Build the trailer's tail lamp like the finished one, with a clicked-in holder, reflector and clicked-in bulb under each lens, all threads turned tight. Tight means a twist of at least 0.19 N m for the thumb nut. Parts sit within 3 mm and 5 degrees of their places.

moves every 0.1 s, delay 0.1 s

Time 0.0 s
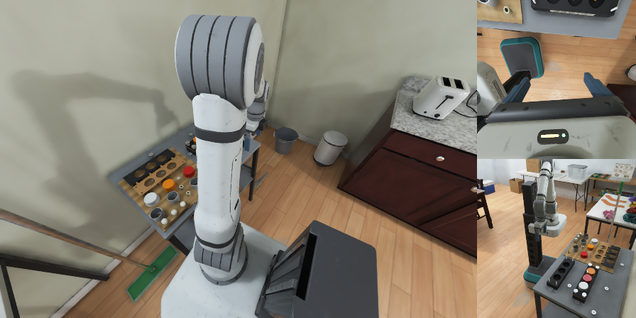C548 R513625384500600499547501588110e491520306 E438548

hold
E510500
E535502
E569503
E599505
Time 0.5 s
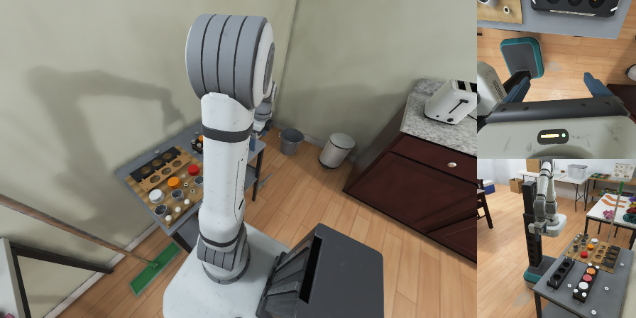C548 R524625383500600499553501585110e497520306 E442548

E615506
E611505
E588504
E554502
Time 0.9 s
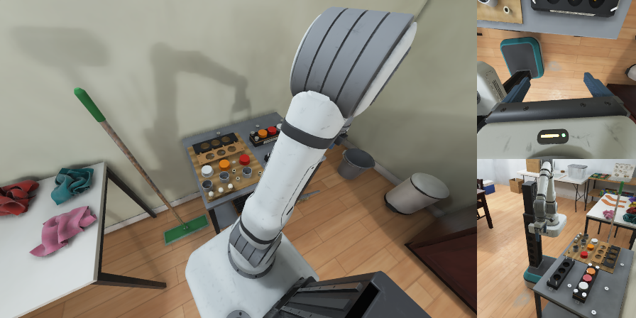C550 R589624355500600499585501553110e530519299 E468550

hold
hold
hold
hold
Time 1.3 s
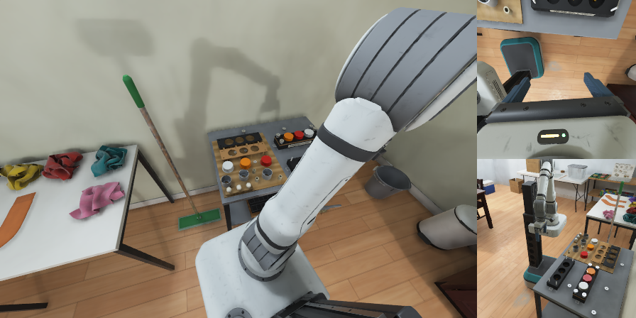C550 R605624342499600499591501541110e539519294 E476550

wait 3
B500500496
B499500490
B499500481
B498500471
B498500462
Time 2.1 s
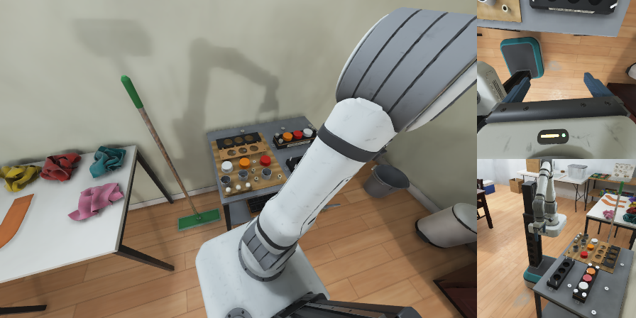C550 R605624342500600499591501541110e539519294 E476550

R501500499 B498500454
B498500446
B497501438
B496501429
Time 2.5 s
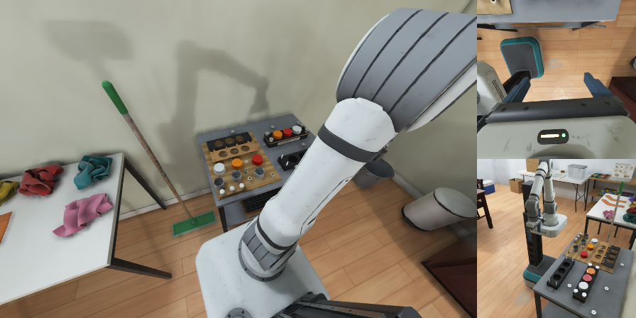C550 R605624342499600499591501541110e539519294 E476550

B496500421
B496501415
R500500499 B496501408
B496501402
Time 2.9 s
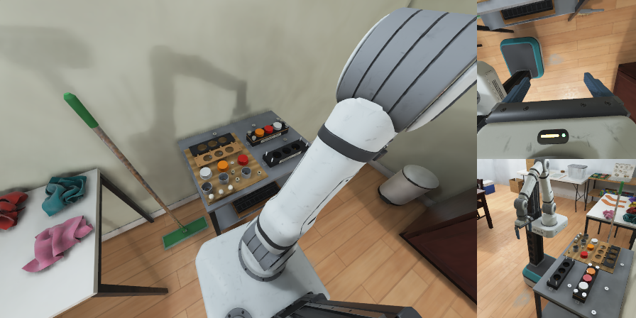C550 R605624342499600499591501541110e539519294 E476550

B495502395
B494503389
R501499498500501500500 B495502385
B495503385
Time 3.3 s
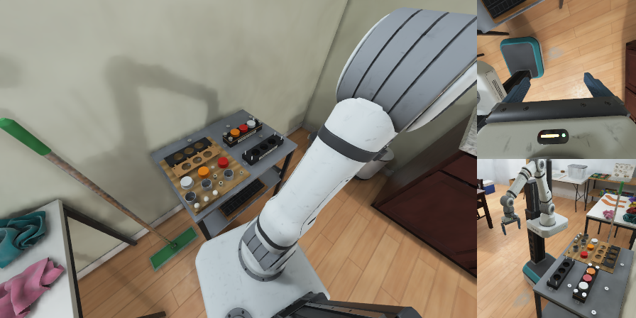C550 R605624342500600499591501540110e538519295 E476550

B494506384
B495504382
B496503380
B493508384
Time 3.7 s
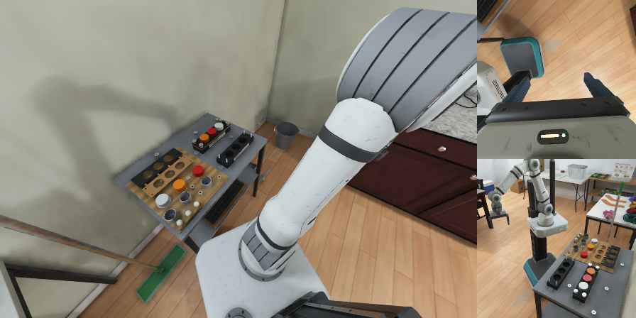C550 R605624341500600499592501540110e538519294 E476550

R497497494 B494507389
B497502390
B494509395
B492510401
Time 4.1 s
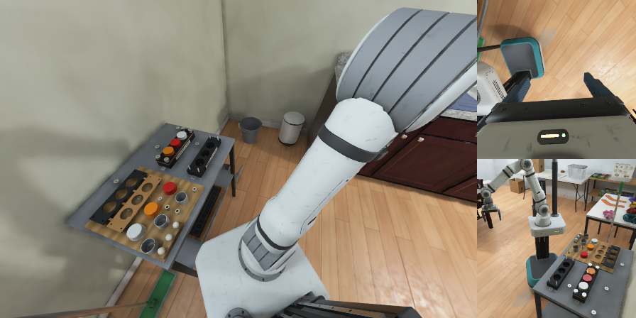C550 R604626340499600498592502540110e537519292 E476550

B495504408
B495507406
B493511412
R496495493 B496506418
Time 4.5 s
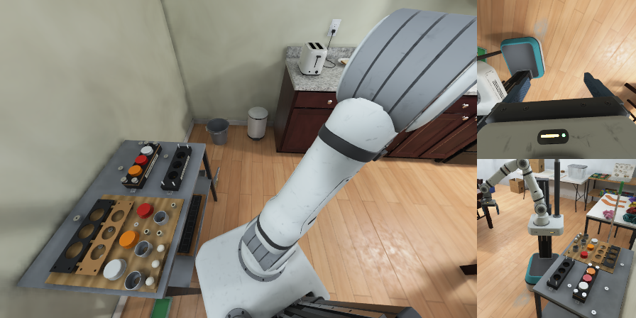C550 R605624341499600499592501540110e539519295 E476550

B498507416
B497511424
B499509427
R500501502 B500509426
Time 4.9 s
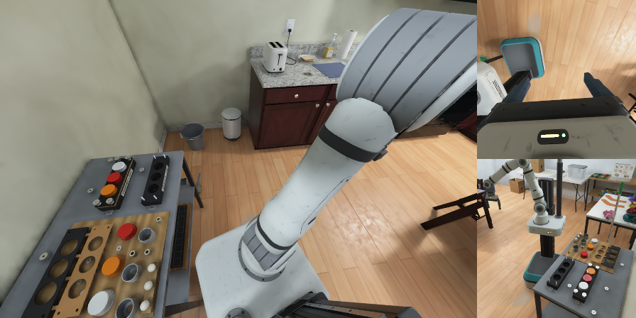C550 R605623342500600500592500540110e540519296 E476550

B499512433
B500512439
R499499500 B502510443
B501512449
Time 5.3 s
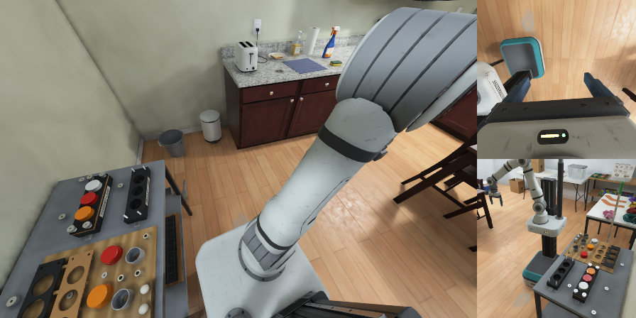C550 R605624342500600499592501540110e539519294 E476550

B500513455
R499498498 B501512463
R501501503500499500500 B501512469
B501513477
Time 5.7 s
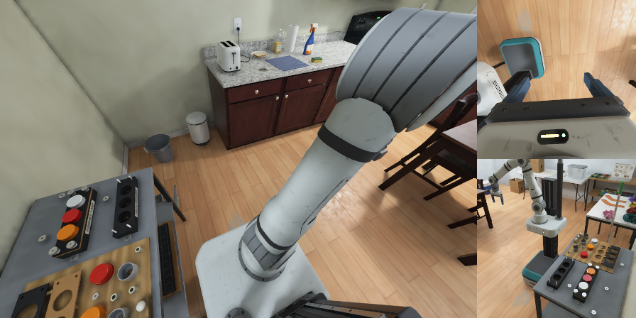C550 R605624342499600499592501540110e539519293 E476550

hold
R500501502 B505513488
B512513492
B520513492
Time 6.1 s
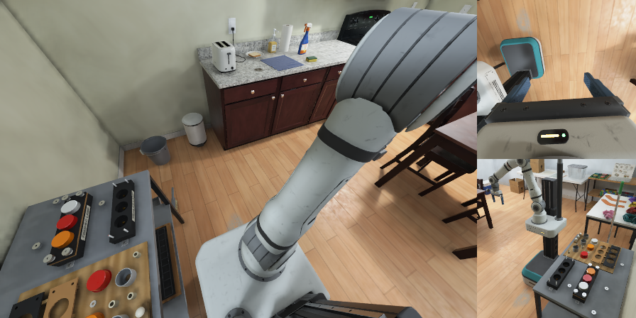C550 R605624342499600499591501541110e539519293 E476550

B527512488
B534511485
B541510484
B546509483
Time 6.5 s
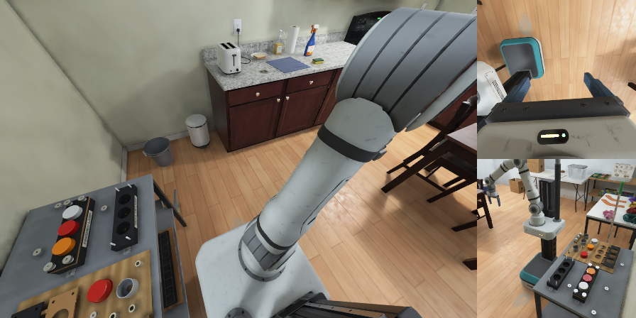C550 R605624342499600500591501541110e540519292 E476550

B550508482
B553508482
B555507482
B556506482
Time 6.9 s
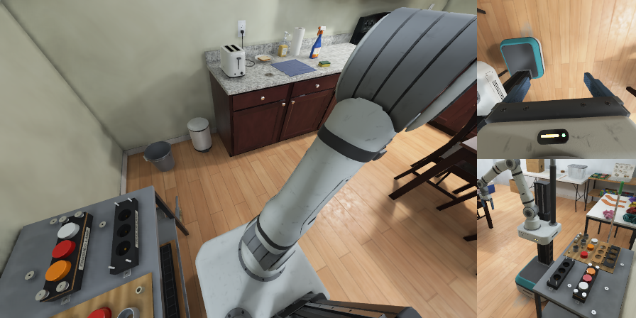C550 R605624342500600499591501541110e541519291 E476550

B554505483
B551505483
B548504483
B543504483
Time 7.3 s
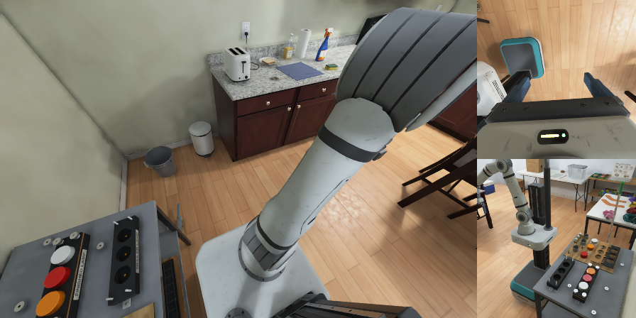C550 R605624342500600499591501541110e540519291 E476550

B537503483
B530503484
B522503484
B514503484
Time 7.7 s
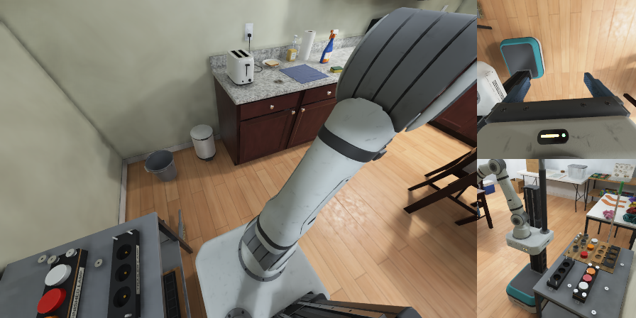C550 R605624342500600499591501541110e540519292 E476550

hold
B501502490
B500502501
B501502513
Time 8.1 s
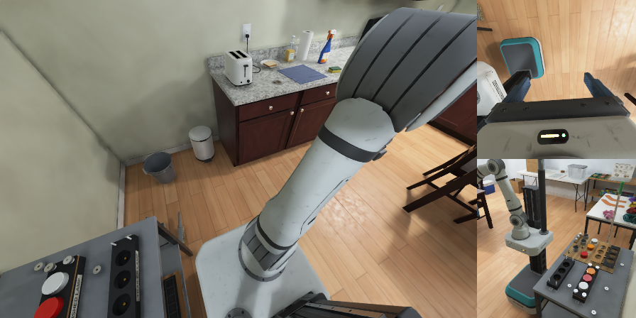C550 R605624342500600499591501541110e539519294 E476550

B501502526
B502502540
R499500500 B502502552
B503502561
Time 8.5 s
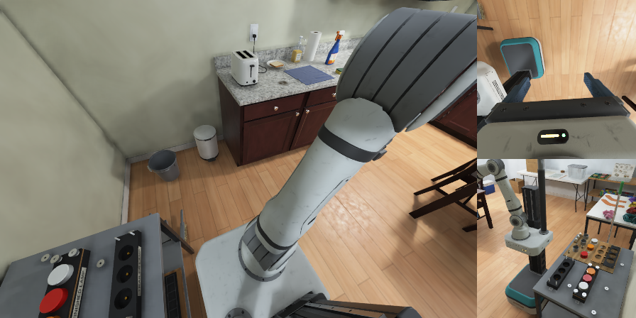C550 R605624342499600499591501541110e540519293 E476550

B503502569
R500500501 B503502577
B503502584
B504502593
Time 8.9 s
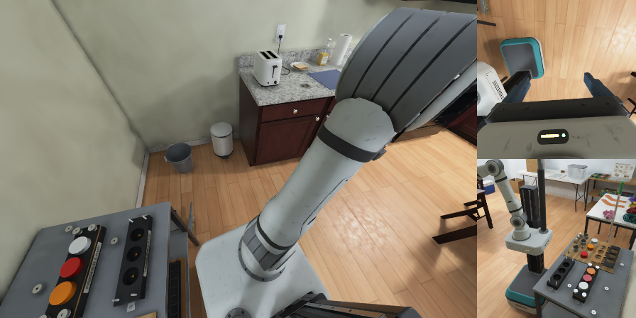C550 R604624342500600499591501541110e540519293 E476550

B505501601
B504501606
B503500611
R501500500 B504501614
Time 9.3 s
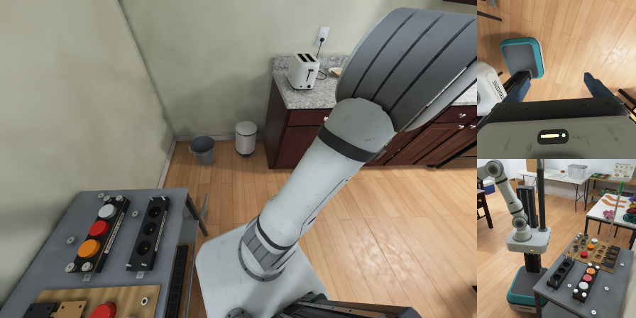C550 R604624342500600499591501541110e540519293 E476550

R498499500500499500500 B506502618
R497499501 B504500619
B504500621
B507504619
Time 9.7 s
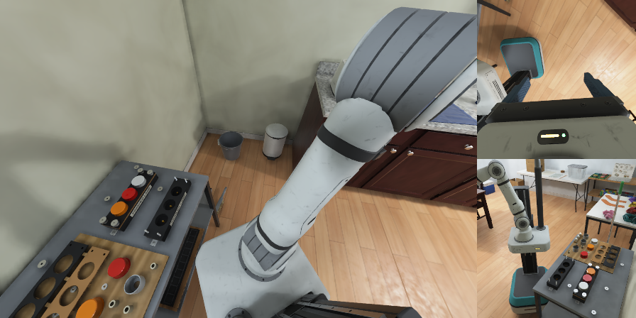C550 R604624342499600499591501541110e539519293 E476550

B505500614
B502496608
B504502603
B505502600
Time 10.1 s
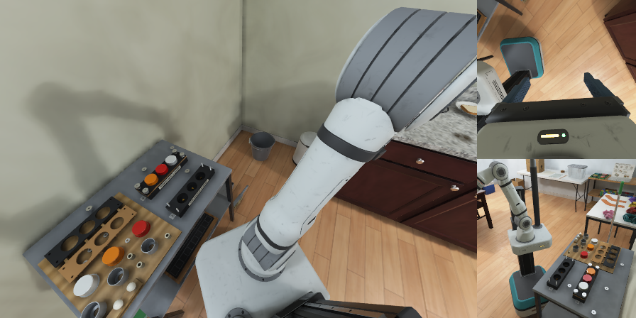C550 R603625343499600499591502541110e538519294 E476550

B503497595
B505501593
B505502588
B502497580
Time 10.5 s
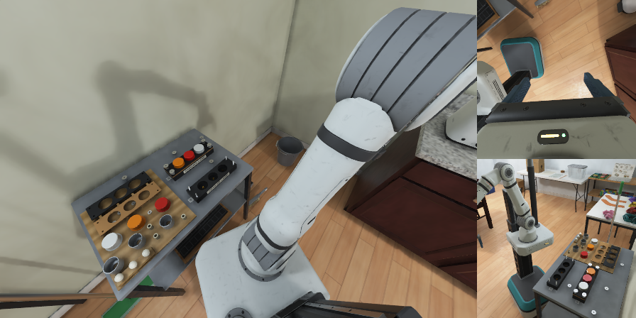C550 R604624342500600499591501542110e541519293 E476550

B502500577
B504502569
R494498501 B502499562
B502499558
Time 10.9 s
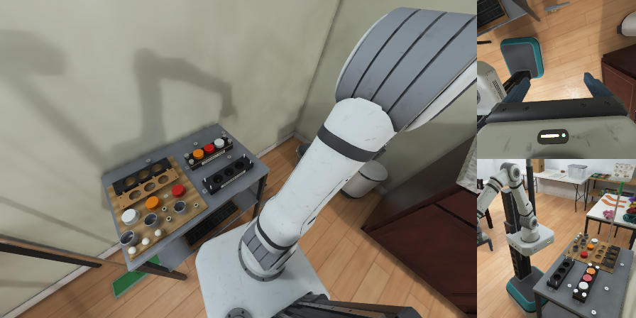C550 R605623342500600499591500541110e542519293 E476550

B502501550
B501500543
R502500499500501500500 B501500535
B501501526
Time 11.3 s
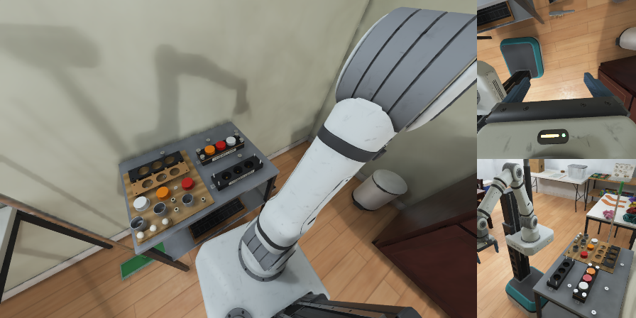C550 R604624342500600499591501541110e539519293 E476550

hold
R501500499
hold
hold
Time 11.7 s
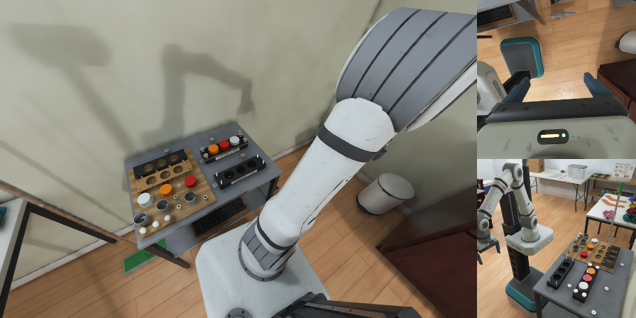C550 R605624342499600499591501541110e539519294 E476550

hold
hold
R500500500
hold
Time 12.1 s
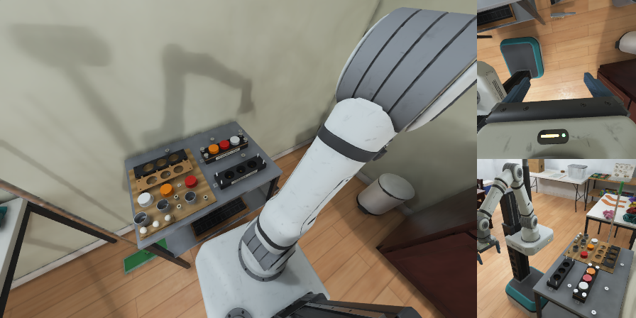C550 R605624342500600499591501541110e539519294 E476550

hold
hold
R485503504500494500460 B500500500
R470507508500488500460
R456509512500486500460
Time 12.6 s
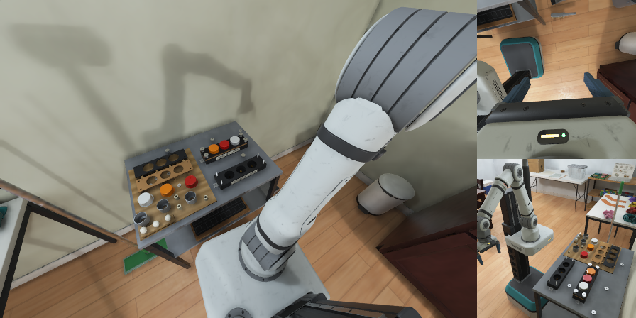C550 R602625343499600499590501543110e538519293 E476550

R450511513500486500460
R447511513500486500460
R446511512500486500460
R446510511501486500460
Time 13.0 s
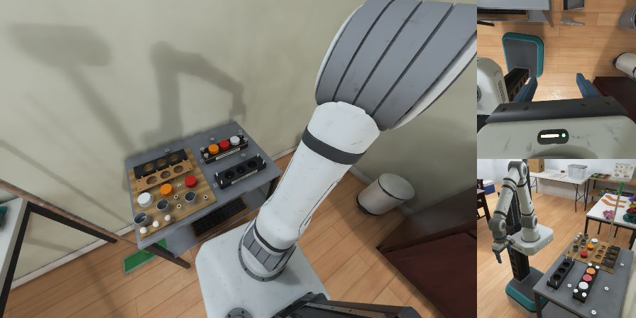C550 R583629348500600499579501561075e530517291 E476550

R446509510501486501460
R445509509500486501500
R445509509500486501500
R445509507500485501500
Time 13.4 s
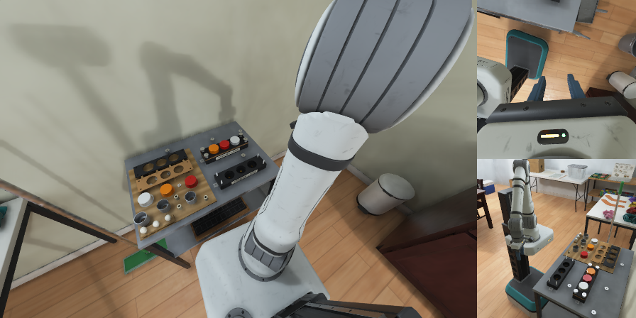C550 R560633352501600499565500576039e523516289 E476550

R444508505500485501500
R444508503501486501500
R444508503501486501500
R444508501500486501500
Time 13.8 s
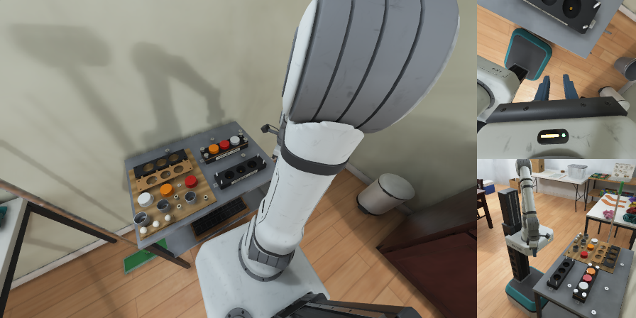C550 R537637354501600499548500588026e519516287 E476550

R444509499500486501500
R444509497500486501500
R444508495500486501500
R444508494500486501500
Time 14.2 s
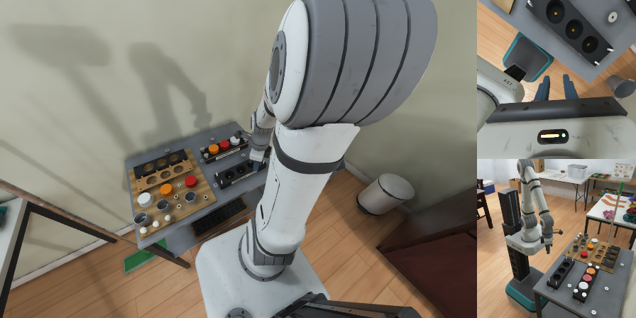C550 R513640354501600500528500596026e516516288 E476550

R444508493500486501500
R445509490500486501500
R445510487500485501500
R446510485500485501500
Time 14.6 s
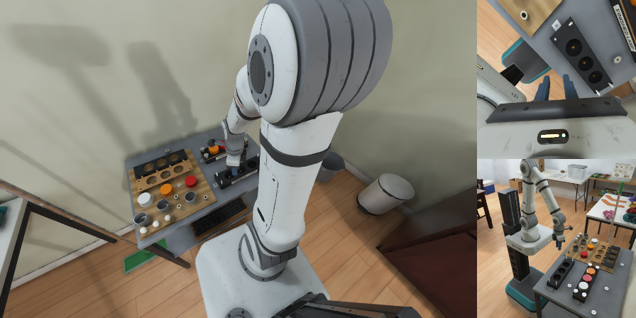C550 R490644350501600500508500600026e511516291 E476550

R446510485500486501500
R447511484500486501500
R447512482500486501500
R448514480500486501500
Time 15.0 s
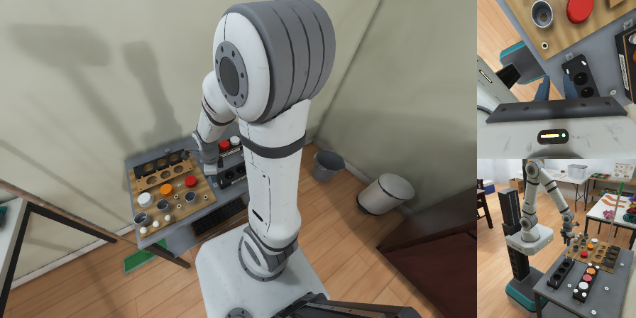C550 R468648344501600500487500599026e503518295 E476550

R449515479499486501500
R450517479499486501500
R451520478500486501500
R453524478500486501500
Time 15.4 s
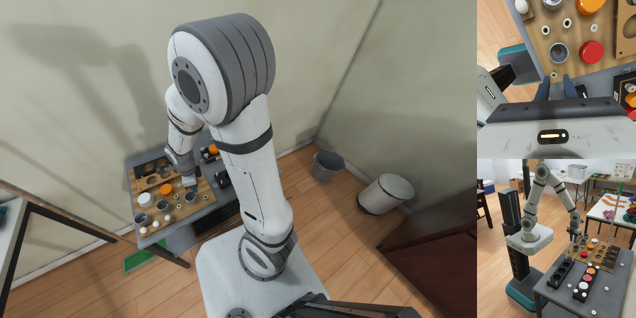C550 R447655335501600500467500594026e490521299 E476550

R457527480500486501500
R468529485500491501500
R480527491
R491516496
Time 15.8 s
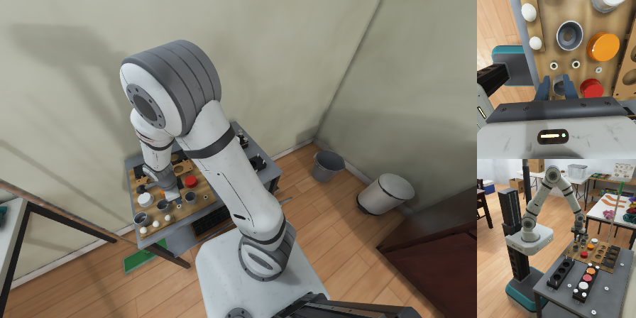C550 R430666327501600501451500587026e474528301 E476550

R497506499
hold
hold
R503509499
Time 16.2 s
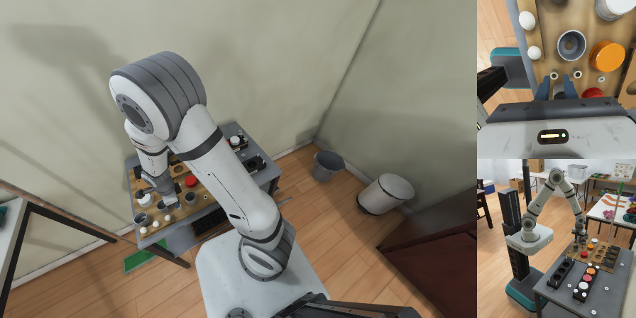C550 R428670326500600500450500587026e469531302 E476550

R505518497
R504521497
R501517499
R500510500
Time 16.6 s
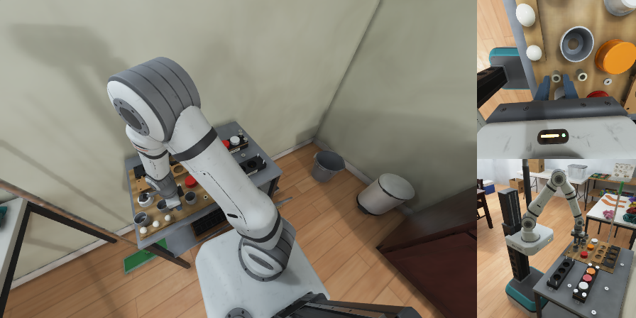C550 R429676325500600500450500587026e466533304 E476550

hold
R500500500
hold
R500500500500500500474
hold
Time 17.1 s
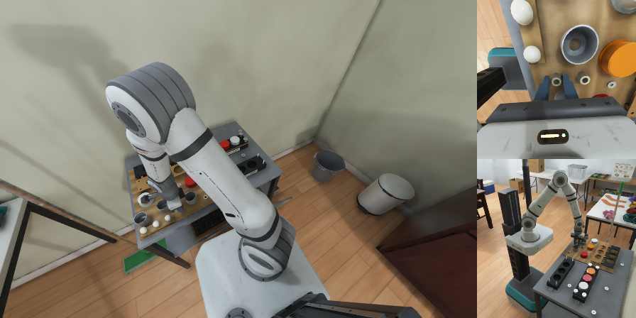C550 R429679325500600500450500587026e464535305 E476550

hold
hold
hold
hold
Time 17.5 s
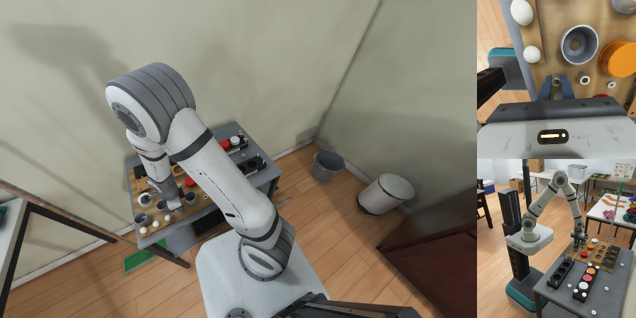C550 R429679325500600500450500587018e464535305 E476550

R500497500
R500486500
R502473500
R507462503
R513459509
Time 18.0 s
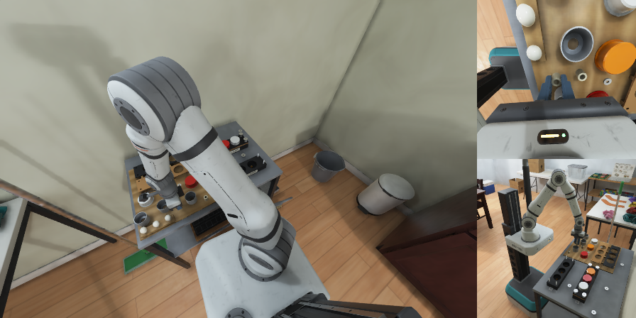C550 R429673325500600500450499587018e468532303 E476550

R524468518
R534480526
R539491530
R540497531
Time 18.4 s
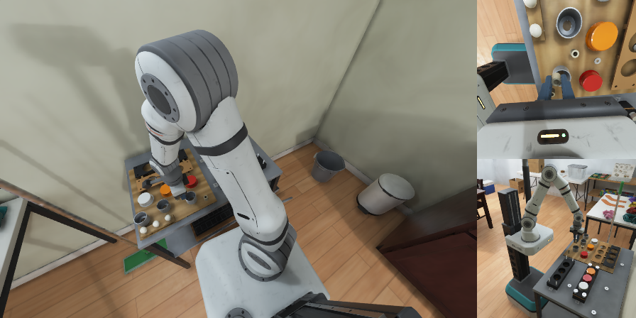C550 R438660332499600500450500587018e482524301 E476550

R541500531
R541500532
R542500532
R541501532
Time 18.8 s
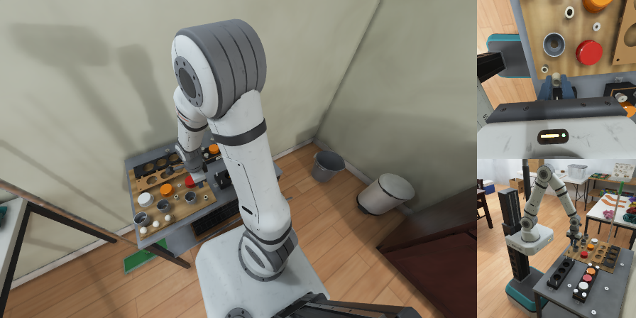C550 R455659345499600500451500587018e491523305 E476550

R541501532
R541502532
R540507531
R537513528
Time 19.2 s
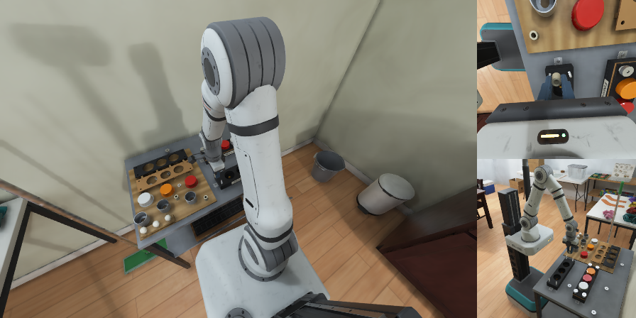C550 R473659358499600500450500587018e498523311 E476550

R527518521
R516521513
R507515506
hold
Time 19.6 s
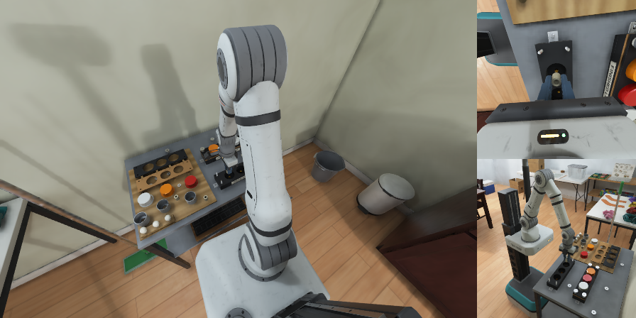C550 R484666367499600500450500587018e501527321 E476550

hold
hold
R500509499500500499500
R501517499
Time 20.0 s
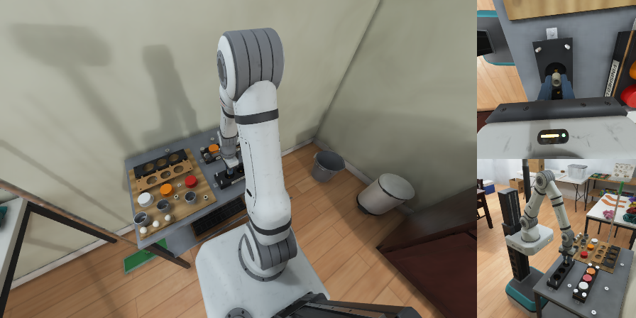C550 R485667367499600500450500587018e501528322 E476550

R501519499500499500500
R501515500
R500511499
R500508500
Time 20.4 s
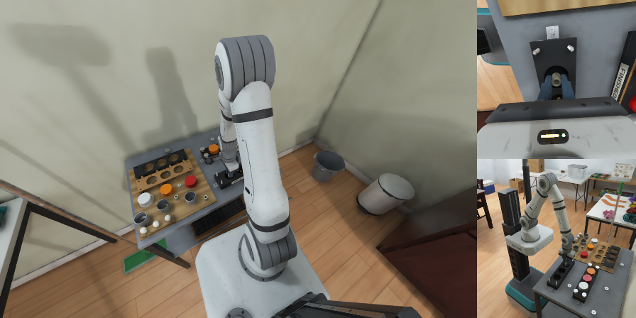C550 R485674367500600500450500586018e499531328 E476550

R500507500
R500507500
R500508500
R500511500
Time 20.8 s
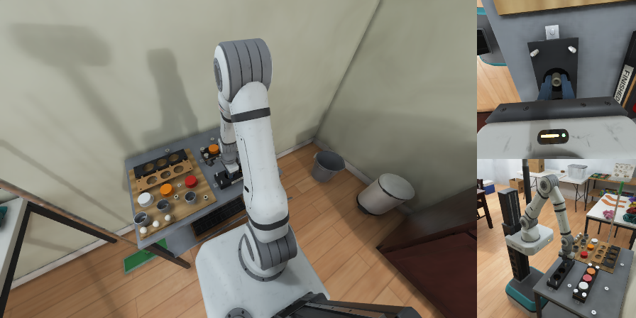C550 R485677367500600500450500586018e498533330 E476550

R501513500
R501514500
hold
hold
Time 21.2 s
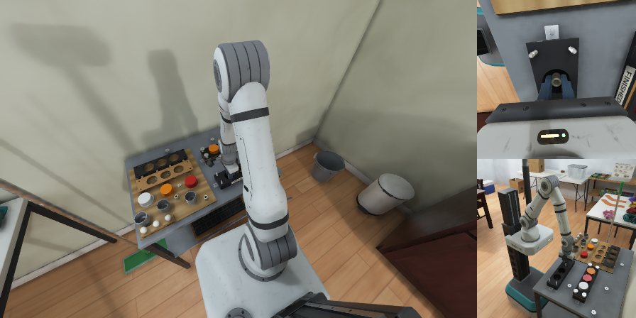C550 R485678367500600500450500587018e497534332 E476550

R500508500
R500505499
R500502499
R500500499
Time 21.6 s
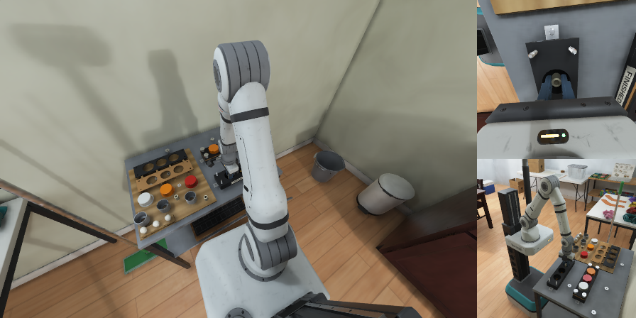C550 R485678367500600500450500587018e497534331 E476550

R500499499
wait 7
R500498500500500500510
R500498500500500500508
hold
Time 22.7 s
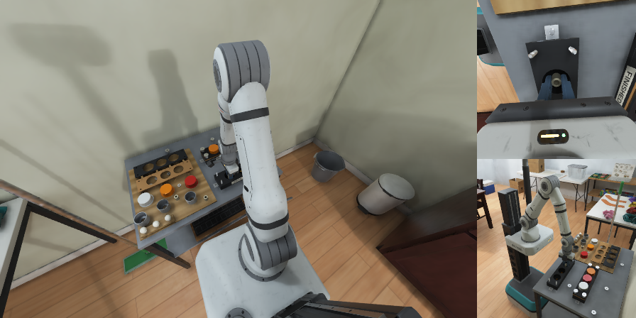C550 R485678367500600500450500586018e497533331 E476550

hold
R500492499
R499478499
R491468495
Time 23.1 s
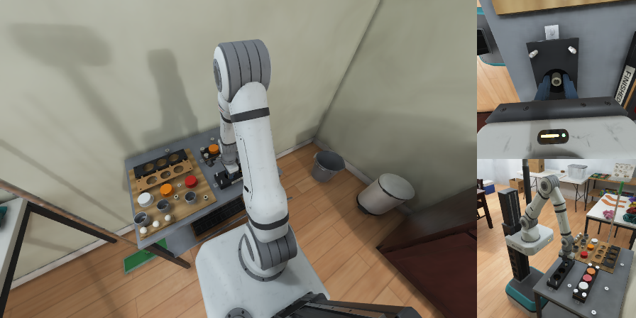C550 R485677367500600500450500587026e498533329 E476550

R478465489
R465472483
R456483479
R452493476
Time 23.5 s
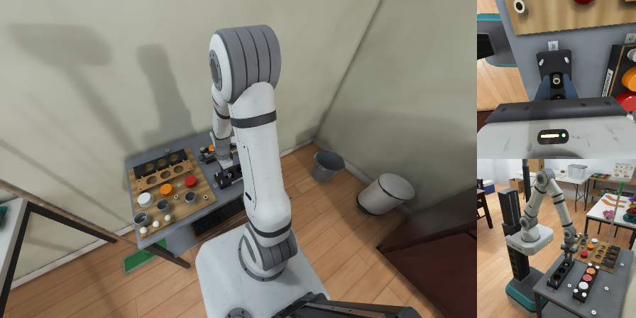C550 R477663363500600500450500587026e498526317 E476550

R450498476
R450500476
R450501476499500501500
R450501476
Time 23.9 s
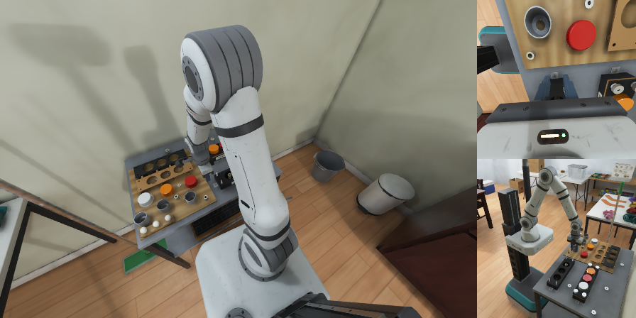C550 R456661353501600501450500587026e489525311 E476550

R450501476
R451503476
R452508476
R459515481
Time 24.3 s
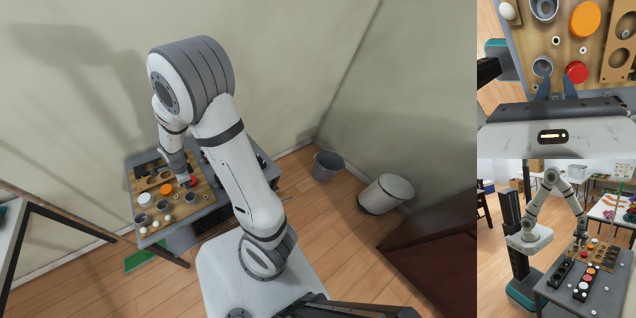C550 R436662343500600500450500587026e478528307 E476550

R472522487
R486520494
R495510498
hold
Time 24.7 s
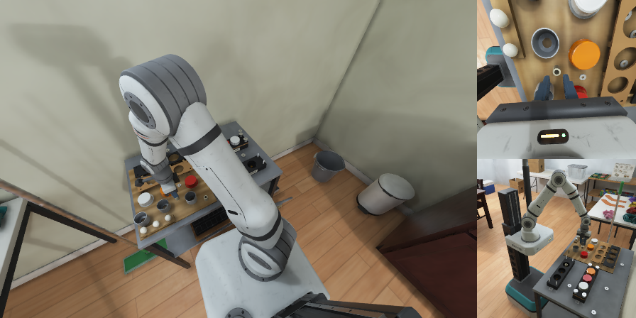C550 R423669337500600500450500587026e468533307 E476550

hold
hold
R500510500
R500519499
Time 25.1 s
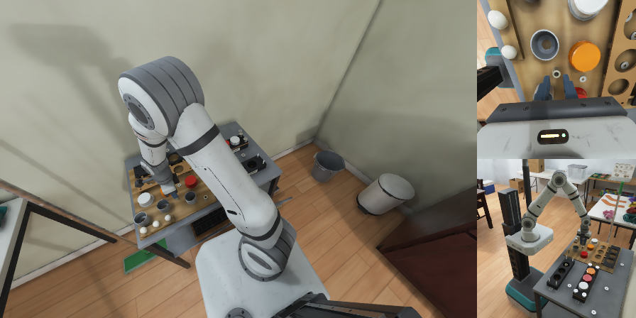C550 R423670337500600500450500587026e467534308 E476550

R499522500
R500518500
R500510500
hold
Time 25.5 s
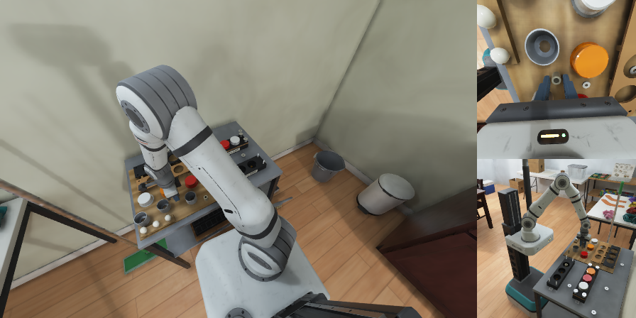C550 R423678337500600500450500587026e463538311 E476550

hold
hold
R500500500500500500474
hold
hold
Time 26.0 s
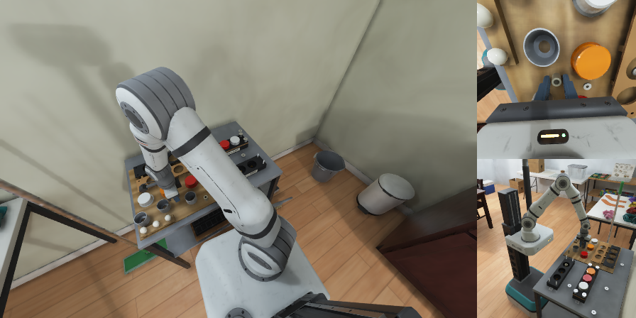C550 R423679337500600500450500587026e462539311 E476550

hold
hold
hold
R501492500
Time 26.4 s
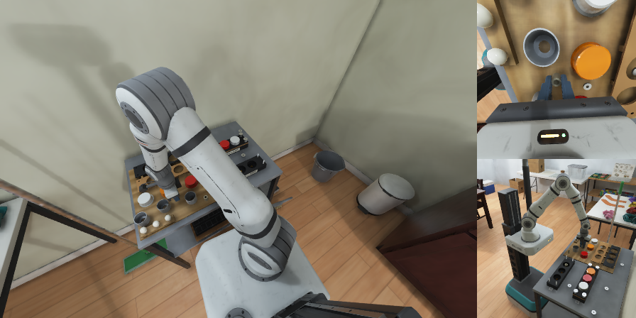C550 R423679337500600500450500587018e462539311 E476550

R501478500
R505465502
R512458505
R524463511
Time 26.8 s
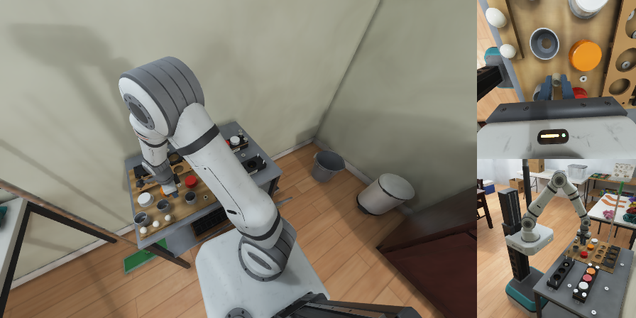C550 R424669337500600500450500586018e467534308 E476550

R537475518
R545488523
R547495525
R548499524
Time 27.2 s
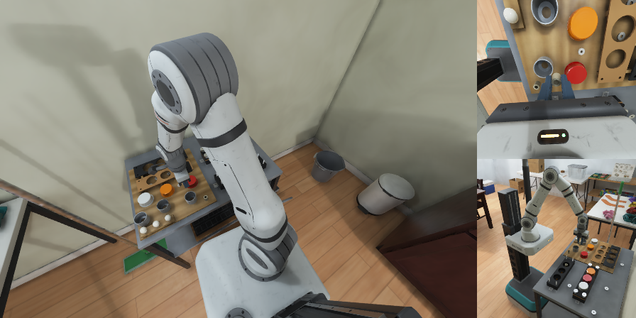C550 R440659345499600499450500587018e481526306 E476550

R549500524
R549500525
R548500525
R548501524
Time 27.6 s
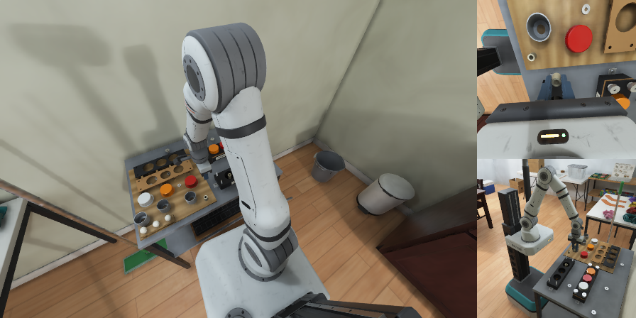C550 R460659355499600499450500587018e491524310 E476550

R548501524501500499500
R549500525
R549500525
R548503525
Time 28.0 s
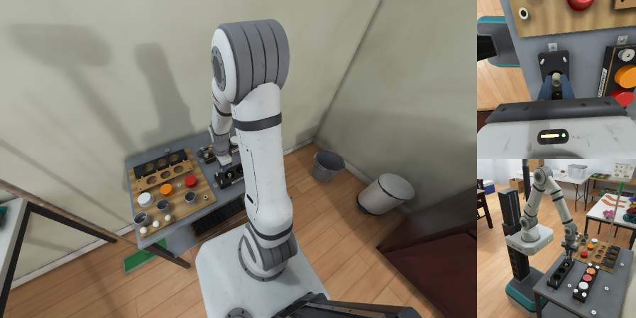C550 R480659365499600500450500587018e500524314 E476550

R547508525
R539515521
R527521514
R514519508
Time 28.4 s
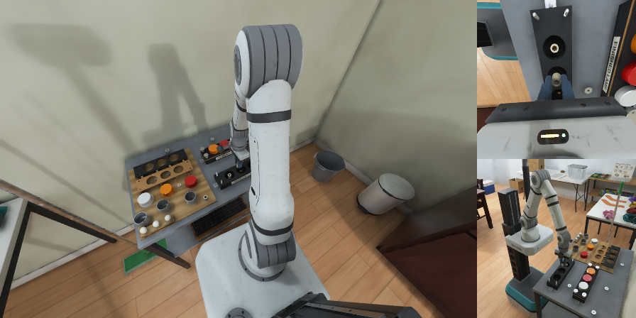C550 R498663374499600500450500587018e507526321 E476550

R505510504
hold
hold
hold
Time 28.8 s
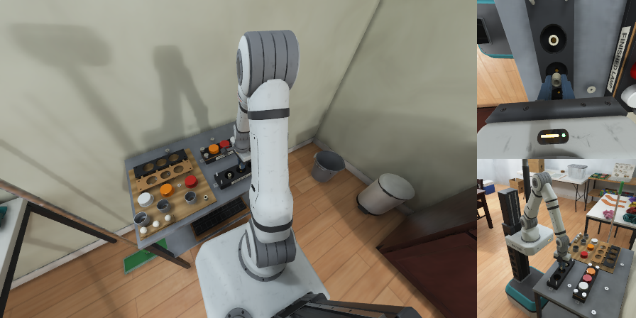C550 R500667376500600500450500587018e508529327 E476550

hold
R500509500
R499517500
R499519500
R500516500
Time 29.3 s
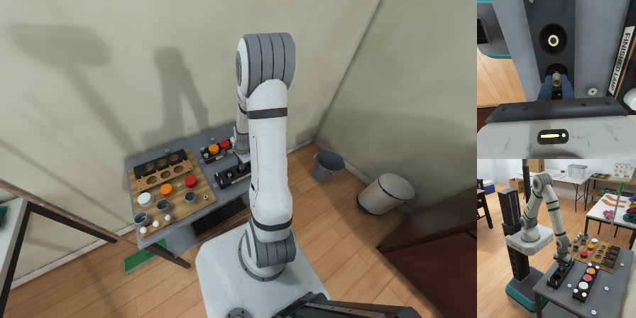C550 R500671376500600500450500587018e508531329 E476550

R500512499
R500509500
R500507500
R500507500
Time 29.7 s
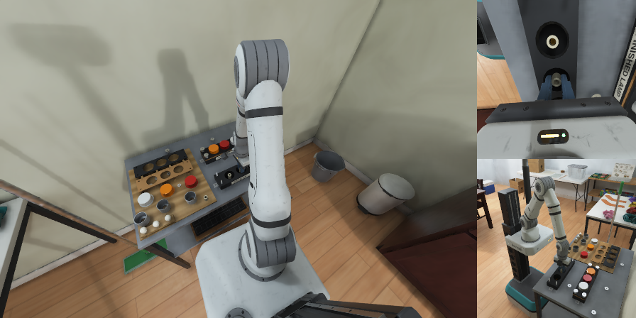C550 R500676375500600500450500587018e507534334 E476550

R500508500
R500510500
R500512500
R500512500
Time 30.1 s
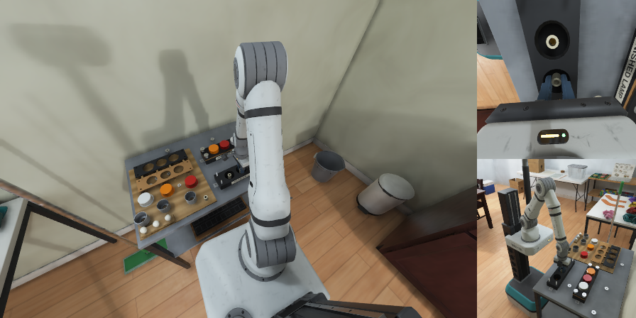C550 R500678376500600500450500587018e506535336 E476550

R500513500
R500512500
R500507500
R500503500
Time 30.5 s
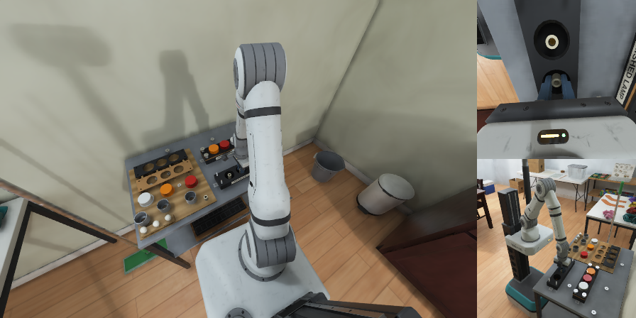C550 R500678376500600500450500587018e506535336 E476550

R500501500
R500498500
hold
hold
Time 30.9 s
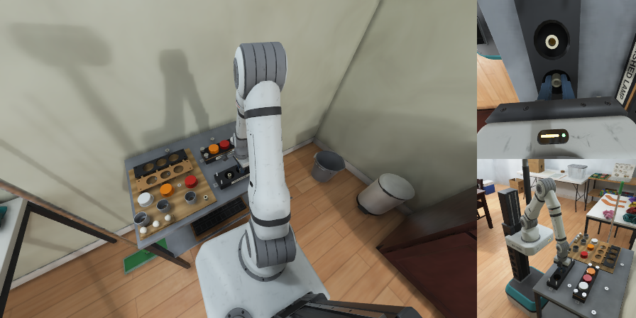C550 R500678375500600500450500587018e507535335 E476550

R500498500500500500510
R500498500500500500508
hold
hold
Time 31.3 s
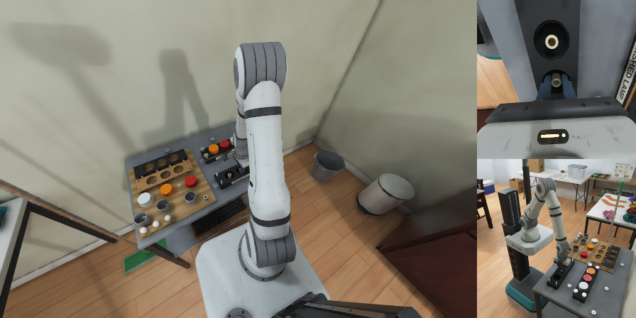C550 R500678376500600500450500587025e507535335 E476550

R500497499
R500485499
R497472497
R487465487
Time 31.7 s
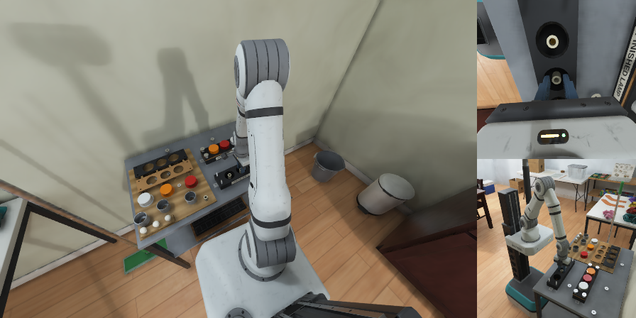C550 R500674375500600500450500587026e507533333 E476550

R476467477
R468478469
R463489465
R460497462
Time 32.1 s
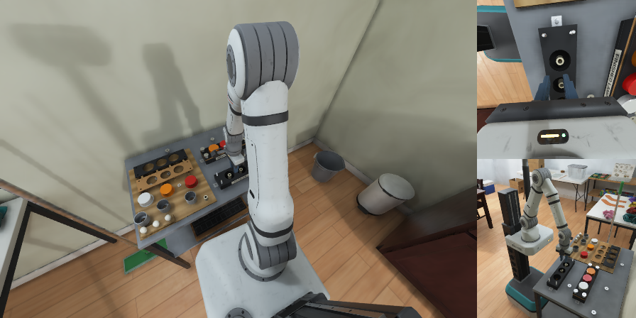C550 R489662365500600500450500587026e505525318 E476550

R460499462
R460500461
R460502462
R460506462
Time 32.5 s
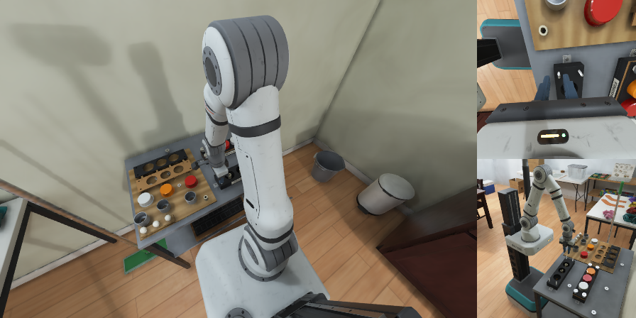C550 R472662349501600500450500587026e498522309 E476550

R463511465
R472518474
R483522484
R492516493499500501500
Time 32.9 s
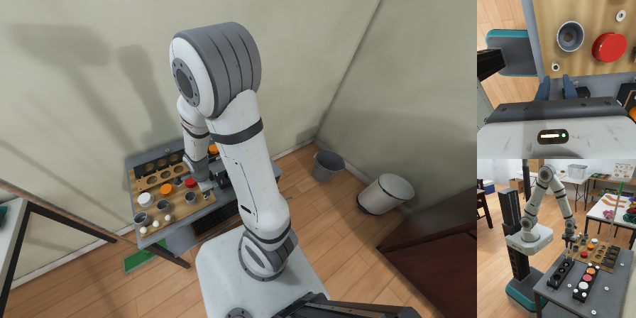C550 R459667337501600501450500587026e489524306 E476550

hold
R500501500
hold
R500502500
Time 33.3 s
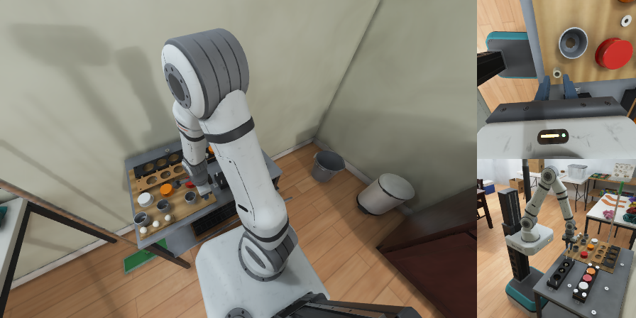C550 R458670336500600500450500586026e485526308 E476550

R500509500
R500518500
R499521501
R499517501
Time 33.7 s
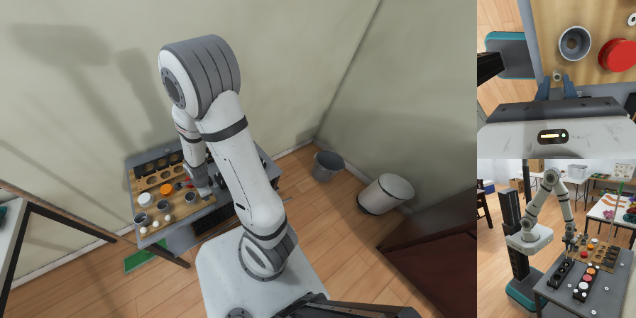C550 R458675336500600500450500587026e482528311 E476550

R500509500
hold
hold
hold
R500500500500500500474
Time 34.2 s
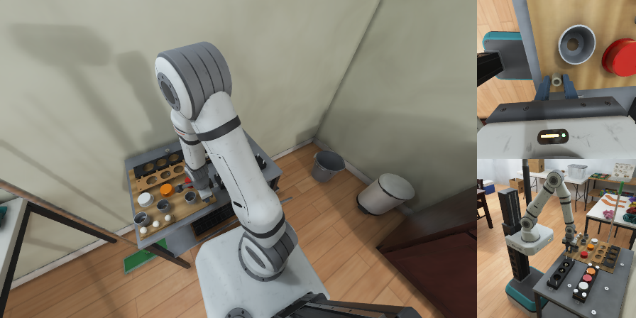C550 R458678336500600500450500586026e479531315 E476550

hold
hold
hold
hold
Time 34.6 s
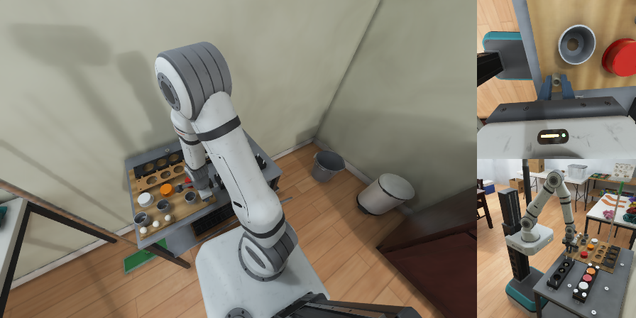C550 R458679336500600500450500586018e479531315 E476550

hold
R500492500
R500478500
R505465503
R511458508
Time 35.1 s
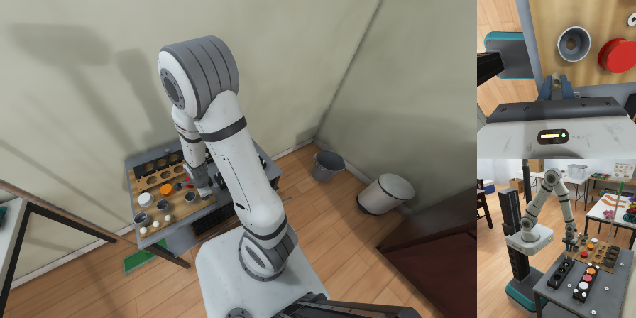C550 R458673336500600500450500586018e482528312 E476550

R521463517
R531476526
R538488532
R541496535
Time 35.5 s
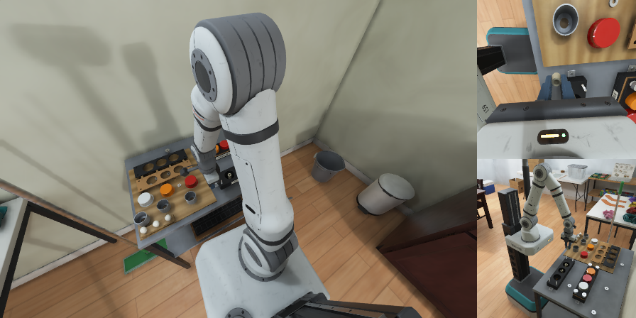C550 R468659344499600499450500586018e496521304 E476550

R541499536
R541501535
R541501535501500499500
R542501535
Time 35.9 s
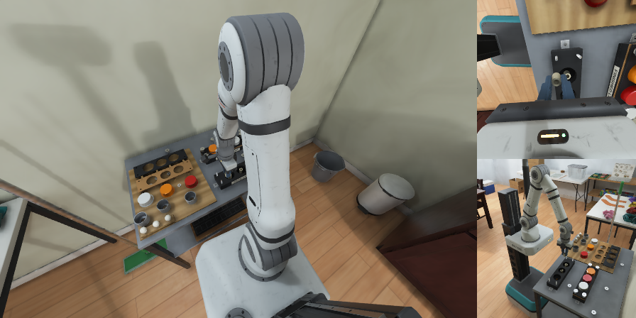C550 R485659359499600499450500587018e503522310 E476550

R542500536
R542501536
R541504535
R540509534
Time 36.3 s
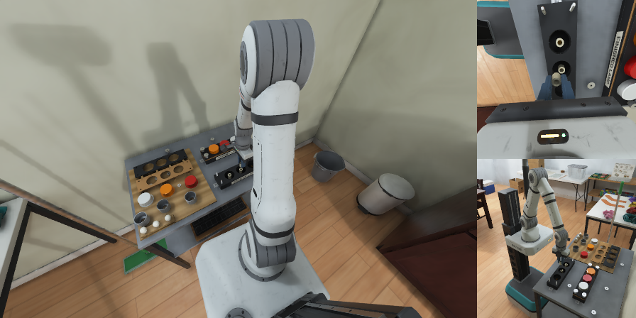C550 R503659374499600500450500587018e510524317 E476550

R533515529
R522521520
R511519511
R504510504
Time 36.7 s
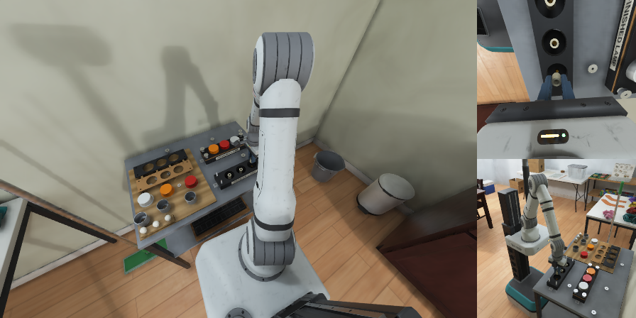C550 R514666384499600499450500587018e515530328 E476550

hold
R500500499
hold
R500505500
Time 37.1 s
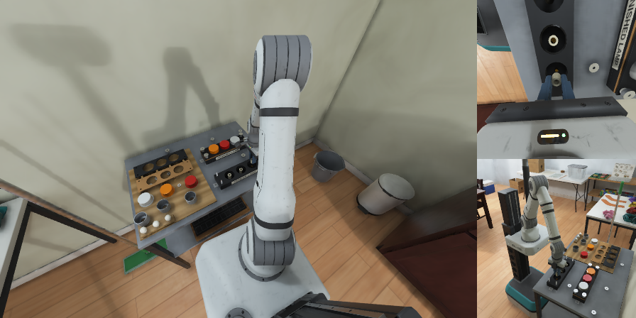C550 R515667384500600500450500587018e516531331 E476550

R500513499
R500518500
R500518500
R500514500
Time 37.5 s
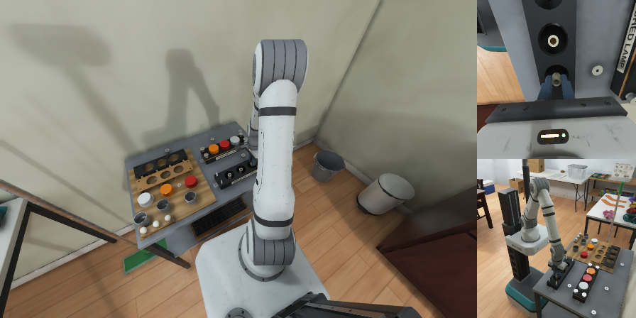C550 R515673384500600500450500587018e516533334 E476550

R500510500
R500507500
R500506500
R500507500
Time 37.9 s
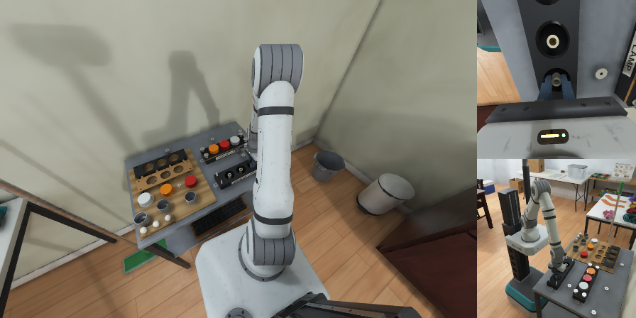C550 R515677384500600500450500587018e516536338 E476550

R500510500
R500511499
R500512499
R500512499
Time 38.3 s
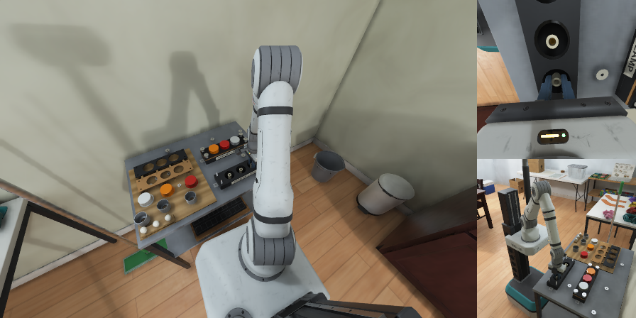C550 R515678385500600500450499587018e516537339 E476550

hold
R500510499
R500507499
R500504499
R500501499
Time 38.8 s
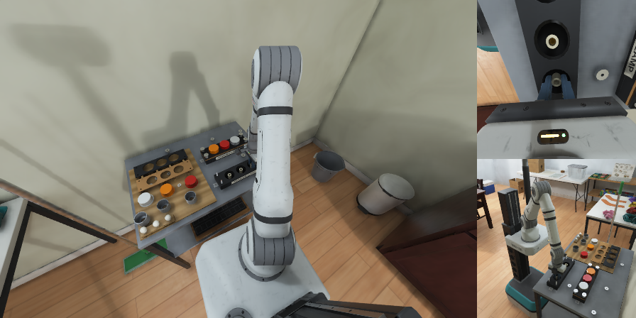C550 R515678385500600500450500586018e516537340 E476550

R500500499
hold
hold
R500499499
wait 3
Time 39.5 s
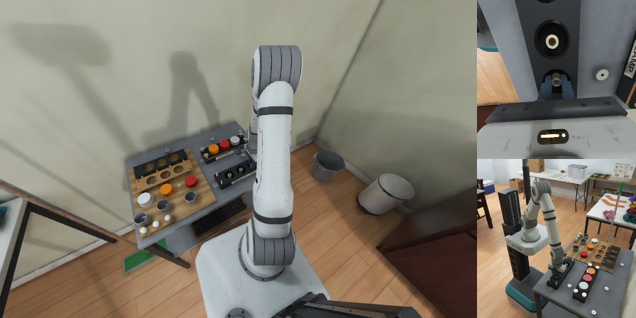C550 R515678384500600500450500586018e516537339 E476550

hold
R500498499500500500510
R500498499500500500507
hold
R500499500
R500497500
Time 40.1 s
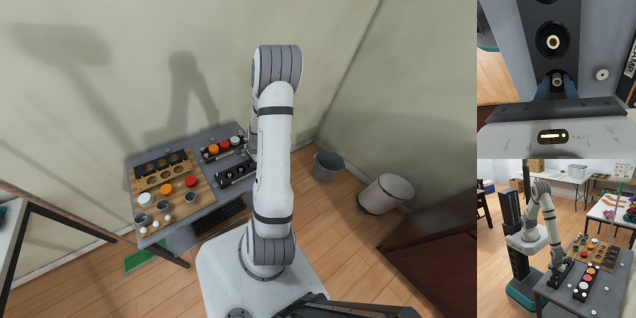C550 R515678384500600500450500586025e516537339 E476550

R500490500
R500488500
hold
hold
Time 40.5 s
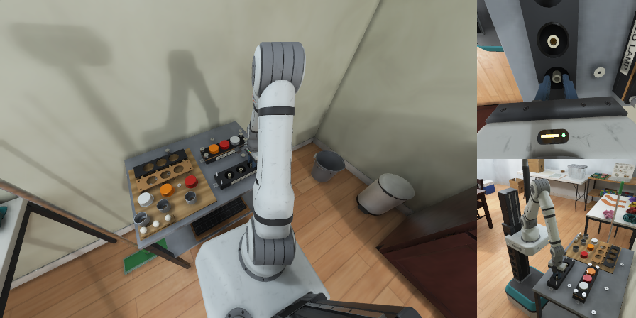C550 R515674384500600500450500586025e516535337 E476550

hold
hold
R497486498500500500537
R491473494
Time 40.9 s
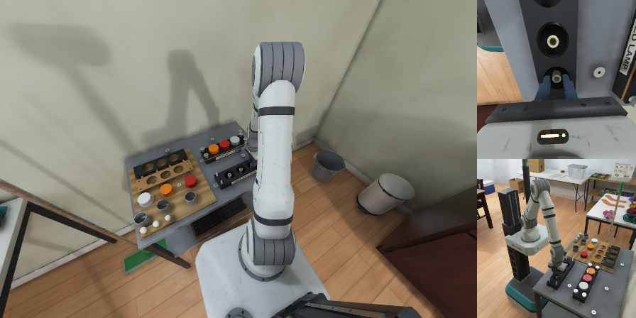C550 R515674384500600500450500586025e516535336 E476550

R478469486
R465475479
R456486476
R453494474
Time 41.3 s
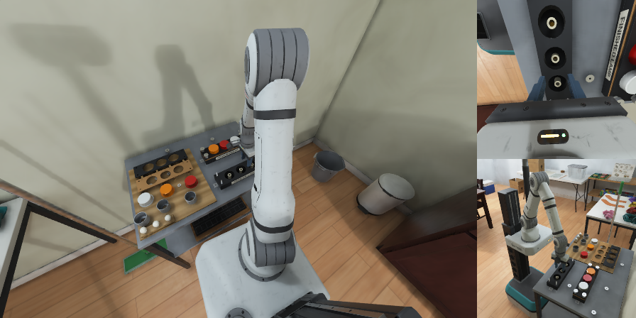C550 R504662378500600501450500586049e512528325 E476550

R453499473
R452500473
R452500472
R452500473
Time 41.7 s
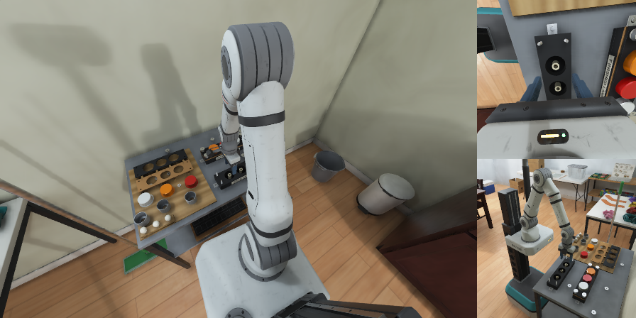C550 R484662367501600501450500586062e503525318 E476550

R452500473499500501500
R452500473
R452500473
R451500473
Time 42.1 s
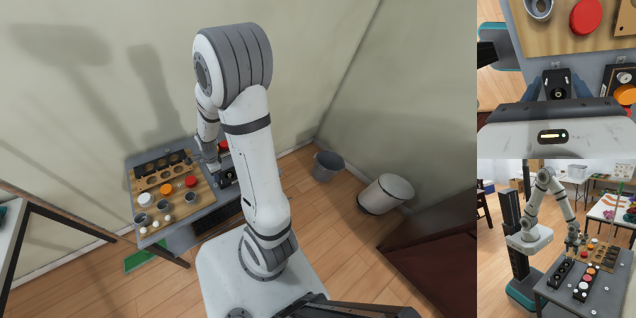C550 R464662355501600500450500586062e494525313 E476550

R451501473
R451501473
R452500473
R452500473
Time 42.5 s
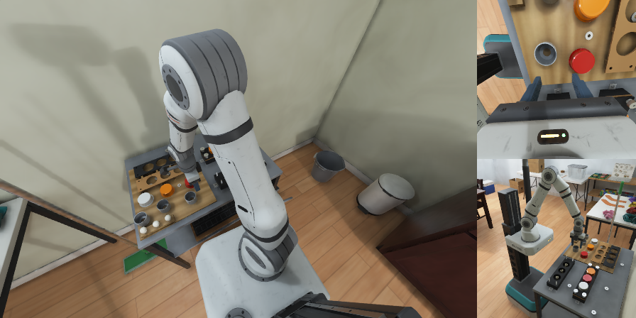C550 R444662344501600500450500586062e484526308 E476550

R451500473
R451501473
R452504474
R456509475
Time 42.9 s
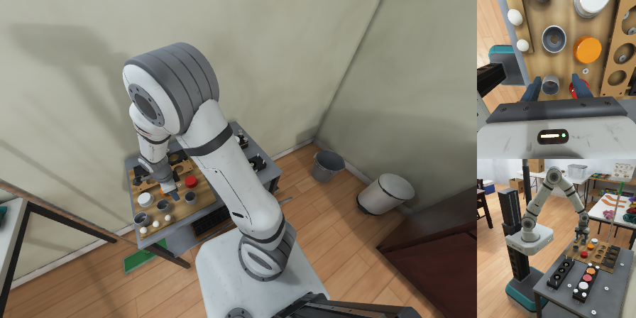C550 R424662333501600501450500587062e474528303 E476550

R466515481
R478519488
R490514495
hold
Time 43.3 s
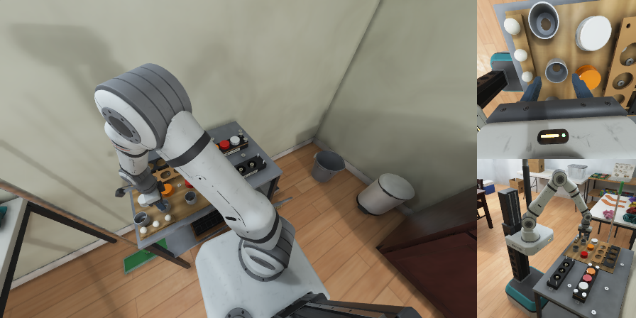C550 R411668326501600500450500586062e463534301 E476550

R500500500
hold
R500501500
R500507500
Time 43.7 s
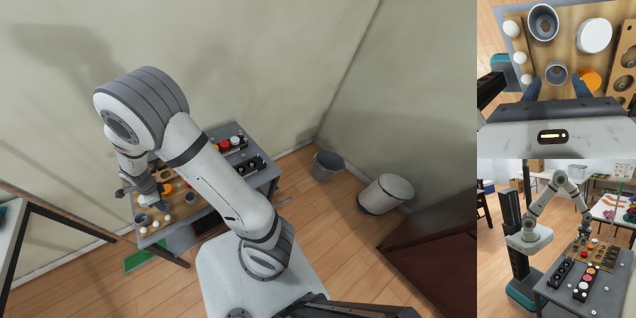C550 R411669326500600500450500586062e462535301 E476550

R501513500
R500515500
R500512500
hold
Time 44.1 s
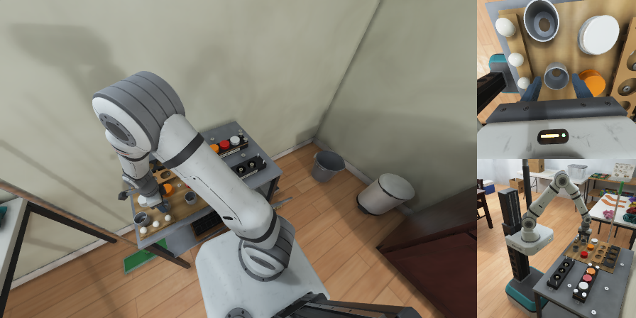C550 R411674326500600500450500586062e460537303 E476550

hold
R500500500
hold
R500500500500500500485
hold
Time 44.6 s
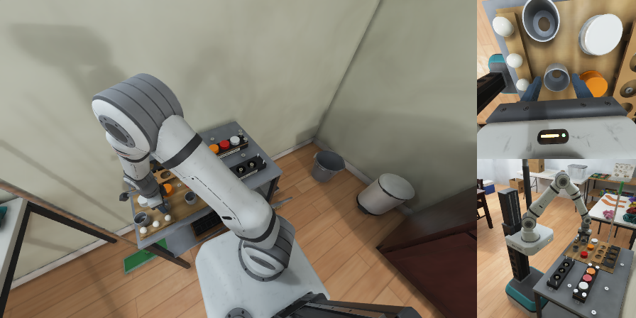C550 R411675326500600500450500586062e458538303 E476550

hold
hold
hold
hold
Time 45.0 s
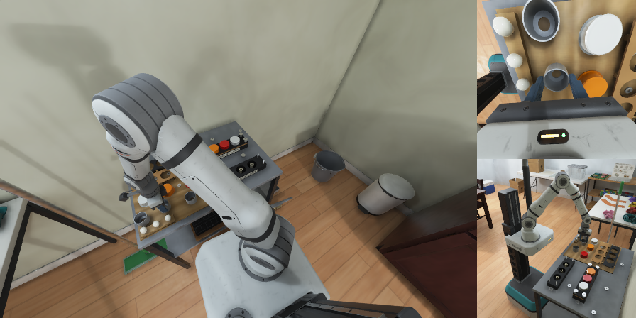C550 R411675326500600500450500586051e458538303 E476550

R500497500500500500496
R500485500
R501471500
R507461503
R515458508
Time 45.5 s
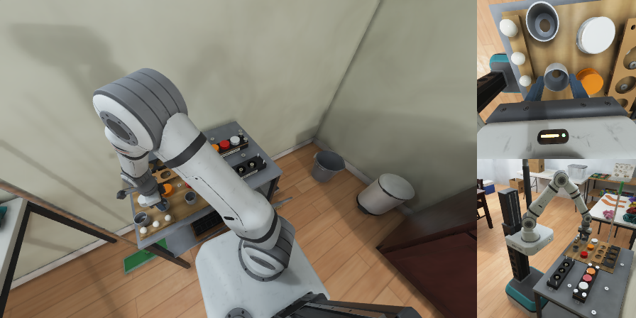C550 R411669326500600500450500586050e462535301 E476550

R529468516
R540481522
R545493525
R546498526
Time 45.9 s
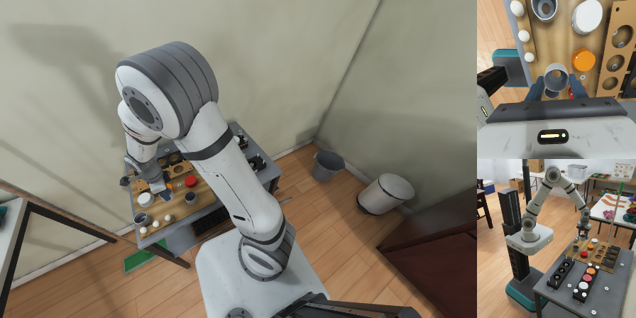C550 R422656332500600500450500586050e476527300 E476550

R547500527
R548500527
R547500526
R547500526
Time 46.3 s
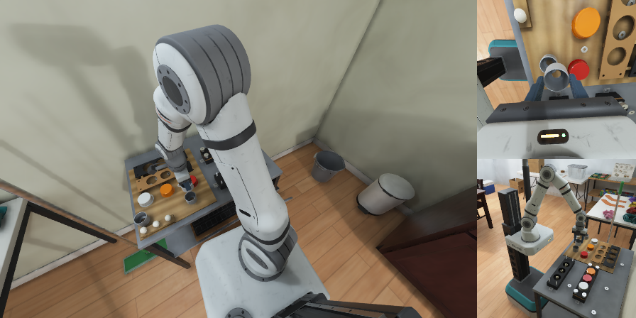C550 R442655343500600500450500587050e486524303 E476550

R547500527
R547500527
R547501527
R547502527
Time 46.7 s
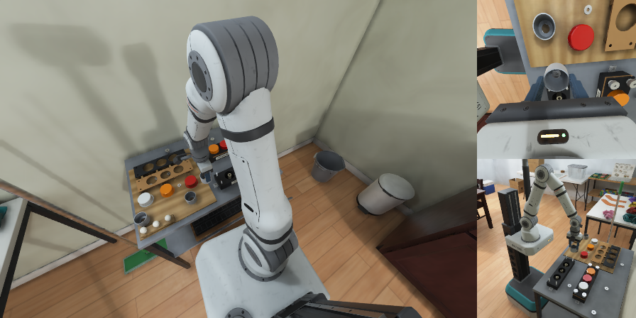C550 R461655354499600499450500587050e495522307 E476550

R546507526
R542513524
R530520518
R518523511
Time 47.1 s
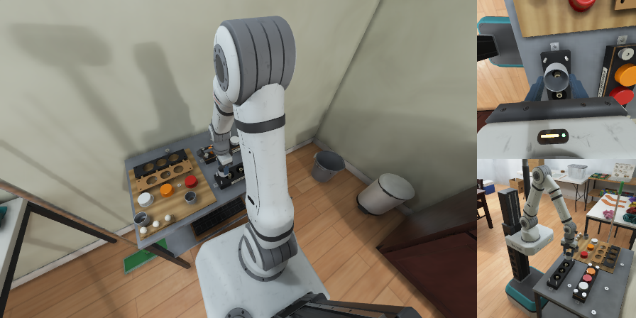C550 R480658364499600499450500587050e501523313 E476550

R507516505
hold
hold
hold
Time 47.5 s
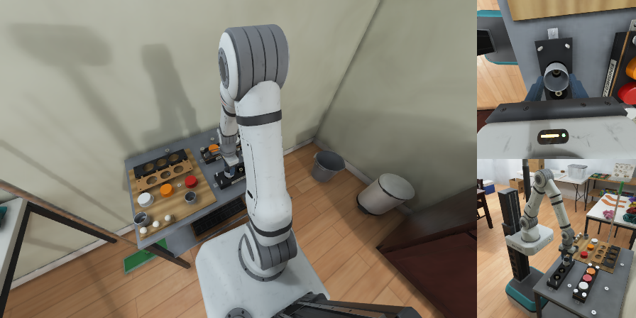C550 R485664367500600500450500586050e501526319 E476550

R500506500
R500511500
R500510500
R500506500
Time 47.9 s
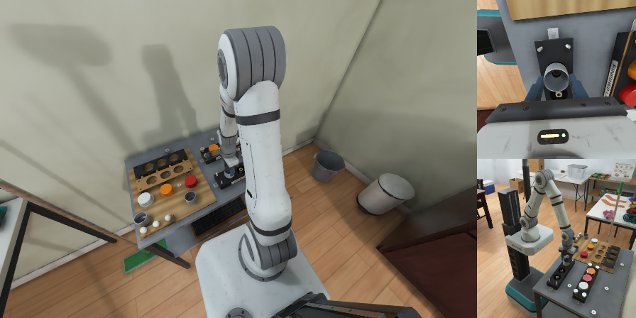C550 R485666367500600500450500586050e501527321 E476550

R501504500
R500504500
R500502500
hold
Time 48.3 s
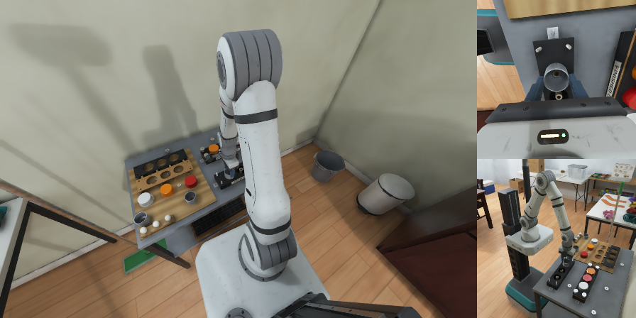C550 R485669367500600500450500586050e500528323 E476550

hold
hold
R500506500
R500512500
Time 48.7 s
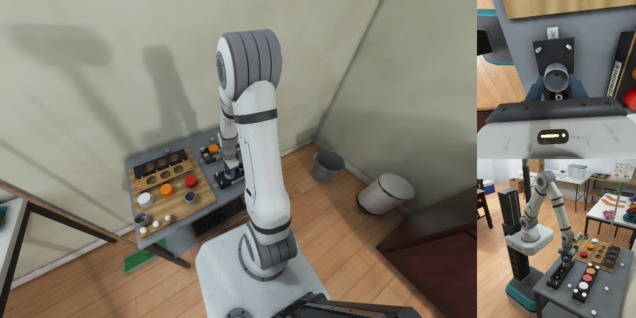C550 R485669367500600500450500586050e500528323 E476550

R500513500
R500510500
hold
hold
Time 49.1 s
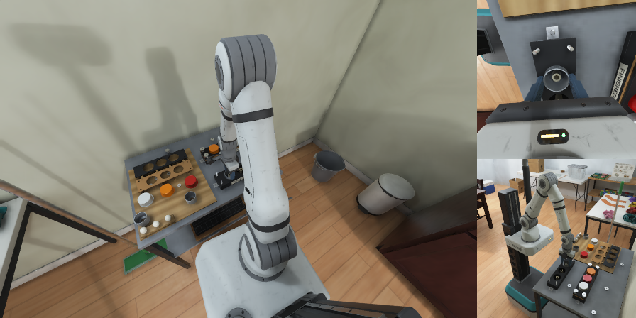C550 R485674367500600500450500586050e499531327 E476550

hold
R500501500500500500511
hold
hold
R500500500
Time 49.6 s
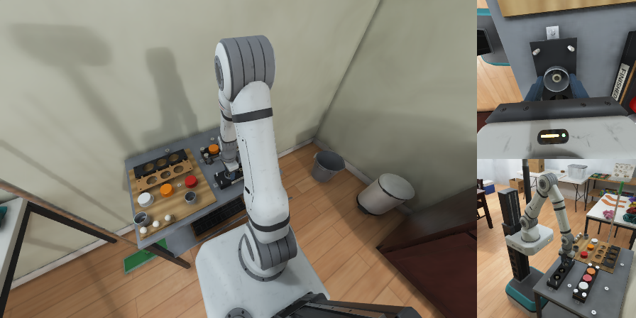C550 R485674367500600500450500586056e499531328 E476550

hold
hold
R499492500500501500500
R497478498500504500500
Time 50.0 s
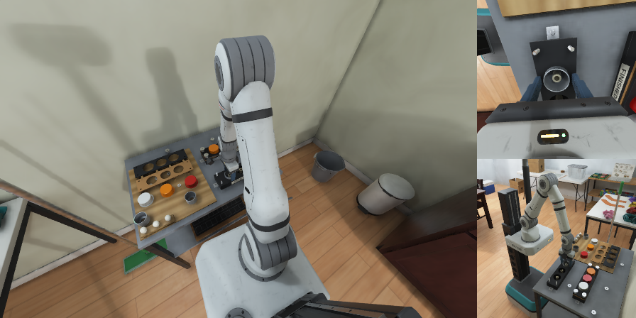C550 R485674367500600500450500586062e499531328 E476550

R487470492500507500500
R472473482500507500500
R459483475500507500500
R454492472500507500500
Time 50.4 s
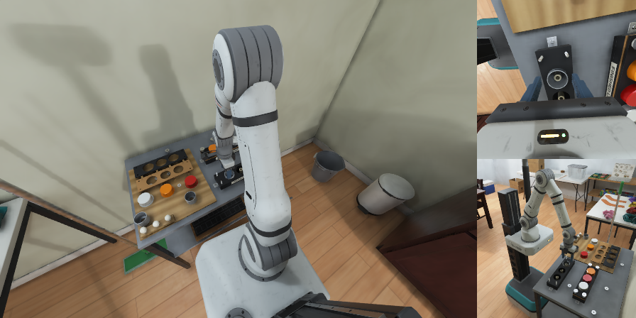C550 R479664363500600500457500590062e498526318 E476550

R453497471500507500500
R452499471499507501500
R451500471499507501500
R452500472499507501500
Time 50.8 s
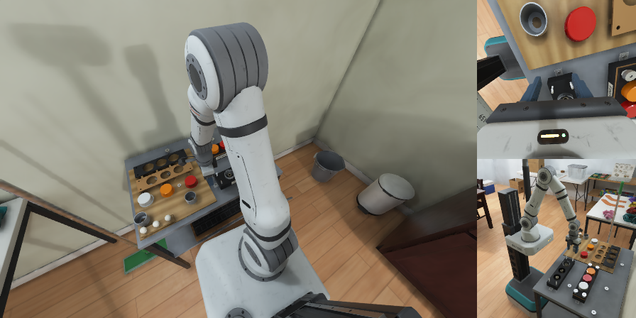C550 R460662351500600500466500594062e491524310 E476550

R452500472500507501500
R452500471500507501500
R451500470499507500500
R451500471499508500500
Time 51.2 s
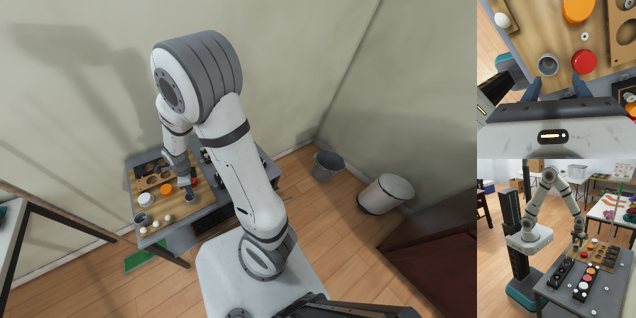C550 R440662340500600501476499597062e481526305 E476550

R452501471499508501500
R452501471499507501500
R452500471499507501500
R452500471500507501500
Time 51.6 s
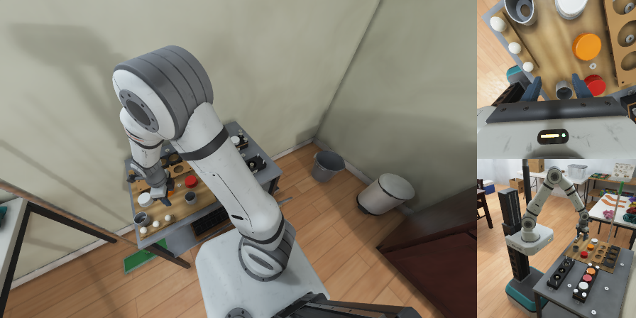C550 R420662327500600500487500599062e471529300 E476550

R453502472500507500500
R453506472499507500500
R460512476499505501500
R472518483
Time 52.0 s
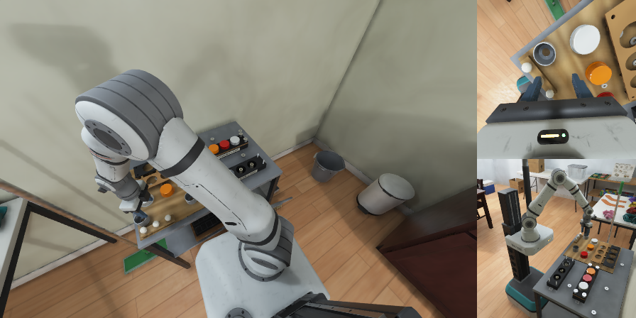C550 R400663316501600500497500600062e460535295 E476550

R485517491
R494510497
R499502500500500500500
hold
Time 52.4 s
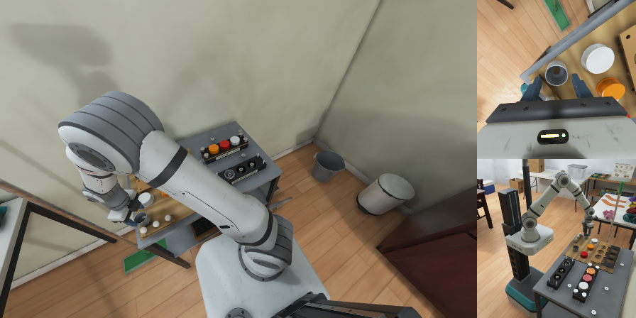C550 R392669311500600500499500600062e452540294 E476550

hold
R501507500
R501513500
R501515500
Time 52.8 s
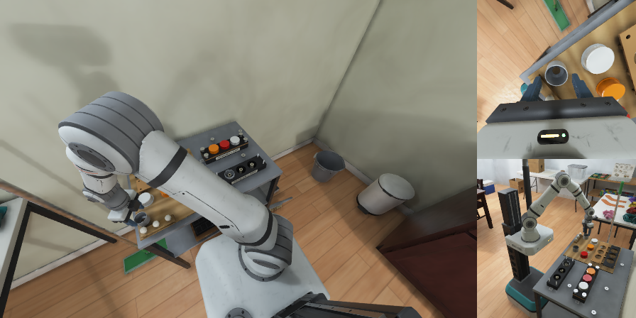C550 R392670311500600500499500600062e452541294 E476550

R500512500
R500507500
hold
hold
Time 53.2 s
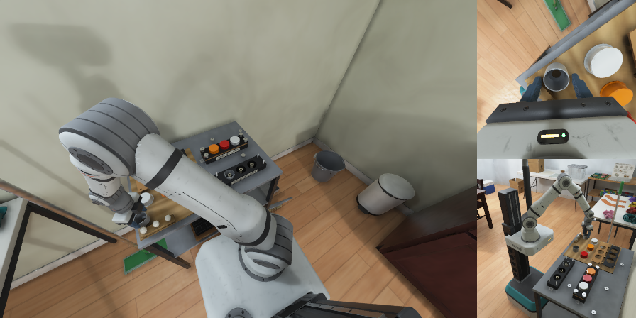C550 R392675311500600500499500600062e449543295 E476550

hold
R500499500500500500485
hold
hold
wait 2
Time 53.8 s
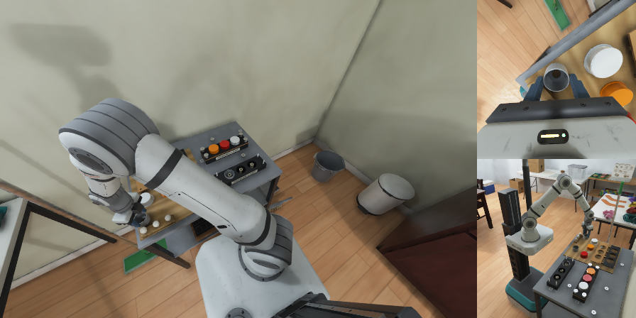C550 R392675311500600500499500600050e449543295 E476550

hold
R501492500
R501477500
R505463503500499500500
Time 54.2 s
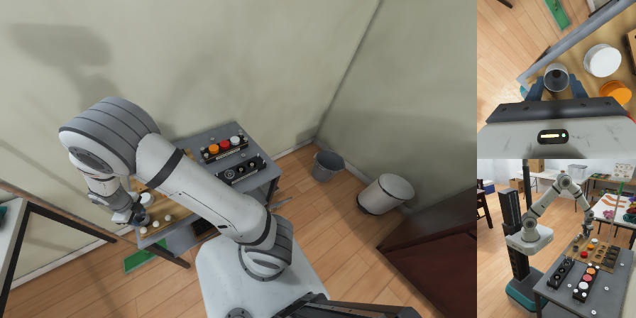C550 R392673311500600500499500600050e450543294 E476550

R512456507500496500500
R525463514500494500500
R538477522500494500500
R545489528500494500500
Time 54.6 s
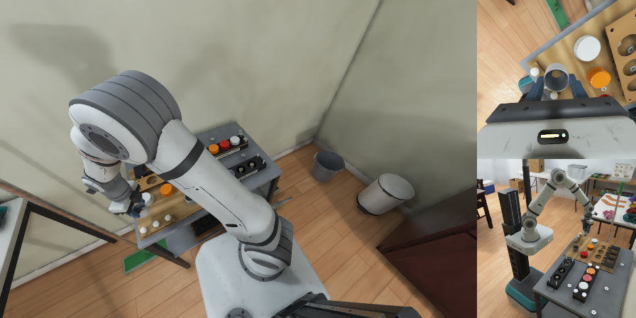C550 R399657315500600500493500600050e461533294 E476550

R548496529500494499500
R548499529501494499500
R548500529501493500500
R548501530501493500500
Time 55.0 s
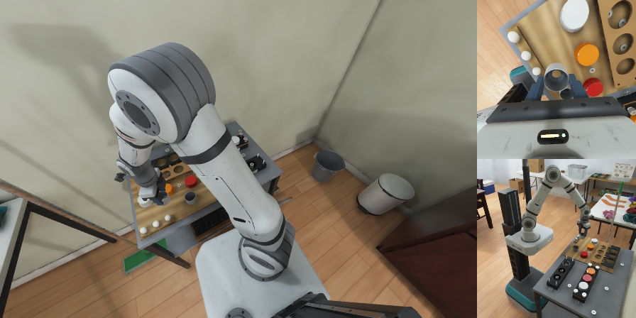C550 R419655327500600500484500599050e474527297 E476550

R549501529500494499500
R548500529500494499500
R548500529501493499500
R548500530501493500500
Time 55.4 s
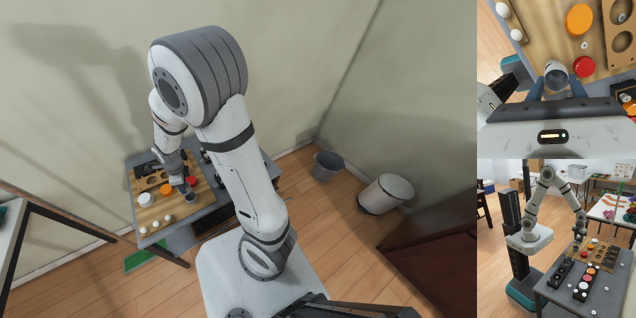C550 R440655339500600499475501597050e484524302 E476550

R548500530501494500500
R549500530501494499500
R549500529501494499500
R548500529500493499500
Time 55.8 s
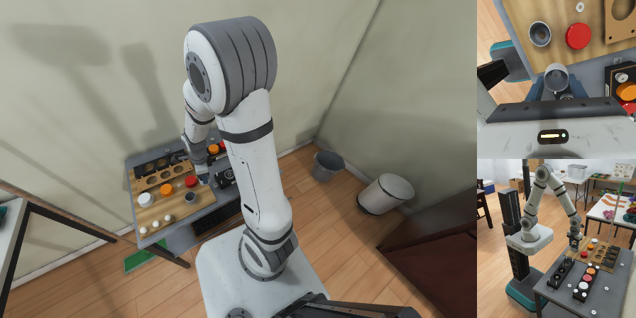C550 R460655352499600500466500594050e493522305 E476550

R548500530500493499500
R548500531501494499500
R548500530501494499500
R548503529501494499500
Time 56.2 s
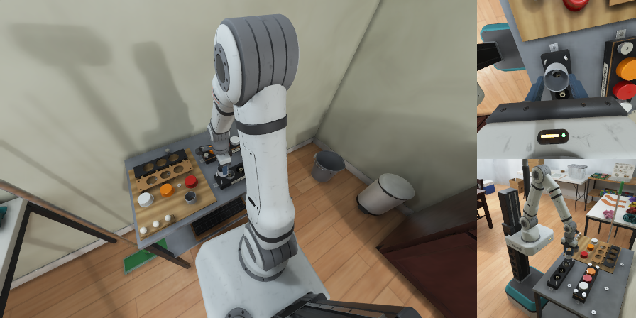C550 R480655364499600500457500590050e501522310 E476550

R547509529500493499500
R539517525500495499500
R526523517
R513521510
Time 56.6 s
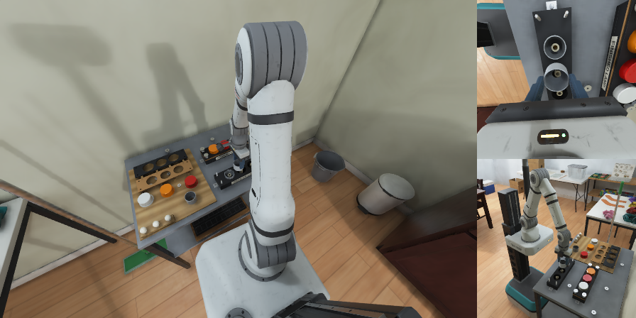C550 R498660374500600499450501587050e508525319 E476550

R504511504
hold
hold
hold
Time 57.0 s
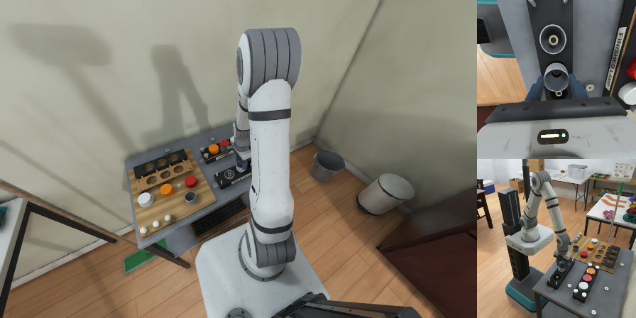C550 R500664376500600500450500587050e508528324 E476550

R500505500
R500509500
R500509500
R500506500
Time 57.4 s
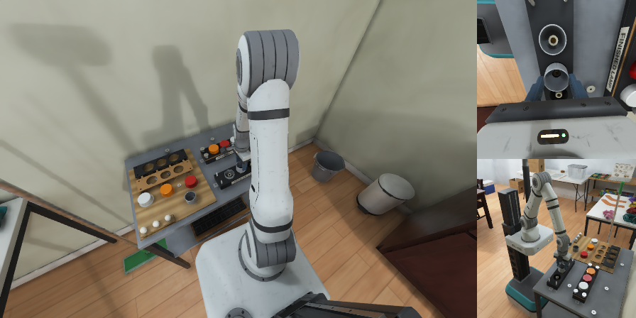C550 R500667376500600500450500587050e508529326 E476550

R500504500
R500503500
hold
hold
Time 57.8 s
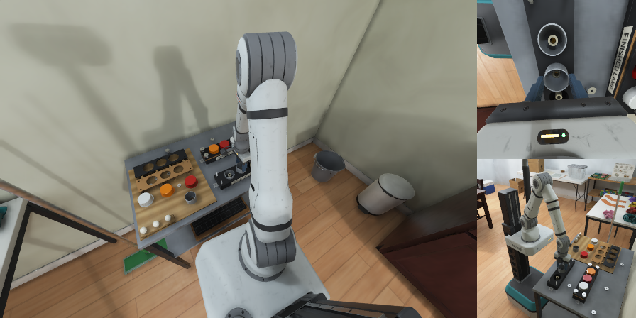C550 R500669376500600500450500587050e508530328 E476550

hold
R500506500
R500512500
R500513500
R500510501
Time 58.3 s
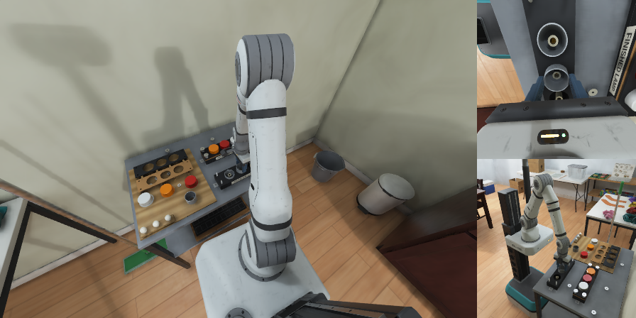C550 R500671376500600499450501587050e507531330 E476550

hold
hold
hold
R500500500500499500512
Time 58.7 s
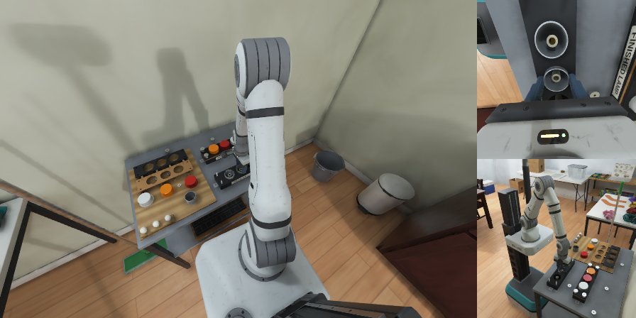C550 R500674376500600499450501587050e507532332 E476550

hold
hold
hold
R500498499
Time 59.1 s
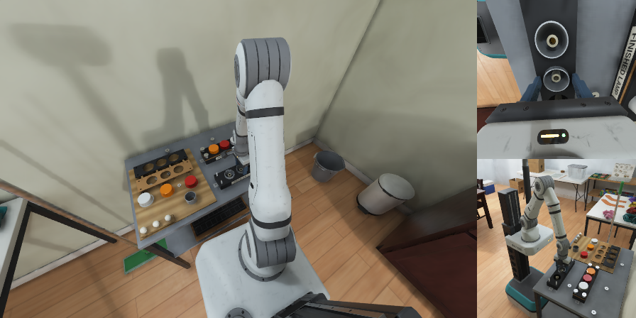C550 R500674376500600499449501586062e507532332 E476550

R499486498
R494474496
R481471487
R467477477
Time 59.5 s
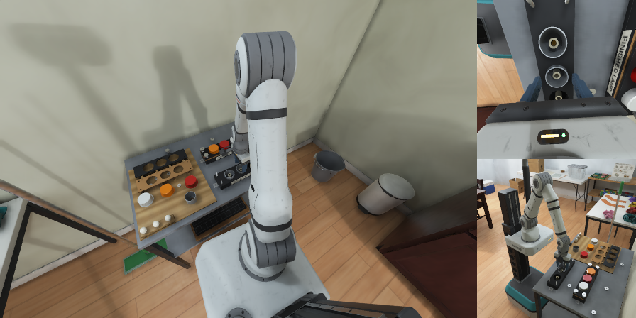C550 R498667375500600500449500586062e507529327 E476550

R458487472
R456494470
R456499470500500501500
R455500469
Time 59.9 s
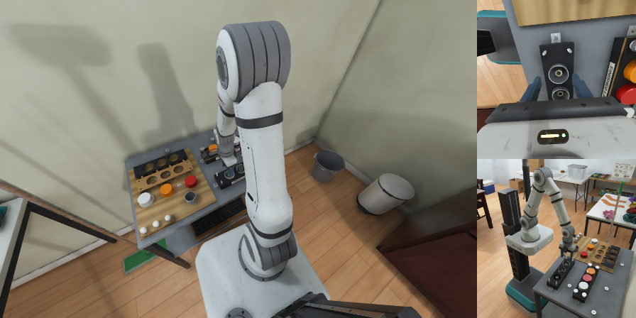C550 R481662363501600500449501586062e501525316 E476550

R454500469
R454500469
R455501470
R455502470
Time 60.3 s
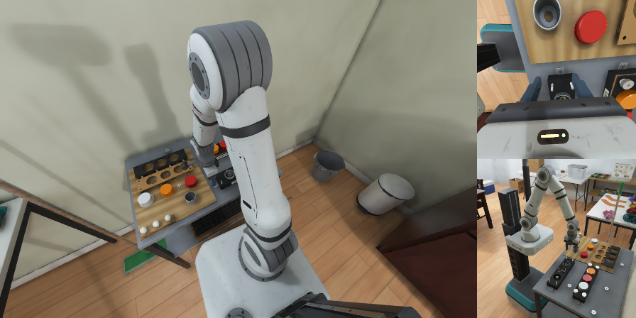C550 R462661350501600500449500586062e493524310 E476550

R455505470
R457508471
R468515478
R479519487
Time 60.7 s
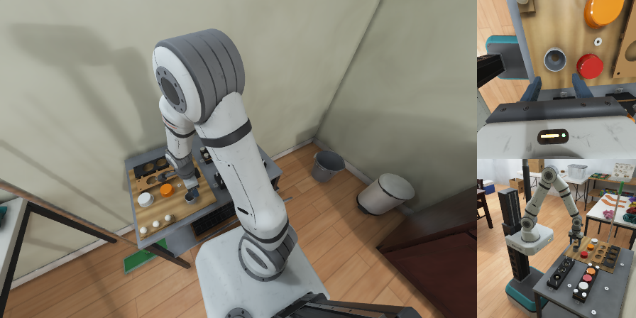C550 R444664338501600501449500586062e483525306 E476550

R490514494
hold
hold
R500500500
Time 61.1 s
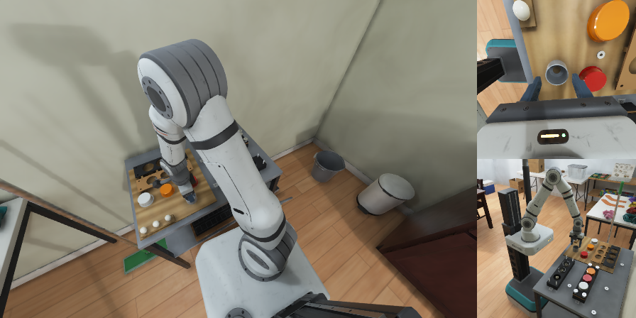C550 R441668336500600500449500586062e477528307 E476550

R499502501
R500507500
R500513500
R500515500
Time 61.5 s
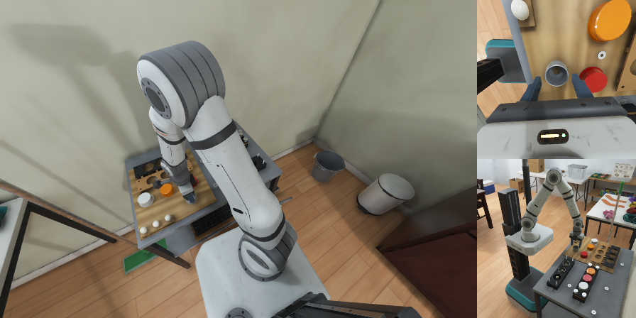C550 R440670336500600500449500586062e476529307 E476550

R500512500
R501506500
hold
R500500500
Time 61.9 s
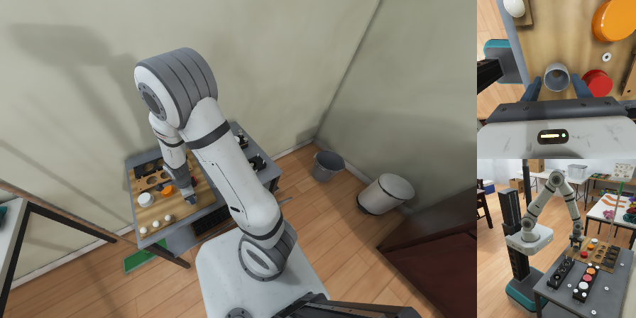C550 R441675336500600500449500586062e473532310 E476550

hold
R500500500500500500485
hold
hold
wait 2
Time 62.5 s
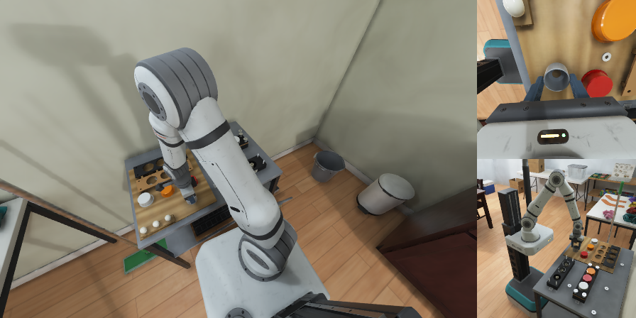C550 R441675336500600500449500586050e473532310 E476550

hold
R500497500
R500485500500500500496
R502471501
R511460506
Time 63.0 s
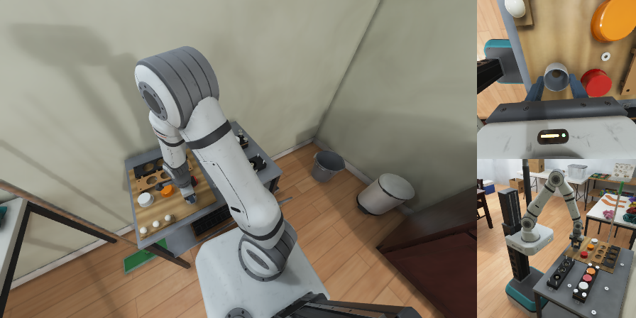C550 R441672336500600500449500586050e475530309 E476550

R521459513
R532469521
R540482526
R545492530
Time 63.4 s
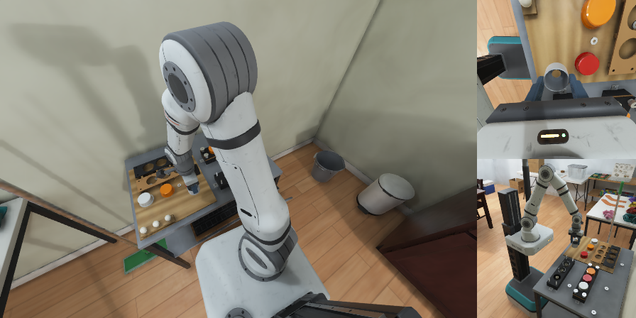C550 R448657341500600500449500586050e489523303 E476550

R547497531
R547500531
R546501530
R546501531
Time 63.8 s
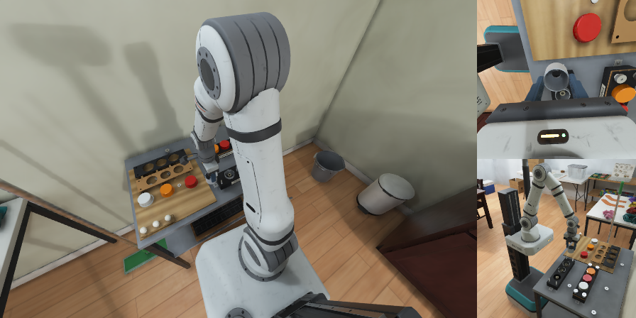C550 R468655353499600499449500586050e498521306 E476550

R547501531
R547501531
R547500531
R547500531
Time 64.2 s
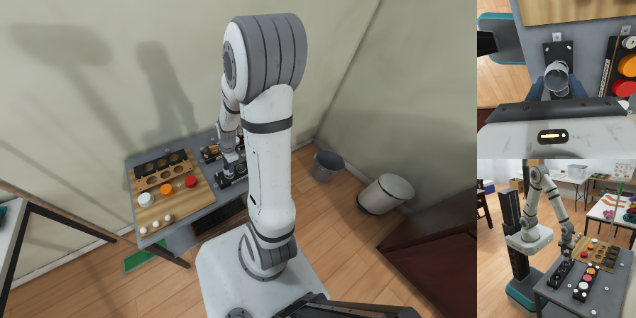C550 R487655366499600499449500586050e505522311 E476550

R546502531
R545508530
R542514528
R531520521
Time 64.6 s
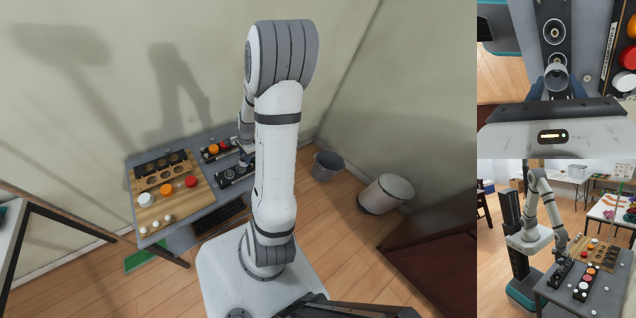C550 R506656378499600499449500586050e512525319 E476550

R518523513
R507517506
hold
hold
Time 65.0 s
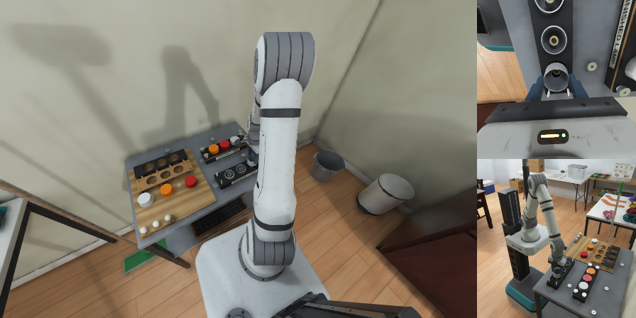C550 R515664384499600499449500586050e516530328 E476550

hold
R500500500
R500501500
R500506500
R500510500
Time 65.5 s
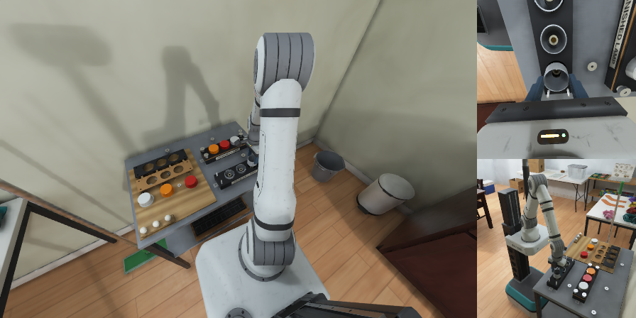C550 R515664384500600500449500586050e516530329 E476550

R500510500
R500506500
R500504500
R500503500
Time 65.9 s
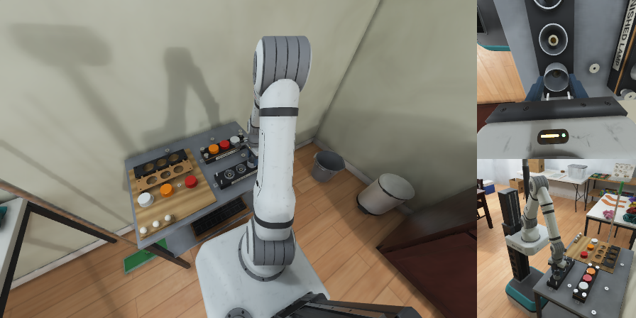C550 R515668384500600500449500586050e516532332 E476550

hold
hold
hold
R500506500
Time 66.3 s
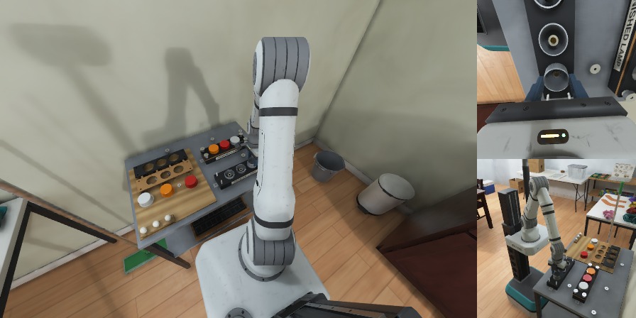C550 R515669384500600500449500586050e516532332 E476550

R500512500
R500513500
R501510500
R501505500
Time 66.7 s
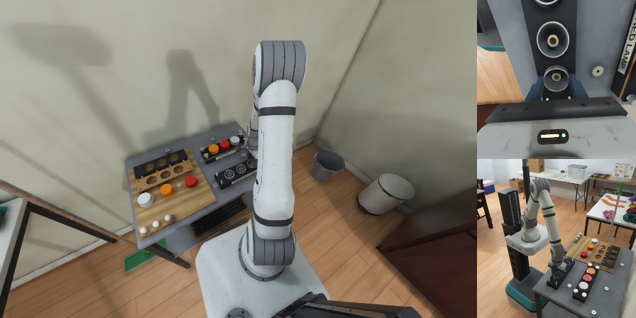C550 R515673384500600500449500586050e516534335 E476550

hold
hold
R500501500500500499512
hold
hold
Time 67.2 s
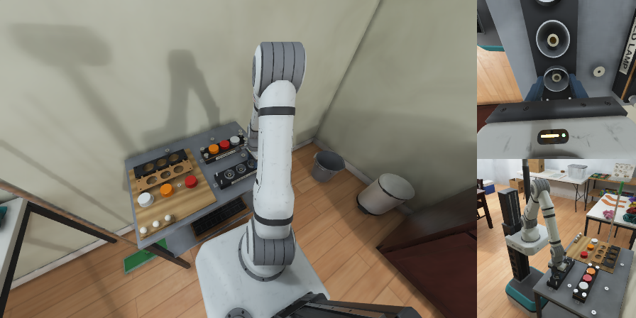C550 R515674385500600500449500586050e516535336 E476550

hold
R500498499
R500494499
R500490500
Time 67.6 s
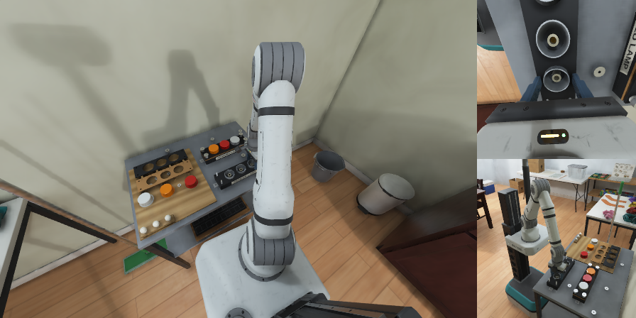C550 R515674384500600500449500586062e516535336 E476550

R500492500
hold
hold
hold
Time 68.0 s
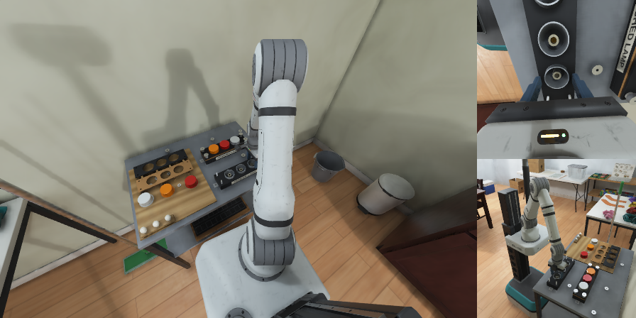C550 R515671384500600500449500586062e516533334 E476550

R495487497500500501472
R488476492
R476475481
R466483472
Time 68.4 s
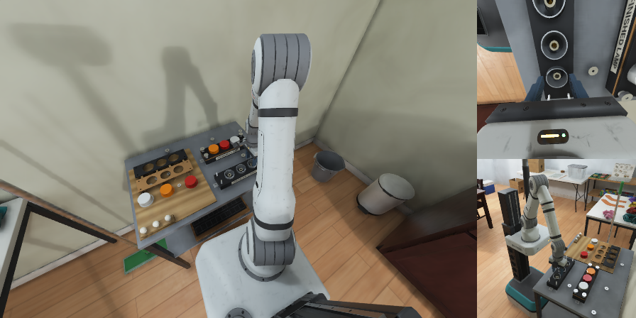C550 R512665382500600500450500586046e515530330 E476550

R459492469
R457497468
R457499467
R457500467
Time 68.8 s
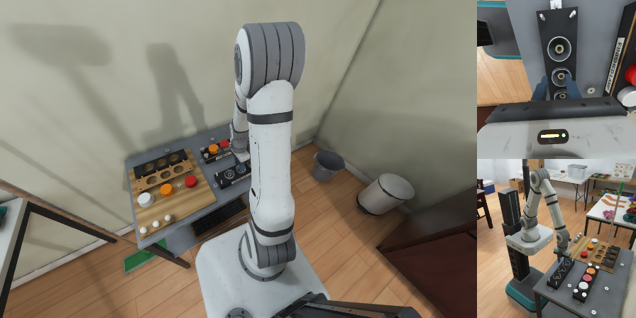C550 R495662369500600500449500586034e508525319 E476550

R457500467
R457500467
R456500468
R456500468
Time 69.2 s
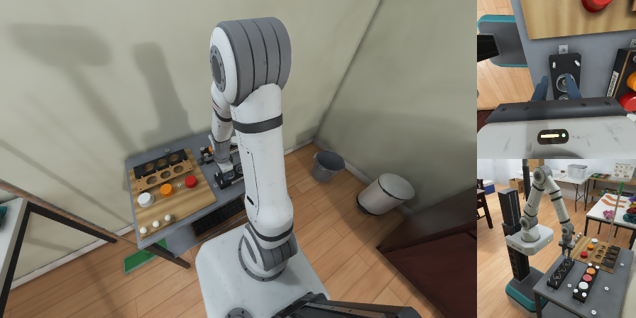C550 R477662355501600500449500586034e500523312 E476550

R457500467
R457500467
R457500467
R456501467
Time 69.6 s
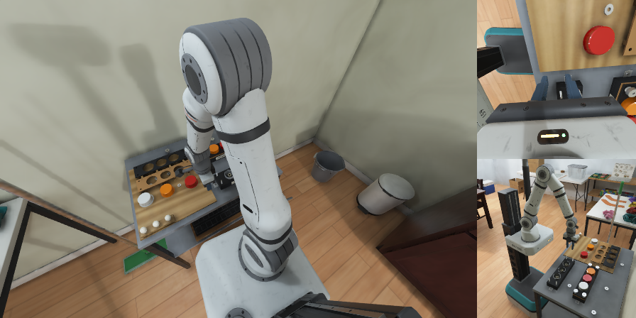C550 R459661342501600501449500586034e492523306 E476550

R456501467
R456500467
R456499468499500501500
R456500468
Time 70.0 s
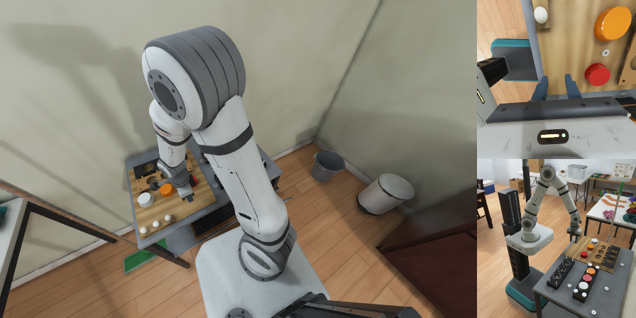C550 R441662328501600501449500586034e483524300 E476550

R456500468
R456500467
R457502467
R458505469
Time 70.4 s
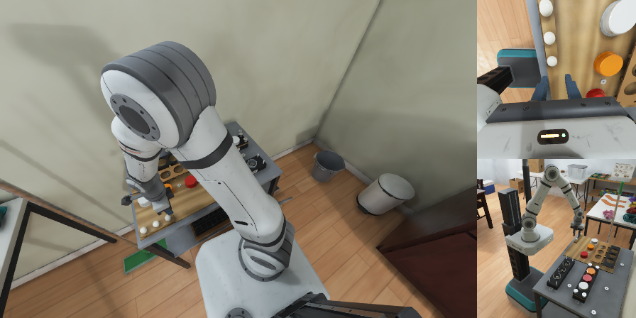C550 R423662314501600501449500586034e474526294 E476550

R466510476
R477514483
R488510492
R496504497
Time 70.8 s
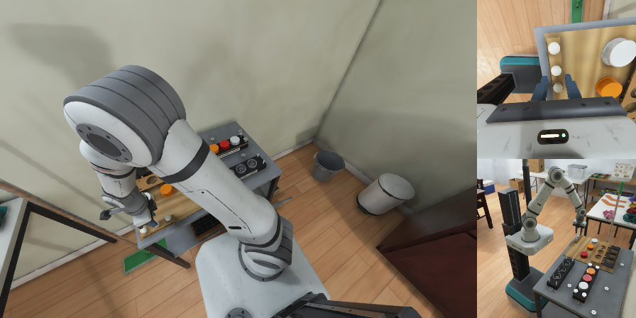C550 R411666305501600500449500586034e464531290 E476550

hold
hold
R500509501
R501517501
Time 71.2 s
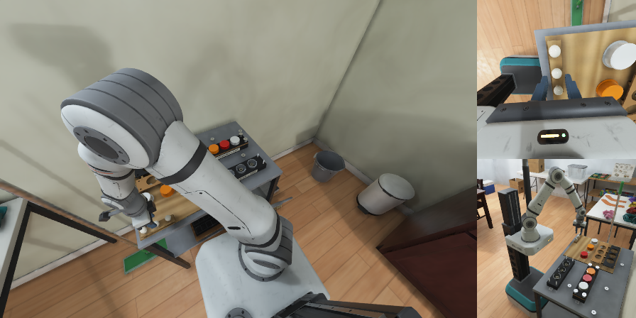C550 R410667305500600500449500586034e463532290 E476550

R500520500
R500516500
R500509500
hold
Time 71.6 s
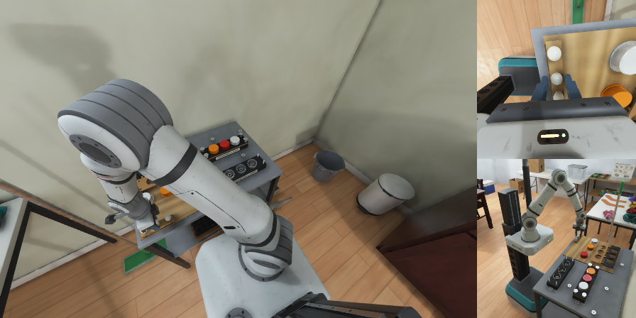C550 R410674305500600500449500586034e458535292 E476550

hold
hold
R500499500500500500466
hold
hold
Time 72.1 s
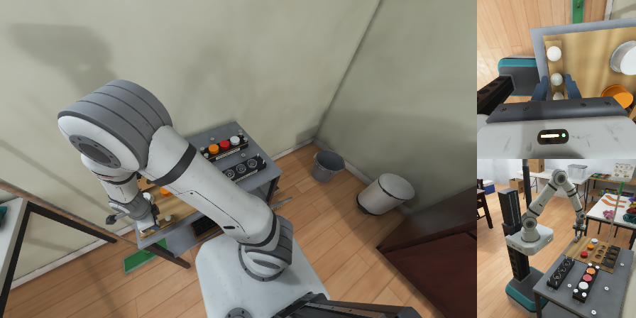C550 R410674305500600500449500586030e458536292 E476550

hold
hold
hold
R500492500
R500479500
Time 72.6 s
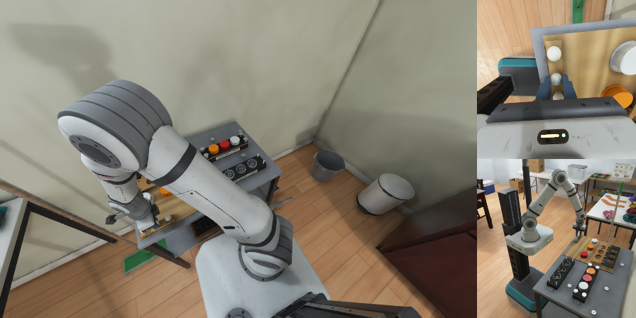C550 R410674305500600500449500586023e458536292 E476550

R504466502
R510459507
R520463516
R531476525
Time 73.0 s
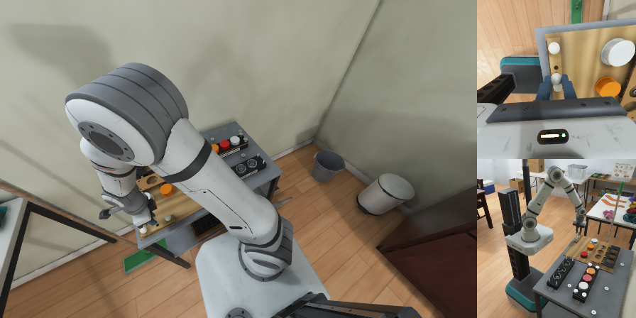C550 R412662306500600500449500586022e467529290 E476550

R538489532
R541496534
R541499534
R541500534
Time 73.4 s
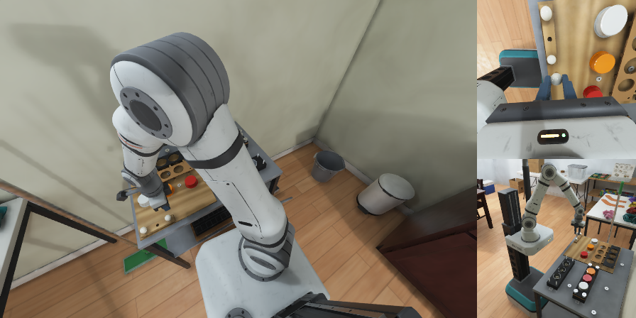C550 R426655318500600499450500586022e480523293 E476550

R541501534
R541501535
R541500535
R541500535
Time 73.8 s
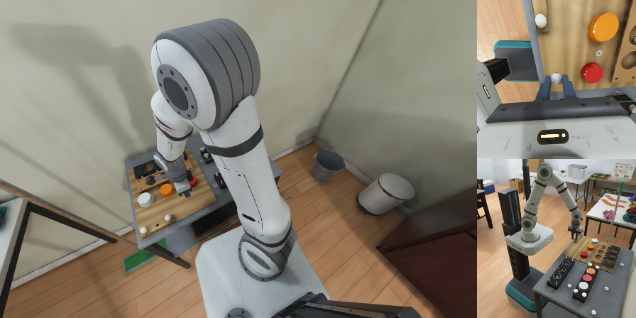C550 R444655332499600499449500586022e488522298 E476550

R541500534
R541500534
R541500535
R541501535501500499500
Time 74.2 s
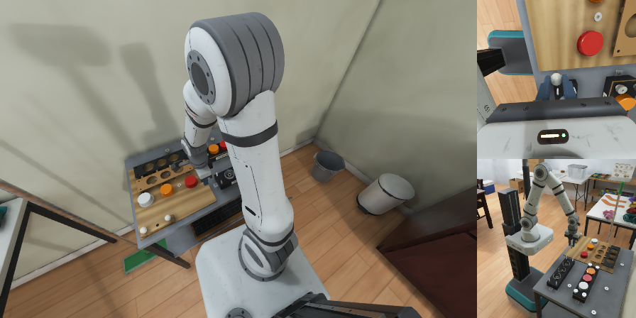C550 R461655347499600499449500586022e496521303 E476550

R540503535
R540505534
R535510529
R525516522
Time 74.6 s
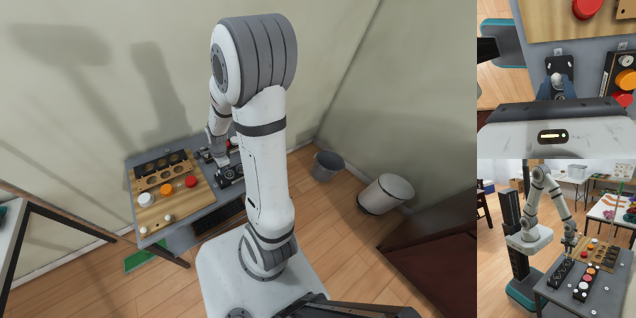C550 R478656361499600499450500586022e501522310 E476550

R514516513
hold
hold
hold
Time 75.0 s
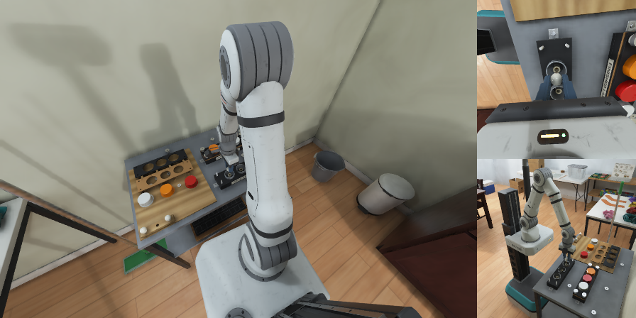C550 R485661367500600499449500586022e502525317 E476550

hold
R500507500
R500513500
R500514500
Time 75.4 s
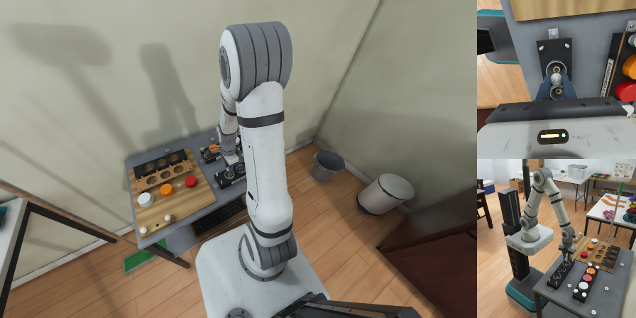C550 R485662367500600500449500586022e502525318 E476550

R500511500
R500509500
R500508500
R500507500
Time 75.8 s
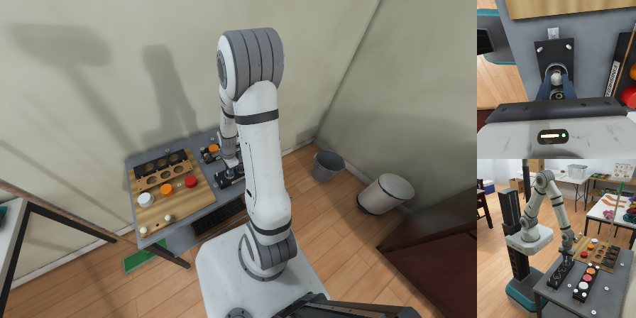C550 R485667367500600500449500586022e500528322 E476550

R500506500
R500506500
R500507500
R500507500
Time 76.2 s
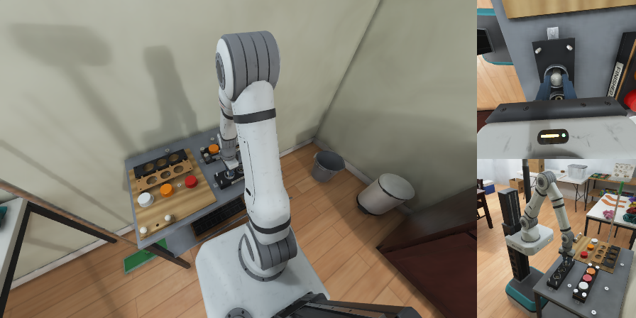C550 R485670367500600500449500586022e500529325 E476550

R500509500
R500512500
R500514500
hold
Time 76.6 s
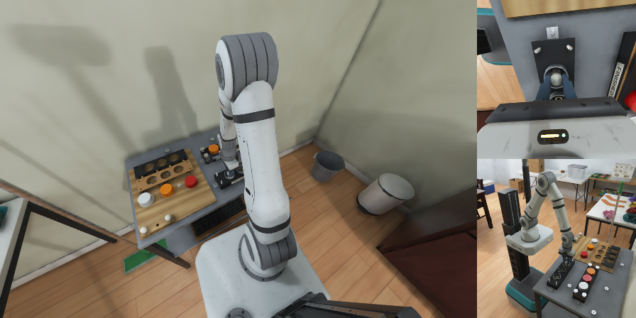C550 R485671367500600500449500586022e499530326 E476550

hold
R500508499
R500504499
R500501499
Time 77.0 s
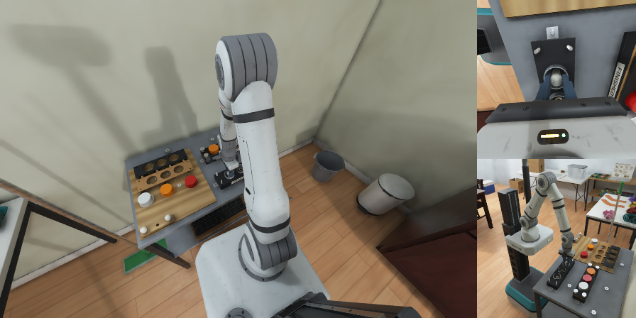C550 R485671367500600500449500586023e499530326 E476550

R500499499
R500498499
hold
hold
R500498499500500500512
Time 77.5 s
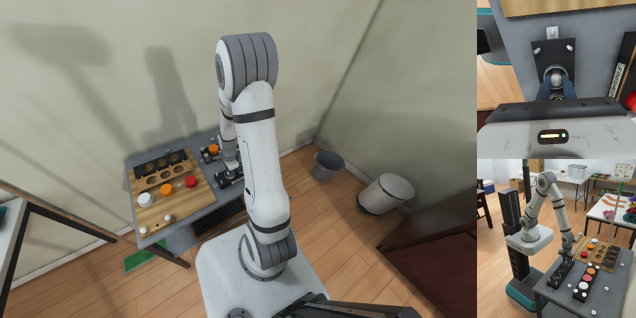C550 R485671367500600500449500586022e499529325 E476550

hold
hold
hold
R499492498
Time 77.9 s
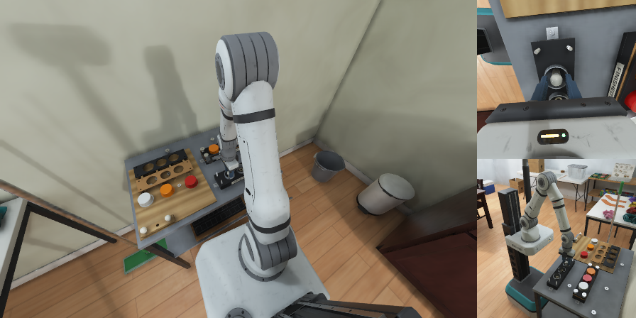C550 R485671367500600500449499586034e499529325 E476550

R495480497
R485475489
R472481477
R462490469
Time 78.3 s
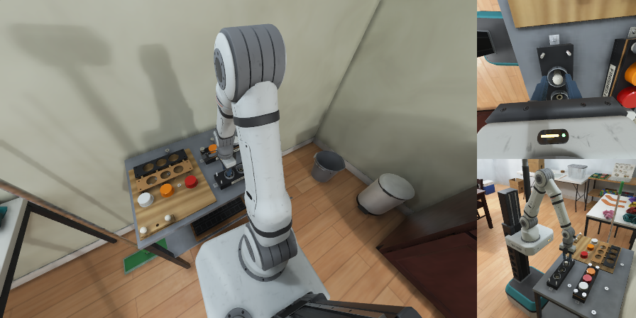C550 R481663364500600500450500586034e500526319 E476550

R458496466499500500500
R457498465
R457500466
R457501466
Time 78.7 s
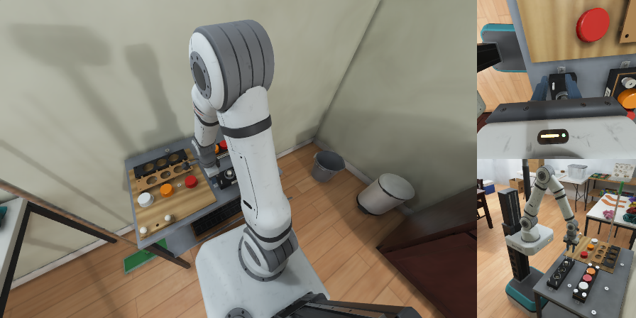C550 R463661349501600500450500586034e493524310 E476550

R457501466
R457500465
R457500465
R457500466
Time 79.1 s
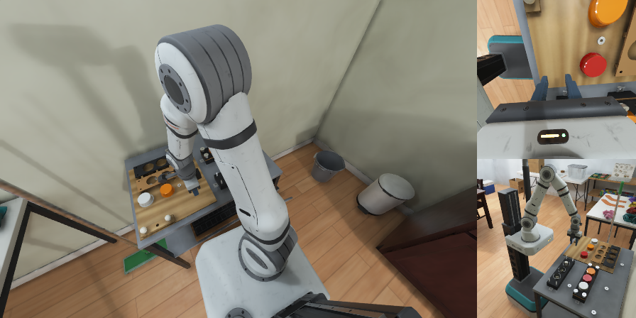C550 R445662335501600500450500586034e485524303 E476550

R457500466499500501500
R456500466
R457500465
R457500465
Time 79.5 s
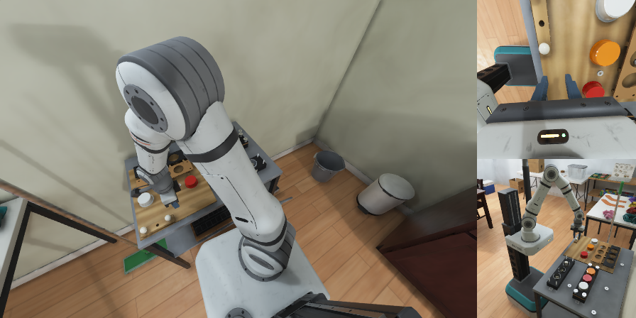C550 R428662321500600500450500586034e477526297 E476550

R457500466
R457502466
R457504467
R463508471
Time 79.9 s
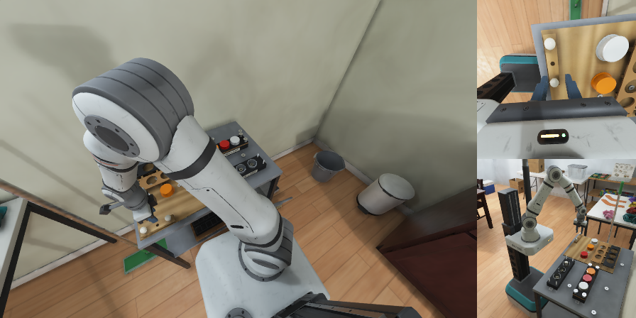C550 R410662307500600500450500586034e467529291 E476550

R473513478
R484512487
R493506495
hold
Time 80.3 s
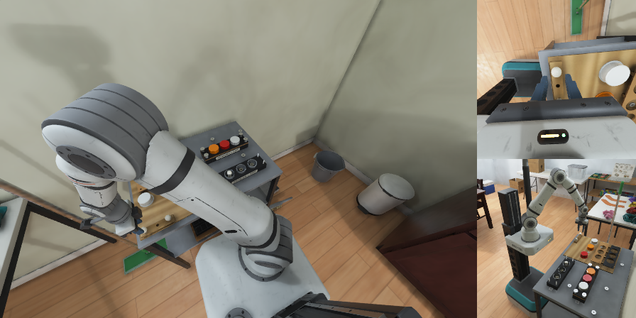C550 R400666299500600500450500586034e458535287 E476550

hold
R500500500
R500502500
R500509500
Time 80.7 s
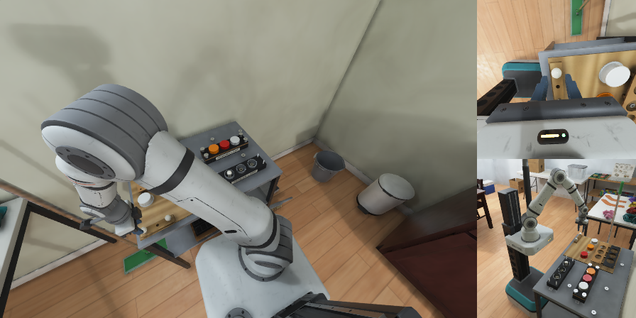C550 R399667299500600500450500586034e458535287 E476550

R500517500
R500519500
R500516500
R501509500
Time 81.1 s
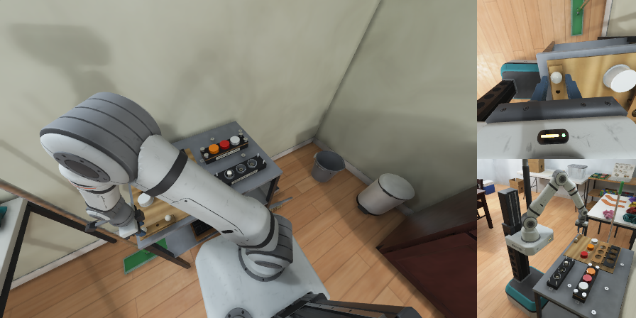C550 R399673299500600500450500586034e454538288 E476550

hold
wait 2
R500500500500500500466
hold
hold
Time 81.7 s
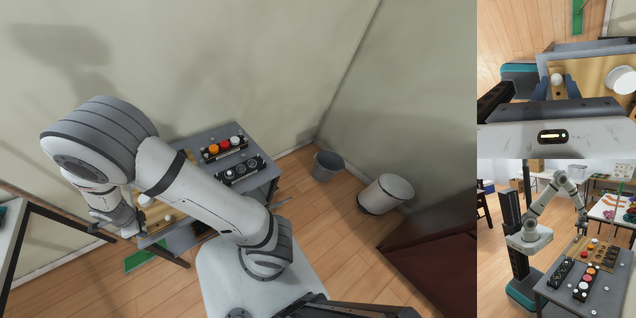C550 R400675299500600500450500586034e453539288 E476550

hold
hold
hold
R500497500
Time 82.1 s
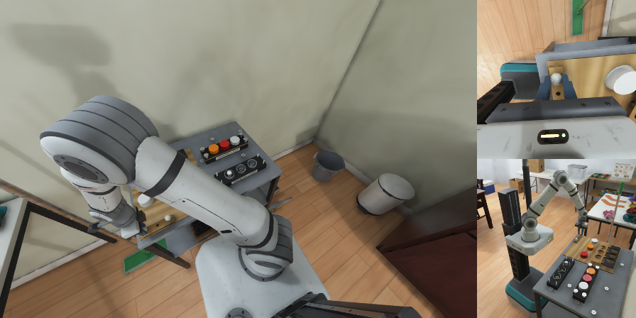C550 R400675299500600500450500586023e453539288 E476550

R500485500
R502470502
R511460508
R521460515
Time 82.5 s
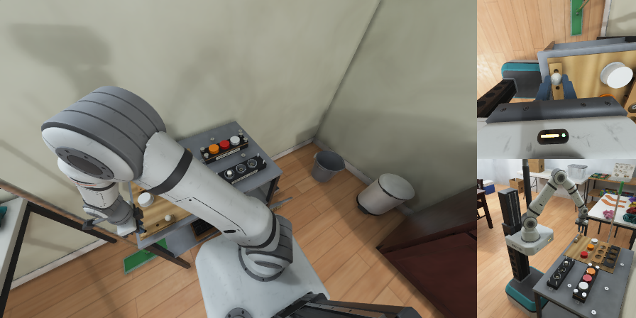C550 R400666299500600500450500586022e457536288 E476550

R531470524
R539483530
R543493533
R544498534
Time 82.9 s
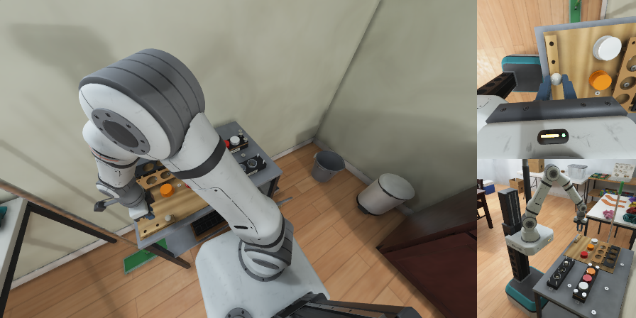C550 R414655310500600500450500586022e471527290 E476550

R544500534
R544500534
R543500534
R543500534
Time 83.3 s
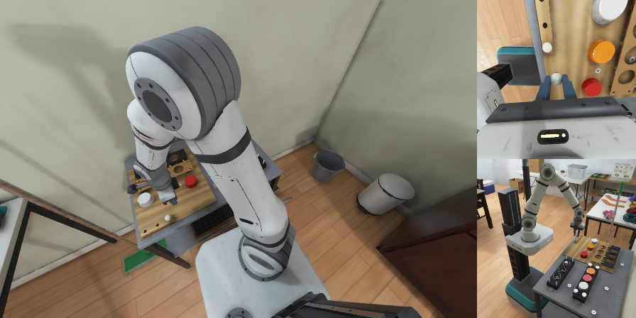C550 R432655324499600499450500586022e482523295 E476550

R544501534
R544501534
R544500534
R544500534501500499500
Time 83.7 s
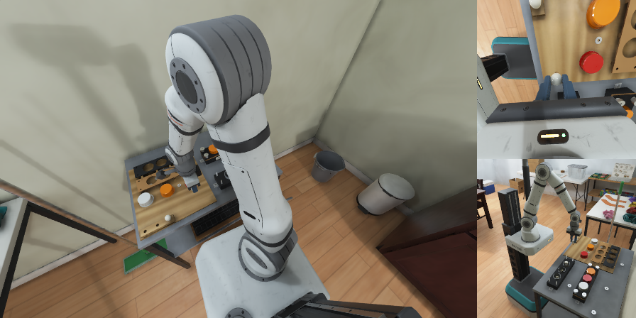C550 R451655338499600499450500586022e491521299 E476550

R544500535
R544500535
R544500535
R544500534
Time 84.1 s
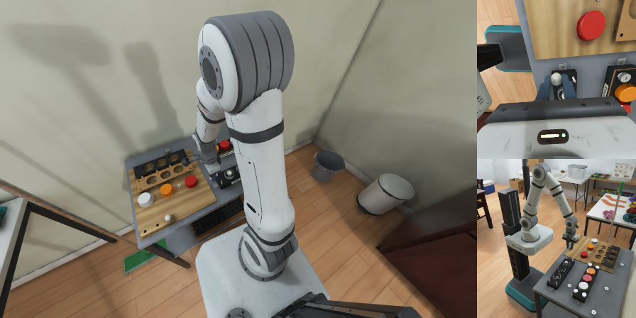C550 R469655352499600499450500586022e498521304 E476550

R544500534
R544501535
R544504535
R542507533
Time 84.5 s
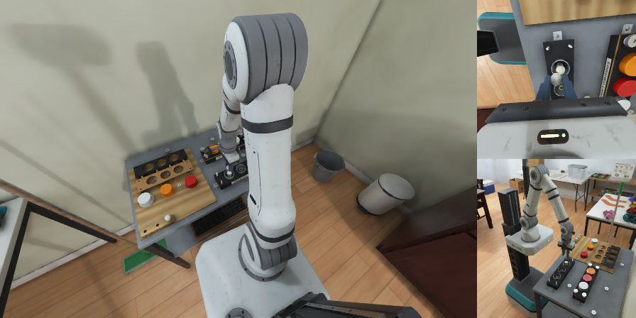C550 R488655366499600499450500586022e504522311 E476550

R532513526
R521517518501500499500
R510513510
R504505503
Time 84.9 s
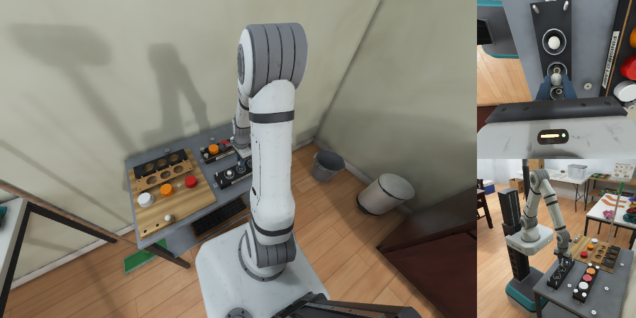C550 R500661375500600500450500586022e509526320 E476550

hold
hold
R499507500
R500513500
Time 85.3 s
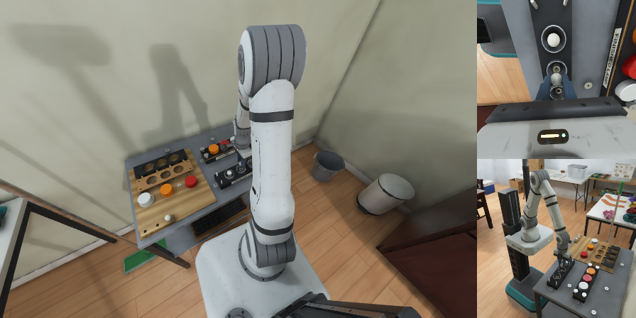C550 R500662376500600500450500586022e509526322 E476550

R500514500
R500512500
R500509500
R500508500
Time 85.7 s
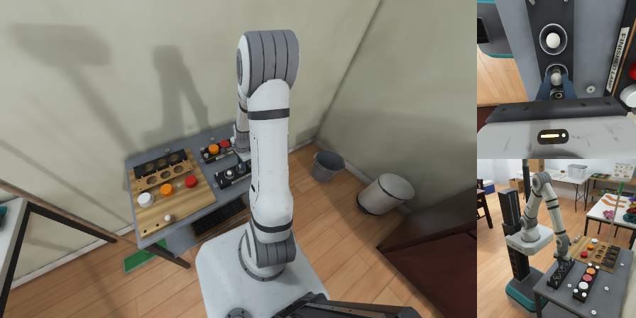C550 R500667375500600500450500586022e508529326 E476550

R500506501
R500506500
R500506500
R500506500
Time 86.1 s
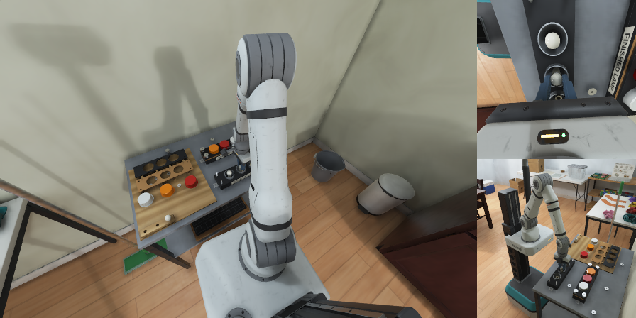C550 R500670376500600500450500586022e508530329 E476550

R500506500
R500508500
R500511500
R500513500
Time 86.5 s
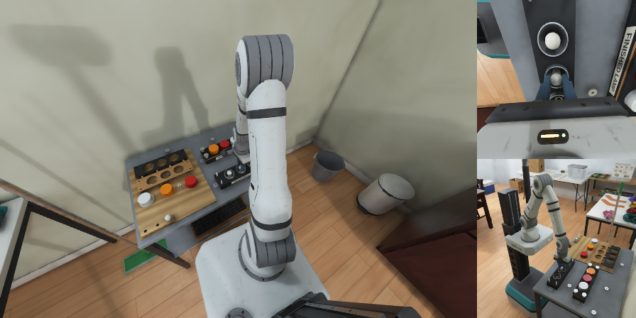C550 R500671376500600500450500586022e507531330 E476550

hold
hold
R500509500
R500505500
R500503500
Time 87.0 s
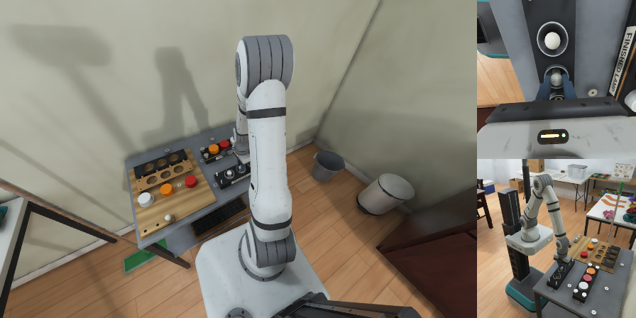C550 R500671376500600501450499586022e507531330 E476550

R500500500
hold
hold
R500499500
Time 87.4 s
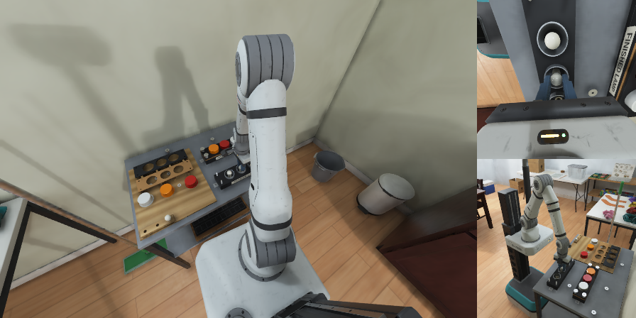C550 R500671376500600500450500586022e508531330 E476550

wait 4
R500498499500500500512
hold
hold
R500500500
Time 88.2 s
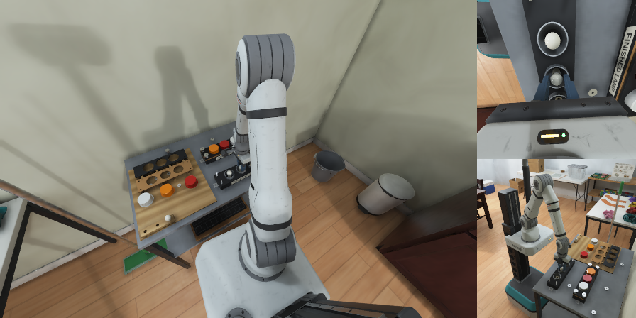C550 R500671376500600500450500586032e508530329 E476550

R498494499
R494481495
R484475486
R470481475
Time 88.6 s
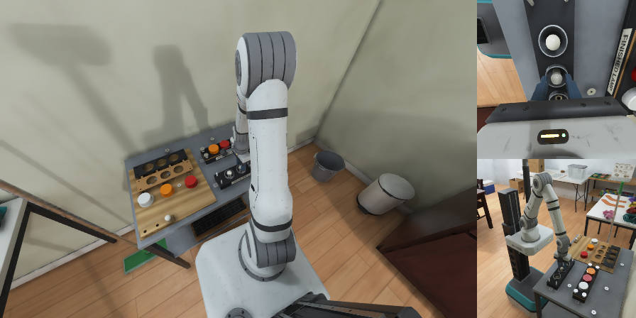C550 R499667375500600500449500586034e508529326 E476550

R460491467
R456497465
R457499464
R457500464
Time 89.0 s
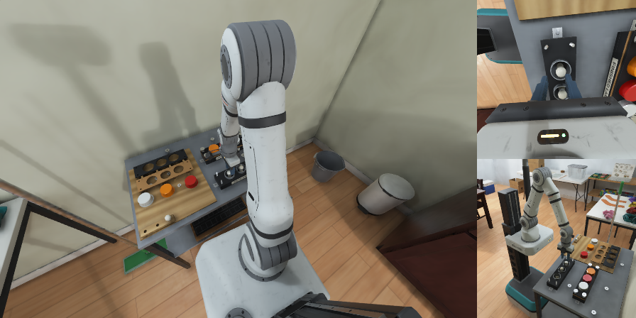C550 R484662363500600501450500586034e502524315 E476550

R456500464
R456500464499500501500
R456500464
R456501464
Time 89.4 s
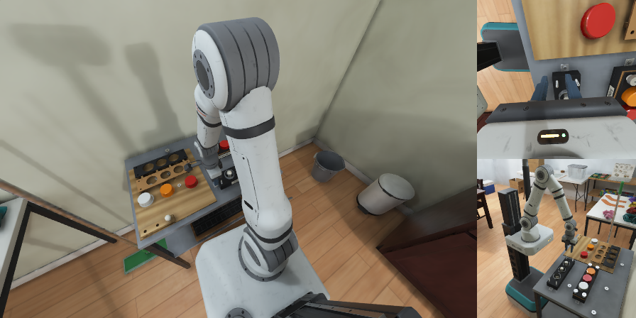C550 R466661348501600501450500586034e494523308 E476550

R456501463
R456500463
R456500464
R456500465
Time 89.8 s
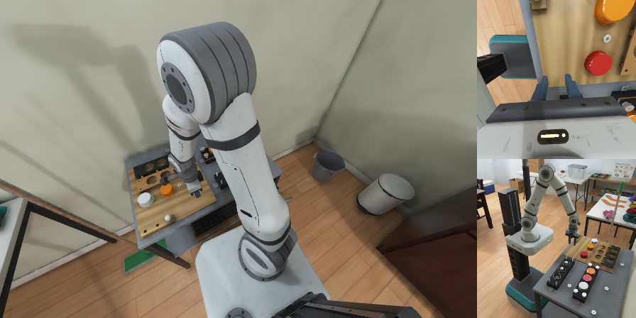C550 R448662333501600501450500586034e486523301 E476550

R456502465
R456503464
R461507468
R471513476
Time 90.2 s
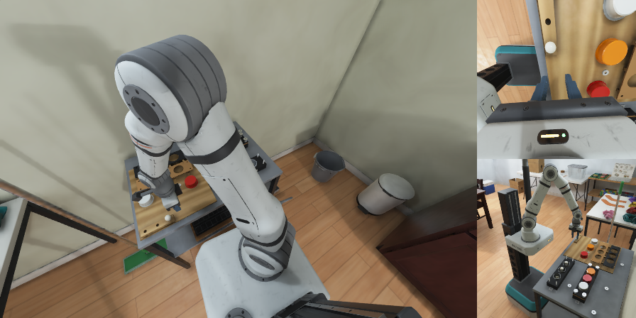C550 R429662318501600501450500586034e476525295 E476550

R482513486
R491507495499500501500
R498502499
hold
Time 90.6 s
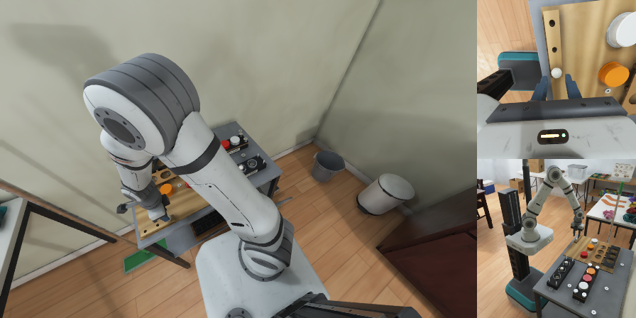C550 R421666311500600500450500586034e469529293 E476550

hold
R500509500
R500518500
R500520501
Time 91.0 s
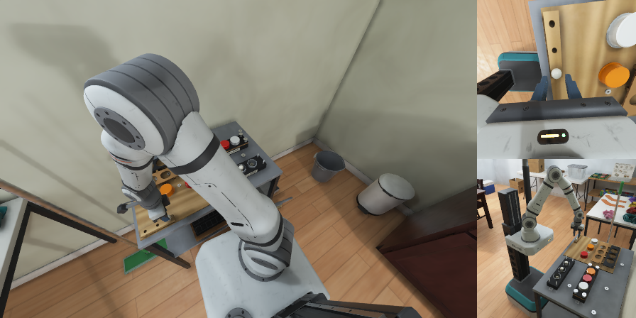C550 R421668311500600500450500586034e468529294 E476550

R500516500
R501508500
R500503500
hold
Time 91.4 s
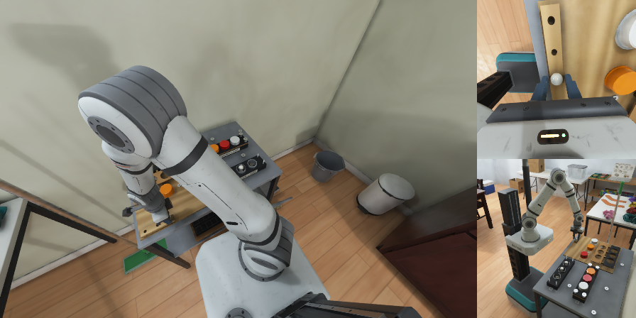C550 R421674311500600500450500586034e463533296 E476550

hold
R500499500500500500466
hold
hold
hold
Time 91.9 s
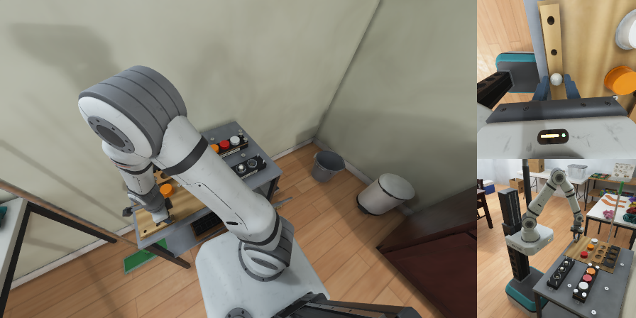C550 R421674311500600500450500586026e463533296 E476550

hold
hold
R500498500
R501485500
R503470502
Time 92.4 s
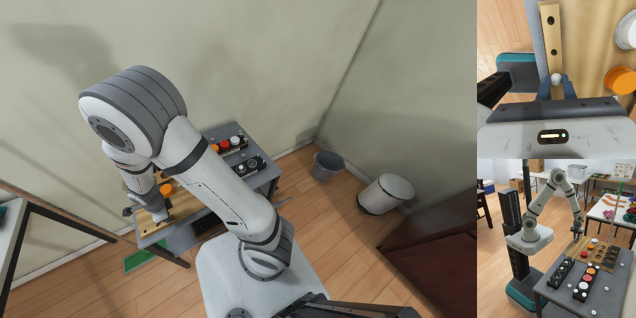C550 R421674311500600500450500586022e463533296 E476550

R512460509
R523460517
R533470525
R540483531
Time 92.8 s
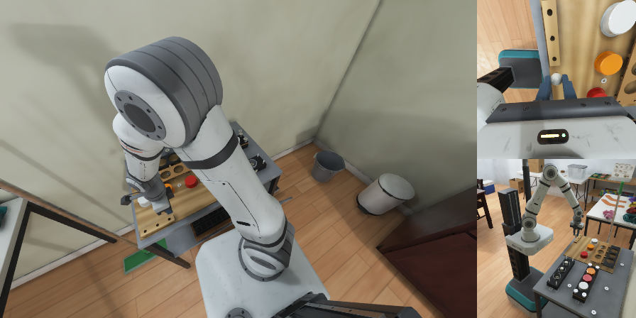C550 R427658316499600500450500586022e477525293 E476550

R544494535
R545499536
R545501535
R545501535501500499500
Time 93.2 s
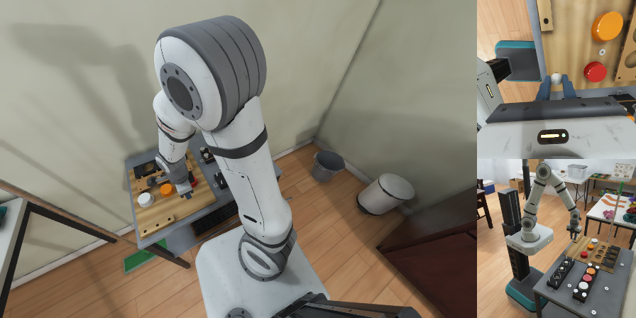C550 R446655330499600499450500586022e489521296 E476550

R545501535
R545500536
R545500536
R545501536
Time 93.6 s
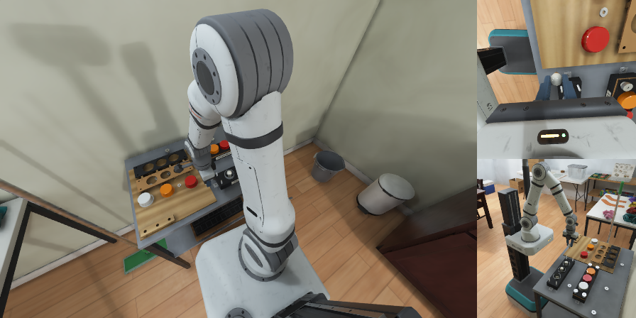C550 R465655345499600499450500586022e497520301 E476550

R545501536
R546501536501500499500
R546500536
R545500536
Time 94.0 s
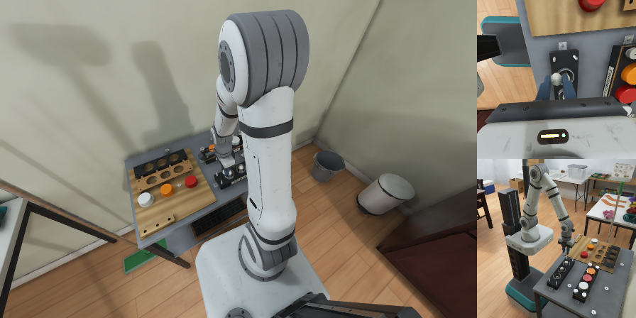C550 R483655360499600499450500586022e503521307 E476550

R545500536
R545501536
R545504536
R543508534
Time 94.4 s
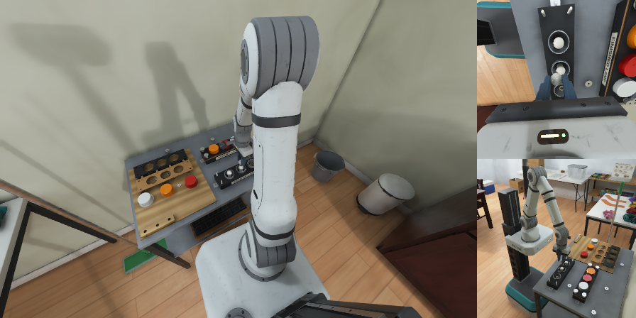C550 R502655374499600499450500586022e510523315 E476550

R534514527
R523518518
R511513510
hold
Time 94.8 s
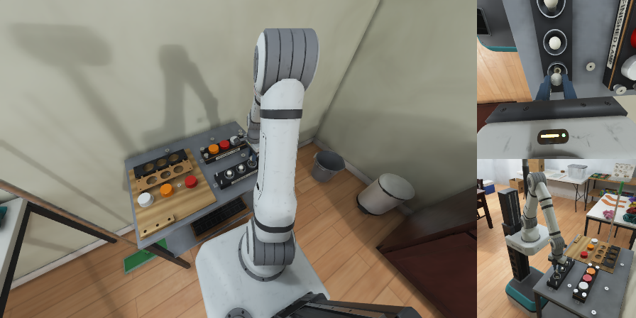C550 R515661384499600499450500586022e515528325 E476550

hold
hold
hold
R500507500
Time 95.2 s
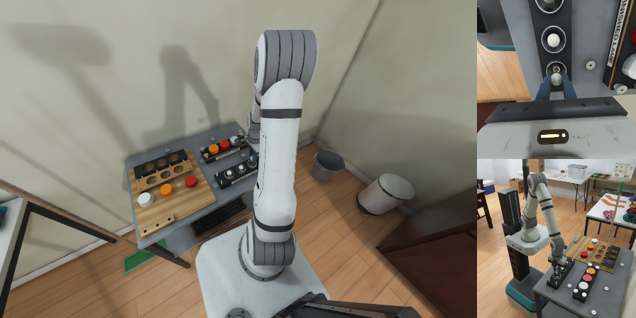C550 R515661384500600500450500586022e516529327 E476550

R500513500
R500514500
R500511500
R500509499
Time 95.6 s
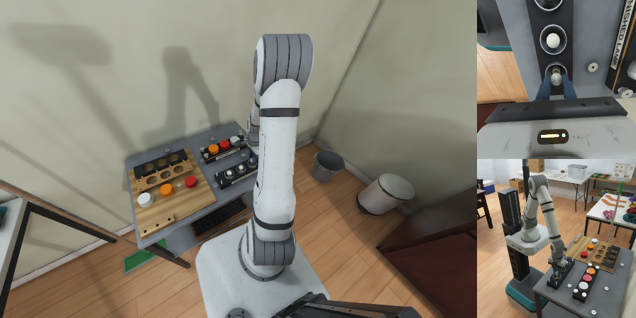C550 R515666384500600500450500586022e516530330 E476550

R500508500
R500507500
R500506500
R500506500
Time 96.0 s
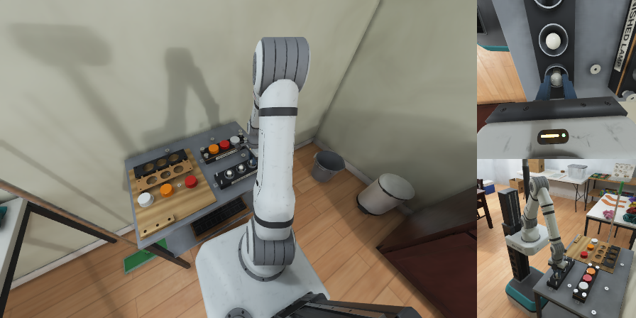C550 R515669384500600500450500586022e516532332 E476550

R500506500
R500506500
R500508500
R500511500
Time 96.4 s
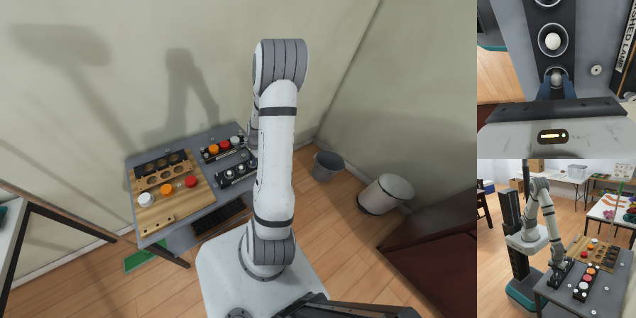C550 R515671385500600500450500586022e516533334 E476550

R500513500
hold
hold
R500508499
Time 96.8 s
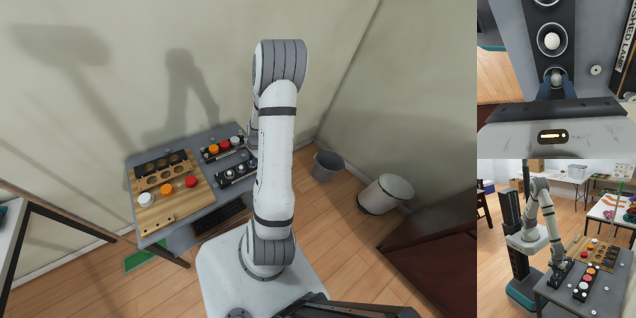C550 R515671385499600501450499586023e516533335 E476550

R500504499
R500501499
R500498499
hold
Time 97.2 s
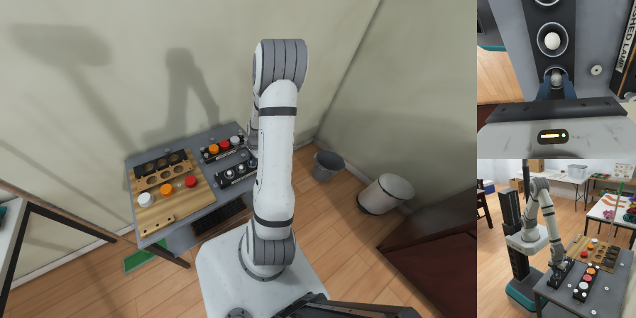C550 R515671384500600500450499586022e516533334 E476550

hold
R500498499500500500512
hold
hold
hold
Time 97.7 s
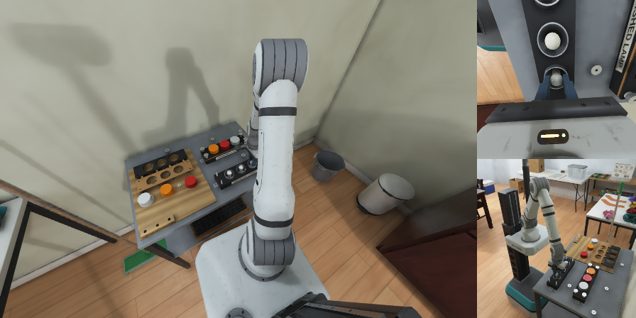C550 R515671384500600501450499586029e516533334 E476550

hold
hold
R495486499499500500540
R486475498499500500540
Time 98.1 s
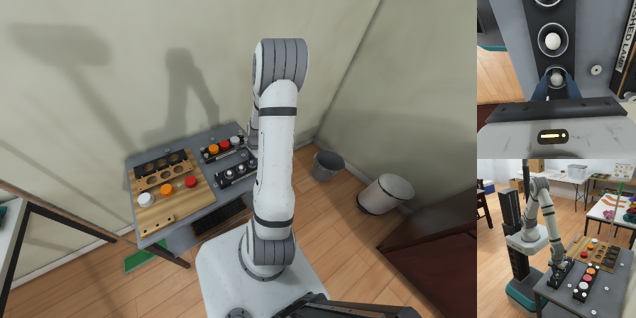C550 R515671384500600500450500586034e516533334 E476550

R469476496500500500540
R453486493500500500535
R444494493
R443498493
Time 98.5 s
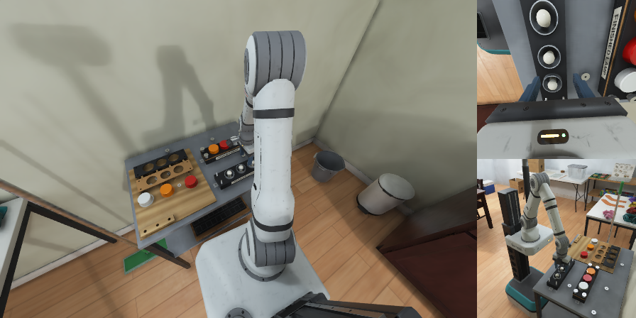C550 R503662383500600500450500586070e510529327 E476550

R443500492
R443500492
R443500492
R443500493
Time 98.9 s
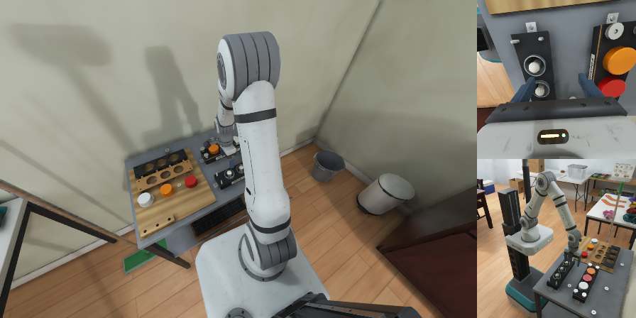C550 R479662380501600500450501586087e499529325 E476550

R443500493
R443500493
R443500492
R443500492
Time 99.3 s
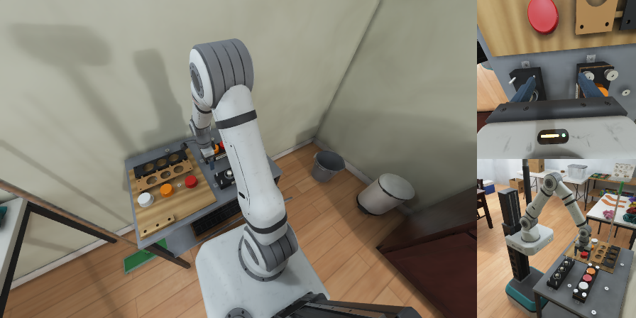C550 R455662377501600500450500586087e487532324 E476550

R443500493
R444500493
R444500493
R443500493
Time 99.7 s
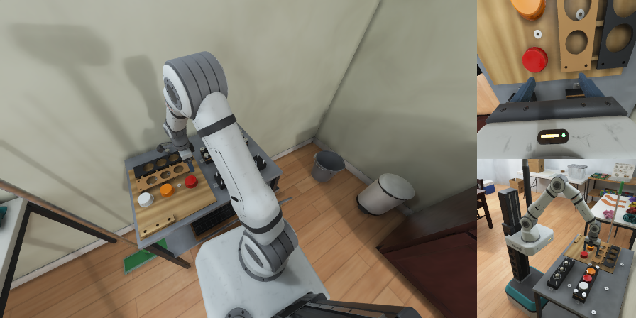C550 R431662374501600500450500586087e475537323 E476550

R444502492500501501500
R446506493
R458512495
R472517496
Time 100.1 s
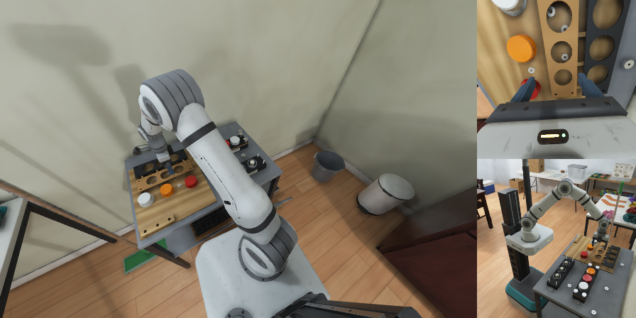C550 R408663371501600500451500587087e462545323 E476550

R486512498
hold
hold
hold
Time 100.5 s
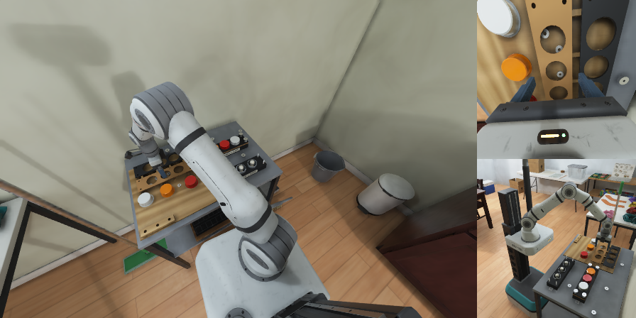C550 R400668370500600500451500587087e457550324 E476550

hold
hold
R500513500
R500525500500499500500
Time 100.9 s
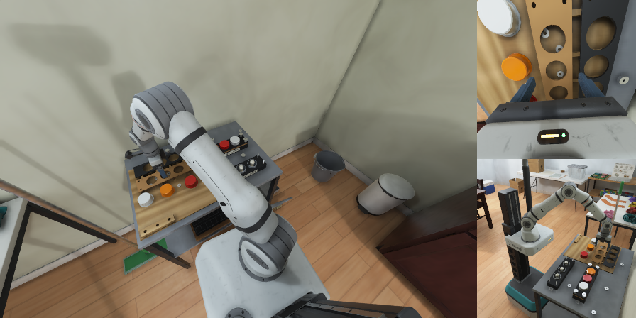C550 R400668370500600500451500587087e457550324 E476550

R500528500
R500521500
R500512499
hold
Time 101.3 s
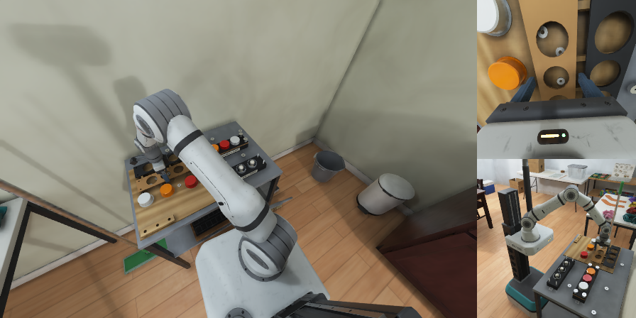C550 R400678370500600500450500586087e454555326 E476550

hold
hold
hold
R500500500500500500486
hold
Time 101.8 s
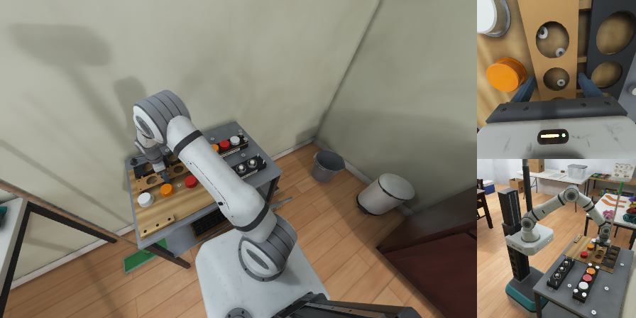C550 R400679369500600500450500586087e453556326 E476550

hold
hold
R500497500
R501485500500500500493
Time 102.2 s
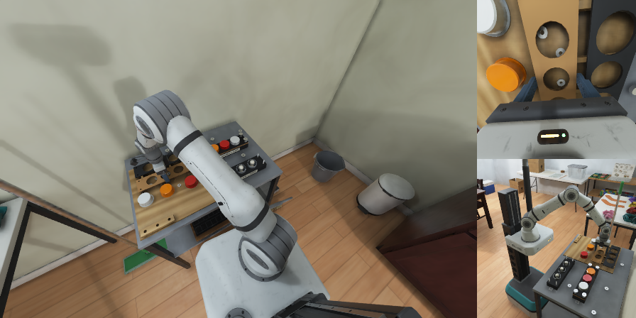C550 R400679369500600500450500586079e453556326 E476550

R503472500500500500504
R513463500
R524462501
R537471503
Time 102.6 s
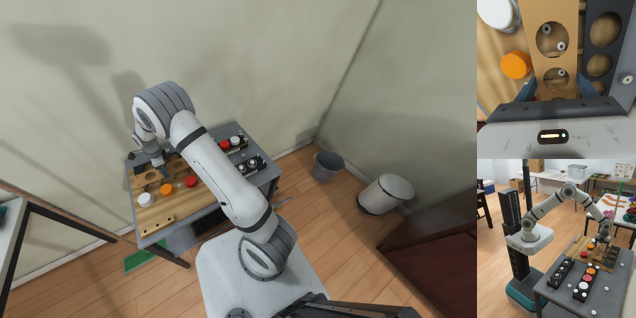C550 R404667370500600500450500586079e458550324 E476550

R547484503
R552494503
R552498503500499499500
R552499503
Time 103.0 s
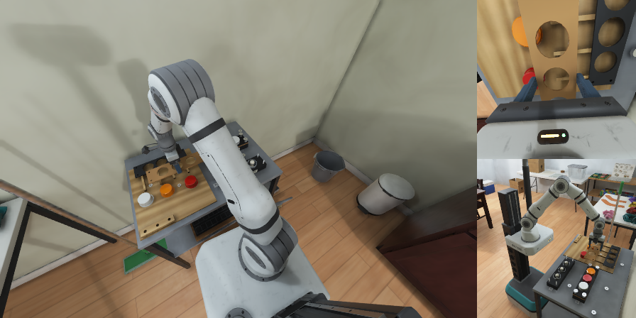C550 R423661371499600500450500586079e470539322 E476550

R553500504
R553500504
R553500503
R552500503
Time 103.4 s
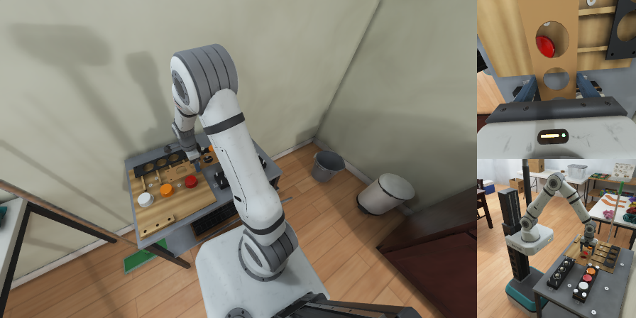C550 R445661372500600500449500586079e481533322 E476550

R552500503
R553500503500499500500
R553500503
R553500504
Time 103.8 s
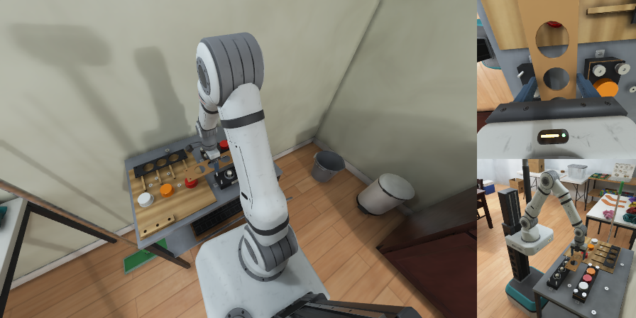C550 R467661373499600500448500586079e492529321 E476550

R552500503500500499500
R552501503
R550502503
R542505503500499499500
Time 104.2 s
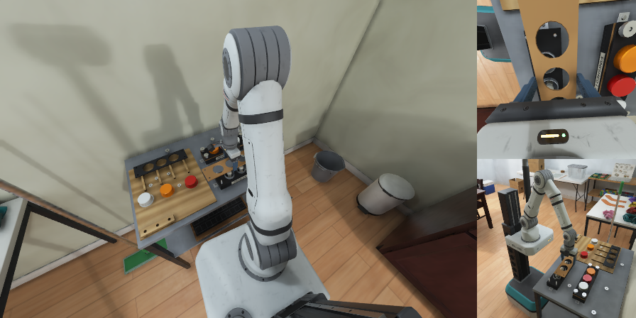C550 R489661375499600500448500585079e503527321 E476550

R530507502
R516505501
hold
R500500500
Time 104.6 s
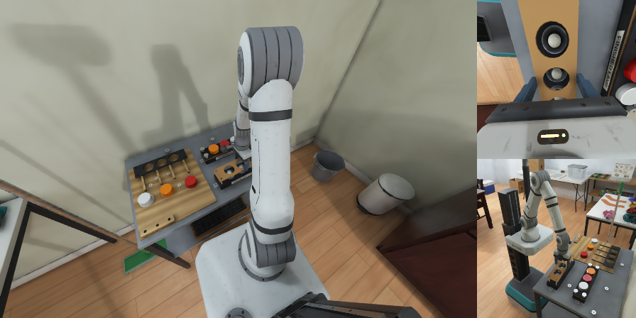C550 R500663375500600500447500585079e509527323 E476550

hold
hold
hold
R500505500500502500500
R501510500500503500500
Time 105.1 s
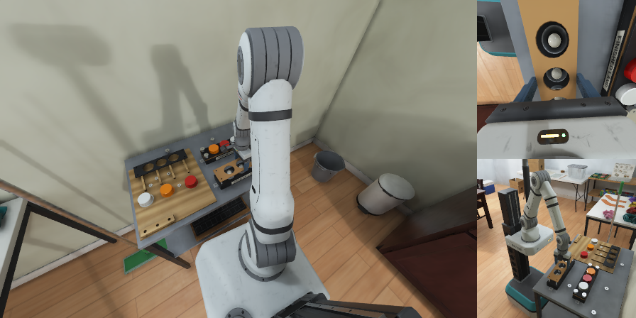C550 R500663376500600500447500585079e509527323 E476550

R501510500
R500506500
R500504500
R500504500
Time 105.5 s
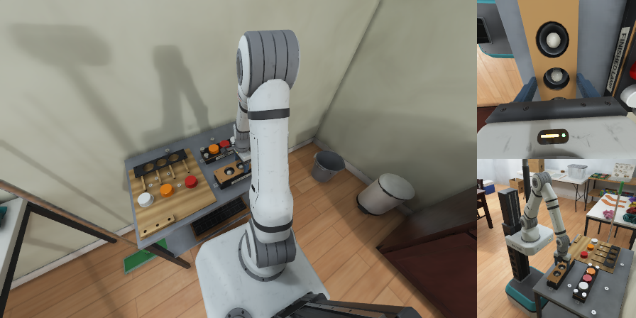C550 R500667375500600500450500586079e508529326 E476550

hold
hold
hold
R500505500
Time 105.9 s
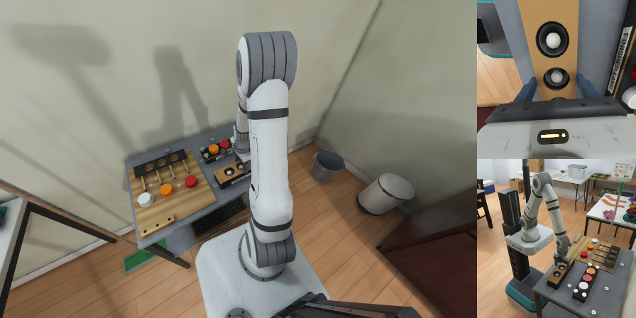C550 R500668376500600500450500586079e508529327 E476550

R500509500
R500509500
R500506500
R500504500
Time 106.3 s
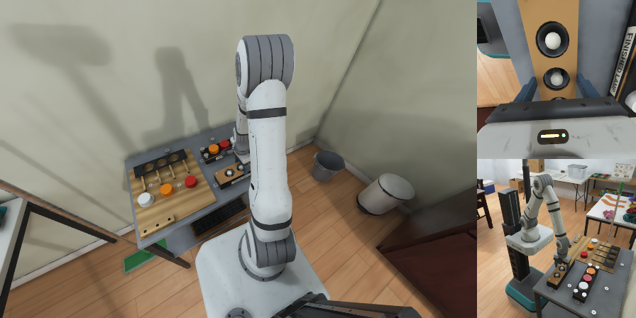C550 R500671375500600499449500586079e508531329 E476550

R500504500
hold
hold
hold
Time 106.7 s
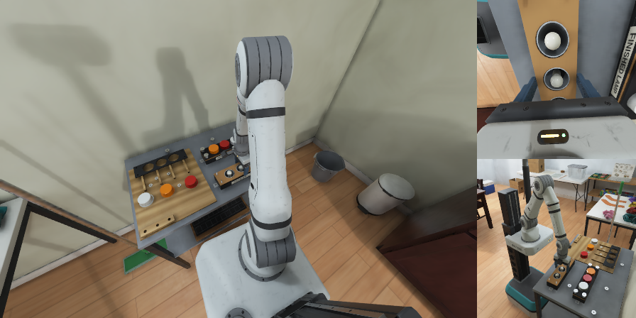C550 R500672376500600500449500586079e507532331 E476550

R500504500
R500507500
R500506500
hold
hold
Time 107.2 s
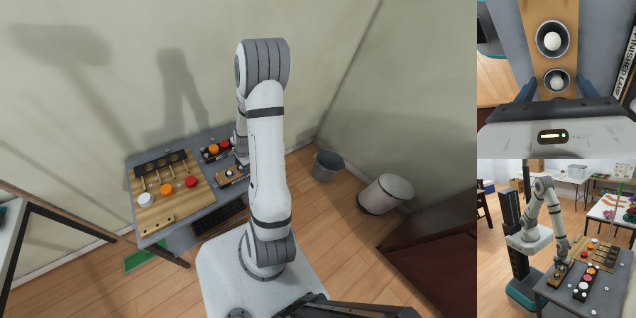C550 R500674375500600499450501586079e507533332 E476550

R500500500500500500510
R500500500500500500508
hold
hold
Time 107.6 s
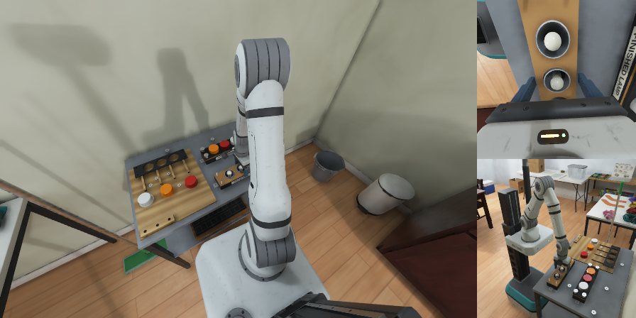C550 R500675375500600500449500586089e507533332 E476550

R500493500
R500481500
R500479500
R500488499
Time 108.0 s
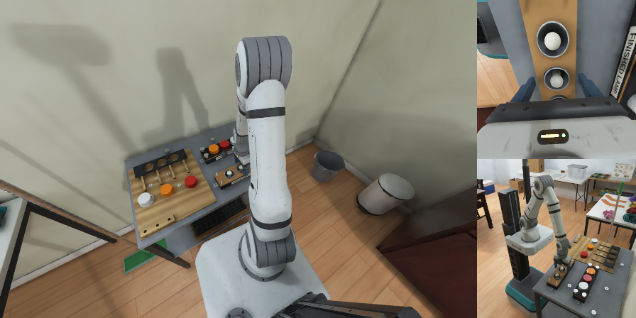C550 R500671375500600500450500586087e508531329 E476550

hold
hold
hold
R491490498500500500482
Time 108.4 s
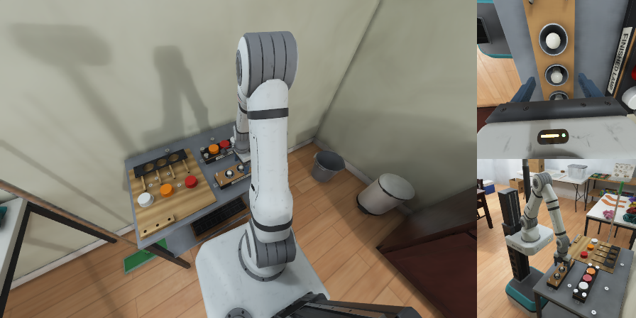C550 R500668375500600500450500586087e508529327 E476550

R480481495
R465482490
R454490487
R447496487
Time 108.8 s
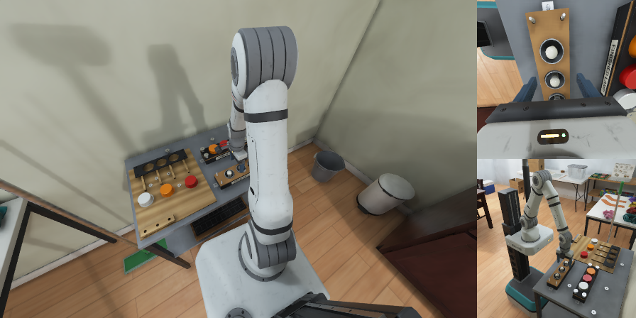C550 R492663374500600500449500586076e505527322 E476550

R445499486
R446500485
R446500486
R446500486
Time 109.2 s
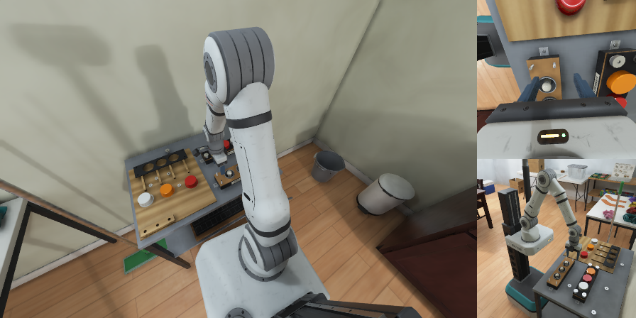C550 R470662368501600500449500586069e495527318 E476550

R446501486
R447505486
R450510488
R462517491
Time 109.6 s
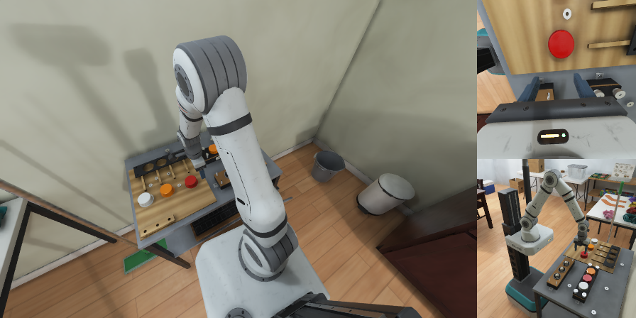C550 R447662362501600500450500586069e483530317 E476550

R476521494
R490515497
hold
hold
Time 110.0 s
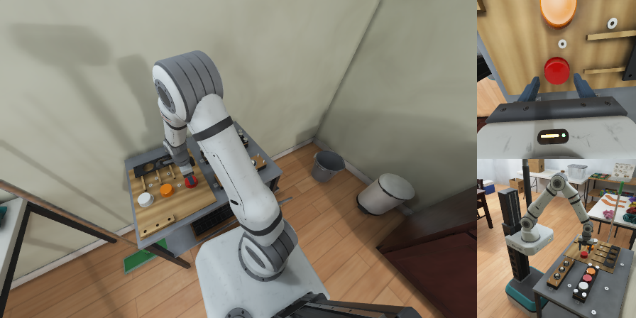C550 R436670359501600500450500586069e474535319 E476550

hold
R500509501
R500518500
R500520500
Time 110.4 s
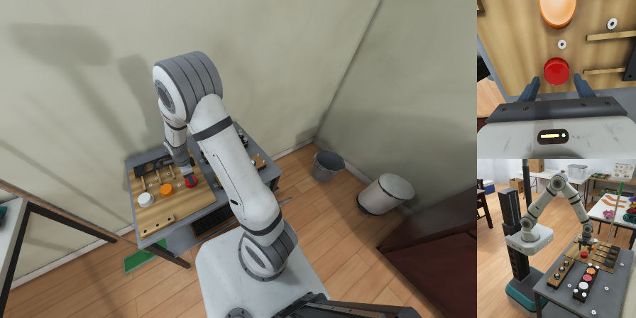C550 R436671359500600500449500586069e474536320 E476550

R500516500
R500508500
R500503500
hold
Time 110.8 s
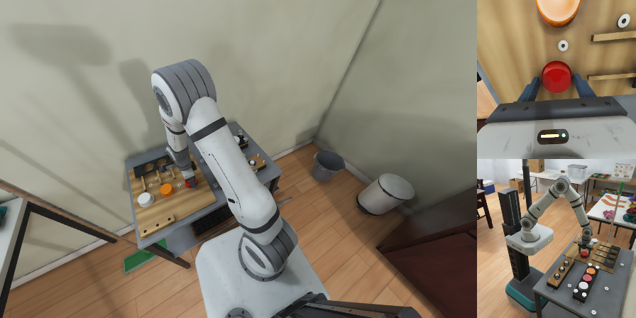C550 R436677359500600500449500586069e471539323 E476550

hold
R500499500500500500484
hold
hold
hold
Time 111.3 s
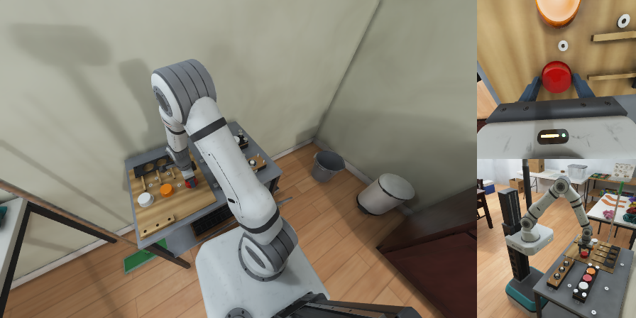C550 R436677359500600500450500586062e471539323 E476550

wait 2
R500498500500500500495
R501485500
R502471500
R508458501
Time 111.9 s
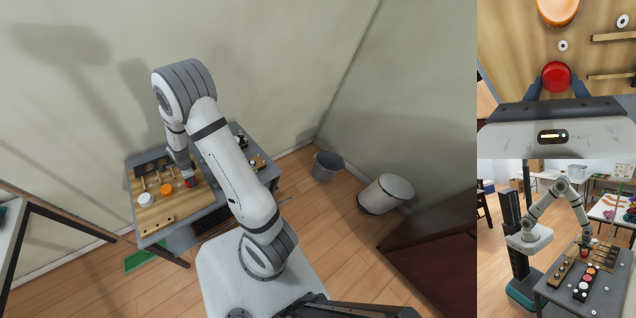C550 R436675359500600500449500586057e472538322 E476550

R517455504
R531461508
R542473511
R549486513
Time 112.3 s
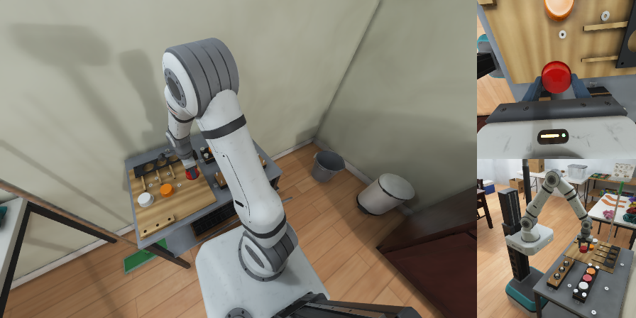C550 R443658361500600500450500586057e483529314 E476550

R552495513
R553499513
R553500514
R553500514
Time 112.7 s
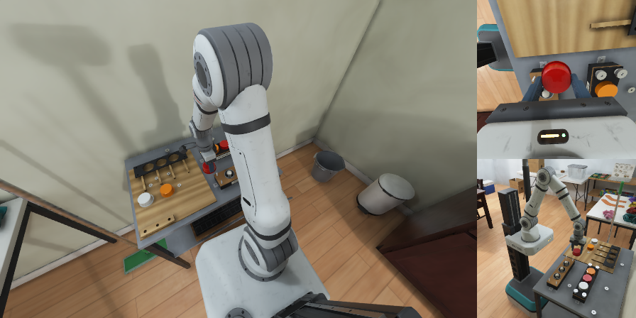C550 R464654366500600500450500586057e495525313 E476550

R553501514
R553502514
R551502514
R542505512
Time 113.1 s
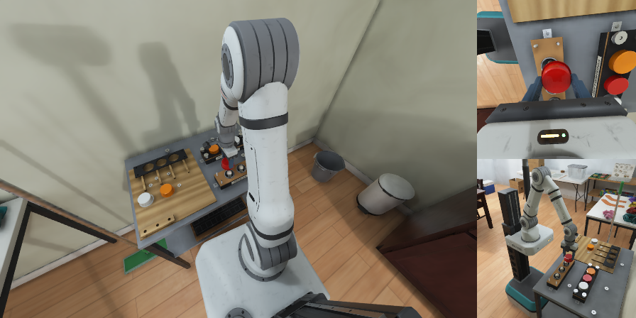C550 R486655372499600499450500586057e504524315 E476550

R531508508
R517506505
hold
hold
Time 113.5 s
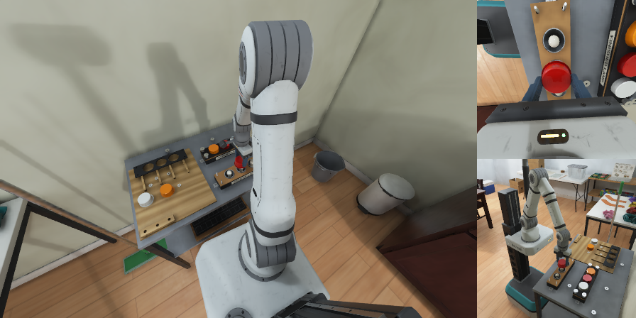C550 R500657375500600499450500586057e510524318 E476550

R499500500
hold
hold
R500510500
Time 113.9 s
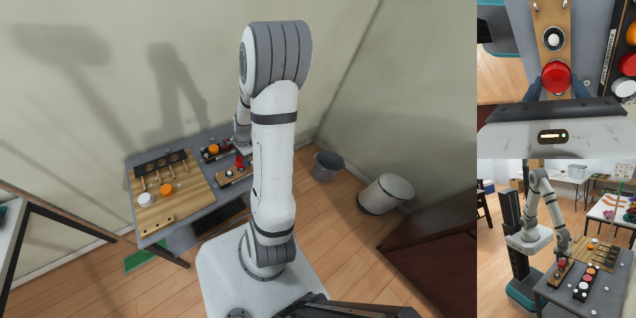C550 R500657376500600500450500586057e509525318 E476550

R501521500
R501524500
R500519500
R500512499
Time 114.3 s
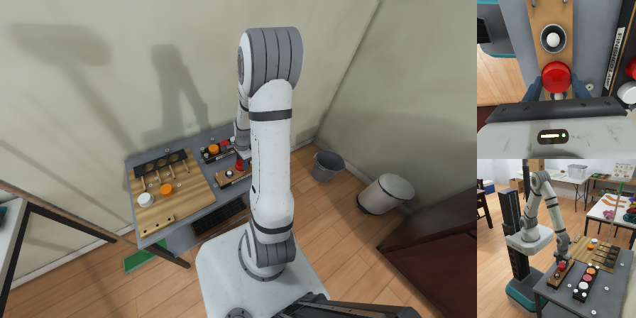C550 R500665375500600499450500586057e509527324 E476550

R500507500
R500504500
R500503500
hold
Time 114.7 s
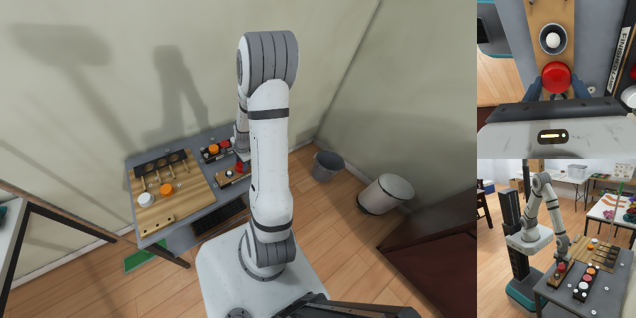C550 R500667376500600500449500586057e508529327 E476550

hold
R500491500
R500479499
R500472499
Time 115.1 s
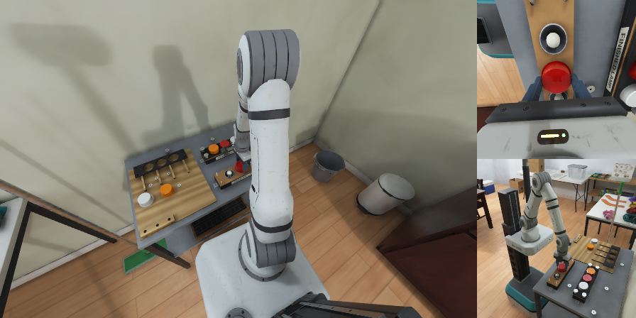C550 R500665376500600500450500586057e508528325 E476550

R500474499
R500484501
hold
hold
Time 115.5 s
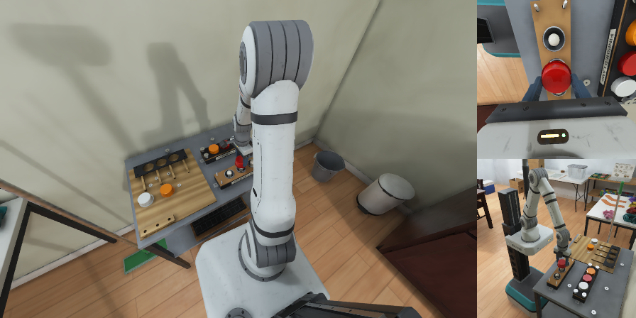C550 R500656376500600500450500586057e510524318 E476550

hold
R500511500
R500522500
R500525500
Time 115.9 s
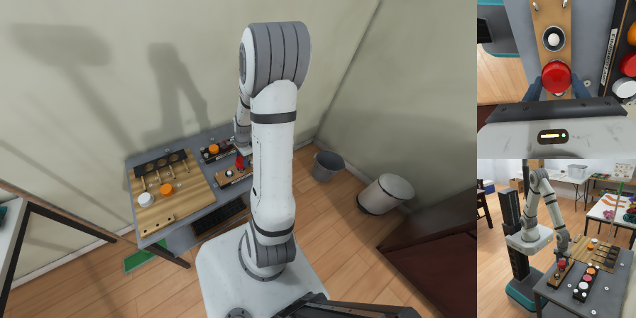C550 R500659376500600500450500586057e509525320 E476550

R500520500
R500513499
R500507500
R500504500
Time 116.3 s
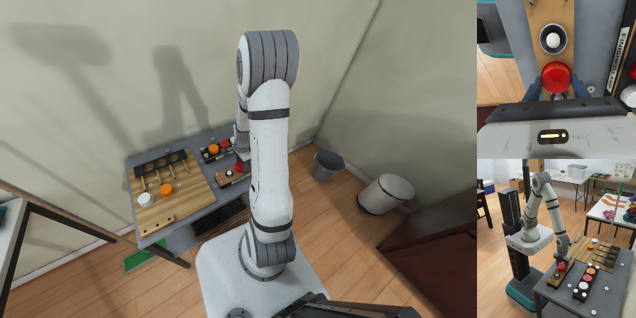C550 R500667376500600500450500586057e508529326 E476550

R500503500
hold
hold
hold
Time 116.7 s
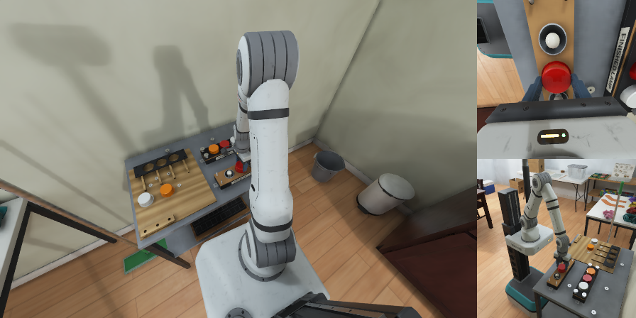C550 R500667376499600500449499586057e508529327 E476550

R501490499
R501479499
R500472499
R500475499
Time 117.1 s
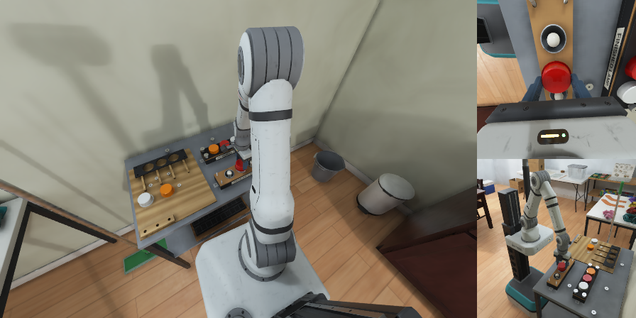C550 R500662376500600500450500586057e509527323 E476550

R500484500
hold
hold
hold
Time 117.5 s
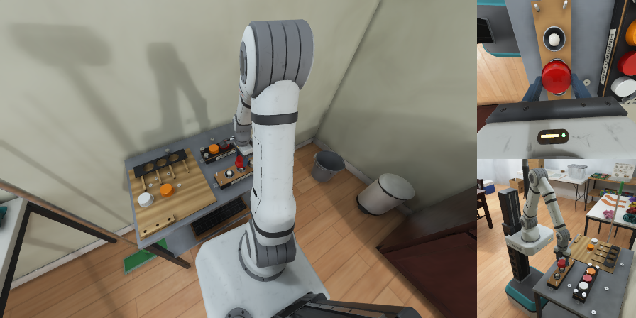C550 R500656375500600500450500586057e510524318 E476550

R500511501
R499522501
R499525501
R500520500
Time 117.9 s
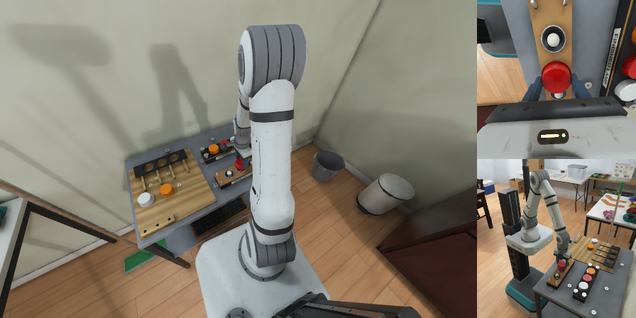C550 R500662376500600499450500586057e509526322 E476550

R500513499
R500508500
R500504500
R500503500
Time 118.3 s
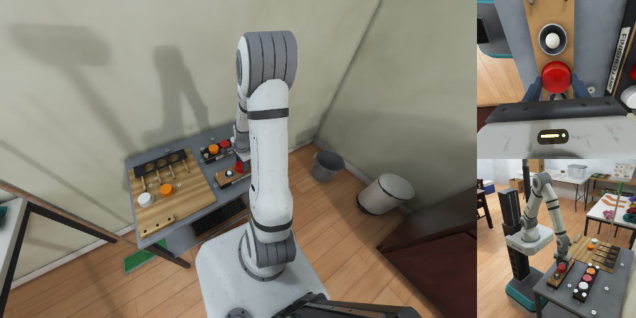C550 R500668376500600500450500586057e508529327 E476550

hold
hold
hold
R501501500
R501503500
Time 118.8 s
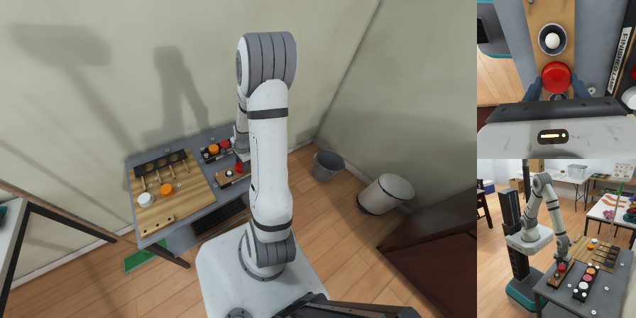C550 R500668376500600500449500586057e508529328 E476550

hold
R500501499
hold
hold
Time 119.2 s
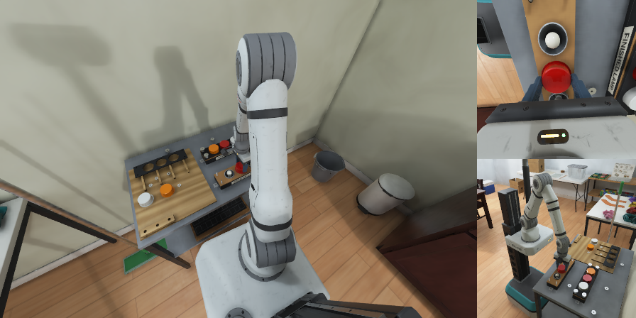C550 R500669376500600500450500586057e508530328 E476550

R500500500500500500512
hold
hold
hold
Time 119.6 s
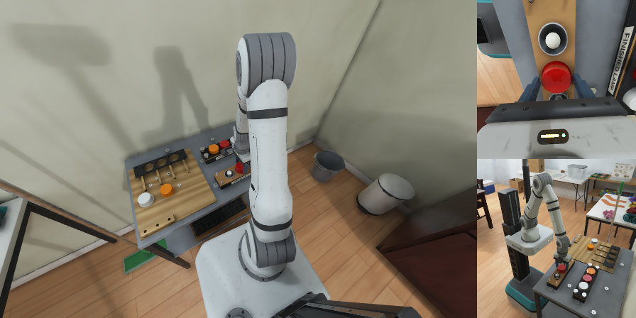C550 R500669376500600500449500586069e508530328 E476550

R499498500
R495489498
R488479496
R472480491
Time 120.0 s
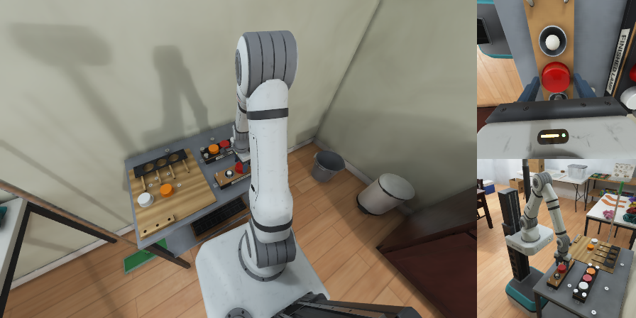C550 R499666375500600500449500586069e508529326 E476550

R457489486
R449496484
R448498483
R449499484
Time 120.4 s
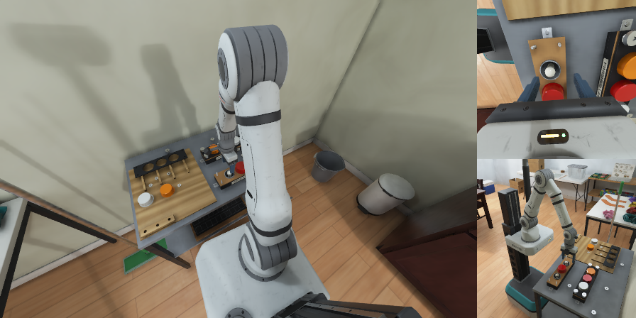C550 R481662370501600500449500586069e501526320 E476550

R448500484
R448500484
R448500483
R448500483
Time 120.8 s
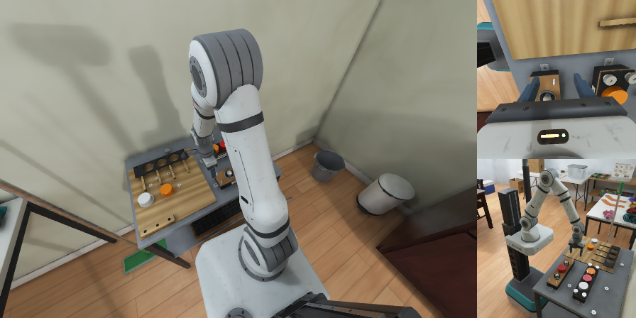C550 R459662363501600500450500586069e491527317 E476550

R448500484
R449500484
R449500484
R448500484
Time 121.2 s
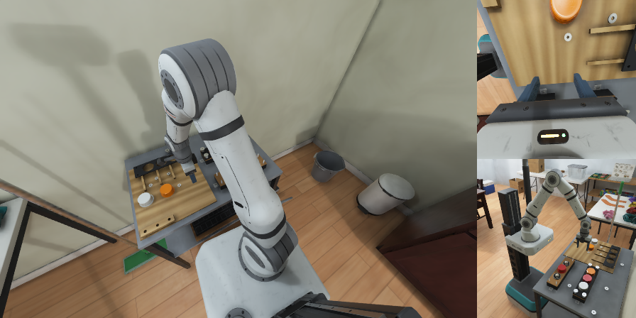C550 R438662356501600500450500586069e480530314 E476550

R448501484
R450505484
R453510485
R465517489
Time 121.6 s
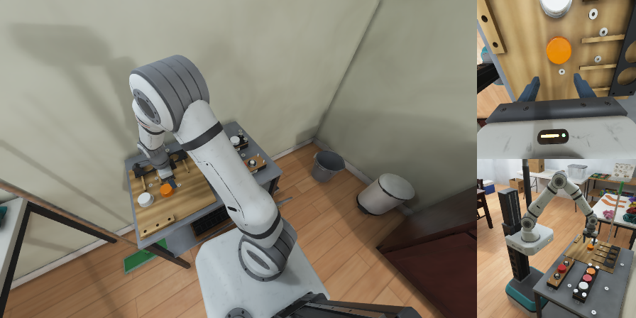C550 R416663349501600500450500586069e469534312 E476550

R479521493
R491515497
hold
hold
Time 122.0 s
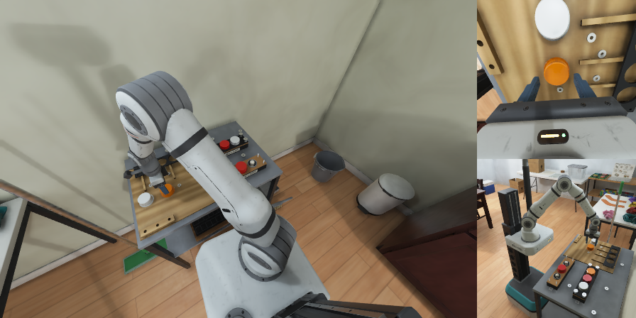C550 R408670347501600500450500586069e460541312 E476550

hold
hold
hold
R500509500
R500517500
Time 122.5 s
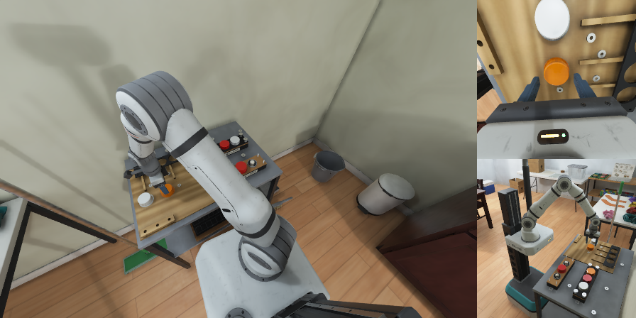C550 R408670347500600500450500586069e460541312 E476550

R499520500
R499516500
R500509500
hold
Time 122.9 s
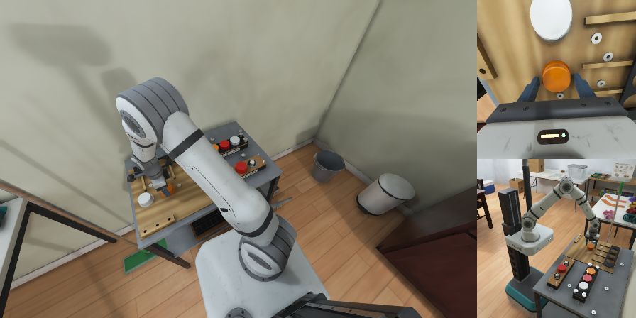C550 R408677347501600500450500586069e457545315 E476550

hold
hold
R500500500500500500484
hold
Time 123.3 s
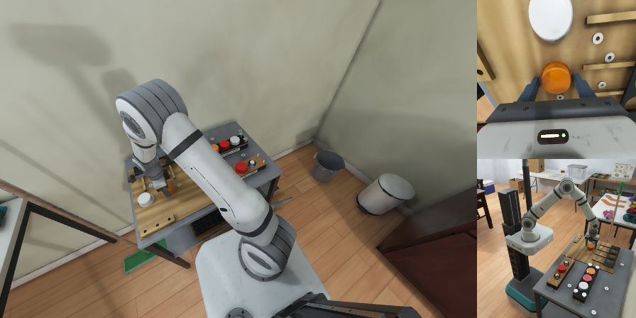C550 R408678347500600500450500586069e456545315 E476550

hold
hold
hold
hold
R501492500500500500495
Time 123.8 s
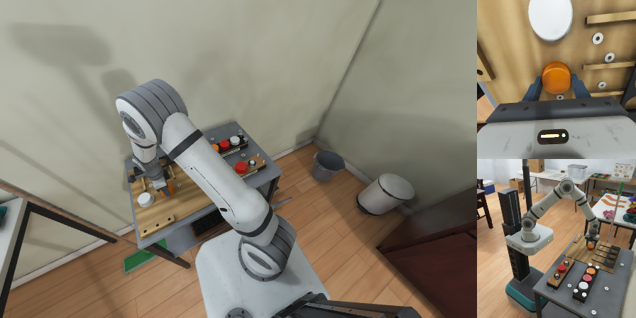C550 R408678347500600500450500586057e456545315 E476550

R501477500
R505462501
R512454502
R524457506
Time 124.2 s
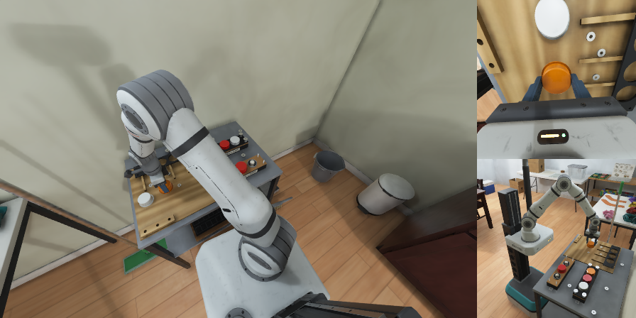C550 R409667347500600500449500586057e461540312 E476550

R538467509
R547480512
R552491513
R553497514
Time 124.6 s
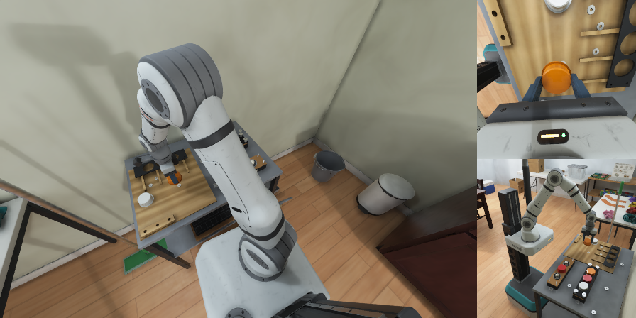C550 R425654351500600500450500586057e475530309 E476550

R554500515
R554500514
R554500514
R554500514
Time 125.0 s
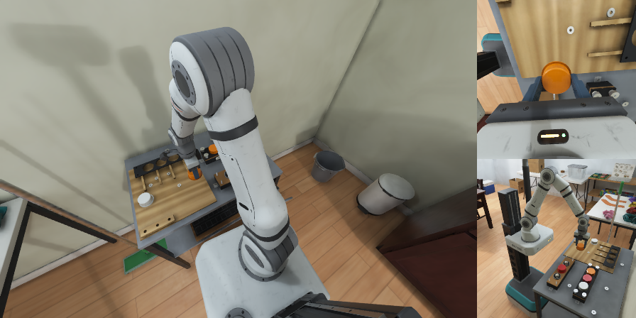C550 R448654357500600500450500586057e487525310 E476550

R554500515
R553501515
R553502514
R548504513
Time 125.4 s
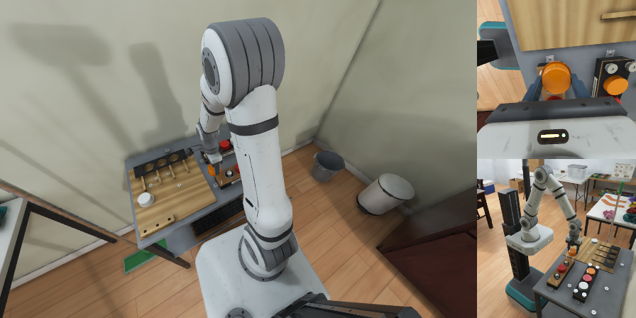C550 R471655363499600499450500586057e497523311 E476550

R539506511
R525507507
R511504503
hold
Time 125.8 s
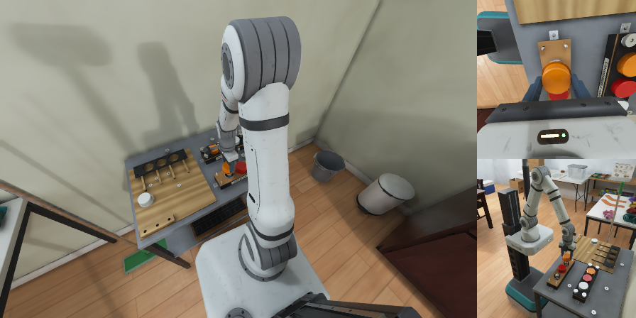C550 R485657367500600499450500586057e503523313 E476550

hold
hold
R500511500
R500522500
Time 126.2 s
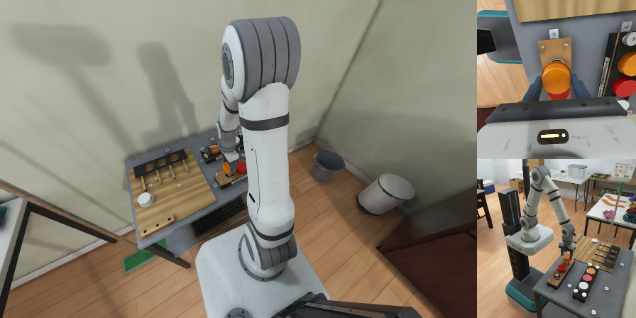C550 R485657367500600500449500586057e503523314 E476550

R500525500
R500520500
R500512499
R500507499
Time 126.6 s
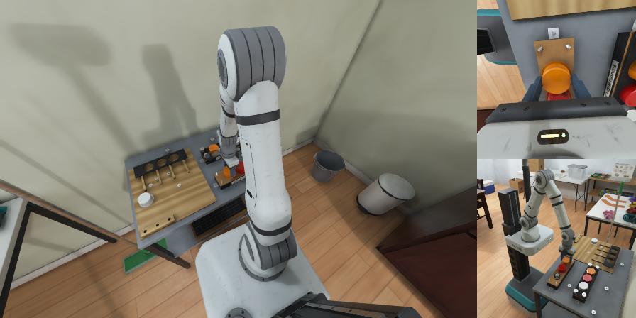C550 R485667367500600500449500586057e501527321 E476550

R500504500
R500503500
hold
hold
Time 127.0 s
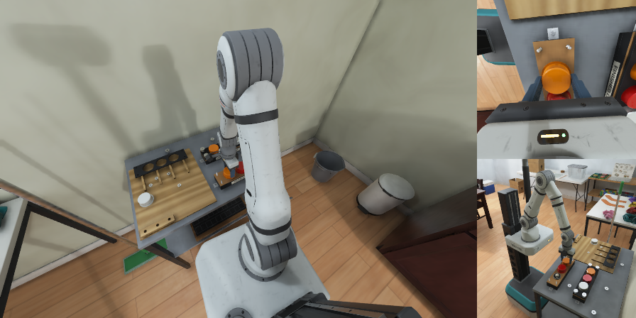C550 R485668367499600500450499586057e500528323 E476550

R500491499
R501479499
R500472500
R500474500
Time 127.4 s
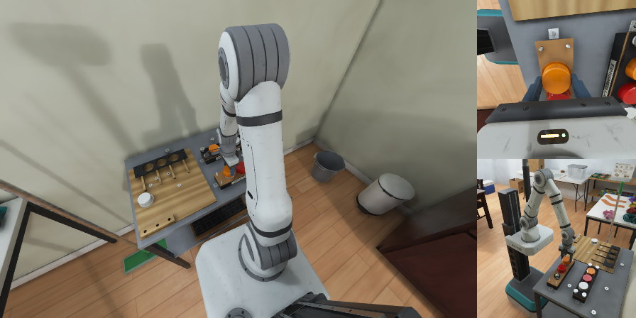C550 R485662366500600500449500586057e502526319 E476550

R500485500
R500495500
hold
hold
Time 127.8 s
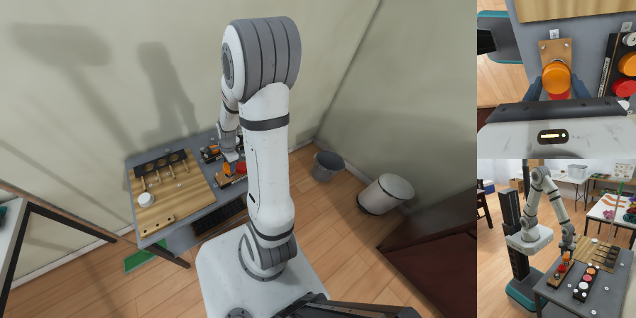C550 R485657366500600500449500586057e503523313 E476550

R500511501
R500521501
R499525501
R499520501
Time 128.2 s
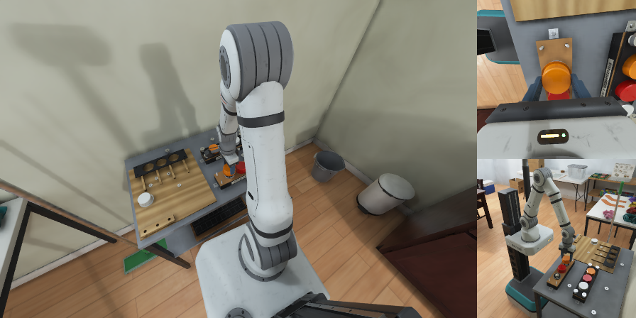C550 R485663367500600499449500586057e502525317 E476550

R500513500
R501507500
R501504500
R500503500
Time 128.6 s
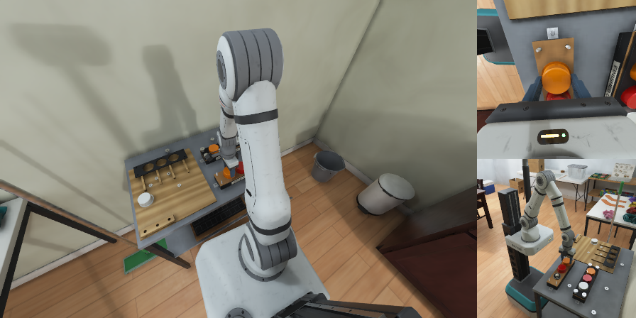C550 R485668367500600500449500586057e500528322 E476550

hold
hold
hold
R500502499
R500503499
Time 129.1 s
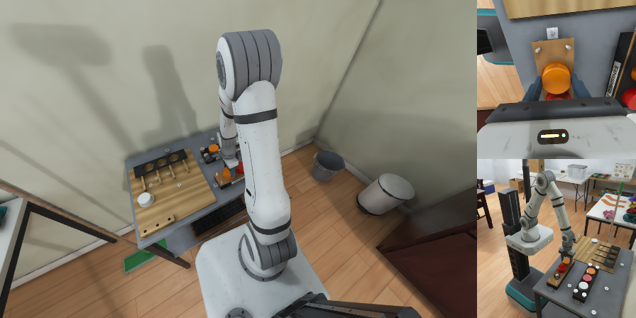C550 R485668367500600500449500586057e500528323 E476550

R501503499
hold
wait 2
R500500500500500500512
hold
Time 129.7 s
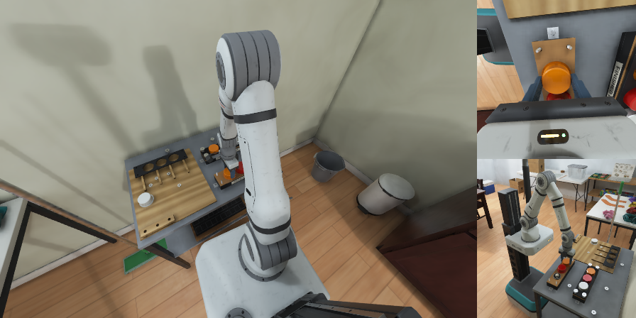C550 R485669367500600500449500586057e500529324 E476550

hold
hold
R499498500
R496488498
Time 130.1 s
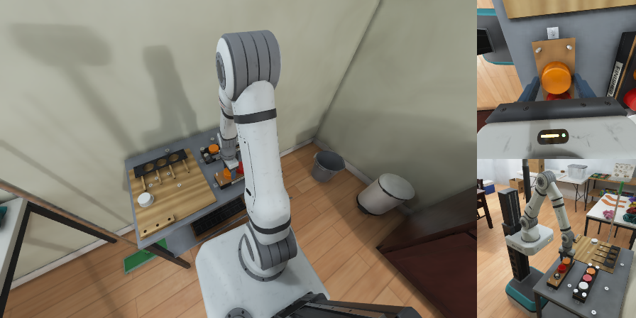C550 R485669367500600500450500586069e500529324 E476550

R489479496
R474480491
R459488487
R451495484
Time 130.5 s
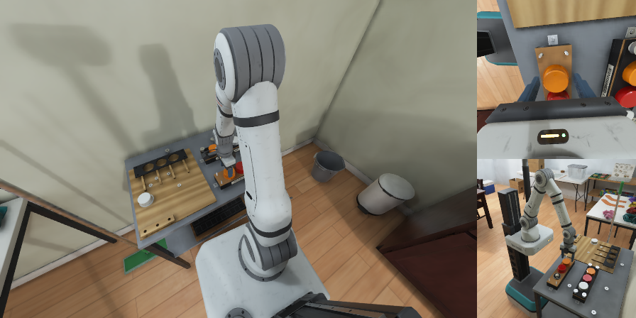C550 R480663365500600500450500586069e499526318 E476550

R450498484
R450500483
R450500484
R449500484
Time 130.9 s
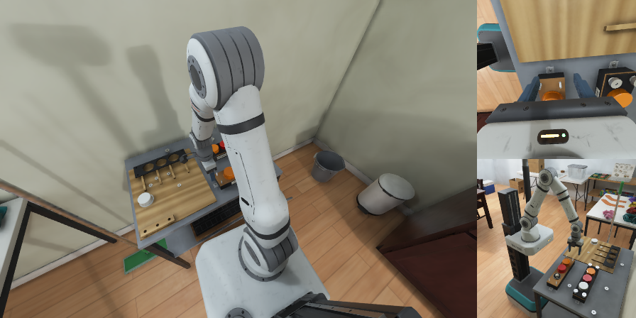C550 R459662358501600500450500586069e490526314 E476550

R450500483
R450500483
R450500484
R450500484
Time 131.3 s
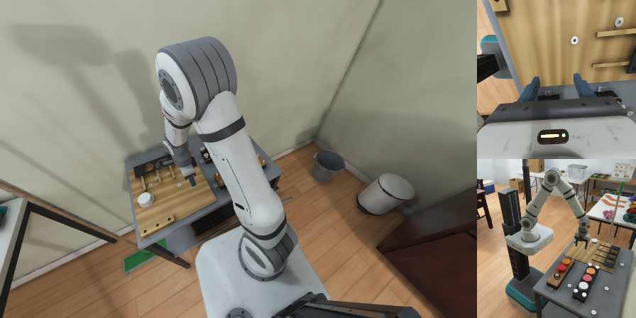C550 R438662351501600500450500586069e479529311 E476550

R450500483
R450499483
R451499484
R451500484
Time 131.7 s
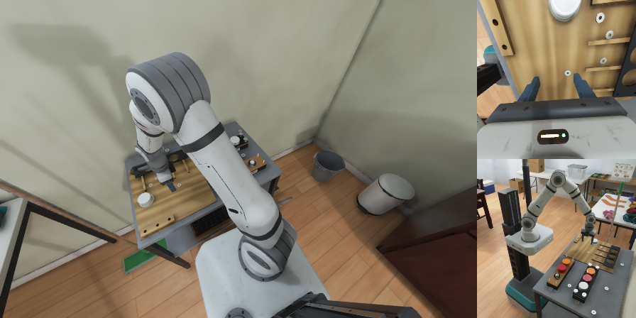C550 R417662345501600500450500586069e469533309 E476550

R451502484499500501500
R451506484
R455511485
R467517489
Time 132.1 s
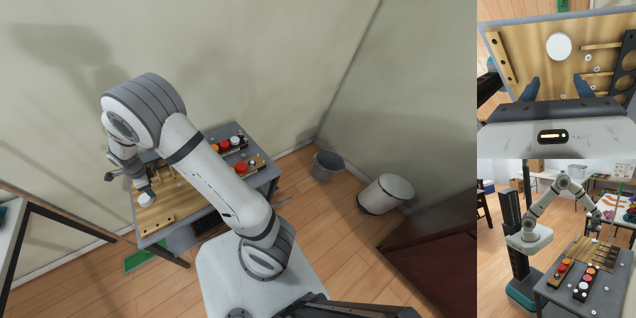C550 R396663338501600500450501586069e457540306 E476550

R480520494
R492514498
R498505499
hold
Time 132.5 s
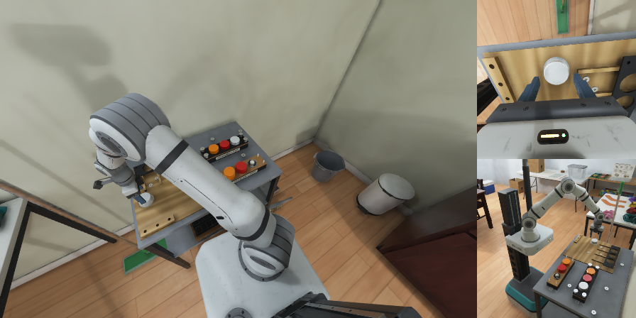C550 R386670335501600500450501586069e449548306 E476550

hold
R500509500
R500517499
R501520499
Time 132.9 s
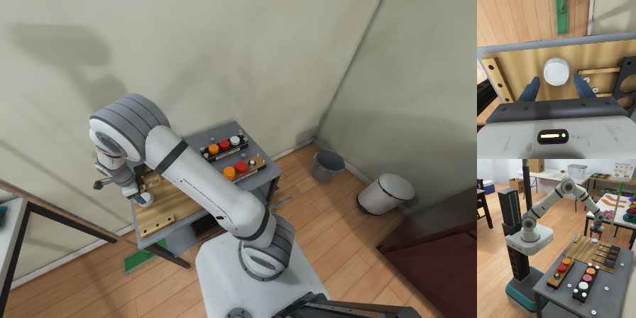C550 R386671335500600500450500586069e448548306 E476550

R500515500
R501508500
R500503500
R500500500
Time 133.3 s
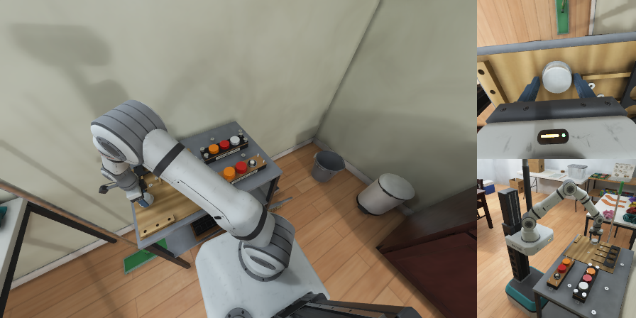C550 R386678334500600500450501586069e446551307 E476550

hold
R500499500500500500484
hold
hold
hold
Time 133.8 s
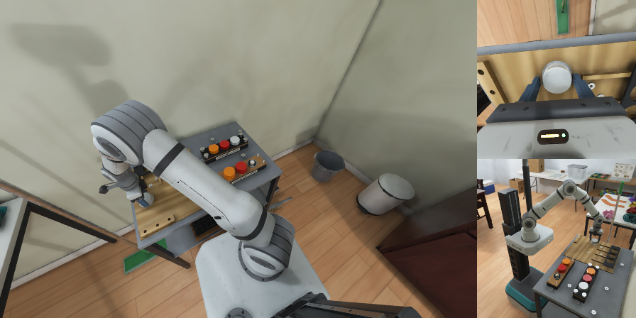C550 R386678334500600500450501586062e446551308 E476550

hold
hold
R500497500500500500495
R500485500
R502470501
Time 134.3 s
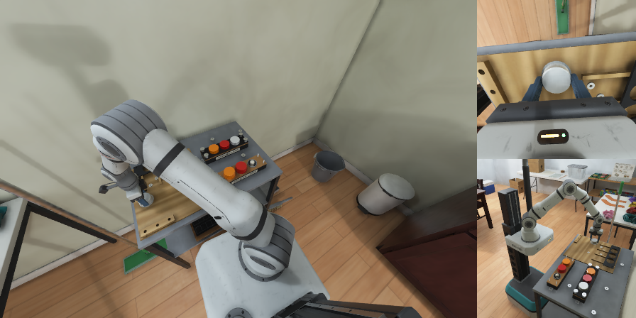C550 R386677334500600499450501586057e446551307 E476550

R509458503
R517454506
R530461511
R542473516
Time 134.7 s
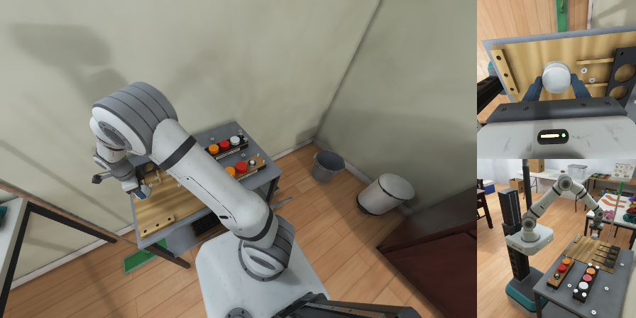C550 R391660336500600500450500586057e454542305 E476550

R549486519
R551495520
R551500520
R551500520
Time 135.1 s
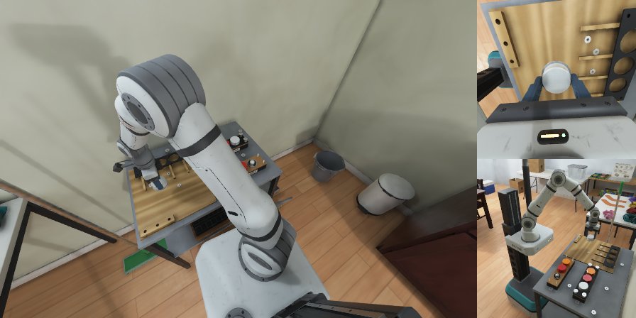C550 R412654344500600499450501586057e468533306 E476550

R552500520
R552500520501500500500
R552500520
R552500520
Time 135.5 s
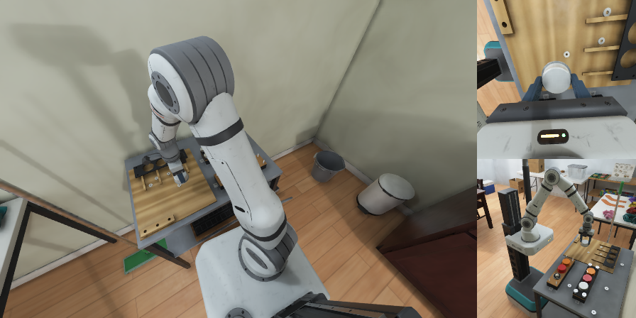C550 R433654352499600500450500586057e480528309 E476550

R552500521
R552500521
R552500520
R551500520
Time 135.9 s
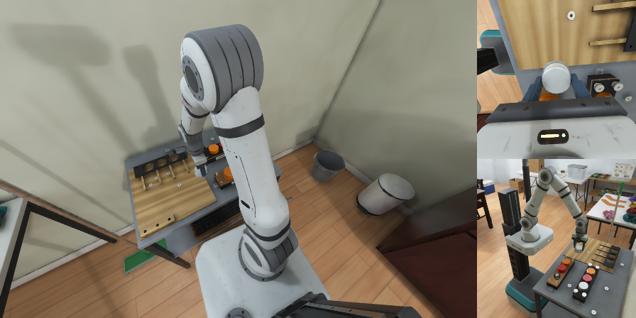C550 R455654361499600499450500586057e490525311 E476550

R551500521
R552500521
R552500520
R552499520501500499500
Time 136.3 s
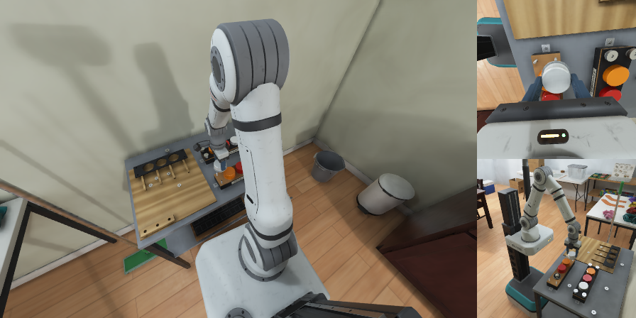C550 R477654369499600499449500586057e500524314 E476550

R552499521
R552500521
R551501521
R549502520
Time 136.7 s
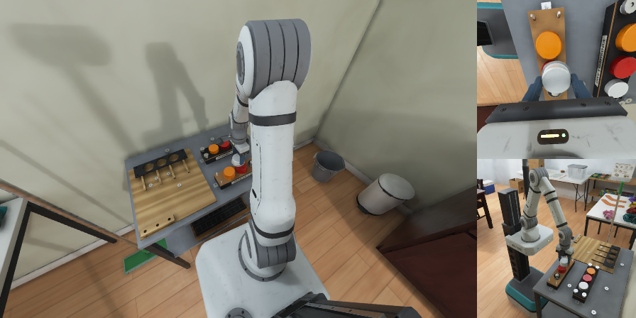C550 R499654378499600500449500586057e508524317 E476550

R542505518
R531507513
R517506508500500499500
hold
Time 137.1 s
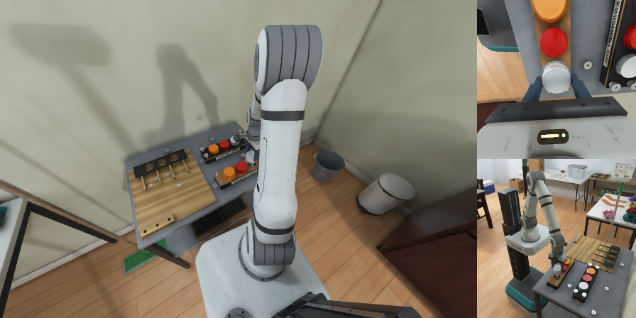C550 R515657384499600500450500586057e515526322 E476550

hold
hold
hold
R500511500
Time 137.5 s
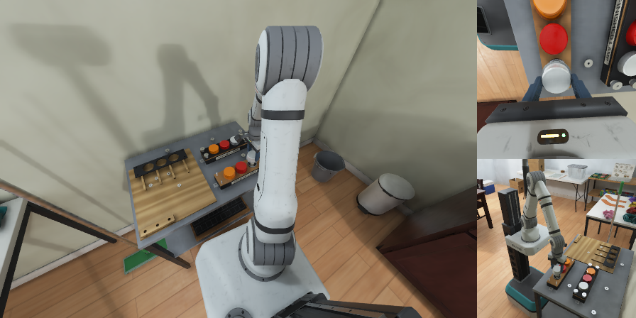C550 R515657384500600500449500586057e516527323 E476550

R500521500
R501524500
R501519500
R500512500
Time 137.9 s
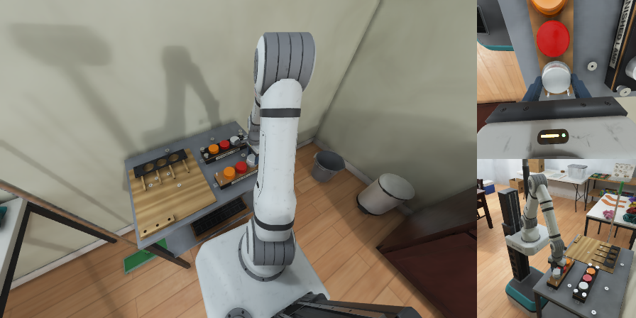C550 R515665384500600500449500586057e516530328 E476550

R500507500
R500504500
R500503499
hold
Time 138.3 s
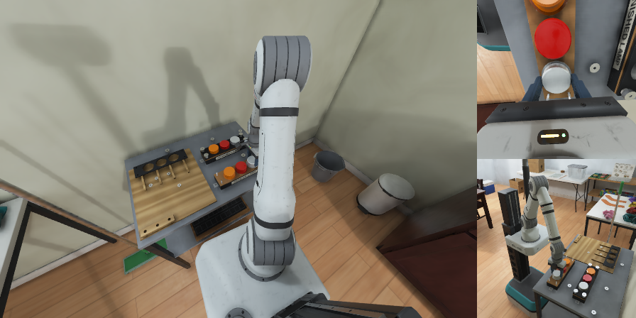C550 R515668384500600500449500586057e516531331 E476550

hold
R500500500
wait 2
R500502500
R499503500
hold
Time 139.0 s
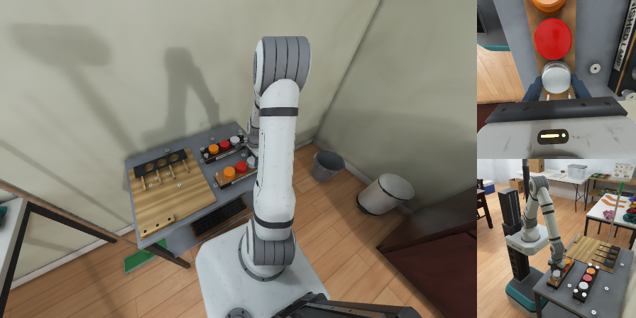C550 R515669384500600500449500586057e516532332 E476550

R500501501
hold
hold
R500501500501500500512
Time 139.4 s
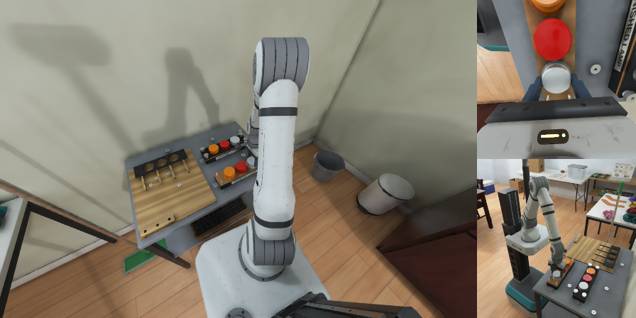C550 R515669384500600499450500586057e516532333 E476550

hold
hold
hold
hold
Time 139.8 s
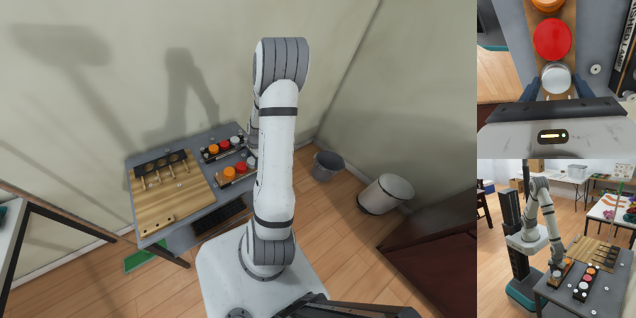C550 R515669384500600500450500586069e516532333 E476550

hold
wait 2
R494487500500500500518
R485477500
R467479501
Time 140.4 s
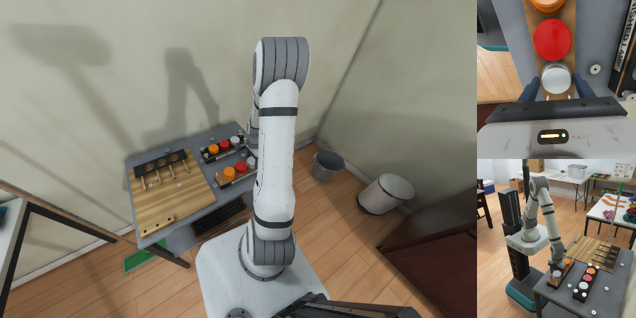C550 R514668384500600500450500586070e515531331 E476550

R452489502
R443496503
R442499503
R443500502
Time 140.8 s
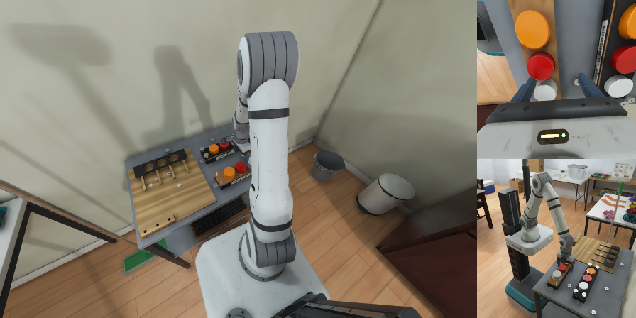C550 R497662385500600500449500586087e507529327 E476550

R443500503
R443500503
R443500502
R443500503
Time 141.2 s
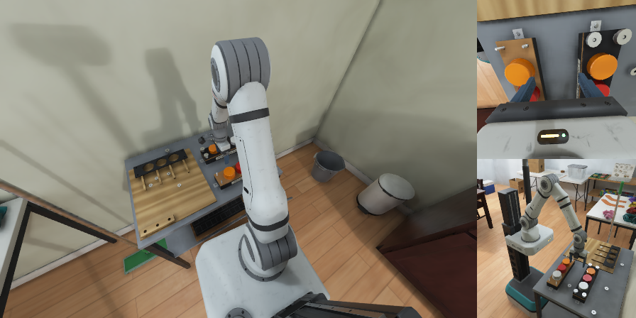C550 R473662387501600500450500586087e495532329 E476550

R443500503499501501500
R443499503
R443499502
R443500502
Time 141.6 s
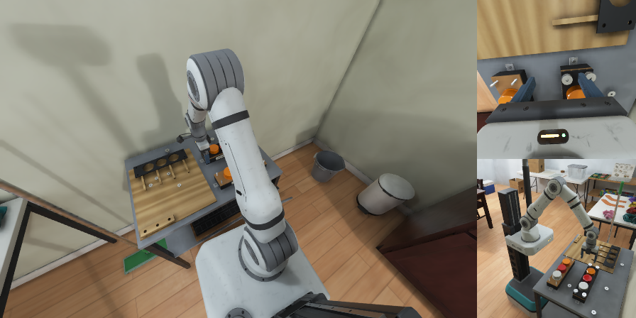C550 R448662388500600499450501587087e483538330 E476550

R443500503
R443500503
R443499502
R443499502
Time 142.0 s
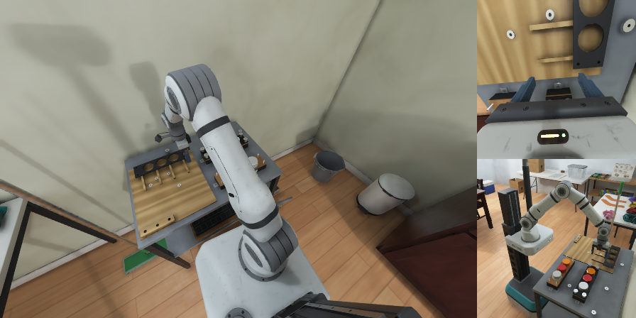C550 R424662389500600500450501587087e471545332 E476550

R444500503
R444504503
R446508503
R459515502
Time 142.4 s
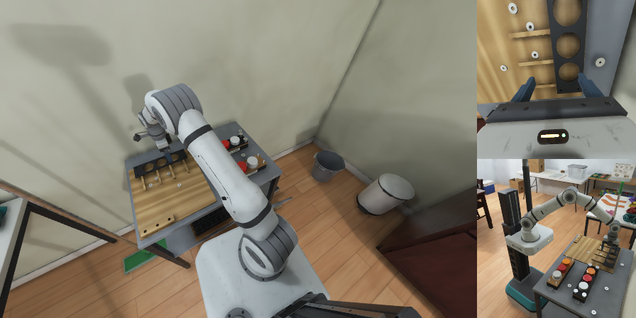C550 R400662390501600500450501587087e458557333 E476550

R474519501
R488513501
R496505500
R500500500
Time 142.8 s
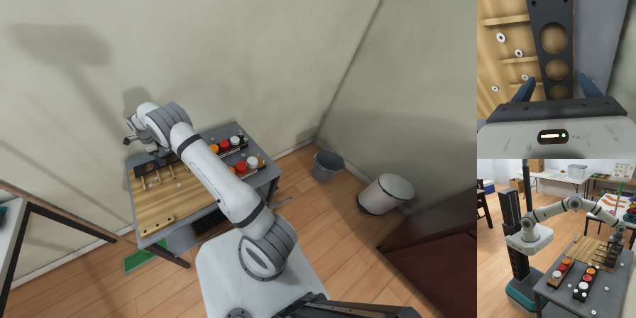C550 R388669391501600500450501587087e450568335 E476550

hold
R500502500
R501512499
R501522499
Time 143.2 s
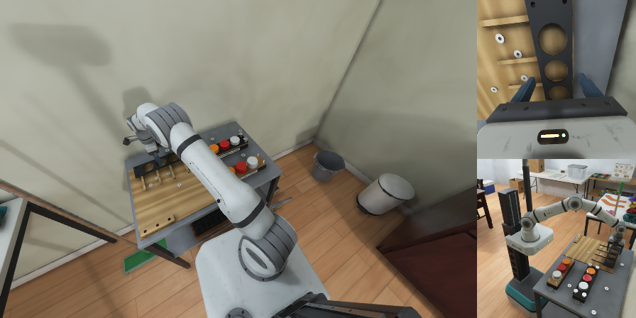C550 R388669391500600500450500587087e450568335 E476550

R500525500500499500500
R500520500
R501511499
hold
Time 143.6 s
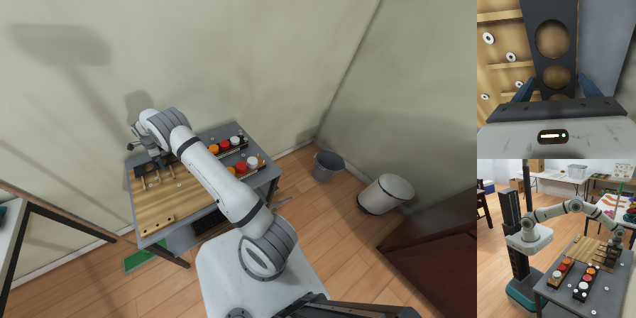C550 R388678390500600500450500586087e448573336 E476550

R500500500
hold
R500500500500500500486
R500499500
hold
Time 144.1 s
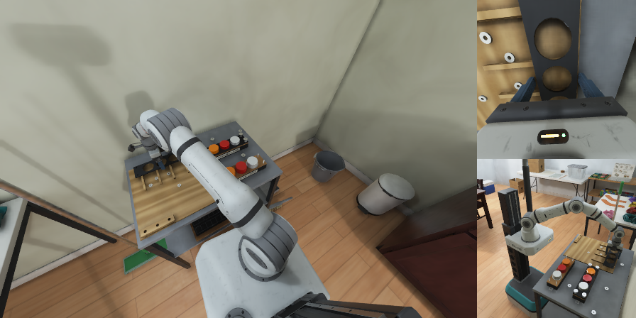C550 R388679390500600500450500586087e448573336 E476550

hold
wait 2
R500497500500500500493
R501485500
R503471499500500500504
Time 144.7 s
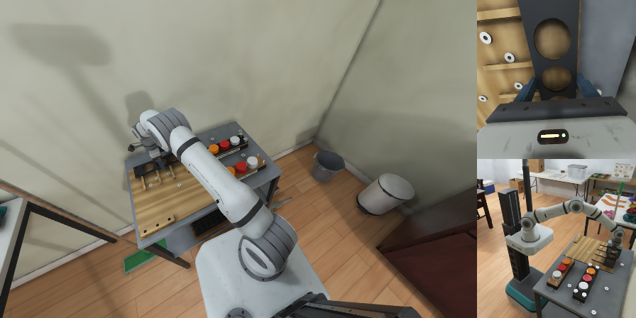C550 R388679390500600500450500586079e448573336 E476550

R512460498
R523458497
R536466495
R546479494
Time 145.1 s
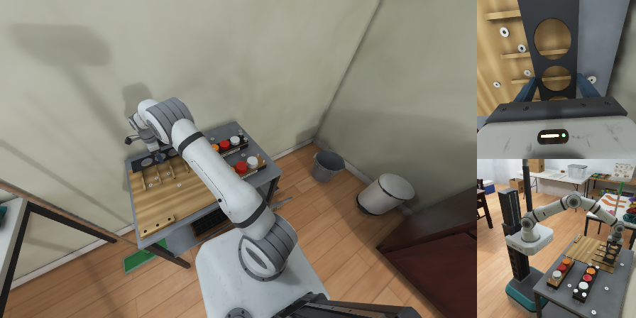C550 R393665390500600500450500586079e454562333 E476550

R552491493
R553497493500499499500
R554499493
R553500493
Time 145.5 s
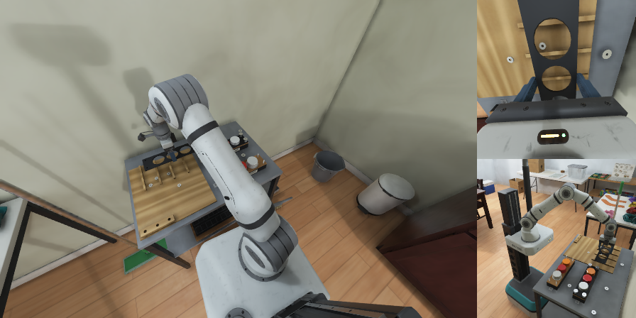C550 R413659387500600500449500586079e466547330 E476550

R554500493
R554500493
R554499493
R553499493
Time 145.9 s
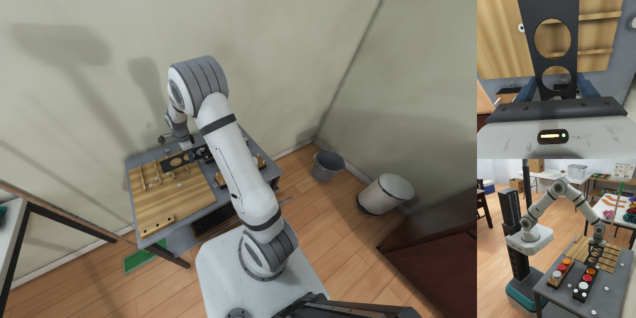C550 R436659384500600500449500586079e478538328 E476550

R553500493
R553500493
R554500493500499500500
R554500493
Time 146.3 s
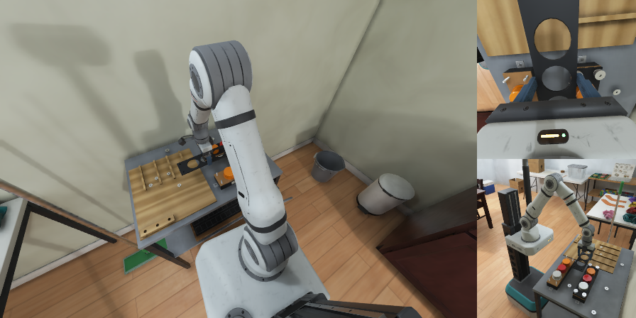C550 R458659381500600500449500586079e489532325 E476550

R553500493
R553500493500500499500
R553500493
R551502493
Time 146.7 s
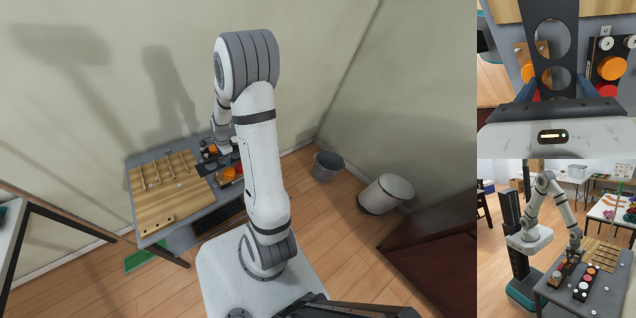C550 R481659378499600500448500585079e501528322 E476550

R542505495
R531507496
R517505498
hold
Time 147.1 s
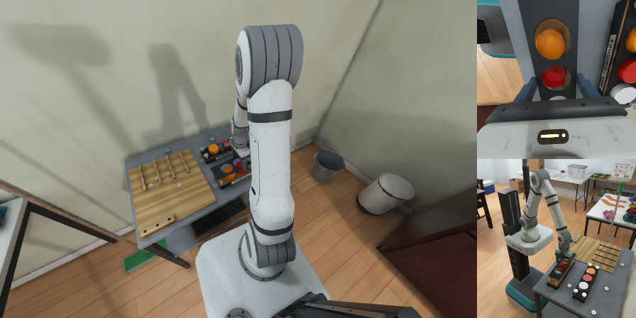C550 R498661376499600500448500585079e508526322 E476550

hold
hold
R500506500500501500500
R500512500500502500500
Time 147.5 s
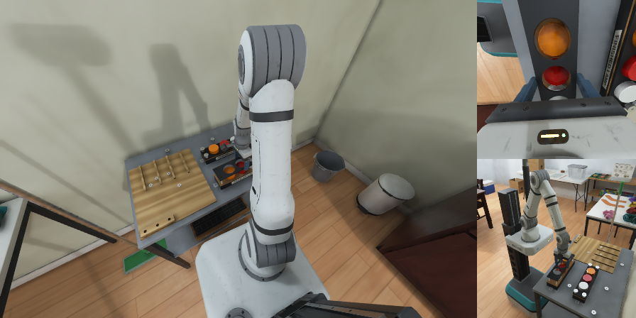C550 R500661376500600500448500585079e509526322 E476550

R500512500500502500500
R500507500
R500504500
R500503500
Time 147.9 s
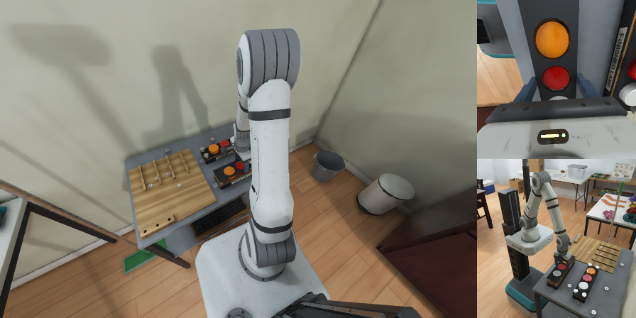C550 R500666376500600500450500586079e508528325 E476550

R500502500
hold
hold
hold
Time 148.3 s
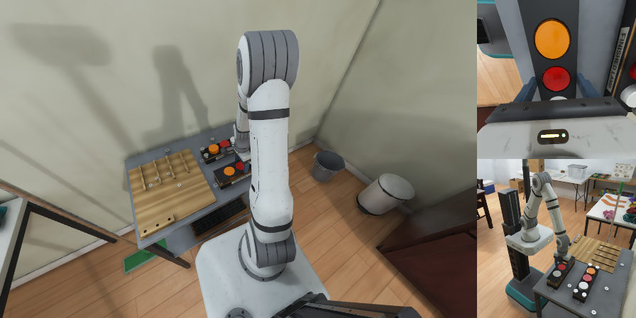C550 R500667376500600500450500586079e508529326 E476550

R500506500
R500513500
R500515500
R500511500
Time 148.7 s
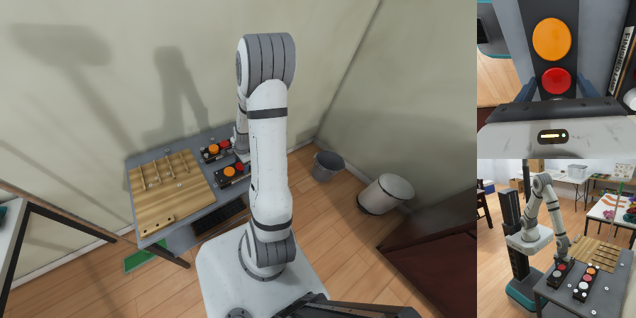C550 R500670376500600500450500586079e508530328 E476550

R500505500
hold
hold
R500500500500500500510
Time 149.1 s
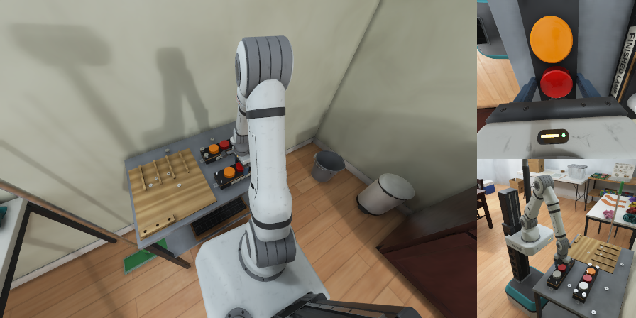C550 R500672376500600500450500586079e507532331 E476550

R500500500500500500508
hold
hold
R500498499
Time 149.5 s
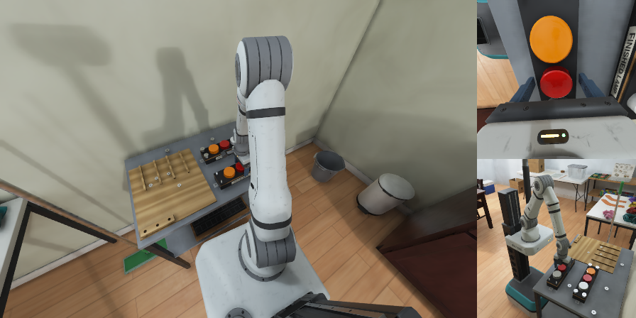C550 R500673376500600500450500586089e507532331 E476550

R500488499
R500479500
R500483500
hold
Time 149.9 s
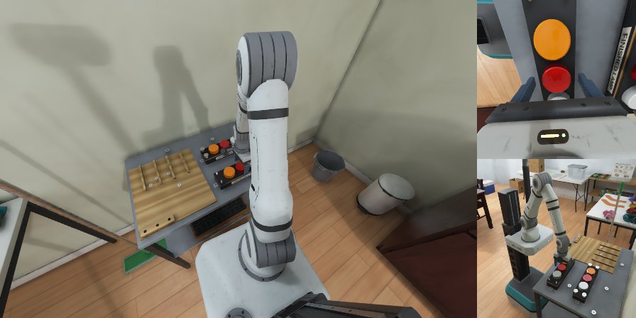C550 R500667376500600500450500586087e508529327 E476550

hold
R500500500
hold
hold
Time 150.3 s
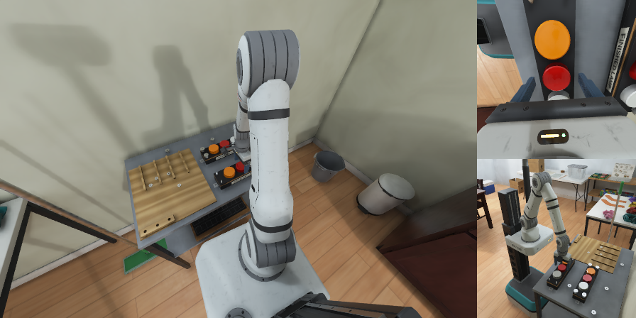C550 R500666376500600500450500586087e508529326 E476550

hold
R489492499500500500460
R475485498500500500460
R459486496500500500460
R449493495500500500460
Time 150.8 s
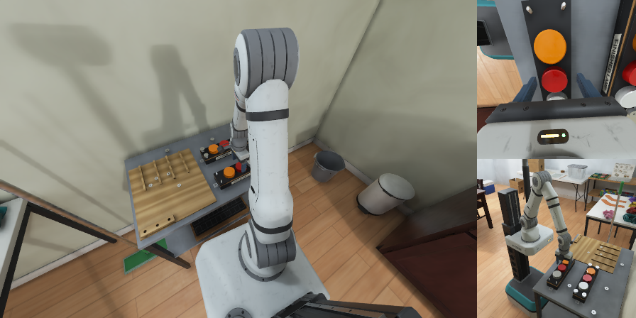C550 R495663375500600500450500586077e506527323 E476550

R444498495500500500460
R443500494
R443500494
R443500495
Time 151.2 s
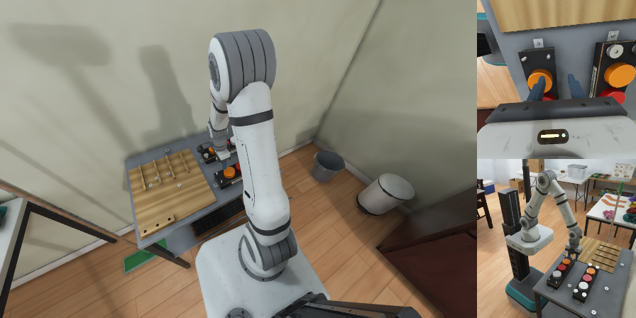C550 R473662373501600500450500586041e496528321 E476550

R443500495
R443499495
R443499495
R443500495
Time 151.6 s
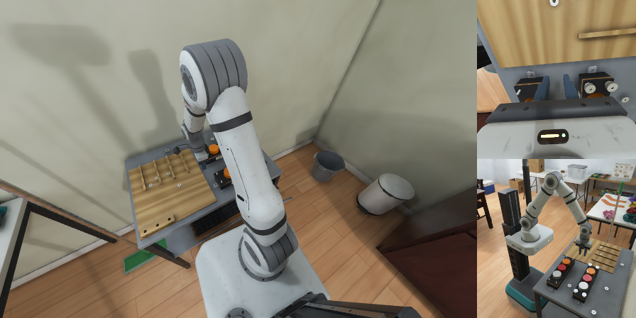C550 R449662371501600500450500586028e484532321 E476550

R443500495
R443500494
R444500494
R444500495
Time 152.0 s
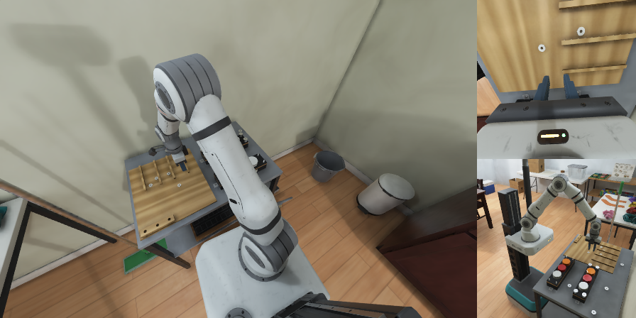C550 R425662369501600500450500587028e472537321 E476550

R443500495
R444503495
R448513495
R454523496
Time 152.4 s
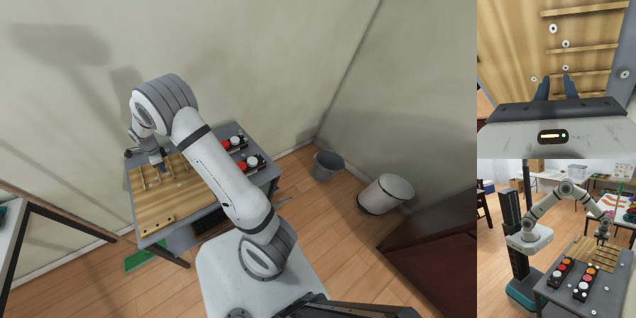C550 R401662367501600500450500587028e459546321 E476550

R469529497
R484529499
R495519500
R499507500500500501500
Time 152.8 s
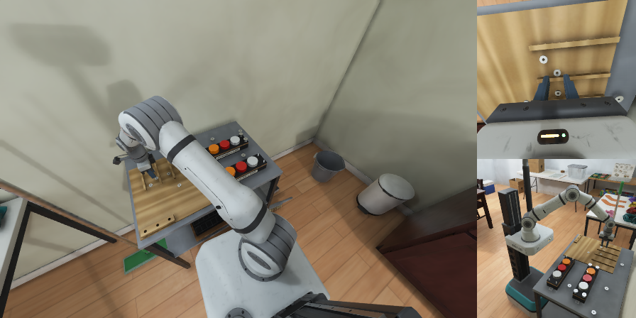C550 R387673365501600500450500587028e449558323 E476550

hold
hold
hold
hold
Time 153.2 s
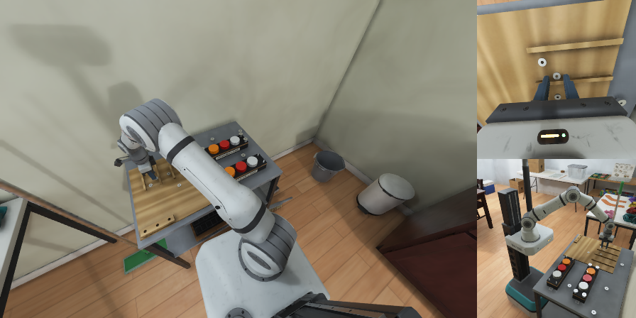C550 R387675365500600500450500587028e448559323 E476550

R500507500
R500515500
R500517500
R500513500
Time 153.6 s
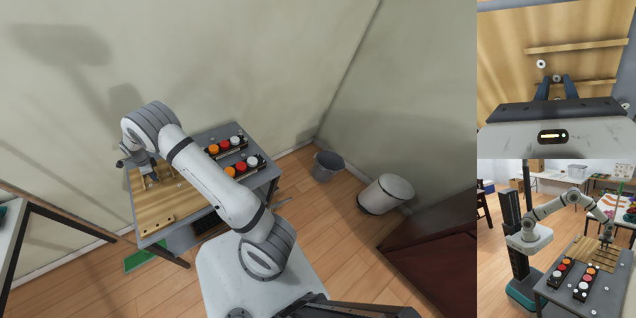C550 R387679365500600500450500587028e447561324 E476550

R500507500
hold
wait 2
R500500500500500500472
hold
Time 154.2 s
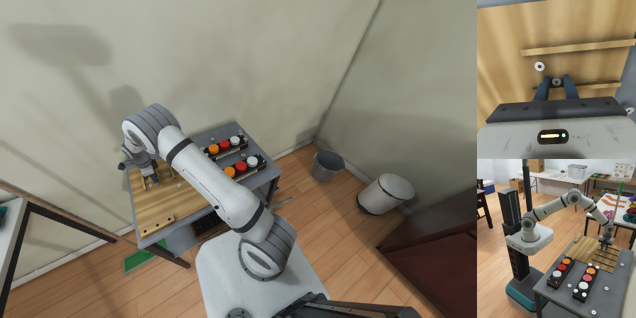C550 R387682365500600500450500587028e446563324 E476550

hold
hold
hold
hold
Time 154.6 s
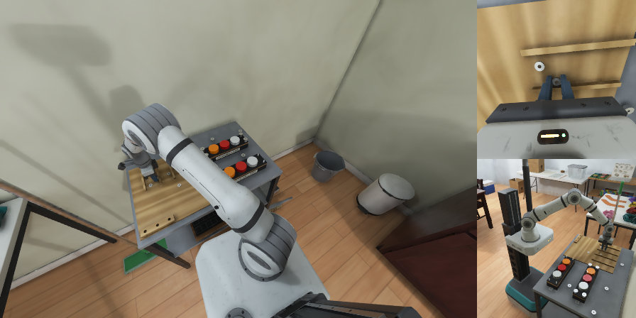C550 R387682365500600500450500587016e446563324 E476550

R501491500
R501476500
R505461501
R511452502
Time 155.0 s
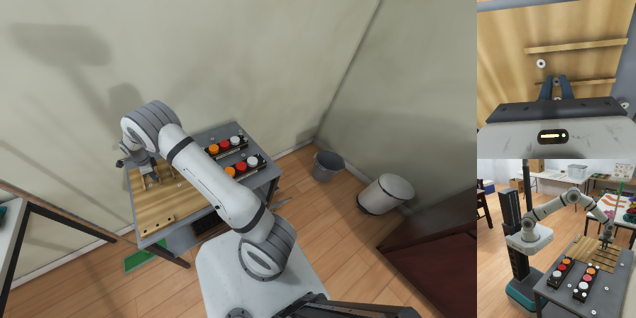C550 R387675365500600500450500587016e447560323 E476550

R523454505
R536463508
R547477510
R552489512
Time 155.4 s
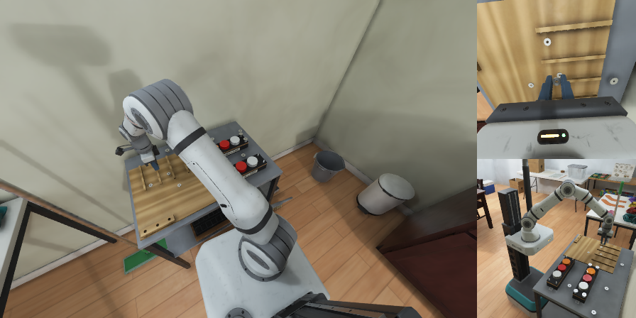C550 R398658368500600500450500587016e457547321 E476550

R554497513
R555500513
R556500513
R556500513
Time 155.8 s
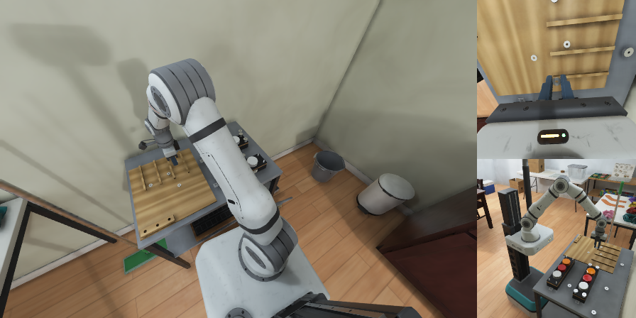C550 R421657373500600500450500587016e470539321 E476550

R555500513
R555500512
R555500512
R555500513
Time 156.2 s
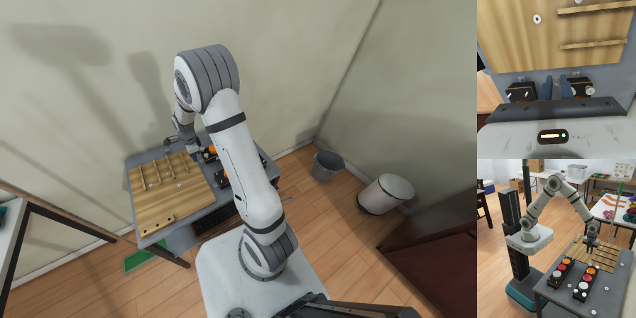C550 R445657379499600500450500586016e482533323 E476550

R555500513
R556500513
R555500513
R555500513
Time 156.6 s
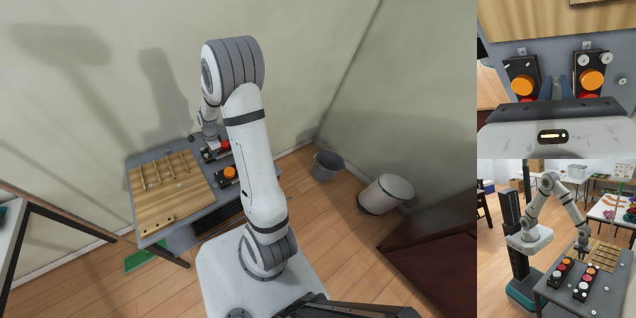C550 R468657384499600499450500586016e493531325 E476550

R555500513
R555500512
R555500513
R555500513501500499500
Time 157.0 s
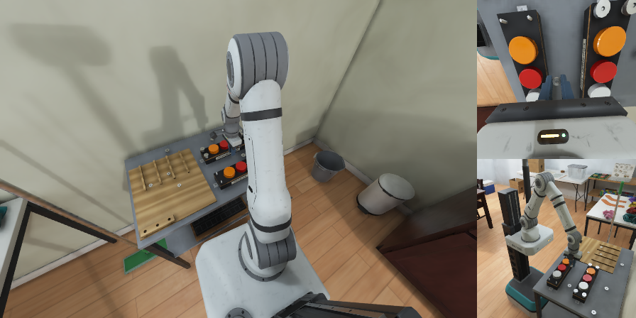C550 R491657389499600499450500586016e504529327 E476550

R555500513
R555501513
R549503512
R540507509
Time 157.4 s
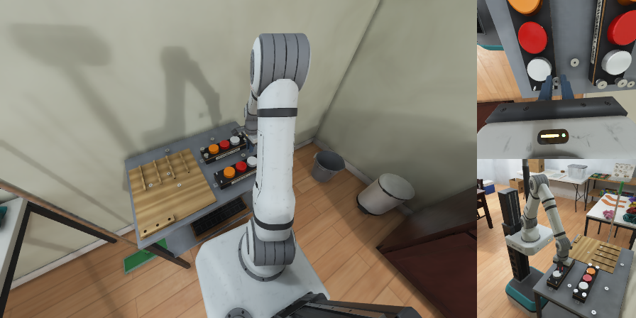C550 R514657395499600500450500586016e514530329 E476550

R525506506500500499500
R511504502
hold
hold
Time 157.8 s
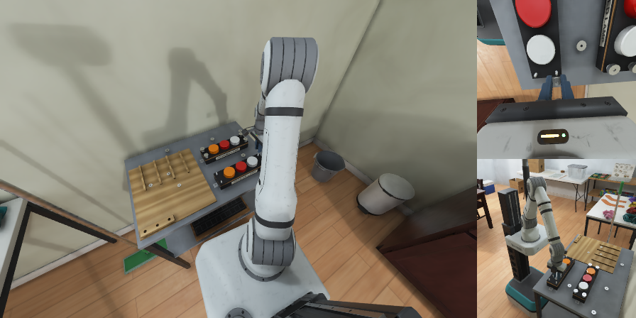C550 R523659397500600500450500586016e520532332 E476550

hold
hold
R500507501
R500515501
R501518501
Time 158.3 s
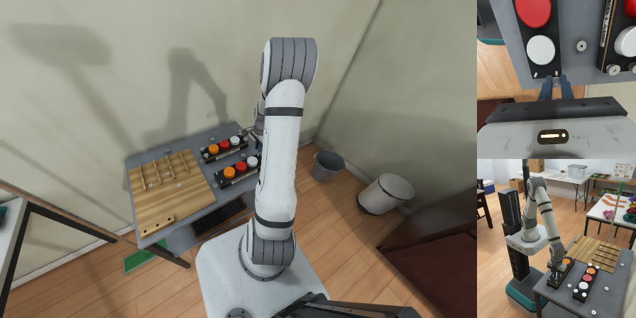C550 R523660397500600500450500586016e519533333 E476550

R500515500
R500509499
R500506500
R500504500
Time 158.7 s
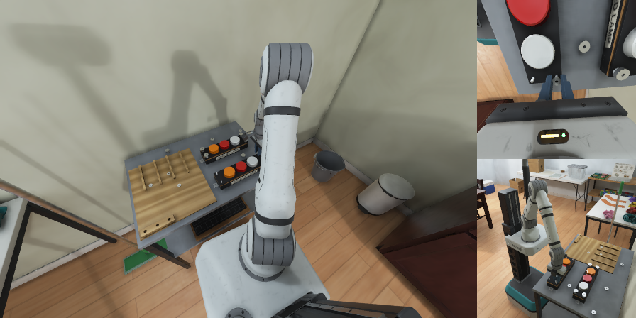C550 R523667397500600500450500586016e520536337 E476550

R500503500
R500502500
hold
hold
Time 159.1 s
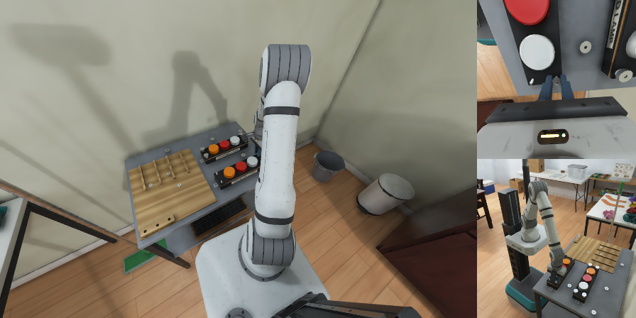C550 R523668397500600500450500586016e520536338 E476550

hold
R500503500
R500507500
R500508500
R500506499
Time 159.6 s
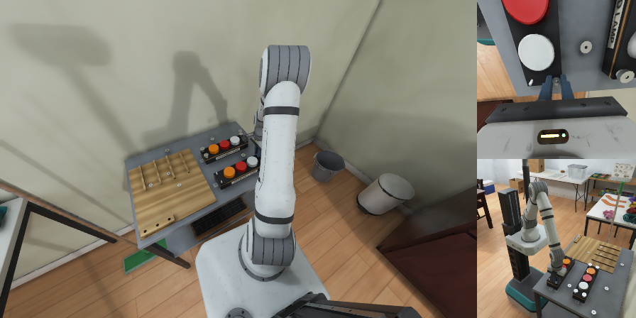C550 R523670397500600500450500586016e520537339 E476550

R500503499
hold
hold
R500501500500500500511
hold
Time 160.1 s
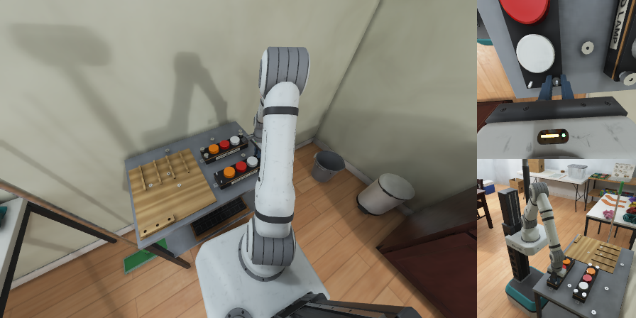C550 R523671397500600500450500586016e520538340 E476550

hold
hold
R499493499
R497480498
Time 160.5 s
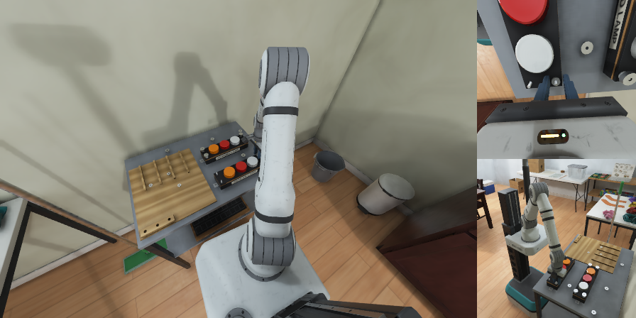C550 R523671397500600500450500586026e520538340 E476550

R486474497
R467480493
R453489491
R448495490
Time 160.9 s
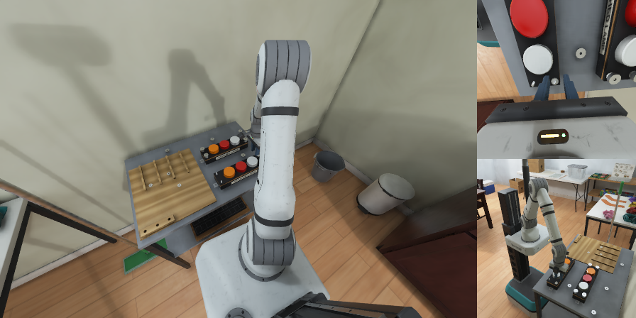C550 R516663396500600500450500586027e516533334 E476550

R448498489
R448500489
R447500490
R447500490
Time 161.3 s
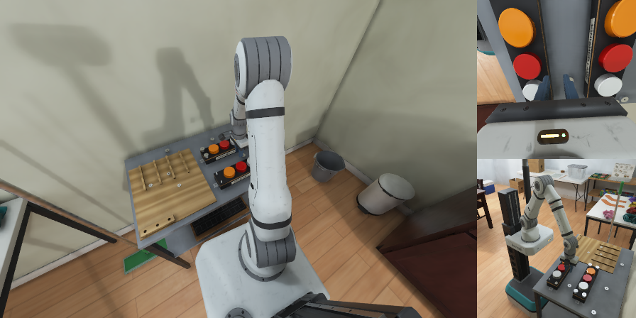C550 R495662391501600500450500586027e506532331 E476550

R447499490
R448500490
R448500489
R448500489
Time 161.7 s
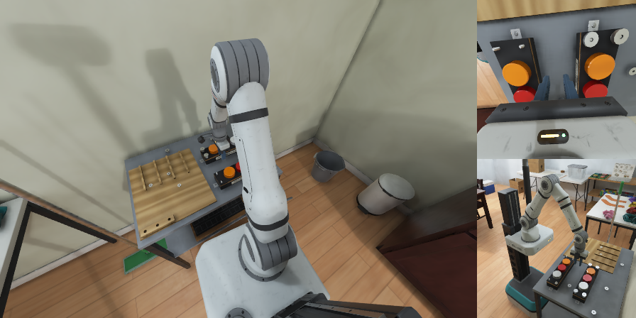C550 R472662387501600500450500586027e495533329 E476550

R448500489
R448500490
R448499490
R448499490
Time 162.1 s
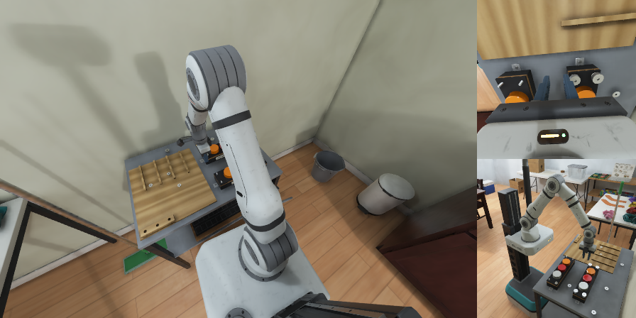C550 R450662383501600500450500586027e484535327 E476550

R447499490
R447500489499500501500
R448501489
R449503490
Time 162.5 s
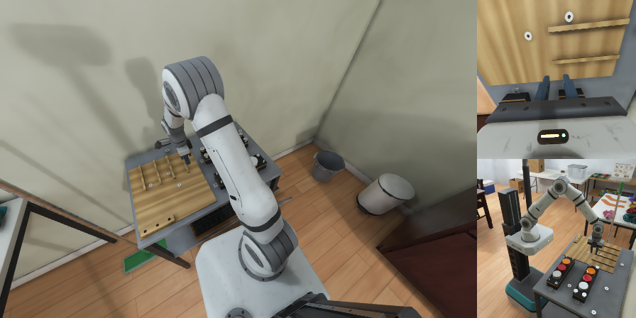C550 R428662378501600500450500586027e473540326 E476550

R451509491
R454519491
R465526493
R480529496
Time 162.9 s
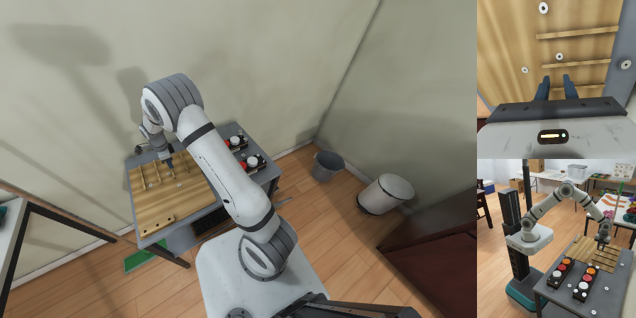C550 R407666374501600500450501586027e461548326 E476550

R492523499
R498511500
R500502500
hold
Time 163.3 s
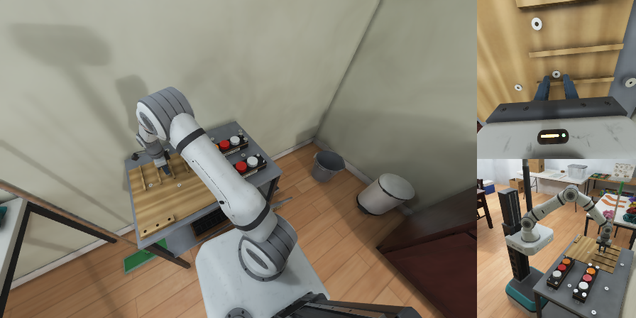C550 R402675373501600500450501587027e455555327 E476550

hold
hold
R500507500
R500515500
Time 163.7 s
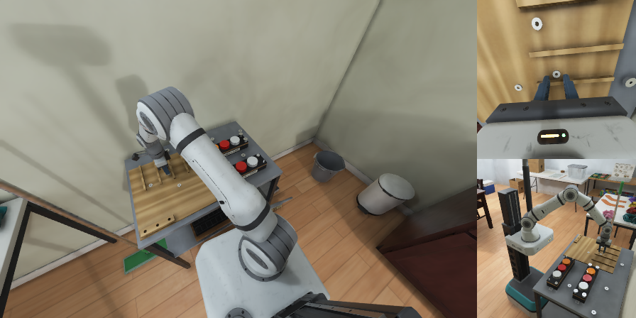C550 R402675373500600500450500586027e455554328 E476550

R500518500
R500513500
R500507500
hold
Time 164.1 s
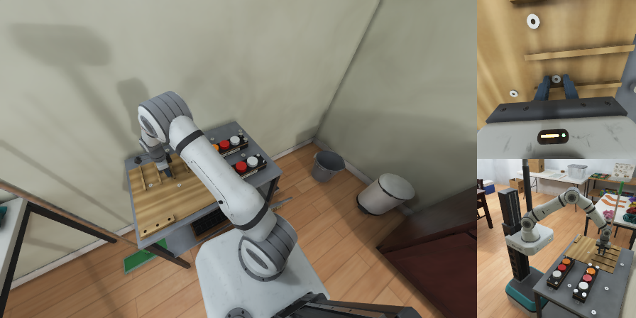C550 R402681373500600500450500586027e454558329 E476550

hold
hold
R501500500500500500473
hold
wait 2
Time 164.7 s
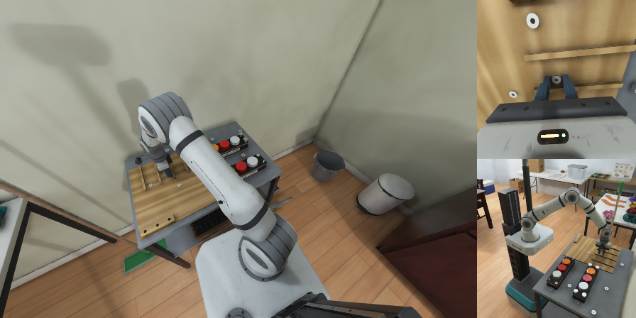C550 R402682373500600500450501587021e453558329 E476550

hold
hold
R500491500
R500476500
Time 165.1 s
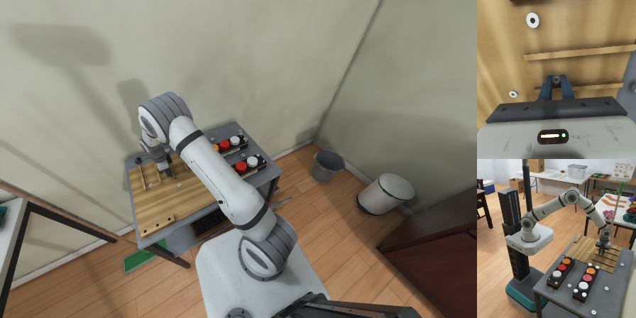C550 R402682373500600500450501586016e453558329 E476550

R504461500
R512451500
R524453502
R538464503500500500500
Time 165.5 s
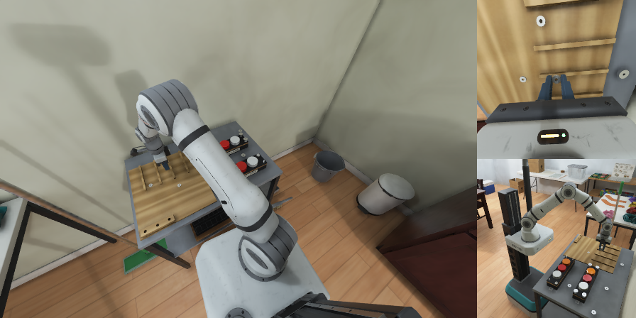C550 R405665374500600500450500587016e459550326 E476550

R548478505
R554490505
R557497506
R558500506
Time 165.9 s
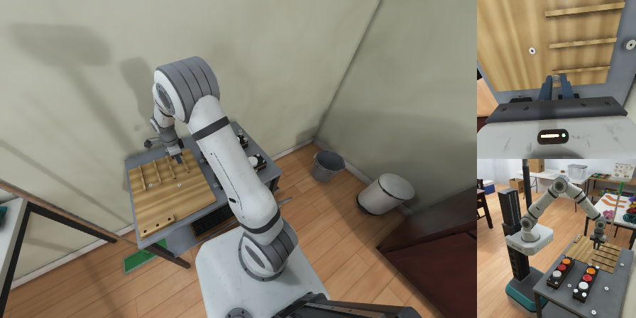C550 R426657376500600500450500586016e472538323 E476550

R557500506
R557500505
R557500505
R557500506
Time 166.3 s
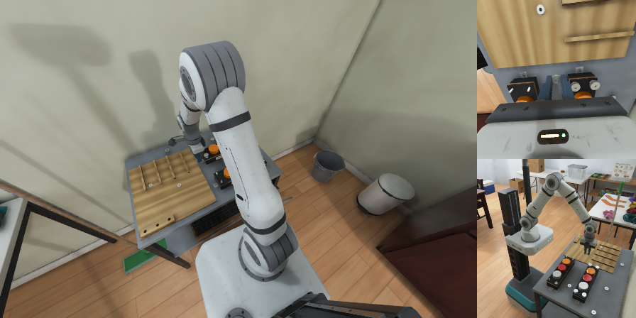C550 R450657378499600500450500586016e485532322 E476550

R557500506
R557500506
R557500505
R557500506501500499500
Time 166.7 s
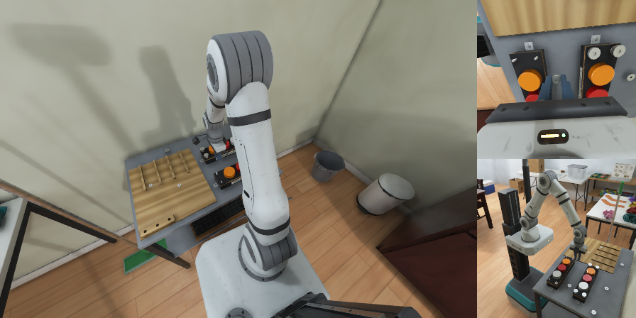C550 R474657380499600499450500586016e496528322 E476550

R557500505
R557499506
R557499506
R557500506
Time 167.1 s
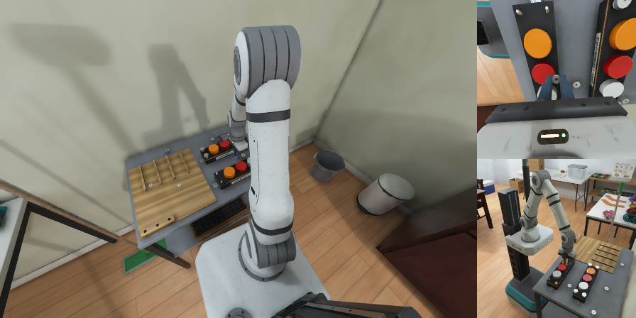C550 R498656383499600500450500586016e507527322 E476550

R557501506
R557501506
R551504505
R541507504
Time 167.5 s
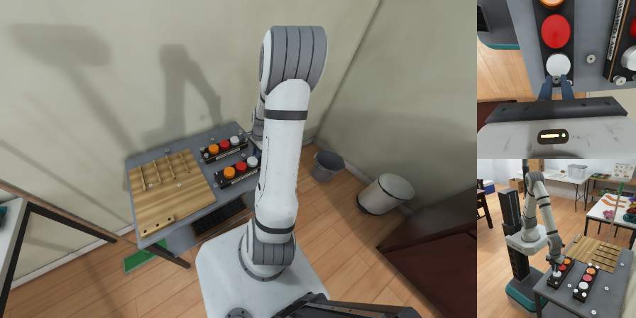C550 R522657385499600500450500586016e518527323 E476550

R526507503
R512503502500500499500
hold
hold
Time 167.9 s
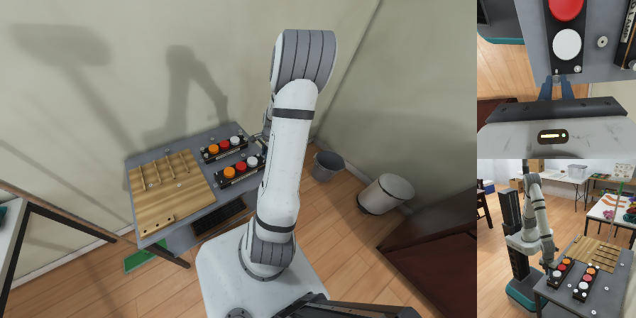C550 R531659386500600500450500586016e523528326 E476550

hold
R500508500
R500516500
R500518501
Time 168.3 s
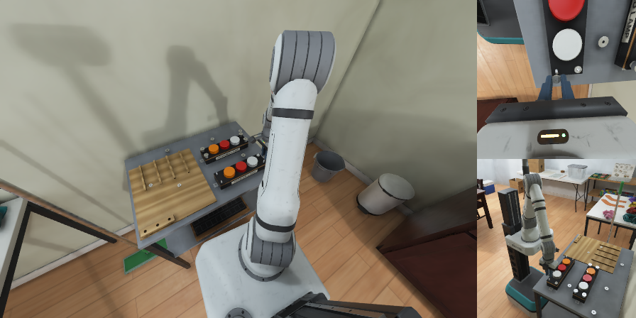C550 R531661386500600500450500586016e523529327 E476550

R500515500
R500510500
R500506500
R500504500
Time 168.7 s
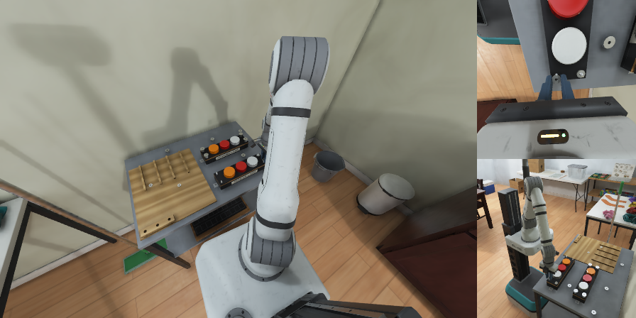C550 R531667386500600500450500586016e524532331 E476550

R500503500
hold
hold
hold
R500504500
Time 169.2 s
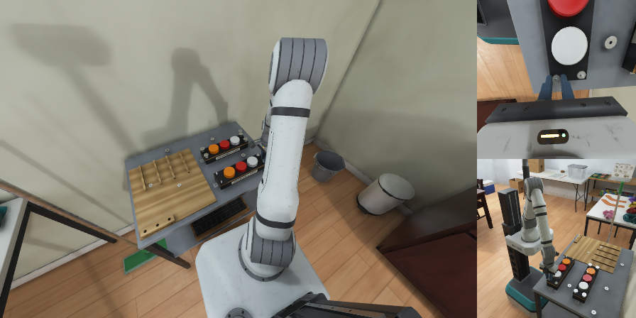C550 R531668386500600500450500586016e524532332 E476550

R500507500
R500508500
R500506500
R500504500
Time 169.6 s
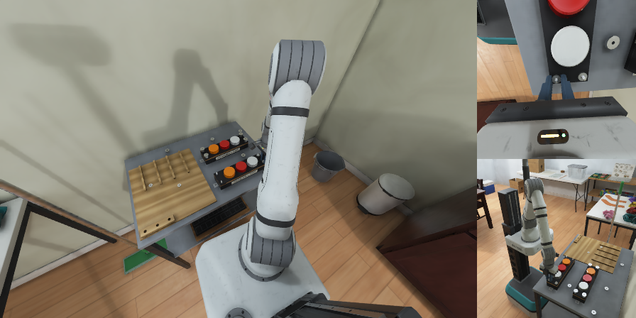C550 R531671386500600500450500586016e524534334 E476550

hold
R500501500
hold
R500501500500500500510
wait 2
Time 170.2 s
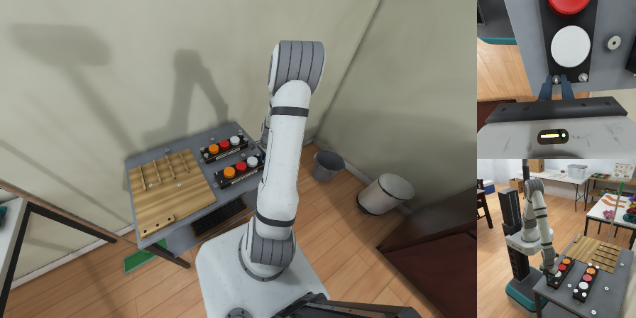C550 R531671386500600500450500586016e524534335 E476550

hold
hold
hold
R500499499
R498487498
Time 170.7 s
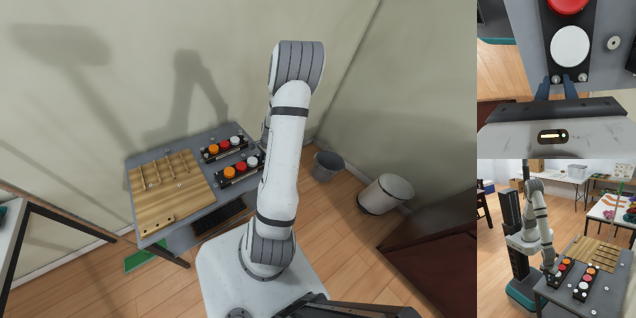C550 R531671386500600500450500586026e524534335 E476550

R492475498
R475475494
R458484491
R448493490
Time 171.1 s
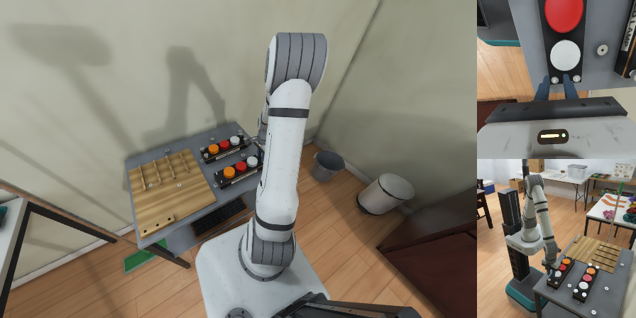C550 R524663384500600500450500586026e521530329 E476550

R446498489
R446500489
R446500488
R446500489
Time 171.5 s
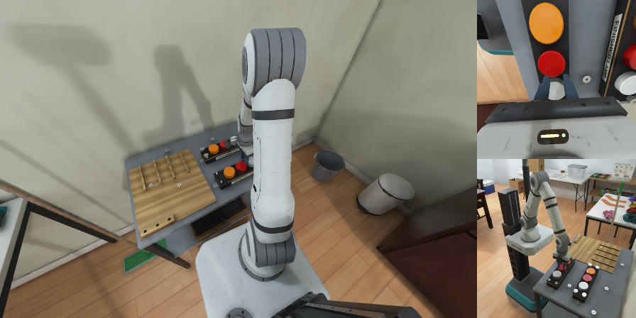C550 R501662380501600500450500586026e511528325 E476550

R446500489
R446500489
R446500489
R446500489
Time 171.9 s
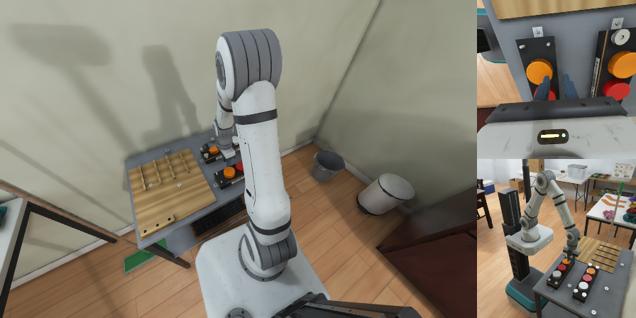C550 R479662375501600500450500586026e500528322 E476550

R446500489
R446499489
R447499488
R447500488
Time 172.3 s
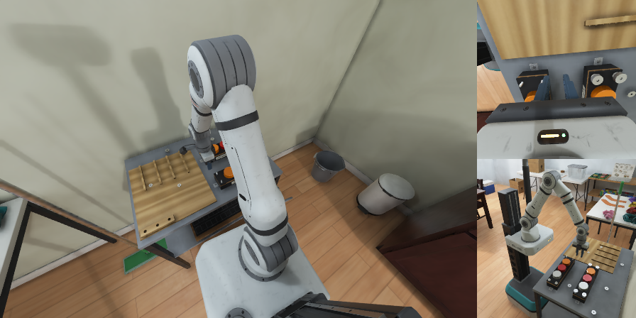C550 R456661370501600500450500586026e489530321 E476550

R446500489
R446500489
R447500489
R447499489
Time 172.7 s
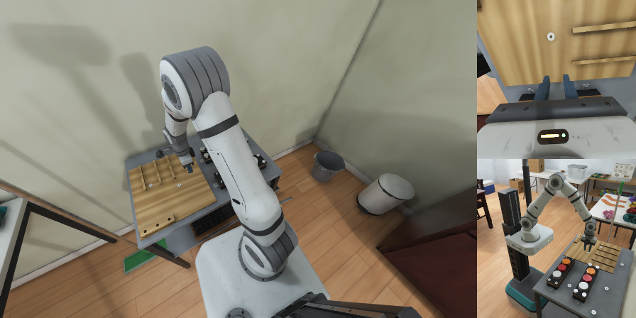C550 R434662366501600500450500586026e478533319 E476550

R446499489499500501500
R446500489
R447500489500500501500
R447501488
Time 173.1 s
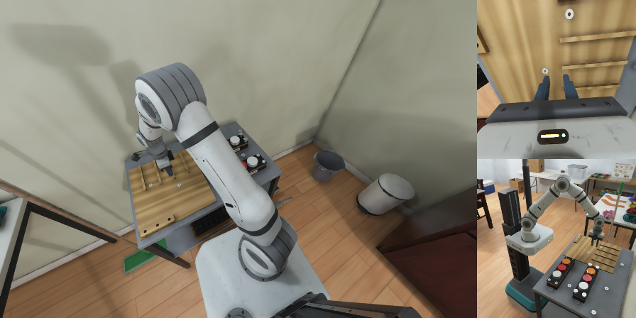C550 R411662361501600500450501587026e466539318 E476550

R447504488
R451514490
R457523492
R472529495
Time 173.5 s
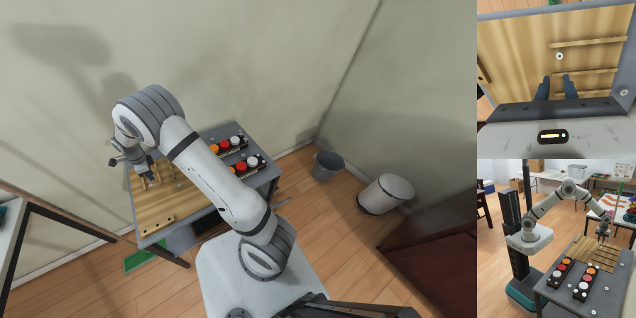C550 R390666357501600500450500587026e454548316 E476550

R486528497
R496517499
R499506500
R500500500
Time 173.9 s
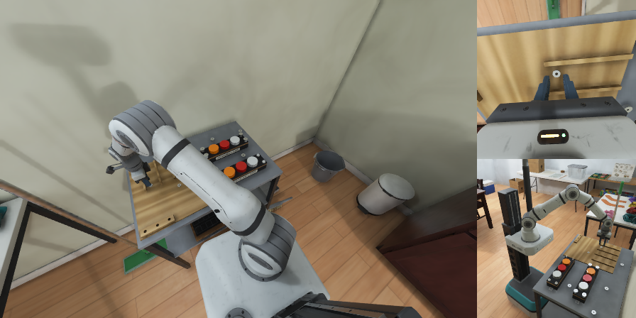C550 R384675355501600500450500587026e446557318 E476550

hold
R501501500
R500508500
R500515500
R500517500
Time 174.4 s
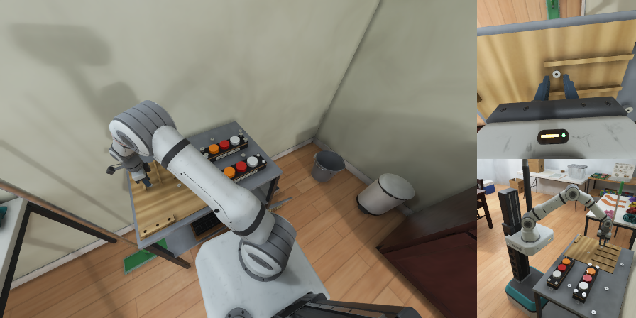C550 R384676356500600500450500587026e446558318 E476550

R500513500
R500507500
hold
hold
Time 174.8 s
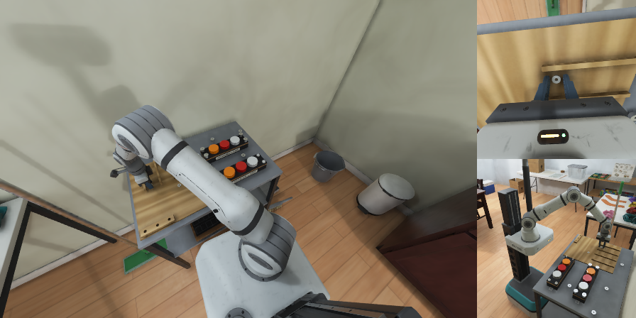C550 R384682355500600500450500587026e444561319 E476550

R500500500500500500473
hold
hold
hold
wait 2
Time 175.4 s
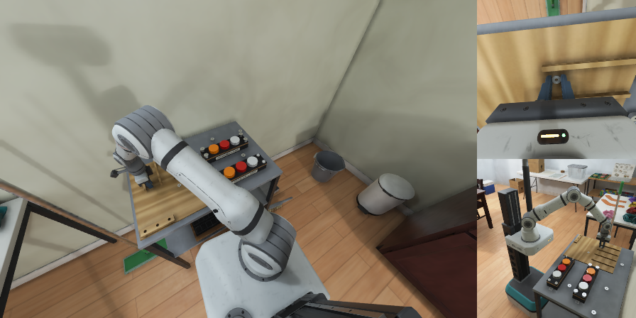C550 R384682355500600500450500587017e444561319 E476550

R500497500
R500485500
R502471500
R507458500
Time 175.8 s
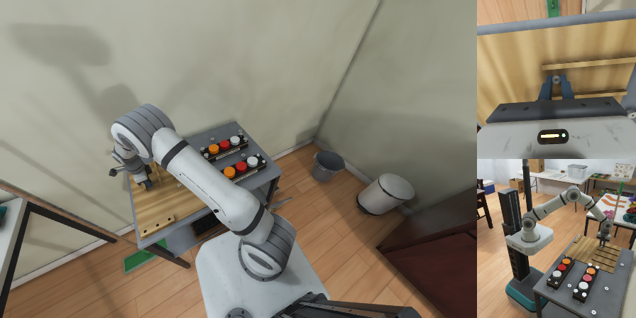C550 R384678355500600500450500587016e445560319 E476550

R514453501
R526458503
R538468504
R547481505
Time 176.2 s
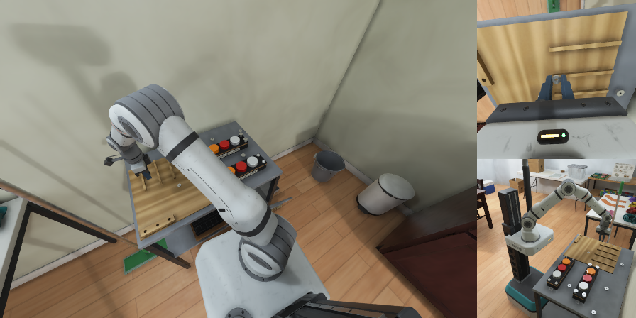C550 R392660356500600500450500587016e454548316 E476550

R551491506
R553498506
R553500507
R554500506
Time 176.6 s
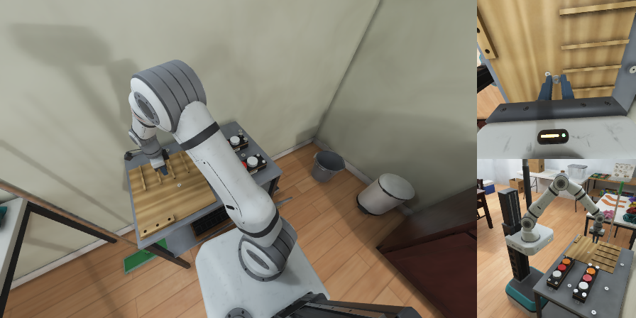C550 R413657359500600500450500587016e467537314 E476550

R554500506
R553500506
R553500507
R553500507
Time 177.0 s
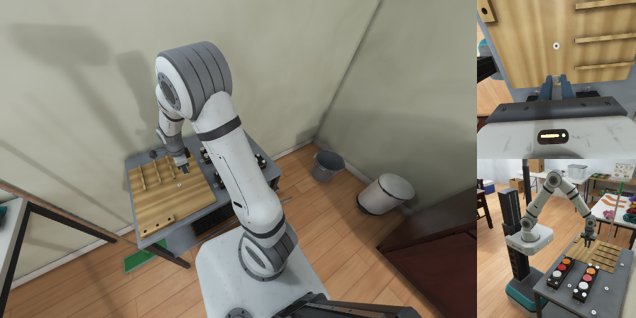C550 R435657361500600500450500586016e479531314 E476550

R554500506
R553501506
R551502506
R542505505
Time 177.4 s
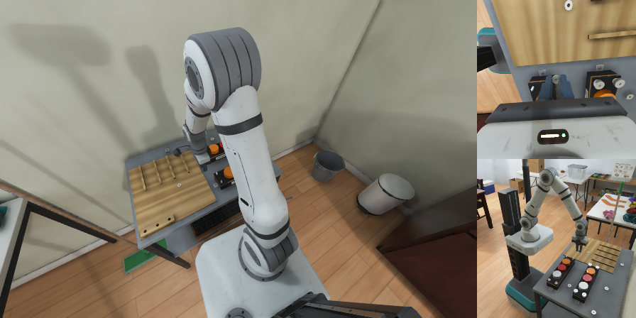C550 R458657364499600500450500586016e490526314 E476550

R531507504
R517506502
hold
hold
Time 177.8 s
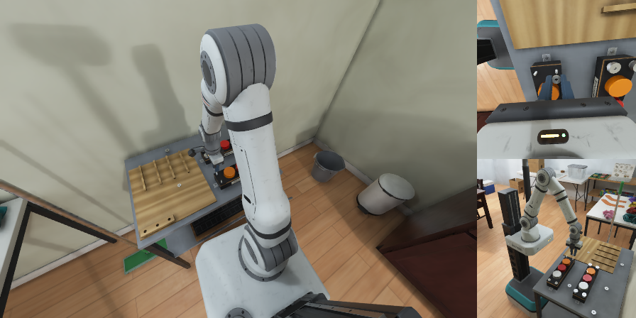C550 R469659365500600499450500586016e496525315 E476550

hold
hold
R500508500
R500515501
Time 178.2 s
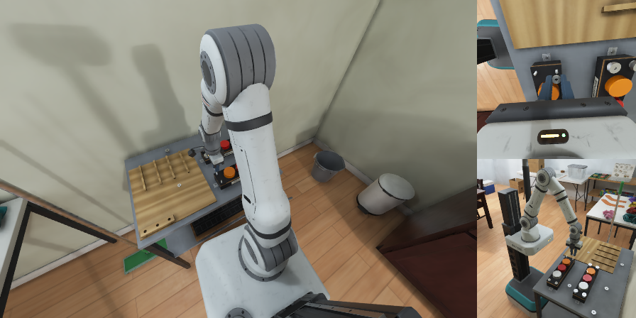C550 R469659365500600500450500586016e495525316 E476550

R500517501
R500514500
R500509499
R500506500
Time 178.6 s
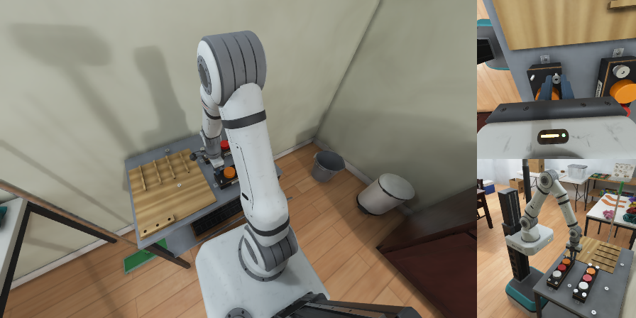C550 R469666365500600499450500586016e493528320 E476550

R500504500
R500503500
R500502500
hold
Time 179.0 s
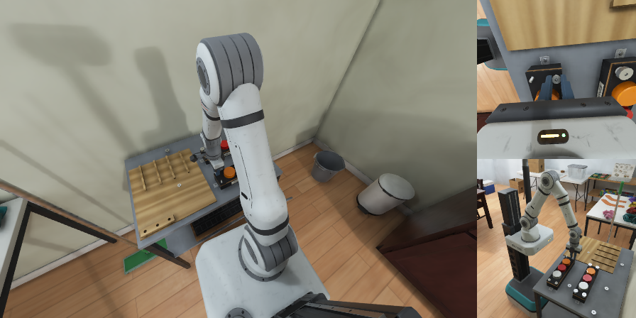C550 R469668365500600500450500586016e492529322 E476550

hold
hold
R500503500
R501507500
R501508500
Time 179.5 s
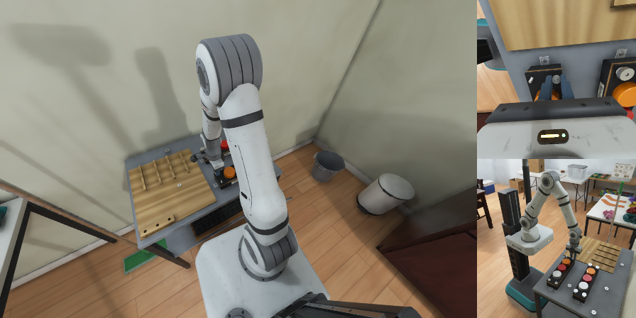C550 R469669366500600500450500586016e492530322 E476550

R500507500
hold
hold
hold
R500500500501500500511
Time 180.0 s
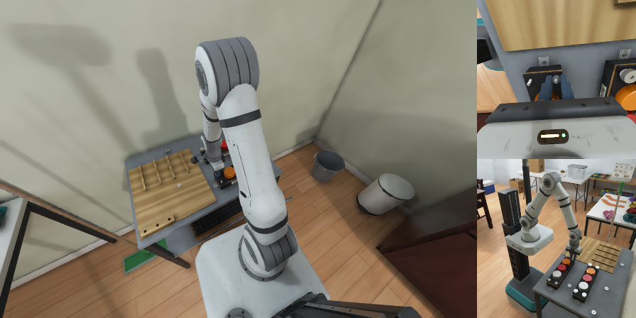C550 R469671366500600500450500586016e491531324 E476550

hold
R500500499500500500500
hold
hold
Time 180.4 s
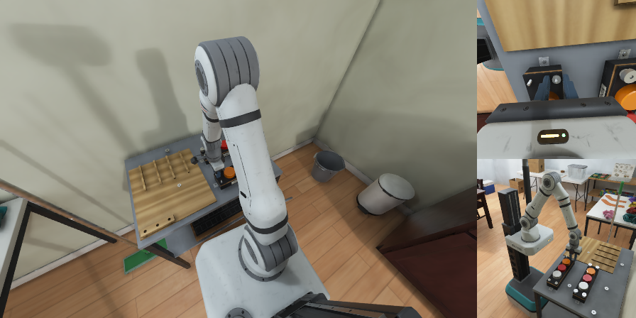C550 R469671365500600500450500586027e491531324 E476550

hold
R500498500
R497486499
R490475498
R472476494
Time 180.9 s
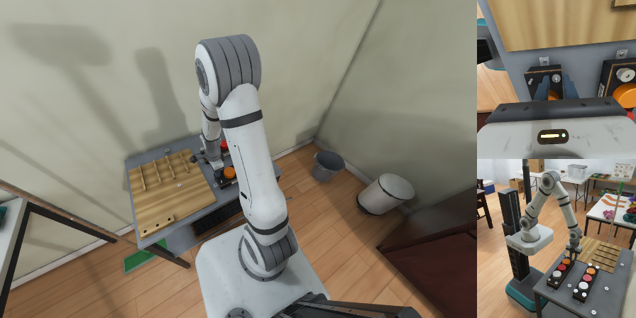C550 R468667365500600500450500587027e492530322 E476550

R455485490
R445494489
R444498488
R445500488
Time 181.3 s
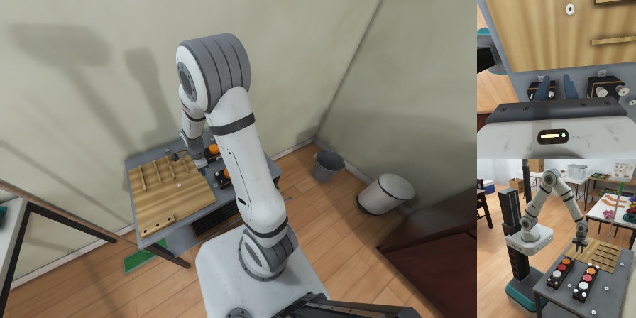C550 R450662361501600500450500586027e486528316 E476550

R445503488
R448513488
R454522490
R468529494
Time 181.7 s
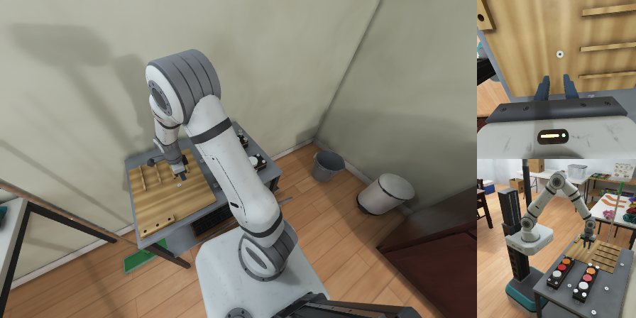C550 R427665356501600500450500586027e474534316 E476550

R484529497
R495518499
R499506500
R500500500500500501500
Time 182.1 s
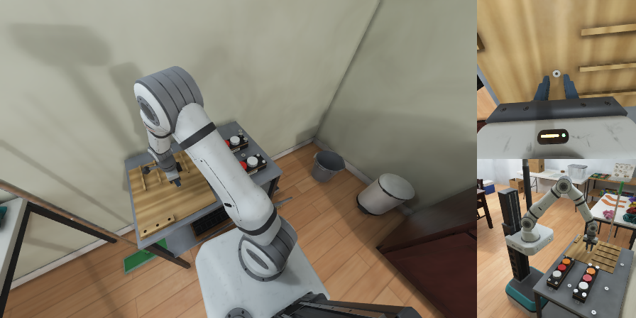C550 R421675355501600500450500586027e464541319 E476550

hold
hold
R500508500
R500515500
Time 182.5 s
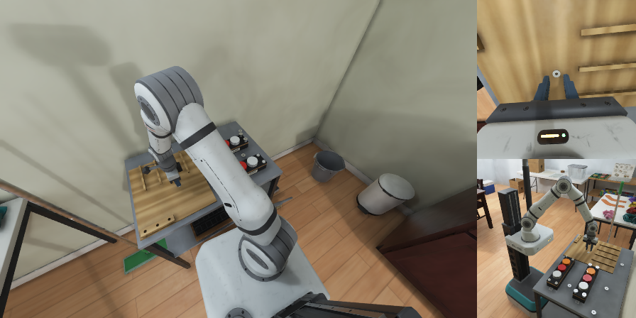C550 R421675355500600500450500587027e464541319 E476550

R500517500
R500513500
R500508500
hold
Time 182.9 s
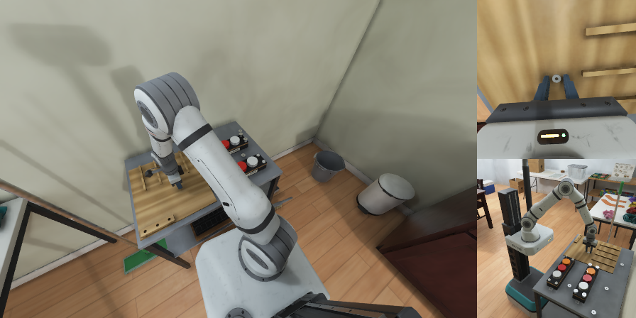C550 R421681355500600500450500586027e461545321 E476550

hold
hold
R500500500500500500473
hold
hold
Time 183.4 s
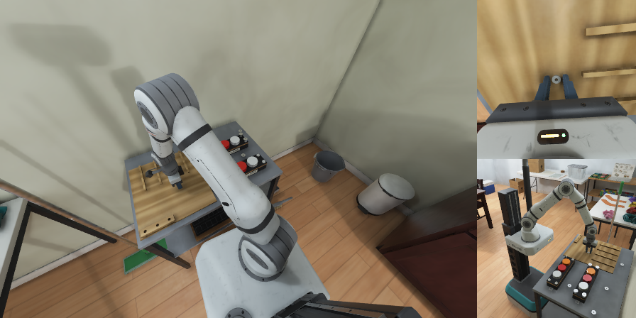C550 R421682355500600500450500586020e461545322 E476550

hold
hold
hold
R500491499
R501477499
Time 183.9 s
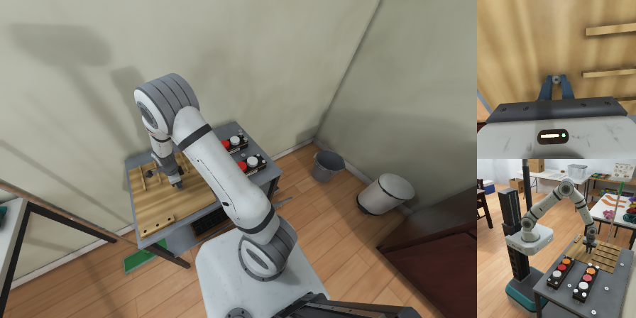C550 R421681355500600500450500586016e461545322 E476550

R505462499
R512453500
R523455499
R536464499
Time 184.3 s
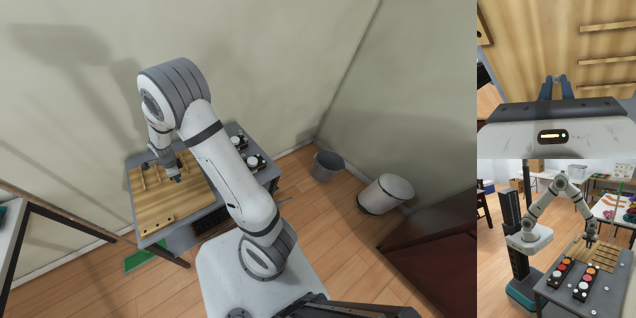C550 R424665355500600500450499586016e469537316 E476550

R547477499
R553489499
R555497498
R556500498
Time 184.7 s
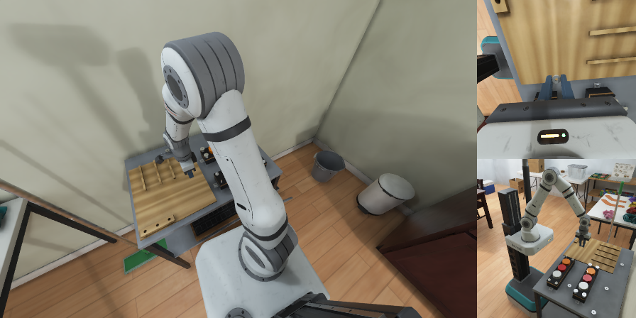C550 R444657355499600500450500587016e483527310 E476550

R556500499
R556501499
R550504499
R540507499
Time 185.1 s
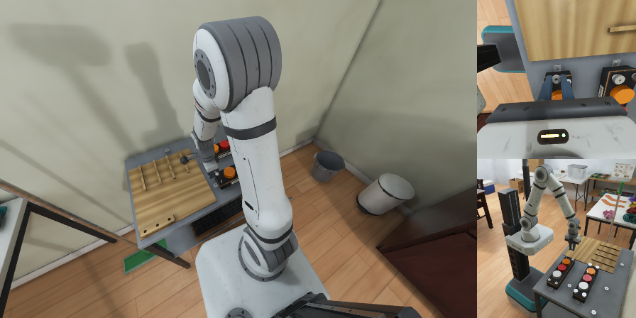C550 R467657354499600500450500587016e495522308 E476550

R525507500
R511504500
hold
hold
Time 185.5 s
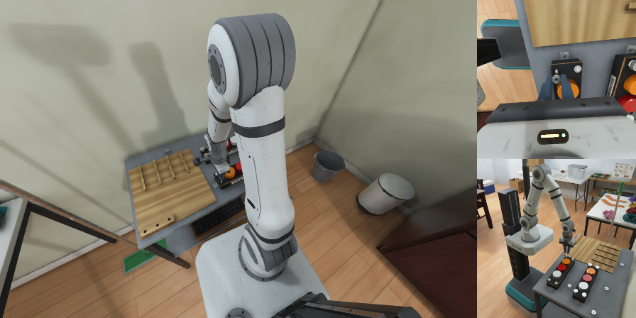C550 R476659354500600500450500587016e500522308 E476550

R500508500
R501516501
R501517501
R501514500
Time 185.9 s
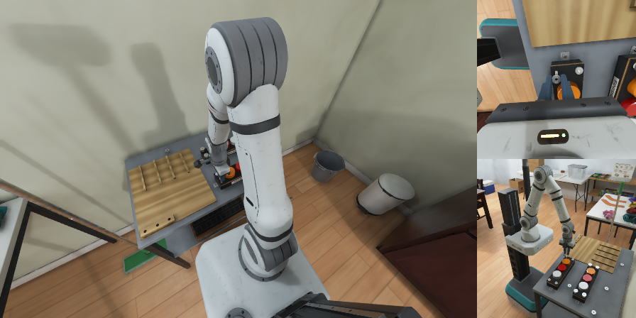C550 R476663354500600500450500586016e498523311 E476550

R500509500
R500506500
R500504500
R500503500
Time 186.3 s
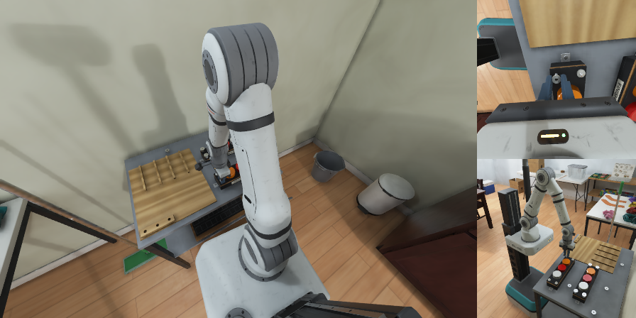C550 R476667354500600500450500586016e496525315 E476550

R501503500
hold
hold
hold
R501504500
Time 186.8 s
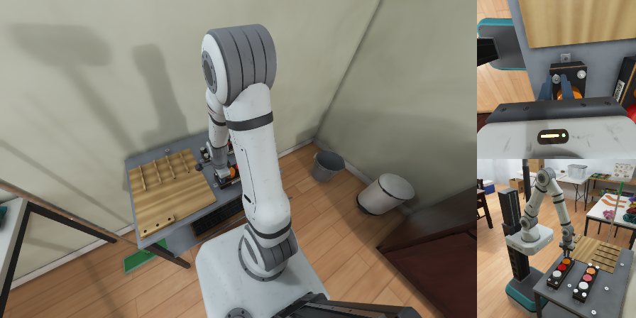C550 R476668354499600500450500586016e496526316 E476550

R501507500
R501508500
R501506500
R501504500
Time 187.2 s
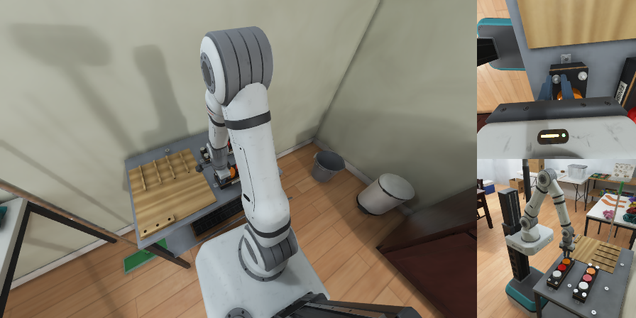C550 R476670354499600500450500586016e495527318 E476550

hold
hold
R501501500500500499517
hold
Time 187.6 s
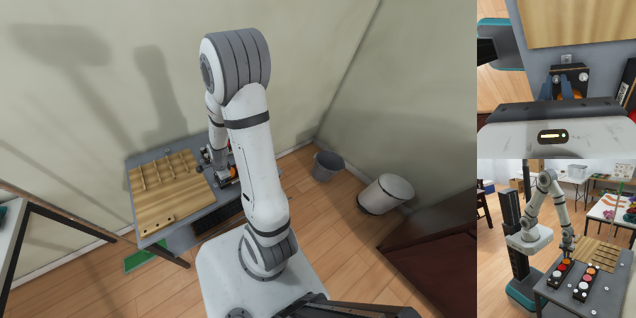C550 R476671354500600500450500586016e495527319 E476550

hold
hold
R501501499500500500500
hold
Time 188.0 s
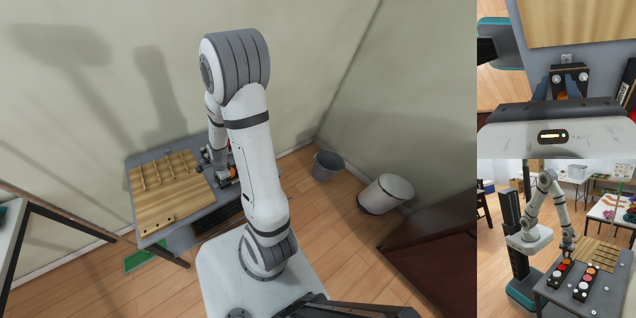C550 R476671354500600500450500586034e494527319 E476550

R501493501500497500500
R502480504500493500500
R508474515500490500500
R517480531500488500500
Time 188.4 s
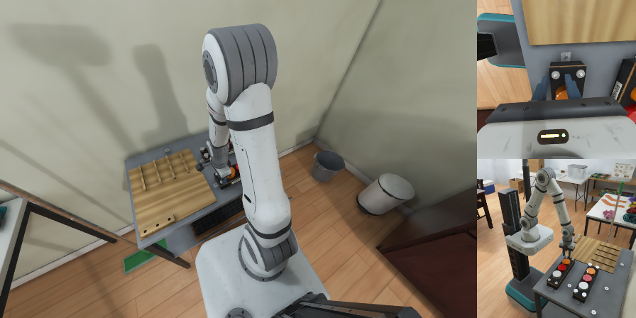C550 R477666355500600500444500583033e496525316 E476550

R524490545500488500500
R526496549500488499500
R526498548500488499500
R526499548501488500500
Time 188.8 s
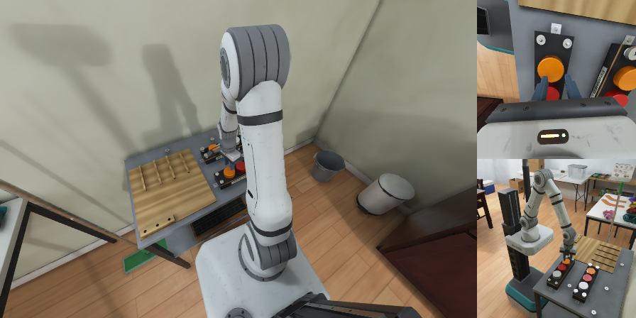C550 R487662373500600499430500572033e502526320 E476550

R526501549501488500500
R526502549501488499500
R525508547500488499500
R523517543500488500500
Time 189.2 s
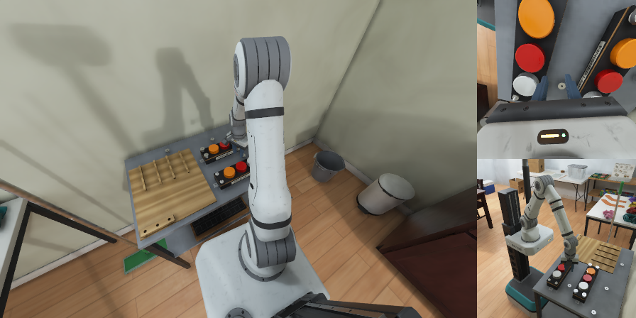C550 R498662394500600500419500558033e507532331 E476550

R518525534501490500500
R511529520
R504523508
R501511502
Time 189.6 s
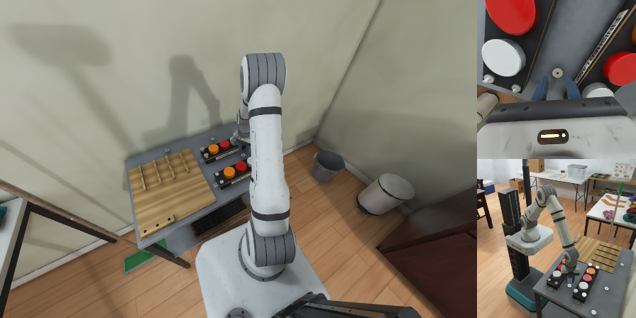C550 R504673405500600500413500549033e510542344 E476550

hold
R500500499
hold
R499505500500499500500
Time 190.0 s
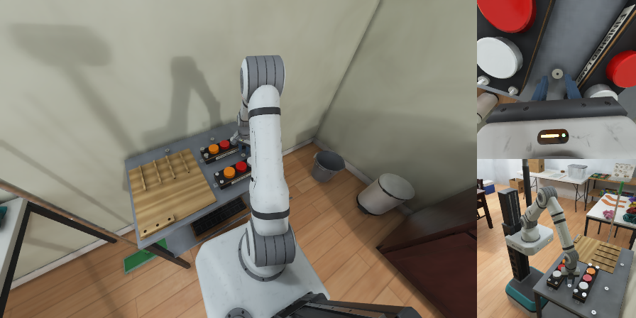C550 R504674406500600500413500549033e510543346 E476550

R499514500500496500500
R499520500500495500500
R500519500500496500500
R500513500500497500500
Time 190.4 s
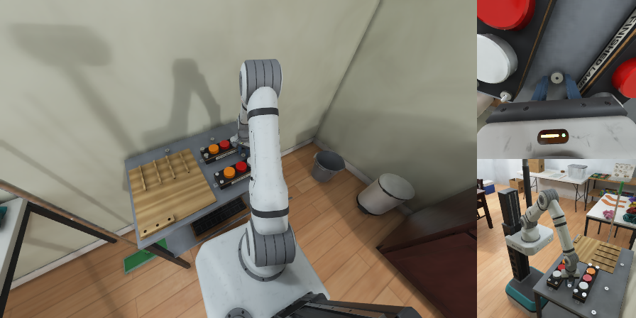C550 R504681406500600500410500544033e509546349 E476550

hold
hold
hold
R500500499
hold
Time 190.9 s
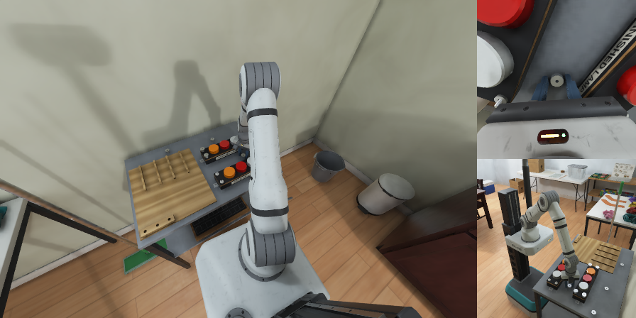C550 R504683406500600500410500543033e509548351 E476550

R500500500500500500466
hold
hold
hold
hold
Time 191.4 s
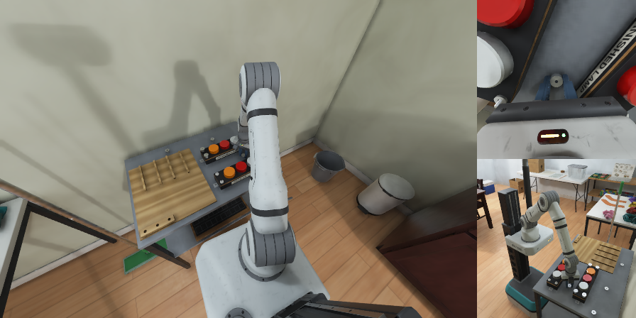C550 R504683406500600500410500543024e509548351 E476550

hold
R500491499
R500476499
R504462497
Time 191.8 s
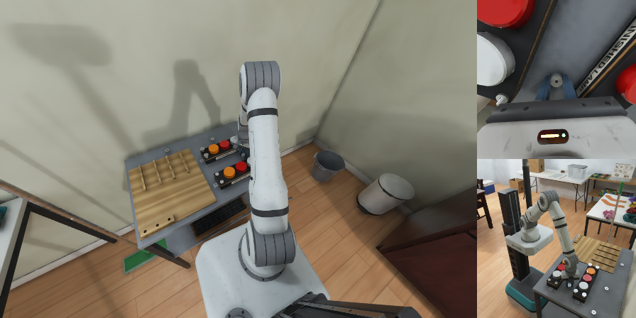C550 R504681406500600500410500543023e509548350 E476550

R510453492500499500500
R521457485500498500500
R533469476500498500500
R541483470499498500500
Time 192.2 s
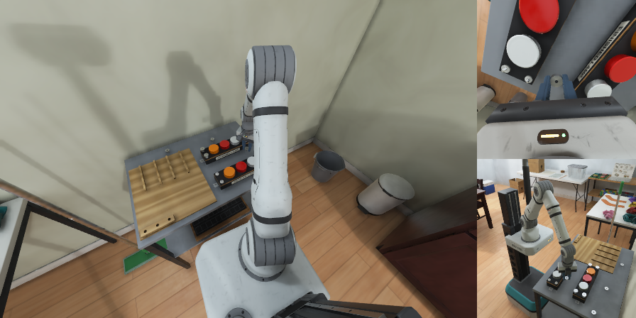C550 R510663402500600501409500541023e512537339 E476550

R545494467499498499500
R541502470500498499500
R533507476500498500500
R521507485
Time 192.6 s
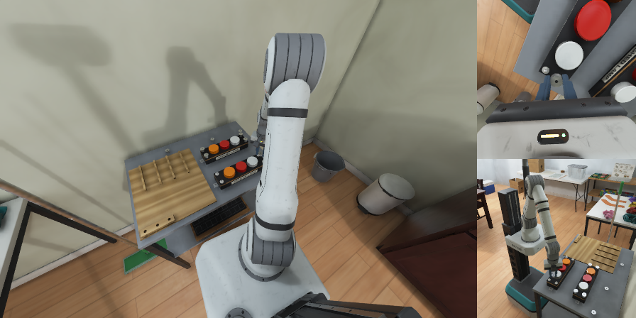C550 R527661389500600501408499538023e521530329 E476550

R509505493
R502501498
R500500500
hold
R500503500
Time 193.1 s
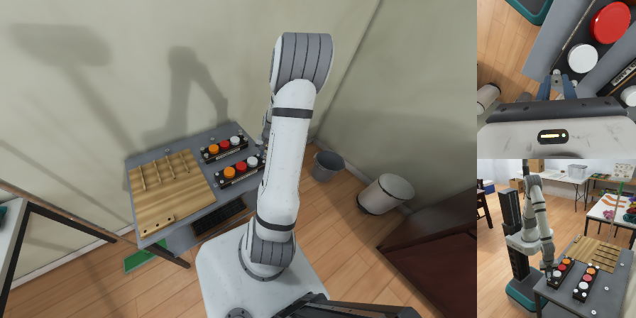C550 R531663386500600500407500538023e523530328 E476550

R500508500
R500510500
R500508500
R500505500
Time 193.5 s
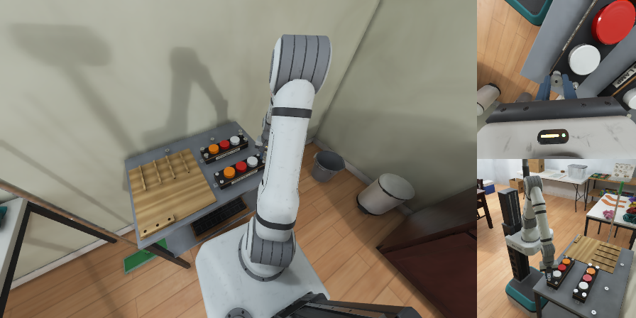C550 R531665386500600500407500538023e524531330 E476550

R500503500
R500504500
R501505500
R501504500500499499500
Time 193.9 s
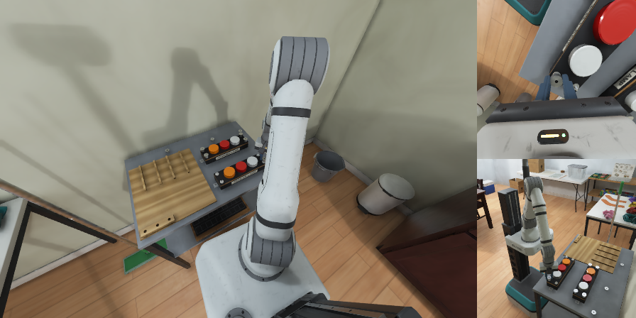C550 R531667386499600500407499538023e524532332 E476550

R501503500
hold
hold
R501501500500522500500
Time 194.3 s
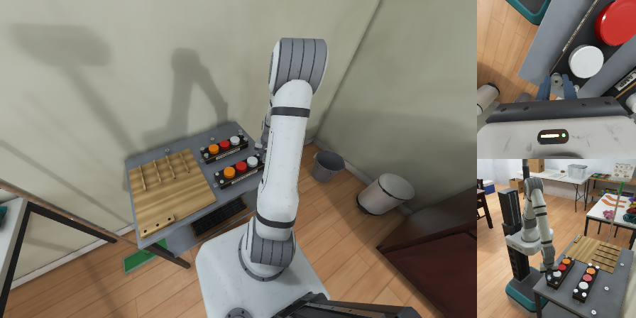C550 R531668386500600500407500537023e524533333 E476550

R501501500500544500500
R501501500500553500500
R501501500500554501500
R501501500500554501500
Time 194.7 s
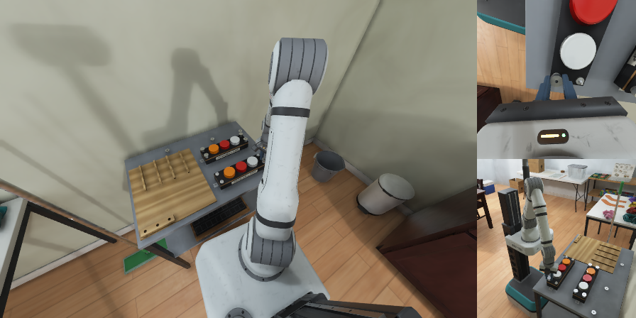C550 R531668386500600500435500576023e524533333 E476550

R501501500500554501500
R501501500500554501500
R501501500500555501500
R501501500500555501500
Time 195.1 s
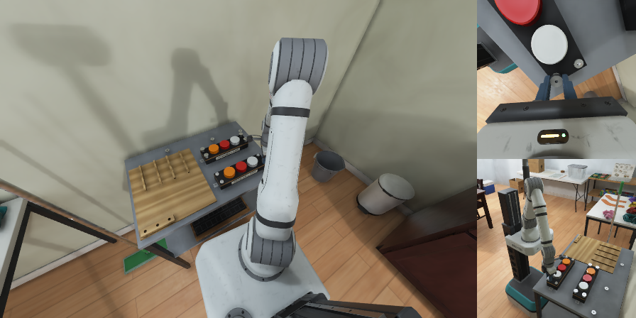C550 R531668386500600500507500600023e524533333 E476550

R501501500500554501500
R501501500500554501500
R501501500500555500500
R501501500500555501500
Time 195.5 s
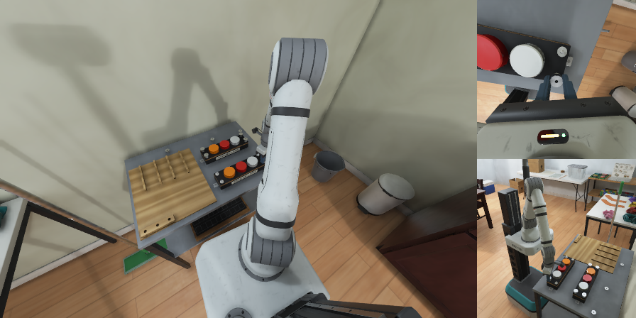C550 R531668386500600500575500566023e524533333 E476550

R501501500500554501500
R501501500500554501500
R501501500500554501500
R501501500500555501500
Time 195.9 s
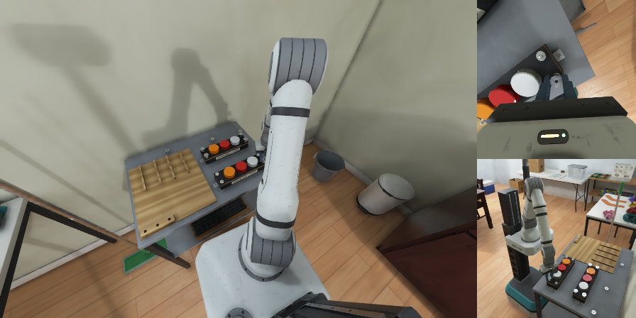C550 R531668386500600500600500493023e524532333 E476550

R501501500500555501500
R501501500500554501500
R501501500500554501500
R501501500500554501500
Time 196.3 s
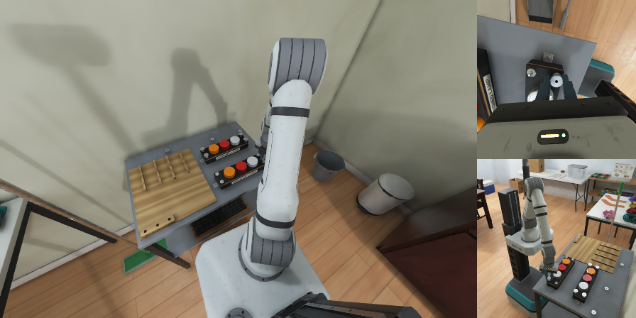C550 R531668386501600500566500425023e524533333 E476550

R501501500500554501500
R501501500500555501500
R501501500500555501500
R501501500501554501500
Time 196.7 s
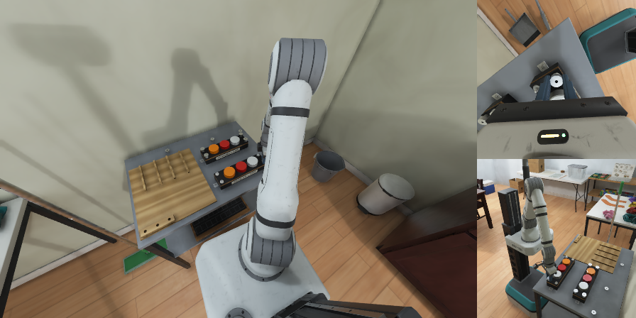C550 R531668386500600500494500400023e524533333 E476550

R501501500501554500500
R501501500500555500500
R501501500500555501500
R501500500500554501500
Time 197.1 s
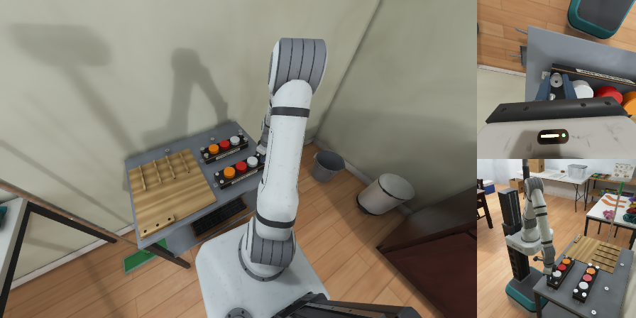C550 R531668386500600500426500433023e524533333 E476550

R501500500500550500500
R501500500500533500500
hold
hold
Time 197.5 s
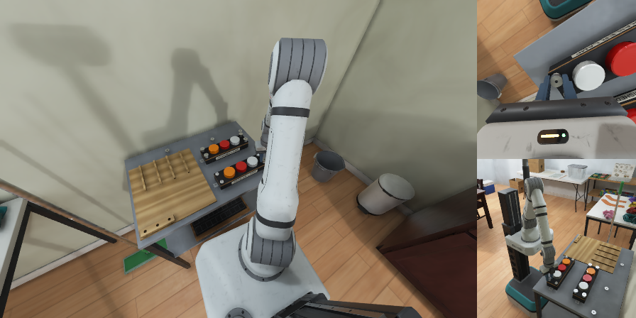C550 R531668386500600500400500492023e524533333 E476550

hold
R501500500500500500510
R501500500500500500508
hold
hold
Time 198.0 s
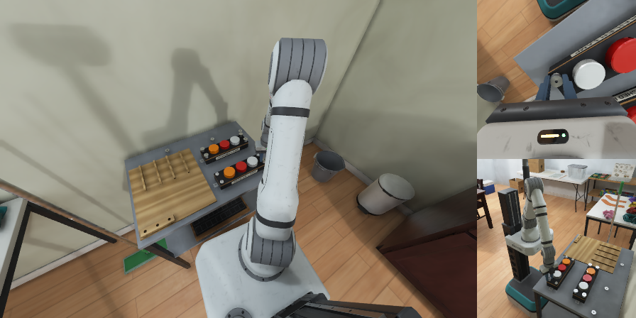C550 R531669386500600500400500494027e524533333 E476550

hold
R500500500
R500500500500489500500
R500500500500468500500
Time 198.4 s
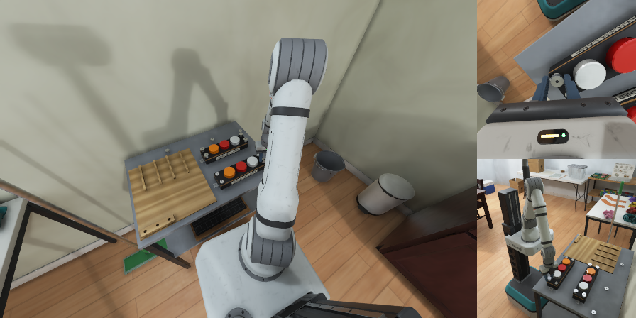C550 R531669386500600500400500493031e524533333 E476550

R500500500500452500500
R500500500500447500500
R500500500500446499500
R500500499500446499500
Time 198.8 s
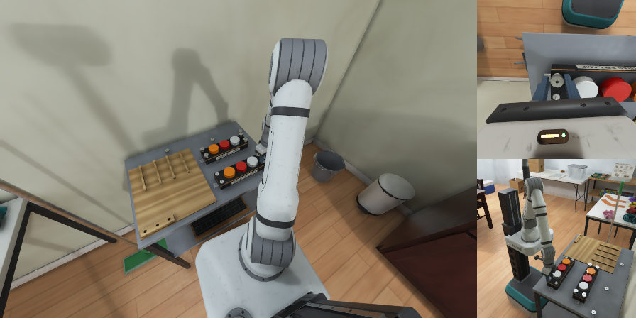C550 R531669386500600500426500432031e524533333 E476550

R500500499500446500500
R500499500500446500500
R500499500500446500500
R500500500500446499500
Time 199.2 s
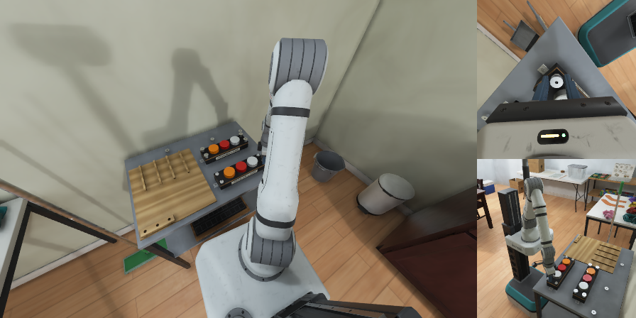C550 R531669386500600500496500400031e524533333 E476550

R500500500500446499500
R500500500500446500500
R500500500500446500500
R500500500500446500500
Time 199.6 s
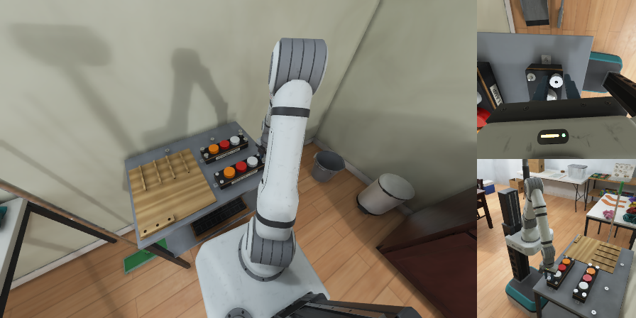C550 R531669386500600500568500427031e524533333 E476550

R500500500500446499500
R500500500500446499500
R500500500500446499500
R500500500500446500500
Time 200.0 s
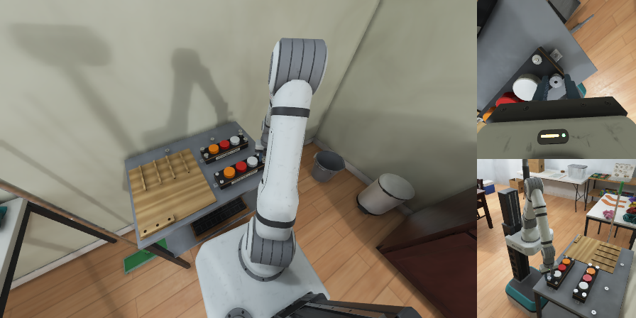C550 R531669386500600500600500496031e524533333 E476550

R500500500500446500500
R500499500500446499500
R500499500500446499500
R500500500500446500500
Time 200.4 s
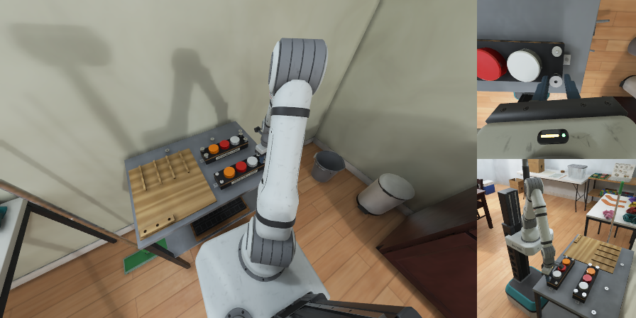C550 R531669386500600500573500568031e524533333 E476550

R501500500500446500500
R500500500500446499500
R500500499500446499500
R500500499500446500500
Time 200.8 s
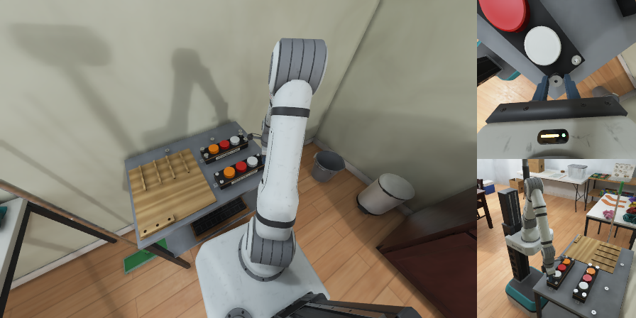C550 R531669386500600500504500600031e524533333 E476550

R500500500500446500500
R500500500500446500500
R500500500500457500500
R500500500501478500500
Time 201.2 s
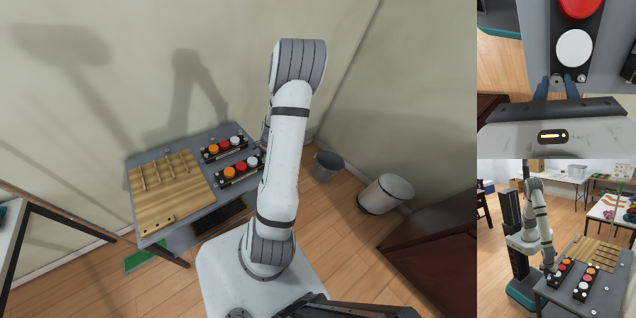C550 R531669386500600499433500574031e524533333 E476550

hold
R500499500
hold
hold
R500500500500500500469
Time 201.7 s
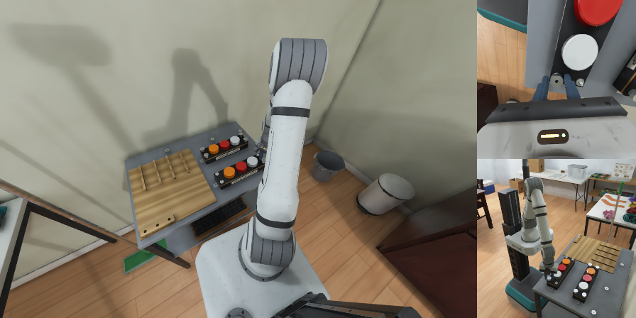C550 R531669386500600500425500566031e524533333 E476550

hold
hold
hold
R501500499500504500500
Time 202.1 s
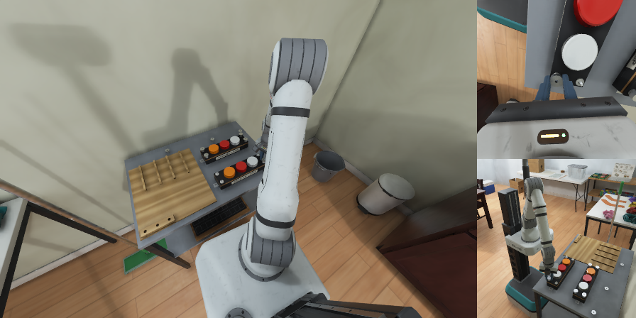C550 R531669386500600500425500566023e524533333 E476550

R501500499500522500500
R501500499499542500500
R500500499499552500500
R500500500500554501500
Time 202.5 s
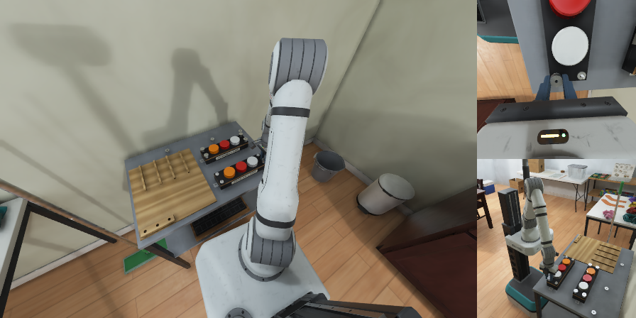C550 R531669386500600500457500590023e524533333 E476550

R500500500500555501500
R500500500500555501500
R500500500500554501500
R500500500500554501500
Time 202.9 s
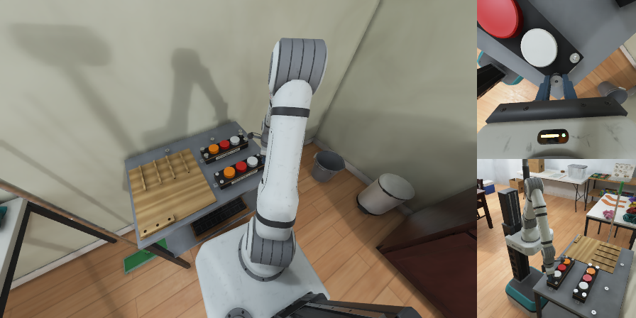C550 R531669386500600500534500594023e524533333 E476550

R500500500500554501500
R500500501500554501500
R500500501500554501500
R501500501500554501500
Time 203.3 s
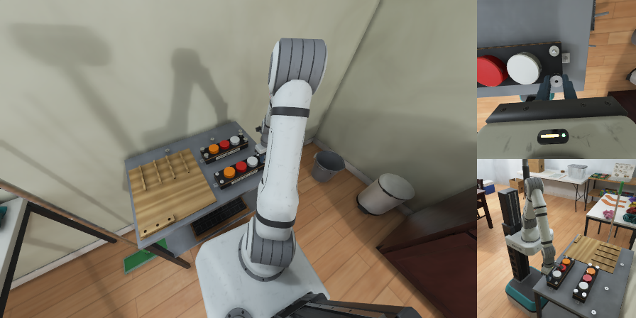C550 R531669386500600500590500543023e524533333 E476550

R501499501500554501500
R501499501501554501500
R501499501501554501500
R501499501501555501500
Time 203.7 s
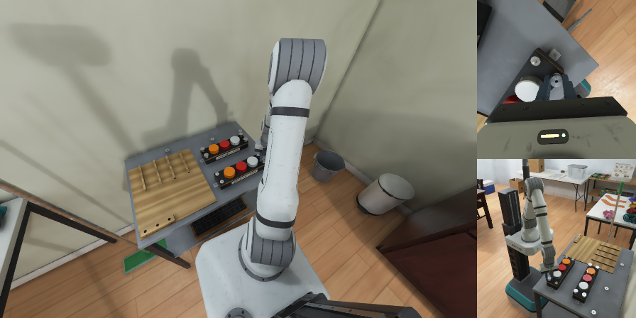C550 R531669386500600500594500467023e524533333 E476550

R502499501500555501500
R502499501500554501500
R502499501501554500500
R502499501501554500500
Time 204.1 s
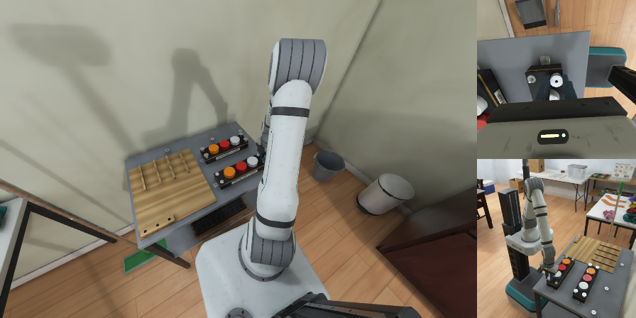C550 R531669386500600499543499410023e524533333 E476550

R502499500501554500500
R502499500501554500500
R502499500501554500500
R502499500501554500500
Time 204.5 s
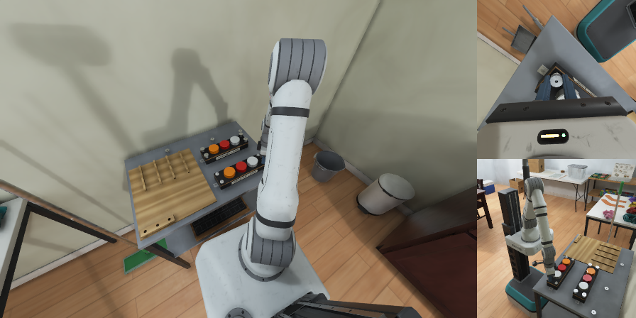C550 R531669386500600499466499406023e524533333 E476550

R502499500500554500500
R502499500500555500500
R502499499500555500500
R502499499500551501500
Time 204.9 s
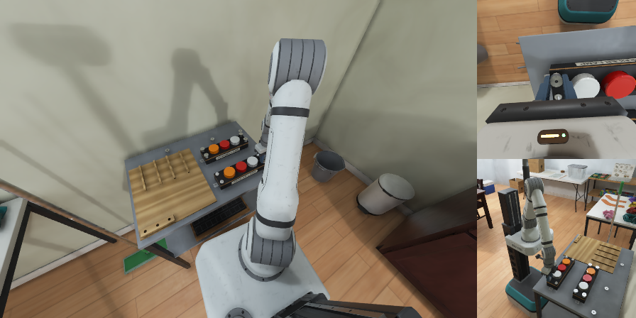C550 R531669386500600499409500458023e524533333 E476550

R501499499501532500500
R501499499500512500500
R501499499500502500500
hold
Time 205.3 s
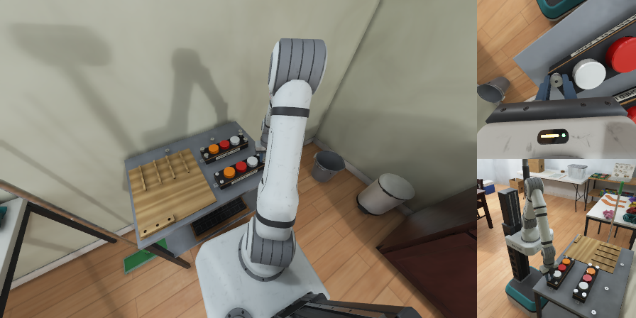C550 R531669386500600500400500495023e524533333 E476550

R501499499500500500510
R501499499500499500508
hold
hold
R500500500500496500500
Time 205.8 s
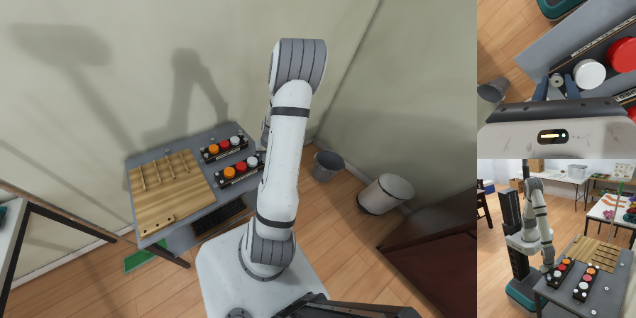C550 R531669386500600500400500495032e524533333 E476550

R500500500500478500500
R500500500500459500500
R500500500500449500500
R500500500500446499500
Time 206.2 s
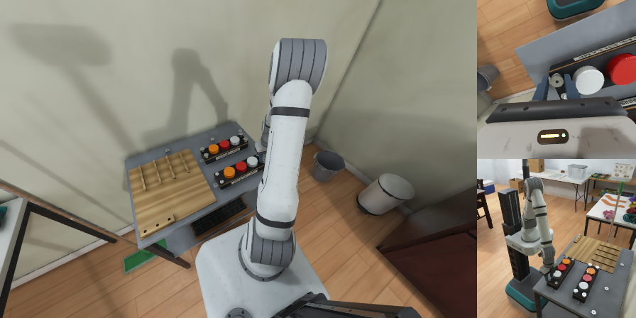C550 R531669386500600500406500465031e524533333 E476550

R500499500500446499500
R500499500500446500500
R500500500500446500500
R500500500500446500500
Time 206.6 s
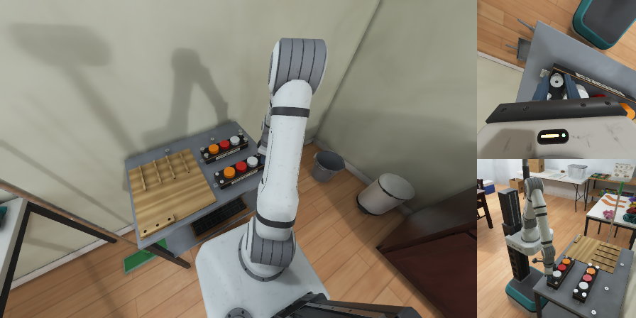C550 R531669386500600500458500409031e524533333 E476550

R500500500500446499500
R500500500500446499500
R500500499500446500500
R500500500500446500500
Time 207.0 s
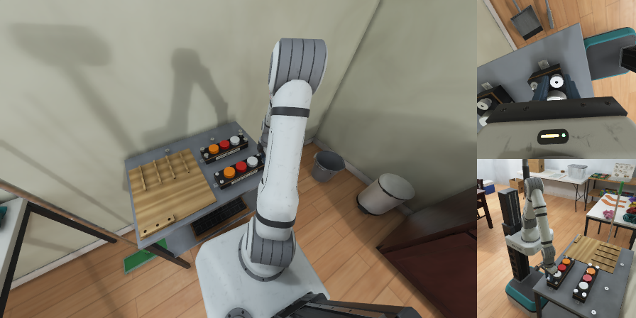C550 R531669386500600500534500406031e524533333 E476550

R500499500500446500500
R500500500500446499500
R500500500500446499500
R500500500500446500500
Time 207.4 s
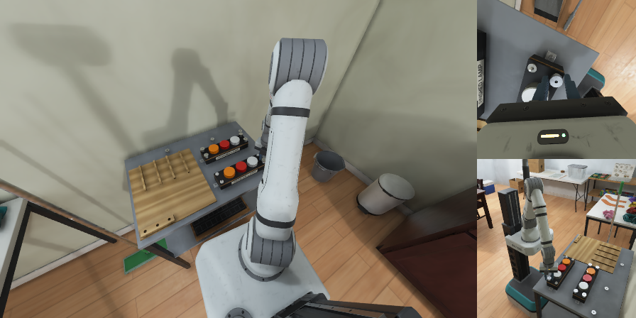C550 R531669386500600500591500458031e524533333 E476550

R500499500500447500500
R501500500500447499500
R500500500500446499500
R500500500500446500500
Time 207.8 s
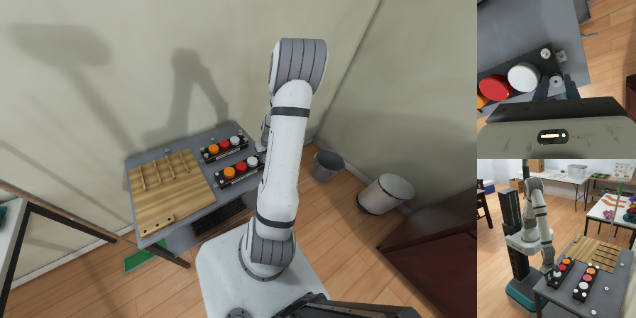C550 R531669386500600500594500534031e524533333 E476550

R500500500500446500500
R500500500500446499500
R500500500500446499500
R500499499500446500500
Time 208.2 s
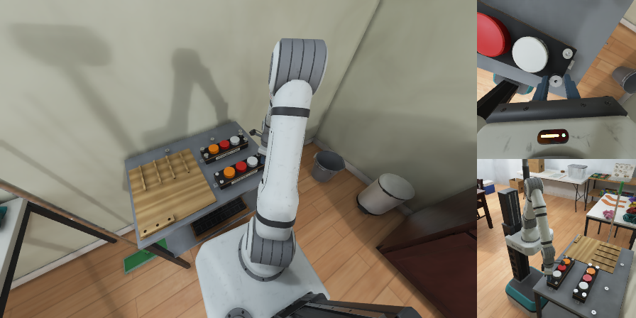C550 R531669386500600500543500591031e524533333 E476550

R500499499500446500500
R500500500500446500500
R500500500500446499500
R500500500501450500500
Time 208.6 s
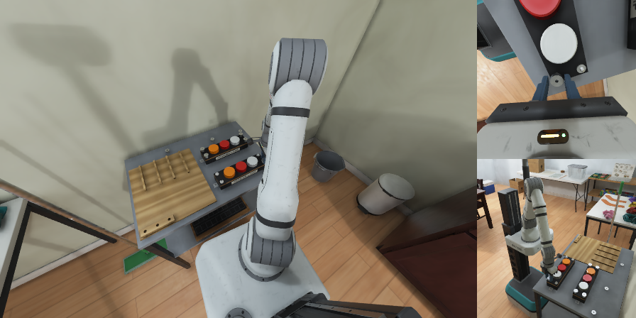C550 R531669386500600500466500594031e524533333 E476550

R500500500501468500500
R500500500500488500500
hold
R500499500500500500500
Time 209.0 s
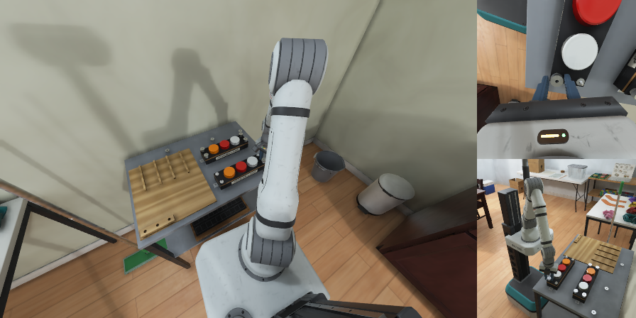C550 R531669386500600500426500568031e524533333 E476550

R500499500500500500469
hold
R500500500
hold
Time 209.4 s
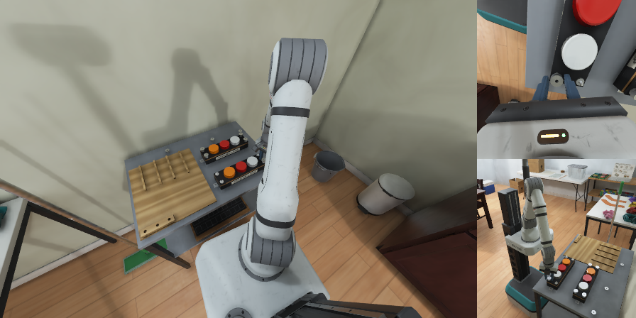C550 R531669386500600500426500567027e524533333 E476550

hold
hold
R501500500500504500500
R501500500500522500500
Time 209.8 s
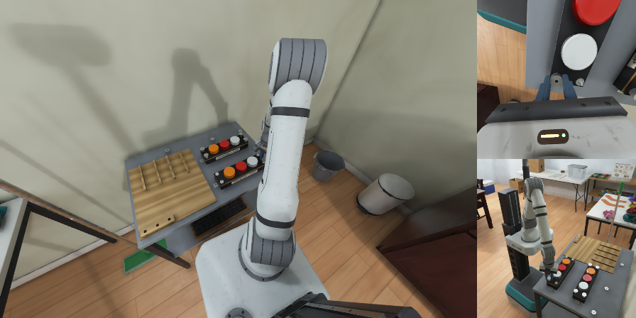C550 R531669386500600500427500568023e524533333 E476550

R501500500500541500500
R501500500500552500500
R501500500500554501500
R501500500500555501500
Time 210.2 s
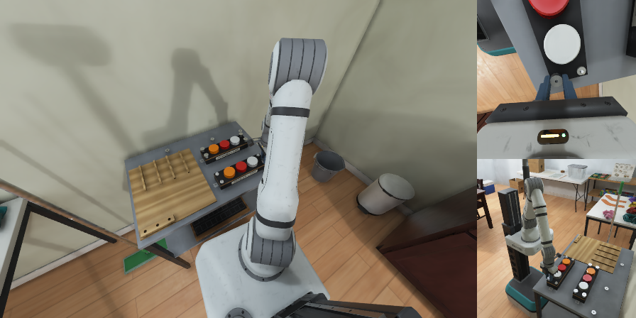C550 R531669386500600500476500597023e524533333 E476550

R501500500500555501500
R501500500500554500500
R501500500500554500500
R501500500500555501500
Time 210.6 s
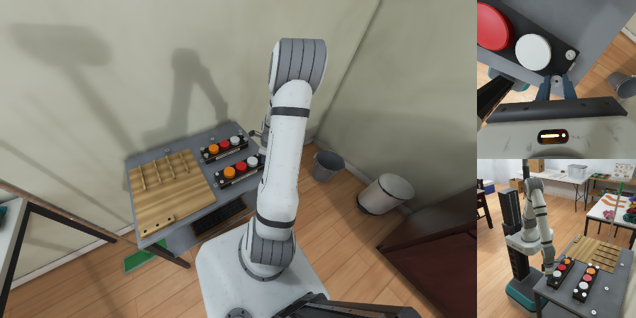C550 R531669386500600500551500586023e524533333 E476550

R501500500500555501500
R501500501500555501500
R501500501500554500500
R501500501500554501500
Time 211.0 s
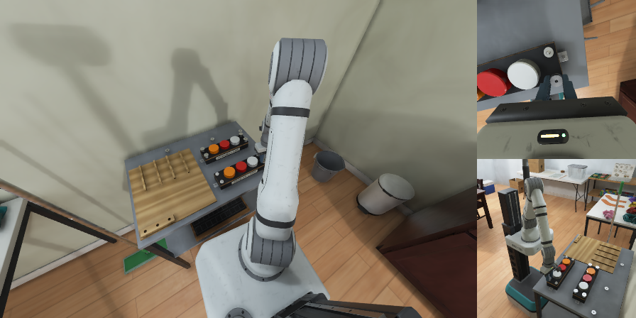C550 R531669386500600500597500524023e524533333 E476550

R501500501500555501500
R501500501500555501500
R501500501500554501500
R501500501500554501500
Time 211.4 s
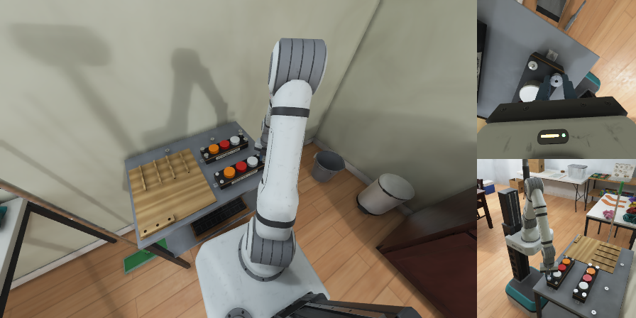C550 R531669386500600500586500449023e524533333 E476550

R502500501500555501500
R502500501501555500500
R502500500501555500500
R502500500500555500500
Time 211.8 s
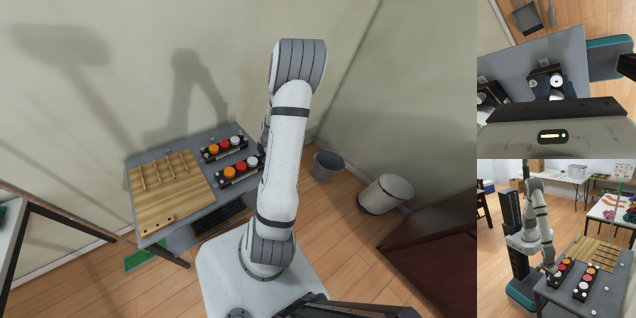C550 R531669386500600499525500403023e524533333 E476550

R502500500500554500500
R502500500500554500500
R502500500501555500500
R502499500501555500500
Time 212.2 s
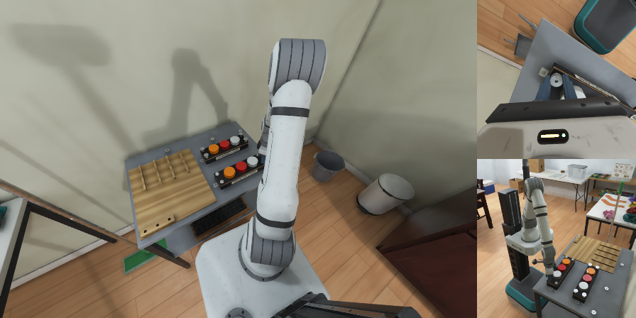C550 R531669386500600499449500414023e524533333 E476550

R502499500500555501500
R502499500500554501500
R501499500500551500500
R501499500500533500500
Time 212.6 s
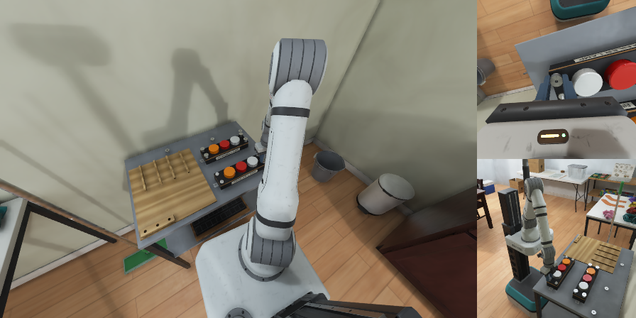C550 R531669386500600500403500474023e524533333 E476550

R501499499500513500500
hold
hold
R501499499500500500510
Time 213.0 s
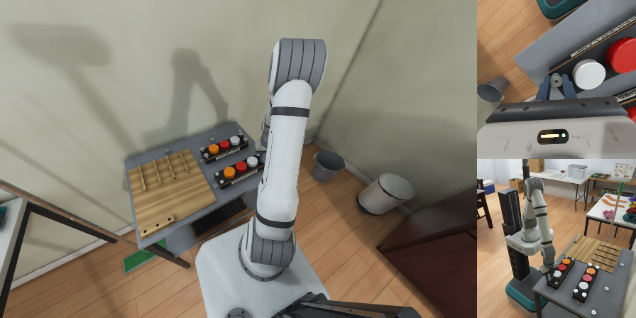C550 R531669386500600500400500494023e524533333 E476550

R501499499500500500508
hold
hold
R500500501500496500500
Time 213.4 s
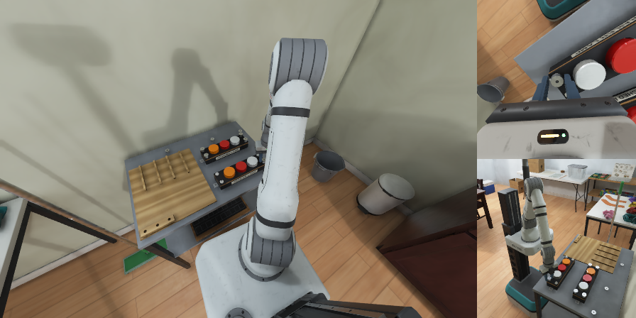C550 R531669386500600500400500494031e524533333 E476550

R500500500500478500500
R500500500500458500500
R500500500500448499500
R500500500500447499500
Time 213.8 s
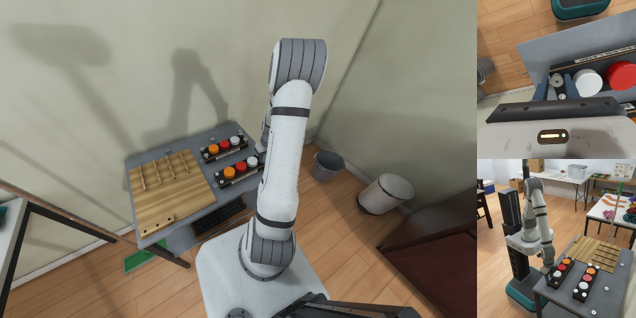C550 R531669386500600500410500456031e524533333 E476550

R500500500500446500500
R500500500500446500500
R500500500500446500500
R500500500500446500500
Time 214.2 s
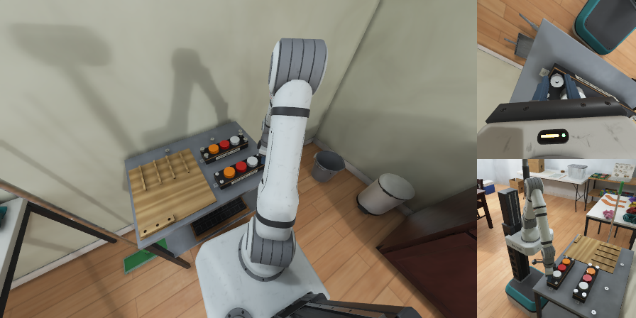C550 R531669386500600500468500405031e524533333 E476550

R500500500500446500500
R500500500500446499500
R500499500500446499500
R500499500500446500500
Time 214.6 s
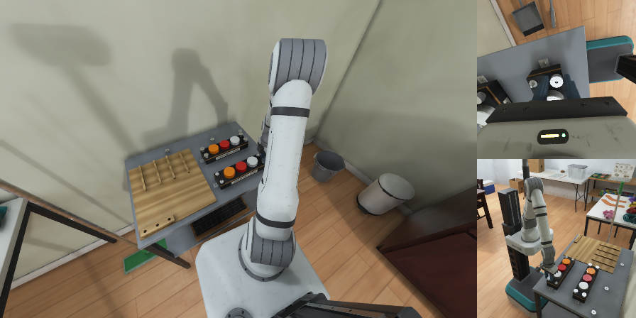C550 R531669386500600500544500410031e524533333 E476550

R500500500500446500500
R500500500500446500500
R500500499500446499500
R500500500500446499500
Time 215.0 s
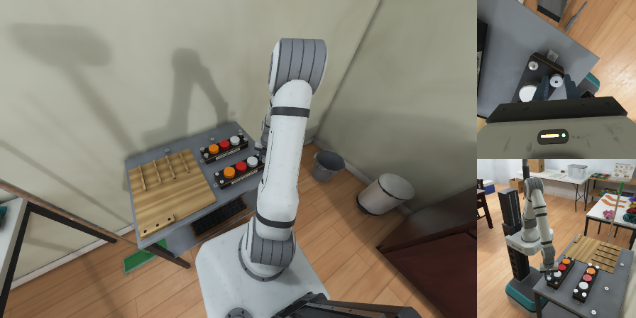C550 R531669386500600500595500468031e524533333 E476550

R500500500500446500500
R500500500500446500500
R501500500500446500500
R500499500500446499500
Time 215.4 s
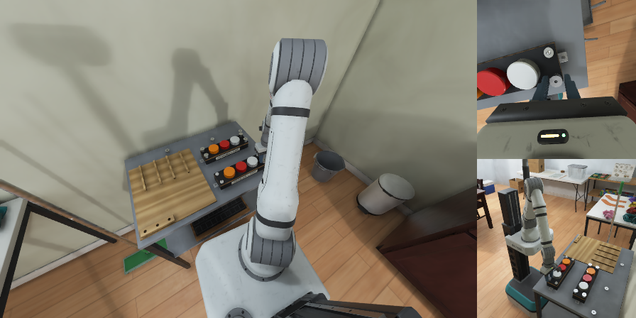C550 R531669386500600500590500544031e524533333 E476550

R500499500500447499500
R500500499500446500500
R500500500500446500500
R500500500500446500500
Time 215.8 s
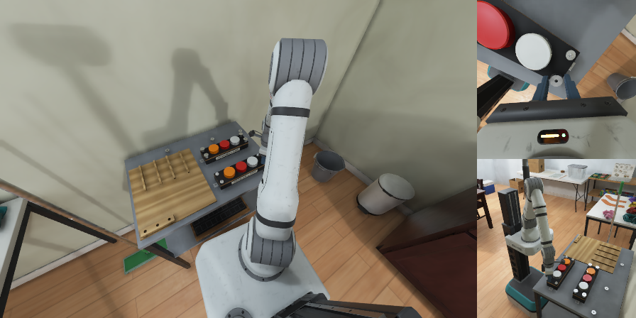C550 R531669386500600499532501595031e524533333 E476550

R500500500501446499500
R500500500501446499500
R500500500500446500500
R500499500500450500500
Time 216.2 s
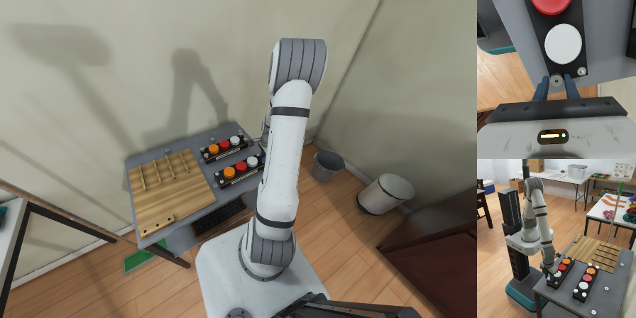C550 R531669386500600500456500590031e524533333 E476550

R500500500500468500500
hold
R500500500500498500500
hold
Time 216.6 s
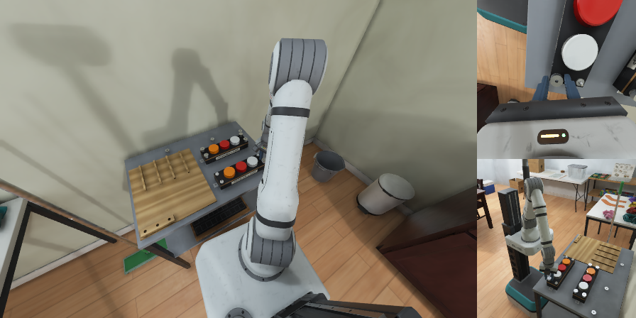C550 R531669386500600500425500567031e524533333 E476550

hold
R500500500500500500469
hold
hold
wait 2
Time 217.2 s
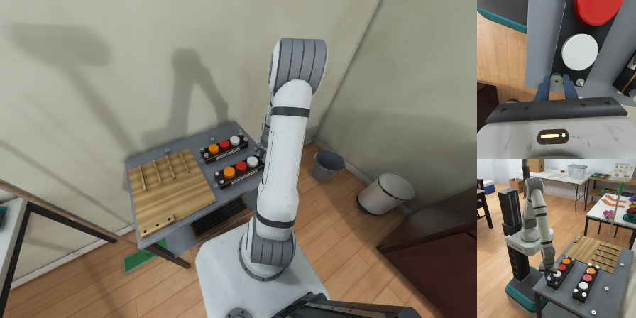C550 R531669386500600500425500566024e524533333 E476550

hold
R501499499500504500500
R501499499500522500500
R500499499500542500500
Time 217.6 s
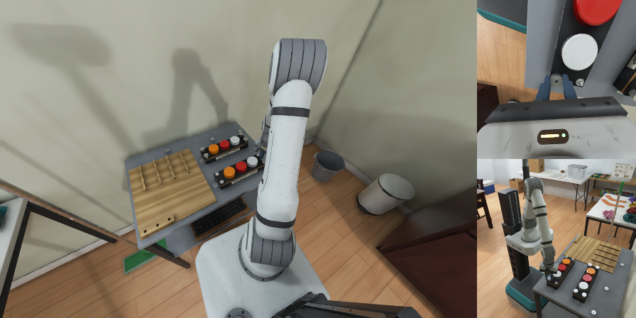C550 R531669386500600500427500568023e524533333 E476550

R500499499500552500500
R500499500500554501500
R500499500500554501500
R500499500500554501500
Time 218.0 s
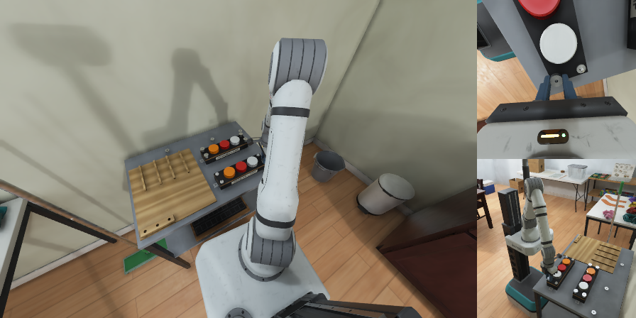C550 R531669386500600500485500599023e524533333 E476550

R500499500500554501500
R500499500500554501500
R500499500500554501500
R500499501500555501500
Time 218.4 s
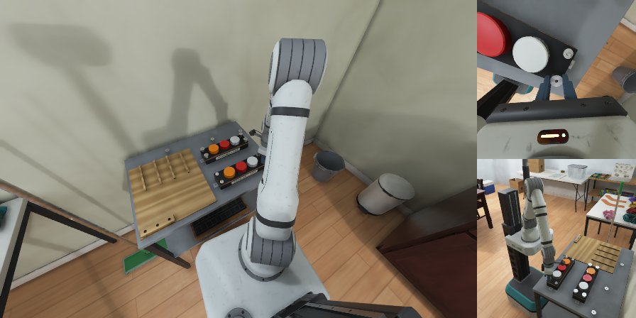C550 R531669386500600500559500581023e524533333 E476550

R500499501500555501500
R501499501500554501500
R501499501500554501500
R501499501501554501500
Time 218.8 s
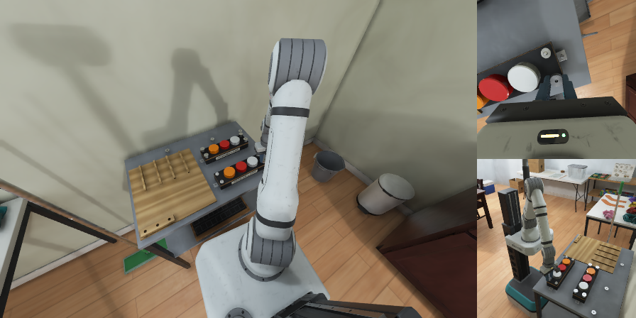C550 R531669386500600499599500515023e524533333 E476550

R501499501501554501500
R501499501500554501500
R502499501500554501500
R502499501501554501500
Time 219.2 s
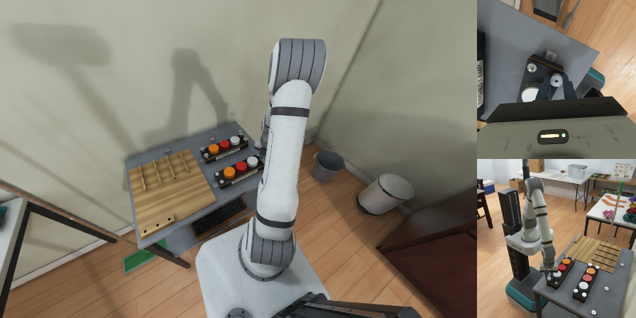C550 R531669386500600499580500440023e524533333 E476550

R502499501501554500500
R502499501500554500500
R502499500500554500500
R502499500501555500500
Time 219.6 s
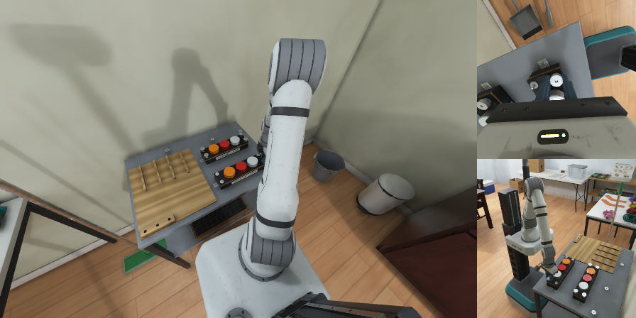C550 R531669386500600499515499401023e524533333 E476550

R502499500501555500500
R502499500500554500500
R502499500500554500500
R502499500500554500500
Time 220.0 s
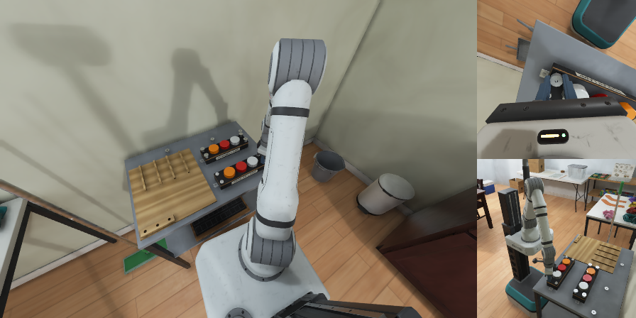C550 R531669386500600500440500420023e524533333 E476550

R502499499500554501500
R502499499501550501500
R501499499500532500500
R501499499500513500500
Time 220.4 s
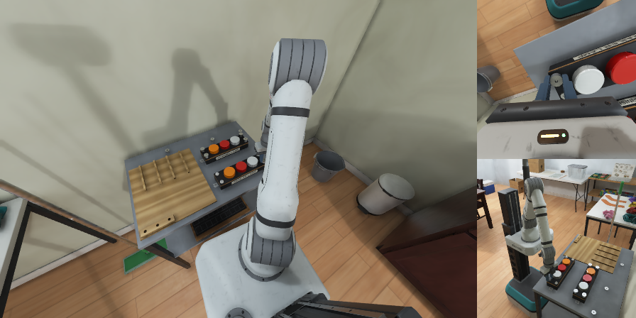C550 R531669386500600500401500484023e524533333 E476550

hold
hold
R501499499500499500510
R501499499500499500508
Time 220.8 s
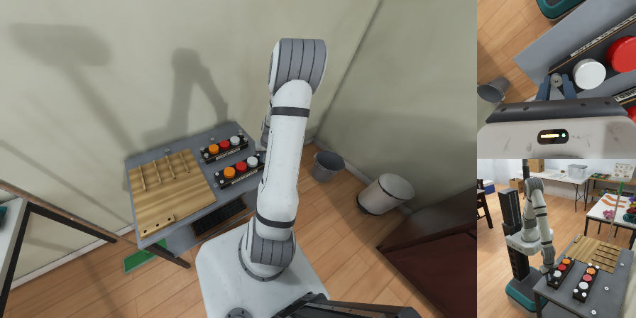C550 R531669386500600500400500495023e524533333 E476550

hold
hold
R500500500500496500500
R500500500500478500500
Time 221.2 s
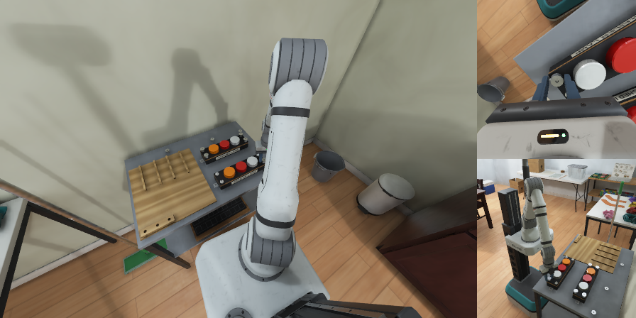C550 R531669386500600500400500494031e524533333 E476550

R500499500500459499500
R500499500500449499500
R500500500500446500500
R500500500500446500500
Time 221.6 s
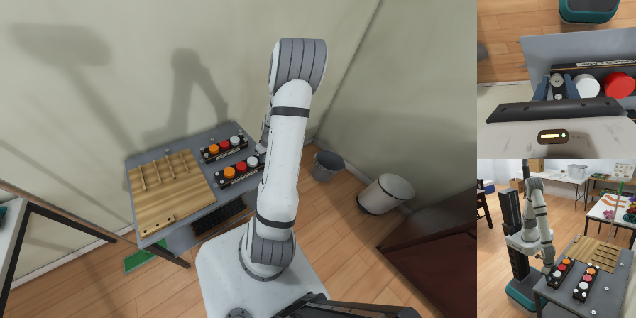C550 R531669386500600500420500440031e524533333 E476550

R500500500500446499500
R500500500500446499500
R500500500500446500500
R500500500500446500500
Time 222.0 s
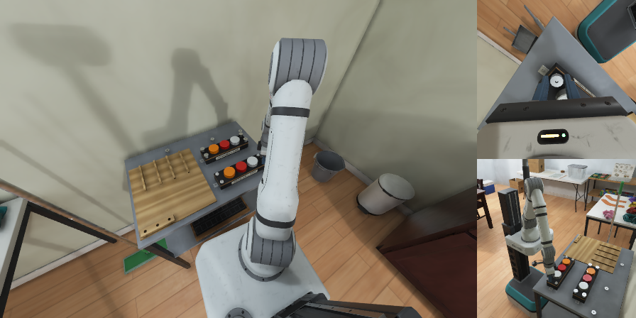C550 R531669386500600500486500401031e524533333 E476550

R500499500500446499500
R500499500500446499500
R500500500500446500500
R500500500500446500500
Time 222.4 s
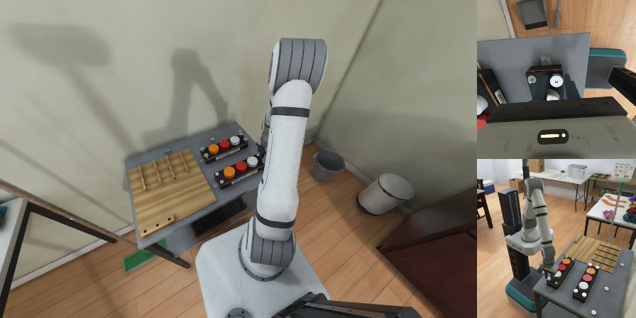C550 R531669386500600500560500420031e524533333 E476550

R500500499500446499500
R500500499500446499500
R500500500500446499500
R500500500500447500500
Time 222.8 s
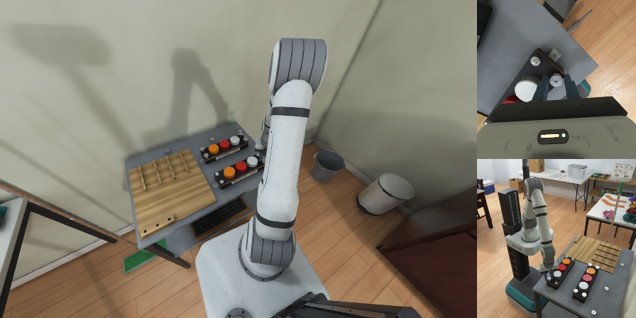C550 R531669386500600500599500486031e524533333 E476550

R500500500500447500500
R500500500500446499500
R501499500500446499500
R500499500500446499500
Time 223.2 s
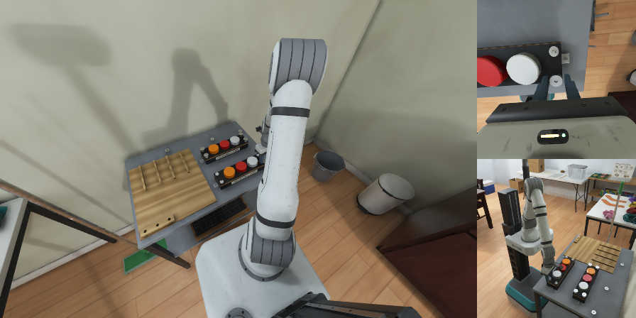C550 R531669386500600500580500560031e524533333 E476550

R500500500500446500500
R500500500500446500500
R500500500500446500500
R500500500500446499500
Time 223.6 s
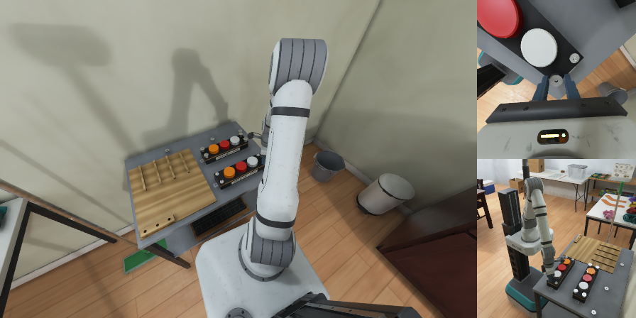C550 R531669386500600500514500599031e524533333 E476550

R500500500500446499500
R500500500500446500500
R500500500500450500500
R500500500501468500500
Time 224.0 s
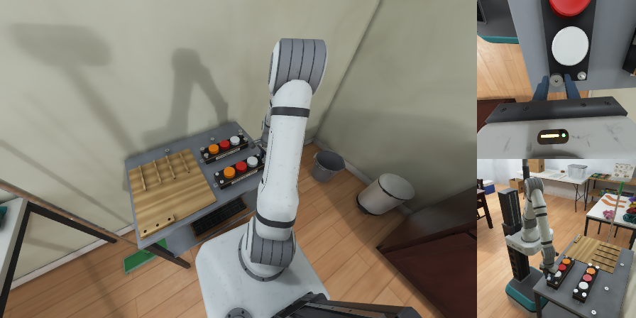C550 R531669386500600499441500580031e524533333 E476550

hold
R500499499500498500500
hold
hold
R500500500500500500469
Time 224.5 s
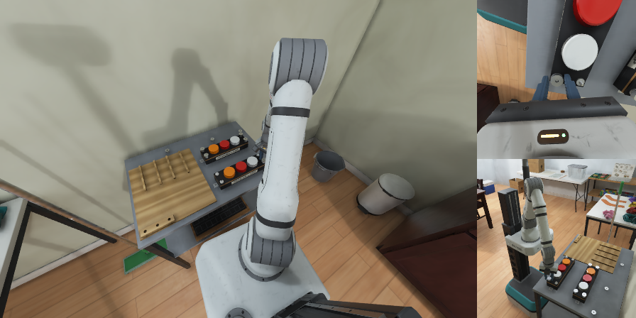C550 R531669386500600500426500567031e524533333 E476550

hold
hold
hold
R501500500
hold
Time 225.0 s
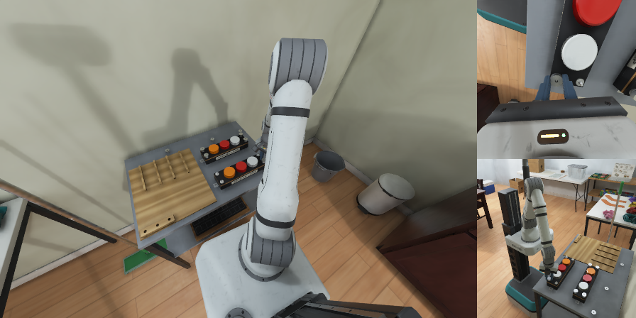C550 R531669386500600500426500567023e524533333 E476550

R501500500500504500500
R501500500500523500500
R501500500500543500500
R501500500500554500500
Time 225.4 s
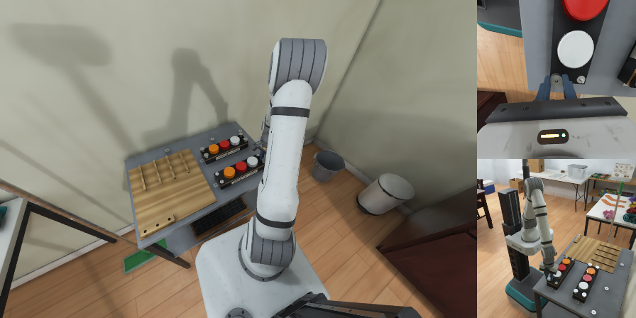C550 R531669386500600500442500581023e524533333 E476550

R501500500500556501500
R501500500500556501500
R501500500500556501500
R501500500500556501500
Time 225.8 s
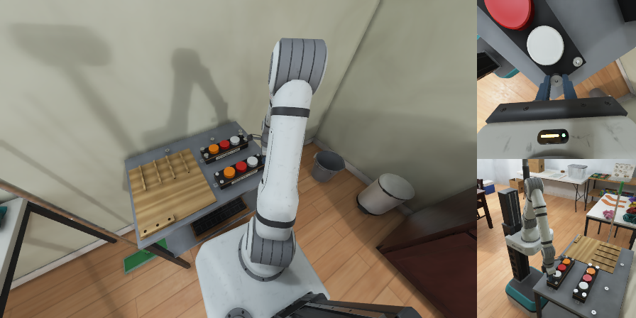C550 R531669386500600500518500598023e524533333 E476550

R501500500500556501500
R501500500500557500500
R501499500500557500500
R501499500500556501500
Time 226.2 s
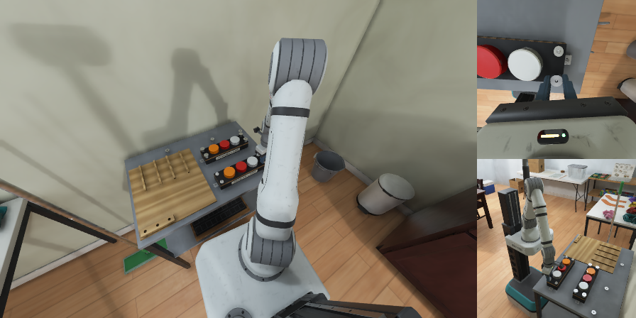C550 R531669386500600500583500555023e524533333 E476550

R501499500500554501500
R501499500500546501500
R501499500500536501500
R501499500500531501500
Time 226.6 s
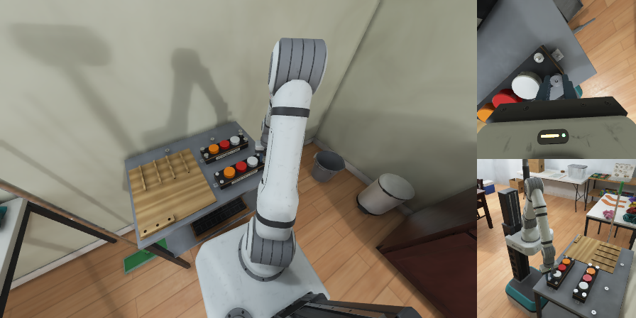C550 R531669386500600500599500488023e524533333 E476550

R501499500500528501500
R501499500500518500500
R501499500500508500500
hold
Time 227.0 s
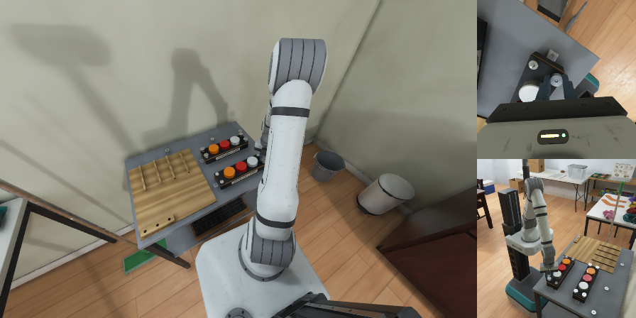C550 R531669386500600500591500459023e524533333 E476550

hold
R501499500500501500511
hold
hold
hold
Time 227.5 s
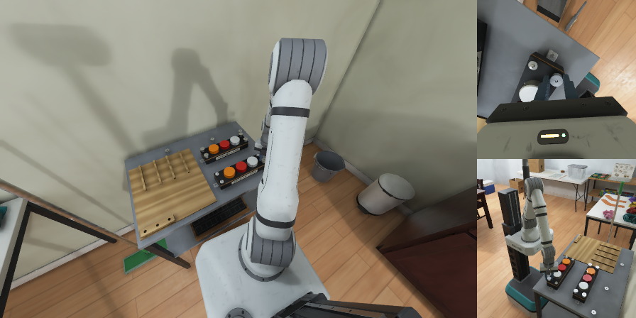C550 R531669386500600500591500458031e524533333 E476550

R499494504500497500500
R497484509500491500500
R491480521500486500500
R484485535500483500500
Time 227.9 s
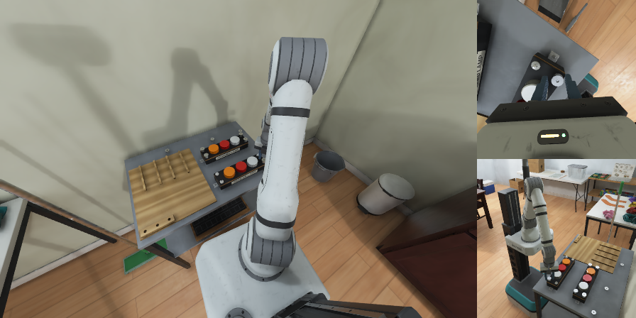C550 R531666388500600500593500463034e523532332 E476550

R480494546500483500500
R480498550500484500500
R480499550500484500500
R479499550500483500500
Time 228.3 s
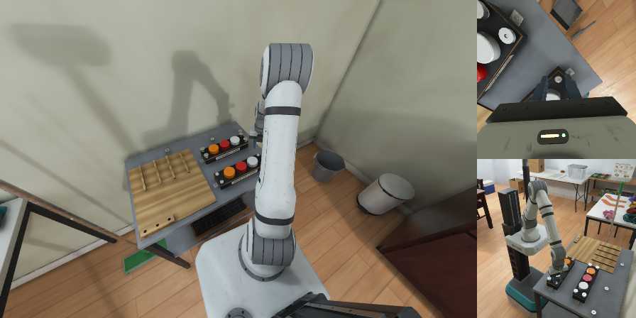C550 R523662405500600500599500486034e520537339 E476550

R479500550501484500500
R479500550501484500500
R480499550501484500500
R480500550500483500500
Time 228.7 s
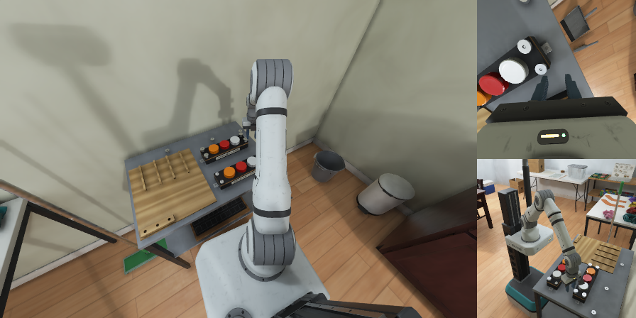C550 R515662426500600500599500510034e515548350 E476550

R480501549500484500500
R479502549501484501500
R481508548501484501500
R483519544501483500500
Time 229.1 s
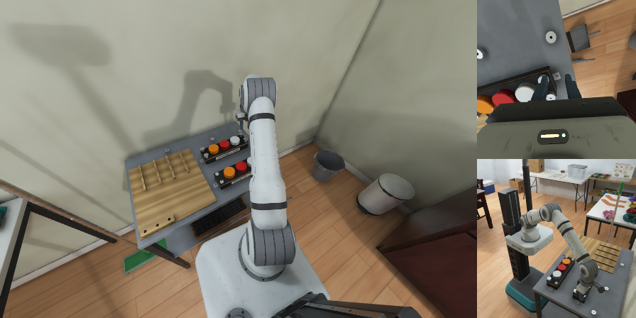C550 R506662447500600499594500534034e511564362 E476550

R486527534501487500500
R492529520501494500500
R498522508
R500511502
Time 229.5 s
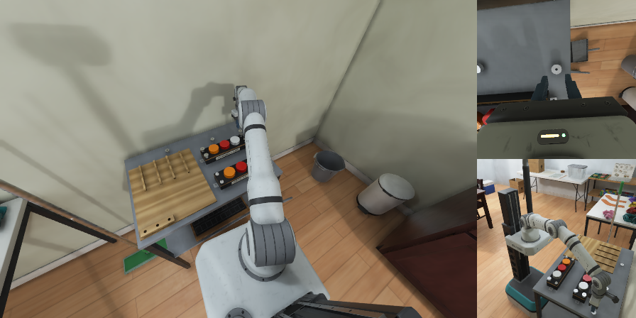C550 R500672461500600499587500550034e508587372 E476550

hold
R500499500
hold
R500505500500497500500
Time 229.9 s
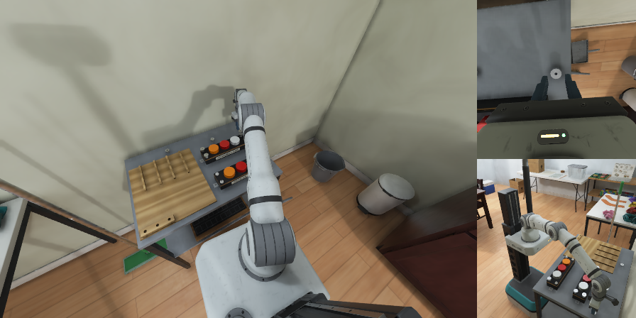C550 R500675462500600500587500550034e508589373 E476550

R499514500500491500500
R499520500500488500500
R499519501500490500500
R500512500
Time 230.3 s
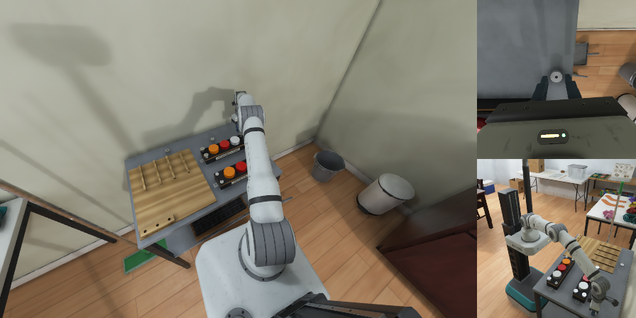C550 R500680461500600500581500559034e507592373 E476550

R500506500500498500500
hold
hold
hold
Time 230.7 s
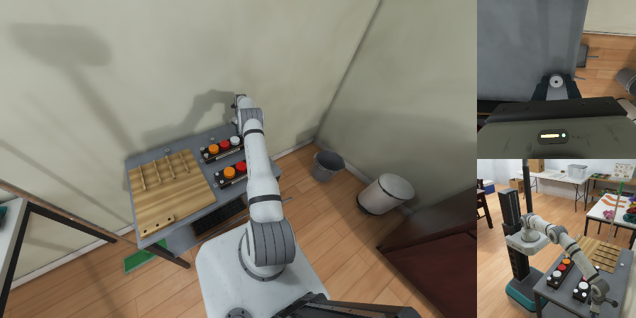C550 R500684462500600499578500563034e507594374 E476550

R500499499501500500466
hold
R500499500500500500500
hold
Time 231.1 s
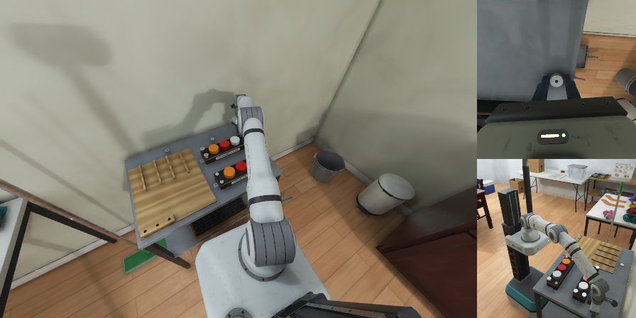C550 R500683462500600500578500563027e507593374 E476550

hold
hold
R500492500
R500477500
R502461496500496500500
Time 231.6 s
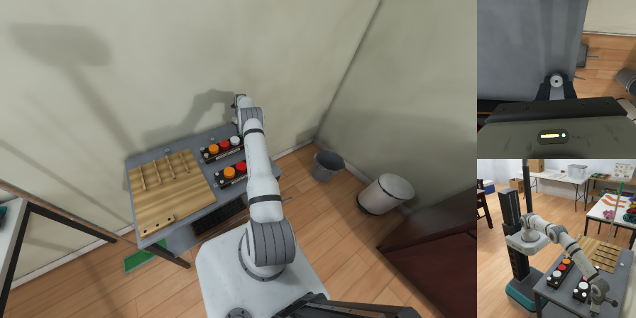C550 R500683461500600500578500563023e507593374 E476550

R504453488500488500500
R509456476500482500500
R514467463500480500500
R519481453500481500500
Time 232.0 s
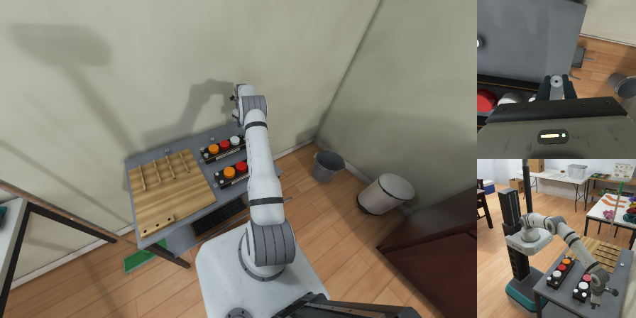C550 R502665457500600500568500574023e509576368 E476550

R520492448500481499500
R520498447499480499500
R520500447499480499500
R521500447499481500500
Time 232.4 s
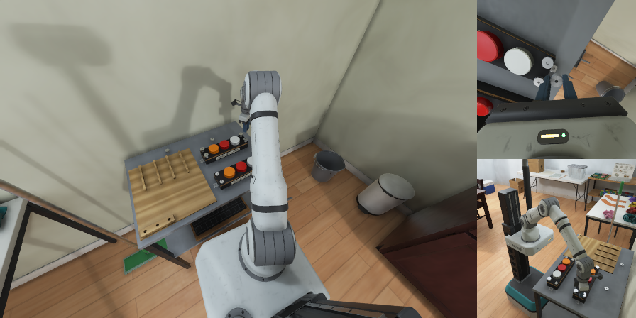C550 R509660437500600501544499590023e513554355 E476550

R520500446499481500500
R520501447499480500500
R520502448500480499500
R518504453500480499500
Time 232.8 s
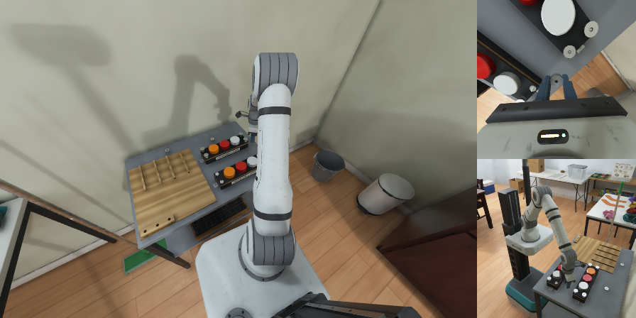C550 R518660414500600500516500599023e517540343 E476550

R514506462499480500500
R510507476499485500500
R505504490
hold
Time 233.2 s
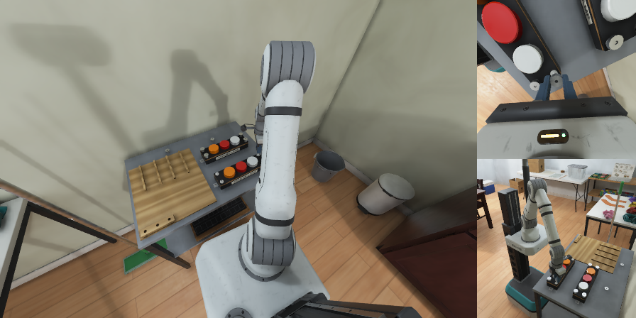C550 R524663398500600500490500599023e520534335 E476550

hold
R500500500
R500503500
R500508500
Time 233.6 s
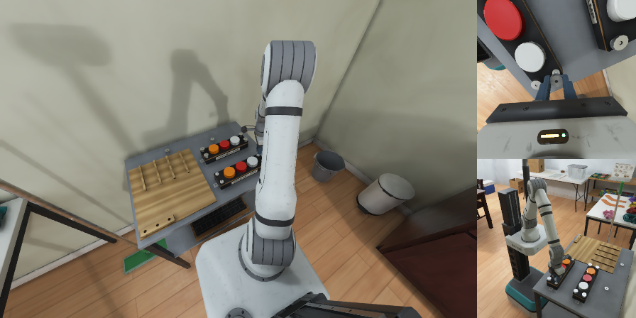C550 R524663398500600500488500599023e520534335 E476550

R500510500
R500508500500499500500
R500505500
R500504500
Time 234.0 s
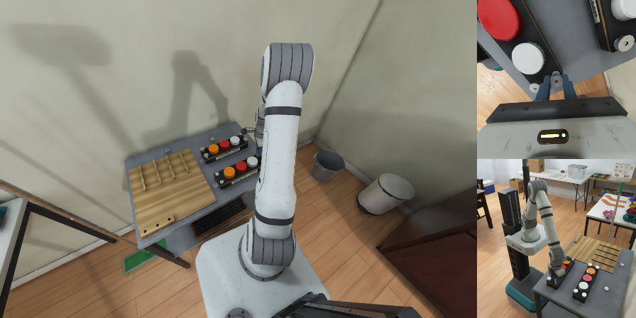C550 R524666398500600500488500599023e520536337 E476550

R500504500
R500504500
R500504500
R500503500
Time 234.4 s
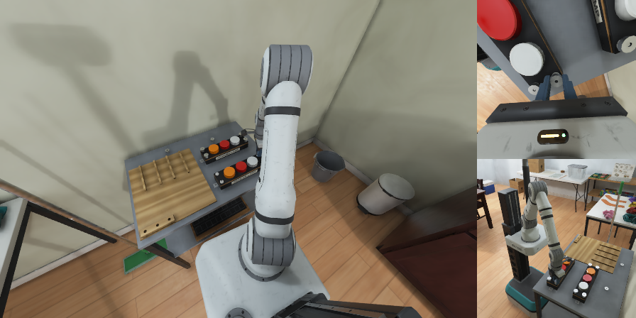C550 R524668398500600500488500599023e520537338 E476550

hold
hold
R500502500500522500500
R500502500500544500500
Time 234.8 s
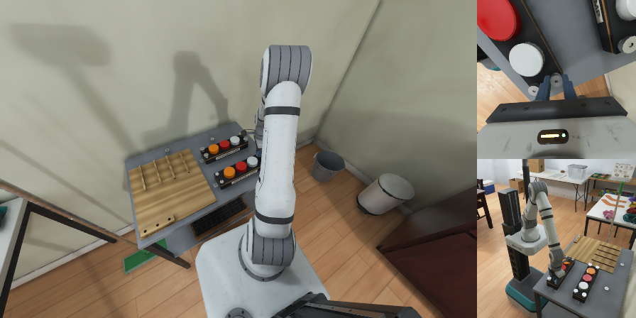C550 R524668398500600500490500600023e520537339 E476550

R500502500500554500500
R500502500500554501500
R500502500500554501500
R500502500500555500500
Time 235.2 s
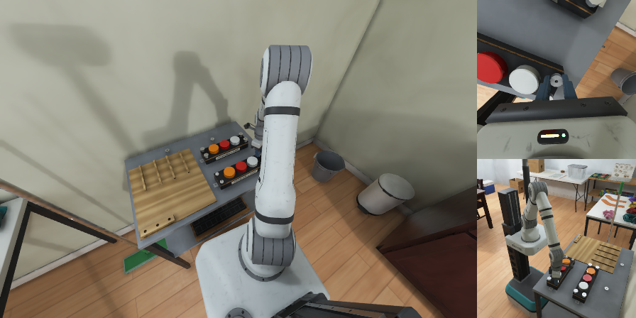C550 R524668398500600500561500579023e520537339 E476550

R500502501500555500500
R500502501500555501500
R501502501500555501500
R501502501500555501500
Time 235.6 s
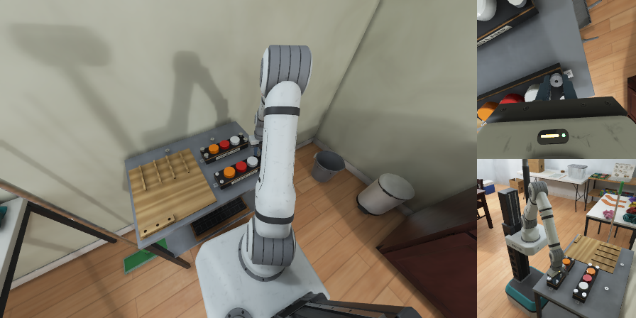C550 R524668398500600500599500512023e520537339 E476550

R501502501500555501500
R501501501500554501500
R501501501500554501500
R501501501500555501500
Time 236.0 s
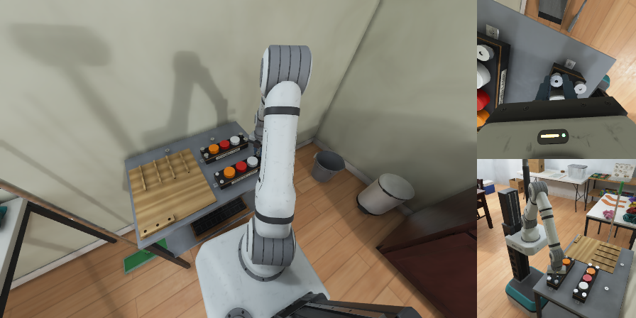C550 R524668397500600500579500439023e520537339 E476550

R501501501500555500500
R501501500500555500500
R501501500501555501500
R502501500500555501500
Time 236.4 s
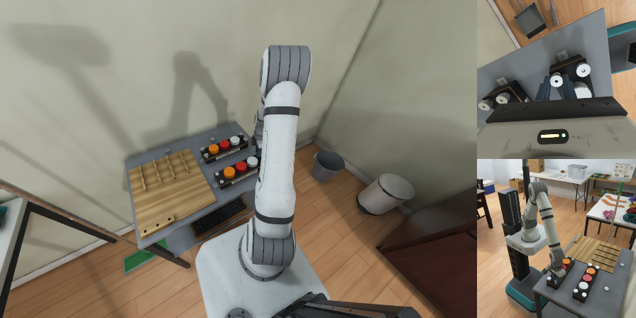C550 R524668397500600500512500401023e520537339 E476550

R502501500500555500500
R502501500500555500500
R501501500500554500500
R501501500500554500500
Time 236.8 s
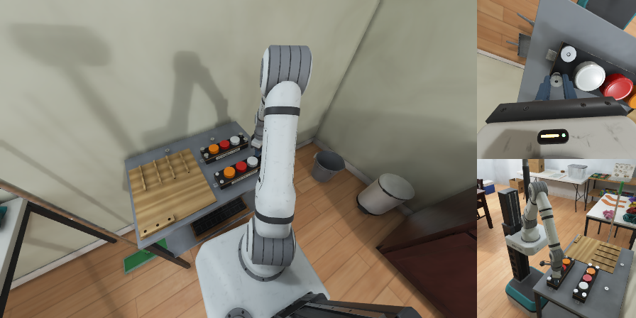C550 R524669398500600500438500421023e520537339 E476550

R501501500500555500500
R501501499500551500500
R501501499500533500500
hold
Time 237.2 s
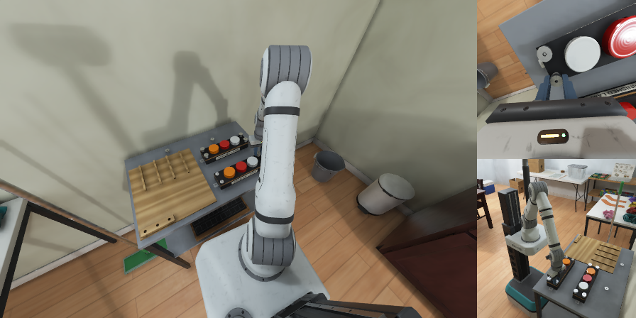C550 R524669398500600500402500482023e520537339 E476550

hold
hold
R501501499500501500510
R501501499500501500508
R501501499500500500500
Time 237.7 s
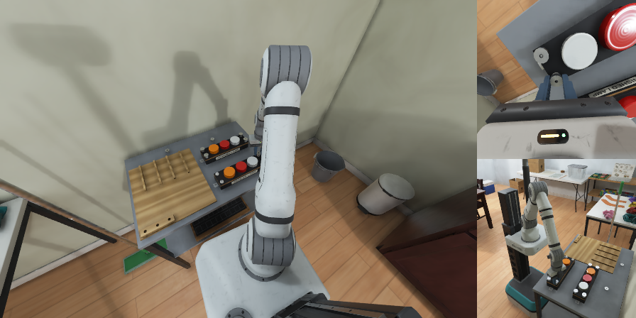C550 R524669398500600500401500488024e520537339 E476550

hold
R500500500500488500500
R500500500500467500500
R500500500500452500500
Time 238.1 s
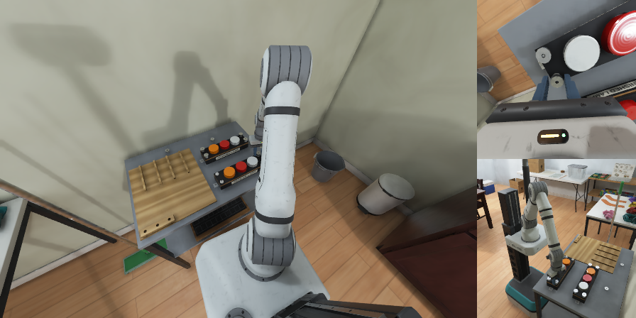C550 R524669397500600500403500476031e520537339 E476550

R500500500500447500500
R500500500500447499500
R500500500500446499500
R500499500500446500500
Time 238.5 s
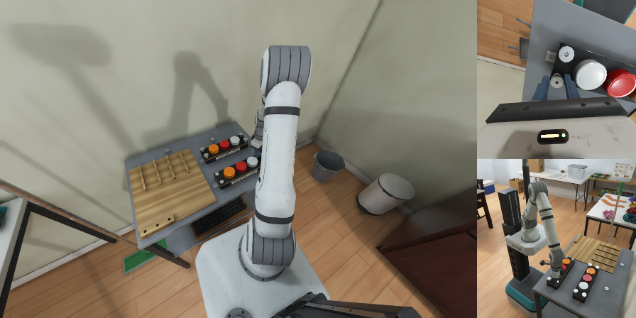C550 R524669397500600500447500415031e520537339 E476550

R500499500500446500500
R500500500500446500500
R500500500500446500500
R500500500500446500500
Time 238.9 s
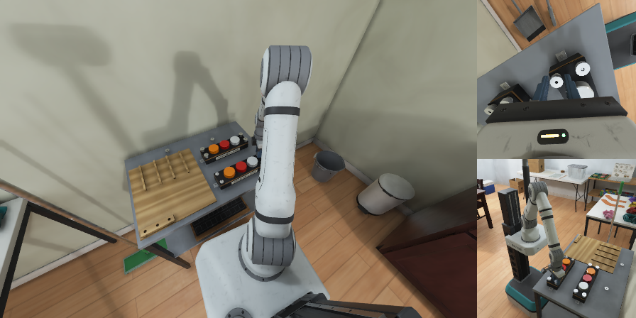C550 R524669398500600500523500403031e520537339 E476550

R500500500500446499500
R500500500500446499500
R500500500500447500500
R500500500500447500500
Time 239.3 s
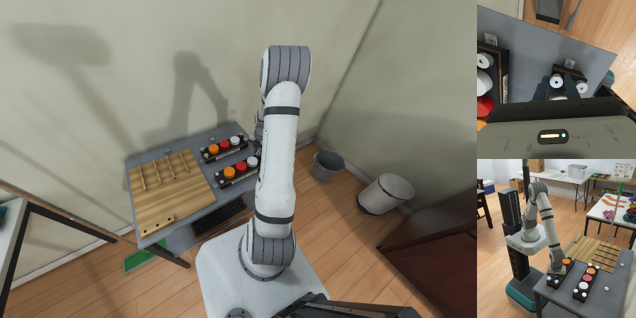C550 R524669398500600500585500447031e520537339 E476550

R500500500500446500500
R500500500500446499500
R500499500501446499500
R500499499500446500500
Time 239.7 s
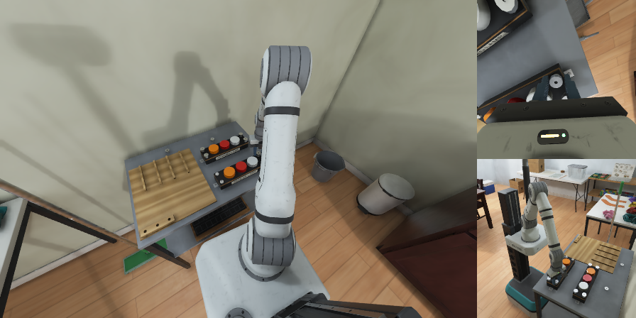C550 R524669398500600500598500522031e520537339 E476550

R500500499500446500500
R500500500500446500500
R500500500500446499500
R500500500500446499500
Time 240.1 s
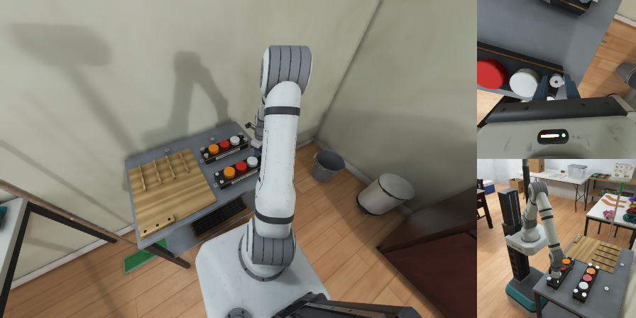C550 R524669397500600500553500585031e520537339 E476550

R500500500500446500500
R500500500500447500500
R500500500501447500500
R500500500501446499500
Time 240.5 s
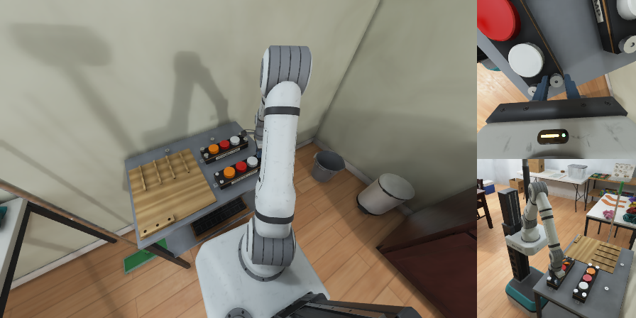C550 R524669398500600500479500598031e520537339 E476550

R500499500500446499500
R500499500500458500500
R500500500500479500500
R501500500500494500500
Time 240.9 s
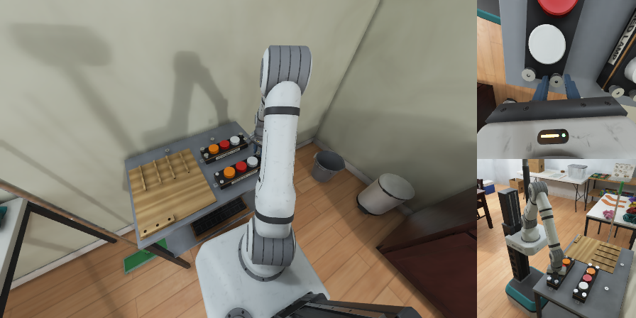C550 R524669398500600500423500564031e520537339 E476550

hold
R500500500
R500500499500500500469
hold
hold
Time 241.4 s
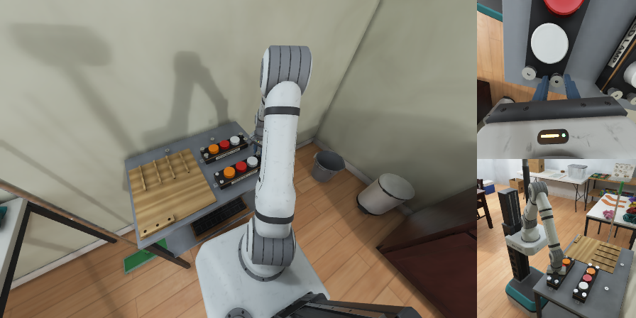C550 R524669397500600500422500562031e520537339 E476550

hold
hold
hold
R501500500500512500500
R501500500500533500500
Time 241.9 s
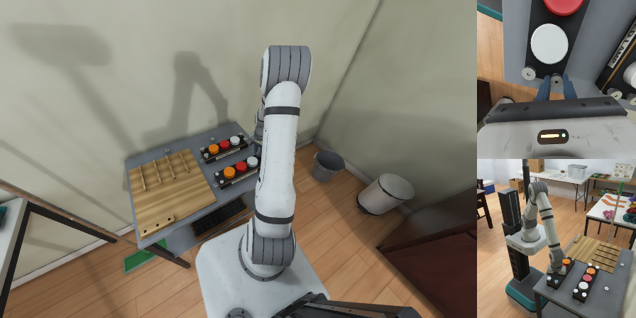C550 R524669397500600500422500562023e520537339 E476550

R501500500500548500500
R501500500500554501500
R501500500500555501500
R500500500500554501500
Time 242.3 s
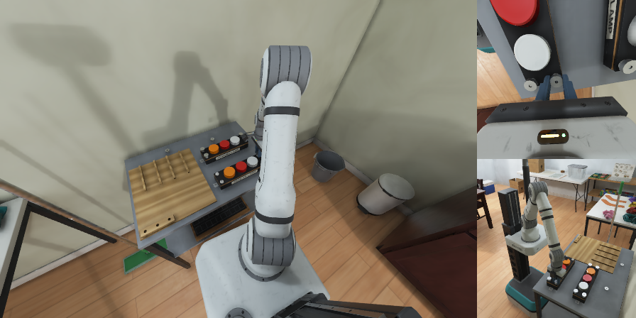C550 R524669398500600500470500595023e520537339 E476550

R500500500500554500500
R500500500500554501500
R500499500500554501500
R501499500500554501500
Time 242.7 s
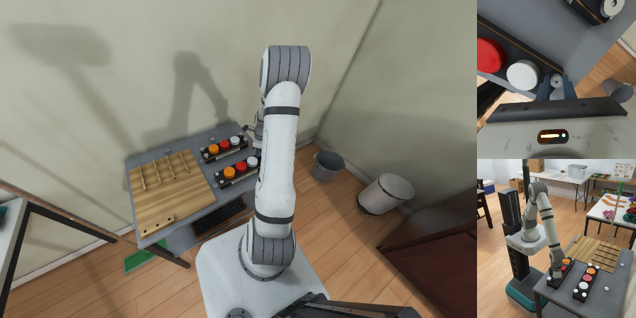C550 R524669397500600500546500589023e520537339 E476550

R501499500500554501500
R501499500500554501500
R501499500500554500500
R501499500500554501500
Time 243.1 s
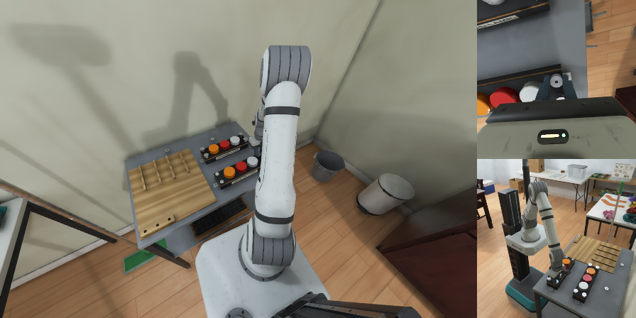C550 R524669397500600500595500530023e520537339 E476550

R501499500500554501500
R501499500500554501500
R501499500500554501500
R501499500500554501500
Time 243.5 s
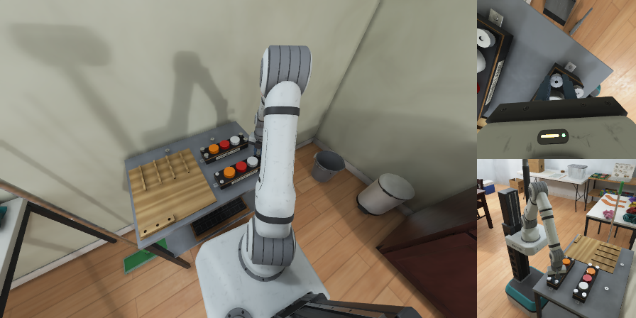C550 R524669397500600500589500454023e520537339 E476550

R501499500500554501500
R501499500500554501500
R501499500500554501500
R501499500501554501500
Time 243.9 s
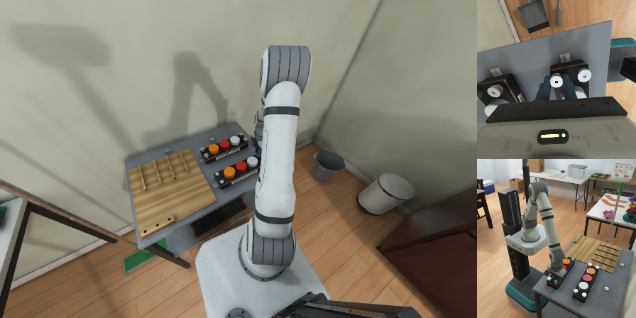C550 R524669397500600499531499405023e520537339 E476550

R501499500501554500500
R501499500500554500500
R501499500500554501500
R501499500500554500500
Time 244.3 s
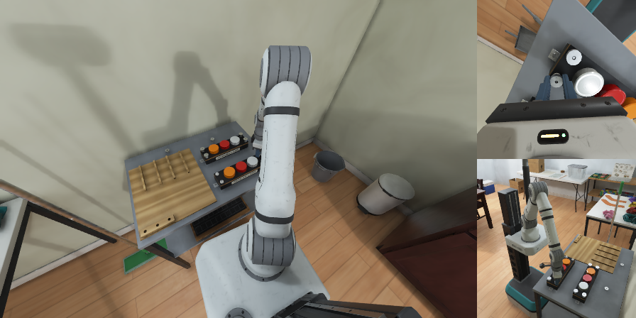C550 R524669397500600500454500411023e520537339 E476550

R501499500500553500500
R501499500500553500500
R501499500500542501500
R501499500500522500500
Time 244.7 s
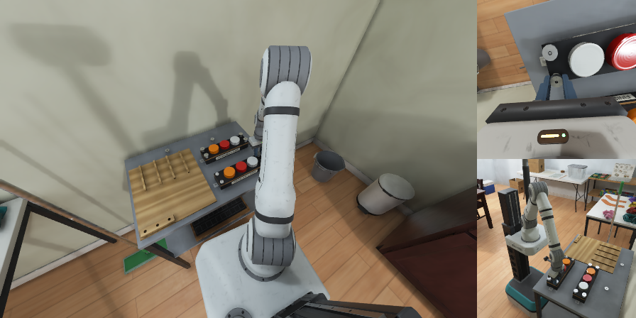C550 R524669398500600500405500469023e520537339 E476550

hold
hold
hold
R501499500500499500510
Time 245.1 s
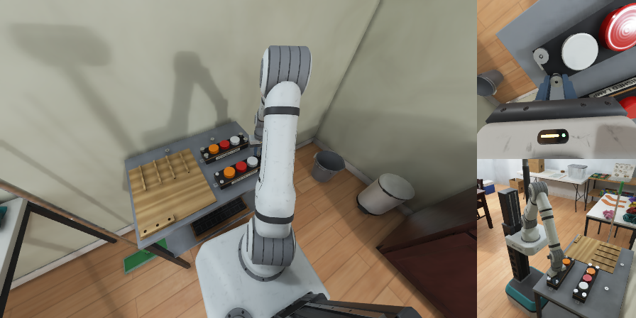C550 R524669398500600500401500488023e520537339 E476550

R501499500500499500508
hold
R500500500500500500500
R500500500500488500500
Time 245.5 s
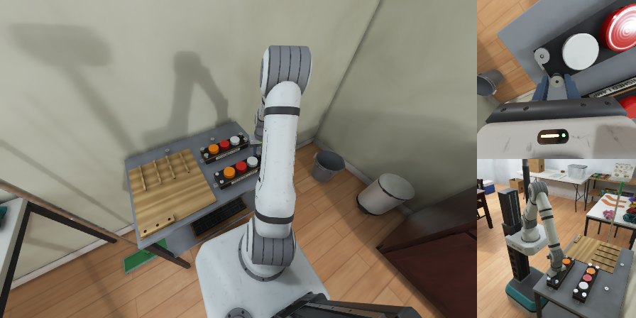C550 R524669398500600500401500487031e520537339 E476550

R500500499500467500500
R500500499500452500500
R500499500500447500500
R500499500500446499500
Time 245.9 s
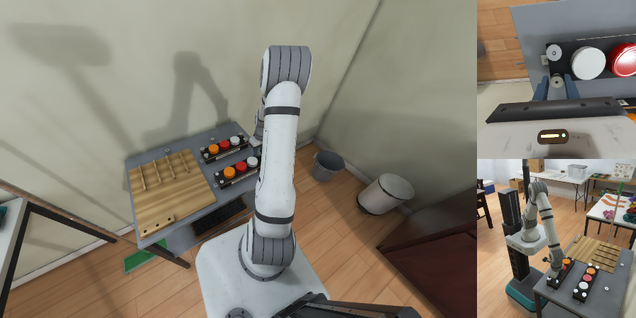C550 R524669397500600500419500441031e520537339 E476550

R500500500501446499500
R500500500500446500500
R500500500500446500500
R500500500500447500500
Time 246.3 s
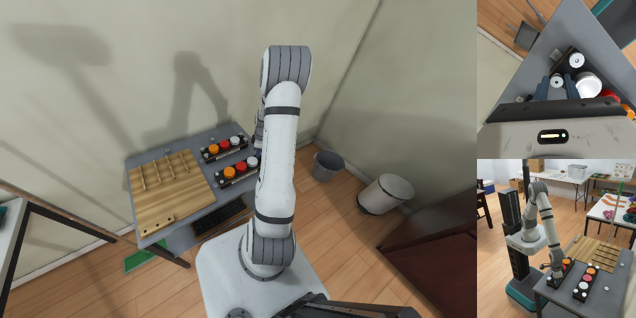C550 R524669398500600500484500401031e520537339 E476550

R500500500500447499500
R500500500500446499500
R500500500500446500500
R500499499500446500500
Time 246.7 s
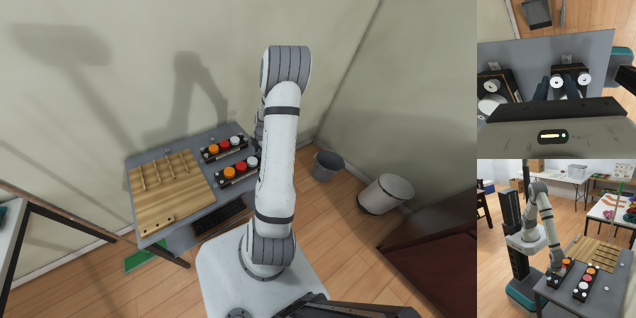C550 R524669398500600500558500419031e520537339 E476550

R500499500500446500500
R500500500500446499500
R500500500500446499500
R500500500500446499500
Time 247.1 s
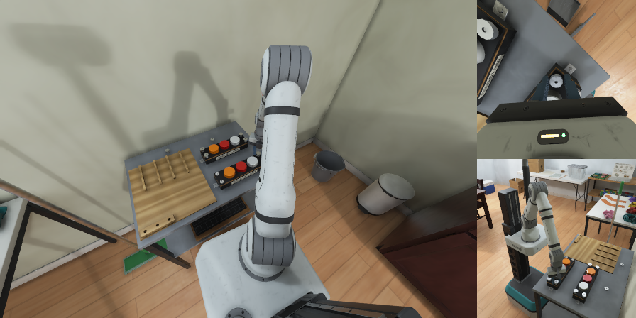C550 R524669398500600500599500484031e520537339 E476550

R500500500500446500500
R500500500500446500500
R500500500500446500500
R500499500500446499500
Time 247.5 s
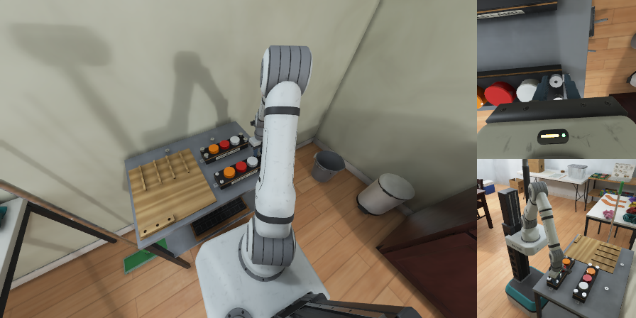C550 R524669398500600500581500558031e520537339 E476550

R500500500500446499500
R500500500500446500500
R500500500500447500500
R500499500501447500500
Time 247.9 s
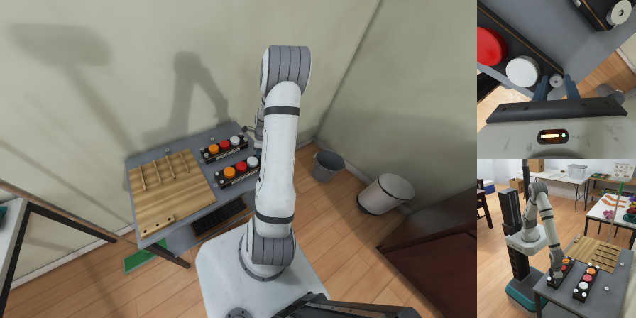C550 R524669398500600499516501599031e520537339 E476550

R500499499501446499500
R500500499500446499500
R500500500500446500500
R500500500500458500500
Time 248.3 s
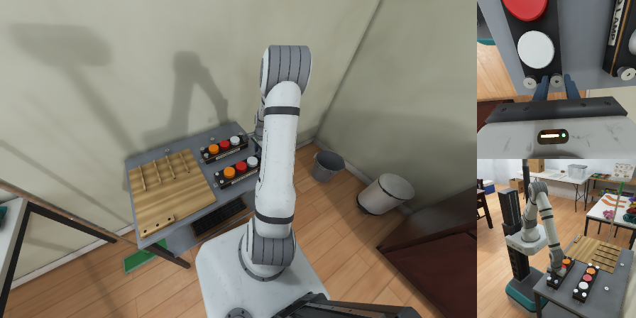C550 R524669397500600500442500582031e520537339 E476550

R500500500500479500500
R500500500500494500500
hold
hold
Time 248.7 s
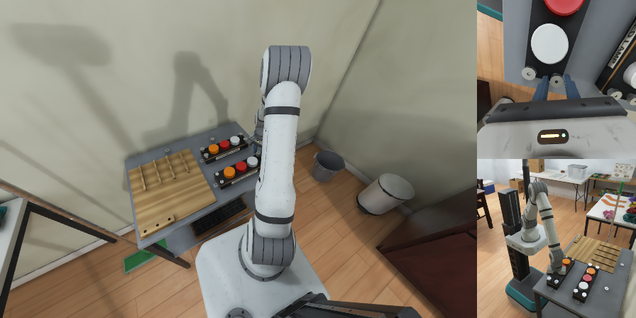C550 R524669398500600500421500562031e520537339 E476550

R500499500500500500469
R500500500
hold
hold
hold
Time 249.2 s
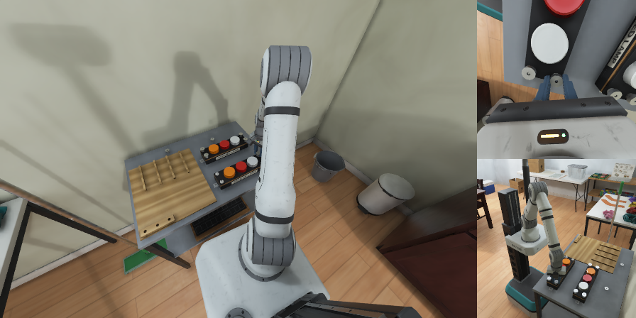C550 R524669398500600500421500562024e520537339 E476550

hold
R500499499500512500500
R500499499500533500500
R500499499500548500500
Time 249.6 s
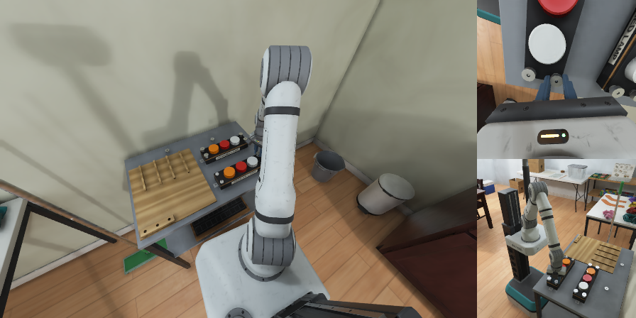C550 R524669397500600500430500571023e520537339 E476550

R500499500500553500500
R500499500500554501500
R500499500500554501500
R500499500500554501500
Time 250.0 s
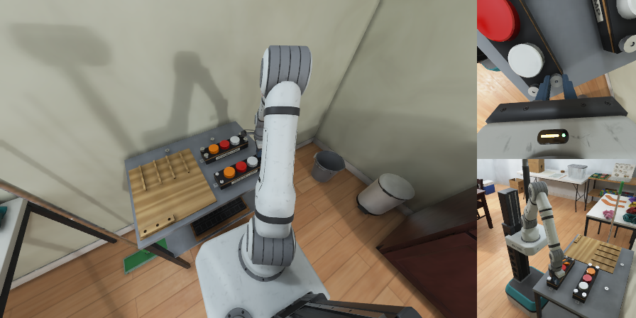C550 R524669397500600500499500600023e520537339 E476550

R500499500500554501500
R500499500500554501500
R500499500500554501500
R500499501500554501500
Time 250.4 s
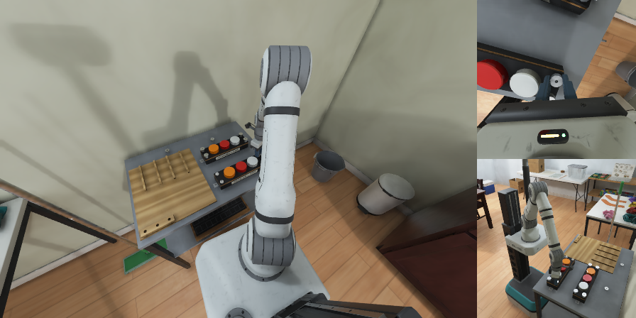C550 R524669397500600500570500572023e520537339 E476550

R500499501500554501500
R500499501500554501500
R501499501501554501500
R501499501501554501500
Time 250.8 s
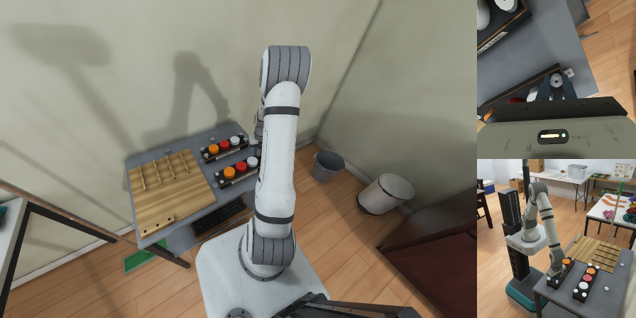C550 R524669397501600499600499502023e520537339 E476550

R501499501501554501500
R501499501500554501500
R501499501500554501500
R501499501501554501500
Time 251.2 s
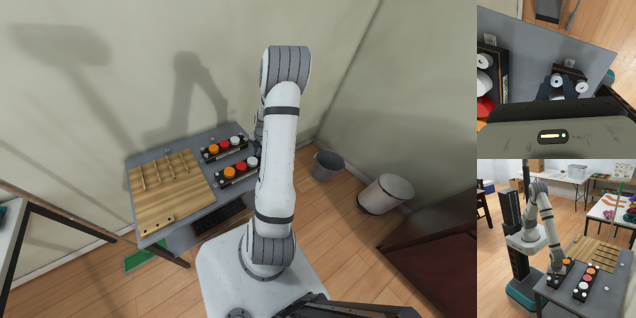C550 R524669397500600499572499431023e520537339 E476550

R501499501501554501500
R502499500501554501500
R502499500501554501500
R502499500500554500500
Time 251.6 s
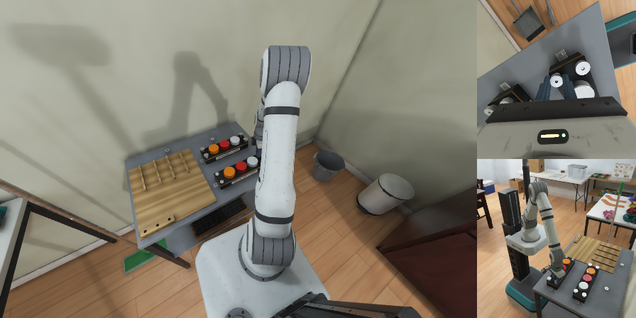C550 R524669397500600500502500400023e520537339 E476550

R502499500500554500500
R502499500500554500500
R502499500500554500500
R501499500500554501500
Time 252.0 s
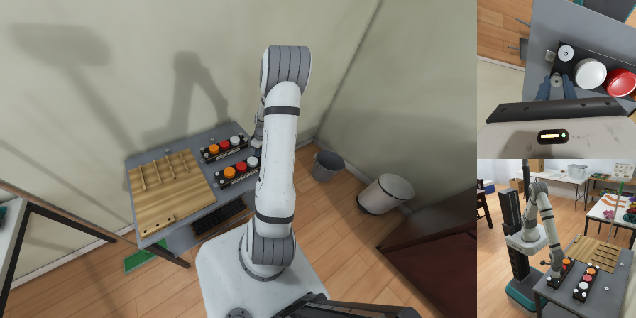C550 R524669398500600500431500428023e520537339 E476550

R501499499500554501500
R501499499500543501500
R501499499500522500500
hold
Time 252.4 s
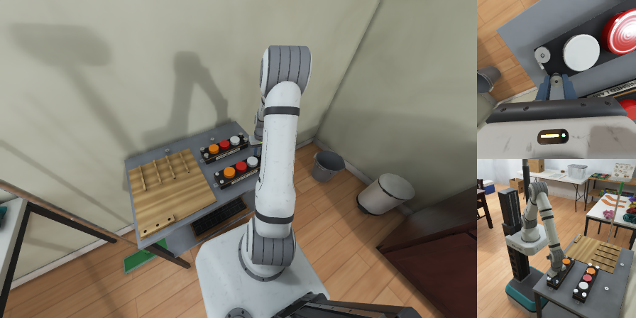C550 R524669398500600500401500486023e520537339 E476550

hold
hold
R501499499500500500510
R501499499500500500508
hold
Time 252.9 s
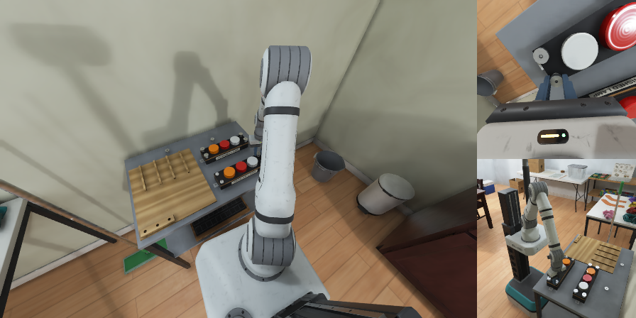C550 R524669398500600500401500488023e520537339 E476550

hold
R500500500500488500500
R500500500500467500500
R500500500500452500500
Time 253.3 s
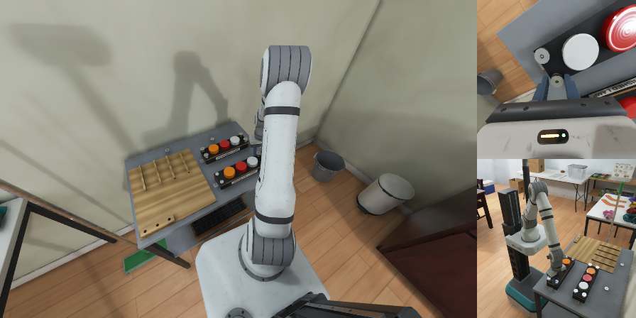C550 R524669397500600500402500482031e520537339 E476550

R500500500500446500500
R500499500500446499500
R500499500500446499500
R500500500500446500500
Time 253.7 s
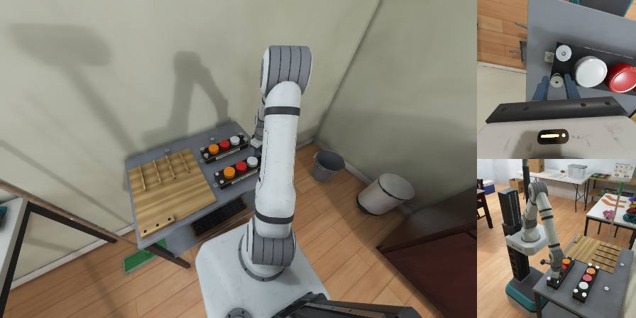C550 R524669398500600500439500421031e520537339 E476550

R500500500500446500500
R500500500500446500500
R500500499500446499500
R500500500500446499500
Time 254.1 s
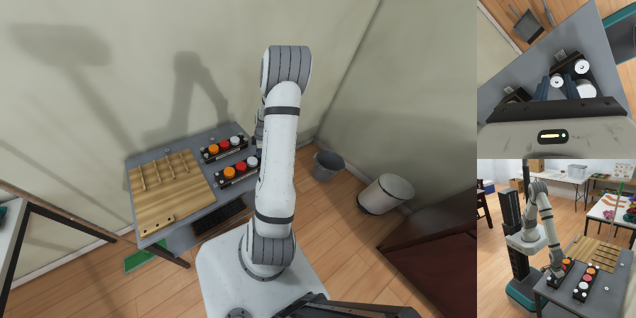C550 R524669398500600500513500401031e520537339 E476550

R500500500500446500500
R500499500500446500500
R500500500500446500500
R500500500500446499500
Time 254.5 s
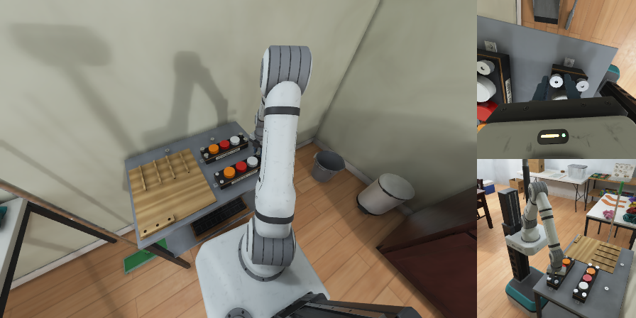C550 R524669398500600500579500439031e520537339 E476550

R500500500500446499500
R500499500500446500500
R500499500500447500500
R500500500500447500500
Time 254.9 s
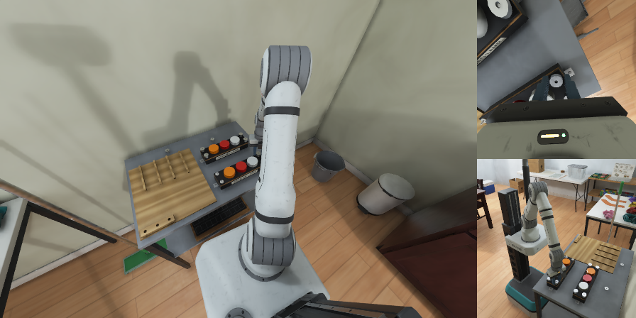C550 R524669398500600500599500513031e520537339 E476550

R500500499500446499500
R500500500500446499500
R500500500500446500500
R500500500500446500500
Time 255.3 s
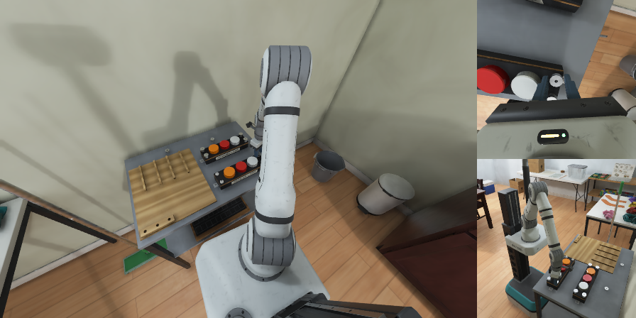C550 R524669398500600500561500579031e520537339 E476550

R500500500501446500500
R500499500501446499500
R500500500500446499500
R500500500500446499500
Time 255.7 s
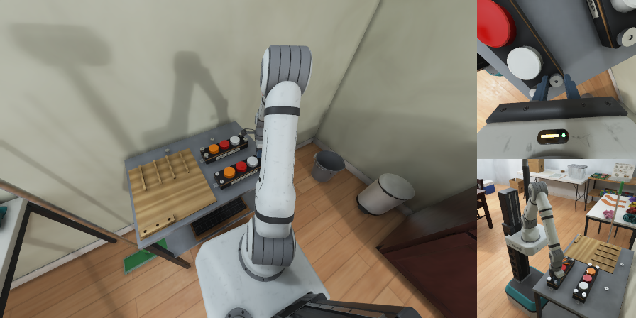C550 R524669398500600500487500599031e520537339 E476550

R500500500500446500500
R500499499500458500500
R500500499500479500500
R500500500500494500500
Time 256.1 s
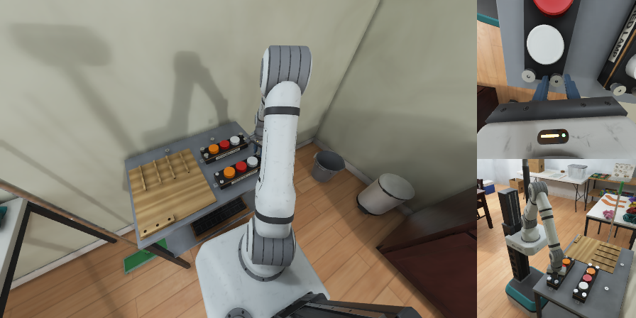C550 R524669398500600500425500566031e520537339 E476550

hold
hold
R500500500500500500469
hold
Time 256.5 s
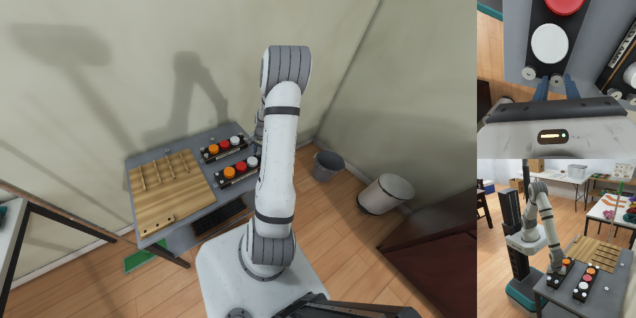C550 R524669398500600500421500562031e520537339 E476550

hold
hold
hold
hold
R500500500500512500500
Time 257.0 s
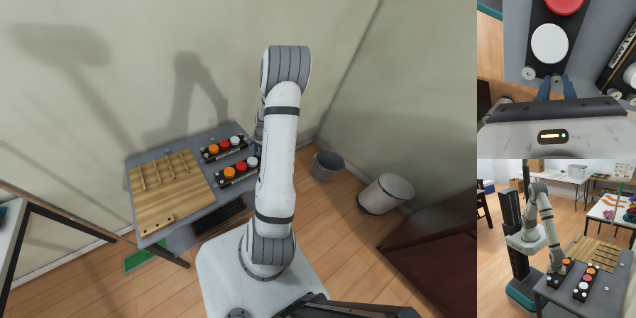C550 R524669398500600500421500562023e520537339 E476550

R500500500500533500500
R500499500500548500500
R500499500500553501500
R500499500500554501500
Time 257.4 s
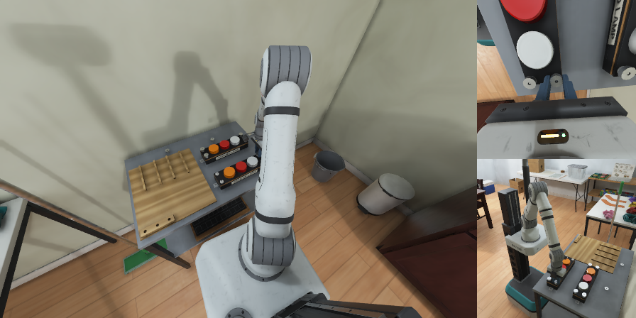C550 R524669397500600500460500592023e520537339 E476550

R500499500500554501500
R500499500500554501500
R500499500500554501500
R500499500500554501500
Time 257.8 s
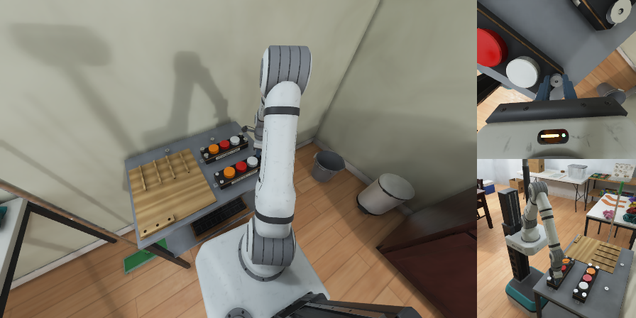C550 R524669397500600500537500593023e520537339 E476550

R500499500500554501500
R500499500500554501500
R500499500500554501500
R501499501500554501500
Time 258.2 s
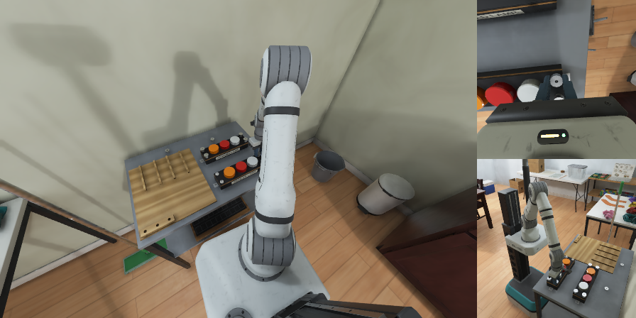C550 R524669397500600500592500540023e520537339 E476550

R501499501500554501500
R501499501501554501500
R501499501501554501500
R501499501500554501500
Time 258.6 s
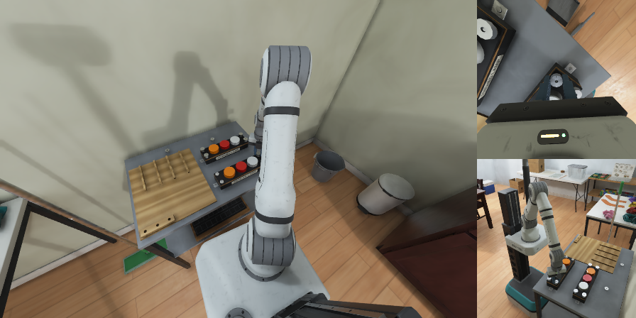C550 R524669397500600500593500464023e520537339 E476550

R501499501500554501500
R501499500501554501500
R501499500501554500500
R501499500500554501500
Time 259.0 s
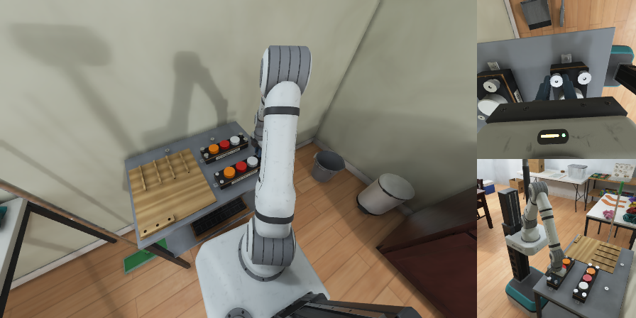C550 R524669397500600500540500408023e520537339 E476550

R501499500500554501500
R501499500500554500500
R501499500500554500500
R501499500500554500500
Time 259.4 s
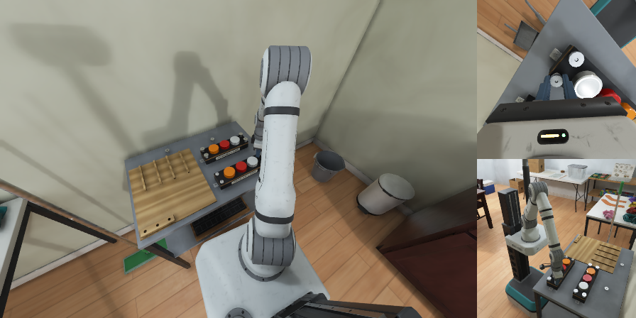C550 R524669397500600500464500407023e520537339 E476550

R501499500500554500500
R501499500500554500500
R501499500500554501500
R501499500500542501500
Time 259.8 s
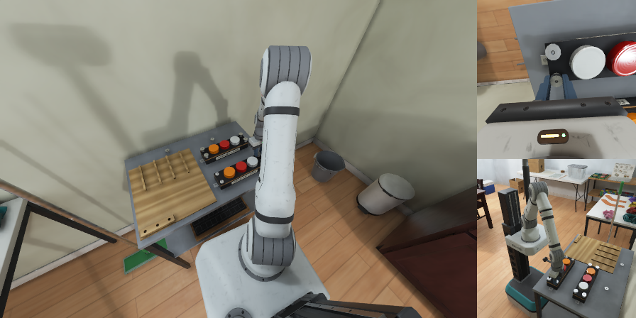C550 R524669398500600500409500460023e520537339 E476550

R501499500500522500500
hold
hold
hold
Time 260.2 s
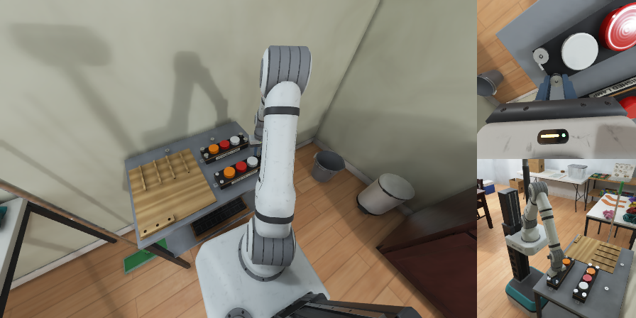C550 R524669398500600500401500488023e520537339 E476550

R501499500500499500510
R501499500500499500508
hold
hold
R500500499500488500500
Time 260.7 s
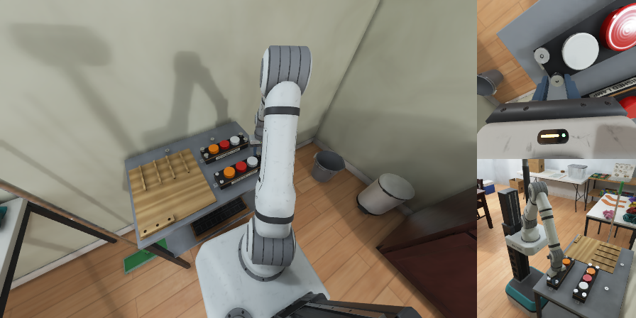C550 R524669398500600500401500487031e520537339 E476550

R500500499500468500500
R500500500500452500500
R500500500500447500500
R500500500500446499500
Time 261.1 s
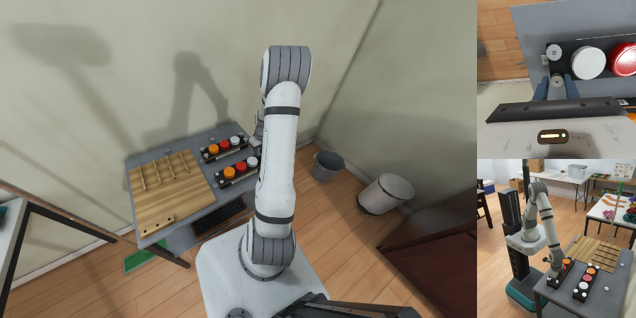C550 R524669398500600500419500442031e520537339 E476550

R500499499500446499500
R500499500500446500500
R500500500500446500500
R500500500500446500500
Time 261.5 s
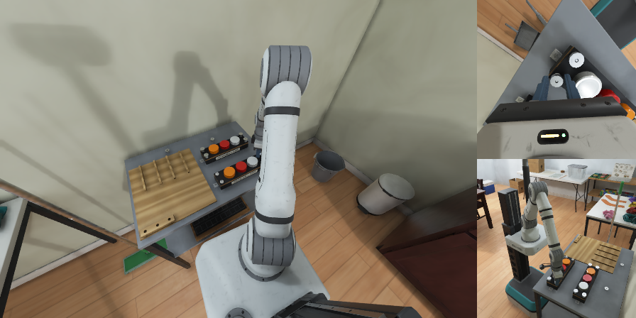C550 R524669398500600500484500401031e520537339 E476550

R499500500500446500500
R500500500500446500500
R500500500500446499500
R500500500500446499500
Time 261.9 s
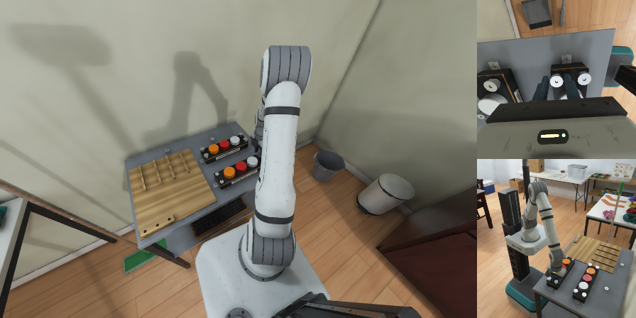C550 R524669398500600500558500419031e520537339 E476550

R500499500500446500500
R500500500500446500500
R500500500500447500500
R500500499500446499500
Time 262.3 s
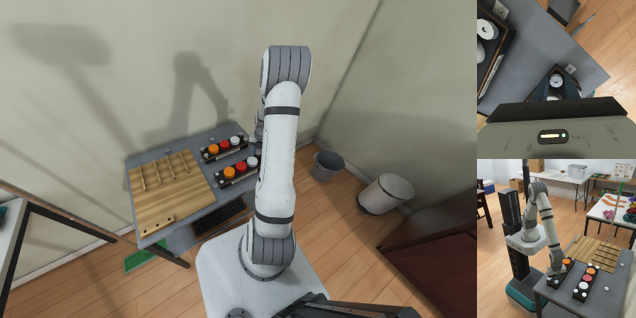C550 R524669398500600500599500484031e520537339 E476550

R501499500500446499500
R500499500500446500500
R500500500500446500500
R500500500500446500500
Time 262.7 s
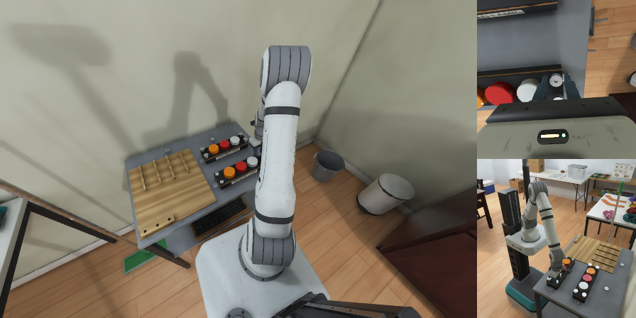C550 R524669398500600500581500558031e520537339 E476550

R500500500500446499500
R500500500501446499500
R500500499500446500500
R500499499500447500500
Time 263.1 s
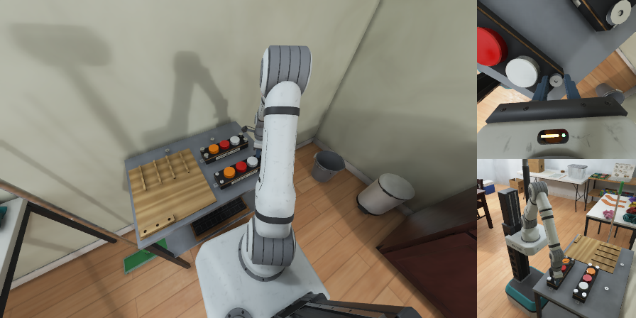C550 R524669398500600500516500599031e520537339 E476550

R500500500500447500500
R500500500500446499500
R500500500500446499500
R500500500500458500500
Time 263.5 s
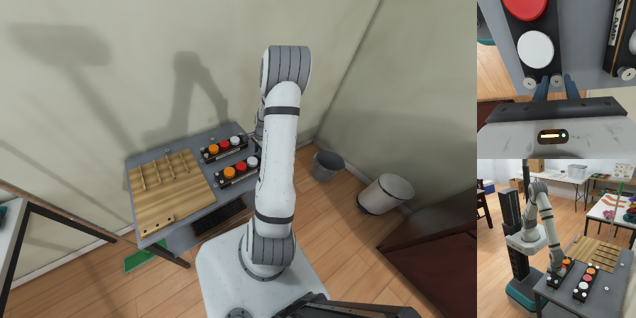C550 R524669397500600500442501582031e520537339 E476550

R500500500500479500500
R500500500500494500500
hold
hold
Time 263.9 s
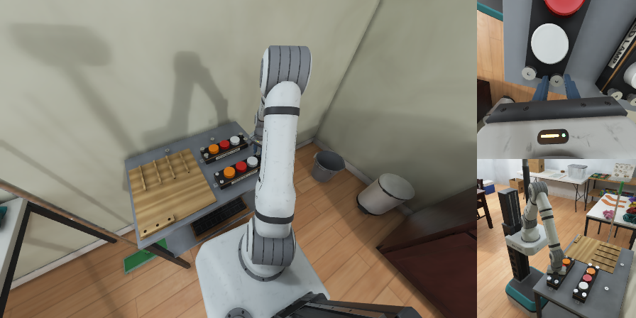C550 R524669398500600500421500562031e520537339 E476550

R500499500500500500469
hold
hold
hold
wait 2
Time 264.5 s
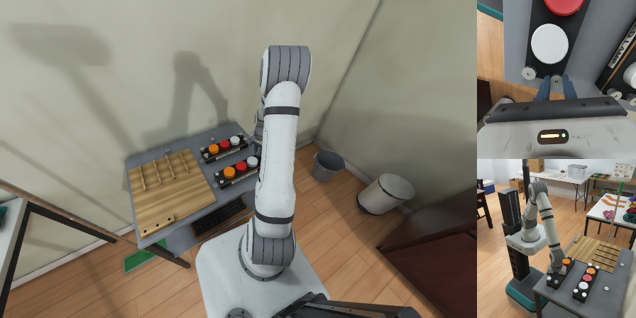C550 R524669398500600500421500562023e520537339 E476550

R501500500500512500500
R501500500500534501500
R501500500500550501500
R501500500500555500500
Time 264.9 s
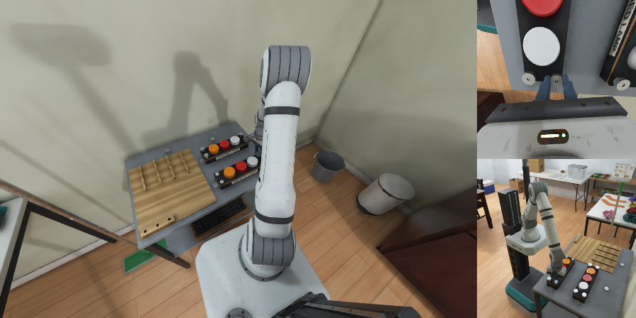C550 R524669398500600499444500583023e520537339 E476550

R501500500500556500500
R501500500500556500500
R501500500500556500500
R501500500500556501500
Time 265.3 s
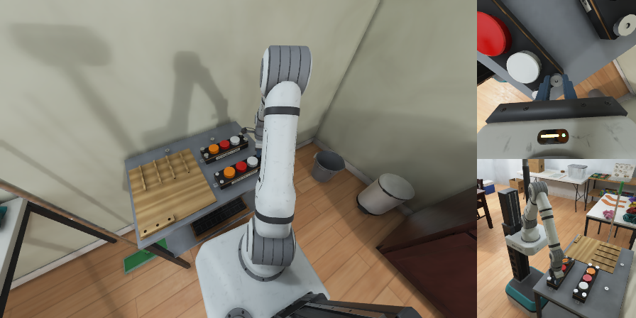C550 R524669397500600500521500598023e520537339 E476550

R501500500500555501500
R501500500500555500500
R501500500500556500500
R501500500500556500500
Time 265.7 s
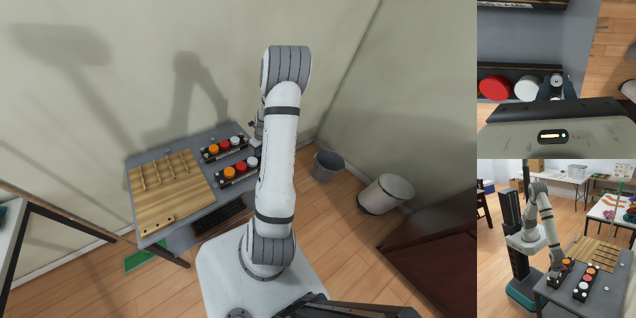C550 R524669397500600500585500553023e520537339 E476550

R501500500500556501500
R501500500500556501500
R501500500500555501500
R501500500500555501500
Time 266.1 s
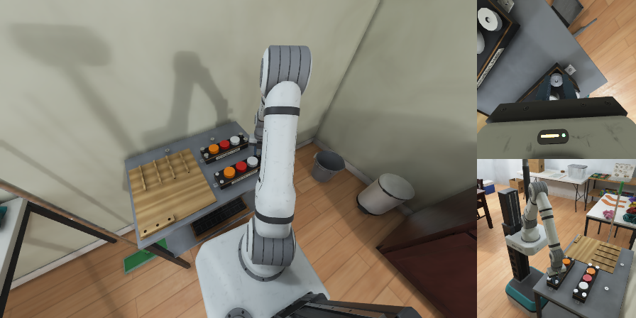C550 R524669397500600500597500475023e520537339 E476550

R501500500500556501500
R501500500500556501500
R501500500500550501500
R501500500500540501500
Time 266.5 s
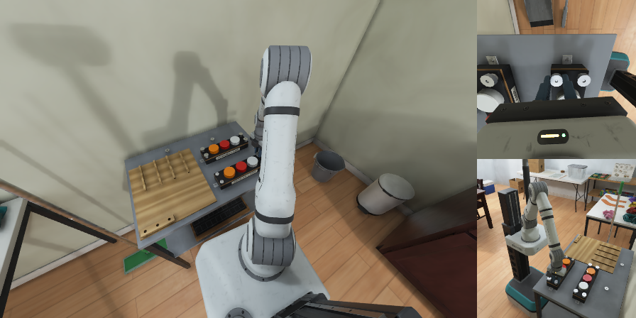C550 R524669397500600500550500413023e520537339 E476550

R501500500500532500500
R501500500500529500500
R501500500500523500500
R501500500500512500500
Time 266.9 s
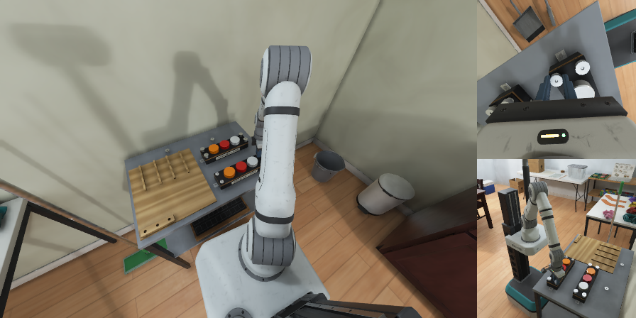C550 R524669397500600500506500400023e520537339 E476550

hold
hold
R501500500501501500511
hold
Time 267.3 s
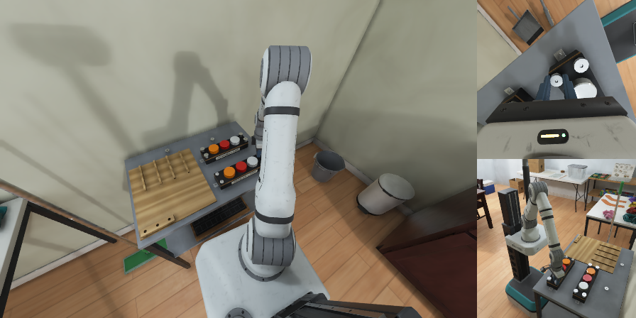C550 R524669397500600500500500400023e520537339 E476550

hold
hold
R500499500500497500500
R500499500500481500500
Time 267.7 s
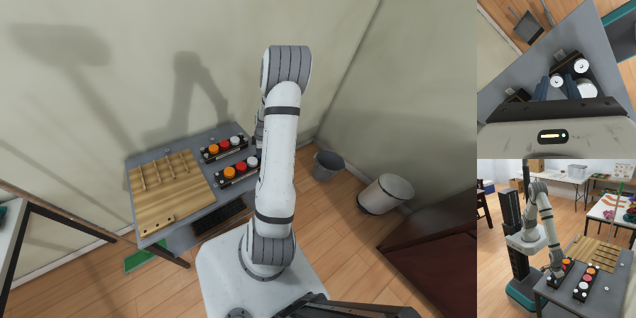C550 R524669398500600500500500400034e520537339 E476550

R500500500500463500500
R500500500500454499500
R500500500500453499500
R500500500500453499500
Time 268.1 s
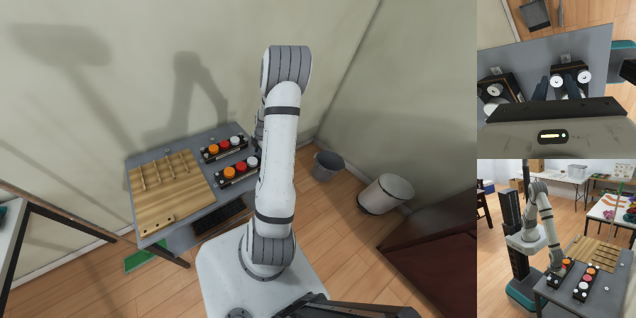C550 R524669398500600500550500413034e520537339 E476550

R499498500500454500500
R495488503500463500500
R488479507500474500500
R473481516500479500500
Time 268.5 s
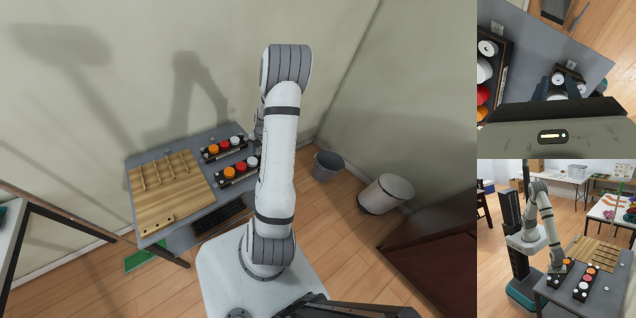C550 R523666398500600500590500456034e520536338 E476550

R461489524500480500500
R454497529500481500500
R453498529500481500500
R453499528500481500500
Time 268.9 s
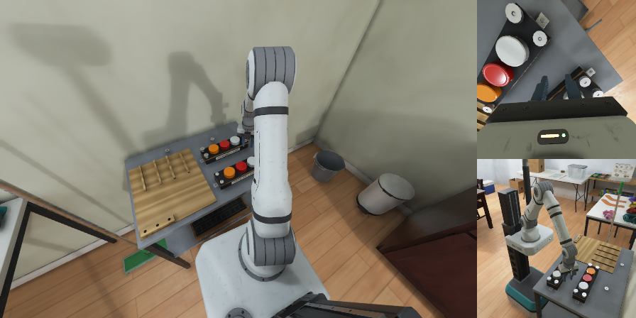C550 R507662408500600500599500483034e513538340 E476550

R454500529500480500500
R454500529500480500500
R454499529500481500500
R454499528501481501500
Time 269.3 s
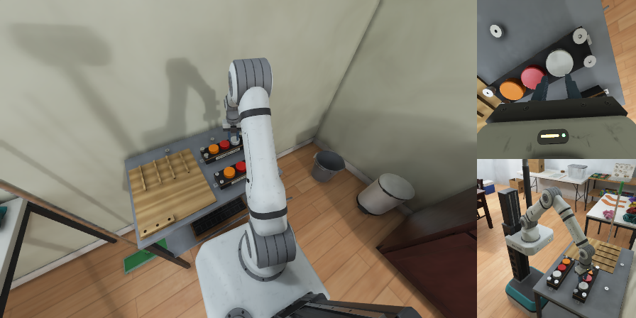C550 R487662421501600499599500512034e503545347 E476550

R454500528501480501500
R454501529500480500500
R454505529500480500500
R458515526501481500500
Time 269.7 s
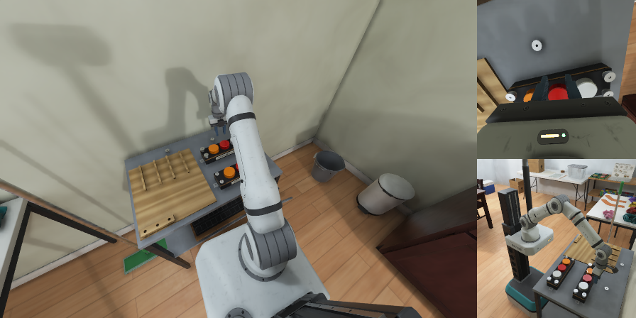C550 R468662433501600499592500540034e493556354 E476550

R464524522501482501500
R476529515500488501500
R488529508
R497518503501500500500
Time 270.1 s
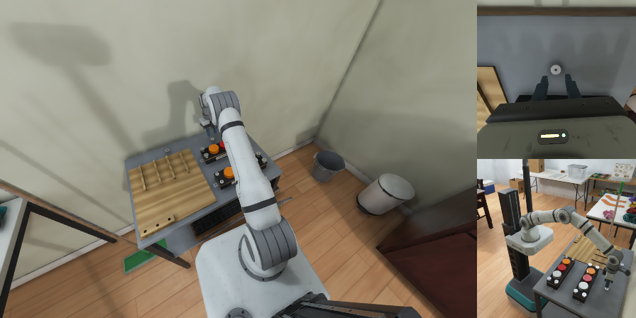C550 R455672441500600499581500559034e485572361 E476550

hold
hold
R500499499
hold
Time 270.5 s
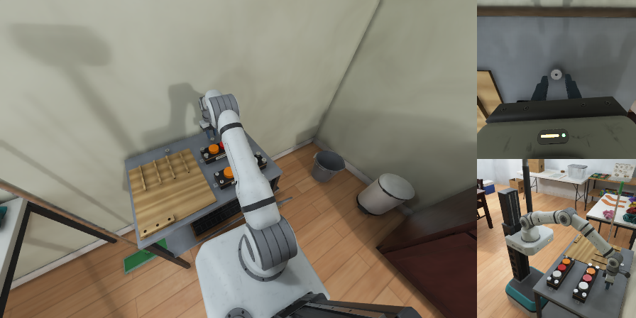C550 R454675441500600500581500558034e484576362 E476550

R500505500
R501513500500502500500
R501519500
R500519500500502500500
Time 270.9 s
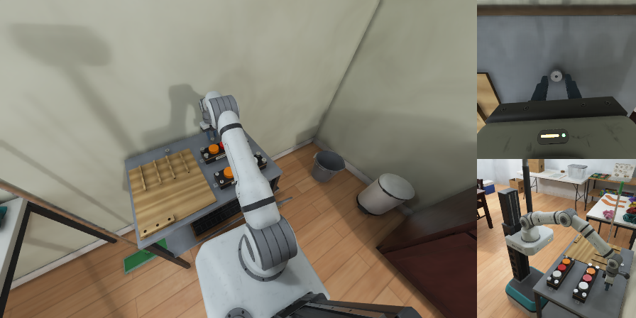C550 R454679441500600500582500557034e483577363 E476550

R500513500
hold
hold
hold
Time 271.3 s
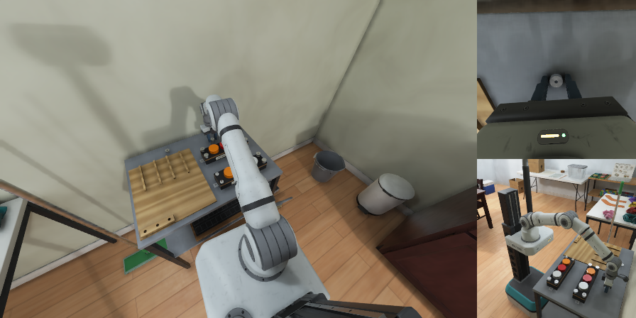C550 R454683441500600500583500556034e483580364 E476550

hold
R500500500500500500466
hold
hold
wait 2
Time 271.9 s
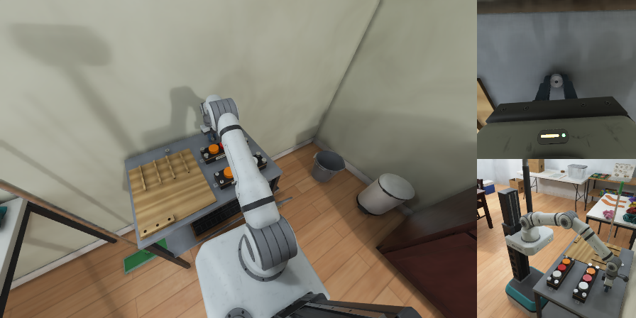C550 R454683441500600500583500556023e483580364 E476550

hold
R500497499
R500485499
R500470498
R502457493
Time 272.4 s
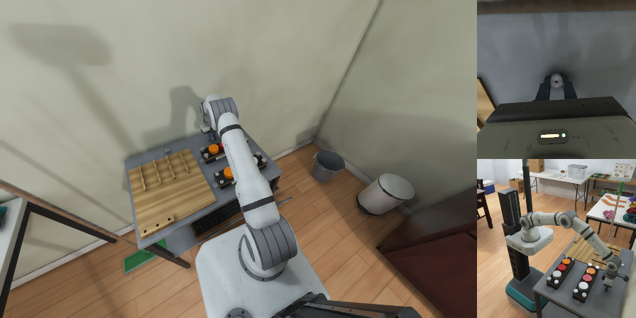C550 R454681441500600500583500556023e483579363 E476550

R504453485500499500500
R506460471500492500500
R508473458499485500500
R510486450499481500500
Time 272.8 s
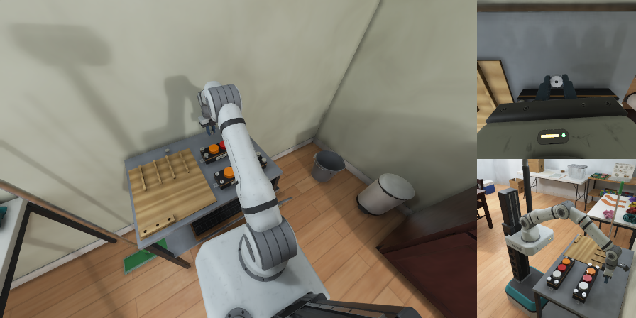C550 R456664435500600501580500560023e485563356 E476550

R511494447500480500500
R511499446500480499500
R510500446500480499500
R510500446499480500500
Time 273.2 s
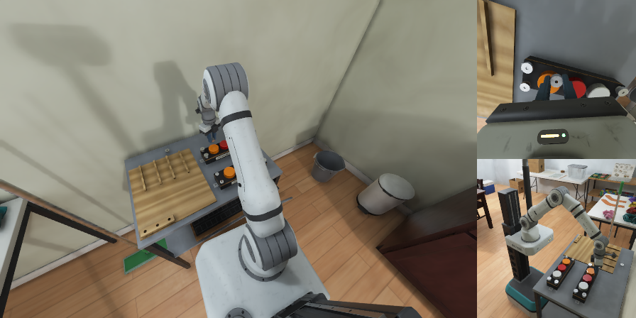C550 R460660413500600501560500580023e489546343 E476550

R511500446499480500500
R511500446499481499500
R510500446500481499500
R510501447500480500500
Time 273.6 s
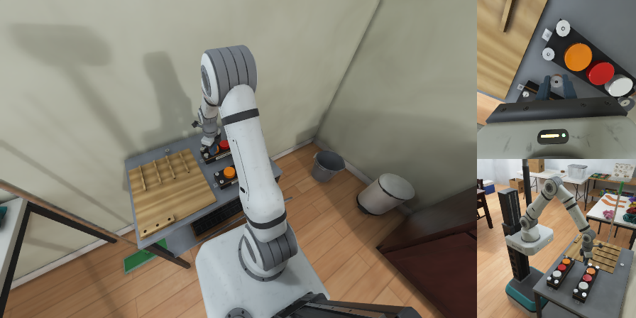C550 R464660391500600500535500594023e491535330 E476550

R511502449500480500500
R509505458499481500500
R506507468499482500500
R503506483499488500500
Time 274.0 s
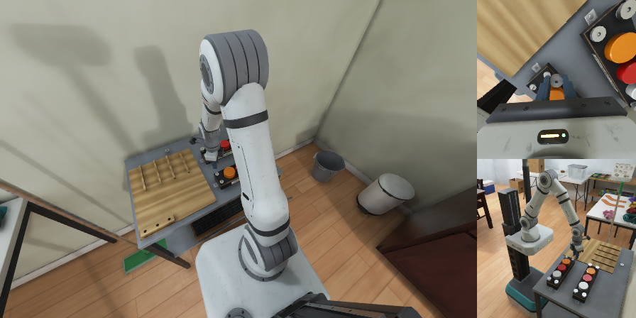C550 R468661370500600500507500600023e494527320 E476550

hold
hold
hold
R500505500
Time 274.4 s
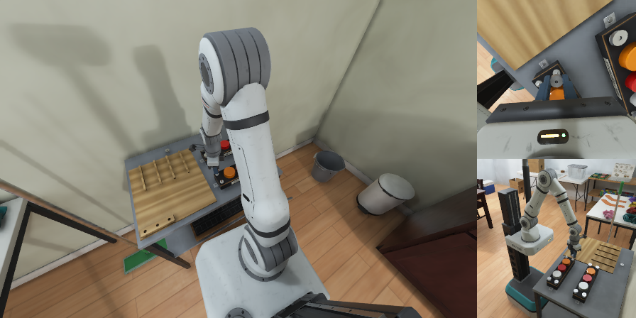C550 R469663365500600499496501600023e494527318 E476550

R500510500
R500510500
R500506500
R500504500
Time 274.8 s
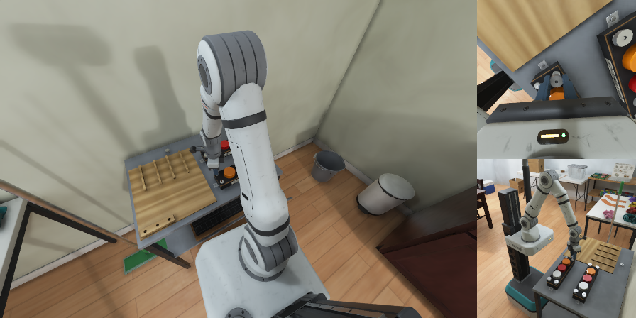C550 R469666365500600499496501600023e493528320 E476550

R500504500
R500504500
R500504500
R500503500
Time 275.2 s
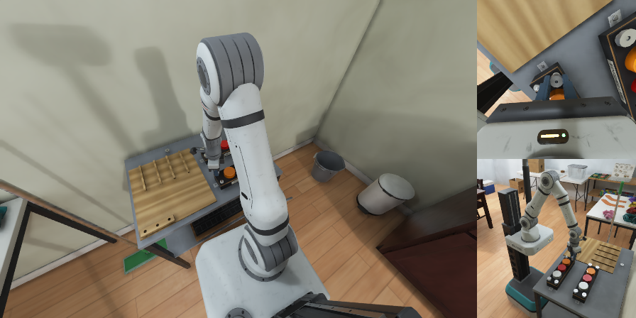C550 R469668365500600499496501600023e492529322 E476550

R500502500
hold
hold
R501501500500523500500
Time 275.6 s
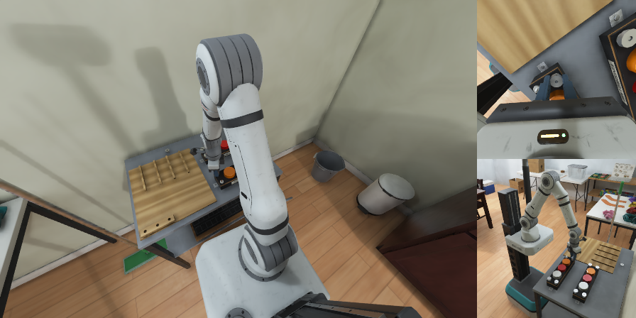C550 R469668365500600499496501600023e492530322 E476550

R501501500500546500500
R501501500500556500500
R501501500500556500500
R501501500500556500500
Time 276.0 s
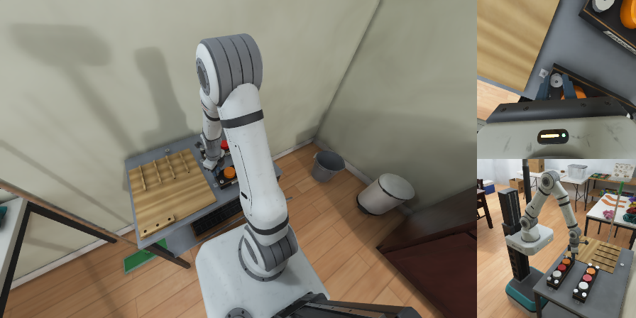C550 R469668365500600500555500584023e492530322 E476550

R501501500500557500500
R501501500499557500500
R501501500499557501500
R501501500500557501500
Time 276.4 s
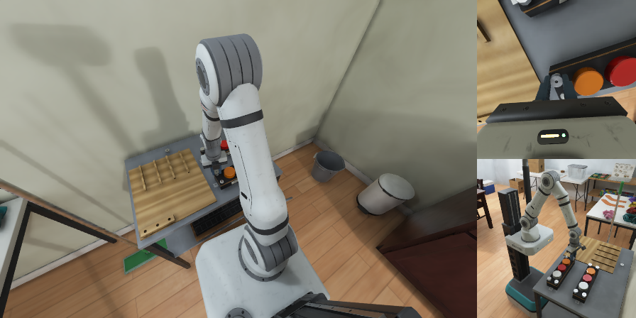C550 R469668366500600500598500518023e492530322 E476550

R501501500500557501500
R501501500500557501500
R501501500499557501500
R501500500499557501500
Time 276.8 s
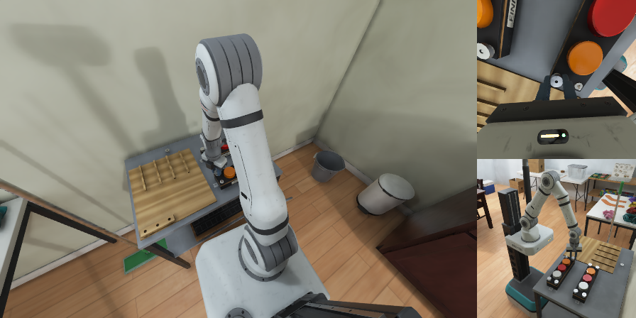C550 R469668365500600500580500441023e492530322 E476550

R501500500500557501500
R501500500500557500500
R501500500500557501500
R501500500500557501500
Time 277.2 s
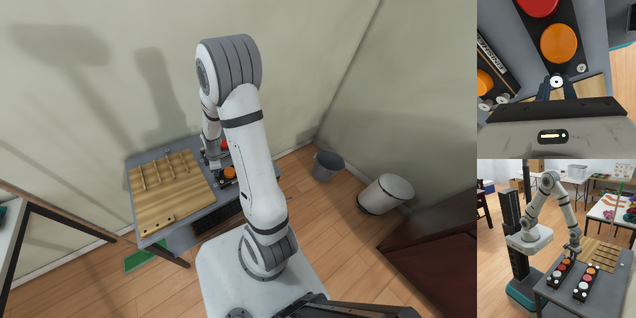C550 R469668365500600500512500401023e492530322 E476550

R501500500500557501500
R501500500500557500500
R501500500500553500500
R501500500500534500500
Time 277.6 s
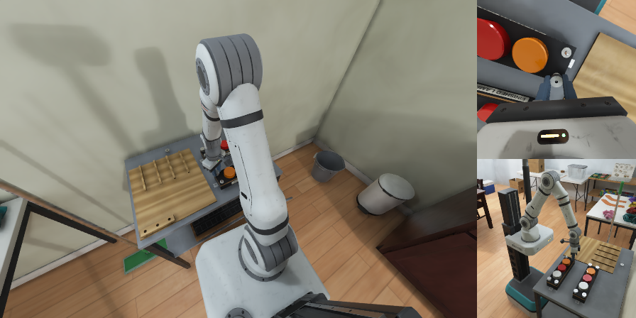C550 R469668365500600500436500423023e492530322 E476550

R501500500500514500500
hold
hold
R501500500500500500510
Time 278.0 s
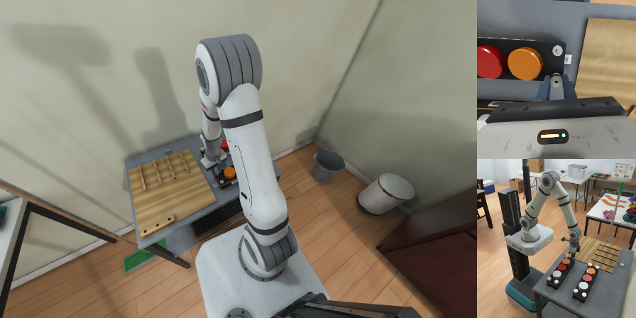C550 R469668365500600500421500438023e492530322 E476550

R501500500500500500508
hold
hold
R500500500500497500500
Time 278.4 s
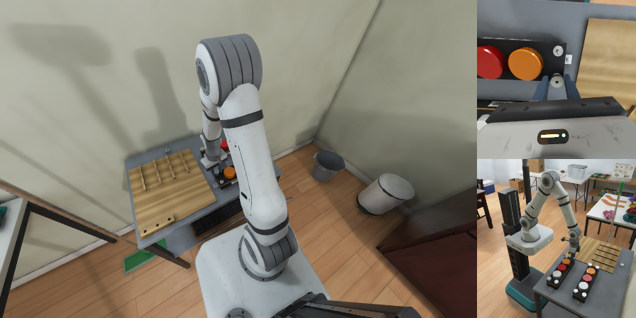C550 R469669365500600500421500438031e492530322 E476550

R500500500500478500500
R500500500500458500500
R500500500500448500500
R500500500500447500500
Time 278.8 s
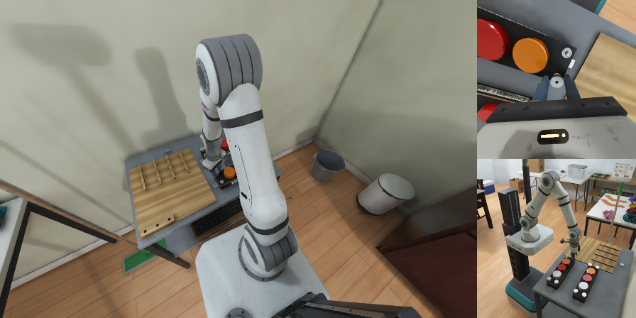C550 R469669365500600500452500412031e492530322 E476550

R500500500500446499500
R500500500500446499500
R500500499500446500500
R500499500500446500500
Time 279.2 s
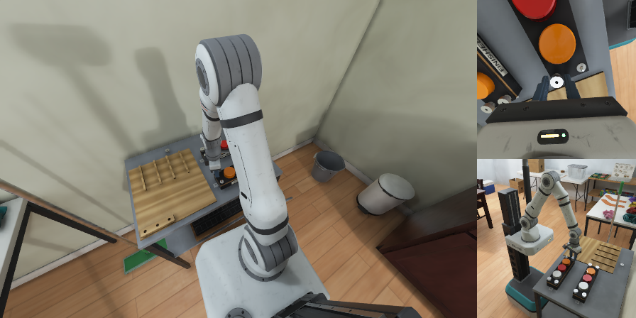C550 R469669366500600500528500404031e492530322 E476550

R500499500501446500500
R499500500501446500500
R500500499500447500500
R500500500500446499500
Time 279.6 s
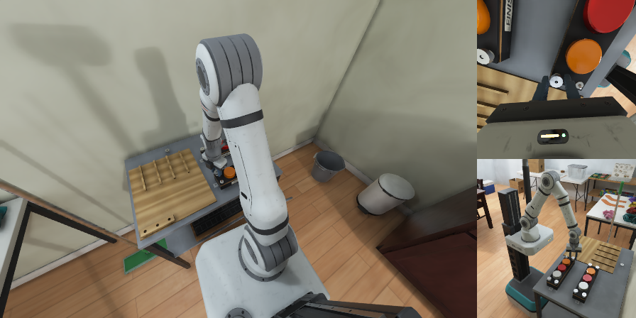C550 R469669365500600500587500451031e492530322 E476550

R500500500500446499500
R500500500500446500500
R500500500500446500500
R501500500501446500500
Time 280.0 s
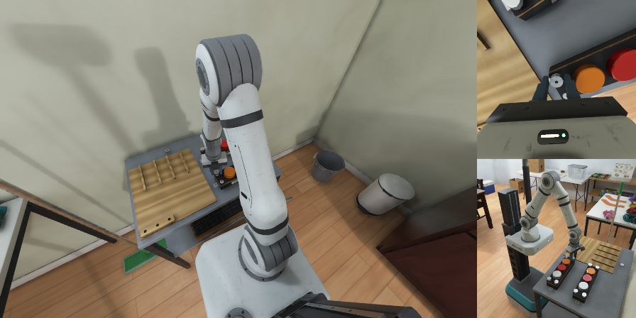C550 R469669365500600500596500527031e492530322 E476550

R500500500501446499500
R500499500500447499500
R500499500500446499500
R500500500500446500500
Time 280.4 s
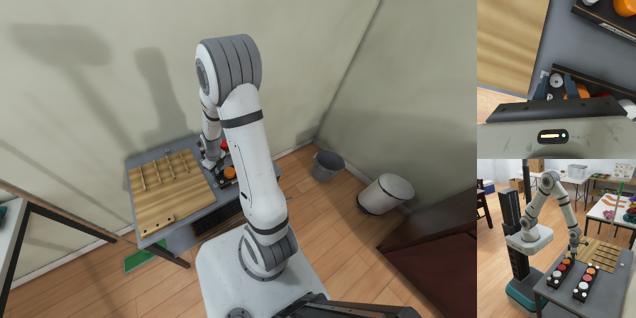C550 R469669365500600500549500587031e492530322 E476550

R500500500500446500500
R500500500500446500500
R500500500501446500500
R500500500501447500500
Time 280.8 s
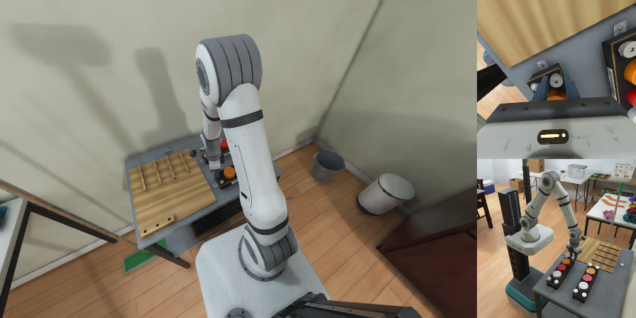C550 R469669365500600500473500596031e492530322 E476550

R500500500501446499500
R500500500500446499500
R500500499500446500500
R501499500500450500500
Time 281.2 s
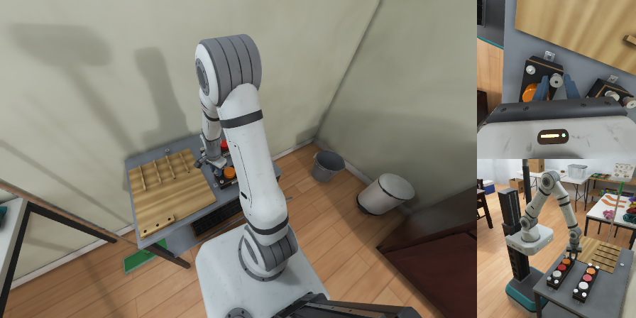C550 R469669366500600500413500549031e492530322 E476550

R501499500500468500500
R500500500500488500500
hold
hold
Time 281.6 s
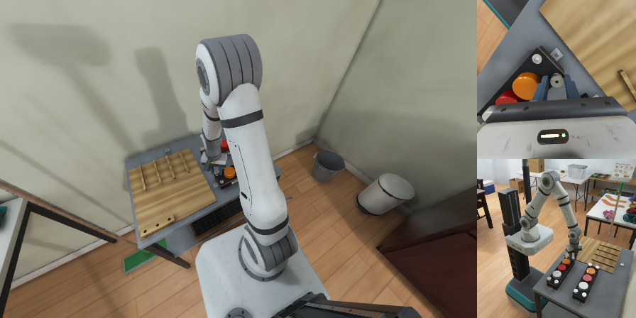C550 R469669365500600500401500513031e492530322 E476550

R500500500500500500469
hold
hold
hold
hold
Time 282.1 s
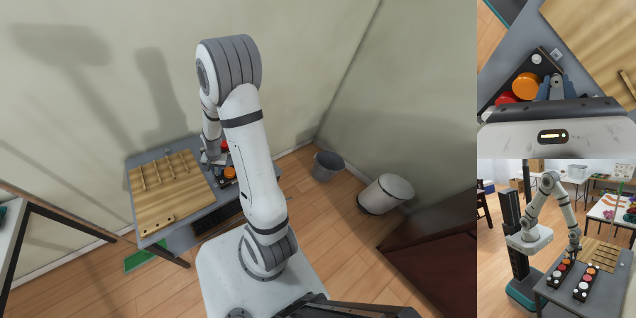C550 R469669366500600500401500513023e492530322 E476550

hold
R501499500500504500500
R501499500500522500500
R500499500500541500500
R500499500500552500500
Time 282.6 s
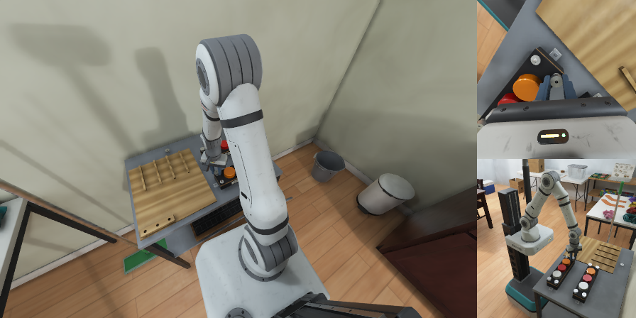C550 R469669365500600500403500525023e492530322 E476550

R500499500500554501500
R500499500500554501500
R500499500500554501500
R500499500500554501500
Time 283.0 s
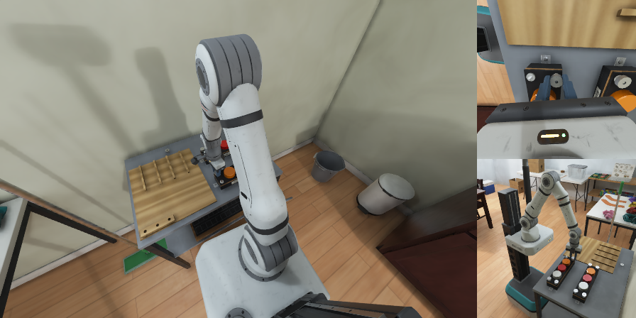C550 R469669365500600500447500585023e492530322 E476550

R500499500500554501500
R500499500500554501500
R500499500500554501500
R500499500500554501500
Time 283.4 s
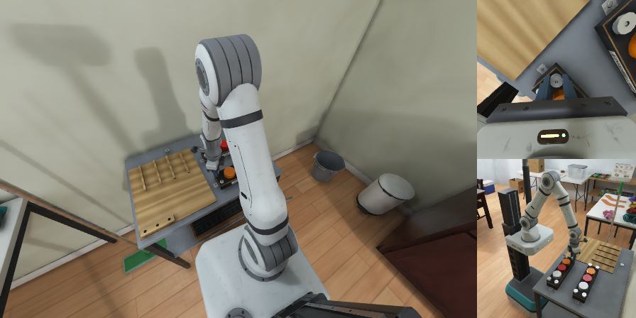C550 R469669365501600500523500597023e492530322 E476550

R500499500500553501500
R500499500500553501500
R500499500500554501500
R500499500500554501500
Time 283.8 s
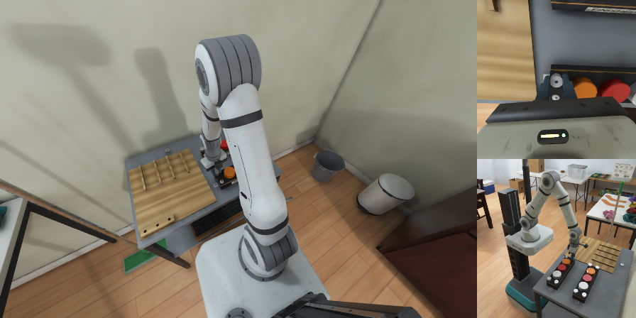C550 R469669365501600500584499554023e492530322 E476550

R500499500500554501500
R500499500500554501500
R500499500500554501500
R501499500500554501500
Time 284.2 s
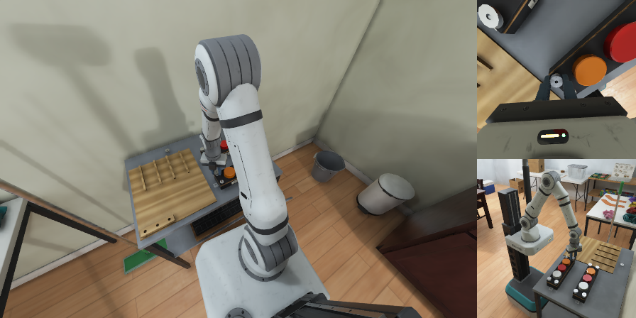C550 R469669365501600500598499478023e492530322 E476550

R501499500500554501500
R501499500500554501500
R501499500501554501500
R501499500501554501500
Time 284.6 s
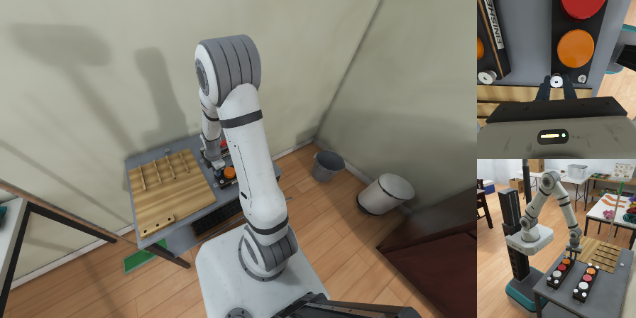C550 R469669365501600499554499416023e492530323 E476550

R501499500500554501500
R501499500500554501500
R501499500500554501500
R501499500500554500500
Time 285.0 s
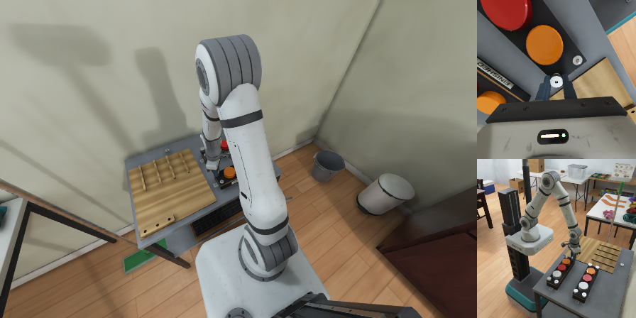C550 R469669365500600500478500402023e492530323 E476550

R501499500500550500500
R501499500500532500500
hold
R501499500500502500500
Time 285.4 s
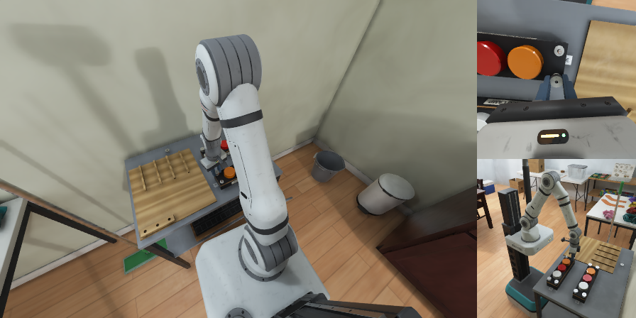C550 R469669365500600500423500436023e492530323 E476550

hold
R501499500500500500510
R501499500500499500508
hold
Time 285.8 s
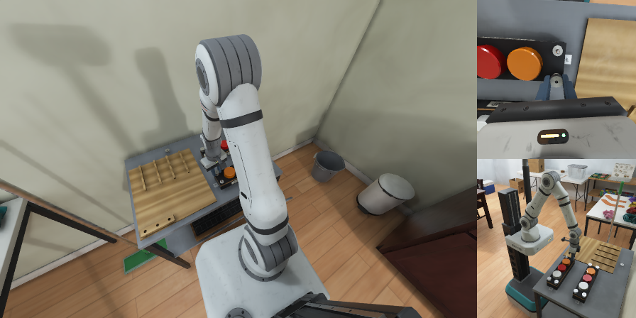C550 R469669366500600500422500438025e492530323 E476550

hold
R500500499500497500500
R500499499500478500500
R500499500500458500500
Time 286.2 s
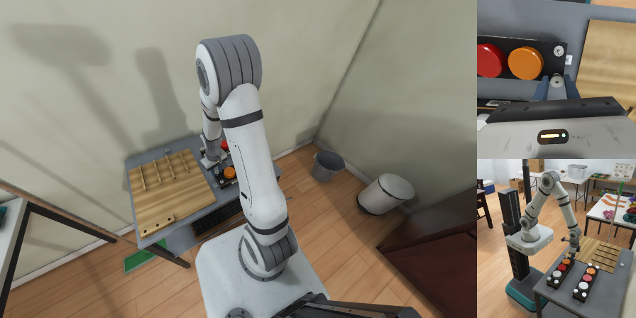C550 R469669365500600500425500434031e492530322 E476550

R500500500500448500500
R500500500501447500500
R500500500501446500500
R500500500500446499500
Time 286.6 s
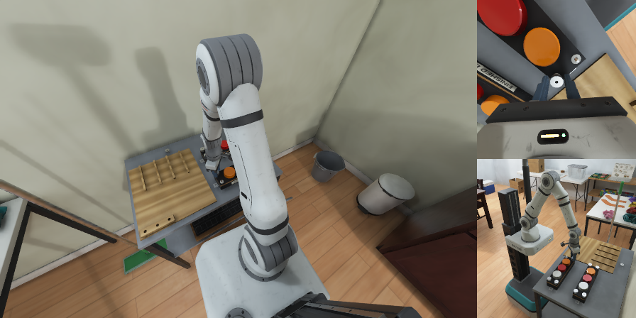C550 R469669365500600500490500401031e492530322 E476550

R500500500500446499500
R500500500500446500500
R500499499500446500500
R500500500500446500500
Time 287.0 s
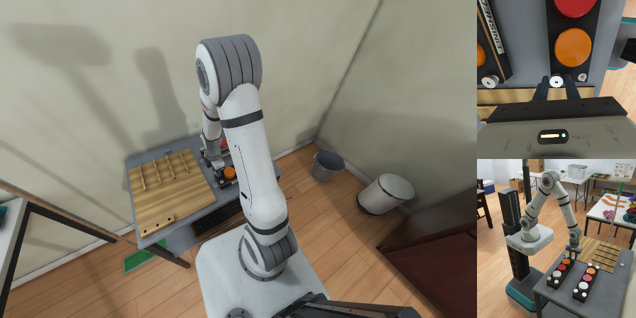C550 R469669365500600500563500422031e492530322 E476550

R500500500500446500500
R500500500501446500500
R500499500501446499500
R500500500500446499500
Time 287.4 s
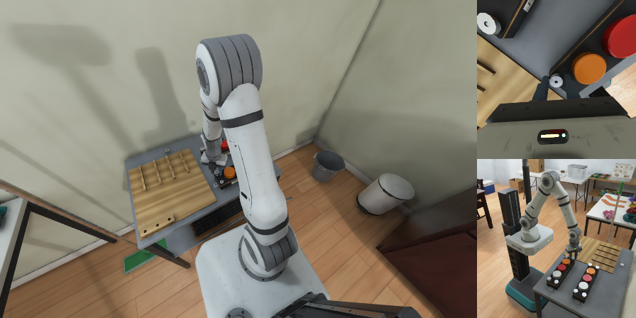C550 R469669365500600500599500490031e492530322 E476550

R500500500500446500500
R500500500500446500500
R500499500501446500500
R500500500501446499500
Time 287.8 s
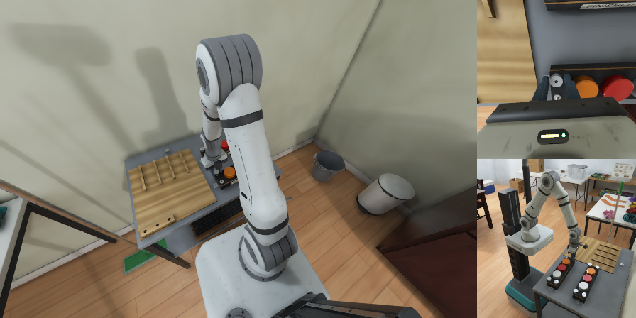C550 R469669365500600500577500563031e492530322 E476550

R501500500500446499500
R500500500500446499500
R500500500500447500500
R500500499500446500500
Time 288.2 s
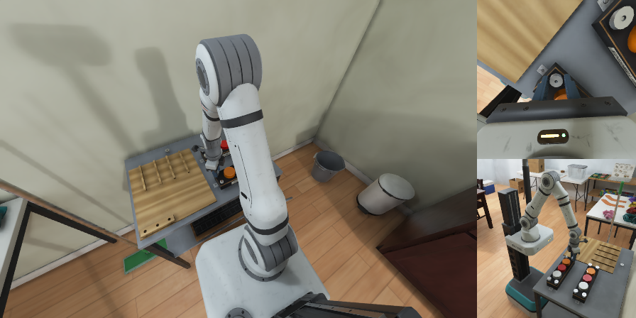C550 R469669366500600500510500599031e492530322 E476550

R500500500500446500500
R500499500501446500500
R500499500501446500500
R500500500501446500500
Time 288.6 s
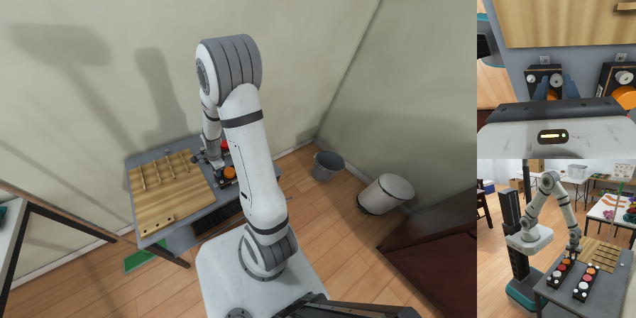C550 R469669365500600500437500578031e492530322 E476550

R500500500500446499500
R500500500500450499500
R500500500500468500500
hold
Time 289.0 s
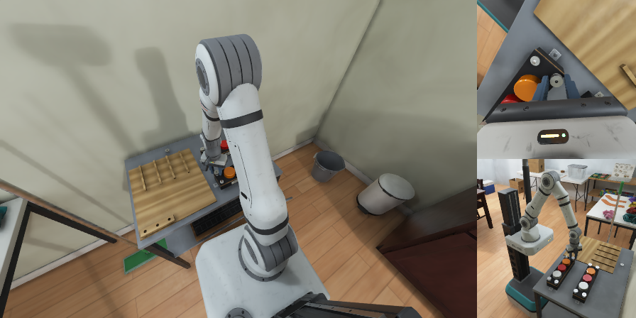C550 R469669365500600500401500515031e492530322 E476550

R501500500500498500500
hold
R500499499500500500469
hold
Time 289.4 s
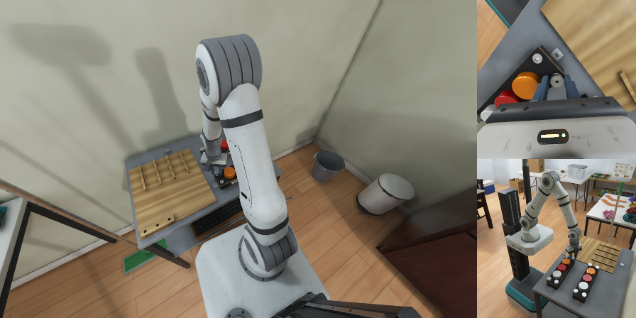C550 R469669365500600500401500511031e492530322 E476550

R500500500
hold
hold
hold
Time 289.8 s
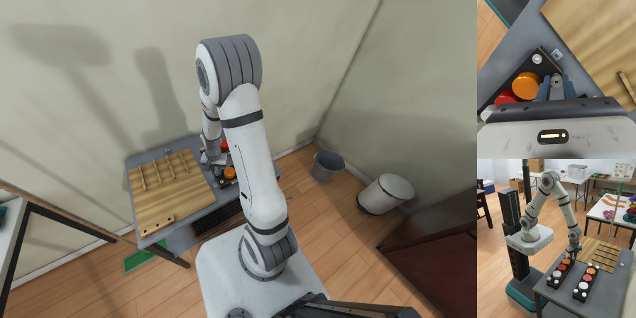C550 R469669365500600500401500511023e492530322 E476550

R501500500500504500500
R501500500500522500500
R501500500500542500500
R501500500500552500500
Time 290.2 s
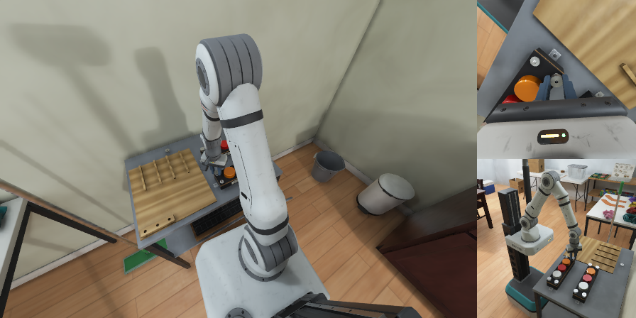C550 R469669365500600500405500531023e492530322 E476550

R501500500500554501500
R501500500500554501500
R501500500500555501500
R501500500500555501500
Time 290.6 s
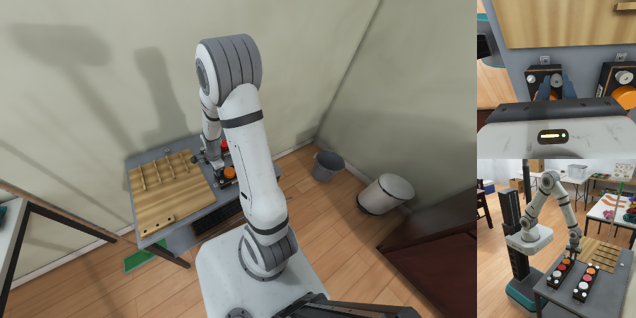C550 R469669365500600500454500589023e492530322 E476550

R501500500500555501500
R501500500500554501500
R501500500499554500500
R501500500499555501500
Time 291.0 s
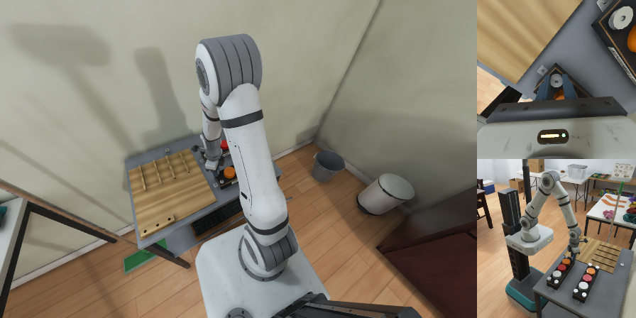C550 R469669365500600500530500595023e492530322 E476550

R501500500499555501500
R501500500499554501500
R501500500499554500500
R501500500499555500500
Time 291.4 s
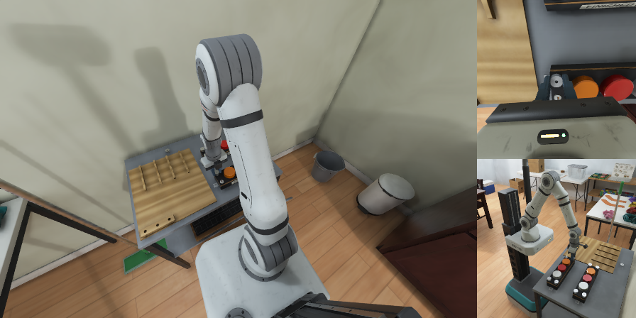C550 R469669366500600500589500546023e492530322 E476550

R501500500499555501500
R501500499500554501500
R501500499500554501500
R500500500500554501500
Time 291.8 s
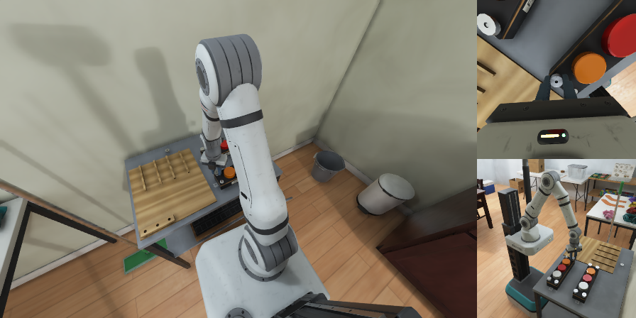C550 R469669365500600500595500470023e492530322 E476550

R500500500499554501500
R500499500500554501500
R500499500500554501500
R500499500500554501500
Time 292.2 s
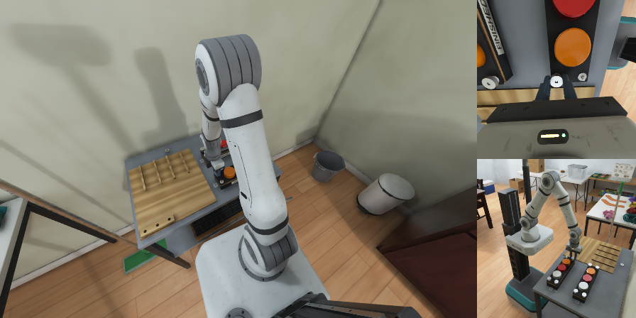C550 R469669365501600500546499411023e492530322 E476550

R500499500500554501500
R500499500500554501500
R500499500500554501500
R500499500500554501500
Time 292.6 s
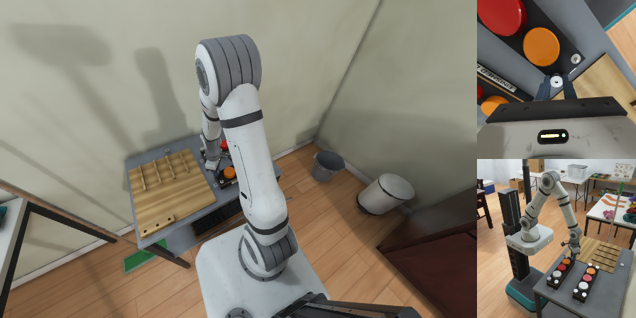C550 R469669365501600500470500405023e492530322 E476550

R500499500500550501500
R500499500500532501500
R500499500500513501500
hold
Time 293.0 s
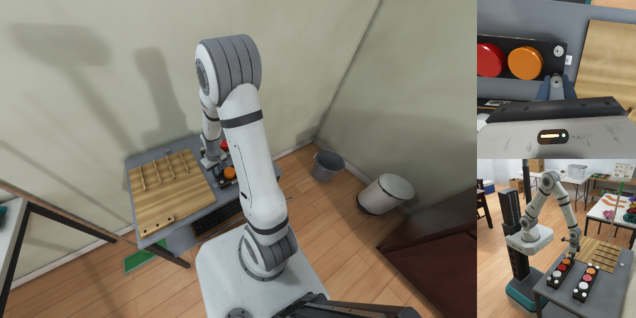C550 R469669365500600500423500437023e492530322 E476550

hold
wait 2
R500499500500500500510
R500499500500500500508
hold
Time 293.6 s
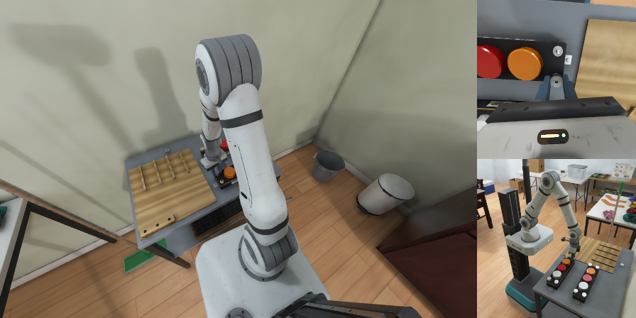C550 R469669365500600500422500437028e492530322 E476550

hold
R500500500500488500500
R500500500500467500500
R500500500500452500500
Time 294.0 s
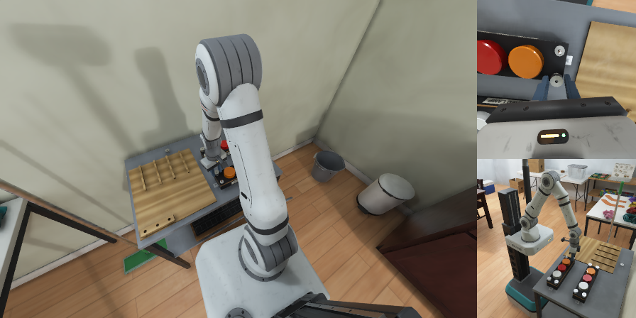C550 R469669365500600500430500428031e492530322 E476550

R501500500500447500500
R501500500501446500500
R500500500501446500500
R500500499500446500500
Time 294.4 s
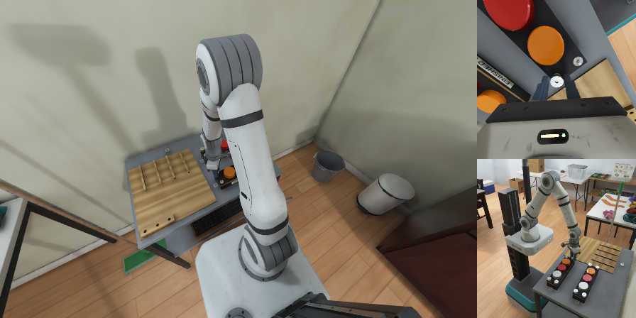C550 R469669365500600500500500400031e492530322 E476550

R500500500500446499500
R500500500500446499500
R500499500500446500500
R500500500500446500500
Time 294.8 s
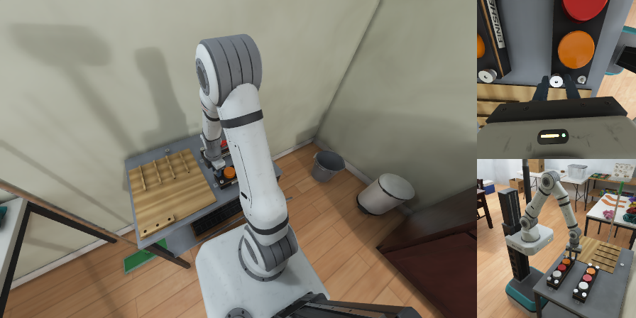C550 R469669365500600500571500429031e492530322 E476550

R500500500501446500500
R500500500501446500500
R500499500500446499500
R500499500500446499500
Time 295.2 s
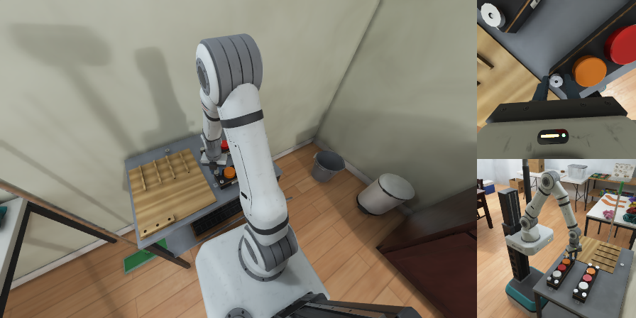C550 R469669366500600500600500500031e492530322 E476550

R500500500500446499500
R500500499500446500500
R500500500500446500500
R500500500501446500500
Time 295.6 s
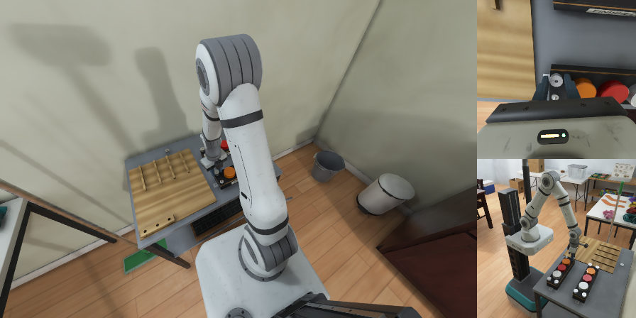C550 R469669365500600500571500571031e492530322 E476550

R500500500501446500500
R500500500500446499500
R500500500500447499500
R500500500500447500500
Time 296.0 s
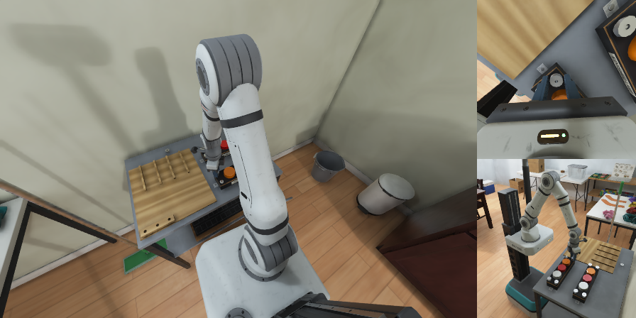C550 R469669366500600500500500600031e492530322 E476550

R501499499501446500500
R501499500501446500500
R500500500500446500500
R500500500500446499500
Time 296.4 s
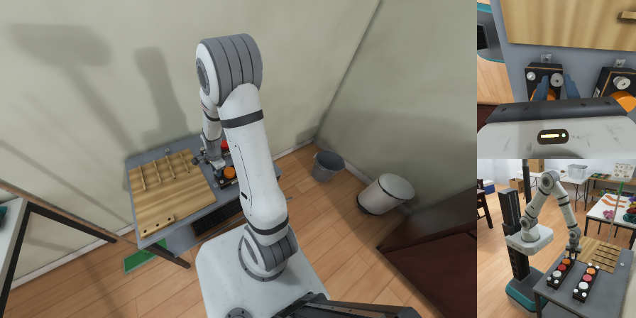C550 R469668365500600500430500571031e492530322 E476550

R500500500501446499500
R500500500501458500500
R500500500500479500500
hold
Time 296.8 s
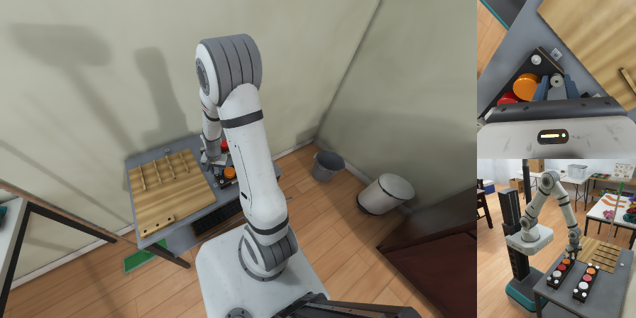C550 R469669366500600500401500513031e492530322 E476550

R500500500500499500500
hold
hold
R500499500500501500469
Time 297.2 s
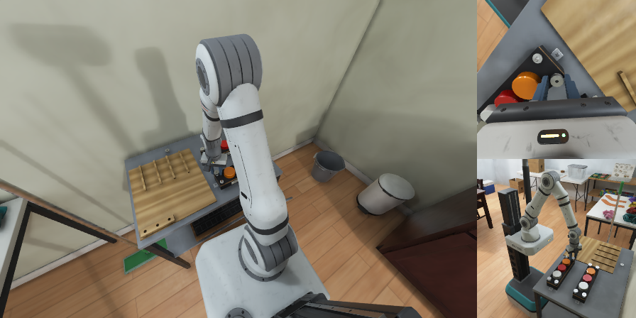C550 R469669366500600500401500510031e492530322 E476550

hold
hold
hold
hold
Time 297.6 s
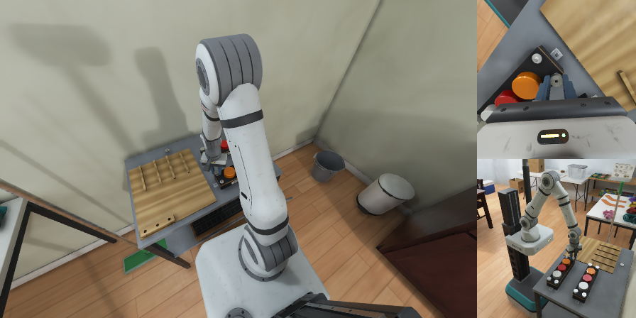C550 R469669366500600500401500511023e492530322 E476550

hold
R500500499500511500500
R500500499499532500500
R500500499499548501500
R500500499499554501500
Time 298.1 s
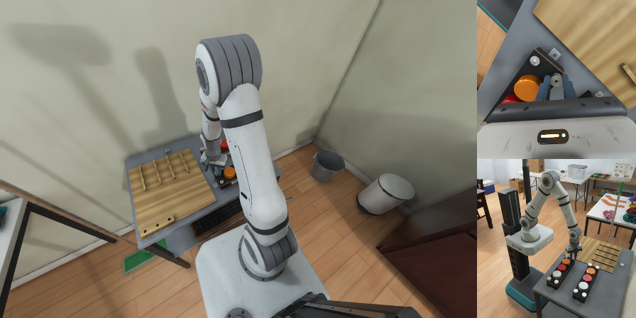C550 R469669365500600500405500531023e492530322 E476550

R500500499500554501500
R500500500500554501500
R500500500500554501500
R500500500500554501500
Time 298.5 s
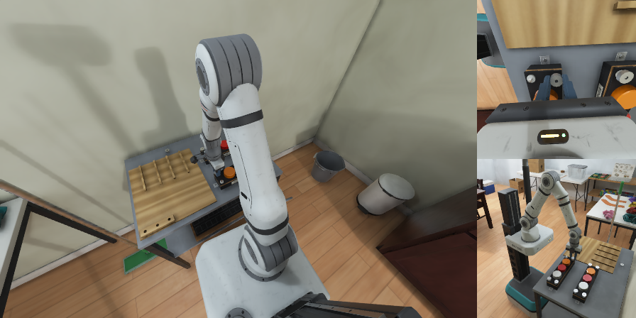C550 R469669365500600500454500589023e492530322 E476550

R500500500500554501500
R500500500500554501500
R500500500500554501500
R500500500500554501500
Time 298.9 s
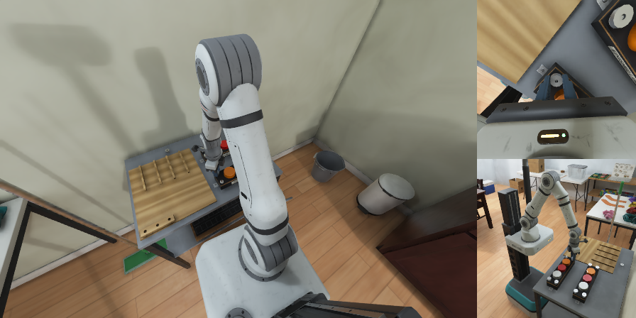C550 R469669365501600500531500595023e492530322 E476550

R500500500500554501500
R500500500500554501500
R500500500500554501500
R500500500500554501500
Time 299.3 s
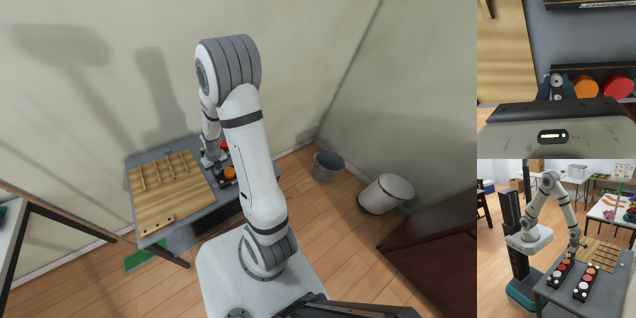C550 R469669365501600500589499546023e492530322 E476550

R500500500500554501500
R500500500500554501500
R501500500500554502500
R501500500500554502500
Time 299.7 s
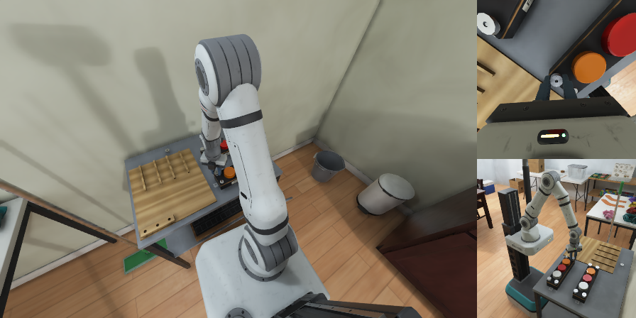C550 R469669365501600500595499469023e492530322 E476550

R501500500500554501500
R501499500500554501500
R501499500500554501500
R501499500500554500500
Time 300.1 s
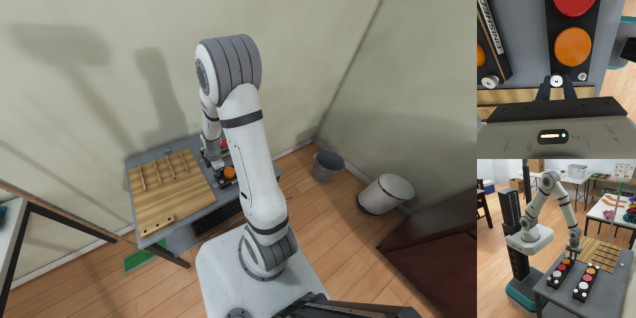C550 R469669365500600500546500411023e492530322 E476550

R501499500500554500500
R501499500500554501500
R501499500500554501500
R501499500500554500500
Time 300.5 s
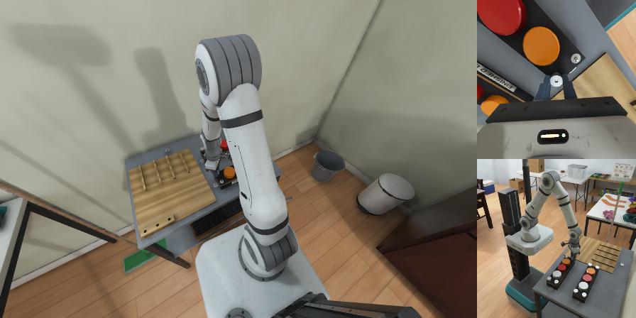C550 R469669365500600500470500405023e492530322 E476550

R501499500500542500500
R501499500500521500500
R501499500500506500500
hold
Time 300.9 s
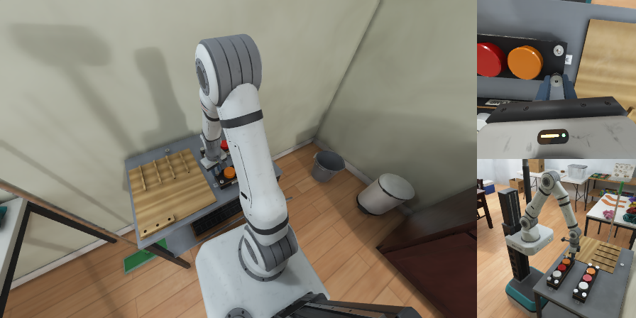C550 R469669365500600500423500436023e492530322 E476550

hold
R501499500500499500510
R501499500500499500508
hold
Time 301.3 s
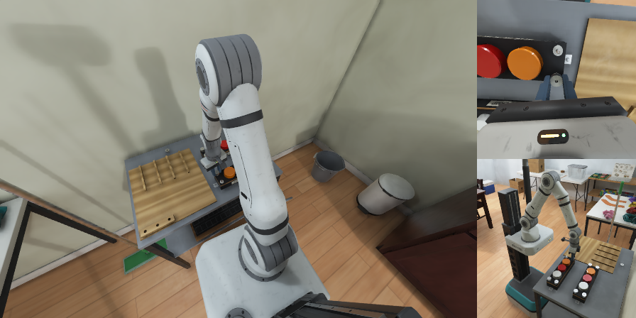C550 R469669366500600500422500437024e492530322 E476550

hold
R500500499500488500500
R500500499500468500500
R500500500500452500500
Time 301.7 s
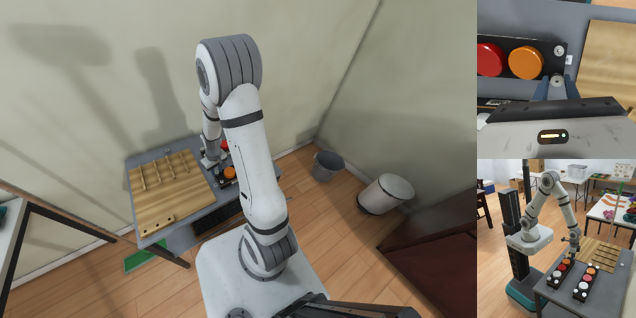C550 R469669365500600500427500432031e492530322 E476550

R500500500500447500500
R500500500500446500500
R500500500500446499500
R500500500501446499500
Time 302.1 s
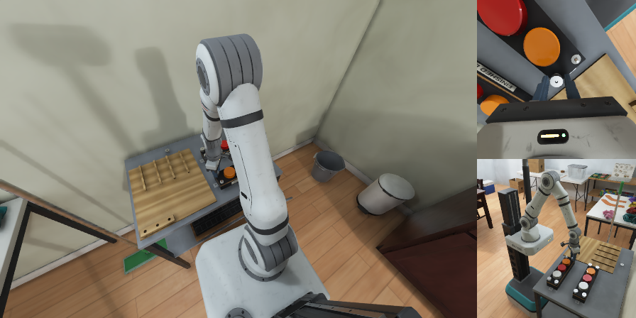C550 R469669365500600500490500400031e492530322 E476550

R500500500500446500500
R500499500500446500500
R500499500500446500500
R500500500501446500500
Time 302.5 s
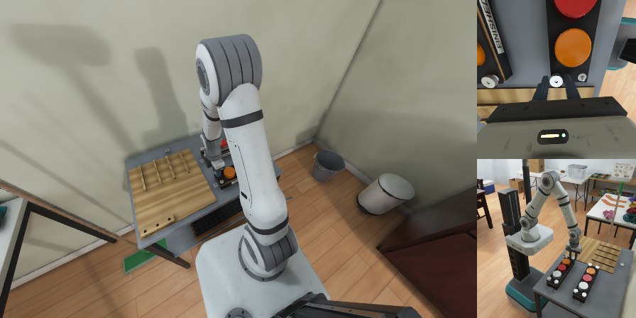C550 R469669365500600500564500423031e492530322 E476550

R500500500500446499500
R500500500500446499500
R500500500500446500500
R500500500500446500500
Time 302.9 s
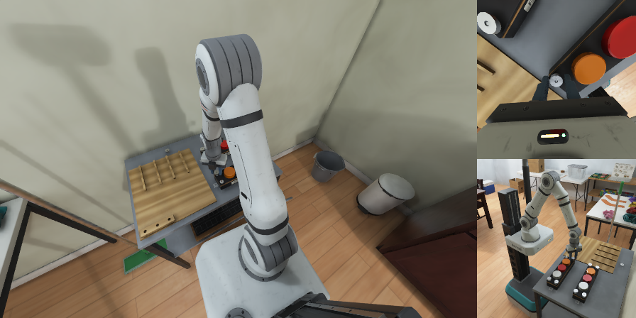C550 R469669365500600500600500491031e492530322 E476550

R500500500501446500500
R500500500501446500500
R501499499500446499500
R500499500500446499500
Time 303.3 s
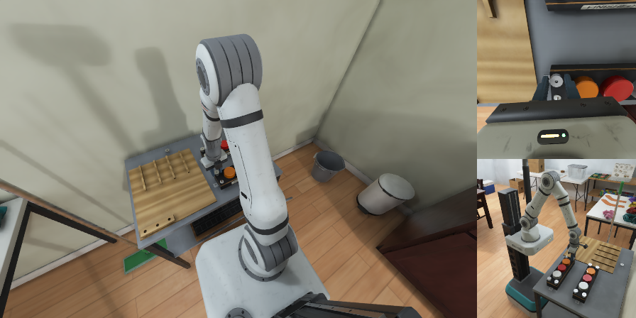C550 R469669365500600500577500564031e492530322 E476550

R499500500500446500500
R500500500501447500500
R501500500501446500500
R500500500500446499500
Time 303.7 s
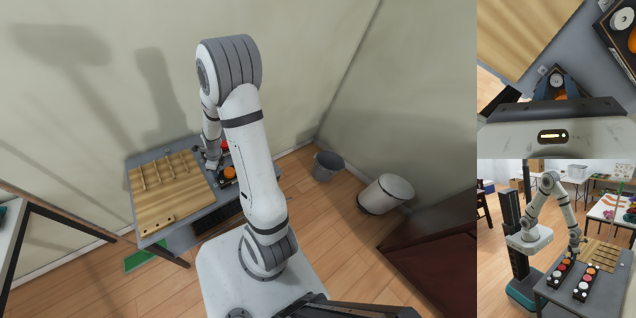C550 R469669365500600500510500600031e492530322 E476550

R500500500500446499500
R500500500500446500500
R500499499501446500500
R500500500501446500500
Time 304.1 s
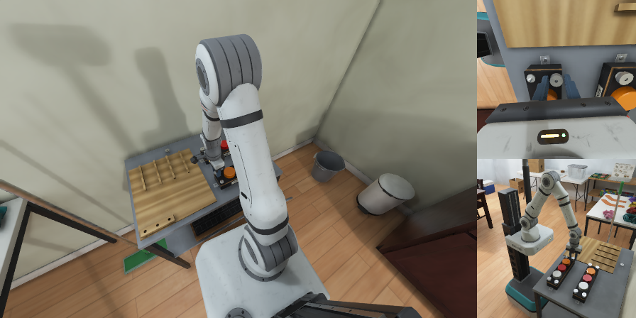C550 R469669365500600500436500577031e492530322 E476550

R500500500500446500500
R500500500500458500500
R500500500500479500500
hold
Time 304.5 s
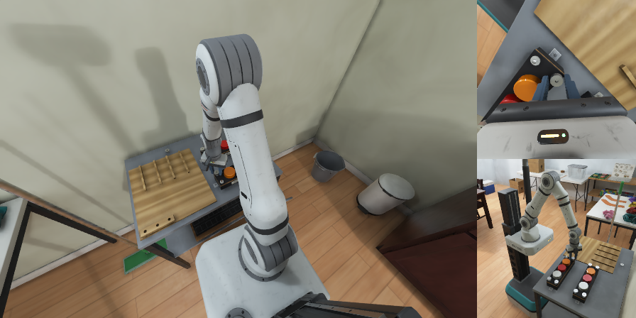C550 R469669365500600500401500515031e492530322 E476550

hold
R501499500500500500469
hold
hold
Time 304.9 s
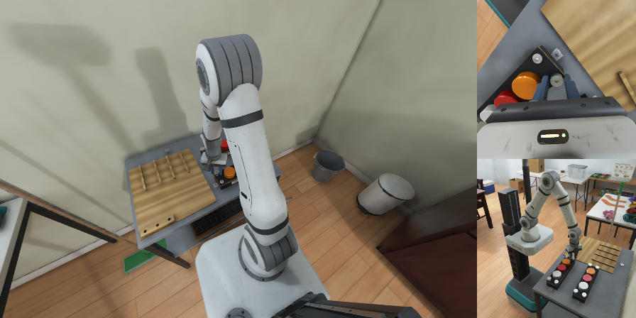C550 R469669365500600500401500510031e492530322 E476550

hold
hold
hold
R501500500500504500500
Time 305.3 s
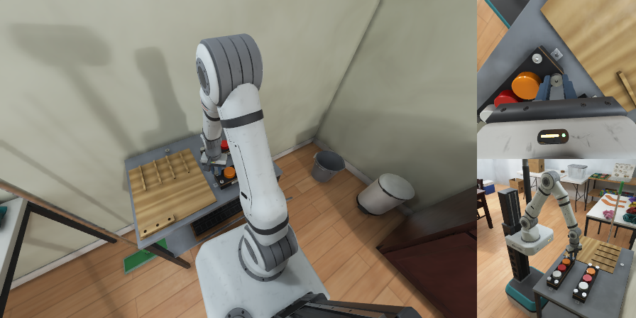C550 R469668365500600500401500510023e492530322 E476550

R501500500500522500500
R501500500500541500500
R501500500500551500500
R501500500500554500500
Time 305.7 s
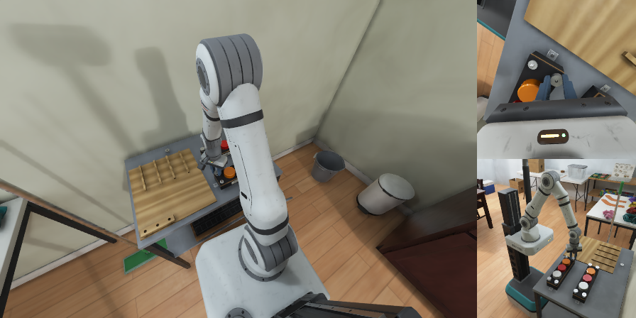C550 R469668365500600500412500547023e492530322 E476550

R500500500500555500500
R500500500499555501500
R500500500499554501500
R500500500500553501500
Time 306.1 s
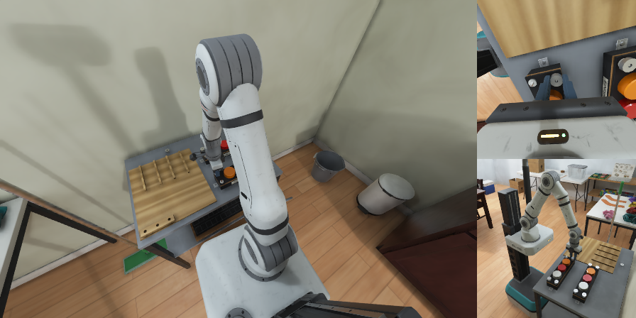C550 R469669365500600500472500596023e492530322 E476550

R500500500500553500500
R500500500500554500500
R500500500500554501500
R500500500500554501500
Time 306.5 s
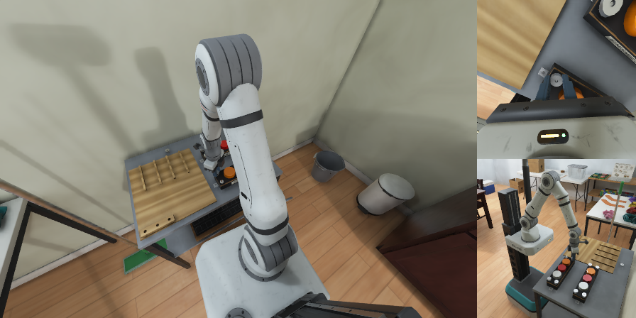C550 R469669365500600500547500588023e492530322 E476550

R500500500499554501500
R500500500499553501500
R500500500499553501500
R500500500500554501500
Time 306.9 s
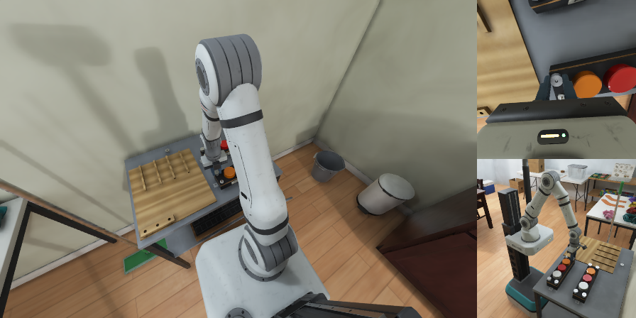C550 R469669365501600500595499530023e492530322 E476550

R500500500500554501500
R501500500500554501500
R501500500500553501500
R501500500500553501500
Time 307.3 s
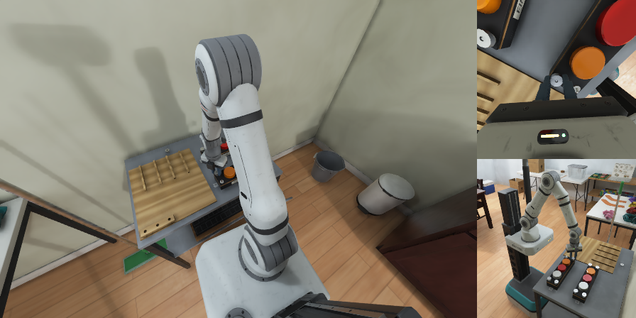C550 R469669365501600500589499454023e492530322 E476550

R501500500500554501500
R501500500500552501500
R501500500500544501500
R501500500500535501500
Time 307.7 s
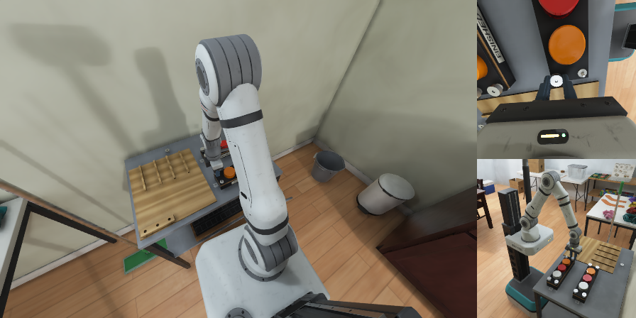C550 R469669365500600500534499406023e492530322 E476550

R501500500500530501500
R501500500500527500500
R501500500500518500500
hold
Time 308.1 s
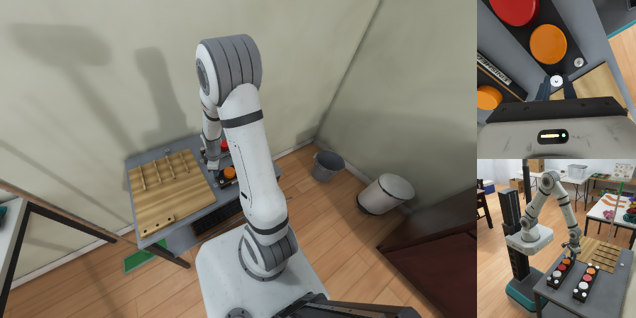C550 R469669365500600500494500400023e492530322 E476550

hold
R501500500500501500511
hold
hold
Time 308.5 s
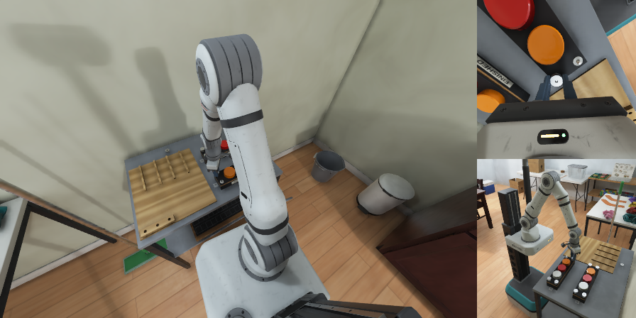C550 R469669365500600500491500400025e492530322 E476550

hold
R499499500500497500500
R500499500501479500500
R500500500501459500500
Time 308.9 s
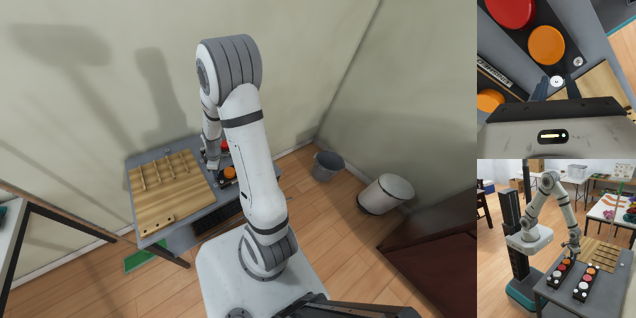C550 R469669365500600500495500400034e492530322 E476550

R500500499500449499500
R500500500500448499500
R500500500500448500500
R499498501500450500500
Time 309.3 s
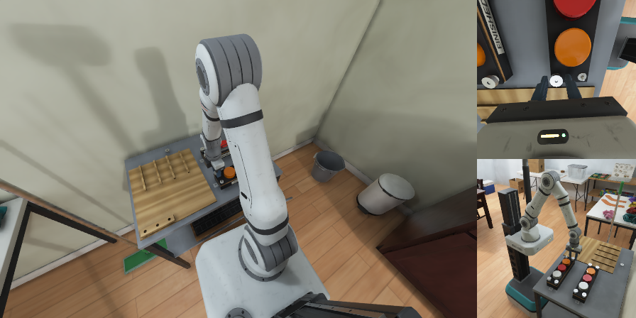C550 R469669365500600500563500422034e492530322 E476550

R494489504500461500500
R486480508500473500500
R473481516500479500500
R459488525500480500500
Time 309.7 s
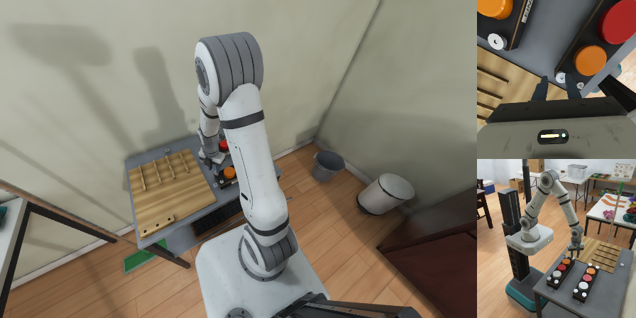C550 R465663368500600500593500463034e492529321 E476550

R453496529500480500500
R452499530500480500500
R453499529501481500500
R453500529501481500500
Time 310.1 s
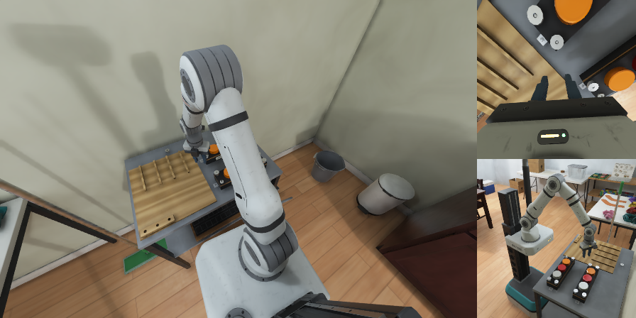C550 R446662380500600500600500492034e484534325 E476550

R453500529500480501500
R453499529500480501500
R453499529500481500500
R453500529501481500500
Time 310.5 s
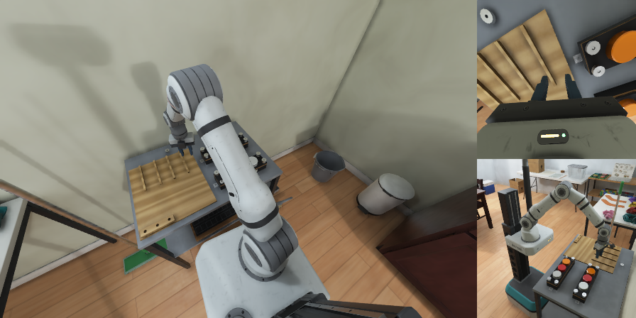C550 R426662392500600500598500521034e473545332 E476550

R453500530501480501500
R453499530500481501500
R453501529500488500500
R454504529
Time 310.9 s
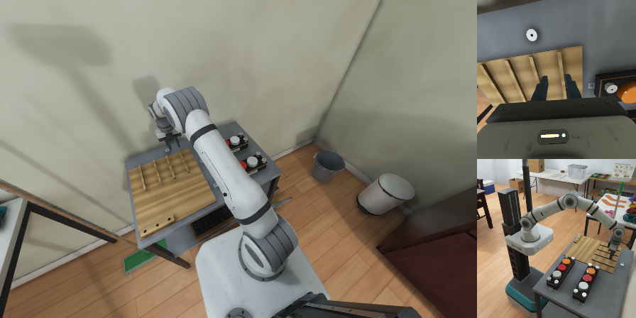C550 R406662405500600499589500546034e462560340 E476550

R458513527501500501500
R464521524
R475528516
R486529509
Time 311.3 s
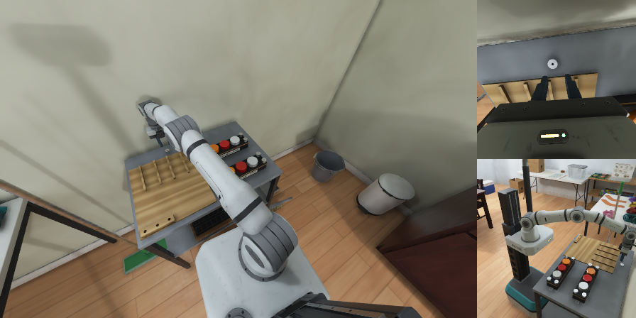C550 R390669415501600499588500548034e452586347 E476550

R495519504
R498507501
hold
hold
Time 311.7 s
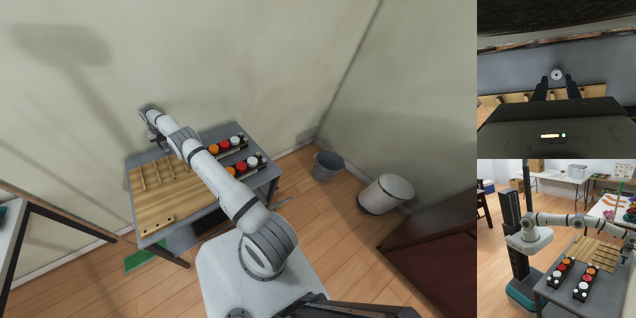C550 R388676416500600500588500547034e449599349 E476550

hold
hold
R501509500500498500500
R501518500500497500500
R500521500500497500500
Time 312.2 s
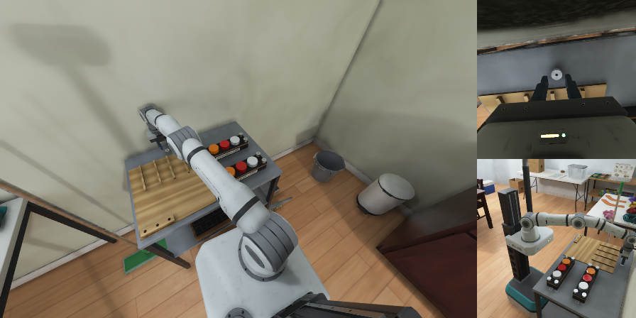C550 R388677416500600500588500548034e449599349 E476550

R499515500
R500509500500499500500
hold
hold
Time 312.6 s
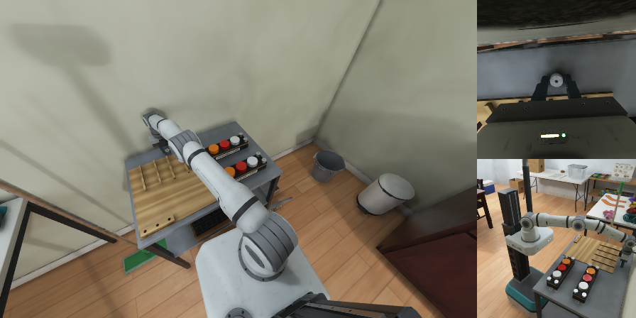C550 R388684416500600500586500551034e449603349 E476550

hold
hold
R500500500500500500466
hold
hold
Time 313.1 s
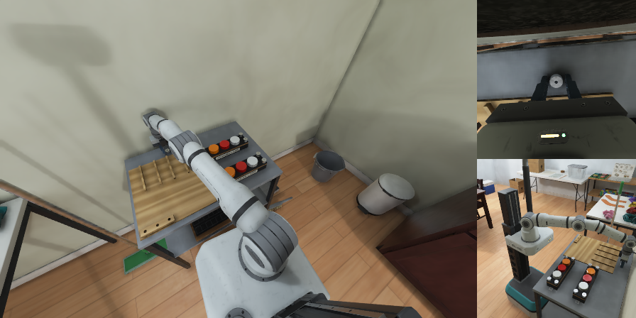C550 R388684417500600500586500551034e449604349 E476550

R500499499
hold
hold
R500497500
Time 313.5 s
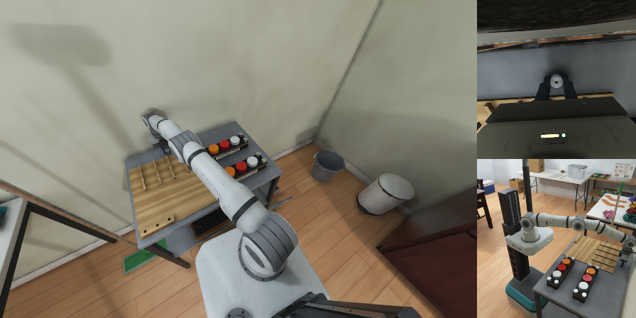C550 R388684416500600500586500551024e449603349 E476550

R501485500
R501471499
R505458496
R511454492
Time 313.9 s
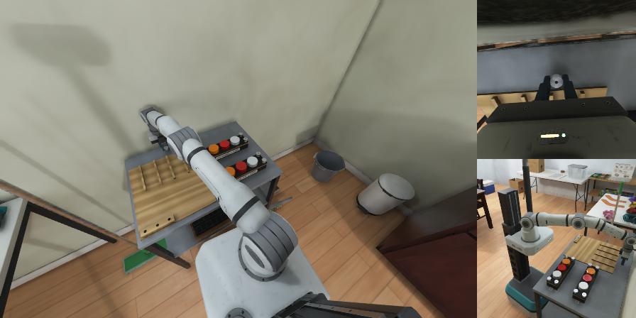C550 R388676416500600500586500551024e449599349 E476550

R523460485
R534471477
R541484471
R543493468500499499500
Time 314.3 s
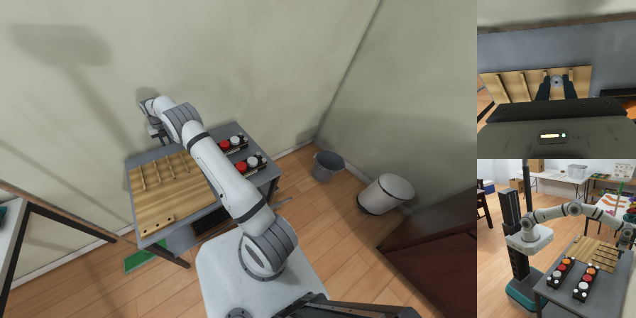C550 R398661409499600500586500551024e456573344 E476550

R544499468500492499500
R544500469499485499500
R544501469499481499500
R544501468500480499500
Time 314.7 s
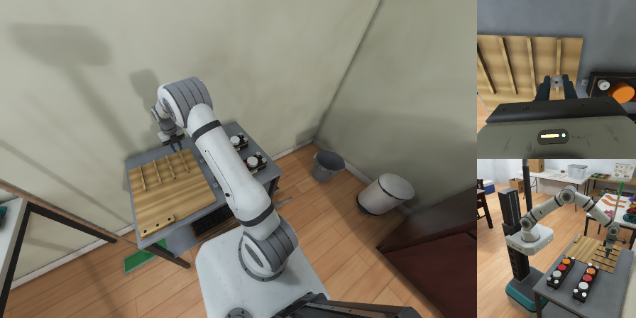C550 R417660396500600500578500563024e466552336 E476550

R544501468500480499500
R544500469500480500500
R544500470499480500500
R544500469499481499500
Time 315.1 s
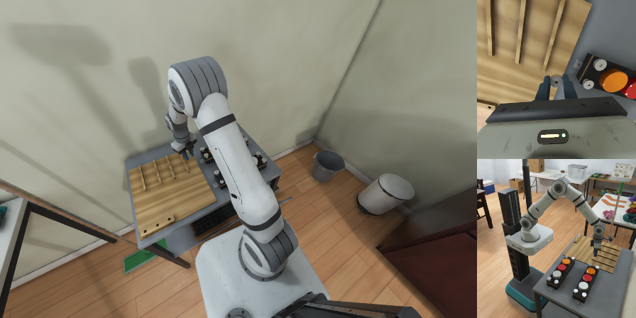C550 R435660383499600500556500583024e476540328 E476550

R544500469500481499500
R543500469500480499500
R543500469500480499500
R543500469500480499500
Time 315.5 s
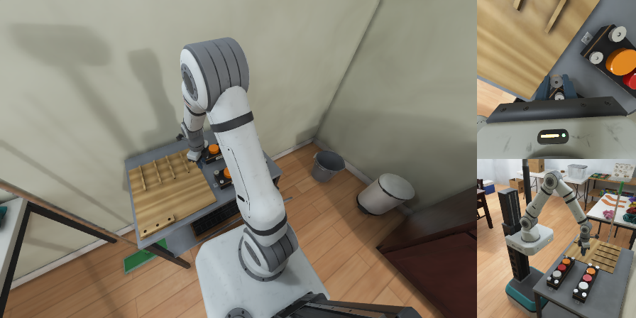C550 R453660370500600500530500595024e486531320 E476550

R543501470500481500500
R542502471500481500500
R535505476500480499500
R525507482500481499500
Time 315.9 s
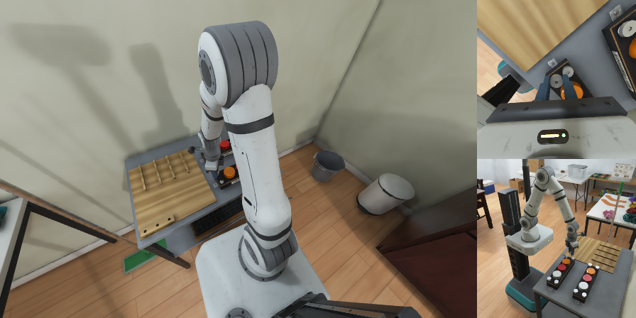C550 R471661357499600500502500600024e496524313 E476550

R513506490500488499500
hold
hold
hold
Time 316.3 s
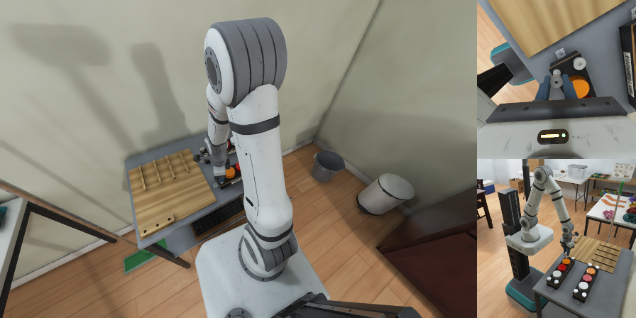C550 R476663354500600500487500599024e498523311 E476550

hold
R500505500
R500510500
R500510501
R501507500
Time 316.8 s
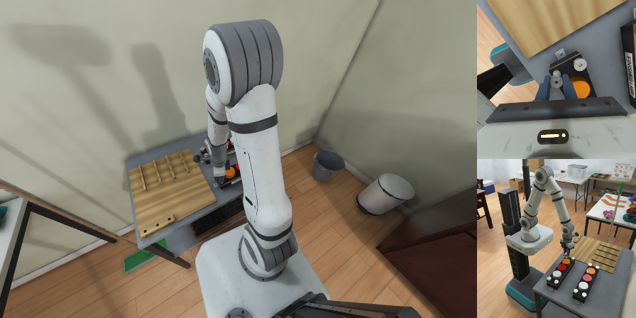C550 R476665354500600500488500599024e497524313 E476550

R500504500
R500504500
R500505500
R500507500
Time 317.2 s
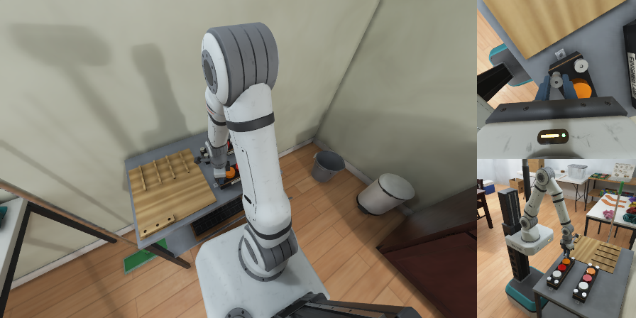C550 R476666354500600500488500599024e496525315 E476550

R500508500
R500508500
hold
hold
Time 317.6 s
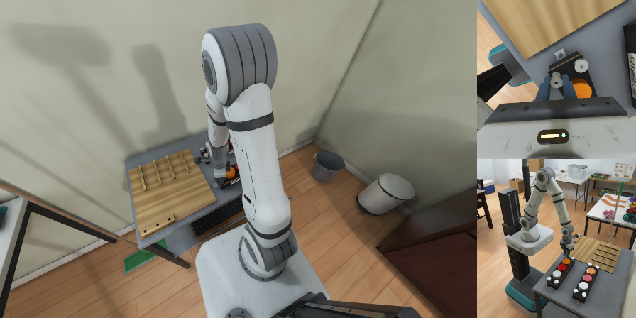C550 R476667354500600501487499599023e496525316 E476550

R499502500
R499497499
R499494499500500496500
R501491499501500493500
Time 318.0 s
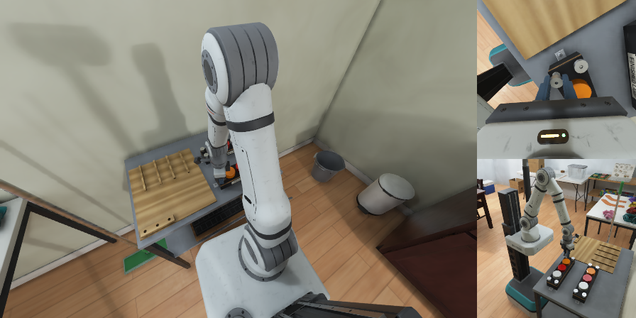C550 R476666354501600500488500599023e496525314 E476550

R500493500501500490500
R500495500501500490500
R500497501501500493500
hold
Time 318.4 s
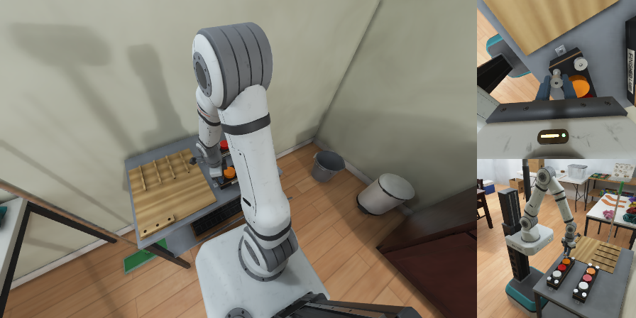C550 R476664354514599502488500599023e494525313 E476550

R500500500
hold
R500501500
R500505500
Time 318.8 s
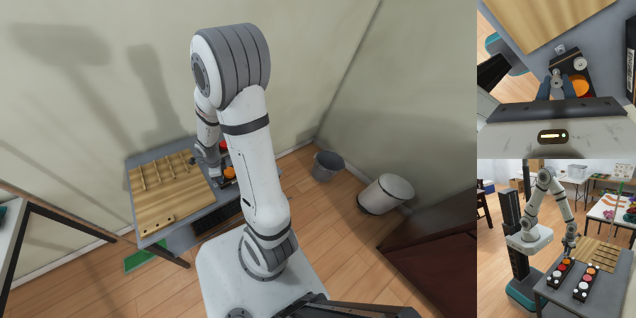C550 R476664354515599502488500599023e493525313 E476550

R500508500
R500508500
R500506500
R500504500
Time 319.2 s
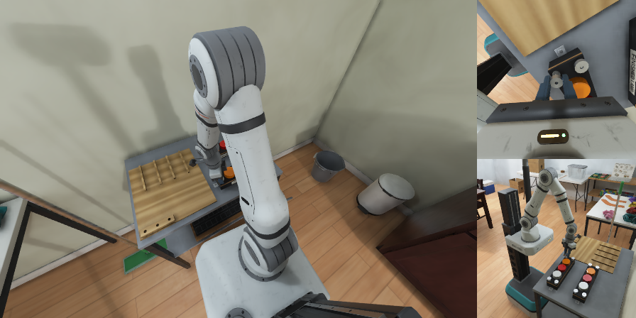C550 R476667354515599502488500599023e492526315 E476550

R500504500
R501505500
R500504499
R500502500
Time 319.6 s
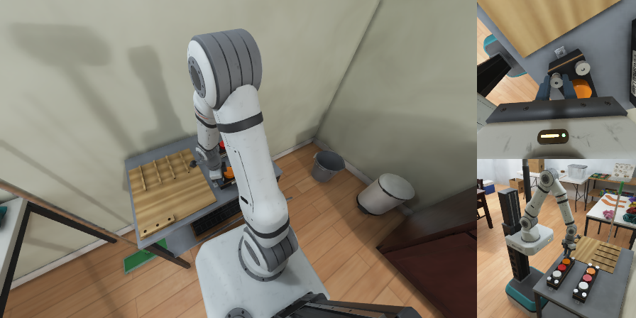C550 R476668354515599502488500599023e491527316 E476550

hold
hold
R501501500500500500510
R501501500500500500508
hold
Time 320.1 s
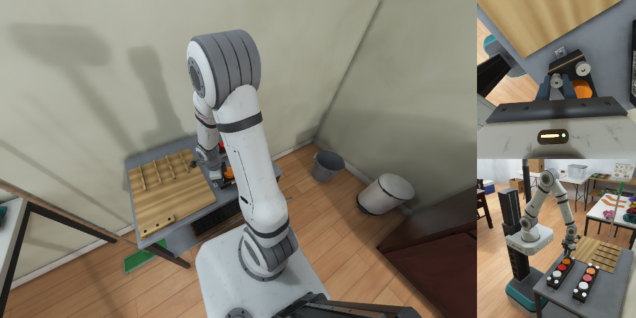C550 R476669354515599502488500599023e490527317 E476550

hold
hold
hold
R500499500500500503500
R500498500500500506500
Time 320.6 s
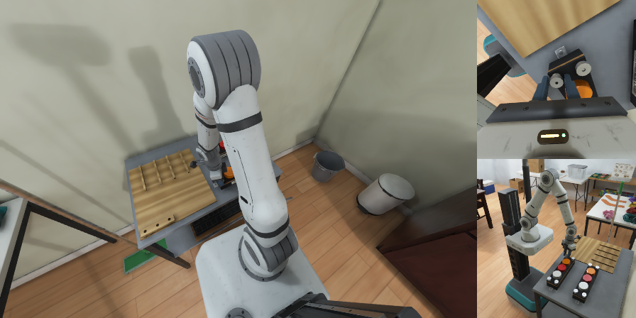C550 R476669354515599502488500599031e490527317 E476550

R500497500499500509500
R499498500498500510500
R499499500499500508500
R500499500500500504500
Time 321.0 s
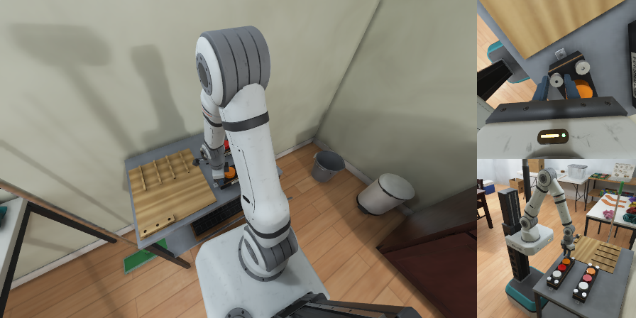C550 R476668354504600500488500599031e494526316 E476550

hold
hold
hold
R500500500500500500469
hold
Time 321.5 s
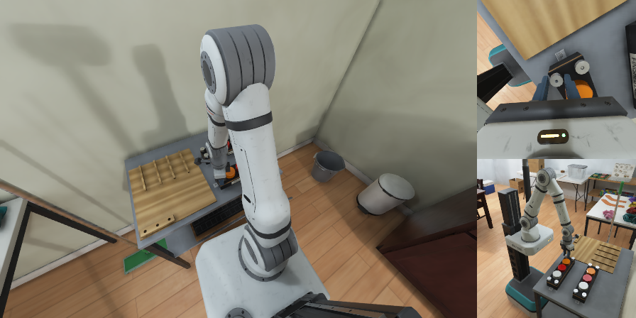C550 R476668354500600500488500599031e496526316 E476550

hold
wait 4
R500501500
R500502500
hold
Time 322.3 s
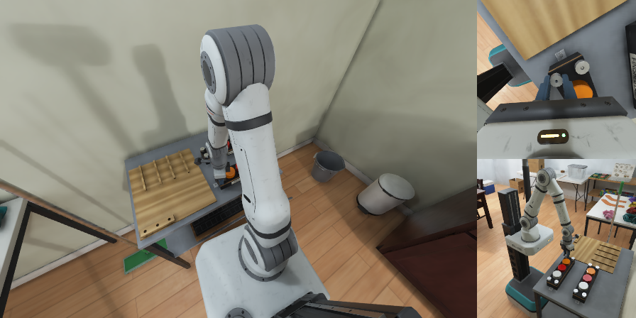C550 R476668354500600500488500599023e495526316 E476550

hold
R500502500500523500500
R500502500500546500500
R500502500500557501500
R500502500499558501500
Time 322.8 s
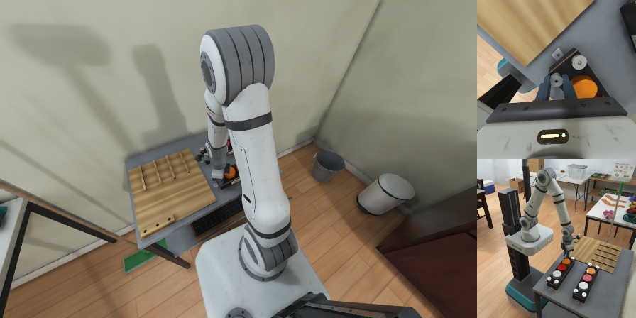C550 R476668354500600500519500598023e495526316 E476550

R500502500499558501500
R500502500500558501500
R500502500500558501500
R500502501499558501500
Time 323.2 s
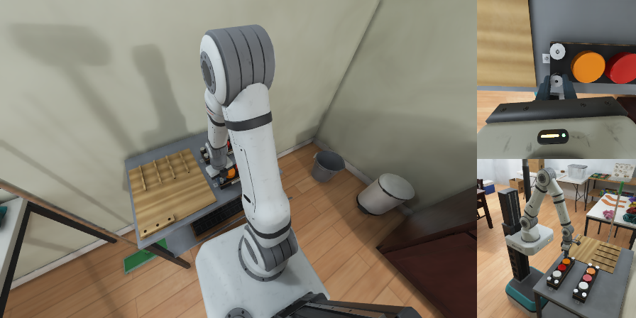C550 R476668354500600500585500552023e495526316 E476550

R500502501499558501500
R501502501500558501500
R501502501500558501500
R501502501500558501500
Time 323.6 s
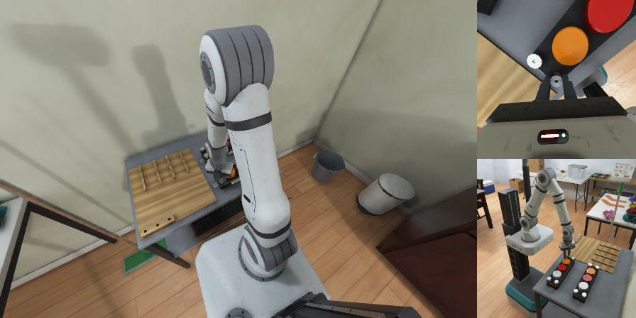C550 R476668354500600500596500472023e495526316 E476550

R501502501500558501500
R501502501500557501500
R501502500500558501500
R502502500500558500500
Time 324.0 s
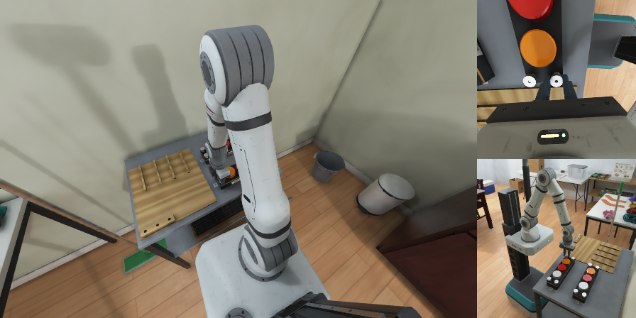C550 R476668354500600500544500410023e495526317 E476550

R502501500500558500500
R502501500500558501500
R502501500500558501500
R502501500500554500500
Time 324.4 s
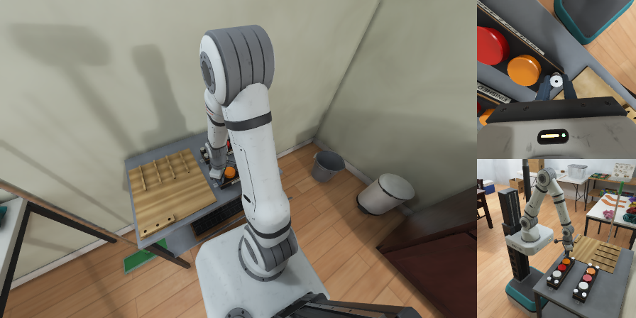C550 R476668354500600500464500407023e495526316 E476550

R501501499499535500500
hold
R501501499
hold
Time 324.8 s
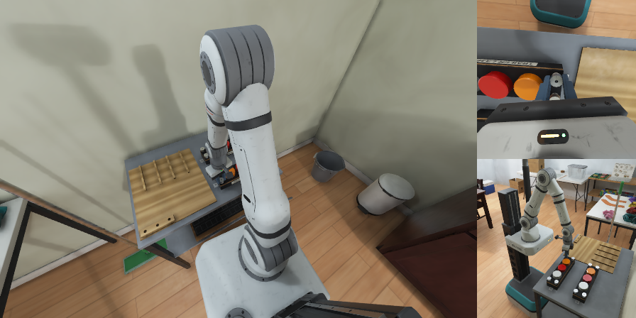C550 R476668354500600500423500437023e495526316 E476550

R501501499500501500510
R501501499500501500508
hold
hold
R500500500500496500500
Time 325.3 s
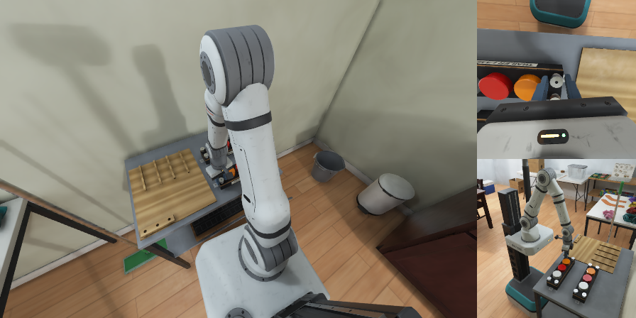C550 R476669354500600500422500437031e495526316 E476550

R500500500500478500500
R500500500500458500500
R500500500500448499500
R500500500500446499500
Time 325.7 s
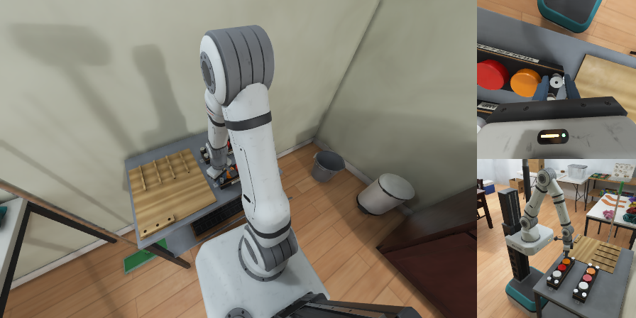C550 R476669354500600500445500417031e495526317 E476550

R500500500500446500500
R501500500500446500500
R501500500500446500500
R500499500500446500500
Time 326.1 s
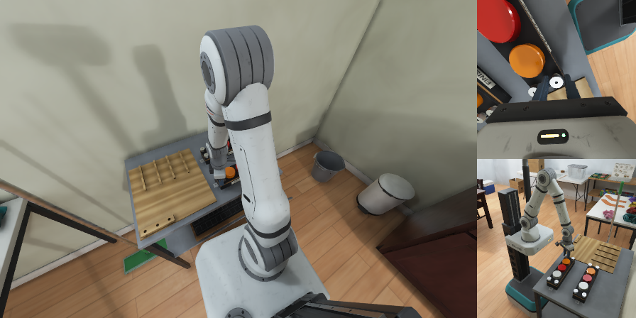C550 R476669354500600500520500402031e495526317 E476550

R499500500501446500500
R500500500501446500500
R500500500500446499500
R500499500500446499500
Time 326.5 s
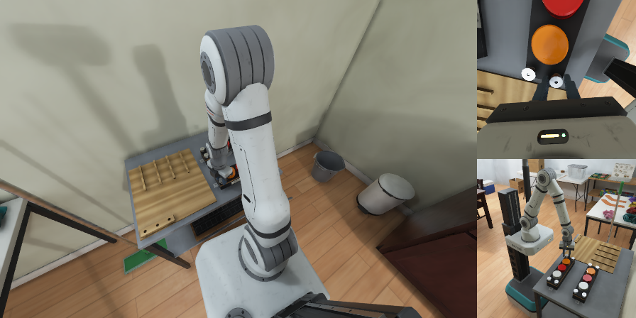C550 R476669354500600500583501445031e495526317 E476550

R500500500500446500500
R500500500500446500500
R500500500501446499500
R500500500501446499500
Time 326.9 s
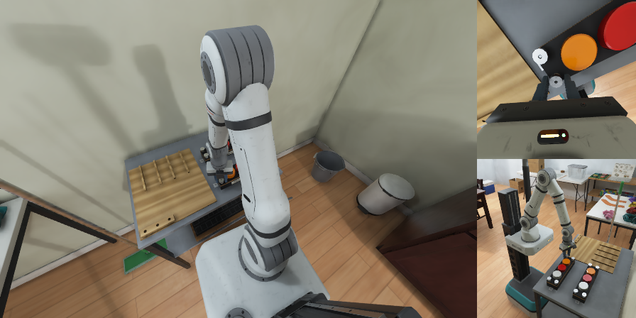C550 R476669354500600500598500520031e495526317 E476550

R500500499500446500500
R500500500500446500500
R500500500500446500500
R500500500501445499500
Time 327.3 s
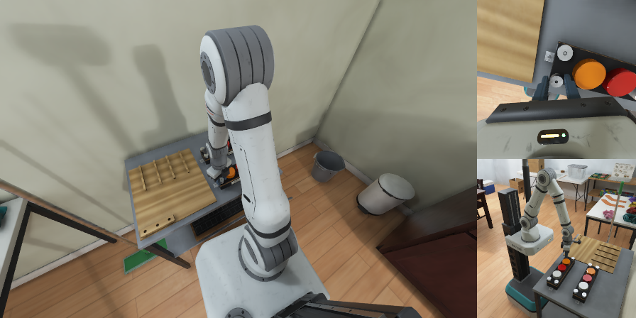C550 R476669354500600500555500583031e495526317 E476550

R501500500501446499500
R500499500500446500500
R500499500500446500500
R500500500500446500500
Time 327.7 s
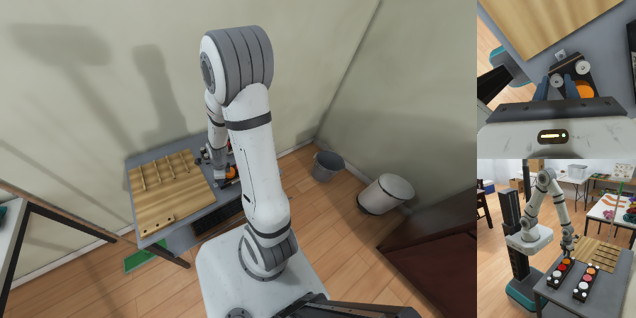C550 R476669354500600500480500598031e495526317 E476550

R500500500501446499500
R500500500501446499500
R500500500500446500500
R500500500500449500500
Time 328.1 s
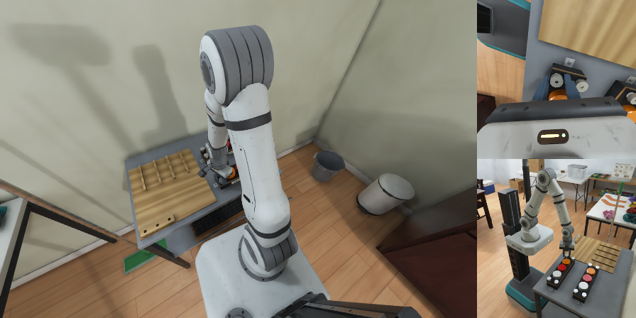C550 R476669354500600500416500555031e495526317 E476550

R500500500500468500500
R500500500500488500500
R500500500500498500500
hold
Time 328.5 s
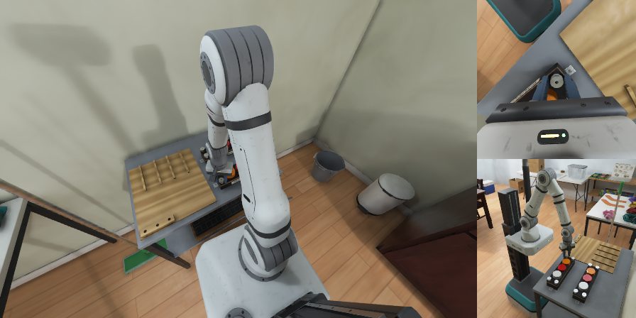C550 R476669354500600500400500510031e495526317 E476550

R500499500500500500469
R500499500
hold
hold
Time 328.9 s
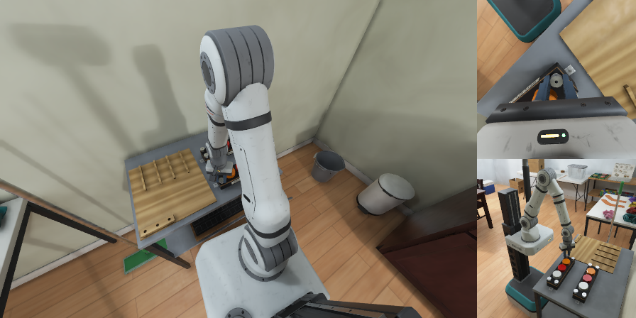C550 R476669354500600500400500509024e495526317 E476550

R501500500500504500500
R501500500500522500500
R501500500500542500500
R501500500500552500500
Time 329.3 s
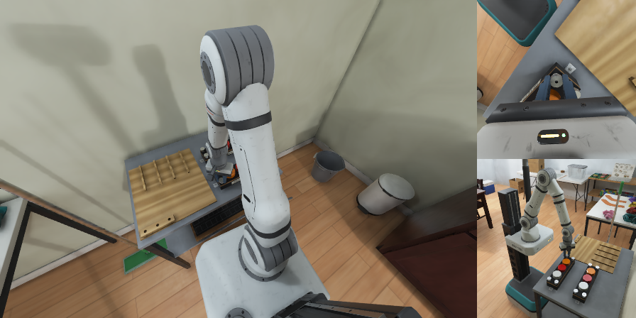C550 R476669354500600500404500530023e495526317 E476550

R501500500500555500500
R501500500500555501500
R500500500500555501500
R500500500500555501500
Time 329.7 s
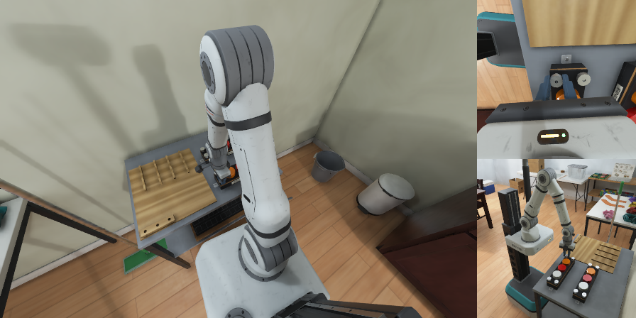C550 R476669354500600500453500588023e495526317 E476550

R500500500500555501500
R500500500500554501500
R500500500500554501500
R500500500500554501500
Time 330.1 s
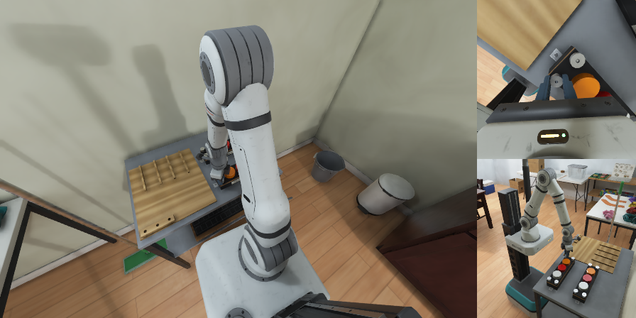C550 R476669354500600500530500595023e495526317 E476550

R500500500500554501500
R500500500500554501500
R500500500500555501500
R501500500500555501500
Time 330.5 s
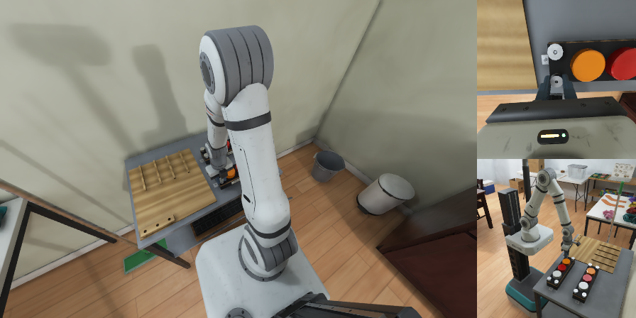C550 R476669354501600500589499546023e495526317 E476550

R501500500500554501500
R501500500500554501500
R501500500500554501500
R501500500500554501500
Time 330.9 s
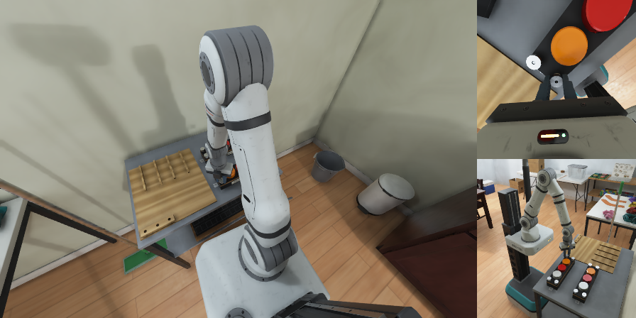C550 R476669354501600500595499470023e495526317 E476550

R501500500500554501500
R501500500500555501500
R501500500500555501500
R501499500500554501500
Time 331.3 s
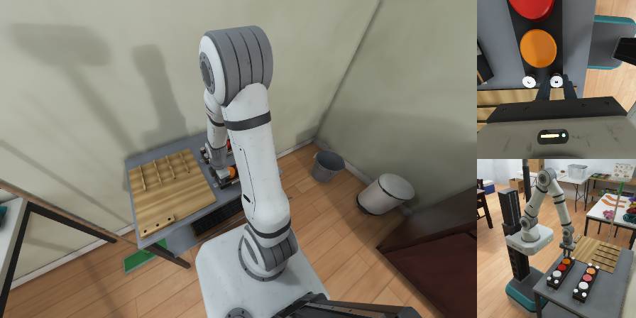C550 R476669354501600500545499411023e495526317 E476550

R501499500500554501500
R501499500500555501500
R501499500500555501500
R501499500500554501500
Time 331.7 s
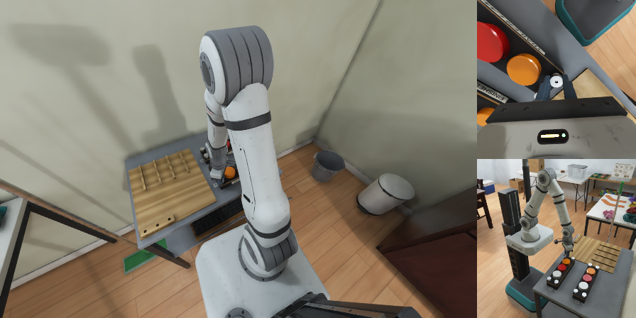C550 R476669354500600500469500405023e495526317 E476550

R501499500500550500500
R501499500500533500500
hold
hold
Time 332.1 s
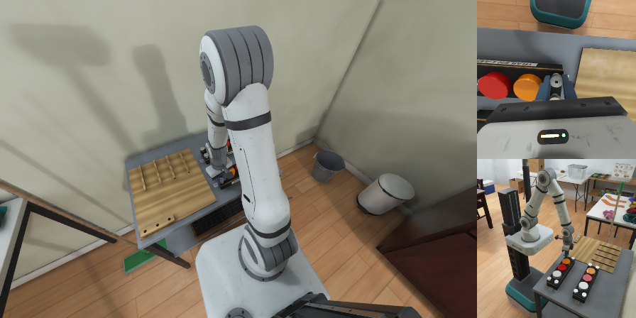C550 R476669354500600500422500438023e495526317 E476550

hold
R501499500500500500510
R501499500500500500508
hold
hold
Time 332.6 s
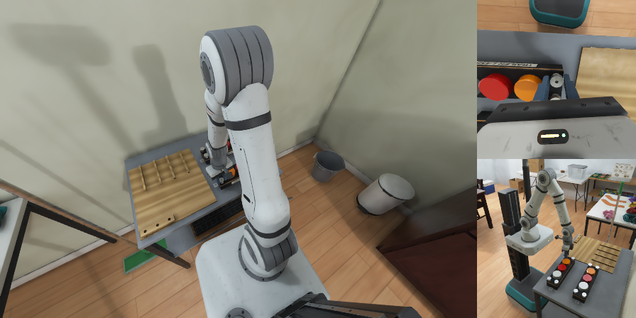C550 R476669354500600500421500439031e495526317 E476550

R500500499500488500500
R500500499500467500500
R500500500501452500500
R500500500501447500500
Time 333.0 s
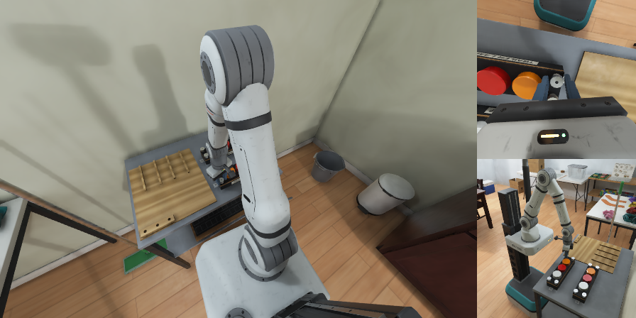C550 R476669354500600500436500423031e495526317 E476550

R500500500500446500500
R500500500500446499500
R500500500500446499500
R500500500500446500500
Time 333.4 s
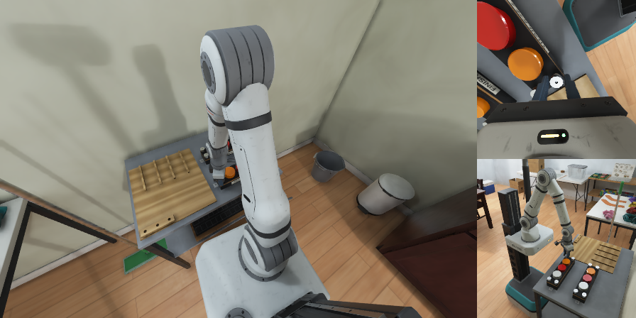C550 R476669354500600500508500400031e495526317 E476550

R500499500500446500500
R500499500500446500500
R500500500501446500500
R500500500501446500500
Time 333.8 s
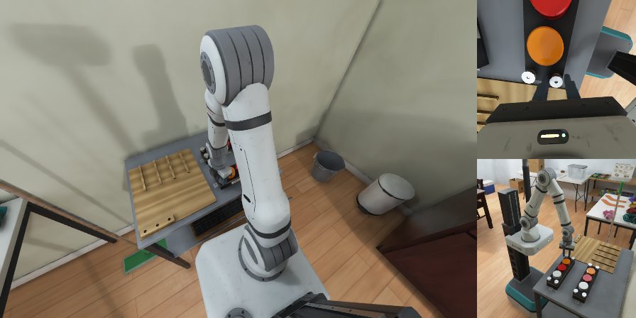C550 R476669354500600500576500436031e495526317 E476550

R500500500500446499500
R500500500500446499500
R500500500500446500500
R500500500500446500500
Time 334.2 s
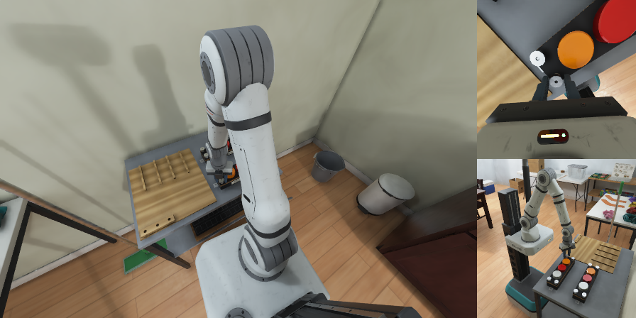C550 R476669354500600500600500508031e495526317 E476550

R500499500501446499500
R500500500501446499500
R500500500500446500500
R500500500500446500500
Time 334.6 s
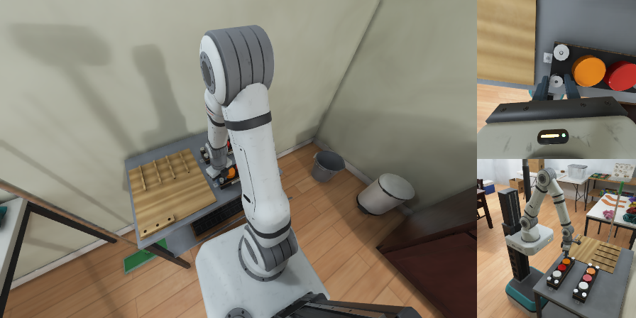C550 R476669354500600500564500577031e495526317 E476550

R500500500500446500500
R500500499501446499500
R501500500501446499500
R500499500500446500500
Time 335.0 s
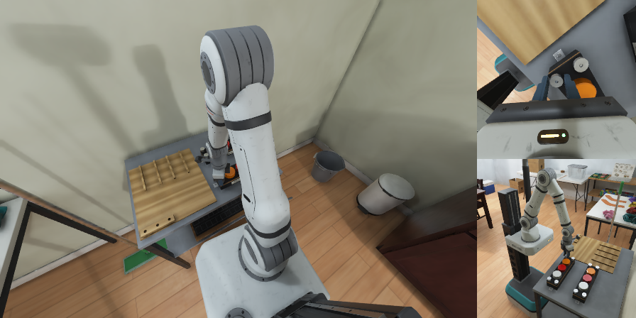C550 R476669354500600500492500600031e495526317 E476550

R500499500500447500500
R500500500500447500500
R500500500501446499500
R500500500501446500500
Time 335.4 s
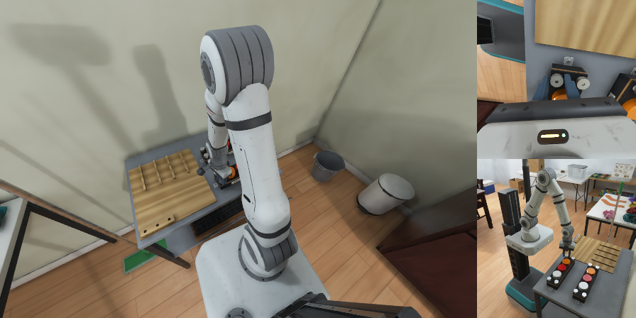C550 R476669354500600500424500565031e495526317 E476550

R500500500500458500500
R500500500500479500500
R500500500500494500500
hold
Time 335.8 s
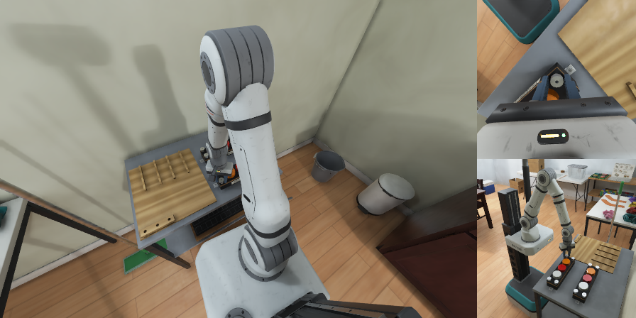C550 R476669354500600500401500513031e495526317 E476550

R501499500500500500500
hold
R500500500500500500469
hold
hold
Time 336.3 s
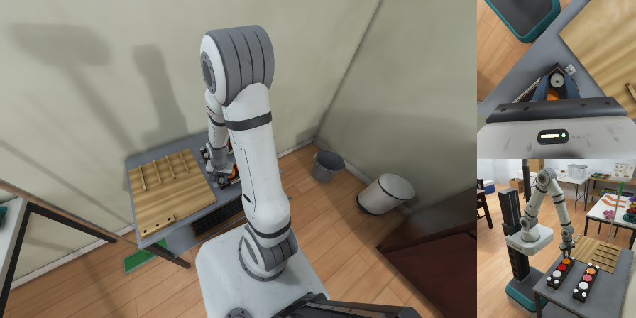C550 R476669354500600500401500512031e495526317 E476550

hold
hold
hold
R501500500500512500500
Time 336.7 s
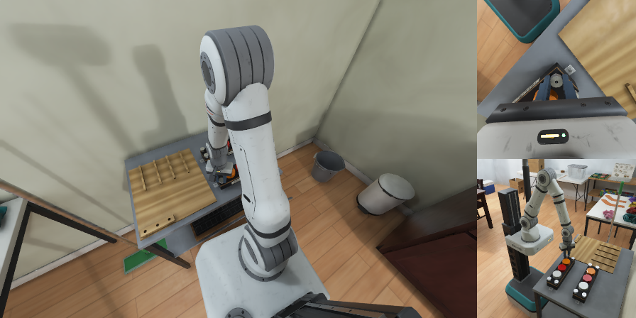C550 R476669354500600500401500512023e495526317 E476550

R501500500500533500500
R501500500500548500500
R501500500500553500500
R501500500499555501500
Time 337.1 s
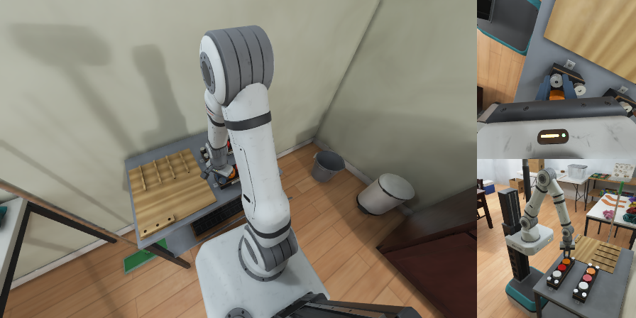C550 R476669354500600500418500557023e495526317 E476550

R501499500499555501500
R501499500500555501500
R501499500500554500500
R501499500500554500500
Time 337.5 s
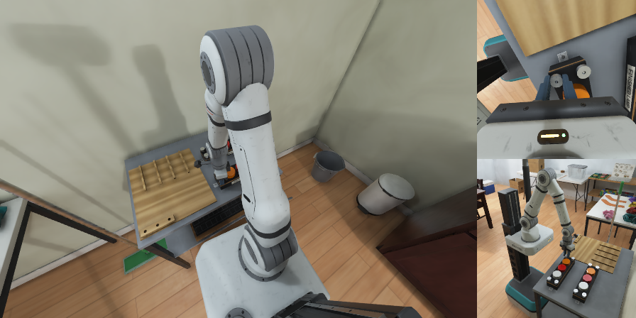C550 R476669354500600500483500599023e495526317 E476550

R501499500500555500500
R501499500500555501500
R501499500500555501500
R501499500500555501500
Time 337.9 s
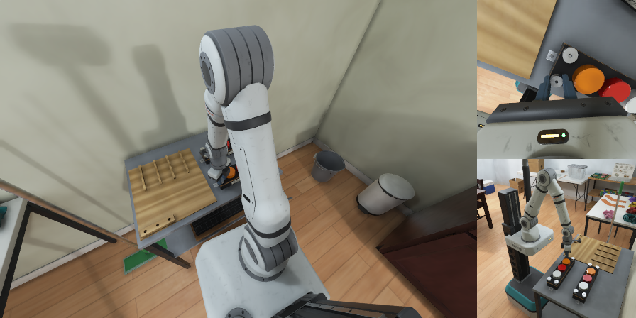C550 R476669354500600500557500582023e495526317 E476550

R501499500499555501500
R501499500499554501500
R501499500499554501500
R501499500500555501500
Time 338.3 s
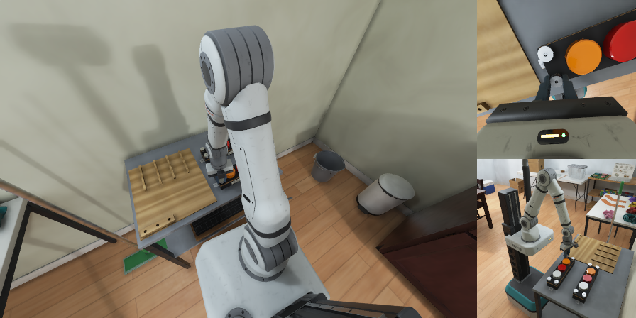C550 R476669354500600500598500518023e495526317 E476550

R501499500500555501500
R501499500500555501500
R501499500500555501500
R501499500500555501500
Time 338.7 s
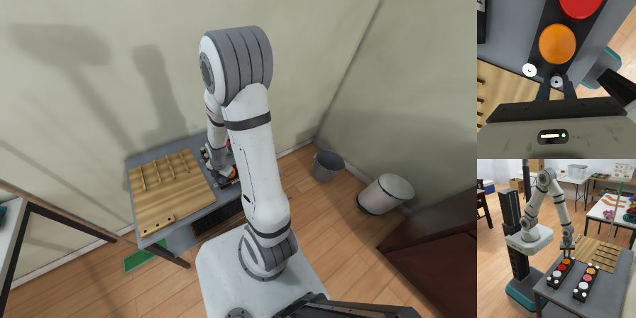C550 R476669354501600500582499443023e495526317 E476550

R501499500500554501500
R501499500500554501500
R501499500500555501500
R501499500500555501500
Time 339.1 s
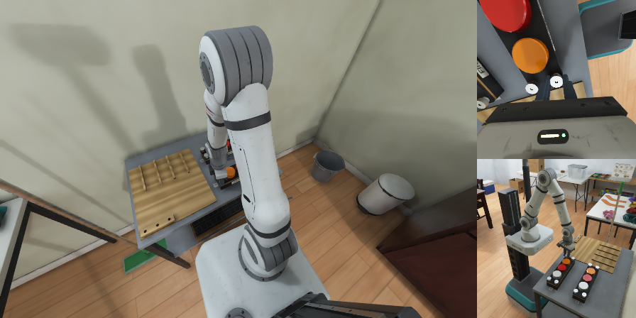C550 R476669354501600500518500402023e495526317 E476550

R501499500500555501500
R501499500500555501500
R501499500500555501500
R501499500500543501500
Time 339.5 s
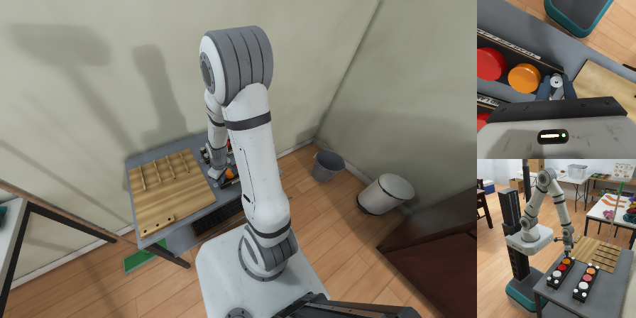C550 R476669354500600500443500418023e495526317 E476550

R501499500500522500500
hold
hold
hold
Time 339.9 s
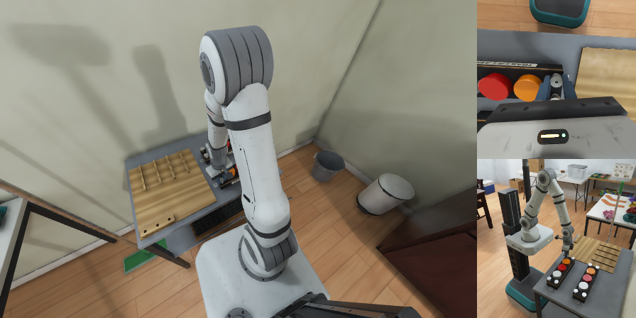C550 R476669354500600500422500438023e495526317 E476550

R501499500500500500510
R501499500500500500508
hold
hold
R500500500500488500500
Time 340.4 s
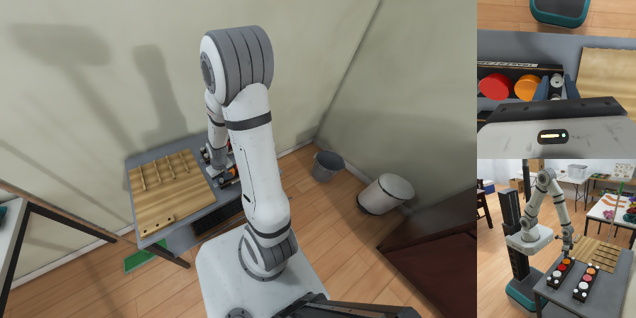C550 R476669354500600500422500438031e495526317 E476550

R500500500500468500500
R500500500500452500500
R500499500500447500500
R500499500501446500500
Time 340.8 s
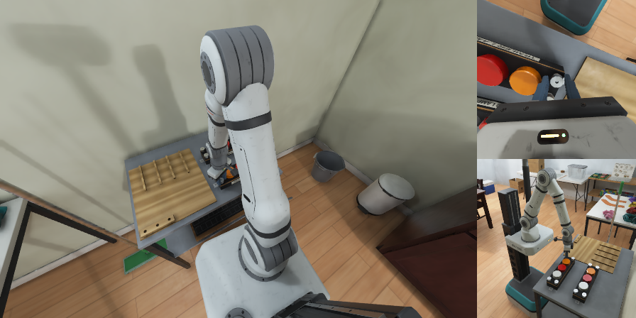C550 R476669354500600500452500412031e495526317 E476550

R500500500501446500500
R500500499500446499500
R500500500500446499500
R500500500500446500500
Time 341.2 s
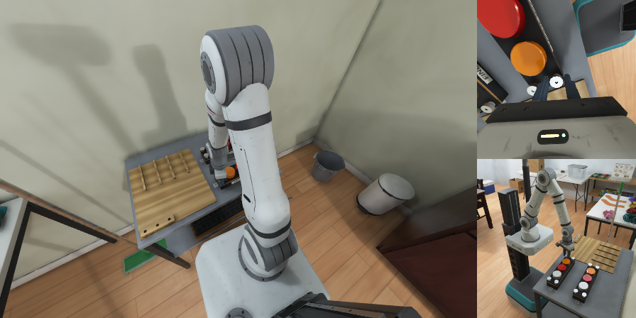C550 R476669354500600500528500404031e495526317 E476550

R500500500500446500500
R500500500501446500500
R500500500501446500500
R500499500500446499500
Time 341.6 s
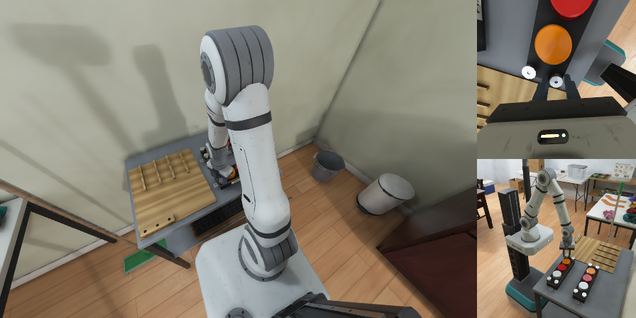C550 R476669354500600500588500452031e495526317 E476550

R500499500500446499500
R500500500500446500500
R500500500500446500500
R500500500501446499500
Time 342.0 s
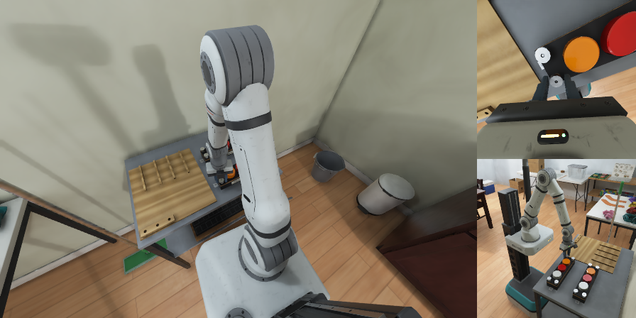C550 R476669354500600500596500528031e495526317 E476550

R500500500501446499500
R500500499500446500500
R500500500500446500500
R500500500500446500500
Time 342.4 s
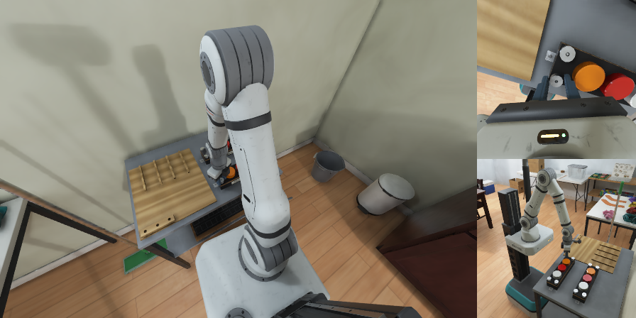C550 R476669354500600500548500588031e495526317 E476550

R500499500501446499500
R500499500501446500500
R500500500500446500500
R501500500500446499500
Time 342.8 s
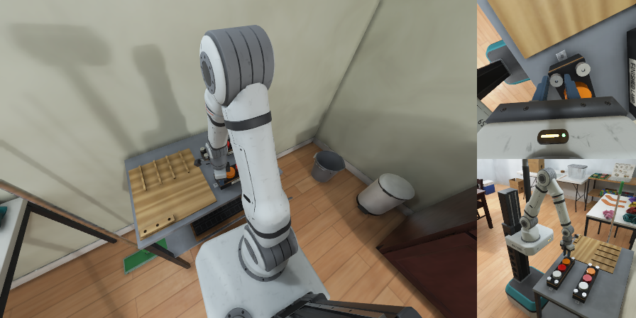C550 R476669354500600500472500596031e495526317 E476550

R500500500501446499500
R500500500501446500500
R500500500500446500500
R500500500500458500500
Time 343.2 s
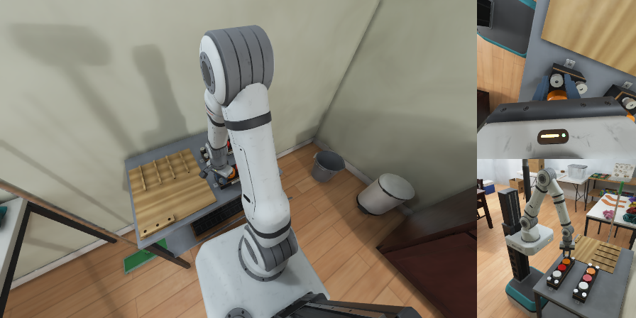C550 R476669354500600500412500548031e495526317 E476550

R500499500500479500500
hold
hold
hold
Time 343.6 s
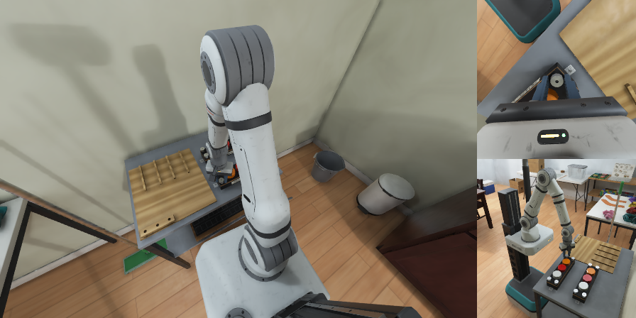C550 R476669354500600500401500511031e495526317 E476550

R500500500500500500469
hold
hold
hold
hold
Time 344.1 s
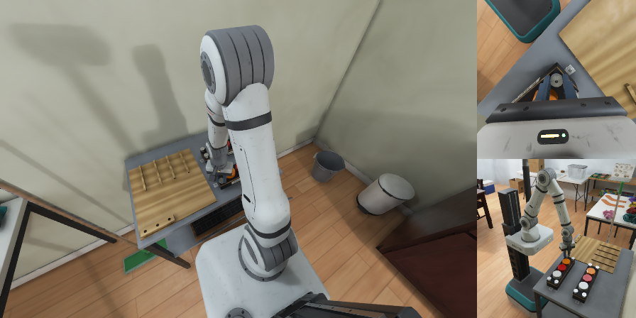C550 R476669354500600500401500511023e495526317 E476550

hold
R501500500500512500500
R501500500500533500500
R501500500500548500500
R501500500500554500500
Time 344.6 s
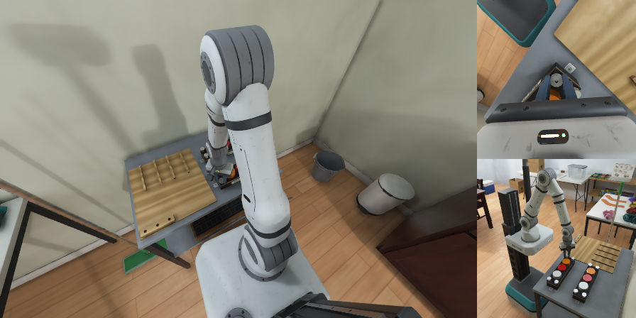C550 R476669354500600500405500532023e495526317 E476550

R501500500499555501500
R501500500499555501500
R501500500500554501500
R500500500500554500500
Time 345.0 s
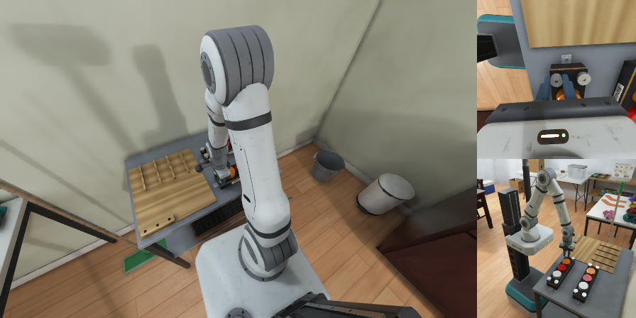C550 R476669354500600500455500589023e495526317 E476550

R500500500500555500500
R500500500500555500500
R500500500500554501500
R500500500500554501500
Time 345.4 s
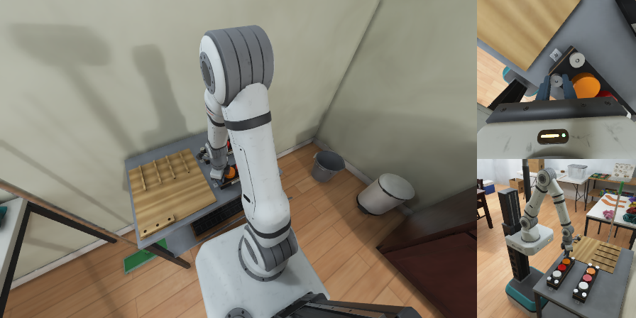C550 R476669354500600500532500595023e495526317 E476550

R500500500499554501500
R501500500499554501500
R501500500500554501500
R501500500500554501500
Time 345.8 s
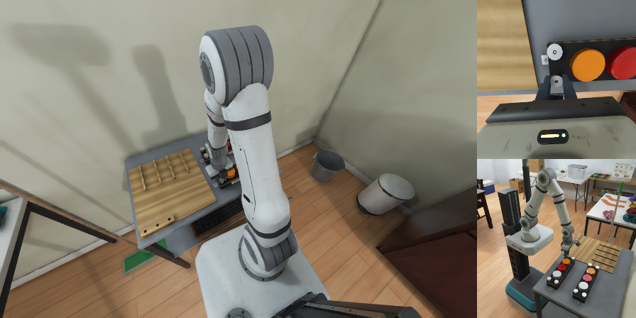C550 R476669354500600500589500545023e495526317 E476550

R501500500500554501500
R501500500500555501500
R501500500500555501500
R501500500500554501500
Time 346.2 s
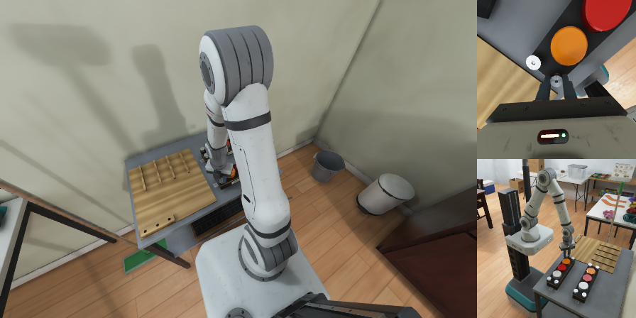C550 R476669354501600500595499469023e495526317 E476550

R501500500500554501500
R501499500500554501500
R501499500500554501500
R501499500500554501500
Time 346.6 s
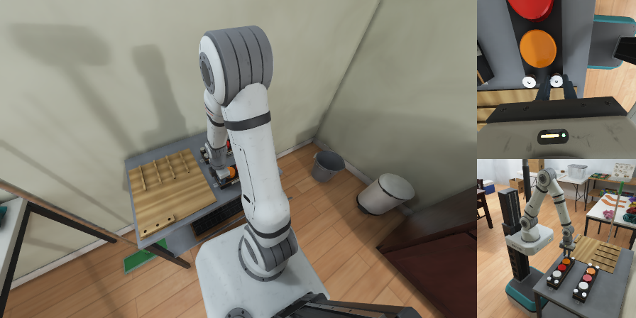C550 R476669354501600500545499411023e495526317 E476550

R501499500500554501500
R501499500500554501500
R501499500500555501500
R501499500500555501500
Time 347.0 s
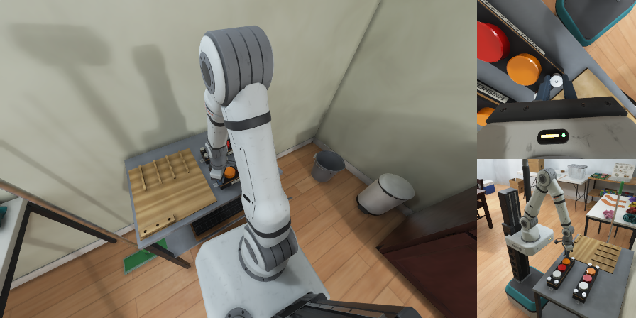C550 R476669354500600500469500405023e495526317 E476550

R501499500500543501500
R501499500500521500500
R501499500500506500500
hold
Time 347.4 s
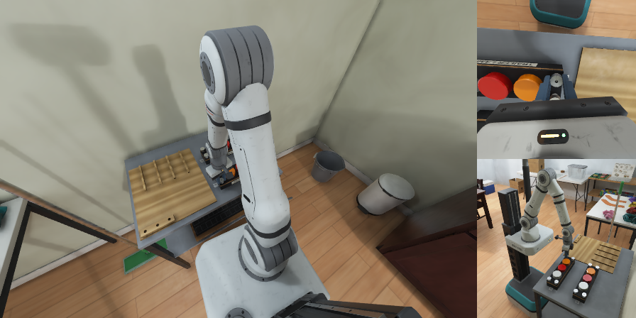C550 R476669354500600500422500438023e495526317 E476550

hold
R501499500500500500510
R501499500500500500508
hold
R501499500500499500500
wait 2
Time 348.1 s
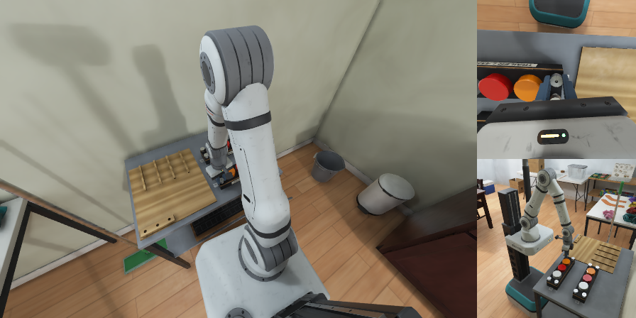C550 R476669354500600500421500439023e495526317 E476550

hold
hold
R500500499500488500500
R500500499500468500500
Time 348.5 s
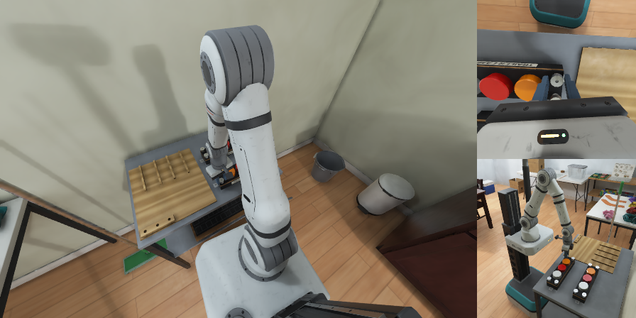C550 R476669354500600500422500437031e495526317 E476550

R500500500500452500500
R500500501500447500500
R500500500501446500500
R500500500501446500500
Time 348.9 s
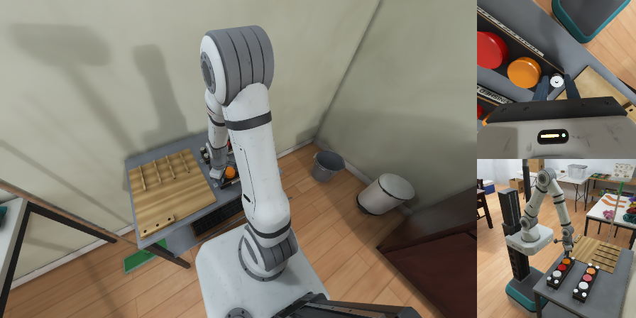C550 R476669354500600500479500402031e495526317 E476550

R500499500500446499500
R500500500500446499500
R500500500500446500500
R500500499500446500500
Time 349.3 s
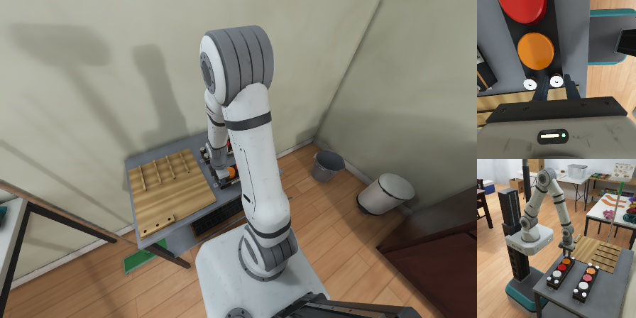C550 R476669354500600500554500416031e495526317 E476550

R500499500501446500500
R500500500501446500500
R500500500500446499500
R500500500500446499500
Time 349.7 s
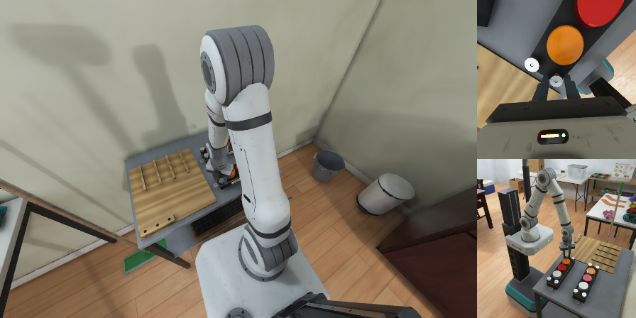C550 R476669354500600500598500479031e495526317 E476550

R500500500500446499500
R501500500500446500500
R500500500500446500500
R500499500501447500500
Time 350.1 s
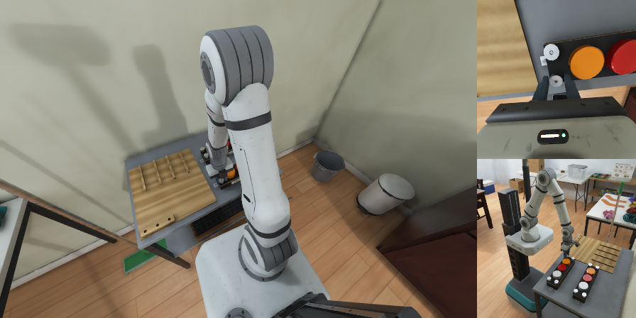C550 R476669354500600500584500554031e495526317 E476550

R500499500501446500500
R500500500500446499500
R500500500500446499500
R500500500500446500500
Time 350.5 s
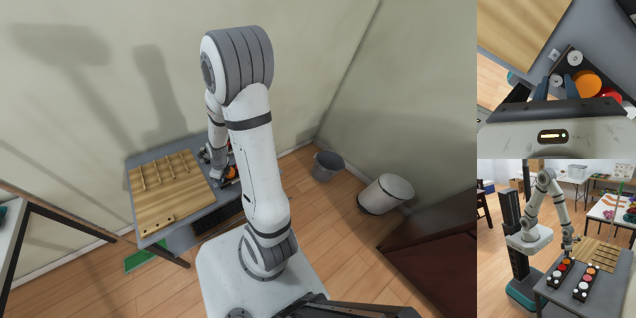C550 R476669354500600500521500598031e495526317 E476550

R500500500501446500500
R500500500501446500500
R500500500500446499500
R501499500500446499500
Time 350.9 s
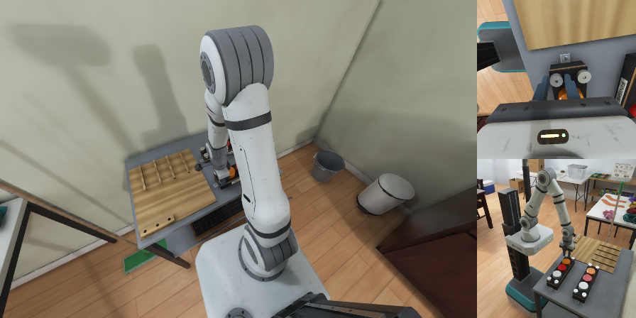C550 R476669354500600500446500584031e495526317 E476550

R500500500500446500500
R500500499500447500500
R500500500501458500500
R500500500501478500500
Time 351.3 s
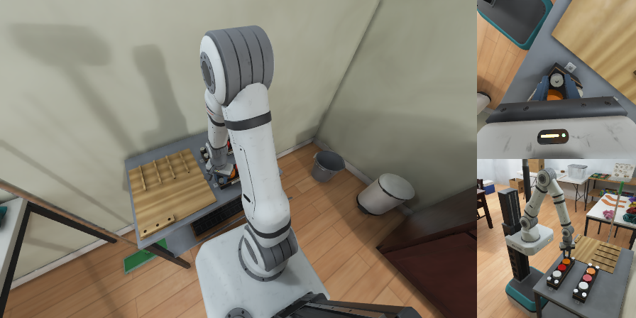C550 R476669354500600500403500523031e495526317 E476550

hold
hold
R500499500500501500469
hold
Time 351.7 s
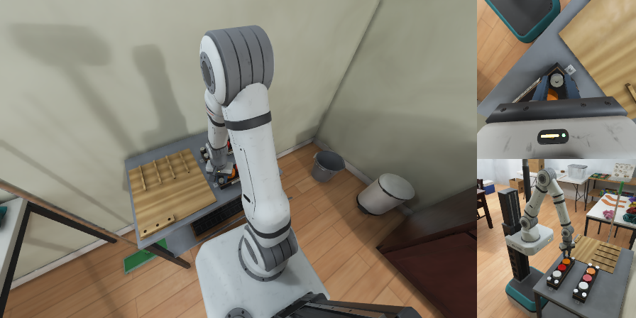C550 R476669354500600500401500512031e495526317 E476550

hold
hold
R501500500499504500500
R501500500499523500500
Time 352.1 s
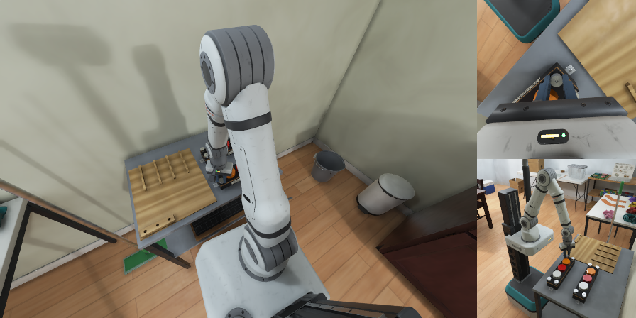C550 R476669354500600500401500513023e495526316 E476550

R501500500500544500500
R501500500500555500500
R501500500500558501500
R501500500500558501500
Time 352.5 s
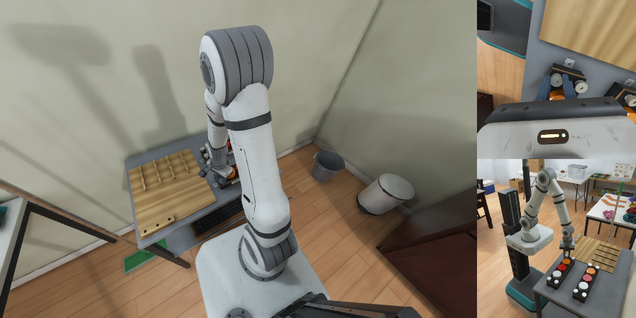C550 R476669354500600500427500568023e495526317 E476550

R501500500500558501500
R501500500500558501500
R501500500500558501500
R501500500500558501500
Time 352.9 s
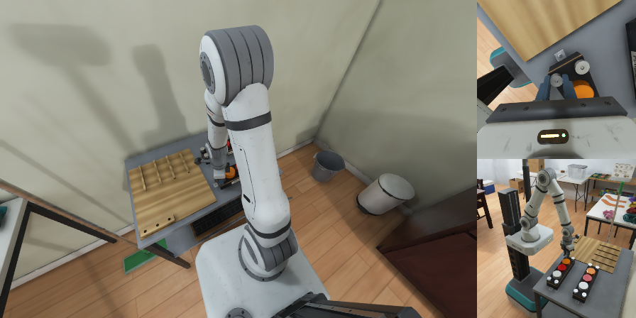C550 R476669354500600500501500600023e495526317 E476550

R501500500499558501500
R501500500499558501500
R501500500499558500500
R501500500499558500500
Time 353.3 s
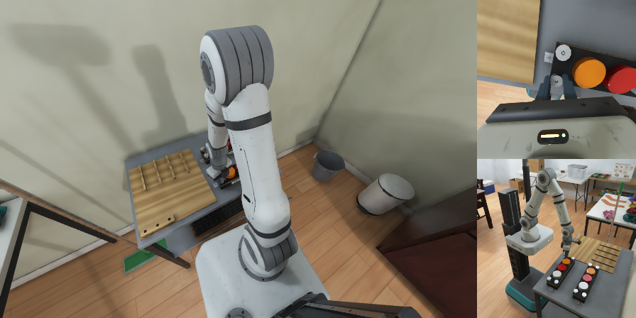C550 R476669354500600500575500566023e495526317 E476550

R501500500500558501500
R501500500500558501500
R501500500499558501500
R501500500499558501500
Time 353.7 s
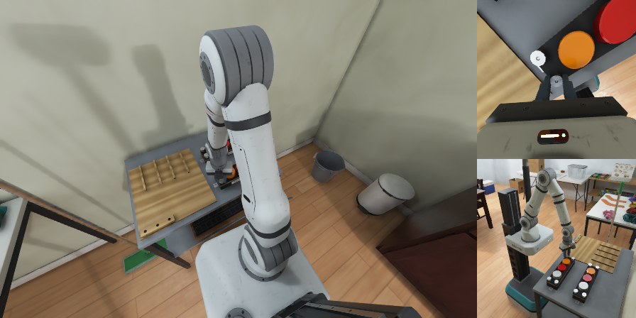C550 R476669354500600500599500489023e495526317 E476550

R501500500500558501500
R501499500500558501500
R501499500500556501500
R501499500500547501500
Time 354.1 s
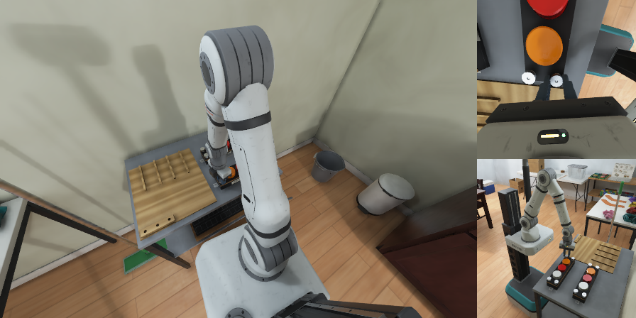C550 R476669354500600500559500419023e495526317 E476550

R501499500500536501500
R501499500500531501500
R501499500500528500500
R501499500500518500500
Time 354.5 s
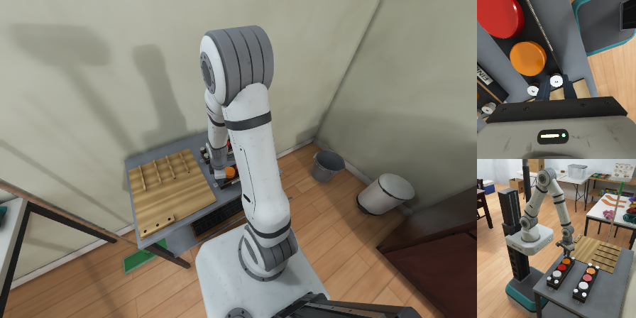C550 R476669354500600500511500401023e495526317 E476550

hold
hold
R501499500500502500517
hold
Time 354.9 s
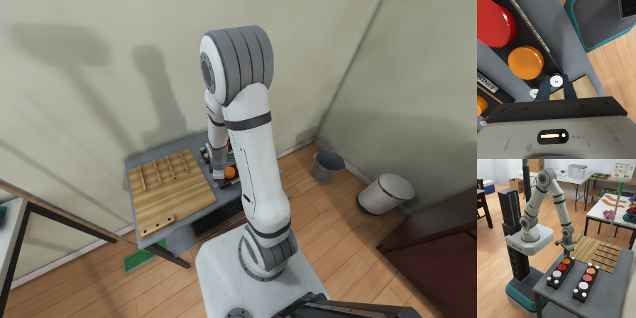C550 R476669354500600500502500400023e495526317 E476550

hold
hold
R500498500
R500486500
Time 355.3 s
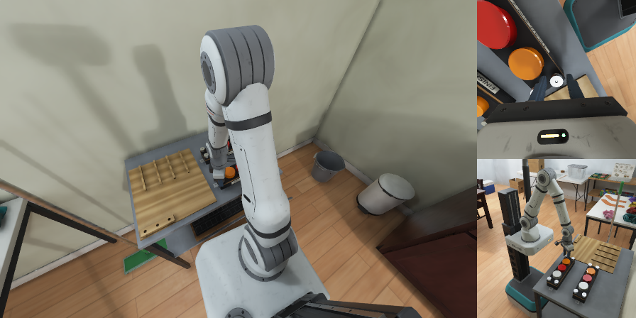C550 R476669354500600500500500400040e495526317 E476550

R500471500
R500458499
R500453499
R500457499
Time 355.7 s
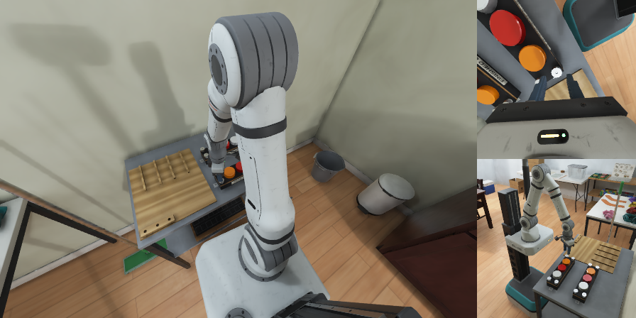C550 R476655354500600500500500400040e500521307 E476550

R500467499
R500482500
hold
hold
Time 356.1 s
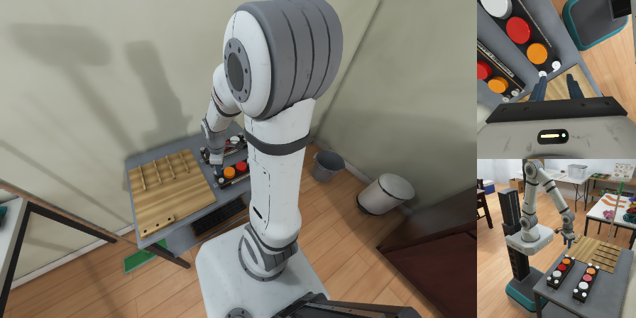C550 R476644354500600500500500400040e506517296 E476550

R500500500
hold
hold
hold
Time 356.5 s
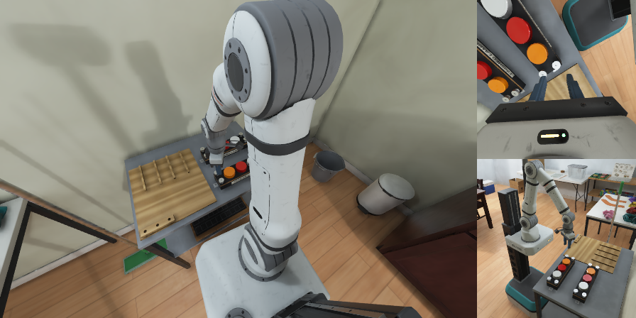C550 R476644354500600500500500400040e506517296 E476550

hold
hold
hold
hold
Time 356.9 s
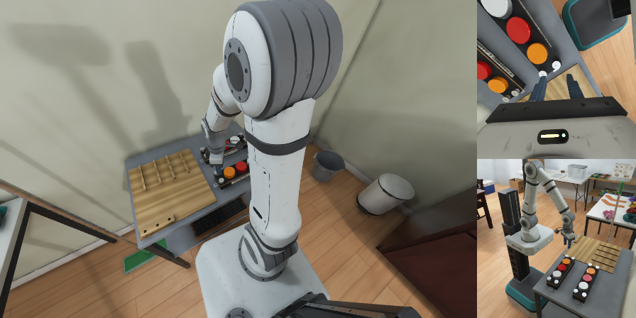C550 R476644354500600500500500400040e506517296 E476550

hold
hold
hold
hold
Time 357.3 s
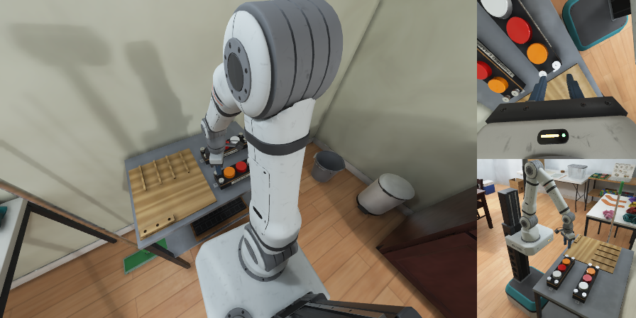C550 R476644354500600500500500400040e506517296 E476550

done
